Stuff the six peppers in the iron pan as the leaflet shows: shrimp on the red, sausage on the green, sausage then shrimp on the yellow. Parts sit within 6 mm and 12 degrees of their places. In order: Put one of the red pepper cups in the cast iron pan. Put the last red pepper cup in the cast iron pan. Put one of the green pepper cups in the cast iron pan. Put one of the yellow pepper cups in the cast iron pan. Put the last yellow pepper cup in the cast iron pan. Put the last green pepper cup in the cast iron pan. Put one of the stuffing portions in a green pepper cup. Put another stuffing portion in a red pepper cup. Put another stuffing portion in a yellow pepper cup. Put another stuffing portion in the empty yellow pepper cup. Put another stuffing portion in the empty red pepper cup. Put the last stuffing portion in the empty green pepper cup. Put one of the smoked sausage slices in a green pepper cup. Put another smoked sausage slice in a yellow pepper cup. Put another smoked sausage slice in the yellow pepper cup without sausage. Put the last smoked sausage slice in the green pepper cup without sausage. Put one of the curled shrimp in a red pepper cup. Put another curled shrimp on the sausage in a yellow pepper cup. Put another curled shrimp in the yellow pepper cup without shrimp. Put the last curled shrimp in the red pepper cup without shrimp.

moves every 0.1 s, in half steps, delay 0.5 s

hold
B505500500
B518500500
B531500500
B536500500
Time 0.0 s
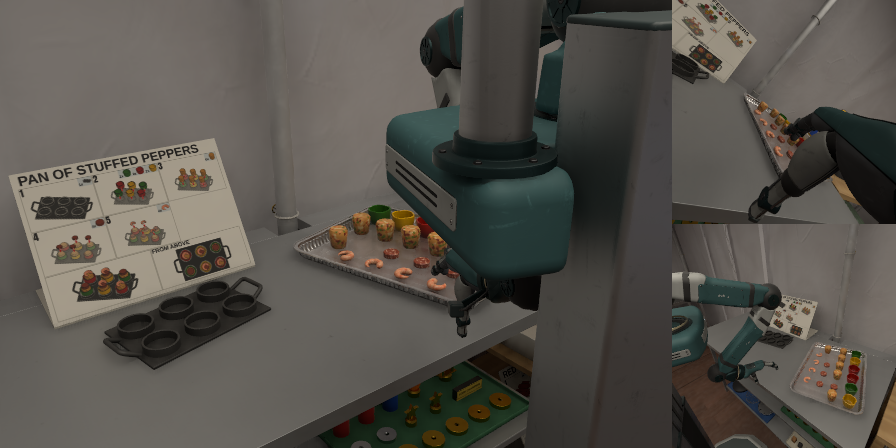C521 R542616465485588545482453586096t515488623i521606624m504606625e543520478

B528500500
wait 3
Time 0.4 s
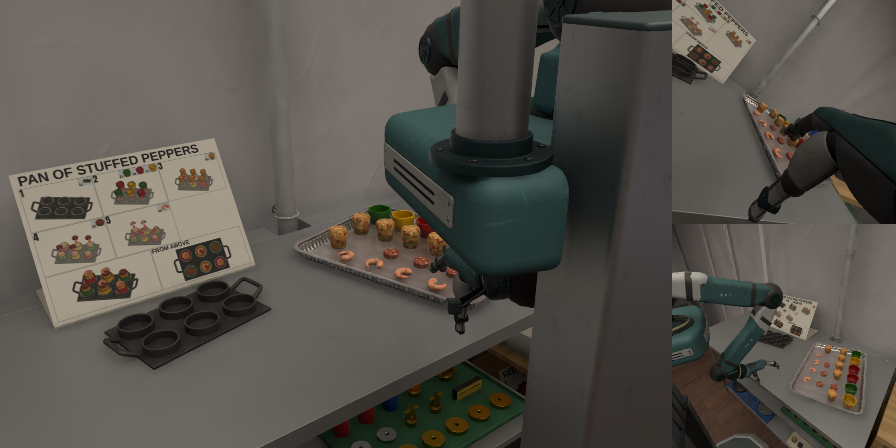C521 R541615469485588546482452586096t515488623i521606624m504606625e542520481

hold
hold
hold
hold
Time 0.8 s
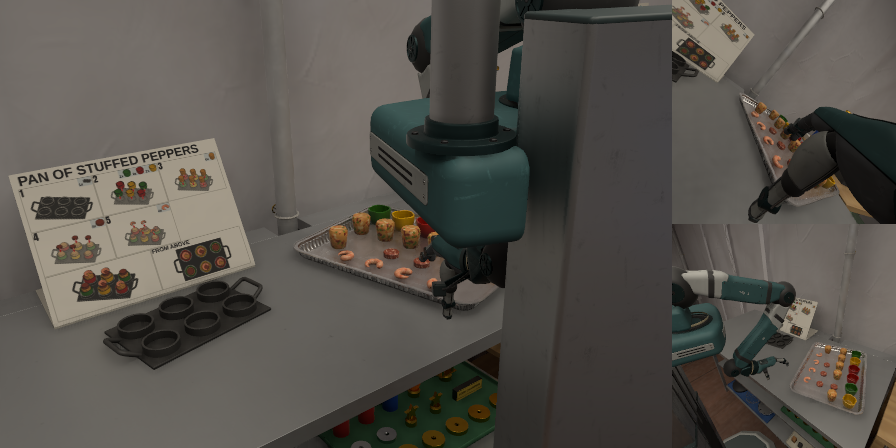C521 R539616479485588545482453586096t515488623i521606624m504606625e540520492

hold
hold
hold
hold
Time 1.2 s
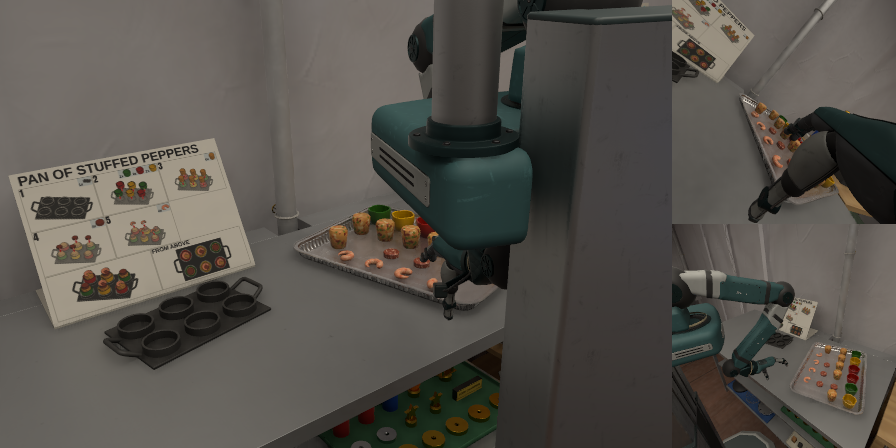C521 R539616479485588545482453586096t515488623i521606624m504606625e540520491

Ri501500500
Ri502500500m501500500
Ri502500500m502500500
Rm502500500
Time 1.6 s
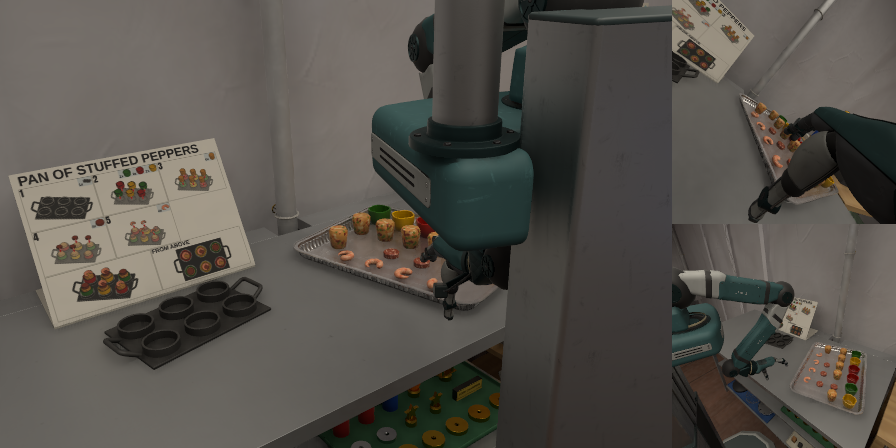C521 R539616478485588545482453586096t515488623i521606624m504606625e540520491

hold
hold
hold
R504486519500504500500
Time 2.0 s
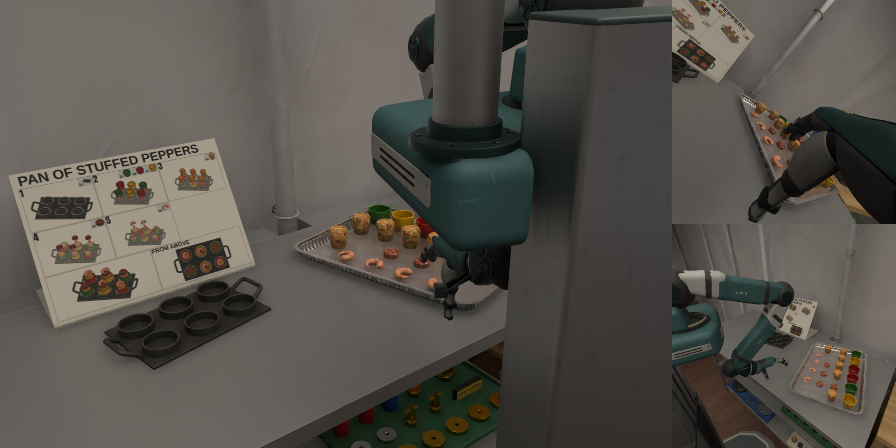C521 R539616478485588545482453586096t515488623i523605624m505606625e540520491

R508468541500508500500
R514448569500510500500
R519434589500514500500
R523424600498514500500
R524422603494512499500
R526422605492512498500
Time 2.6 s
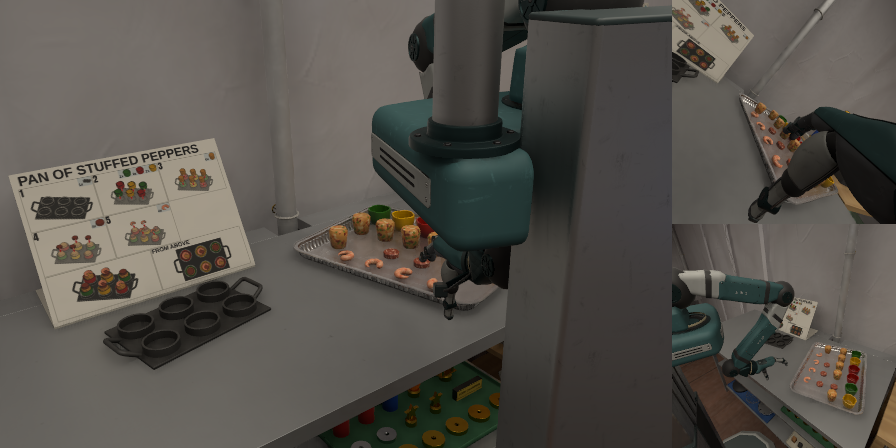C521 R539615479486588545483453586096t515488623i523605624m506606625e540518492

R528420606490510498500
R528422604488510497500
R530422604484508496500
R531422602480508497500
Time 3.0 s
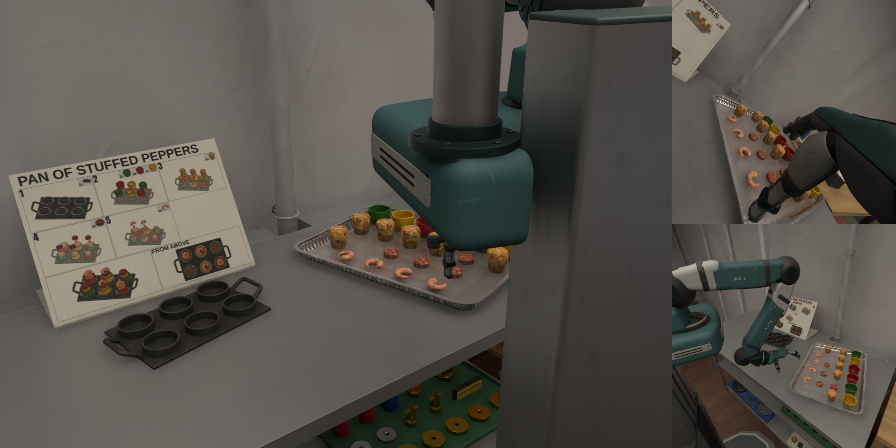C521 R543603496489588546490453588096t515488623i523606624m506606625e547495495

R533424603478508497500
R533426603476506496500
R533426601476506496500
R533426601476506498500
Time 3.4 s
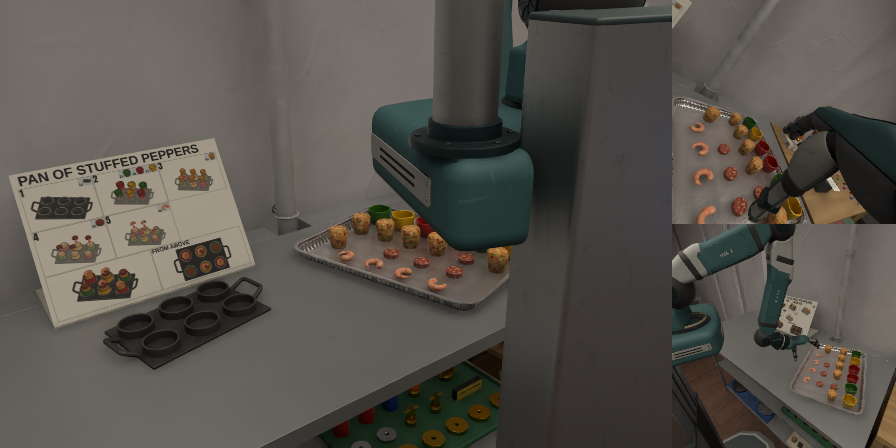C521 R548587518494591540496460591096t515488623i523606624m506606625e555464487

R534426599476506498500
R532428598476504498500
R531432594478502499500
R526450572482502500500
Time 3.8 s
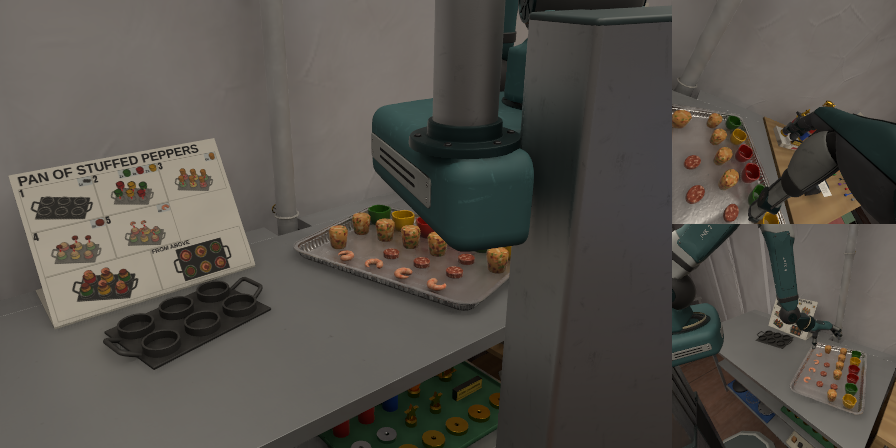C521 R554572538498596527500473596096t515488623i523606624m506606625e559444474

R519464550488502499500
R510482525
R504494507498500500500
hold
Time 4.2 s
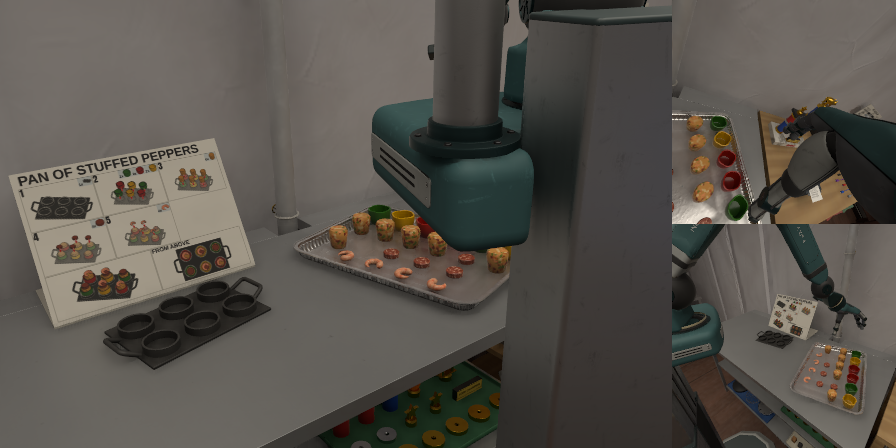C521 R561557559499600510504490599096t515488623i523606624m506606625e562439469

hold
hold
R500504500
R500514500e500512500
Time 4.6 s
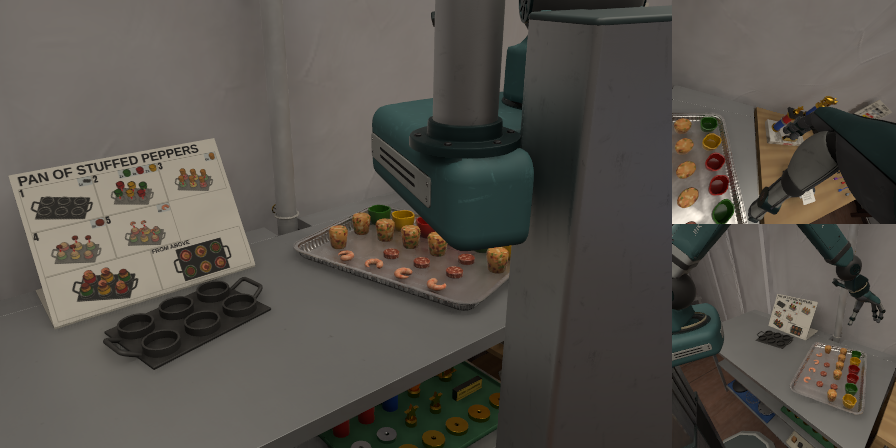C521 R564549570500600500505500600096t515488623i523606624m506606625e564441472

R500524500e500524498
R500534500e500536498
R500540500e500540498
R500550500e500546502
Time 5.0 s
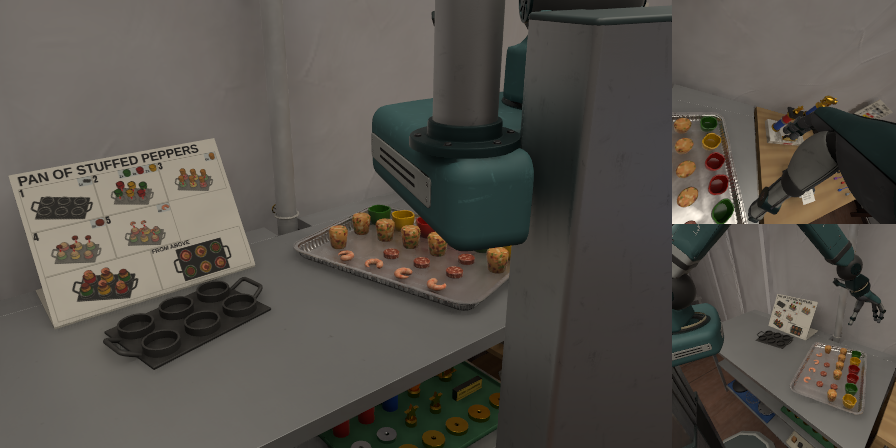C521 R565549570500600500505500600096t515488623i523606624m506606625e564441472

R500556500e501548504
R500550500e500546502
R500544500e500544500
R500542500e500542498
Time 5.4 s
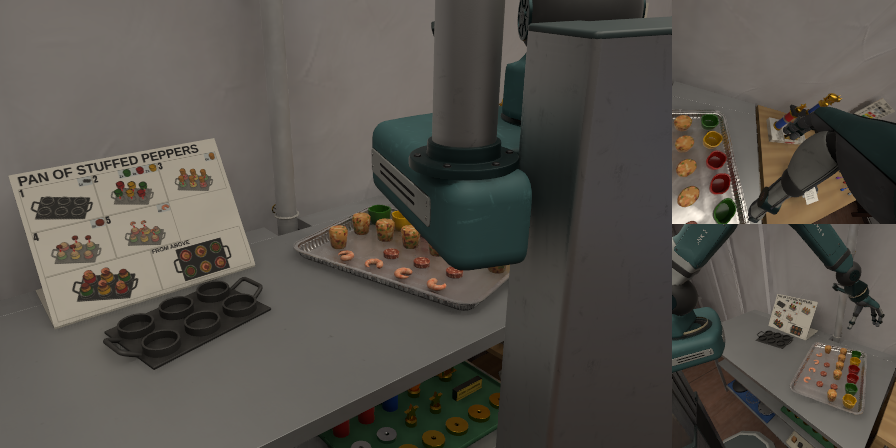C521 R565554570500600500505500600096t515488623i523606624m506606625e564445472

R500544500e500544500
R500546500e500544500
R500542500e500542498
R500542498e500542500
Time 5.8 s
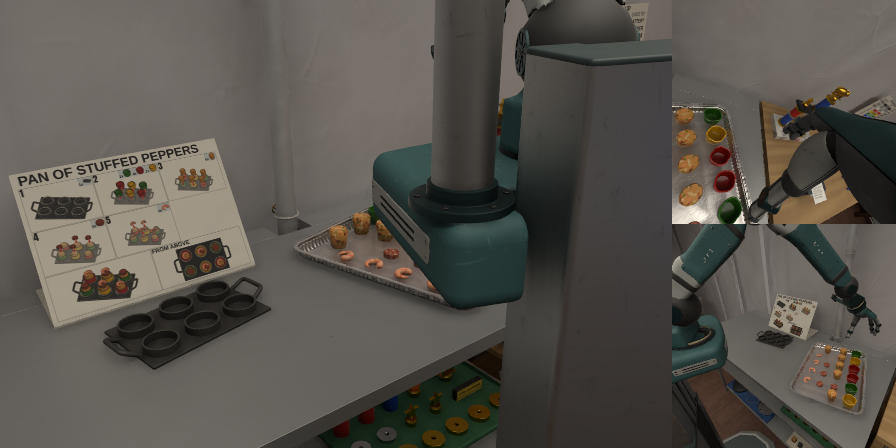C521 R565565570500600500505500600096t515488623i523606624m506606625e564455473

R500542500e500542500
R500542500e500542500
R500540500e500542498
R500542500e500542498
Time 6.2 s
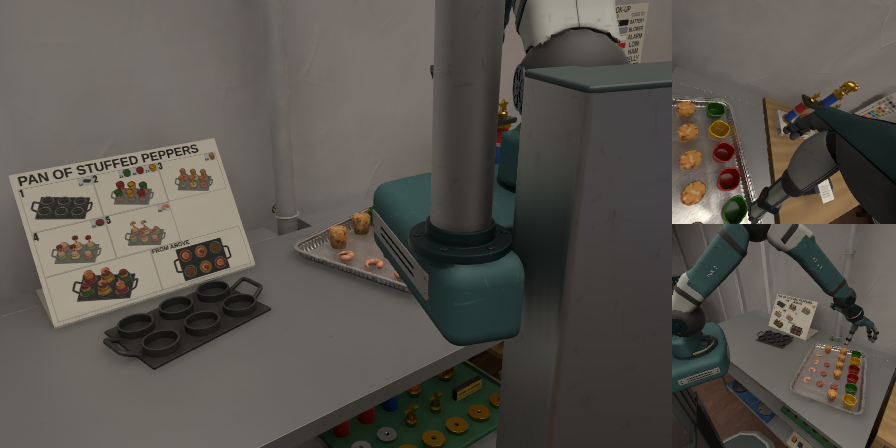C521 R565574570500600500505500600096t515488623i523606624m506606625e564464473

R500544500e500544500
R500542500e500542500
R500542500e500542500
R500542500e500542500
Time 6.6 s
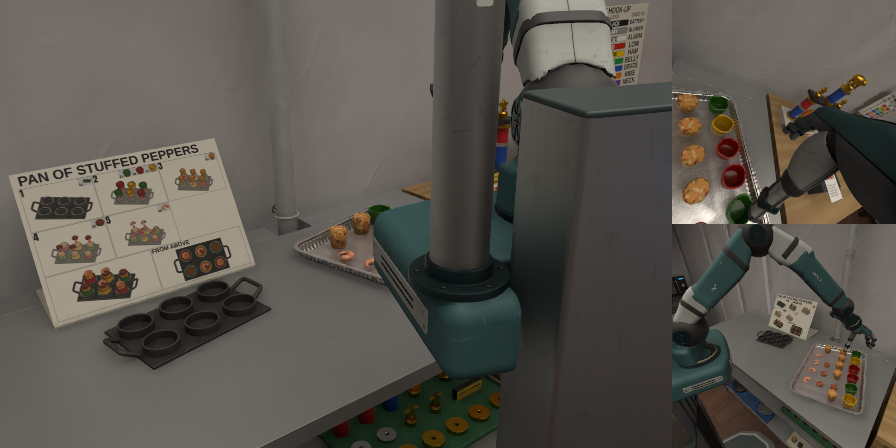C521 R565583570500600500505500600096t515488623i523606624m506606625e564473473

R500542500e500542500
R500540500e500540498
R500542500e500542500
R500542500e500542498
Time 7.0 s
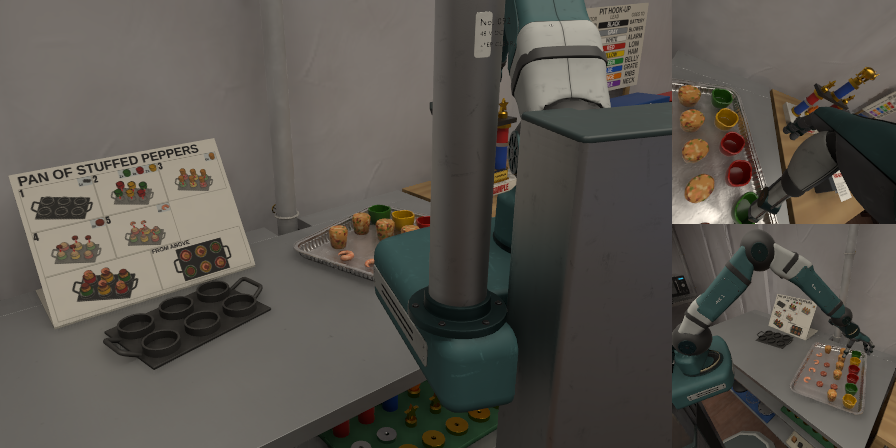C521 R565591570500600500505500600096t515488623i523606624m506606625e564482473

R500542500e500542498
R500540500e500542498
R500534500e499538496
R500524500e499532494
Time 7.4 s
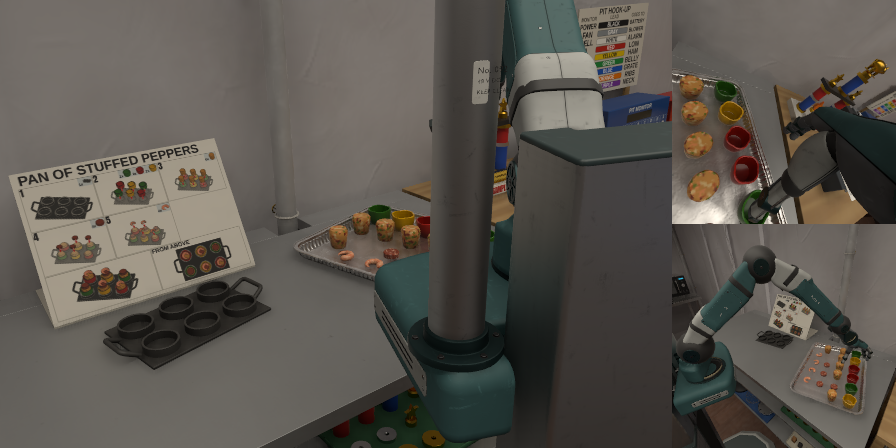C521 R564600570500600500505500600096t515488623i523606624m506606625e564490472

R500514500
hold
hold
R500510502t500509501i500488501m500491500
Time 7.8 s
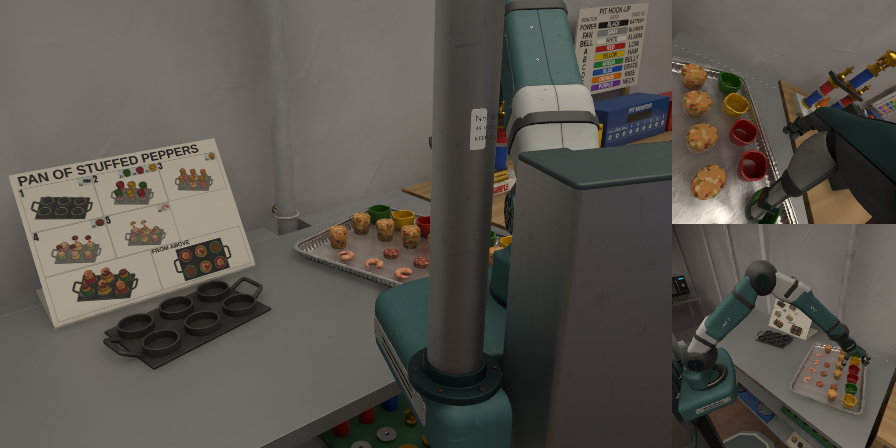C521 R564609570500600500505500600096t515488623i523606624m506606625e564499472

R499516504t500511501i500485501m500488500
R501520506t500514501i501487500m500488500
R500520508t500505500i501496500m500495500
R501520506t500505500i500498500m500495500
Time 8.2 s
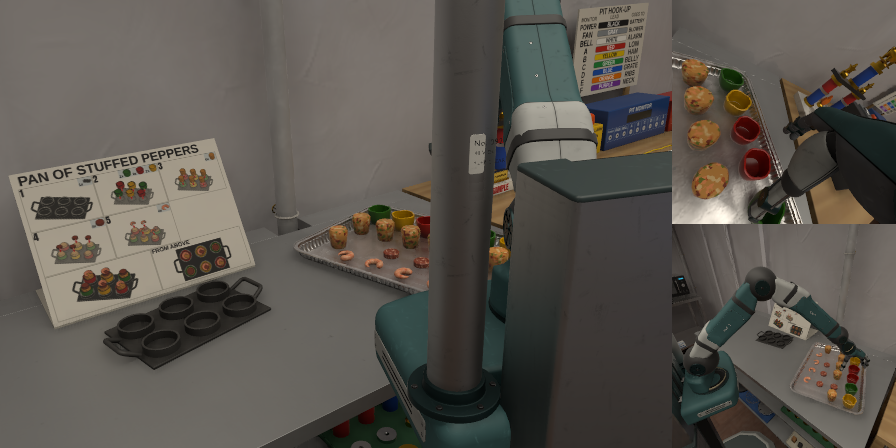C521 R564611570500600500505500600096t515488623i523606624m506606625e564503472

R499520506i500498500m500499500
R499520506t500507500i500496500m500497500
R501520506t500502500i500499500m500499500
R501518506t500499500i500502500m500498500
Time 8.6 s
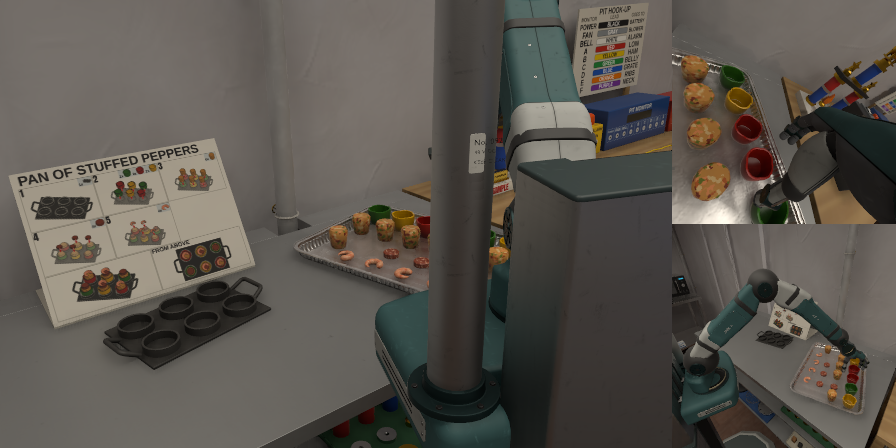C521 R564614570500600500505500600076t515501625i524590625m506594625e564505473

R501520506t500498500i500502500
R499520506
R499520506
R499528504
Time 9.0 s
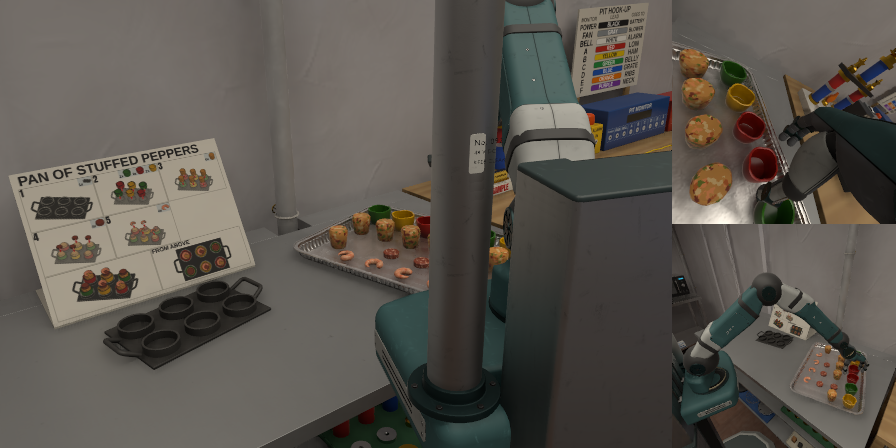C521 R564618572500600500505500600068t515506624i524587625m506591625e564508476

R499538504
R500542502
R500538502t500505500i500495500m500495500
R500522500
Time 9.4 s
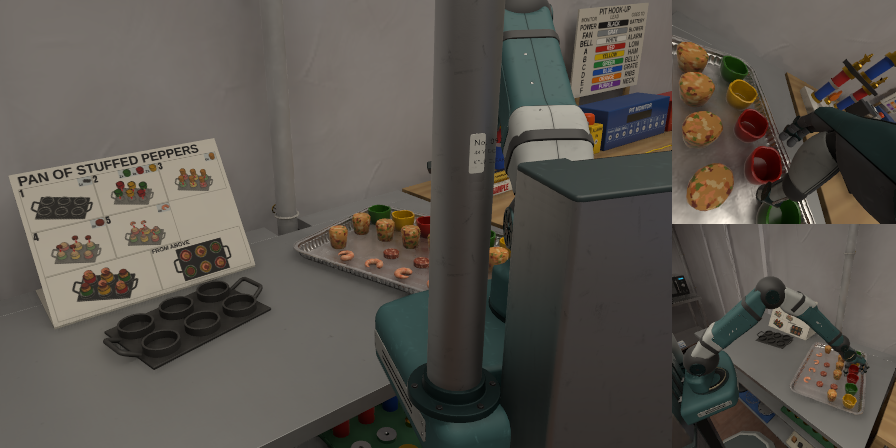C521 R564622573500600500505500600069t515505624i524589625m506590625e564511478

R500508500t500505500i500495500m500495500
Rt500504500i500495500m500495500
Rt500504500i500495500m500495500
Rt500504500i500495500m500495500
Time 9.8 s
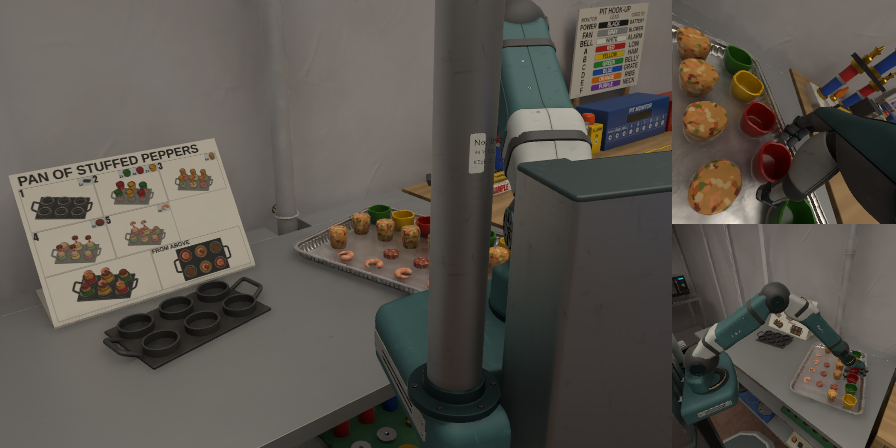C521 R564629574500600500505500600069t515505624i524589625m506589625e564515481

Rt500504500i500495500m500495500
Rt500504500i500495500m500495500
Rt500499500i500501500m500495500
Rt500504500i500499500m500499500
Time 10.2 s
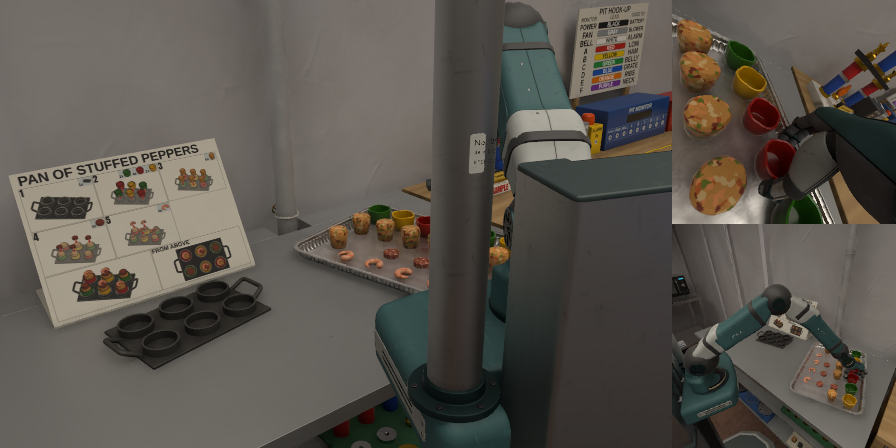C521 R564631574500600500505500600056t515511624i524582625m506582625e564517482

Rt500508499i499497499m500499499
hold
Rt500508499i500496500m500496499
hold
Rt501506500
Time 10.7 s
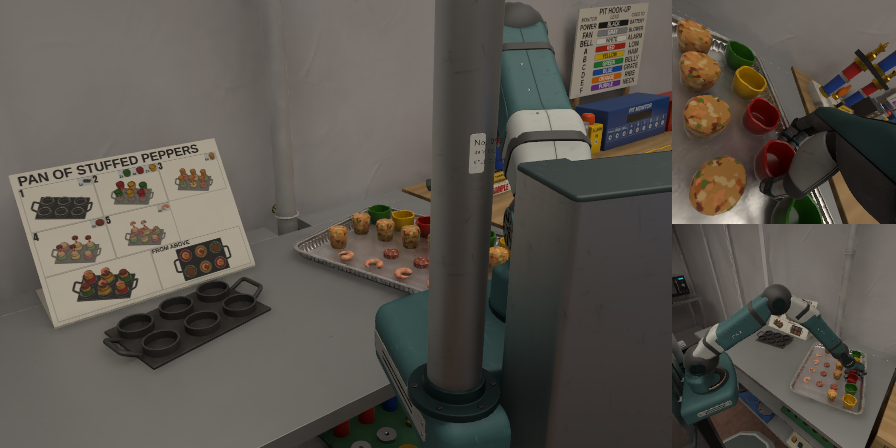C521 R564631574500600500505500600050t515512625i524578626m506577626e564517482

hold
hold
R500476500
R497448497
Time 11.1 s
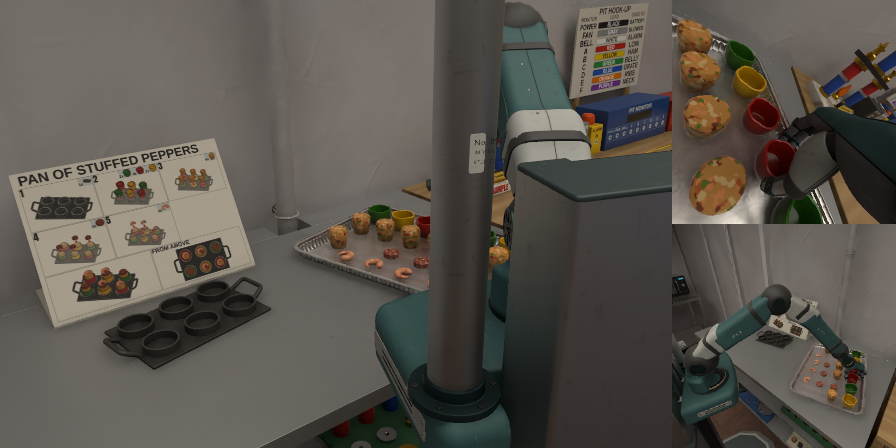C521 R564631574500600500505500600048t515514624i524578625m506578625e564517482

R481418487502496500500
R459408474500492500500
R427432455500486500500
R400468438498482500500
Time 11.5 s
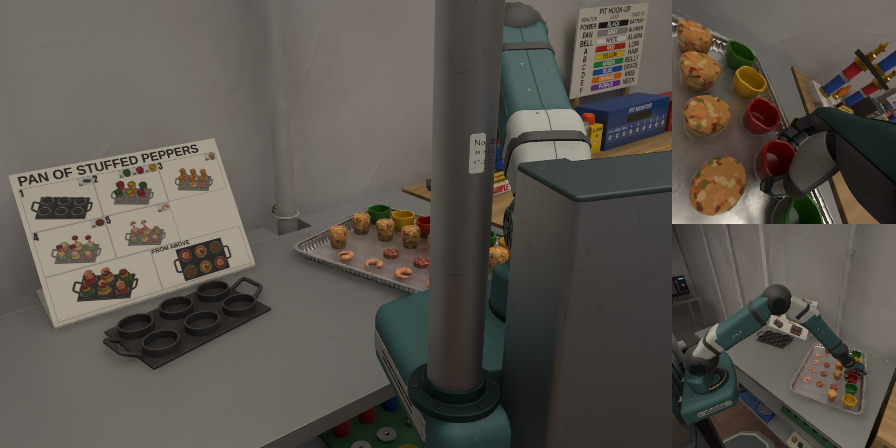C521 R564631574500600500505500600048t515514625i524577626m506577625e564517482

R385492431498478500500
R381498430500476500500
R380502427500476500500
R380502427498476501500
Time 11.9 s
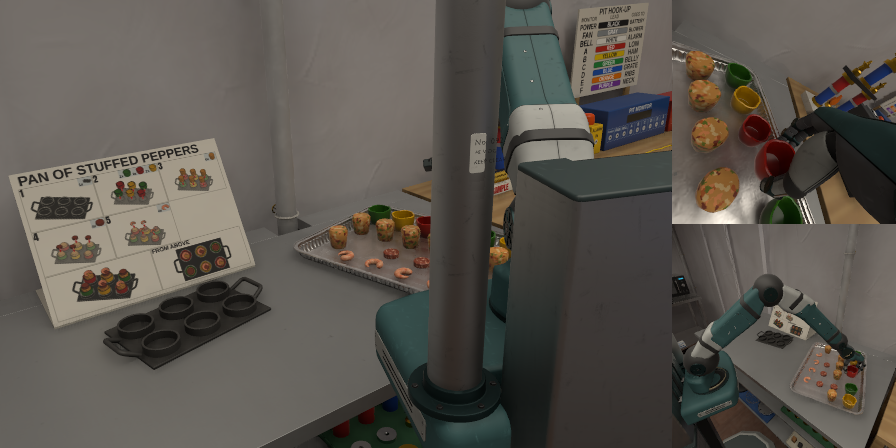C521 R560617571500600501502499600048t515514625i524577626m506577625e562507475

R379500429498476501500
R377500429500474502500
R378500427500472500500
R376502426498472500500
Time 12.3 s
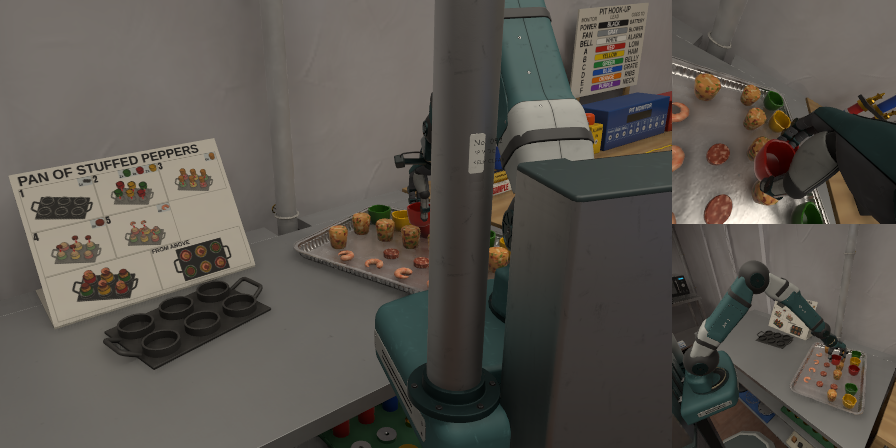C521 R539613558500600501487499599048t515514625i524577626m506577625e554499467

R378500427498472500500
R378500427500472502500
R376500426500472502500
R376500425500472502500
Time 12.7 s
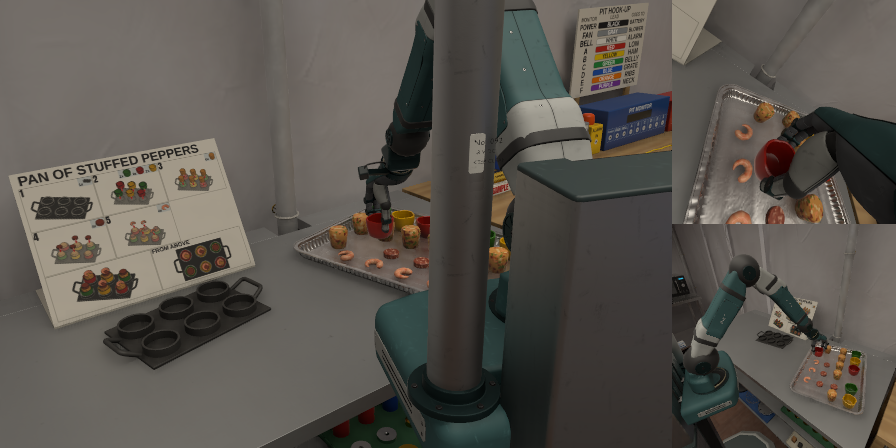C521 R516613544500600501470499595048t515514625i524577626m506577625e545495460

R376502425498472500500
R378502425498472500500
R380506427500474502500
R387512431500476502500
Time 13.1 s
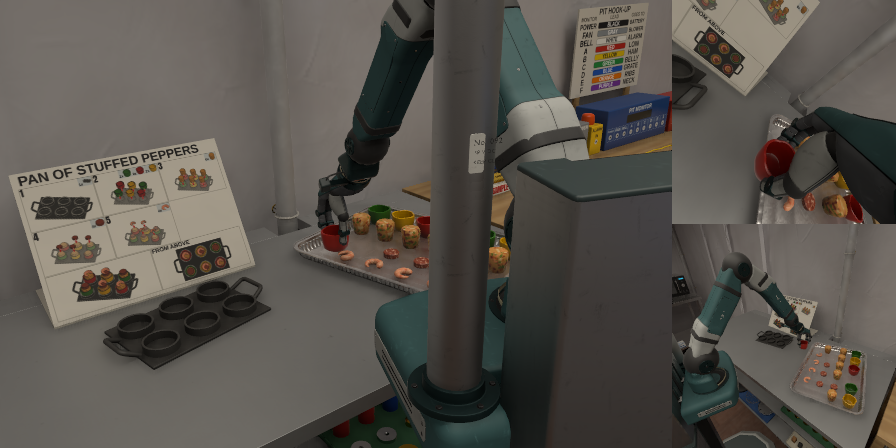C521 R492613530500600501452500588048t515514625i524577626m506577625e537494455

R412522446500482502500
R439524463500488500500
R470518478500494500500
R488506491
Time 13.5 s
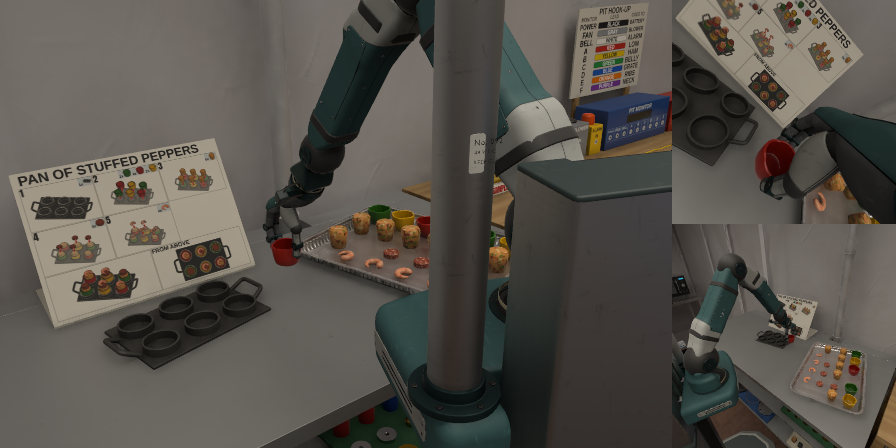C521 R468613515501600500435501576048t515514625i524577626m506577625e528495450

hold
hold
R496516499500500500500
R492534498
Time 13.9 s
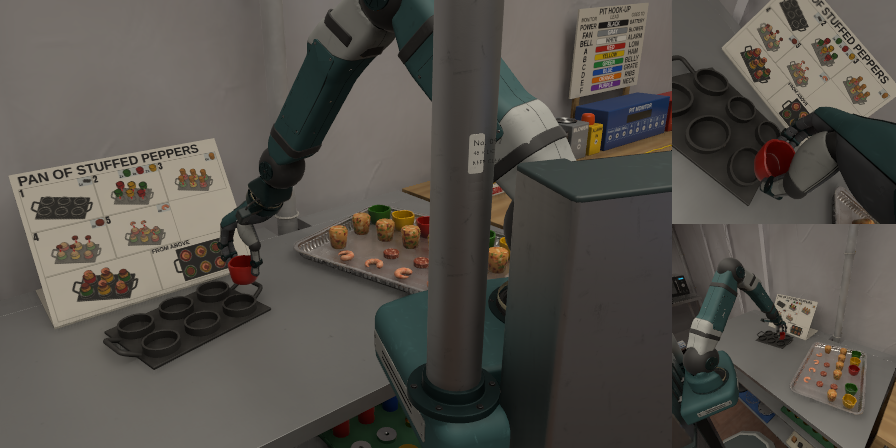C521 R451617505500600500426500567048t516514625i524577626m506577625e519499448

R492548500
R496550501
R500544500
R500532500t500505500i499497500m500498500
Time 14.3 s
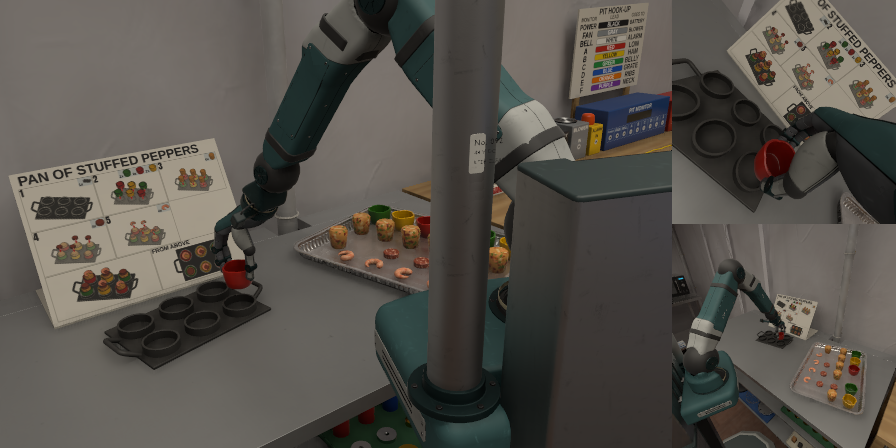C521 R449618503500600500425500566048t516514625i524577626m506577625e518500448

R500516500t500502500i500499500m500499500
Rt500499500i500501500m500501500
Rt500497500i500503500m500503500
Rt500495500i500505500m500505500
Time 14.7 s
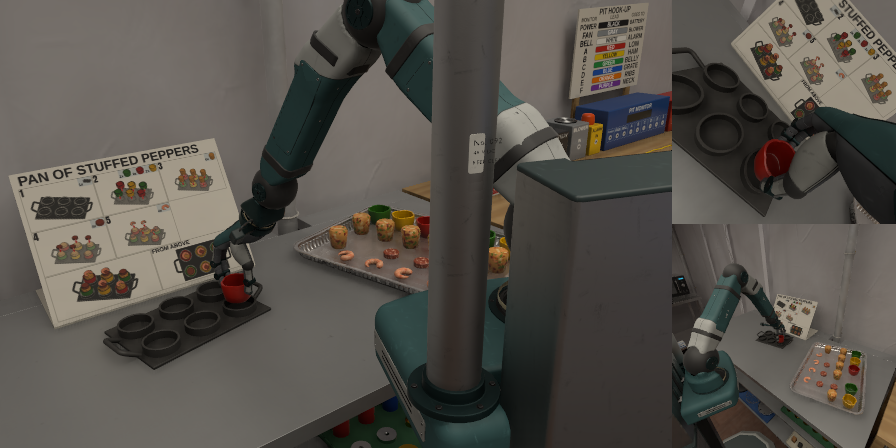C521 R448626503500600499425501566048t516514625i524577626m506577625e514504451

R500498500
Rt500499500i500504500m500504500
Rm500502500
Ri500501500
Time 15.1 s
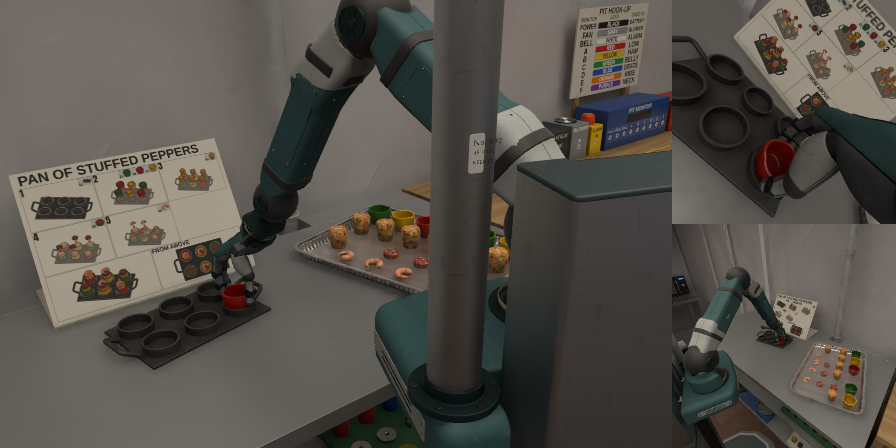C521 R448630503500600500425500566050t515513625i524578626m506577626e512507453

Rt500501500
hold
hold
R502478500
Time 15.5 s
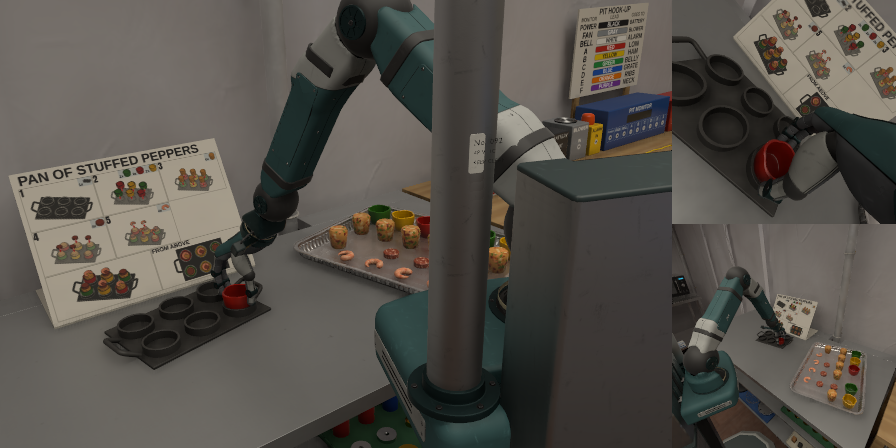C521 R448630503500600500425500566059t515509625i524583626m506583626e512507453

R507454506t500495500i500505500m500506500
R528434521500506500500
R554432542500514500500
R577454562500520500500
R593482576500524500500
R599498582500524500500
R603500583500526500500
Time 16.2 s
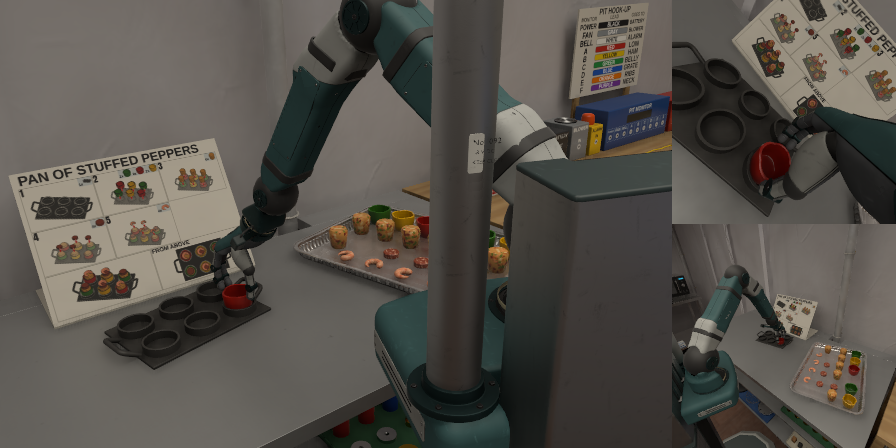C521 R448626504500600500425500566061t515509625i524585626m506585626e514504452

R605500583500526500500
R605500583500524498500
R605502583500524498500
R605500583500524500500
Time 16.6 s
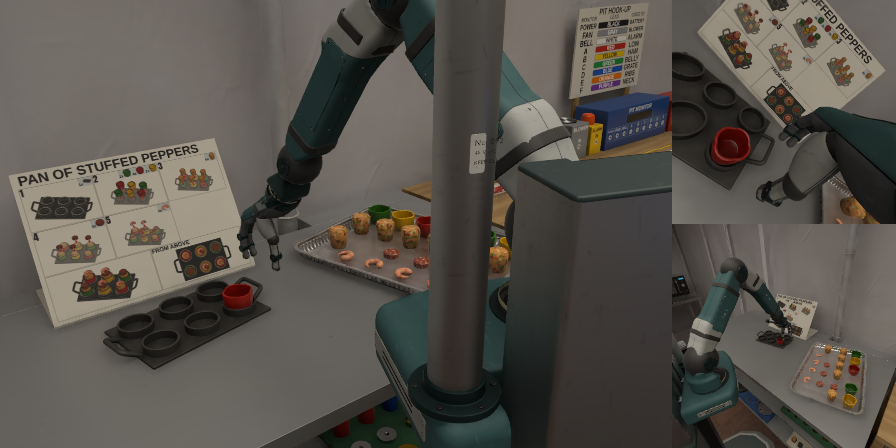C521 R462616515500600500434500575069t515505625i524589626m506589626e524498452

R605500583502524500500
R605500583502524500500
R607500584500524500500
R606500581500522498500
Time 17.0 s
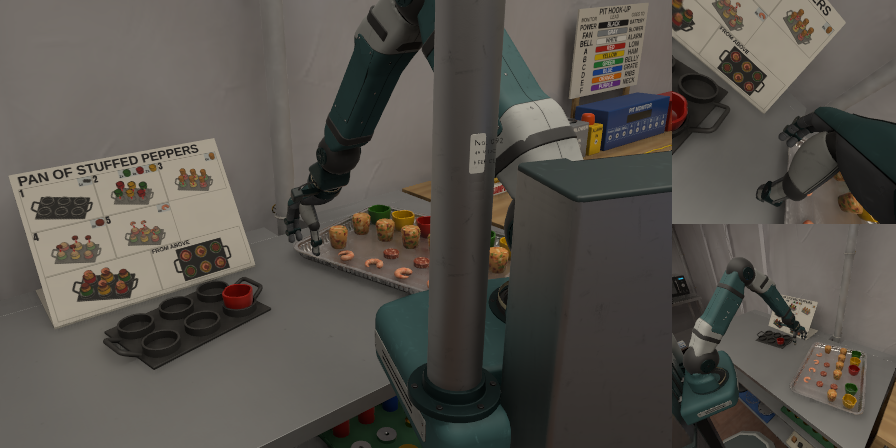C521 R482616531500600500448500586069t515505625i524589626m506589626e532498458

R606500581500522498500
R606500581502522500500
R606500581502520500500
R604500581500518498500
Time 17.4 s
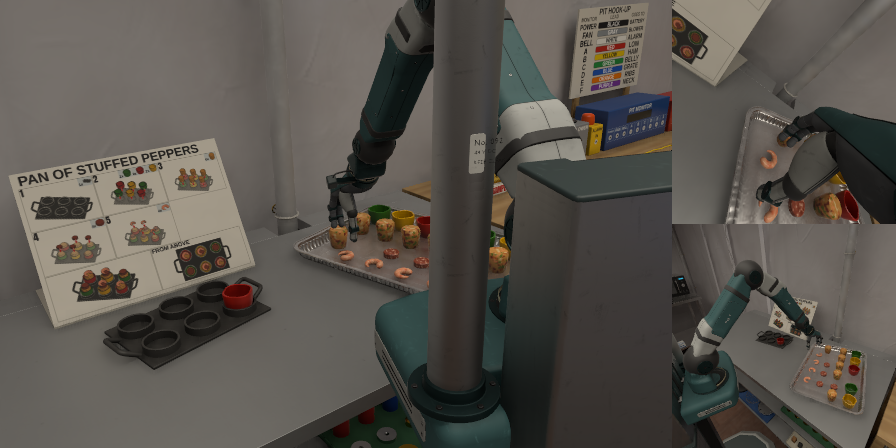C521 R503617548500600500464500593069t515505625i524589626m506589626e539501465

R602502578500518498500
R595506573502518500500
R575508557502514500500
R552510539
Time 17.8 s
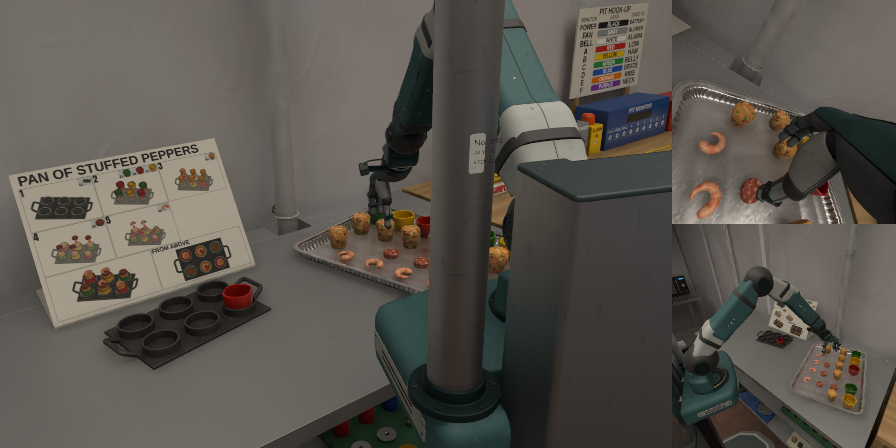C521 R524617564500600500480500598069t515505625i524589626m506589626e547506472

R526508519502504499500
hold
hold
R502498500500500500500
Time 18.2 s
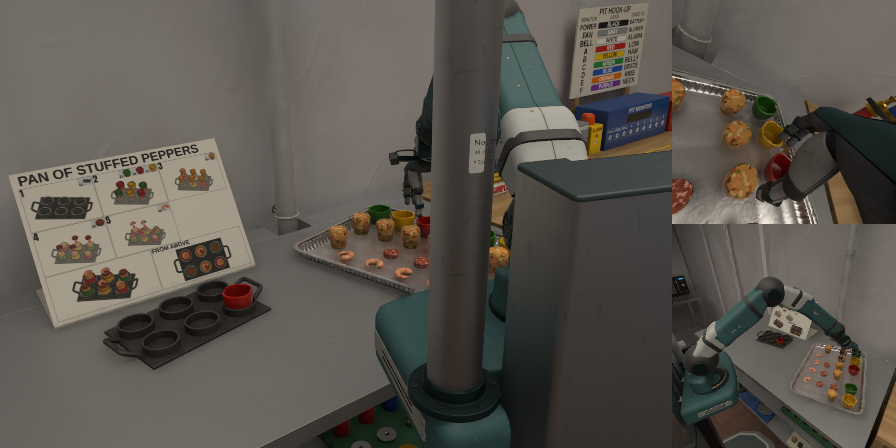C521 R544617580500600500492500600069t515505625i524589626m506589626e555513480

hold
R500500500
R500504500
R498516500
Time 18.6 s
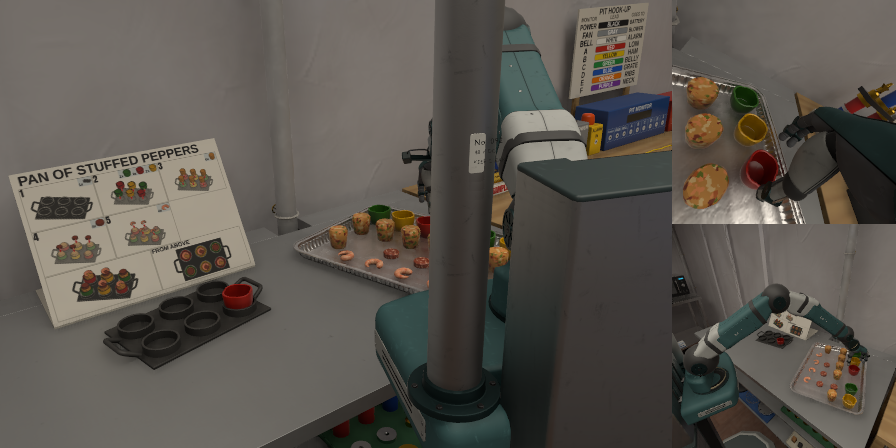C521 R550619585500600500496500600069t515505625i524589626m506589626e558517483

R500532500
R500546500
R500550500
R498544500
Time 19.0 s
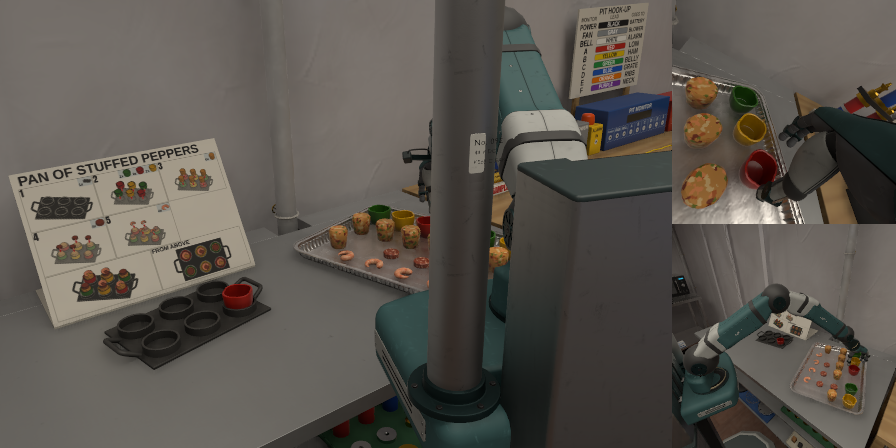C521 R551619585500600500497500600069t515505625i524589626m506589626e558517483

R498532500t500504500i500497500m500495500
R500516500
Ri500497500m500495500
Rt500503500i500497500m500495500
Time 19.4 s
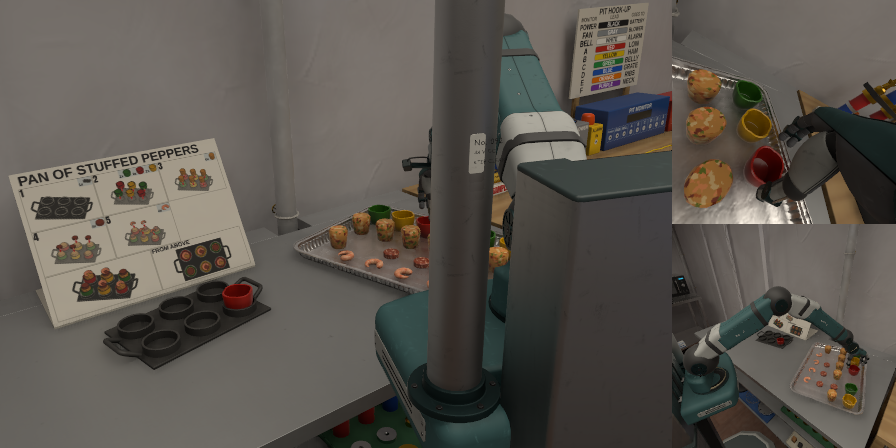C521 R550624585500600500496500600069t515505625i524589626m506589626e558521485

Rt500503500i500497500m500495500
Rt500503500i500497500m500495500
Rt500503500i500496500m500495500
Rt500504500i500496500m500494500
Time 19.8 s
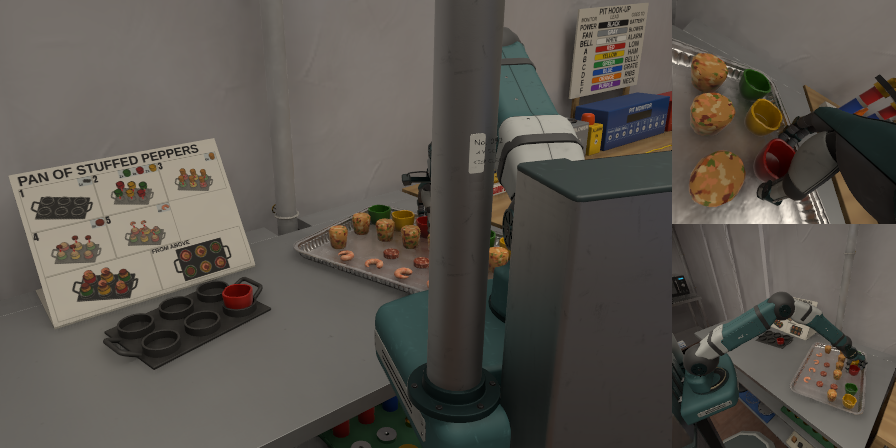C521 R550631585500600500496500600063t515508625i524587626m506586626e558525487

Ri500495500m500494500
Rt500499500i500494500m500500499
Ri500494499
Ri500497500
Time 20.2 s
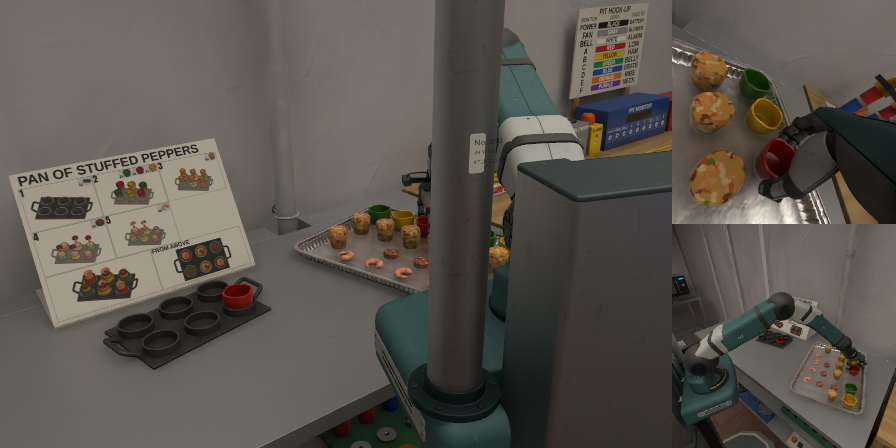C521 R550631585500600500496500600056t515511625i524583626m506580626e558525487

Rt500505500m500497500
Rt500509499i499498499m500495499
Ri499497499
Ri499496499
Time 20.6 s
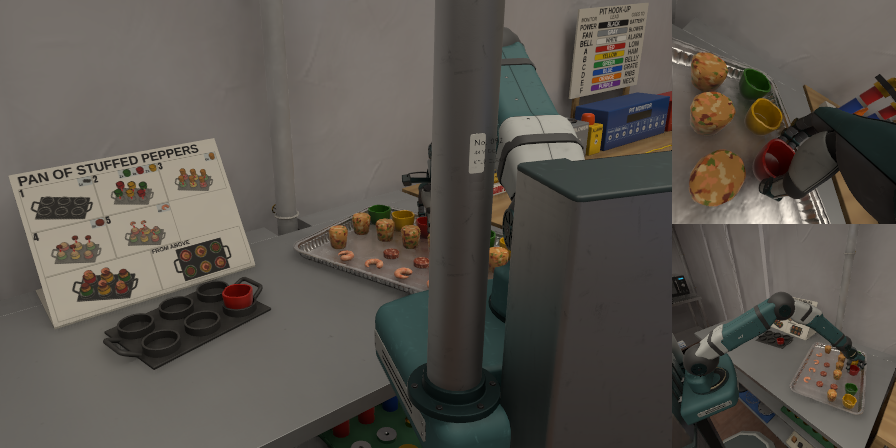C521 R550631585500600500496500600050t516512625i524577626m506576626e558525487

Rm500496500
hold
hold
R500474500
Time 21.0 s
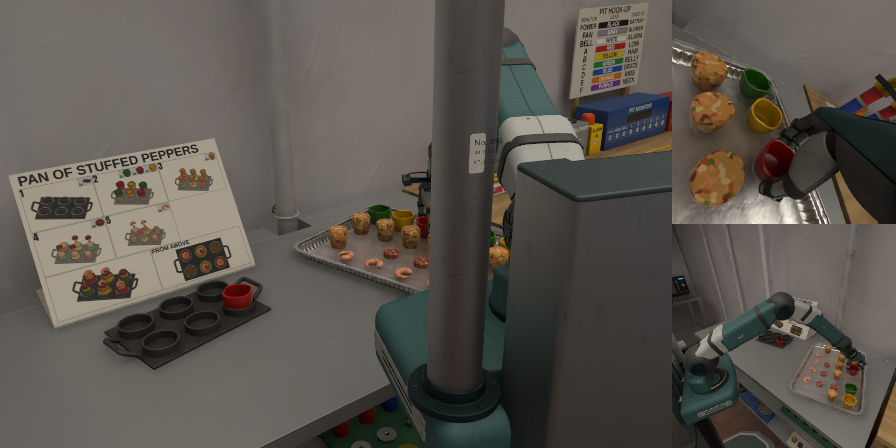C521 R550631585500600500496500600049t515512625i524576626m506576625e558525487

R497446497
R481418487500496500500
R460408472500492500500
R427432453500486500500
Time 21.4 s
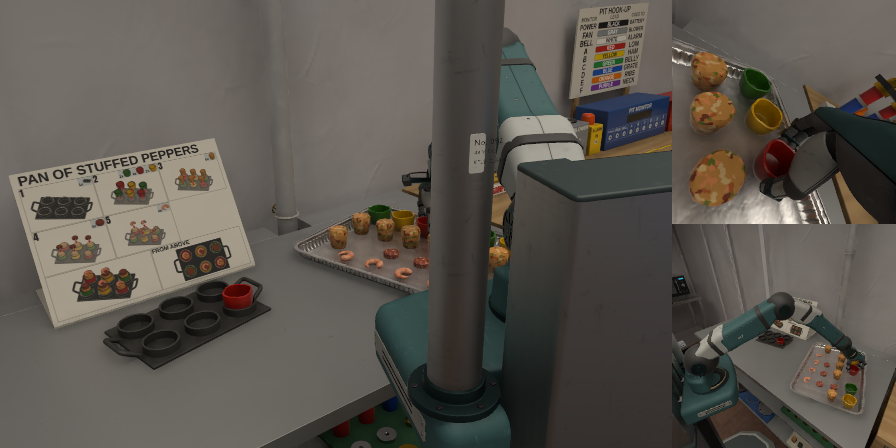C521 R550631585500600500496500600048t515512624i524576625m506575625e558525487

R401468435498482500500
R389494425498480500500
R385498424500478500500
R383500424500478500500
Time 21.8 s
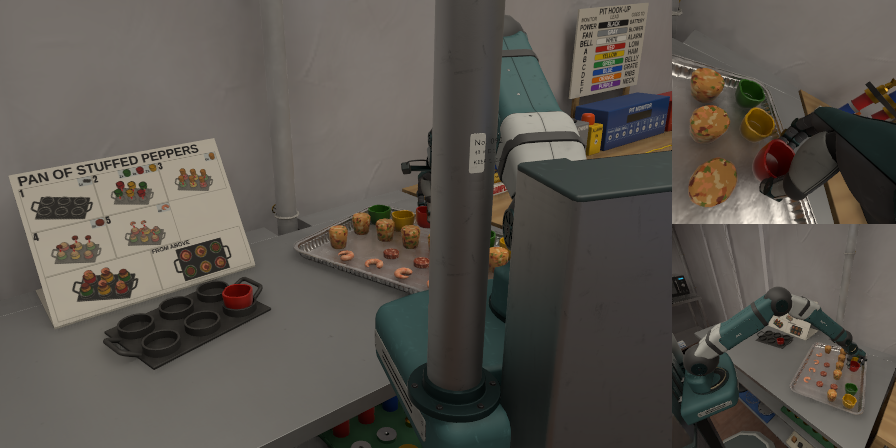C521 R549622584500600501496499600048t515512624i524576625m506575625e557518483

R383500424498478500500
R383500424498476500500
R383500424500476500500
R381500424500476502500
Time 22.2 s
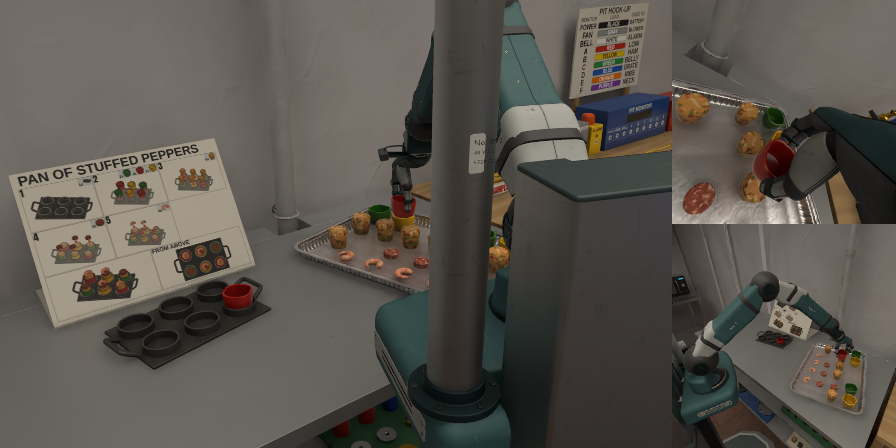C521 R531613573500600501484500599048t515512624i524576625m506575625e551507475

R381500424500476502500
R381500422498474500500
R381500422498474500500
R381500422500474500500
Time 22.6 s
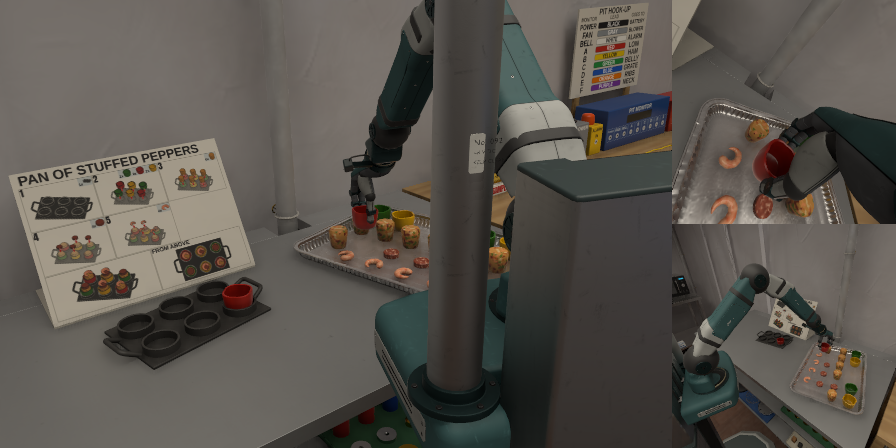C521 R508613557500600501468499595048t515512624i524576625m506575625e542502468

R381500422500474502500
R381500422500476502500
R383500422500476502500
R383500422500474500500
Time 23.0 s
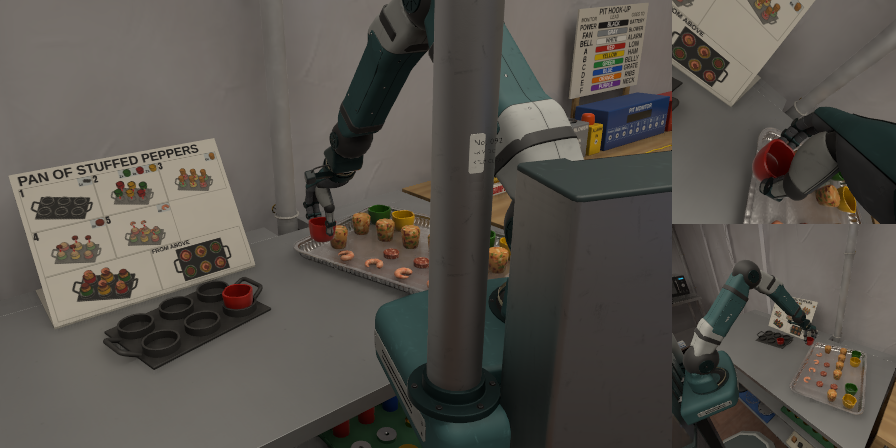C521 R485613542500600501452499588048t515512624i524576625m506575625e533500462

R384500420500474500500
R384498420500476502500
R382500420500478502500
R383500422500478502500
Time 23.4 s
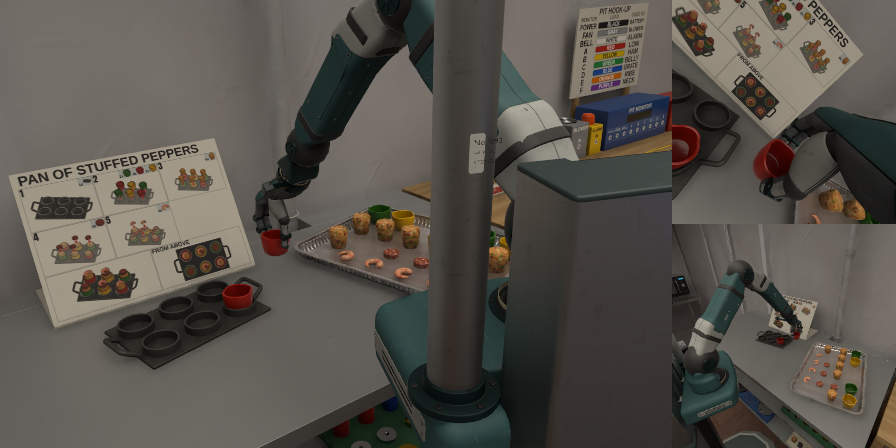C521 R462613527500600501437500577048t515512624i524576625m506575625e524501456

R386502421500478500500
R387506423500478500500
R394510427500482502500
R419520443500486502500
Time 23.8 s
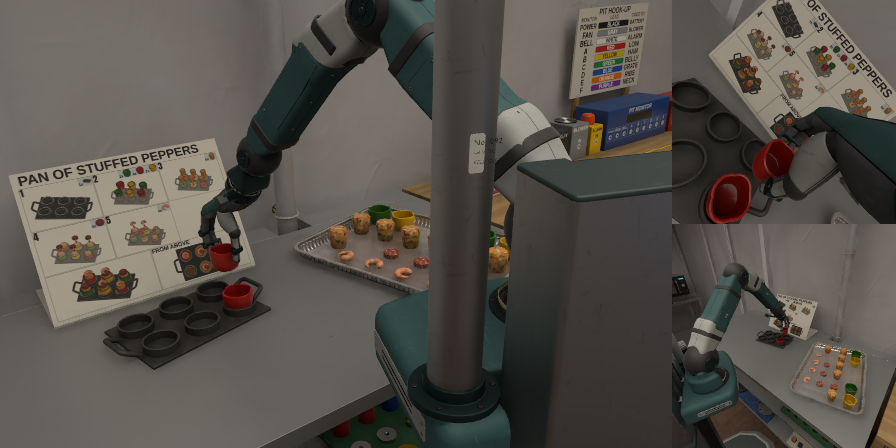C521 R439613511500600501424500565048t515512624i524576625m506575625e514504451

R445522462500490502500
R474516481
hold
hold
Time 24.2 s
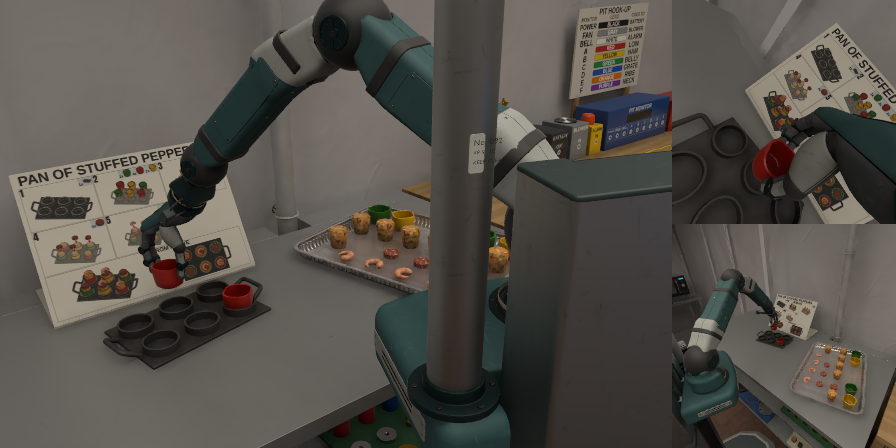C521 R415614496500600500415500552048t515512624i524576625m506575625e503510446

R500498498
hold
hold
R500516500
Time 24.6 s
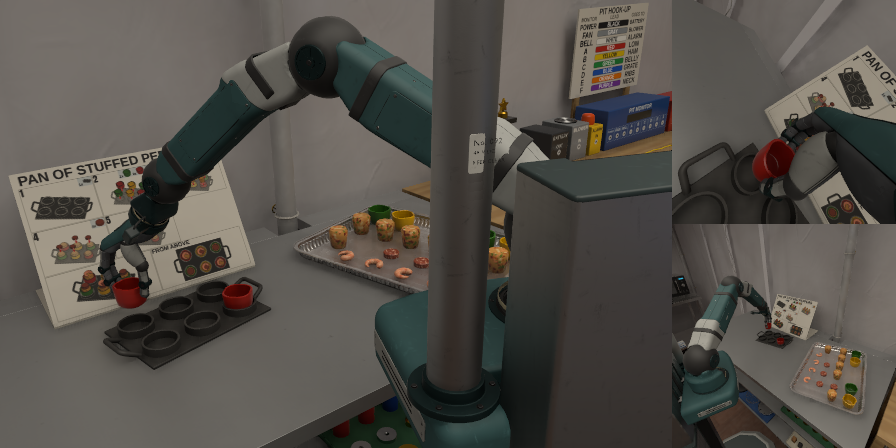C521 R403617488500600500411500546048t515512624i524576625m506575625e497517444

R500534498
R500550498
R500552498
R500544500
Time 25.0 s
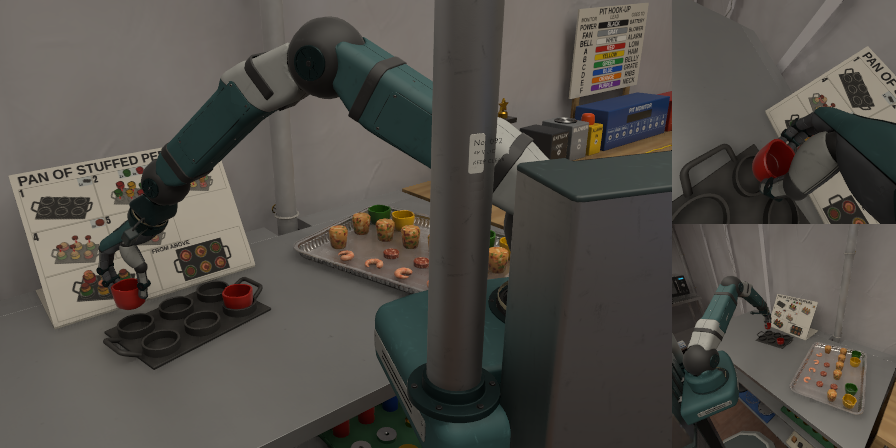C521 R403617487500600500411499546048t515512624i524576625m506575625e497517444

R500530500t501505500i500498500
R500514500t500502500i500499500m500499500
Rt500499500i500501500m500501500
Rt500497500i500503500m500503500
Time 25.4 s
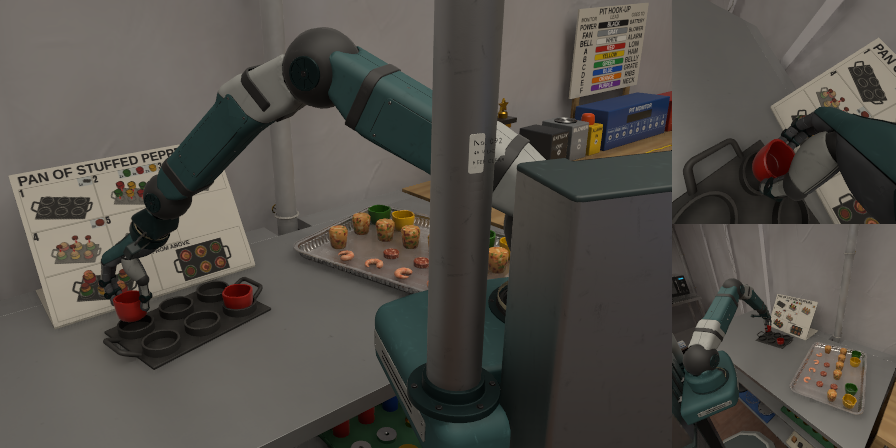C521 R403625487500600500411500546048t515512624i524576625m506575625e495520444

Rt500496500i500505500m500505500
hold
Rt499500500i500504500m500505500
Rt500502500
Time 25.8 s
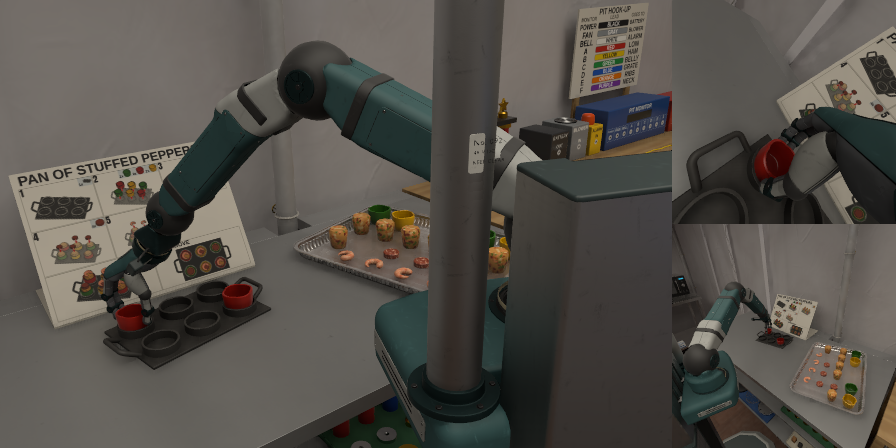C521 R403630487499600500411499546049t515511624i524576625m506575626e493524445

hold
Rt500502500
hold
hold
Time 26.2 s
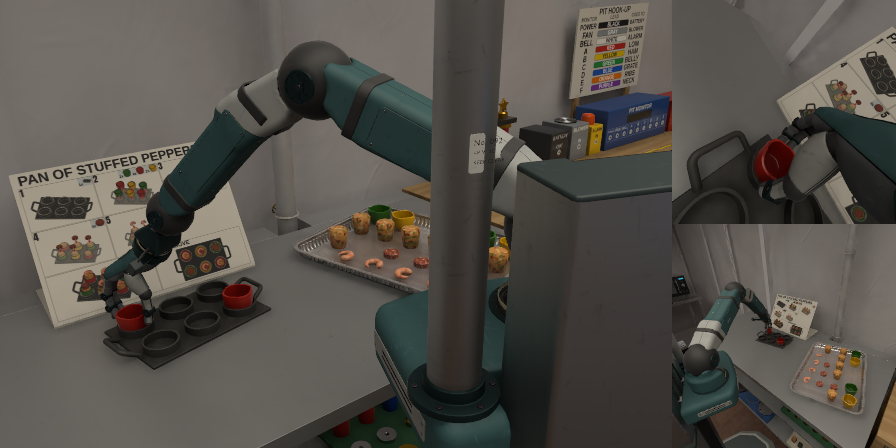C521 R403630487499600500411499546058t515508624i524581625m506580626e493524445

R502476500
R509450504t500495500i500506500m500506500
R535430517500504500500t500494500i500507500
R569434529500510500500
R597456542500514500500
R614482548500518500500
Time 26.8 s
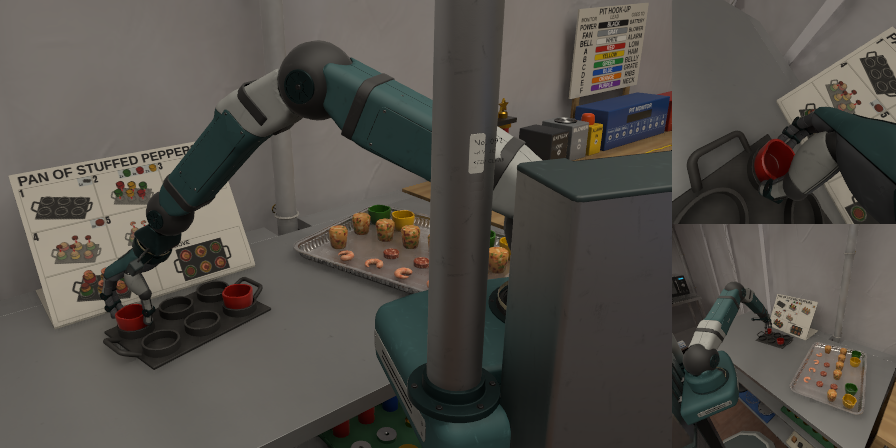C521 R403630487499600500411499546057t515510624i524583625m506583626e493524445

R623498553500520500500
R624500555502520500500
R624500557502522500500
R626500558500522500500
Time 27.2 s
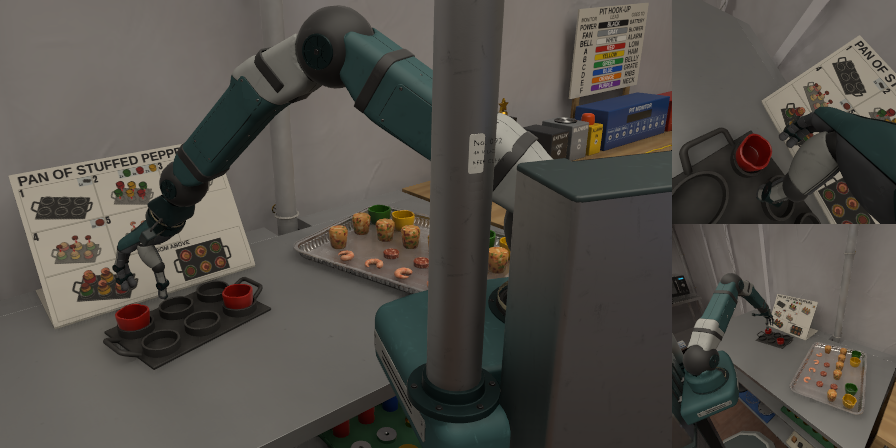C521 R412617491499600501413499550069t515505624i524589625m506589626e499514445

R626502556500524500500
R626502556502524500500
R626500558502524500500
R626500558500526500500
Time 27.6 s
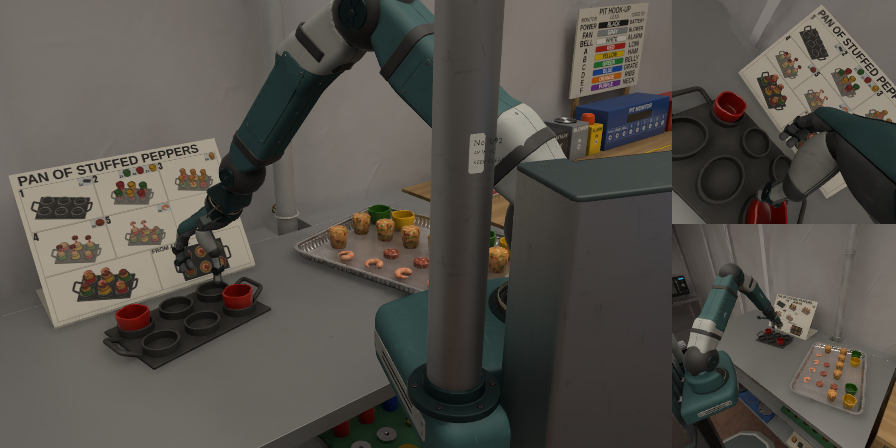C521 R436616501498600502421497561069t515505624i524589625m506589626e511504447

R628500558500526500500
R628500558502526499500
R628500556502528499500
R628500558502528500500
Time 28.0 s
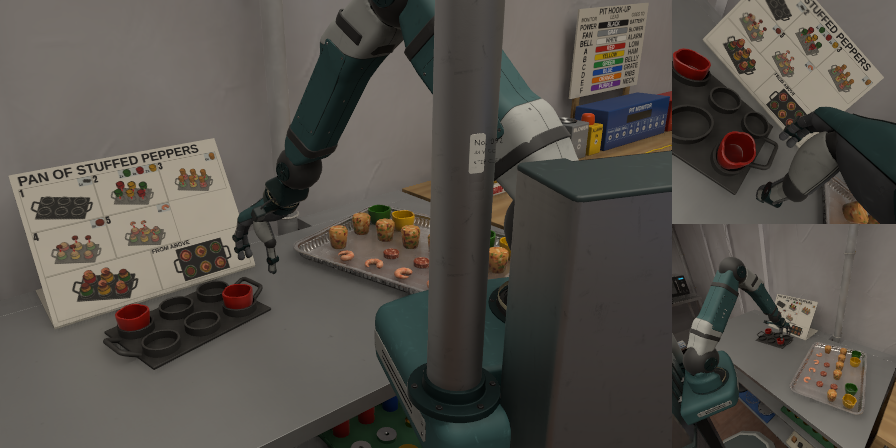C521 R461616512497600503432496573069t515505624i524589625m506589626e522498450

R626500558502528500500
R628502556500528500500
R630500557500530498500
R630500557502528499500
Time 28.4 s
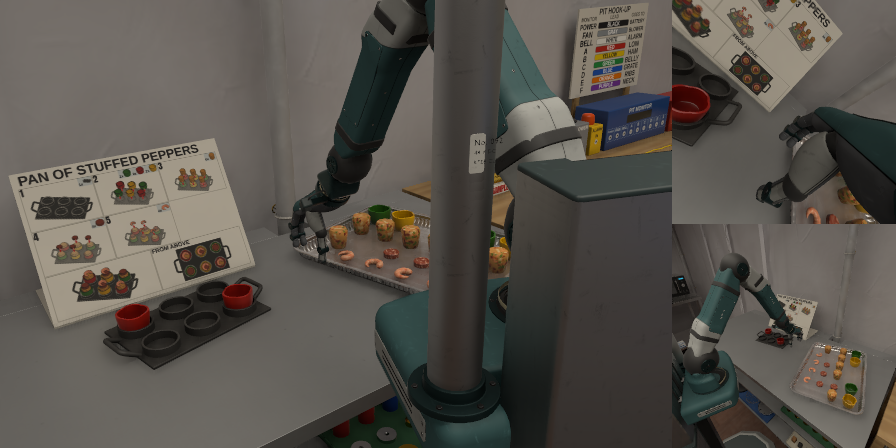C521 R486616523497600504447495585069t515505624i524589625m506589626e532495453

R630500557502528499500
R630502557502528499500
R630500557502528500500
R630500557502528500500
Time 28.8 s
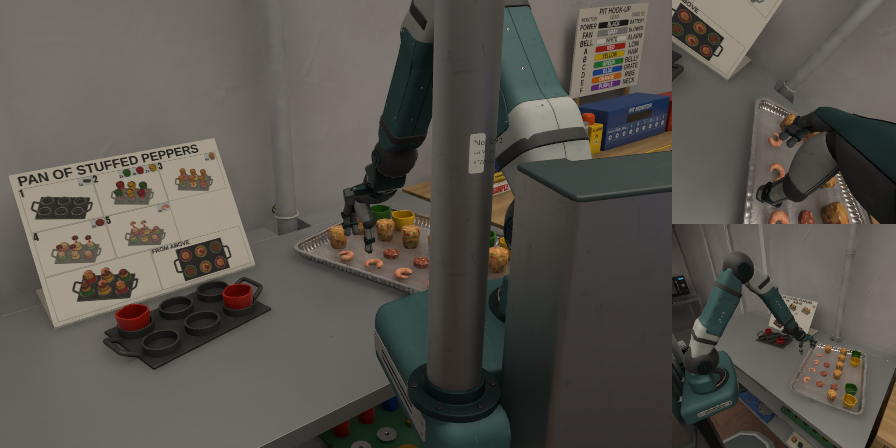C521 R511616533498600505465494594069t515505624i524589625m506589626e542494457

R629500554502526499500
R629502554502524499500
R627502554502524499500
R620506550502522499500
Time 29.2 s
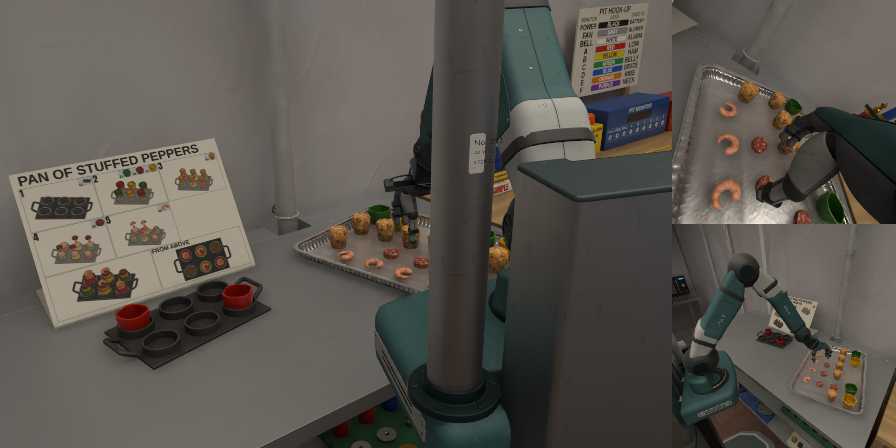C521 R536616544499600507485493599069t515505624i524589625m506589626e551494461

R595508540502516499500
R568510527500510498500
R535508515500506498500
hold
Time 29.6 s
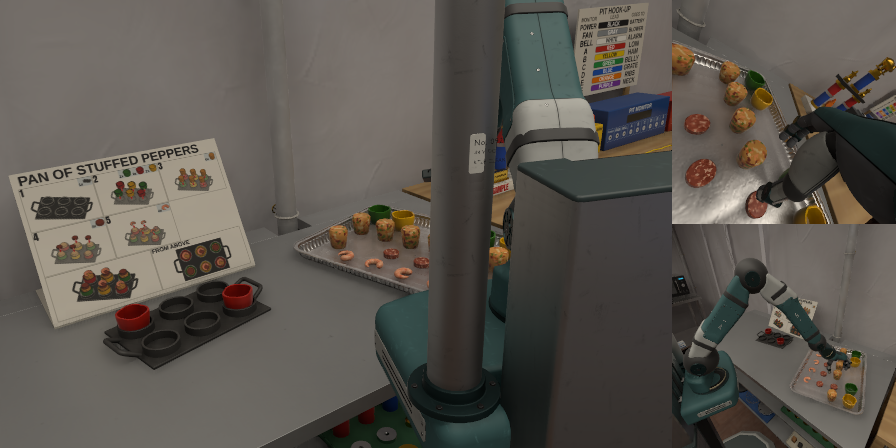C521 R561617555500600508503492600069t515505624i524589625m506589626e561498466

hold
hold
R500516498500500500500
R500534498
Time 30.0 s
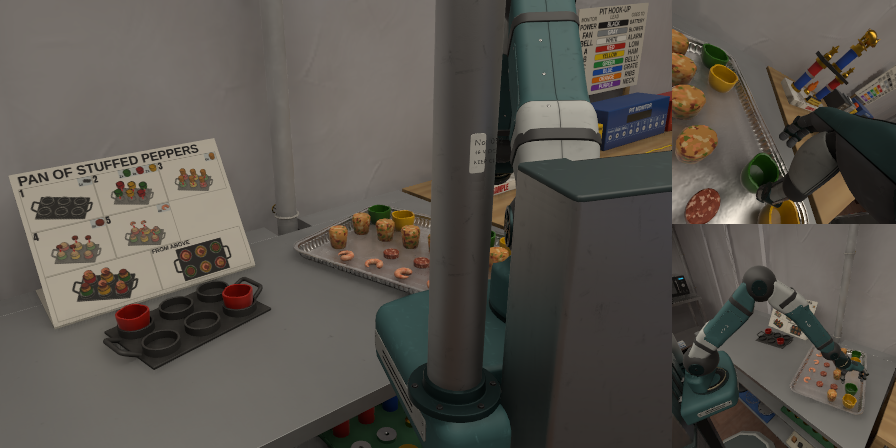C521 R577618562501600508513492599069t515505624i524589625m506589626e568502470

R499548498
R498550500
R500542500
R500532500t500506500i500495500m500495500
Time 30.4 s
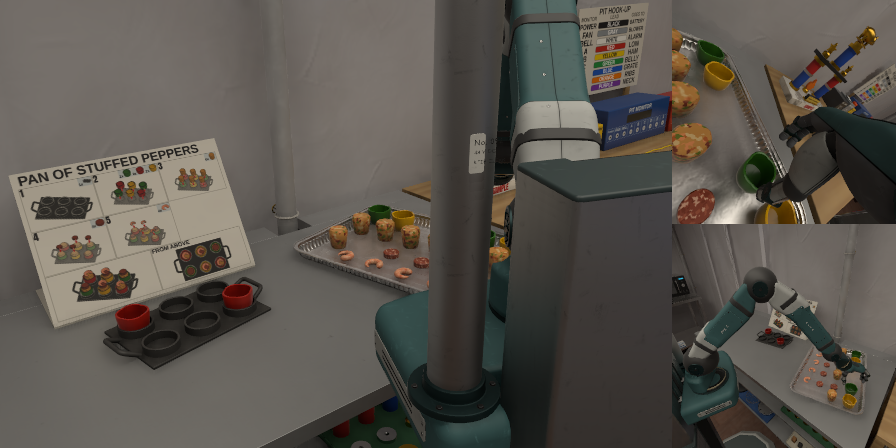C521 R578618562501600509514491599069t515505624i524589625m506589626e569503471

R500518498
Ri500495500m500495500
Rt500505500i500495500m500495500
Rt500504500i500495500m500495500
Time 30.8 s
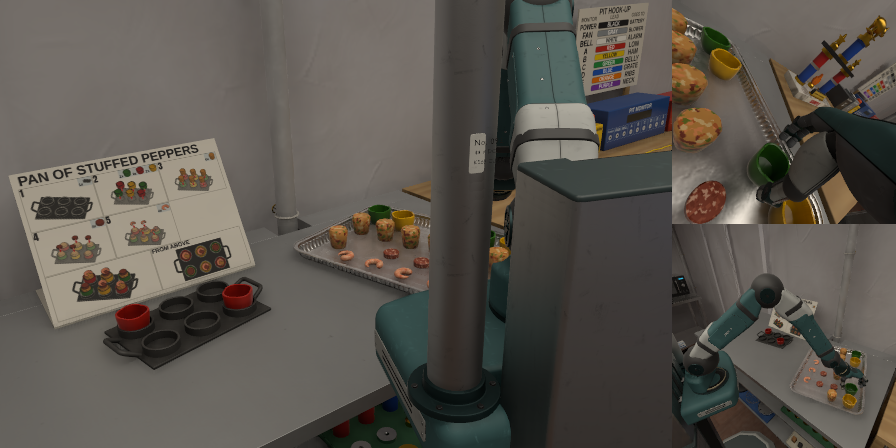C521 R578628562501600508514492599069t515505624i524589625m506589626e570507475

Rt500504500i500495500m500495500
Rt500504500i500495500m500494500
Rt500499500i500495500m500494500
Rt500503500i500499500m500499499
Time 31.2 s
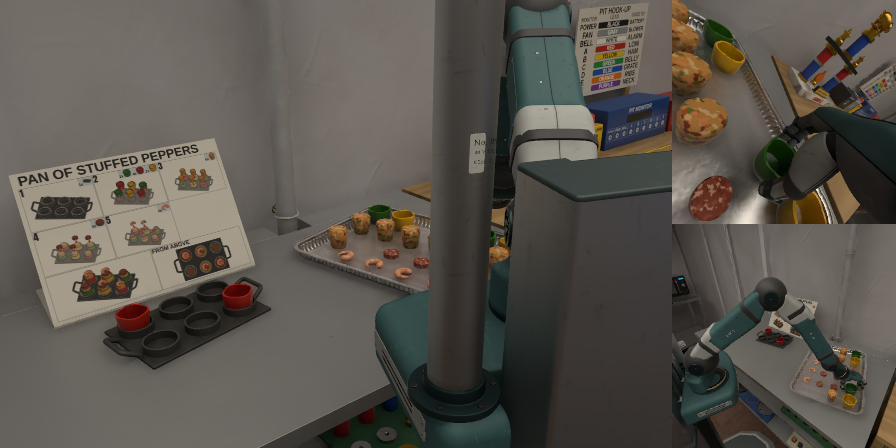C521 R578631562501600508514492599059t515510624i524584625m506583626e570510477

Rt500508500i500499500m500499499
hold
Rt501508499i499497499m500497499
Rm500496499
hold
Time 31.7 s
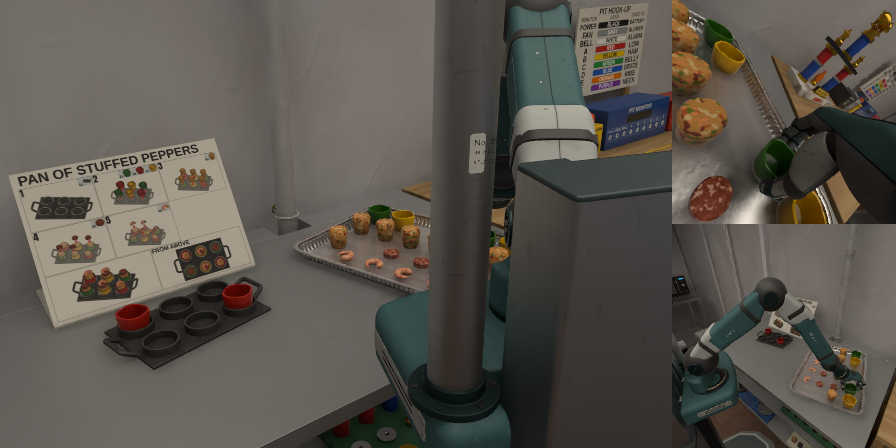C521 R578631562501600508514491599050t515512624i524577625m506577626e570510477

Rt500507499i500496500
R500494500
R500474500
R496448499
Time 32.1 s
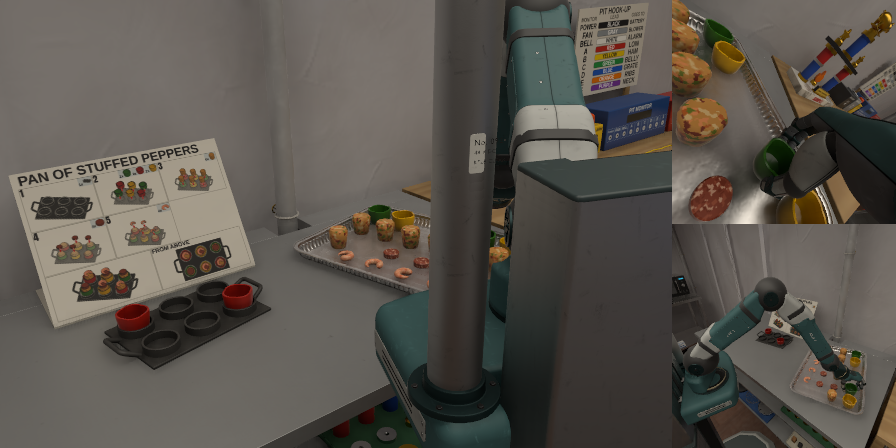C521 R578631562501600508514492599049t515514625i524578625m506578625e570510477

R477420492500496500500
R450408486500490500500
R412432474500484500500
R385468466500478500500
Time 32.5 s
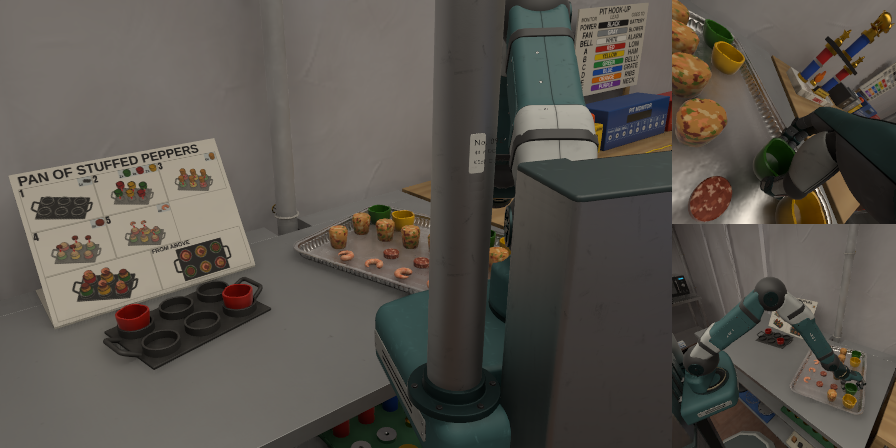C521 R578630562501600508514492599048t515514624i524578625m506578625e570510477

R369494462500474500500
R365500461500474500500
R364500459500474502500
R362500458498472501500
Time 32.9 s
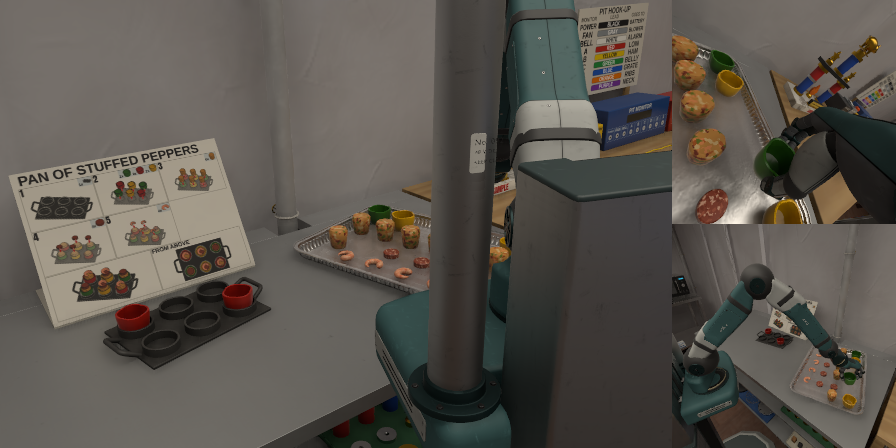C521 R571615560501600509509491599048t515514624i524578625m506578625e567501469

R360500460498472500500
R360500460500472500500
R360500460500472502500
R360500458500472502500
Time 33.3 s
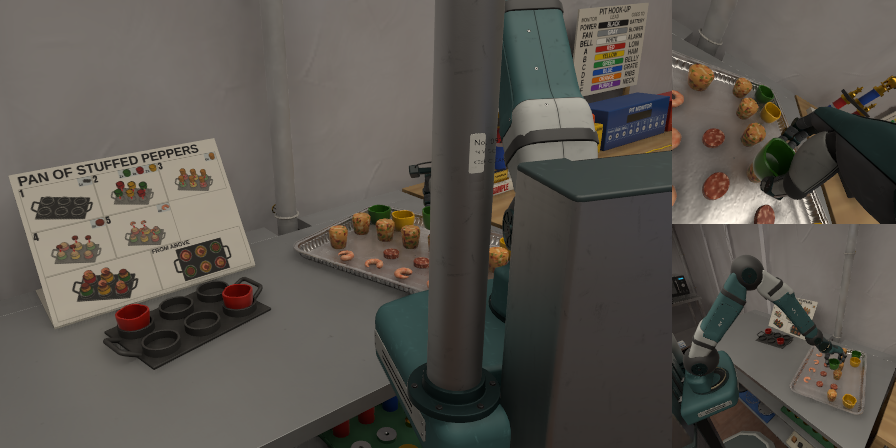C521 R546613552500600509492491599048t515514624i524578625m506578625e558496463

R360502458500472500500
R360500458500472500500
R360500458500472502500
R360500458500472502500
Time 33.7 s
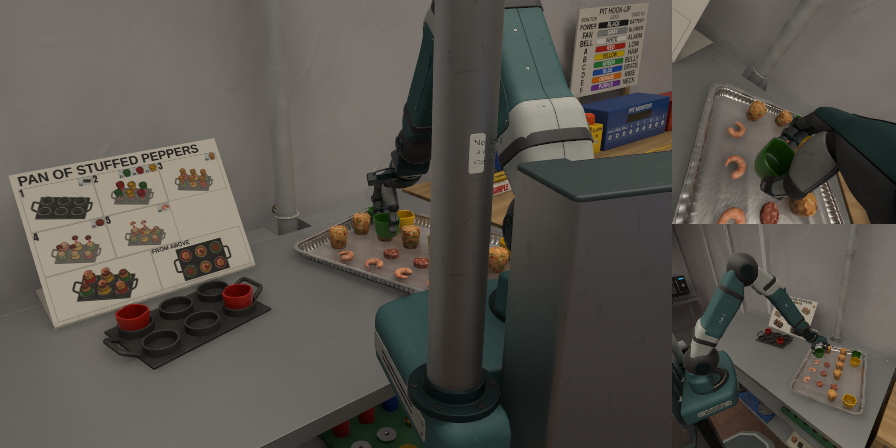C521 R519613544498600509472491596048t515514624i524578625m506578625e548494460

R360502458500474502500
R362500458500474502500
R361500456500474502500
R362502456500476502500
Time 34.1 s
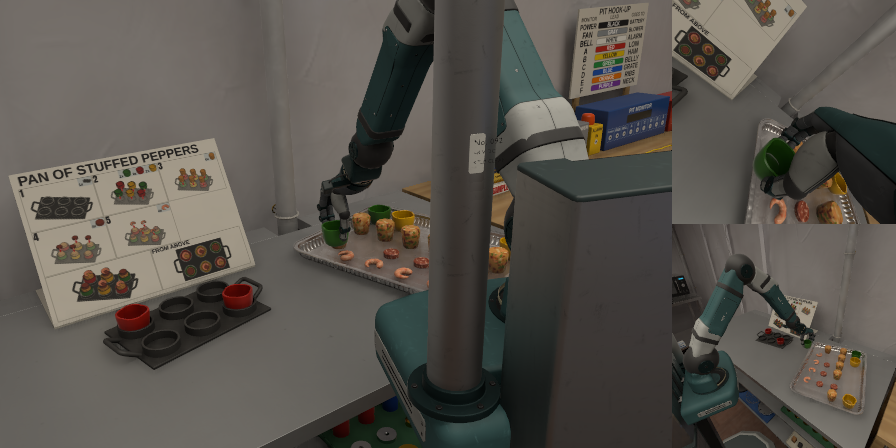C521 R492613536497600508454492588048t515514624i524578625m506578625e538495458

R364506457500478502500
R374514459500480502500
R403520468500484500500
R433524478502490500500
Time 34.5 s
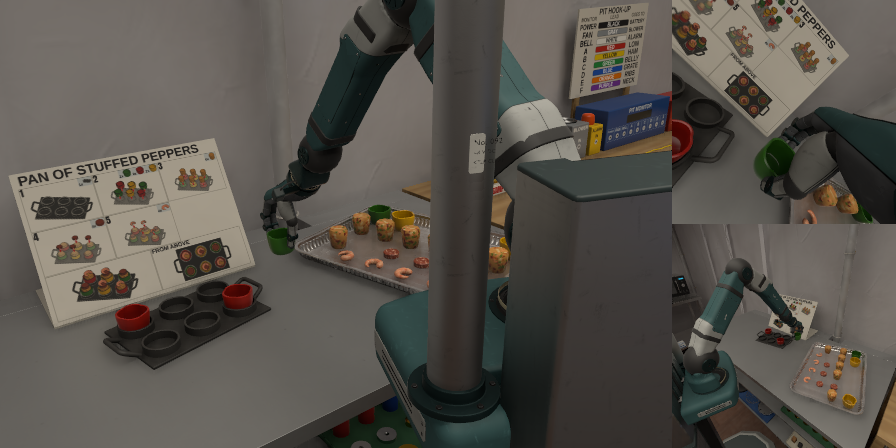C521 R465613528495600507438492578048t515514624i524578625m506578625e527499456

R466518488501494502500
hold
hold
hold
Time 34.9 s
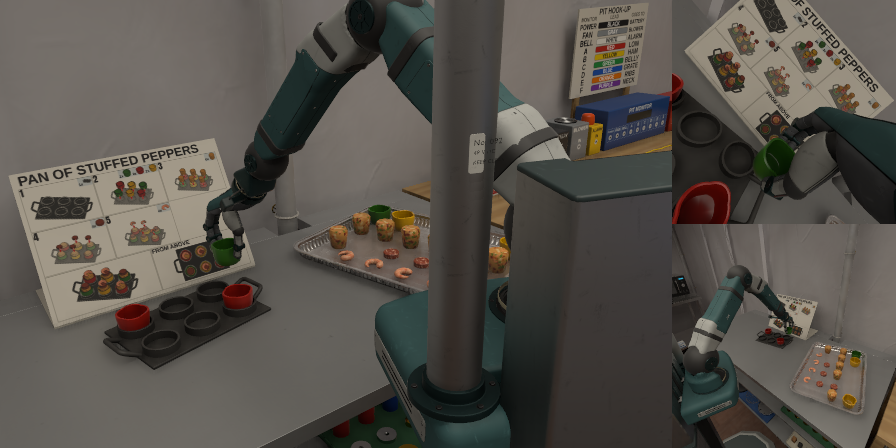C521 R439614520494600506427492568048t515514624i524578625m506578625e515505455

R500516500
R500534498
R500548498
R500550500
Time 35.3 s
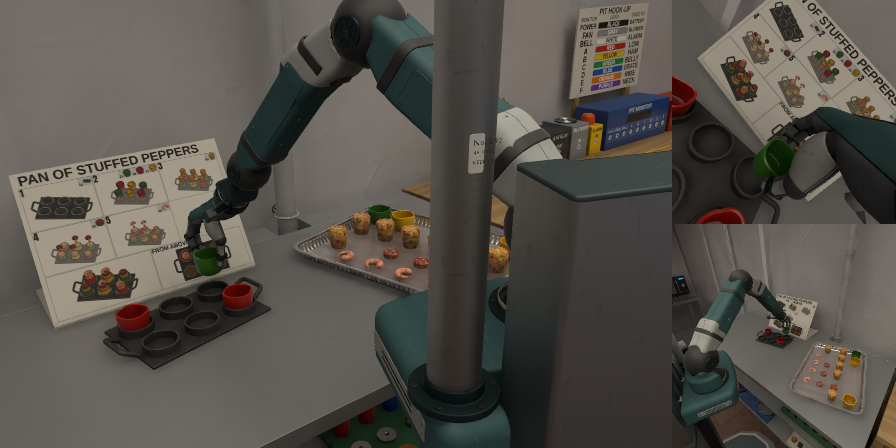C521 R433617518494600506425491565048t515514624i524578625m506578625e511510455

R500542500
R502530500t500505500i500497500m500497500
R502516500t500502500i500499500m500499500
Rt500499500i500501500m500501500
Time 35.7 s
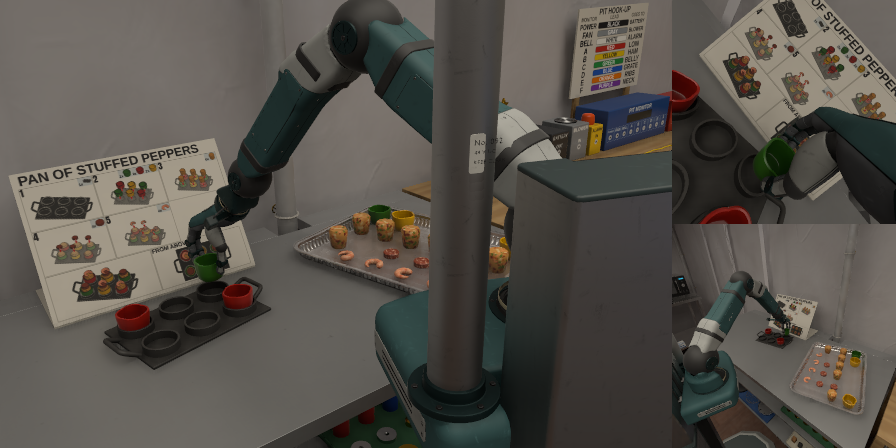C521 R433622518494600506425491565048t515514624i524578625m506578625e509512456

R500500500t500497500i500504500m500503500
Rt500497500i500504500m500504500
Rt500497500
Rt500499500m500502500
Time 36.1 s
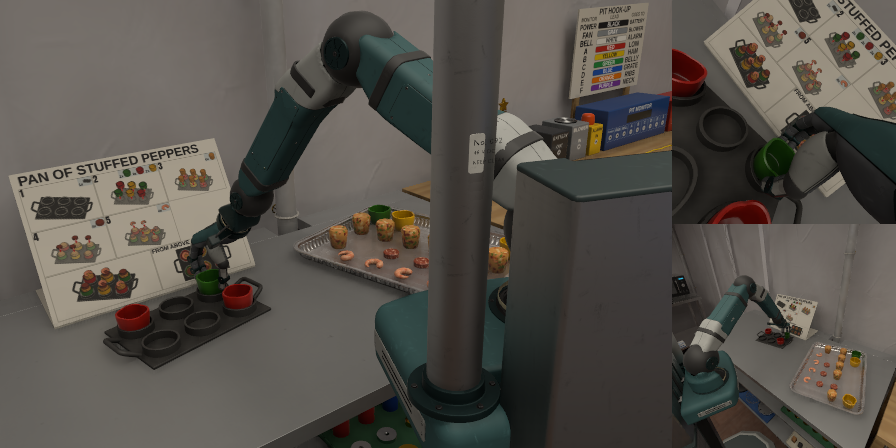C521 R433630518494600506425491565049t515514624i524578625m506578625e507516458

hold
Rm500501500
hold
hold
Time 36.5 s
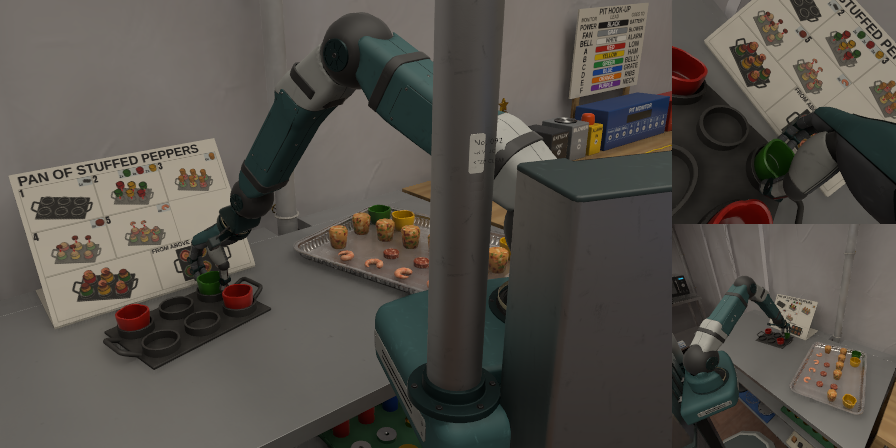C521 R433630518494600506425491565055t515511624i524582625m506581625e507517458

R502476500498502500500
R507452506t500495500i500506500m500506500
R530434522500508502500t500494500i500507500m500507500
R558436541498516501500
R582456561497522503500
R595482573497526503500
R605498577497528503500
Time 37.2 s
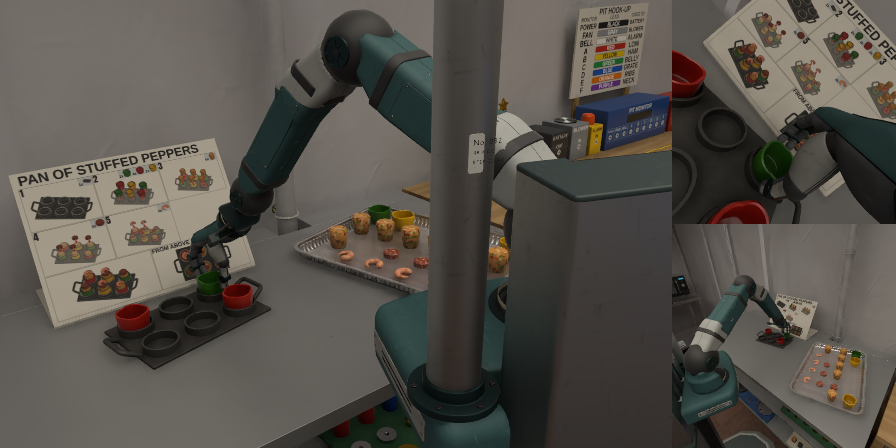C521 R433627518494600506425492566058t515510624i524583625m506583625e507516458

R606500579497528503500
R608500580497528503500
R608500580497530503500
R608500580497530503500
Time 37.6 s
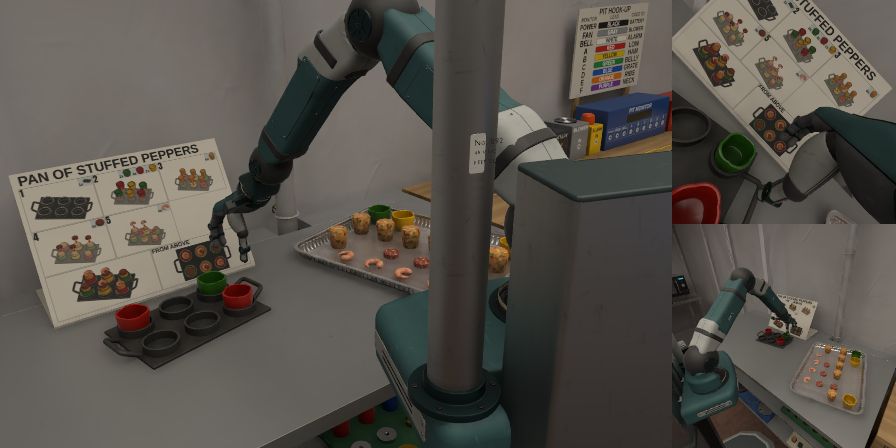C521 R445616527492600505434491574069t515505624i524589625m506589625e515508457

R608500580499528504500
R608500580499528504500
R608500580499528504500
R609500578499528504500
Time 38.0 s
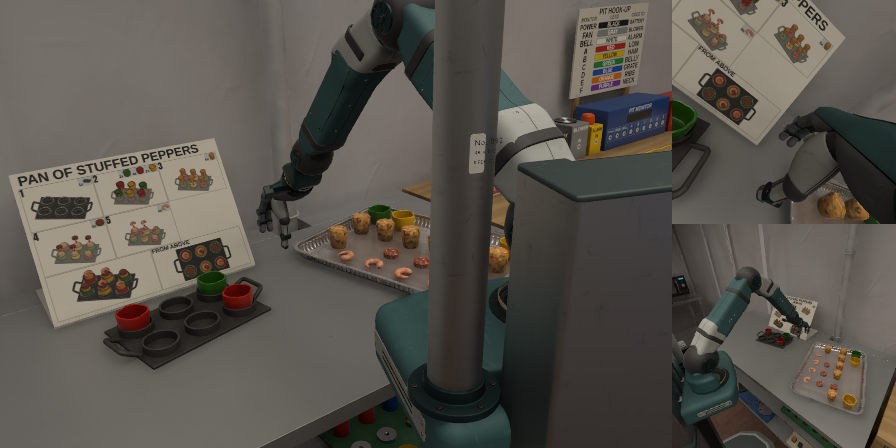C521 R466616543491599505450491586070t515505624i524589625m506590625e524507463

R609502578499528504500
R609500578501526504500
R609500578501526504500
R609498578501526504500
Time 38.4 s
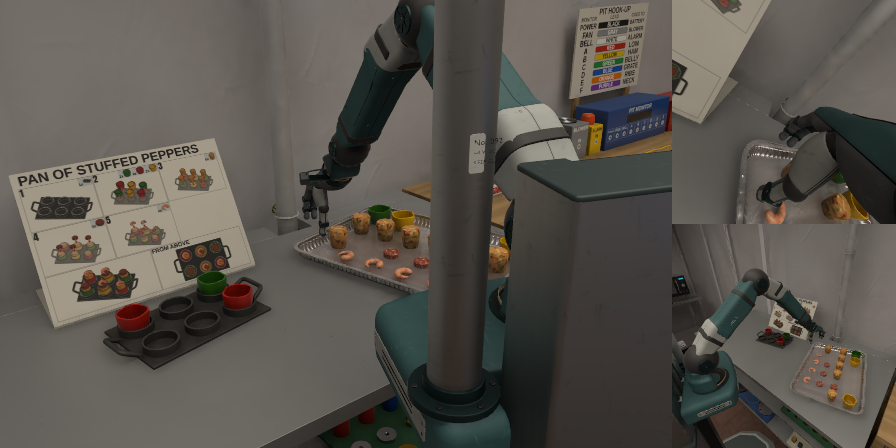C521 R487616559488599505469491595070t515505624i524589625m506590625e532508469

R609500578501526504500
R605502575501524504500
R598506569501522504500
R577508554500516502500
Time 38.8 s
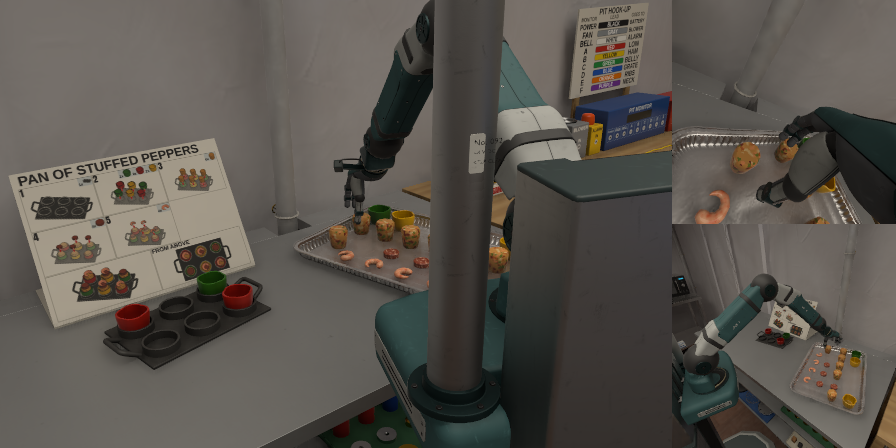C521 R509617574486599507488492599070t515505624i524589625m506590625e541512476

R555510536500510500500
R529508517
hold
hold
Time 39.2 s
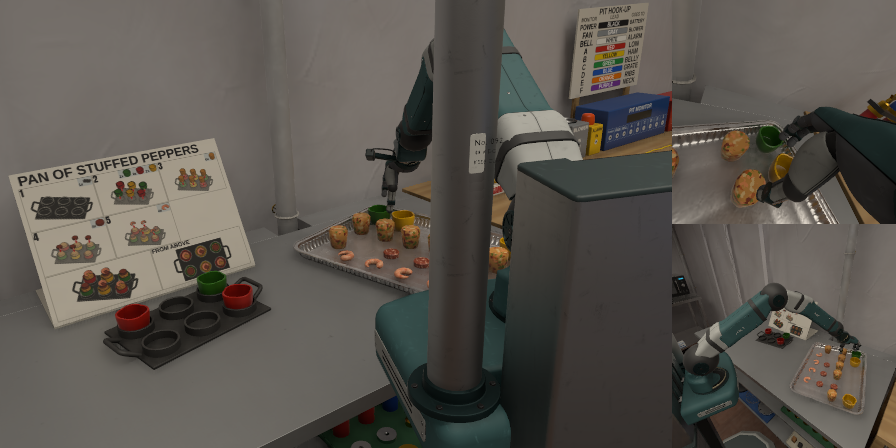C521 R530617590484598509506492599070t515505624i524589625m506590625e549518483

hold
R494514501
R487532501502498500500
R487548501
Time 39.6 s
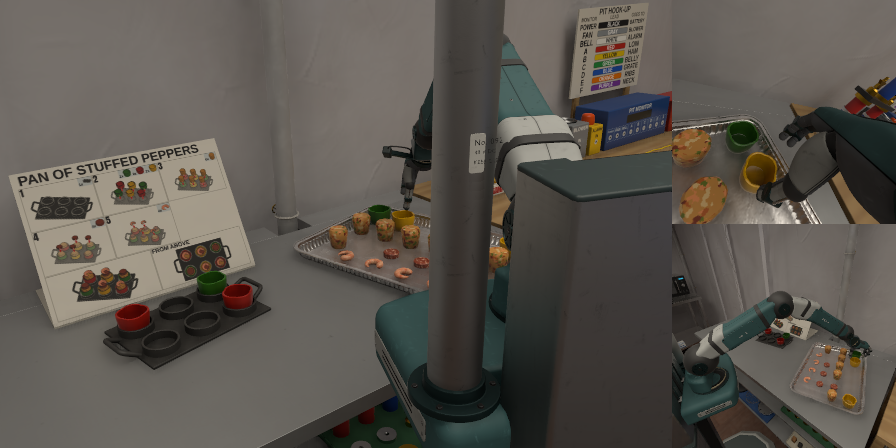C521 R539619597483598510512492599070t515505624i524589625m506590625e554525487

R494550501
R498542501
R498532500t500506500i500495500m500495500
R498516500
R500506500t500506500i500495500m500495500
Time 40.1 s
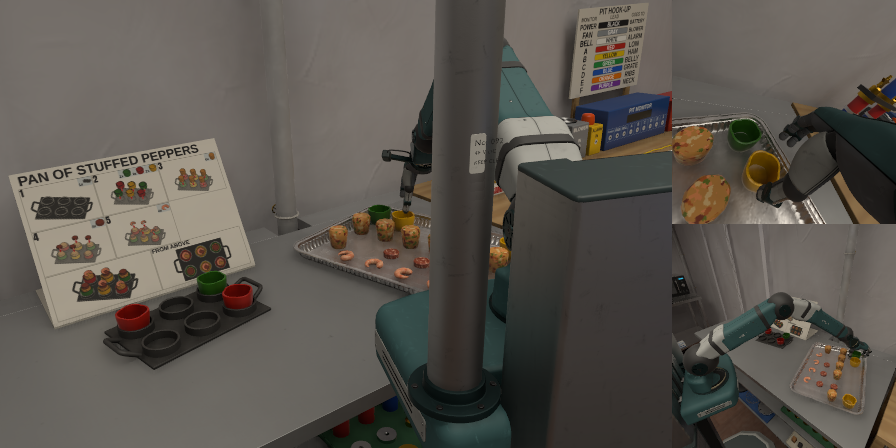C521 R538621597483598510512492599070t515505624i524589625m506590625e554527488

Rt500505500i500495500m500495500
Rt500504500i500495500m500495500
Rt500504500i500495500m500495500
Rt500504500i500495500m500495500
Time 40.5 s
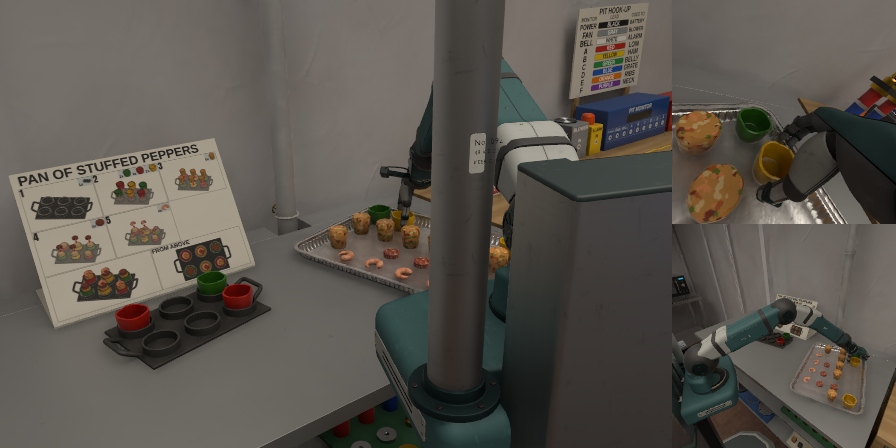C521 R537630597483598511511491599068t515506624i524588625m506589625e553532490

Rt500499500i499500500m500495500
Rt501500500i499500500m501500500
Rt500505500i500498500m500499500
Rt500509499i500496499m500499499
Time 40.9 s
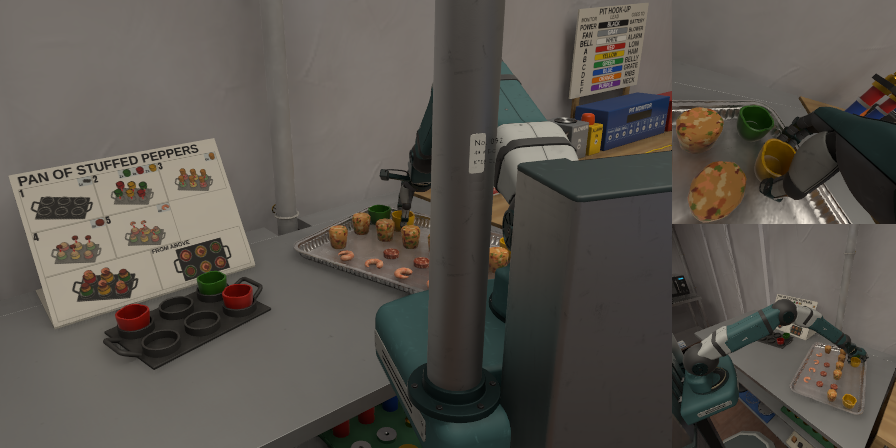C521 R537631597483598511511491599054t515513624i524581625m506582625e553533490

Rt500507499m500498499
Rt500507499i500496499m500496499
Ri500496500
hold
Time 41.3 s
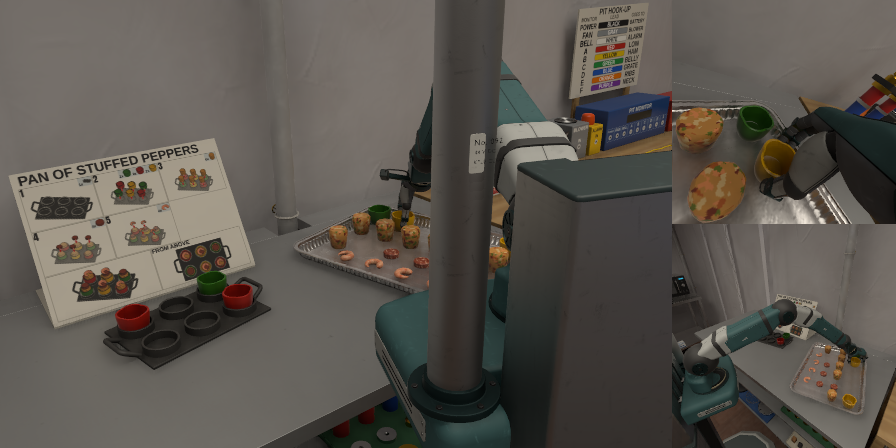C521 R537631597483598511511491599051t515512624i524579625m506578626e553533490

R500496500t501507500i499496500
R500474500
R497446497
R481420483500496500500
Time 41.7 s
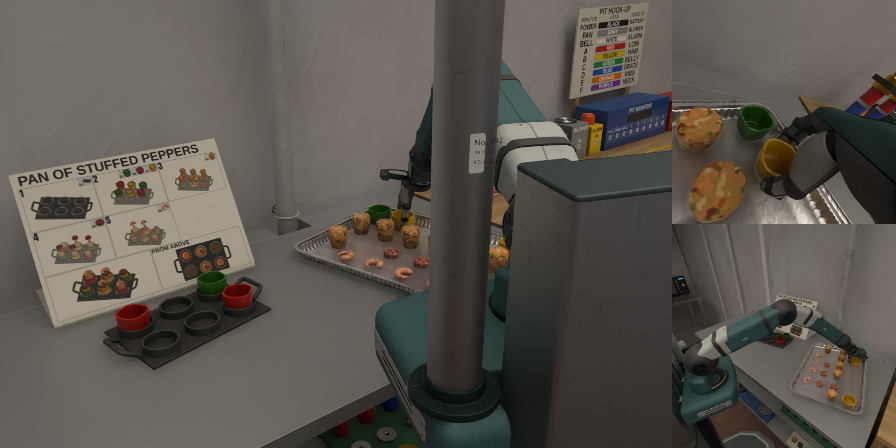C521 R537631597483598511511491599049t515514624i524579625m506578625e553533490

R461410466498492500500
R431434444498488500500
R407468426500484500500
R393494416500480500500
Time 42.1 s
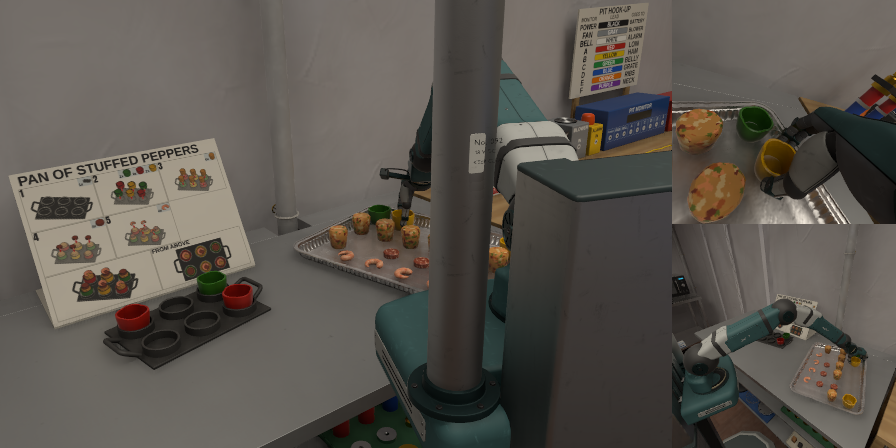C521 R537629597483598511511491599049t515514624i524578625m506577625e553531490

R389498413498480500500
R389500413498478500500
R389500413498478500500
R387500415500478500500
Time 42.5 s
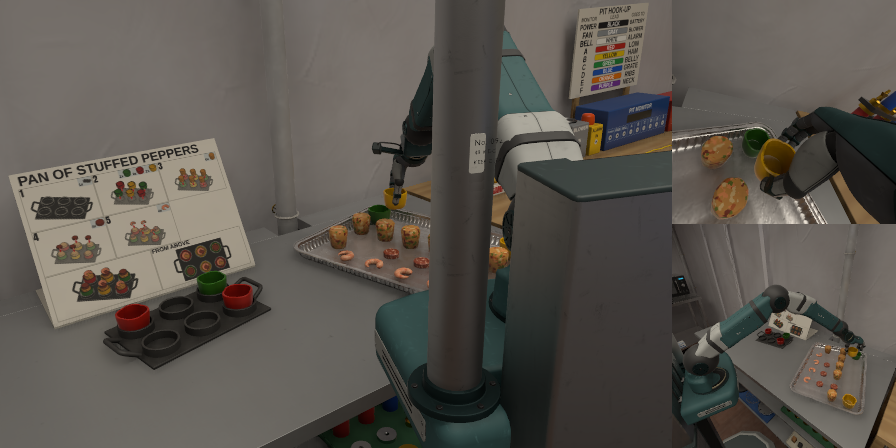C521 R529613591483598510507491599049t515514625i524578625m506577625e550518483

R386500412500478502500
R387500413500478502500
R389502413498476500500
R387500413498476500500
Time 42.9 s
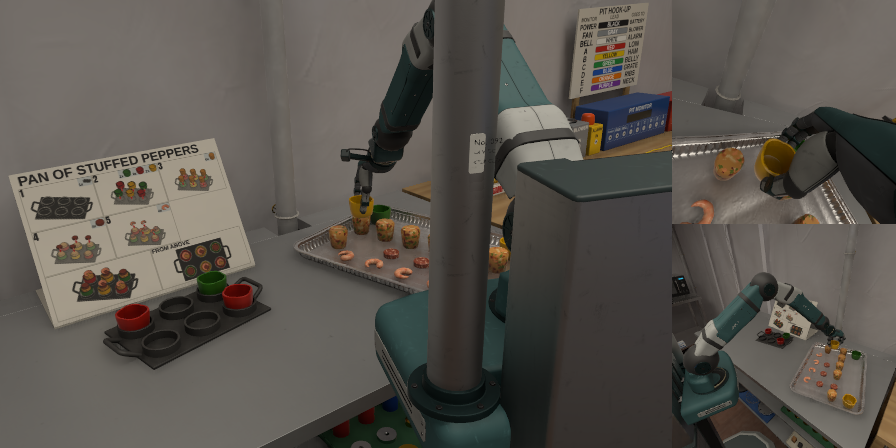C521 R508613573482598508492491599049t515514625i524578625m506577625e542509475

R388500411498476500500
R388500411500476500500
R388500411500476500500
R387498413500476502500
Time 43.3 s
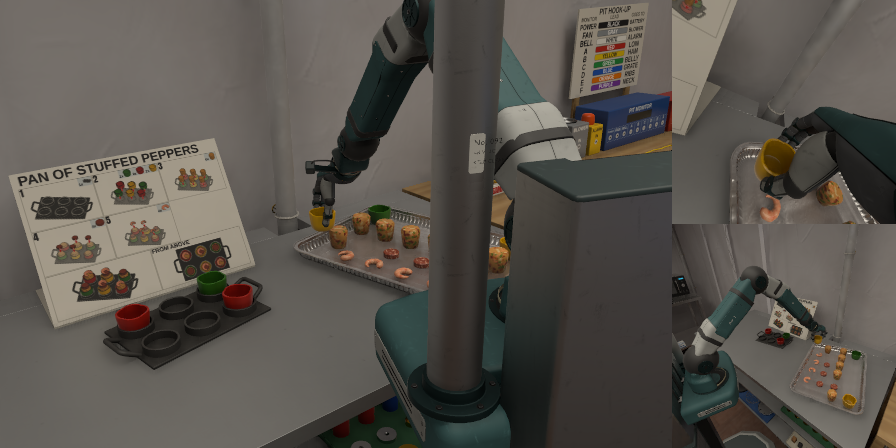C521 R486613556481598505477491597049t515514625i524578625m506577625e534505467

R387498413500476502500
R388498411500476500500
R390502411500476500500
R392506412500476500500
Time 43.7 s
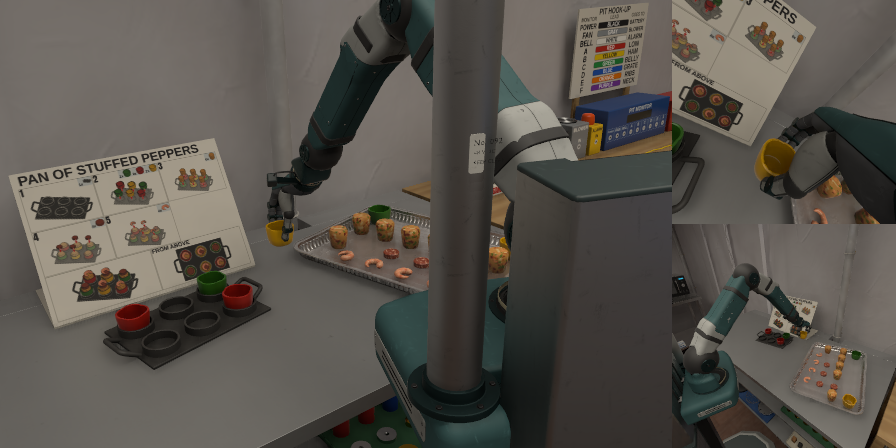C521 R464613538481598501460491591049t515514625i524578625m506577625e525504461

R399514418500478502500
R421520435500484502500
R447524456500490502500
R475516477
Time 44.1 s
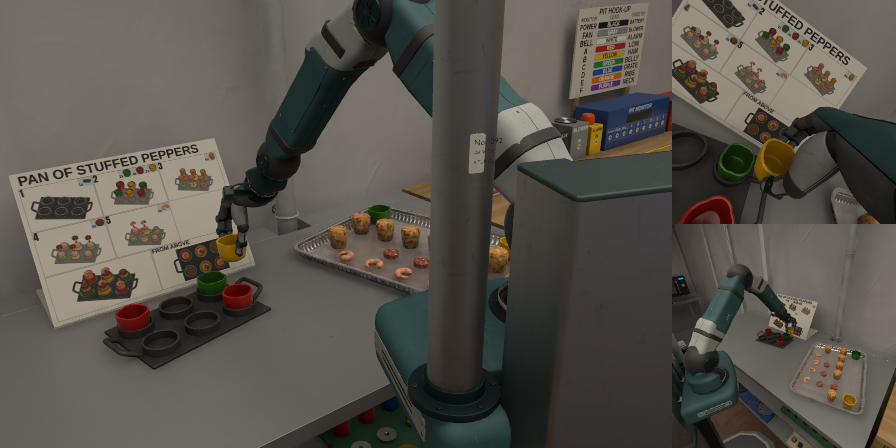C521 R442613521481598498445491583049t515514625i524578625m506577625e517504454

hold
R499500498500500500500
hold
hold
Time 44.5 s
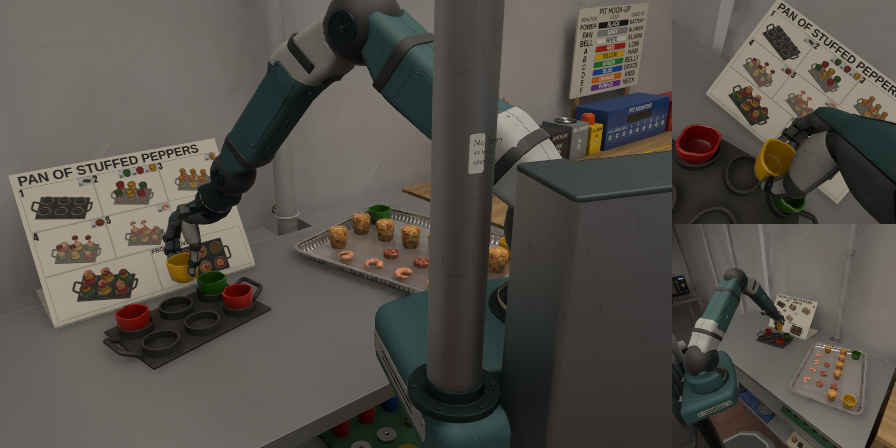C521 R422615505481598495433491574049t515514625i524578625m506577625e507509450

R500516500t499507499m500498500
R500532502
R500548502
R500550502
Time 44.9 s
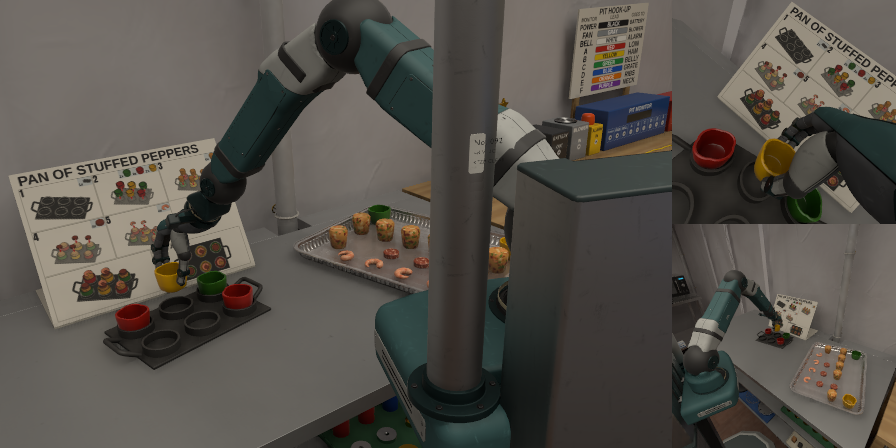C521 R419617502481598494432491573049t515514625i524578625m506577625e505511449

R502544500
R502530500t501505500i500497500
R500516500t500502500i500499500m500499500
R500504500t500499500i500501500m500501500
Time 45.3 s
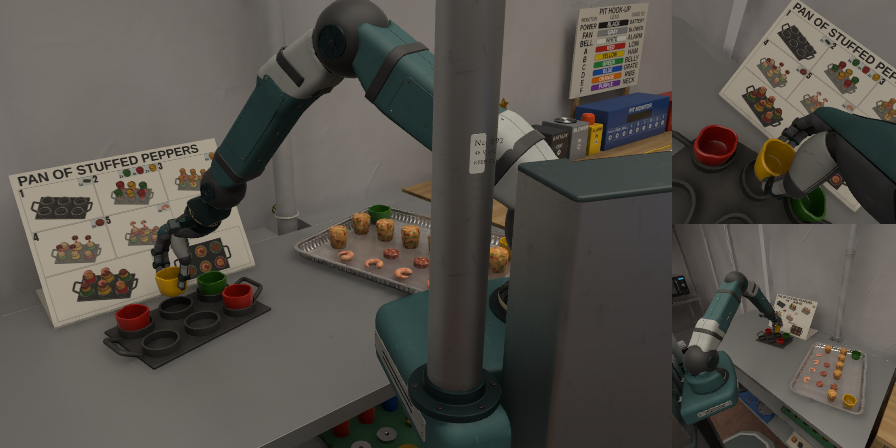C521 R419621502481598494432491573049t515514624i524578625m506578625e504513450

Rt500497500i500503500m500504500
Rt500496500i500504500m500505500
hold
hold
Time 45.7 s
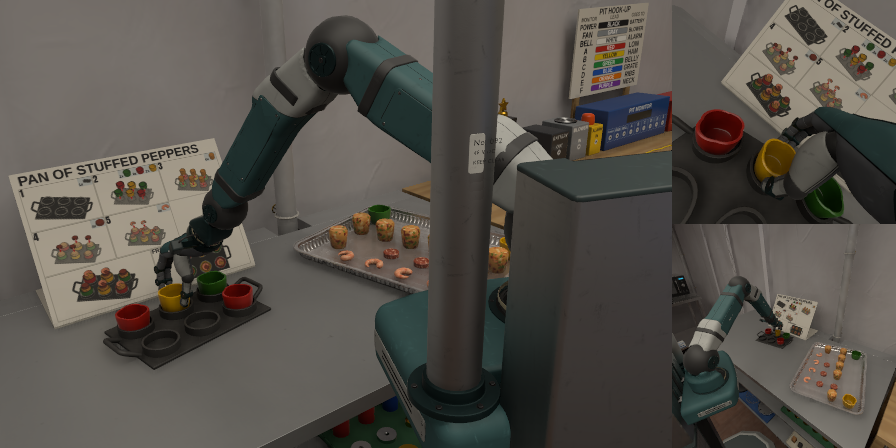C521 R418629503481598494432491573049t514514624i524578625m506578625e501518452

Rt501500500
hold
hold
R502476500
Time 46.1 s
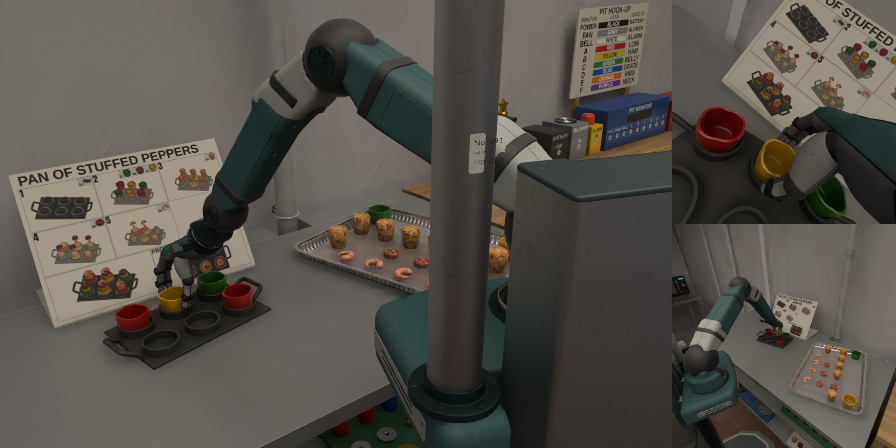C521 R418630503481598494432491573055t514511624i524581625m506581625e501518452

R510450502t500494500i500506500m500506500
R541434510500504498500
R575436520503506497500i500505500
R606458530503508495500
R621484534504508493500
R629498536504510491500
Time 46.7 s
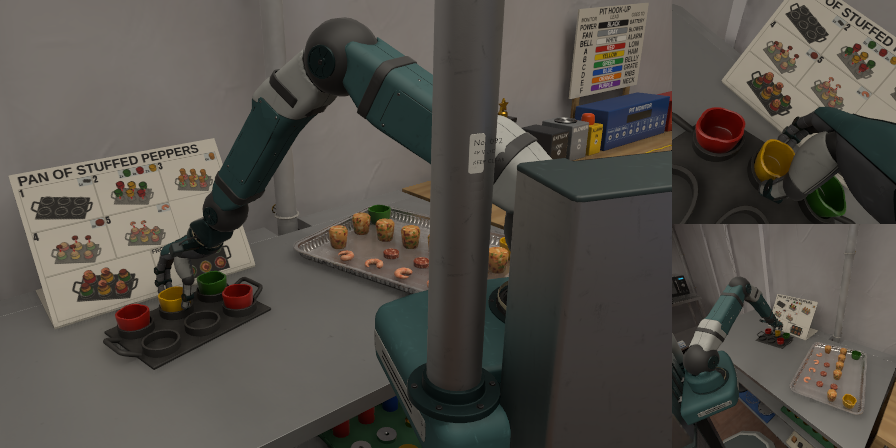C521 R418629503481598494432491573058t515510624i524583625m506583625e502517452

R631500538504512491500
R631500538504514493500
R631502538504514493500
R633502539504514491500
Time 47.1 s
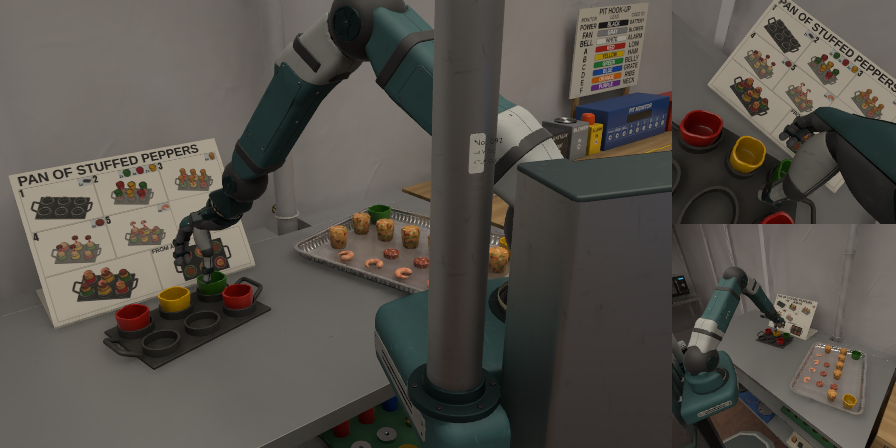C521 R432617506482598497435491575069t515505624i524589625m506589625e511506450

R635502539502516490500
R635500539502518490500
R635500539502518490500
R632500540502518490500
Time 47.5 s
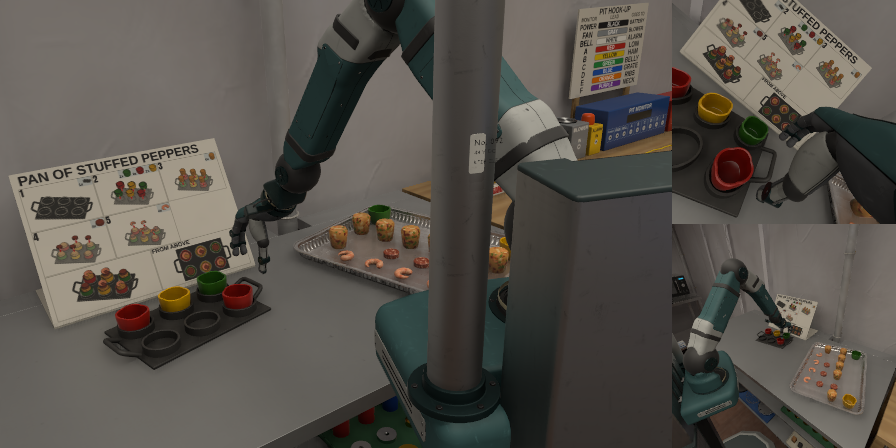C521 R458616513487599501440491580070t515504624i524589625m506589625e522498451

R634502541502520490500
R636502541502520490500
R637502540500520490500
R637500540500520490500
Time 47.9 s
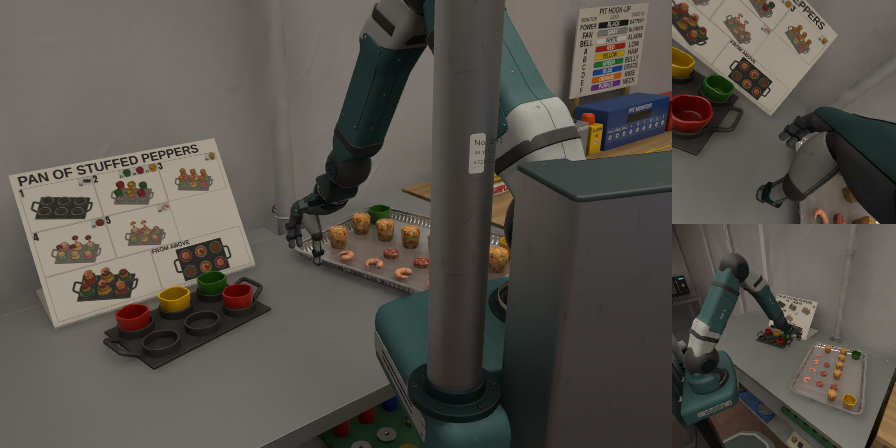C521 R484616520493600504449493586070t515504624i524589625m506589625e533494453

R637500540500520490500
R637500540500520492500
R637500540500520492500
R637500540500520492500
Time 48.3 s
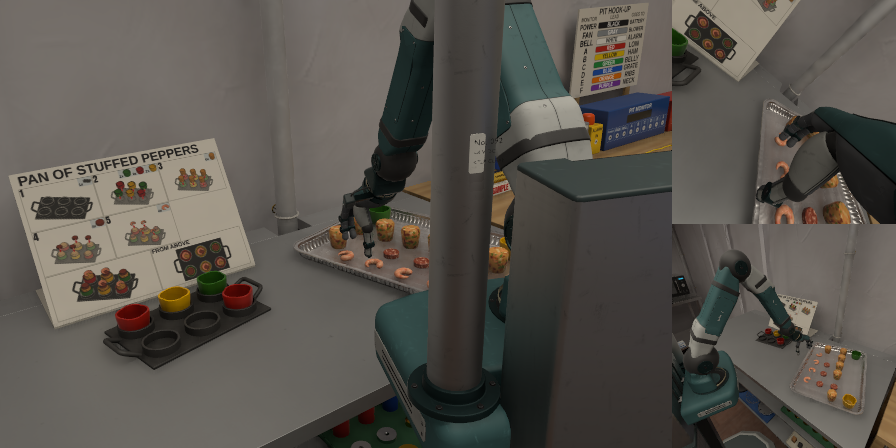C521 R510617528499600506461494592070t515504624i524589625m506589625e543492455

R639500538498520491500
R639500538498518491500
R637500538498516491500
R635504537498516491500
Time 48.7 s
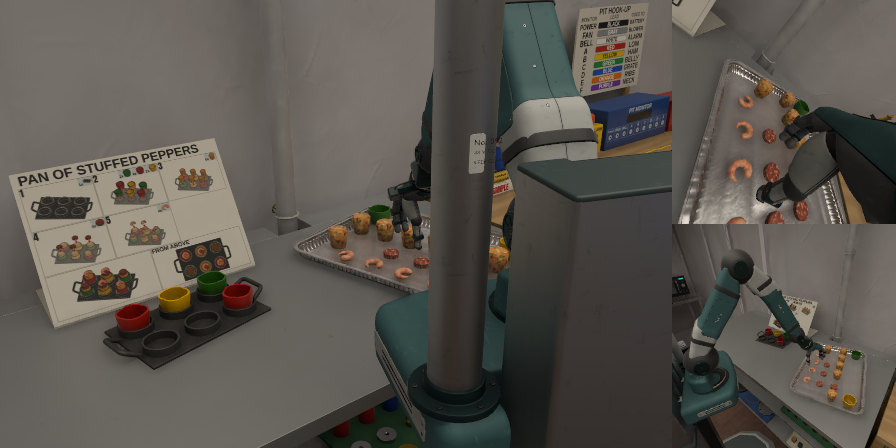C521 R536617535506600506474496596070t515504624i524589625m506589625e553492457

R627506535498516493500
R603510527499514496500
R571510519500510498500
R539508508
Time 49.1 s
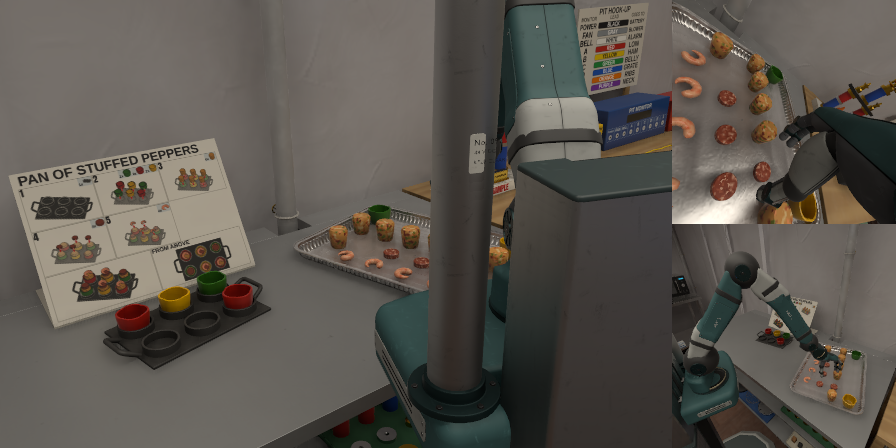C521 R563616543512599503487498599070t515504624i524589625m506589625e562494460

R518502502500502498500
hold
hold
R502518500
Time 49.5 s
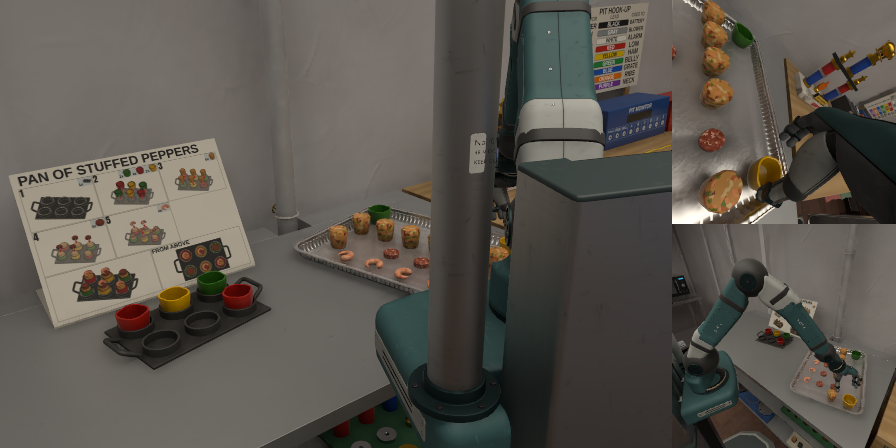C521 R586617550516599500498500600070t515504624i524589625m506589625e571498465

R500536502
R500550502
R500552502
R500542500
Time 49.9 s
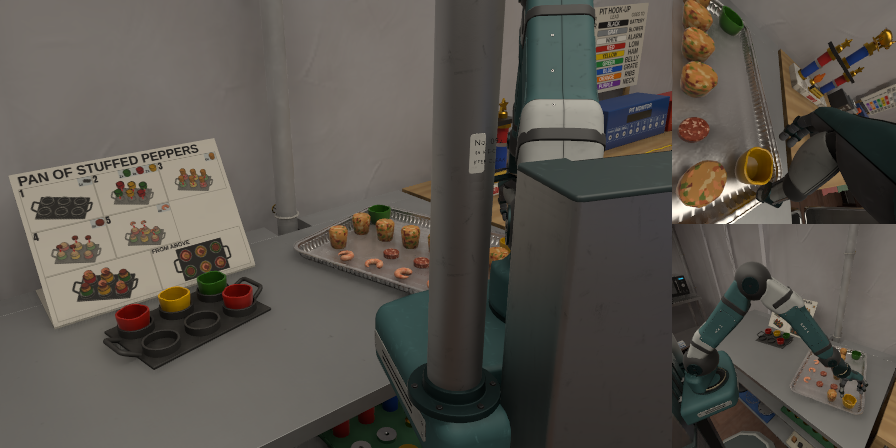C521 R591618551517599500500500600070t515504624i524589625m506589625e573499466

R500530500t500505500i500495500m500495500
R500516500
Rt500505500i500495500m500495500
Rt500504500i500495500m500495500
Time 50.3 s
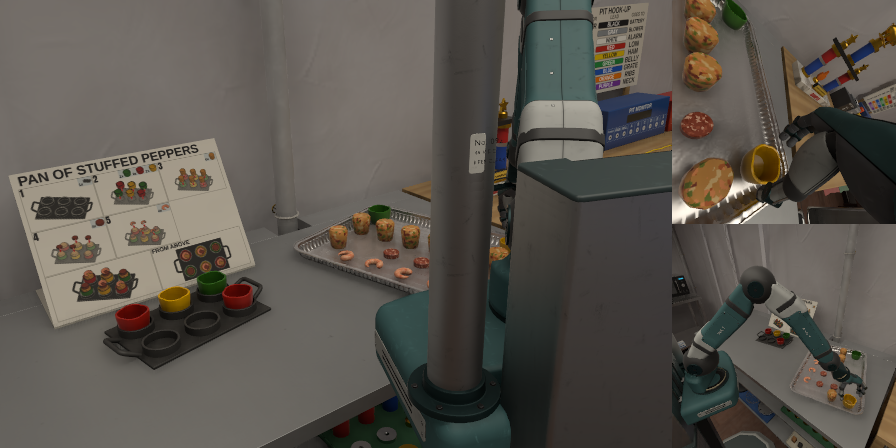C521 R592624551517599500500500600070t515504624i524589625m506589625e574502469

Rt500504500i500495500m500495500
Rt500504500i500495500m500495500
Rt500504500i500495500m500495500
Rt500504500i500495500m500495500
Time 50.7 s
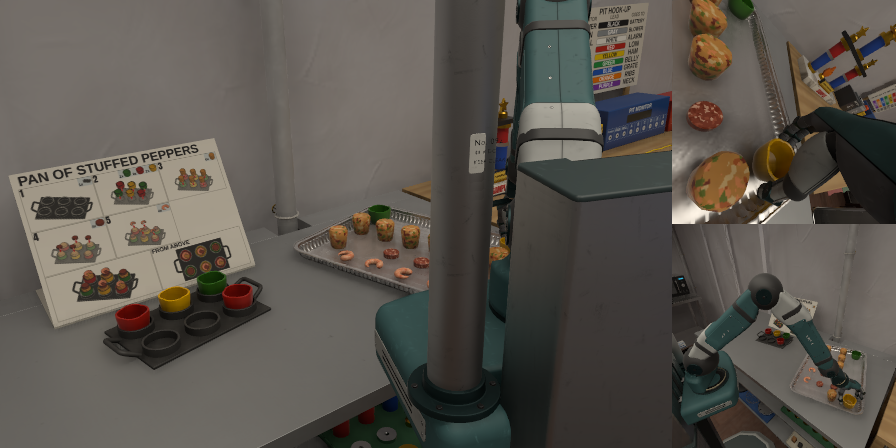C521 R592631551517599500500500600063t515508624i524585625m506585625e575506473

Rt500501500i500499500m500499500
Rt500506500i500499500m500499499
Rt501507499m500498499
Rt501508499i499497499m500496499
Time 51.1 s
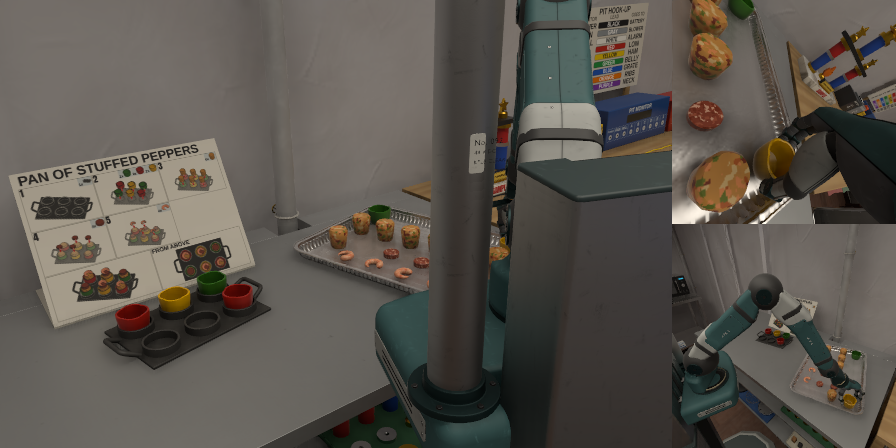C521 R592631551517598500500500600052t515512624i524580625m506580626e575506473

Ri499496499
hold
Ri500496500
R500496500
R500476500
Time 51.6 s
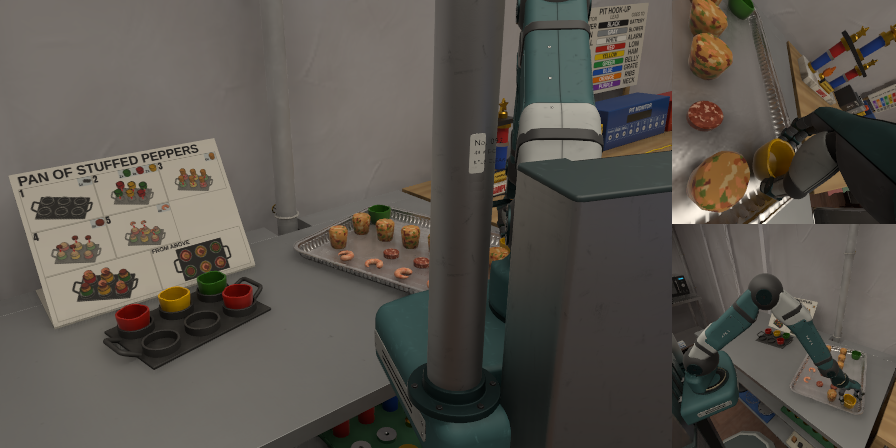C521 R592631551517598500500500600049t515514625i524578626m506578625e575506473

R497450497
R482422491500496500500
R459410484500492500500
R425432469500486500500
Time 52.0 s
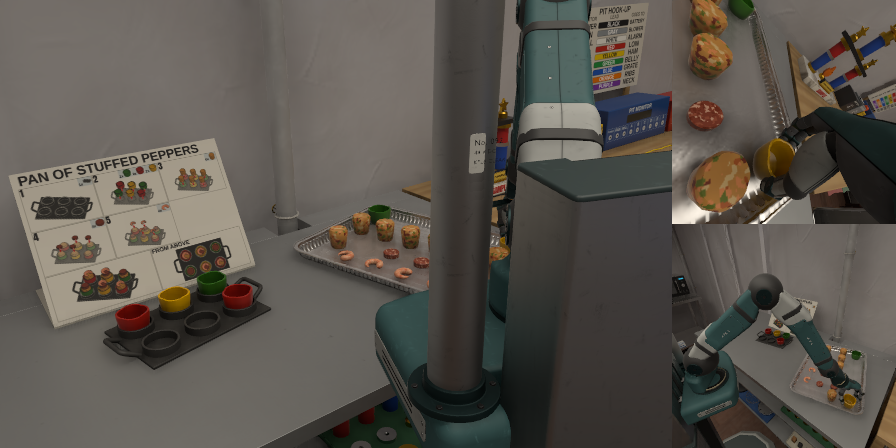C521 R592631551517598500500500600048t515514624i524578625m506577625e575506473

R397466458500480500500
R380490452498476500500
R376498451500474500500
R374502451500474502500
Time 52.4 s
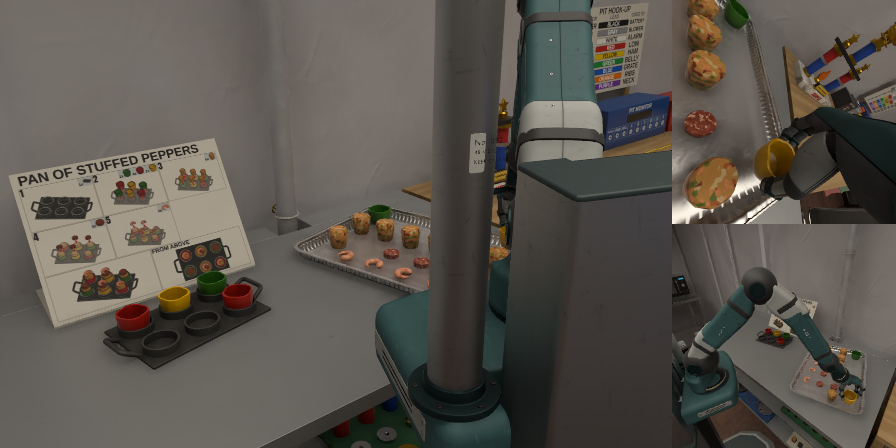C521 R590622550517598500499500600048t515514624i524577625m506577625e573501468

R372502450500472502500
R370500450498470501500
R370500450500470502500
R370500450500470502500
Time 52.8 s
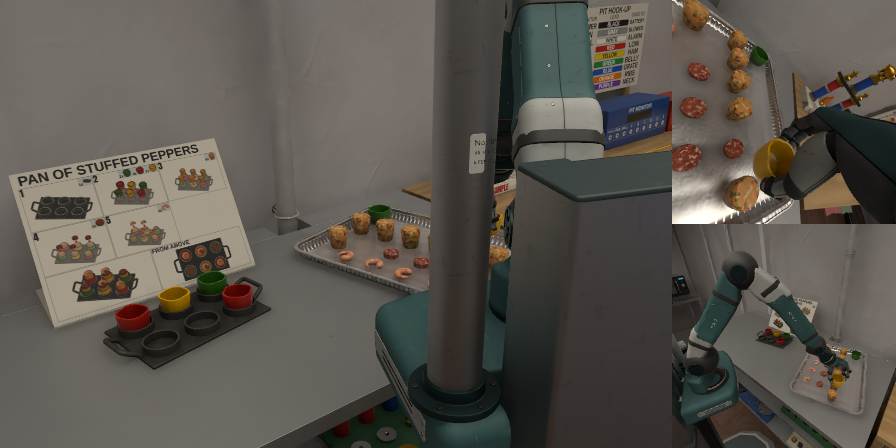C521 R572613543518598503486500599048t515514624i524577625m506577625e565492458

R371502448500468502500
R370502450500468502500
R368502449500468502500
R369500447498468501500
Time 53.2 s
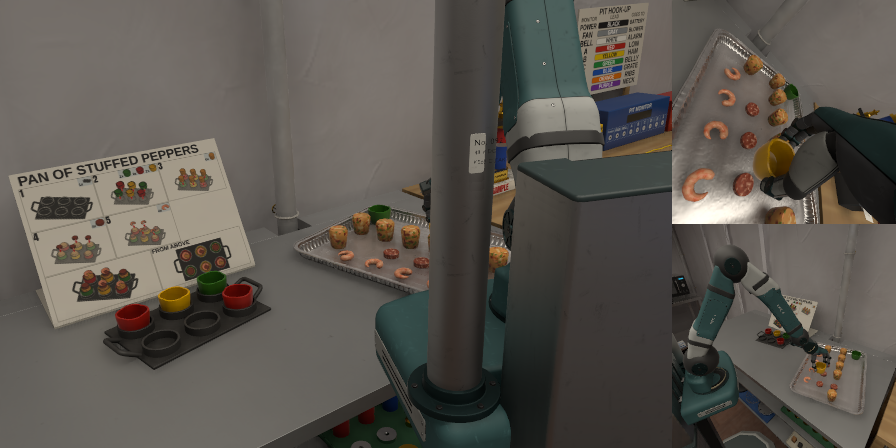C521 R547613533517598506467500594048t515514624i524577625m506577625e556489453

R369500447498468501500
R369500447500468502500
R367500445500468502500t499507500
R367500445500470502500
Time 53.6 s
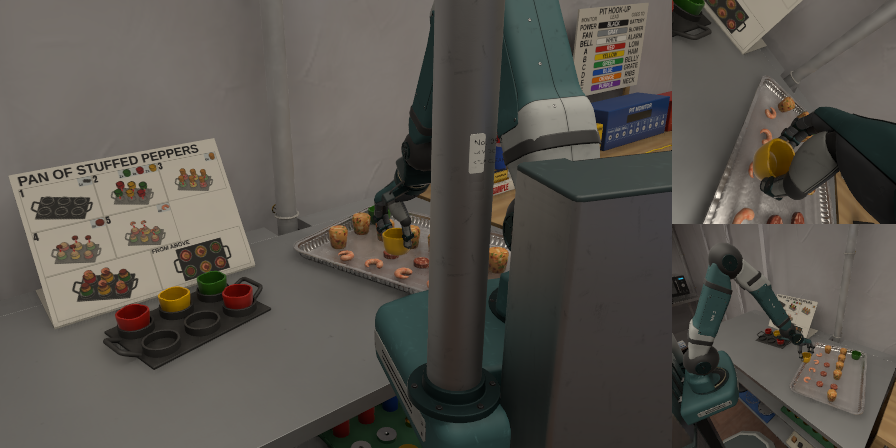C521 R523613523515598510448500585048t515514624i524577625m506577625e548488449

R369502445500470502500
R369502445500472502500
R371502446500472502500
R371500446500474502500
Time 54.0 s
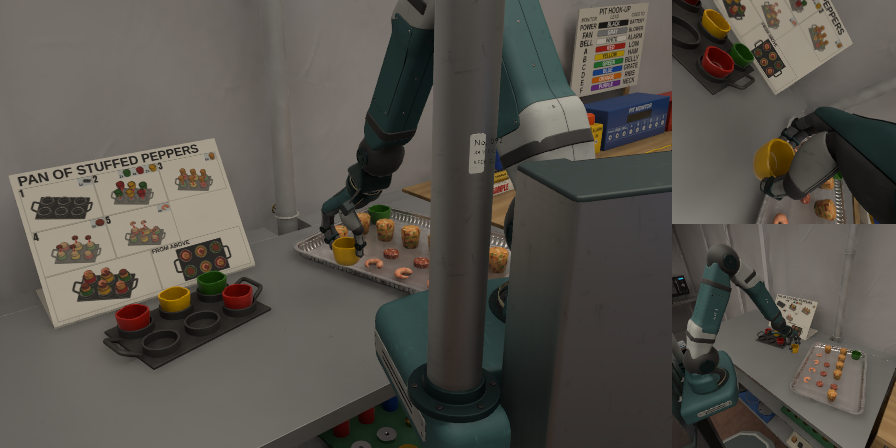C521 R498613513513598512430500571048t515514624i524577625m506577625e540488446

R373500446500474502500
R375508447500476502500
R385514449500480502500
R409522459500484502500t501507499
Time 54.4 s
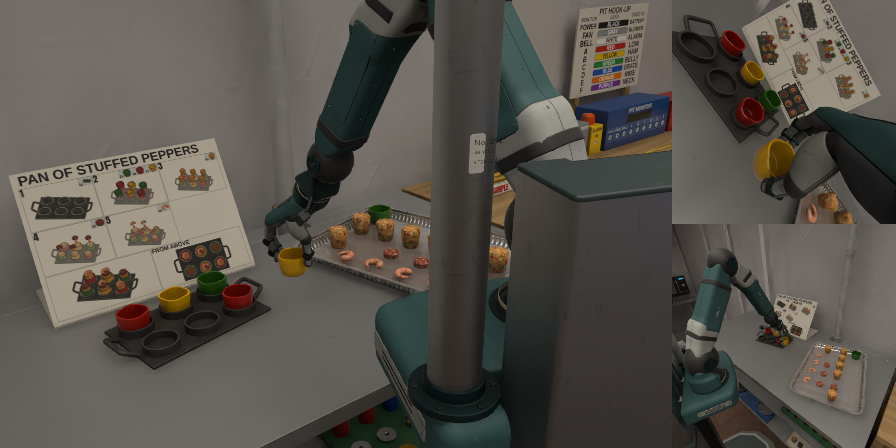C521 R472613503510598515417500555048t514514625i524577625m506577625e530491444

R439522473500490502500
R468516486
hold
hold
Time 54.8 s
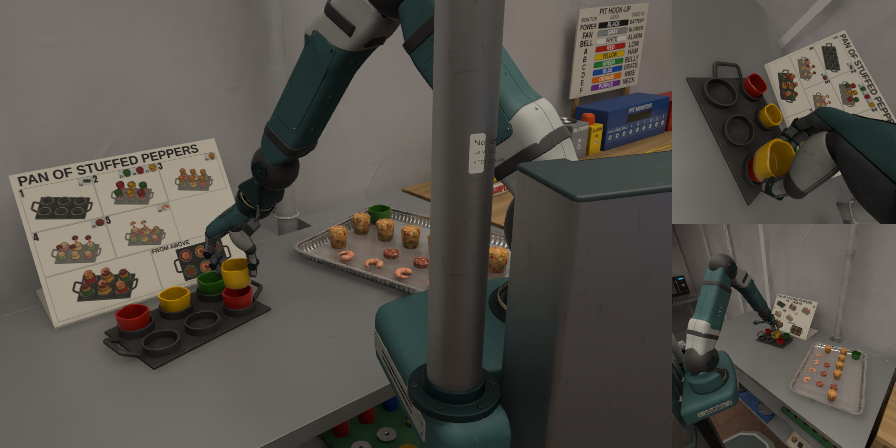C521 R447613494507598516408500539048t514514625i524577625m506577625e519495442

R500500498
R500504498
R500516500
R500532500
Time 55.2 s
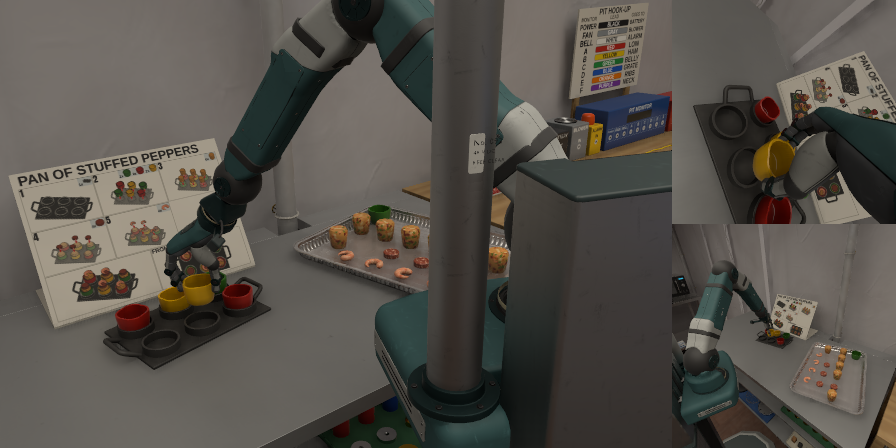C521 R434617488506598516405500532048t515514624i524577625m506577625e511501442

R500546500
R500552498
R500544500
R500532500t501505500i500497500m500497500
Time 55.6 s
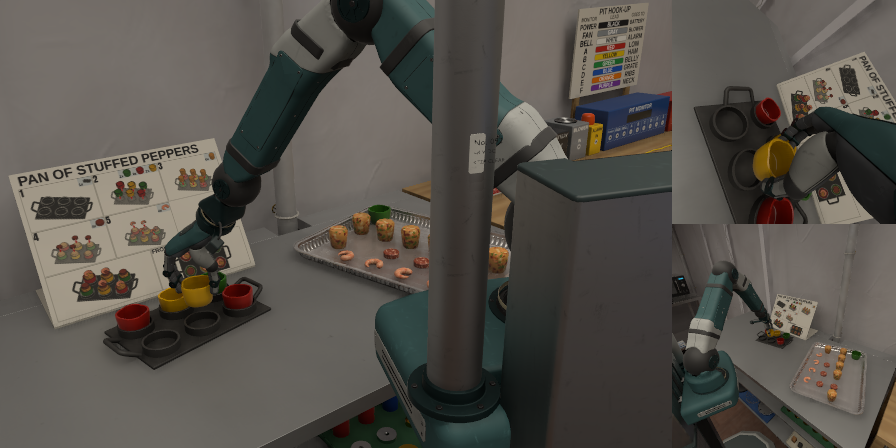C521 R433618488505599516405500532048t515514624i524577625m506577625e511501442

R502516500t500502500i500499500m500499500
Rt500499500i500501500m500501500
Rt500497500i500503500m500503500
Rt500496500i500504500m500504500
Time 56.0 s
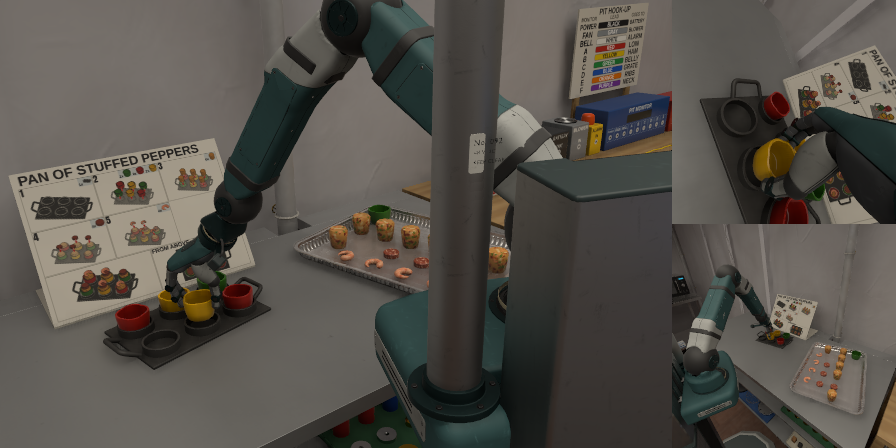C521 R433626487506599516405500532048t515514624i524577625m506577625e507506444

hold
Rt500499500i500503500m500503500
hold
hold
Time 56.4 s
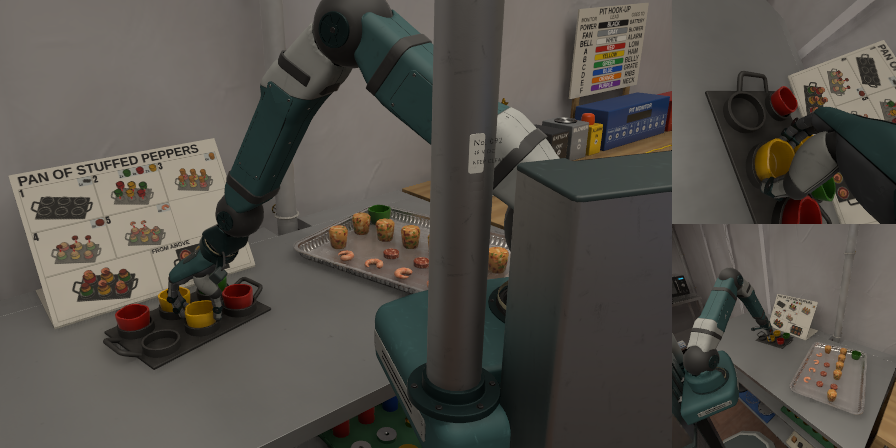C521 R433630488505599516405500532050t515513624i524578625m506578626e505508445

hold
R502476500t501501500
R506450508500502500500t501495500i500506500m500506500
R525432533498510501500
R547434561497522503500t500495500m500505500
R565456586495530505500
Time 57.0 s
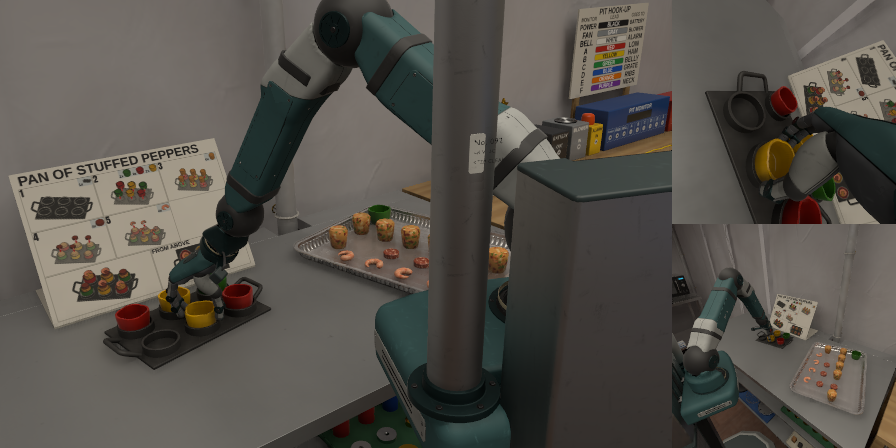C521 R433630487505599516405500532058t515510624i524583625m506583626e505508445

R576482601494536507500
R581498608494538507500
R584500611496538507500
R586500612496536507500
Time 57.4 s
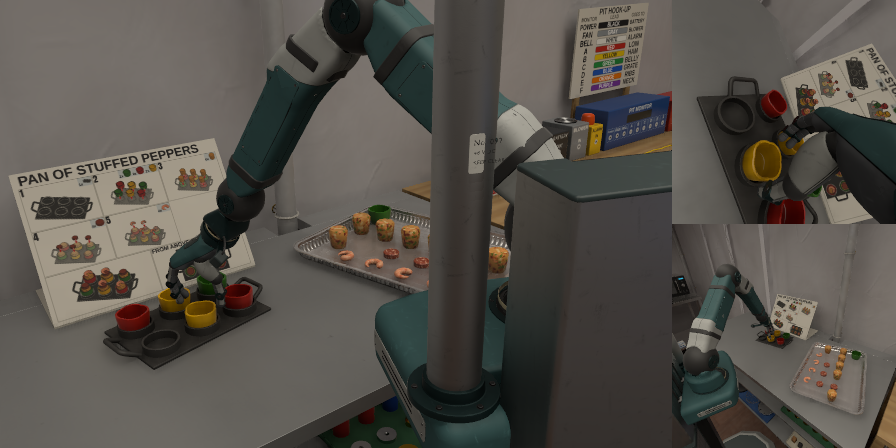C521 R435622490505599516406500535066t515506624i524588626m506587626e509503444

R586500612496536507500
R586502612496536507500
R586500610498536508500
R586500610498536510500
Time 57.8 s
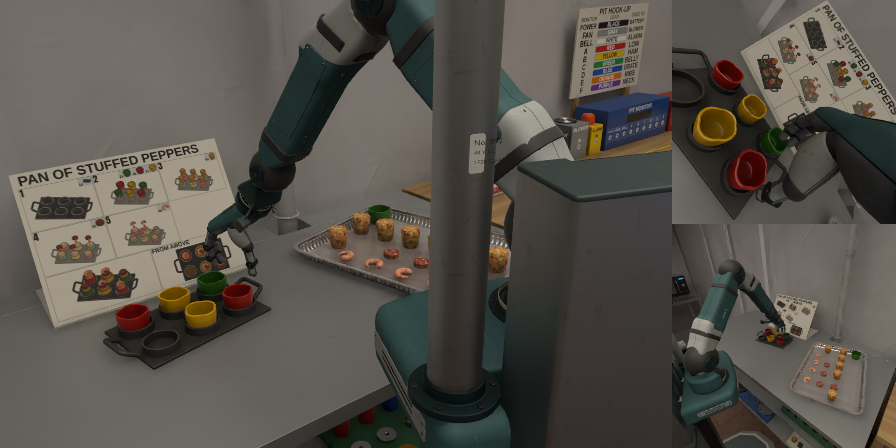C521 R449617508504599511417497556069t515504624i524589626m506589626e518500449

R586500610498534510500
R586500610498532508500
R588500610500532508500
R587500608500532510500
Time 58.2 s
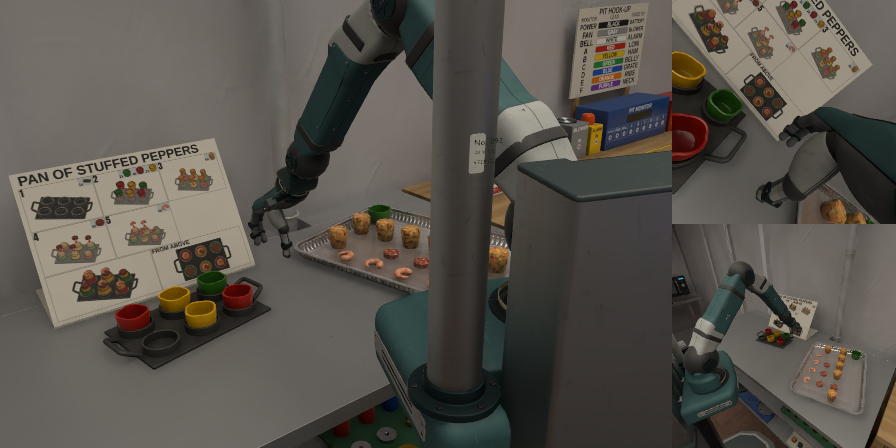C521 R466617530501600507435495576069t515504624i524589626m506589626e524502458

R587500608500532510500
R585500607500530508500
R587500608502528509500
R585500607502528509500
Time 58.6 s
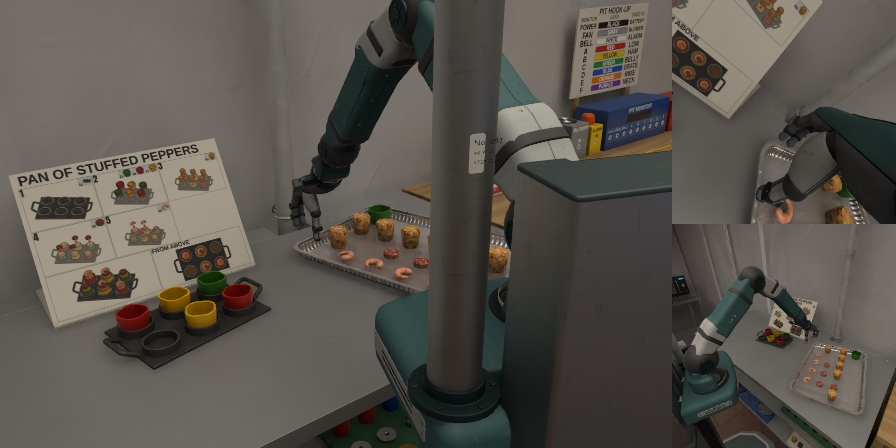C521 R482617552496600505455494589069t515504624i524589626m506589626e531507468

R585500607502528511500
R584504605502526509500
R579506598502522509500
R562510577501516504500
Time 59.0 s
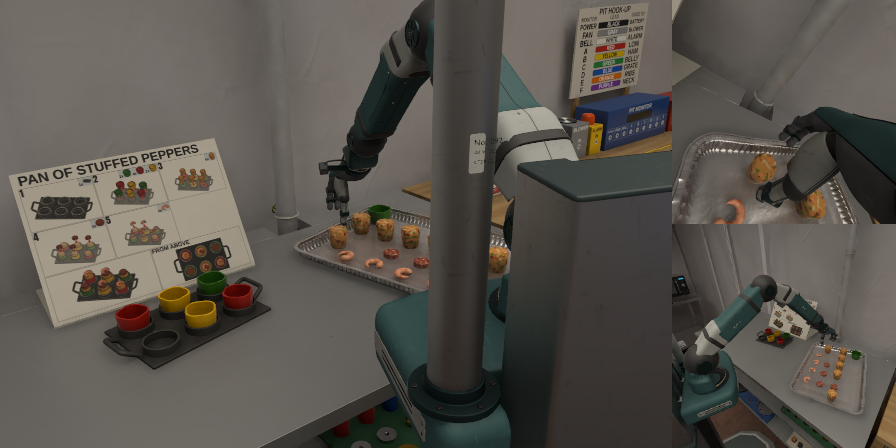C521 R499617574490599505477493597069t515504624i524589626m506589626e538514477

R542510554501510502500
R522508528
R510502511
hold
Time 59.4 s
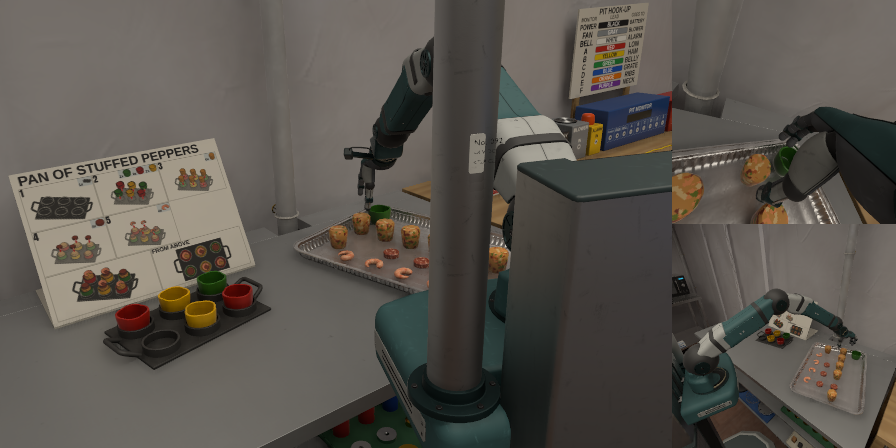C521 R516617595485599507497492600069t515504624i524589626m506589626e545527486

hold
R493516502
R487534503
R485548503500498500500
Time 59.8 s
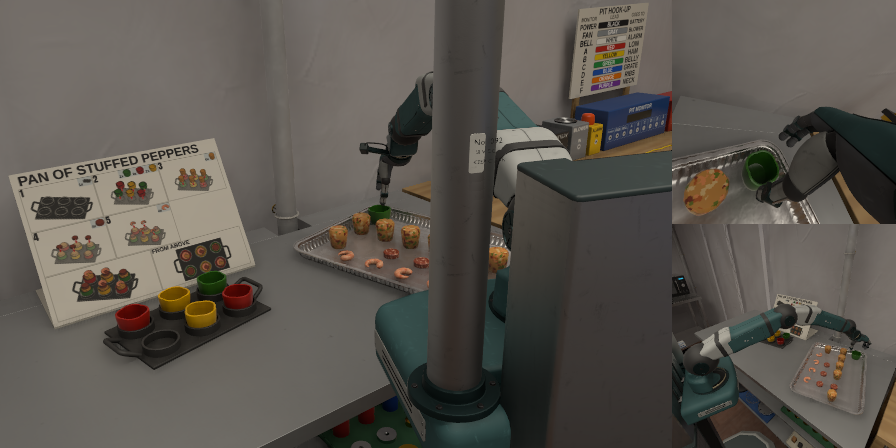C521 R525619607483598509505492600069t515504624i524589626m506589626e548539492

R491550502
R496544501
R500532500t500505500i500495500m500495500
R500518500
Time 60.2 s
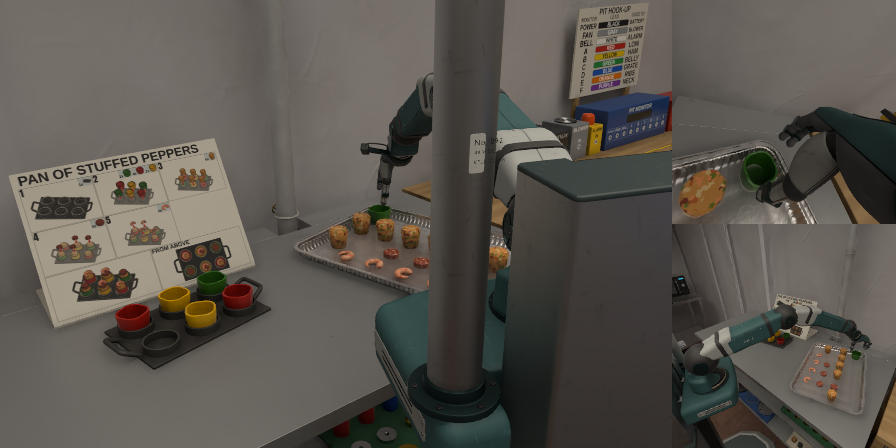C521 R525619608483598509505491599069t515504624i524589626m506589626e548540492

Rt500505500i500495500m500495500
Rt500504500i500495500m500495500
Rt500504500i500495500m500495500
Rt500504500i500495500m500495500
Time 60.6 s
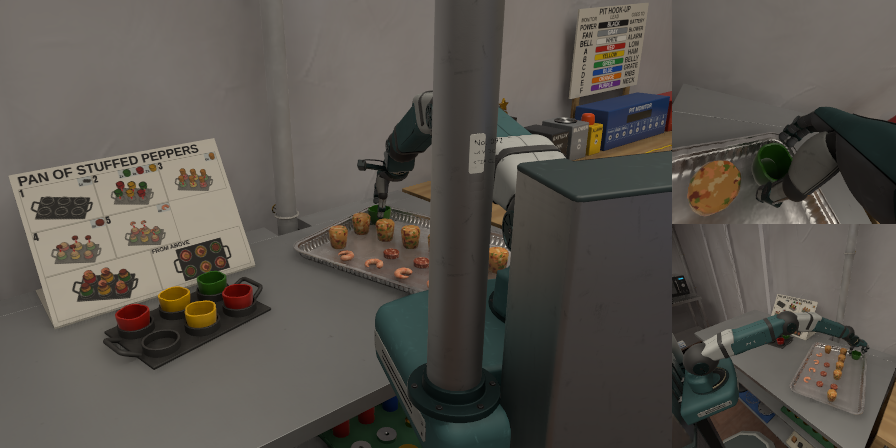C521 R523629608483598509504492600069t515504624i524589626m506589626e547548494

Rt500504500i500495500m500495500
Rt500504500i500495500m500494500
Rt500499500i499500500m500494500
Rt500504500i499499500m500499499
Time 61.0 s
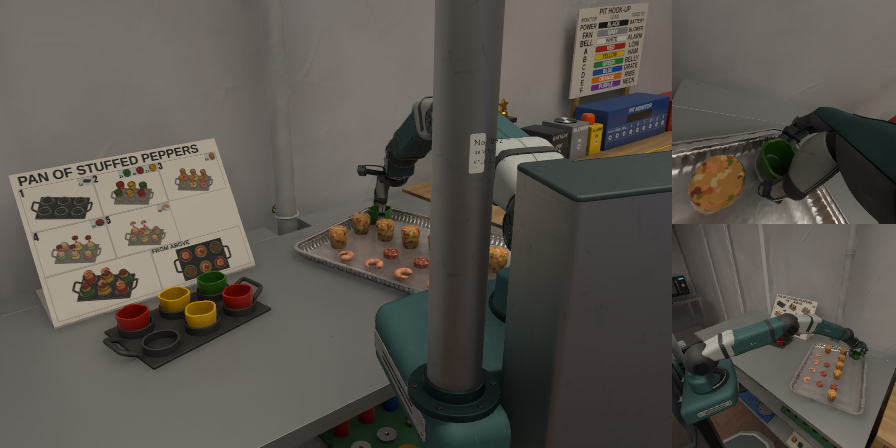C521 R523631608483598509504491600058t515510624i524582626m506583626e547549494

Rt500508499i499497499m500499498
Rm500499499
Rt500508499i500496499m500497499
Ri500496500m500496500
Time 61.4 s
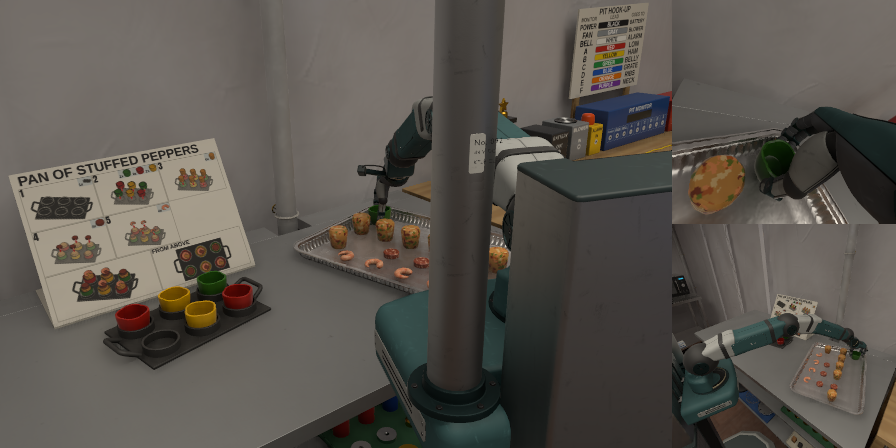C521 R523631608483598509504491600050t515513625i524577626m506577626e547549494

hold
hold
R500476500
R499448498
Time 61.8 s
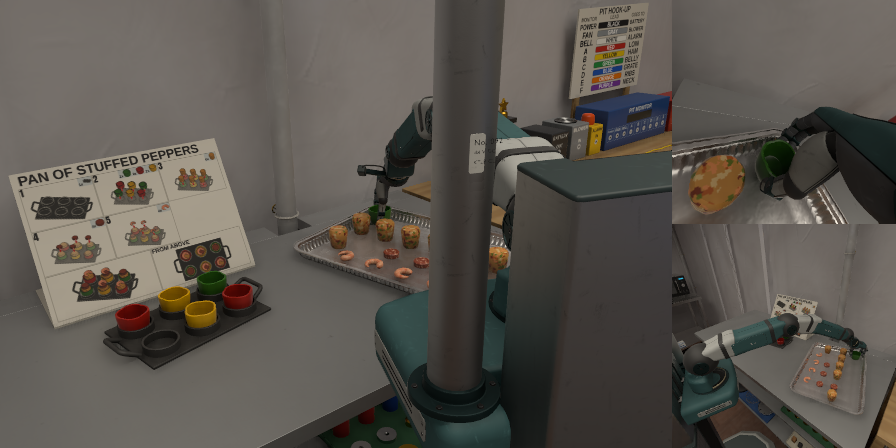C521 R523631608483598509504491600048t515514624i524577625m506577625e547549494

R488418483500498500500
R472408462500496500500
R450430436500492500500
R431466411500488500500
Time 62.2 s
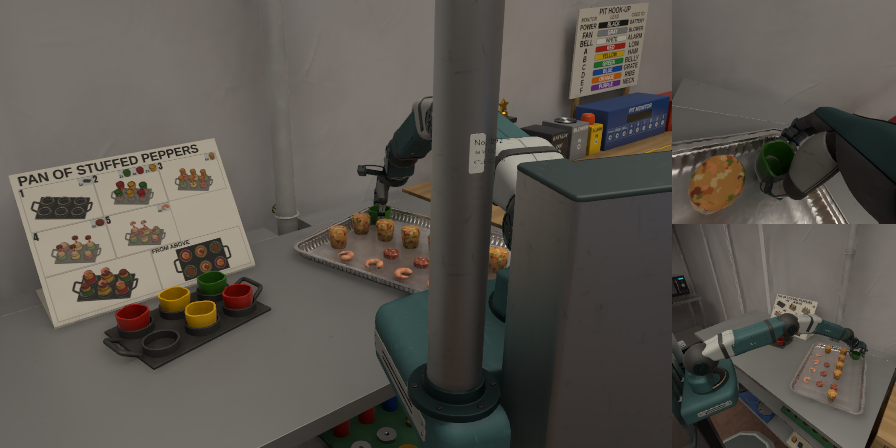C521 R523631608483598509504491600048t515514624i524577625m506577625e547549494

R420492396498484500500
R419498394498484500500
R417500393498482500500
R417500393498482500500
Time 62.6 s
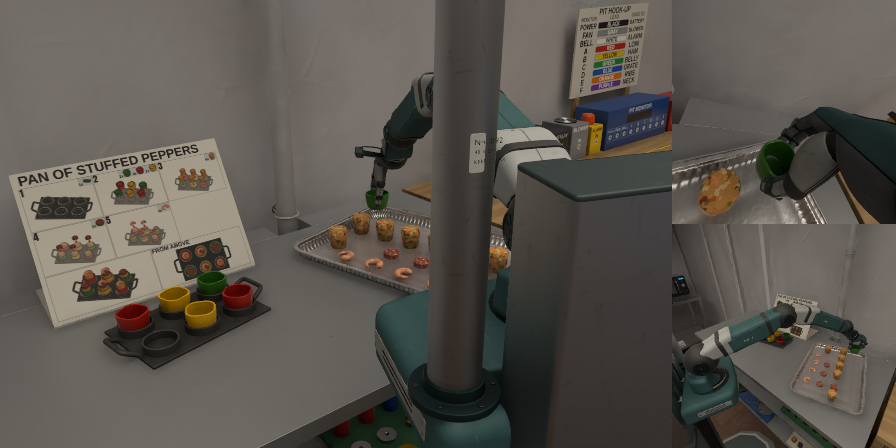C521 R520617605483598509503491600048t515514624i524577625m506577625e547536490

R415500393498482500500
R415500395498480500500
R415502395498480500500
R415502393498480500500
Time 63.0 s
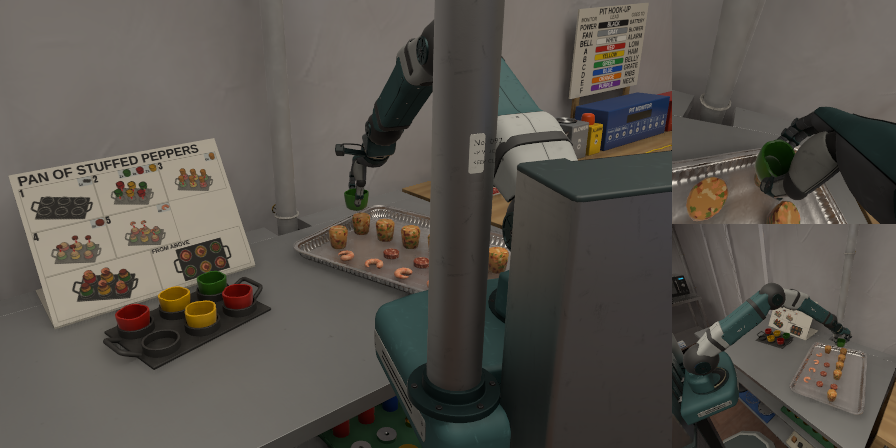C521 R506613586482598508493491599048t515514624i524577625m506577625e541518481

R415500393498478500500
R415500393500478500500
R415500393500478500500
R415500393498478500500
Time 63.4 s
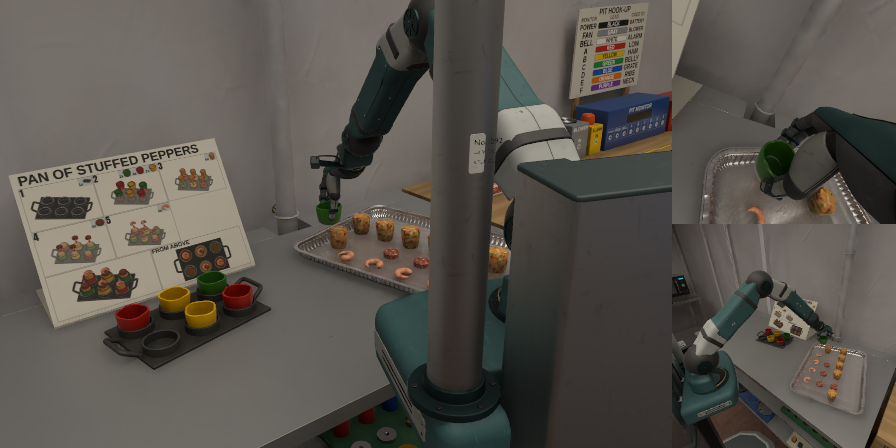C521 R490613564481598506480491598048t515514624i524577625m506577625e535508471

R415500395498476500500
R413500392500476500500t501507500
R414500390500476500500
R414498390500476502500
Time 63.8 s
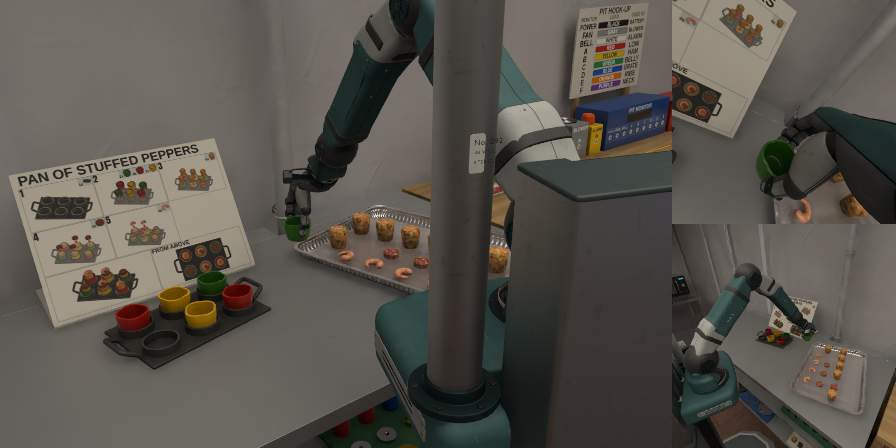C521 R473613543481598503466491594048t515514624i524577625m506577625e529503462

R415500393498476500500
R415500393498474500500
R415500391500474500500
R417500391500474502500
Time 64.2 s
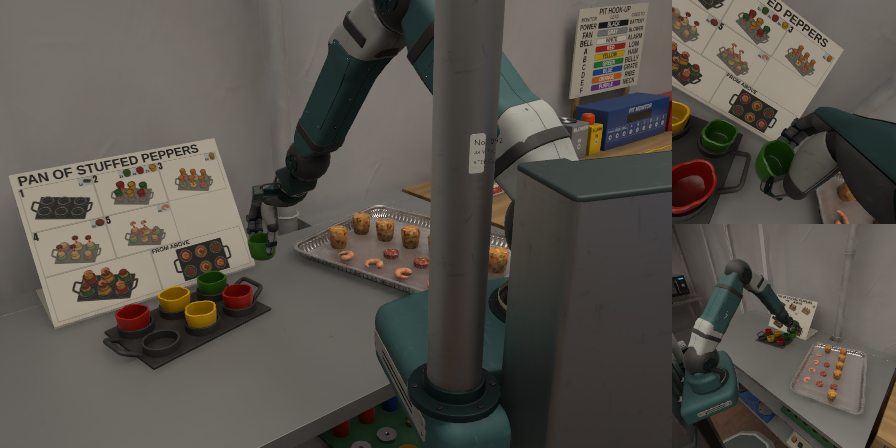C521 R457613521481598499451491587048t515514624i524577625m506577625e523500454

R418506396500476502500
R425514401498478500500
R442522424498484500500
R461522447500488502500
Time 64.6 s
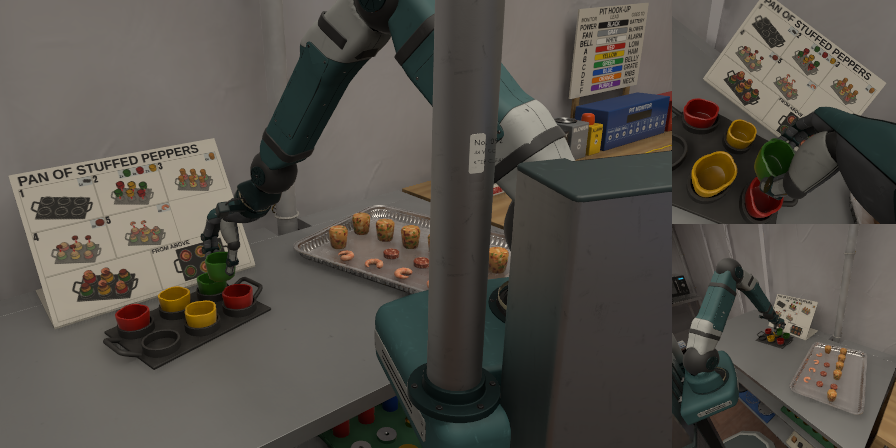C521 R440613500482598496436492577048t516514625i524577625m506577625e517499446

R480514472
hold
hold
hold
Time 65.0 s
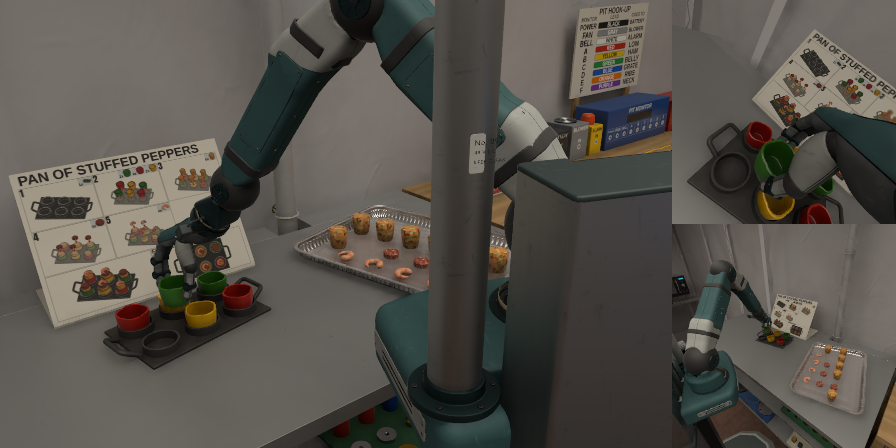C521 R424614479483598493424492564048t516514625i524577625m506577625e510501439

R500516500
R500534500
R500550500
R502552500
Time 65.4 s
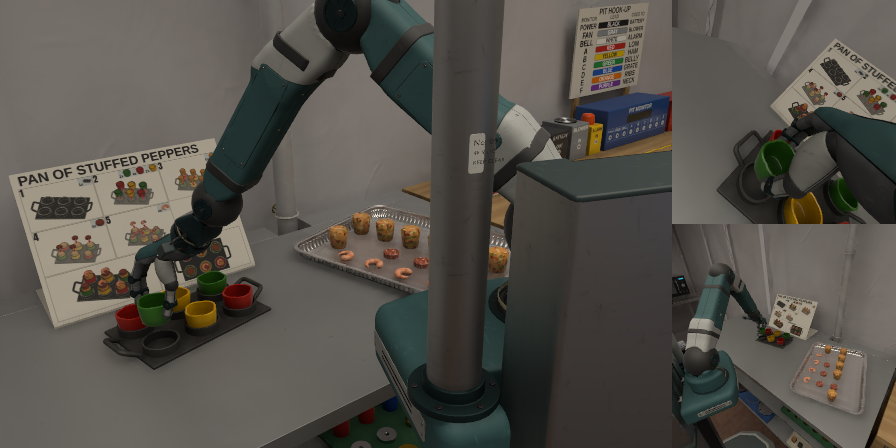C521 R419617473483598492421491560048t516514625i524577625m506577625e506503437

R502544500
R502532500500500500500t500505500i499497500m500498500
R500516500t500502500i500499500m500499500
Rt500499500i500501500m500501500
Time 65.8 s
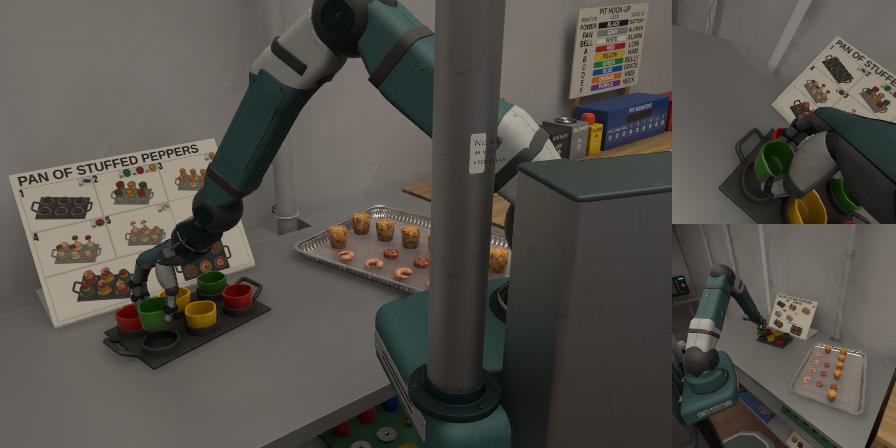C521 R419621472482598492421491560048t516514625i524577625m506577625e504505438

Rt500497500i500503500m500503500
Rt500495500i500505500m500505500
Rt500496500
Rt500499500i500503500m500504500
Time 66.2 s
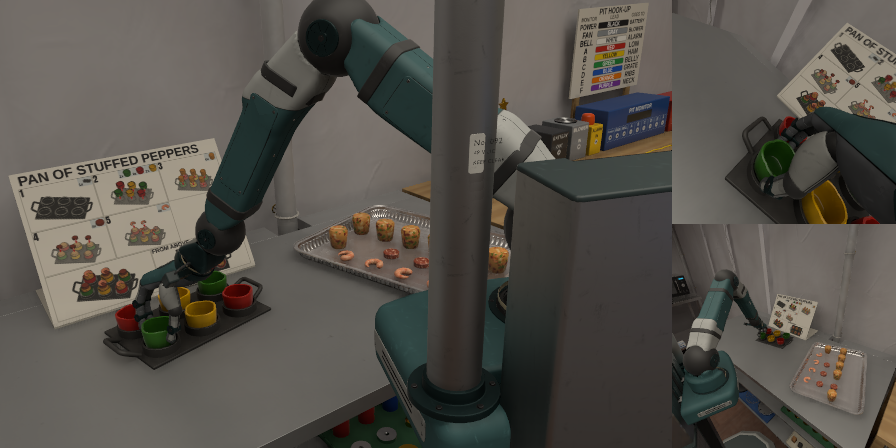C521 R419630472483598491421491560048t516513625i524577626m506577626e500510440

Rt500501500
hold
hold
R502478500
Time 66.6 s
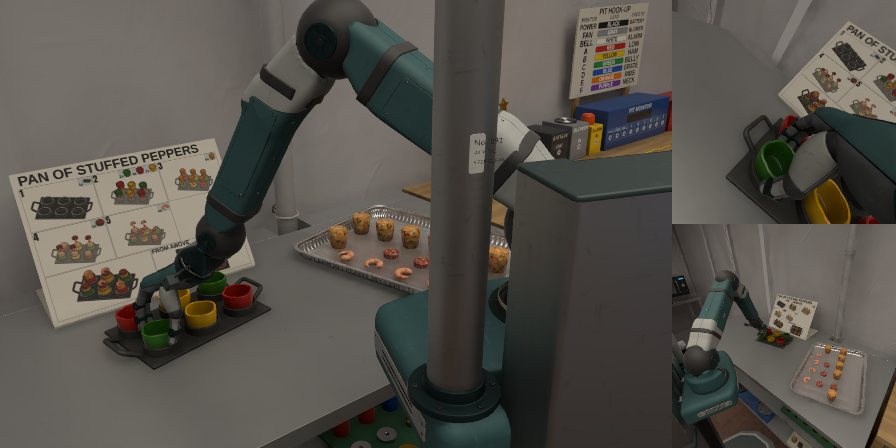C521 R419630472483598492421491560055t515510625i524580626m506580626e500511440

R503452505
R518428521500504498500
R535424543501508496500m500499500
R555444571501512496500t500504500i500498500m500497500
R568476591503516495500t500502500i500499500m500498500
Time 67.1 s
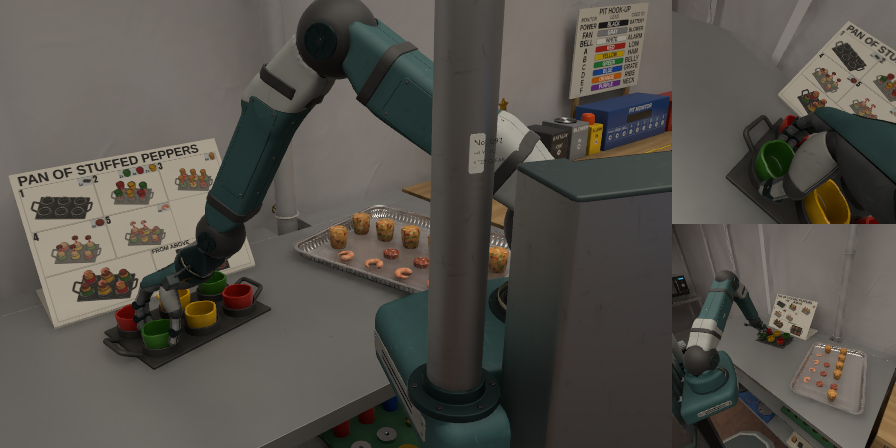C521 R419630472483598492421491560059t515509625i524583626m506583626e500511440

R574496600503518495500t500503499i500498499m500498499
R578500603503518495500t499500500i500500499m500500499
R580500604501518494500m500501500
R580500604502518492500t500499500i500501500
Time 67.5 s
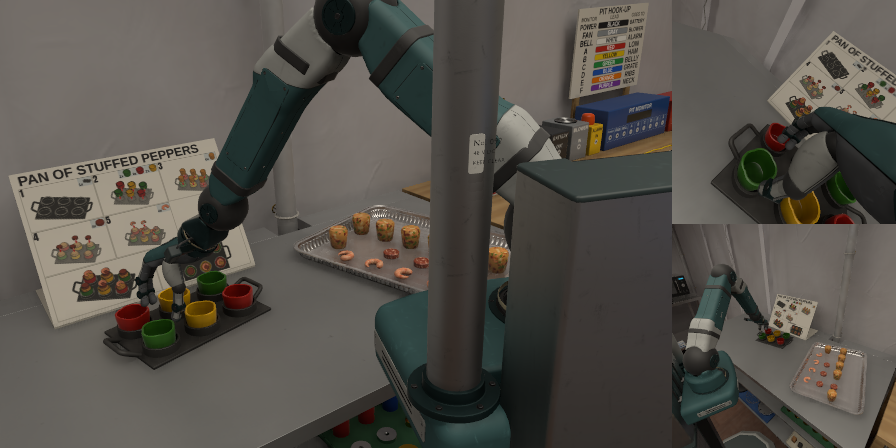C521 R422618477483598492422492562058t515510625i524583626m506583626e507503439

R579500606501518494500i500500501
R579498606501518494500
R582500604501518494500
R580500604501516494500
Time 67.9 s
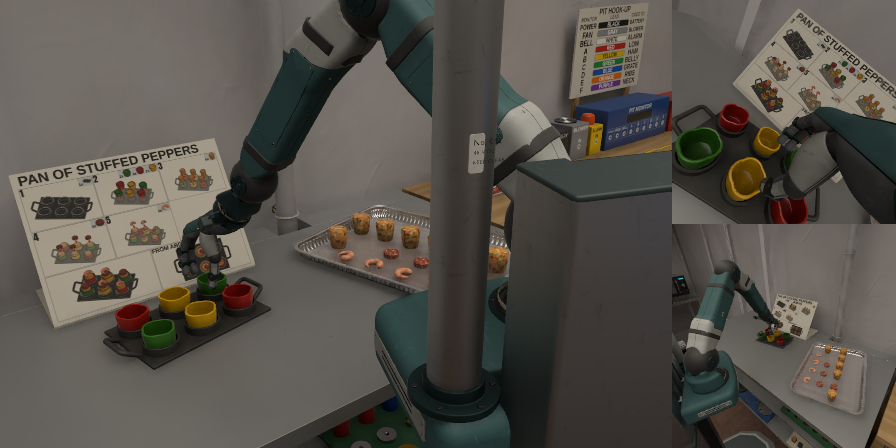C521 R436615496486599496430493571053t515513624i524581625m506581625e514500445

R582500604501516494500
R581498606501516494500
R580500604501516494500
R580500604501514494500
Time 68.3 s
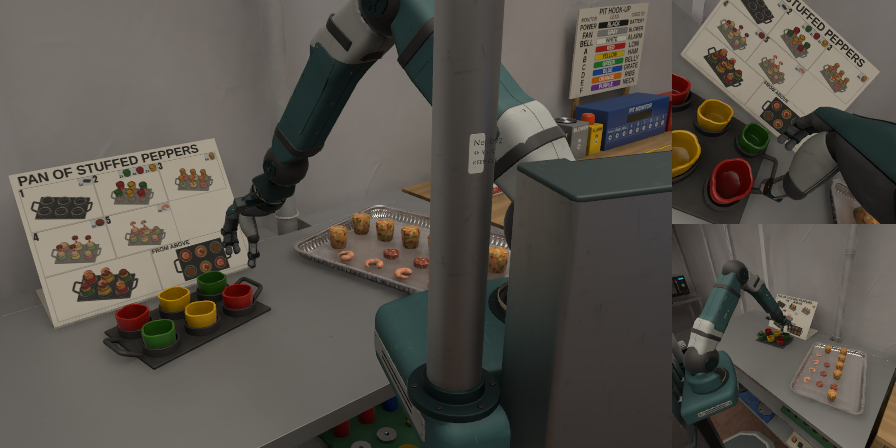C521 R452615516490599498440495580055t515512624i524582626m506582625e520501453

R580500602501514494500
R580500602501514494500
R579502599499514494500
R574506592499512496500
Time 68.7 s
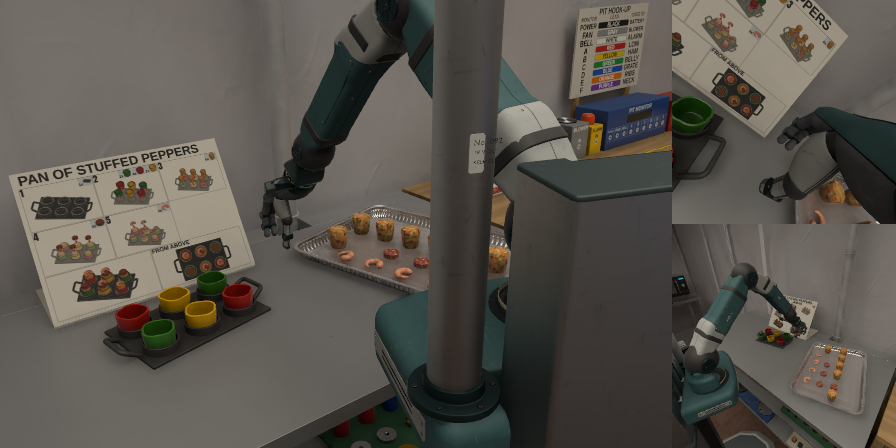C521 R468615537494600500449497586055t515512624i524582626m506582625e526504461

R558508574500510498500
R541510551502506499500
R521506524
R508502508
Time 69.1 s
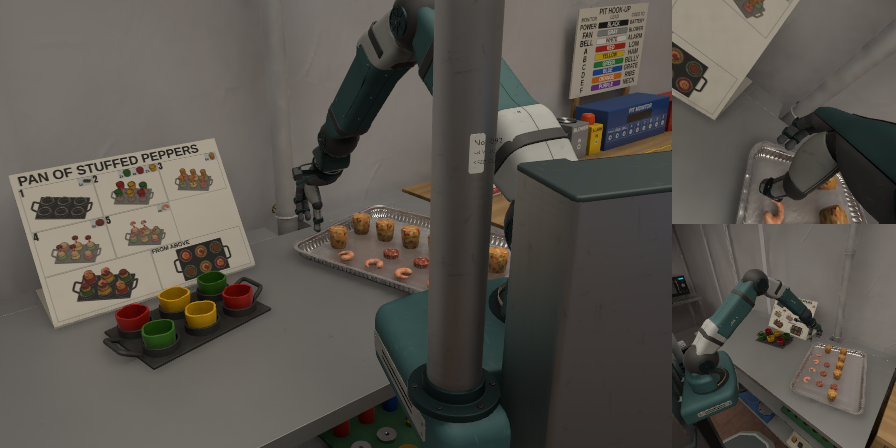C521 R484615558498600500458499591055t515512624i524582626m506582625e531509470

hold
R502500500500502500500
hold
R502500500500500500500
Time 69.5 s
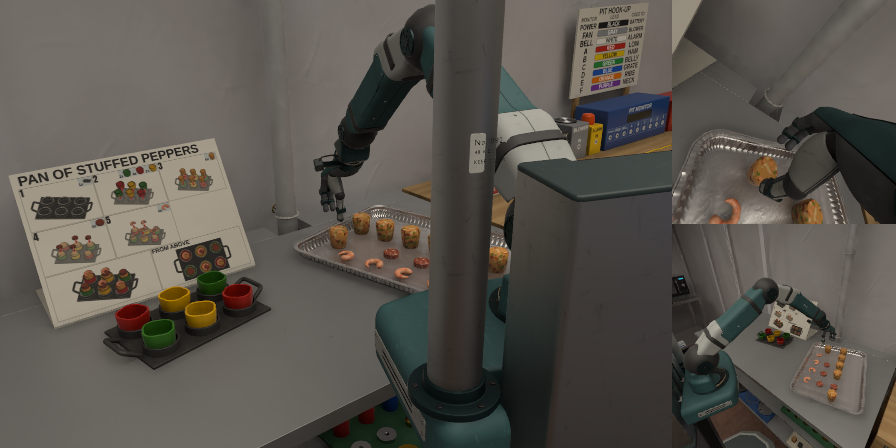C521 R495617573500600499465501594055t515512624i524582626m506582625e535517478

R500502500
R500514500
R498530500
R498542500
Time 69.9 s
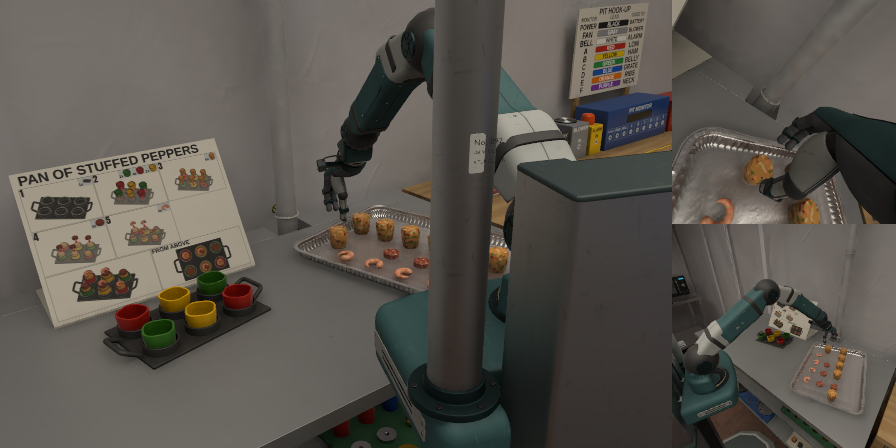C521 R496617574500600500465500594055t515512624i524582626m506582625e536517478

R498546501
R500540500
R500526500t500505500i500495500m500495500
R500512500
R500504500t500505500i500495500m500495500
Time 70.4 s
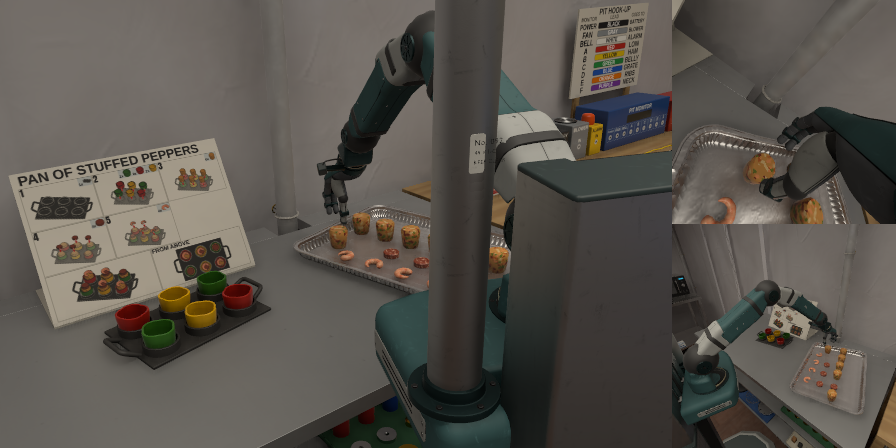C521 R496620574500600500465500594055t515512624i524582626m506582625e535519479

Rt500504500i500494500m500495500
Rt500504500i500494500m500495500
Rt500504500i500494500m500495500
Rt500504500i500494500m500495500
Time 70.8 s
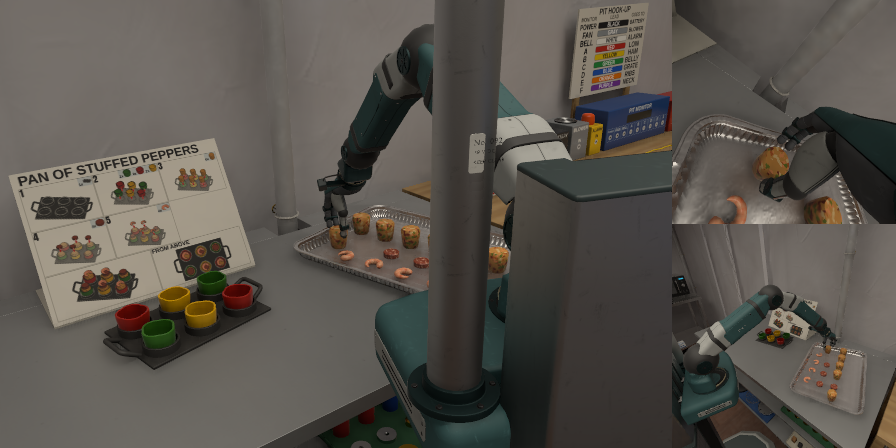C521 R496628574500600500465500594053t515513624i524580626m506581625e534523482

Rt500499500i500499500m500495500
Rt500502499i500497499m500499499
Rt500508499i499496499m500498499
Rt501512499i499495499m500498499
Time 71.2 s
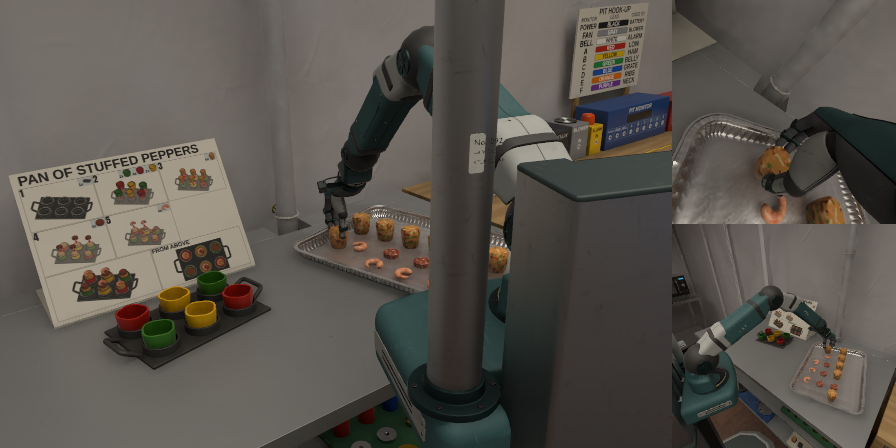C521 R496628574500600500465500594040t515518624i524573626m506574625e534524482

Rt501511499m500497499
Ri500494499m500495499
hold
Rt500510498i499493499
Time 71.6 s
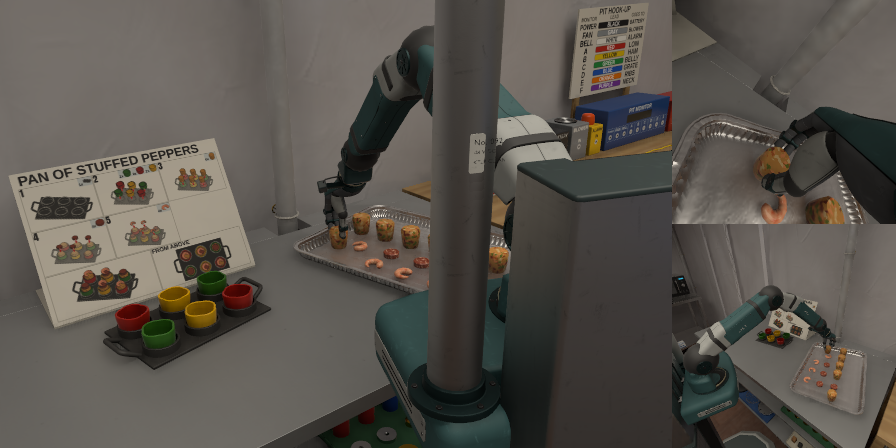C521 R496628574500600500465500594037t515518624i524570626m506570625e534524482

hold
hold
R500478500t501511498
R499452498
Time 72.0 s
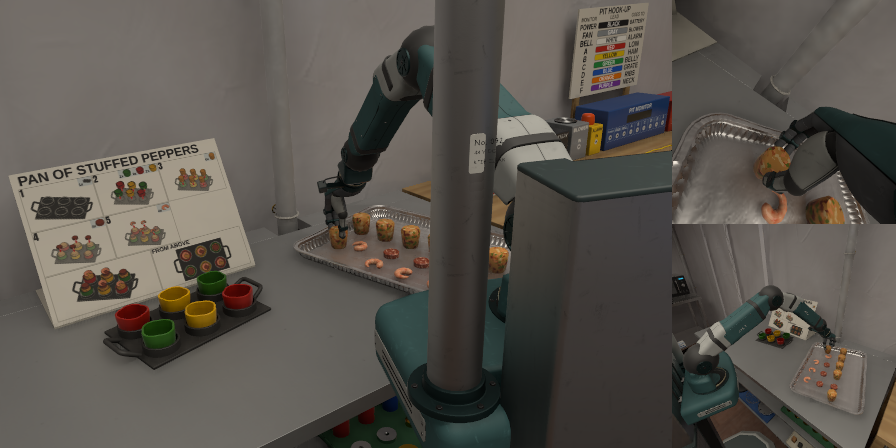C521 R496628574500600500465500594034t515520625i524570626m506570625e534524482

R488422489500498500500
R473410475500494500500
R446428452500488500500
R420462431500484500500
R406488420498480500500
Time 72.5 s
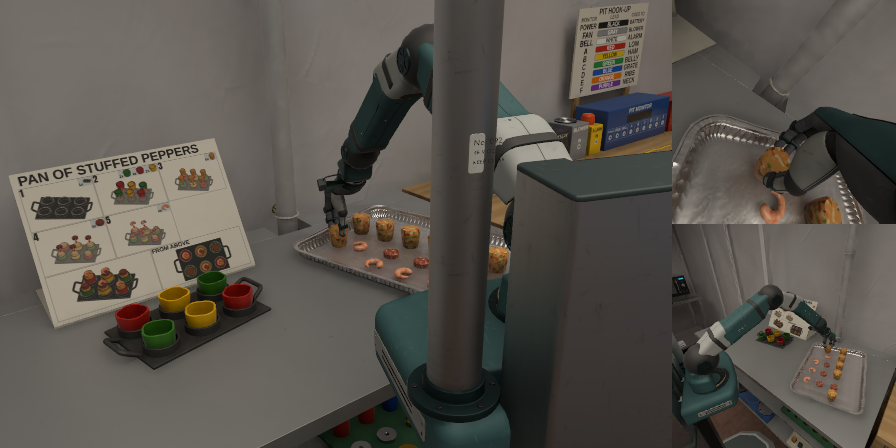C521 R496626574500600500465500594034t515520624i524569626m507570625e535523481

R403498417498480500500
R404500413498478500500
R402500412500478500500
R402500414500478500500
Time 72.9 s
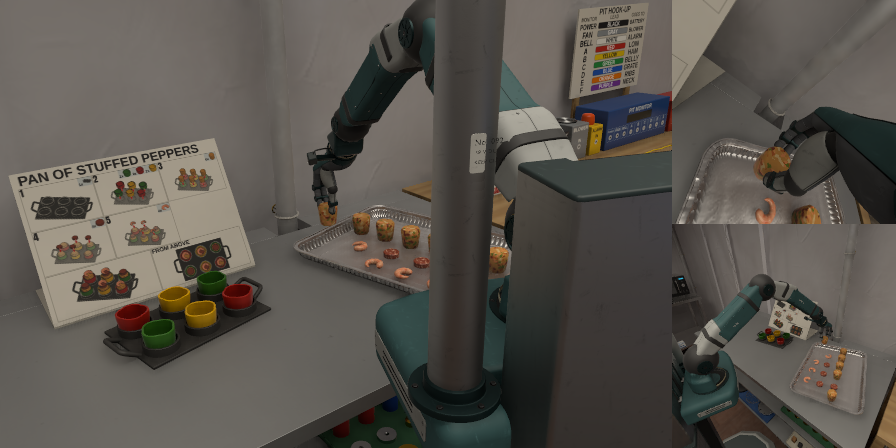C521 R489611567500600500460500592034t515521624i524569626m507570625e534513474

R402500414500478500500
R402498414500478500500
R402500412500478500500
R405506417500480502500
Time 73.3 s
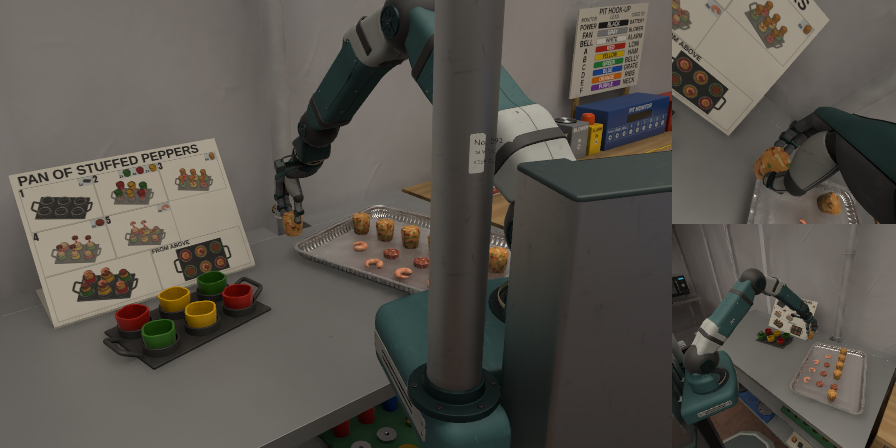C521 R469610550500600500447500585034t515521624i524569626m507570625e527508467

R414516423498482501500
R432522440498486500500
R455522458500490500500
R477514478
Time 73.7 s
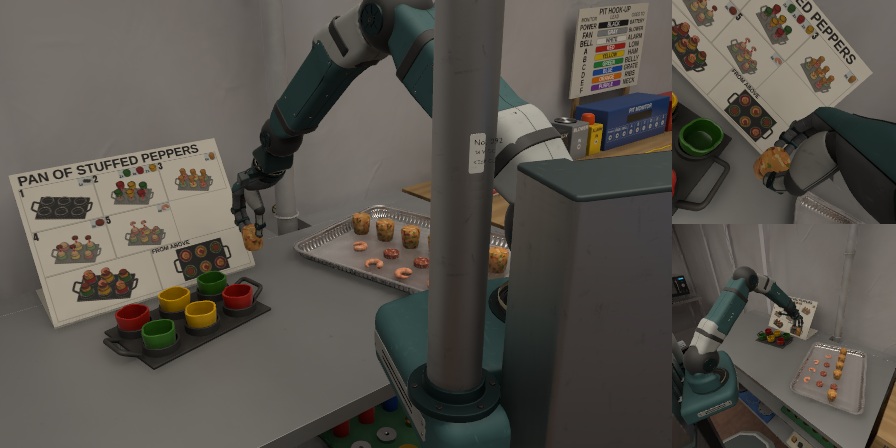C521 R450610533501600501434500575034t515521624i524569626m507570625e520507460

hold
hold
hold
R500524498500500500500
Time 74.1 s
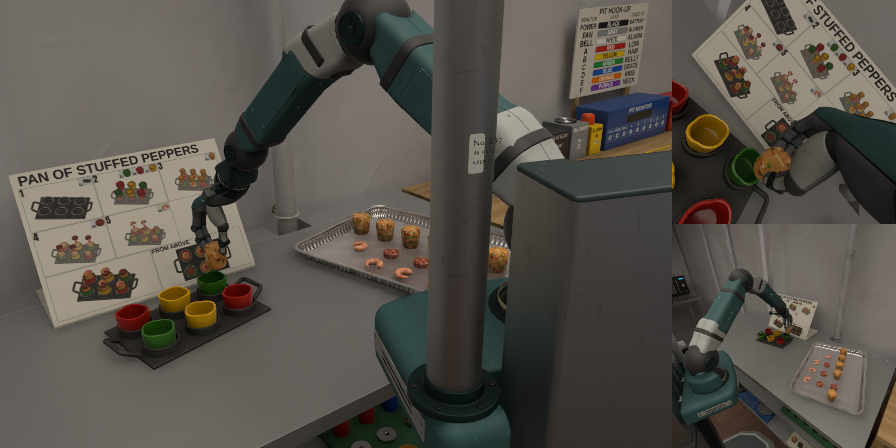C521 R434613520501600500426501567034t515521624i524569626m507570625e512509455

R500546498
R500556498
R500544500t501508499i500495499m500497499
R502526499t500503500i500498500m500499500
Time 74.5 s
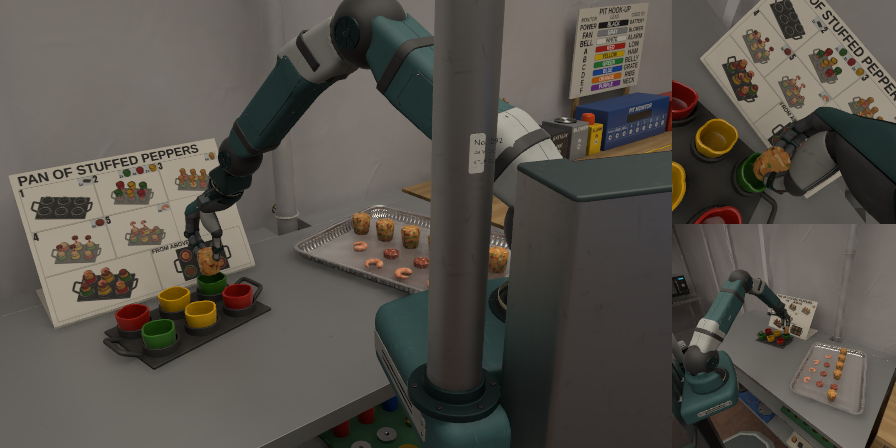C521 R432615518500600500425500566034t515521624i524569626m507570625e510510455

Rt500499500i500501500m500501500
Rt500497500i499503500m500503500
Rt500495500i499505500m500505500
Rt500494500i500510500m500507500
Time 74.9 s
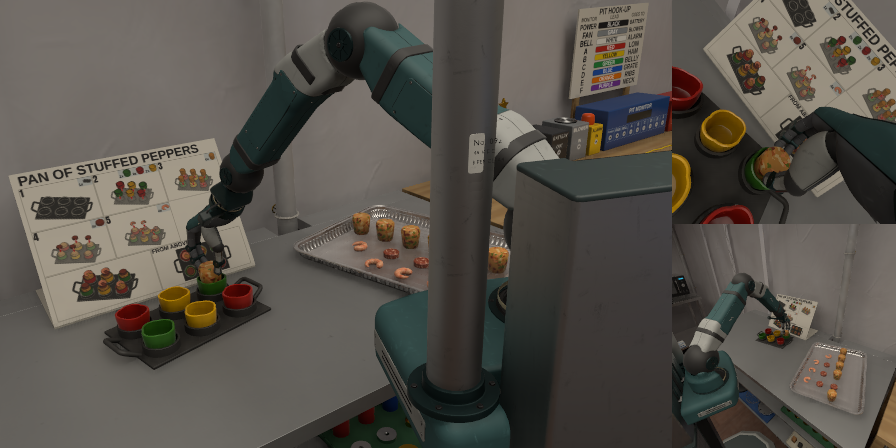C521 R432623518500600500425500566034t515521624i524569626m507570625e508514457

Rt500498500i500510499
Ri500506499
Ri500500499m500502500
Ri500498500
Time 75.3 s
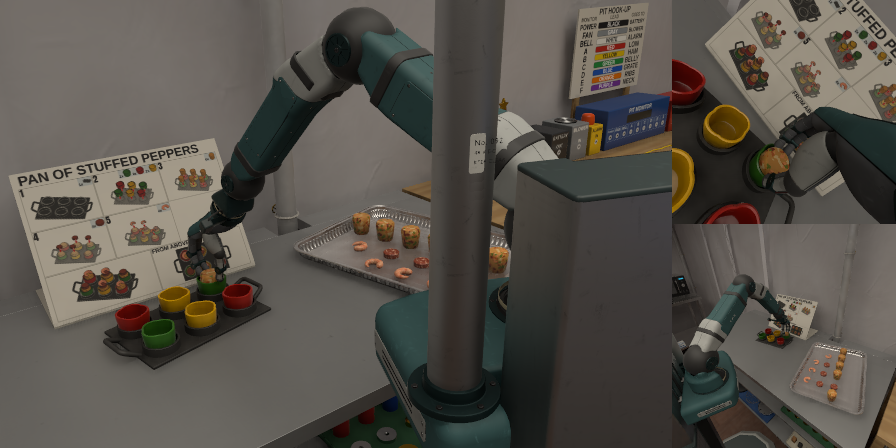C521 R433625518500600500425500566039t515518625i524571626m507572626e507515457

Rm500500499
Rm500499500
Ri500499500
R500496502
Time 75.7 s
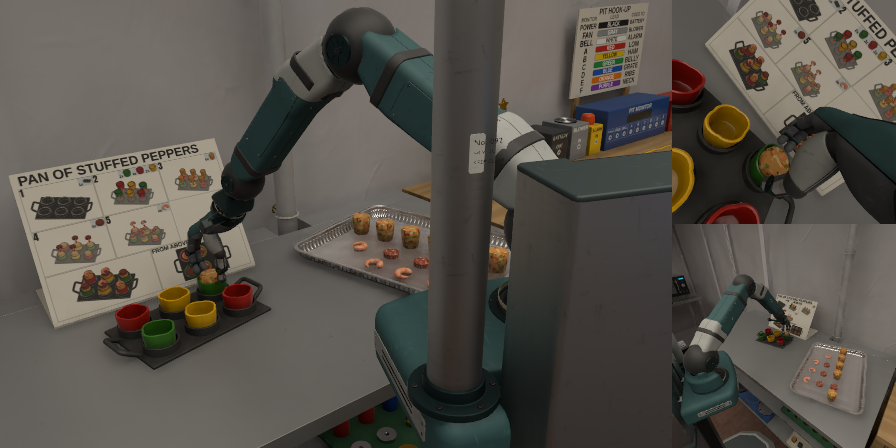C521 R433625518500600500425500566049t515515625i524580625m507579626e507515457

R503478503
R510458511500502500500t500497500i500503500m500504500
R535448533500508500500
R561454560500516500500
R581474580500520500500
R590490588500522500500
R593498591500522500500
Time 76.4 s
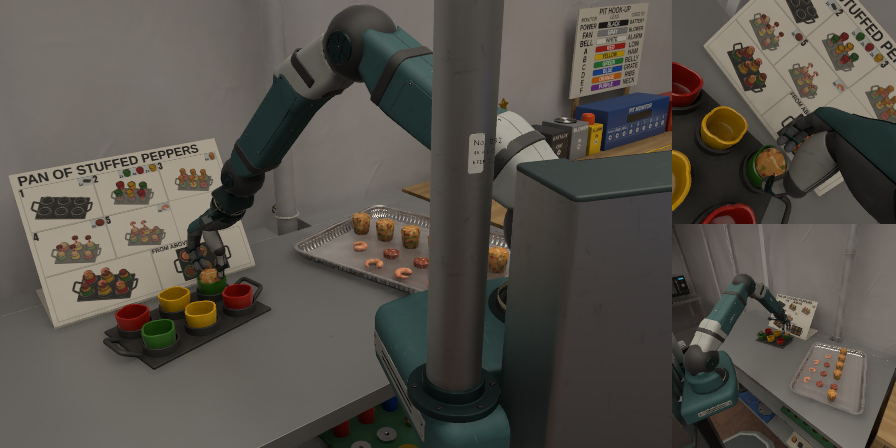C521 R433623518500600500425500566048t515515625i523578625m507578626e508515457

R597500594500522500500
R597500594500522500500
R597500594500522500500
R597500594500520500500
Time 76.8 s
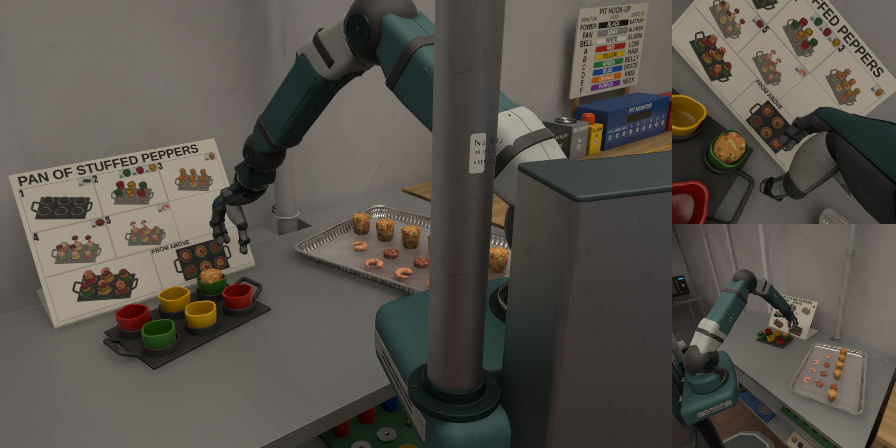C521 R446615530500600500432500574054t515512625i523581625m507582626e515510459

R597500594500520498500
R599500594500520500500
R597500594502520500500
R597500592502520500500
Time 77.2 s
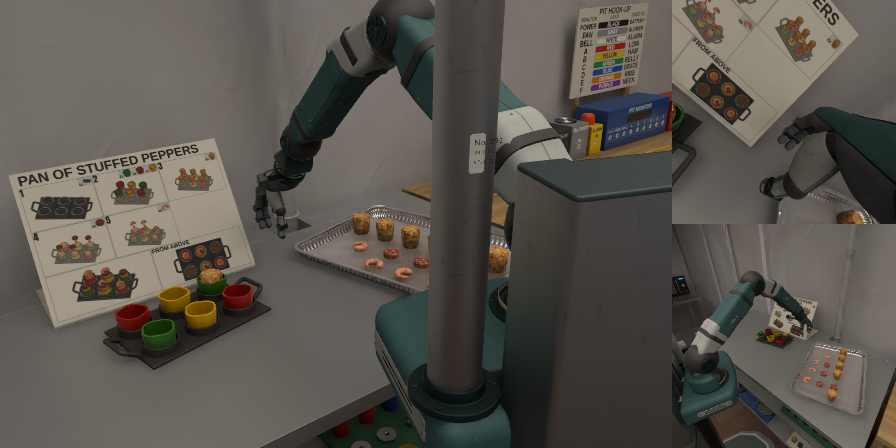C521 R464615549500600500445500584054t515512625i523581625m507582626e522511466

R595500591500518500500
R594502589500518500500
R589506583502516500500
R571510565502512500500
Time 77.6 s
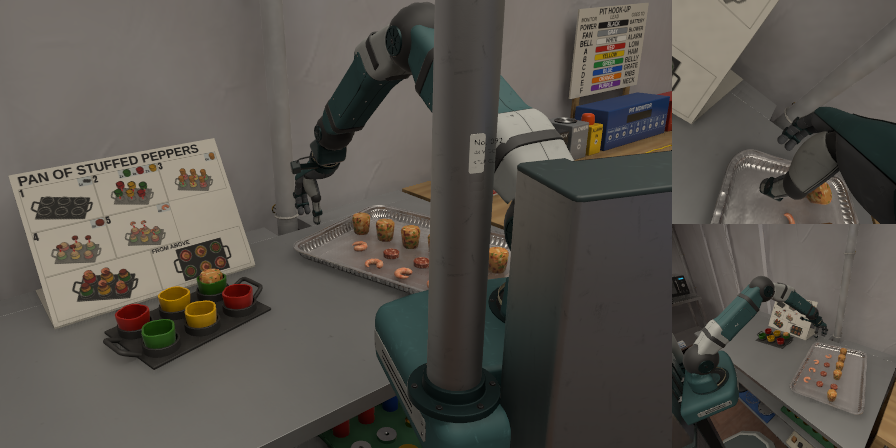C521 R483615568500600499458501591054t515512625i523581625m507582626e530515474

R549510545502508500500
R525506523
R510502509
hold
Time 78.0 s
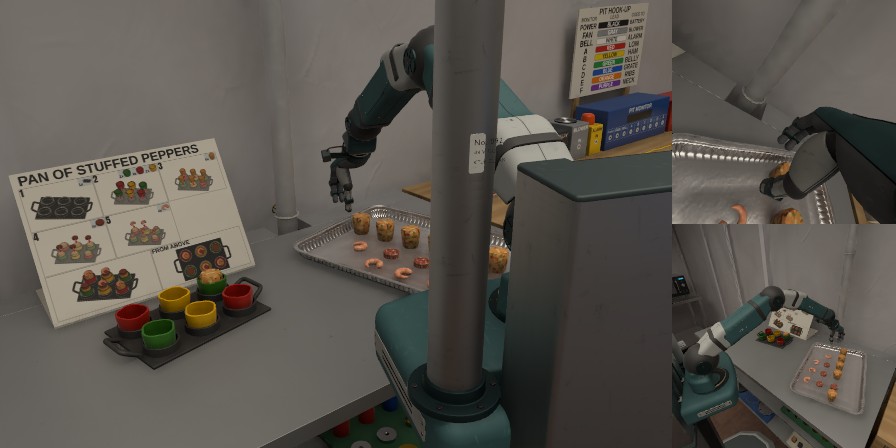C521 R502615586500600499471501596054t515512625i523581625m507582626e537524483

R500500500500500500500
hold
hold
R500514500
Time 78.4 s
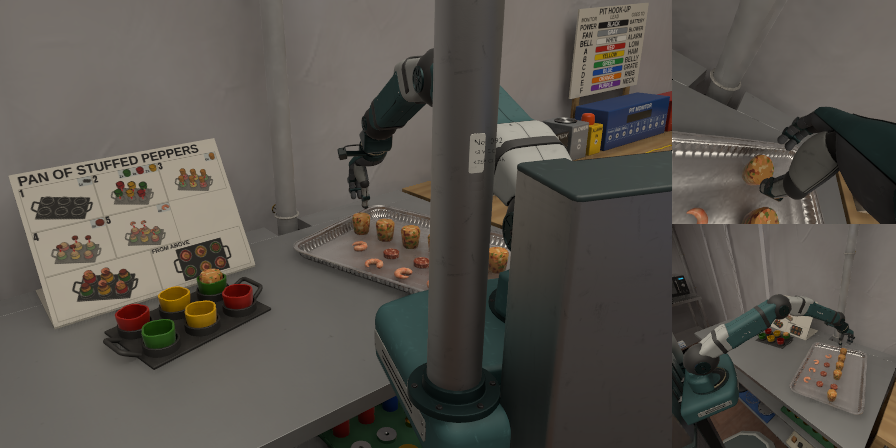C521 R510617594500600500476500597054t515512625i523581625m507582626e541531487

R498530500
R498544500
R500546500
R500540498
R500528500t500506500i500495500m500495500
hold
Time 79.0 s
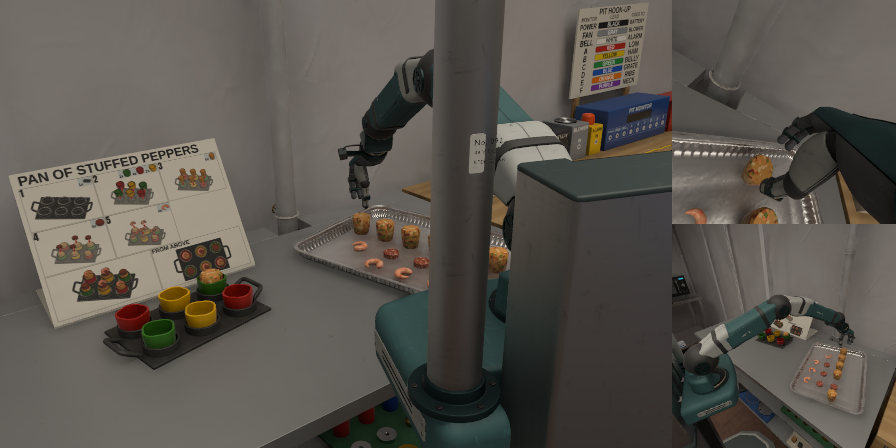C521 R511618594500600500476500597054t515512625i523581625m507582626e541532488

R500504500i500495500m500495500
Rt500505500i500495500m500495500
Ri500495500m500495500
Rt500504500i500496500m500495500
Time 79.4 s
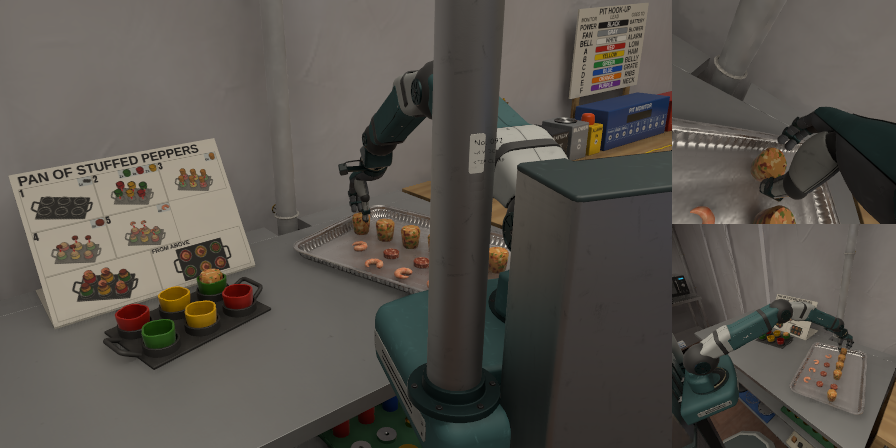C521 R510627594500600500476500597054t515512625i523581625m507582626e541536489

Rt500500499i501500500m500494500
Rt500504499i500499500m500499499
Rt501508499i500497500m500498499
Rt501509499
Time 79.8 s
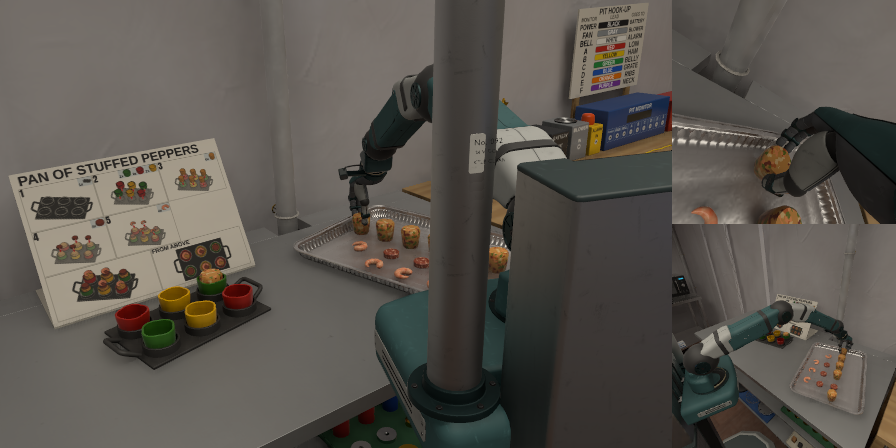C521 R510628594500600500476500597042t515518625i523575625m507576626e541538490

Rt500506499
Rt500506499i499497499m500496499
hold
Rt500508499i499496499m500495499
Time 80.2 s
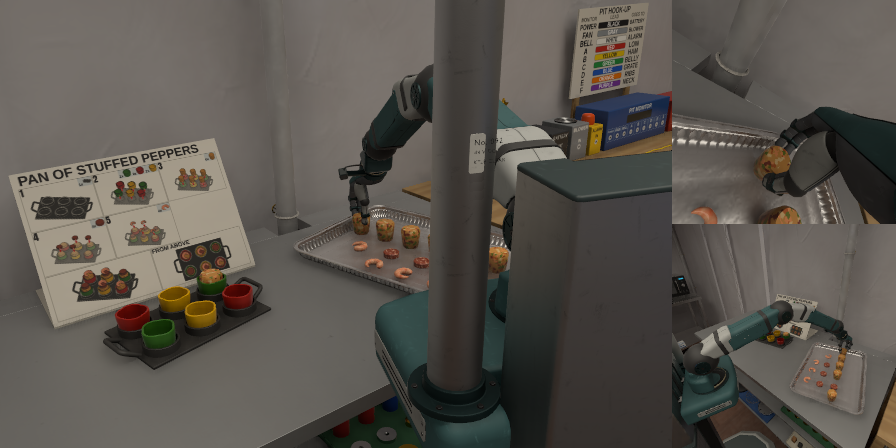C521 R510628594500600500476500597038t515520624i524572625m507572626e541538490

hold
R500496500t500509499
R500478500i500496499
R499452498
R494420490500498500500m499495498
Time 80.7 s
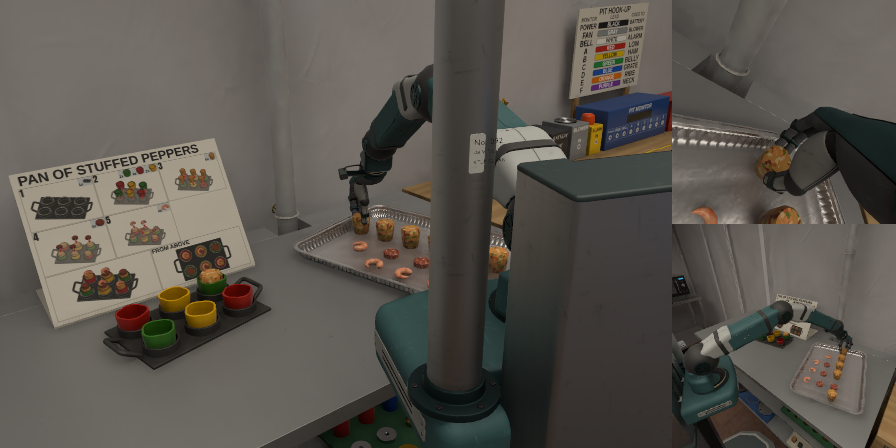C521 R510628594500600500476500597036t515521624i524572625m507572625e541538490

R485404478500496500500t501509498
R464420446500492500500t501510498i500495500
R444452416500488500500t501511498m500495499
R432480399498486500500i499495499
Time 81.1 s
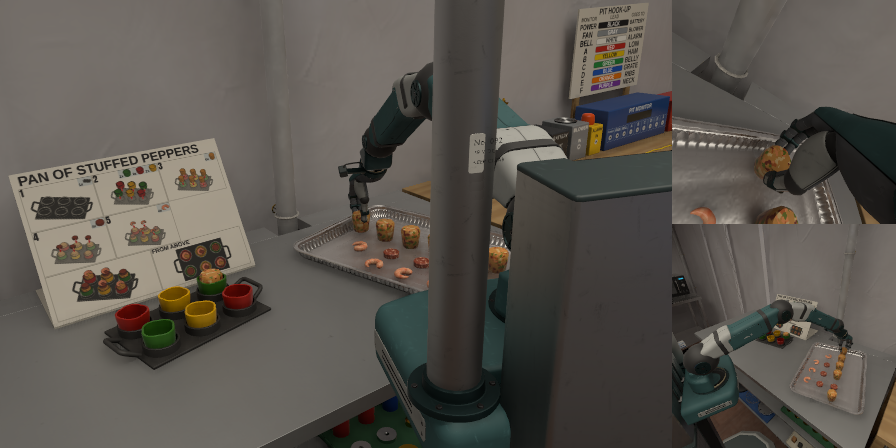C521 R510625594500600500476500597035t515522625i524572625m507572626e541537489

R429494396498484500500
R427500394498482500500t500510498
R426500391498482500500
R424500391498482500500
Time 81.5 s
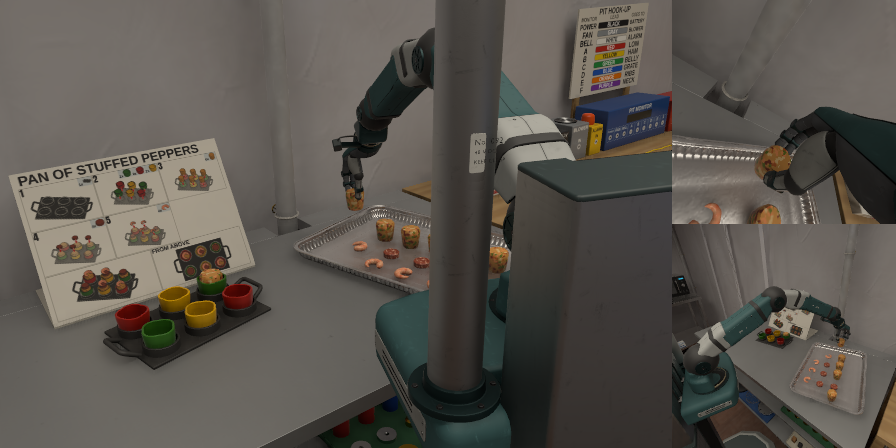C521 R505610586500600501472499596034t515522624i524571625m506572625e540523483

R425500393500480500500
R425500393500480500500
R424500391498480500500
R424500391498478500500
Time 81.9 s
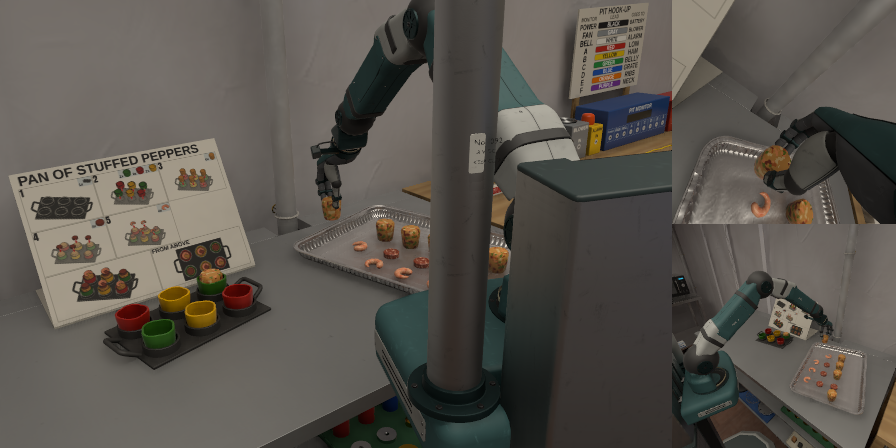C521 R491608565500600501461500592034t515522624i524571625m506571625e536510473

R423500393498478500500
R423500393498478500500
R424502391500478500500
R427508394500478500500
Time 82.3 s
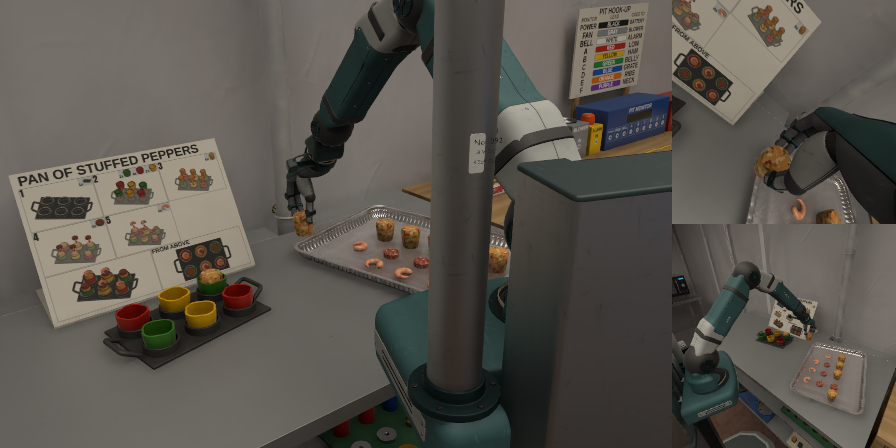C521 R477608544500600501448499586034t515522624i524571625m506571625e531502462

R433514403500478500500
R448520426498484500500
R465522450498490500500
R480514472
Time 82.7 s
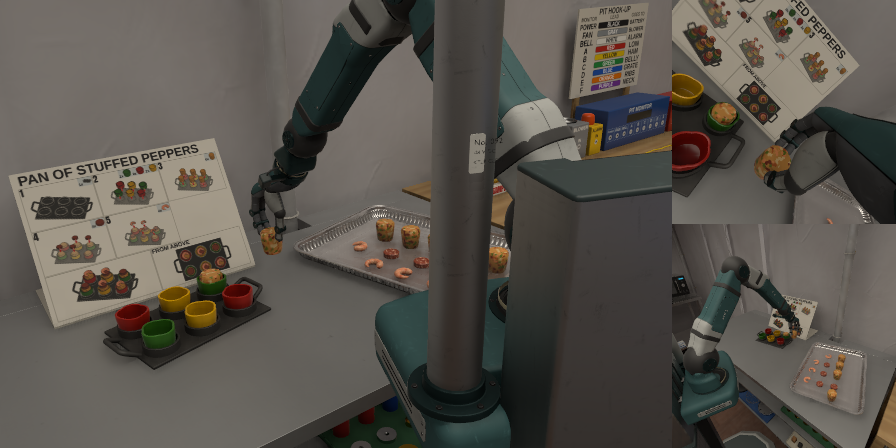C521 R462608522500600500435500576034t515522624i524571625m506571625e526497453

R491506487500498500500
hold
hold
R500516500
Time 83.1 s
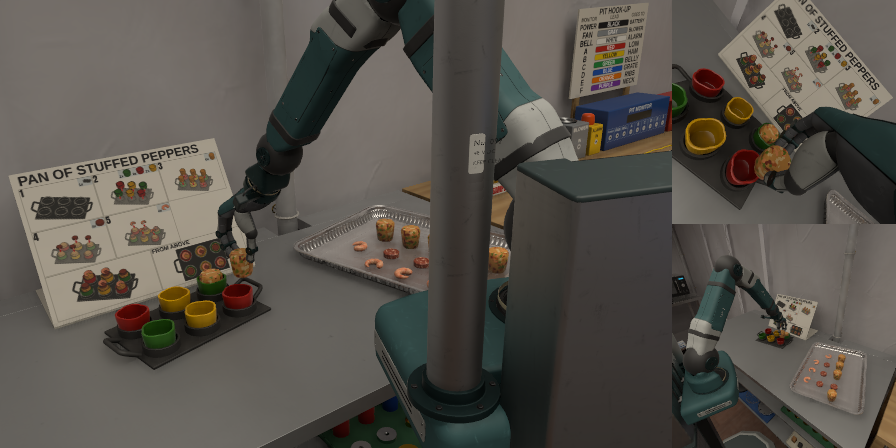C521 R450611505500600500426500567034t515522624i524571625m506571625e521496447

R500534502
R500548502
R500550502
R500544500
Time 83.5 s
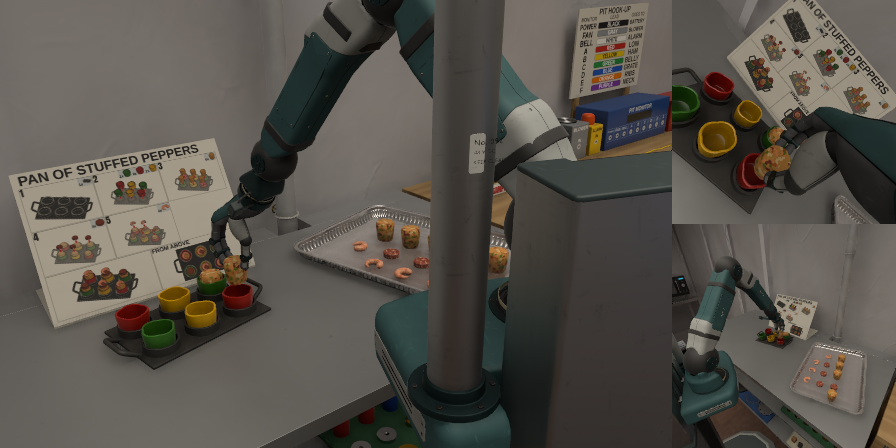C521 R449613503500600500424500565034t515522624i524571625m506571625e520497446

R500532500t500508499i500496500m500496499
Rt500503500i500499500m500499500
Rt500499500i500501500m500501500
Rt500497500i500503500m500503500
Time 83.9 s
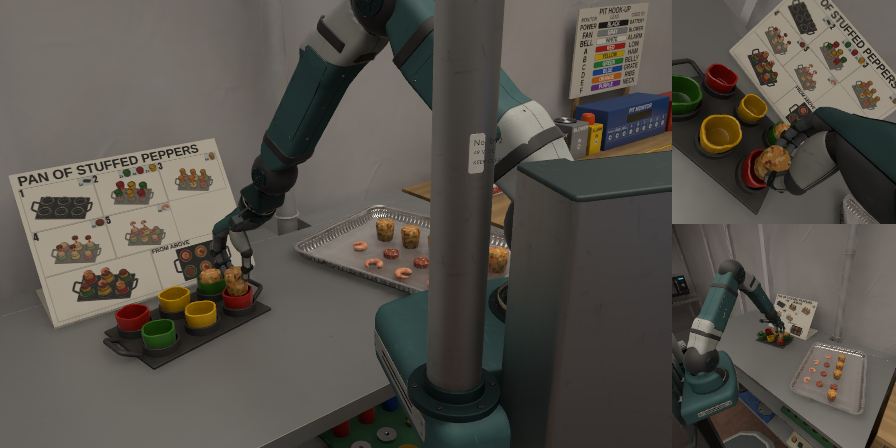C521 R448620503500600500424501565034t515522624i524571625m506571625e517500448

Rt500495500i500505500m500505500
R500500500t500495500i500506500m500506500
Rt500497500i500503500
Rm500503500
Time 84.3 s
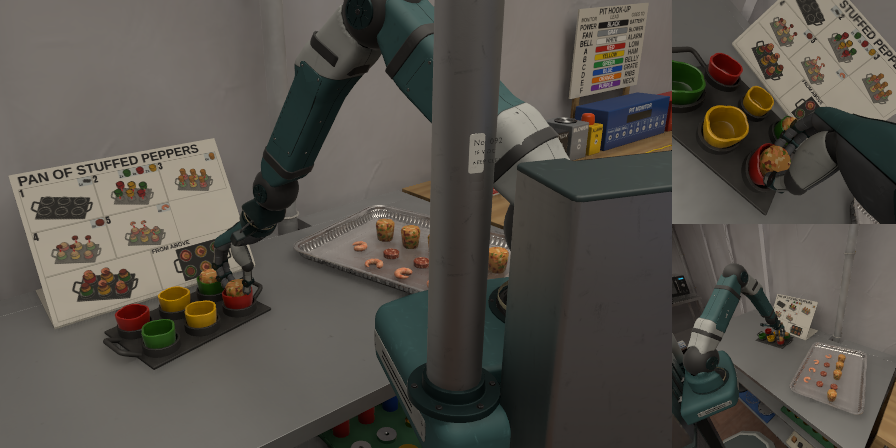C521 R448625503500600500424500565036t515521625i524572625m506572626e514504451

Rt501500500
hold
Rm501501500
hold
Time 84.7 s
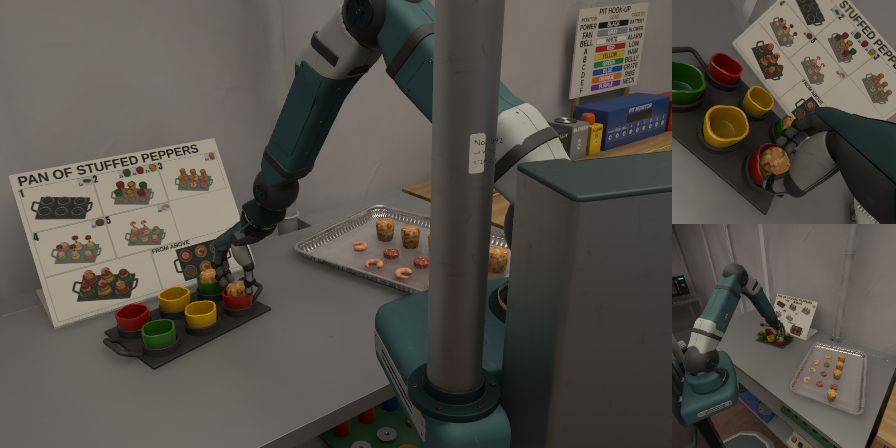C521 R448625503500600500424500565046t514516625i524577625m506577625e514504451

Rm501500500
R500496500
R503478503m499499500
R510458511500504500500t500496500i500504500m499503500
R535450535500510500500
R561456562500518500500
R581474583500522500500
R589490592500524500500
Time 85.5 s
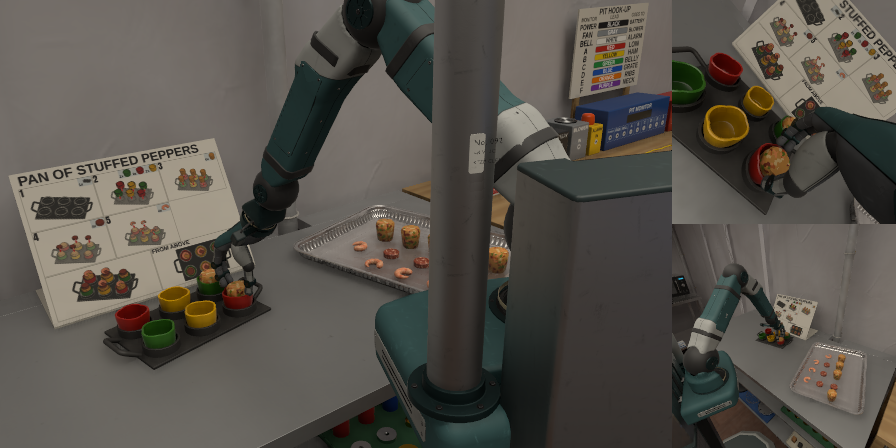C521 R448625503500600500424500565047t515516625i524578625m507579625e514504451

R592498596500524500500
R594500597500526500500
R596500597500524500500
R596500597502524500500
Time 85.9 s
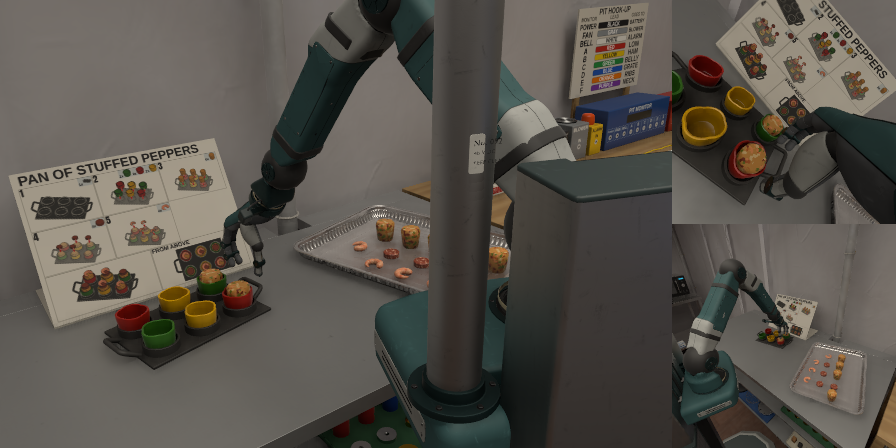C521 R455616510500600500429500570054t515512625i524581625m506582625e520499450

R595500599502524500500
R596500597500524500500
R594500595500522498500
R594500595500520498500
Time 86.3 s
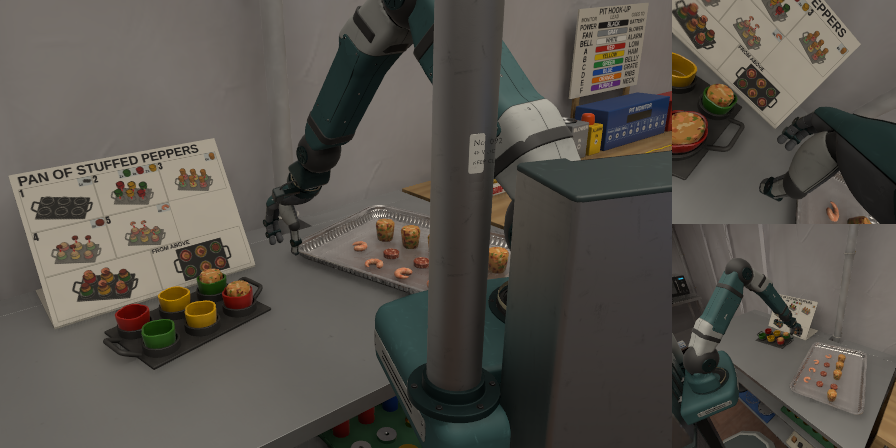C521 R472615528500600500443500582054t515512625i524581625m506582625e528499457

R596500597502520500500
R596502596502520500500
R593502593502520500500
R586504587500518500500
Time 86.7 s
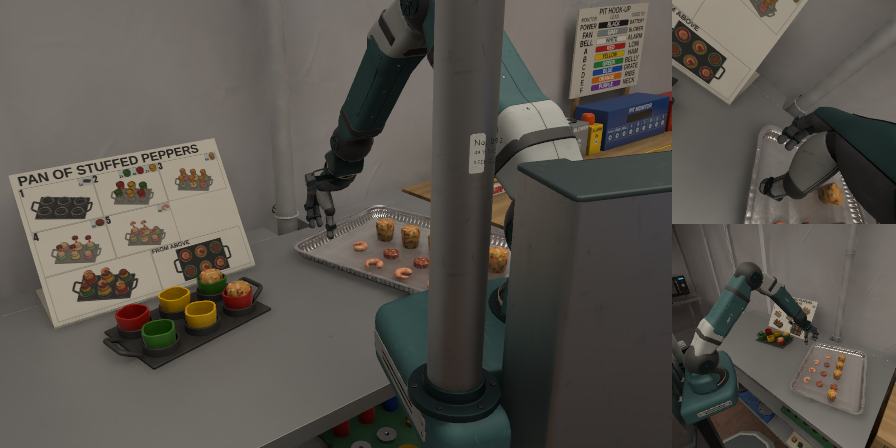C521 R491615548499600500458500591054t515512625i524581625m506582625e535502465

R568508568500512500500
R548512547502508499500
R525508523
R510502509502502500500
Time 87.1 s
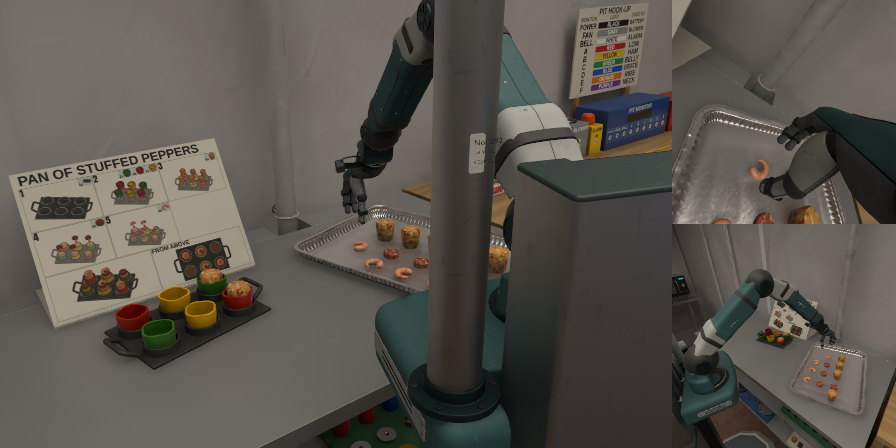C521 R509615567500600500471500596054t515512625i524581625m506582625e542509474

hold
hold
R500514500
R500530500
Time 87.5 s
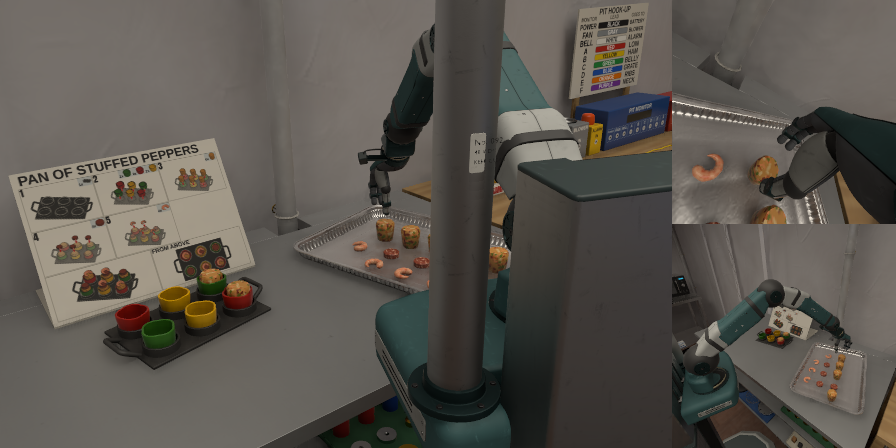C521 R523617581500600499481501598054t515512625i524581625m506582625e547516481

R500544500
R500544500
R500538500
R500526500t500506500i500495500m500495500
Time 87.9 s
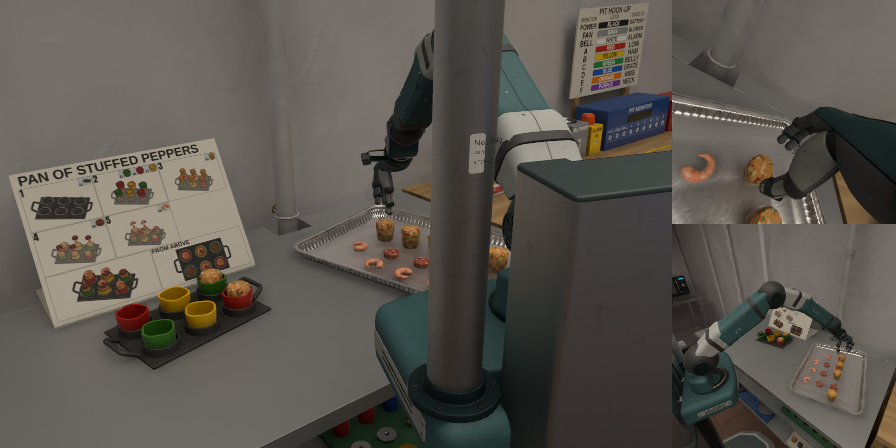C521 R524617582500600500482500598054t515512625i524581625m506582625e547517481

R500516500
Rt500506500i500495500m500495500
Rt500505500i500495500m500495500
Rt500504500i500495500m500495500
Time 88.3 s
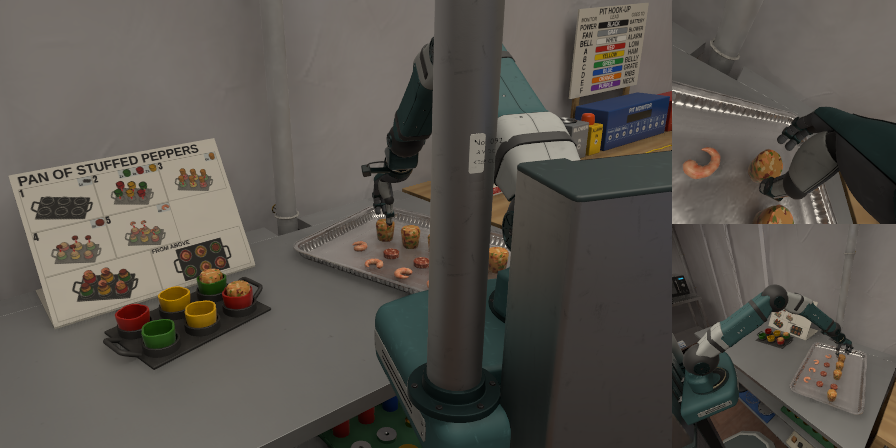C521 R524625582500600500482500598054t515512625i524581625m506582625e547521484

Rt500504500i500495500m500495500
Rt500500499i500498500m500495500
Rt500503499m500499499
Rt500508498i499497499m500499499
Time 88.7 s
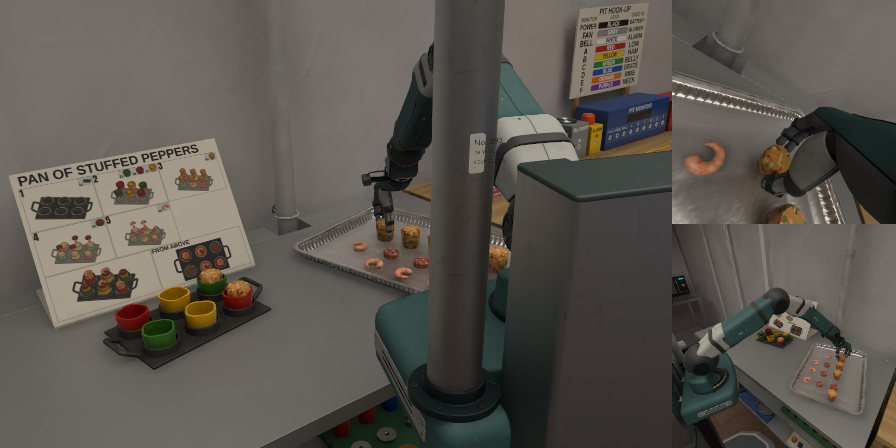C521 R524629582500600500482500598044t515517625i524577625m506577625e547523485

Rt501512498i499495499m500498499
Rm500496499
Ri500494499m500495499
hold
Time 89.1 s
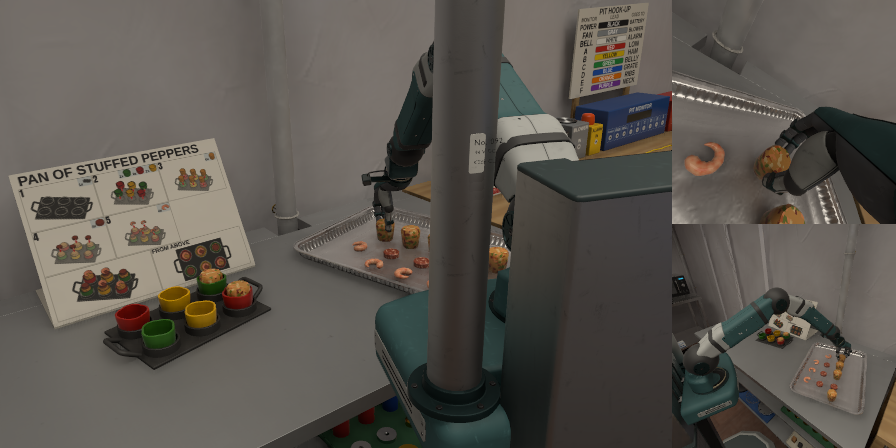C521 R524628582500600500482500598038t515519625i524572626m506571626e547523485

hold
R500474500t501510499
R499446498
R488412491500498500500
R471400476500494500500
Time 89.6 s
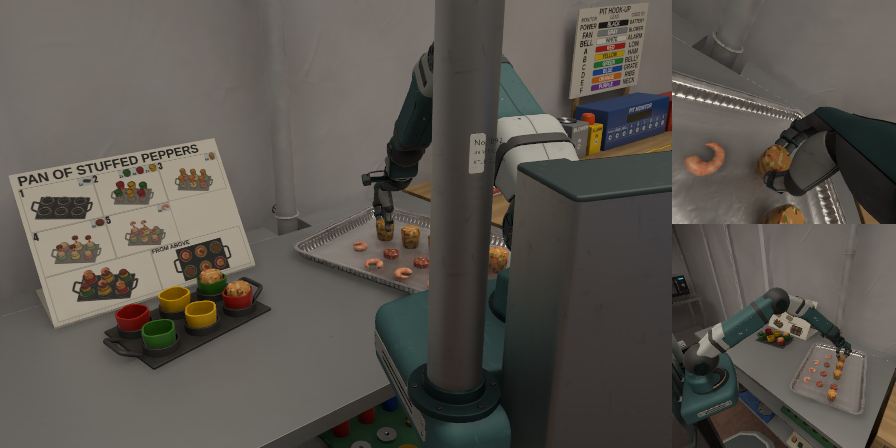C521 R524628582500600500482500598035t515522624i524572625m506572625e547523485

R439422454500488500500
R411458433498482500500
R394488421498478500500
R390498418498478500500
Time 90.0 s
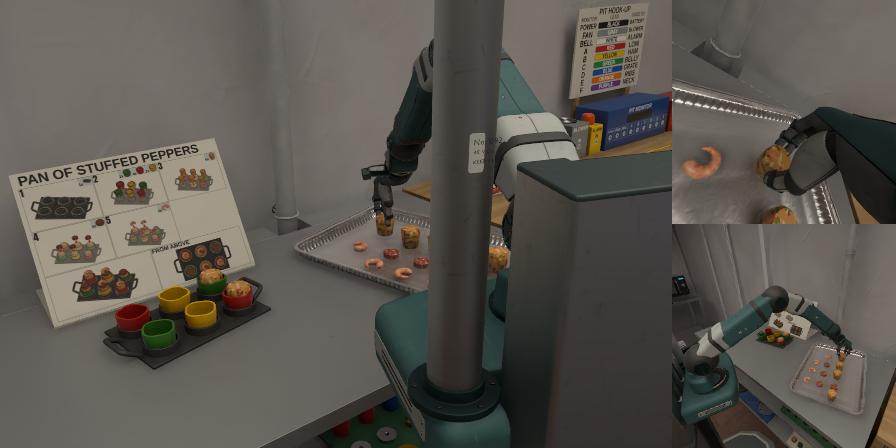C521 R524623582500600500482499598034t515522624i524571625m506572625e547520483

R388500417500478500500
R388500417500478500500
R388500417500476500500
R387500415498476500500
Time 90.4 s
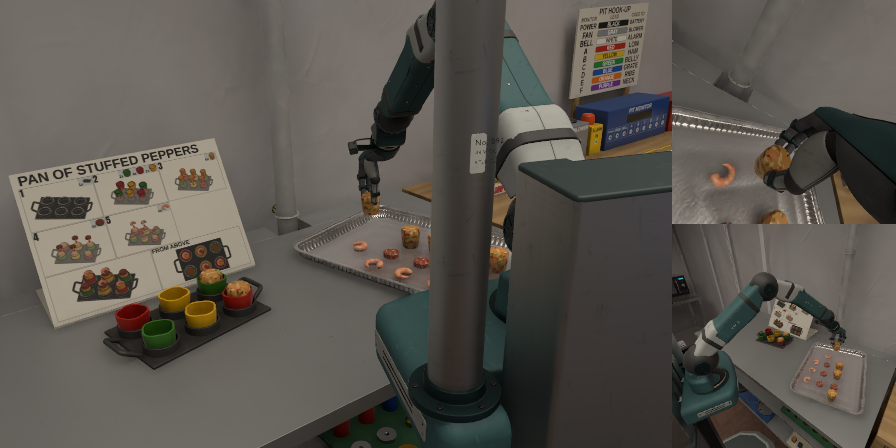C521 R513608574500600501474499597034t515522625i524571625m506572625e544509475

R387498417498476500500
R387500415500476502500
R387500415500476502500
R389500415500476502500
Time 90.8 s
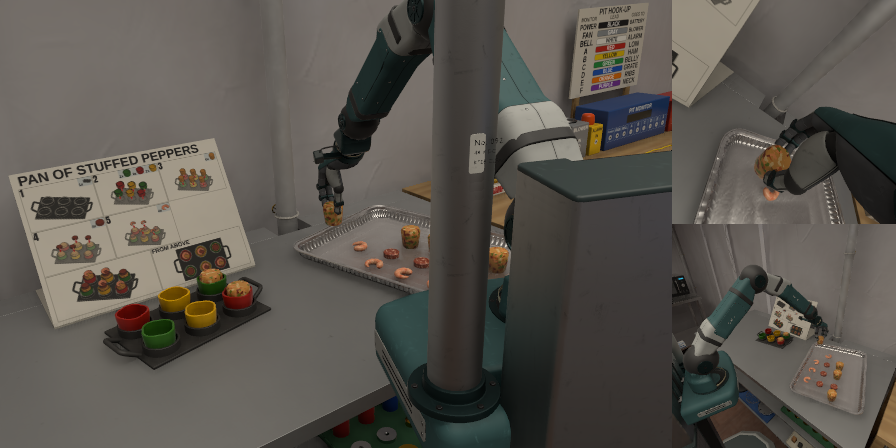C521 R491608558500600501459499591034t515522625i524571625m506572625e536504467

R389500415498476500500
R387500415500476500500
R387498415500476502500
R389500415500476502500
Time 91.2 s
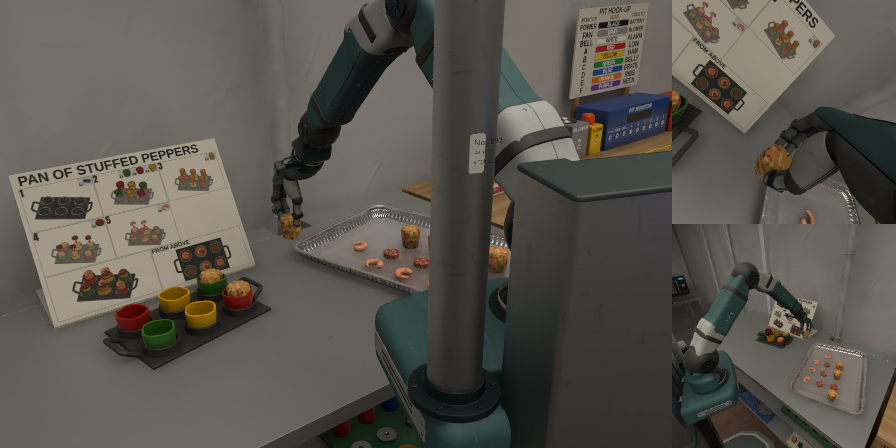C521 R469608541500600501444500583034t515522625i524571625m506572625e527502460

R392506418500478500500
R400514422500480500500
R421520437500484502500
R446522458500490502500
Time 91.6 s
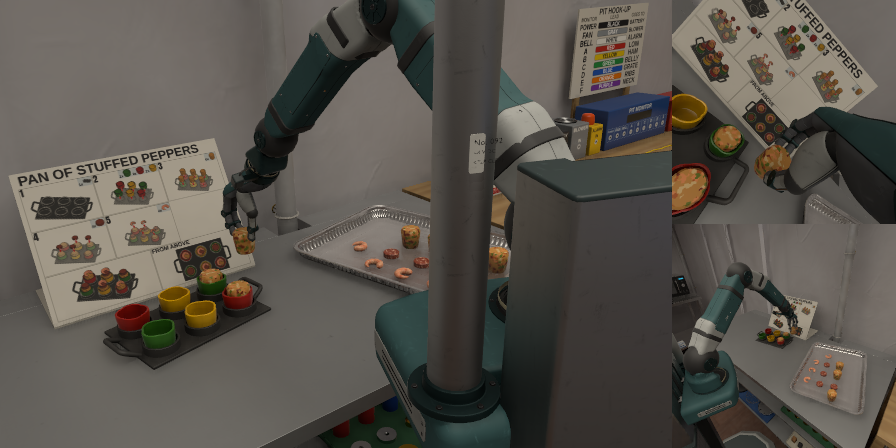C521 R447608524500600500430500572034t515522625i524571625m506572625e519503455

R475516477
hold
R499500496
hold
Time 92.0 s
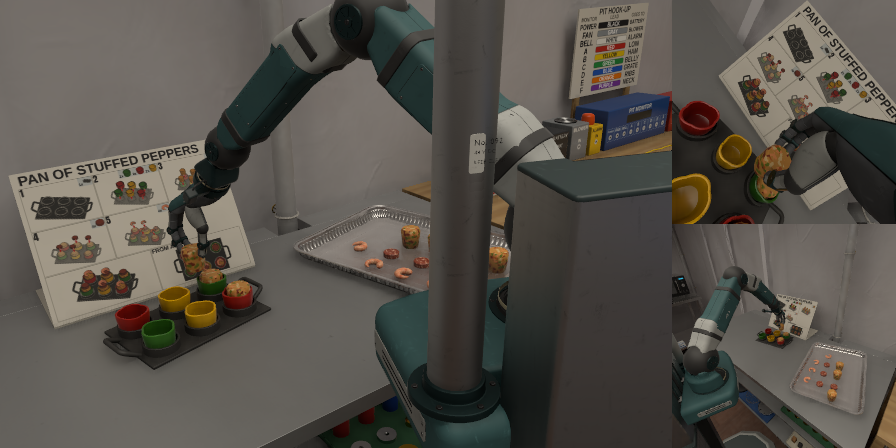C521 R425609508500600500420500560034t515522625i524571625m506572625e509507450

R500502500
R500516500
R500532500
R500546500
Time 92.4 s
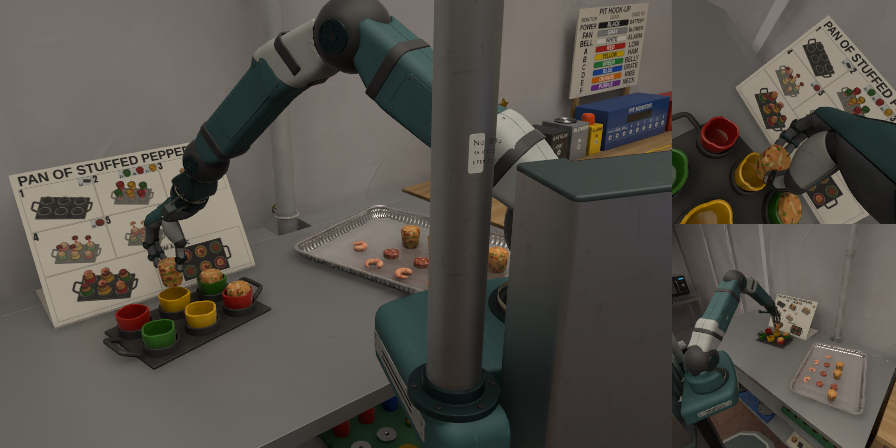C521 R418613503500600500417500556034t515522625i524571625m506572625e505510448

R500550500
R500544500
R500530500t501507498i499496499m500497499
R500516500t500502500i500499500m500499500
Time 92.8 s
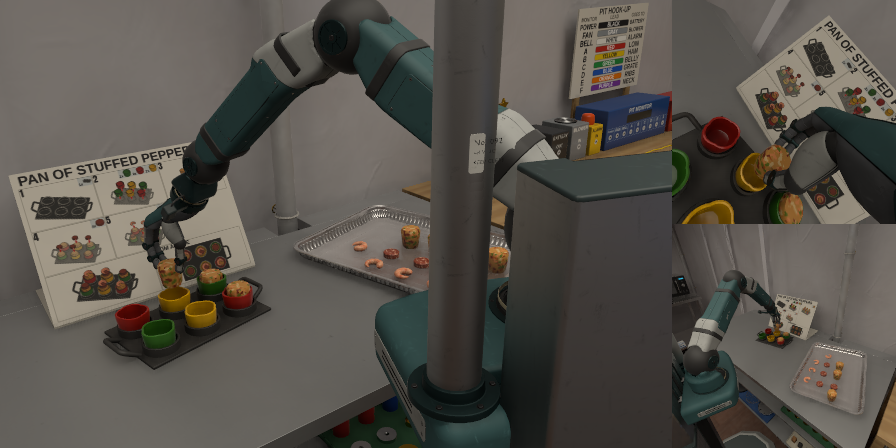C521 R418614502499600500417499556034t515522625i524571625m506572625e505511449

R500504500t500499500i500501500m500501500
Rt500497500i500503500m500503500
Rt500496500i500505500m500505500
Rt500495500i500505500m500506500
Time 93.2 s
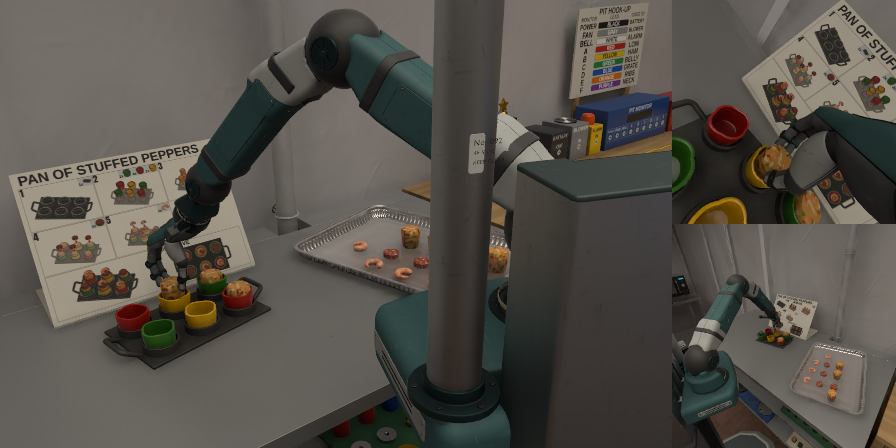C521 R418623502500600500417500556034t515522625i524571625m506572625e502516451

Rm500503500
Rt500499500
hold
hold
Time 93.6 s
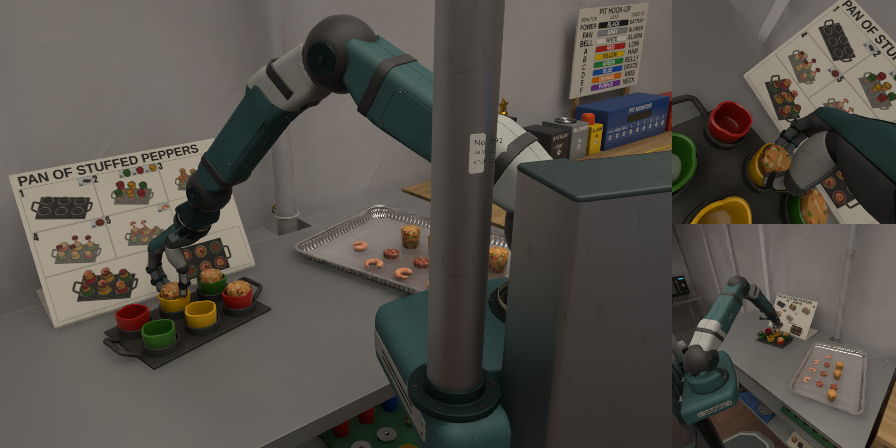C521 R418625502499600500417499556038t515520625i524573625m506573625e501517451

R506476501
R515454508500502500500t500496500i500504500m500504500
R545446525500508500500
R578458544500514500500
R601476558500518500500
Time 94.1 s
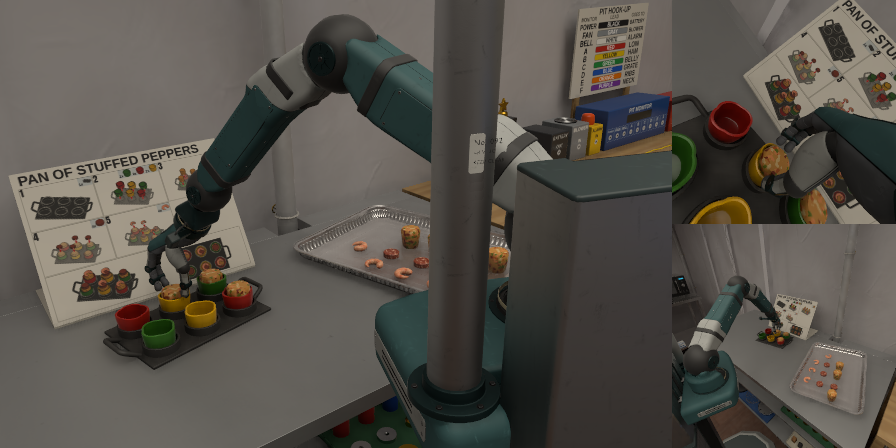C521 R418625502499600500417499556047t515516625i524578625m506578625e501517451

R610490564499520498500
R615498567499522498500
R617500570500524498500
R619500570500524500500
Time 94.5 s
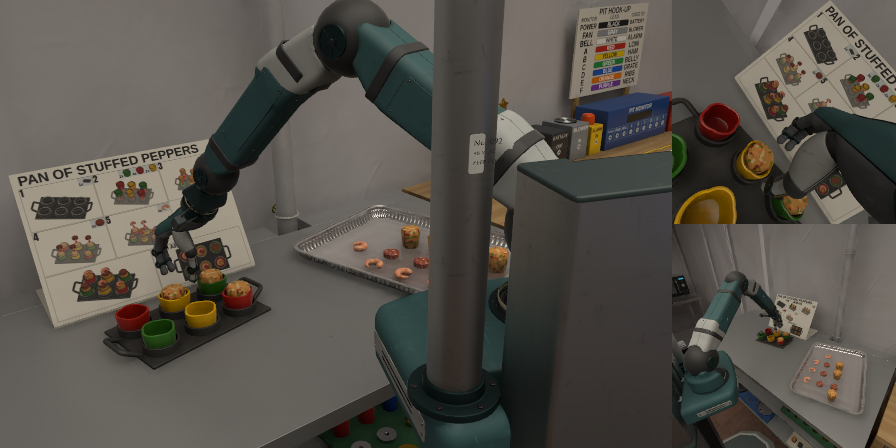C521 R424617506499600500419499559053t515513625i524581625m506581625e505512450

R617500568500524500500
R619500568500524498500
R619500568500524498500
R619500570500524498500
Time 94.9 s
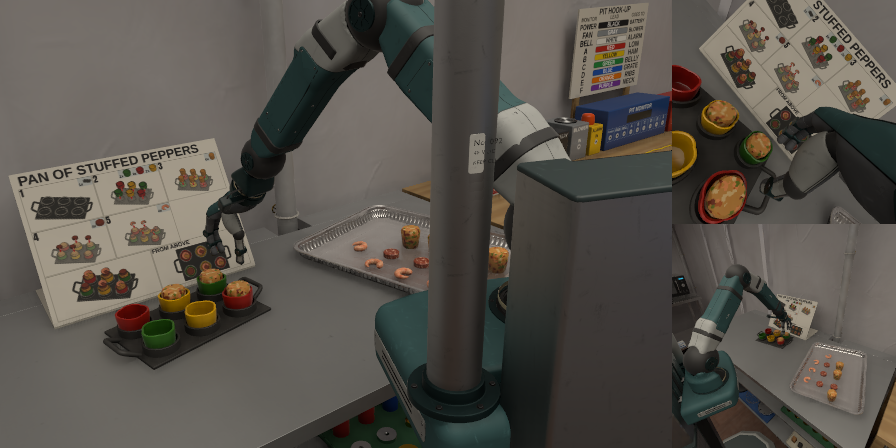C521 R446615518500600500429500570054t515512625i524581625m506582625e515505453

R619500568500524498500
R619500568500526500500
R619500568500526500500
R619500568500524498500
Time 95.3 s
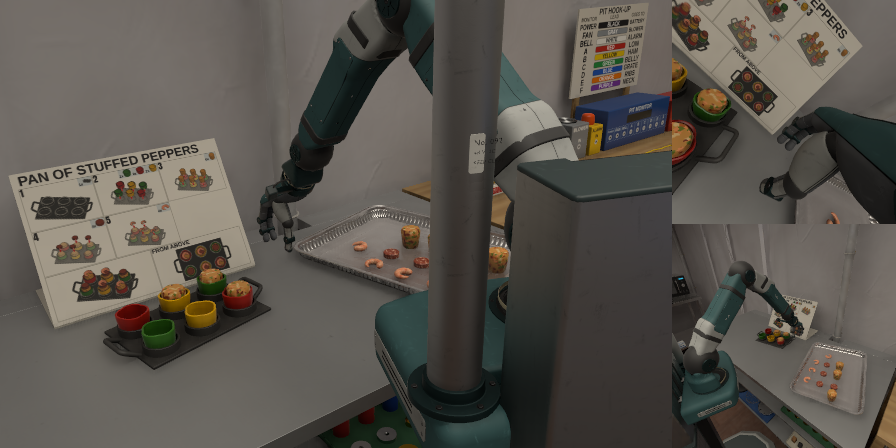C521 R469615531500600500442500582054t515512625i524581625m506582625e525501458

R619500568500524498500
R619500568500524500500
R619500568500524500500
R618502566500522498500
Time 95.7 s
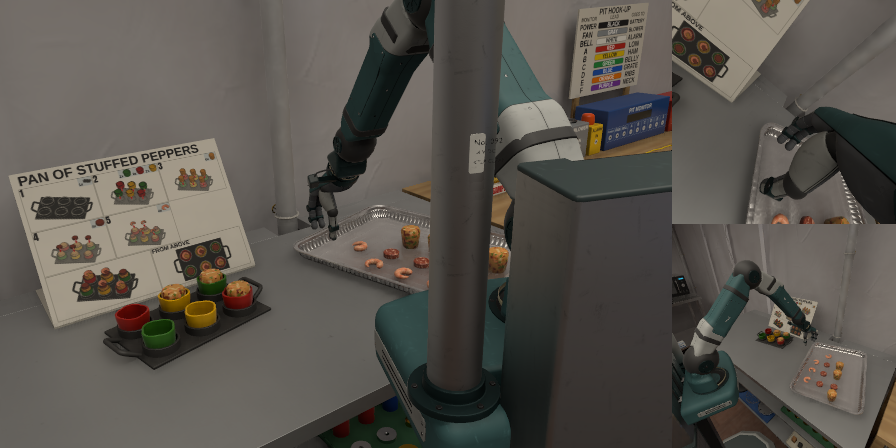C521 R493615545499600500458500591054t515512625i524581625m506582625e535501463

R609506560500520498500
R586508546500516500500
R562510532502512500500
R533508516
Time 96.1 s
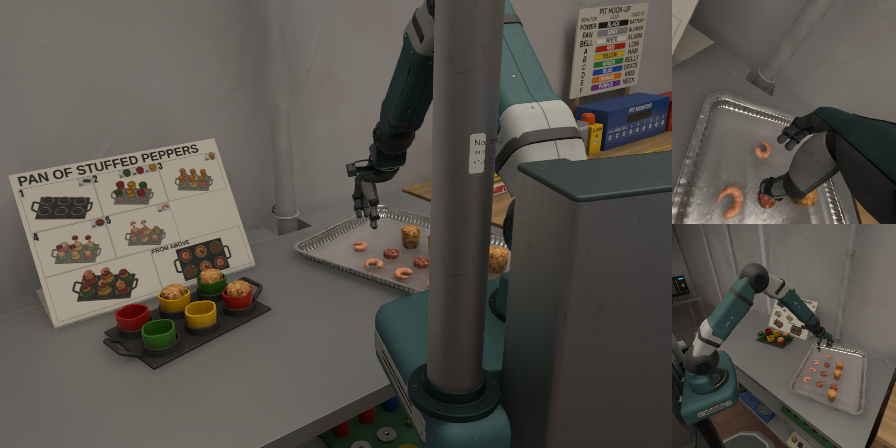C521 R516615558500600500474500597054t515512625i524581625m506582625e544502468

hold
hold
hold
R502524500
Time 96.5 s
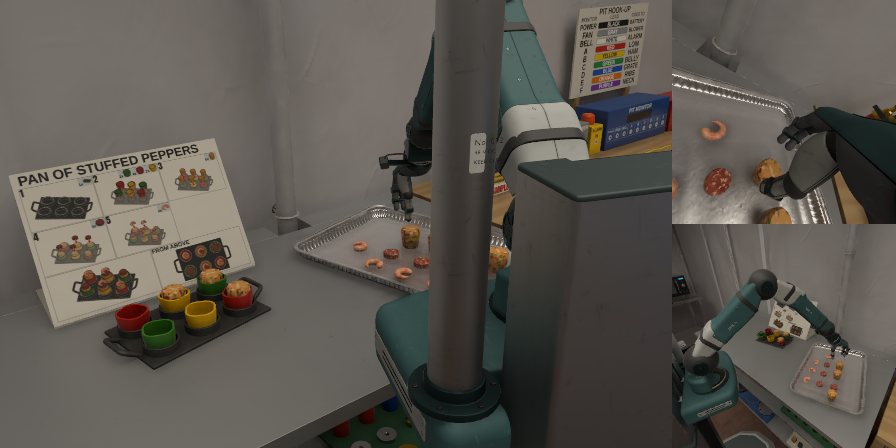C521 R535616569500600499487501599054t515512625i524581625m506582625e551506474

R501548502
R501558502
R500548502t500506500i499495500m500495500
R500528498500500500500
Rt500506500i500495500m500495500
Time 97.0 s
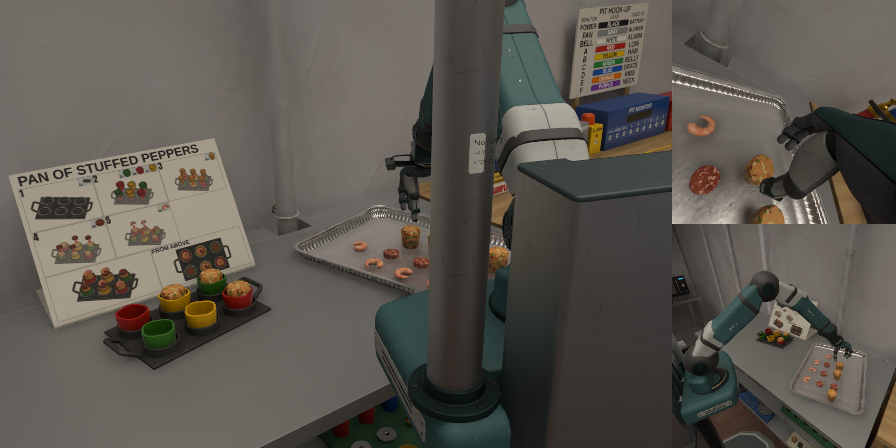C521 R538617571500600500488500599054t515512625i524581625m506582625e553508475

Rt500505500i500495500m500495500
Rt500504500i500495500m500495500
Rt500504500i500495500m500495500
Rt500500499i500499500m500495500
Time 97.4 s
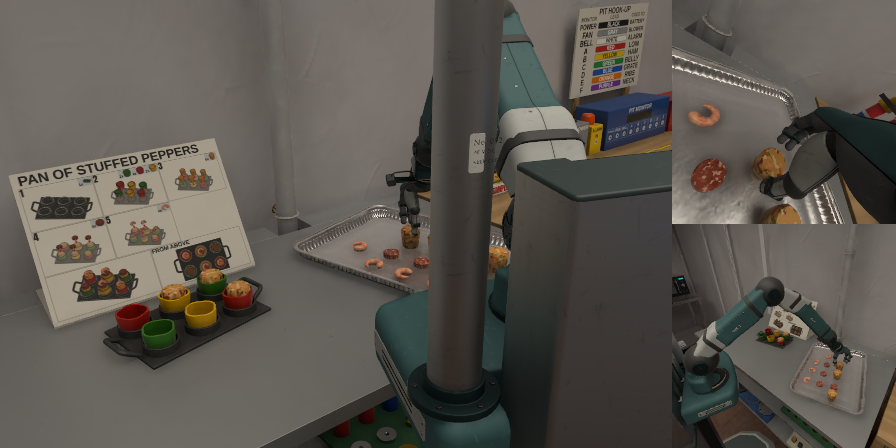C521 R538627571500600500488500599052t515513625i524580625m506581625e553513480

Rt500502500i500499500m500499500
Rt500507499i500497499m500499499
Rt501510498i500496499m500498499
hold
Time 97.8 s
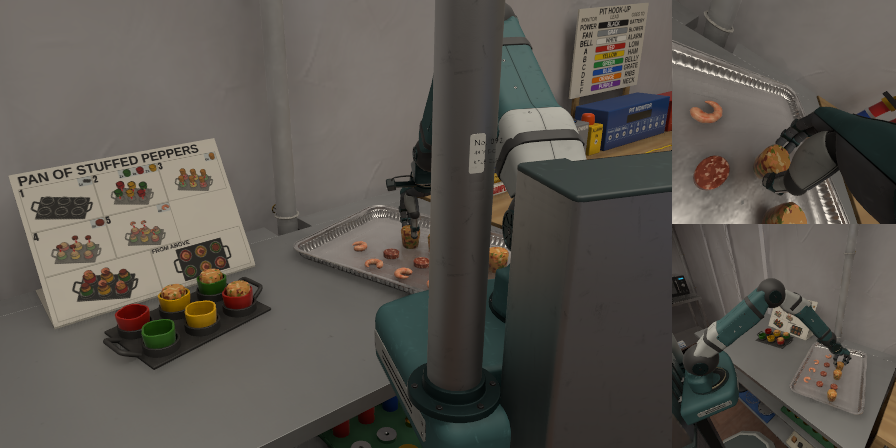C521 R538628571500600500488500599039t515520625i524574625m506574625e553514480

Ri499495499m500496499
hold
hold
R500474500t500508499m500496499
R498446500
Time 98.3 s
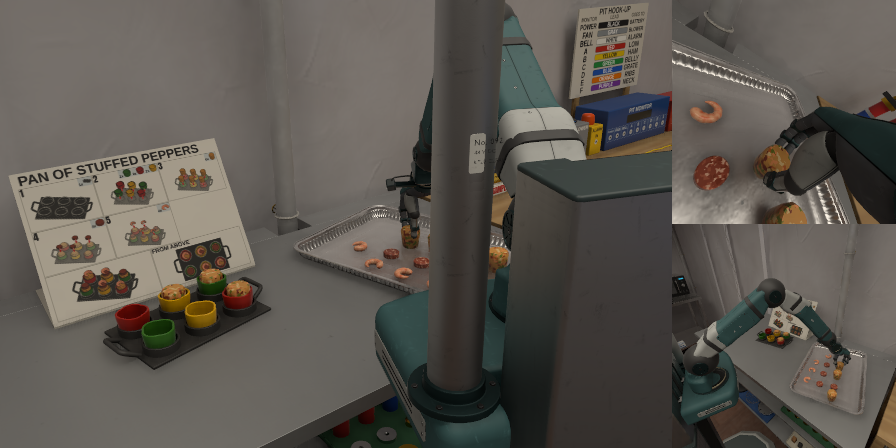C521 R538628571500600500488500599035t515522624i524572625m506572625e553514480

R488412491500498500500t501509499
R471400476500494500500m500496499
R440422452500488500500t501510498i500494499
R412460429498482500500m500495498
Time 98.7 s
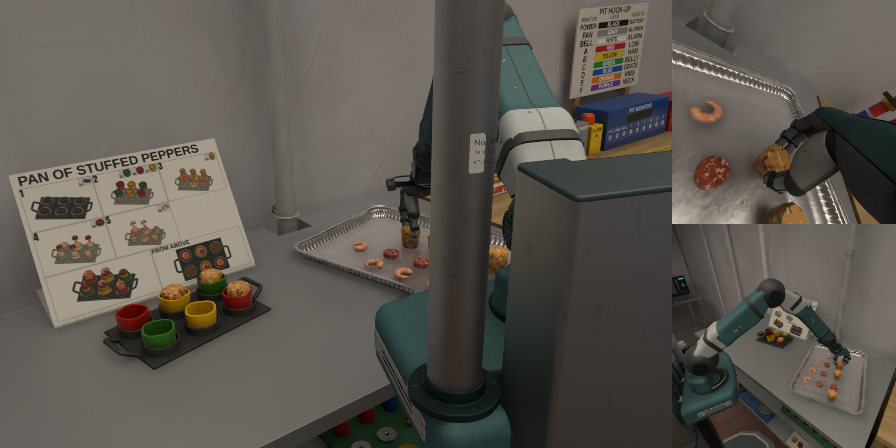C521 R538628571500600500488500599035t515522624i524572625m506571625e553514480

R395488417498478500500i499494499
R391498416498476500500
R391500414500476500500
R389500413500474500500
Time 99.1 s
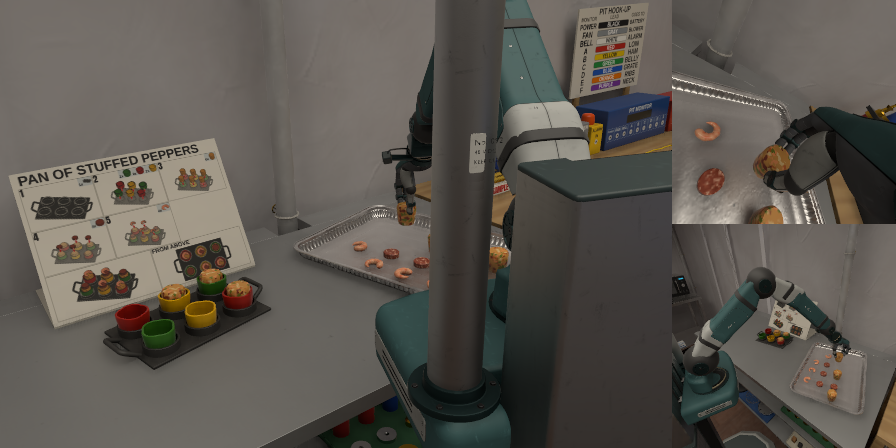C521 R534611568500600501486499599034t515522624i524572625m506571625e552505473

R387500413500474500500
R387500413498474500500
R387500413498474501500
R386500412498472501500
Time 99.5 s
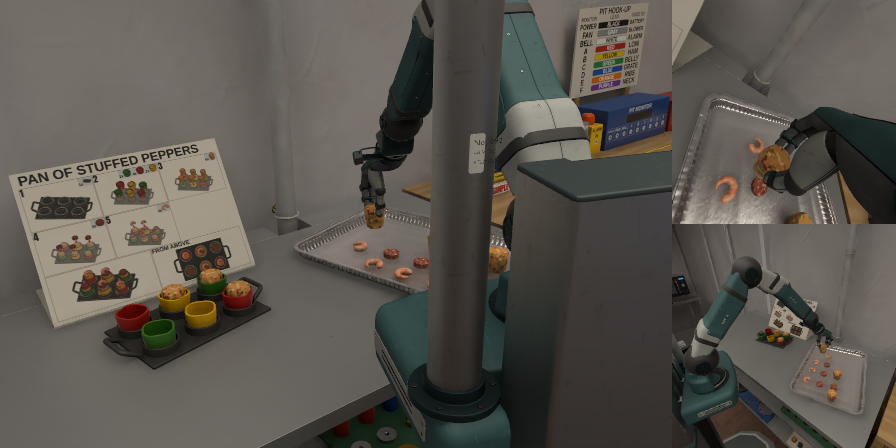C521 R514608551501600500470500595034t515522624i524571625m507571625e546497463

R386500410500472500500
R386500412500472500500
R388500411500472502500
R388502411500472502500
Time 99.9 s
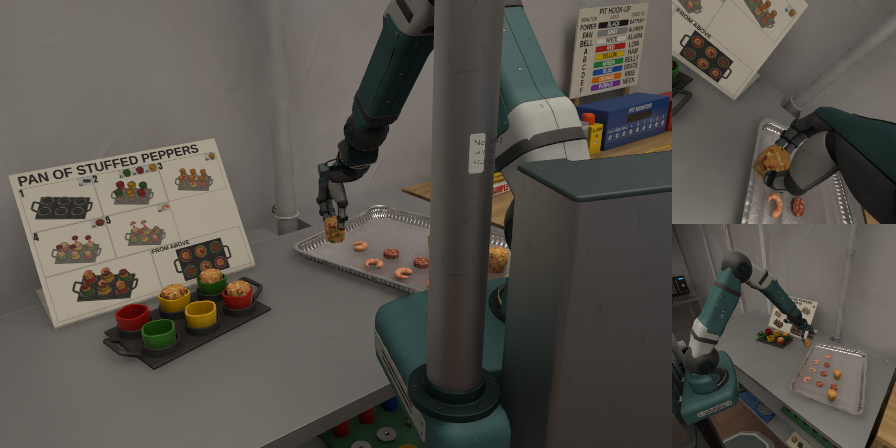C521 R493608534501600500453500588034t515522624i524571625m507571625e539494455

R386500410500472500500
R388502411498472500500
R390506411498474500500
R397514417500476502500
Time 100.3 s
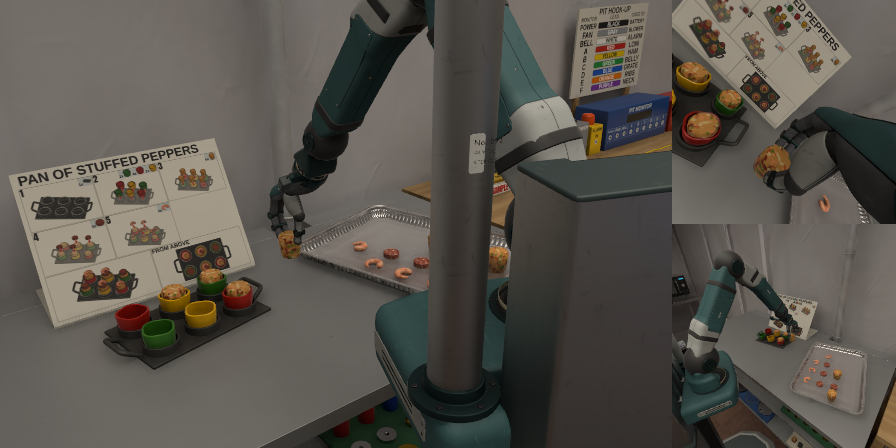C521 R471608517501600501437500577034t515522624i524571625m507571625e531493449

R419520435500482502500
R445524454500488502500
R471516474
hold
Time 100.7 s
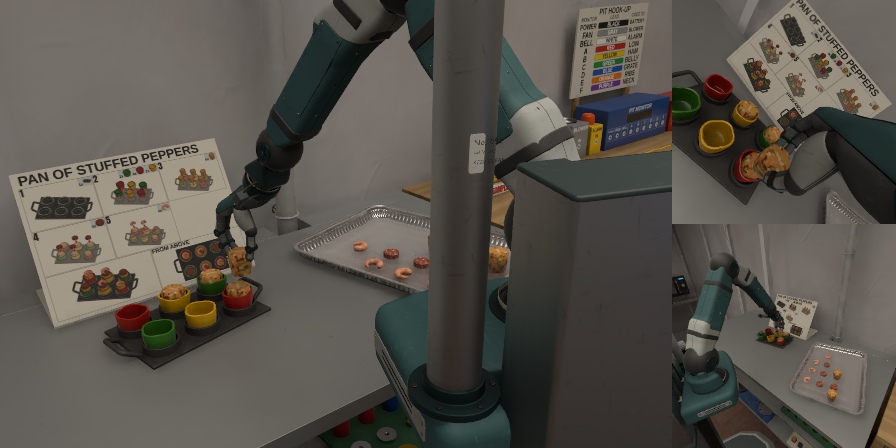C521 R449608500501600500423501563034t515522624i524571625m507571625e523494444

R497500497
hold
R498502500
R498516500
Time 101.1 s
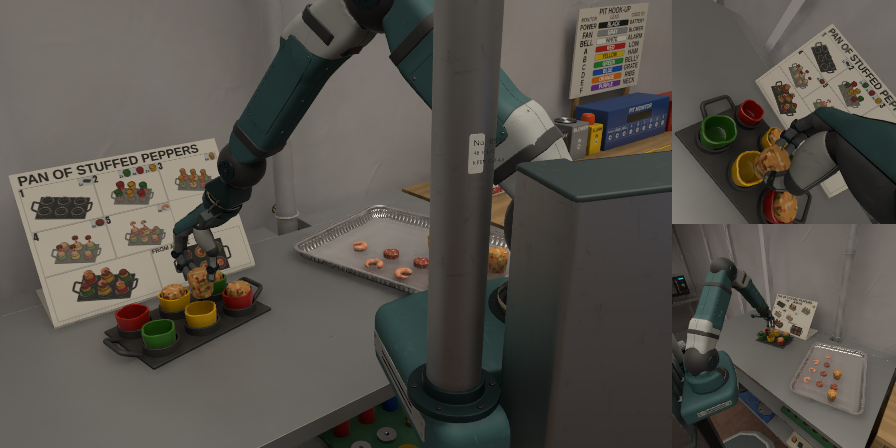C521 R435612488501600500416500554034t515522624i524571625m507571625e515498441

R499534498
R500548498
R500552498
R500544500
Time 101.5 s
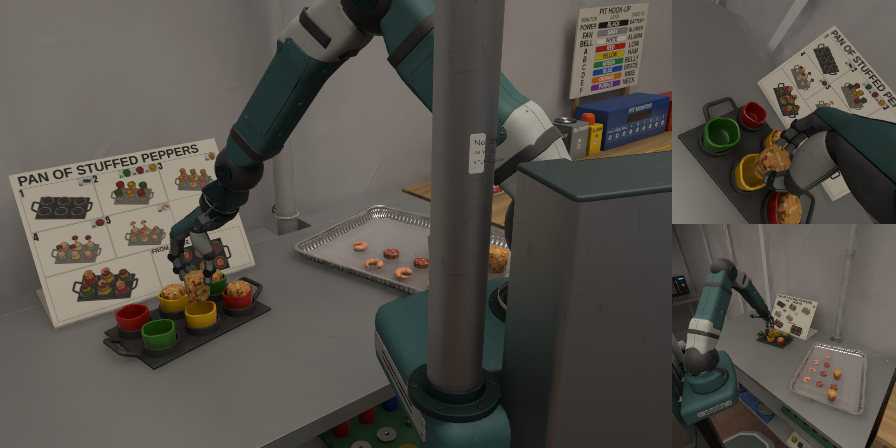C521 R434612488500600500416500554034t515522624i524571625m507571625e514499441

R500532500t500508499i500496500m500497500
R500516500t500503500i500499500m500499500
Rt500499500i500501500m500501500
Rt500497500i500503500m500503500
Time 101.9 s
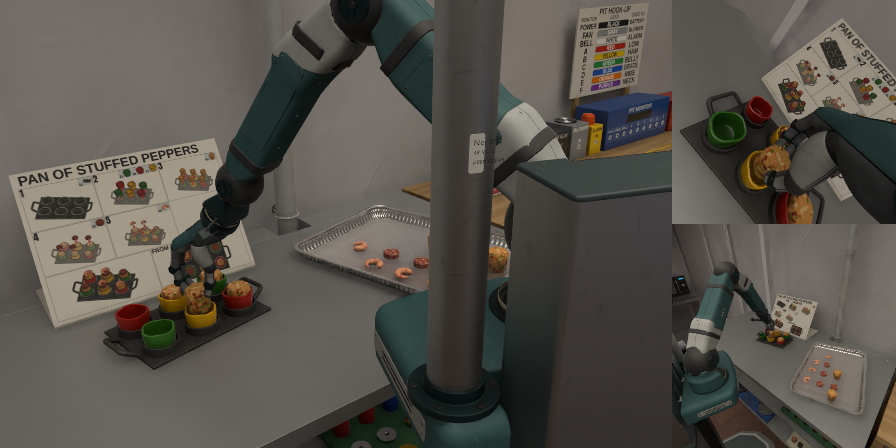C521 R434620488500600500416500554034t515522624i524571625m507571625e511501443

Rt500495500i500505500m500505500
hold
Ri500502500m500503500
Rm500502500
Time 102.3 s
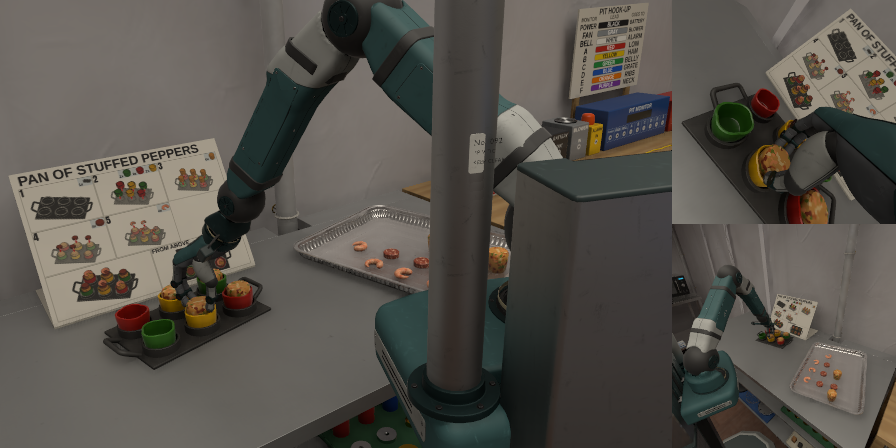C521 R434625488500600500416500554035t515521625i524572625m507571625e508505445

hold
hold
Rm500501500
hold
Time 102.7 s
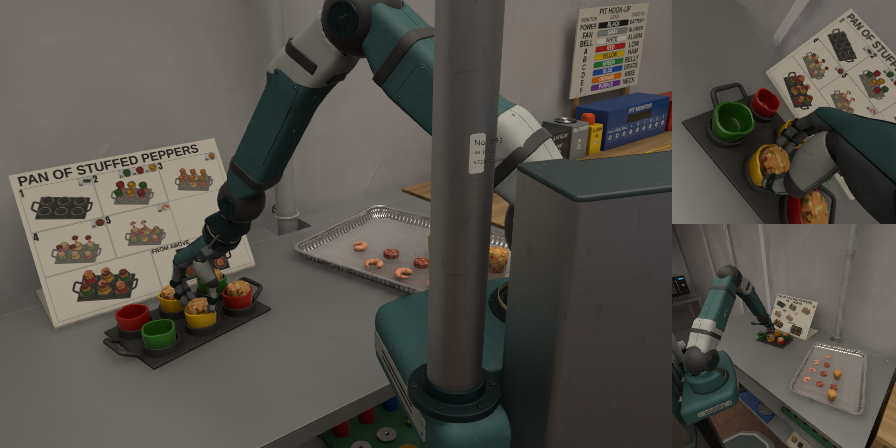C521 R434625487500600500416500554044t515517624i524577626m507575625e508505445

hold
R503476503
R513454507500502500500t500495500i500504500m500504500
R545446525500508500500i500505500
R577456546500516500500
R600474562500522500500
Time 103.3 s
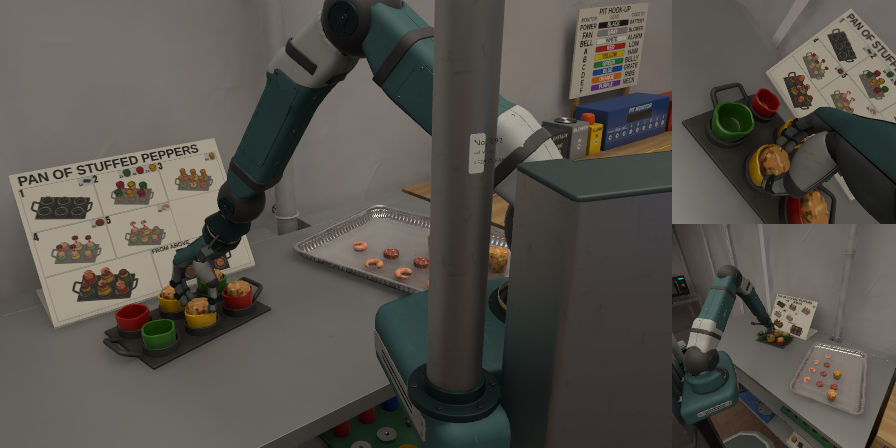C521 R434625488500600500416500554046t515516625i524577626m507577625e508505445

R609490568500524500500m500501501
R614498571499526498500
R616500574499526498500
R618500574500528498500
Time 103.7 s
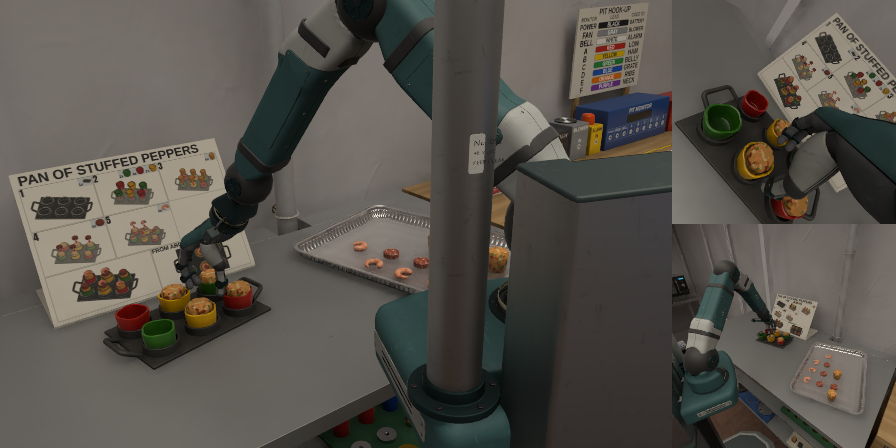C521 R439617491500600500418500557053t515512625i524581626m507581625e512501443

R618500574500528500500
R620502575500528500500
R618500574500528498500
R620500573500528498500
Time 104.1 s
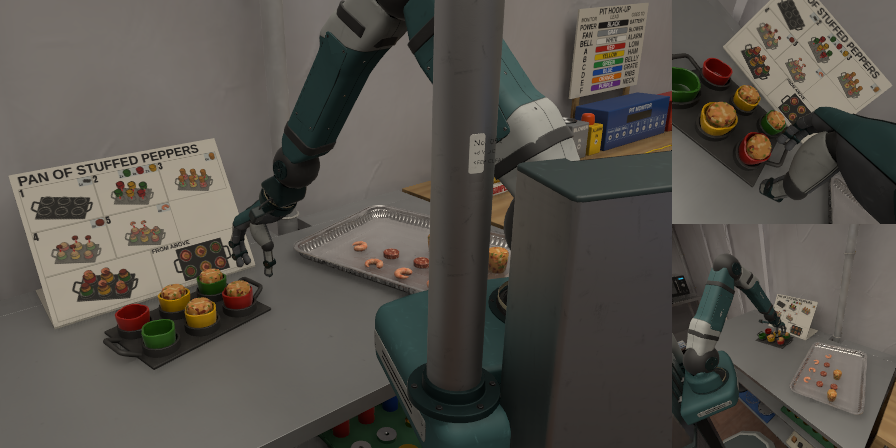C521 R461615504500600500429500570055t515511624i524582625m507582626e523495446

R620500573500530500500
R620500575500530500500
R620500575500528498500
R620500573500528498500
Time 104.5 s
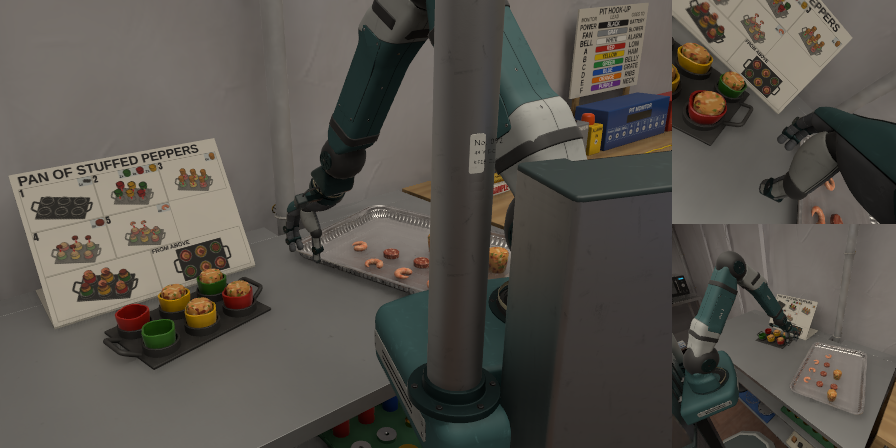C521 R484615518500600500444500583055t515511624i524582625m507582626e532493451

R622500573502528499500
R622500573502526499500
R620502573500526498500
R617504570500524500500
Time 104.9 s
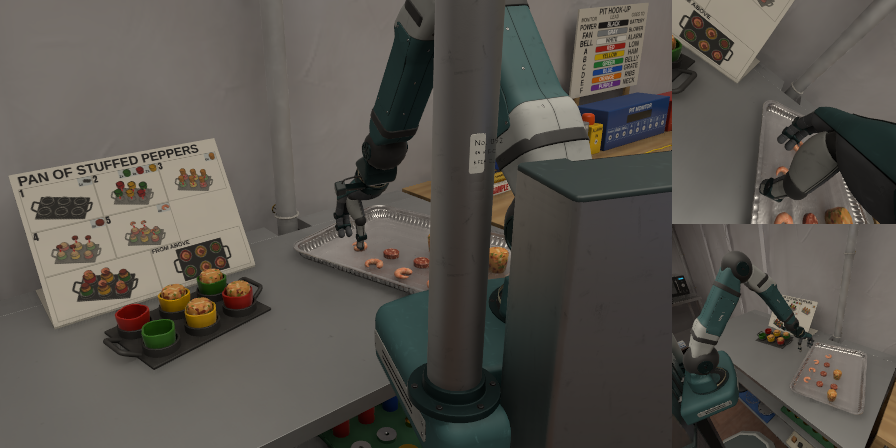C521 R507615532500600499463501593055t515511624i524582625m507582626e541493455

R610506564500522500500
R589508550500516498500
R563510536502512499500
R535508519
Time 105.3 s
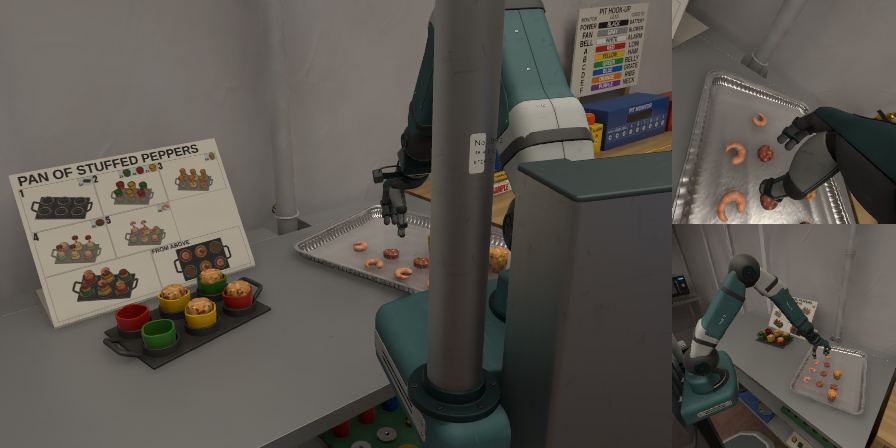C521 R530615546500600500481500598055t515511624i524582625m507582626e549495461

hold
hold
R502500500500500500500
hold
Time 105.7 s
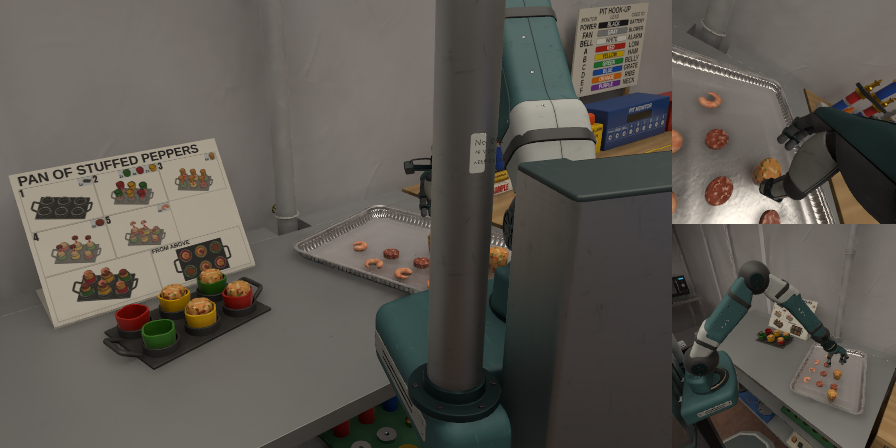C521 R549616558500600499495501600055t515511624i524582625m507582626e557499468

R502502500
R500514500
R500530500
R500542502
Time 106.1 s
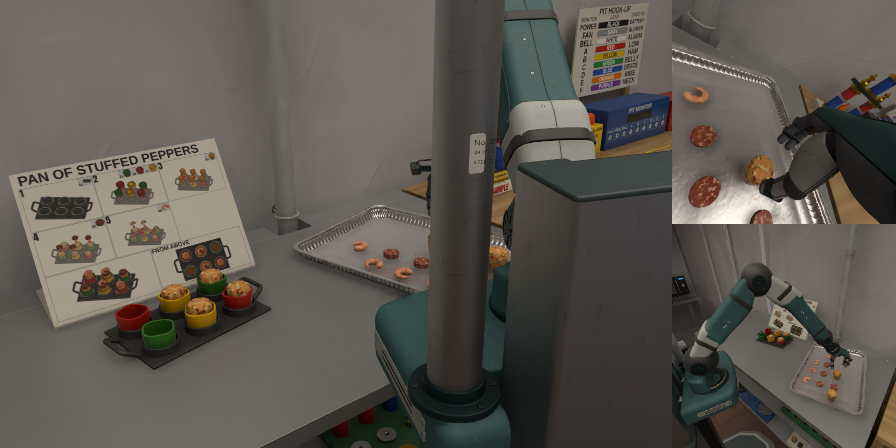C521 R552617559500600500496500600055t515511624i524582625m507582626e559501469

R500546502
R500540500
R500528498t500505500i500495500m500494500
R500514500
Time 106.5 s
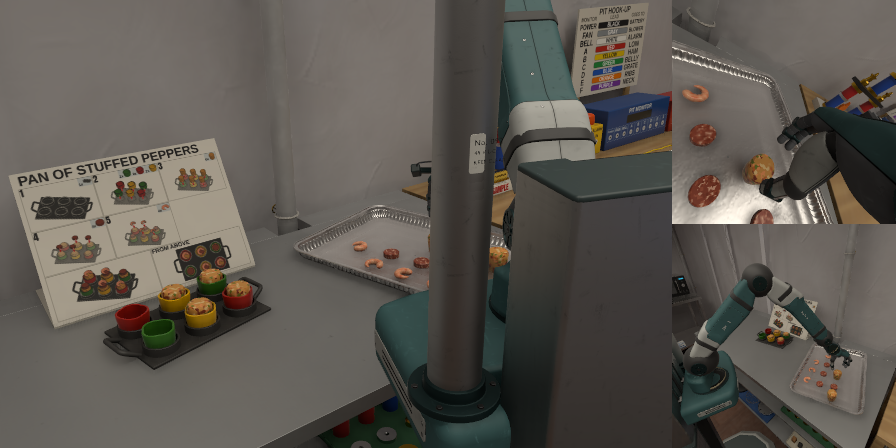C521 R552619559500600500497500600055t515511624i524582625m507582626e559501470

Rt500505500i500495500m500494500
Rt500504500i500495500m500494500
Rt500504500i500495500m500494500
Rt500504500i500494500m500494500
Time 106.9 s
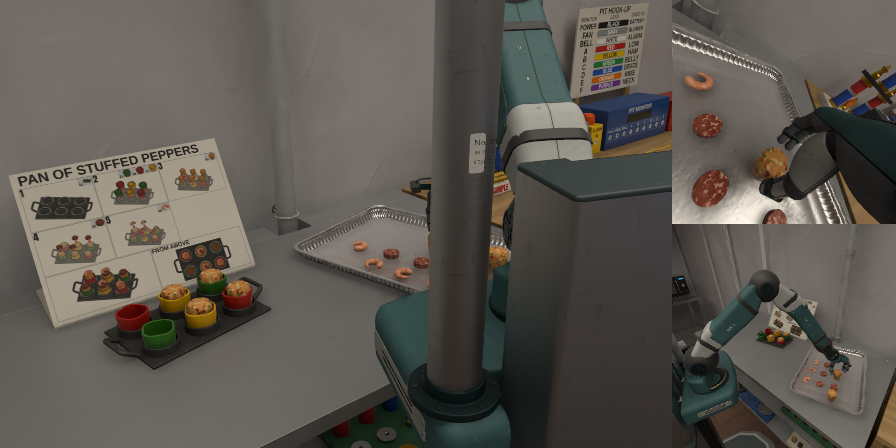C521 R552627559500600500497500600055t515512625i524582626m507582626e559506474

Rt500505500i500494500m500497500
Rt500499500i500494500m500499499
Rt500503500i500499500m500497499
Rt501508498i499498499m500495498
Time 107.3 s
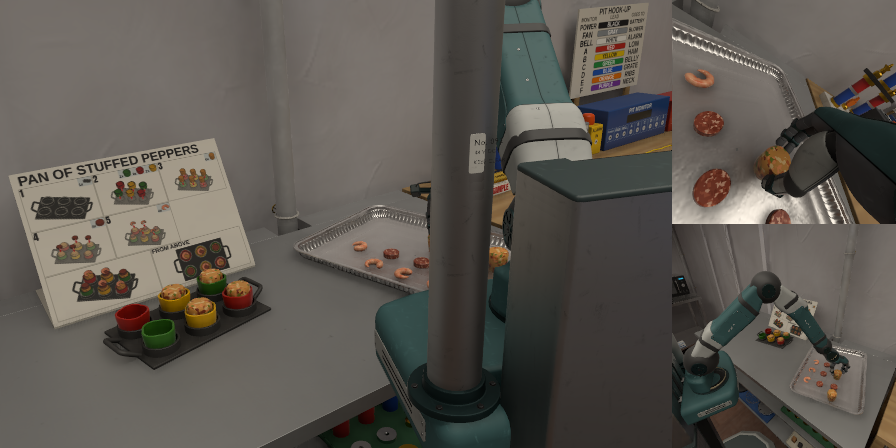C521 R552628560500600500497500600041t515518625i524575626m507573626e558507475

Rt501513498i499497499m500494499
Ri499495499
Rt501512498i499494499m499493498
hold
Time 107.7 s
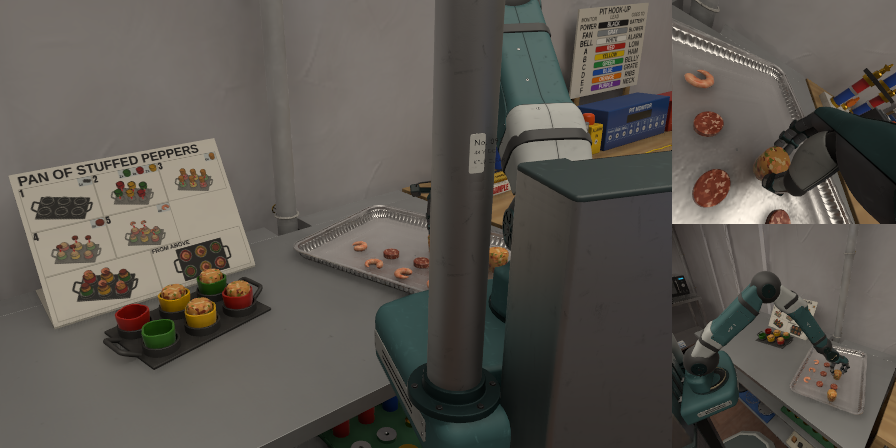C521 R552628560500600500497500600037t515518625i524569626m507571626e558507475

hold
R500478500t500511498m500494498
R500450500
R491416494500498500500
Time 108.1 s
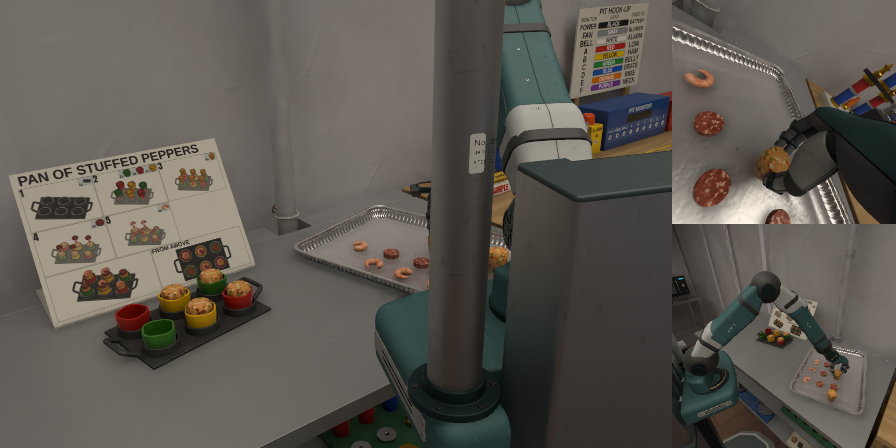C521 R552628559500600500497500600034t515520624i524570626m507569626e558507475

R475402486500494500500
R439422471500488500500
R406454456498482500500
R388484446498476500500
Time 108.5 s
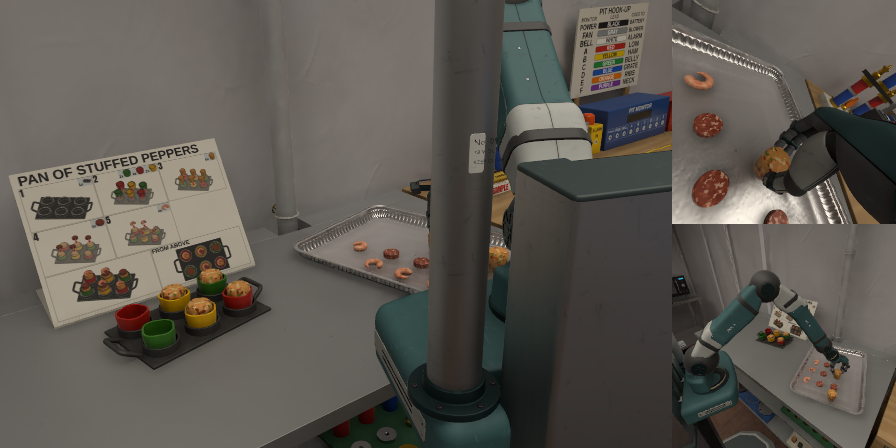C521 R552626560500600500497500600034t515520624i524569626m506569625e558507475

R382496444500474500500
R380500442500474500500
R378500441500474502500
R376500443500474502500
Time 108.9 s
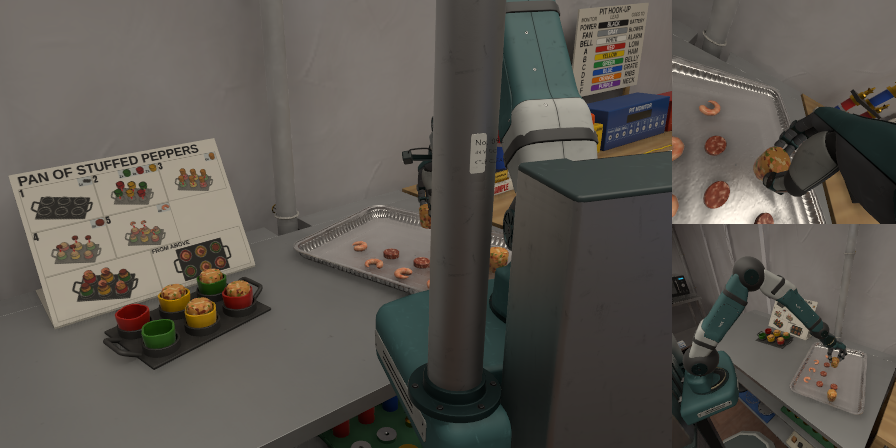C521 R544609555500600500491500600034t515520624i524569626m506569625e557497464

R375500441498474501500
R376500441498474500500
R376500441500472500500
R376500441500472500500
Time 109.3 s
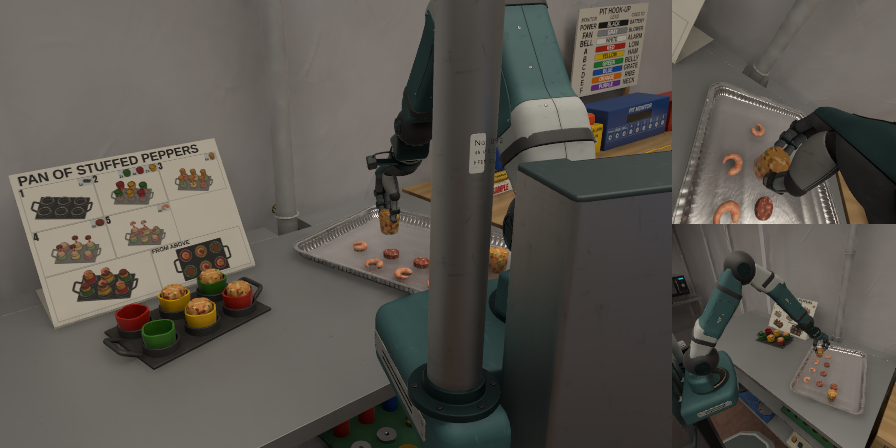C521 R521608544501600500473500596034t515520624i524569626m506569625e549493458

R376500441500474502500
R377502439500474502500
R375500439500474502500
R375500439500474502500
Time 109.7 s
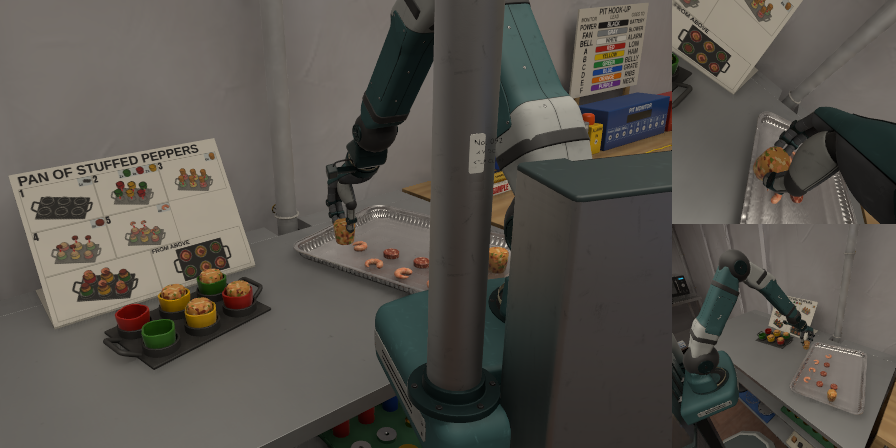C521 R497608533501600500455501589034t515520624i524569626m506569625e541492454

R377500439500476502500
R379500440500476500500
R377500439500476500500
R377500439500478502500
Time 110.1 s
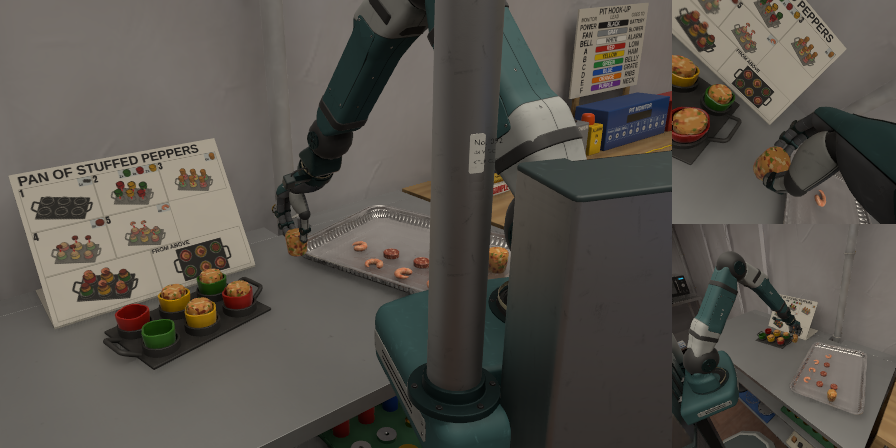C521 R473608521501600500439500579034t515520624i524569626m506569625e532493451

R379500440500478502500
R381500440500480502500
R381502440500480502500
R383508441500482502500
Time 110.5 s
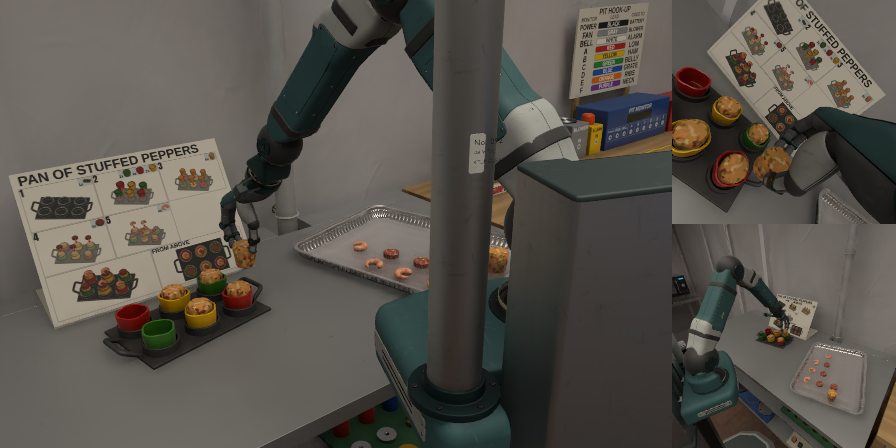C521 R449608510501600500426501567034t515520624i524569626m506569625e522497448

R394514445500484500500
R420520458500488502500
R445522472501492502500
R473514485
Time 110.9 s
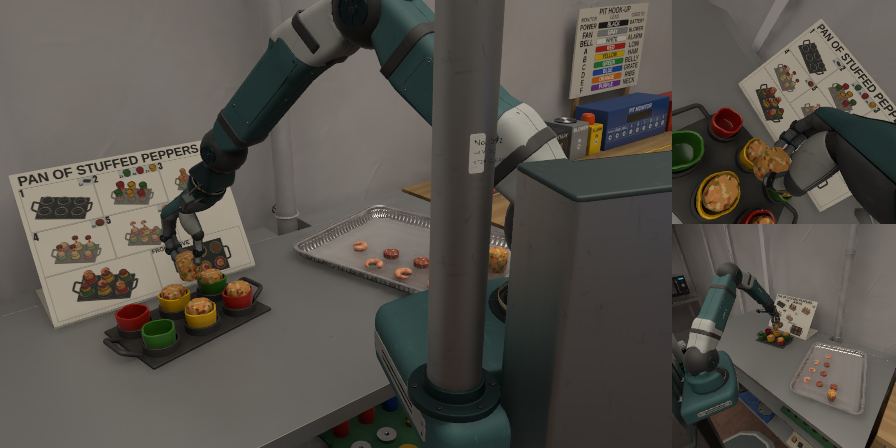C521 R424608498501600500417501556034t515520624i524569626m506569625e511503445

hold
hold
R500500500500500500500
hold
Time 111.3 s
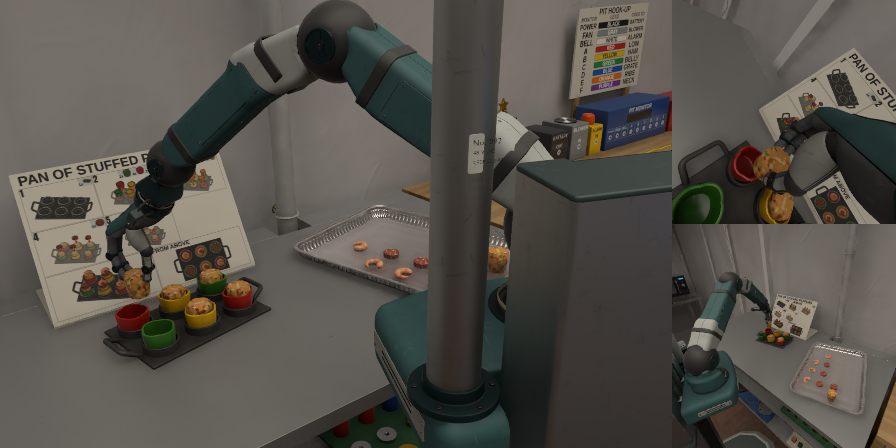C521 R405611489501600500412501547034t515520624i524569626m506569625e500512443

Rt499511498i500495499
R502502499
R502516499
R501532496
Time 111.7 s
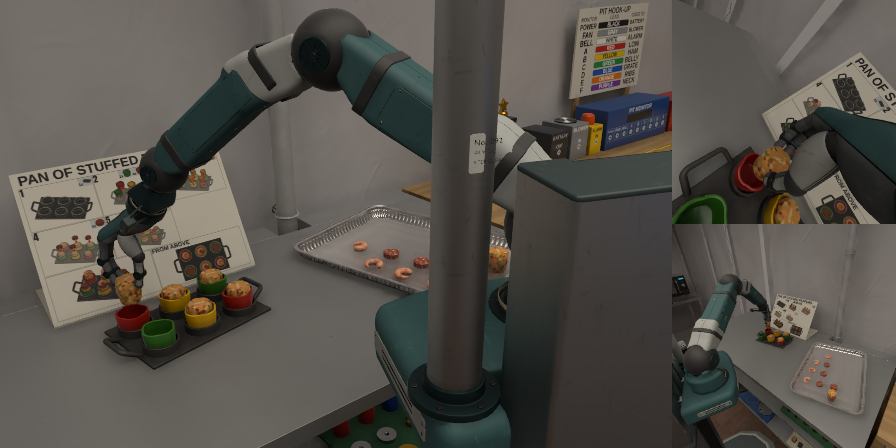C521 R403612487500600500411500546034t515520624i524569626m506569625e498515443

R500546498
R500550498
R502544499
R500530500t501508499i499496499m500495499
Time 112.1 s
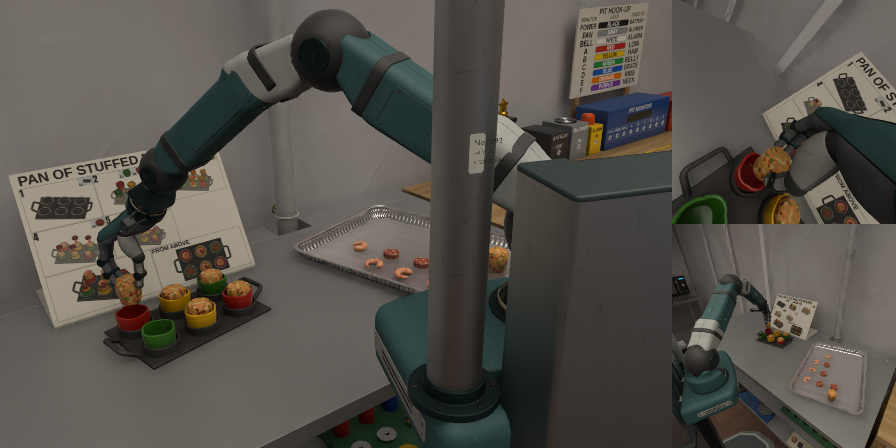C521 R403613487500600500411500546034t514520624i524569626m506569625e498515443

R500516500t500503500i500499500m500498500
R500504500t500499500i500501500m500501500
Rt500497500i500504500m500503500
Rt500496500i500505500m500505500
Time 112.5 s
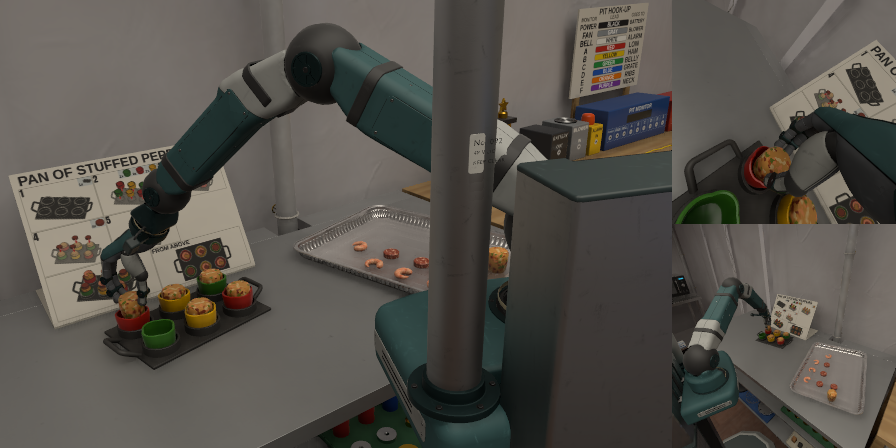C521 R403622487500600500411500546034t514520624i524569626m506569625e496519444

Rt501495500i500509500m500509500
Rt501498500i500508500m500509500
Rt501501500i500504500m500507500
Ri500500499
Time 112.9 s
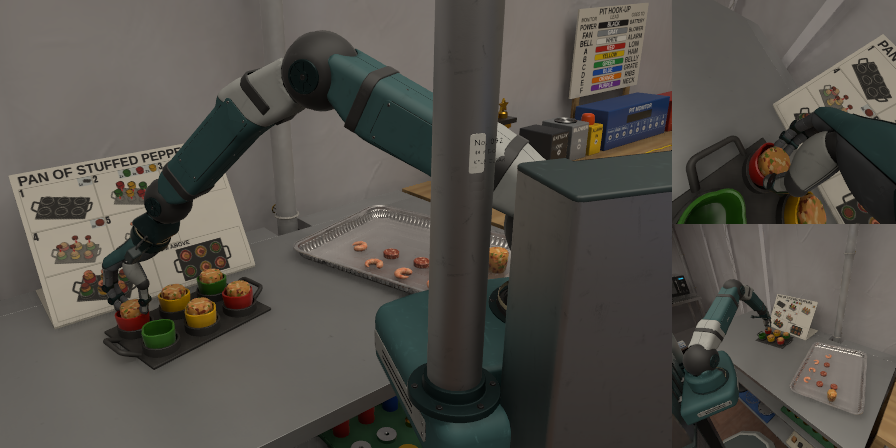C521 R403625487500600500411500546037t514518625i524570626m506570626e494521445

Ri500498500
Ri500499500m500500499
Rm500498500
Rm500497500
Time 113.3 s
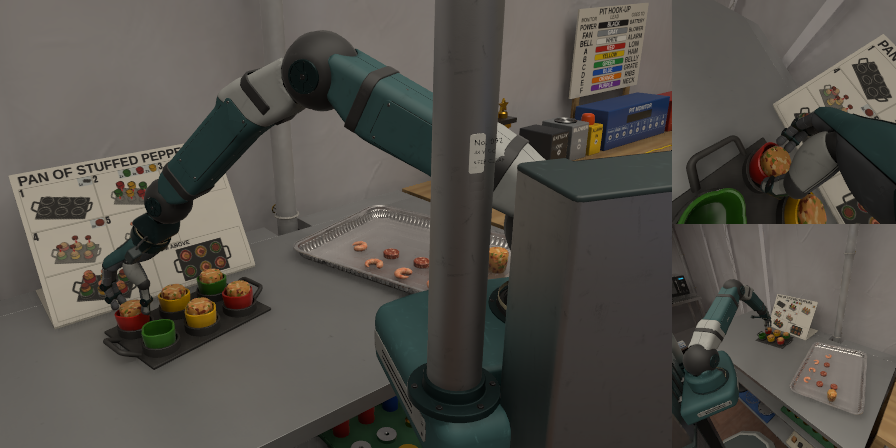C521 R403625487500600500411500546049t514514625i524579626m506579625e494521445

R502494500
R506474501
R516454504t500496500i500504500m500503500
R550448514500506500500m500504500
R588456526500512500500
R615474534500516500500
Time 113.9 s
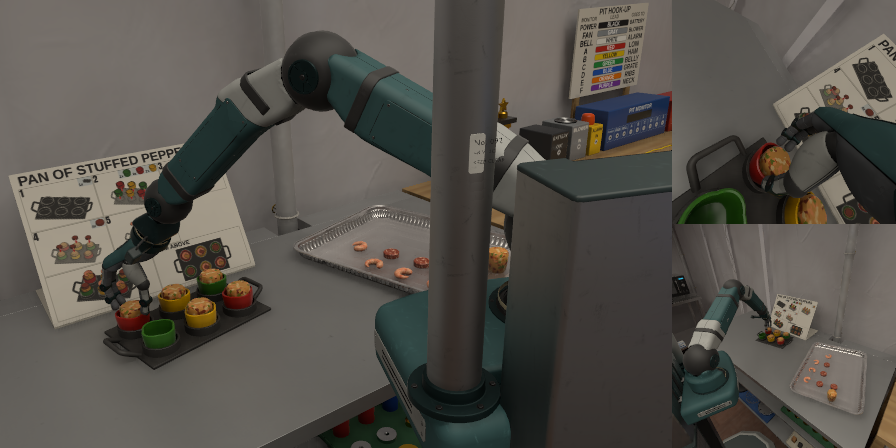C521 R403625487500600500411500546047t515516625i524578625m506579625e494521445

R627490537500516500500
R631500538500518498500
R633500539499520498500
R635500539499522498500
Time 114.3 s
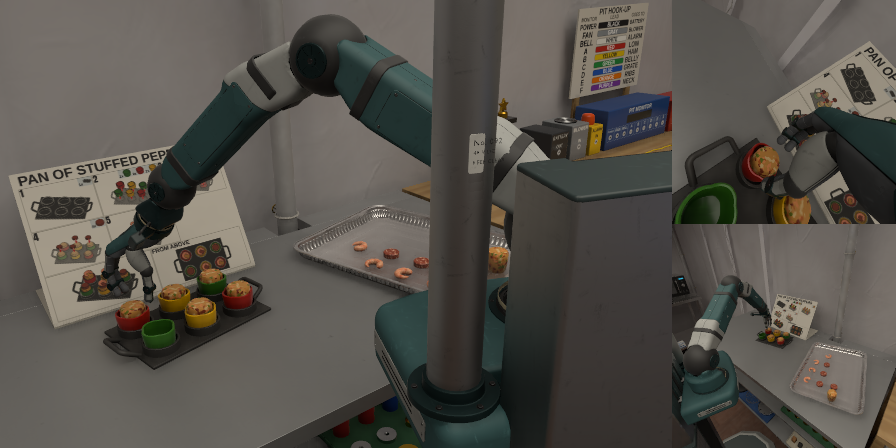C521 R407618488500600500412500547052t515514625i524580625m506581625e498515444

R634500541500522498500
R634500541500522498500
R634500541500524498500
R636502541500526498500
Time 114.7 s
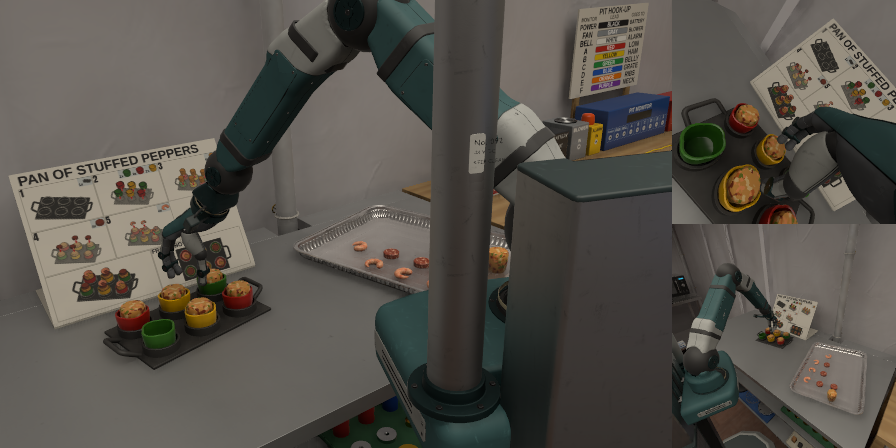C521 R432615495499600500418499557054t515512625i524581625m506582625e511502445

R636502541499528498500
R636502543499530498500
R636500543500530500500
R636500541500530498500
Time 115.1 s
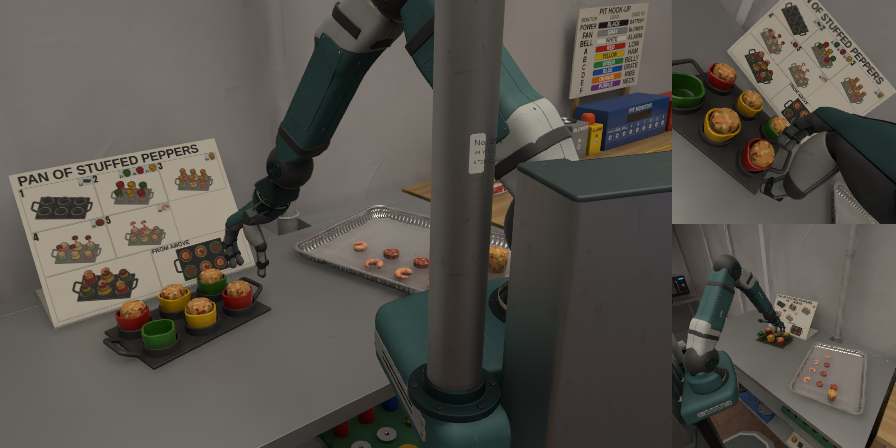C521 R458615502500600500427500569054t515512625i524581625m506582625e523495446

R636500541500532498500
R640500542500534498500
R640500542500534498500
R640500542500534498500
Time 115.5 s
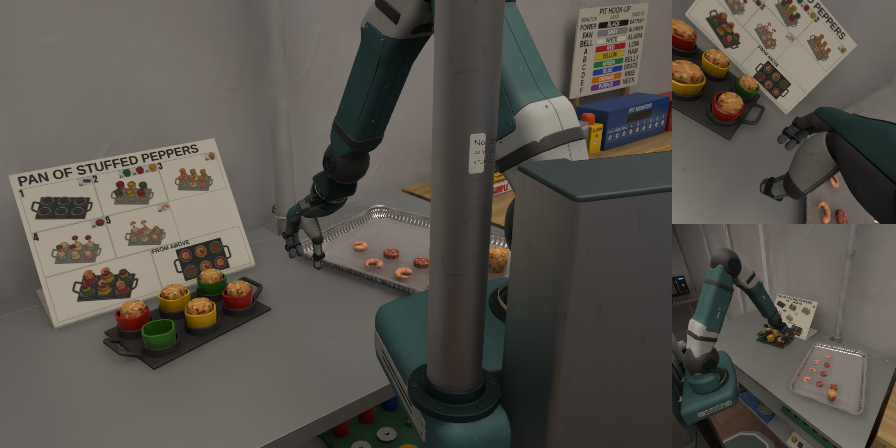C521 R485615509500600500442500581054t515512625i524581625m506582625e535490447

R640502540500534498500
R640500540500534498500
R640500540500534498500
R640500540500532498500
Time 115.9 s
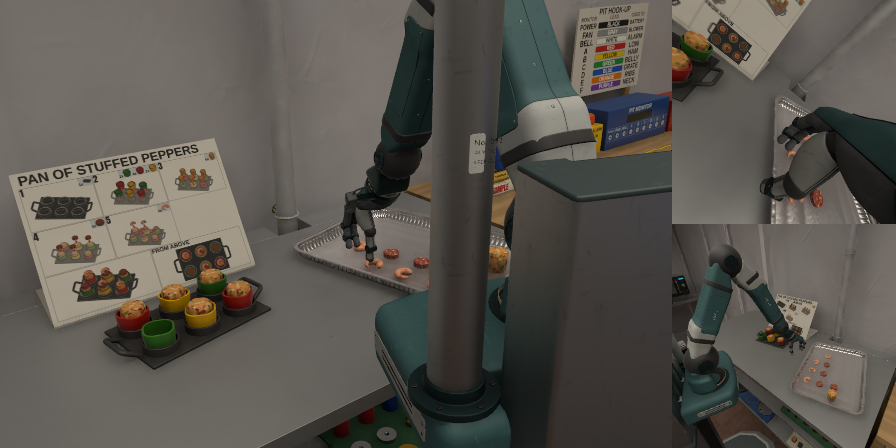C521 R511615517499600500461500592054t515512625i524581625m506582625e545488448

R641502539500532498500
R639502538500530498500
R632506534500528498500
R604510528500522498500
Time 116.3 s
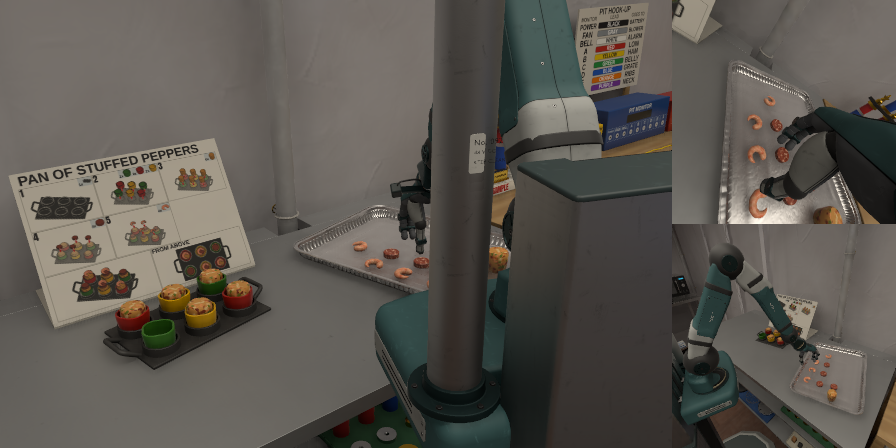C521 R537615524499600500484500599054t515512625i524581625m506582625e554488450

R573512520500514498500
R543508510500508498500
hold
hold
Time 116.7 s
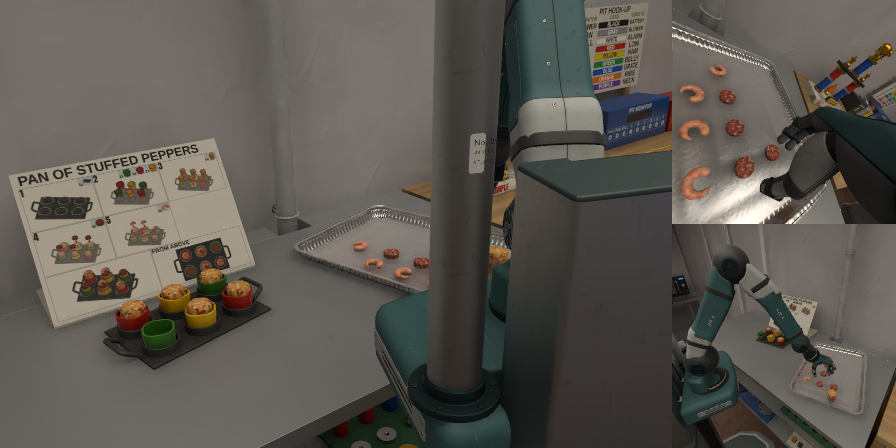C521 R564615532500600500506500600054t515512625i524581625m506582625e563489454

hold
hold
hold
R500514500
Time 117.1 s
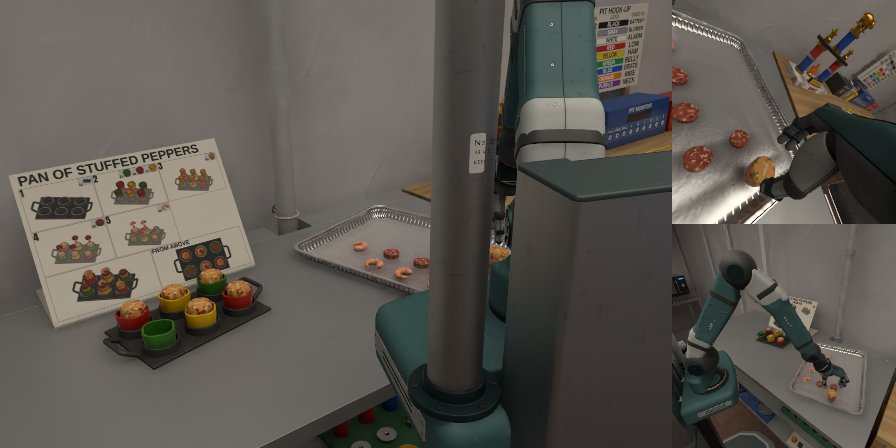C521 R579617536500600500517500598054t515512625i524581625m506582625e569492457

R500530500
R500544500
R500546500
R498538500
R498528500t501506500i500495500m500495500
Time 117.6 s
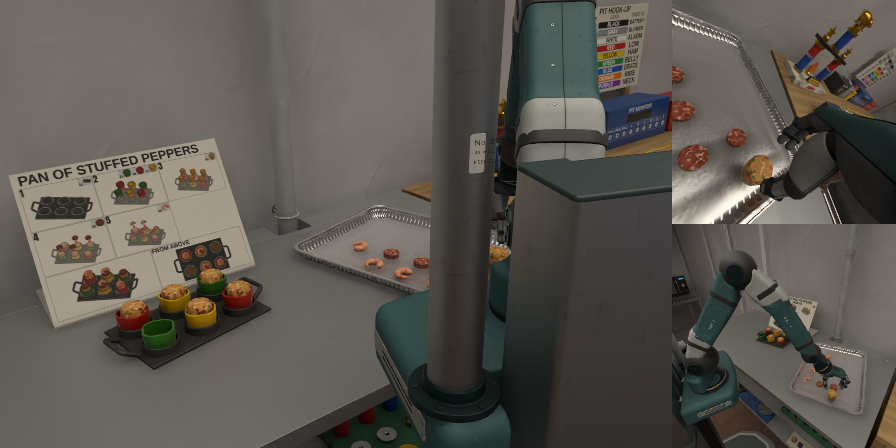C521 R580617536500600500518500598054t515512625i524581625m506582625e569492458

R500514500500500500500
Rt500506500i500495500m500495500
R500500500t500504500i500495500m500495500
Rt500504500i500495500m500495500
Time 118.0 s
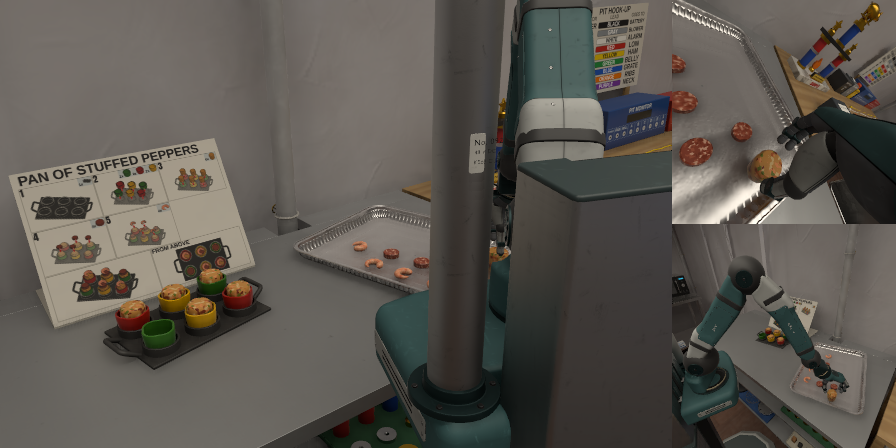C521 R580625536500600500518500598054t515512625i524581625m506582625e570496463

Rt500504500i500495500m500495500
Rt500501500i500495500m500495500
Rt500502500i500499500m500499500
Rt500506498i499499499m500499499
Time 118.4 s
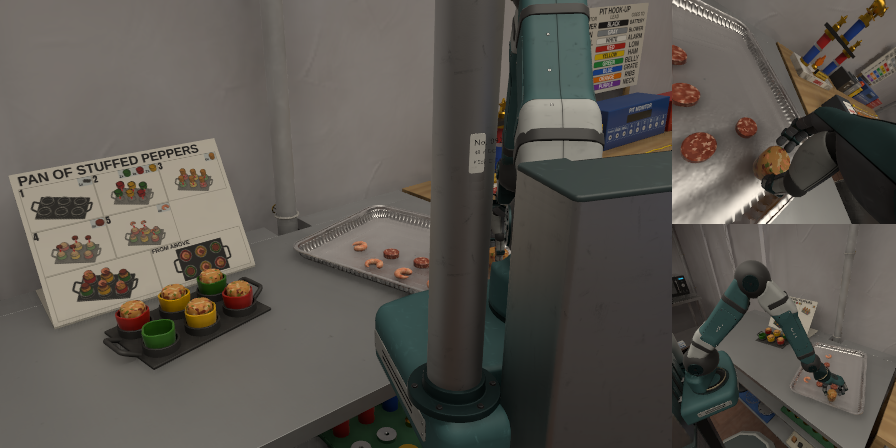C521 R580628536500600500518500598044t515518625i524577625m506577625e571498466

Rt501511498i499497499m500498499
Rt501512498i499495499m500496499
Rt501510498
Ri500494499m500494498
hold
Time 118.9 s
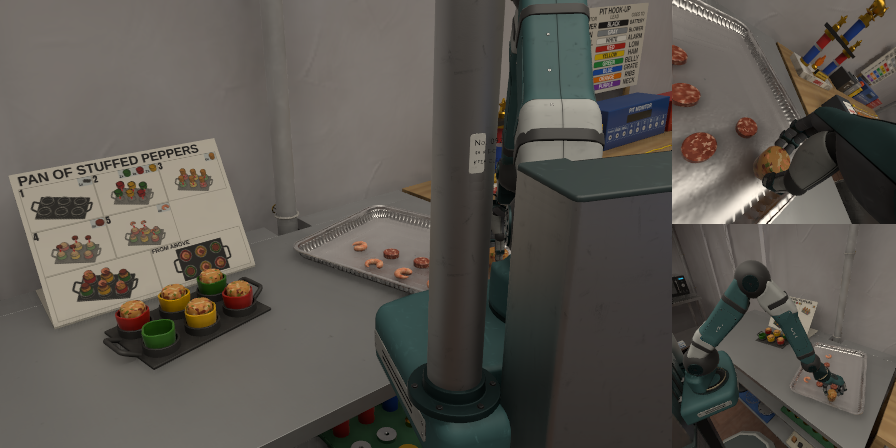C521 R580628536500600500518500598037t515519625i524571626m506571626e571498466

hold
R500476500
R499446498
R487414493500498500500
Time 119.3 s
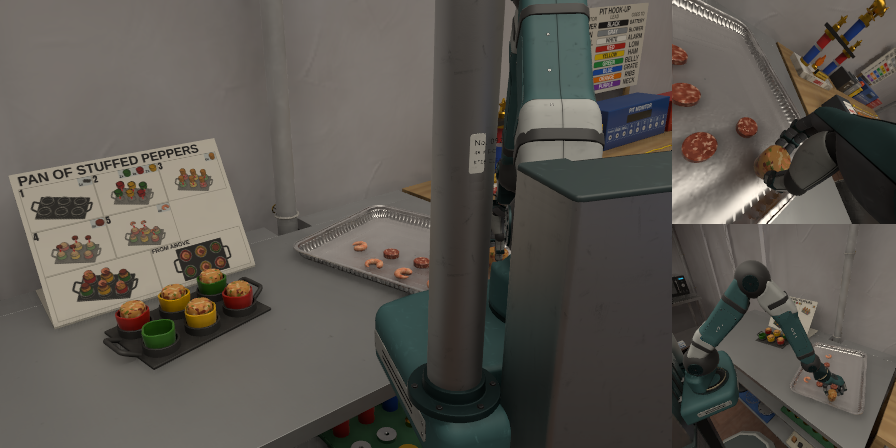C521 R580628536500600500518500598034t515522624i524572625m506572625e571498466

R468400486500494500500
R430422475500484500500
R396458460500476500500
R376486451498472500500
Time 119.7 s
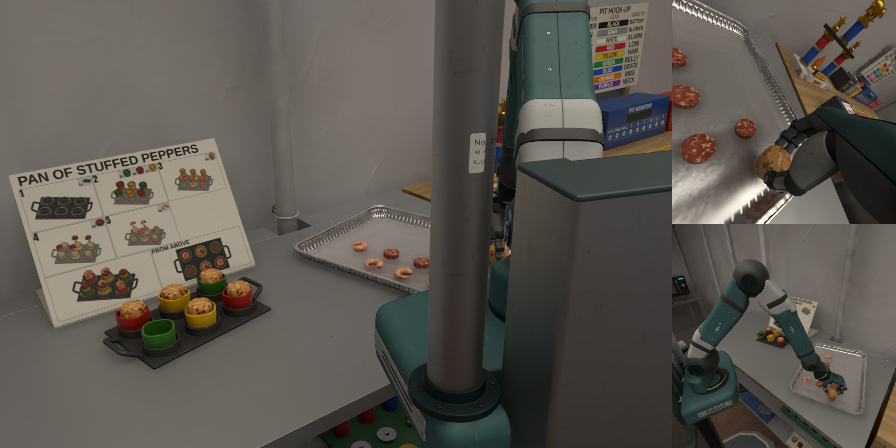C521 R580625537500600500518500598034t515522624i524571625m507571625e570498465

R370496450498470501500
R368502449500468502500
R368502449500466502500
R366502449500466502500
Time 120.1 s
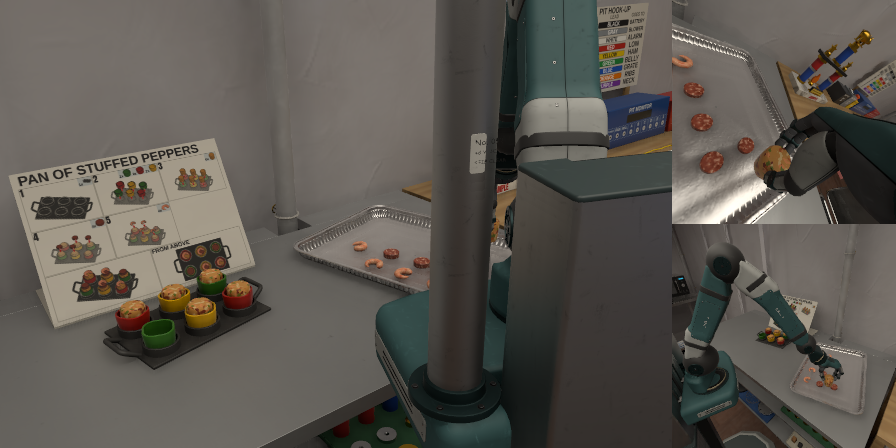C521 R570609532500600500510500599034t515522624i524571625m507571625e566488451

R364500448500466502500
R364500448500464502500
R364500448500464502500
R365500446498464501500
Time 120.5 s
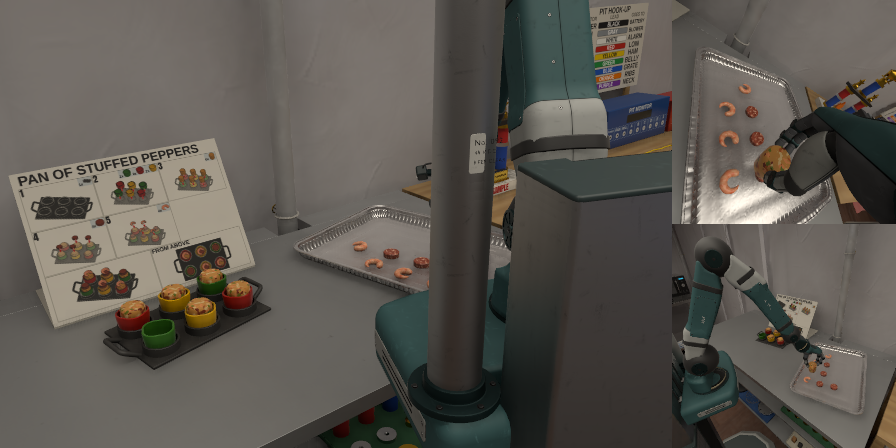C521 R546608522501600500489500599034t515522624i524571625m507571625e558484443

R363500446498464501500
R363500446500466502500
R363502444500466502500
R365502444500466502500
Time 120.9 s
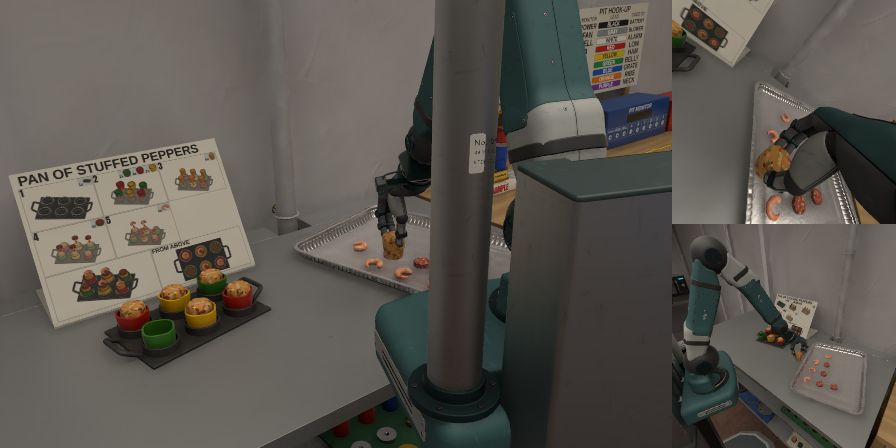C521 R520608513501600500465500594034t515522624i524571625m507571625e551483439

R366500443500468502500
R366500443500470502500
R366500443500470502500
R366502443500472502500
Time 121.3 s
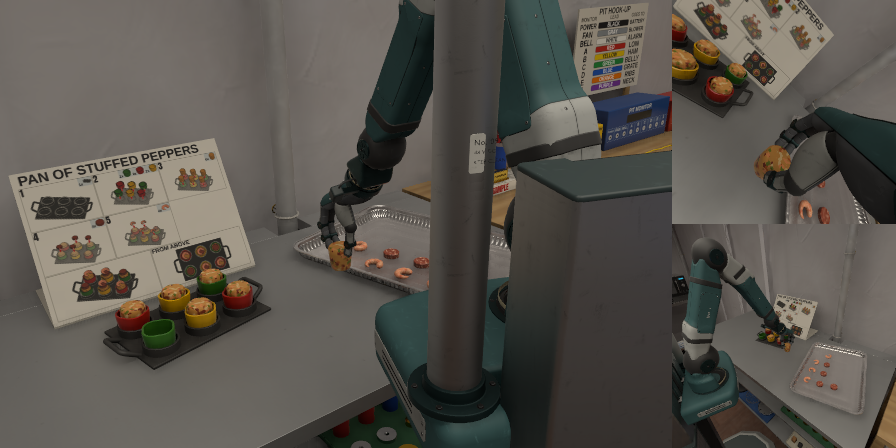C521 R494608503501600500443500582034t515522624i524571625m507571625e544484438

R366502443500474502500
R368502443500476502500
R370502443500478502500
R372506444500478502500
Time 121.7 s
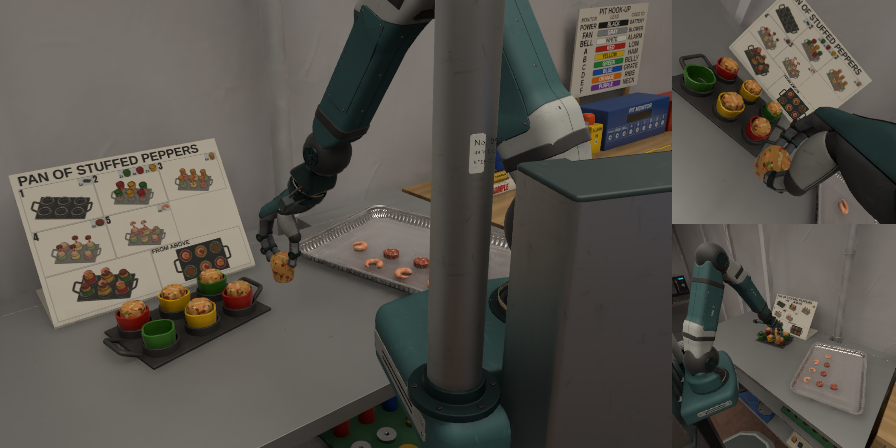C521 R469608492501600500427501568034t515522624i524571625m507571625e534486437

R381514448500480502500
R407522459500486502500
R439524473500492502500
R469516484
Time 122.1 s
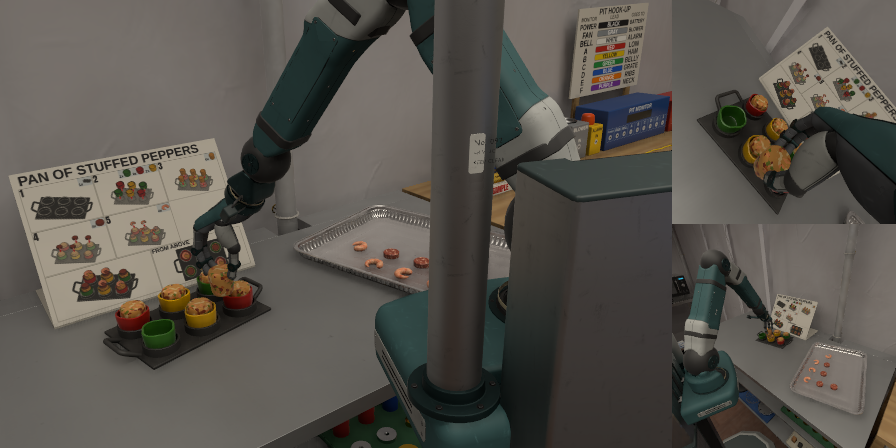C521 R443608482501600500416501553034t515522624i524571625m507571625e522491437

hold
hold
hold
R498518500
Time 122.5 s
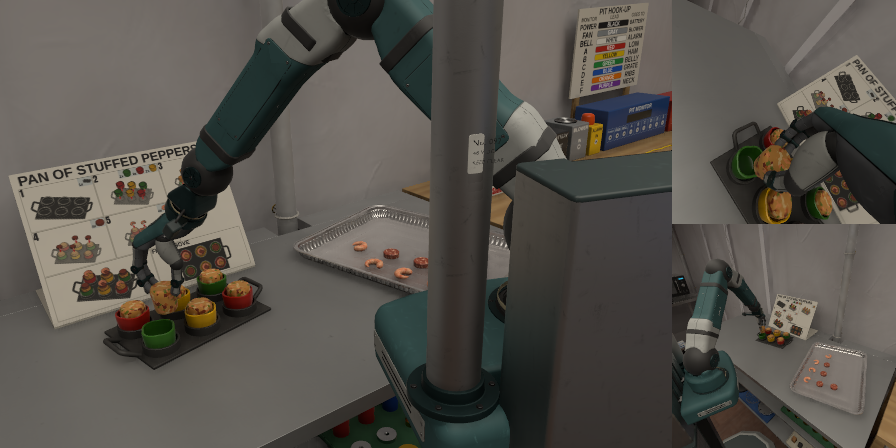C521 R422611474501600500410501543034t515522624i524571625m507571625e510499436

R499536498500498500500
R499550498
R500552500
R502544500
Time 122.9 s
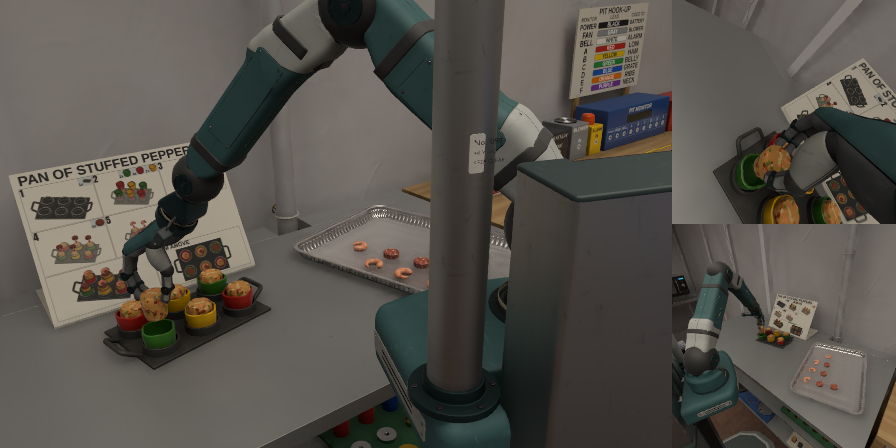C521 R419612472500600500409500542034t515522624i524571625m507571625e507502436

R502532500t500507499i499496499m500497499
Rt500502500i500499500m500499500
R500504500t500499500i500501500m500501500
Rt500497500i500504500m500503500
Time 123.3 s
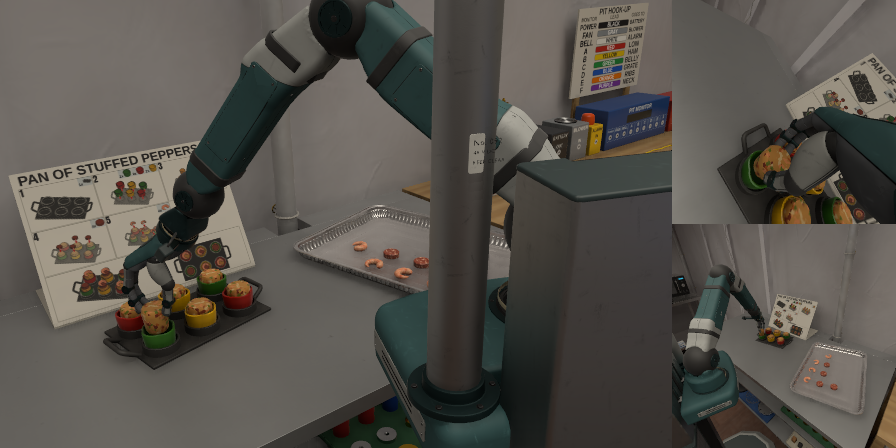C521 R419620472500600500409500542034t515522624i524571625m507571625e504505437

R500500500500500500500t500496500i500505500m500505500
hold
hold
hold
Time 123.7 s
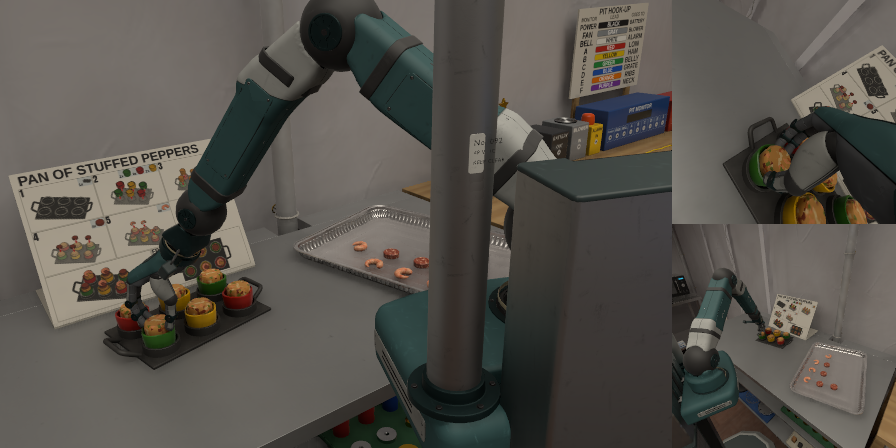C521 R419625472500600500409500542035t515521624i524571625m507571625e501508438

hold
hold
R500482500m500501500
R504464501
R512446509500502500500
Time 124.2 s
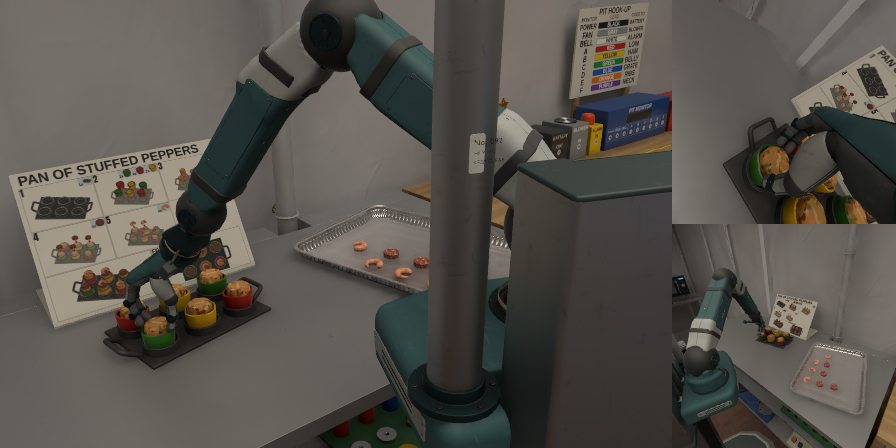C521 R419625472500600500409500542044t515517624i524577625m507576625e501508438

R522442518500504500500t500499500i500501500
R527454523500506500500
R528474521500506500500
R517490514
hold
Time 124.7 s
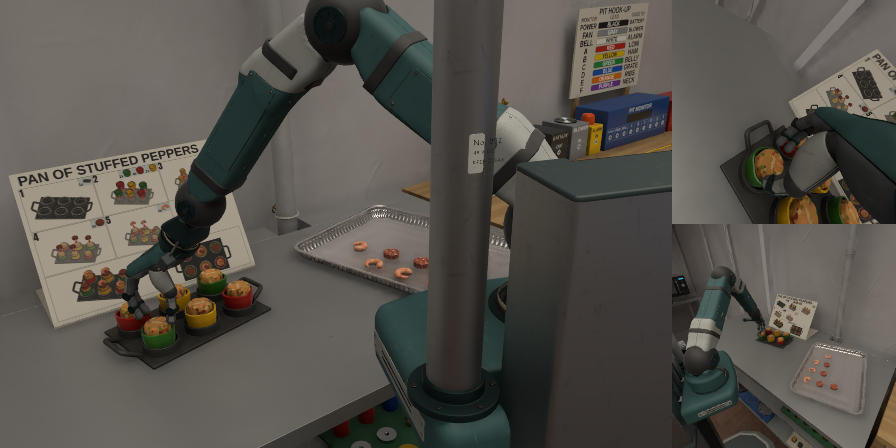C521 R419621472500600500409500542045t515517624i524577625m507577625e503506437

hold
hold
Rt500499500i499502500
Rt500493501i498509502m499491497
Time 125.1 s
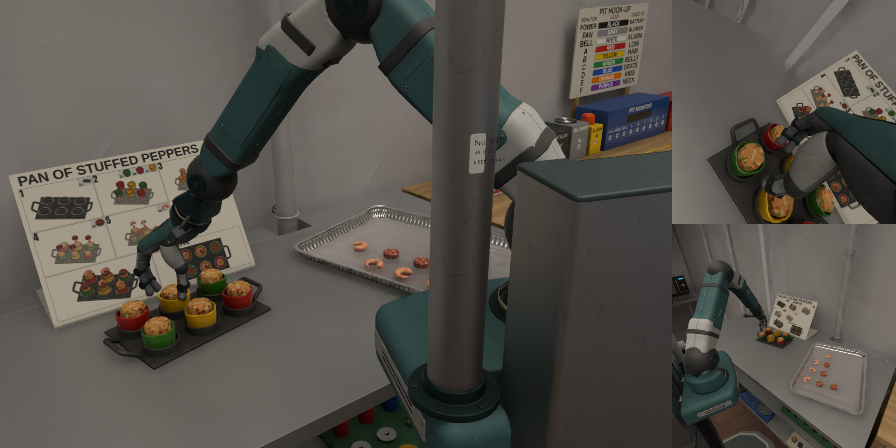C521 R424613476500600500411500545046t515516624i524577625m507577625e509500437

Rt500483501i495518501m498475480
Rt500477499i494520499m499468460
Rt500479498i494518497m501480461
Rm501492475
Rm501499489
Ri499501500m500499494
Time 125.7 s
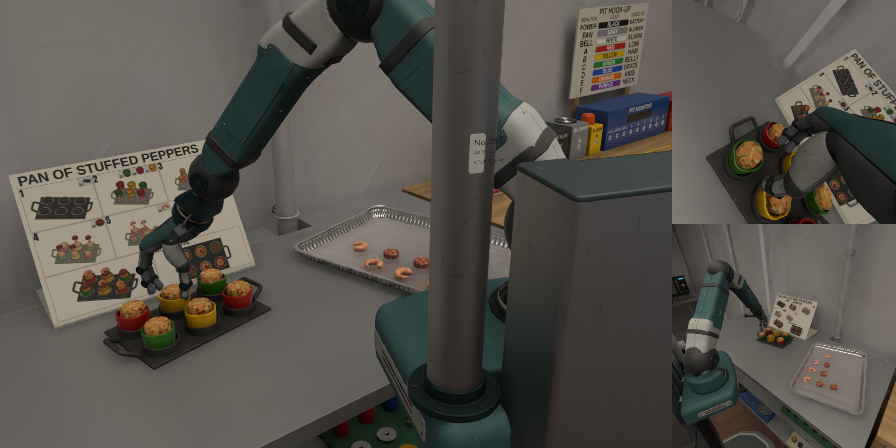C521 R425613477500600500411500545049t515514625i523581626m506575624e509500437

Rm500500496
R510500509500504500500t500517502i499489502
R529500524500508500500i499483502
R555500544500512500500t500514501i500485501
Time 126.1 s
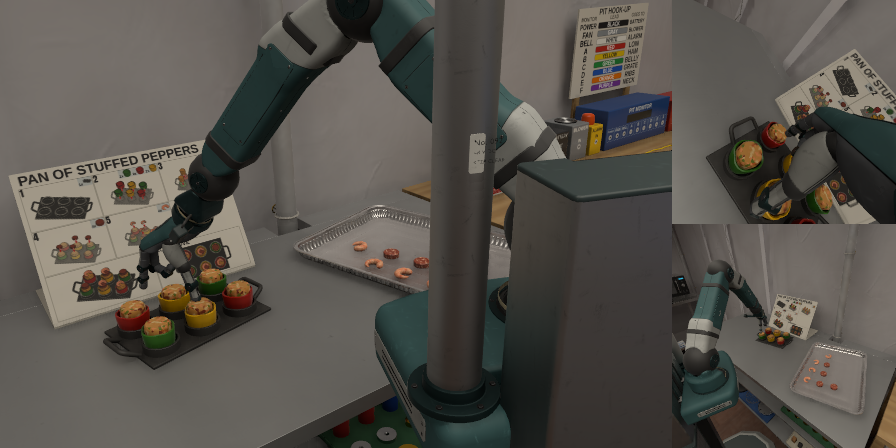C521 R425613477500600500411500545070t515490623i516605624m506544581e509500437

R581498565500518500500t500510500i500490500
R598500578500524500500t500510500i500490500
R605500583500526500500t500501500i500499500
R607500586500526500500t500503500i500496500m500500499
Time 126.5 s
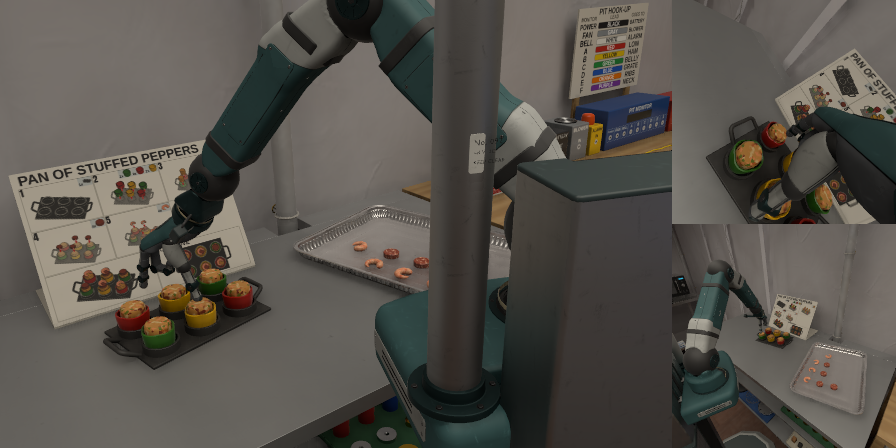C521 R425613477500600500411500546066t515492624i515603625m506544574e510500437

R608500588500526498500i500496500m501500500
R608500588500528498500t500502500i500496500m500500501
R610500589500528500500t500502500i500496500m500500501
R612500589500528500500t500503500
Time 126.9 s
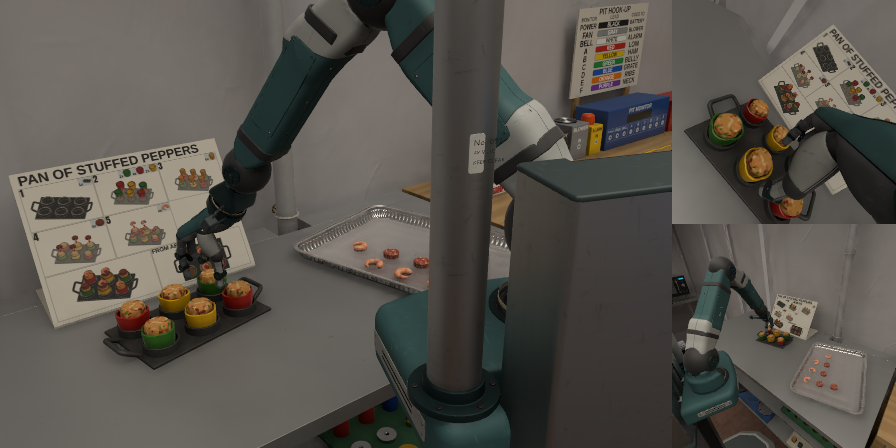C521 R440613488500600500417500557039t515510625i515584626m506544574e516497441

R612500589500528498500
R612500589500528498500t500500499i500498500
R612500589500528500500t500504499i500495499m500500499
R610500589500528500500t500502500i500500499
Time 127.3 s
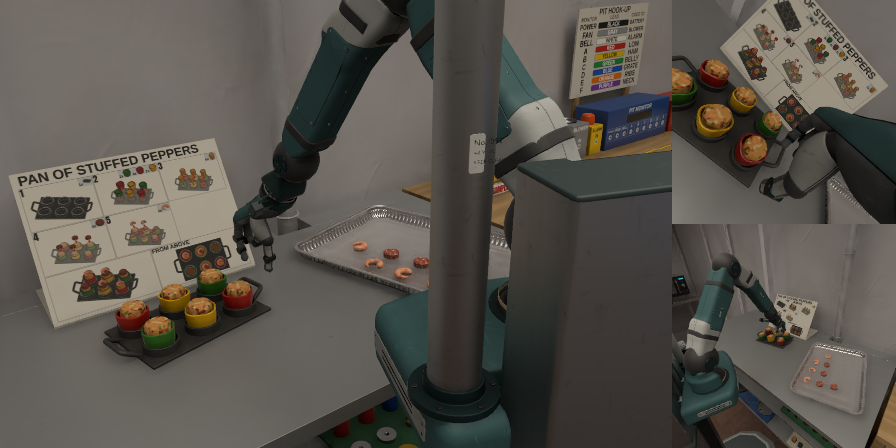C521 R461613505500600500430500571035t515512625i515580626m507544574e525494446

R612500589500528500500i500502500
R612502589500526498500
R613506587500526498500
R607520584502524500500m500500501
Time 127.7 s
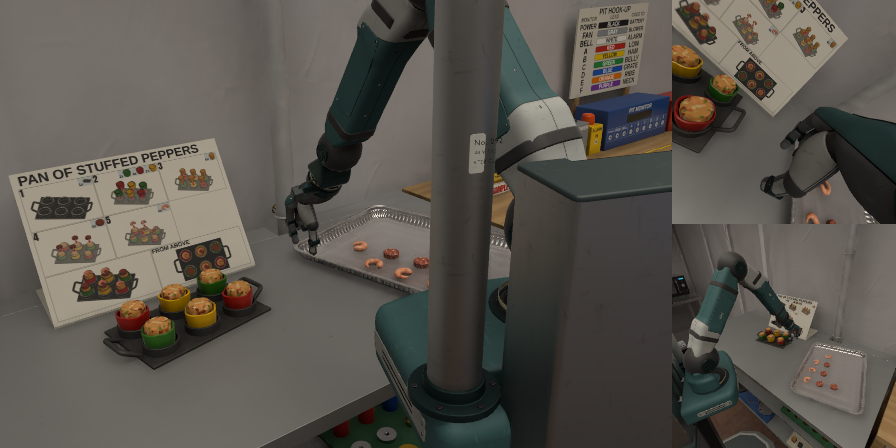C521 R482613522500600500445500584031t515514625i515577626m506544575e533494452

R600540578502522500500
R583550564500518498500
R559546545500512498500
R535532525
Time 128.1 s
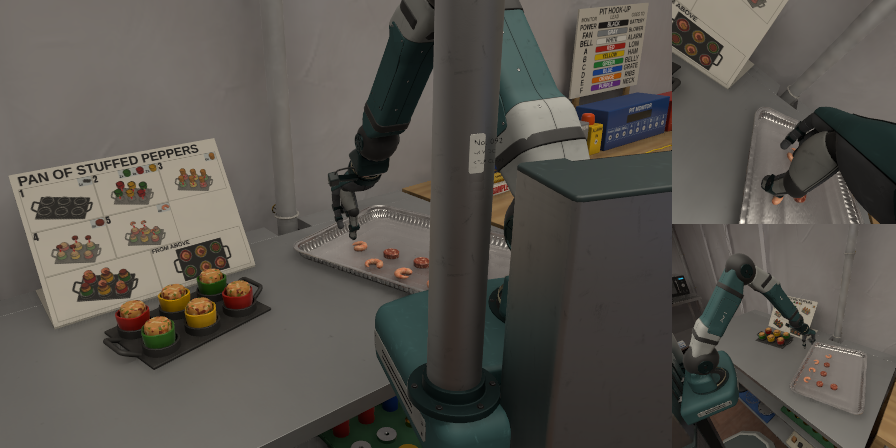C521 R504613539500600499463500593029t515516625i515577625m506544574e541495459

R516516510502502500500
hold
R504500501
hold
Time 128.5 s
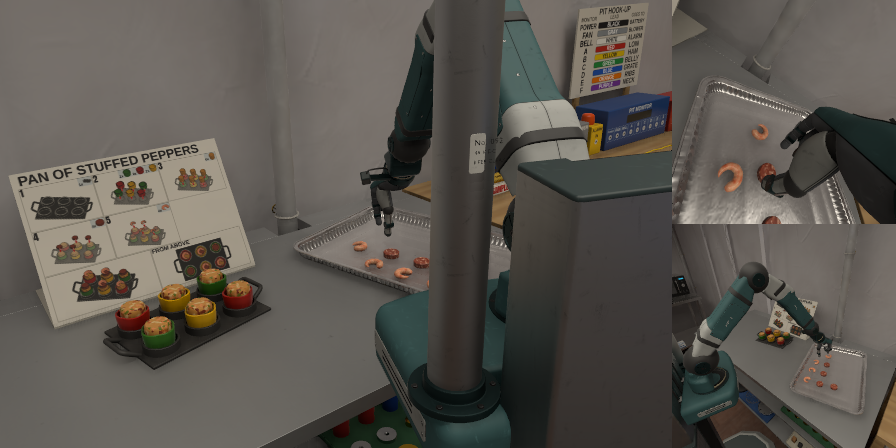C521 R523620554500600499478501597029t515516625i515578626m506544575e547502469

R502500500500500500500
R500502500
R496514501
R492530500500498500500
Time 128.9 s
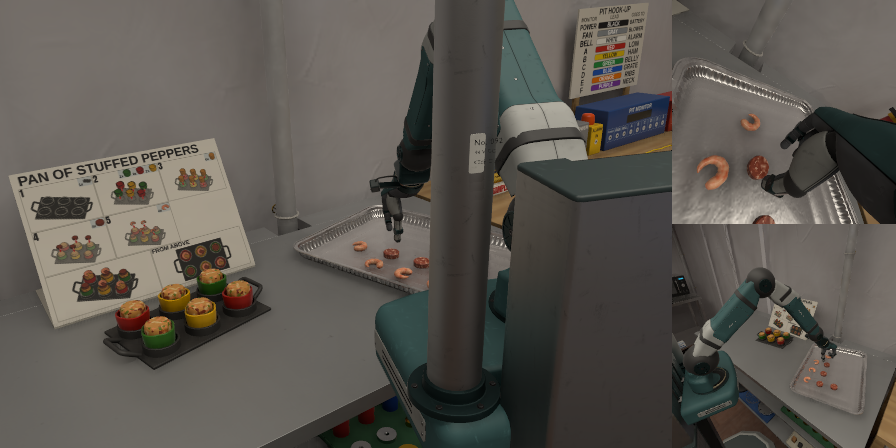C521 R527624558500600500481500598029t515516625i515578626m506544575e548506473

R492546500
R494552499
R498544500
R500530500t500505500i500495500
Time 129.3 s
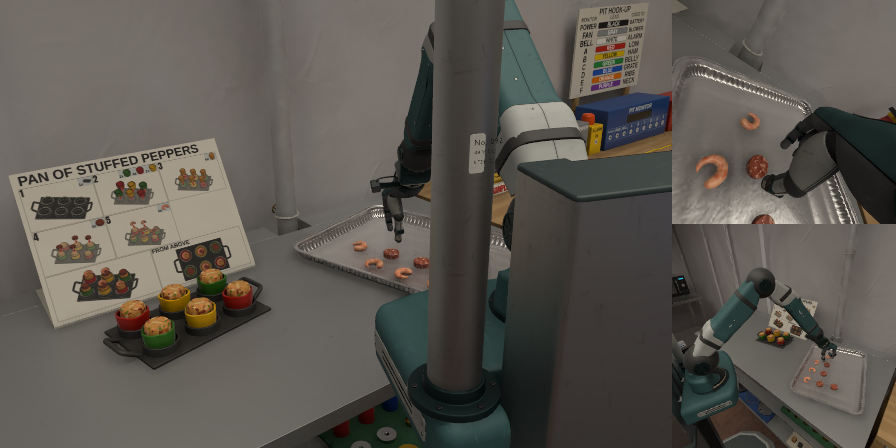C521 R527624558500600500481500598029t515516625i515578626m506544575e548506473

R500514500
Rt500505500i500494500
Rt500505500i500494500
Rt500505500i500494500
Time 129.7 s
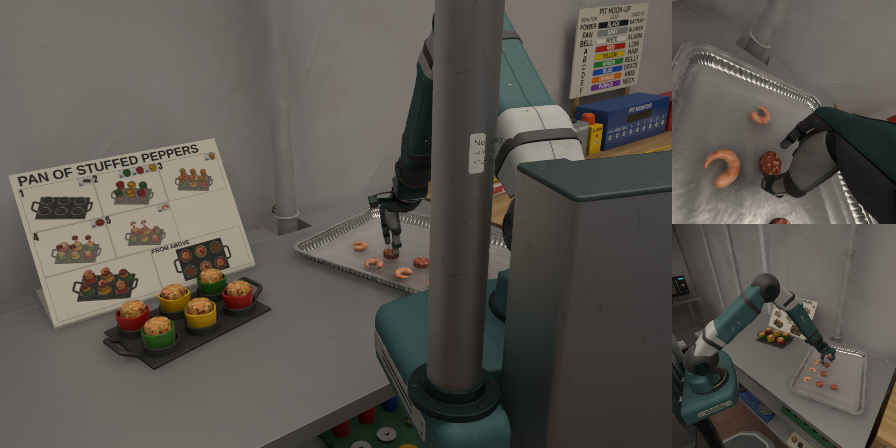C521 R526633558500600500480500598029t515516625i515578626m506544575e547511477

Rt500505500i500494500
Rt500503499i500496499m500500499
Rt501505499i501494499m500500497
hold
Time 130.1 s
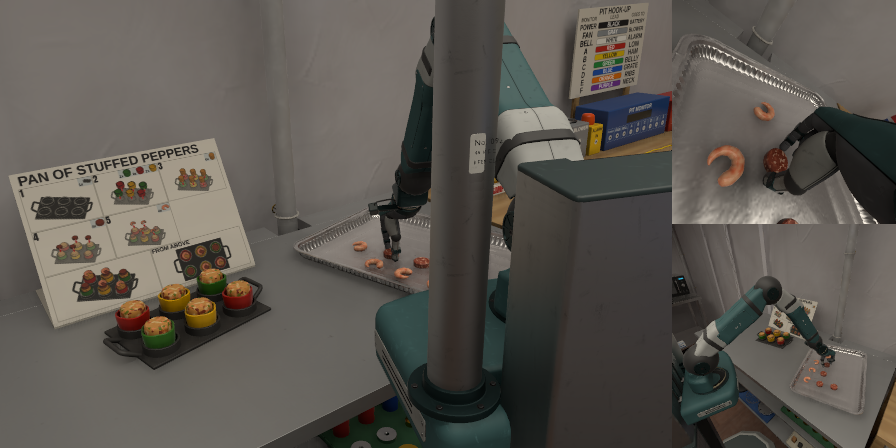C521 R526636558500600500480500598022t515521625i515573626m506544575e546513478

Rt501506499i501493499m500500497
Rt500506499m500500497
hold
Rm500500497
R500500498
R500478498
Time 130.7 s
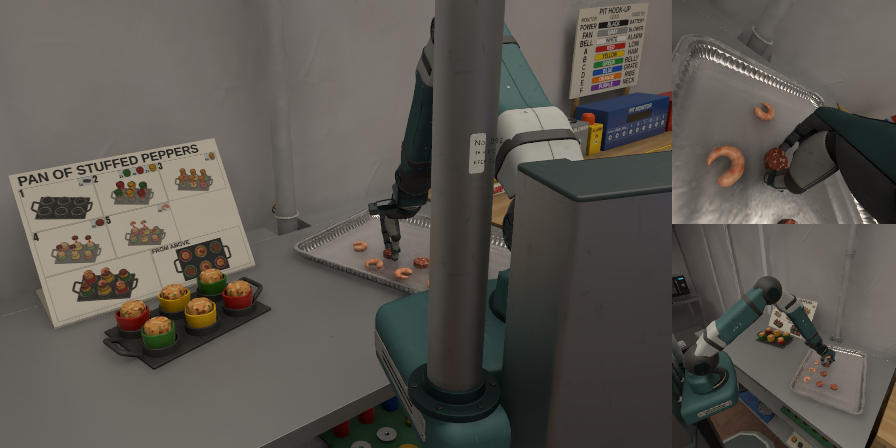C521 R526636558500600500480500598018t515523625i515570626m506544572e546513478

R500450500
R494412499500498500500
R483392494500496500500
R450406477500490500500
R412436462500482500500
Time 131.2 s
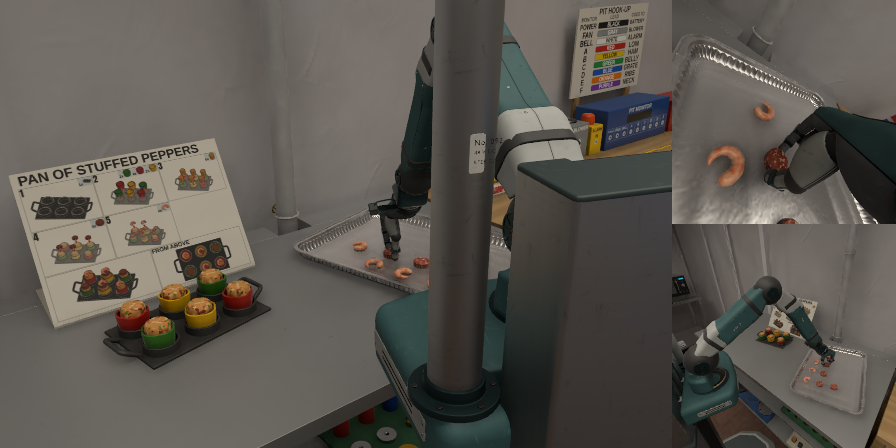C521 R526636558500600500480500598018t515524625i515569626m507544568e546513478

R386470452498476500500
R377490447498474500500
R373500446500474500500
R371500446500474502500
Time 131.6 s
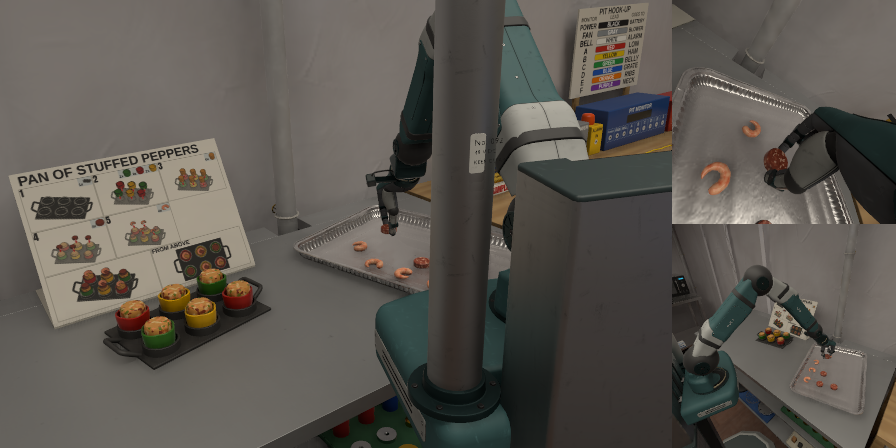C521 R524618557500600500478500598018t515524625i515569626m507544568e547504471

R370500443500476502500
R370502443500476502500
R372502444500474500500
R370500443500474500500
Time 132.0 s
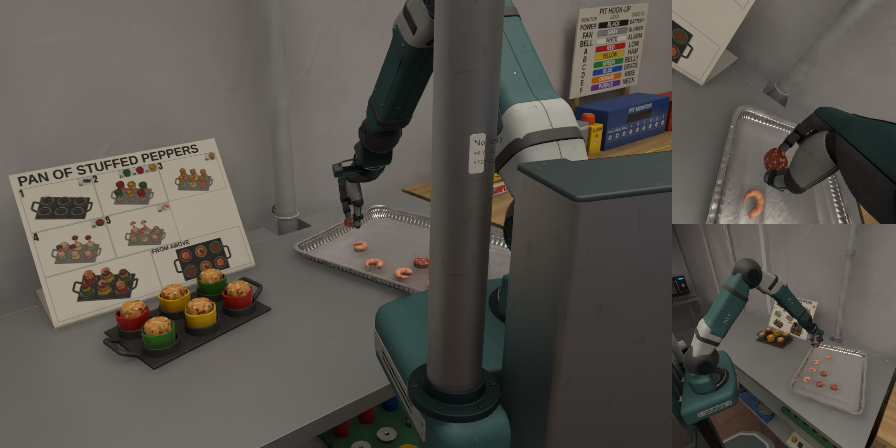C521 R501612547500600500462500593018t515524625i515569626m507544568e541499463

R370498443500476502500
R372500442500478502500
R376502445500478502500
R381506446500480500500
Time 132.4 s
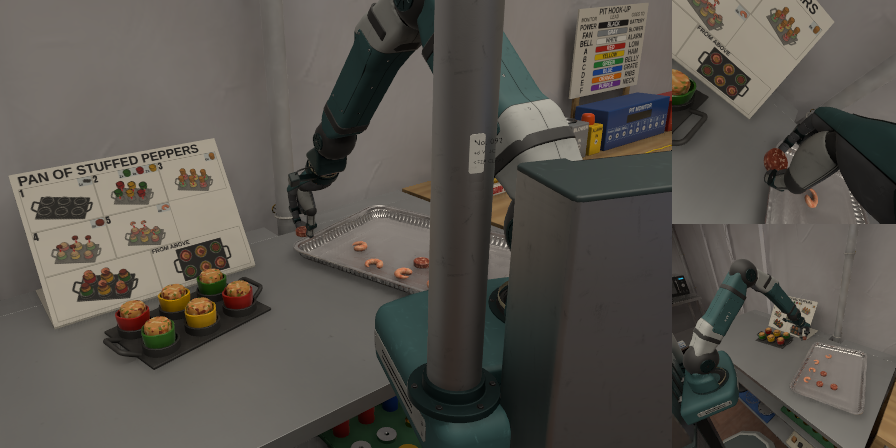C521 R476612537500600500446500584018t515524625i515569626m507544568e531500460

R407510459500484500500
R435510470500490502500
R467506484501494502500
hold
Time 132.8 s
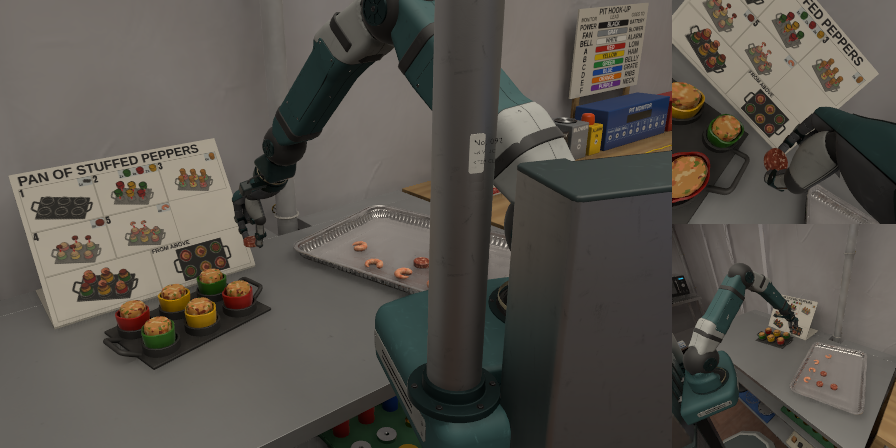C521 R450612525500600500433500574018t515524625i515569626m507544568e520503457

hold
hold
R500518498
R500536498
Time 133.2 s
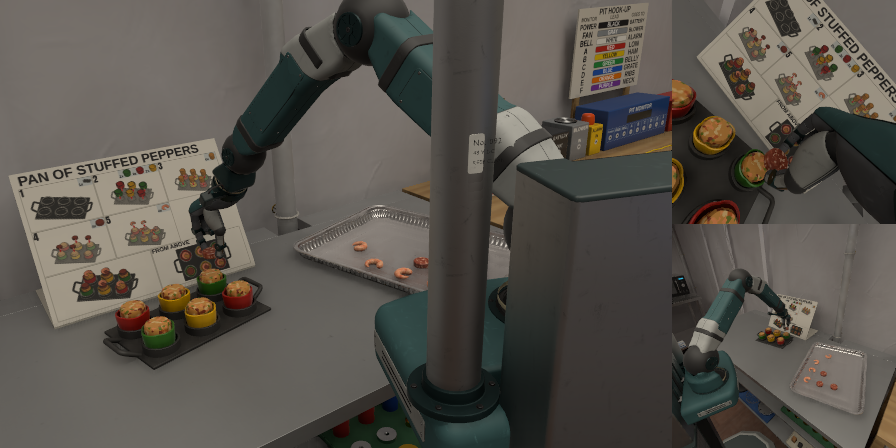C521 R434614518500600499426500567018t515524625i515569626m507544568e511509455

R500544498
R500534500t501504499i500496499
R500518500t500501500i500499500
R502506500t500499500i500501500
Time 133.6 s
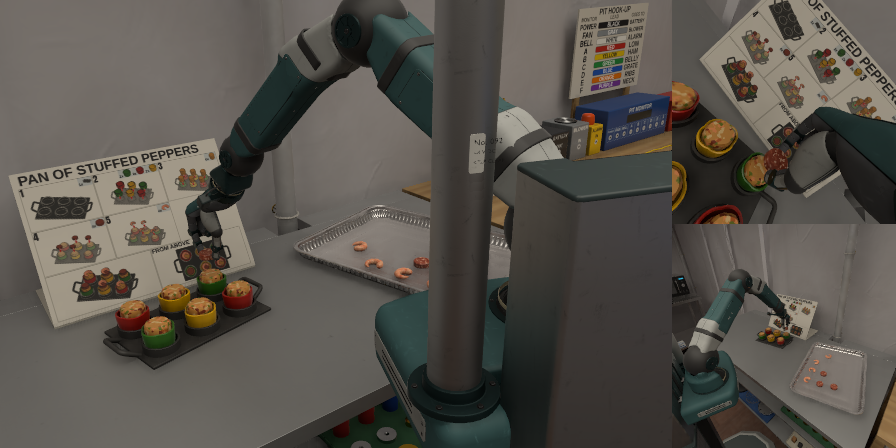C521 R433614518499600500425499566018t515524625i515569626m507544568e511509455

Rt500497500i500503500
Rt500495500i500505500
Rt500494500i500507500m500500503
Rt500496500i500504500m500500505
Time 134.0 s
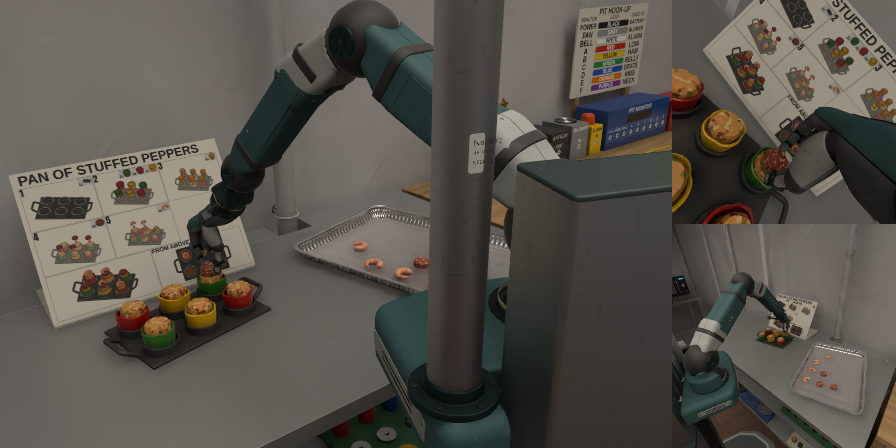C521 R433622518500600500425500566018t515523624i515569626m507544568e509513456

Rt500499500m500500505
hold
Rm500500502
hold
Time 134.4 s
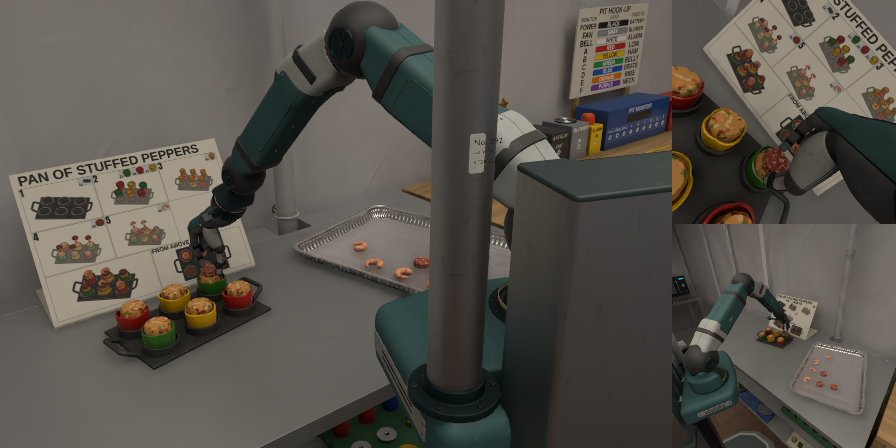C521 R433622518499600500425499566024t515520625i515574626m506544568e508513457

hold
R506476501498502500500
R517452504t500499500i500501500
R554446513500508500500
R593460523500514500500
R620478531500520500500
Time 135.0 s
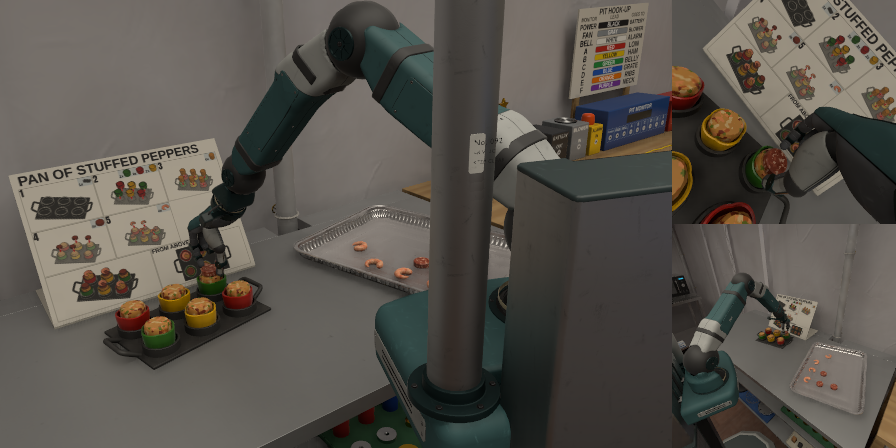C521 R433622518499600500425499566028t515517625i515576626m506544574e508513457

R630492534500520500500
R634500535500522498500
R636500535499524498500
R637500536498526500500
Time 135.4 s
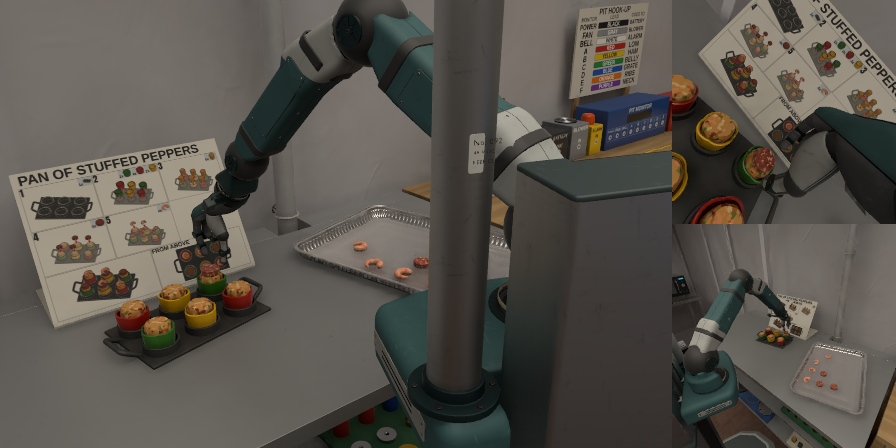C521 R437615519500600500427500568028t515517625i515577626m506544574e513508455

R637500536500526500500
R637502536500526498500
R639500538499526498500
R639500538499528498500
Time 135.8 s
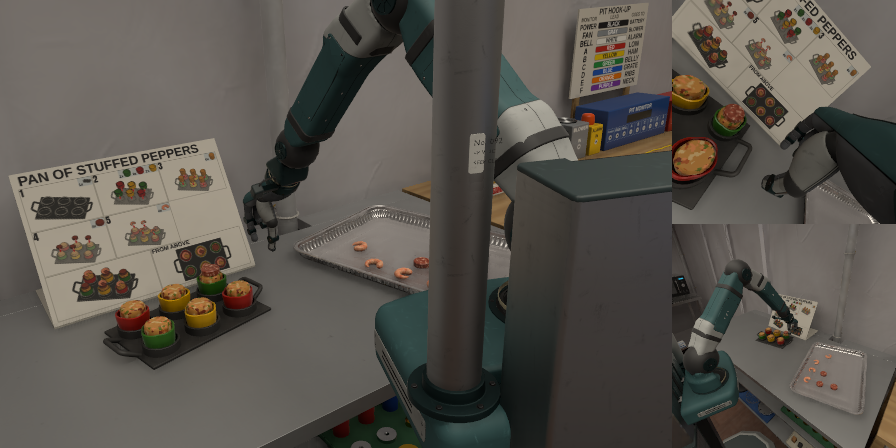C521 R462612525499600500437499578029t515517625i515577626m506544574e525499455

R639502538500528498500
R639506536500528498500
R637512536500528498500
R632530534500528500500
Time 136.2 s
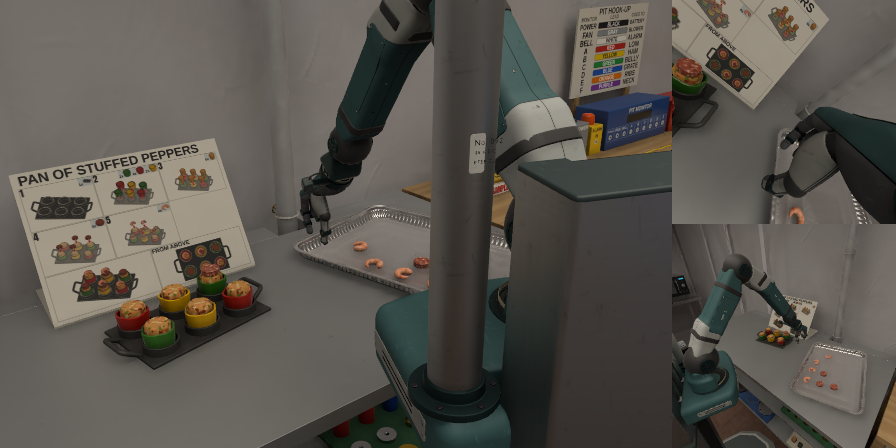C521 R489612531499600500452499588029t515517625i515577626m506544574e536495456

R618548531500524500500
R591552524500518498500
R560542517500512498500
R533524508
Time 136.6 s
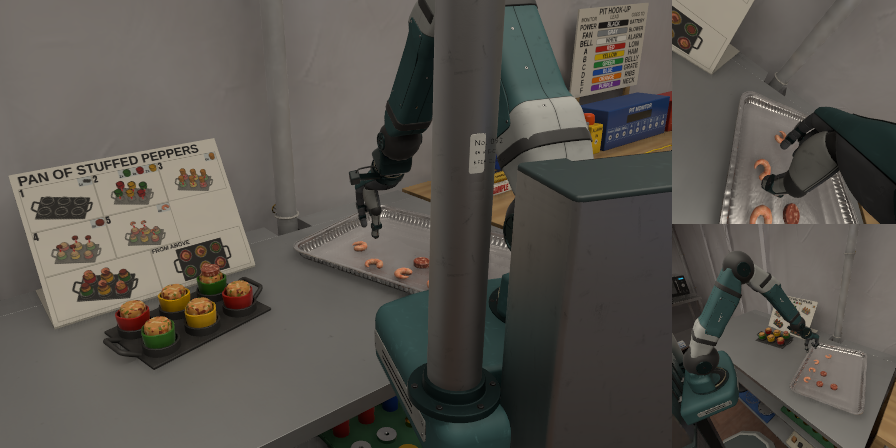C521 R516613538500600500470500596029t515517625i515577626m506544574e546493457

hold
hold
hold
hold
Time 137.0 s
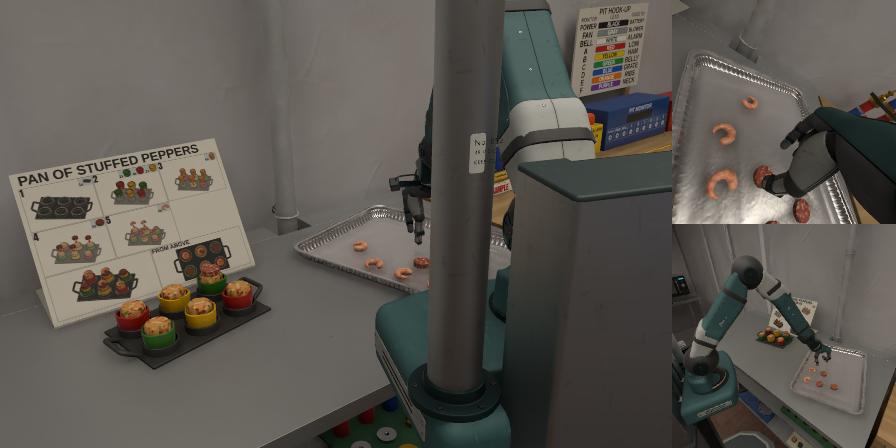C521 R538621544499600499487500599029t515517625i515577626m506544574e553497464

hold
R496518499
R492534498500498500500
R492548500
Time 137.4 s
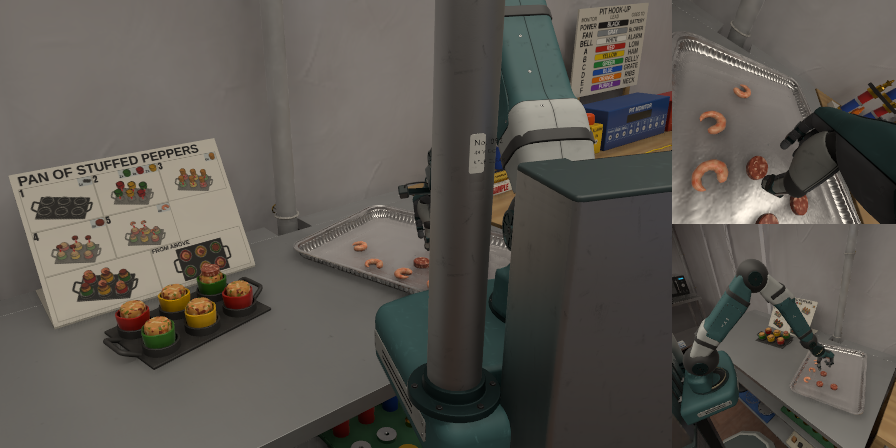C521 R542624545500600500489500599029t515517625i515577626m506544574e555499466

R496550501
R498544500
R498532500t500506500i500494500
R499516498
Rt500506500i500494500
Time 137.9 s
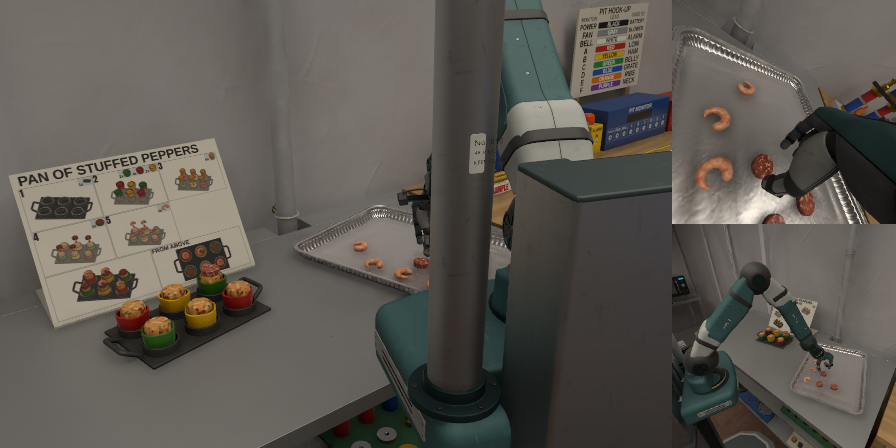C521 R542628545500600500489500599029t515517625i515577626m506544574e554501469

R500504498t500505500i500493500
Rt500505500i500493500
Rt500500499
Rt500504499i501493498m500500499
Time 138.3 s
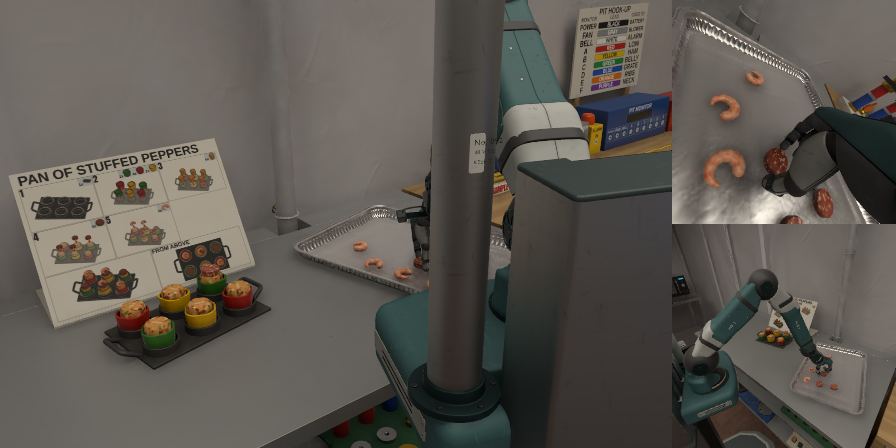C521 R541636545500600500488500599025t515519625i515575626m506544574e553506474

Rt500505499i501493498m500500497
Rt501507499i501493498
Rt501506499i501494499m500500497
Rm500500497
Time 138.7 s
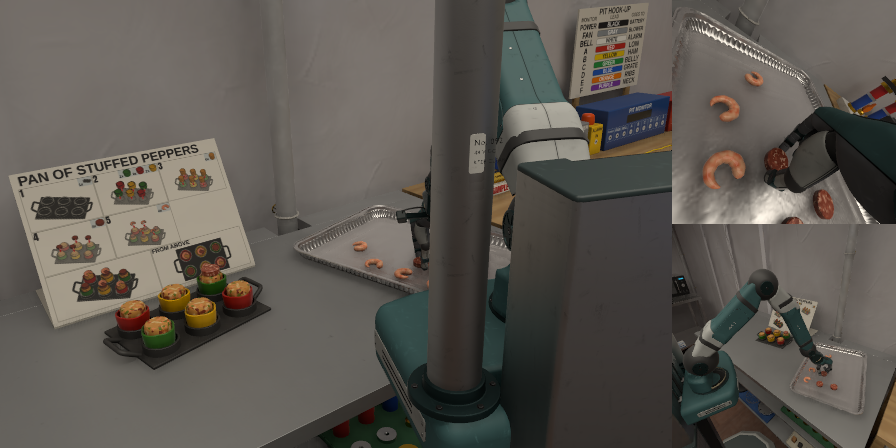C521 R541636545500600500488499599019t515524625i515572626m507544574e553506474

Rm500500497
hold
R500500498
R500478498
R500450500
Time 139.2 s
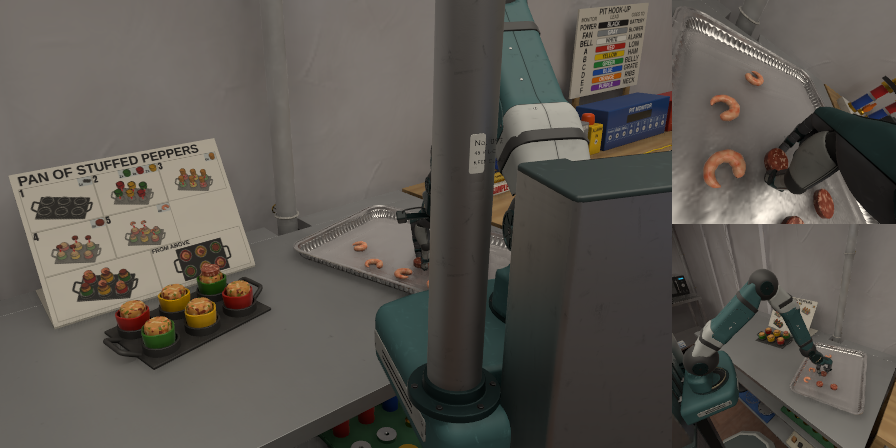C521 R541636545500600500488500599018t515524624i515569625m507544571e553506474

R494410499
R483390494500496500500
R447404481500488500500
R409438468500480500500
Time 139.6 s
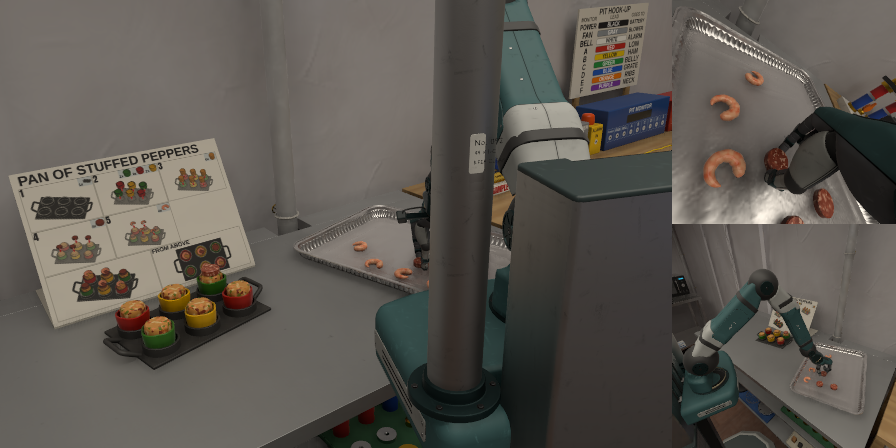C521 R541636545500600500488500599017t515524624i515569625m507544568e553506474

R380472460498474500500
R370490458498470500500
R367500455500470500500
R365502453500472502500
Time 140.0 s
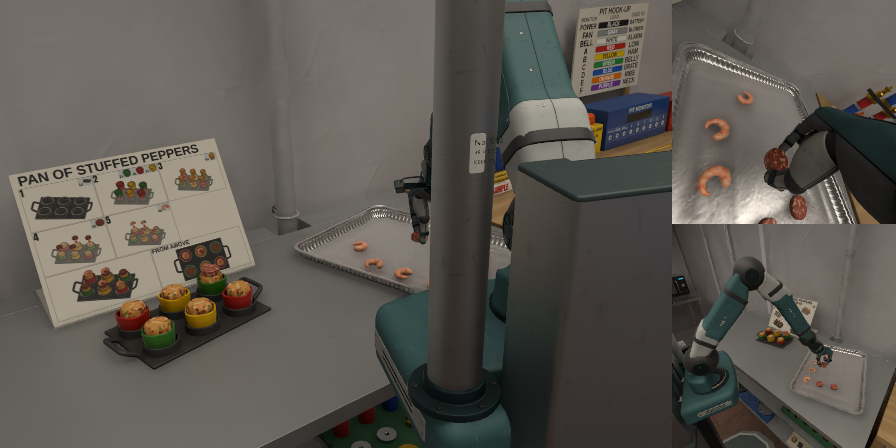C521 R539618544500600500487500599017t515524624i515569625m507544568e554497464

R363502452500472502500
R363500454500470502500
R363500452500472500500
R363500452500472502500
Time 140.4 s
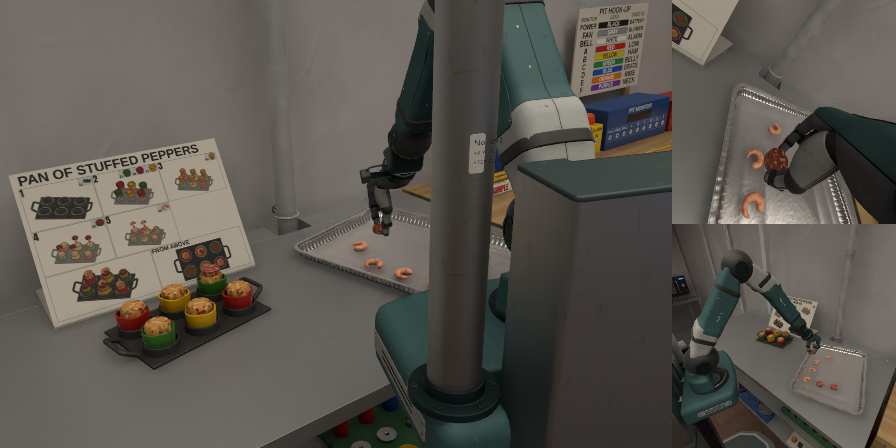C521 R516612536501600500468500595017t515524624i515569625m507544568e547492456

R363502452500474502500
R364502450500474502500
R364502450500474502500
R366502451500476502500
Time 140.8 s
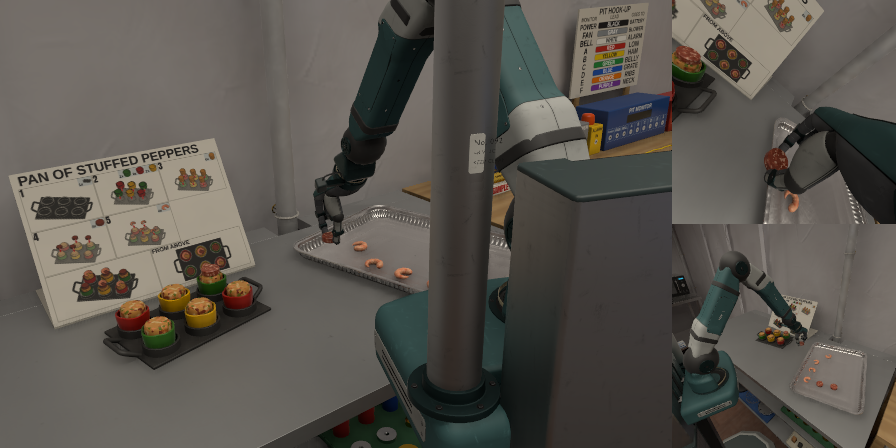C521 R490612527500600500450500586017t515524624i515569625m507544568e537493454

R363502452500476502500
R365502453500478502500
R368502451500478502500
R377506454500480502500
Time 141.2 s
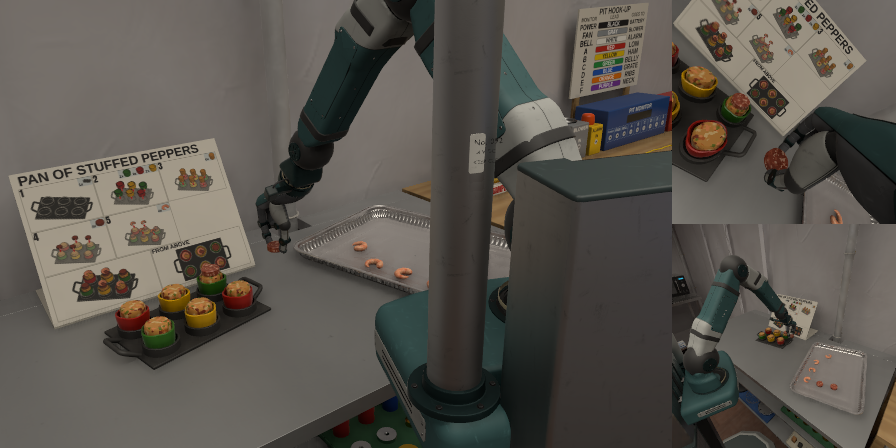C521 R463612518500600500435500576017t515524624i515569625m507544568e527496452

R404510464501486502500
R434512474500490502500
R465508485
hold
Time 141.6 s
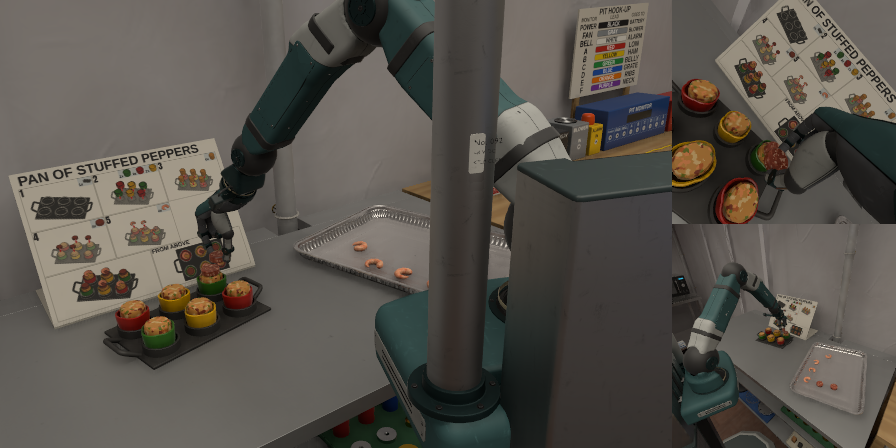C521 R436612509500600499423501564017t515524624i515569625m507544568e515503450

hold
hold
R500518498
R502536499
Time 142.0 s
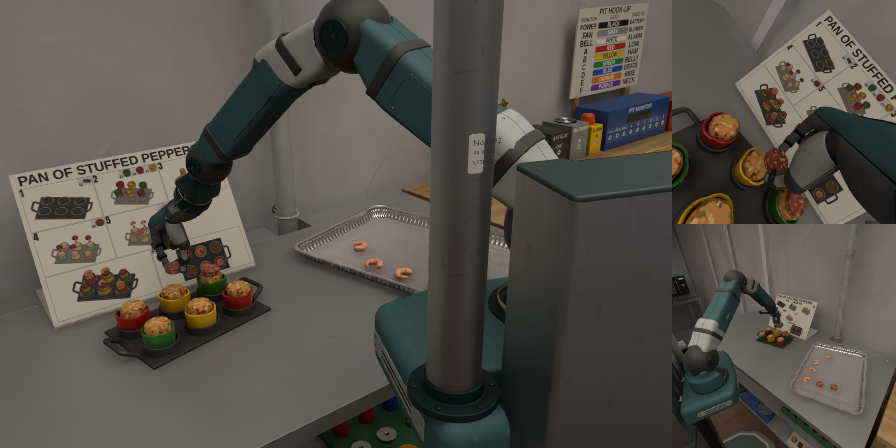C521 R419614503500600500417501556017t515524624i515569625m507544568e505510449

R502544500
R500536500t500504499i500496499m500500499
R500518500t500501500i500499500m500500499
Rt500499500i500501500m500500501
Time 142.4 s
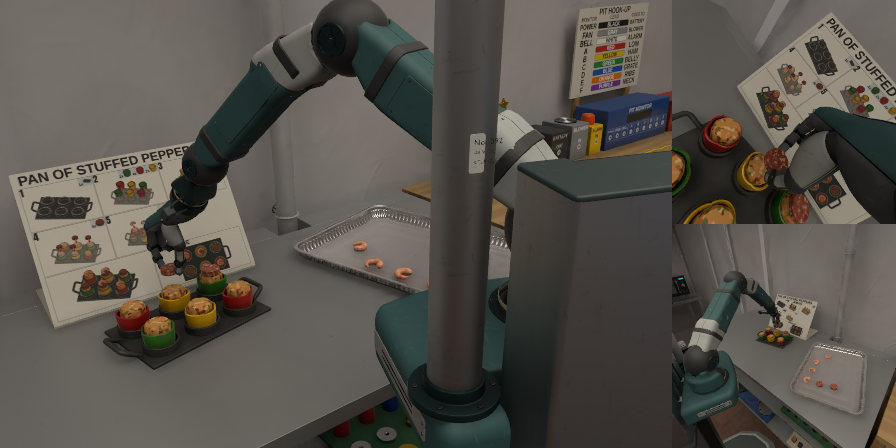C521 R418614502500600500417500556017t515524624i515569625m507544568e504511449

Rt500497500i500503500m500500501
Rt500495500i500505500
Rt500495500i500505500m500500503
Rm500500504
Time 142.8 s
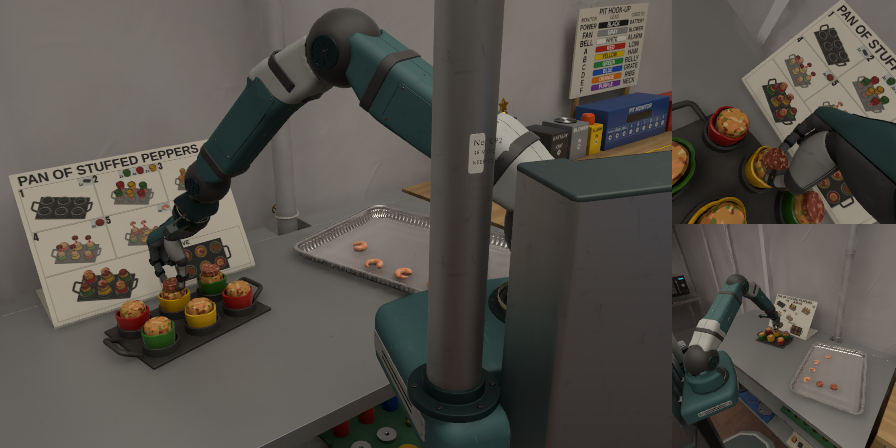C521 R418622502500600499417500556017t515524624i515569625m507544567e502515450

Rm500500504
Rm500500503
hold
hold
R506476501
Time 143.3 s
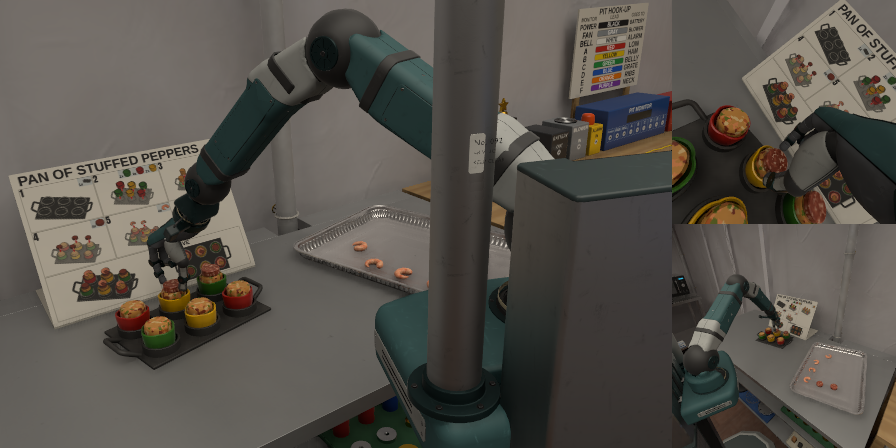C521 R418622502500600500417500556025t515519624i515575626m507544569e502515450

R517452504502502500500t500499500i500501500
R557446512502506500500
R596460519500512500500
R623478526498518500500
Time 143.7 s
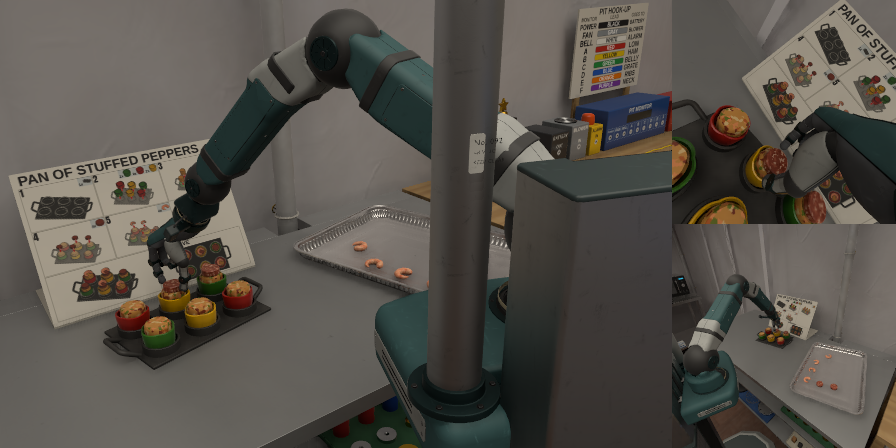C521 R418622502500600500417500556027t515518624i515576626m507543573e502515450

R633492530498520500500
R636500531500520498500
R638500532500522498500
R640500532500524498500
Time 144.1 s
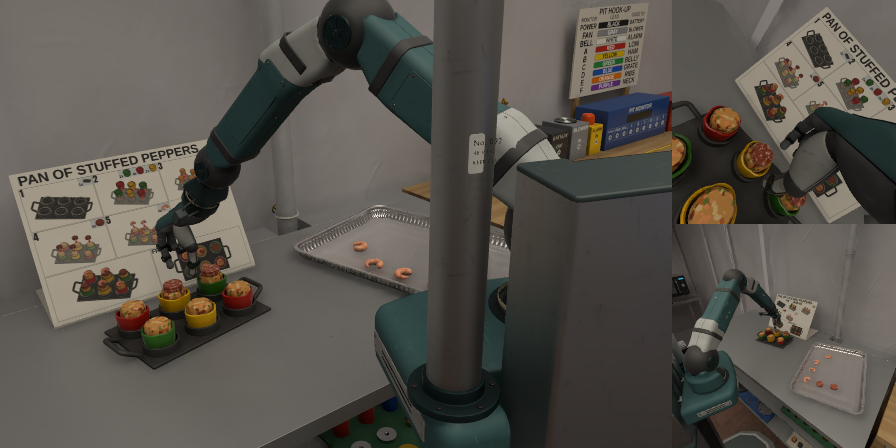C521 R426614504499600501419499559028t515517624i515577626m507543574e506509449

R640500532499524498500
R638502532499526498500
R640502532500528498500
R642500535500528500500
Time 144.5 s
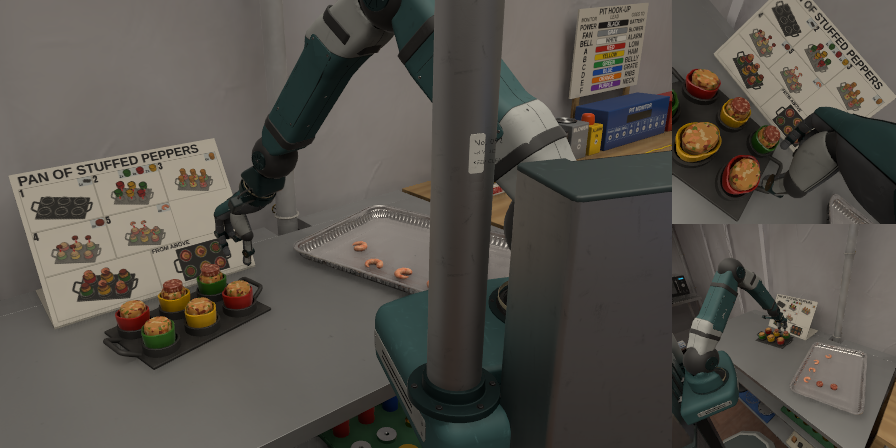C521 R452612509499600500428499569028t515517624i515577626m507543574e519499449

R642500535500530498500
R642500533500530498500
R642502533500532498500
R644500533499532498500
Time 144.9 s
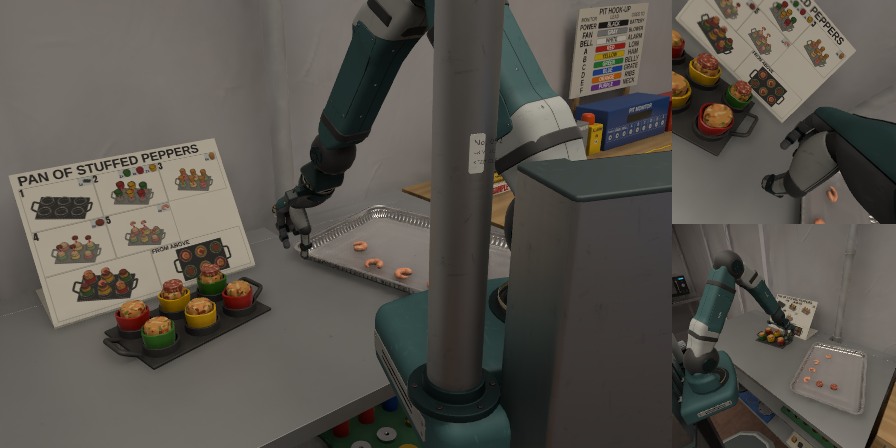C521 R479612515499600500441500581028t515517624i515577626m507543574e531492449

R644502533499534498500
R644504533500534498500
R642510533500532498500
R637530529500530498500
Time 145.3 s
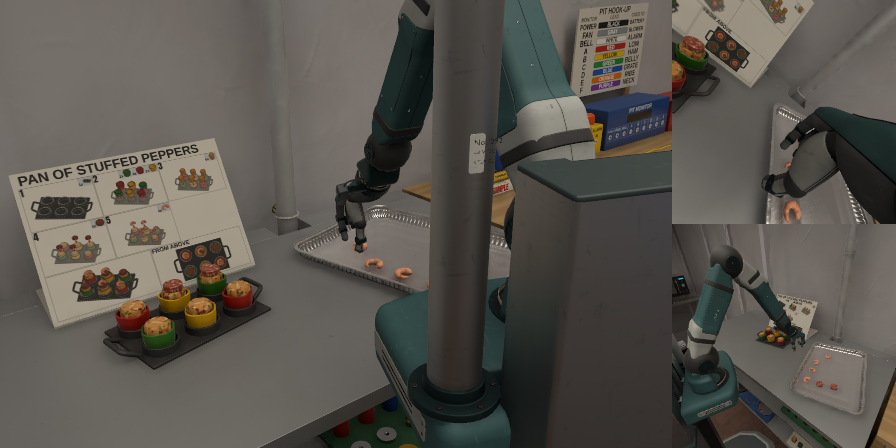C521 R507612521499600501459499591028t515517624i515577626m507543574e542489449

R623548526500528498500
R596554521500522498500
R565544514500514498500
R535526507
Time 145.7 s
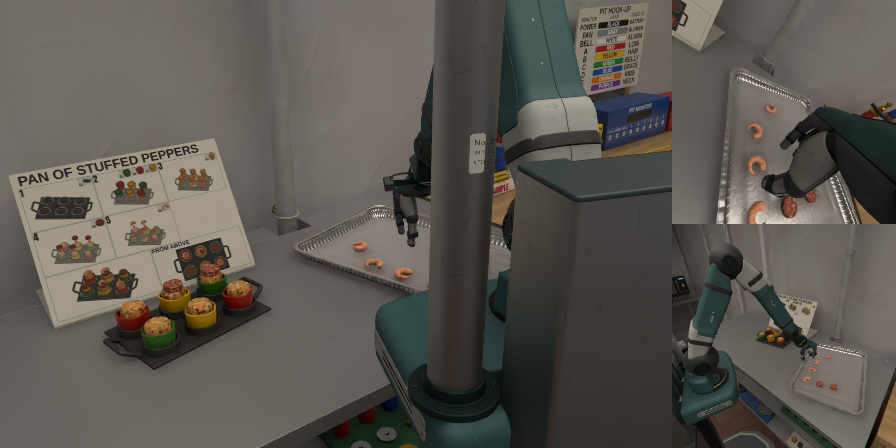C521 R534613527499600500482500598028t515517624i515577626m507543574e552488450

hold
hold
hold
hold
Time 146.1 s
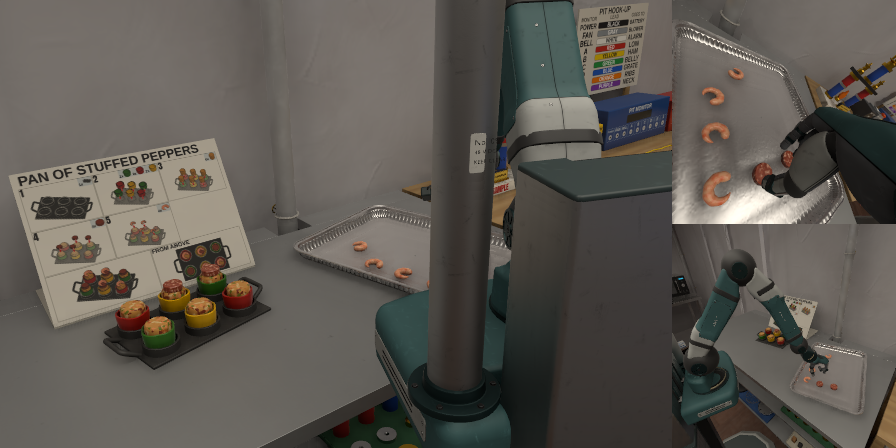C521 R555622531500600500499500600028t515517624i515577626m507543574e559492458

hold
R498516500
R494534501
R493548502
R496550501500500500500
R498542500
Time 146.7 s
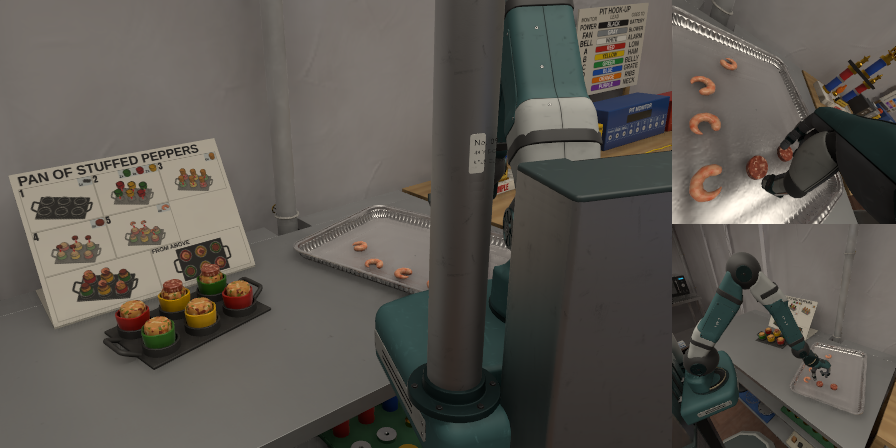C521 R558624532500600500500500600028t515517624i515577626m507543574e561494461

R498530500t500505500i500495500
R498516500
Rt500505500i500494500
R500502498500500500500t500505500i500494500
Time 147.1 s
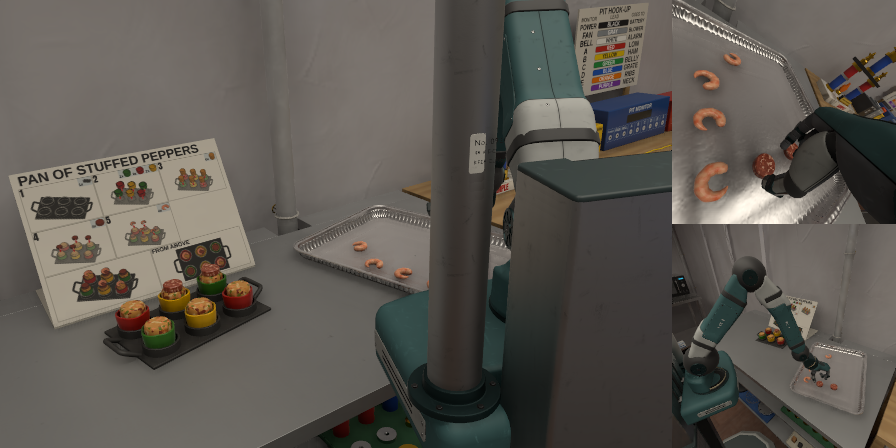C521 R557630532500600500500500600028t515517624i515577626m507543574e561497465

Ri500494500
Rt500505500i500493500
Rt500503499i501495499
R500504498t500504499i501494498m500500497
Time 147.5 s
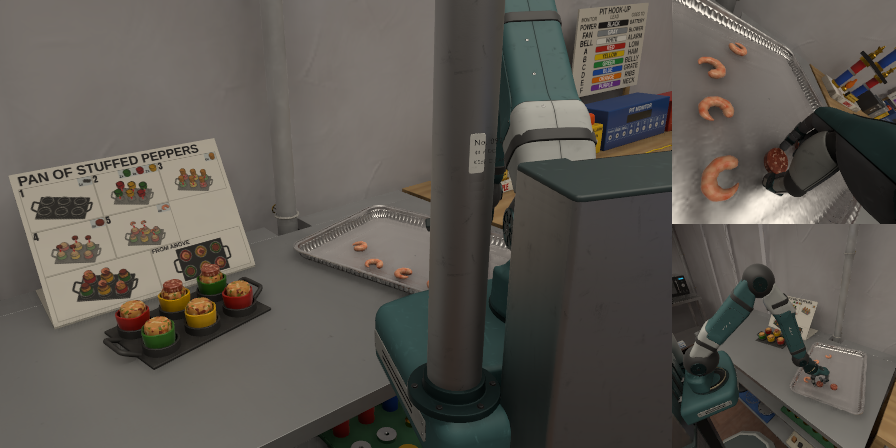C521 R556636532500600500500500600024t515520624i515574626m507543574e560502470

Rt500507499i501492498
Rm500500497
Rm500500497
hold
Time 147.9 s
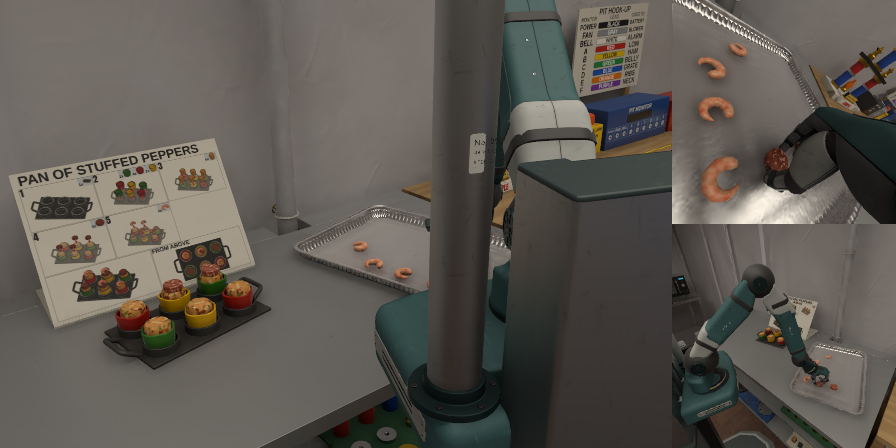C521 R556636532500600501500499600019t515523625i515571626m507543574e560502470

hold
R502478500
R500448500
R495410497500498500500
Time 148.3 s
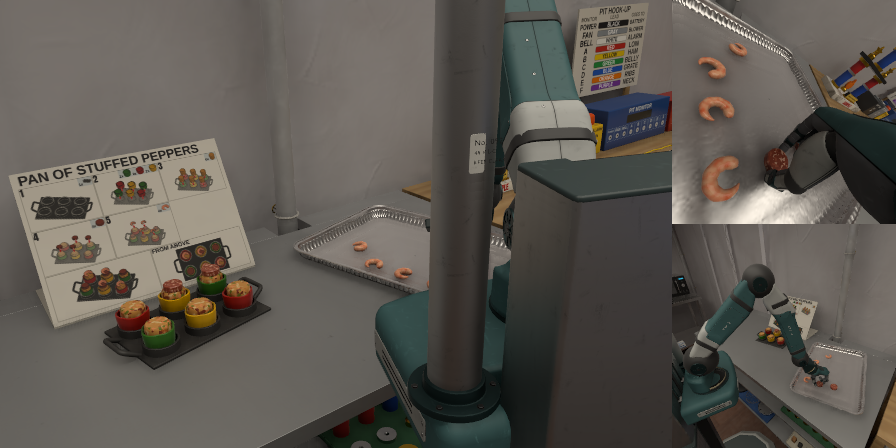C521 R556636532500600500500500600017t515524625i515569625m507544570e560502470

R483390492500496500500t501506499m500500499
R447406481500486500500
R407438467500478500500
R380472458498470500500
R371490456498468500500
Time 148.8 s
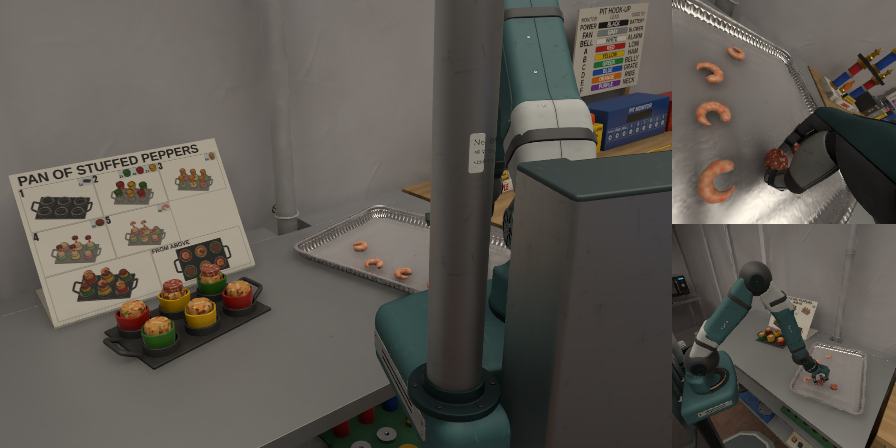C521 R556631532500600500500500600017t515524625i515569625m507544568e560498467

R367500453500466502500
R363502452500466502500
R362502450500466502500
R362500450500466502500
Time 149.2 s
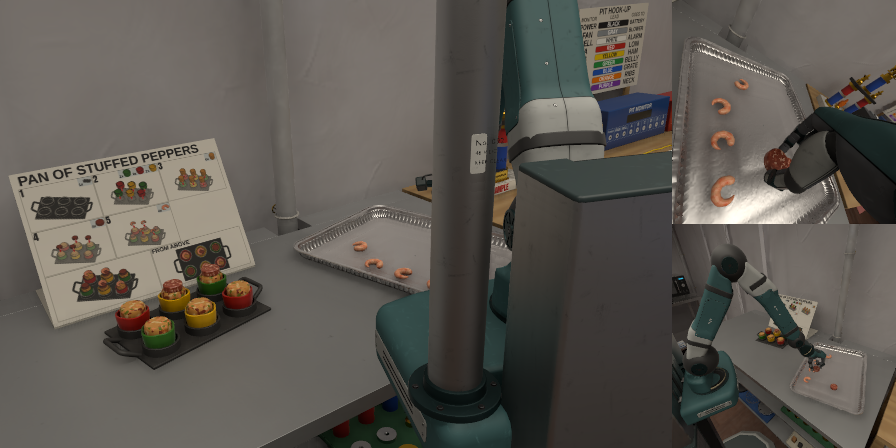C521 R547613528500600501491499600017t515524625i515569625m507544568e557488451

R362500450500466502500
R362500450500468502500
R362502450500468502500
R362502450500468502500
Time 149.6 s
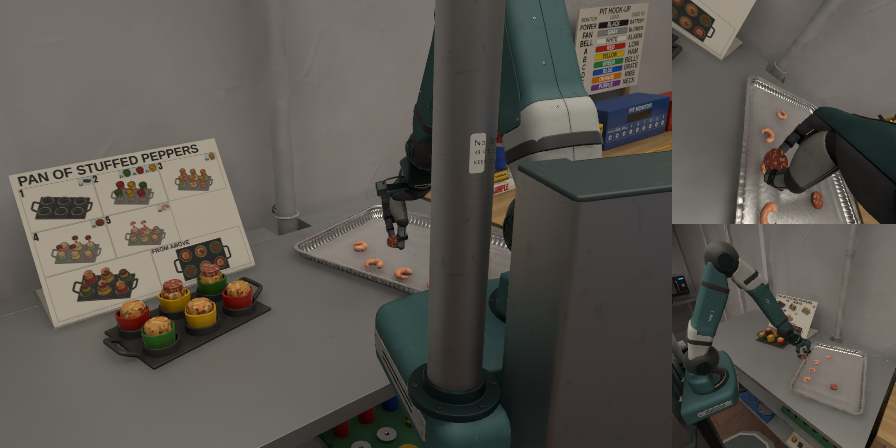C521 R522612519501600501468500595017t515524625i515569625m507544568e549486446

R362500448500470502500
R362500448500472502500
R362500448500472502500
R363502446500474502500
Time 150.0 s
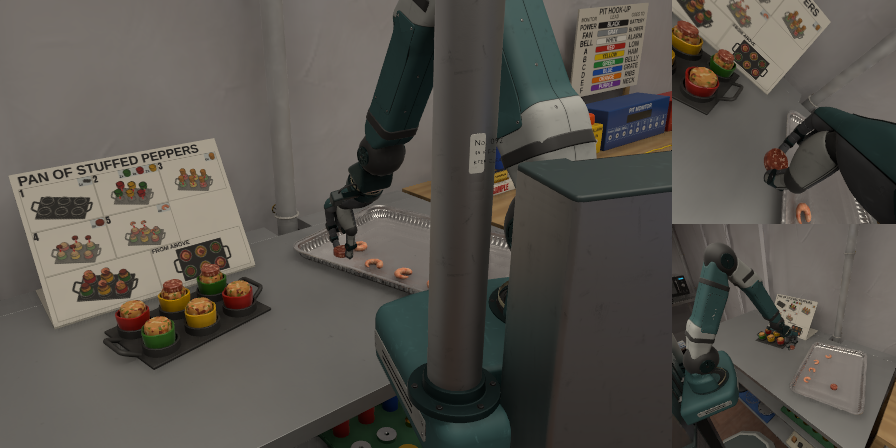C521 R495612510500600501447500585017t515524625i515569625m507544568e540487444

R367504447500476502500
R374506451500478502500
R400510461500482500500
R431512471500488500500
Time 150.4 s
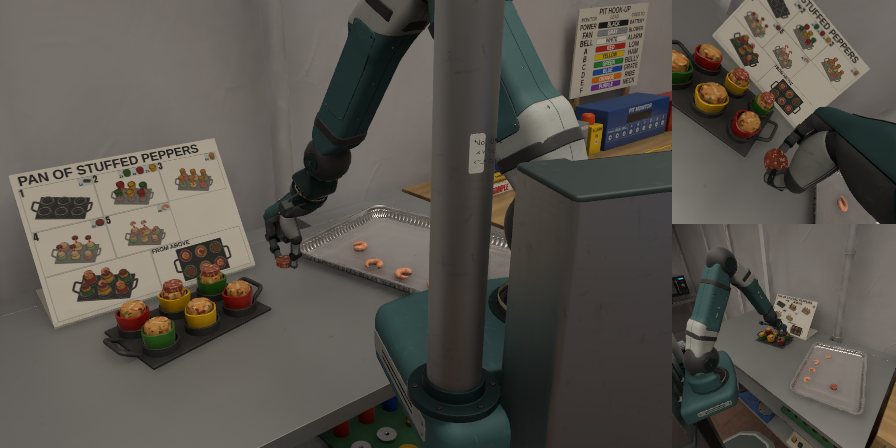C521 R469612501500600500430500572017t515524625i515569625m507544568e530490443

R463508483
hold
hold
R500500498500500502500
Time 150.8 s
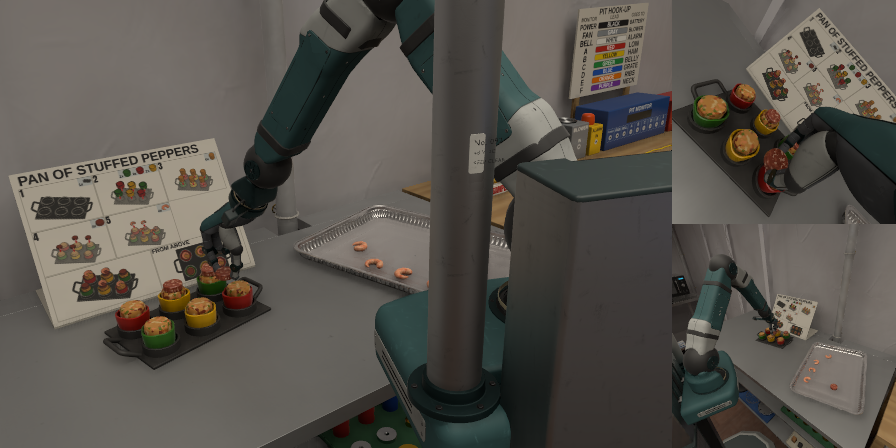C521 R443612492500600500419500559017t515524625i515569625m507544568e518496442

hold
R500504498
R500520498
R500536498
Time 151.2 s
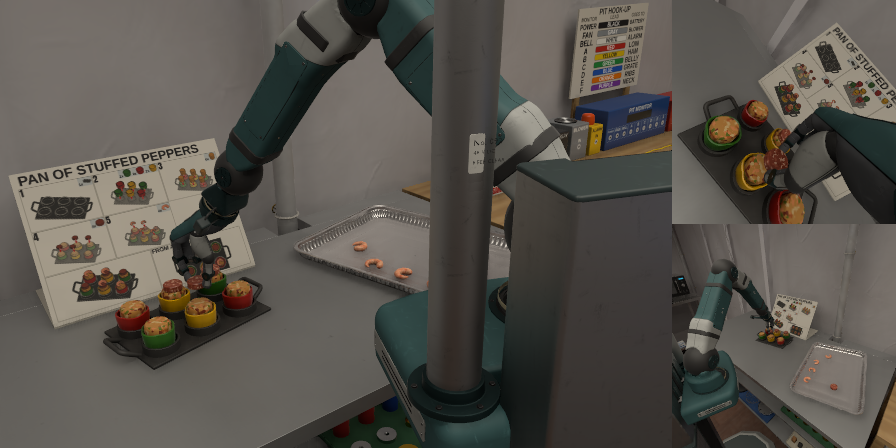C521 R434614488500600500416500554017t515524625i515569625m507544568e513499442

R500542500
R500536500t500505499i501495499
R500520500t500502500i500498500
Rt500499500i500501500
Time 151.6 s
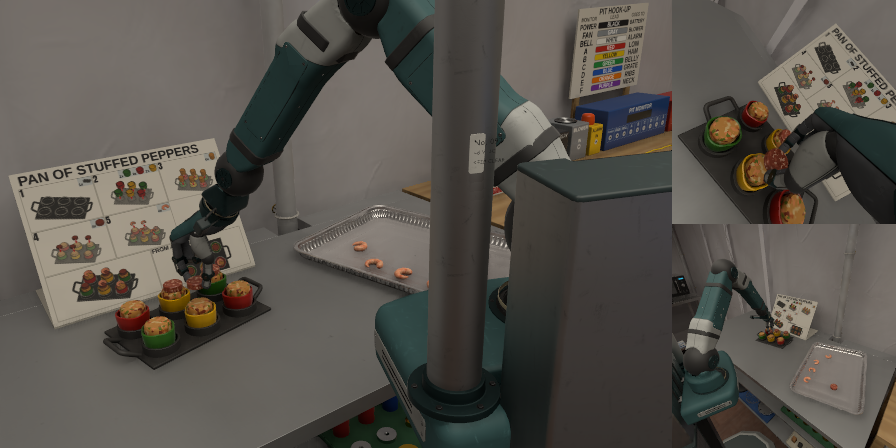C521 R434614488500600500416500554017t515524625i515569625m507544568e513499441

Rt500497500i500503500
Rt500495500i500505500
Rt500495500i500506500m500500503
Rt500497500i500503500m500500505
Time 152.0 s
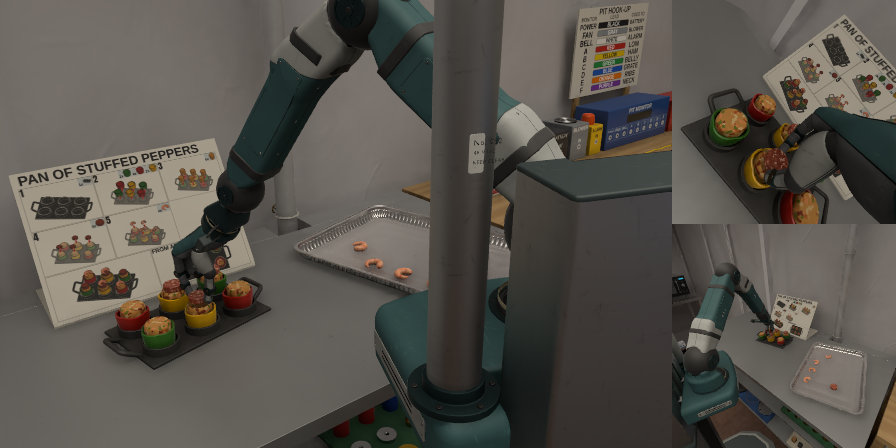C521 R434622487500600500416500554017t515524625i515569625m507544568e509503444

Rm499500505
hold
Rm500500502
Rt500501500
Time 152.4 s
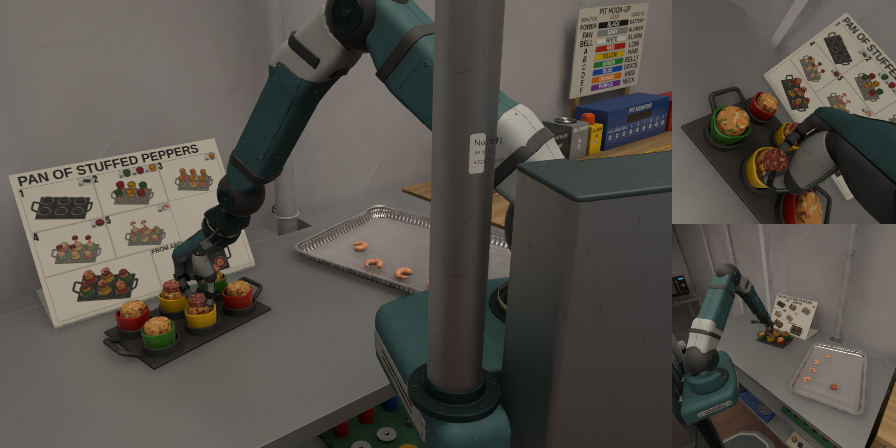C521 R434623487500600500416500554022t515521625i515572626m507544568e509504444

Rm500500501
hold
R502496500
R504476501500500500500
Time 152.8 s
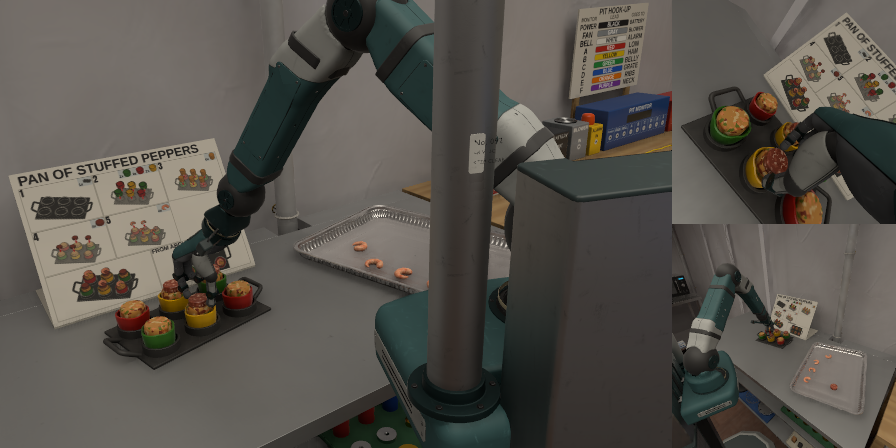C521 R434623487500600500416500554026t515518625i515575626m506543574e509504444

R513456505500502500500t500498500i500502500
R545450519500508500500
R580456536500514500500
R606474548500520500500
R617490553500524500500
R620500556500526500500
R620500556500526498500
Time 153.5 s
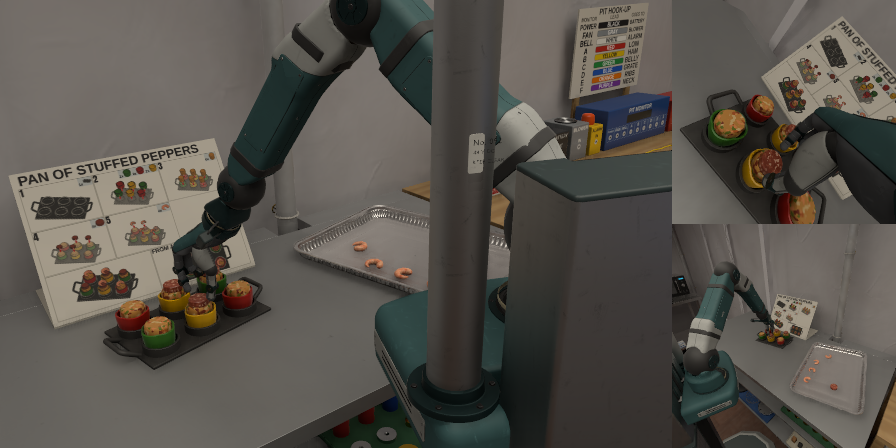C521 R435618488500600500416500555026t515518625i515576626m506543574e511501443

R624500557499526498500
R626500558500528498500
R625502559500528498500
R624500559500530498500
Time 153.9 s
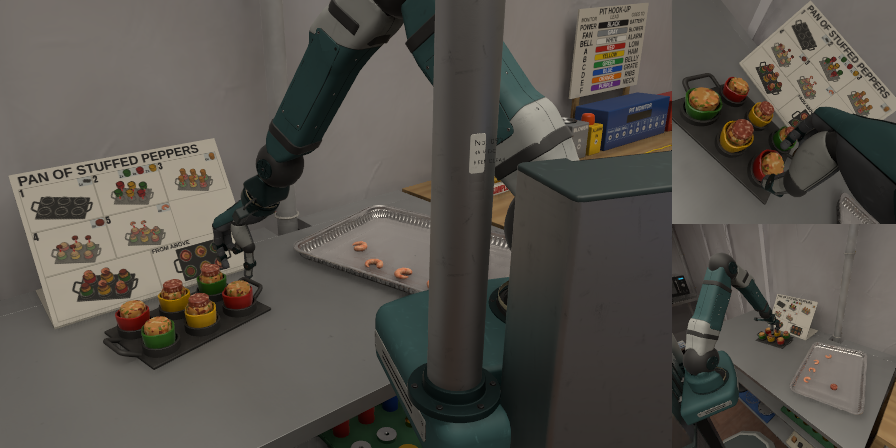C521 R453612496499600500424499565028t515517625i515577626m506543574e523493443

R625500559500530498500
R626500558500530498500
R628502558500530498500
R628502558500532498500
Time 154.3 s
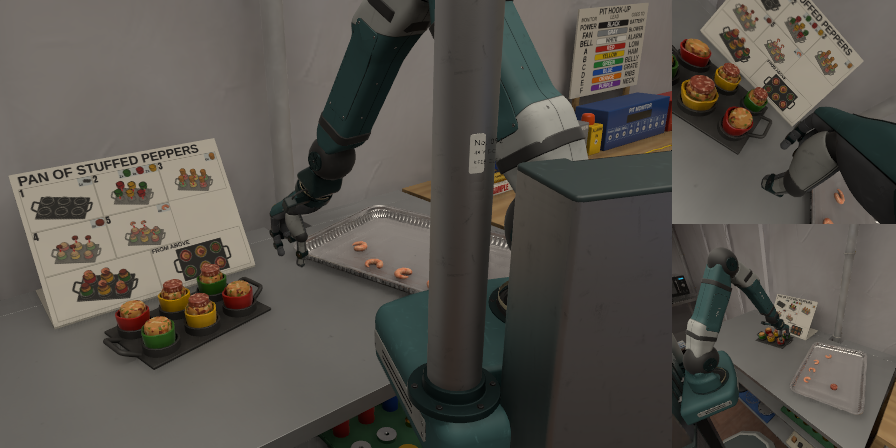C521 R477612506499600500437499578028t515517625i515577626m506543574e533490445

R628500558500532498500
R628500558500530498500
R628500558500530498500
R628502558500530498500
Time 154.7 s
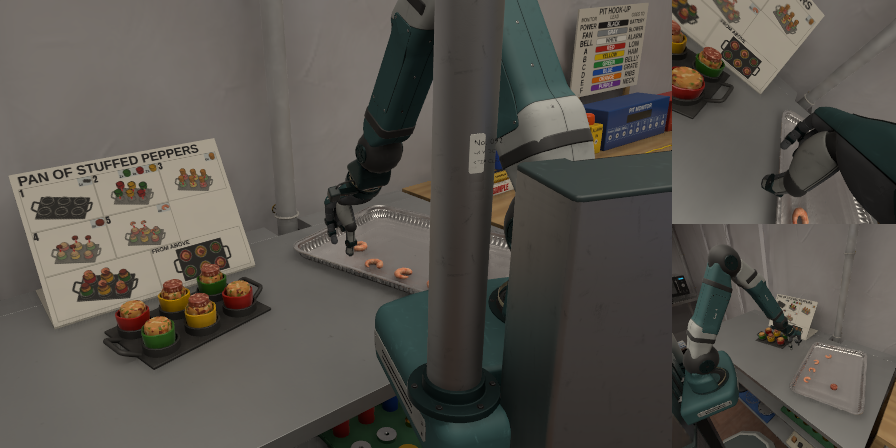C521 R501612517499600500455500589028t515517625i515577626m506543574e542488447

R628506556500530498500
R627514554500528498500
R619534552500524498500
R606550545500522498500
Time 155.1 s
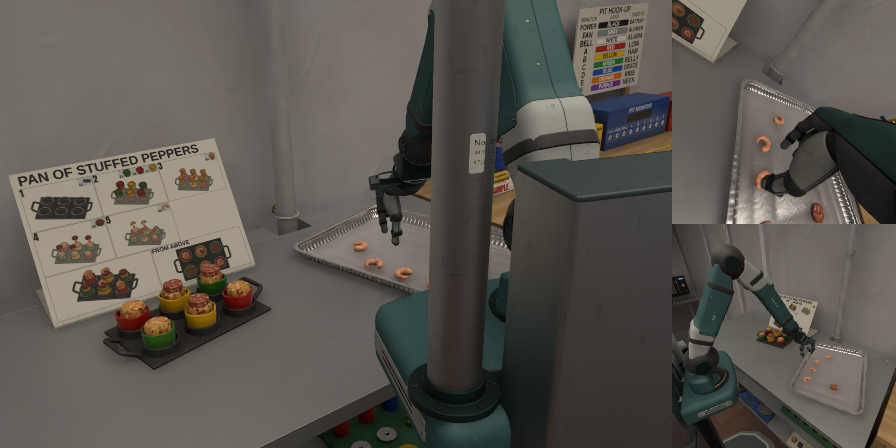C521 R525612528500600500475500597028t515517625i515577626m506543574e550488451

R580552534500516498500
R554540522502510499500
R529522509
R512508503
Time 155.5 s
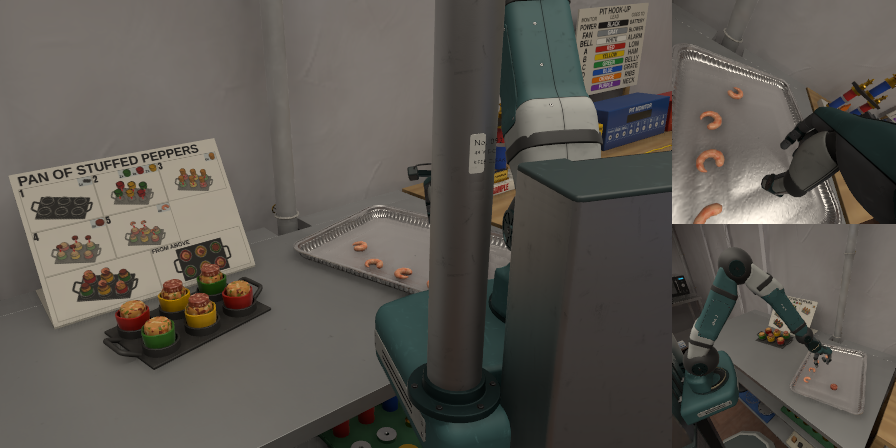C521 R550613539499600500495500600028t515517625i515577626m506543574e558491457

R504502501500500500500
hold
hold
R498518500
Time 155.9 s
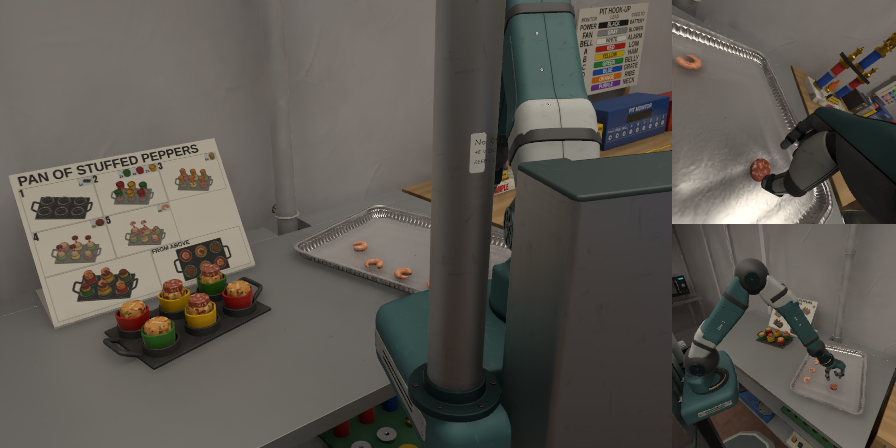C521 R566622546500600500506500600028t515517625i515577626m506543574e564498466

R494534501
R491548502
R494550501
R498544500
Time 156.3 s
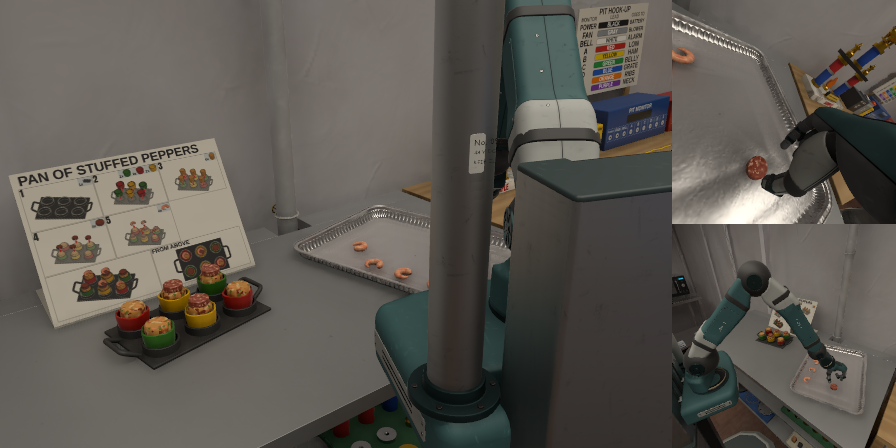C521 R567623547500600500507500600028t515517625i515577626m506543574e565499467

R500530500t500506500i500494500
R500516500
Rt500506500i500494500
Rt500506500i500494500
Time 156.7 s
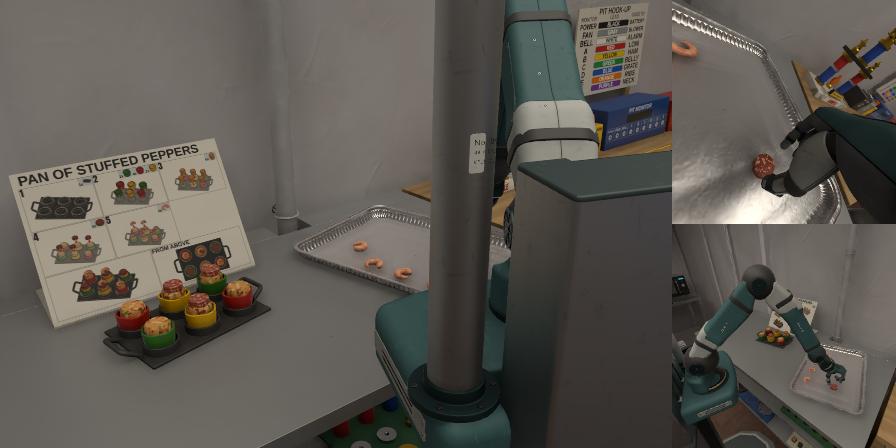C521 R566629547500600500507500600028t515517625i515577626m506543574e565502471

Rt500506500i500494500
Rt500503500i500496500
Rt501506499i501495499m500500499
Rt501507498i501494498m500500497
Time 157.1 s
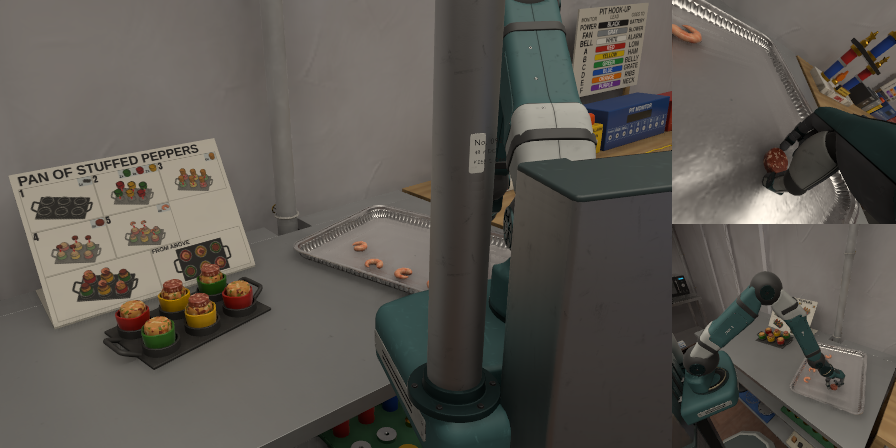C521 R566636547500600500507500600023t515520625i515573626m506543574e565507475

Rt501509498i501493498
Rm500500497
Ri500494499m500500497
hold
Rm500500498
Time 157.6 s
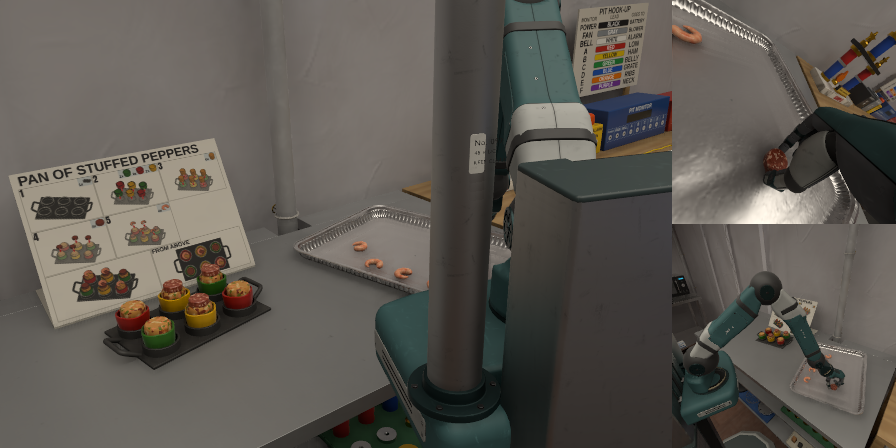C521 R566636547500600500507500600019t515522625i515570626m506543574e565507475

R500500500
R500480500
R500452500
R497414497500498500500
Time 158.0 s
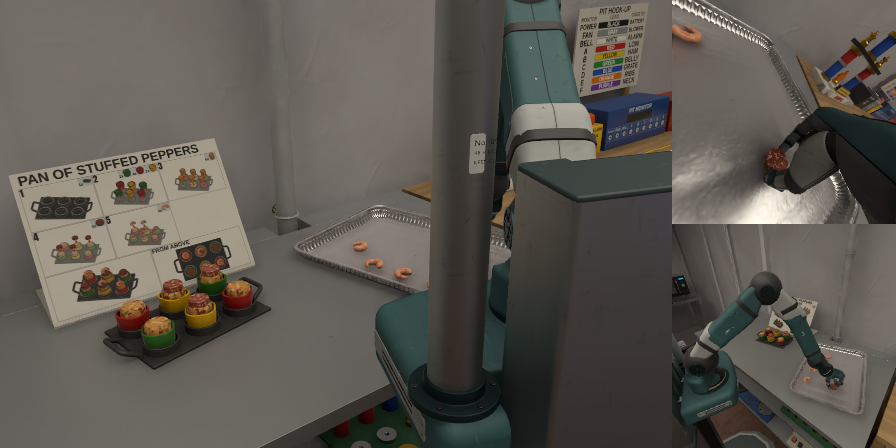C521 R566636547500600500507500600017t515523625i515568625m506543569e565507475

R487394493500496500500
R456404477500490500500
R421434460500484500500
R395468448498478500500
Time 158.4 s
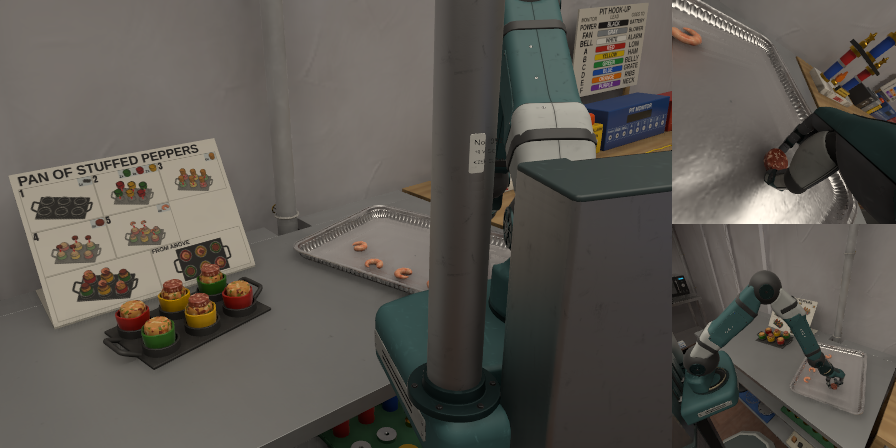C521 R566634547500600500507500600017t515524625i515569625m506543568e565506474

R384488443498474500500
R379500440498472500500
R377502439500472502500
R375502439500470502500
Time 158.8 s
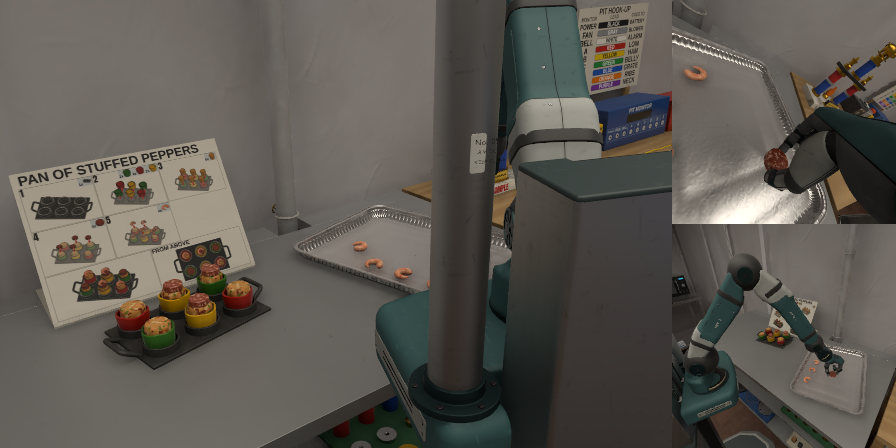C521 R560615544500600501502499600017t515524625i515569625m506543568e563494462

R373500438500470502500
R375502439498468501500
R375502439500468500500
R373502438500468502500
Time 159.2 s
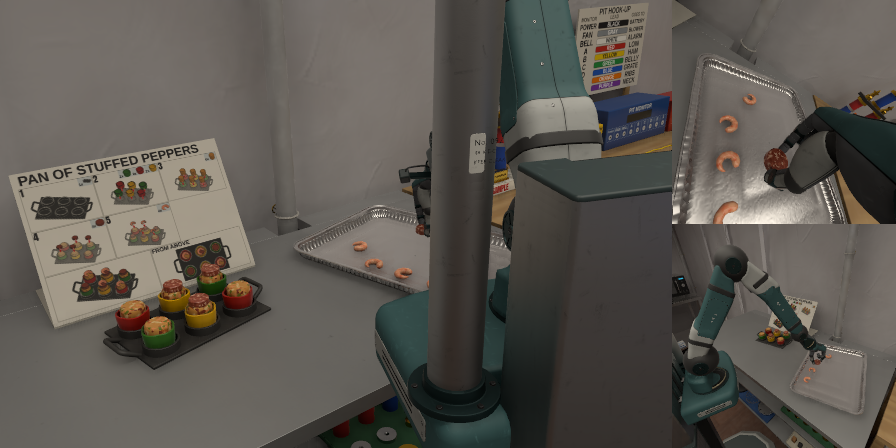C521 R538612532501600500484500599017t515524625i515569625m506543568e555489453

R372500436500468502500
R372500436498468501500
R374500436500468502500
R374502436500470502500t499507499i501493499m500501499
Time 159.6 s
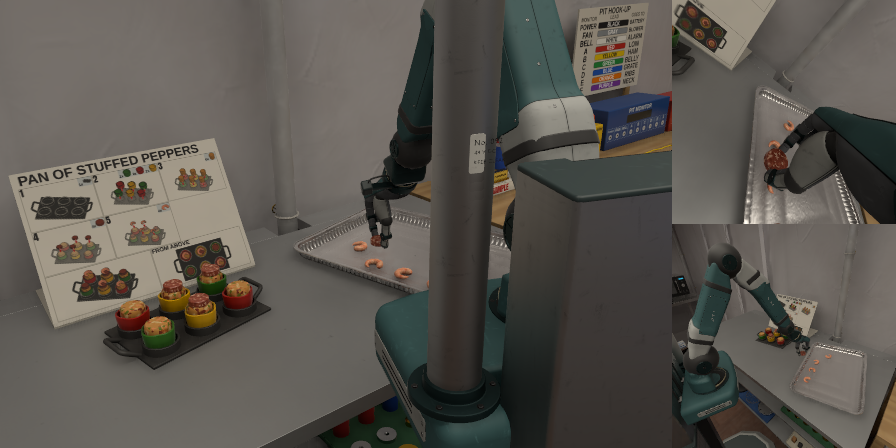C521 R514612521501600500463500593017t515524625i515569625m506543568e547487448

R374502434500470502500
R374500434500470502500
R374500434500472502500
R376502435498474501500
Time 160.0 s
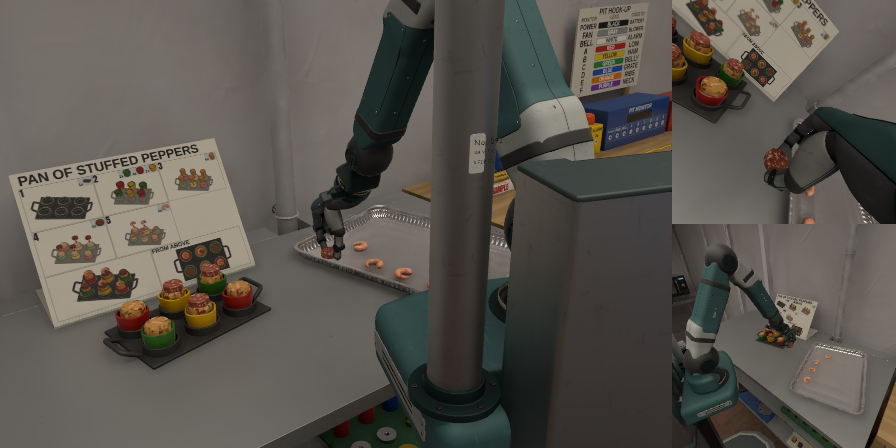C521 R490612509501600500443500582017t515524625i515569625m506543568e539488445

R376502435500474502500
R376500433500474502500
R376502433500476502500
R380504436500478502500
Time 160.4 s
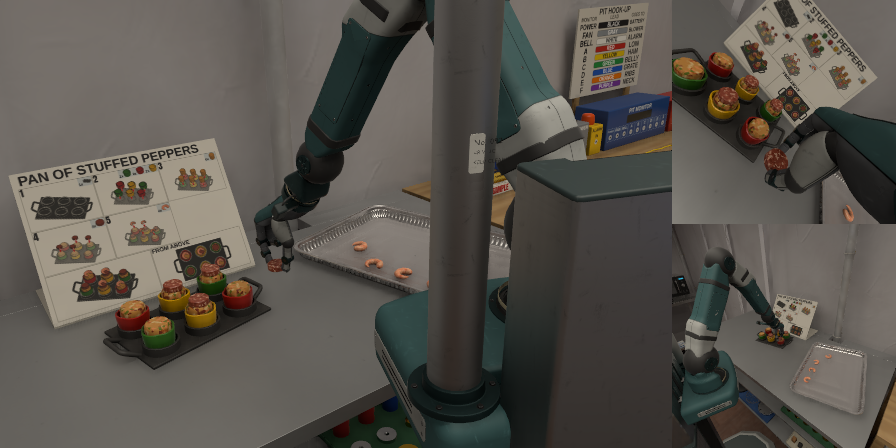C521 R466612497500600501427500569017t514524625i515569626m506544567e530490442

R387508440500480502500
R411510452500486500500
R439512464500490502500
R468508480t502507499
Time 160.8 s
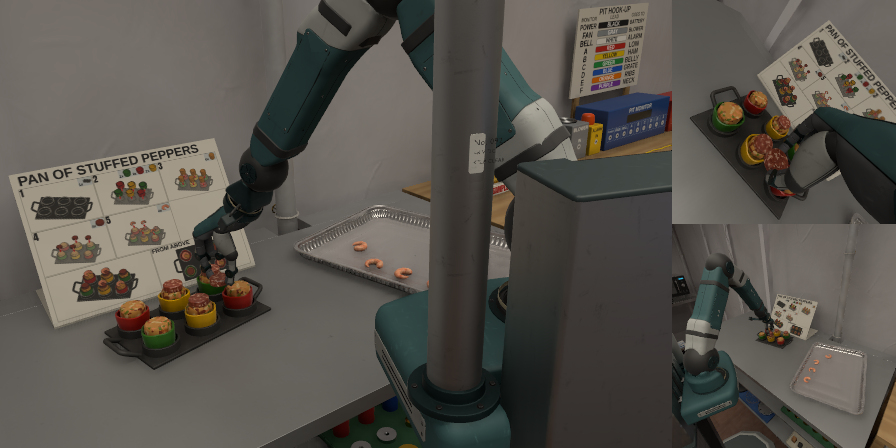C521 R441612484500600500416500554017t514524625i515569626m506544567e519494439

hold
R499500498500500500500
hold
hold
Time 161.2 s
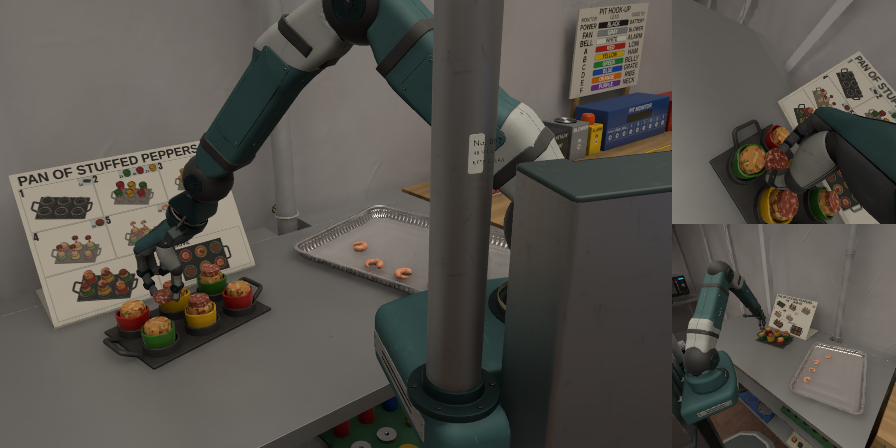C521 R421613474501600500410501544017t514524625i515569626m506544567e508501437

R500520498
R503538497
R502542499
R502534500t500505499i501495499
R502518500t500502500i500498500
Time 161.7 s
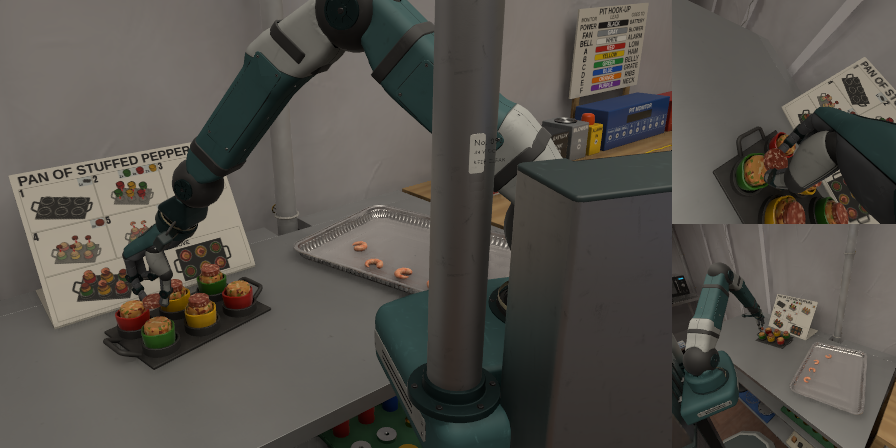C521 R419614473500600500409500542017t515524625i515569626m506544567e506503436

Rt500499500i500501500
R500500500t500497500i500503500
Rt500495500i500505500
Rt500494499i500506499m500499503
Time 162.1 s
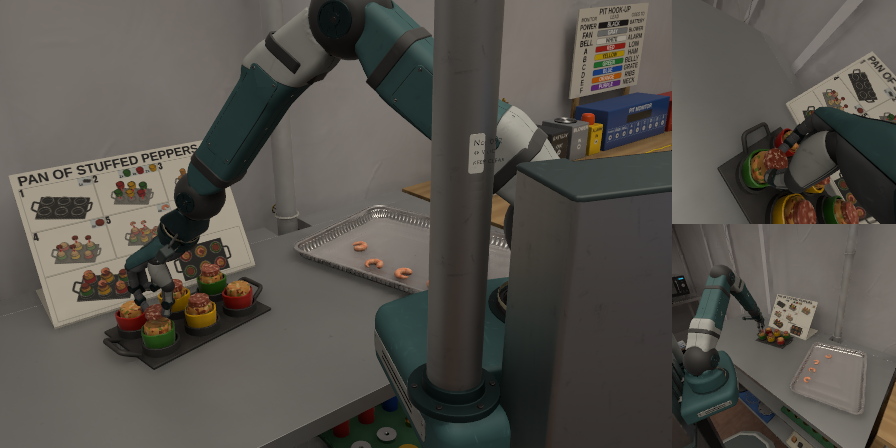C521 R419620472500600500409500542017t515524625i515569626m506544567e504505437

Rt500496499i500504499m500499505
Rt500499500i500501500m500500505
Rm500500504
hold
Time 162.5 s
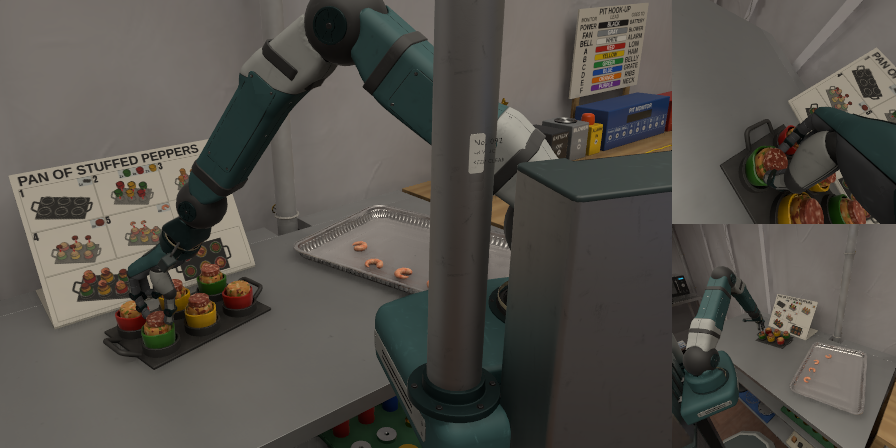C521 R419622472500600500409500542020t515522625i515571626m506544567e503507438

hold
Rm500500501
hold
R500496500
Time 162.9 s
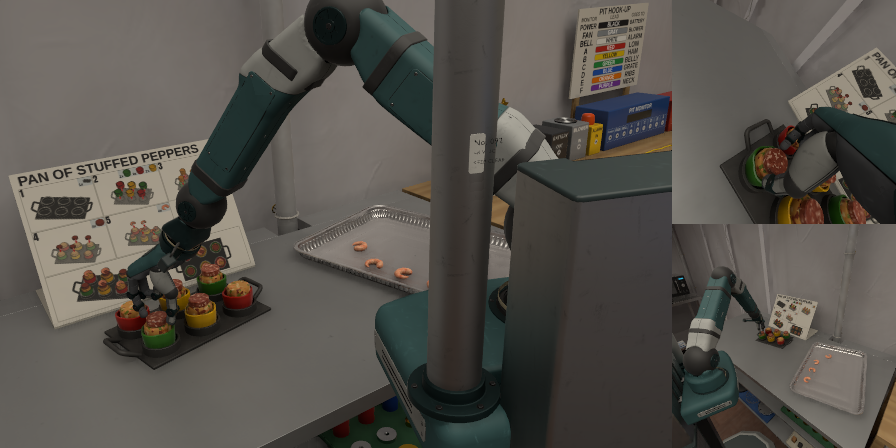C521 R419622472500600500409500542027t515517624i515576625m506543571e503507438

R504478501
R513458505500502500500t500496500i500504500
R542448523498510501500
R575454539497518503500
R598472553495524503500
R609490558495528503500
R613500560496530501500
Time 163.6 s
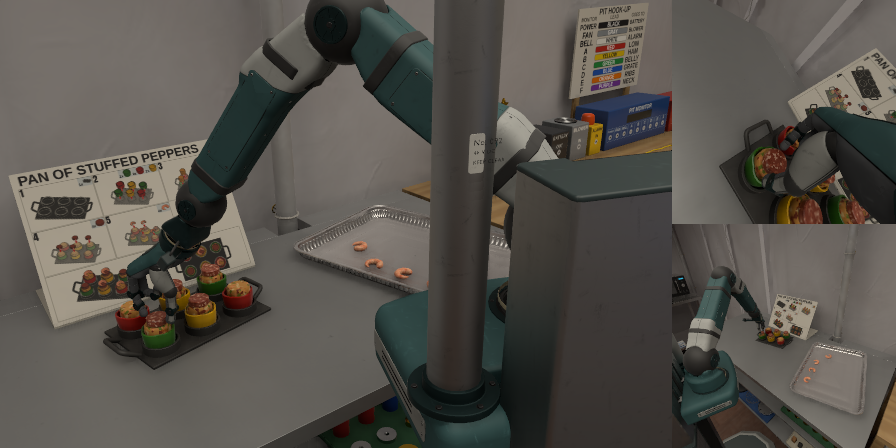C521 R419621472500600500409500542026t515518625i515576626m506543574e503506437

R614502563496530501500
R616500563495532503500
R616500563497534503500
R618500564497534503500
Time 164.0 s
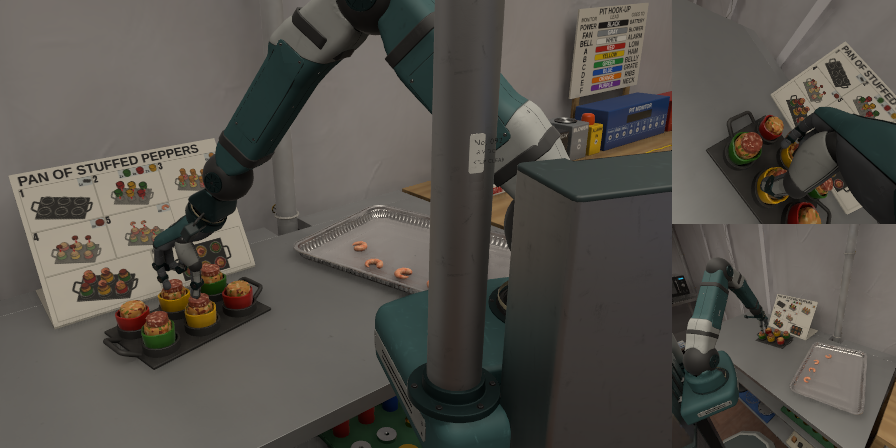C521 R432612479498600498415499552032t515514625i515579626m506543574e514497437

R618502564498534501500
R618500566497536503500
R620500566497536503500
R620500564497538503500
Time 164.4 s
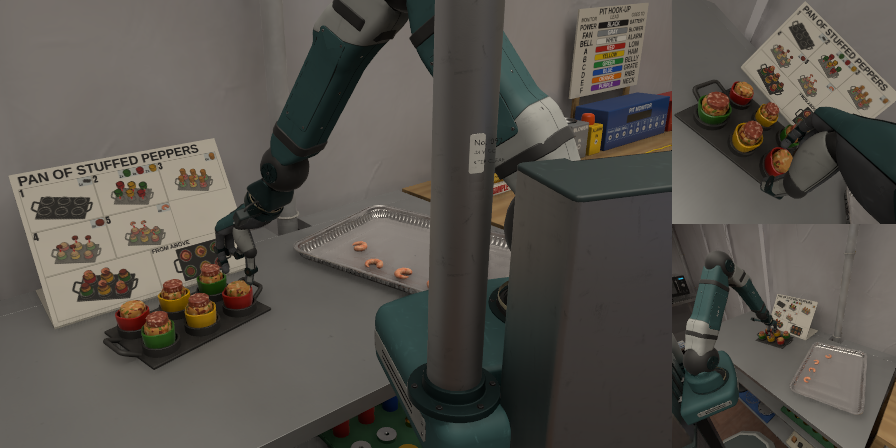C521 R455612490495600496428499569032t515514625i515579626m506543574e524492440

R621502562497538503500
R622502565499538504500
R622502565499538504500
R620506564499536504500
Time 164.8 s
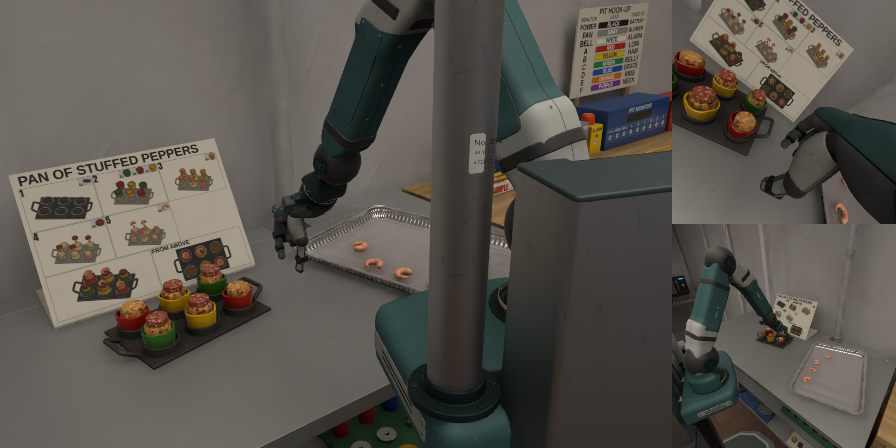C521 R477612502491599495447499585032t515514625i515579626m506543574e534489443

R619514562500536502500
R613532559500532502500
R601548551500528500500
R577550539500520500500
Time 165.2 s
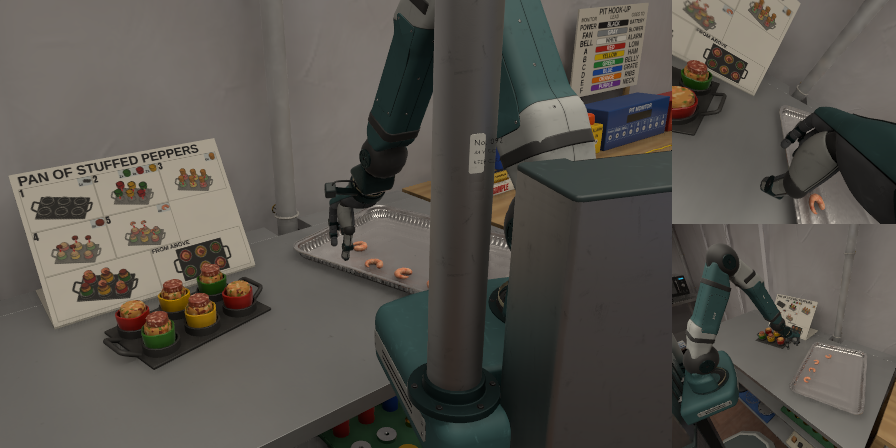C521 R500612514486599496471500596032t515514625i515579626m506543574e542488446

R552540525500512500500
R528524511
hold
hold
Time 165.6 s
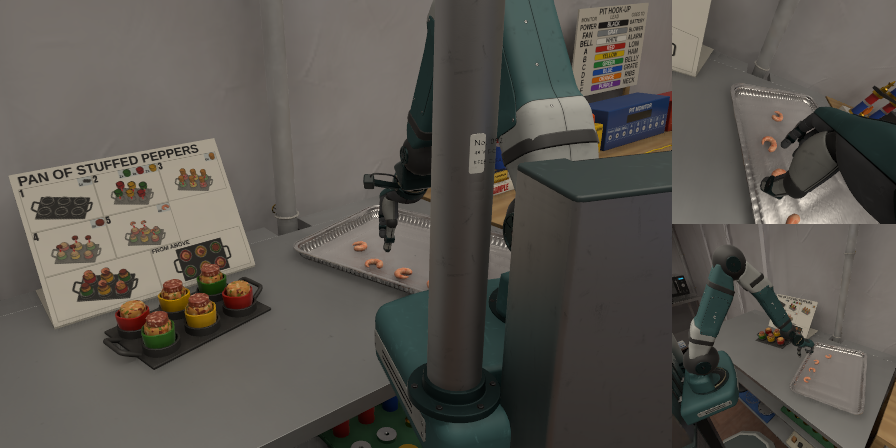C521 R522615526483598499496500600032t515514625i515579626m506543574e549489453

hold
hold
hold
R491514502500498500500
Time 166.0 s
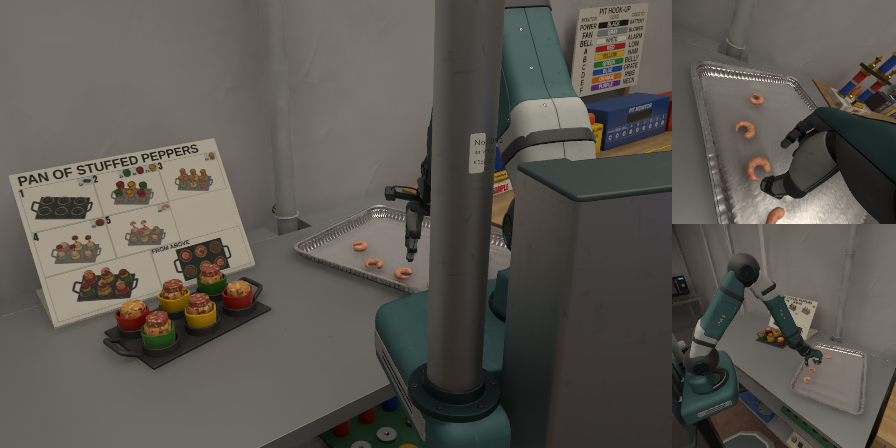C521 R533623532482598500506501600032t515514625i515579626m506543574e552495461

R483530504500496500500
R481546504500496500500
R485552501500496500500
R494546501
R498532500t500506500i500495500
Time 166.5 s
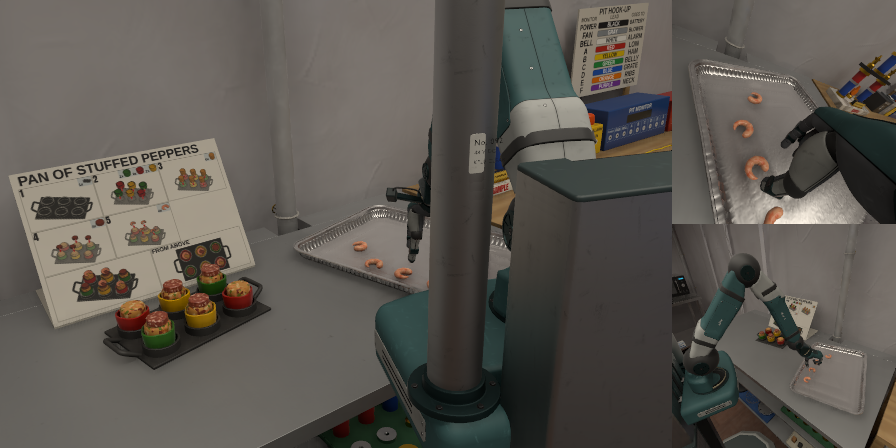C521 R534624532483598501506500600032t515514625i515579626m506543574e552495461

R500518500
Rt500506500i500494500
Rt500505500i500494500
Rt500505500i500494500
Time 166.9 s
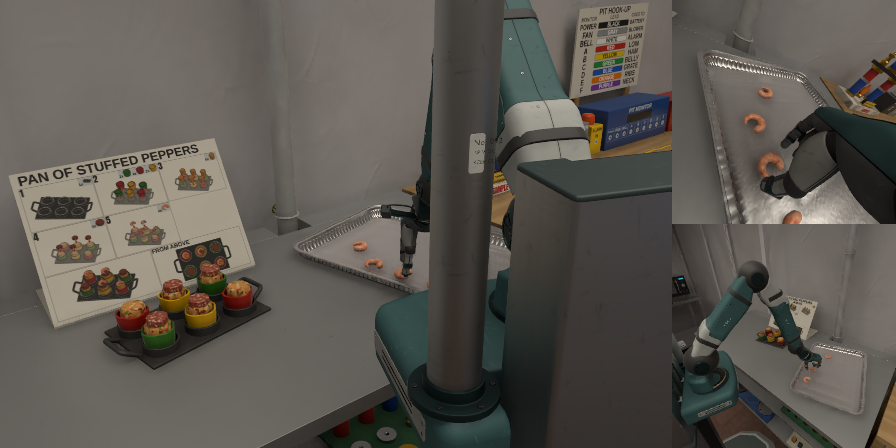C521 R530633532483599500503500600032t515514625i515579626m506543574e549500467

Rt500506500i500496500
Rt500504499i500495499m500500499
Rt500506498i501494498m500500497
hold
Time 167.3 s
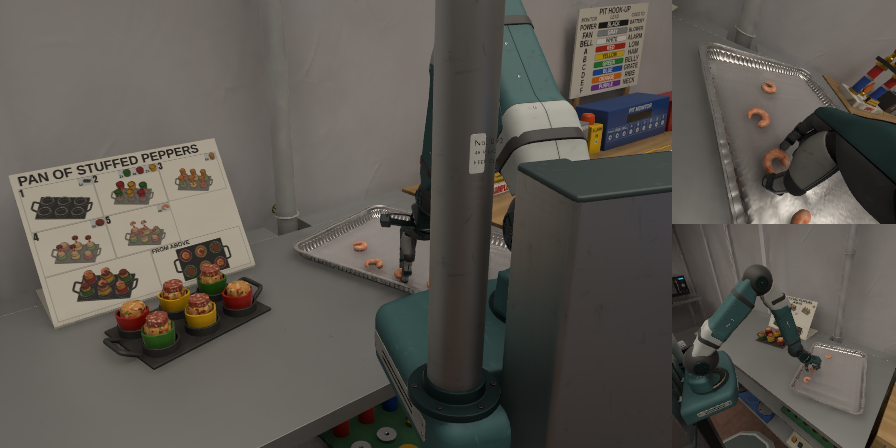C521 R530636532483599500503500600024t515519625i515574626m506543574e549503470

Rt500508499i501493499m500500497
Rm500500497
hold
Rm500500497
R500496500
R500476500
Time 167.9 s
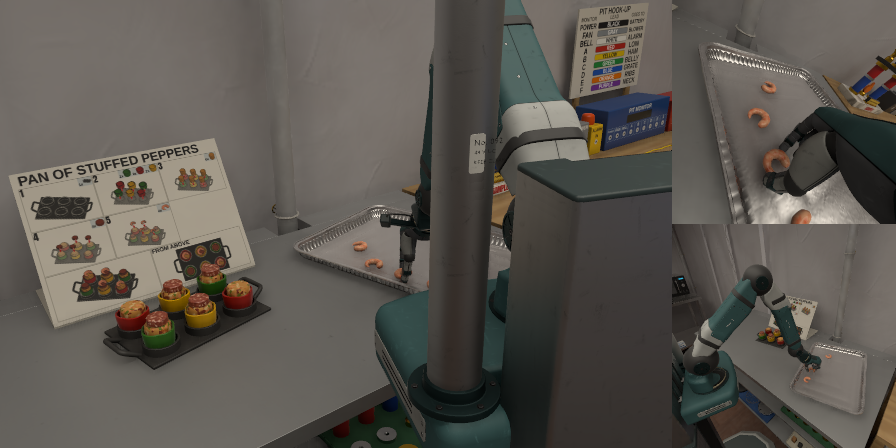C521 R530636532483599500503500600021t515520624i515570625m506543572e549503470

R500448500
R497412497t500506499i500495499
R485392494500496500500
R447406483500488500500t501506499
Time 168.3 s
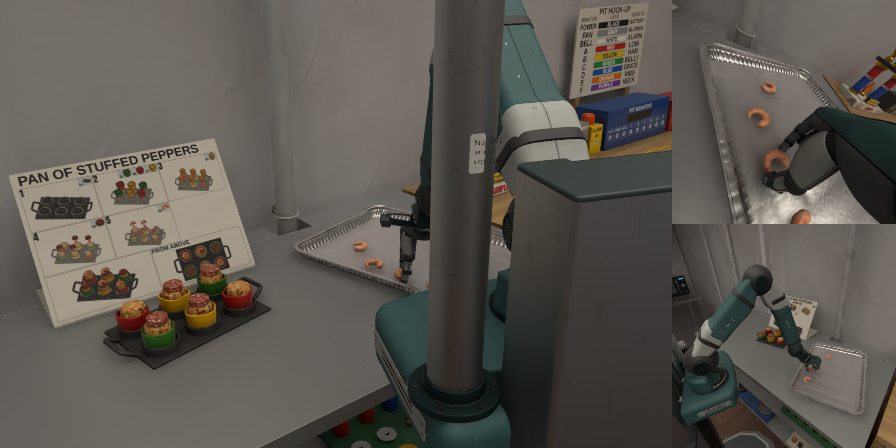C521 R530636532483599500503500600021t515521625i515570626m507543568e549503470

R409438469500478500500m500500501
R382470461500472500500
R372490459500470500500
R369500456500470502500i501493499
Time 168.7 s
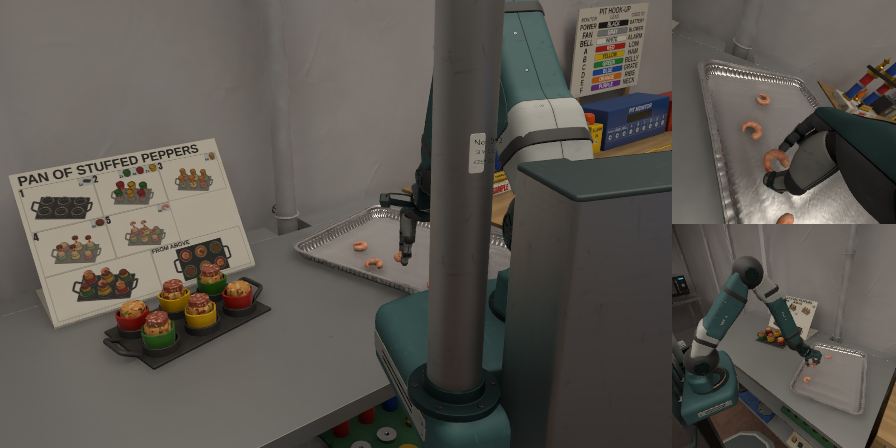C521 R530623532482598500503500600021t515521625i515570626m507543567e550497463

R365502455500470502500t500507499m500501499
R363502452498470501500
R363500452498472501500
R363500452500472502500m500500499
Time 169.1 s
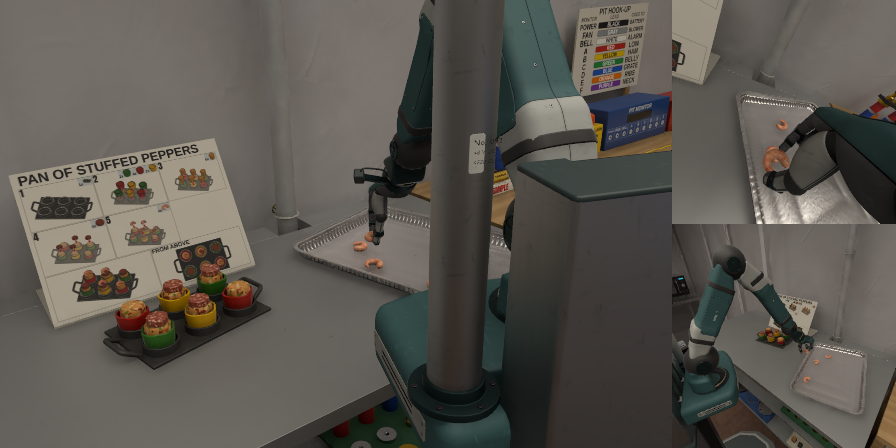C521 R512612526483599498487500599021t515521625i515571626m507543568e547489451

R365502453500472502500
R369504454500474502500
R375508455500476502500
R400510463500482502500
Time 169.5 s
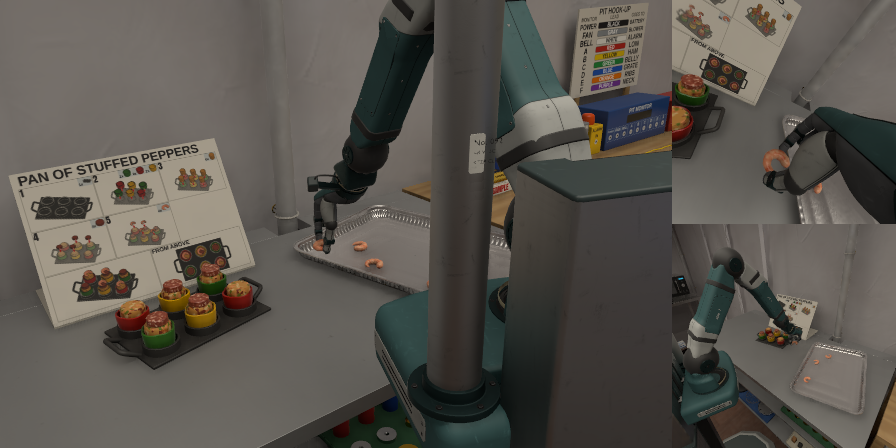C521 R486612517484599494467501594021t515521625i515570626m507544567e538490449

R430512473500488502500
R463508485500494502500
Rt500505499i501494499
Rm500500501
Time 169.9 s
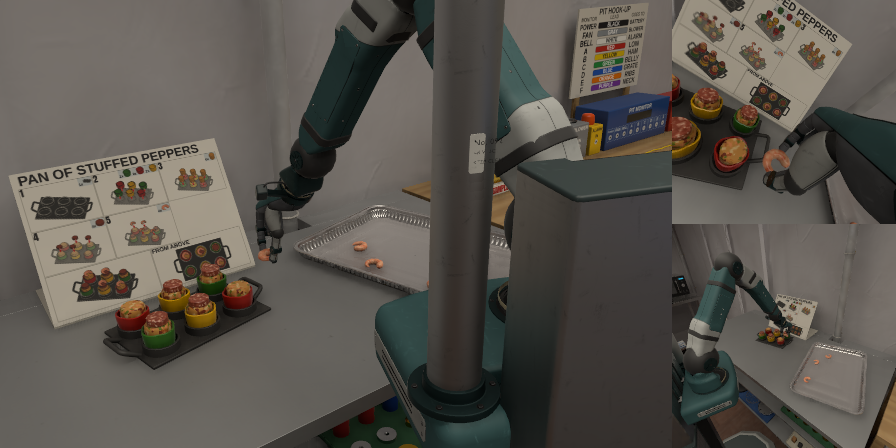C521 R460612509485598491450501587021t515521625i515570626m507544566e527494448

R499500498t500506499
hold
hold
R500520500
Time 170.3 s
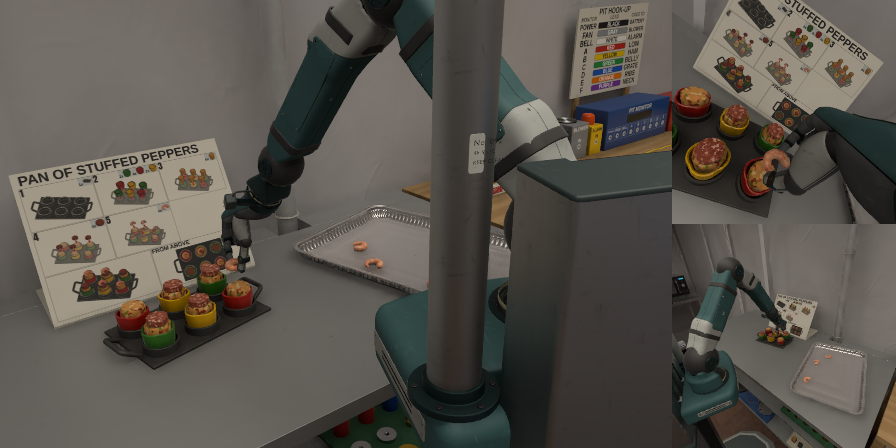C521 R448614504486598489443501582021t515521625i515570626m507544566e520498448

R498540500500498500500
R498546500
R500536500t500505499i500496499m500500501
R502520500500500500500t500502500i500499500m500500501
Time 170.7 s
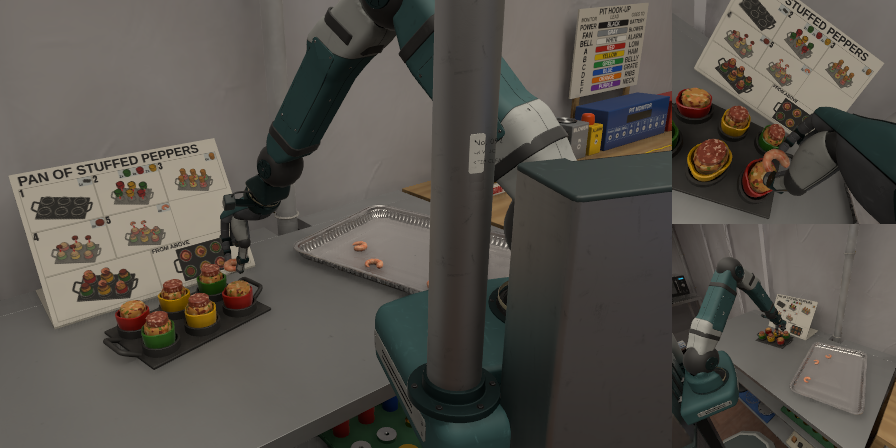C521 R448614504485598489443500582021t515521625i515570626m507544567e520498448

Rt500499500i500501500m500500499
Rt500496500i500503500m500500499
Rt500495500i500505500
Rt500494500i500506500m500500503
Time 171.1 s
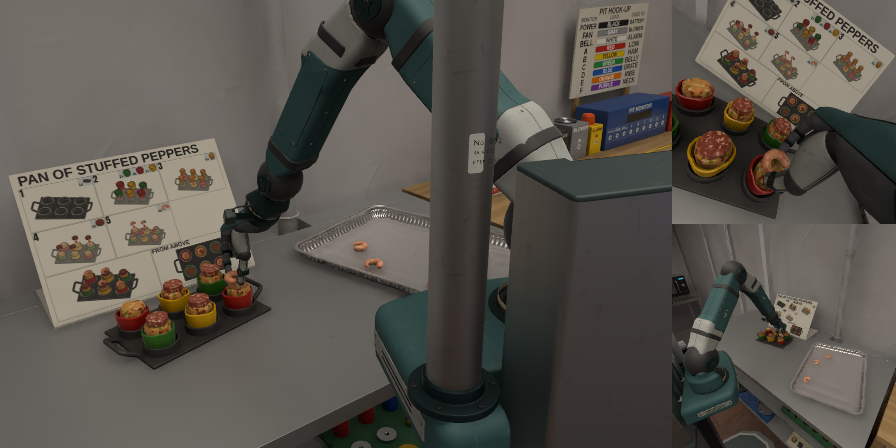C521 R447621504486598489443501582021t515521625i515570626m507544567e517501450

Rt500498500m500499505
Ri500502500m500500506
hold
Rt500501500
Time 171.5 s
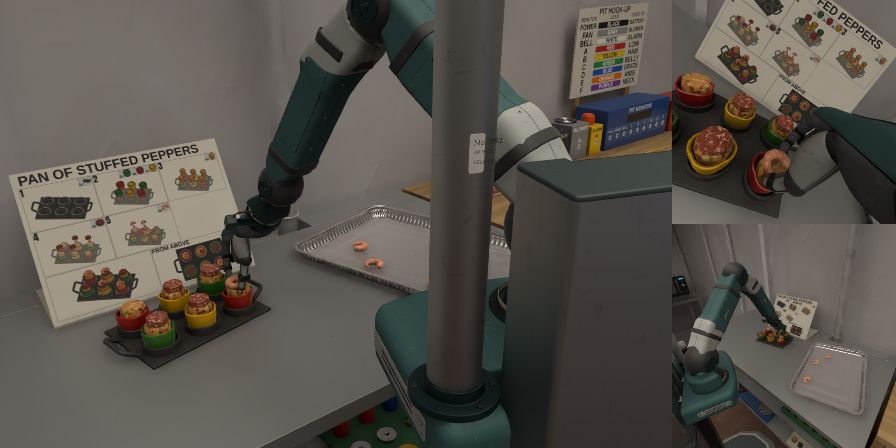C521 R448622504486598490443500582025t515518625i515573626m507544567e516503451

Rm500500501
hold
hold
R503478503
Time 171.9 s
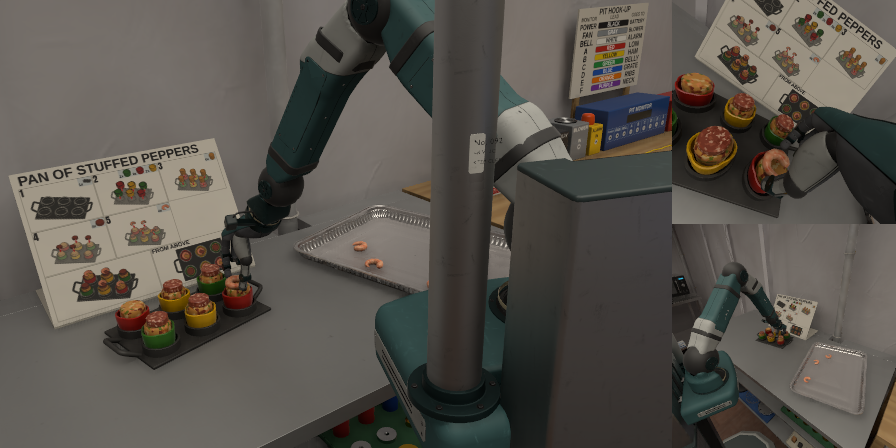C521 R448622504486598490443500582030t515515625i515578626m507544572e516503451

R510456509500502500500t500498500i500501500
R533446533502504499500
R558454559503508495500
R575472582503512495500
R583490590506514493500
R586500593506512493500
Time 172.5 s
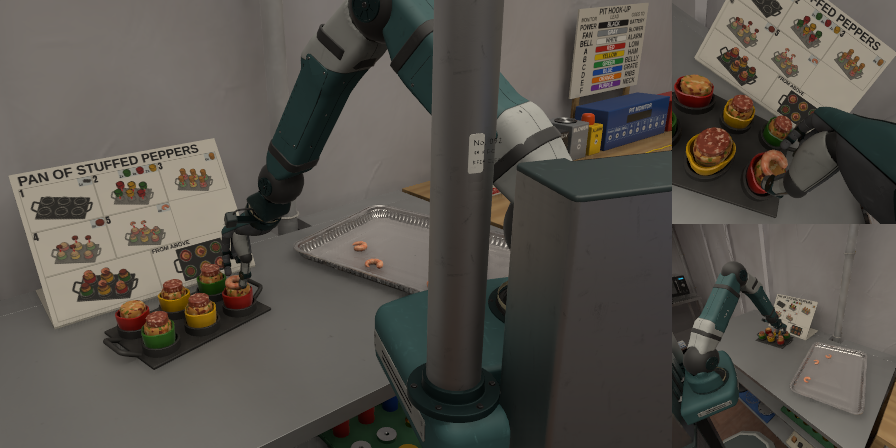C521 R448620504486598490443500582030t515516625i515578626m507544574e516502450

R588500594504512493500
R590500596504512493500
R592500597504512493500
R590500596504512493500
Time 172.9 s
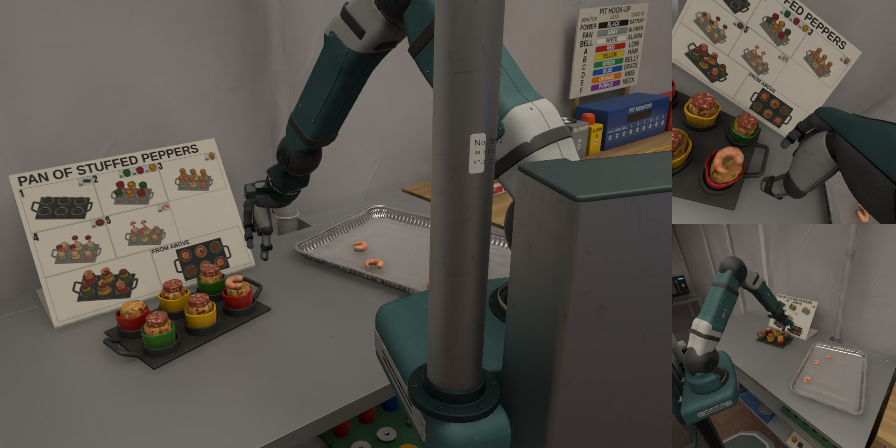C521 R460612517488599493449500586032t515514625i515579626m507544574e524497451

R590500594504510493500
R590506594504510493500
R589514592504510493500
R584534586503512495500
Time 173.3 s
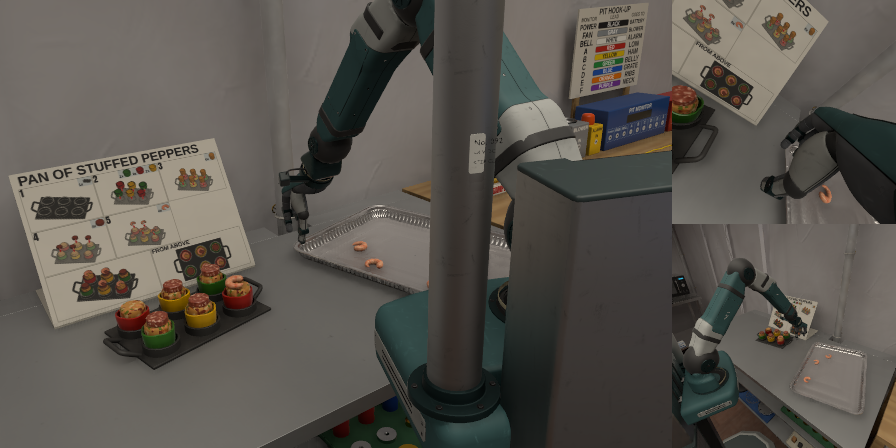C521 R477612536493600497456500590032t515514625i515579626m507544574e530499458

R574550576501512496500
R556550557500510498500
R536540538502506499500
R519522517
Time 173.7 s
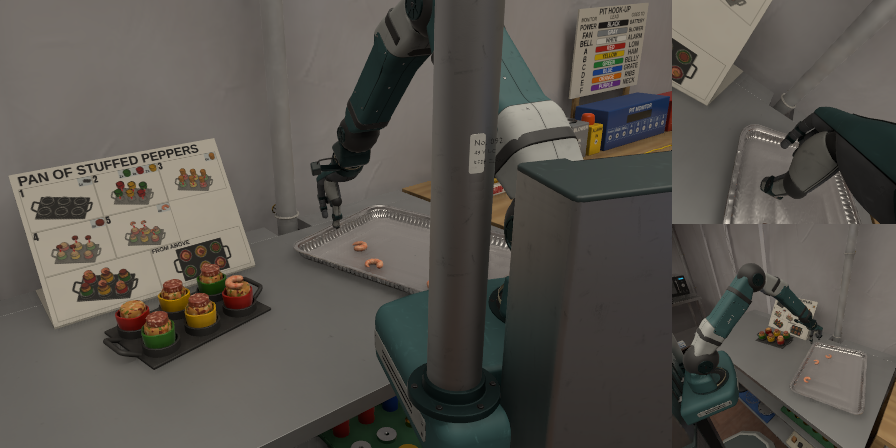C521 R495613555498600499464500593032t515514625i515579626m507544574e536503466

hold
hold
hold
R498516500
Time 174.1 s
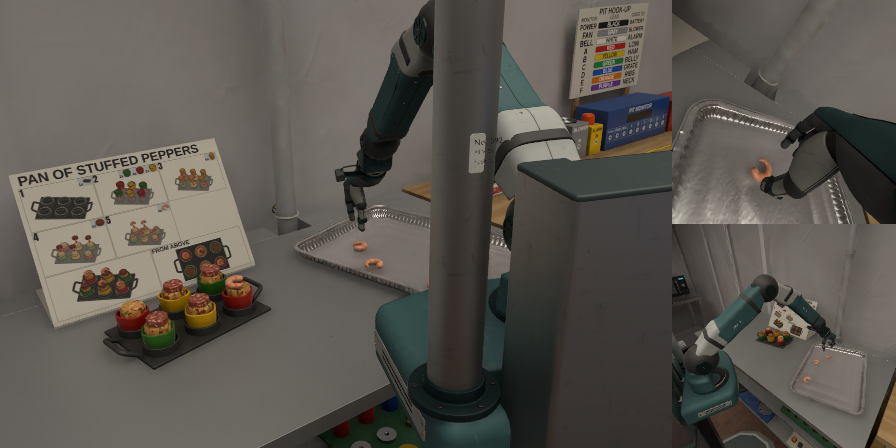C521 R508622568500600499471501596032t515514625i515579626m507544574e540512476

R494534499
R492548498
R496550501500500500500
R498544500
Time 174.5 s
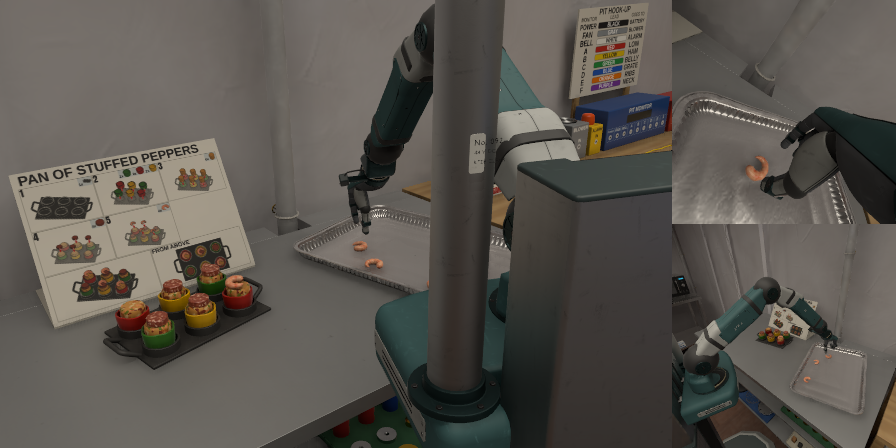C521 R509624570500600500471500596032t515514625i515579626m507544574e541515478

R500530500t500505500i500494500
R500516500
Rt500505500i500493500
Rt500505500i500493500
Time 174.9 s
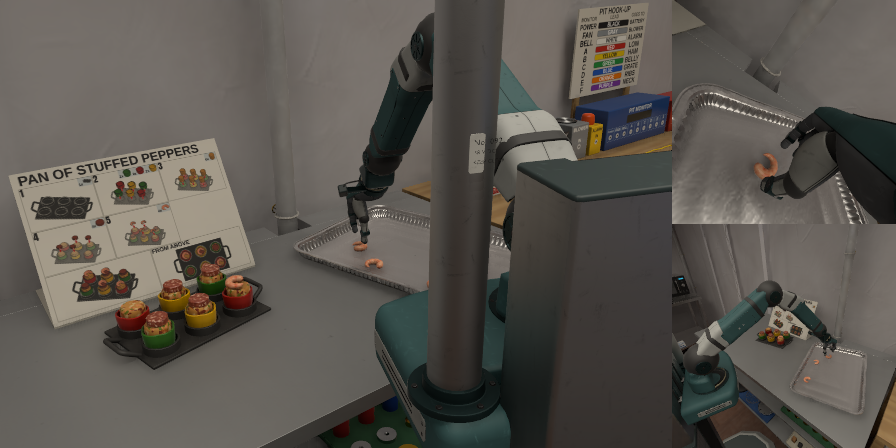C521 R508631569500600500471500596032t515514625i515579626m507544574e540518480

Ri500493500
Rt500500499i500496499
Rt500504499i501493498m500500499
Rt500506499i501492498m500500497
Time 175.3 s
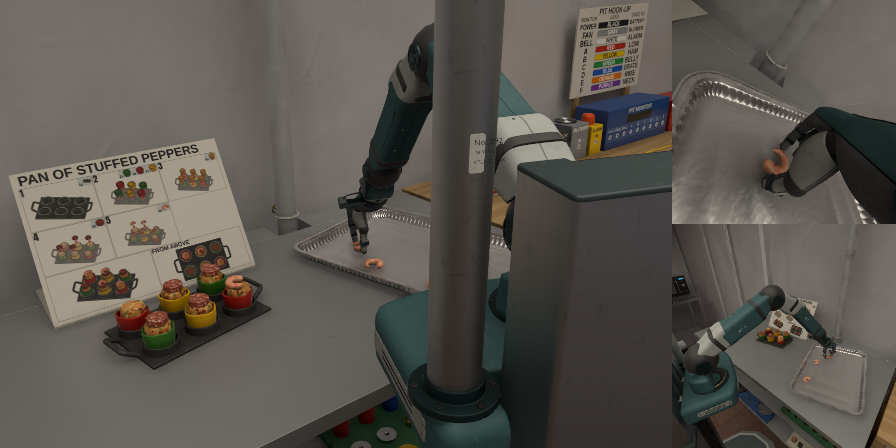C521 R508636570500600500471500596026t515518625i515575626m507544574e539522482

Ri501494499
R500502498m500500497
Rt501505499m500500497
Rm500500497
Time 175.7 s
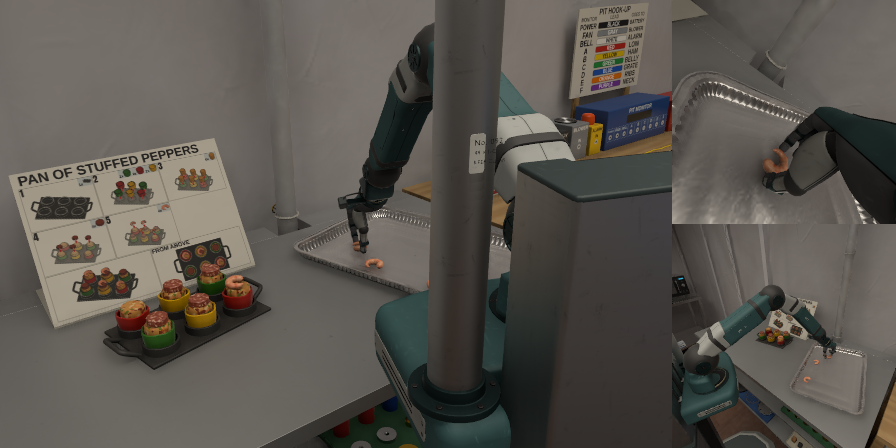C521 R508636570500600501471499596023t515519624i515572626m507544574e539522482

hold
R500498500t500505499m500500498
R500480500499496498500
R498462500498490491500
R495464497495472478500
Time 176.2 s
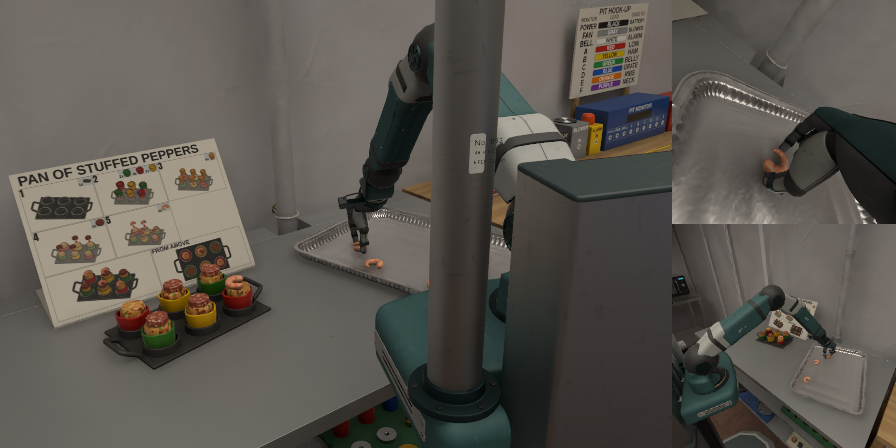C521 R508636570500600500471500596022t515520624i515570625m507544570e539522482

R491480496492452465500
R489494493490438458500
R489500493490434458500
R490500491489432460500
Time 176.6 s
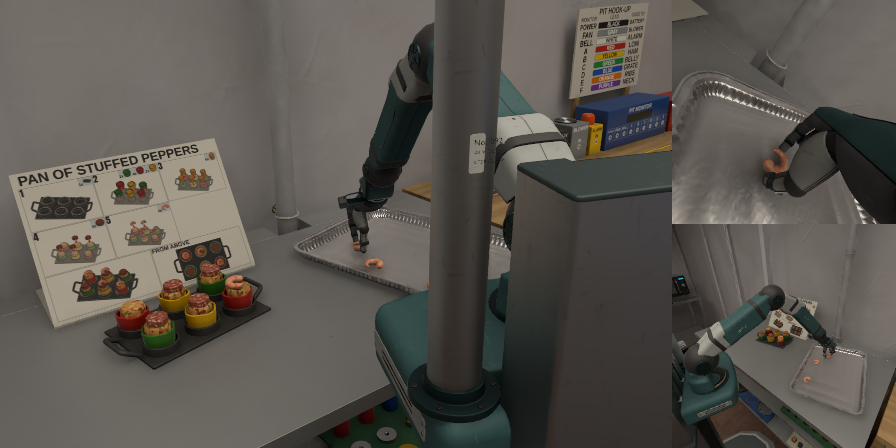C521 R508635570501600500470500595022t515520624i515570625m507544567e539521482

R492502492487430462500
R492502492486428466500
R492502490485428468500
R495500488486428472500
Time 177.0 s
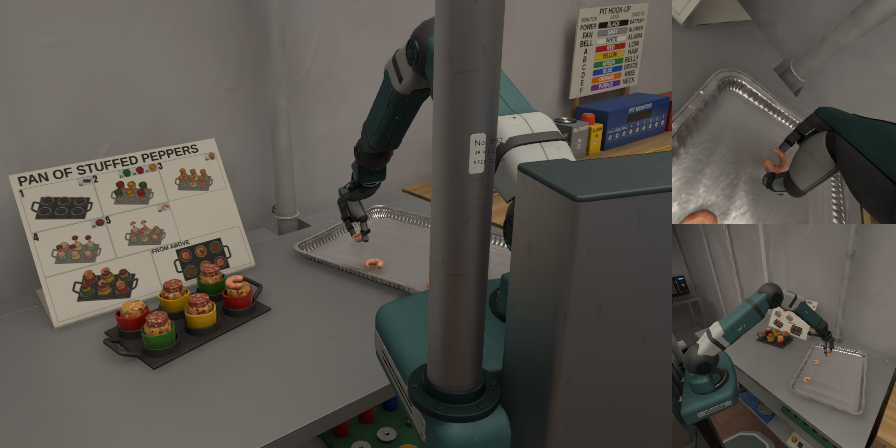C521 R508630569522598499445514582022t515520624i515570625m507544567e537521481

R497502489484426473500
R496502491483426475500
R496502491482426479500
R498500491482426481500
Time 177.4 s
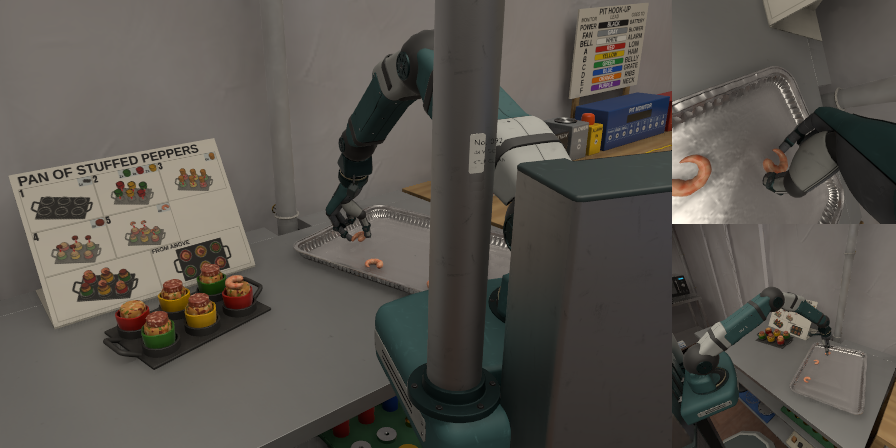C521 R507630567546589508419538545022t515520624i515570625m507544567e534526483

R500500490479426485500
R502500490479428487500
R502500492478428490500
R500498492479434493500
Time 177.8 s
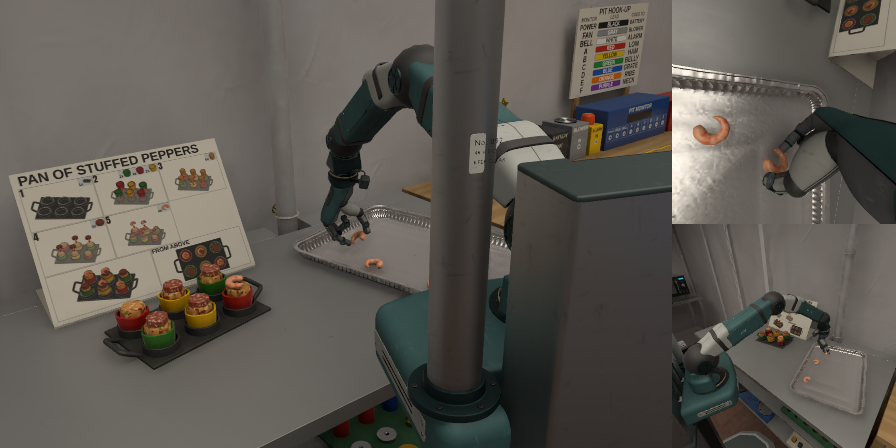C521 R506630566553581525417556495022t515520624i515570625m507544567e531531484

R499502494481442495500
R501514496488462499500
R500524498494484499500t500504500i500496500
R500518500498496500500t500501500i500499500
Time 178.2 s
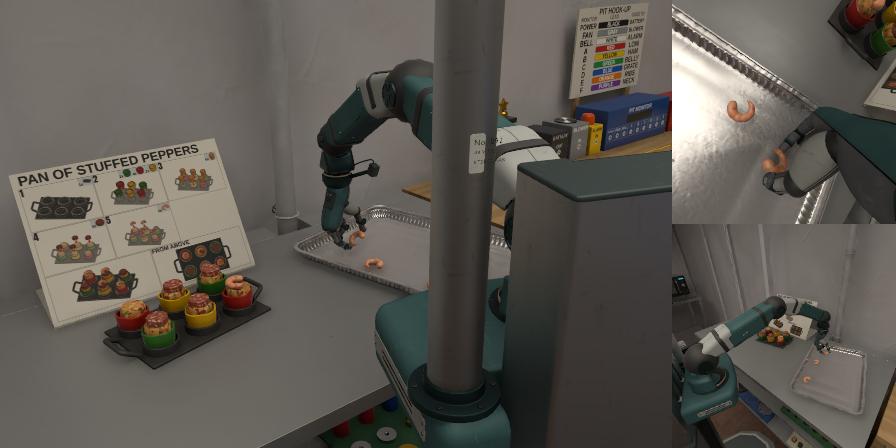C521 R505630564545580541439561448022t515520624i515570625m507544567e529536485

Rt500499500i500501500
Rt500497500i500503500
Rt500495500i500505500
Rt500494500i500509500m500500503
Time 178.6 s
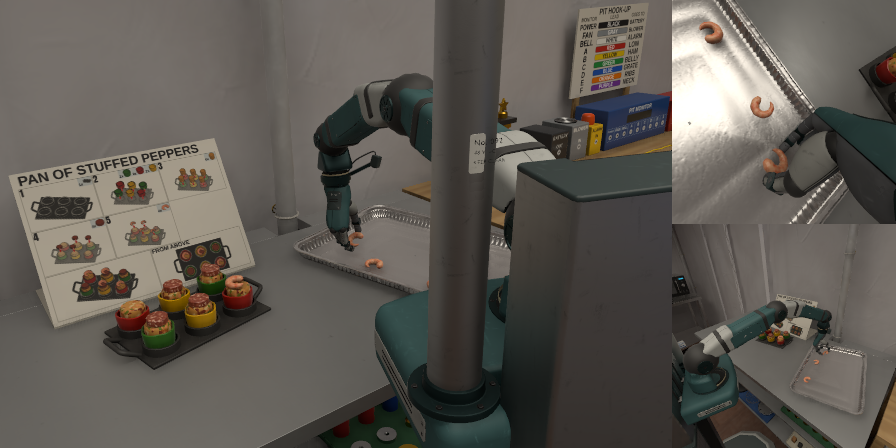C521 R505631563530584546468554422022t515520624i515570625m507544567e528542487

Rt500497500i500511500m500500505
Ri500511500m500500506
Rt500501500i500510500
Ri500510500
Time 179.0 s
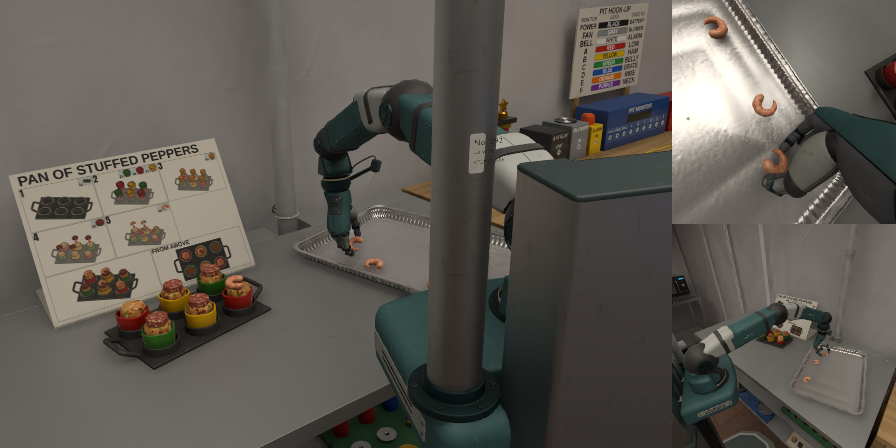C521 R505633563529584545469553421024t515518624i515571625m507544567e528544487

Ri500510500m499500501
Ri499510500
Ri499510500m500500501
Ri499510500
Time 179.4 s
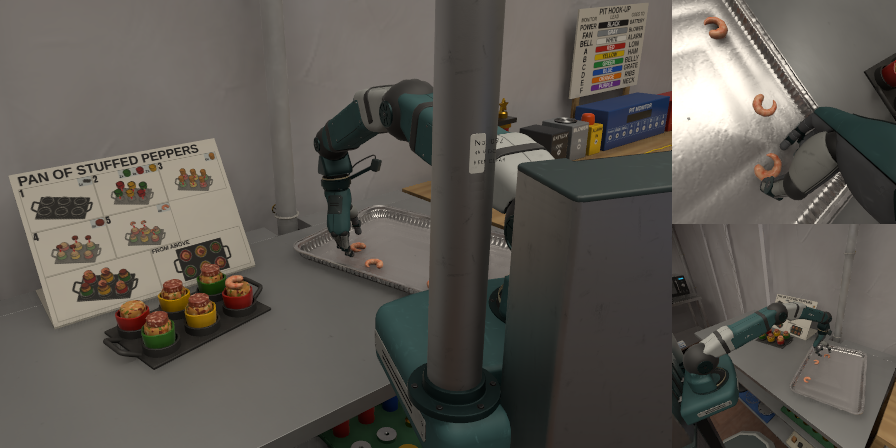C521 R505633564529584545469553421031t515514624i515576625m507544571e528544487

Ri499510500
R500502498i499510500
R500480498
R500452500500502500500i499510500
R500418502504510501500i499502500
R500402502508522500500t500506500i500493501
R499430504514542501500t500512500i501487500
R497474505519562505500i501488500
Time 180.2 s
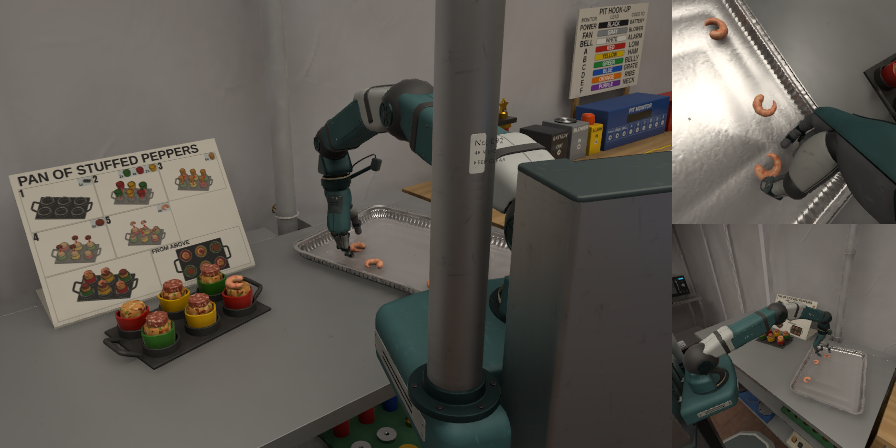C521 R505632563529584545469553421032t515514624i515579625m506544574e528543487

R498504508523574508500t500509500i500488500
R498510508522576512500t500501500i500489500
R500512508521576515500t500502500i500495500
R500512510520576517500t500502500i500495500
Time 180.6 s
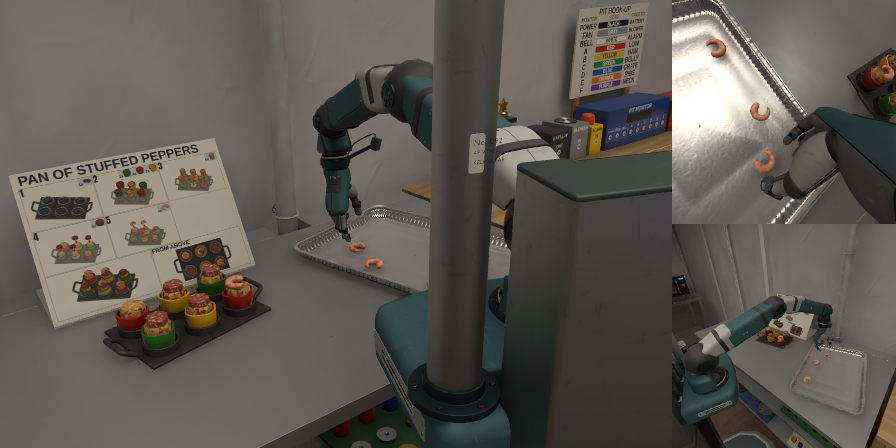C521 R505618564532583545464555425034t515516624i514585625m506544574e529534485

R502512511520576521500i500497499m500500499
R502512511517576523500t500502500i500497500m499500500
R502510511516576527500t500503499i500497499m500500499
R502512509516574529500t500499500i500501500m500500501
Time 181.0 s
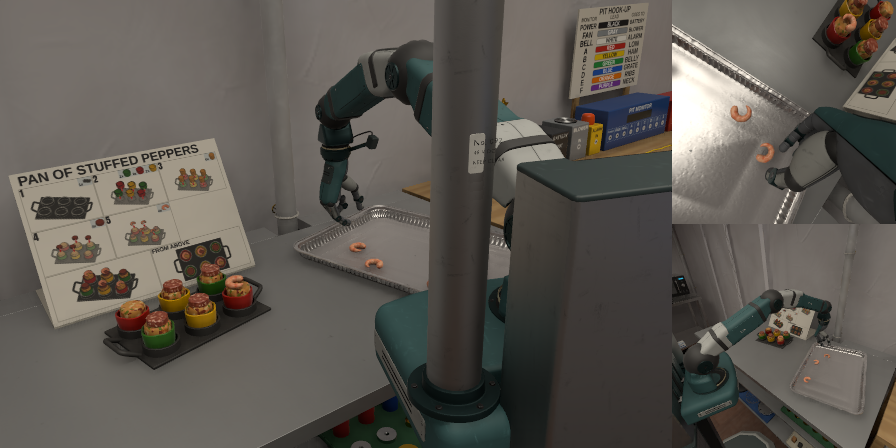C521 R505615565548579537432561459015t515527624i515569625m506544574e530528482

R504510507515574532500t500504499i500497499m500500499
R506510508514574534500t500504499m500500497
R506510510513572538500
R506512508513570540500t500497501i500503501m500500502
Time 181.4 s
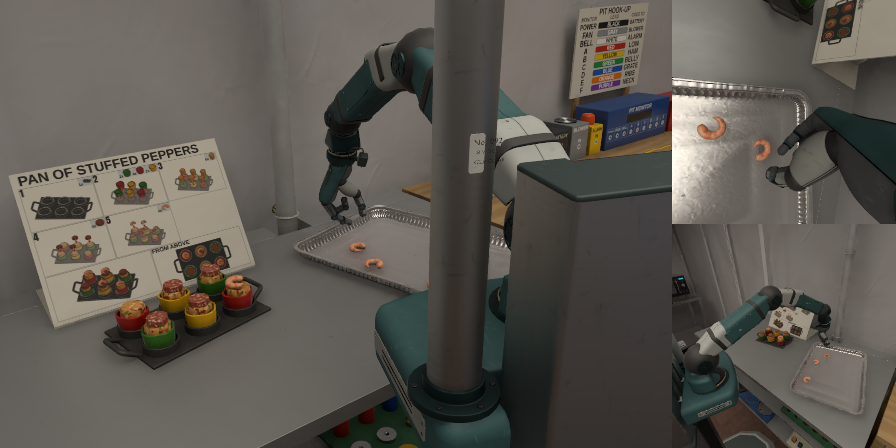C521 R506618566553582520415552510011t515528624i515565625m506544574e533524481

R507512506512568542500t500500501i500500501m500500502
R509510504510564542500t500502500i500498500m500500499
R507508504508550535500t500498500i500501500m500500501
R505506503506534524500
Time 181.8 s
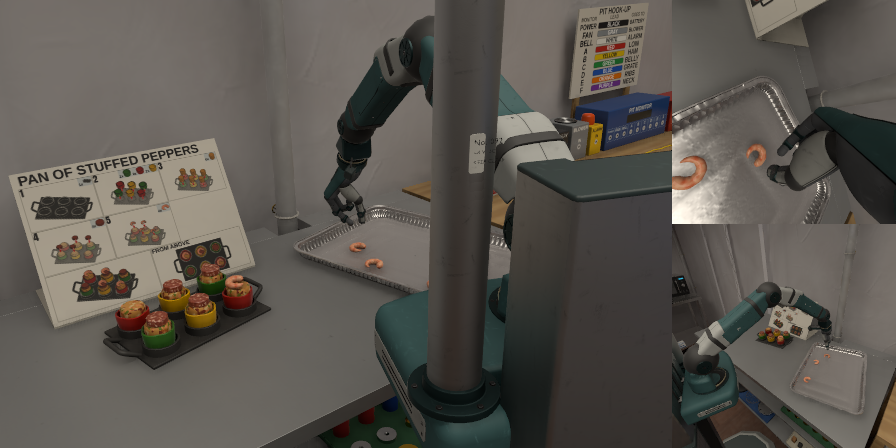C521 R506621568540592503425530558006t515532623i515562624m506544572e536519480

R502504500503516513500
R500502500501506504500
hold
hold
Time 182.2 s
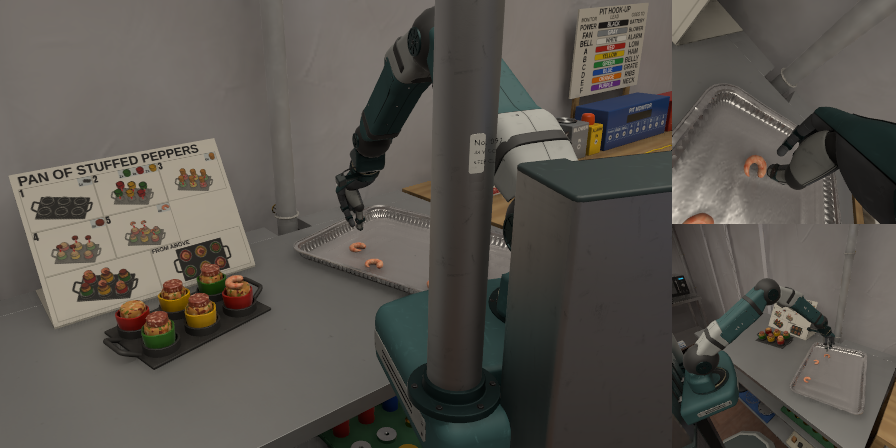C521 R507623569512599498456507589006t515532624i516562625m506544573e539516478

R501516502
R501532506
R500546508
R499548506
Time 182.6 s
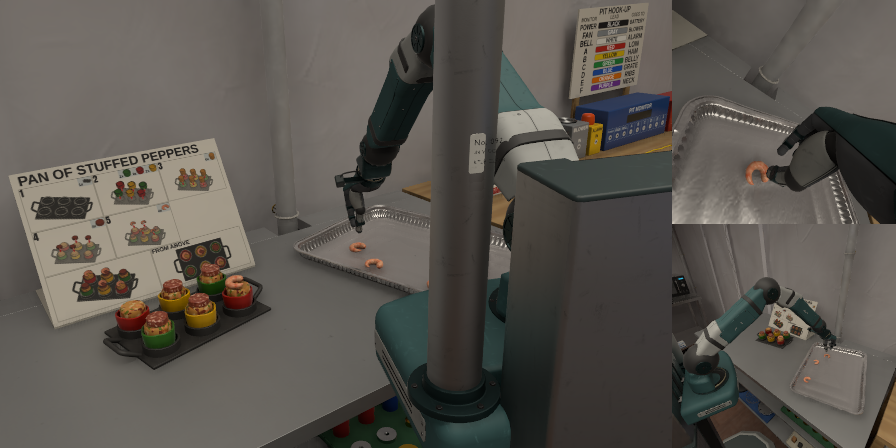C521 R507624569500600500470500595010t515529624i516564625m506544574e539515478

R500542502
R500530500t500504500i500496500
R500516500
Rt500504500i500496500
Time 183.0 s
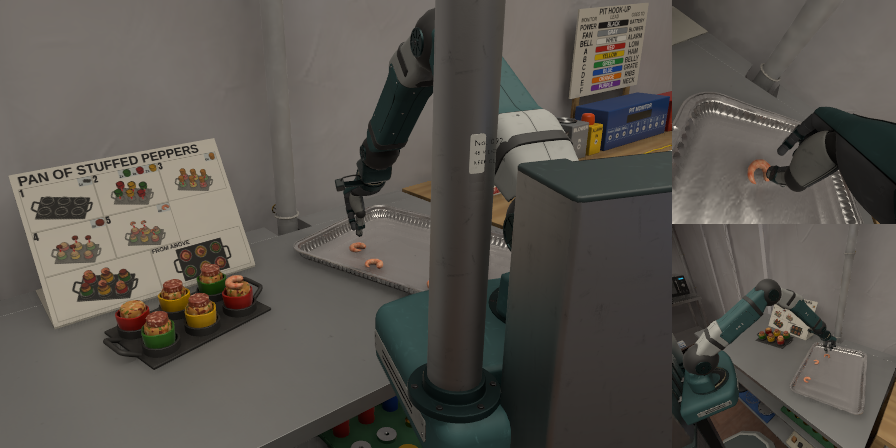C521 R507627570500600500470500595010t515529624i516564625m506544574e539517479

Rt500504500i500496500
Ri500496500
Rt500499500i500499500
Rt501503499i501496499m500500499
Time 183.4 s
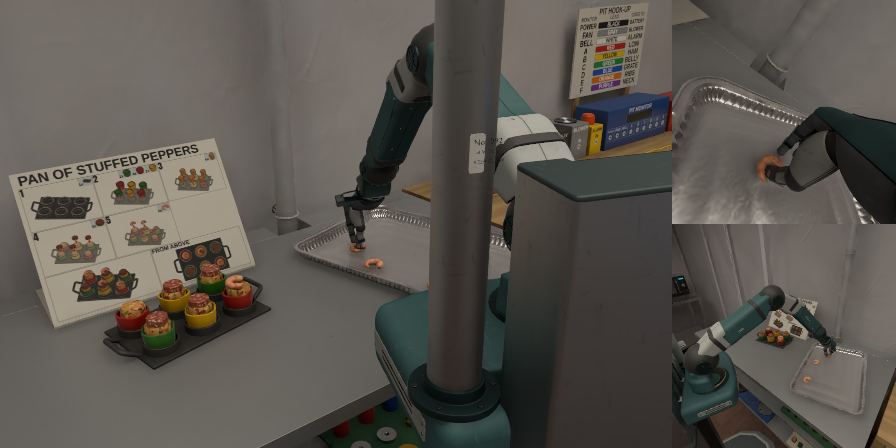C521 R507636570500600500470500595009t515530624i516564625m506544574e538523483

Rt501504498i501495498m500500497
Rt500506498i501494498
Rt500505499m500500497
Rm500500497
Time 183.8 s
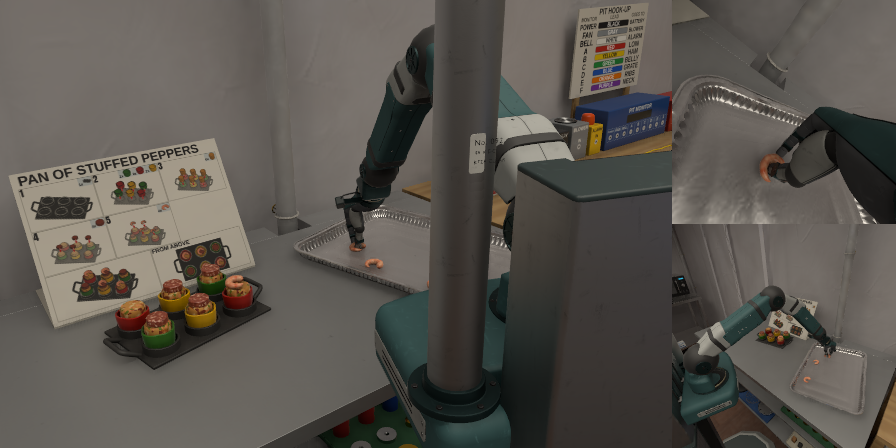C521 R506636571500600501470499595003t515534624i515561626m506544574e538523483

Rm500500497
Rm500500497
R500498498
R500478498
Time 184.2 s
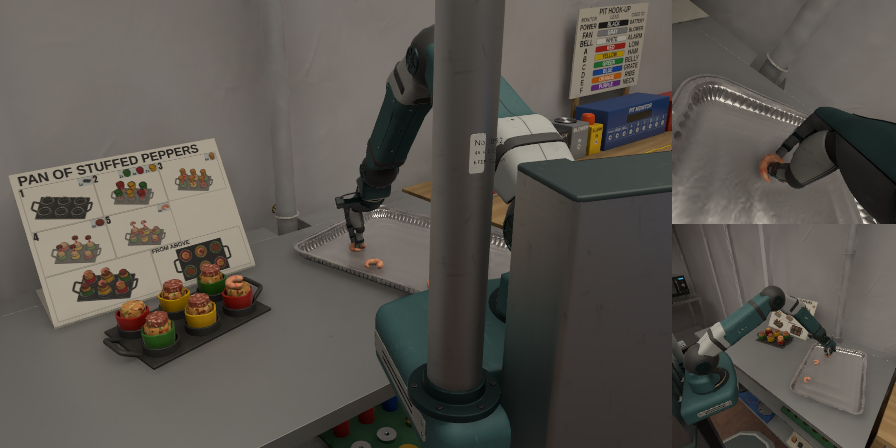C521 R506636571500600501470499595002t515534624i516560625m506544572e538523483

R500450498
R500412500
R495390495500498500500
R474392471500494500500
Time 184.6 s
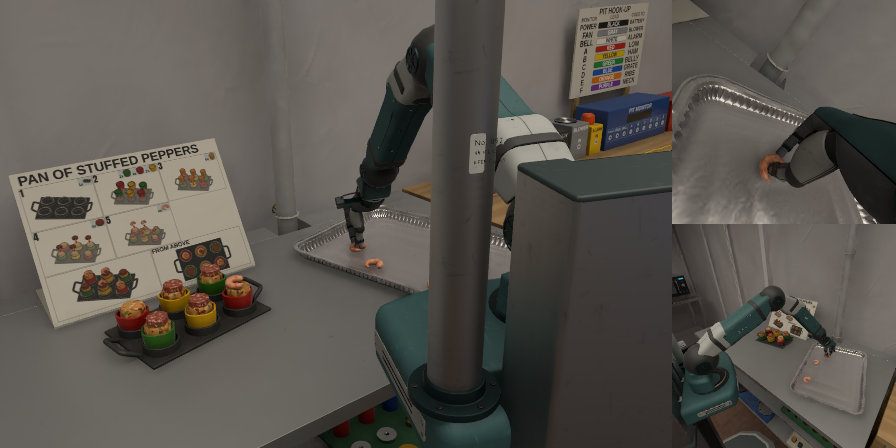C521 R506636571500600500470499595002t515534624i516560625m507544568e538523483

R448416442498490500500
R425452420498484500500
R413482409498482501500
R408498403500480502500
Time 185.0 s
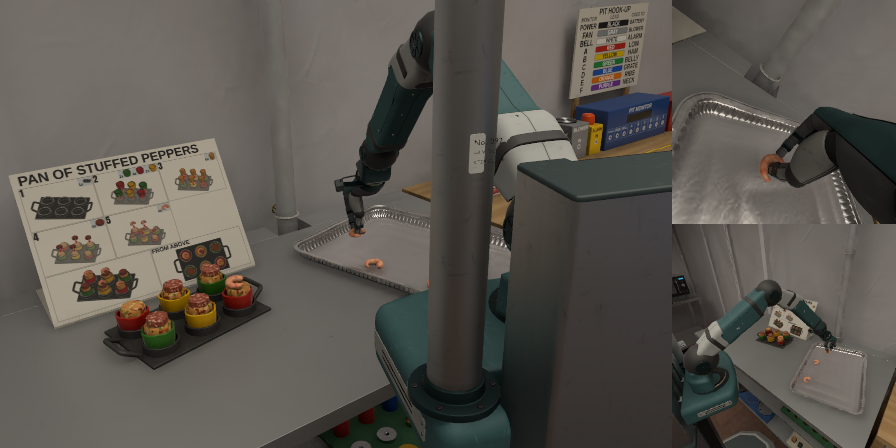C521 R506624570500600501470499595002t515534624i516559625m507544567e539517479

R407502401500478502500
R403502398498478501500
R403500398498478501500
R403500398498476501500
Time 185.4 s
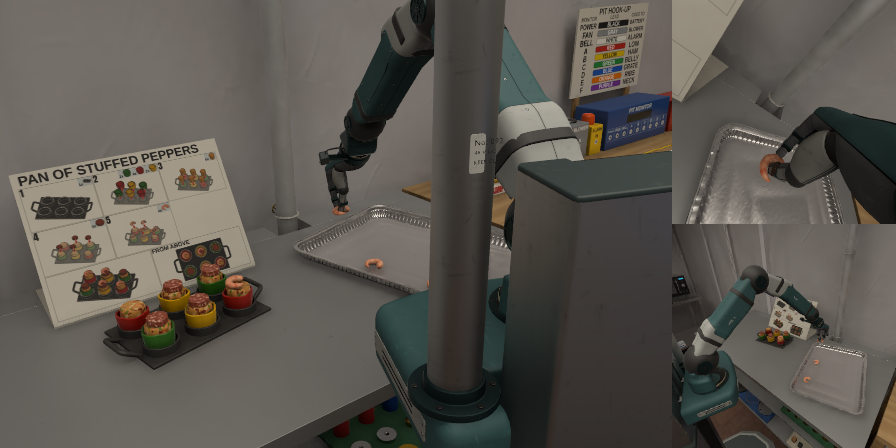C521 R495609558500600500462500592002t515534624i516559625m507544567e538505469

R405500399498476501500
R405500399498476501500
R405500399500476502500
R403500398500476502500
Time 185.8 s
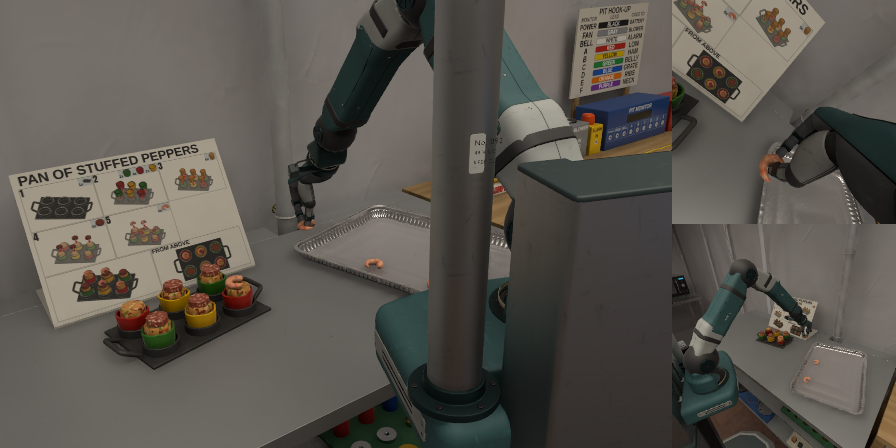C521 R477609538499600500449500586002t515534624i516559625m507544567e532500460

R403500398498476501500
R407502401498476501500
R412506406498478501500
R430510423500482502500
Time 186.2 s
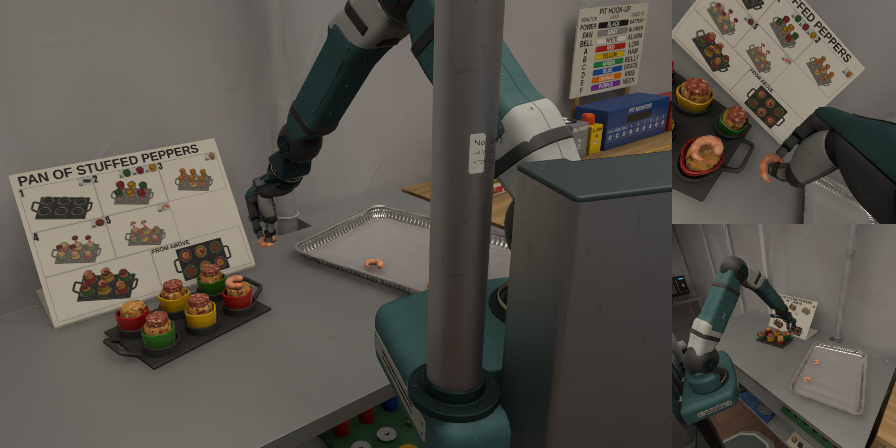C521 R458609518499600499435500576002t515534624i516559625m507544567e525497452

R451510447500488502500
R476506472
R491504487
hold
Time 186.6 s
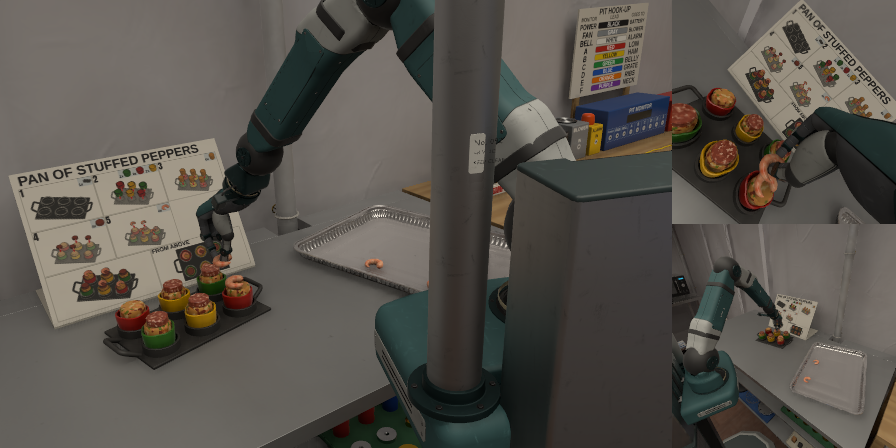C521 R440609499498600498423500564002t515534624i516559625m507544567e518497445

hold
R498518500
R498536501500498500500
R498542501
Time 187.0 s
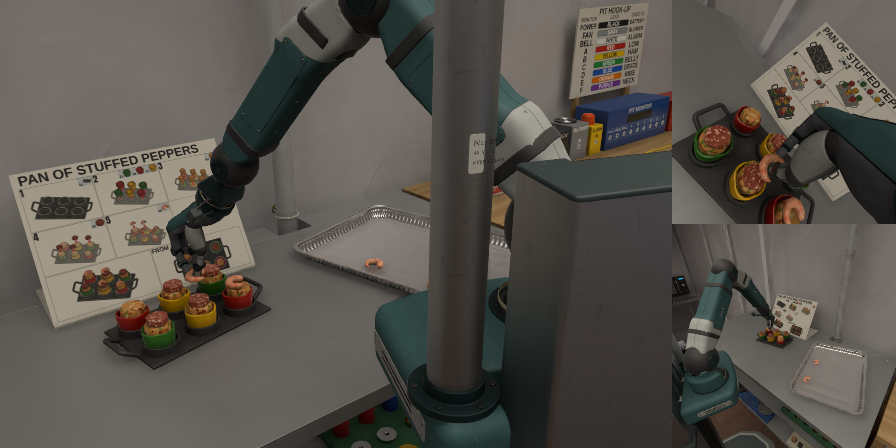C521 R432611490498600498419500558002t515534624i516559625m507544567e513499442

R500534502t501504499i501497499m500500499
R502518500500500500500t500501500i500499500
Rt500499500i500501500m500500501
Rt500498500i500502500m500500501
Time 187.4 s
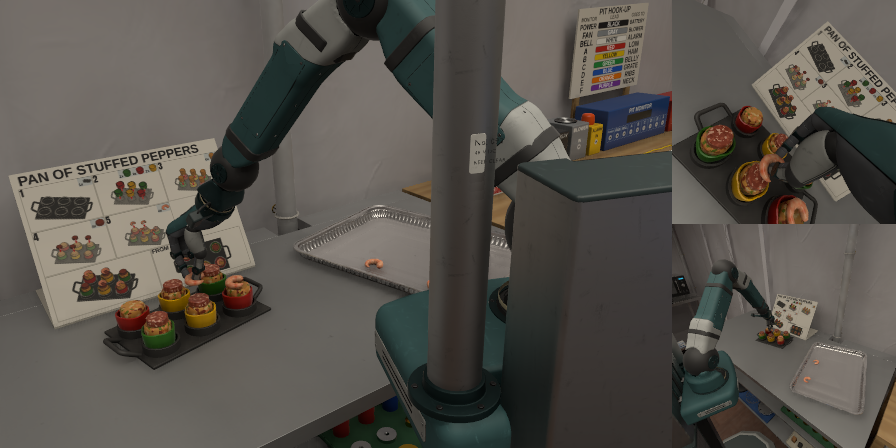C521 R431613489498600498419499558002t515534624i516559625m507544567e512500442

Ri500501500
hold
Rt500499500m500500502
Ri499501500
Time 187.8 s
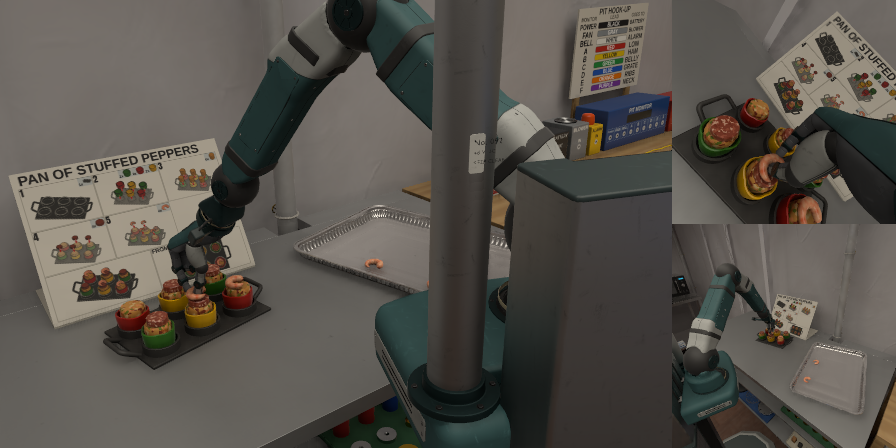C521 R431619490498600498418500558003t515534624i516560625m507544567e509504444

Rt500499500m500500502
Rm500500502
Rm500500502
Rm499500502
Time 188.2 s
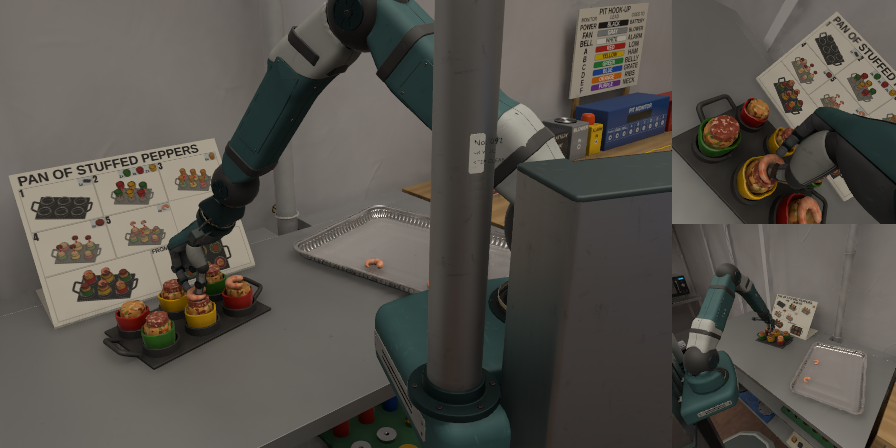C521 R431619490498600498418500558005t515532624i516561625m507544568e509503444

R502486500m499500502
R506464501t500499500i500501500m500500502
R533450508500504500500t500487500i500513500m500500502
R572452518500508498500t500483500i500517500
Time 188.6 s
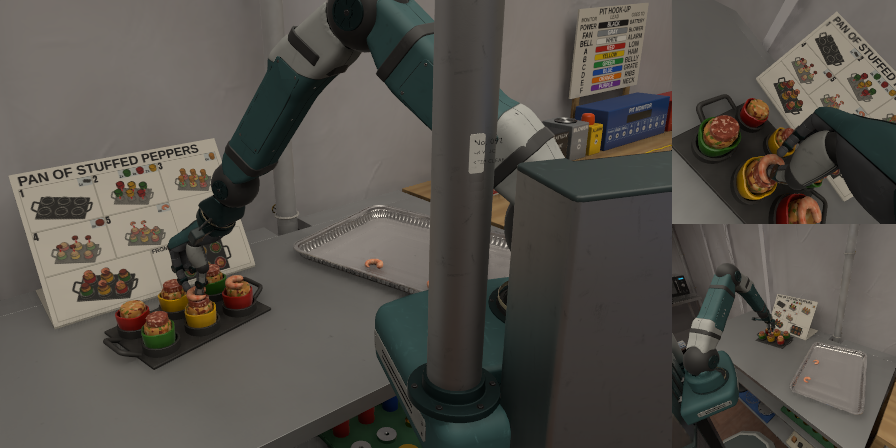C521 R431619490498600498418500558007t515531624i515562625m507544570e509503444

R603466527502510499500m500500501
R618484531503512497500i500506500
R626496533503516497500
R627500535503518497500
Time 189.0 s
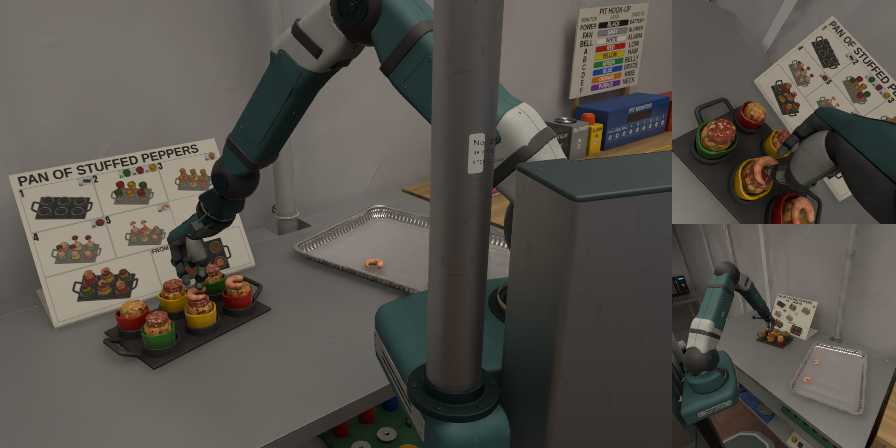C521 R432615490498600498418499558008t515530624i515564625m506544573e511502443

R629500536503518497500
R631502536503518495500
R631502536501520494500
R631500538501522494500
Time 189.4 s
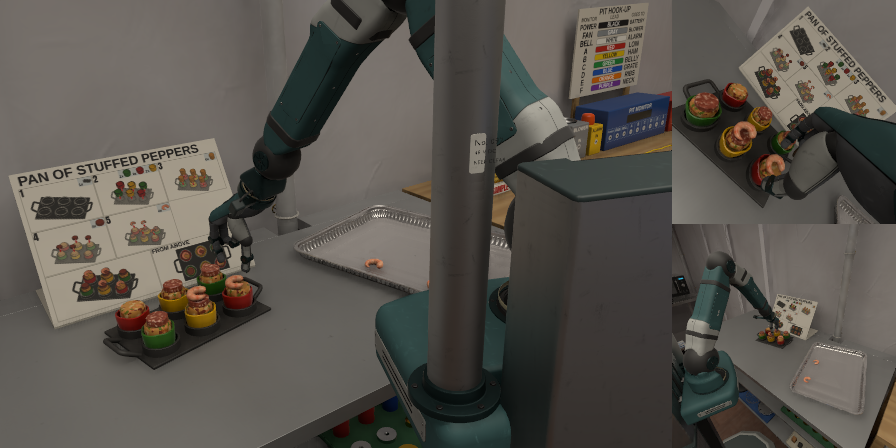C521 R452609495499600500423499564032t515515624i515579626m506544574e522493441

R633500539501524494500
R633500537503524495500
R633502537503526495500
R633502537501528494500
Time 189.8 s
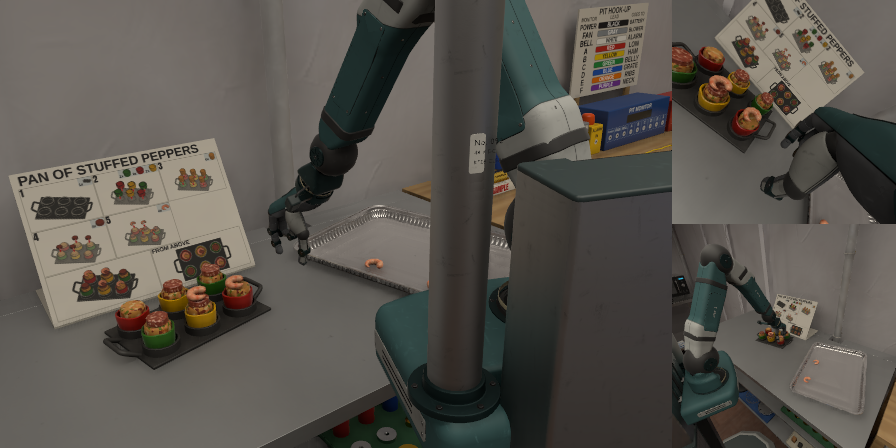C521 R478609501501600502432499574032t515514624i515579626m506544574e534488440

R633508539501528494500
R633520539501528494500
R623540534501528496500
R612560529500526498500
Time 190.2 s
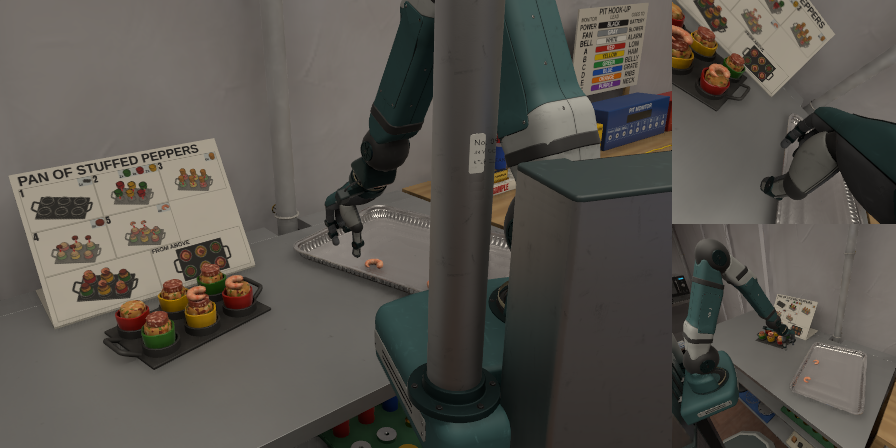C521 R503609508504600503446500584032t515514624i515579626m506544574e544484440

R591562524500522498500
R568552519500516498500
R541532510
R520514503
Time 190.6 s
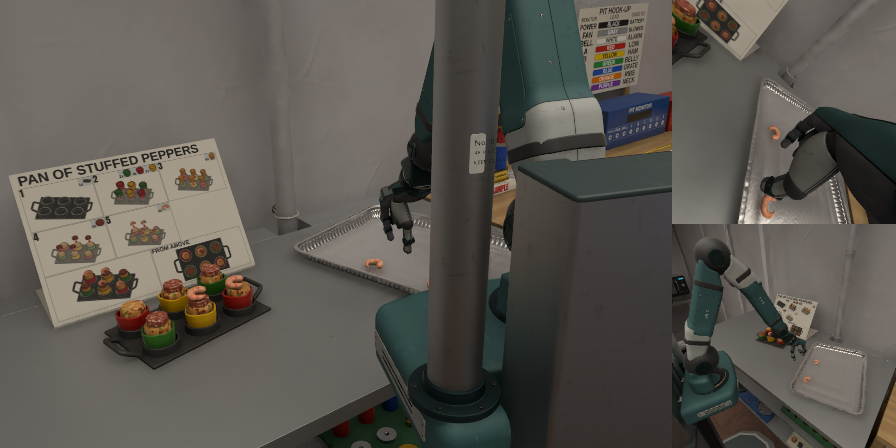C521 R528611515507600503463500593032t515514624i515579626m506544574e551484441

hold
R504500501
hold
hold
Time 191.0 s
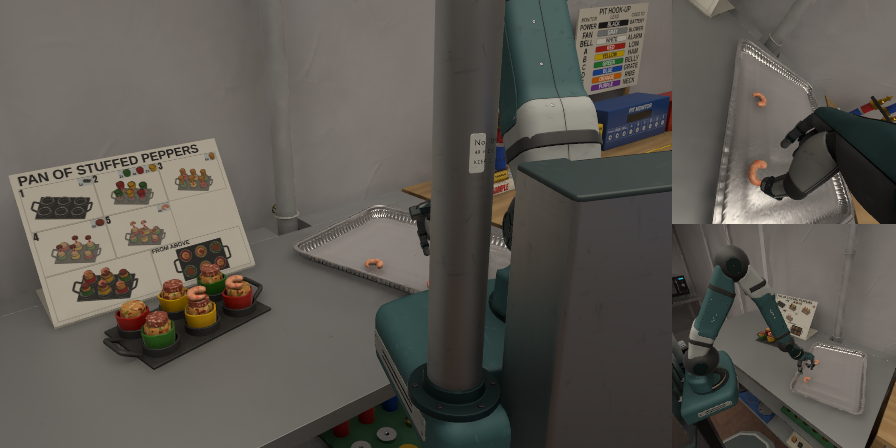C521 R544623519508600501476501597032t515514624i515579626m506544574e555489453

R500516502
R500534502
R500548502
R500550502
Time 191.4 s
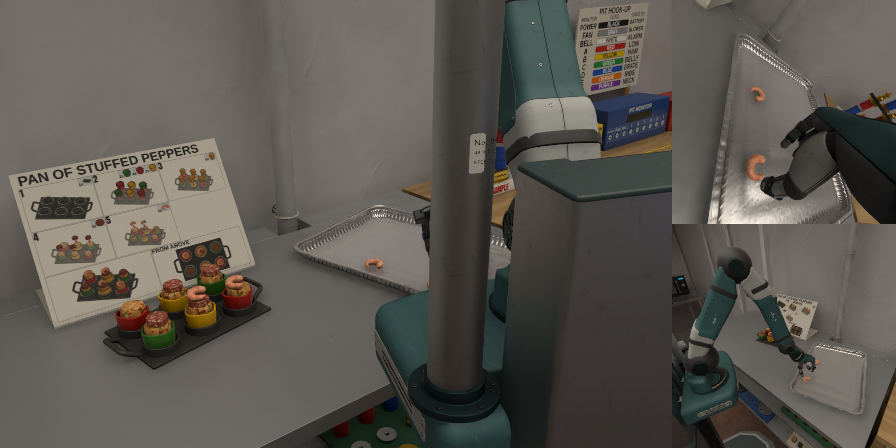C521 R545624519509600502477500597032t515514624i515579626m506544574e555490455

R500542500
R500532498t500506500i500495500
R500516498
Ri500494500
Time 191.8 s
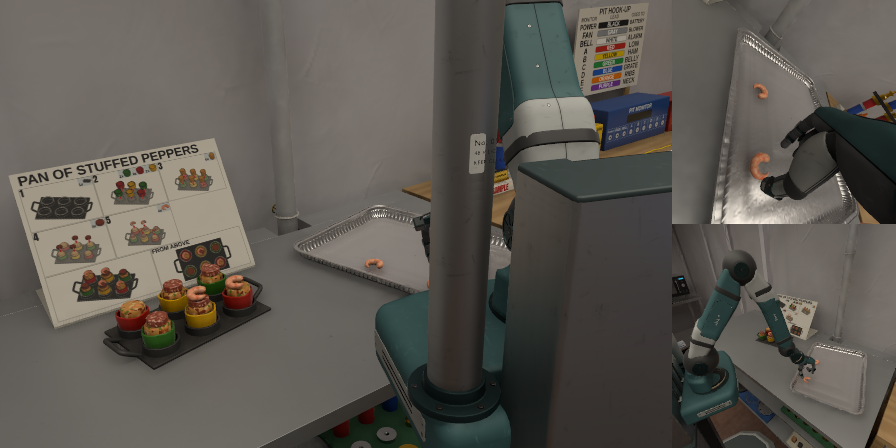C521 R545628519509600502476500597032t515514624i515579626m506544574e555492458

Rt500504500i500494500
Ri500494500
Rt500504500i500494500
Rt500502500i500496499
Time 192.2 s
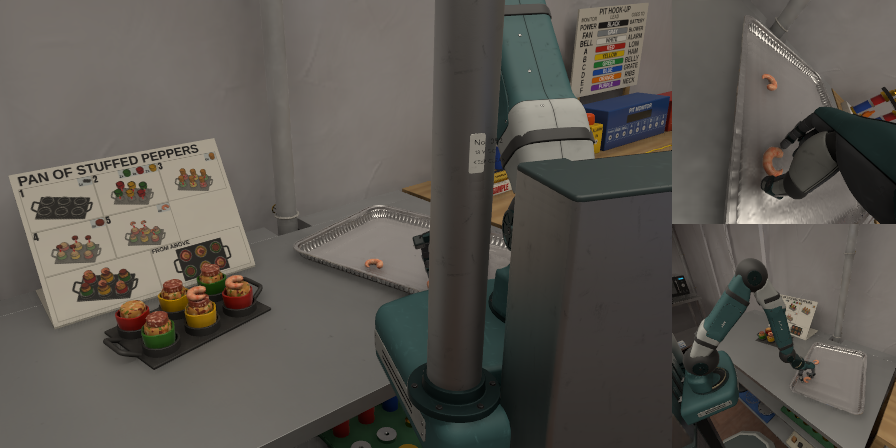C521 R545636519509600502476500597028t515517624i515577626m506544574e554498466

Rt500504499i501494498m500500497
hold
Rt501506499i501493499m500500497
Rm500500497
Rm500500497
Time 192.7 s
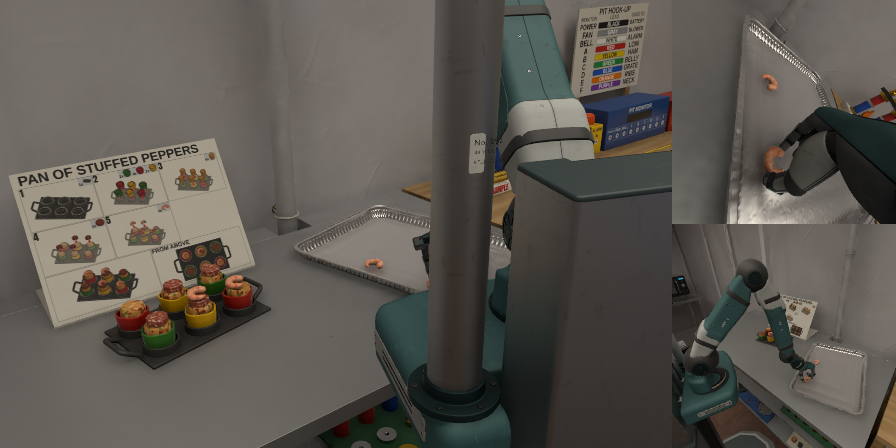C521 R545636519509600502476500597023t515520624i515573626m506544574e554498466

Rt500506499m500500497
R500498500500502500500
R502482500500504502500
R501464502497510505500
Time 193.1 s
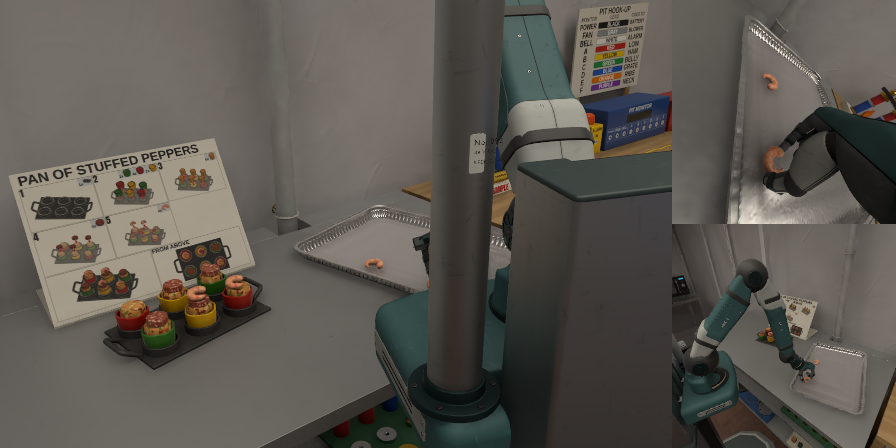C521 R545636519509600502476500597022t515521624i515572625m506544571e554499466

R505464503488526516500
R509478504477546525500
R513492505472558530500
R513498505472564530500
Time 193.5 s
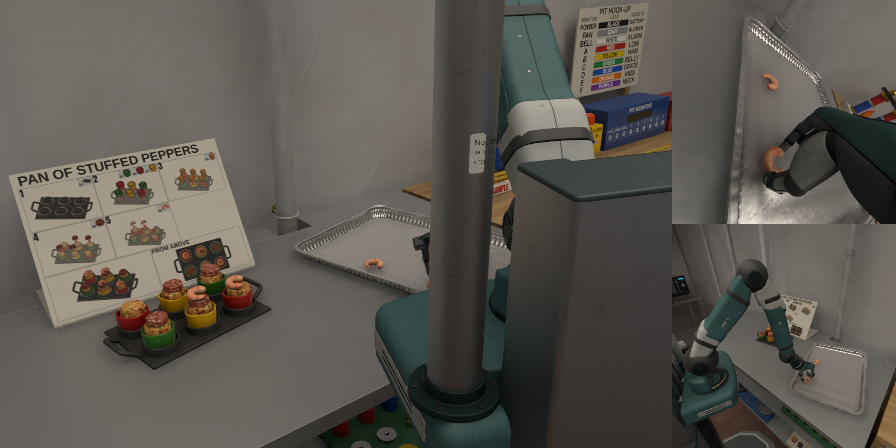C521 R545636519509600502477500597021t515521624i515571625m506544568e554498466

R512500503473566528500
R512502503473568526500
R514502501473568524500
R514502501474568521500
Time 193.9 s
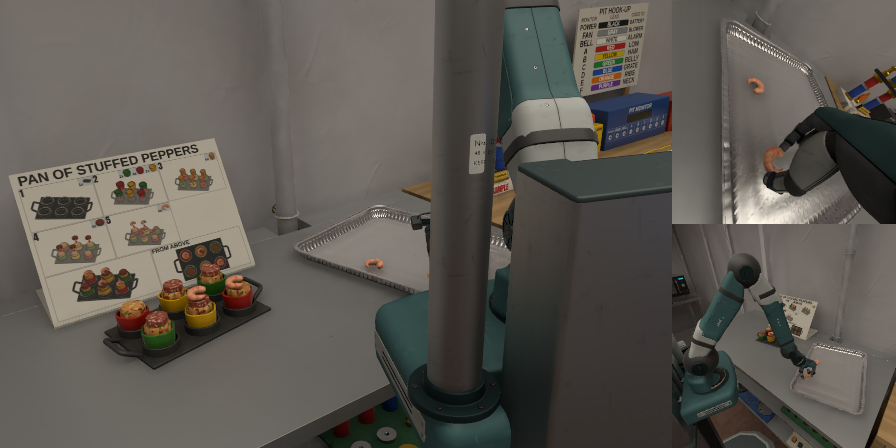C521 R546630519498600493494507600021t515521624i515571625m506544567e556494461

R512500501473566518500
R511502498473566516500
R511502498476562513500
R509504498480554507500
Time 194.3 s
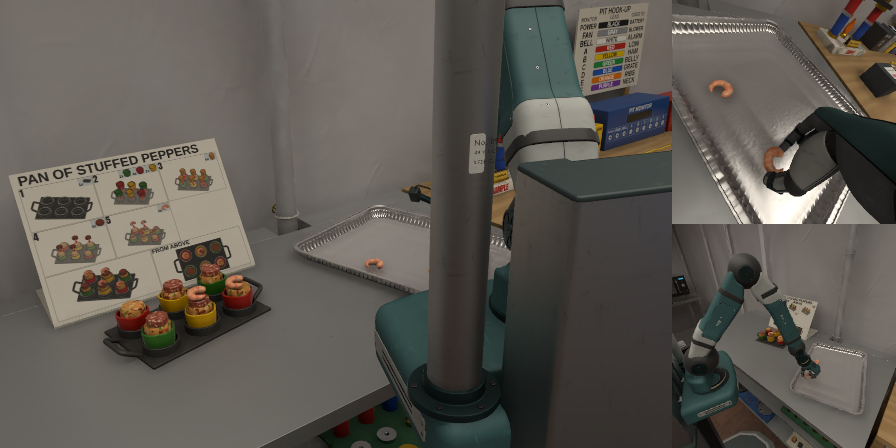C521 R547630519471594481535529589021t515521624i515571625m506544567e558495462

R504512499486534505500
R502520500t500504500i500496500m500500499
R500516500500502500500t500501500i500499500
Rt500499500i500501500m500500501
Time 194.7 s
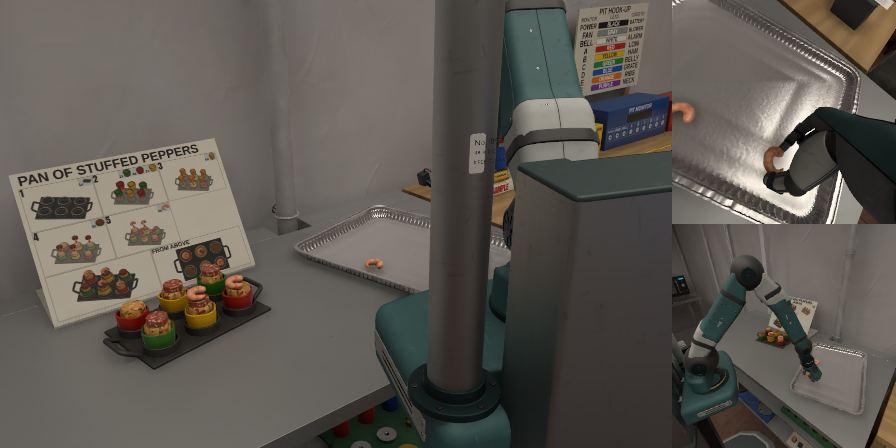C521 R548630519450585484566550557021t515521624i515571625m506544567e559496463

R500500500500500500500t500497500i500503500m500500501
Rt500495500i500505500
Rt500494500i500507500m500500503
Rt500496500i500508500m500500505
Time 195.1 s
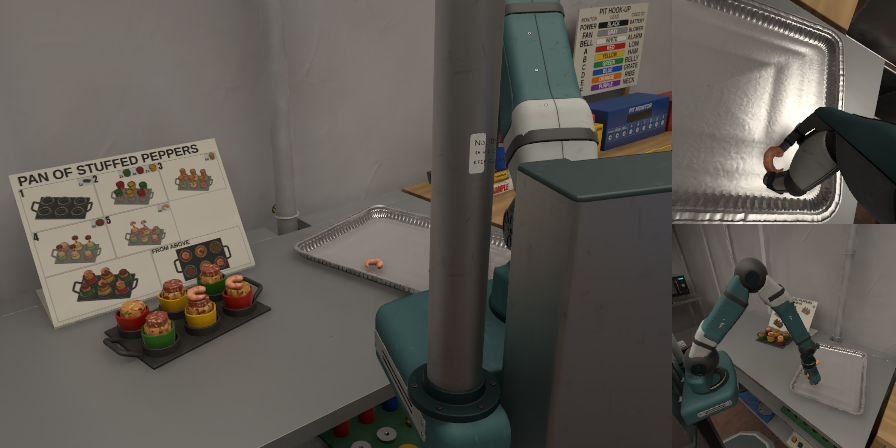C521 R549632519443581490575557532022t515521624i515572625m506544567e559498466

Ri500509500m500500505
Ri500509500
Ri499509500m500500502
Ri499509500
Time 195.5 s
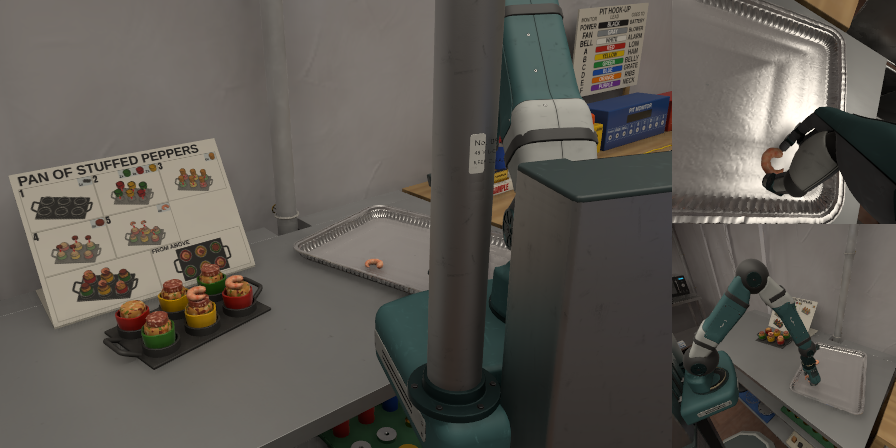C521 R549633519443581490575557532026t515518624i515573625m506544568e559498466

Ri499510500
hold
Ri499510500
Ri499510500
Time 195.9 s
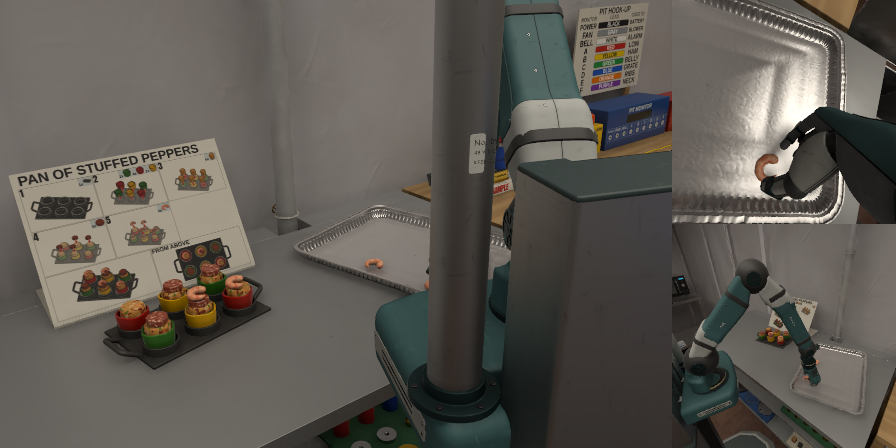C521 R549632519443581490575557533031t515514624i516577625m506544574e559498466

R500500500i499510500
R500482500i499511500
R500456500
R500420500502498500500i500502500
R498400500504492499500t500506500i500494501
R497420503511470497500t500512500i500487501
R494458507518450492500i500488500
R494494509526438488500t500509500i500488500
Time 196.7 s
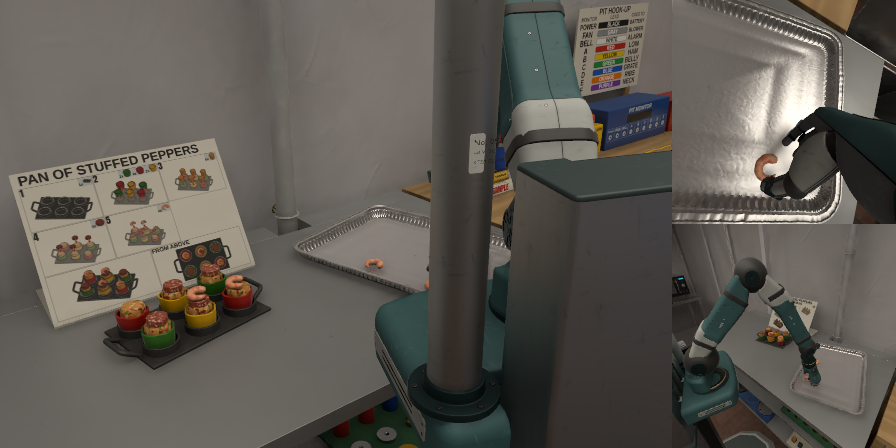C521 R549630520443581490575557533036t515514624i515586625m506544574e559497465

R492514508529434484500t500502500i500488500
R490522506529434482500t500502500i500494500
R490526506528436478500t500499500
R491526504528436476500t501505499i501495499m500500499
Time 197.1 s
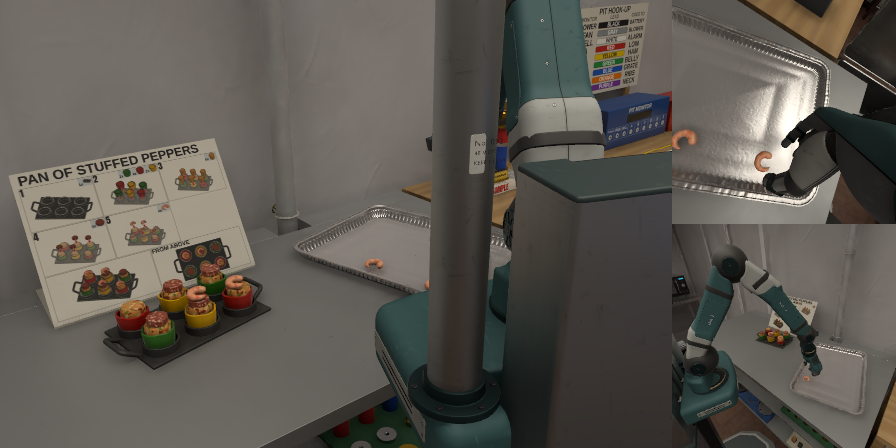C521 R549613520446583487571553546024t515522624i515578626m506544574e560489453

R491524504529436472500t500503500i500497500m499500500
R491524504529440472500t501503499i501496499
R491524502527444472500t500499500i499500500m500500501
R492520500522456477500t500500501i500501500
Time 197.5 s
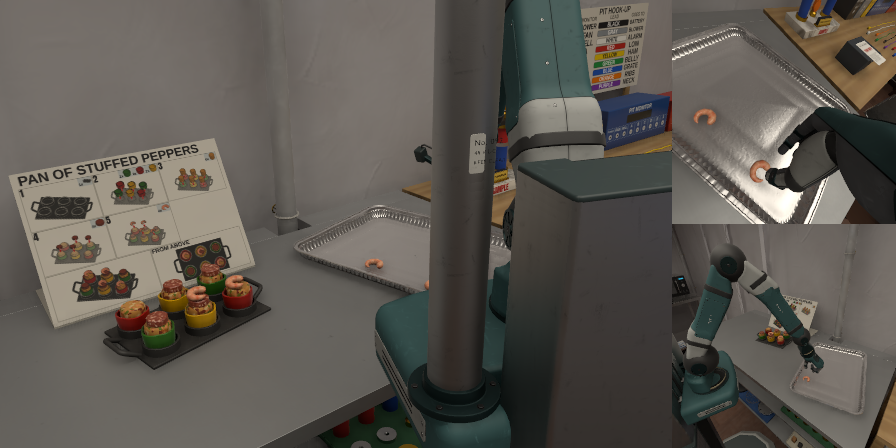C521 R548616521464592483546534582014t515526624i515567626m506544574e559488452

R494512501514470483500t500500501
R496506499508486492500
hold
R500500500i500499500
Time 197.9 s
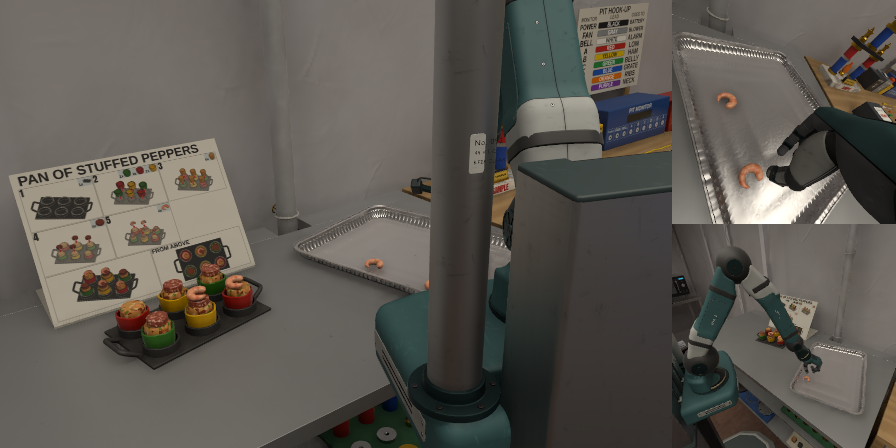C521 R547622522488599492509509599008t515530624i516563625m506543574e558490455

R500500500500500500500
hold
R498502500
R491514496500498500500
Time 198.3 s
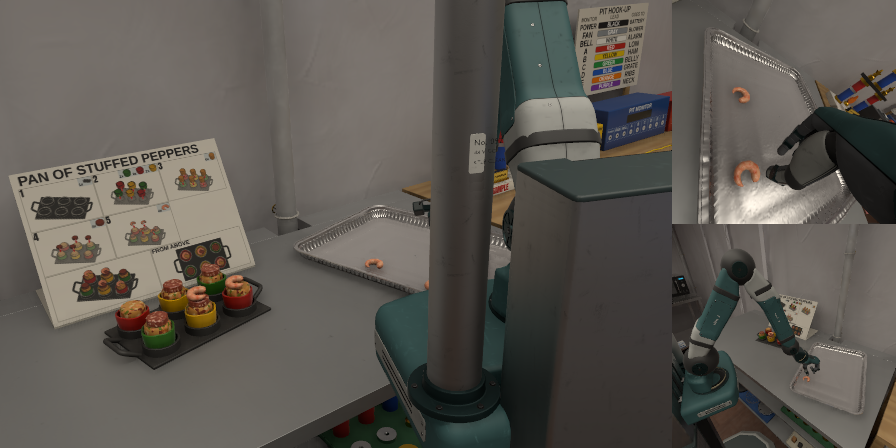C521 R547624523500600500491500600010t515530625i516565625m506543574e557491457

R483528494500496500500
R483544494500496500500
R489550495500496500500
R495544497
R499532498t500506500i500496500
R498518500
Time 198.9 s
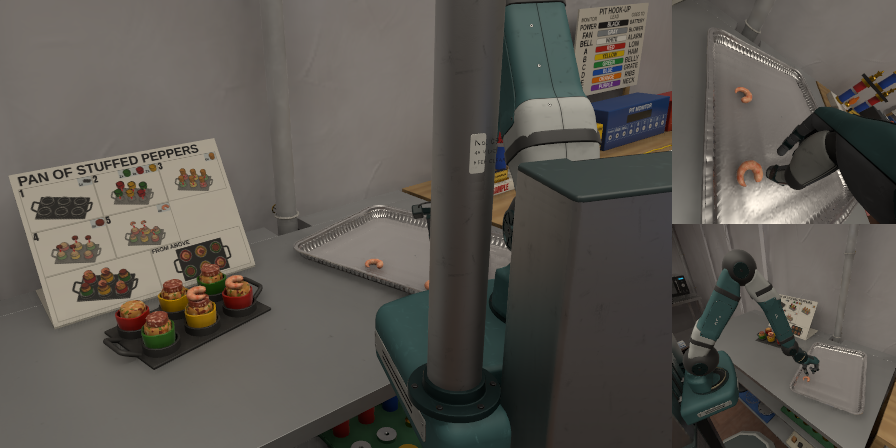C521 R546626522500600500490500600009t515530625i516564625m506543574e556492458

Rt500506500i500495500
R500504500t500506499i500495500
Rt500504498i500497499
Rt501507498i501495498m500500497
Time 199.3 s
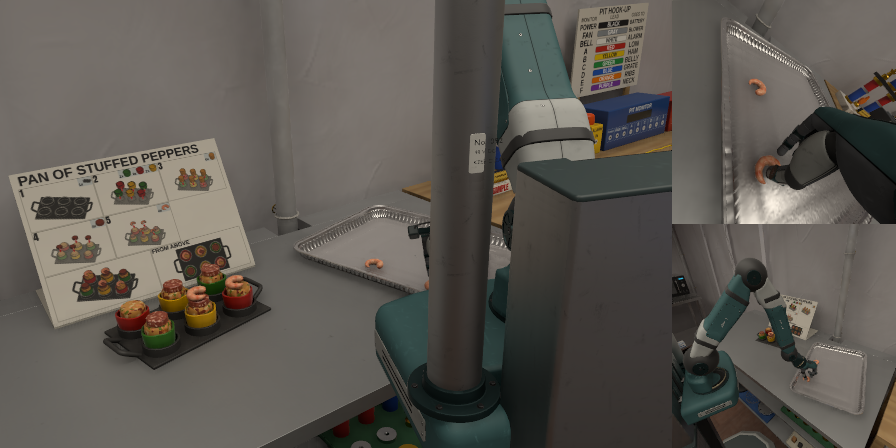C521 R544635521500600500488500599009t515530625i516564625m506543574e554498465

hold
Rt501507498i501494498m500500497
Rm500500497
hold
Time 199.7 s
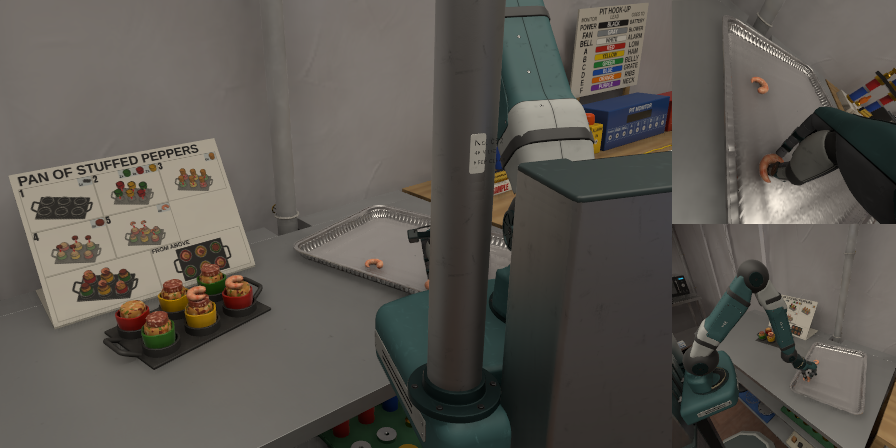C521 R544636521500600500488500599003t515534625i515560626m506543574e554499467

Rm500500497
R500498500
R500478500m500500497
R500448500
R500410500
R492386498500498500500
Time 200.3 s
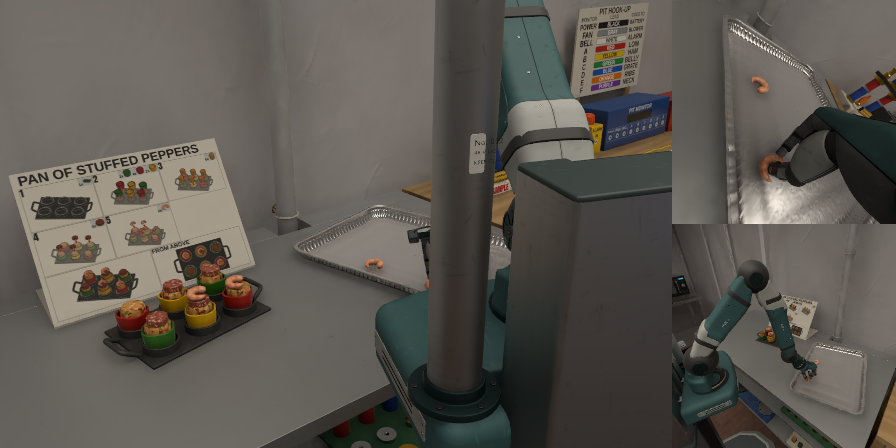C521 R544636521500600500488500599002t515535624i516560625m506544570e554499467

R456394493500490500500
R416418488498480501500
R386456487498474501500
R368484484498470501500
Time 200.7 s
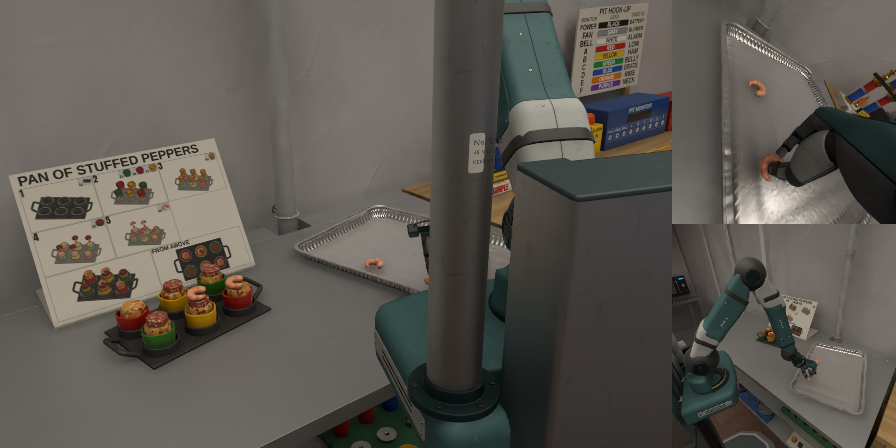C521 R544631522500600500488500599002t515535624i516560625m507544567e554496463

R360500482500470502500
R354502481499470504500
R355502479499472504500
R355502479499472504500
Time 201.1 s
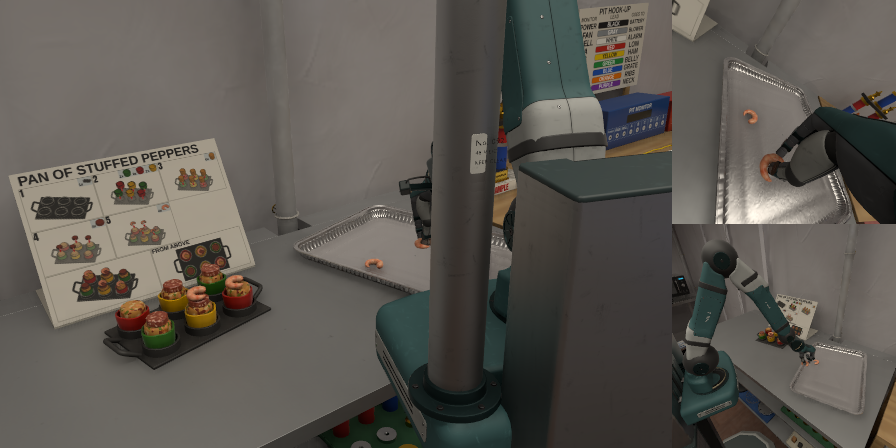C521 R536611520500600500481500598002t515535624i516560625m507544566e554485445

R355500479500472502500
R355500479500474502500
R353502477499476504500
R355502477499478504500
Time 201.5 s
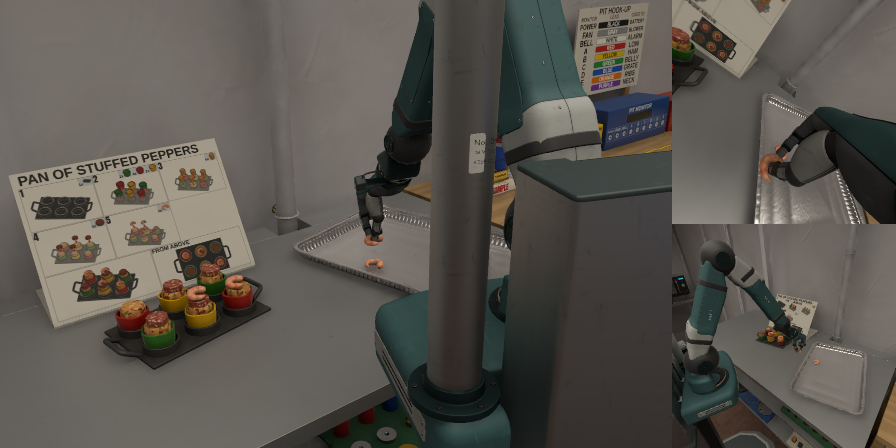C521 R510609517499600499461500592002t515535624i516560625m507544566e546486444

R355502477499480504500
R355502477497480503500
R357502478498482501500
R359502478500482502500
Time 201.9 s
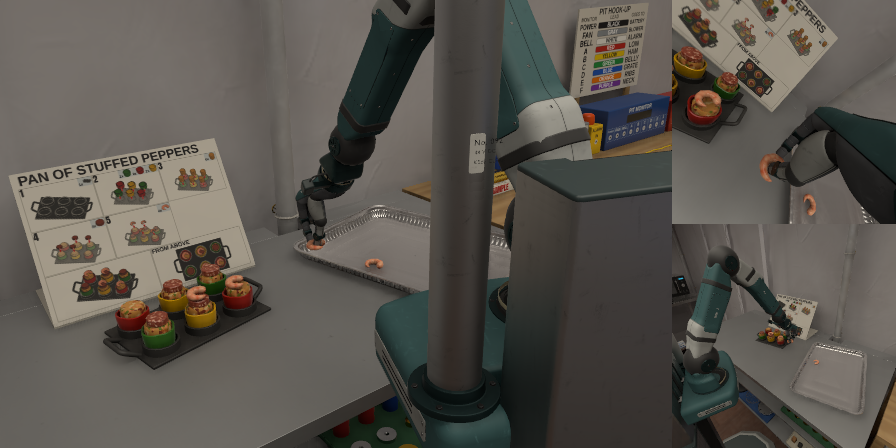C521 R482609514498600498444501583002t515535624i516560625m507544566e535489446

R361504478499484504500
R369506480499486504500
R395512483500490502500
R429514489500492502500
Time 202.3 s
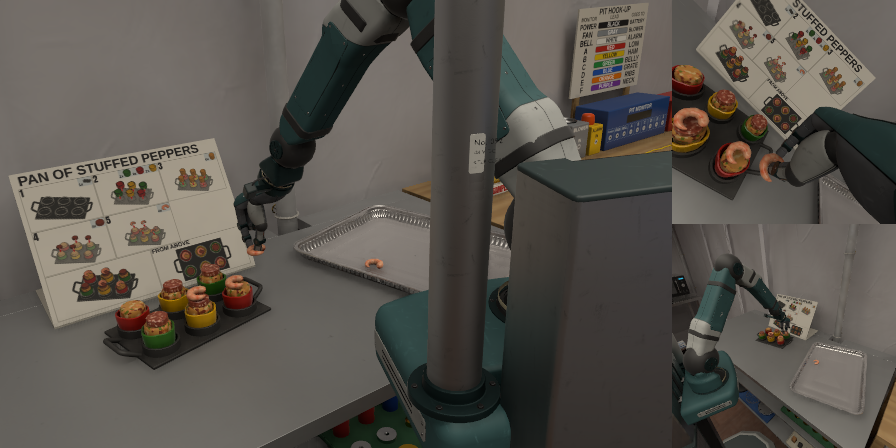C521 R453609510497600497433501574002t515535624i516560625m507544566e523496448

R461510492
hold
hold
hold
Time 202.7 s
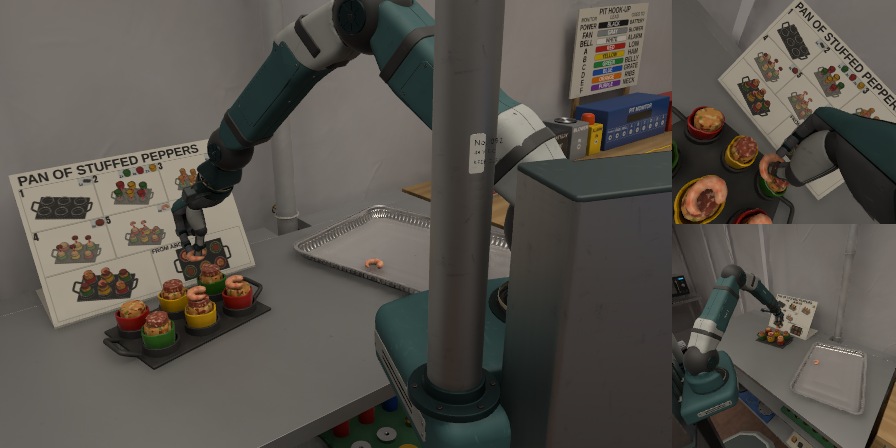C521 R426609506497600495425501566002t515535624i516560625m507544566e510506449

R499518498502498500500
R497538497504496501500
R499544498
R500536500t500505499i500496499
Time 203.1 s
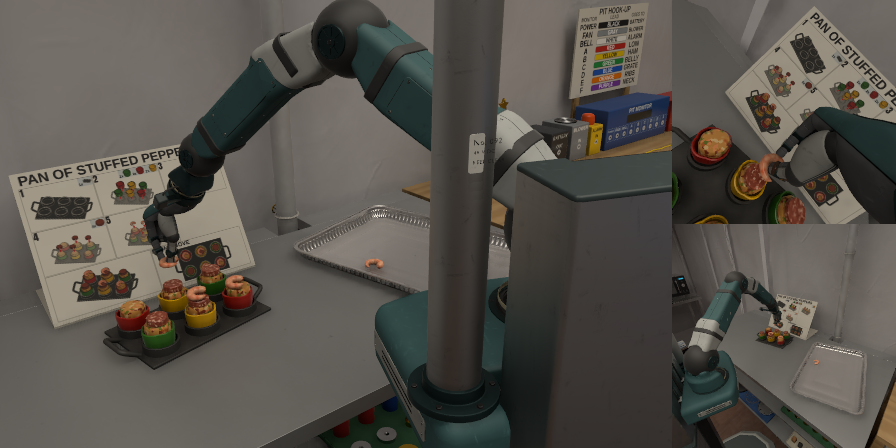C521 R416611505497600495422501563002t515535624i516560625m507544566e504512450

R502518500500500500500t500502500i500499500
R500506500t500499500i500501500
Rt500498500i500502500
hold
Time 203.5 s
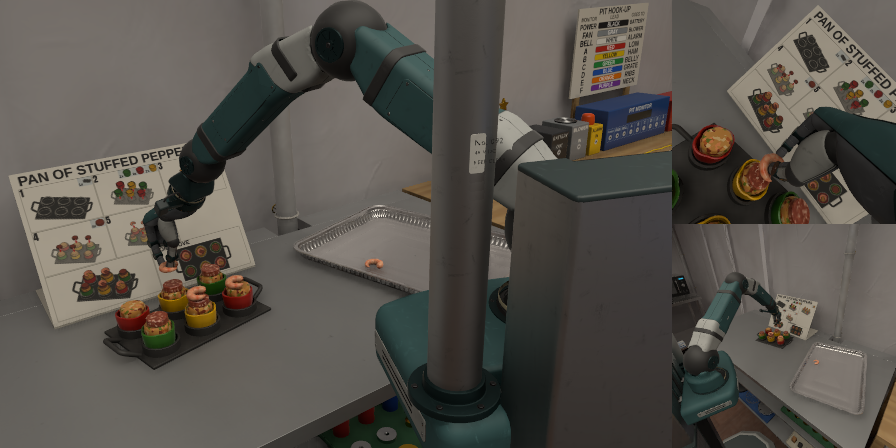C521 R416614504497600496422500562002t515535624i516560625m507544566e503514450

hold
Rt500499500m500500502
Rm500500505
Rt500499500m500500505
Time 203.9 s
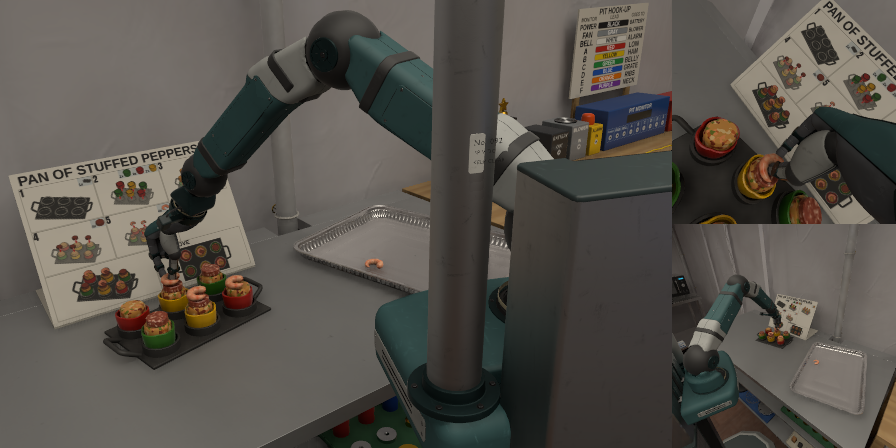C521 R416619504497600496421500562003t515534625i516561626m507544566e502516451

Rm500500505
Rm500500502
Rm500500502
R502490500
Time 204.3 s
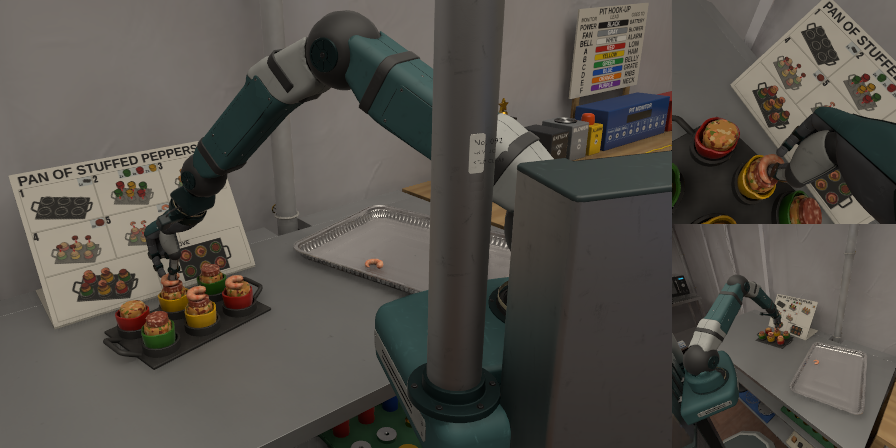C521 R416619504497600496421500562005t515532625i516562625m507544567e502516451

R508468502
R524452510500504500500t500498500i499502500
R561452527500510500500
R595464542498516500500
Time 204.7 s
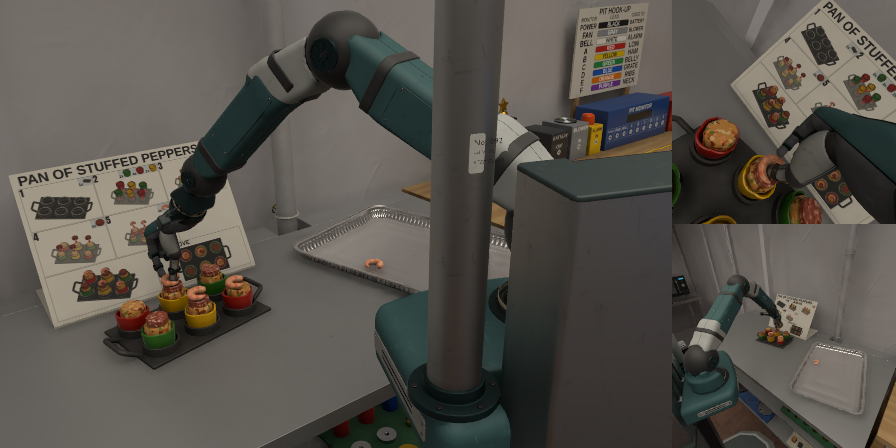C521 R416619504497600496421500562006t515532625i516562626m507544573e502516451

R615480551498522500500i500501500
R623492555498524501500
R626500557498524500500
R626502557498524500500
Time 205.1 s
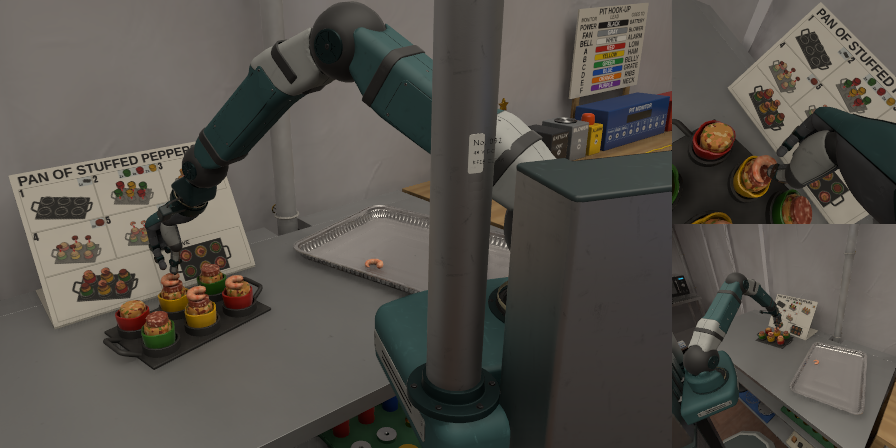C521 R418614505497600497422499562007t515531625i515563626m507544574e504512450

R627500560500526500500
R628500558500528500500
R630500558498528500500
R628500558498528500500
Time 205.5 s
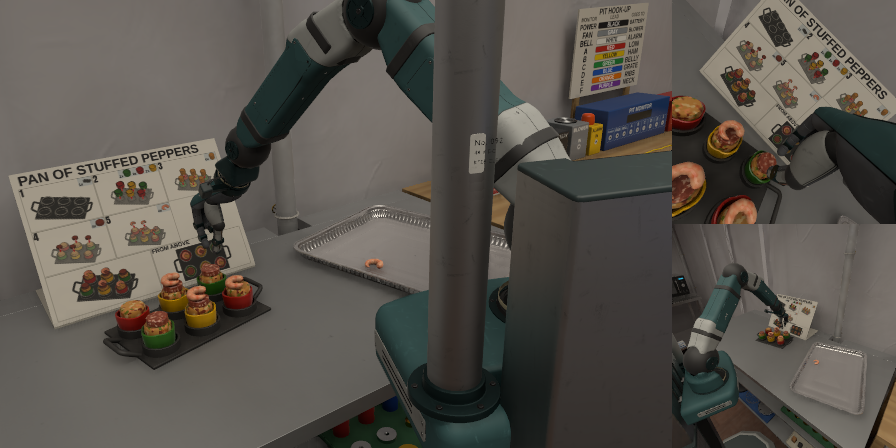C521 R439609514495600496431499573009t515530625i515564625m507544574e516503451

R629500560500528500500
R628504558500528500500
R628514558500528500500
R623530555500528500500
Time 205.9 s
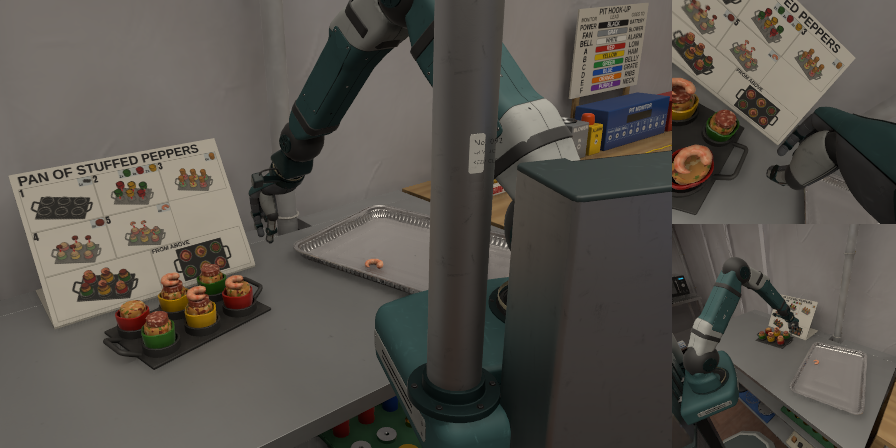C521 R464609525494600496446500584009t515530625i515564626m507544574e527498454

R613554550500524500500
R595564542500520500500
R569558531500514500500
R545540519500508500500
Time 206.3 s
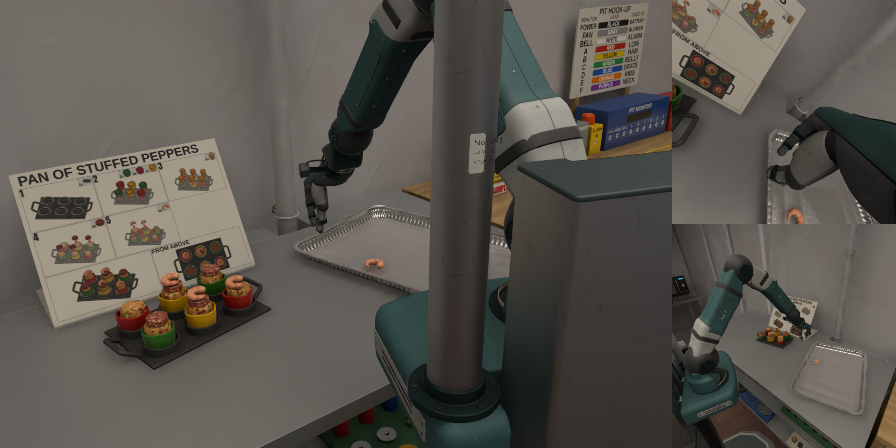C521 R489609537492600497464500593009t515530625i515564626m507544574e536495457

R523520508
hold
hold
hold
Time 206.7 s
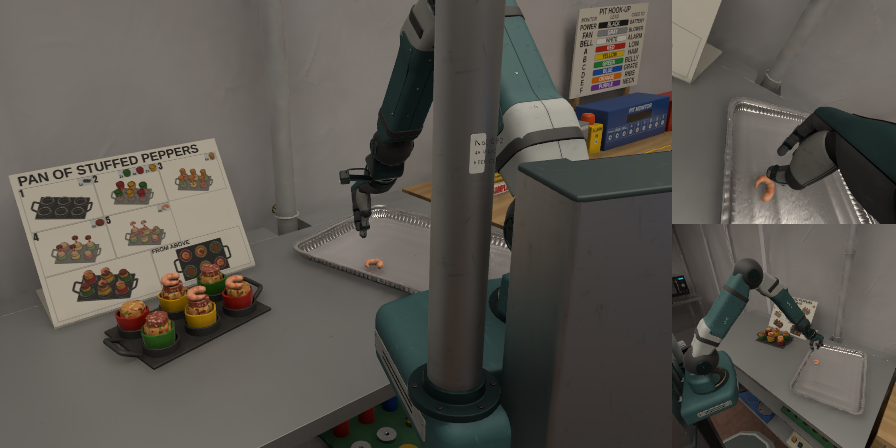C521 R511618546491600498480500598009t515530625i515564626m507544574e543500465

R494514501
R488532499500498500500
R488548499
R492552498500498500500
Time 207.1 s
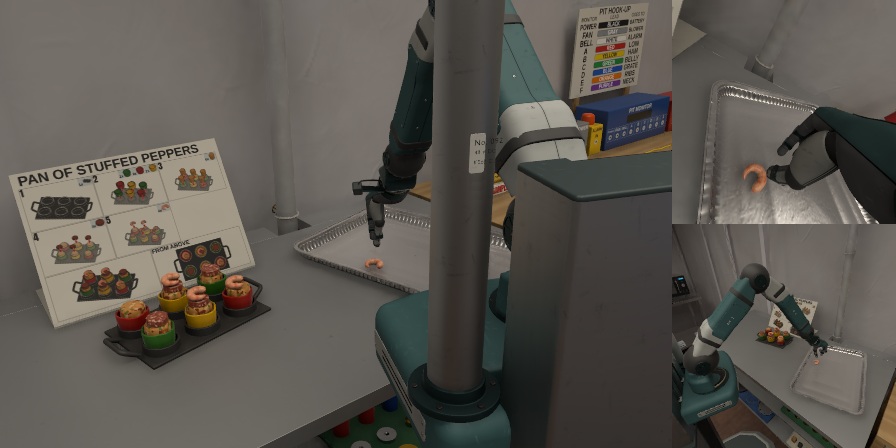C521 R516624549491600498484500599009t515530625i515564626m507544574e544503469

R496542499
R498530500t500506500i500495500
R500516500
Rt501506500i501494500
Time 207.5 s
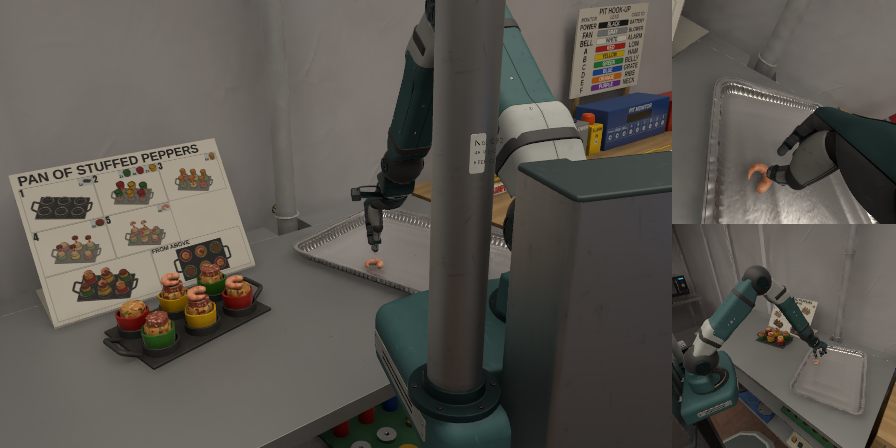C521 R515628549491600498483500599009t515530625i515564626m507544574e543504470

Rt500503500i501494500
Rt501504499i501495499
Rt501506498i501494498m500500497
hold
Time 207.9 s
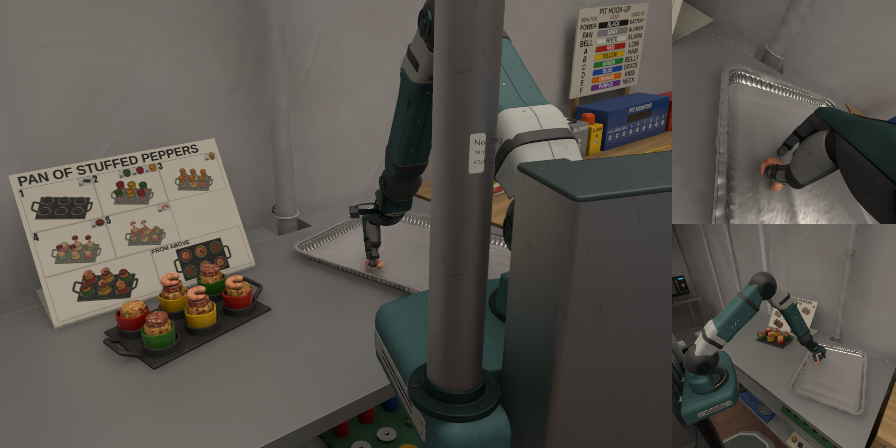C521 R514636548491600498482500598005t515533625i515562626m507544574e541510475

Rt500505498m500500497
Rm500500497
Rm500500497
hold
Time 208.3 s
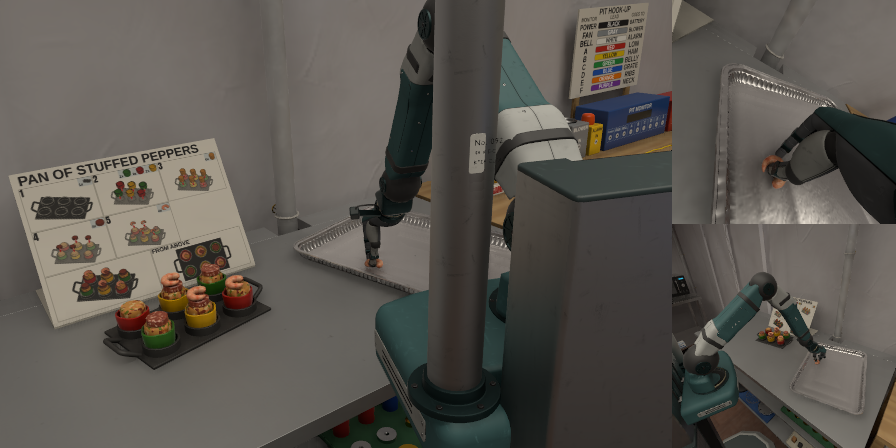C521 R514636548491600498482500598002t515535625i516559626m507544574e541510475

R500498500m500500497
R500482500500498498500
R500466502499492494500
R498464501498476481500
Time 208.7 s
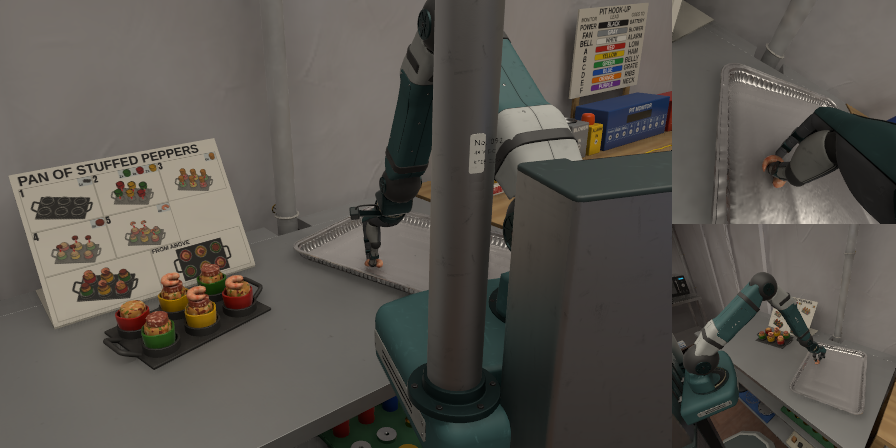C521 R514636548491600498482500598001t515535624i516559626m507544569e541510475

R494476501495458470500
R491490502493446463500
R491498502493440461500
R494500501493438463500
R494500499492438465500
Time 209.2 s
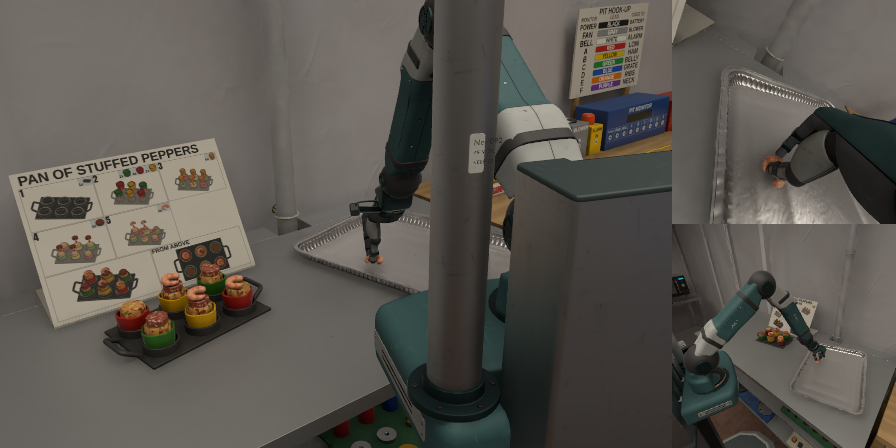C521 R514633548493600498480501598002t515535624i516559626m507544566e542508473

R494502499492436467500
R494504499491436469500
R496508499492446475500
R499518498494460482500
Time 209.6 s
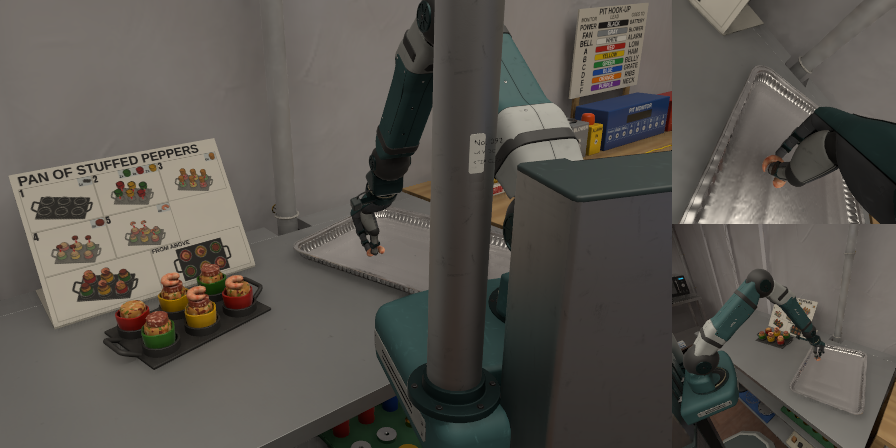C521 R514630549518598496449513585002t515535624i516559626m507544566e540508473

R500526500496476491500
R500528500t500504499i500496498
R500518500t500501500i500499500
Rt500499500i500501500
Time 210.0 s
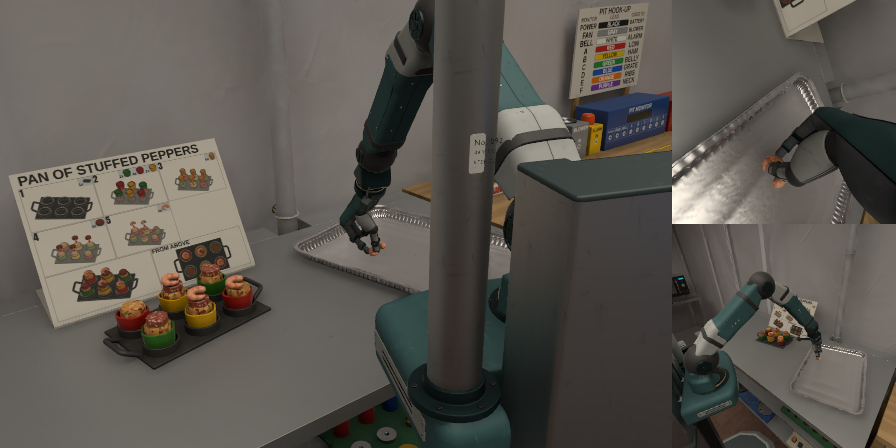C521 R514630549542591505423533554002t515535624i516559626m507544566e538510474

Rt500497500i500504501
R500502500500500500500t500496499i499506500
hold
Rt500498500i499507501
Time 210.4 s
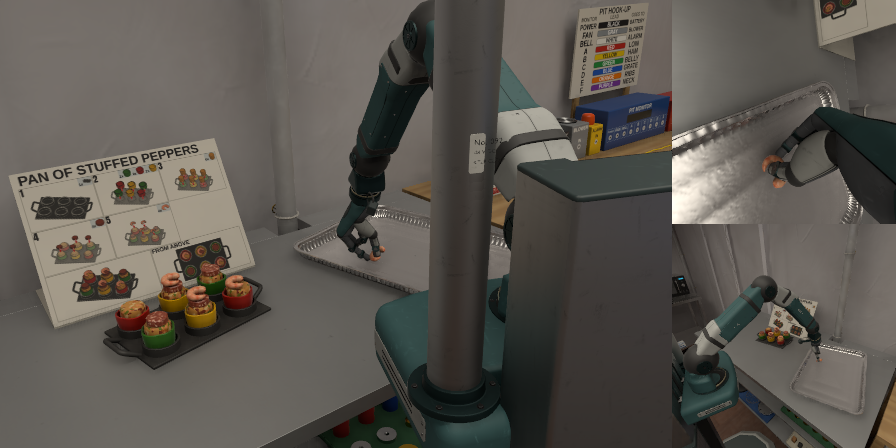C521 R514634549548587511417541538002t515535624i516559626m507544566e536514476

hold
Ri500507501
Ri500508501
hold
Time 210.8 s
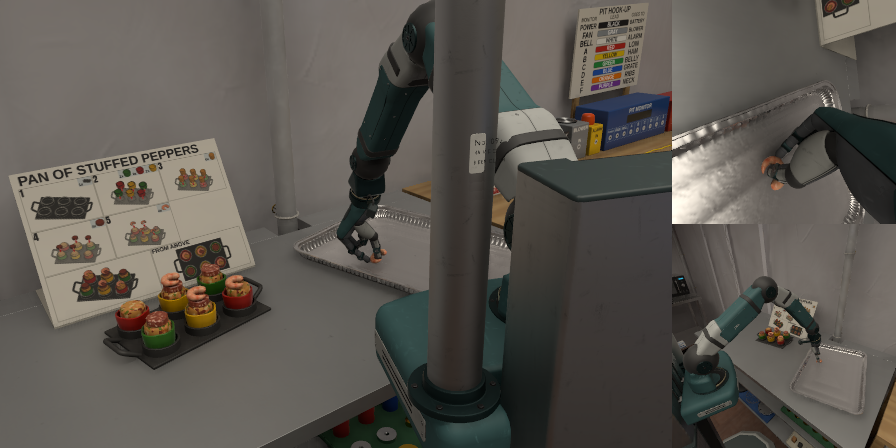C521 R514635549548587511417541538005t515531624i516559625m507544566e536515477

Ri499508502
Ri499508502
R500500500i499509502
R500482500
R500458500i499509501
R500424500i499502500m500500501
R502402500501504502500i500495499m500500505
R507410504504522509500i500494499m500500506
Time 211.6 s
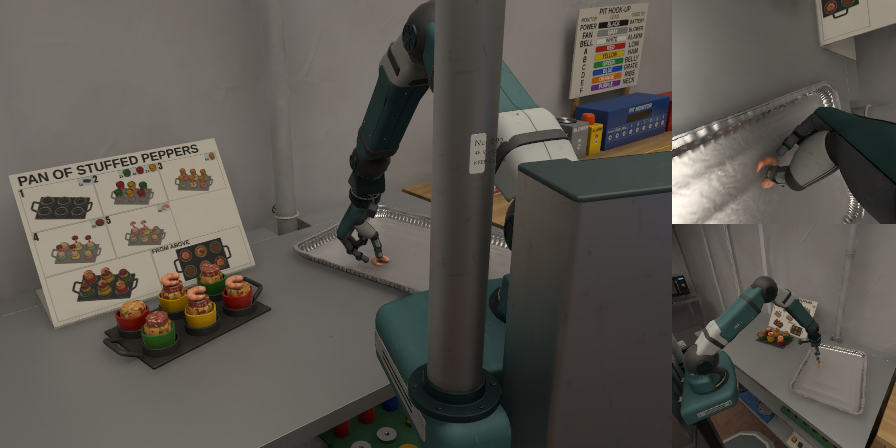C521 R514634549548587511417541538009t515529624i516563625m507544566e536514476

R513438507506542518500i500495499
R516480512508556527500m499500503
R516512512509562531500i500498500
R516532510510564533500m500500502
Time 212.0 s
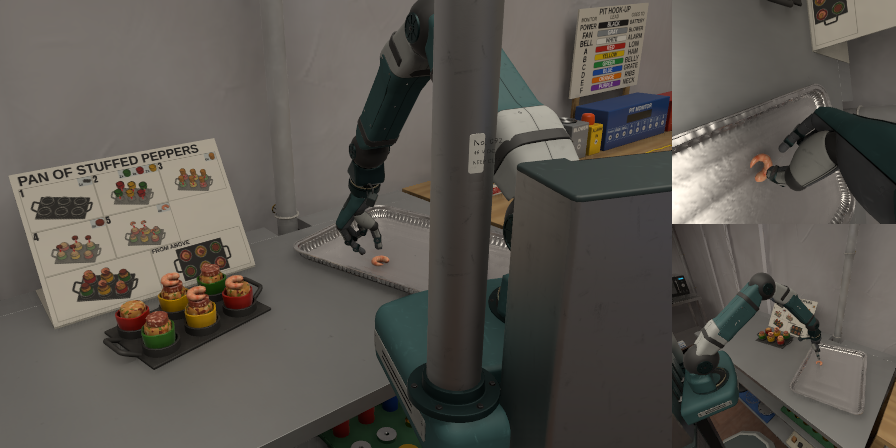C521 R513626549548587511417541538013t515529624i515571626m507544566e537510473

R518534511510562535500
R518532509512560536500m500500501
R518530509510554535500
R515524506507542529500
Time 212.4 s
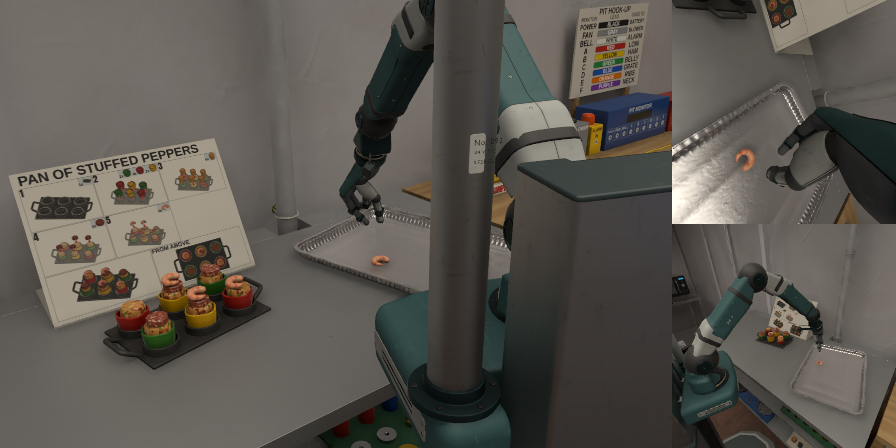C521 R515613550540592504425530559010t515529624i515565625m507544572e541502467

R510518502505528520500
R506508501503514511500
hold
hold
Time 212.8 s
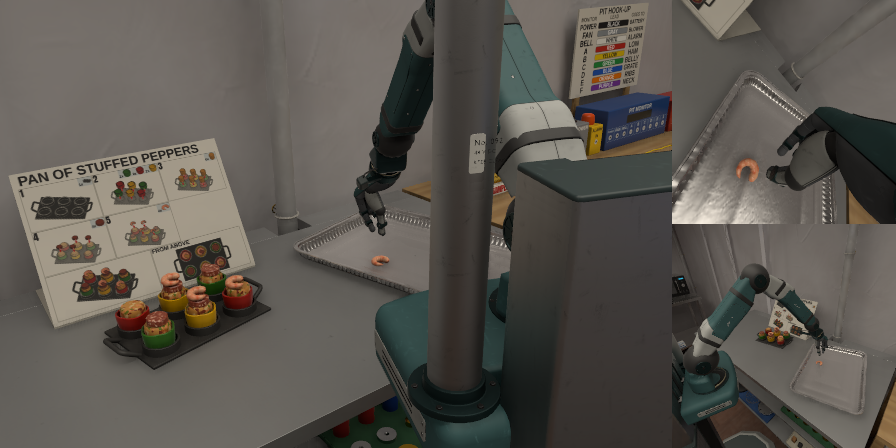C521 R517620552516599498454509588010t515529624i515564626m507543574e543503469

R500500500500500500500
hold
R500502500
R499516498
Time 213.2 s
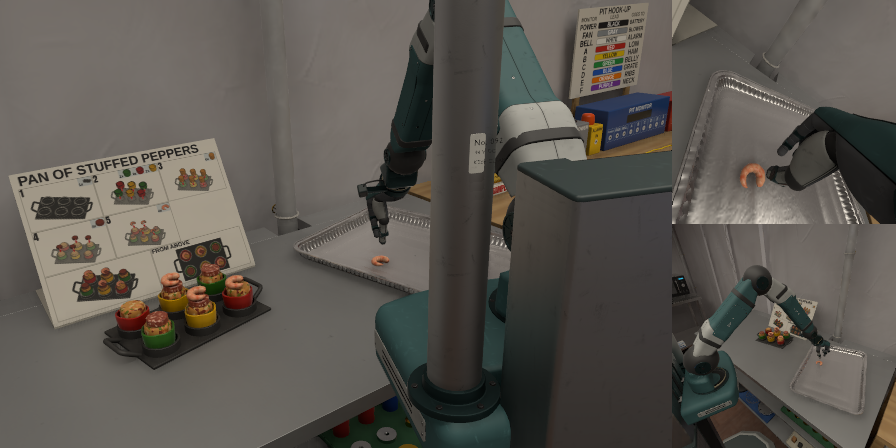C521 R519624552500600500474500597009t515529624i515564626m506543574e545504470

R497532495500498500500
R496546493
R497548495
R499542498
R500530500t501505500i501494500
R500516500
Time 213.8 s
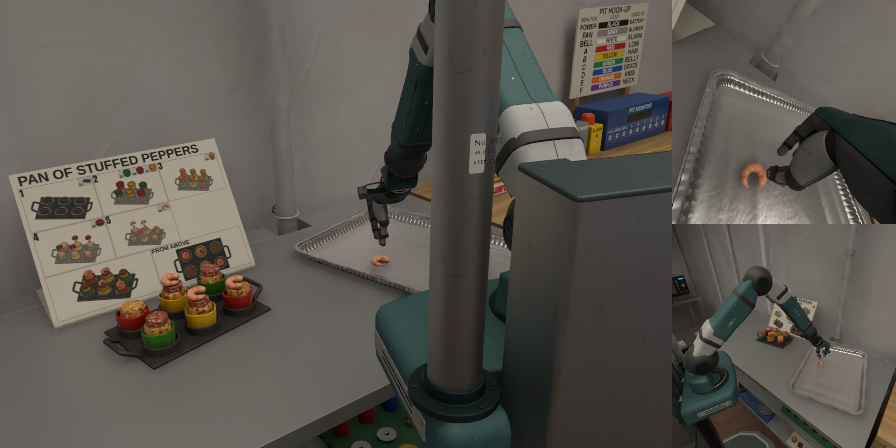C521 R519626552500600500474500597009t515529624i515564626m506543574e545505471

Rt500505500i500494500
Rt499500500i500495500
Rt500503499i501495498m500500499
Rt501505498i501494497m500500497
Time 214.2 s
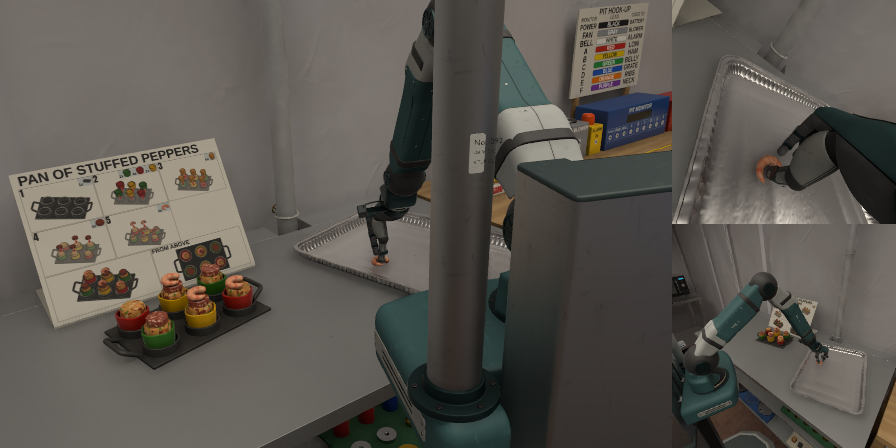C521 R518635551500600500474500596009t515529624i515564626m506543574e543510475

Rt501508498i501493498
Rm500500497
Rt501507499m500500497
Rm500500497
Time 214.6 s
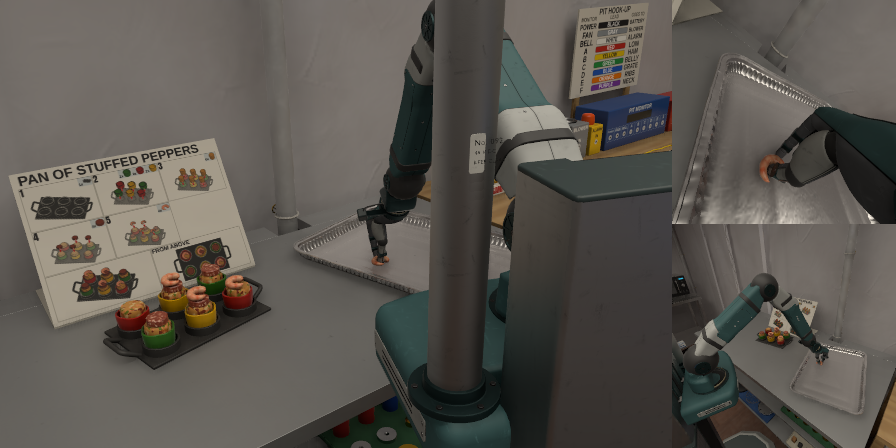C521 R518636552500600501474499596004t515532625i515559627m506543574e543511476

hold
R500500500m500500497
R500480500
R500452500
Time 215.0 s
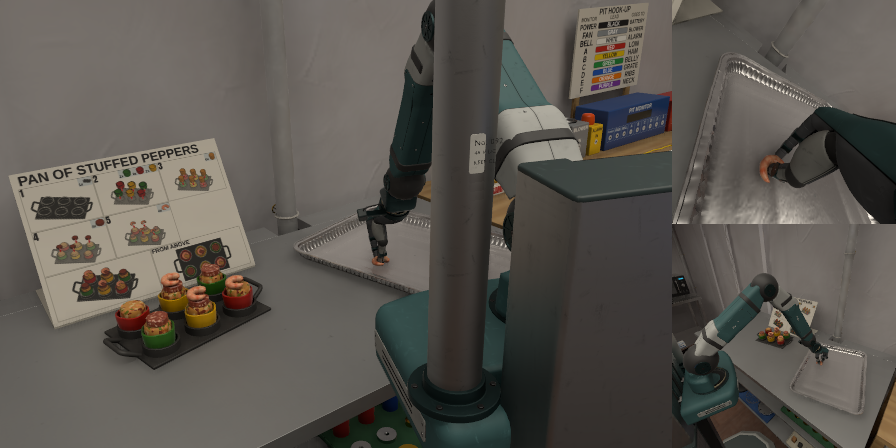C521 R518636551500600500474499596002t515533624i516558626m506544570e543511476

R500416498
R495392495500498500500
R467396482500492500500
R434416465500486500500
R405452450498480500500
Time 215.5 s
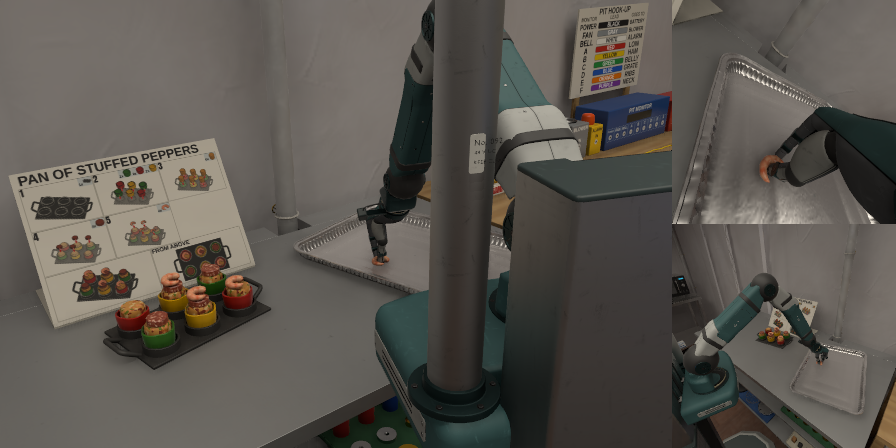C521 R518635552500600500474500596002t515533625i516558626m506544567e543510475

R391482442498476500500
R383498439500474500500
R379502438500474500500
R380500436500474500500
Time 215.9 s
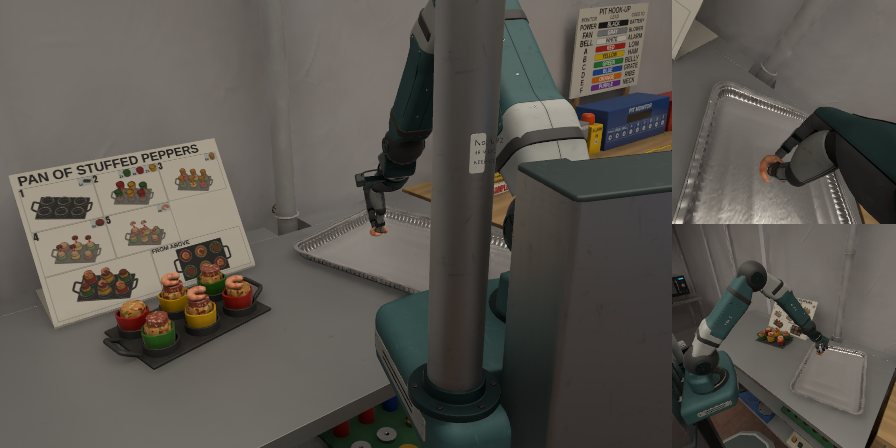C521 R516616550500600501472499596002t515534625i516558626m506544566e545499465

R380500436500474500500
R380500436500474502500
R378502433500476502500
R380500434500476502500
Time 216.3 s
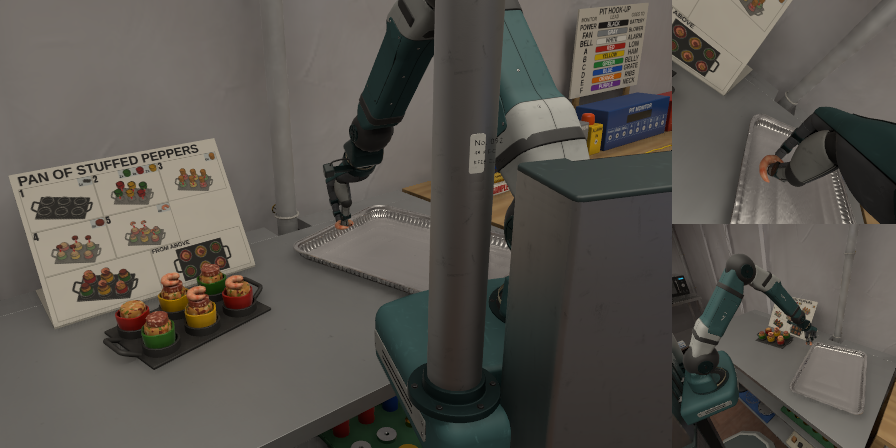C521 R496609539500600501457500590002t515534625i516558626m506544566e538495458

R378500433500476500500
R380500436500476500500
R380500434500476500500
R380500434500478502500
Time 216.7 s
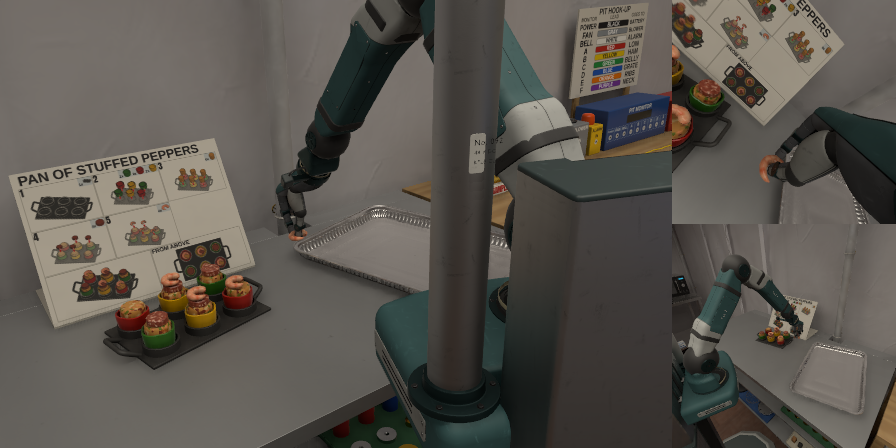C521 R472609527500600501441500580002t515534625i516558626m506544566e530496454

R382500434500478502500
R380500434500480502500
R382502434500480502500
R386506437500480502500
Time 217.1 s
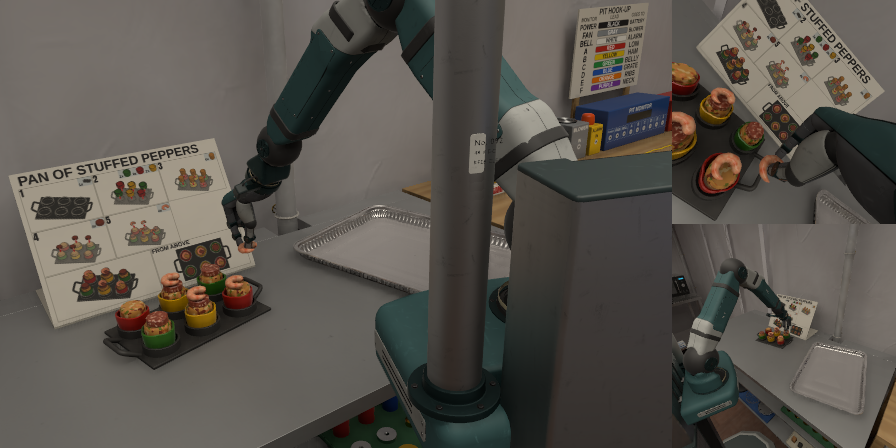C521 R448609514500600500428500569002t515534625i516558626m506544566e520499450

R395514441500482500500
R421520454500488502500
R448522469500492502500
R475514486
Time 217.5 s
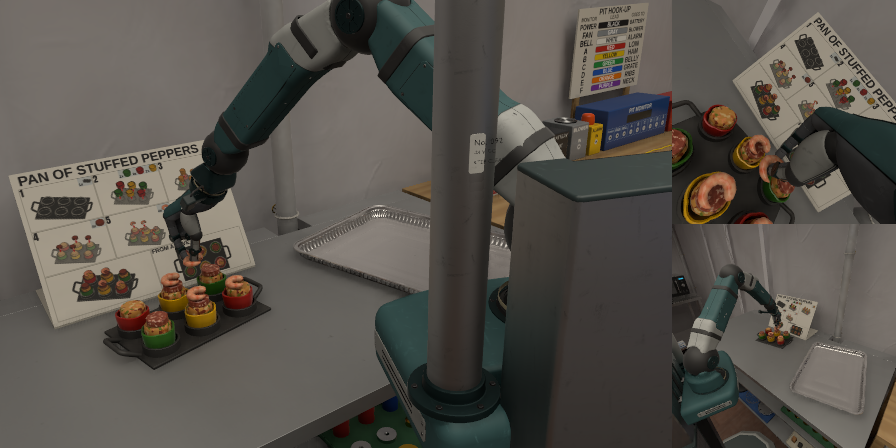C521 R424609501500600500418500557002t515534625i516558626m506544566e509506447

R491506494
hold
hold
R500518500500502502500
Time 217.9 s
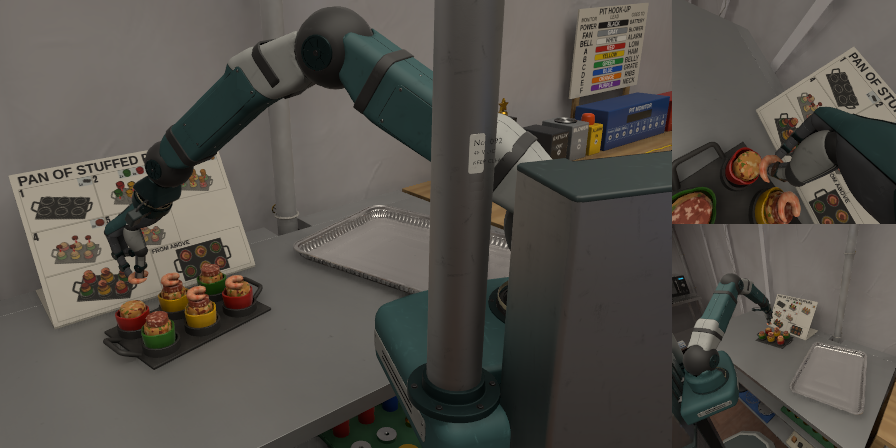C521 R404612490501600500412501547002t515534625i516558626m506544566e498515444

R500536502
R501542502500502502500
R501534502t501505499i501496499
R502520500t500502500i500498500
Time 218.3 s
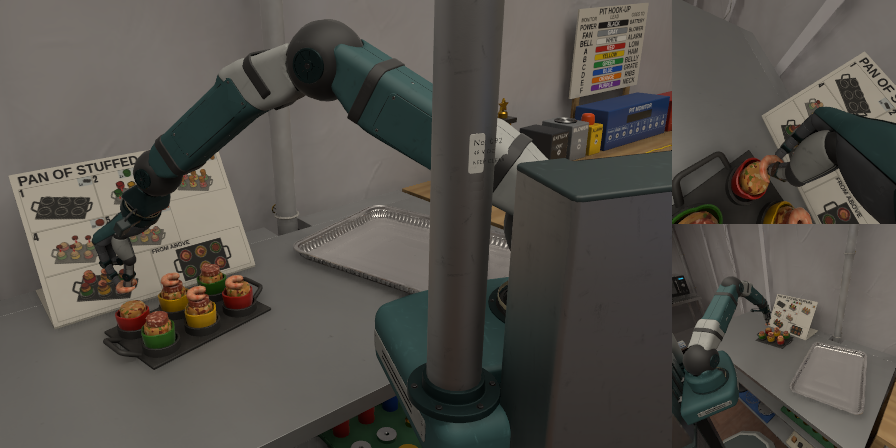C521 R400614488500600500411500545002t515534625i516558626m506544566e496518444

R500506500t500499500i500501500
Rt500497500i500503500
Rt500495499i499504499
Rt500496500
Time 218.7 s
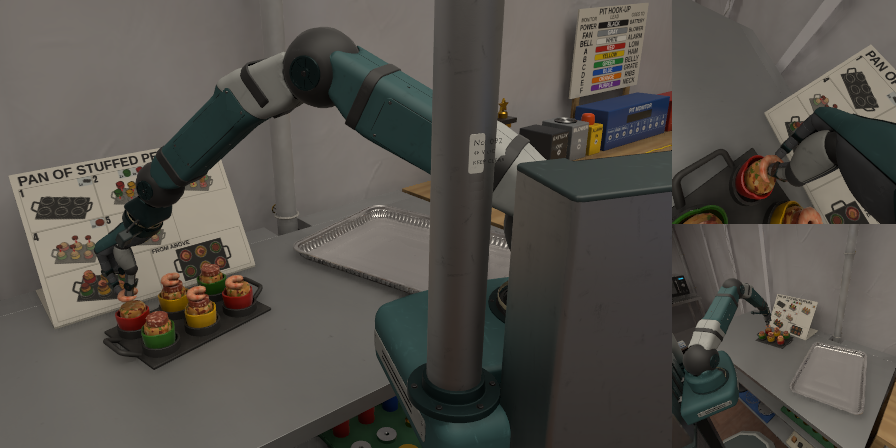C521 R400620489499600500411499546002t515534625i516558626m506544566e495521444

Rt500499500i499503500m500500502
Rt500501500
Rm500500502
Rt500501500m500500502
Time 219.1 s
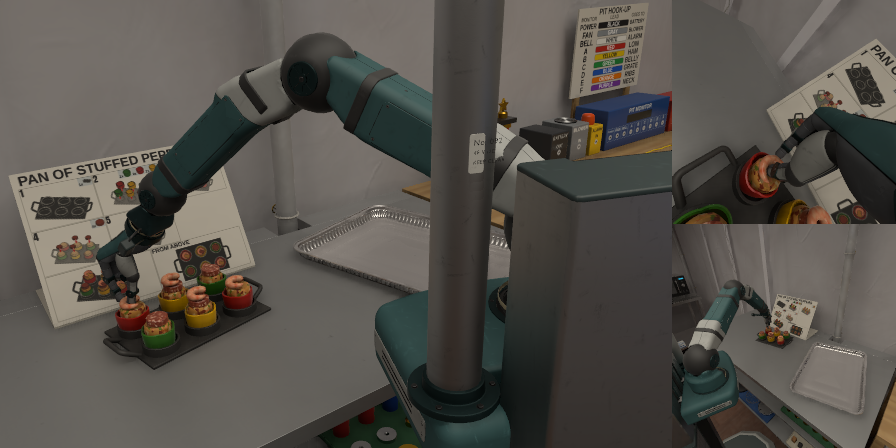C521 R400622489499600500411499546005t515532625i516560626m506544566e494522445

Rt500501500i500499500m500501503
Rm500501504
Rm500500502
Rm500500502
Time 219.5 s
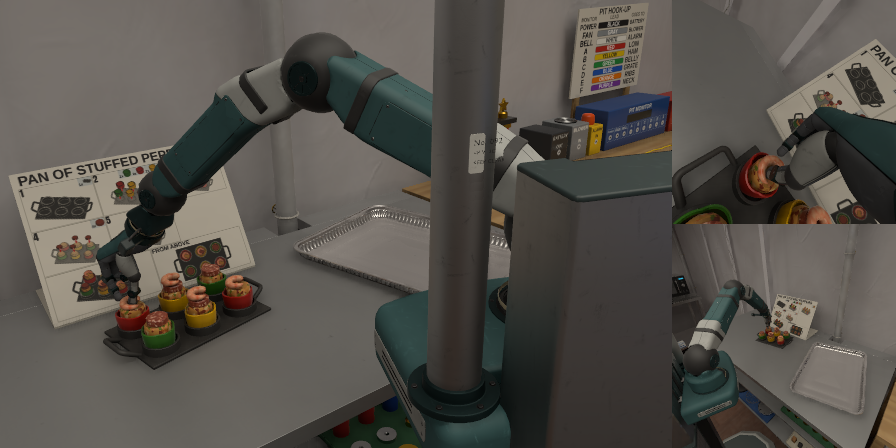C521 R400622489499600500411499546009t515529625i515564626m506544568e494522445

R500488500m500500502
R500464500
R509434504
R524408510500502500500m500499501
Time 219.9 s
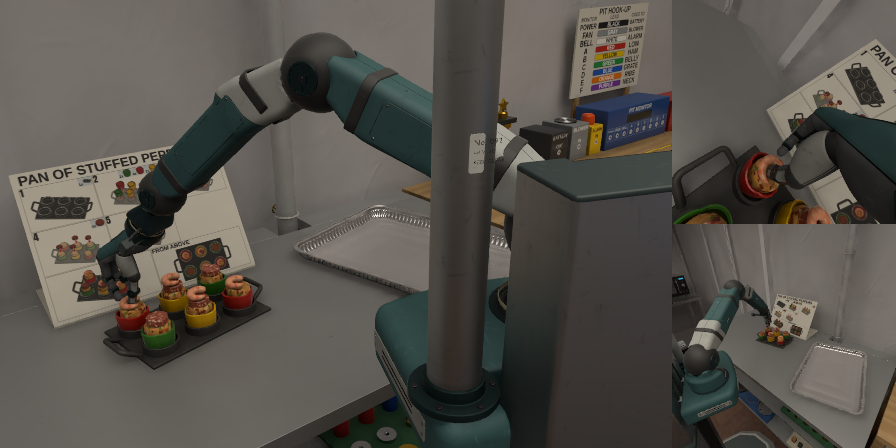C521 R400622489499600500411499546008t515530625i515563626m507544571e494522445

R549404520499506498500t500490500i500510500
R579416532499510498500t500478499i500522499
R598434538499514498500t500468499i499532499
R603440542500514498500t500469499i500530498
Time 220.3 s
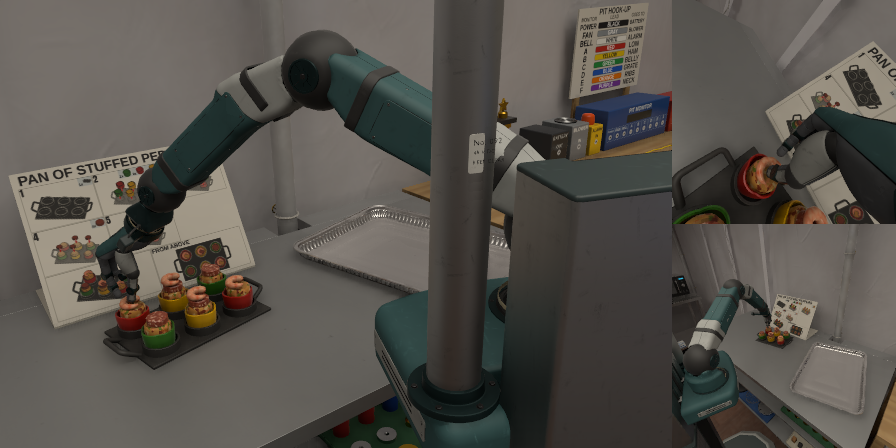C521 R400619489499600500411499546008t515530625i515563626m507544573e495520444

R590450536500512498500t501479499i501519498
R567464529500510498500t500489498i501510498
R541480518
R518492511
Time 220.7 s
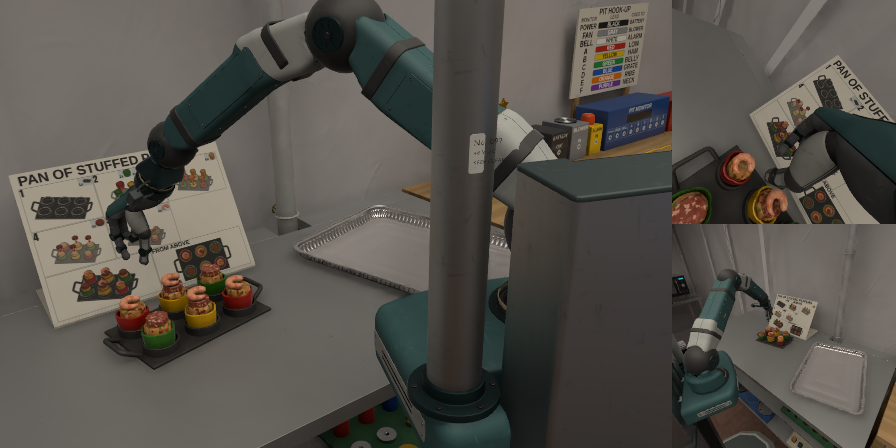C521 R409601492499600500413499550022t515521625i515573626m507543574e504507443

R507498506
hold
hold
hold
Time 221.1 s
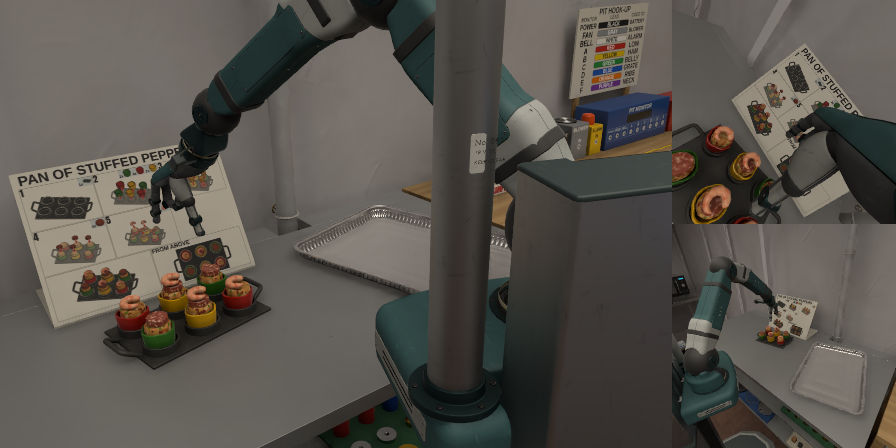C521 R427591499499600500418499557068t515490624i515604624m507543574e517496441

hold
hold
hold
hold
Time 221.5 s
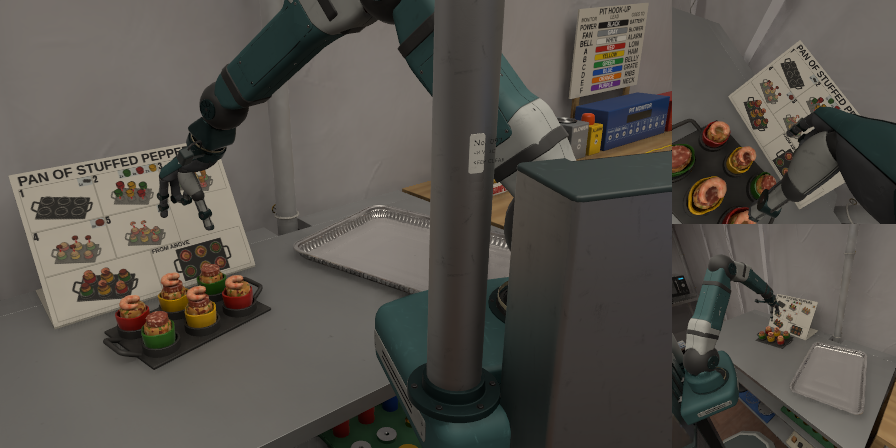C521 R429590500500600500418500558071t515488623i515605624m507543574e518495441

hold
hold
hold
hold
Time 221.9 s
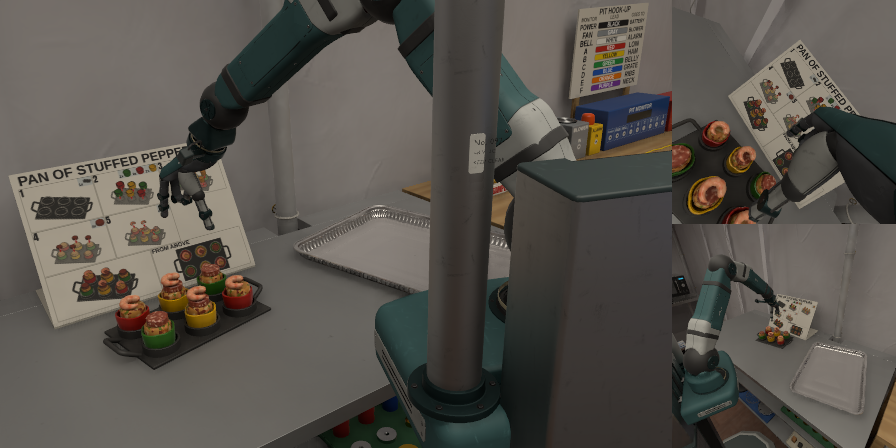C521 R429590500500600500418500558071t515488623i515605624m507543574e518496441

hold
hold
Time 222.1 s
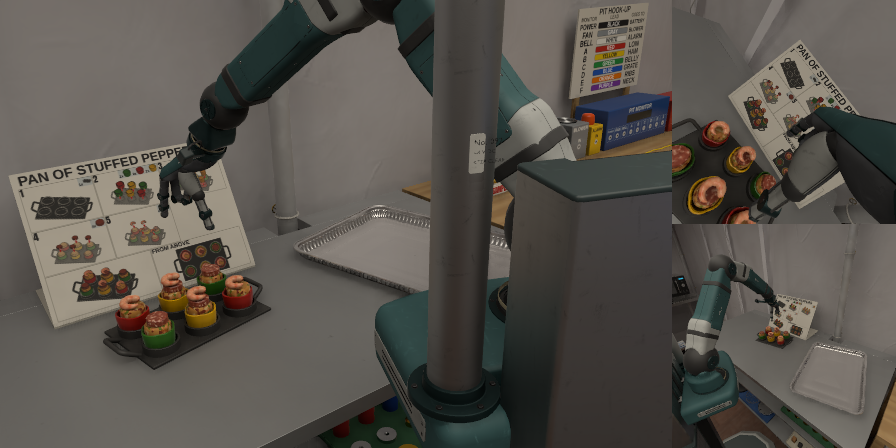C521 R429590500500600500418500558071t515488623i515605624m507543574e518496441

hold
hold
hold
hold
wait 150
done
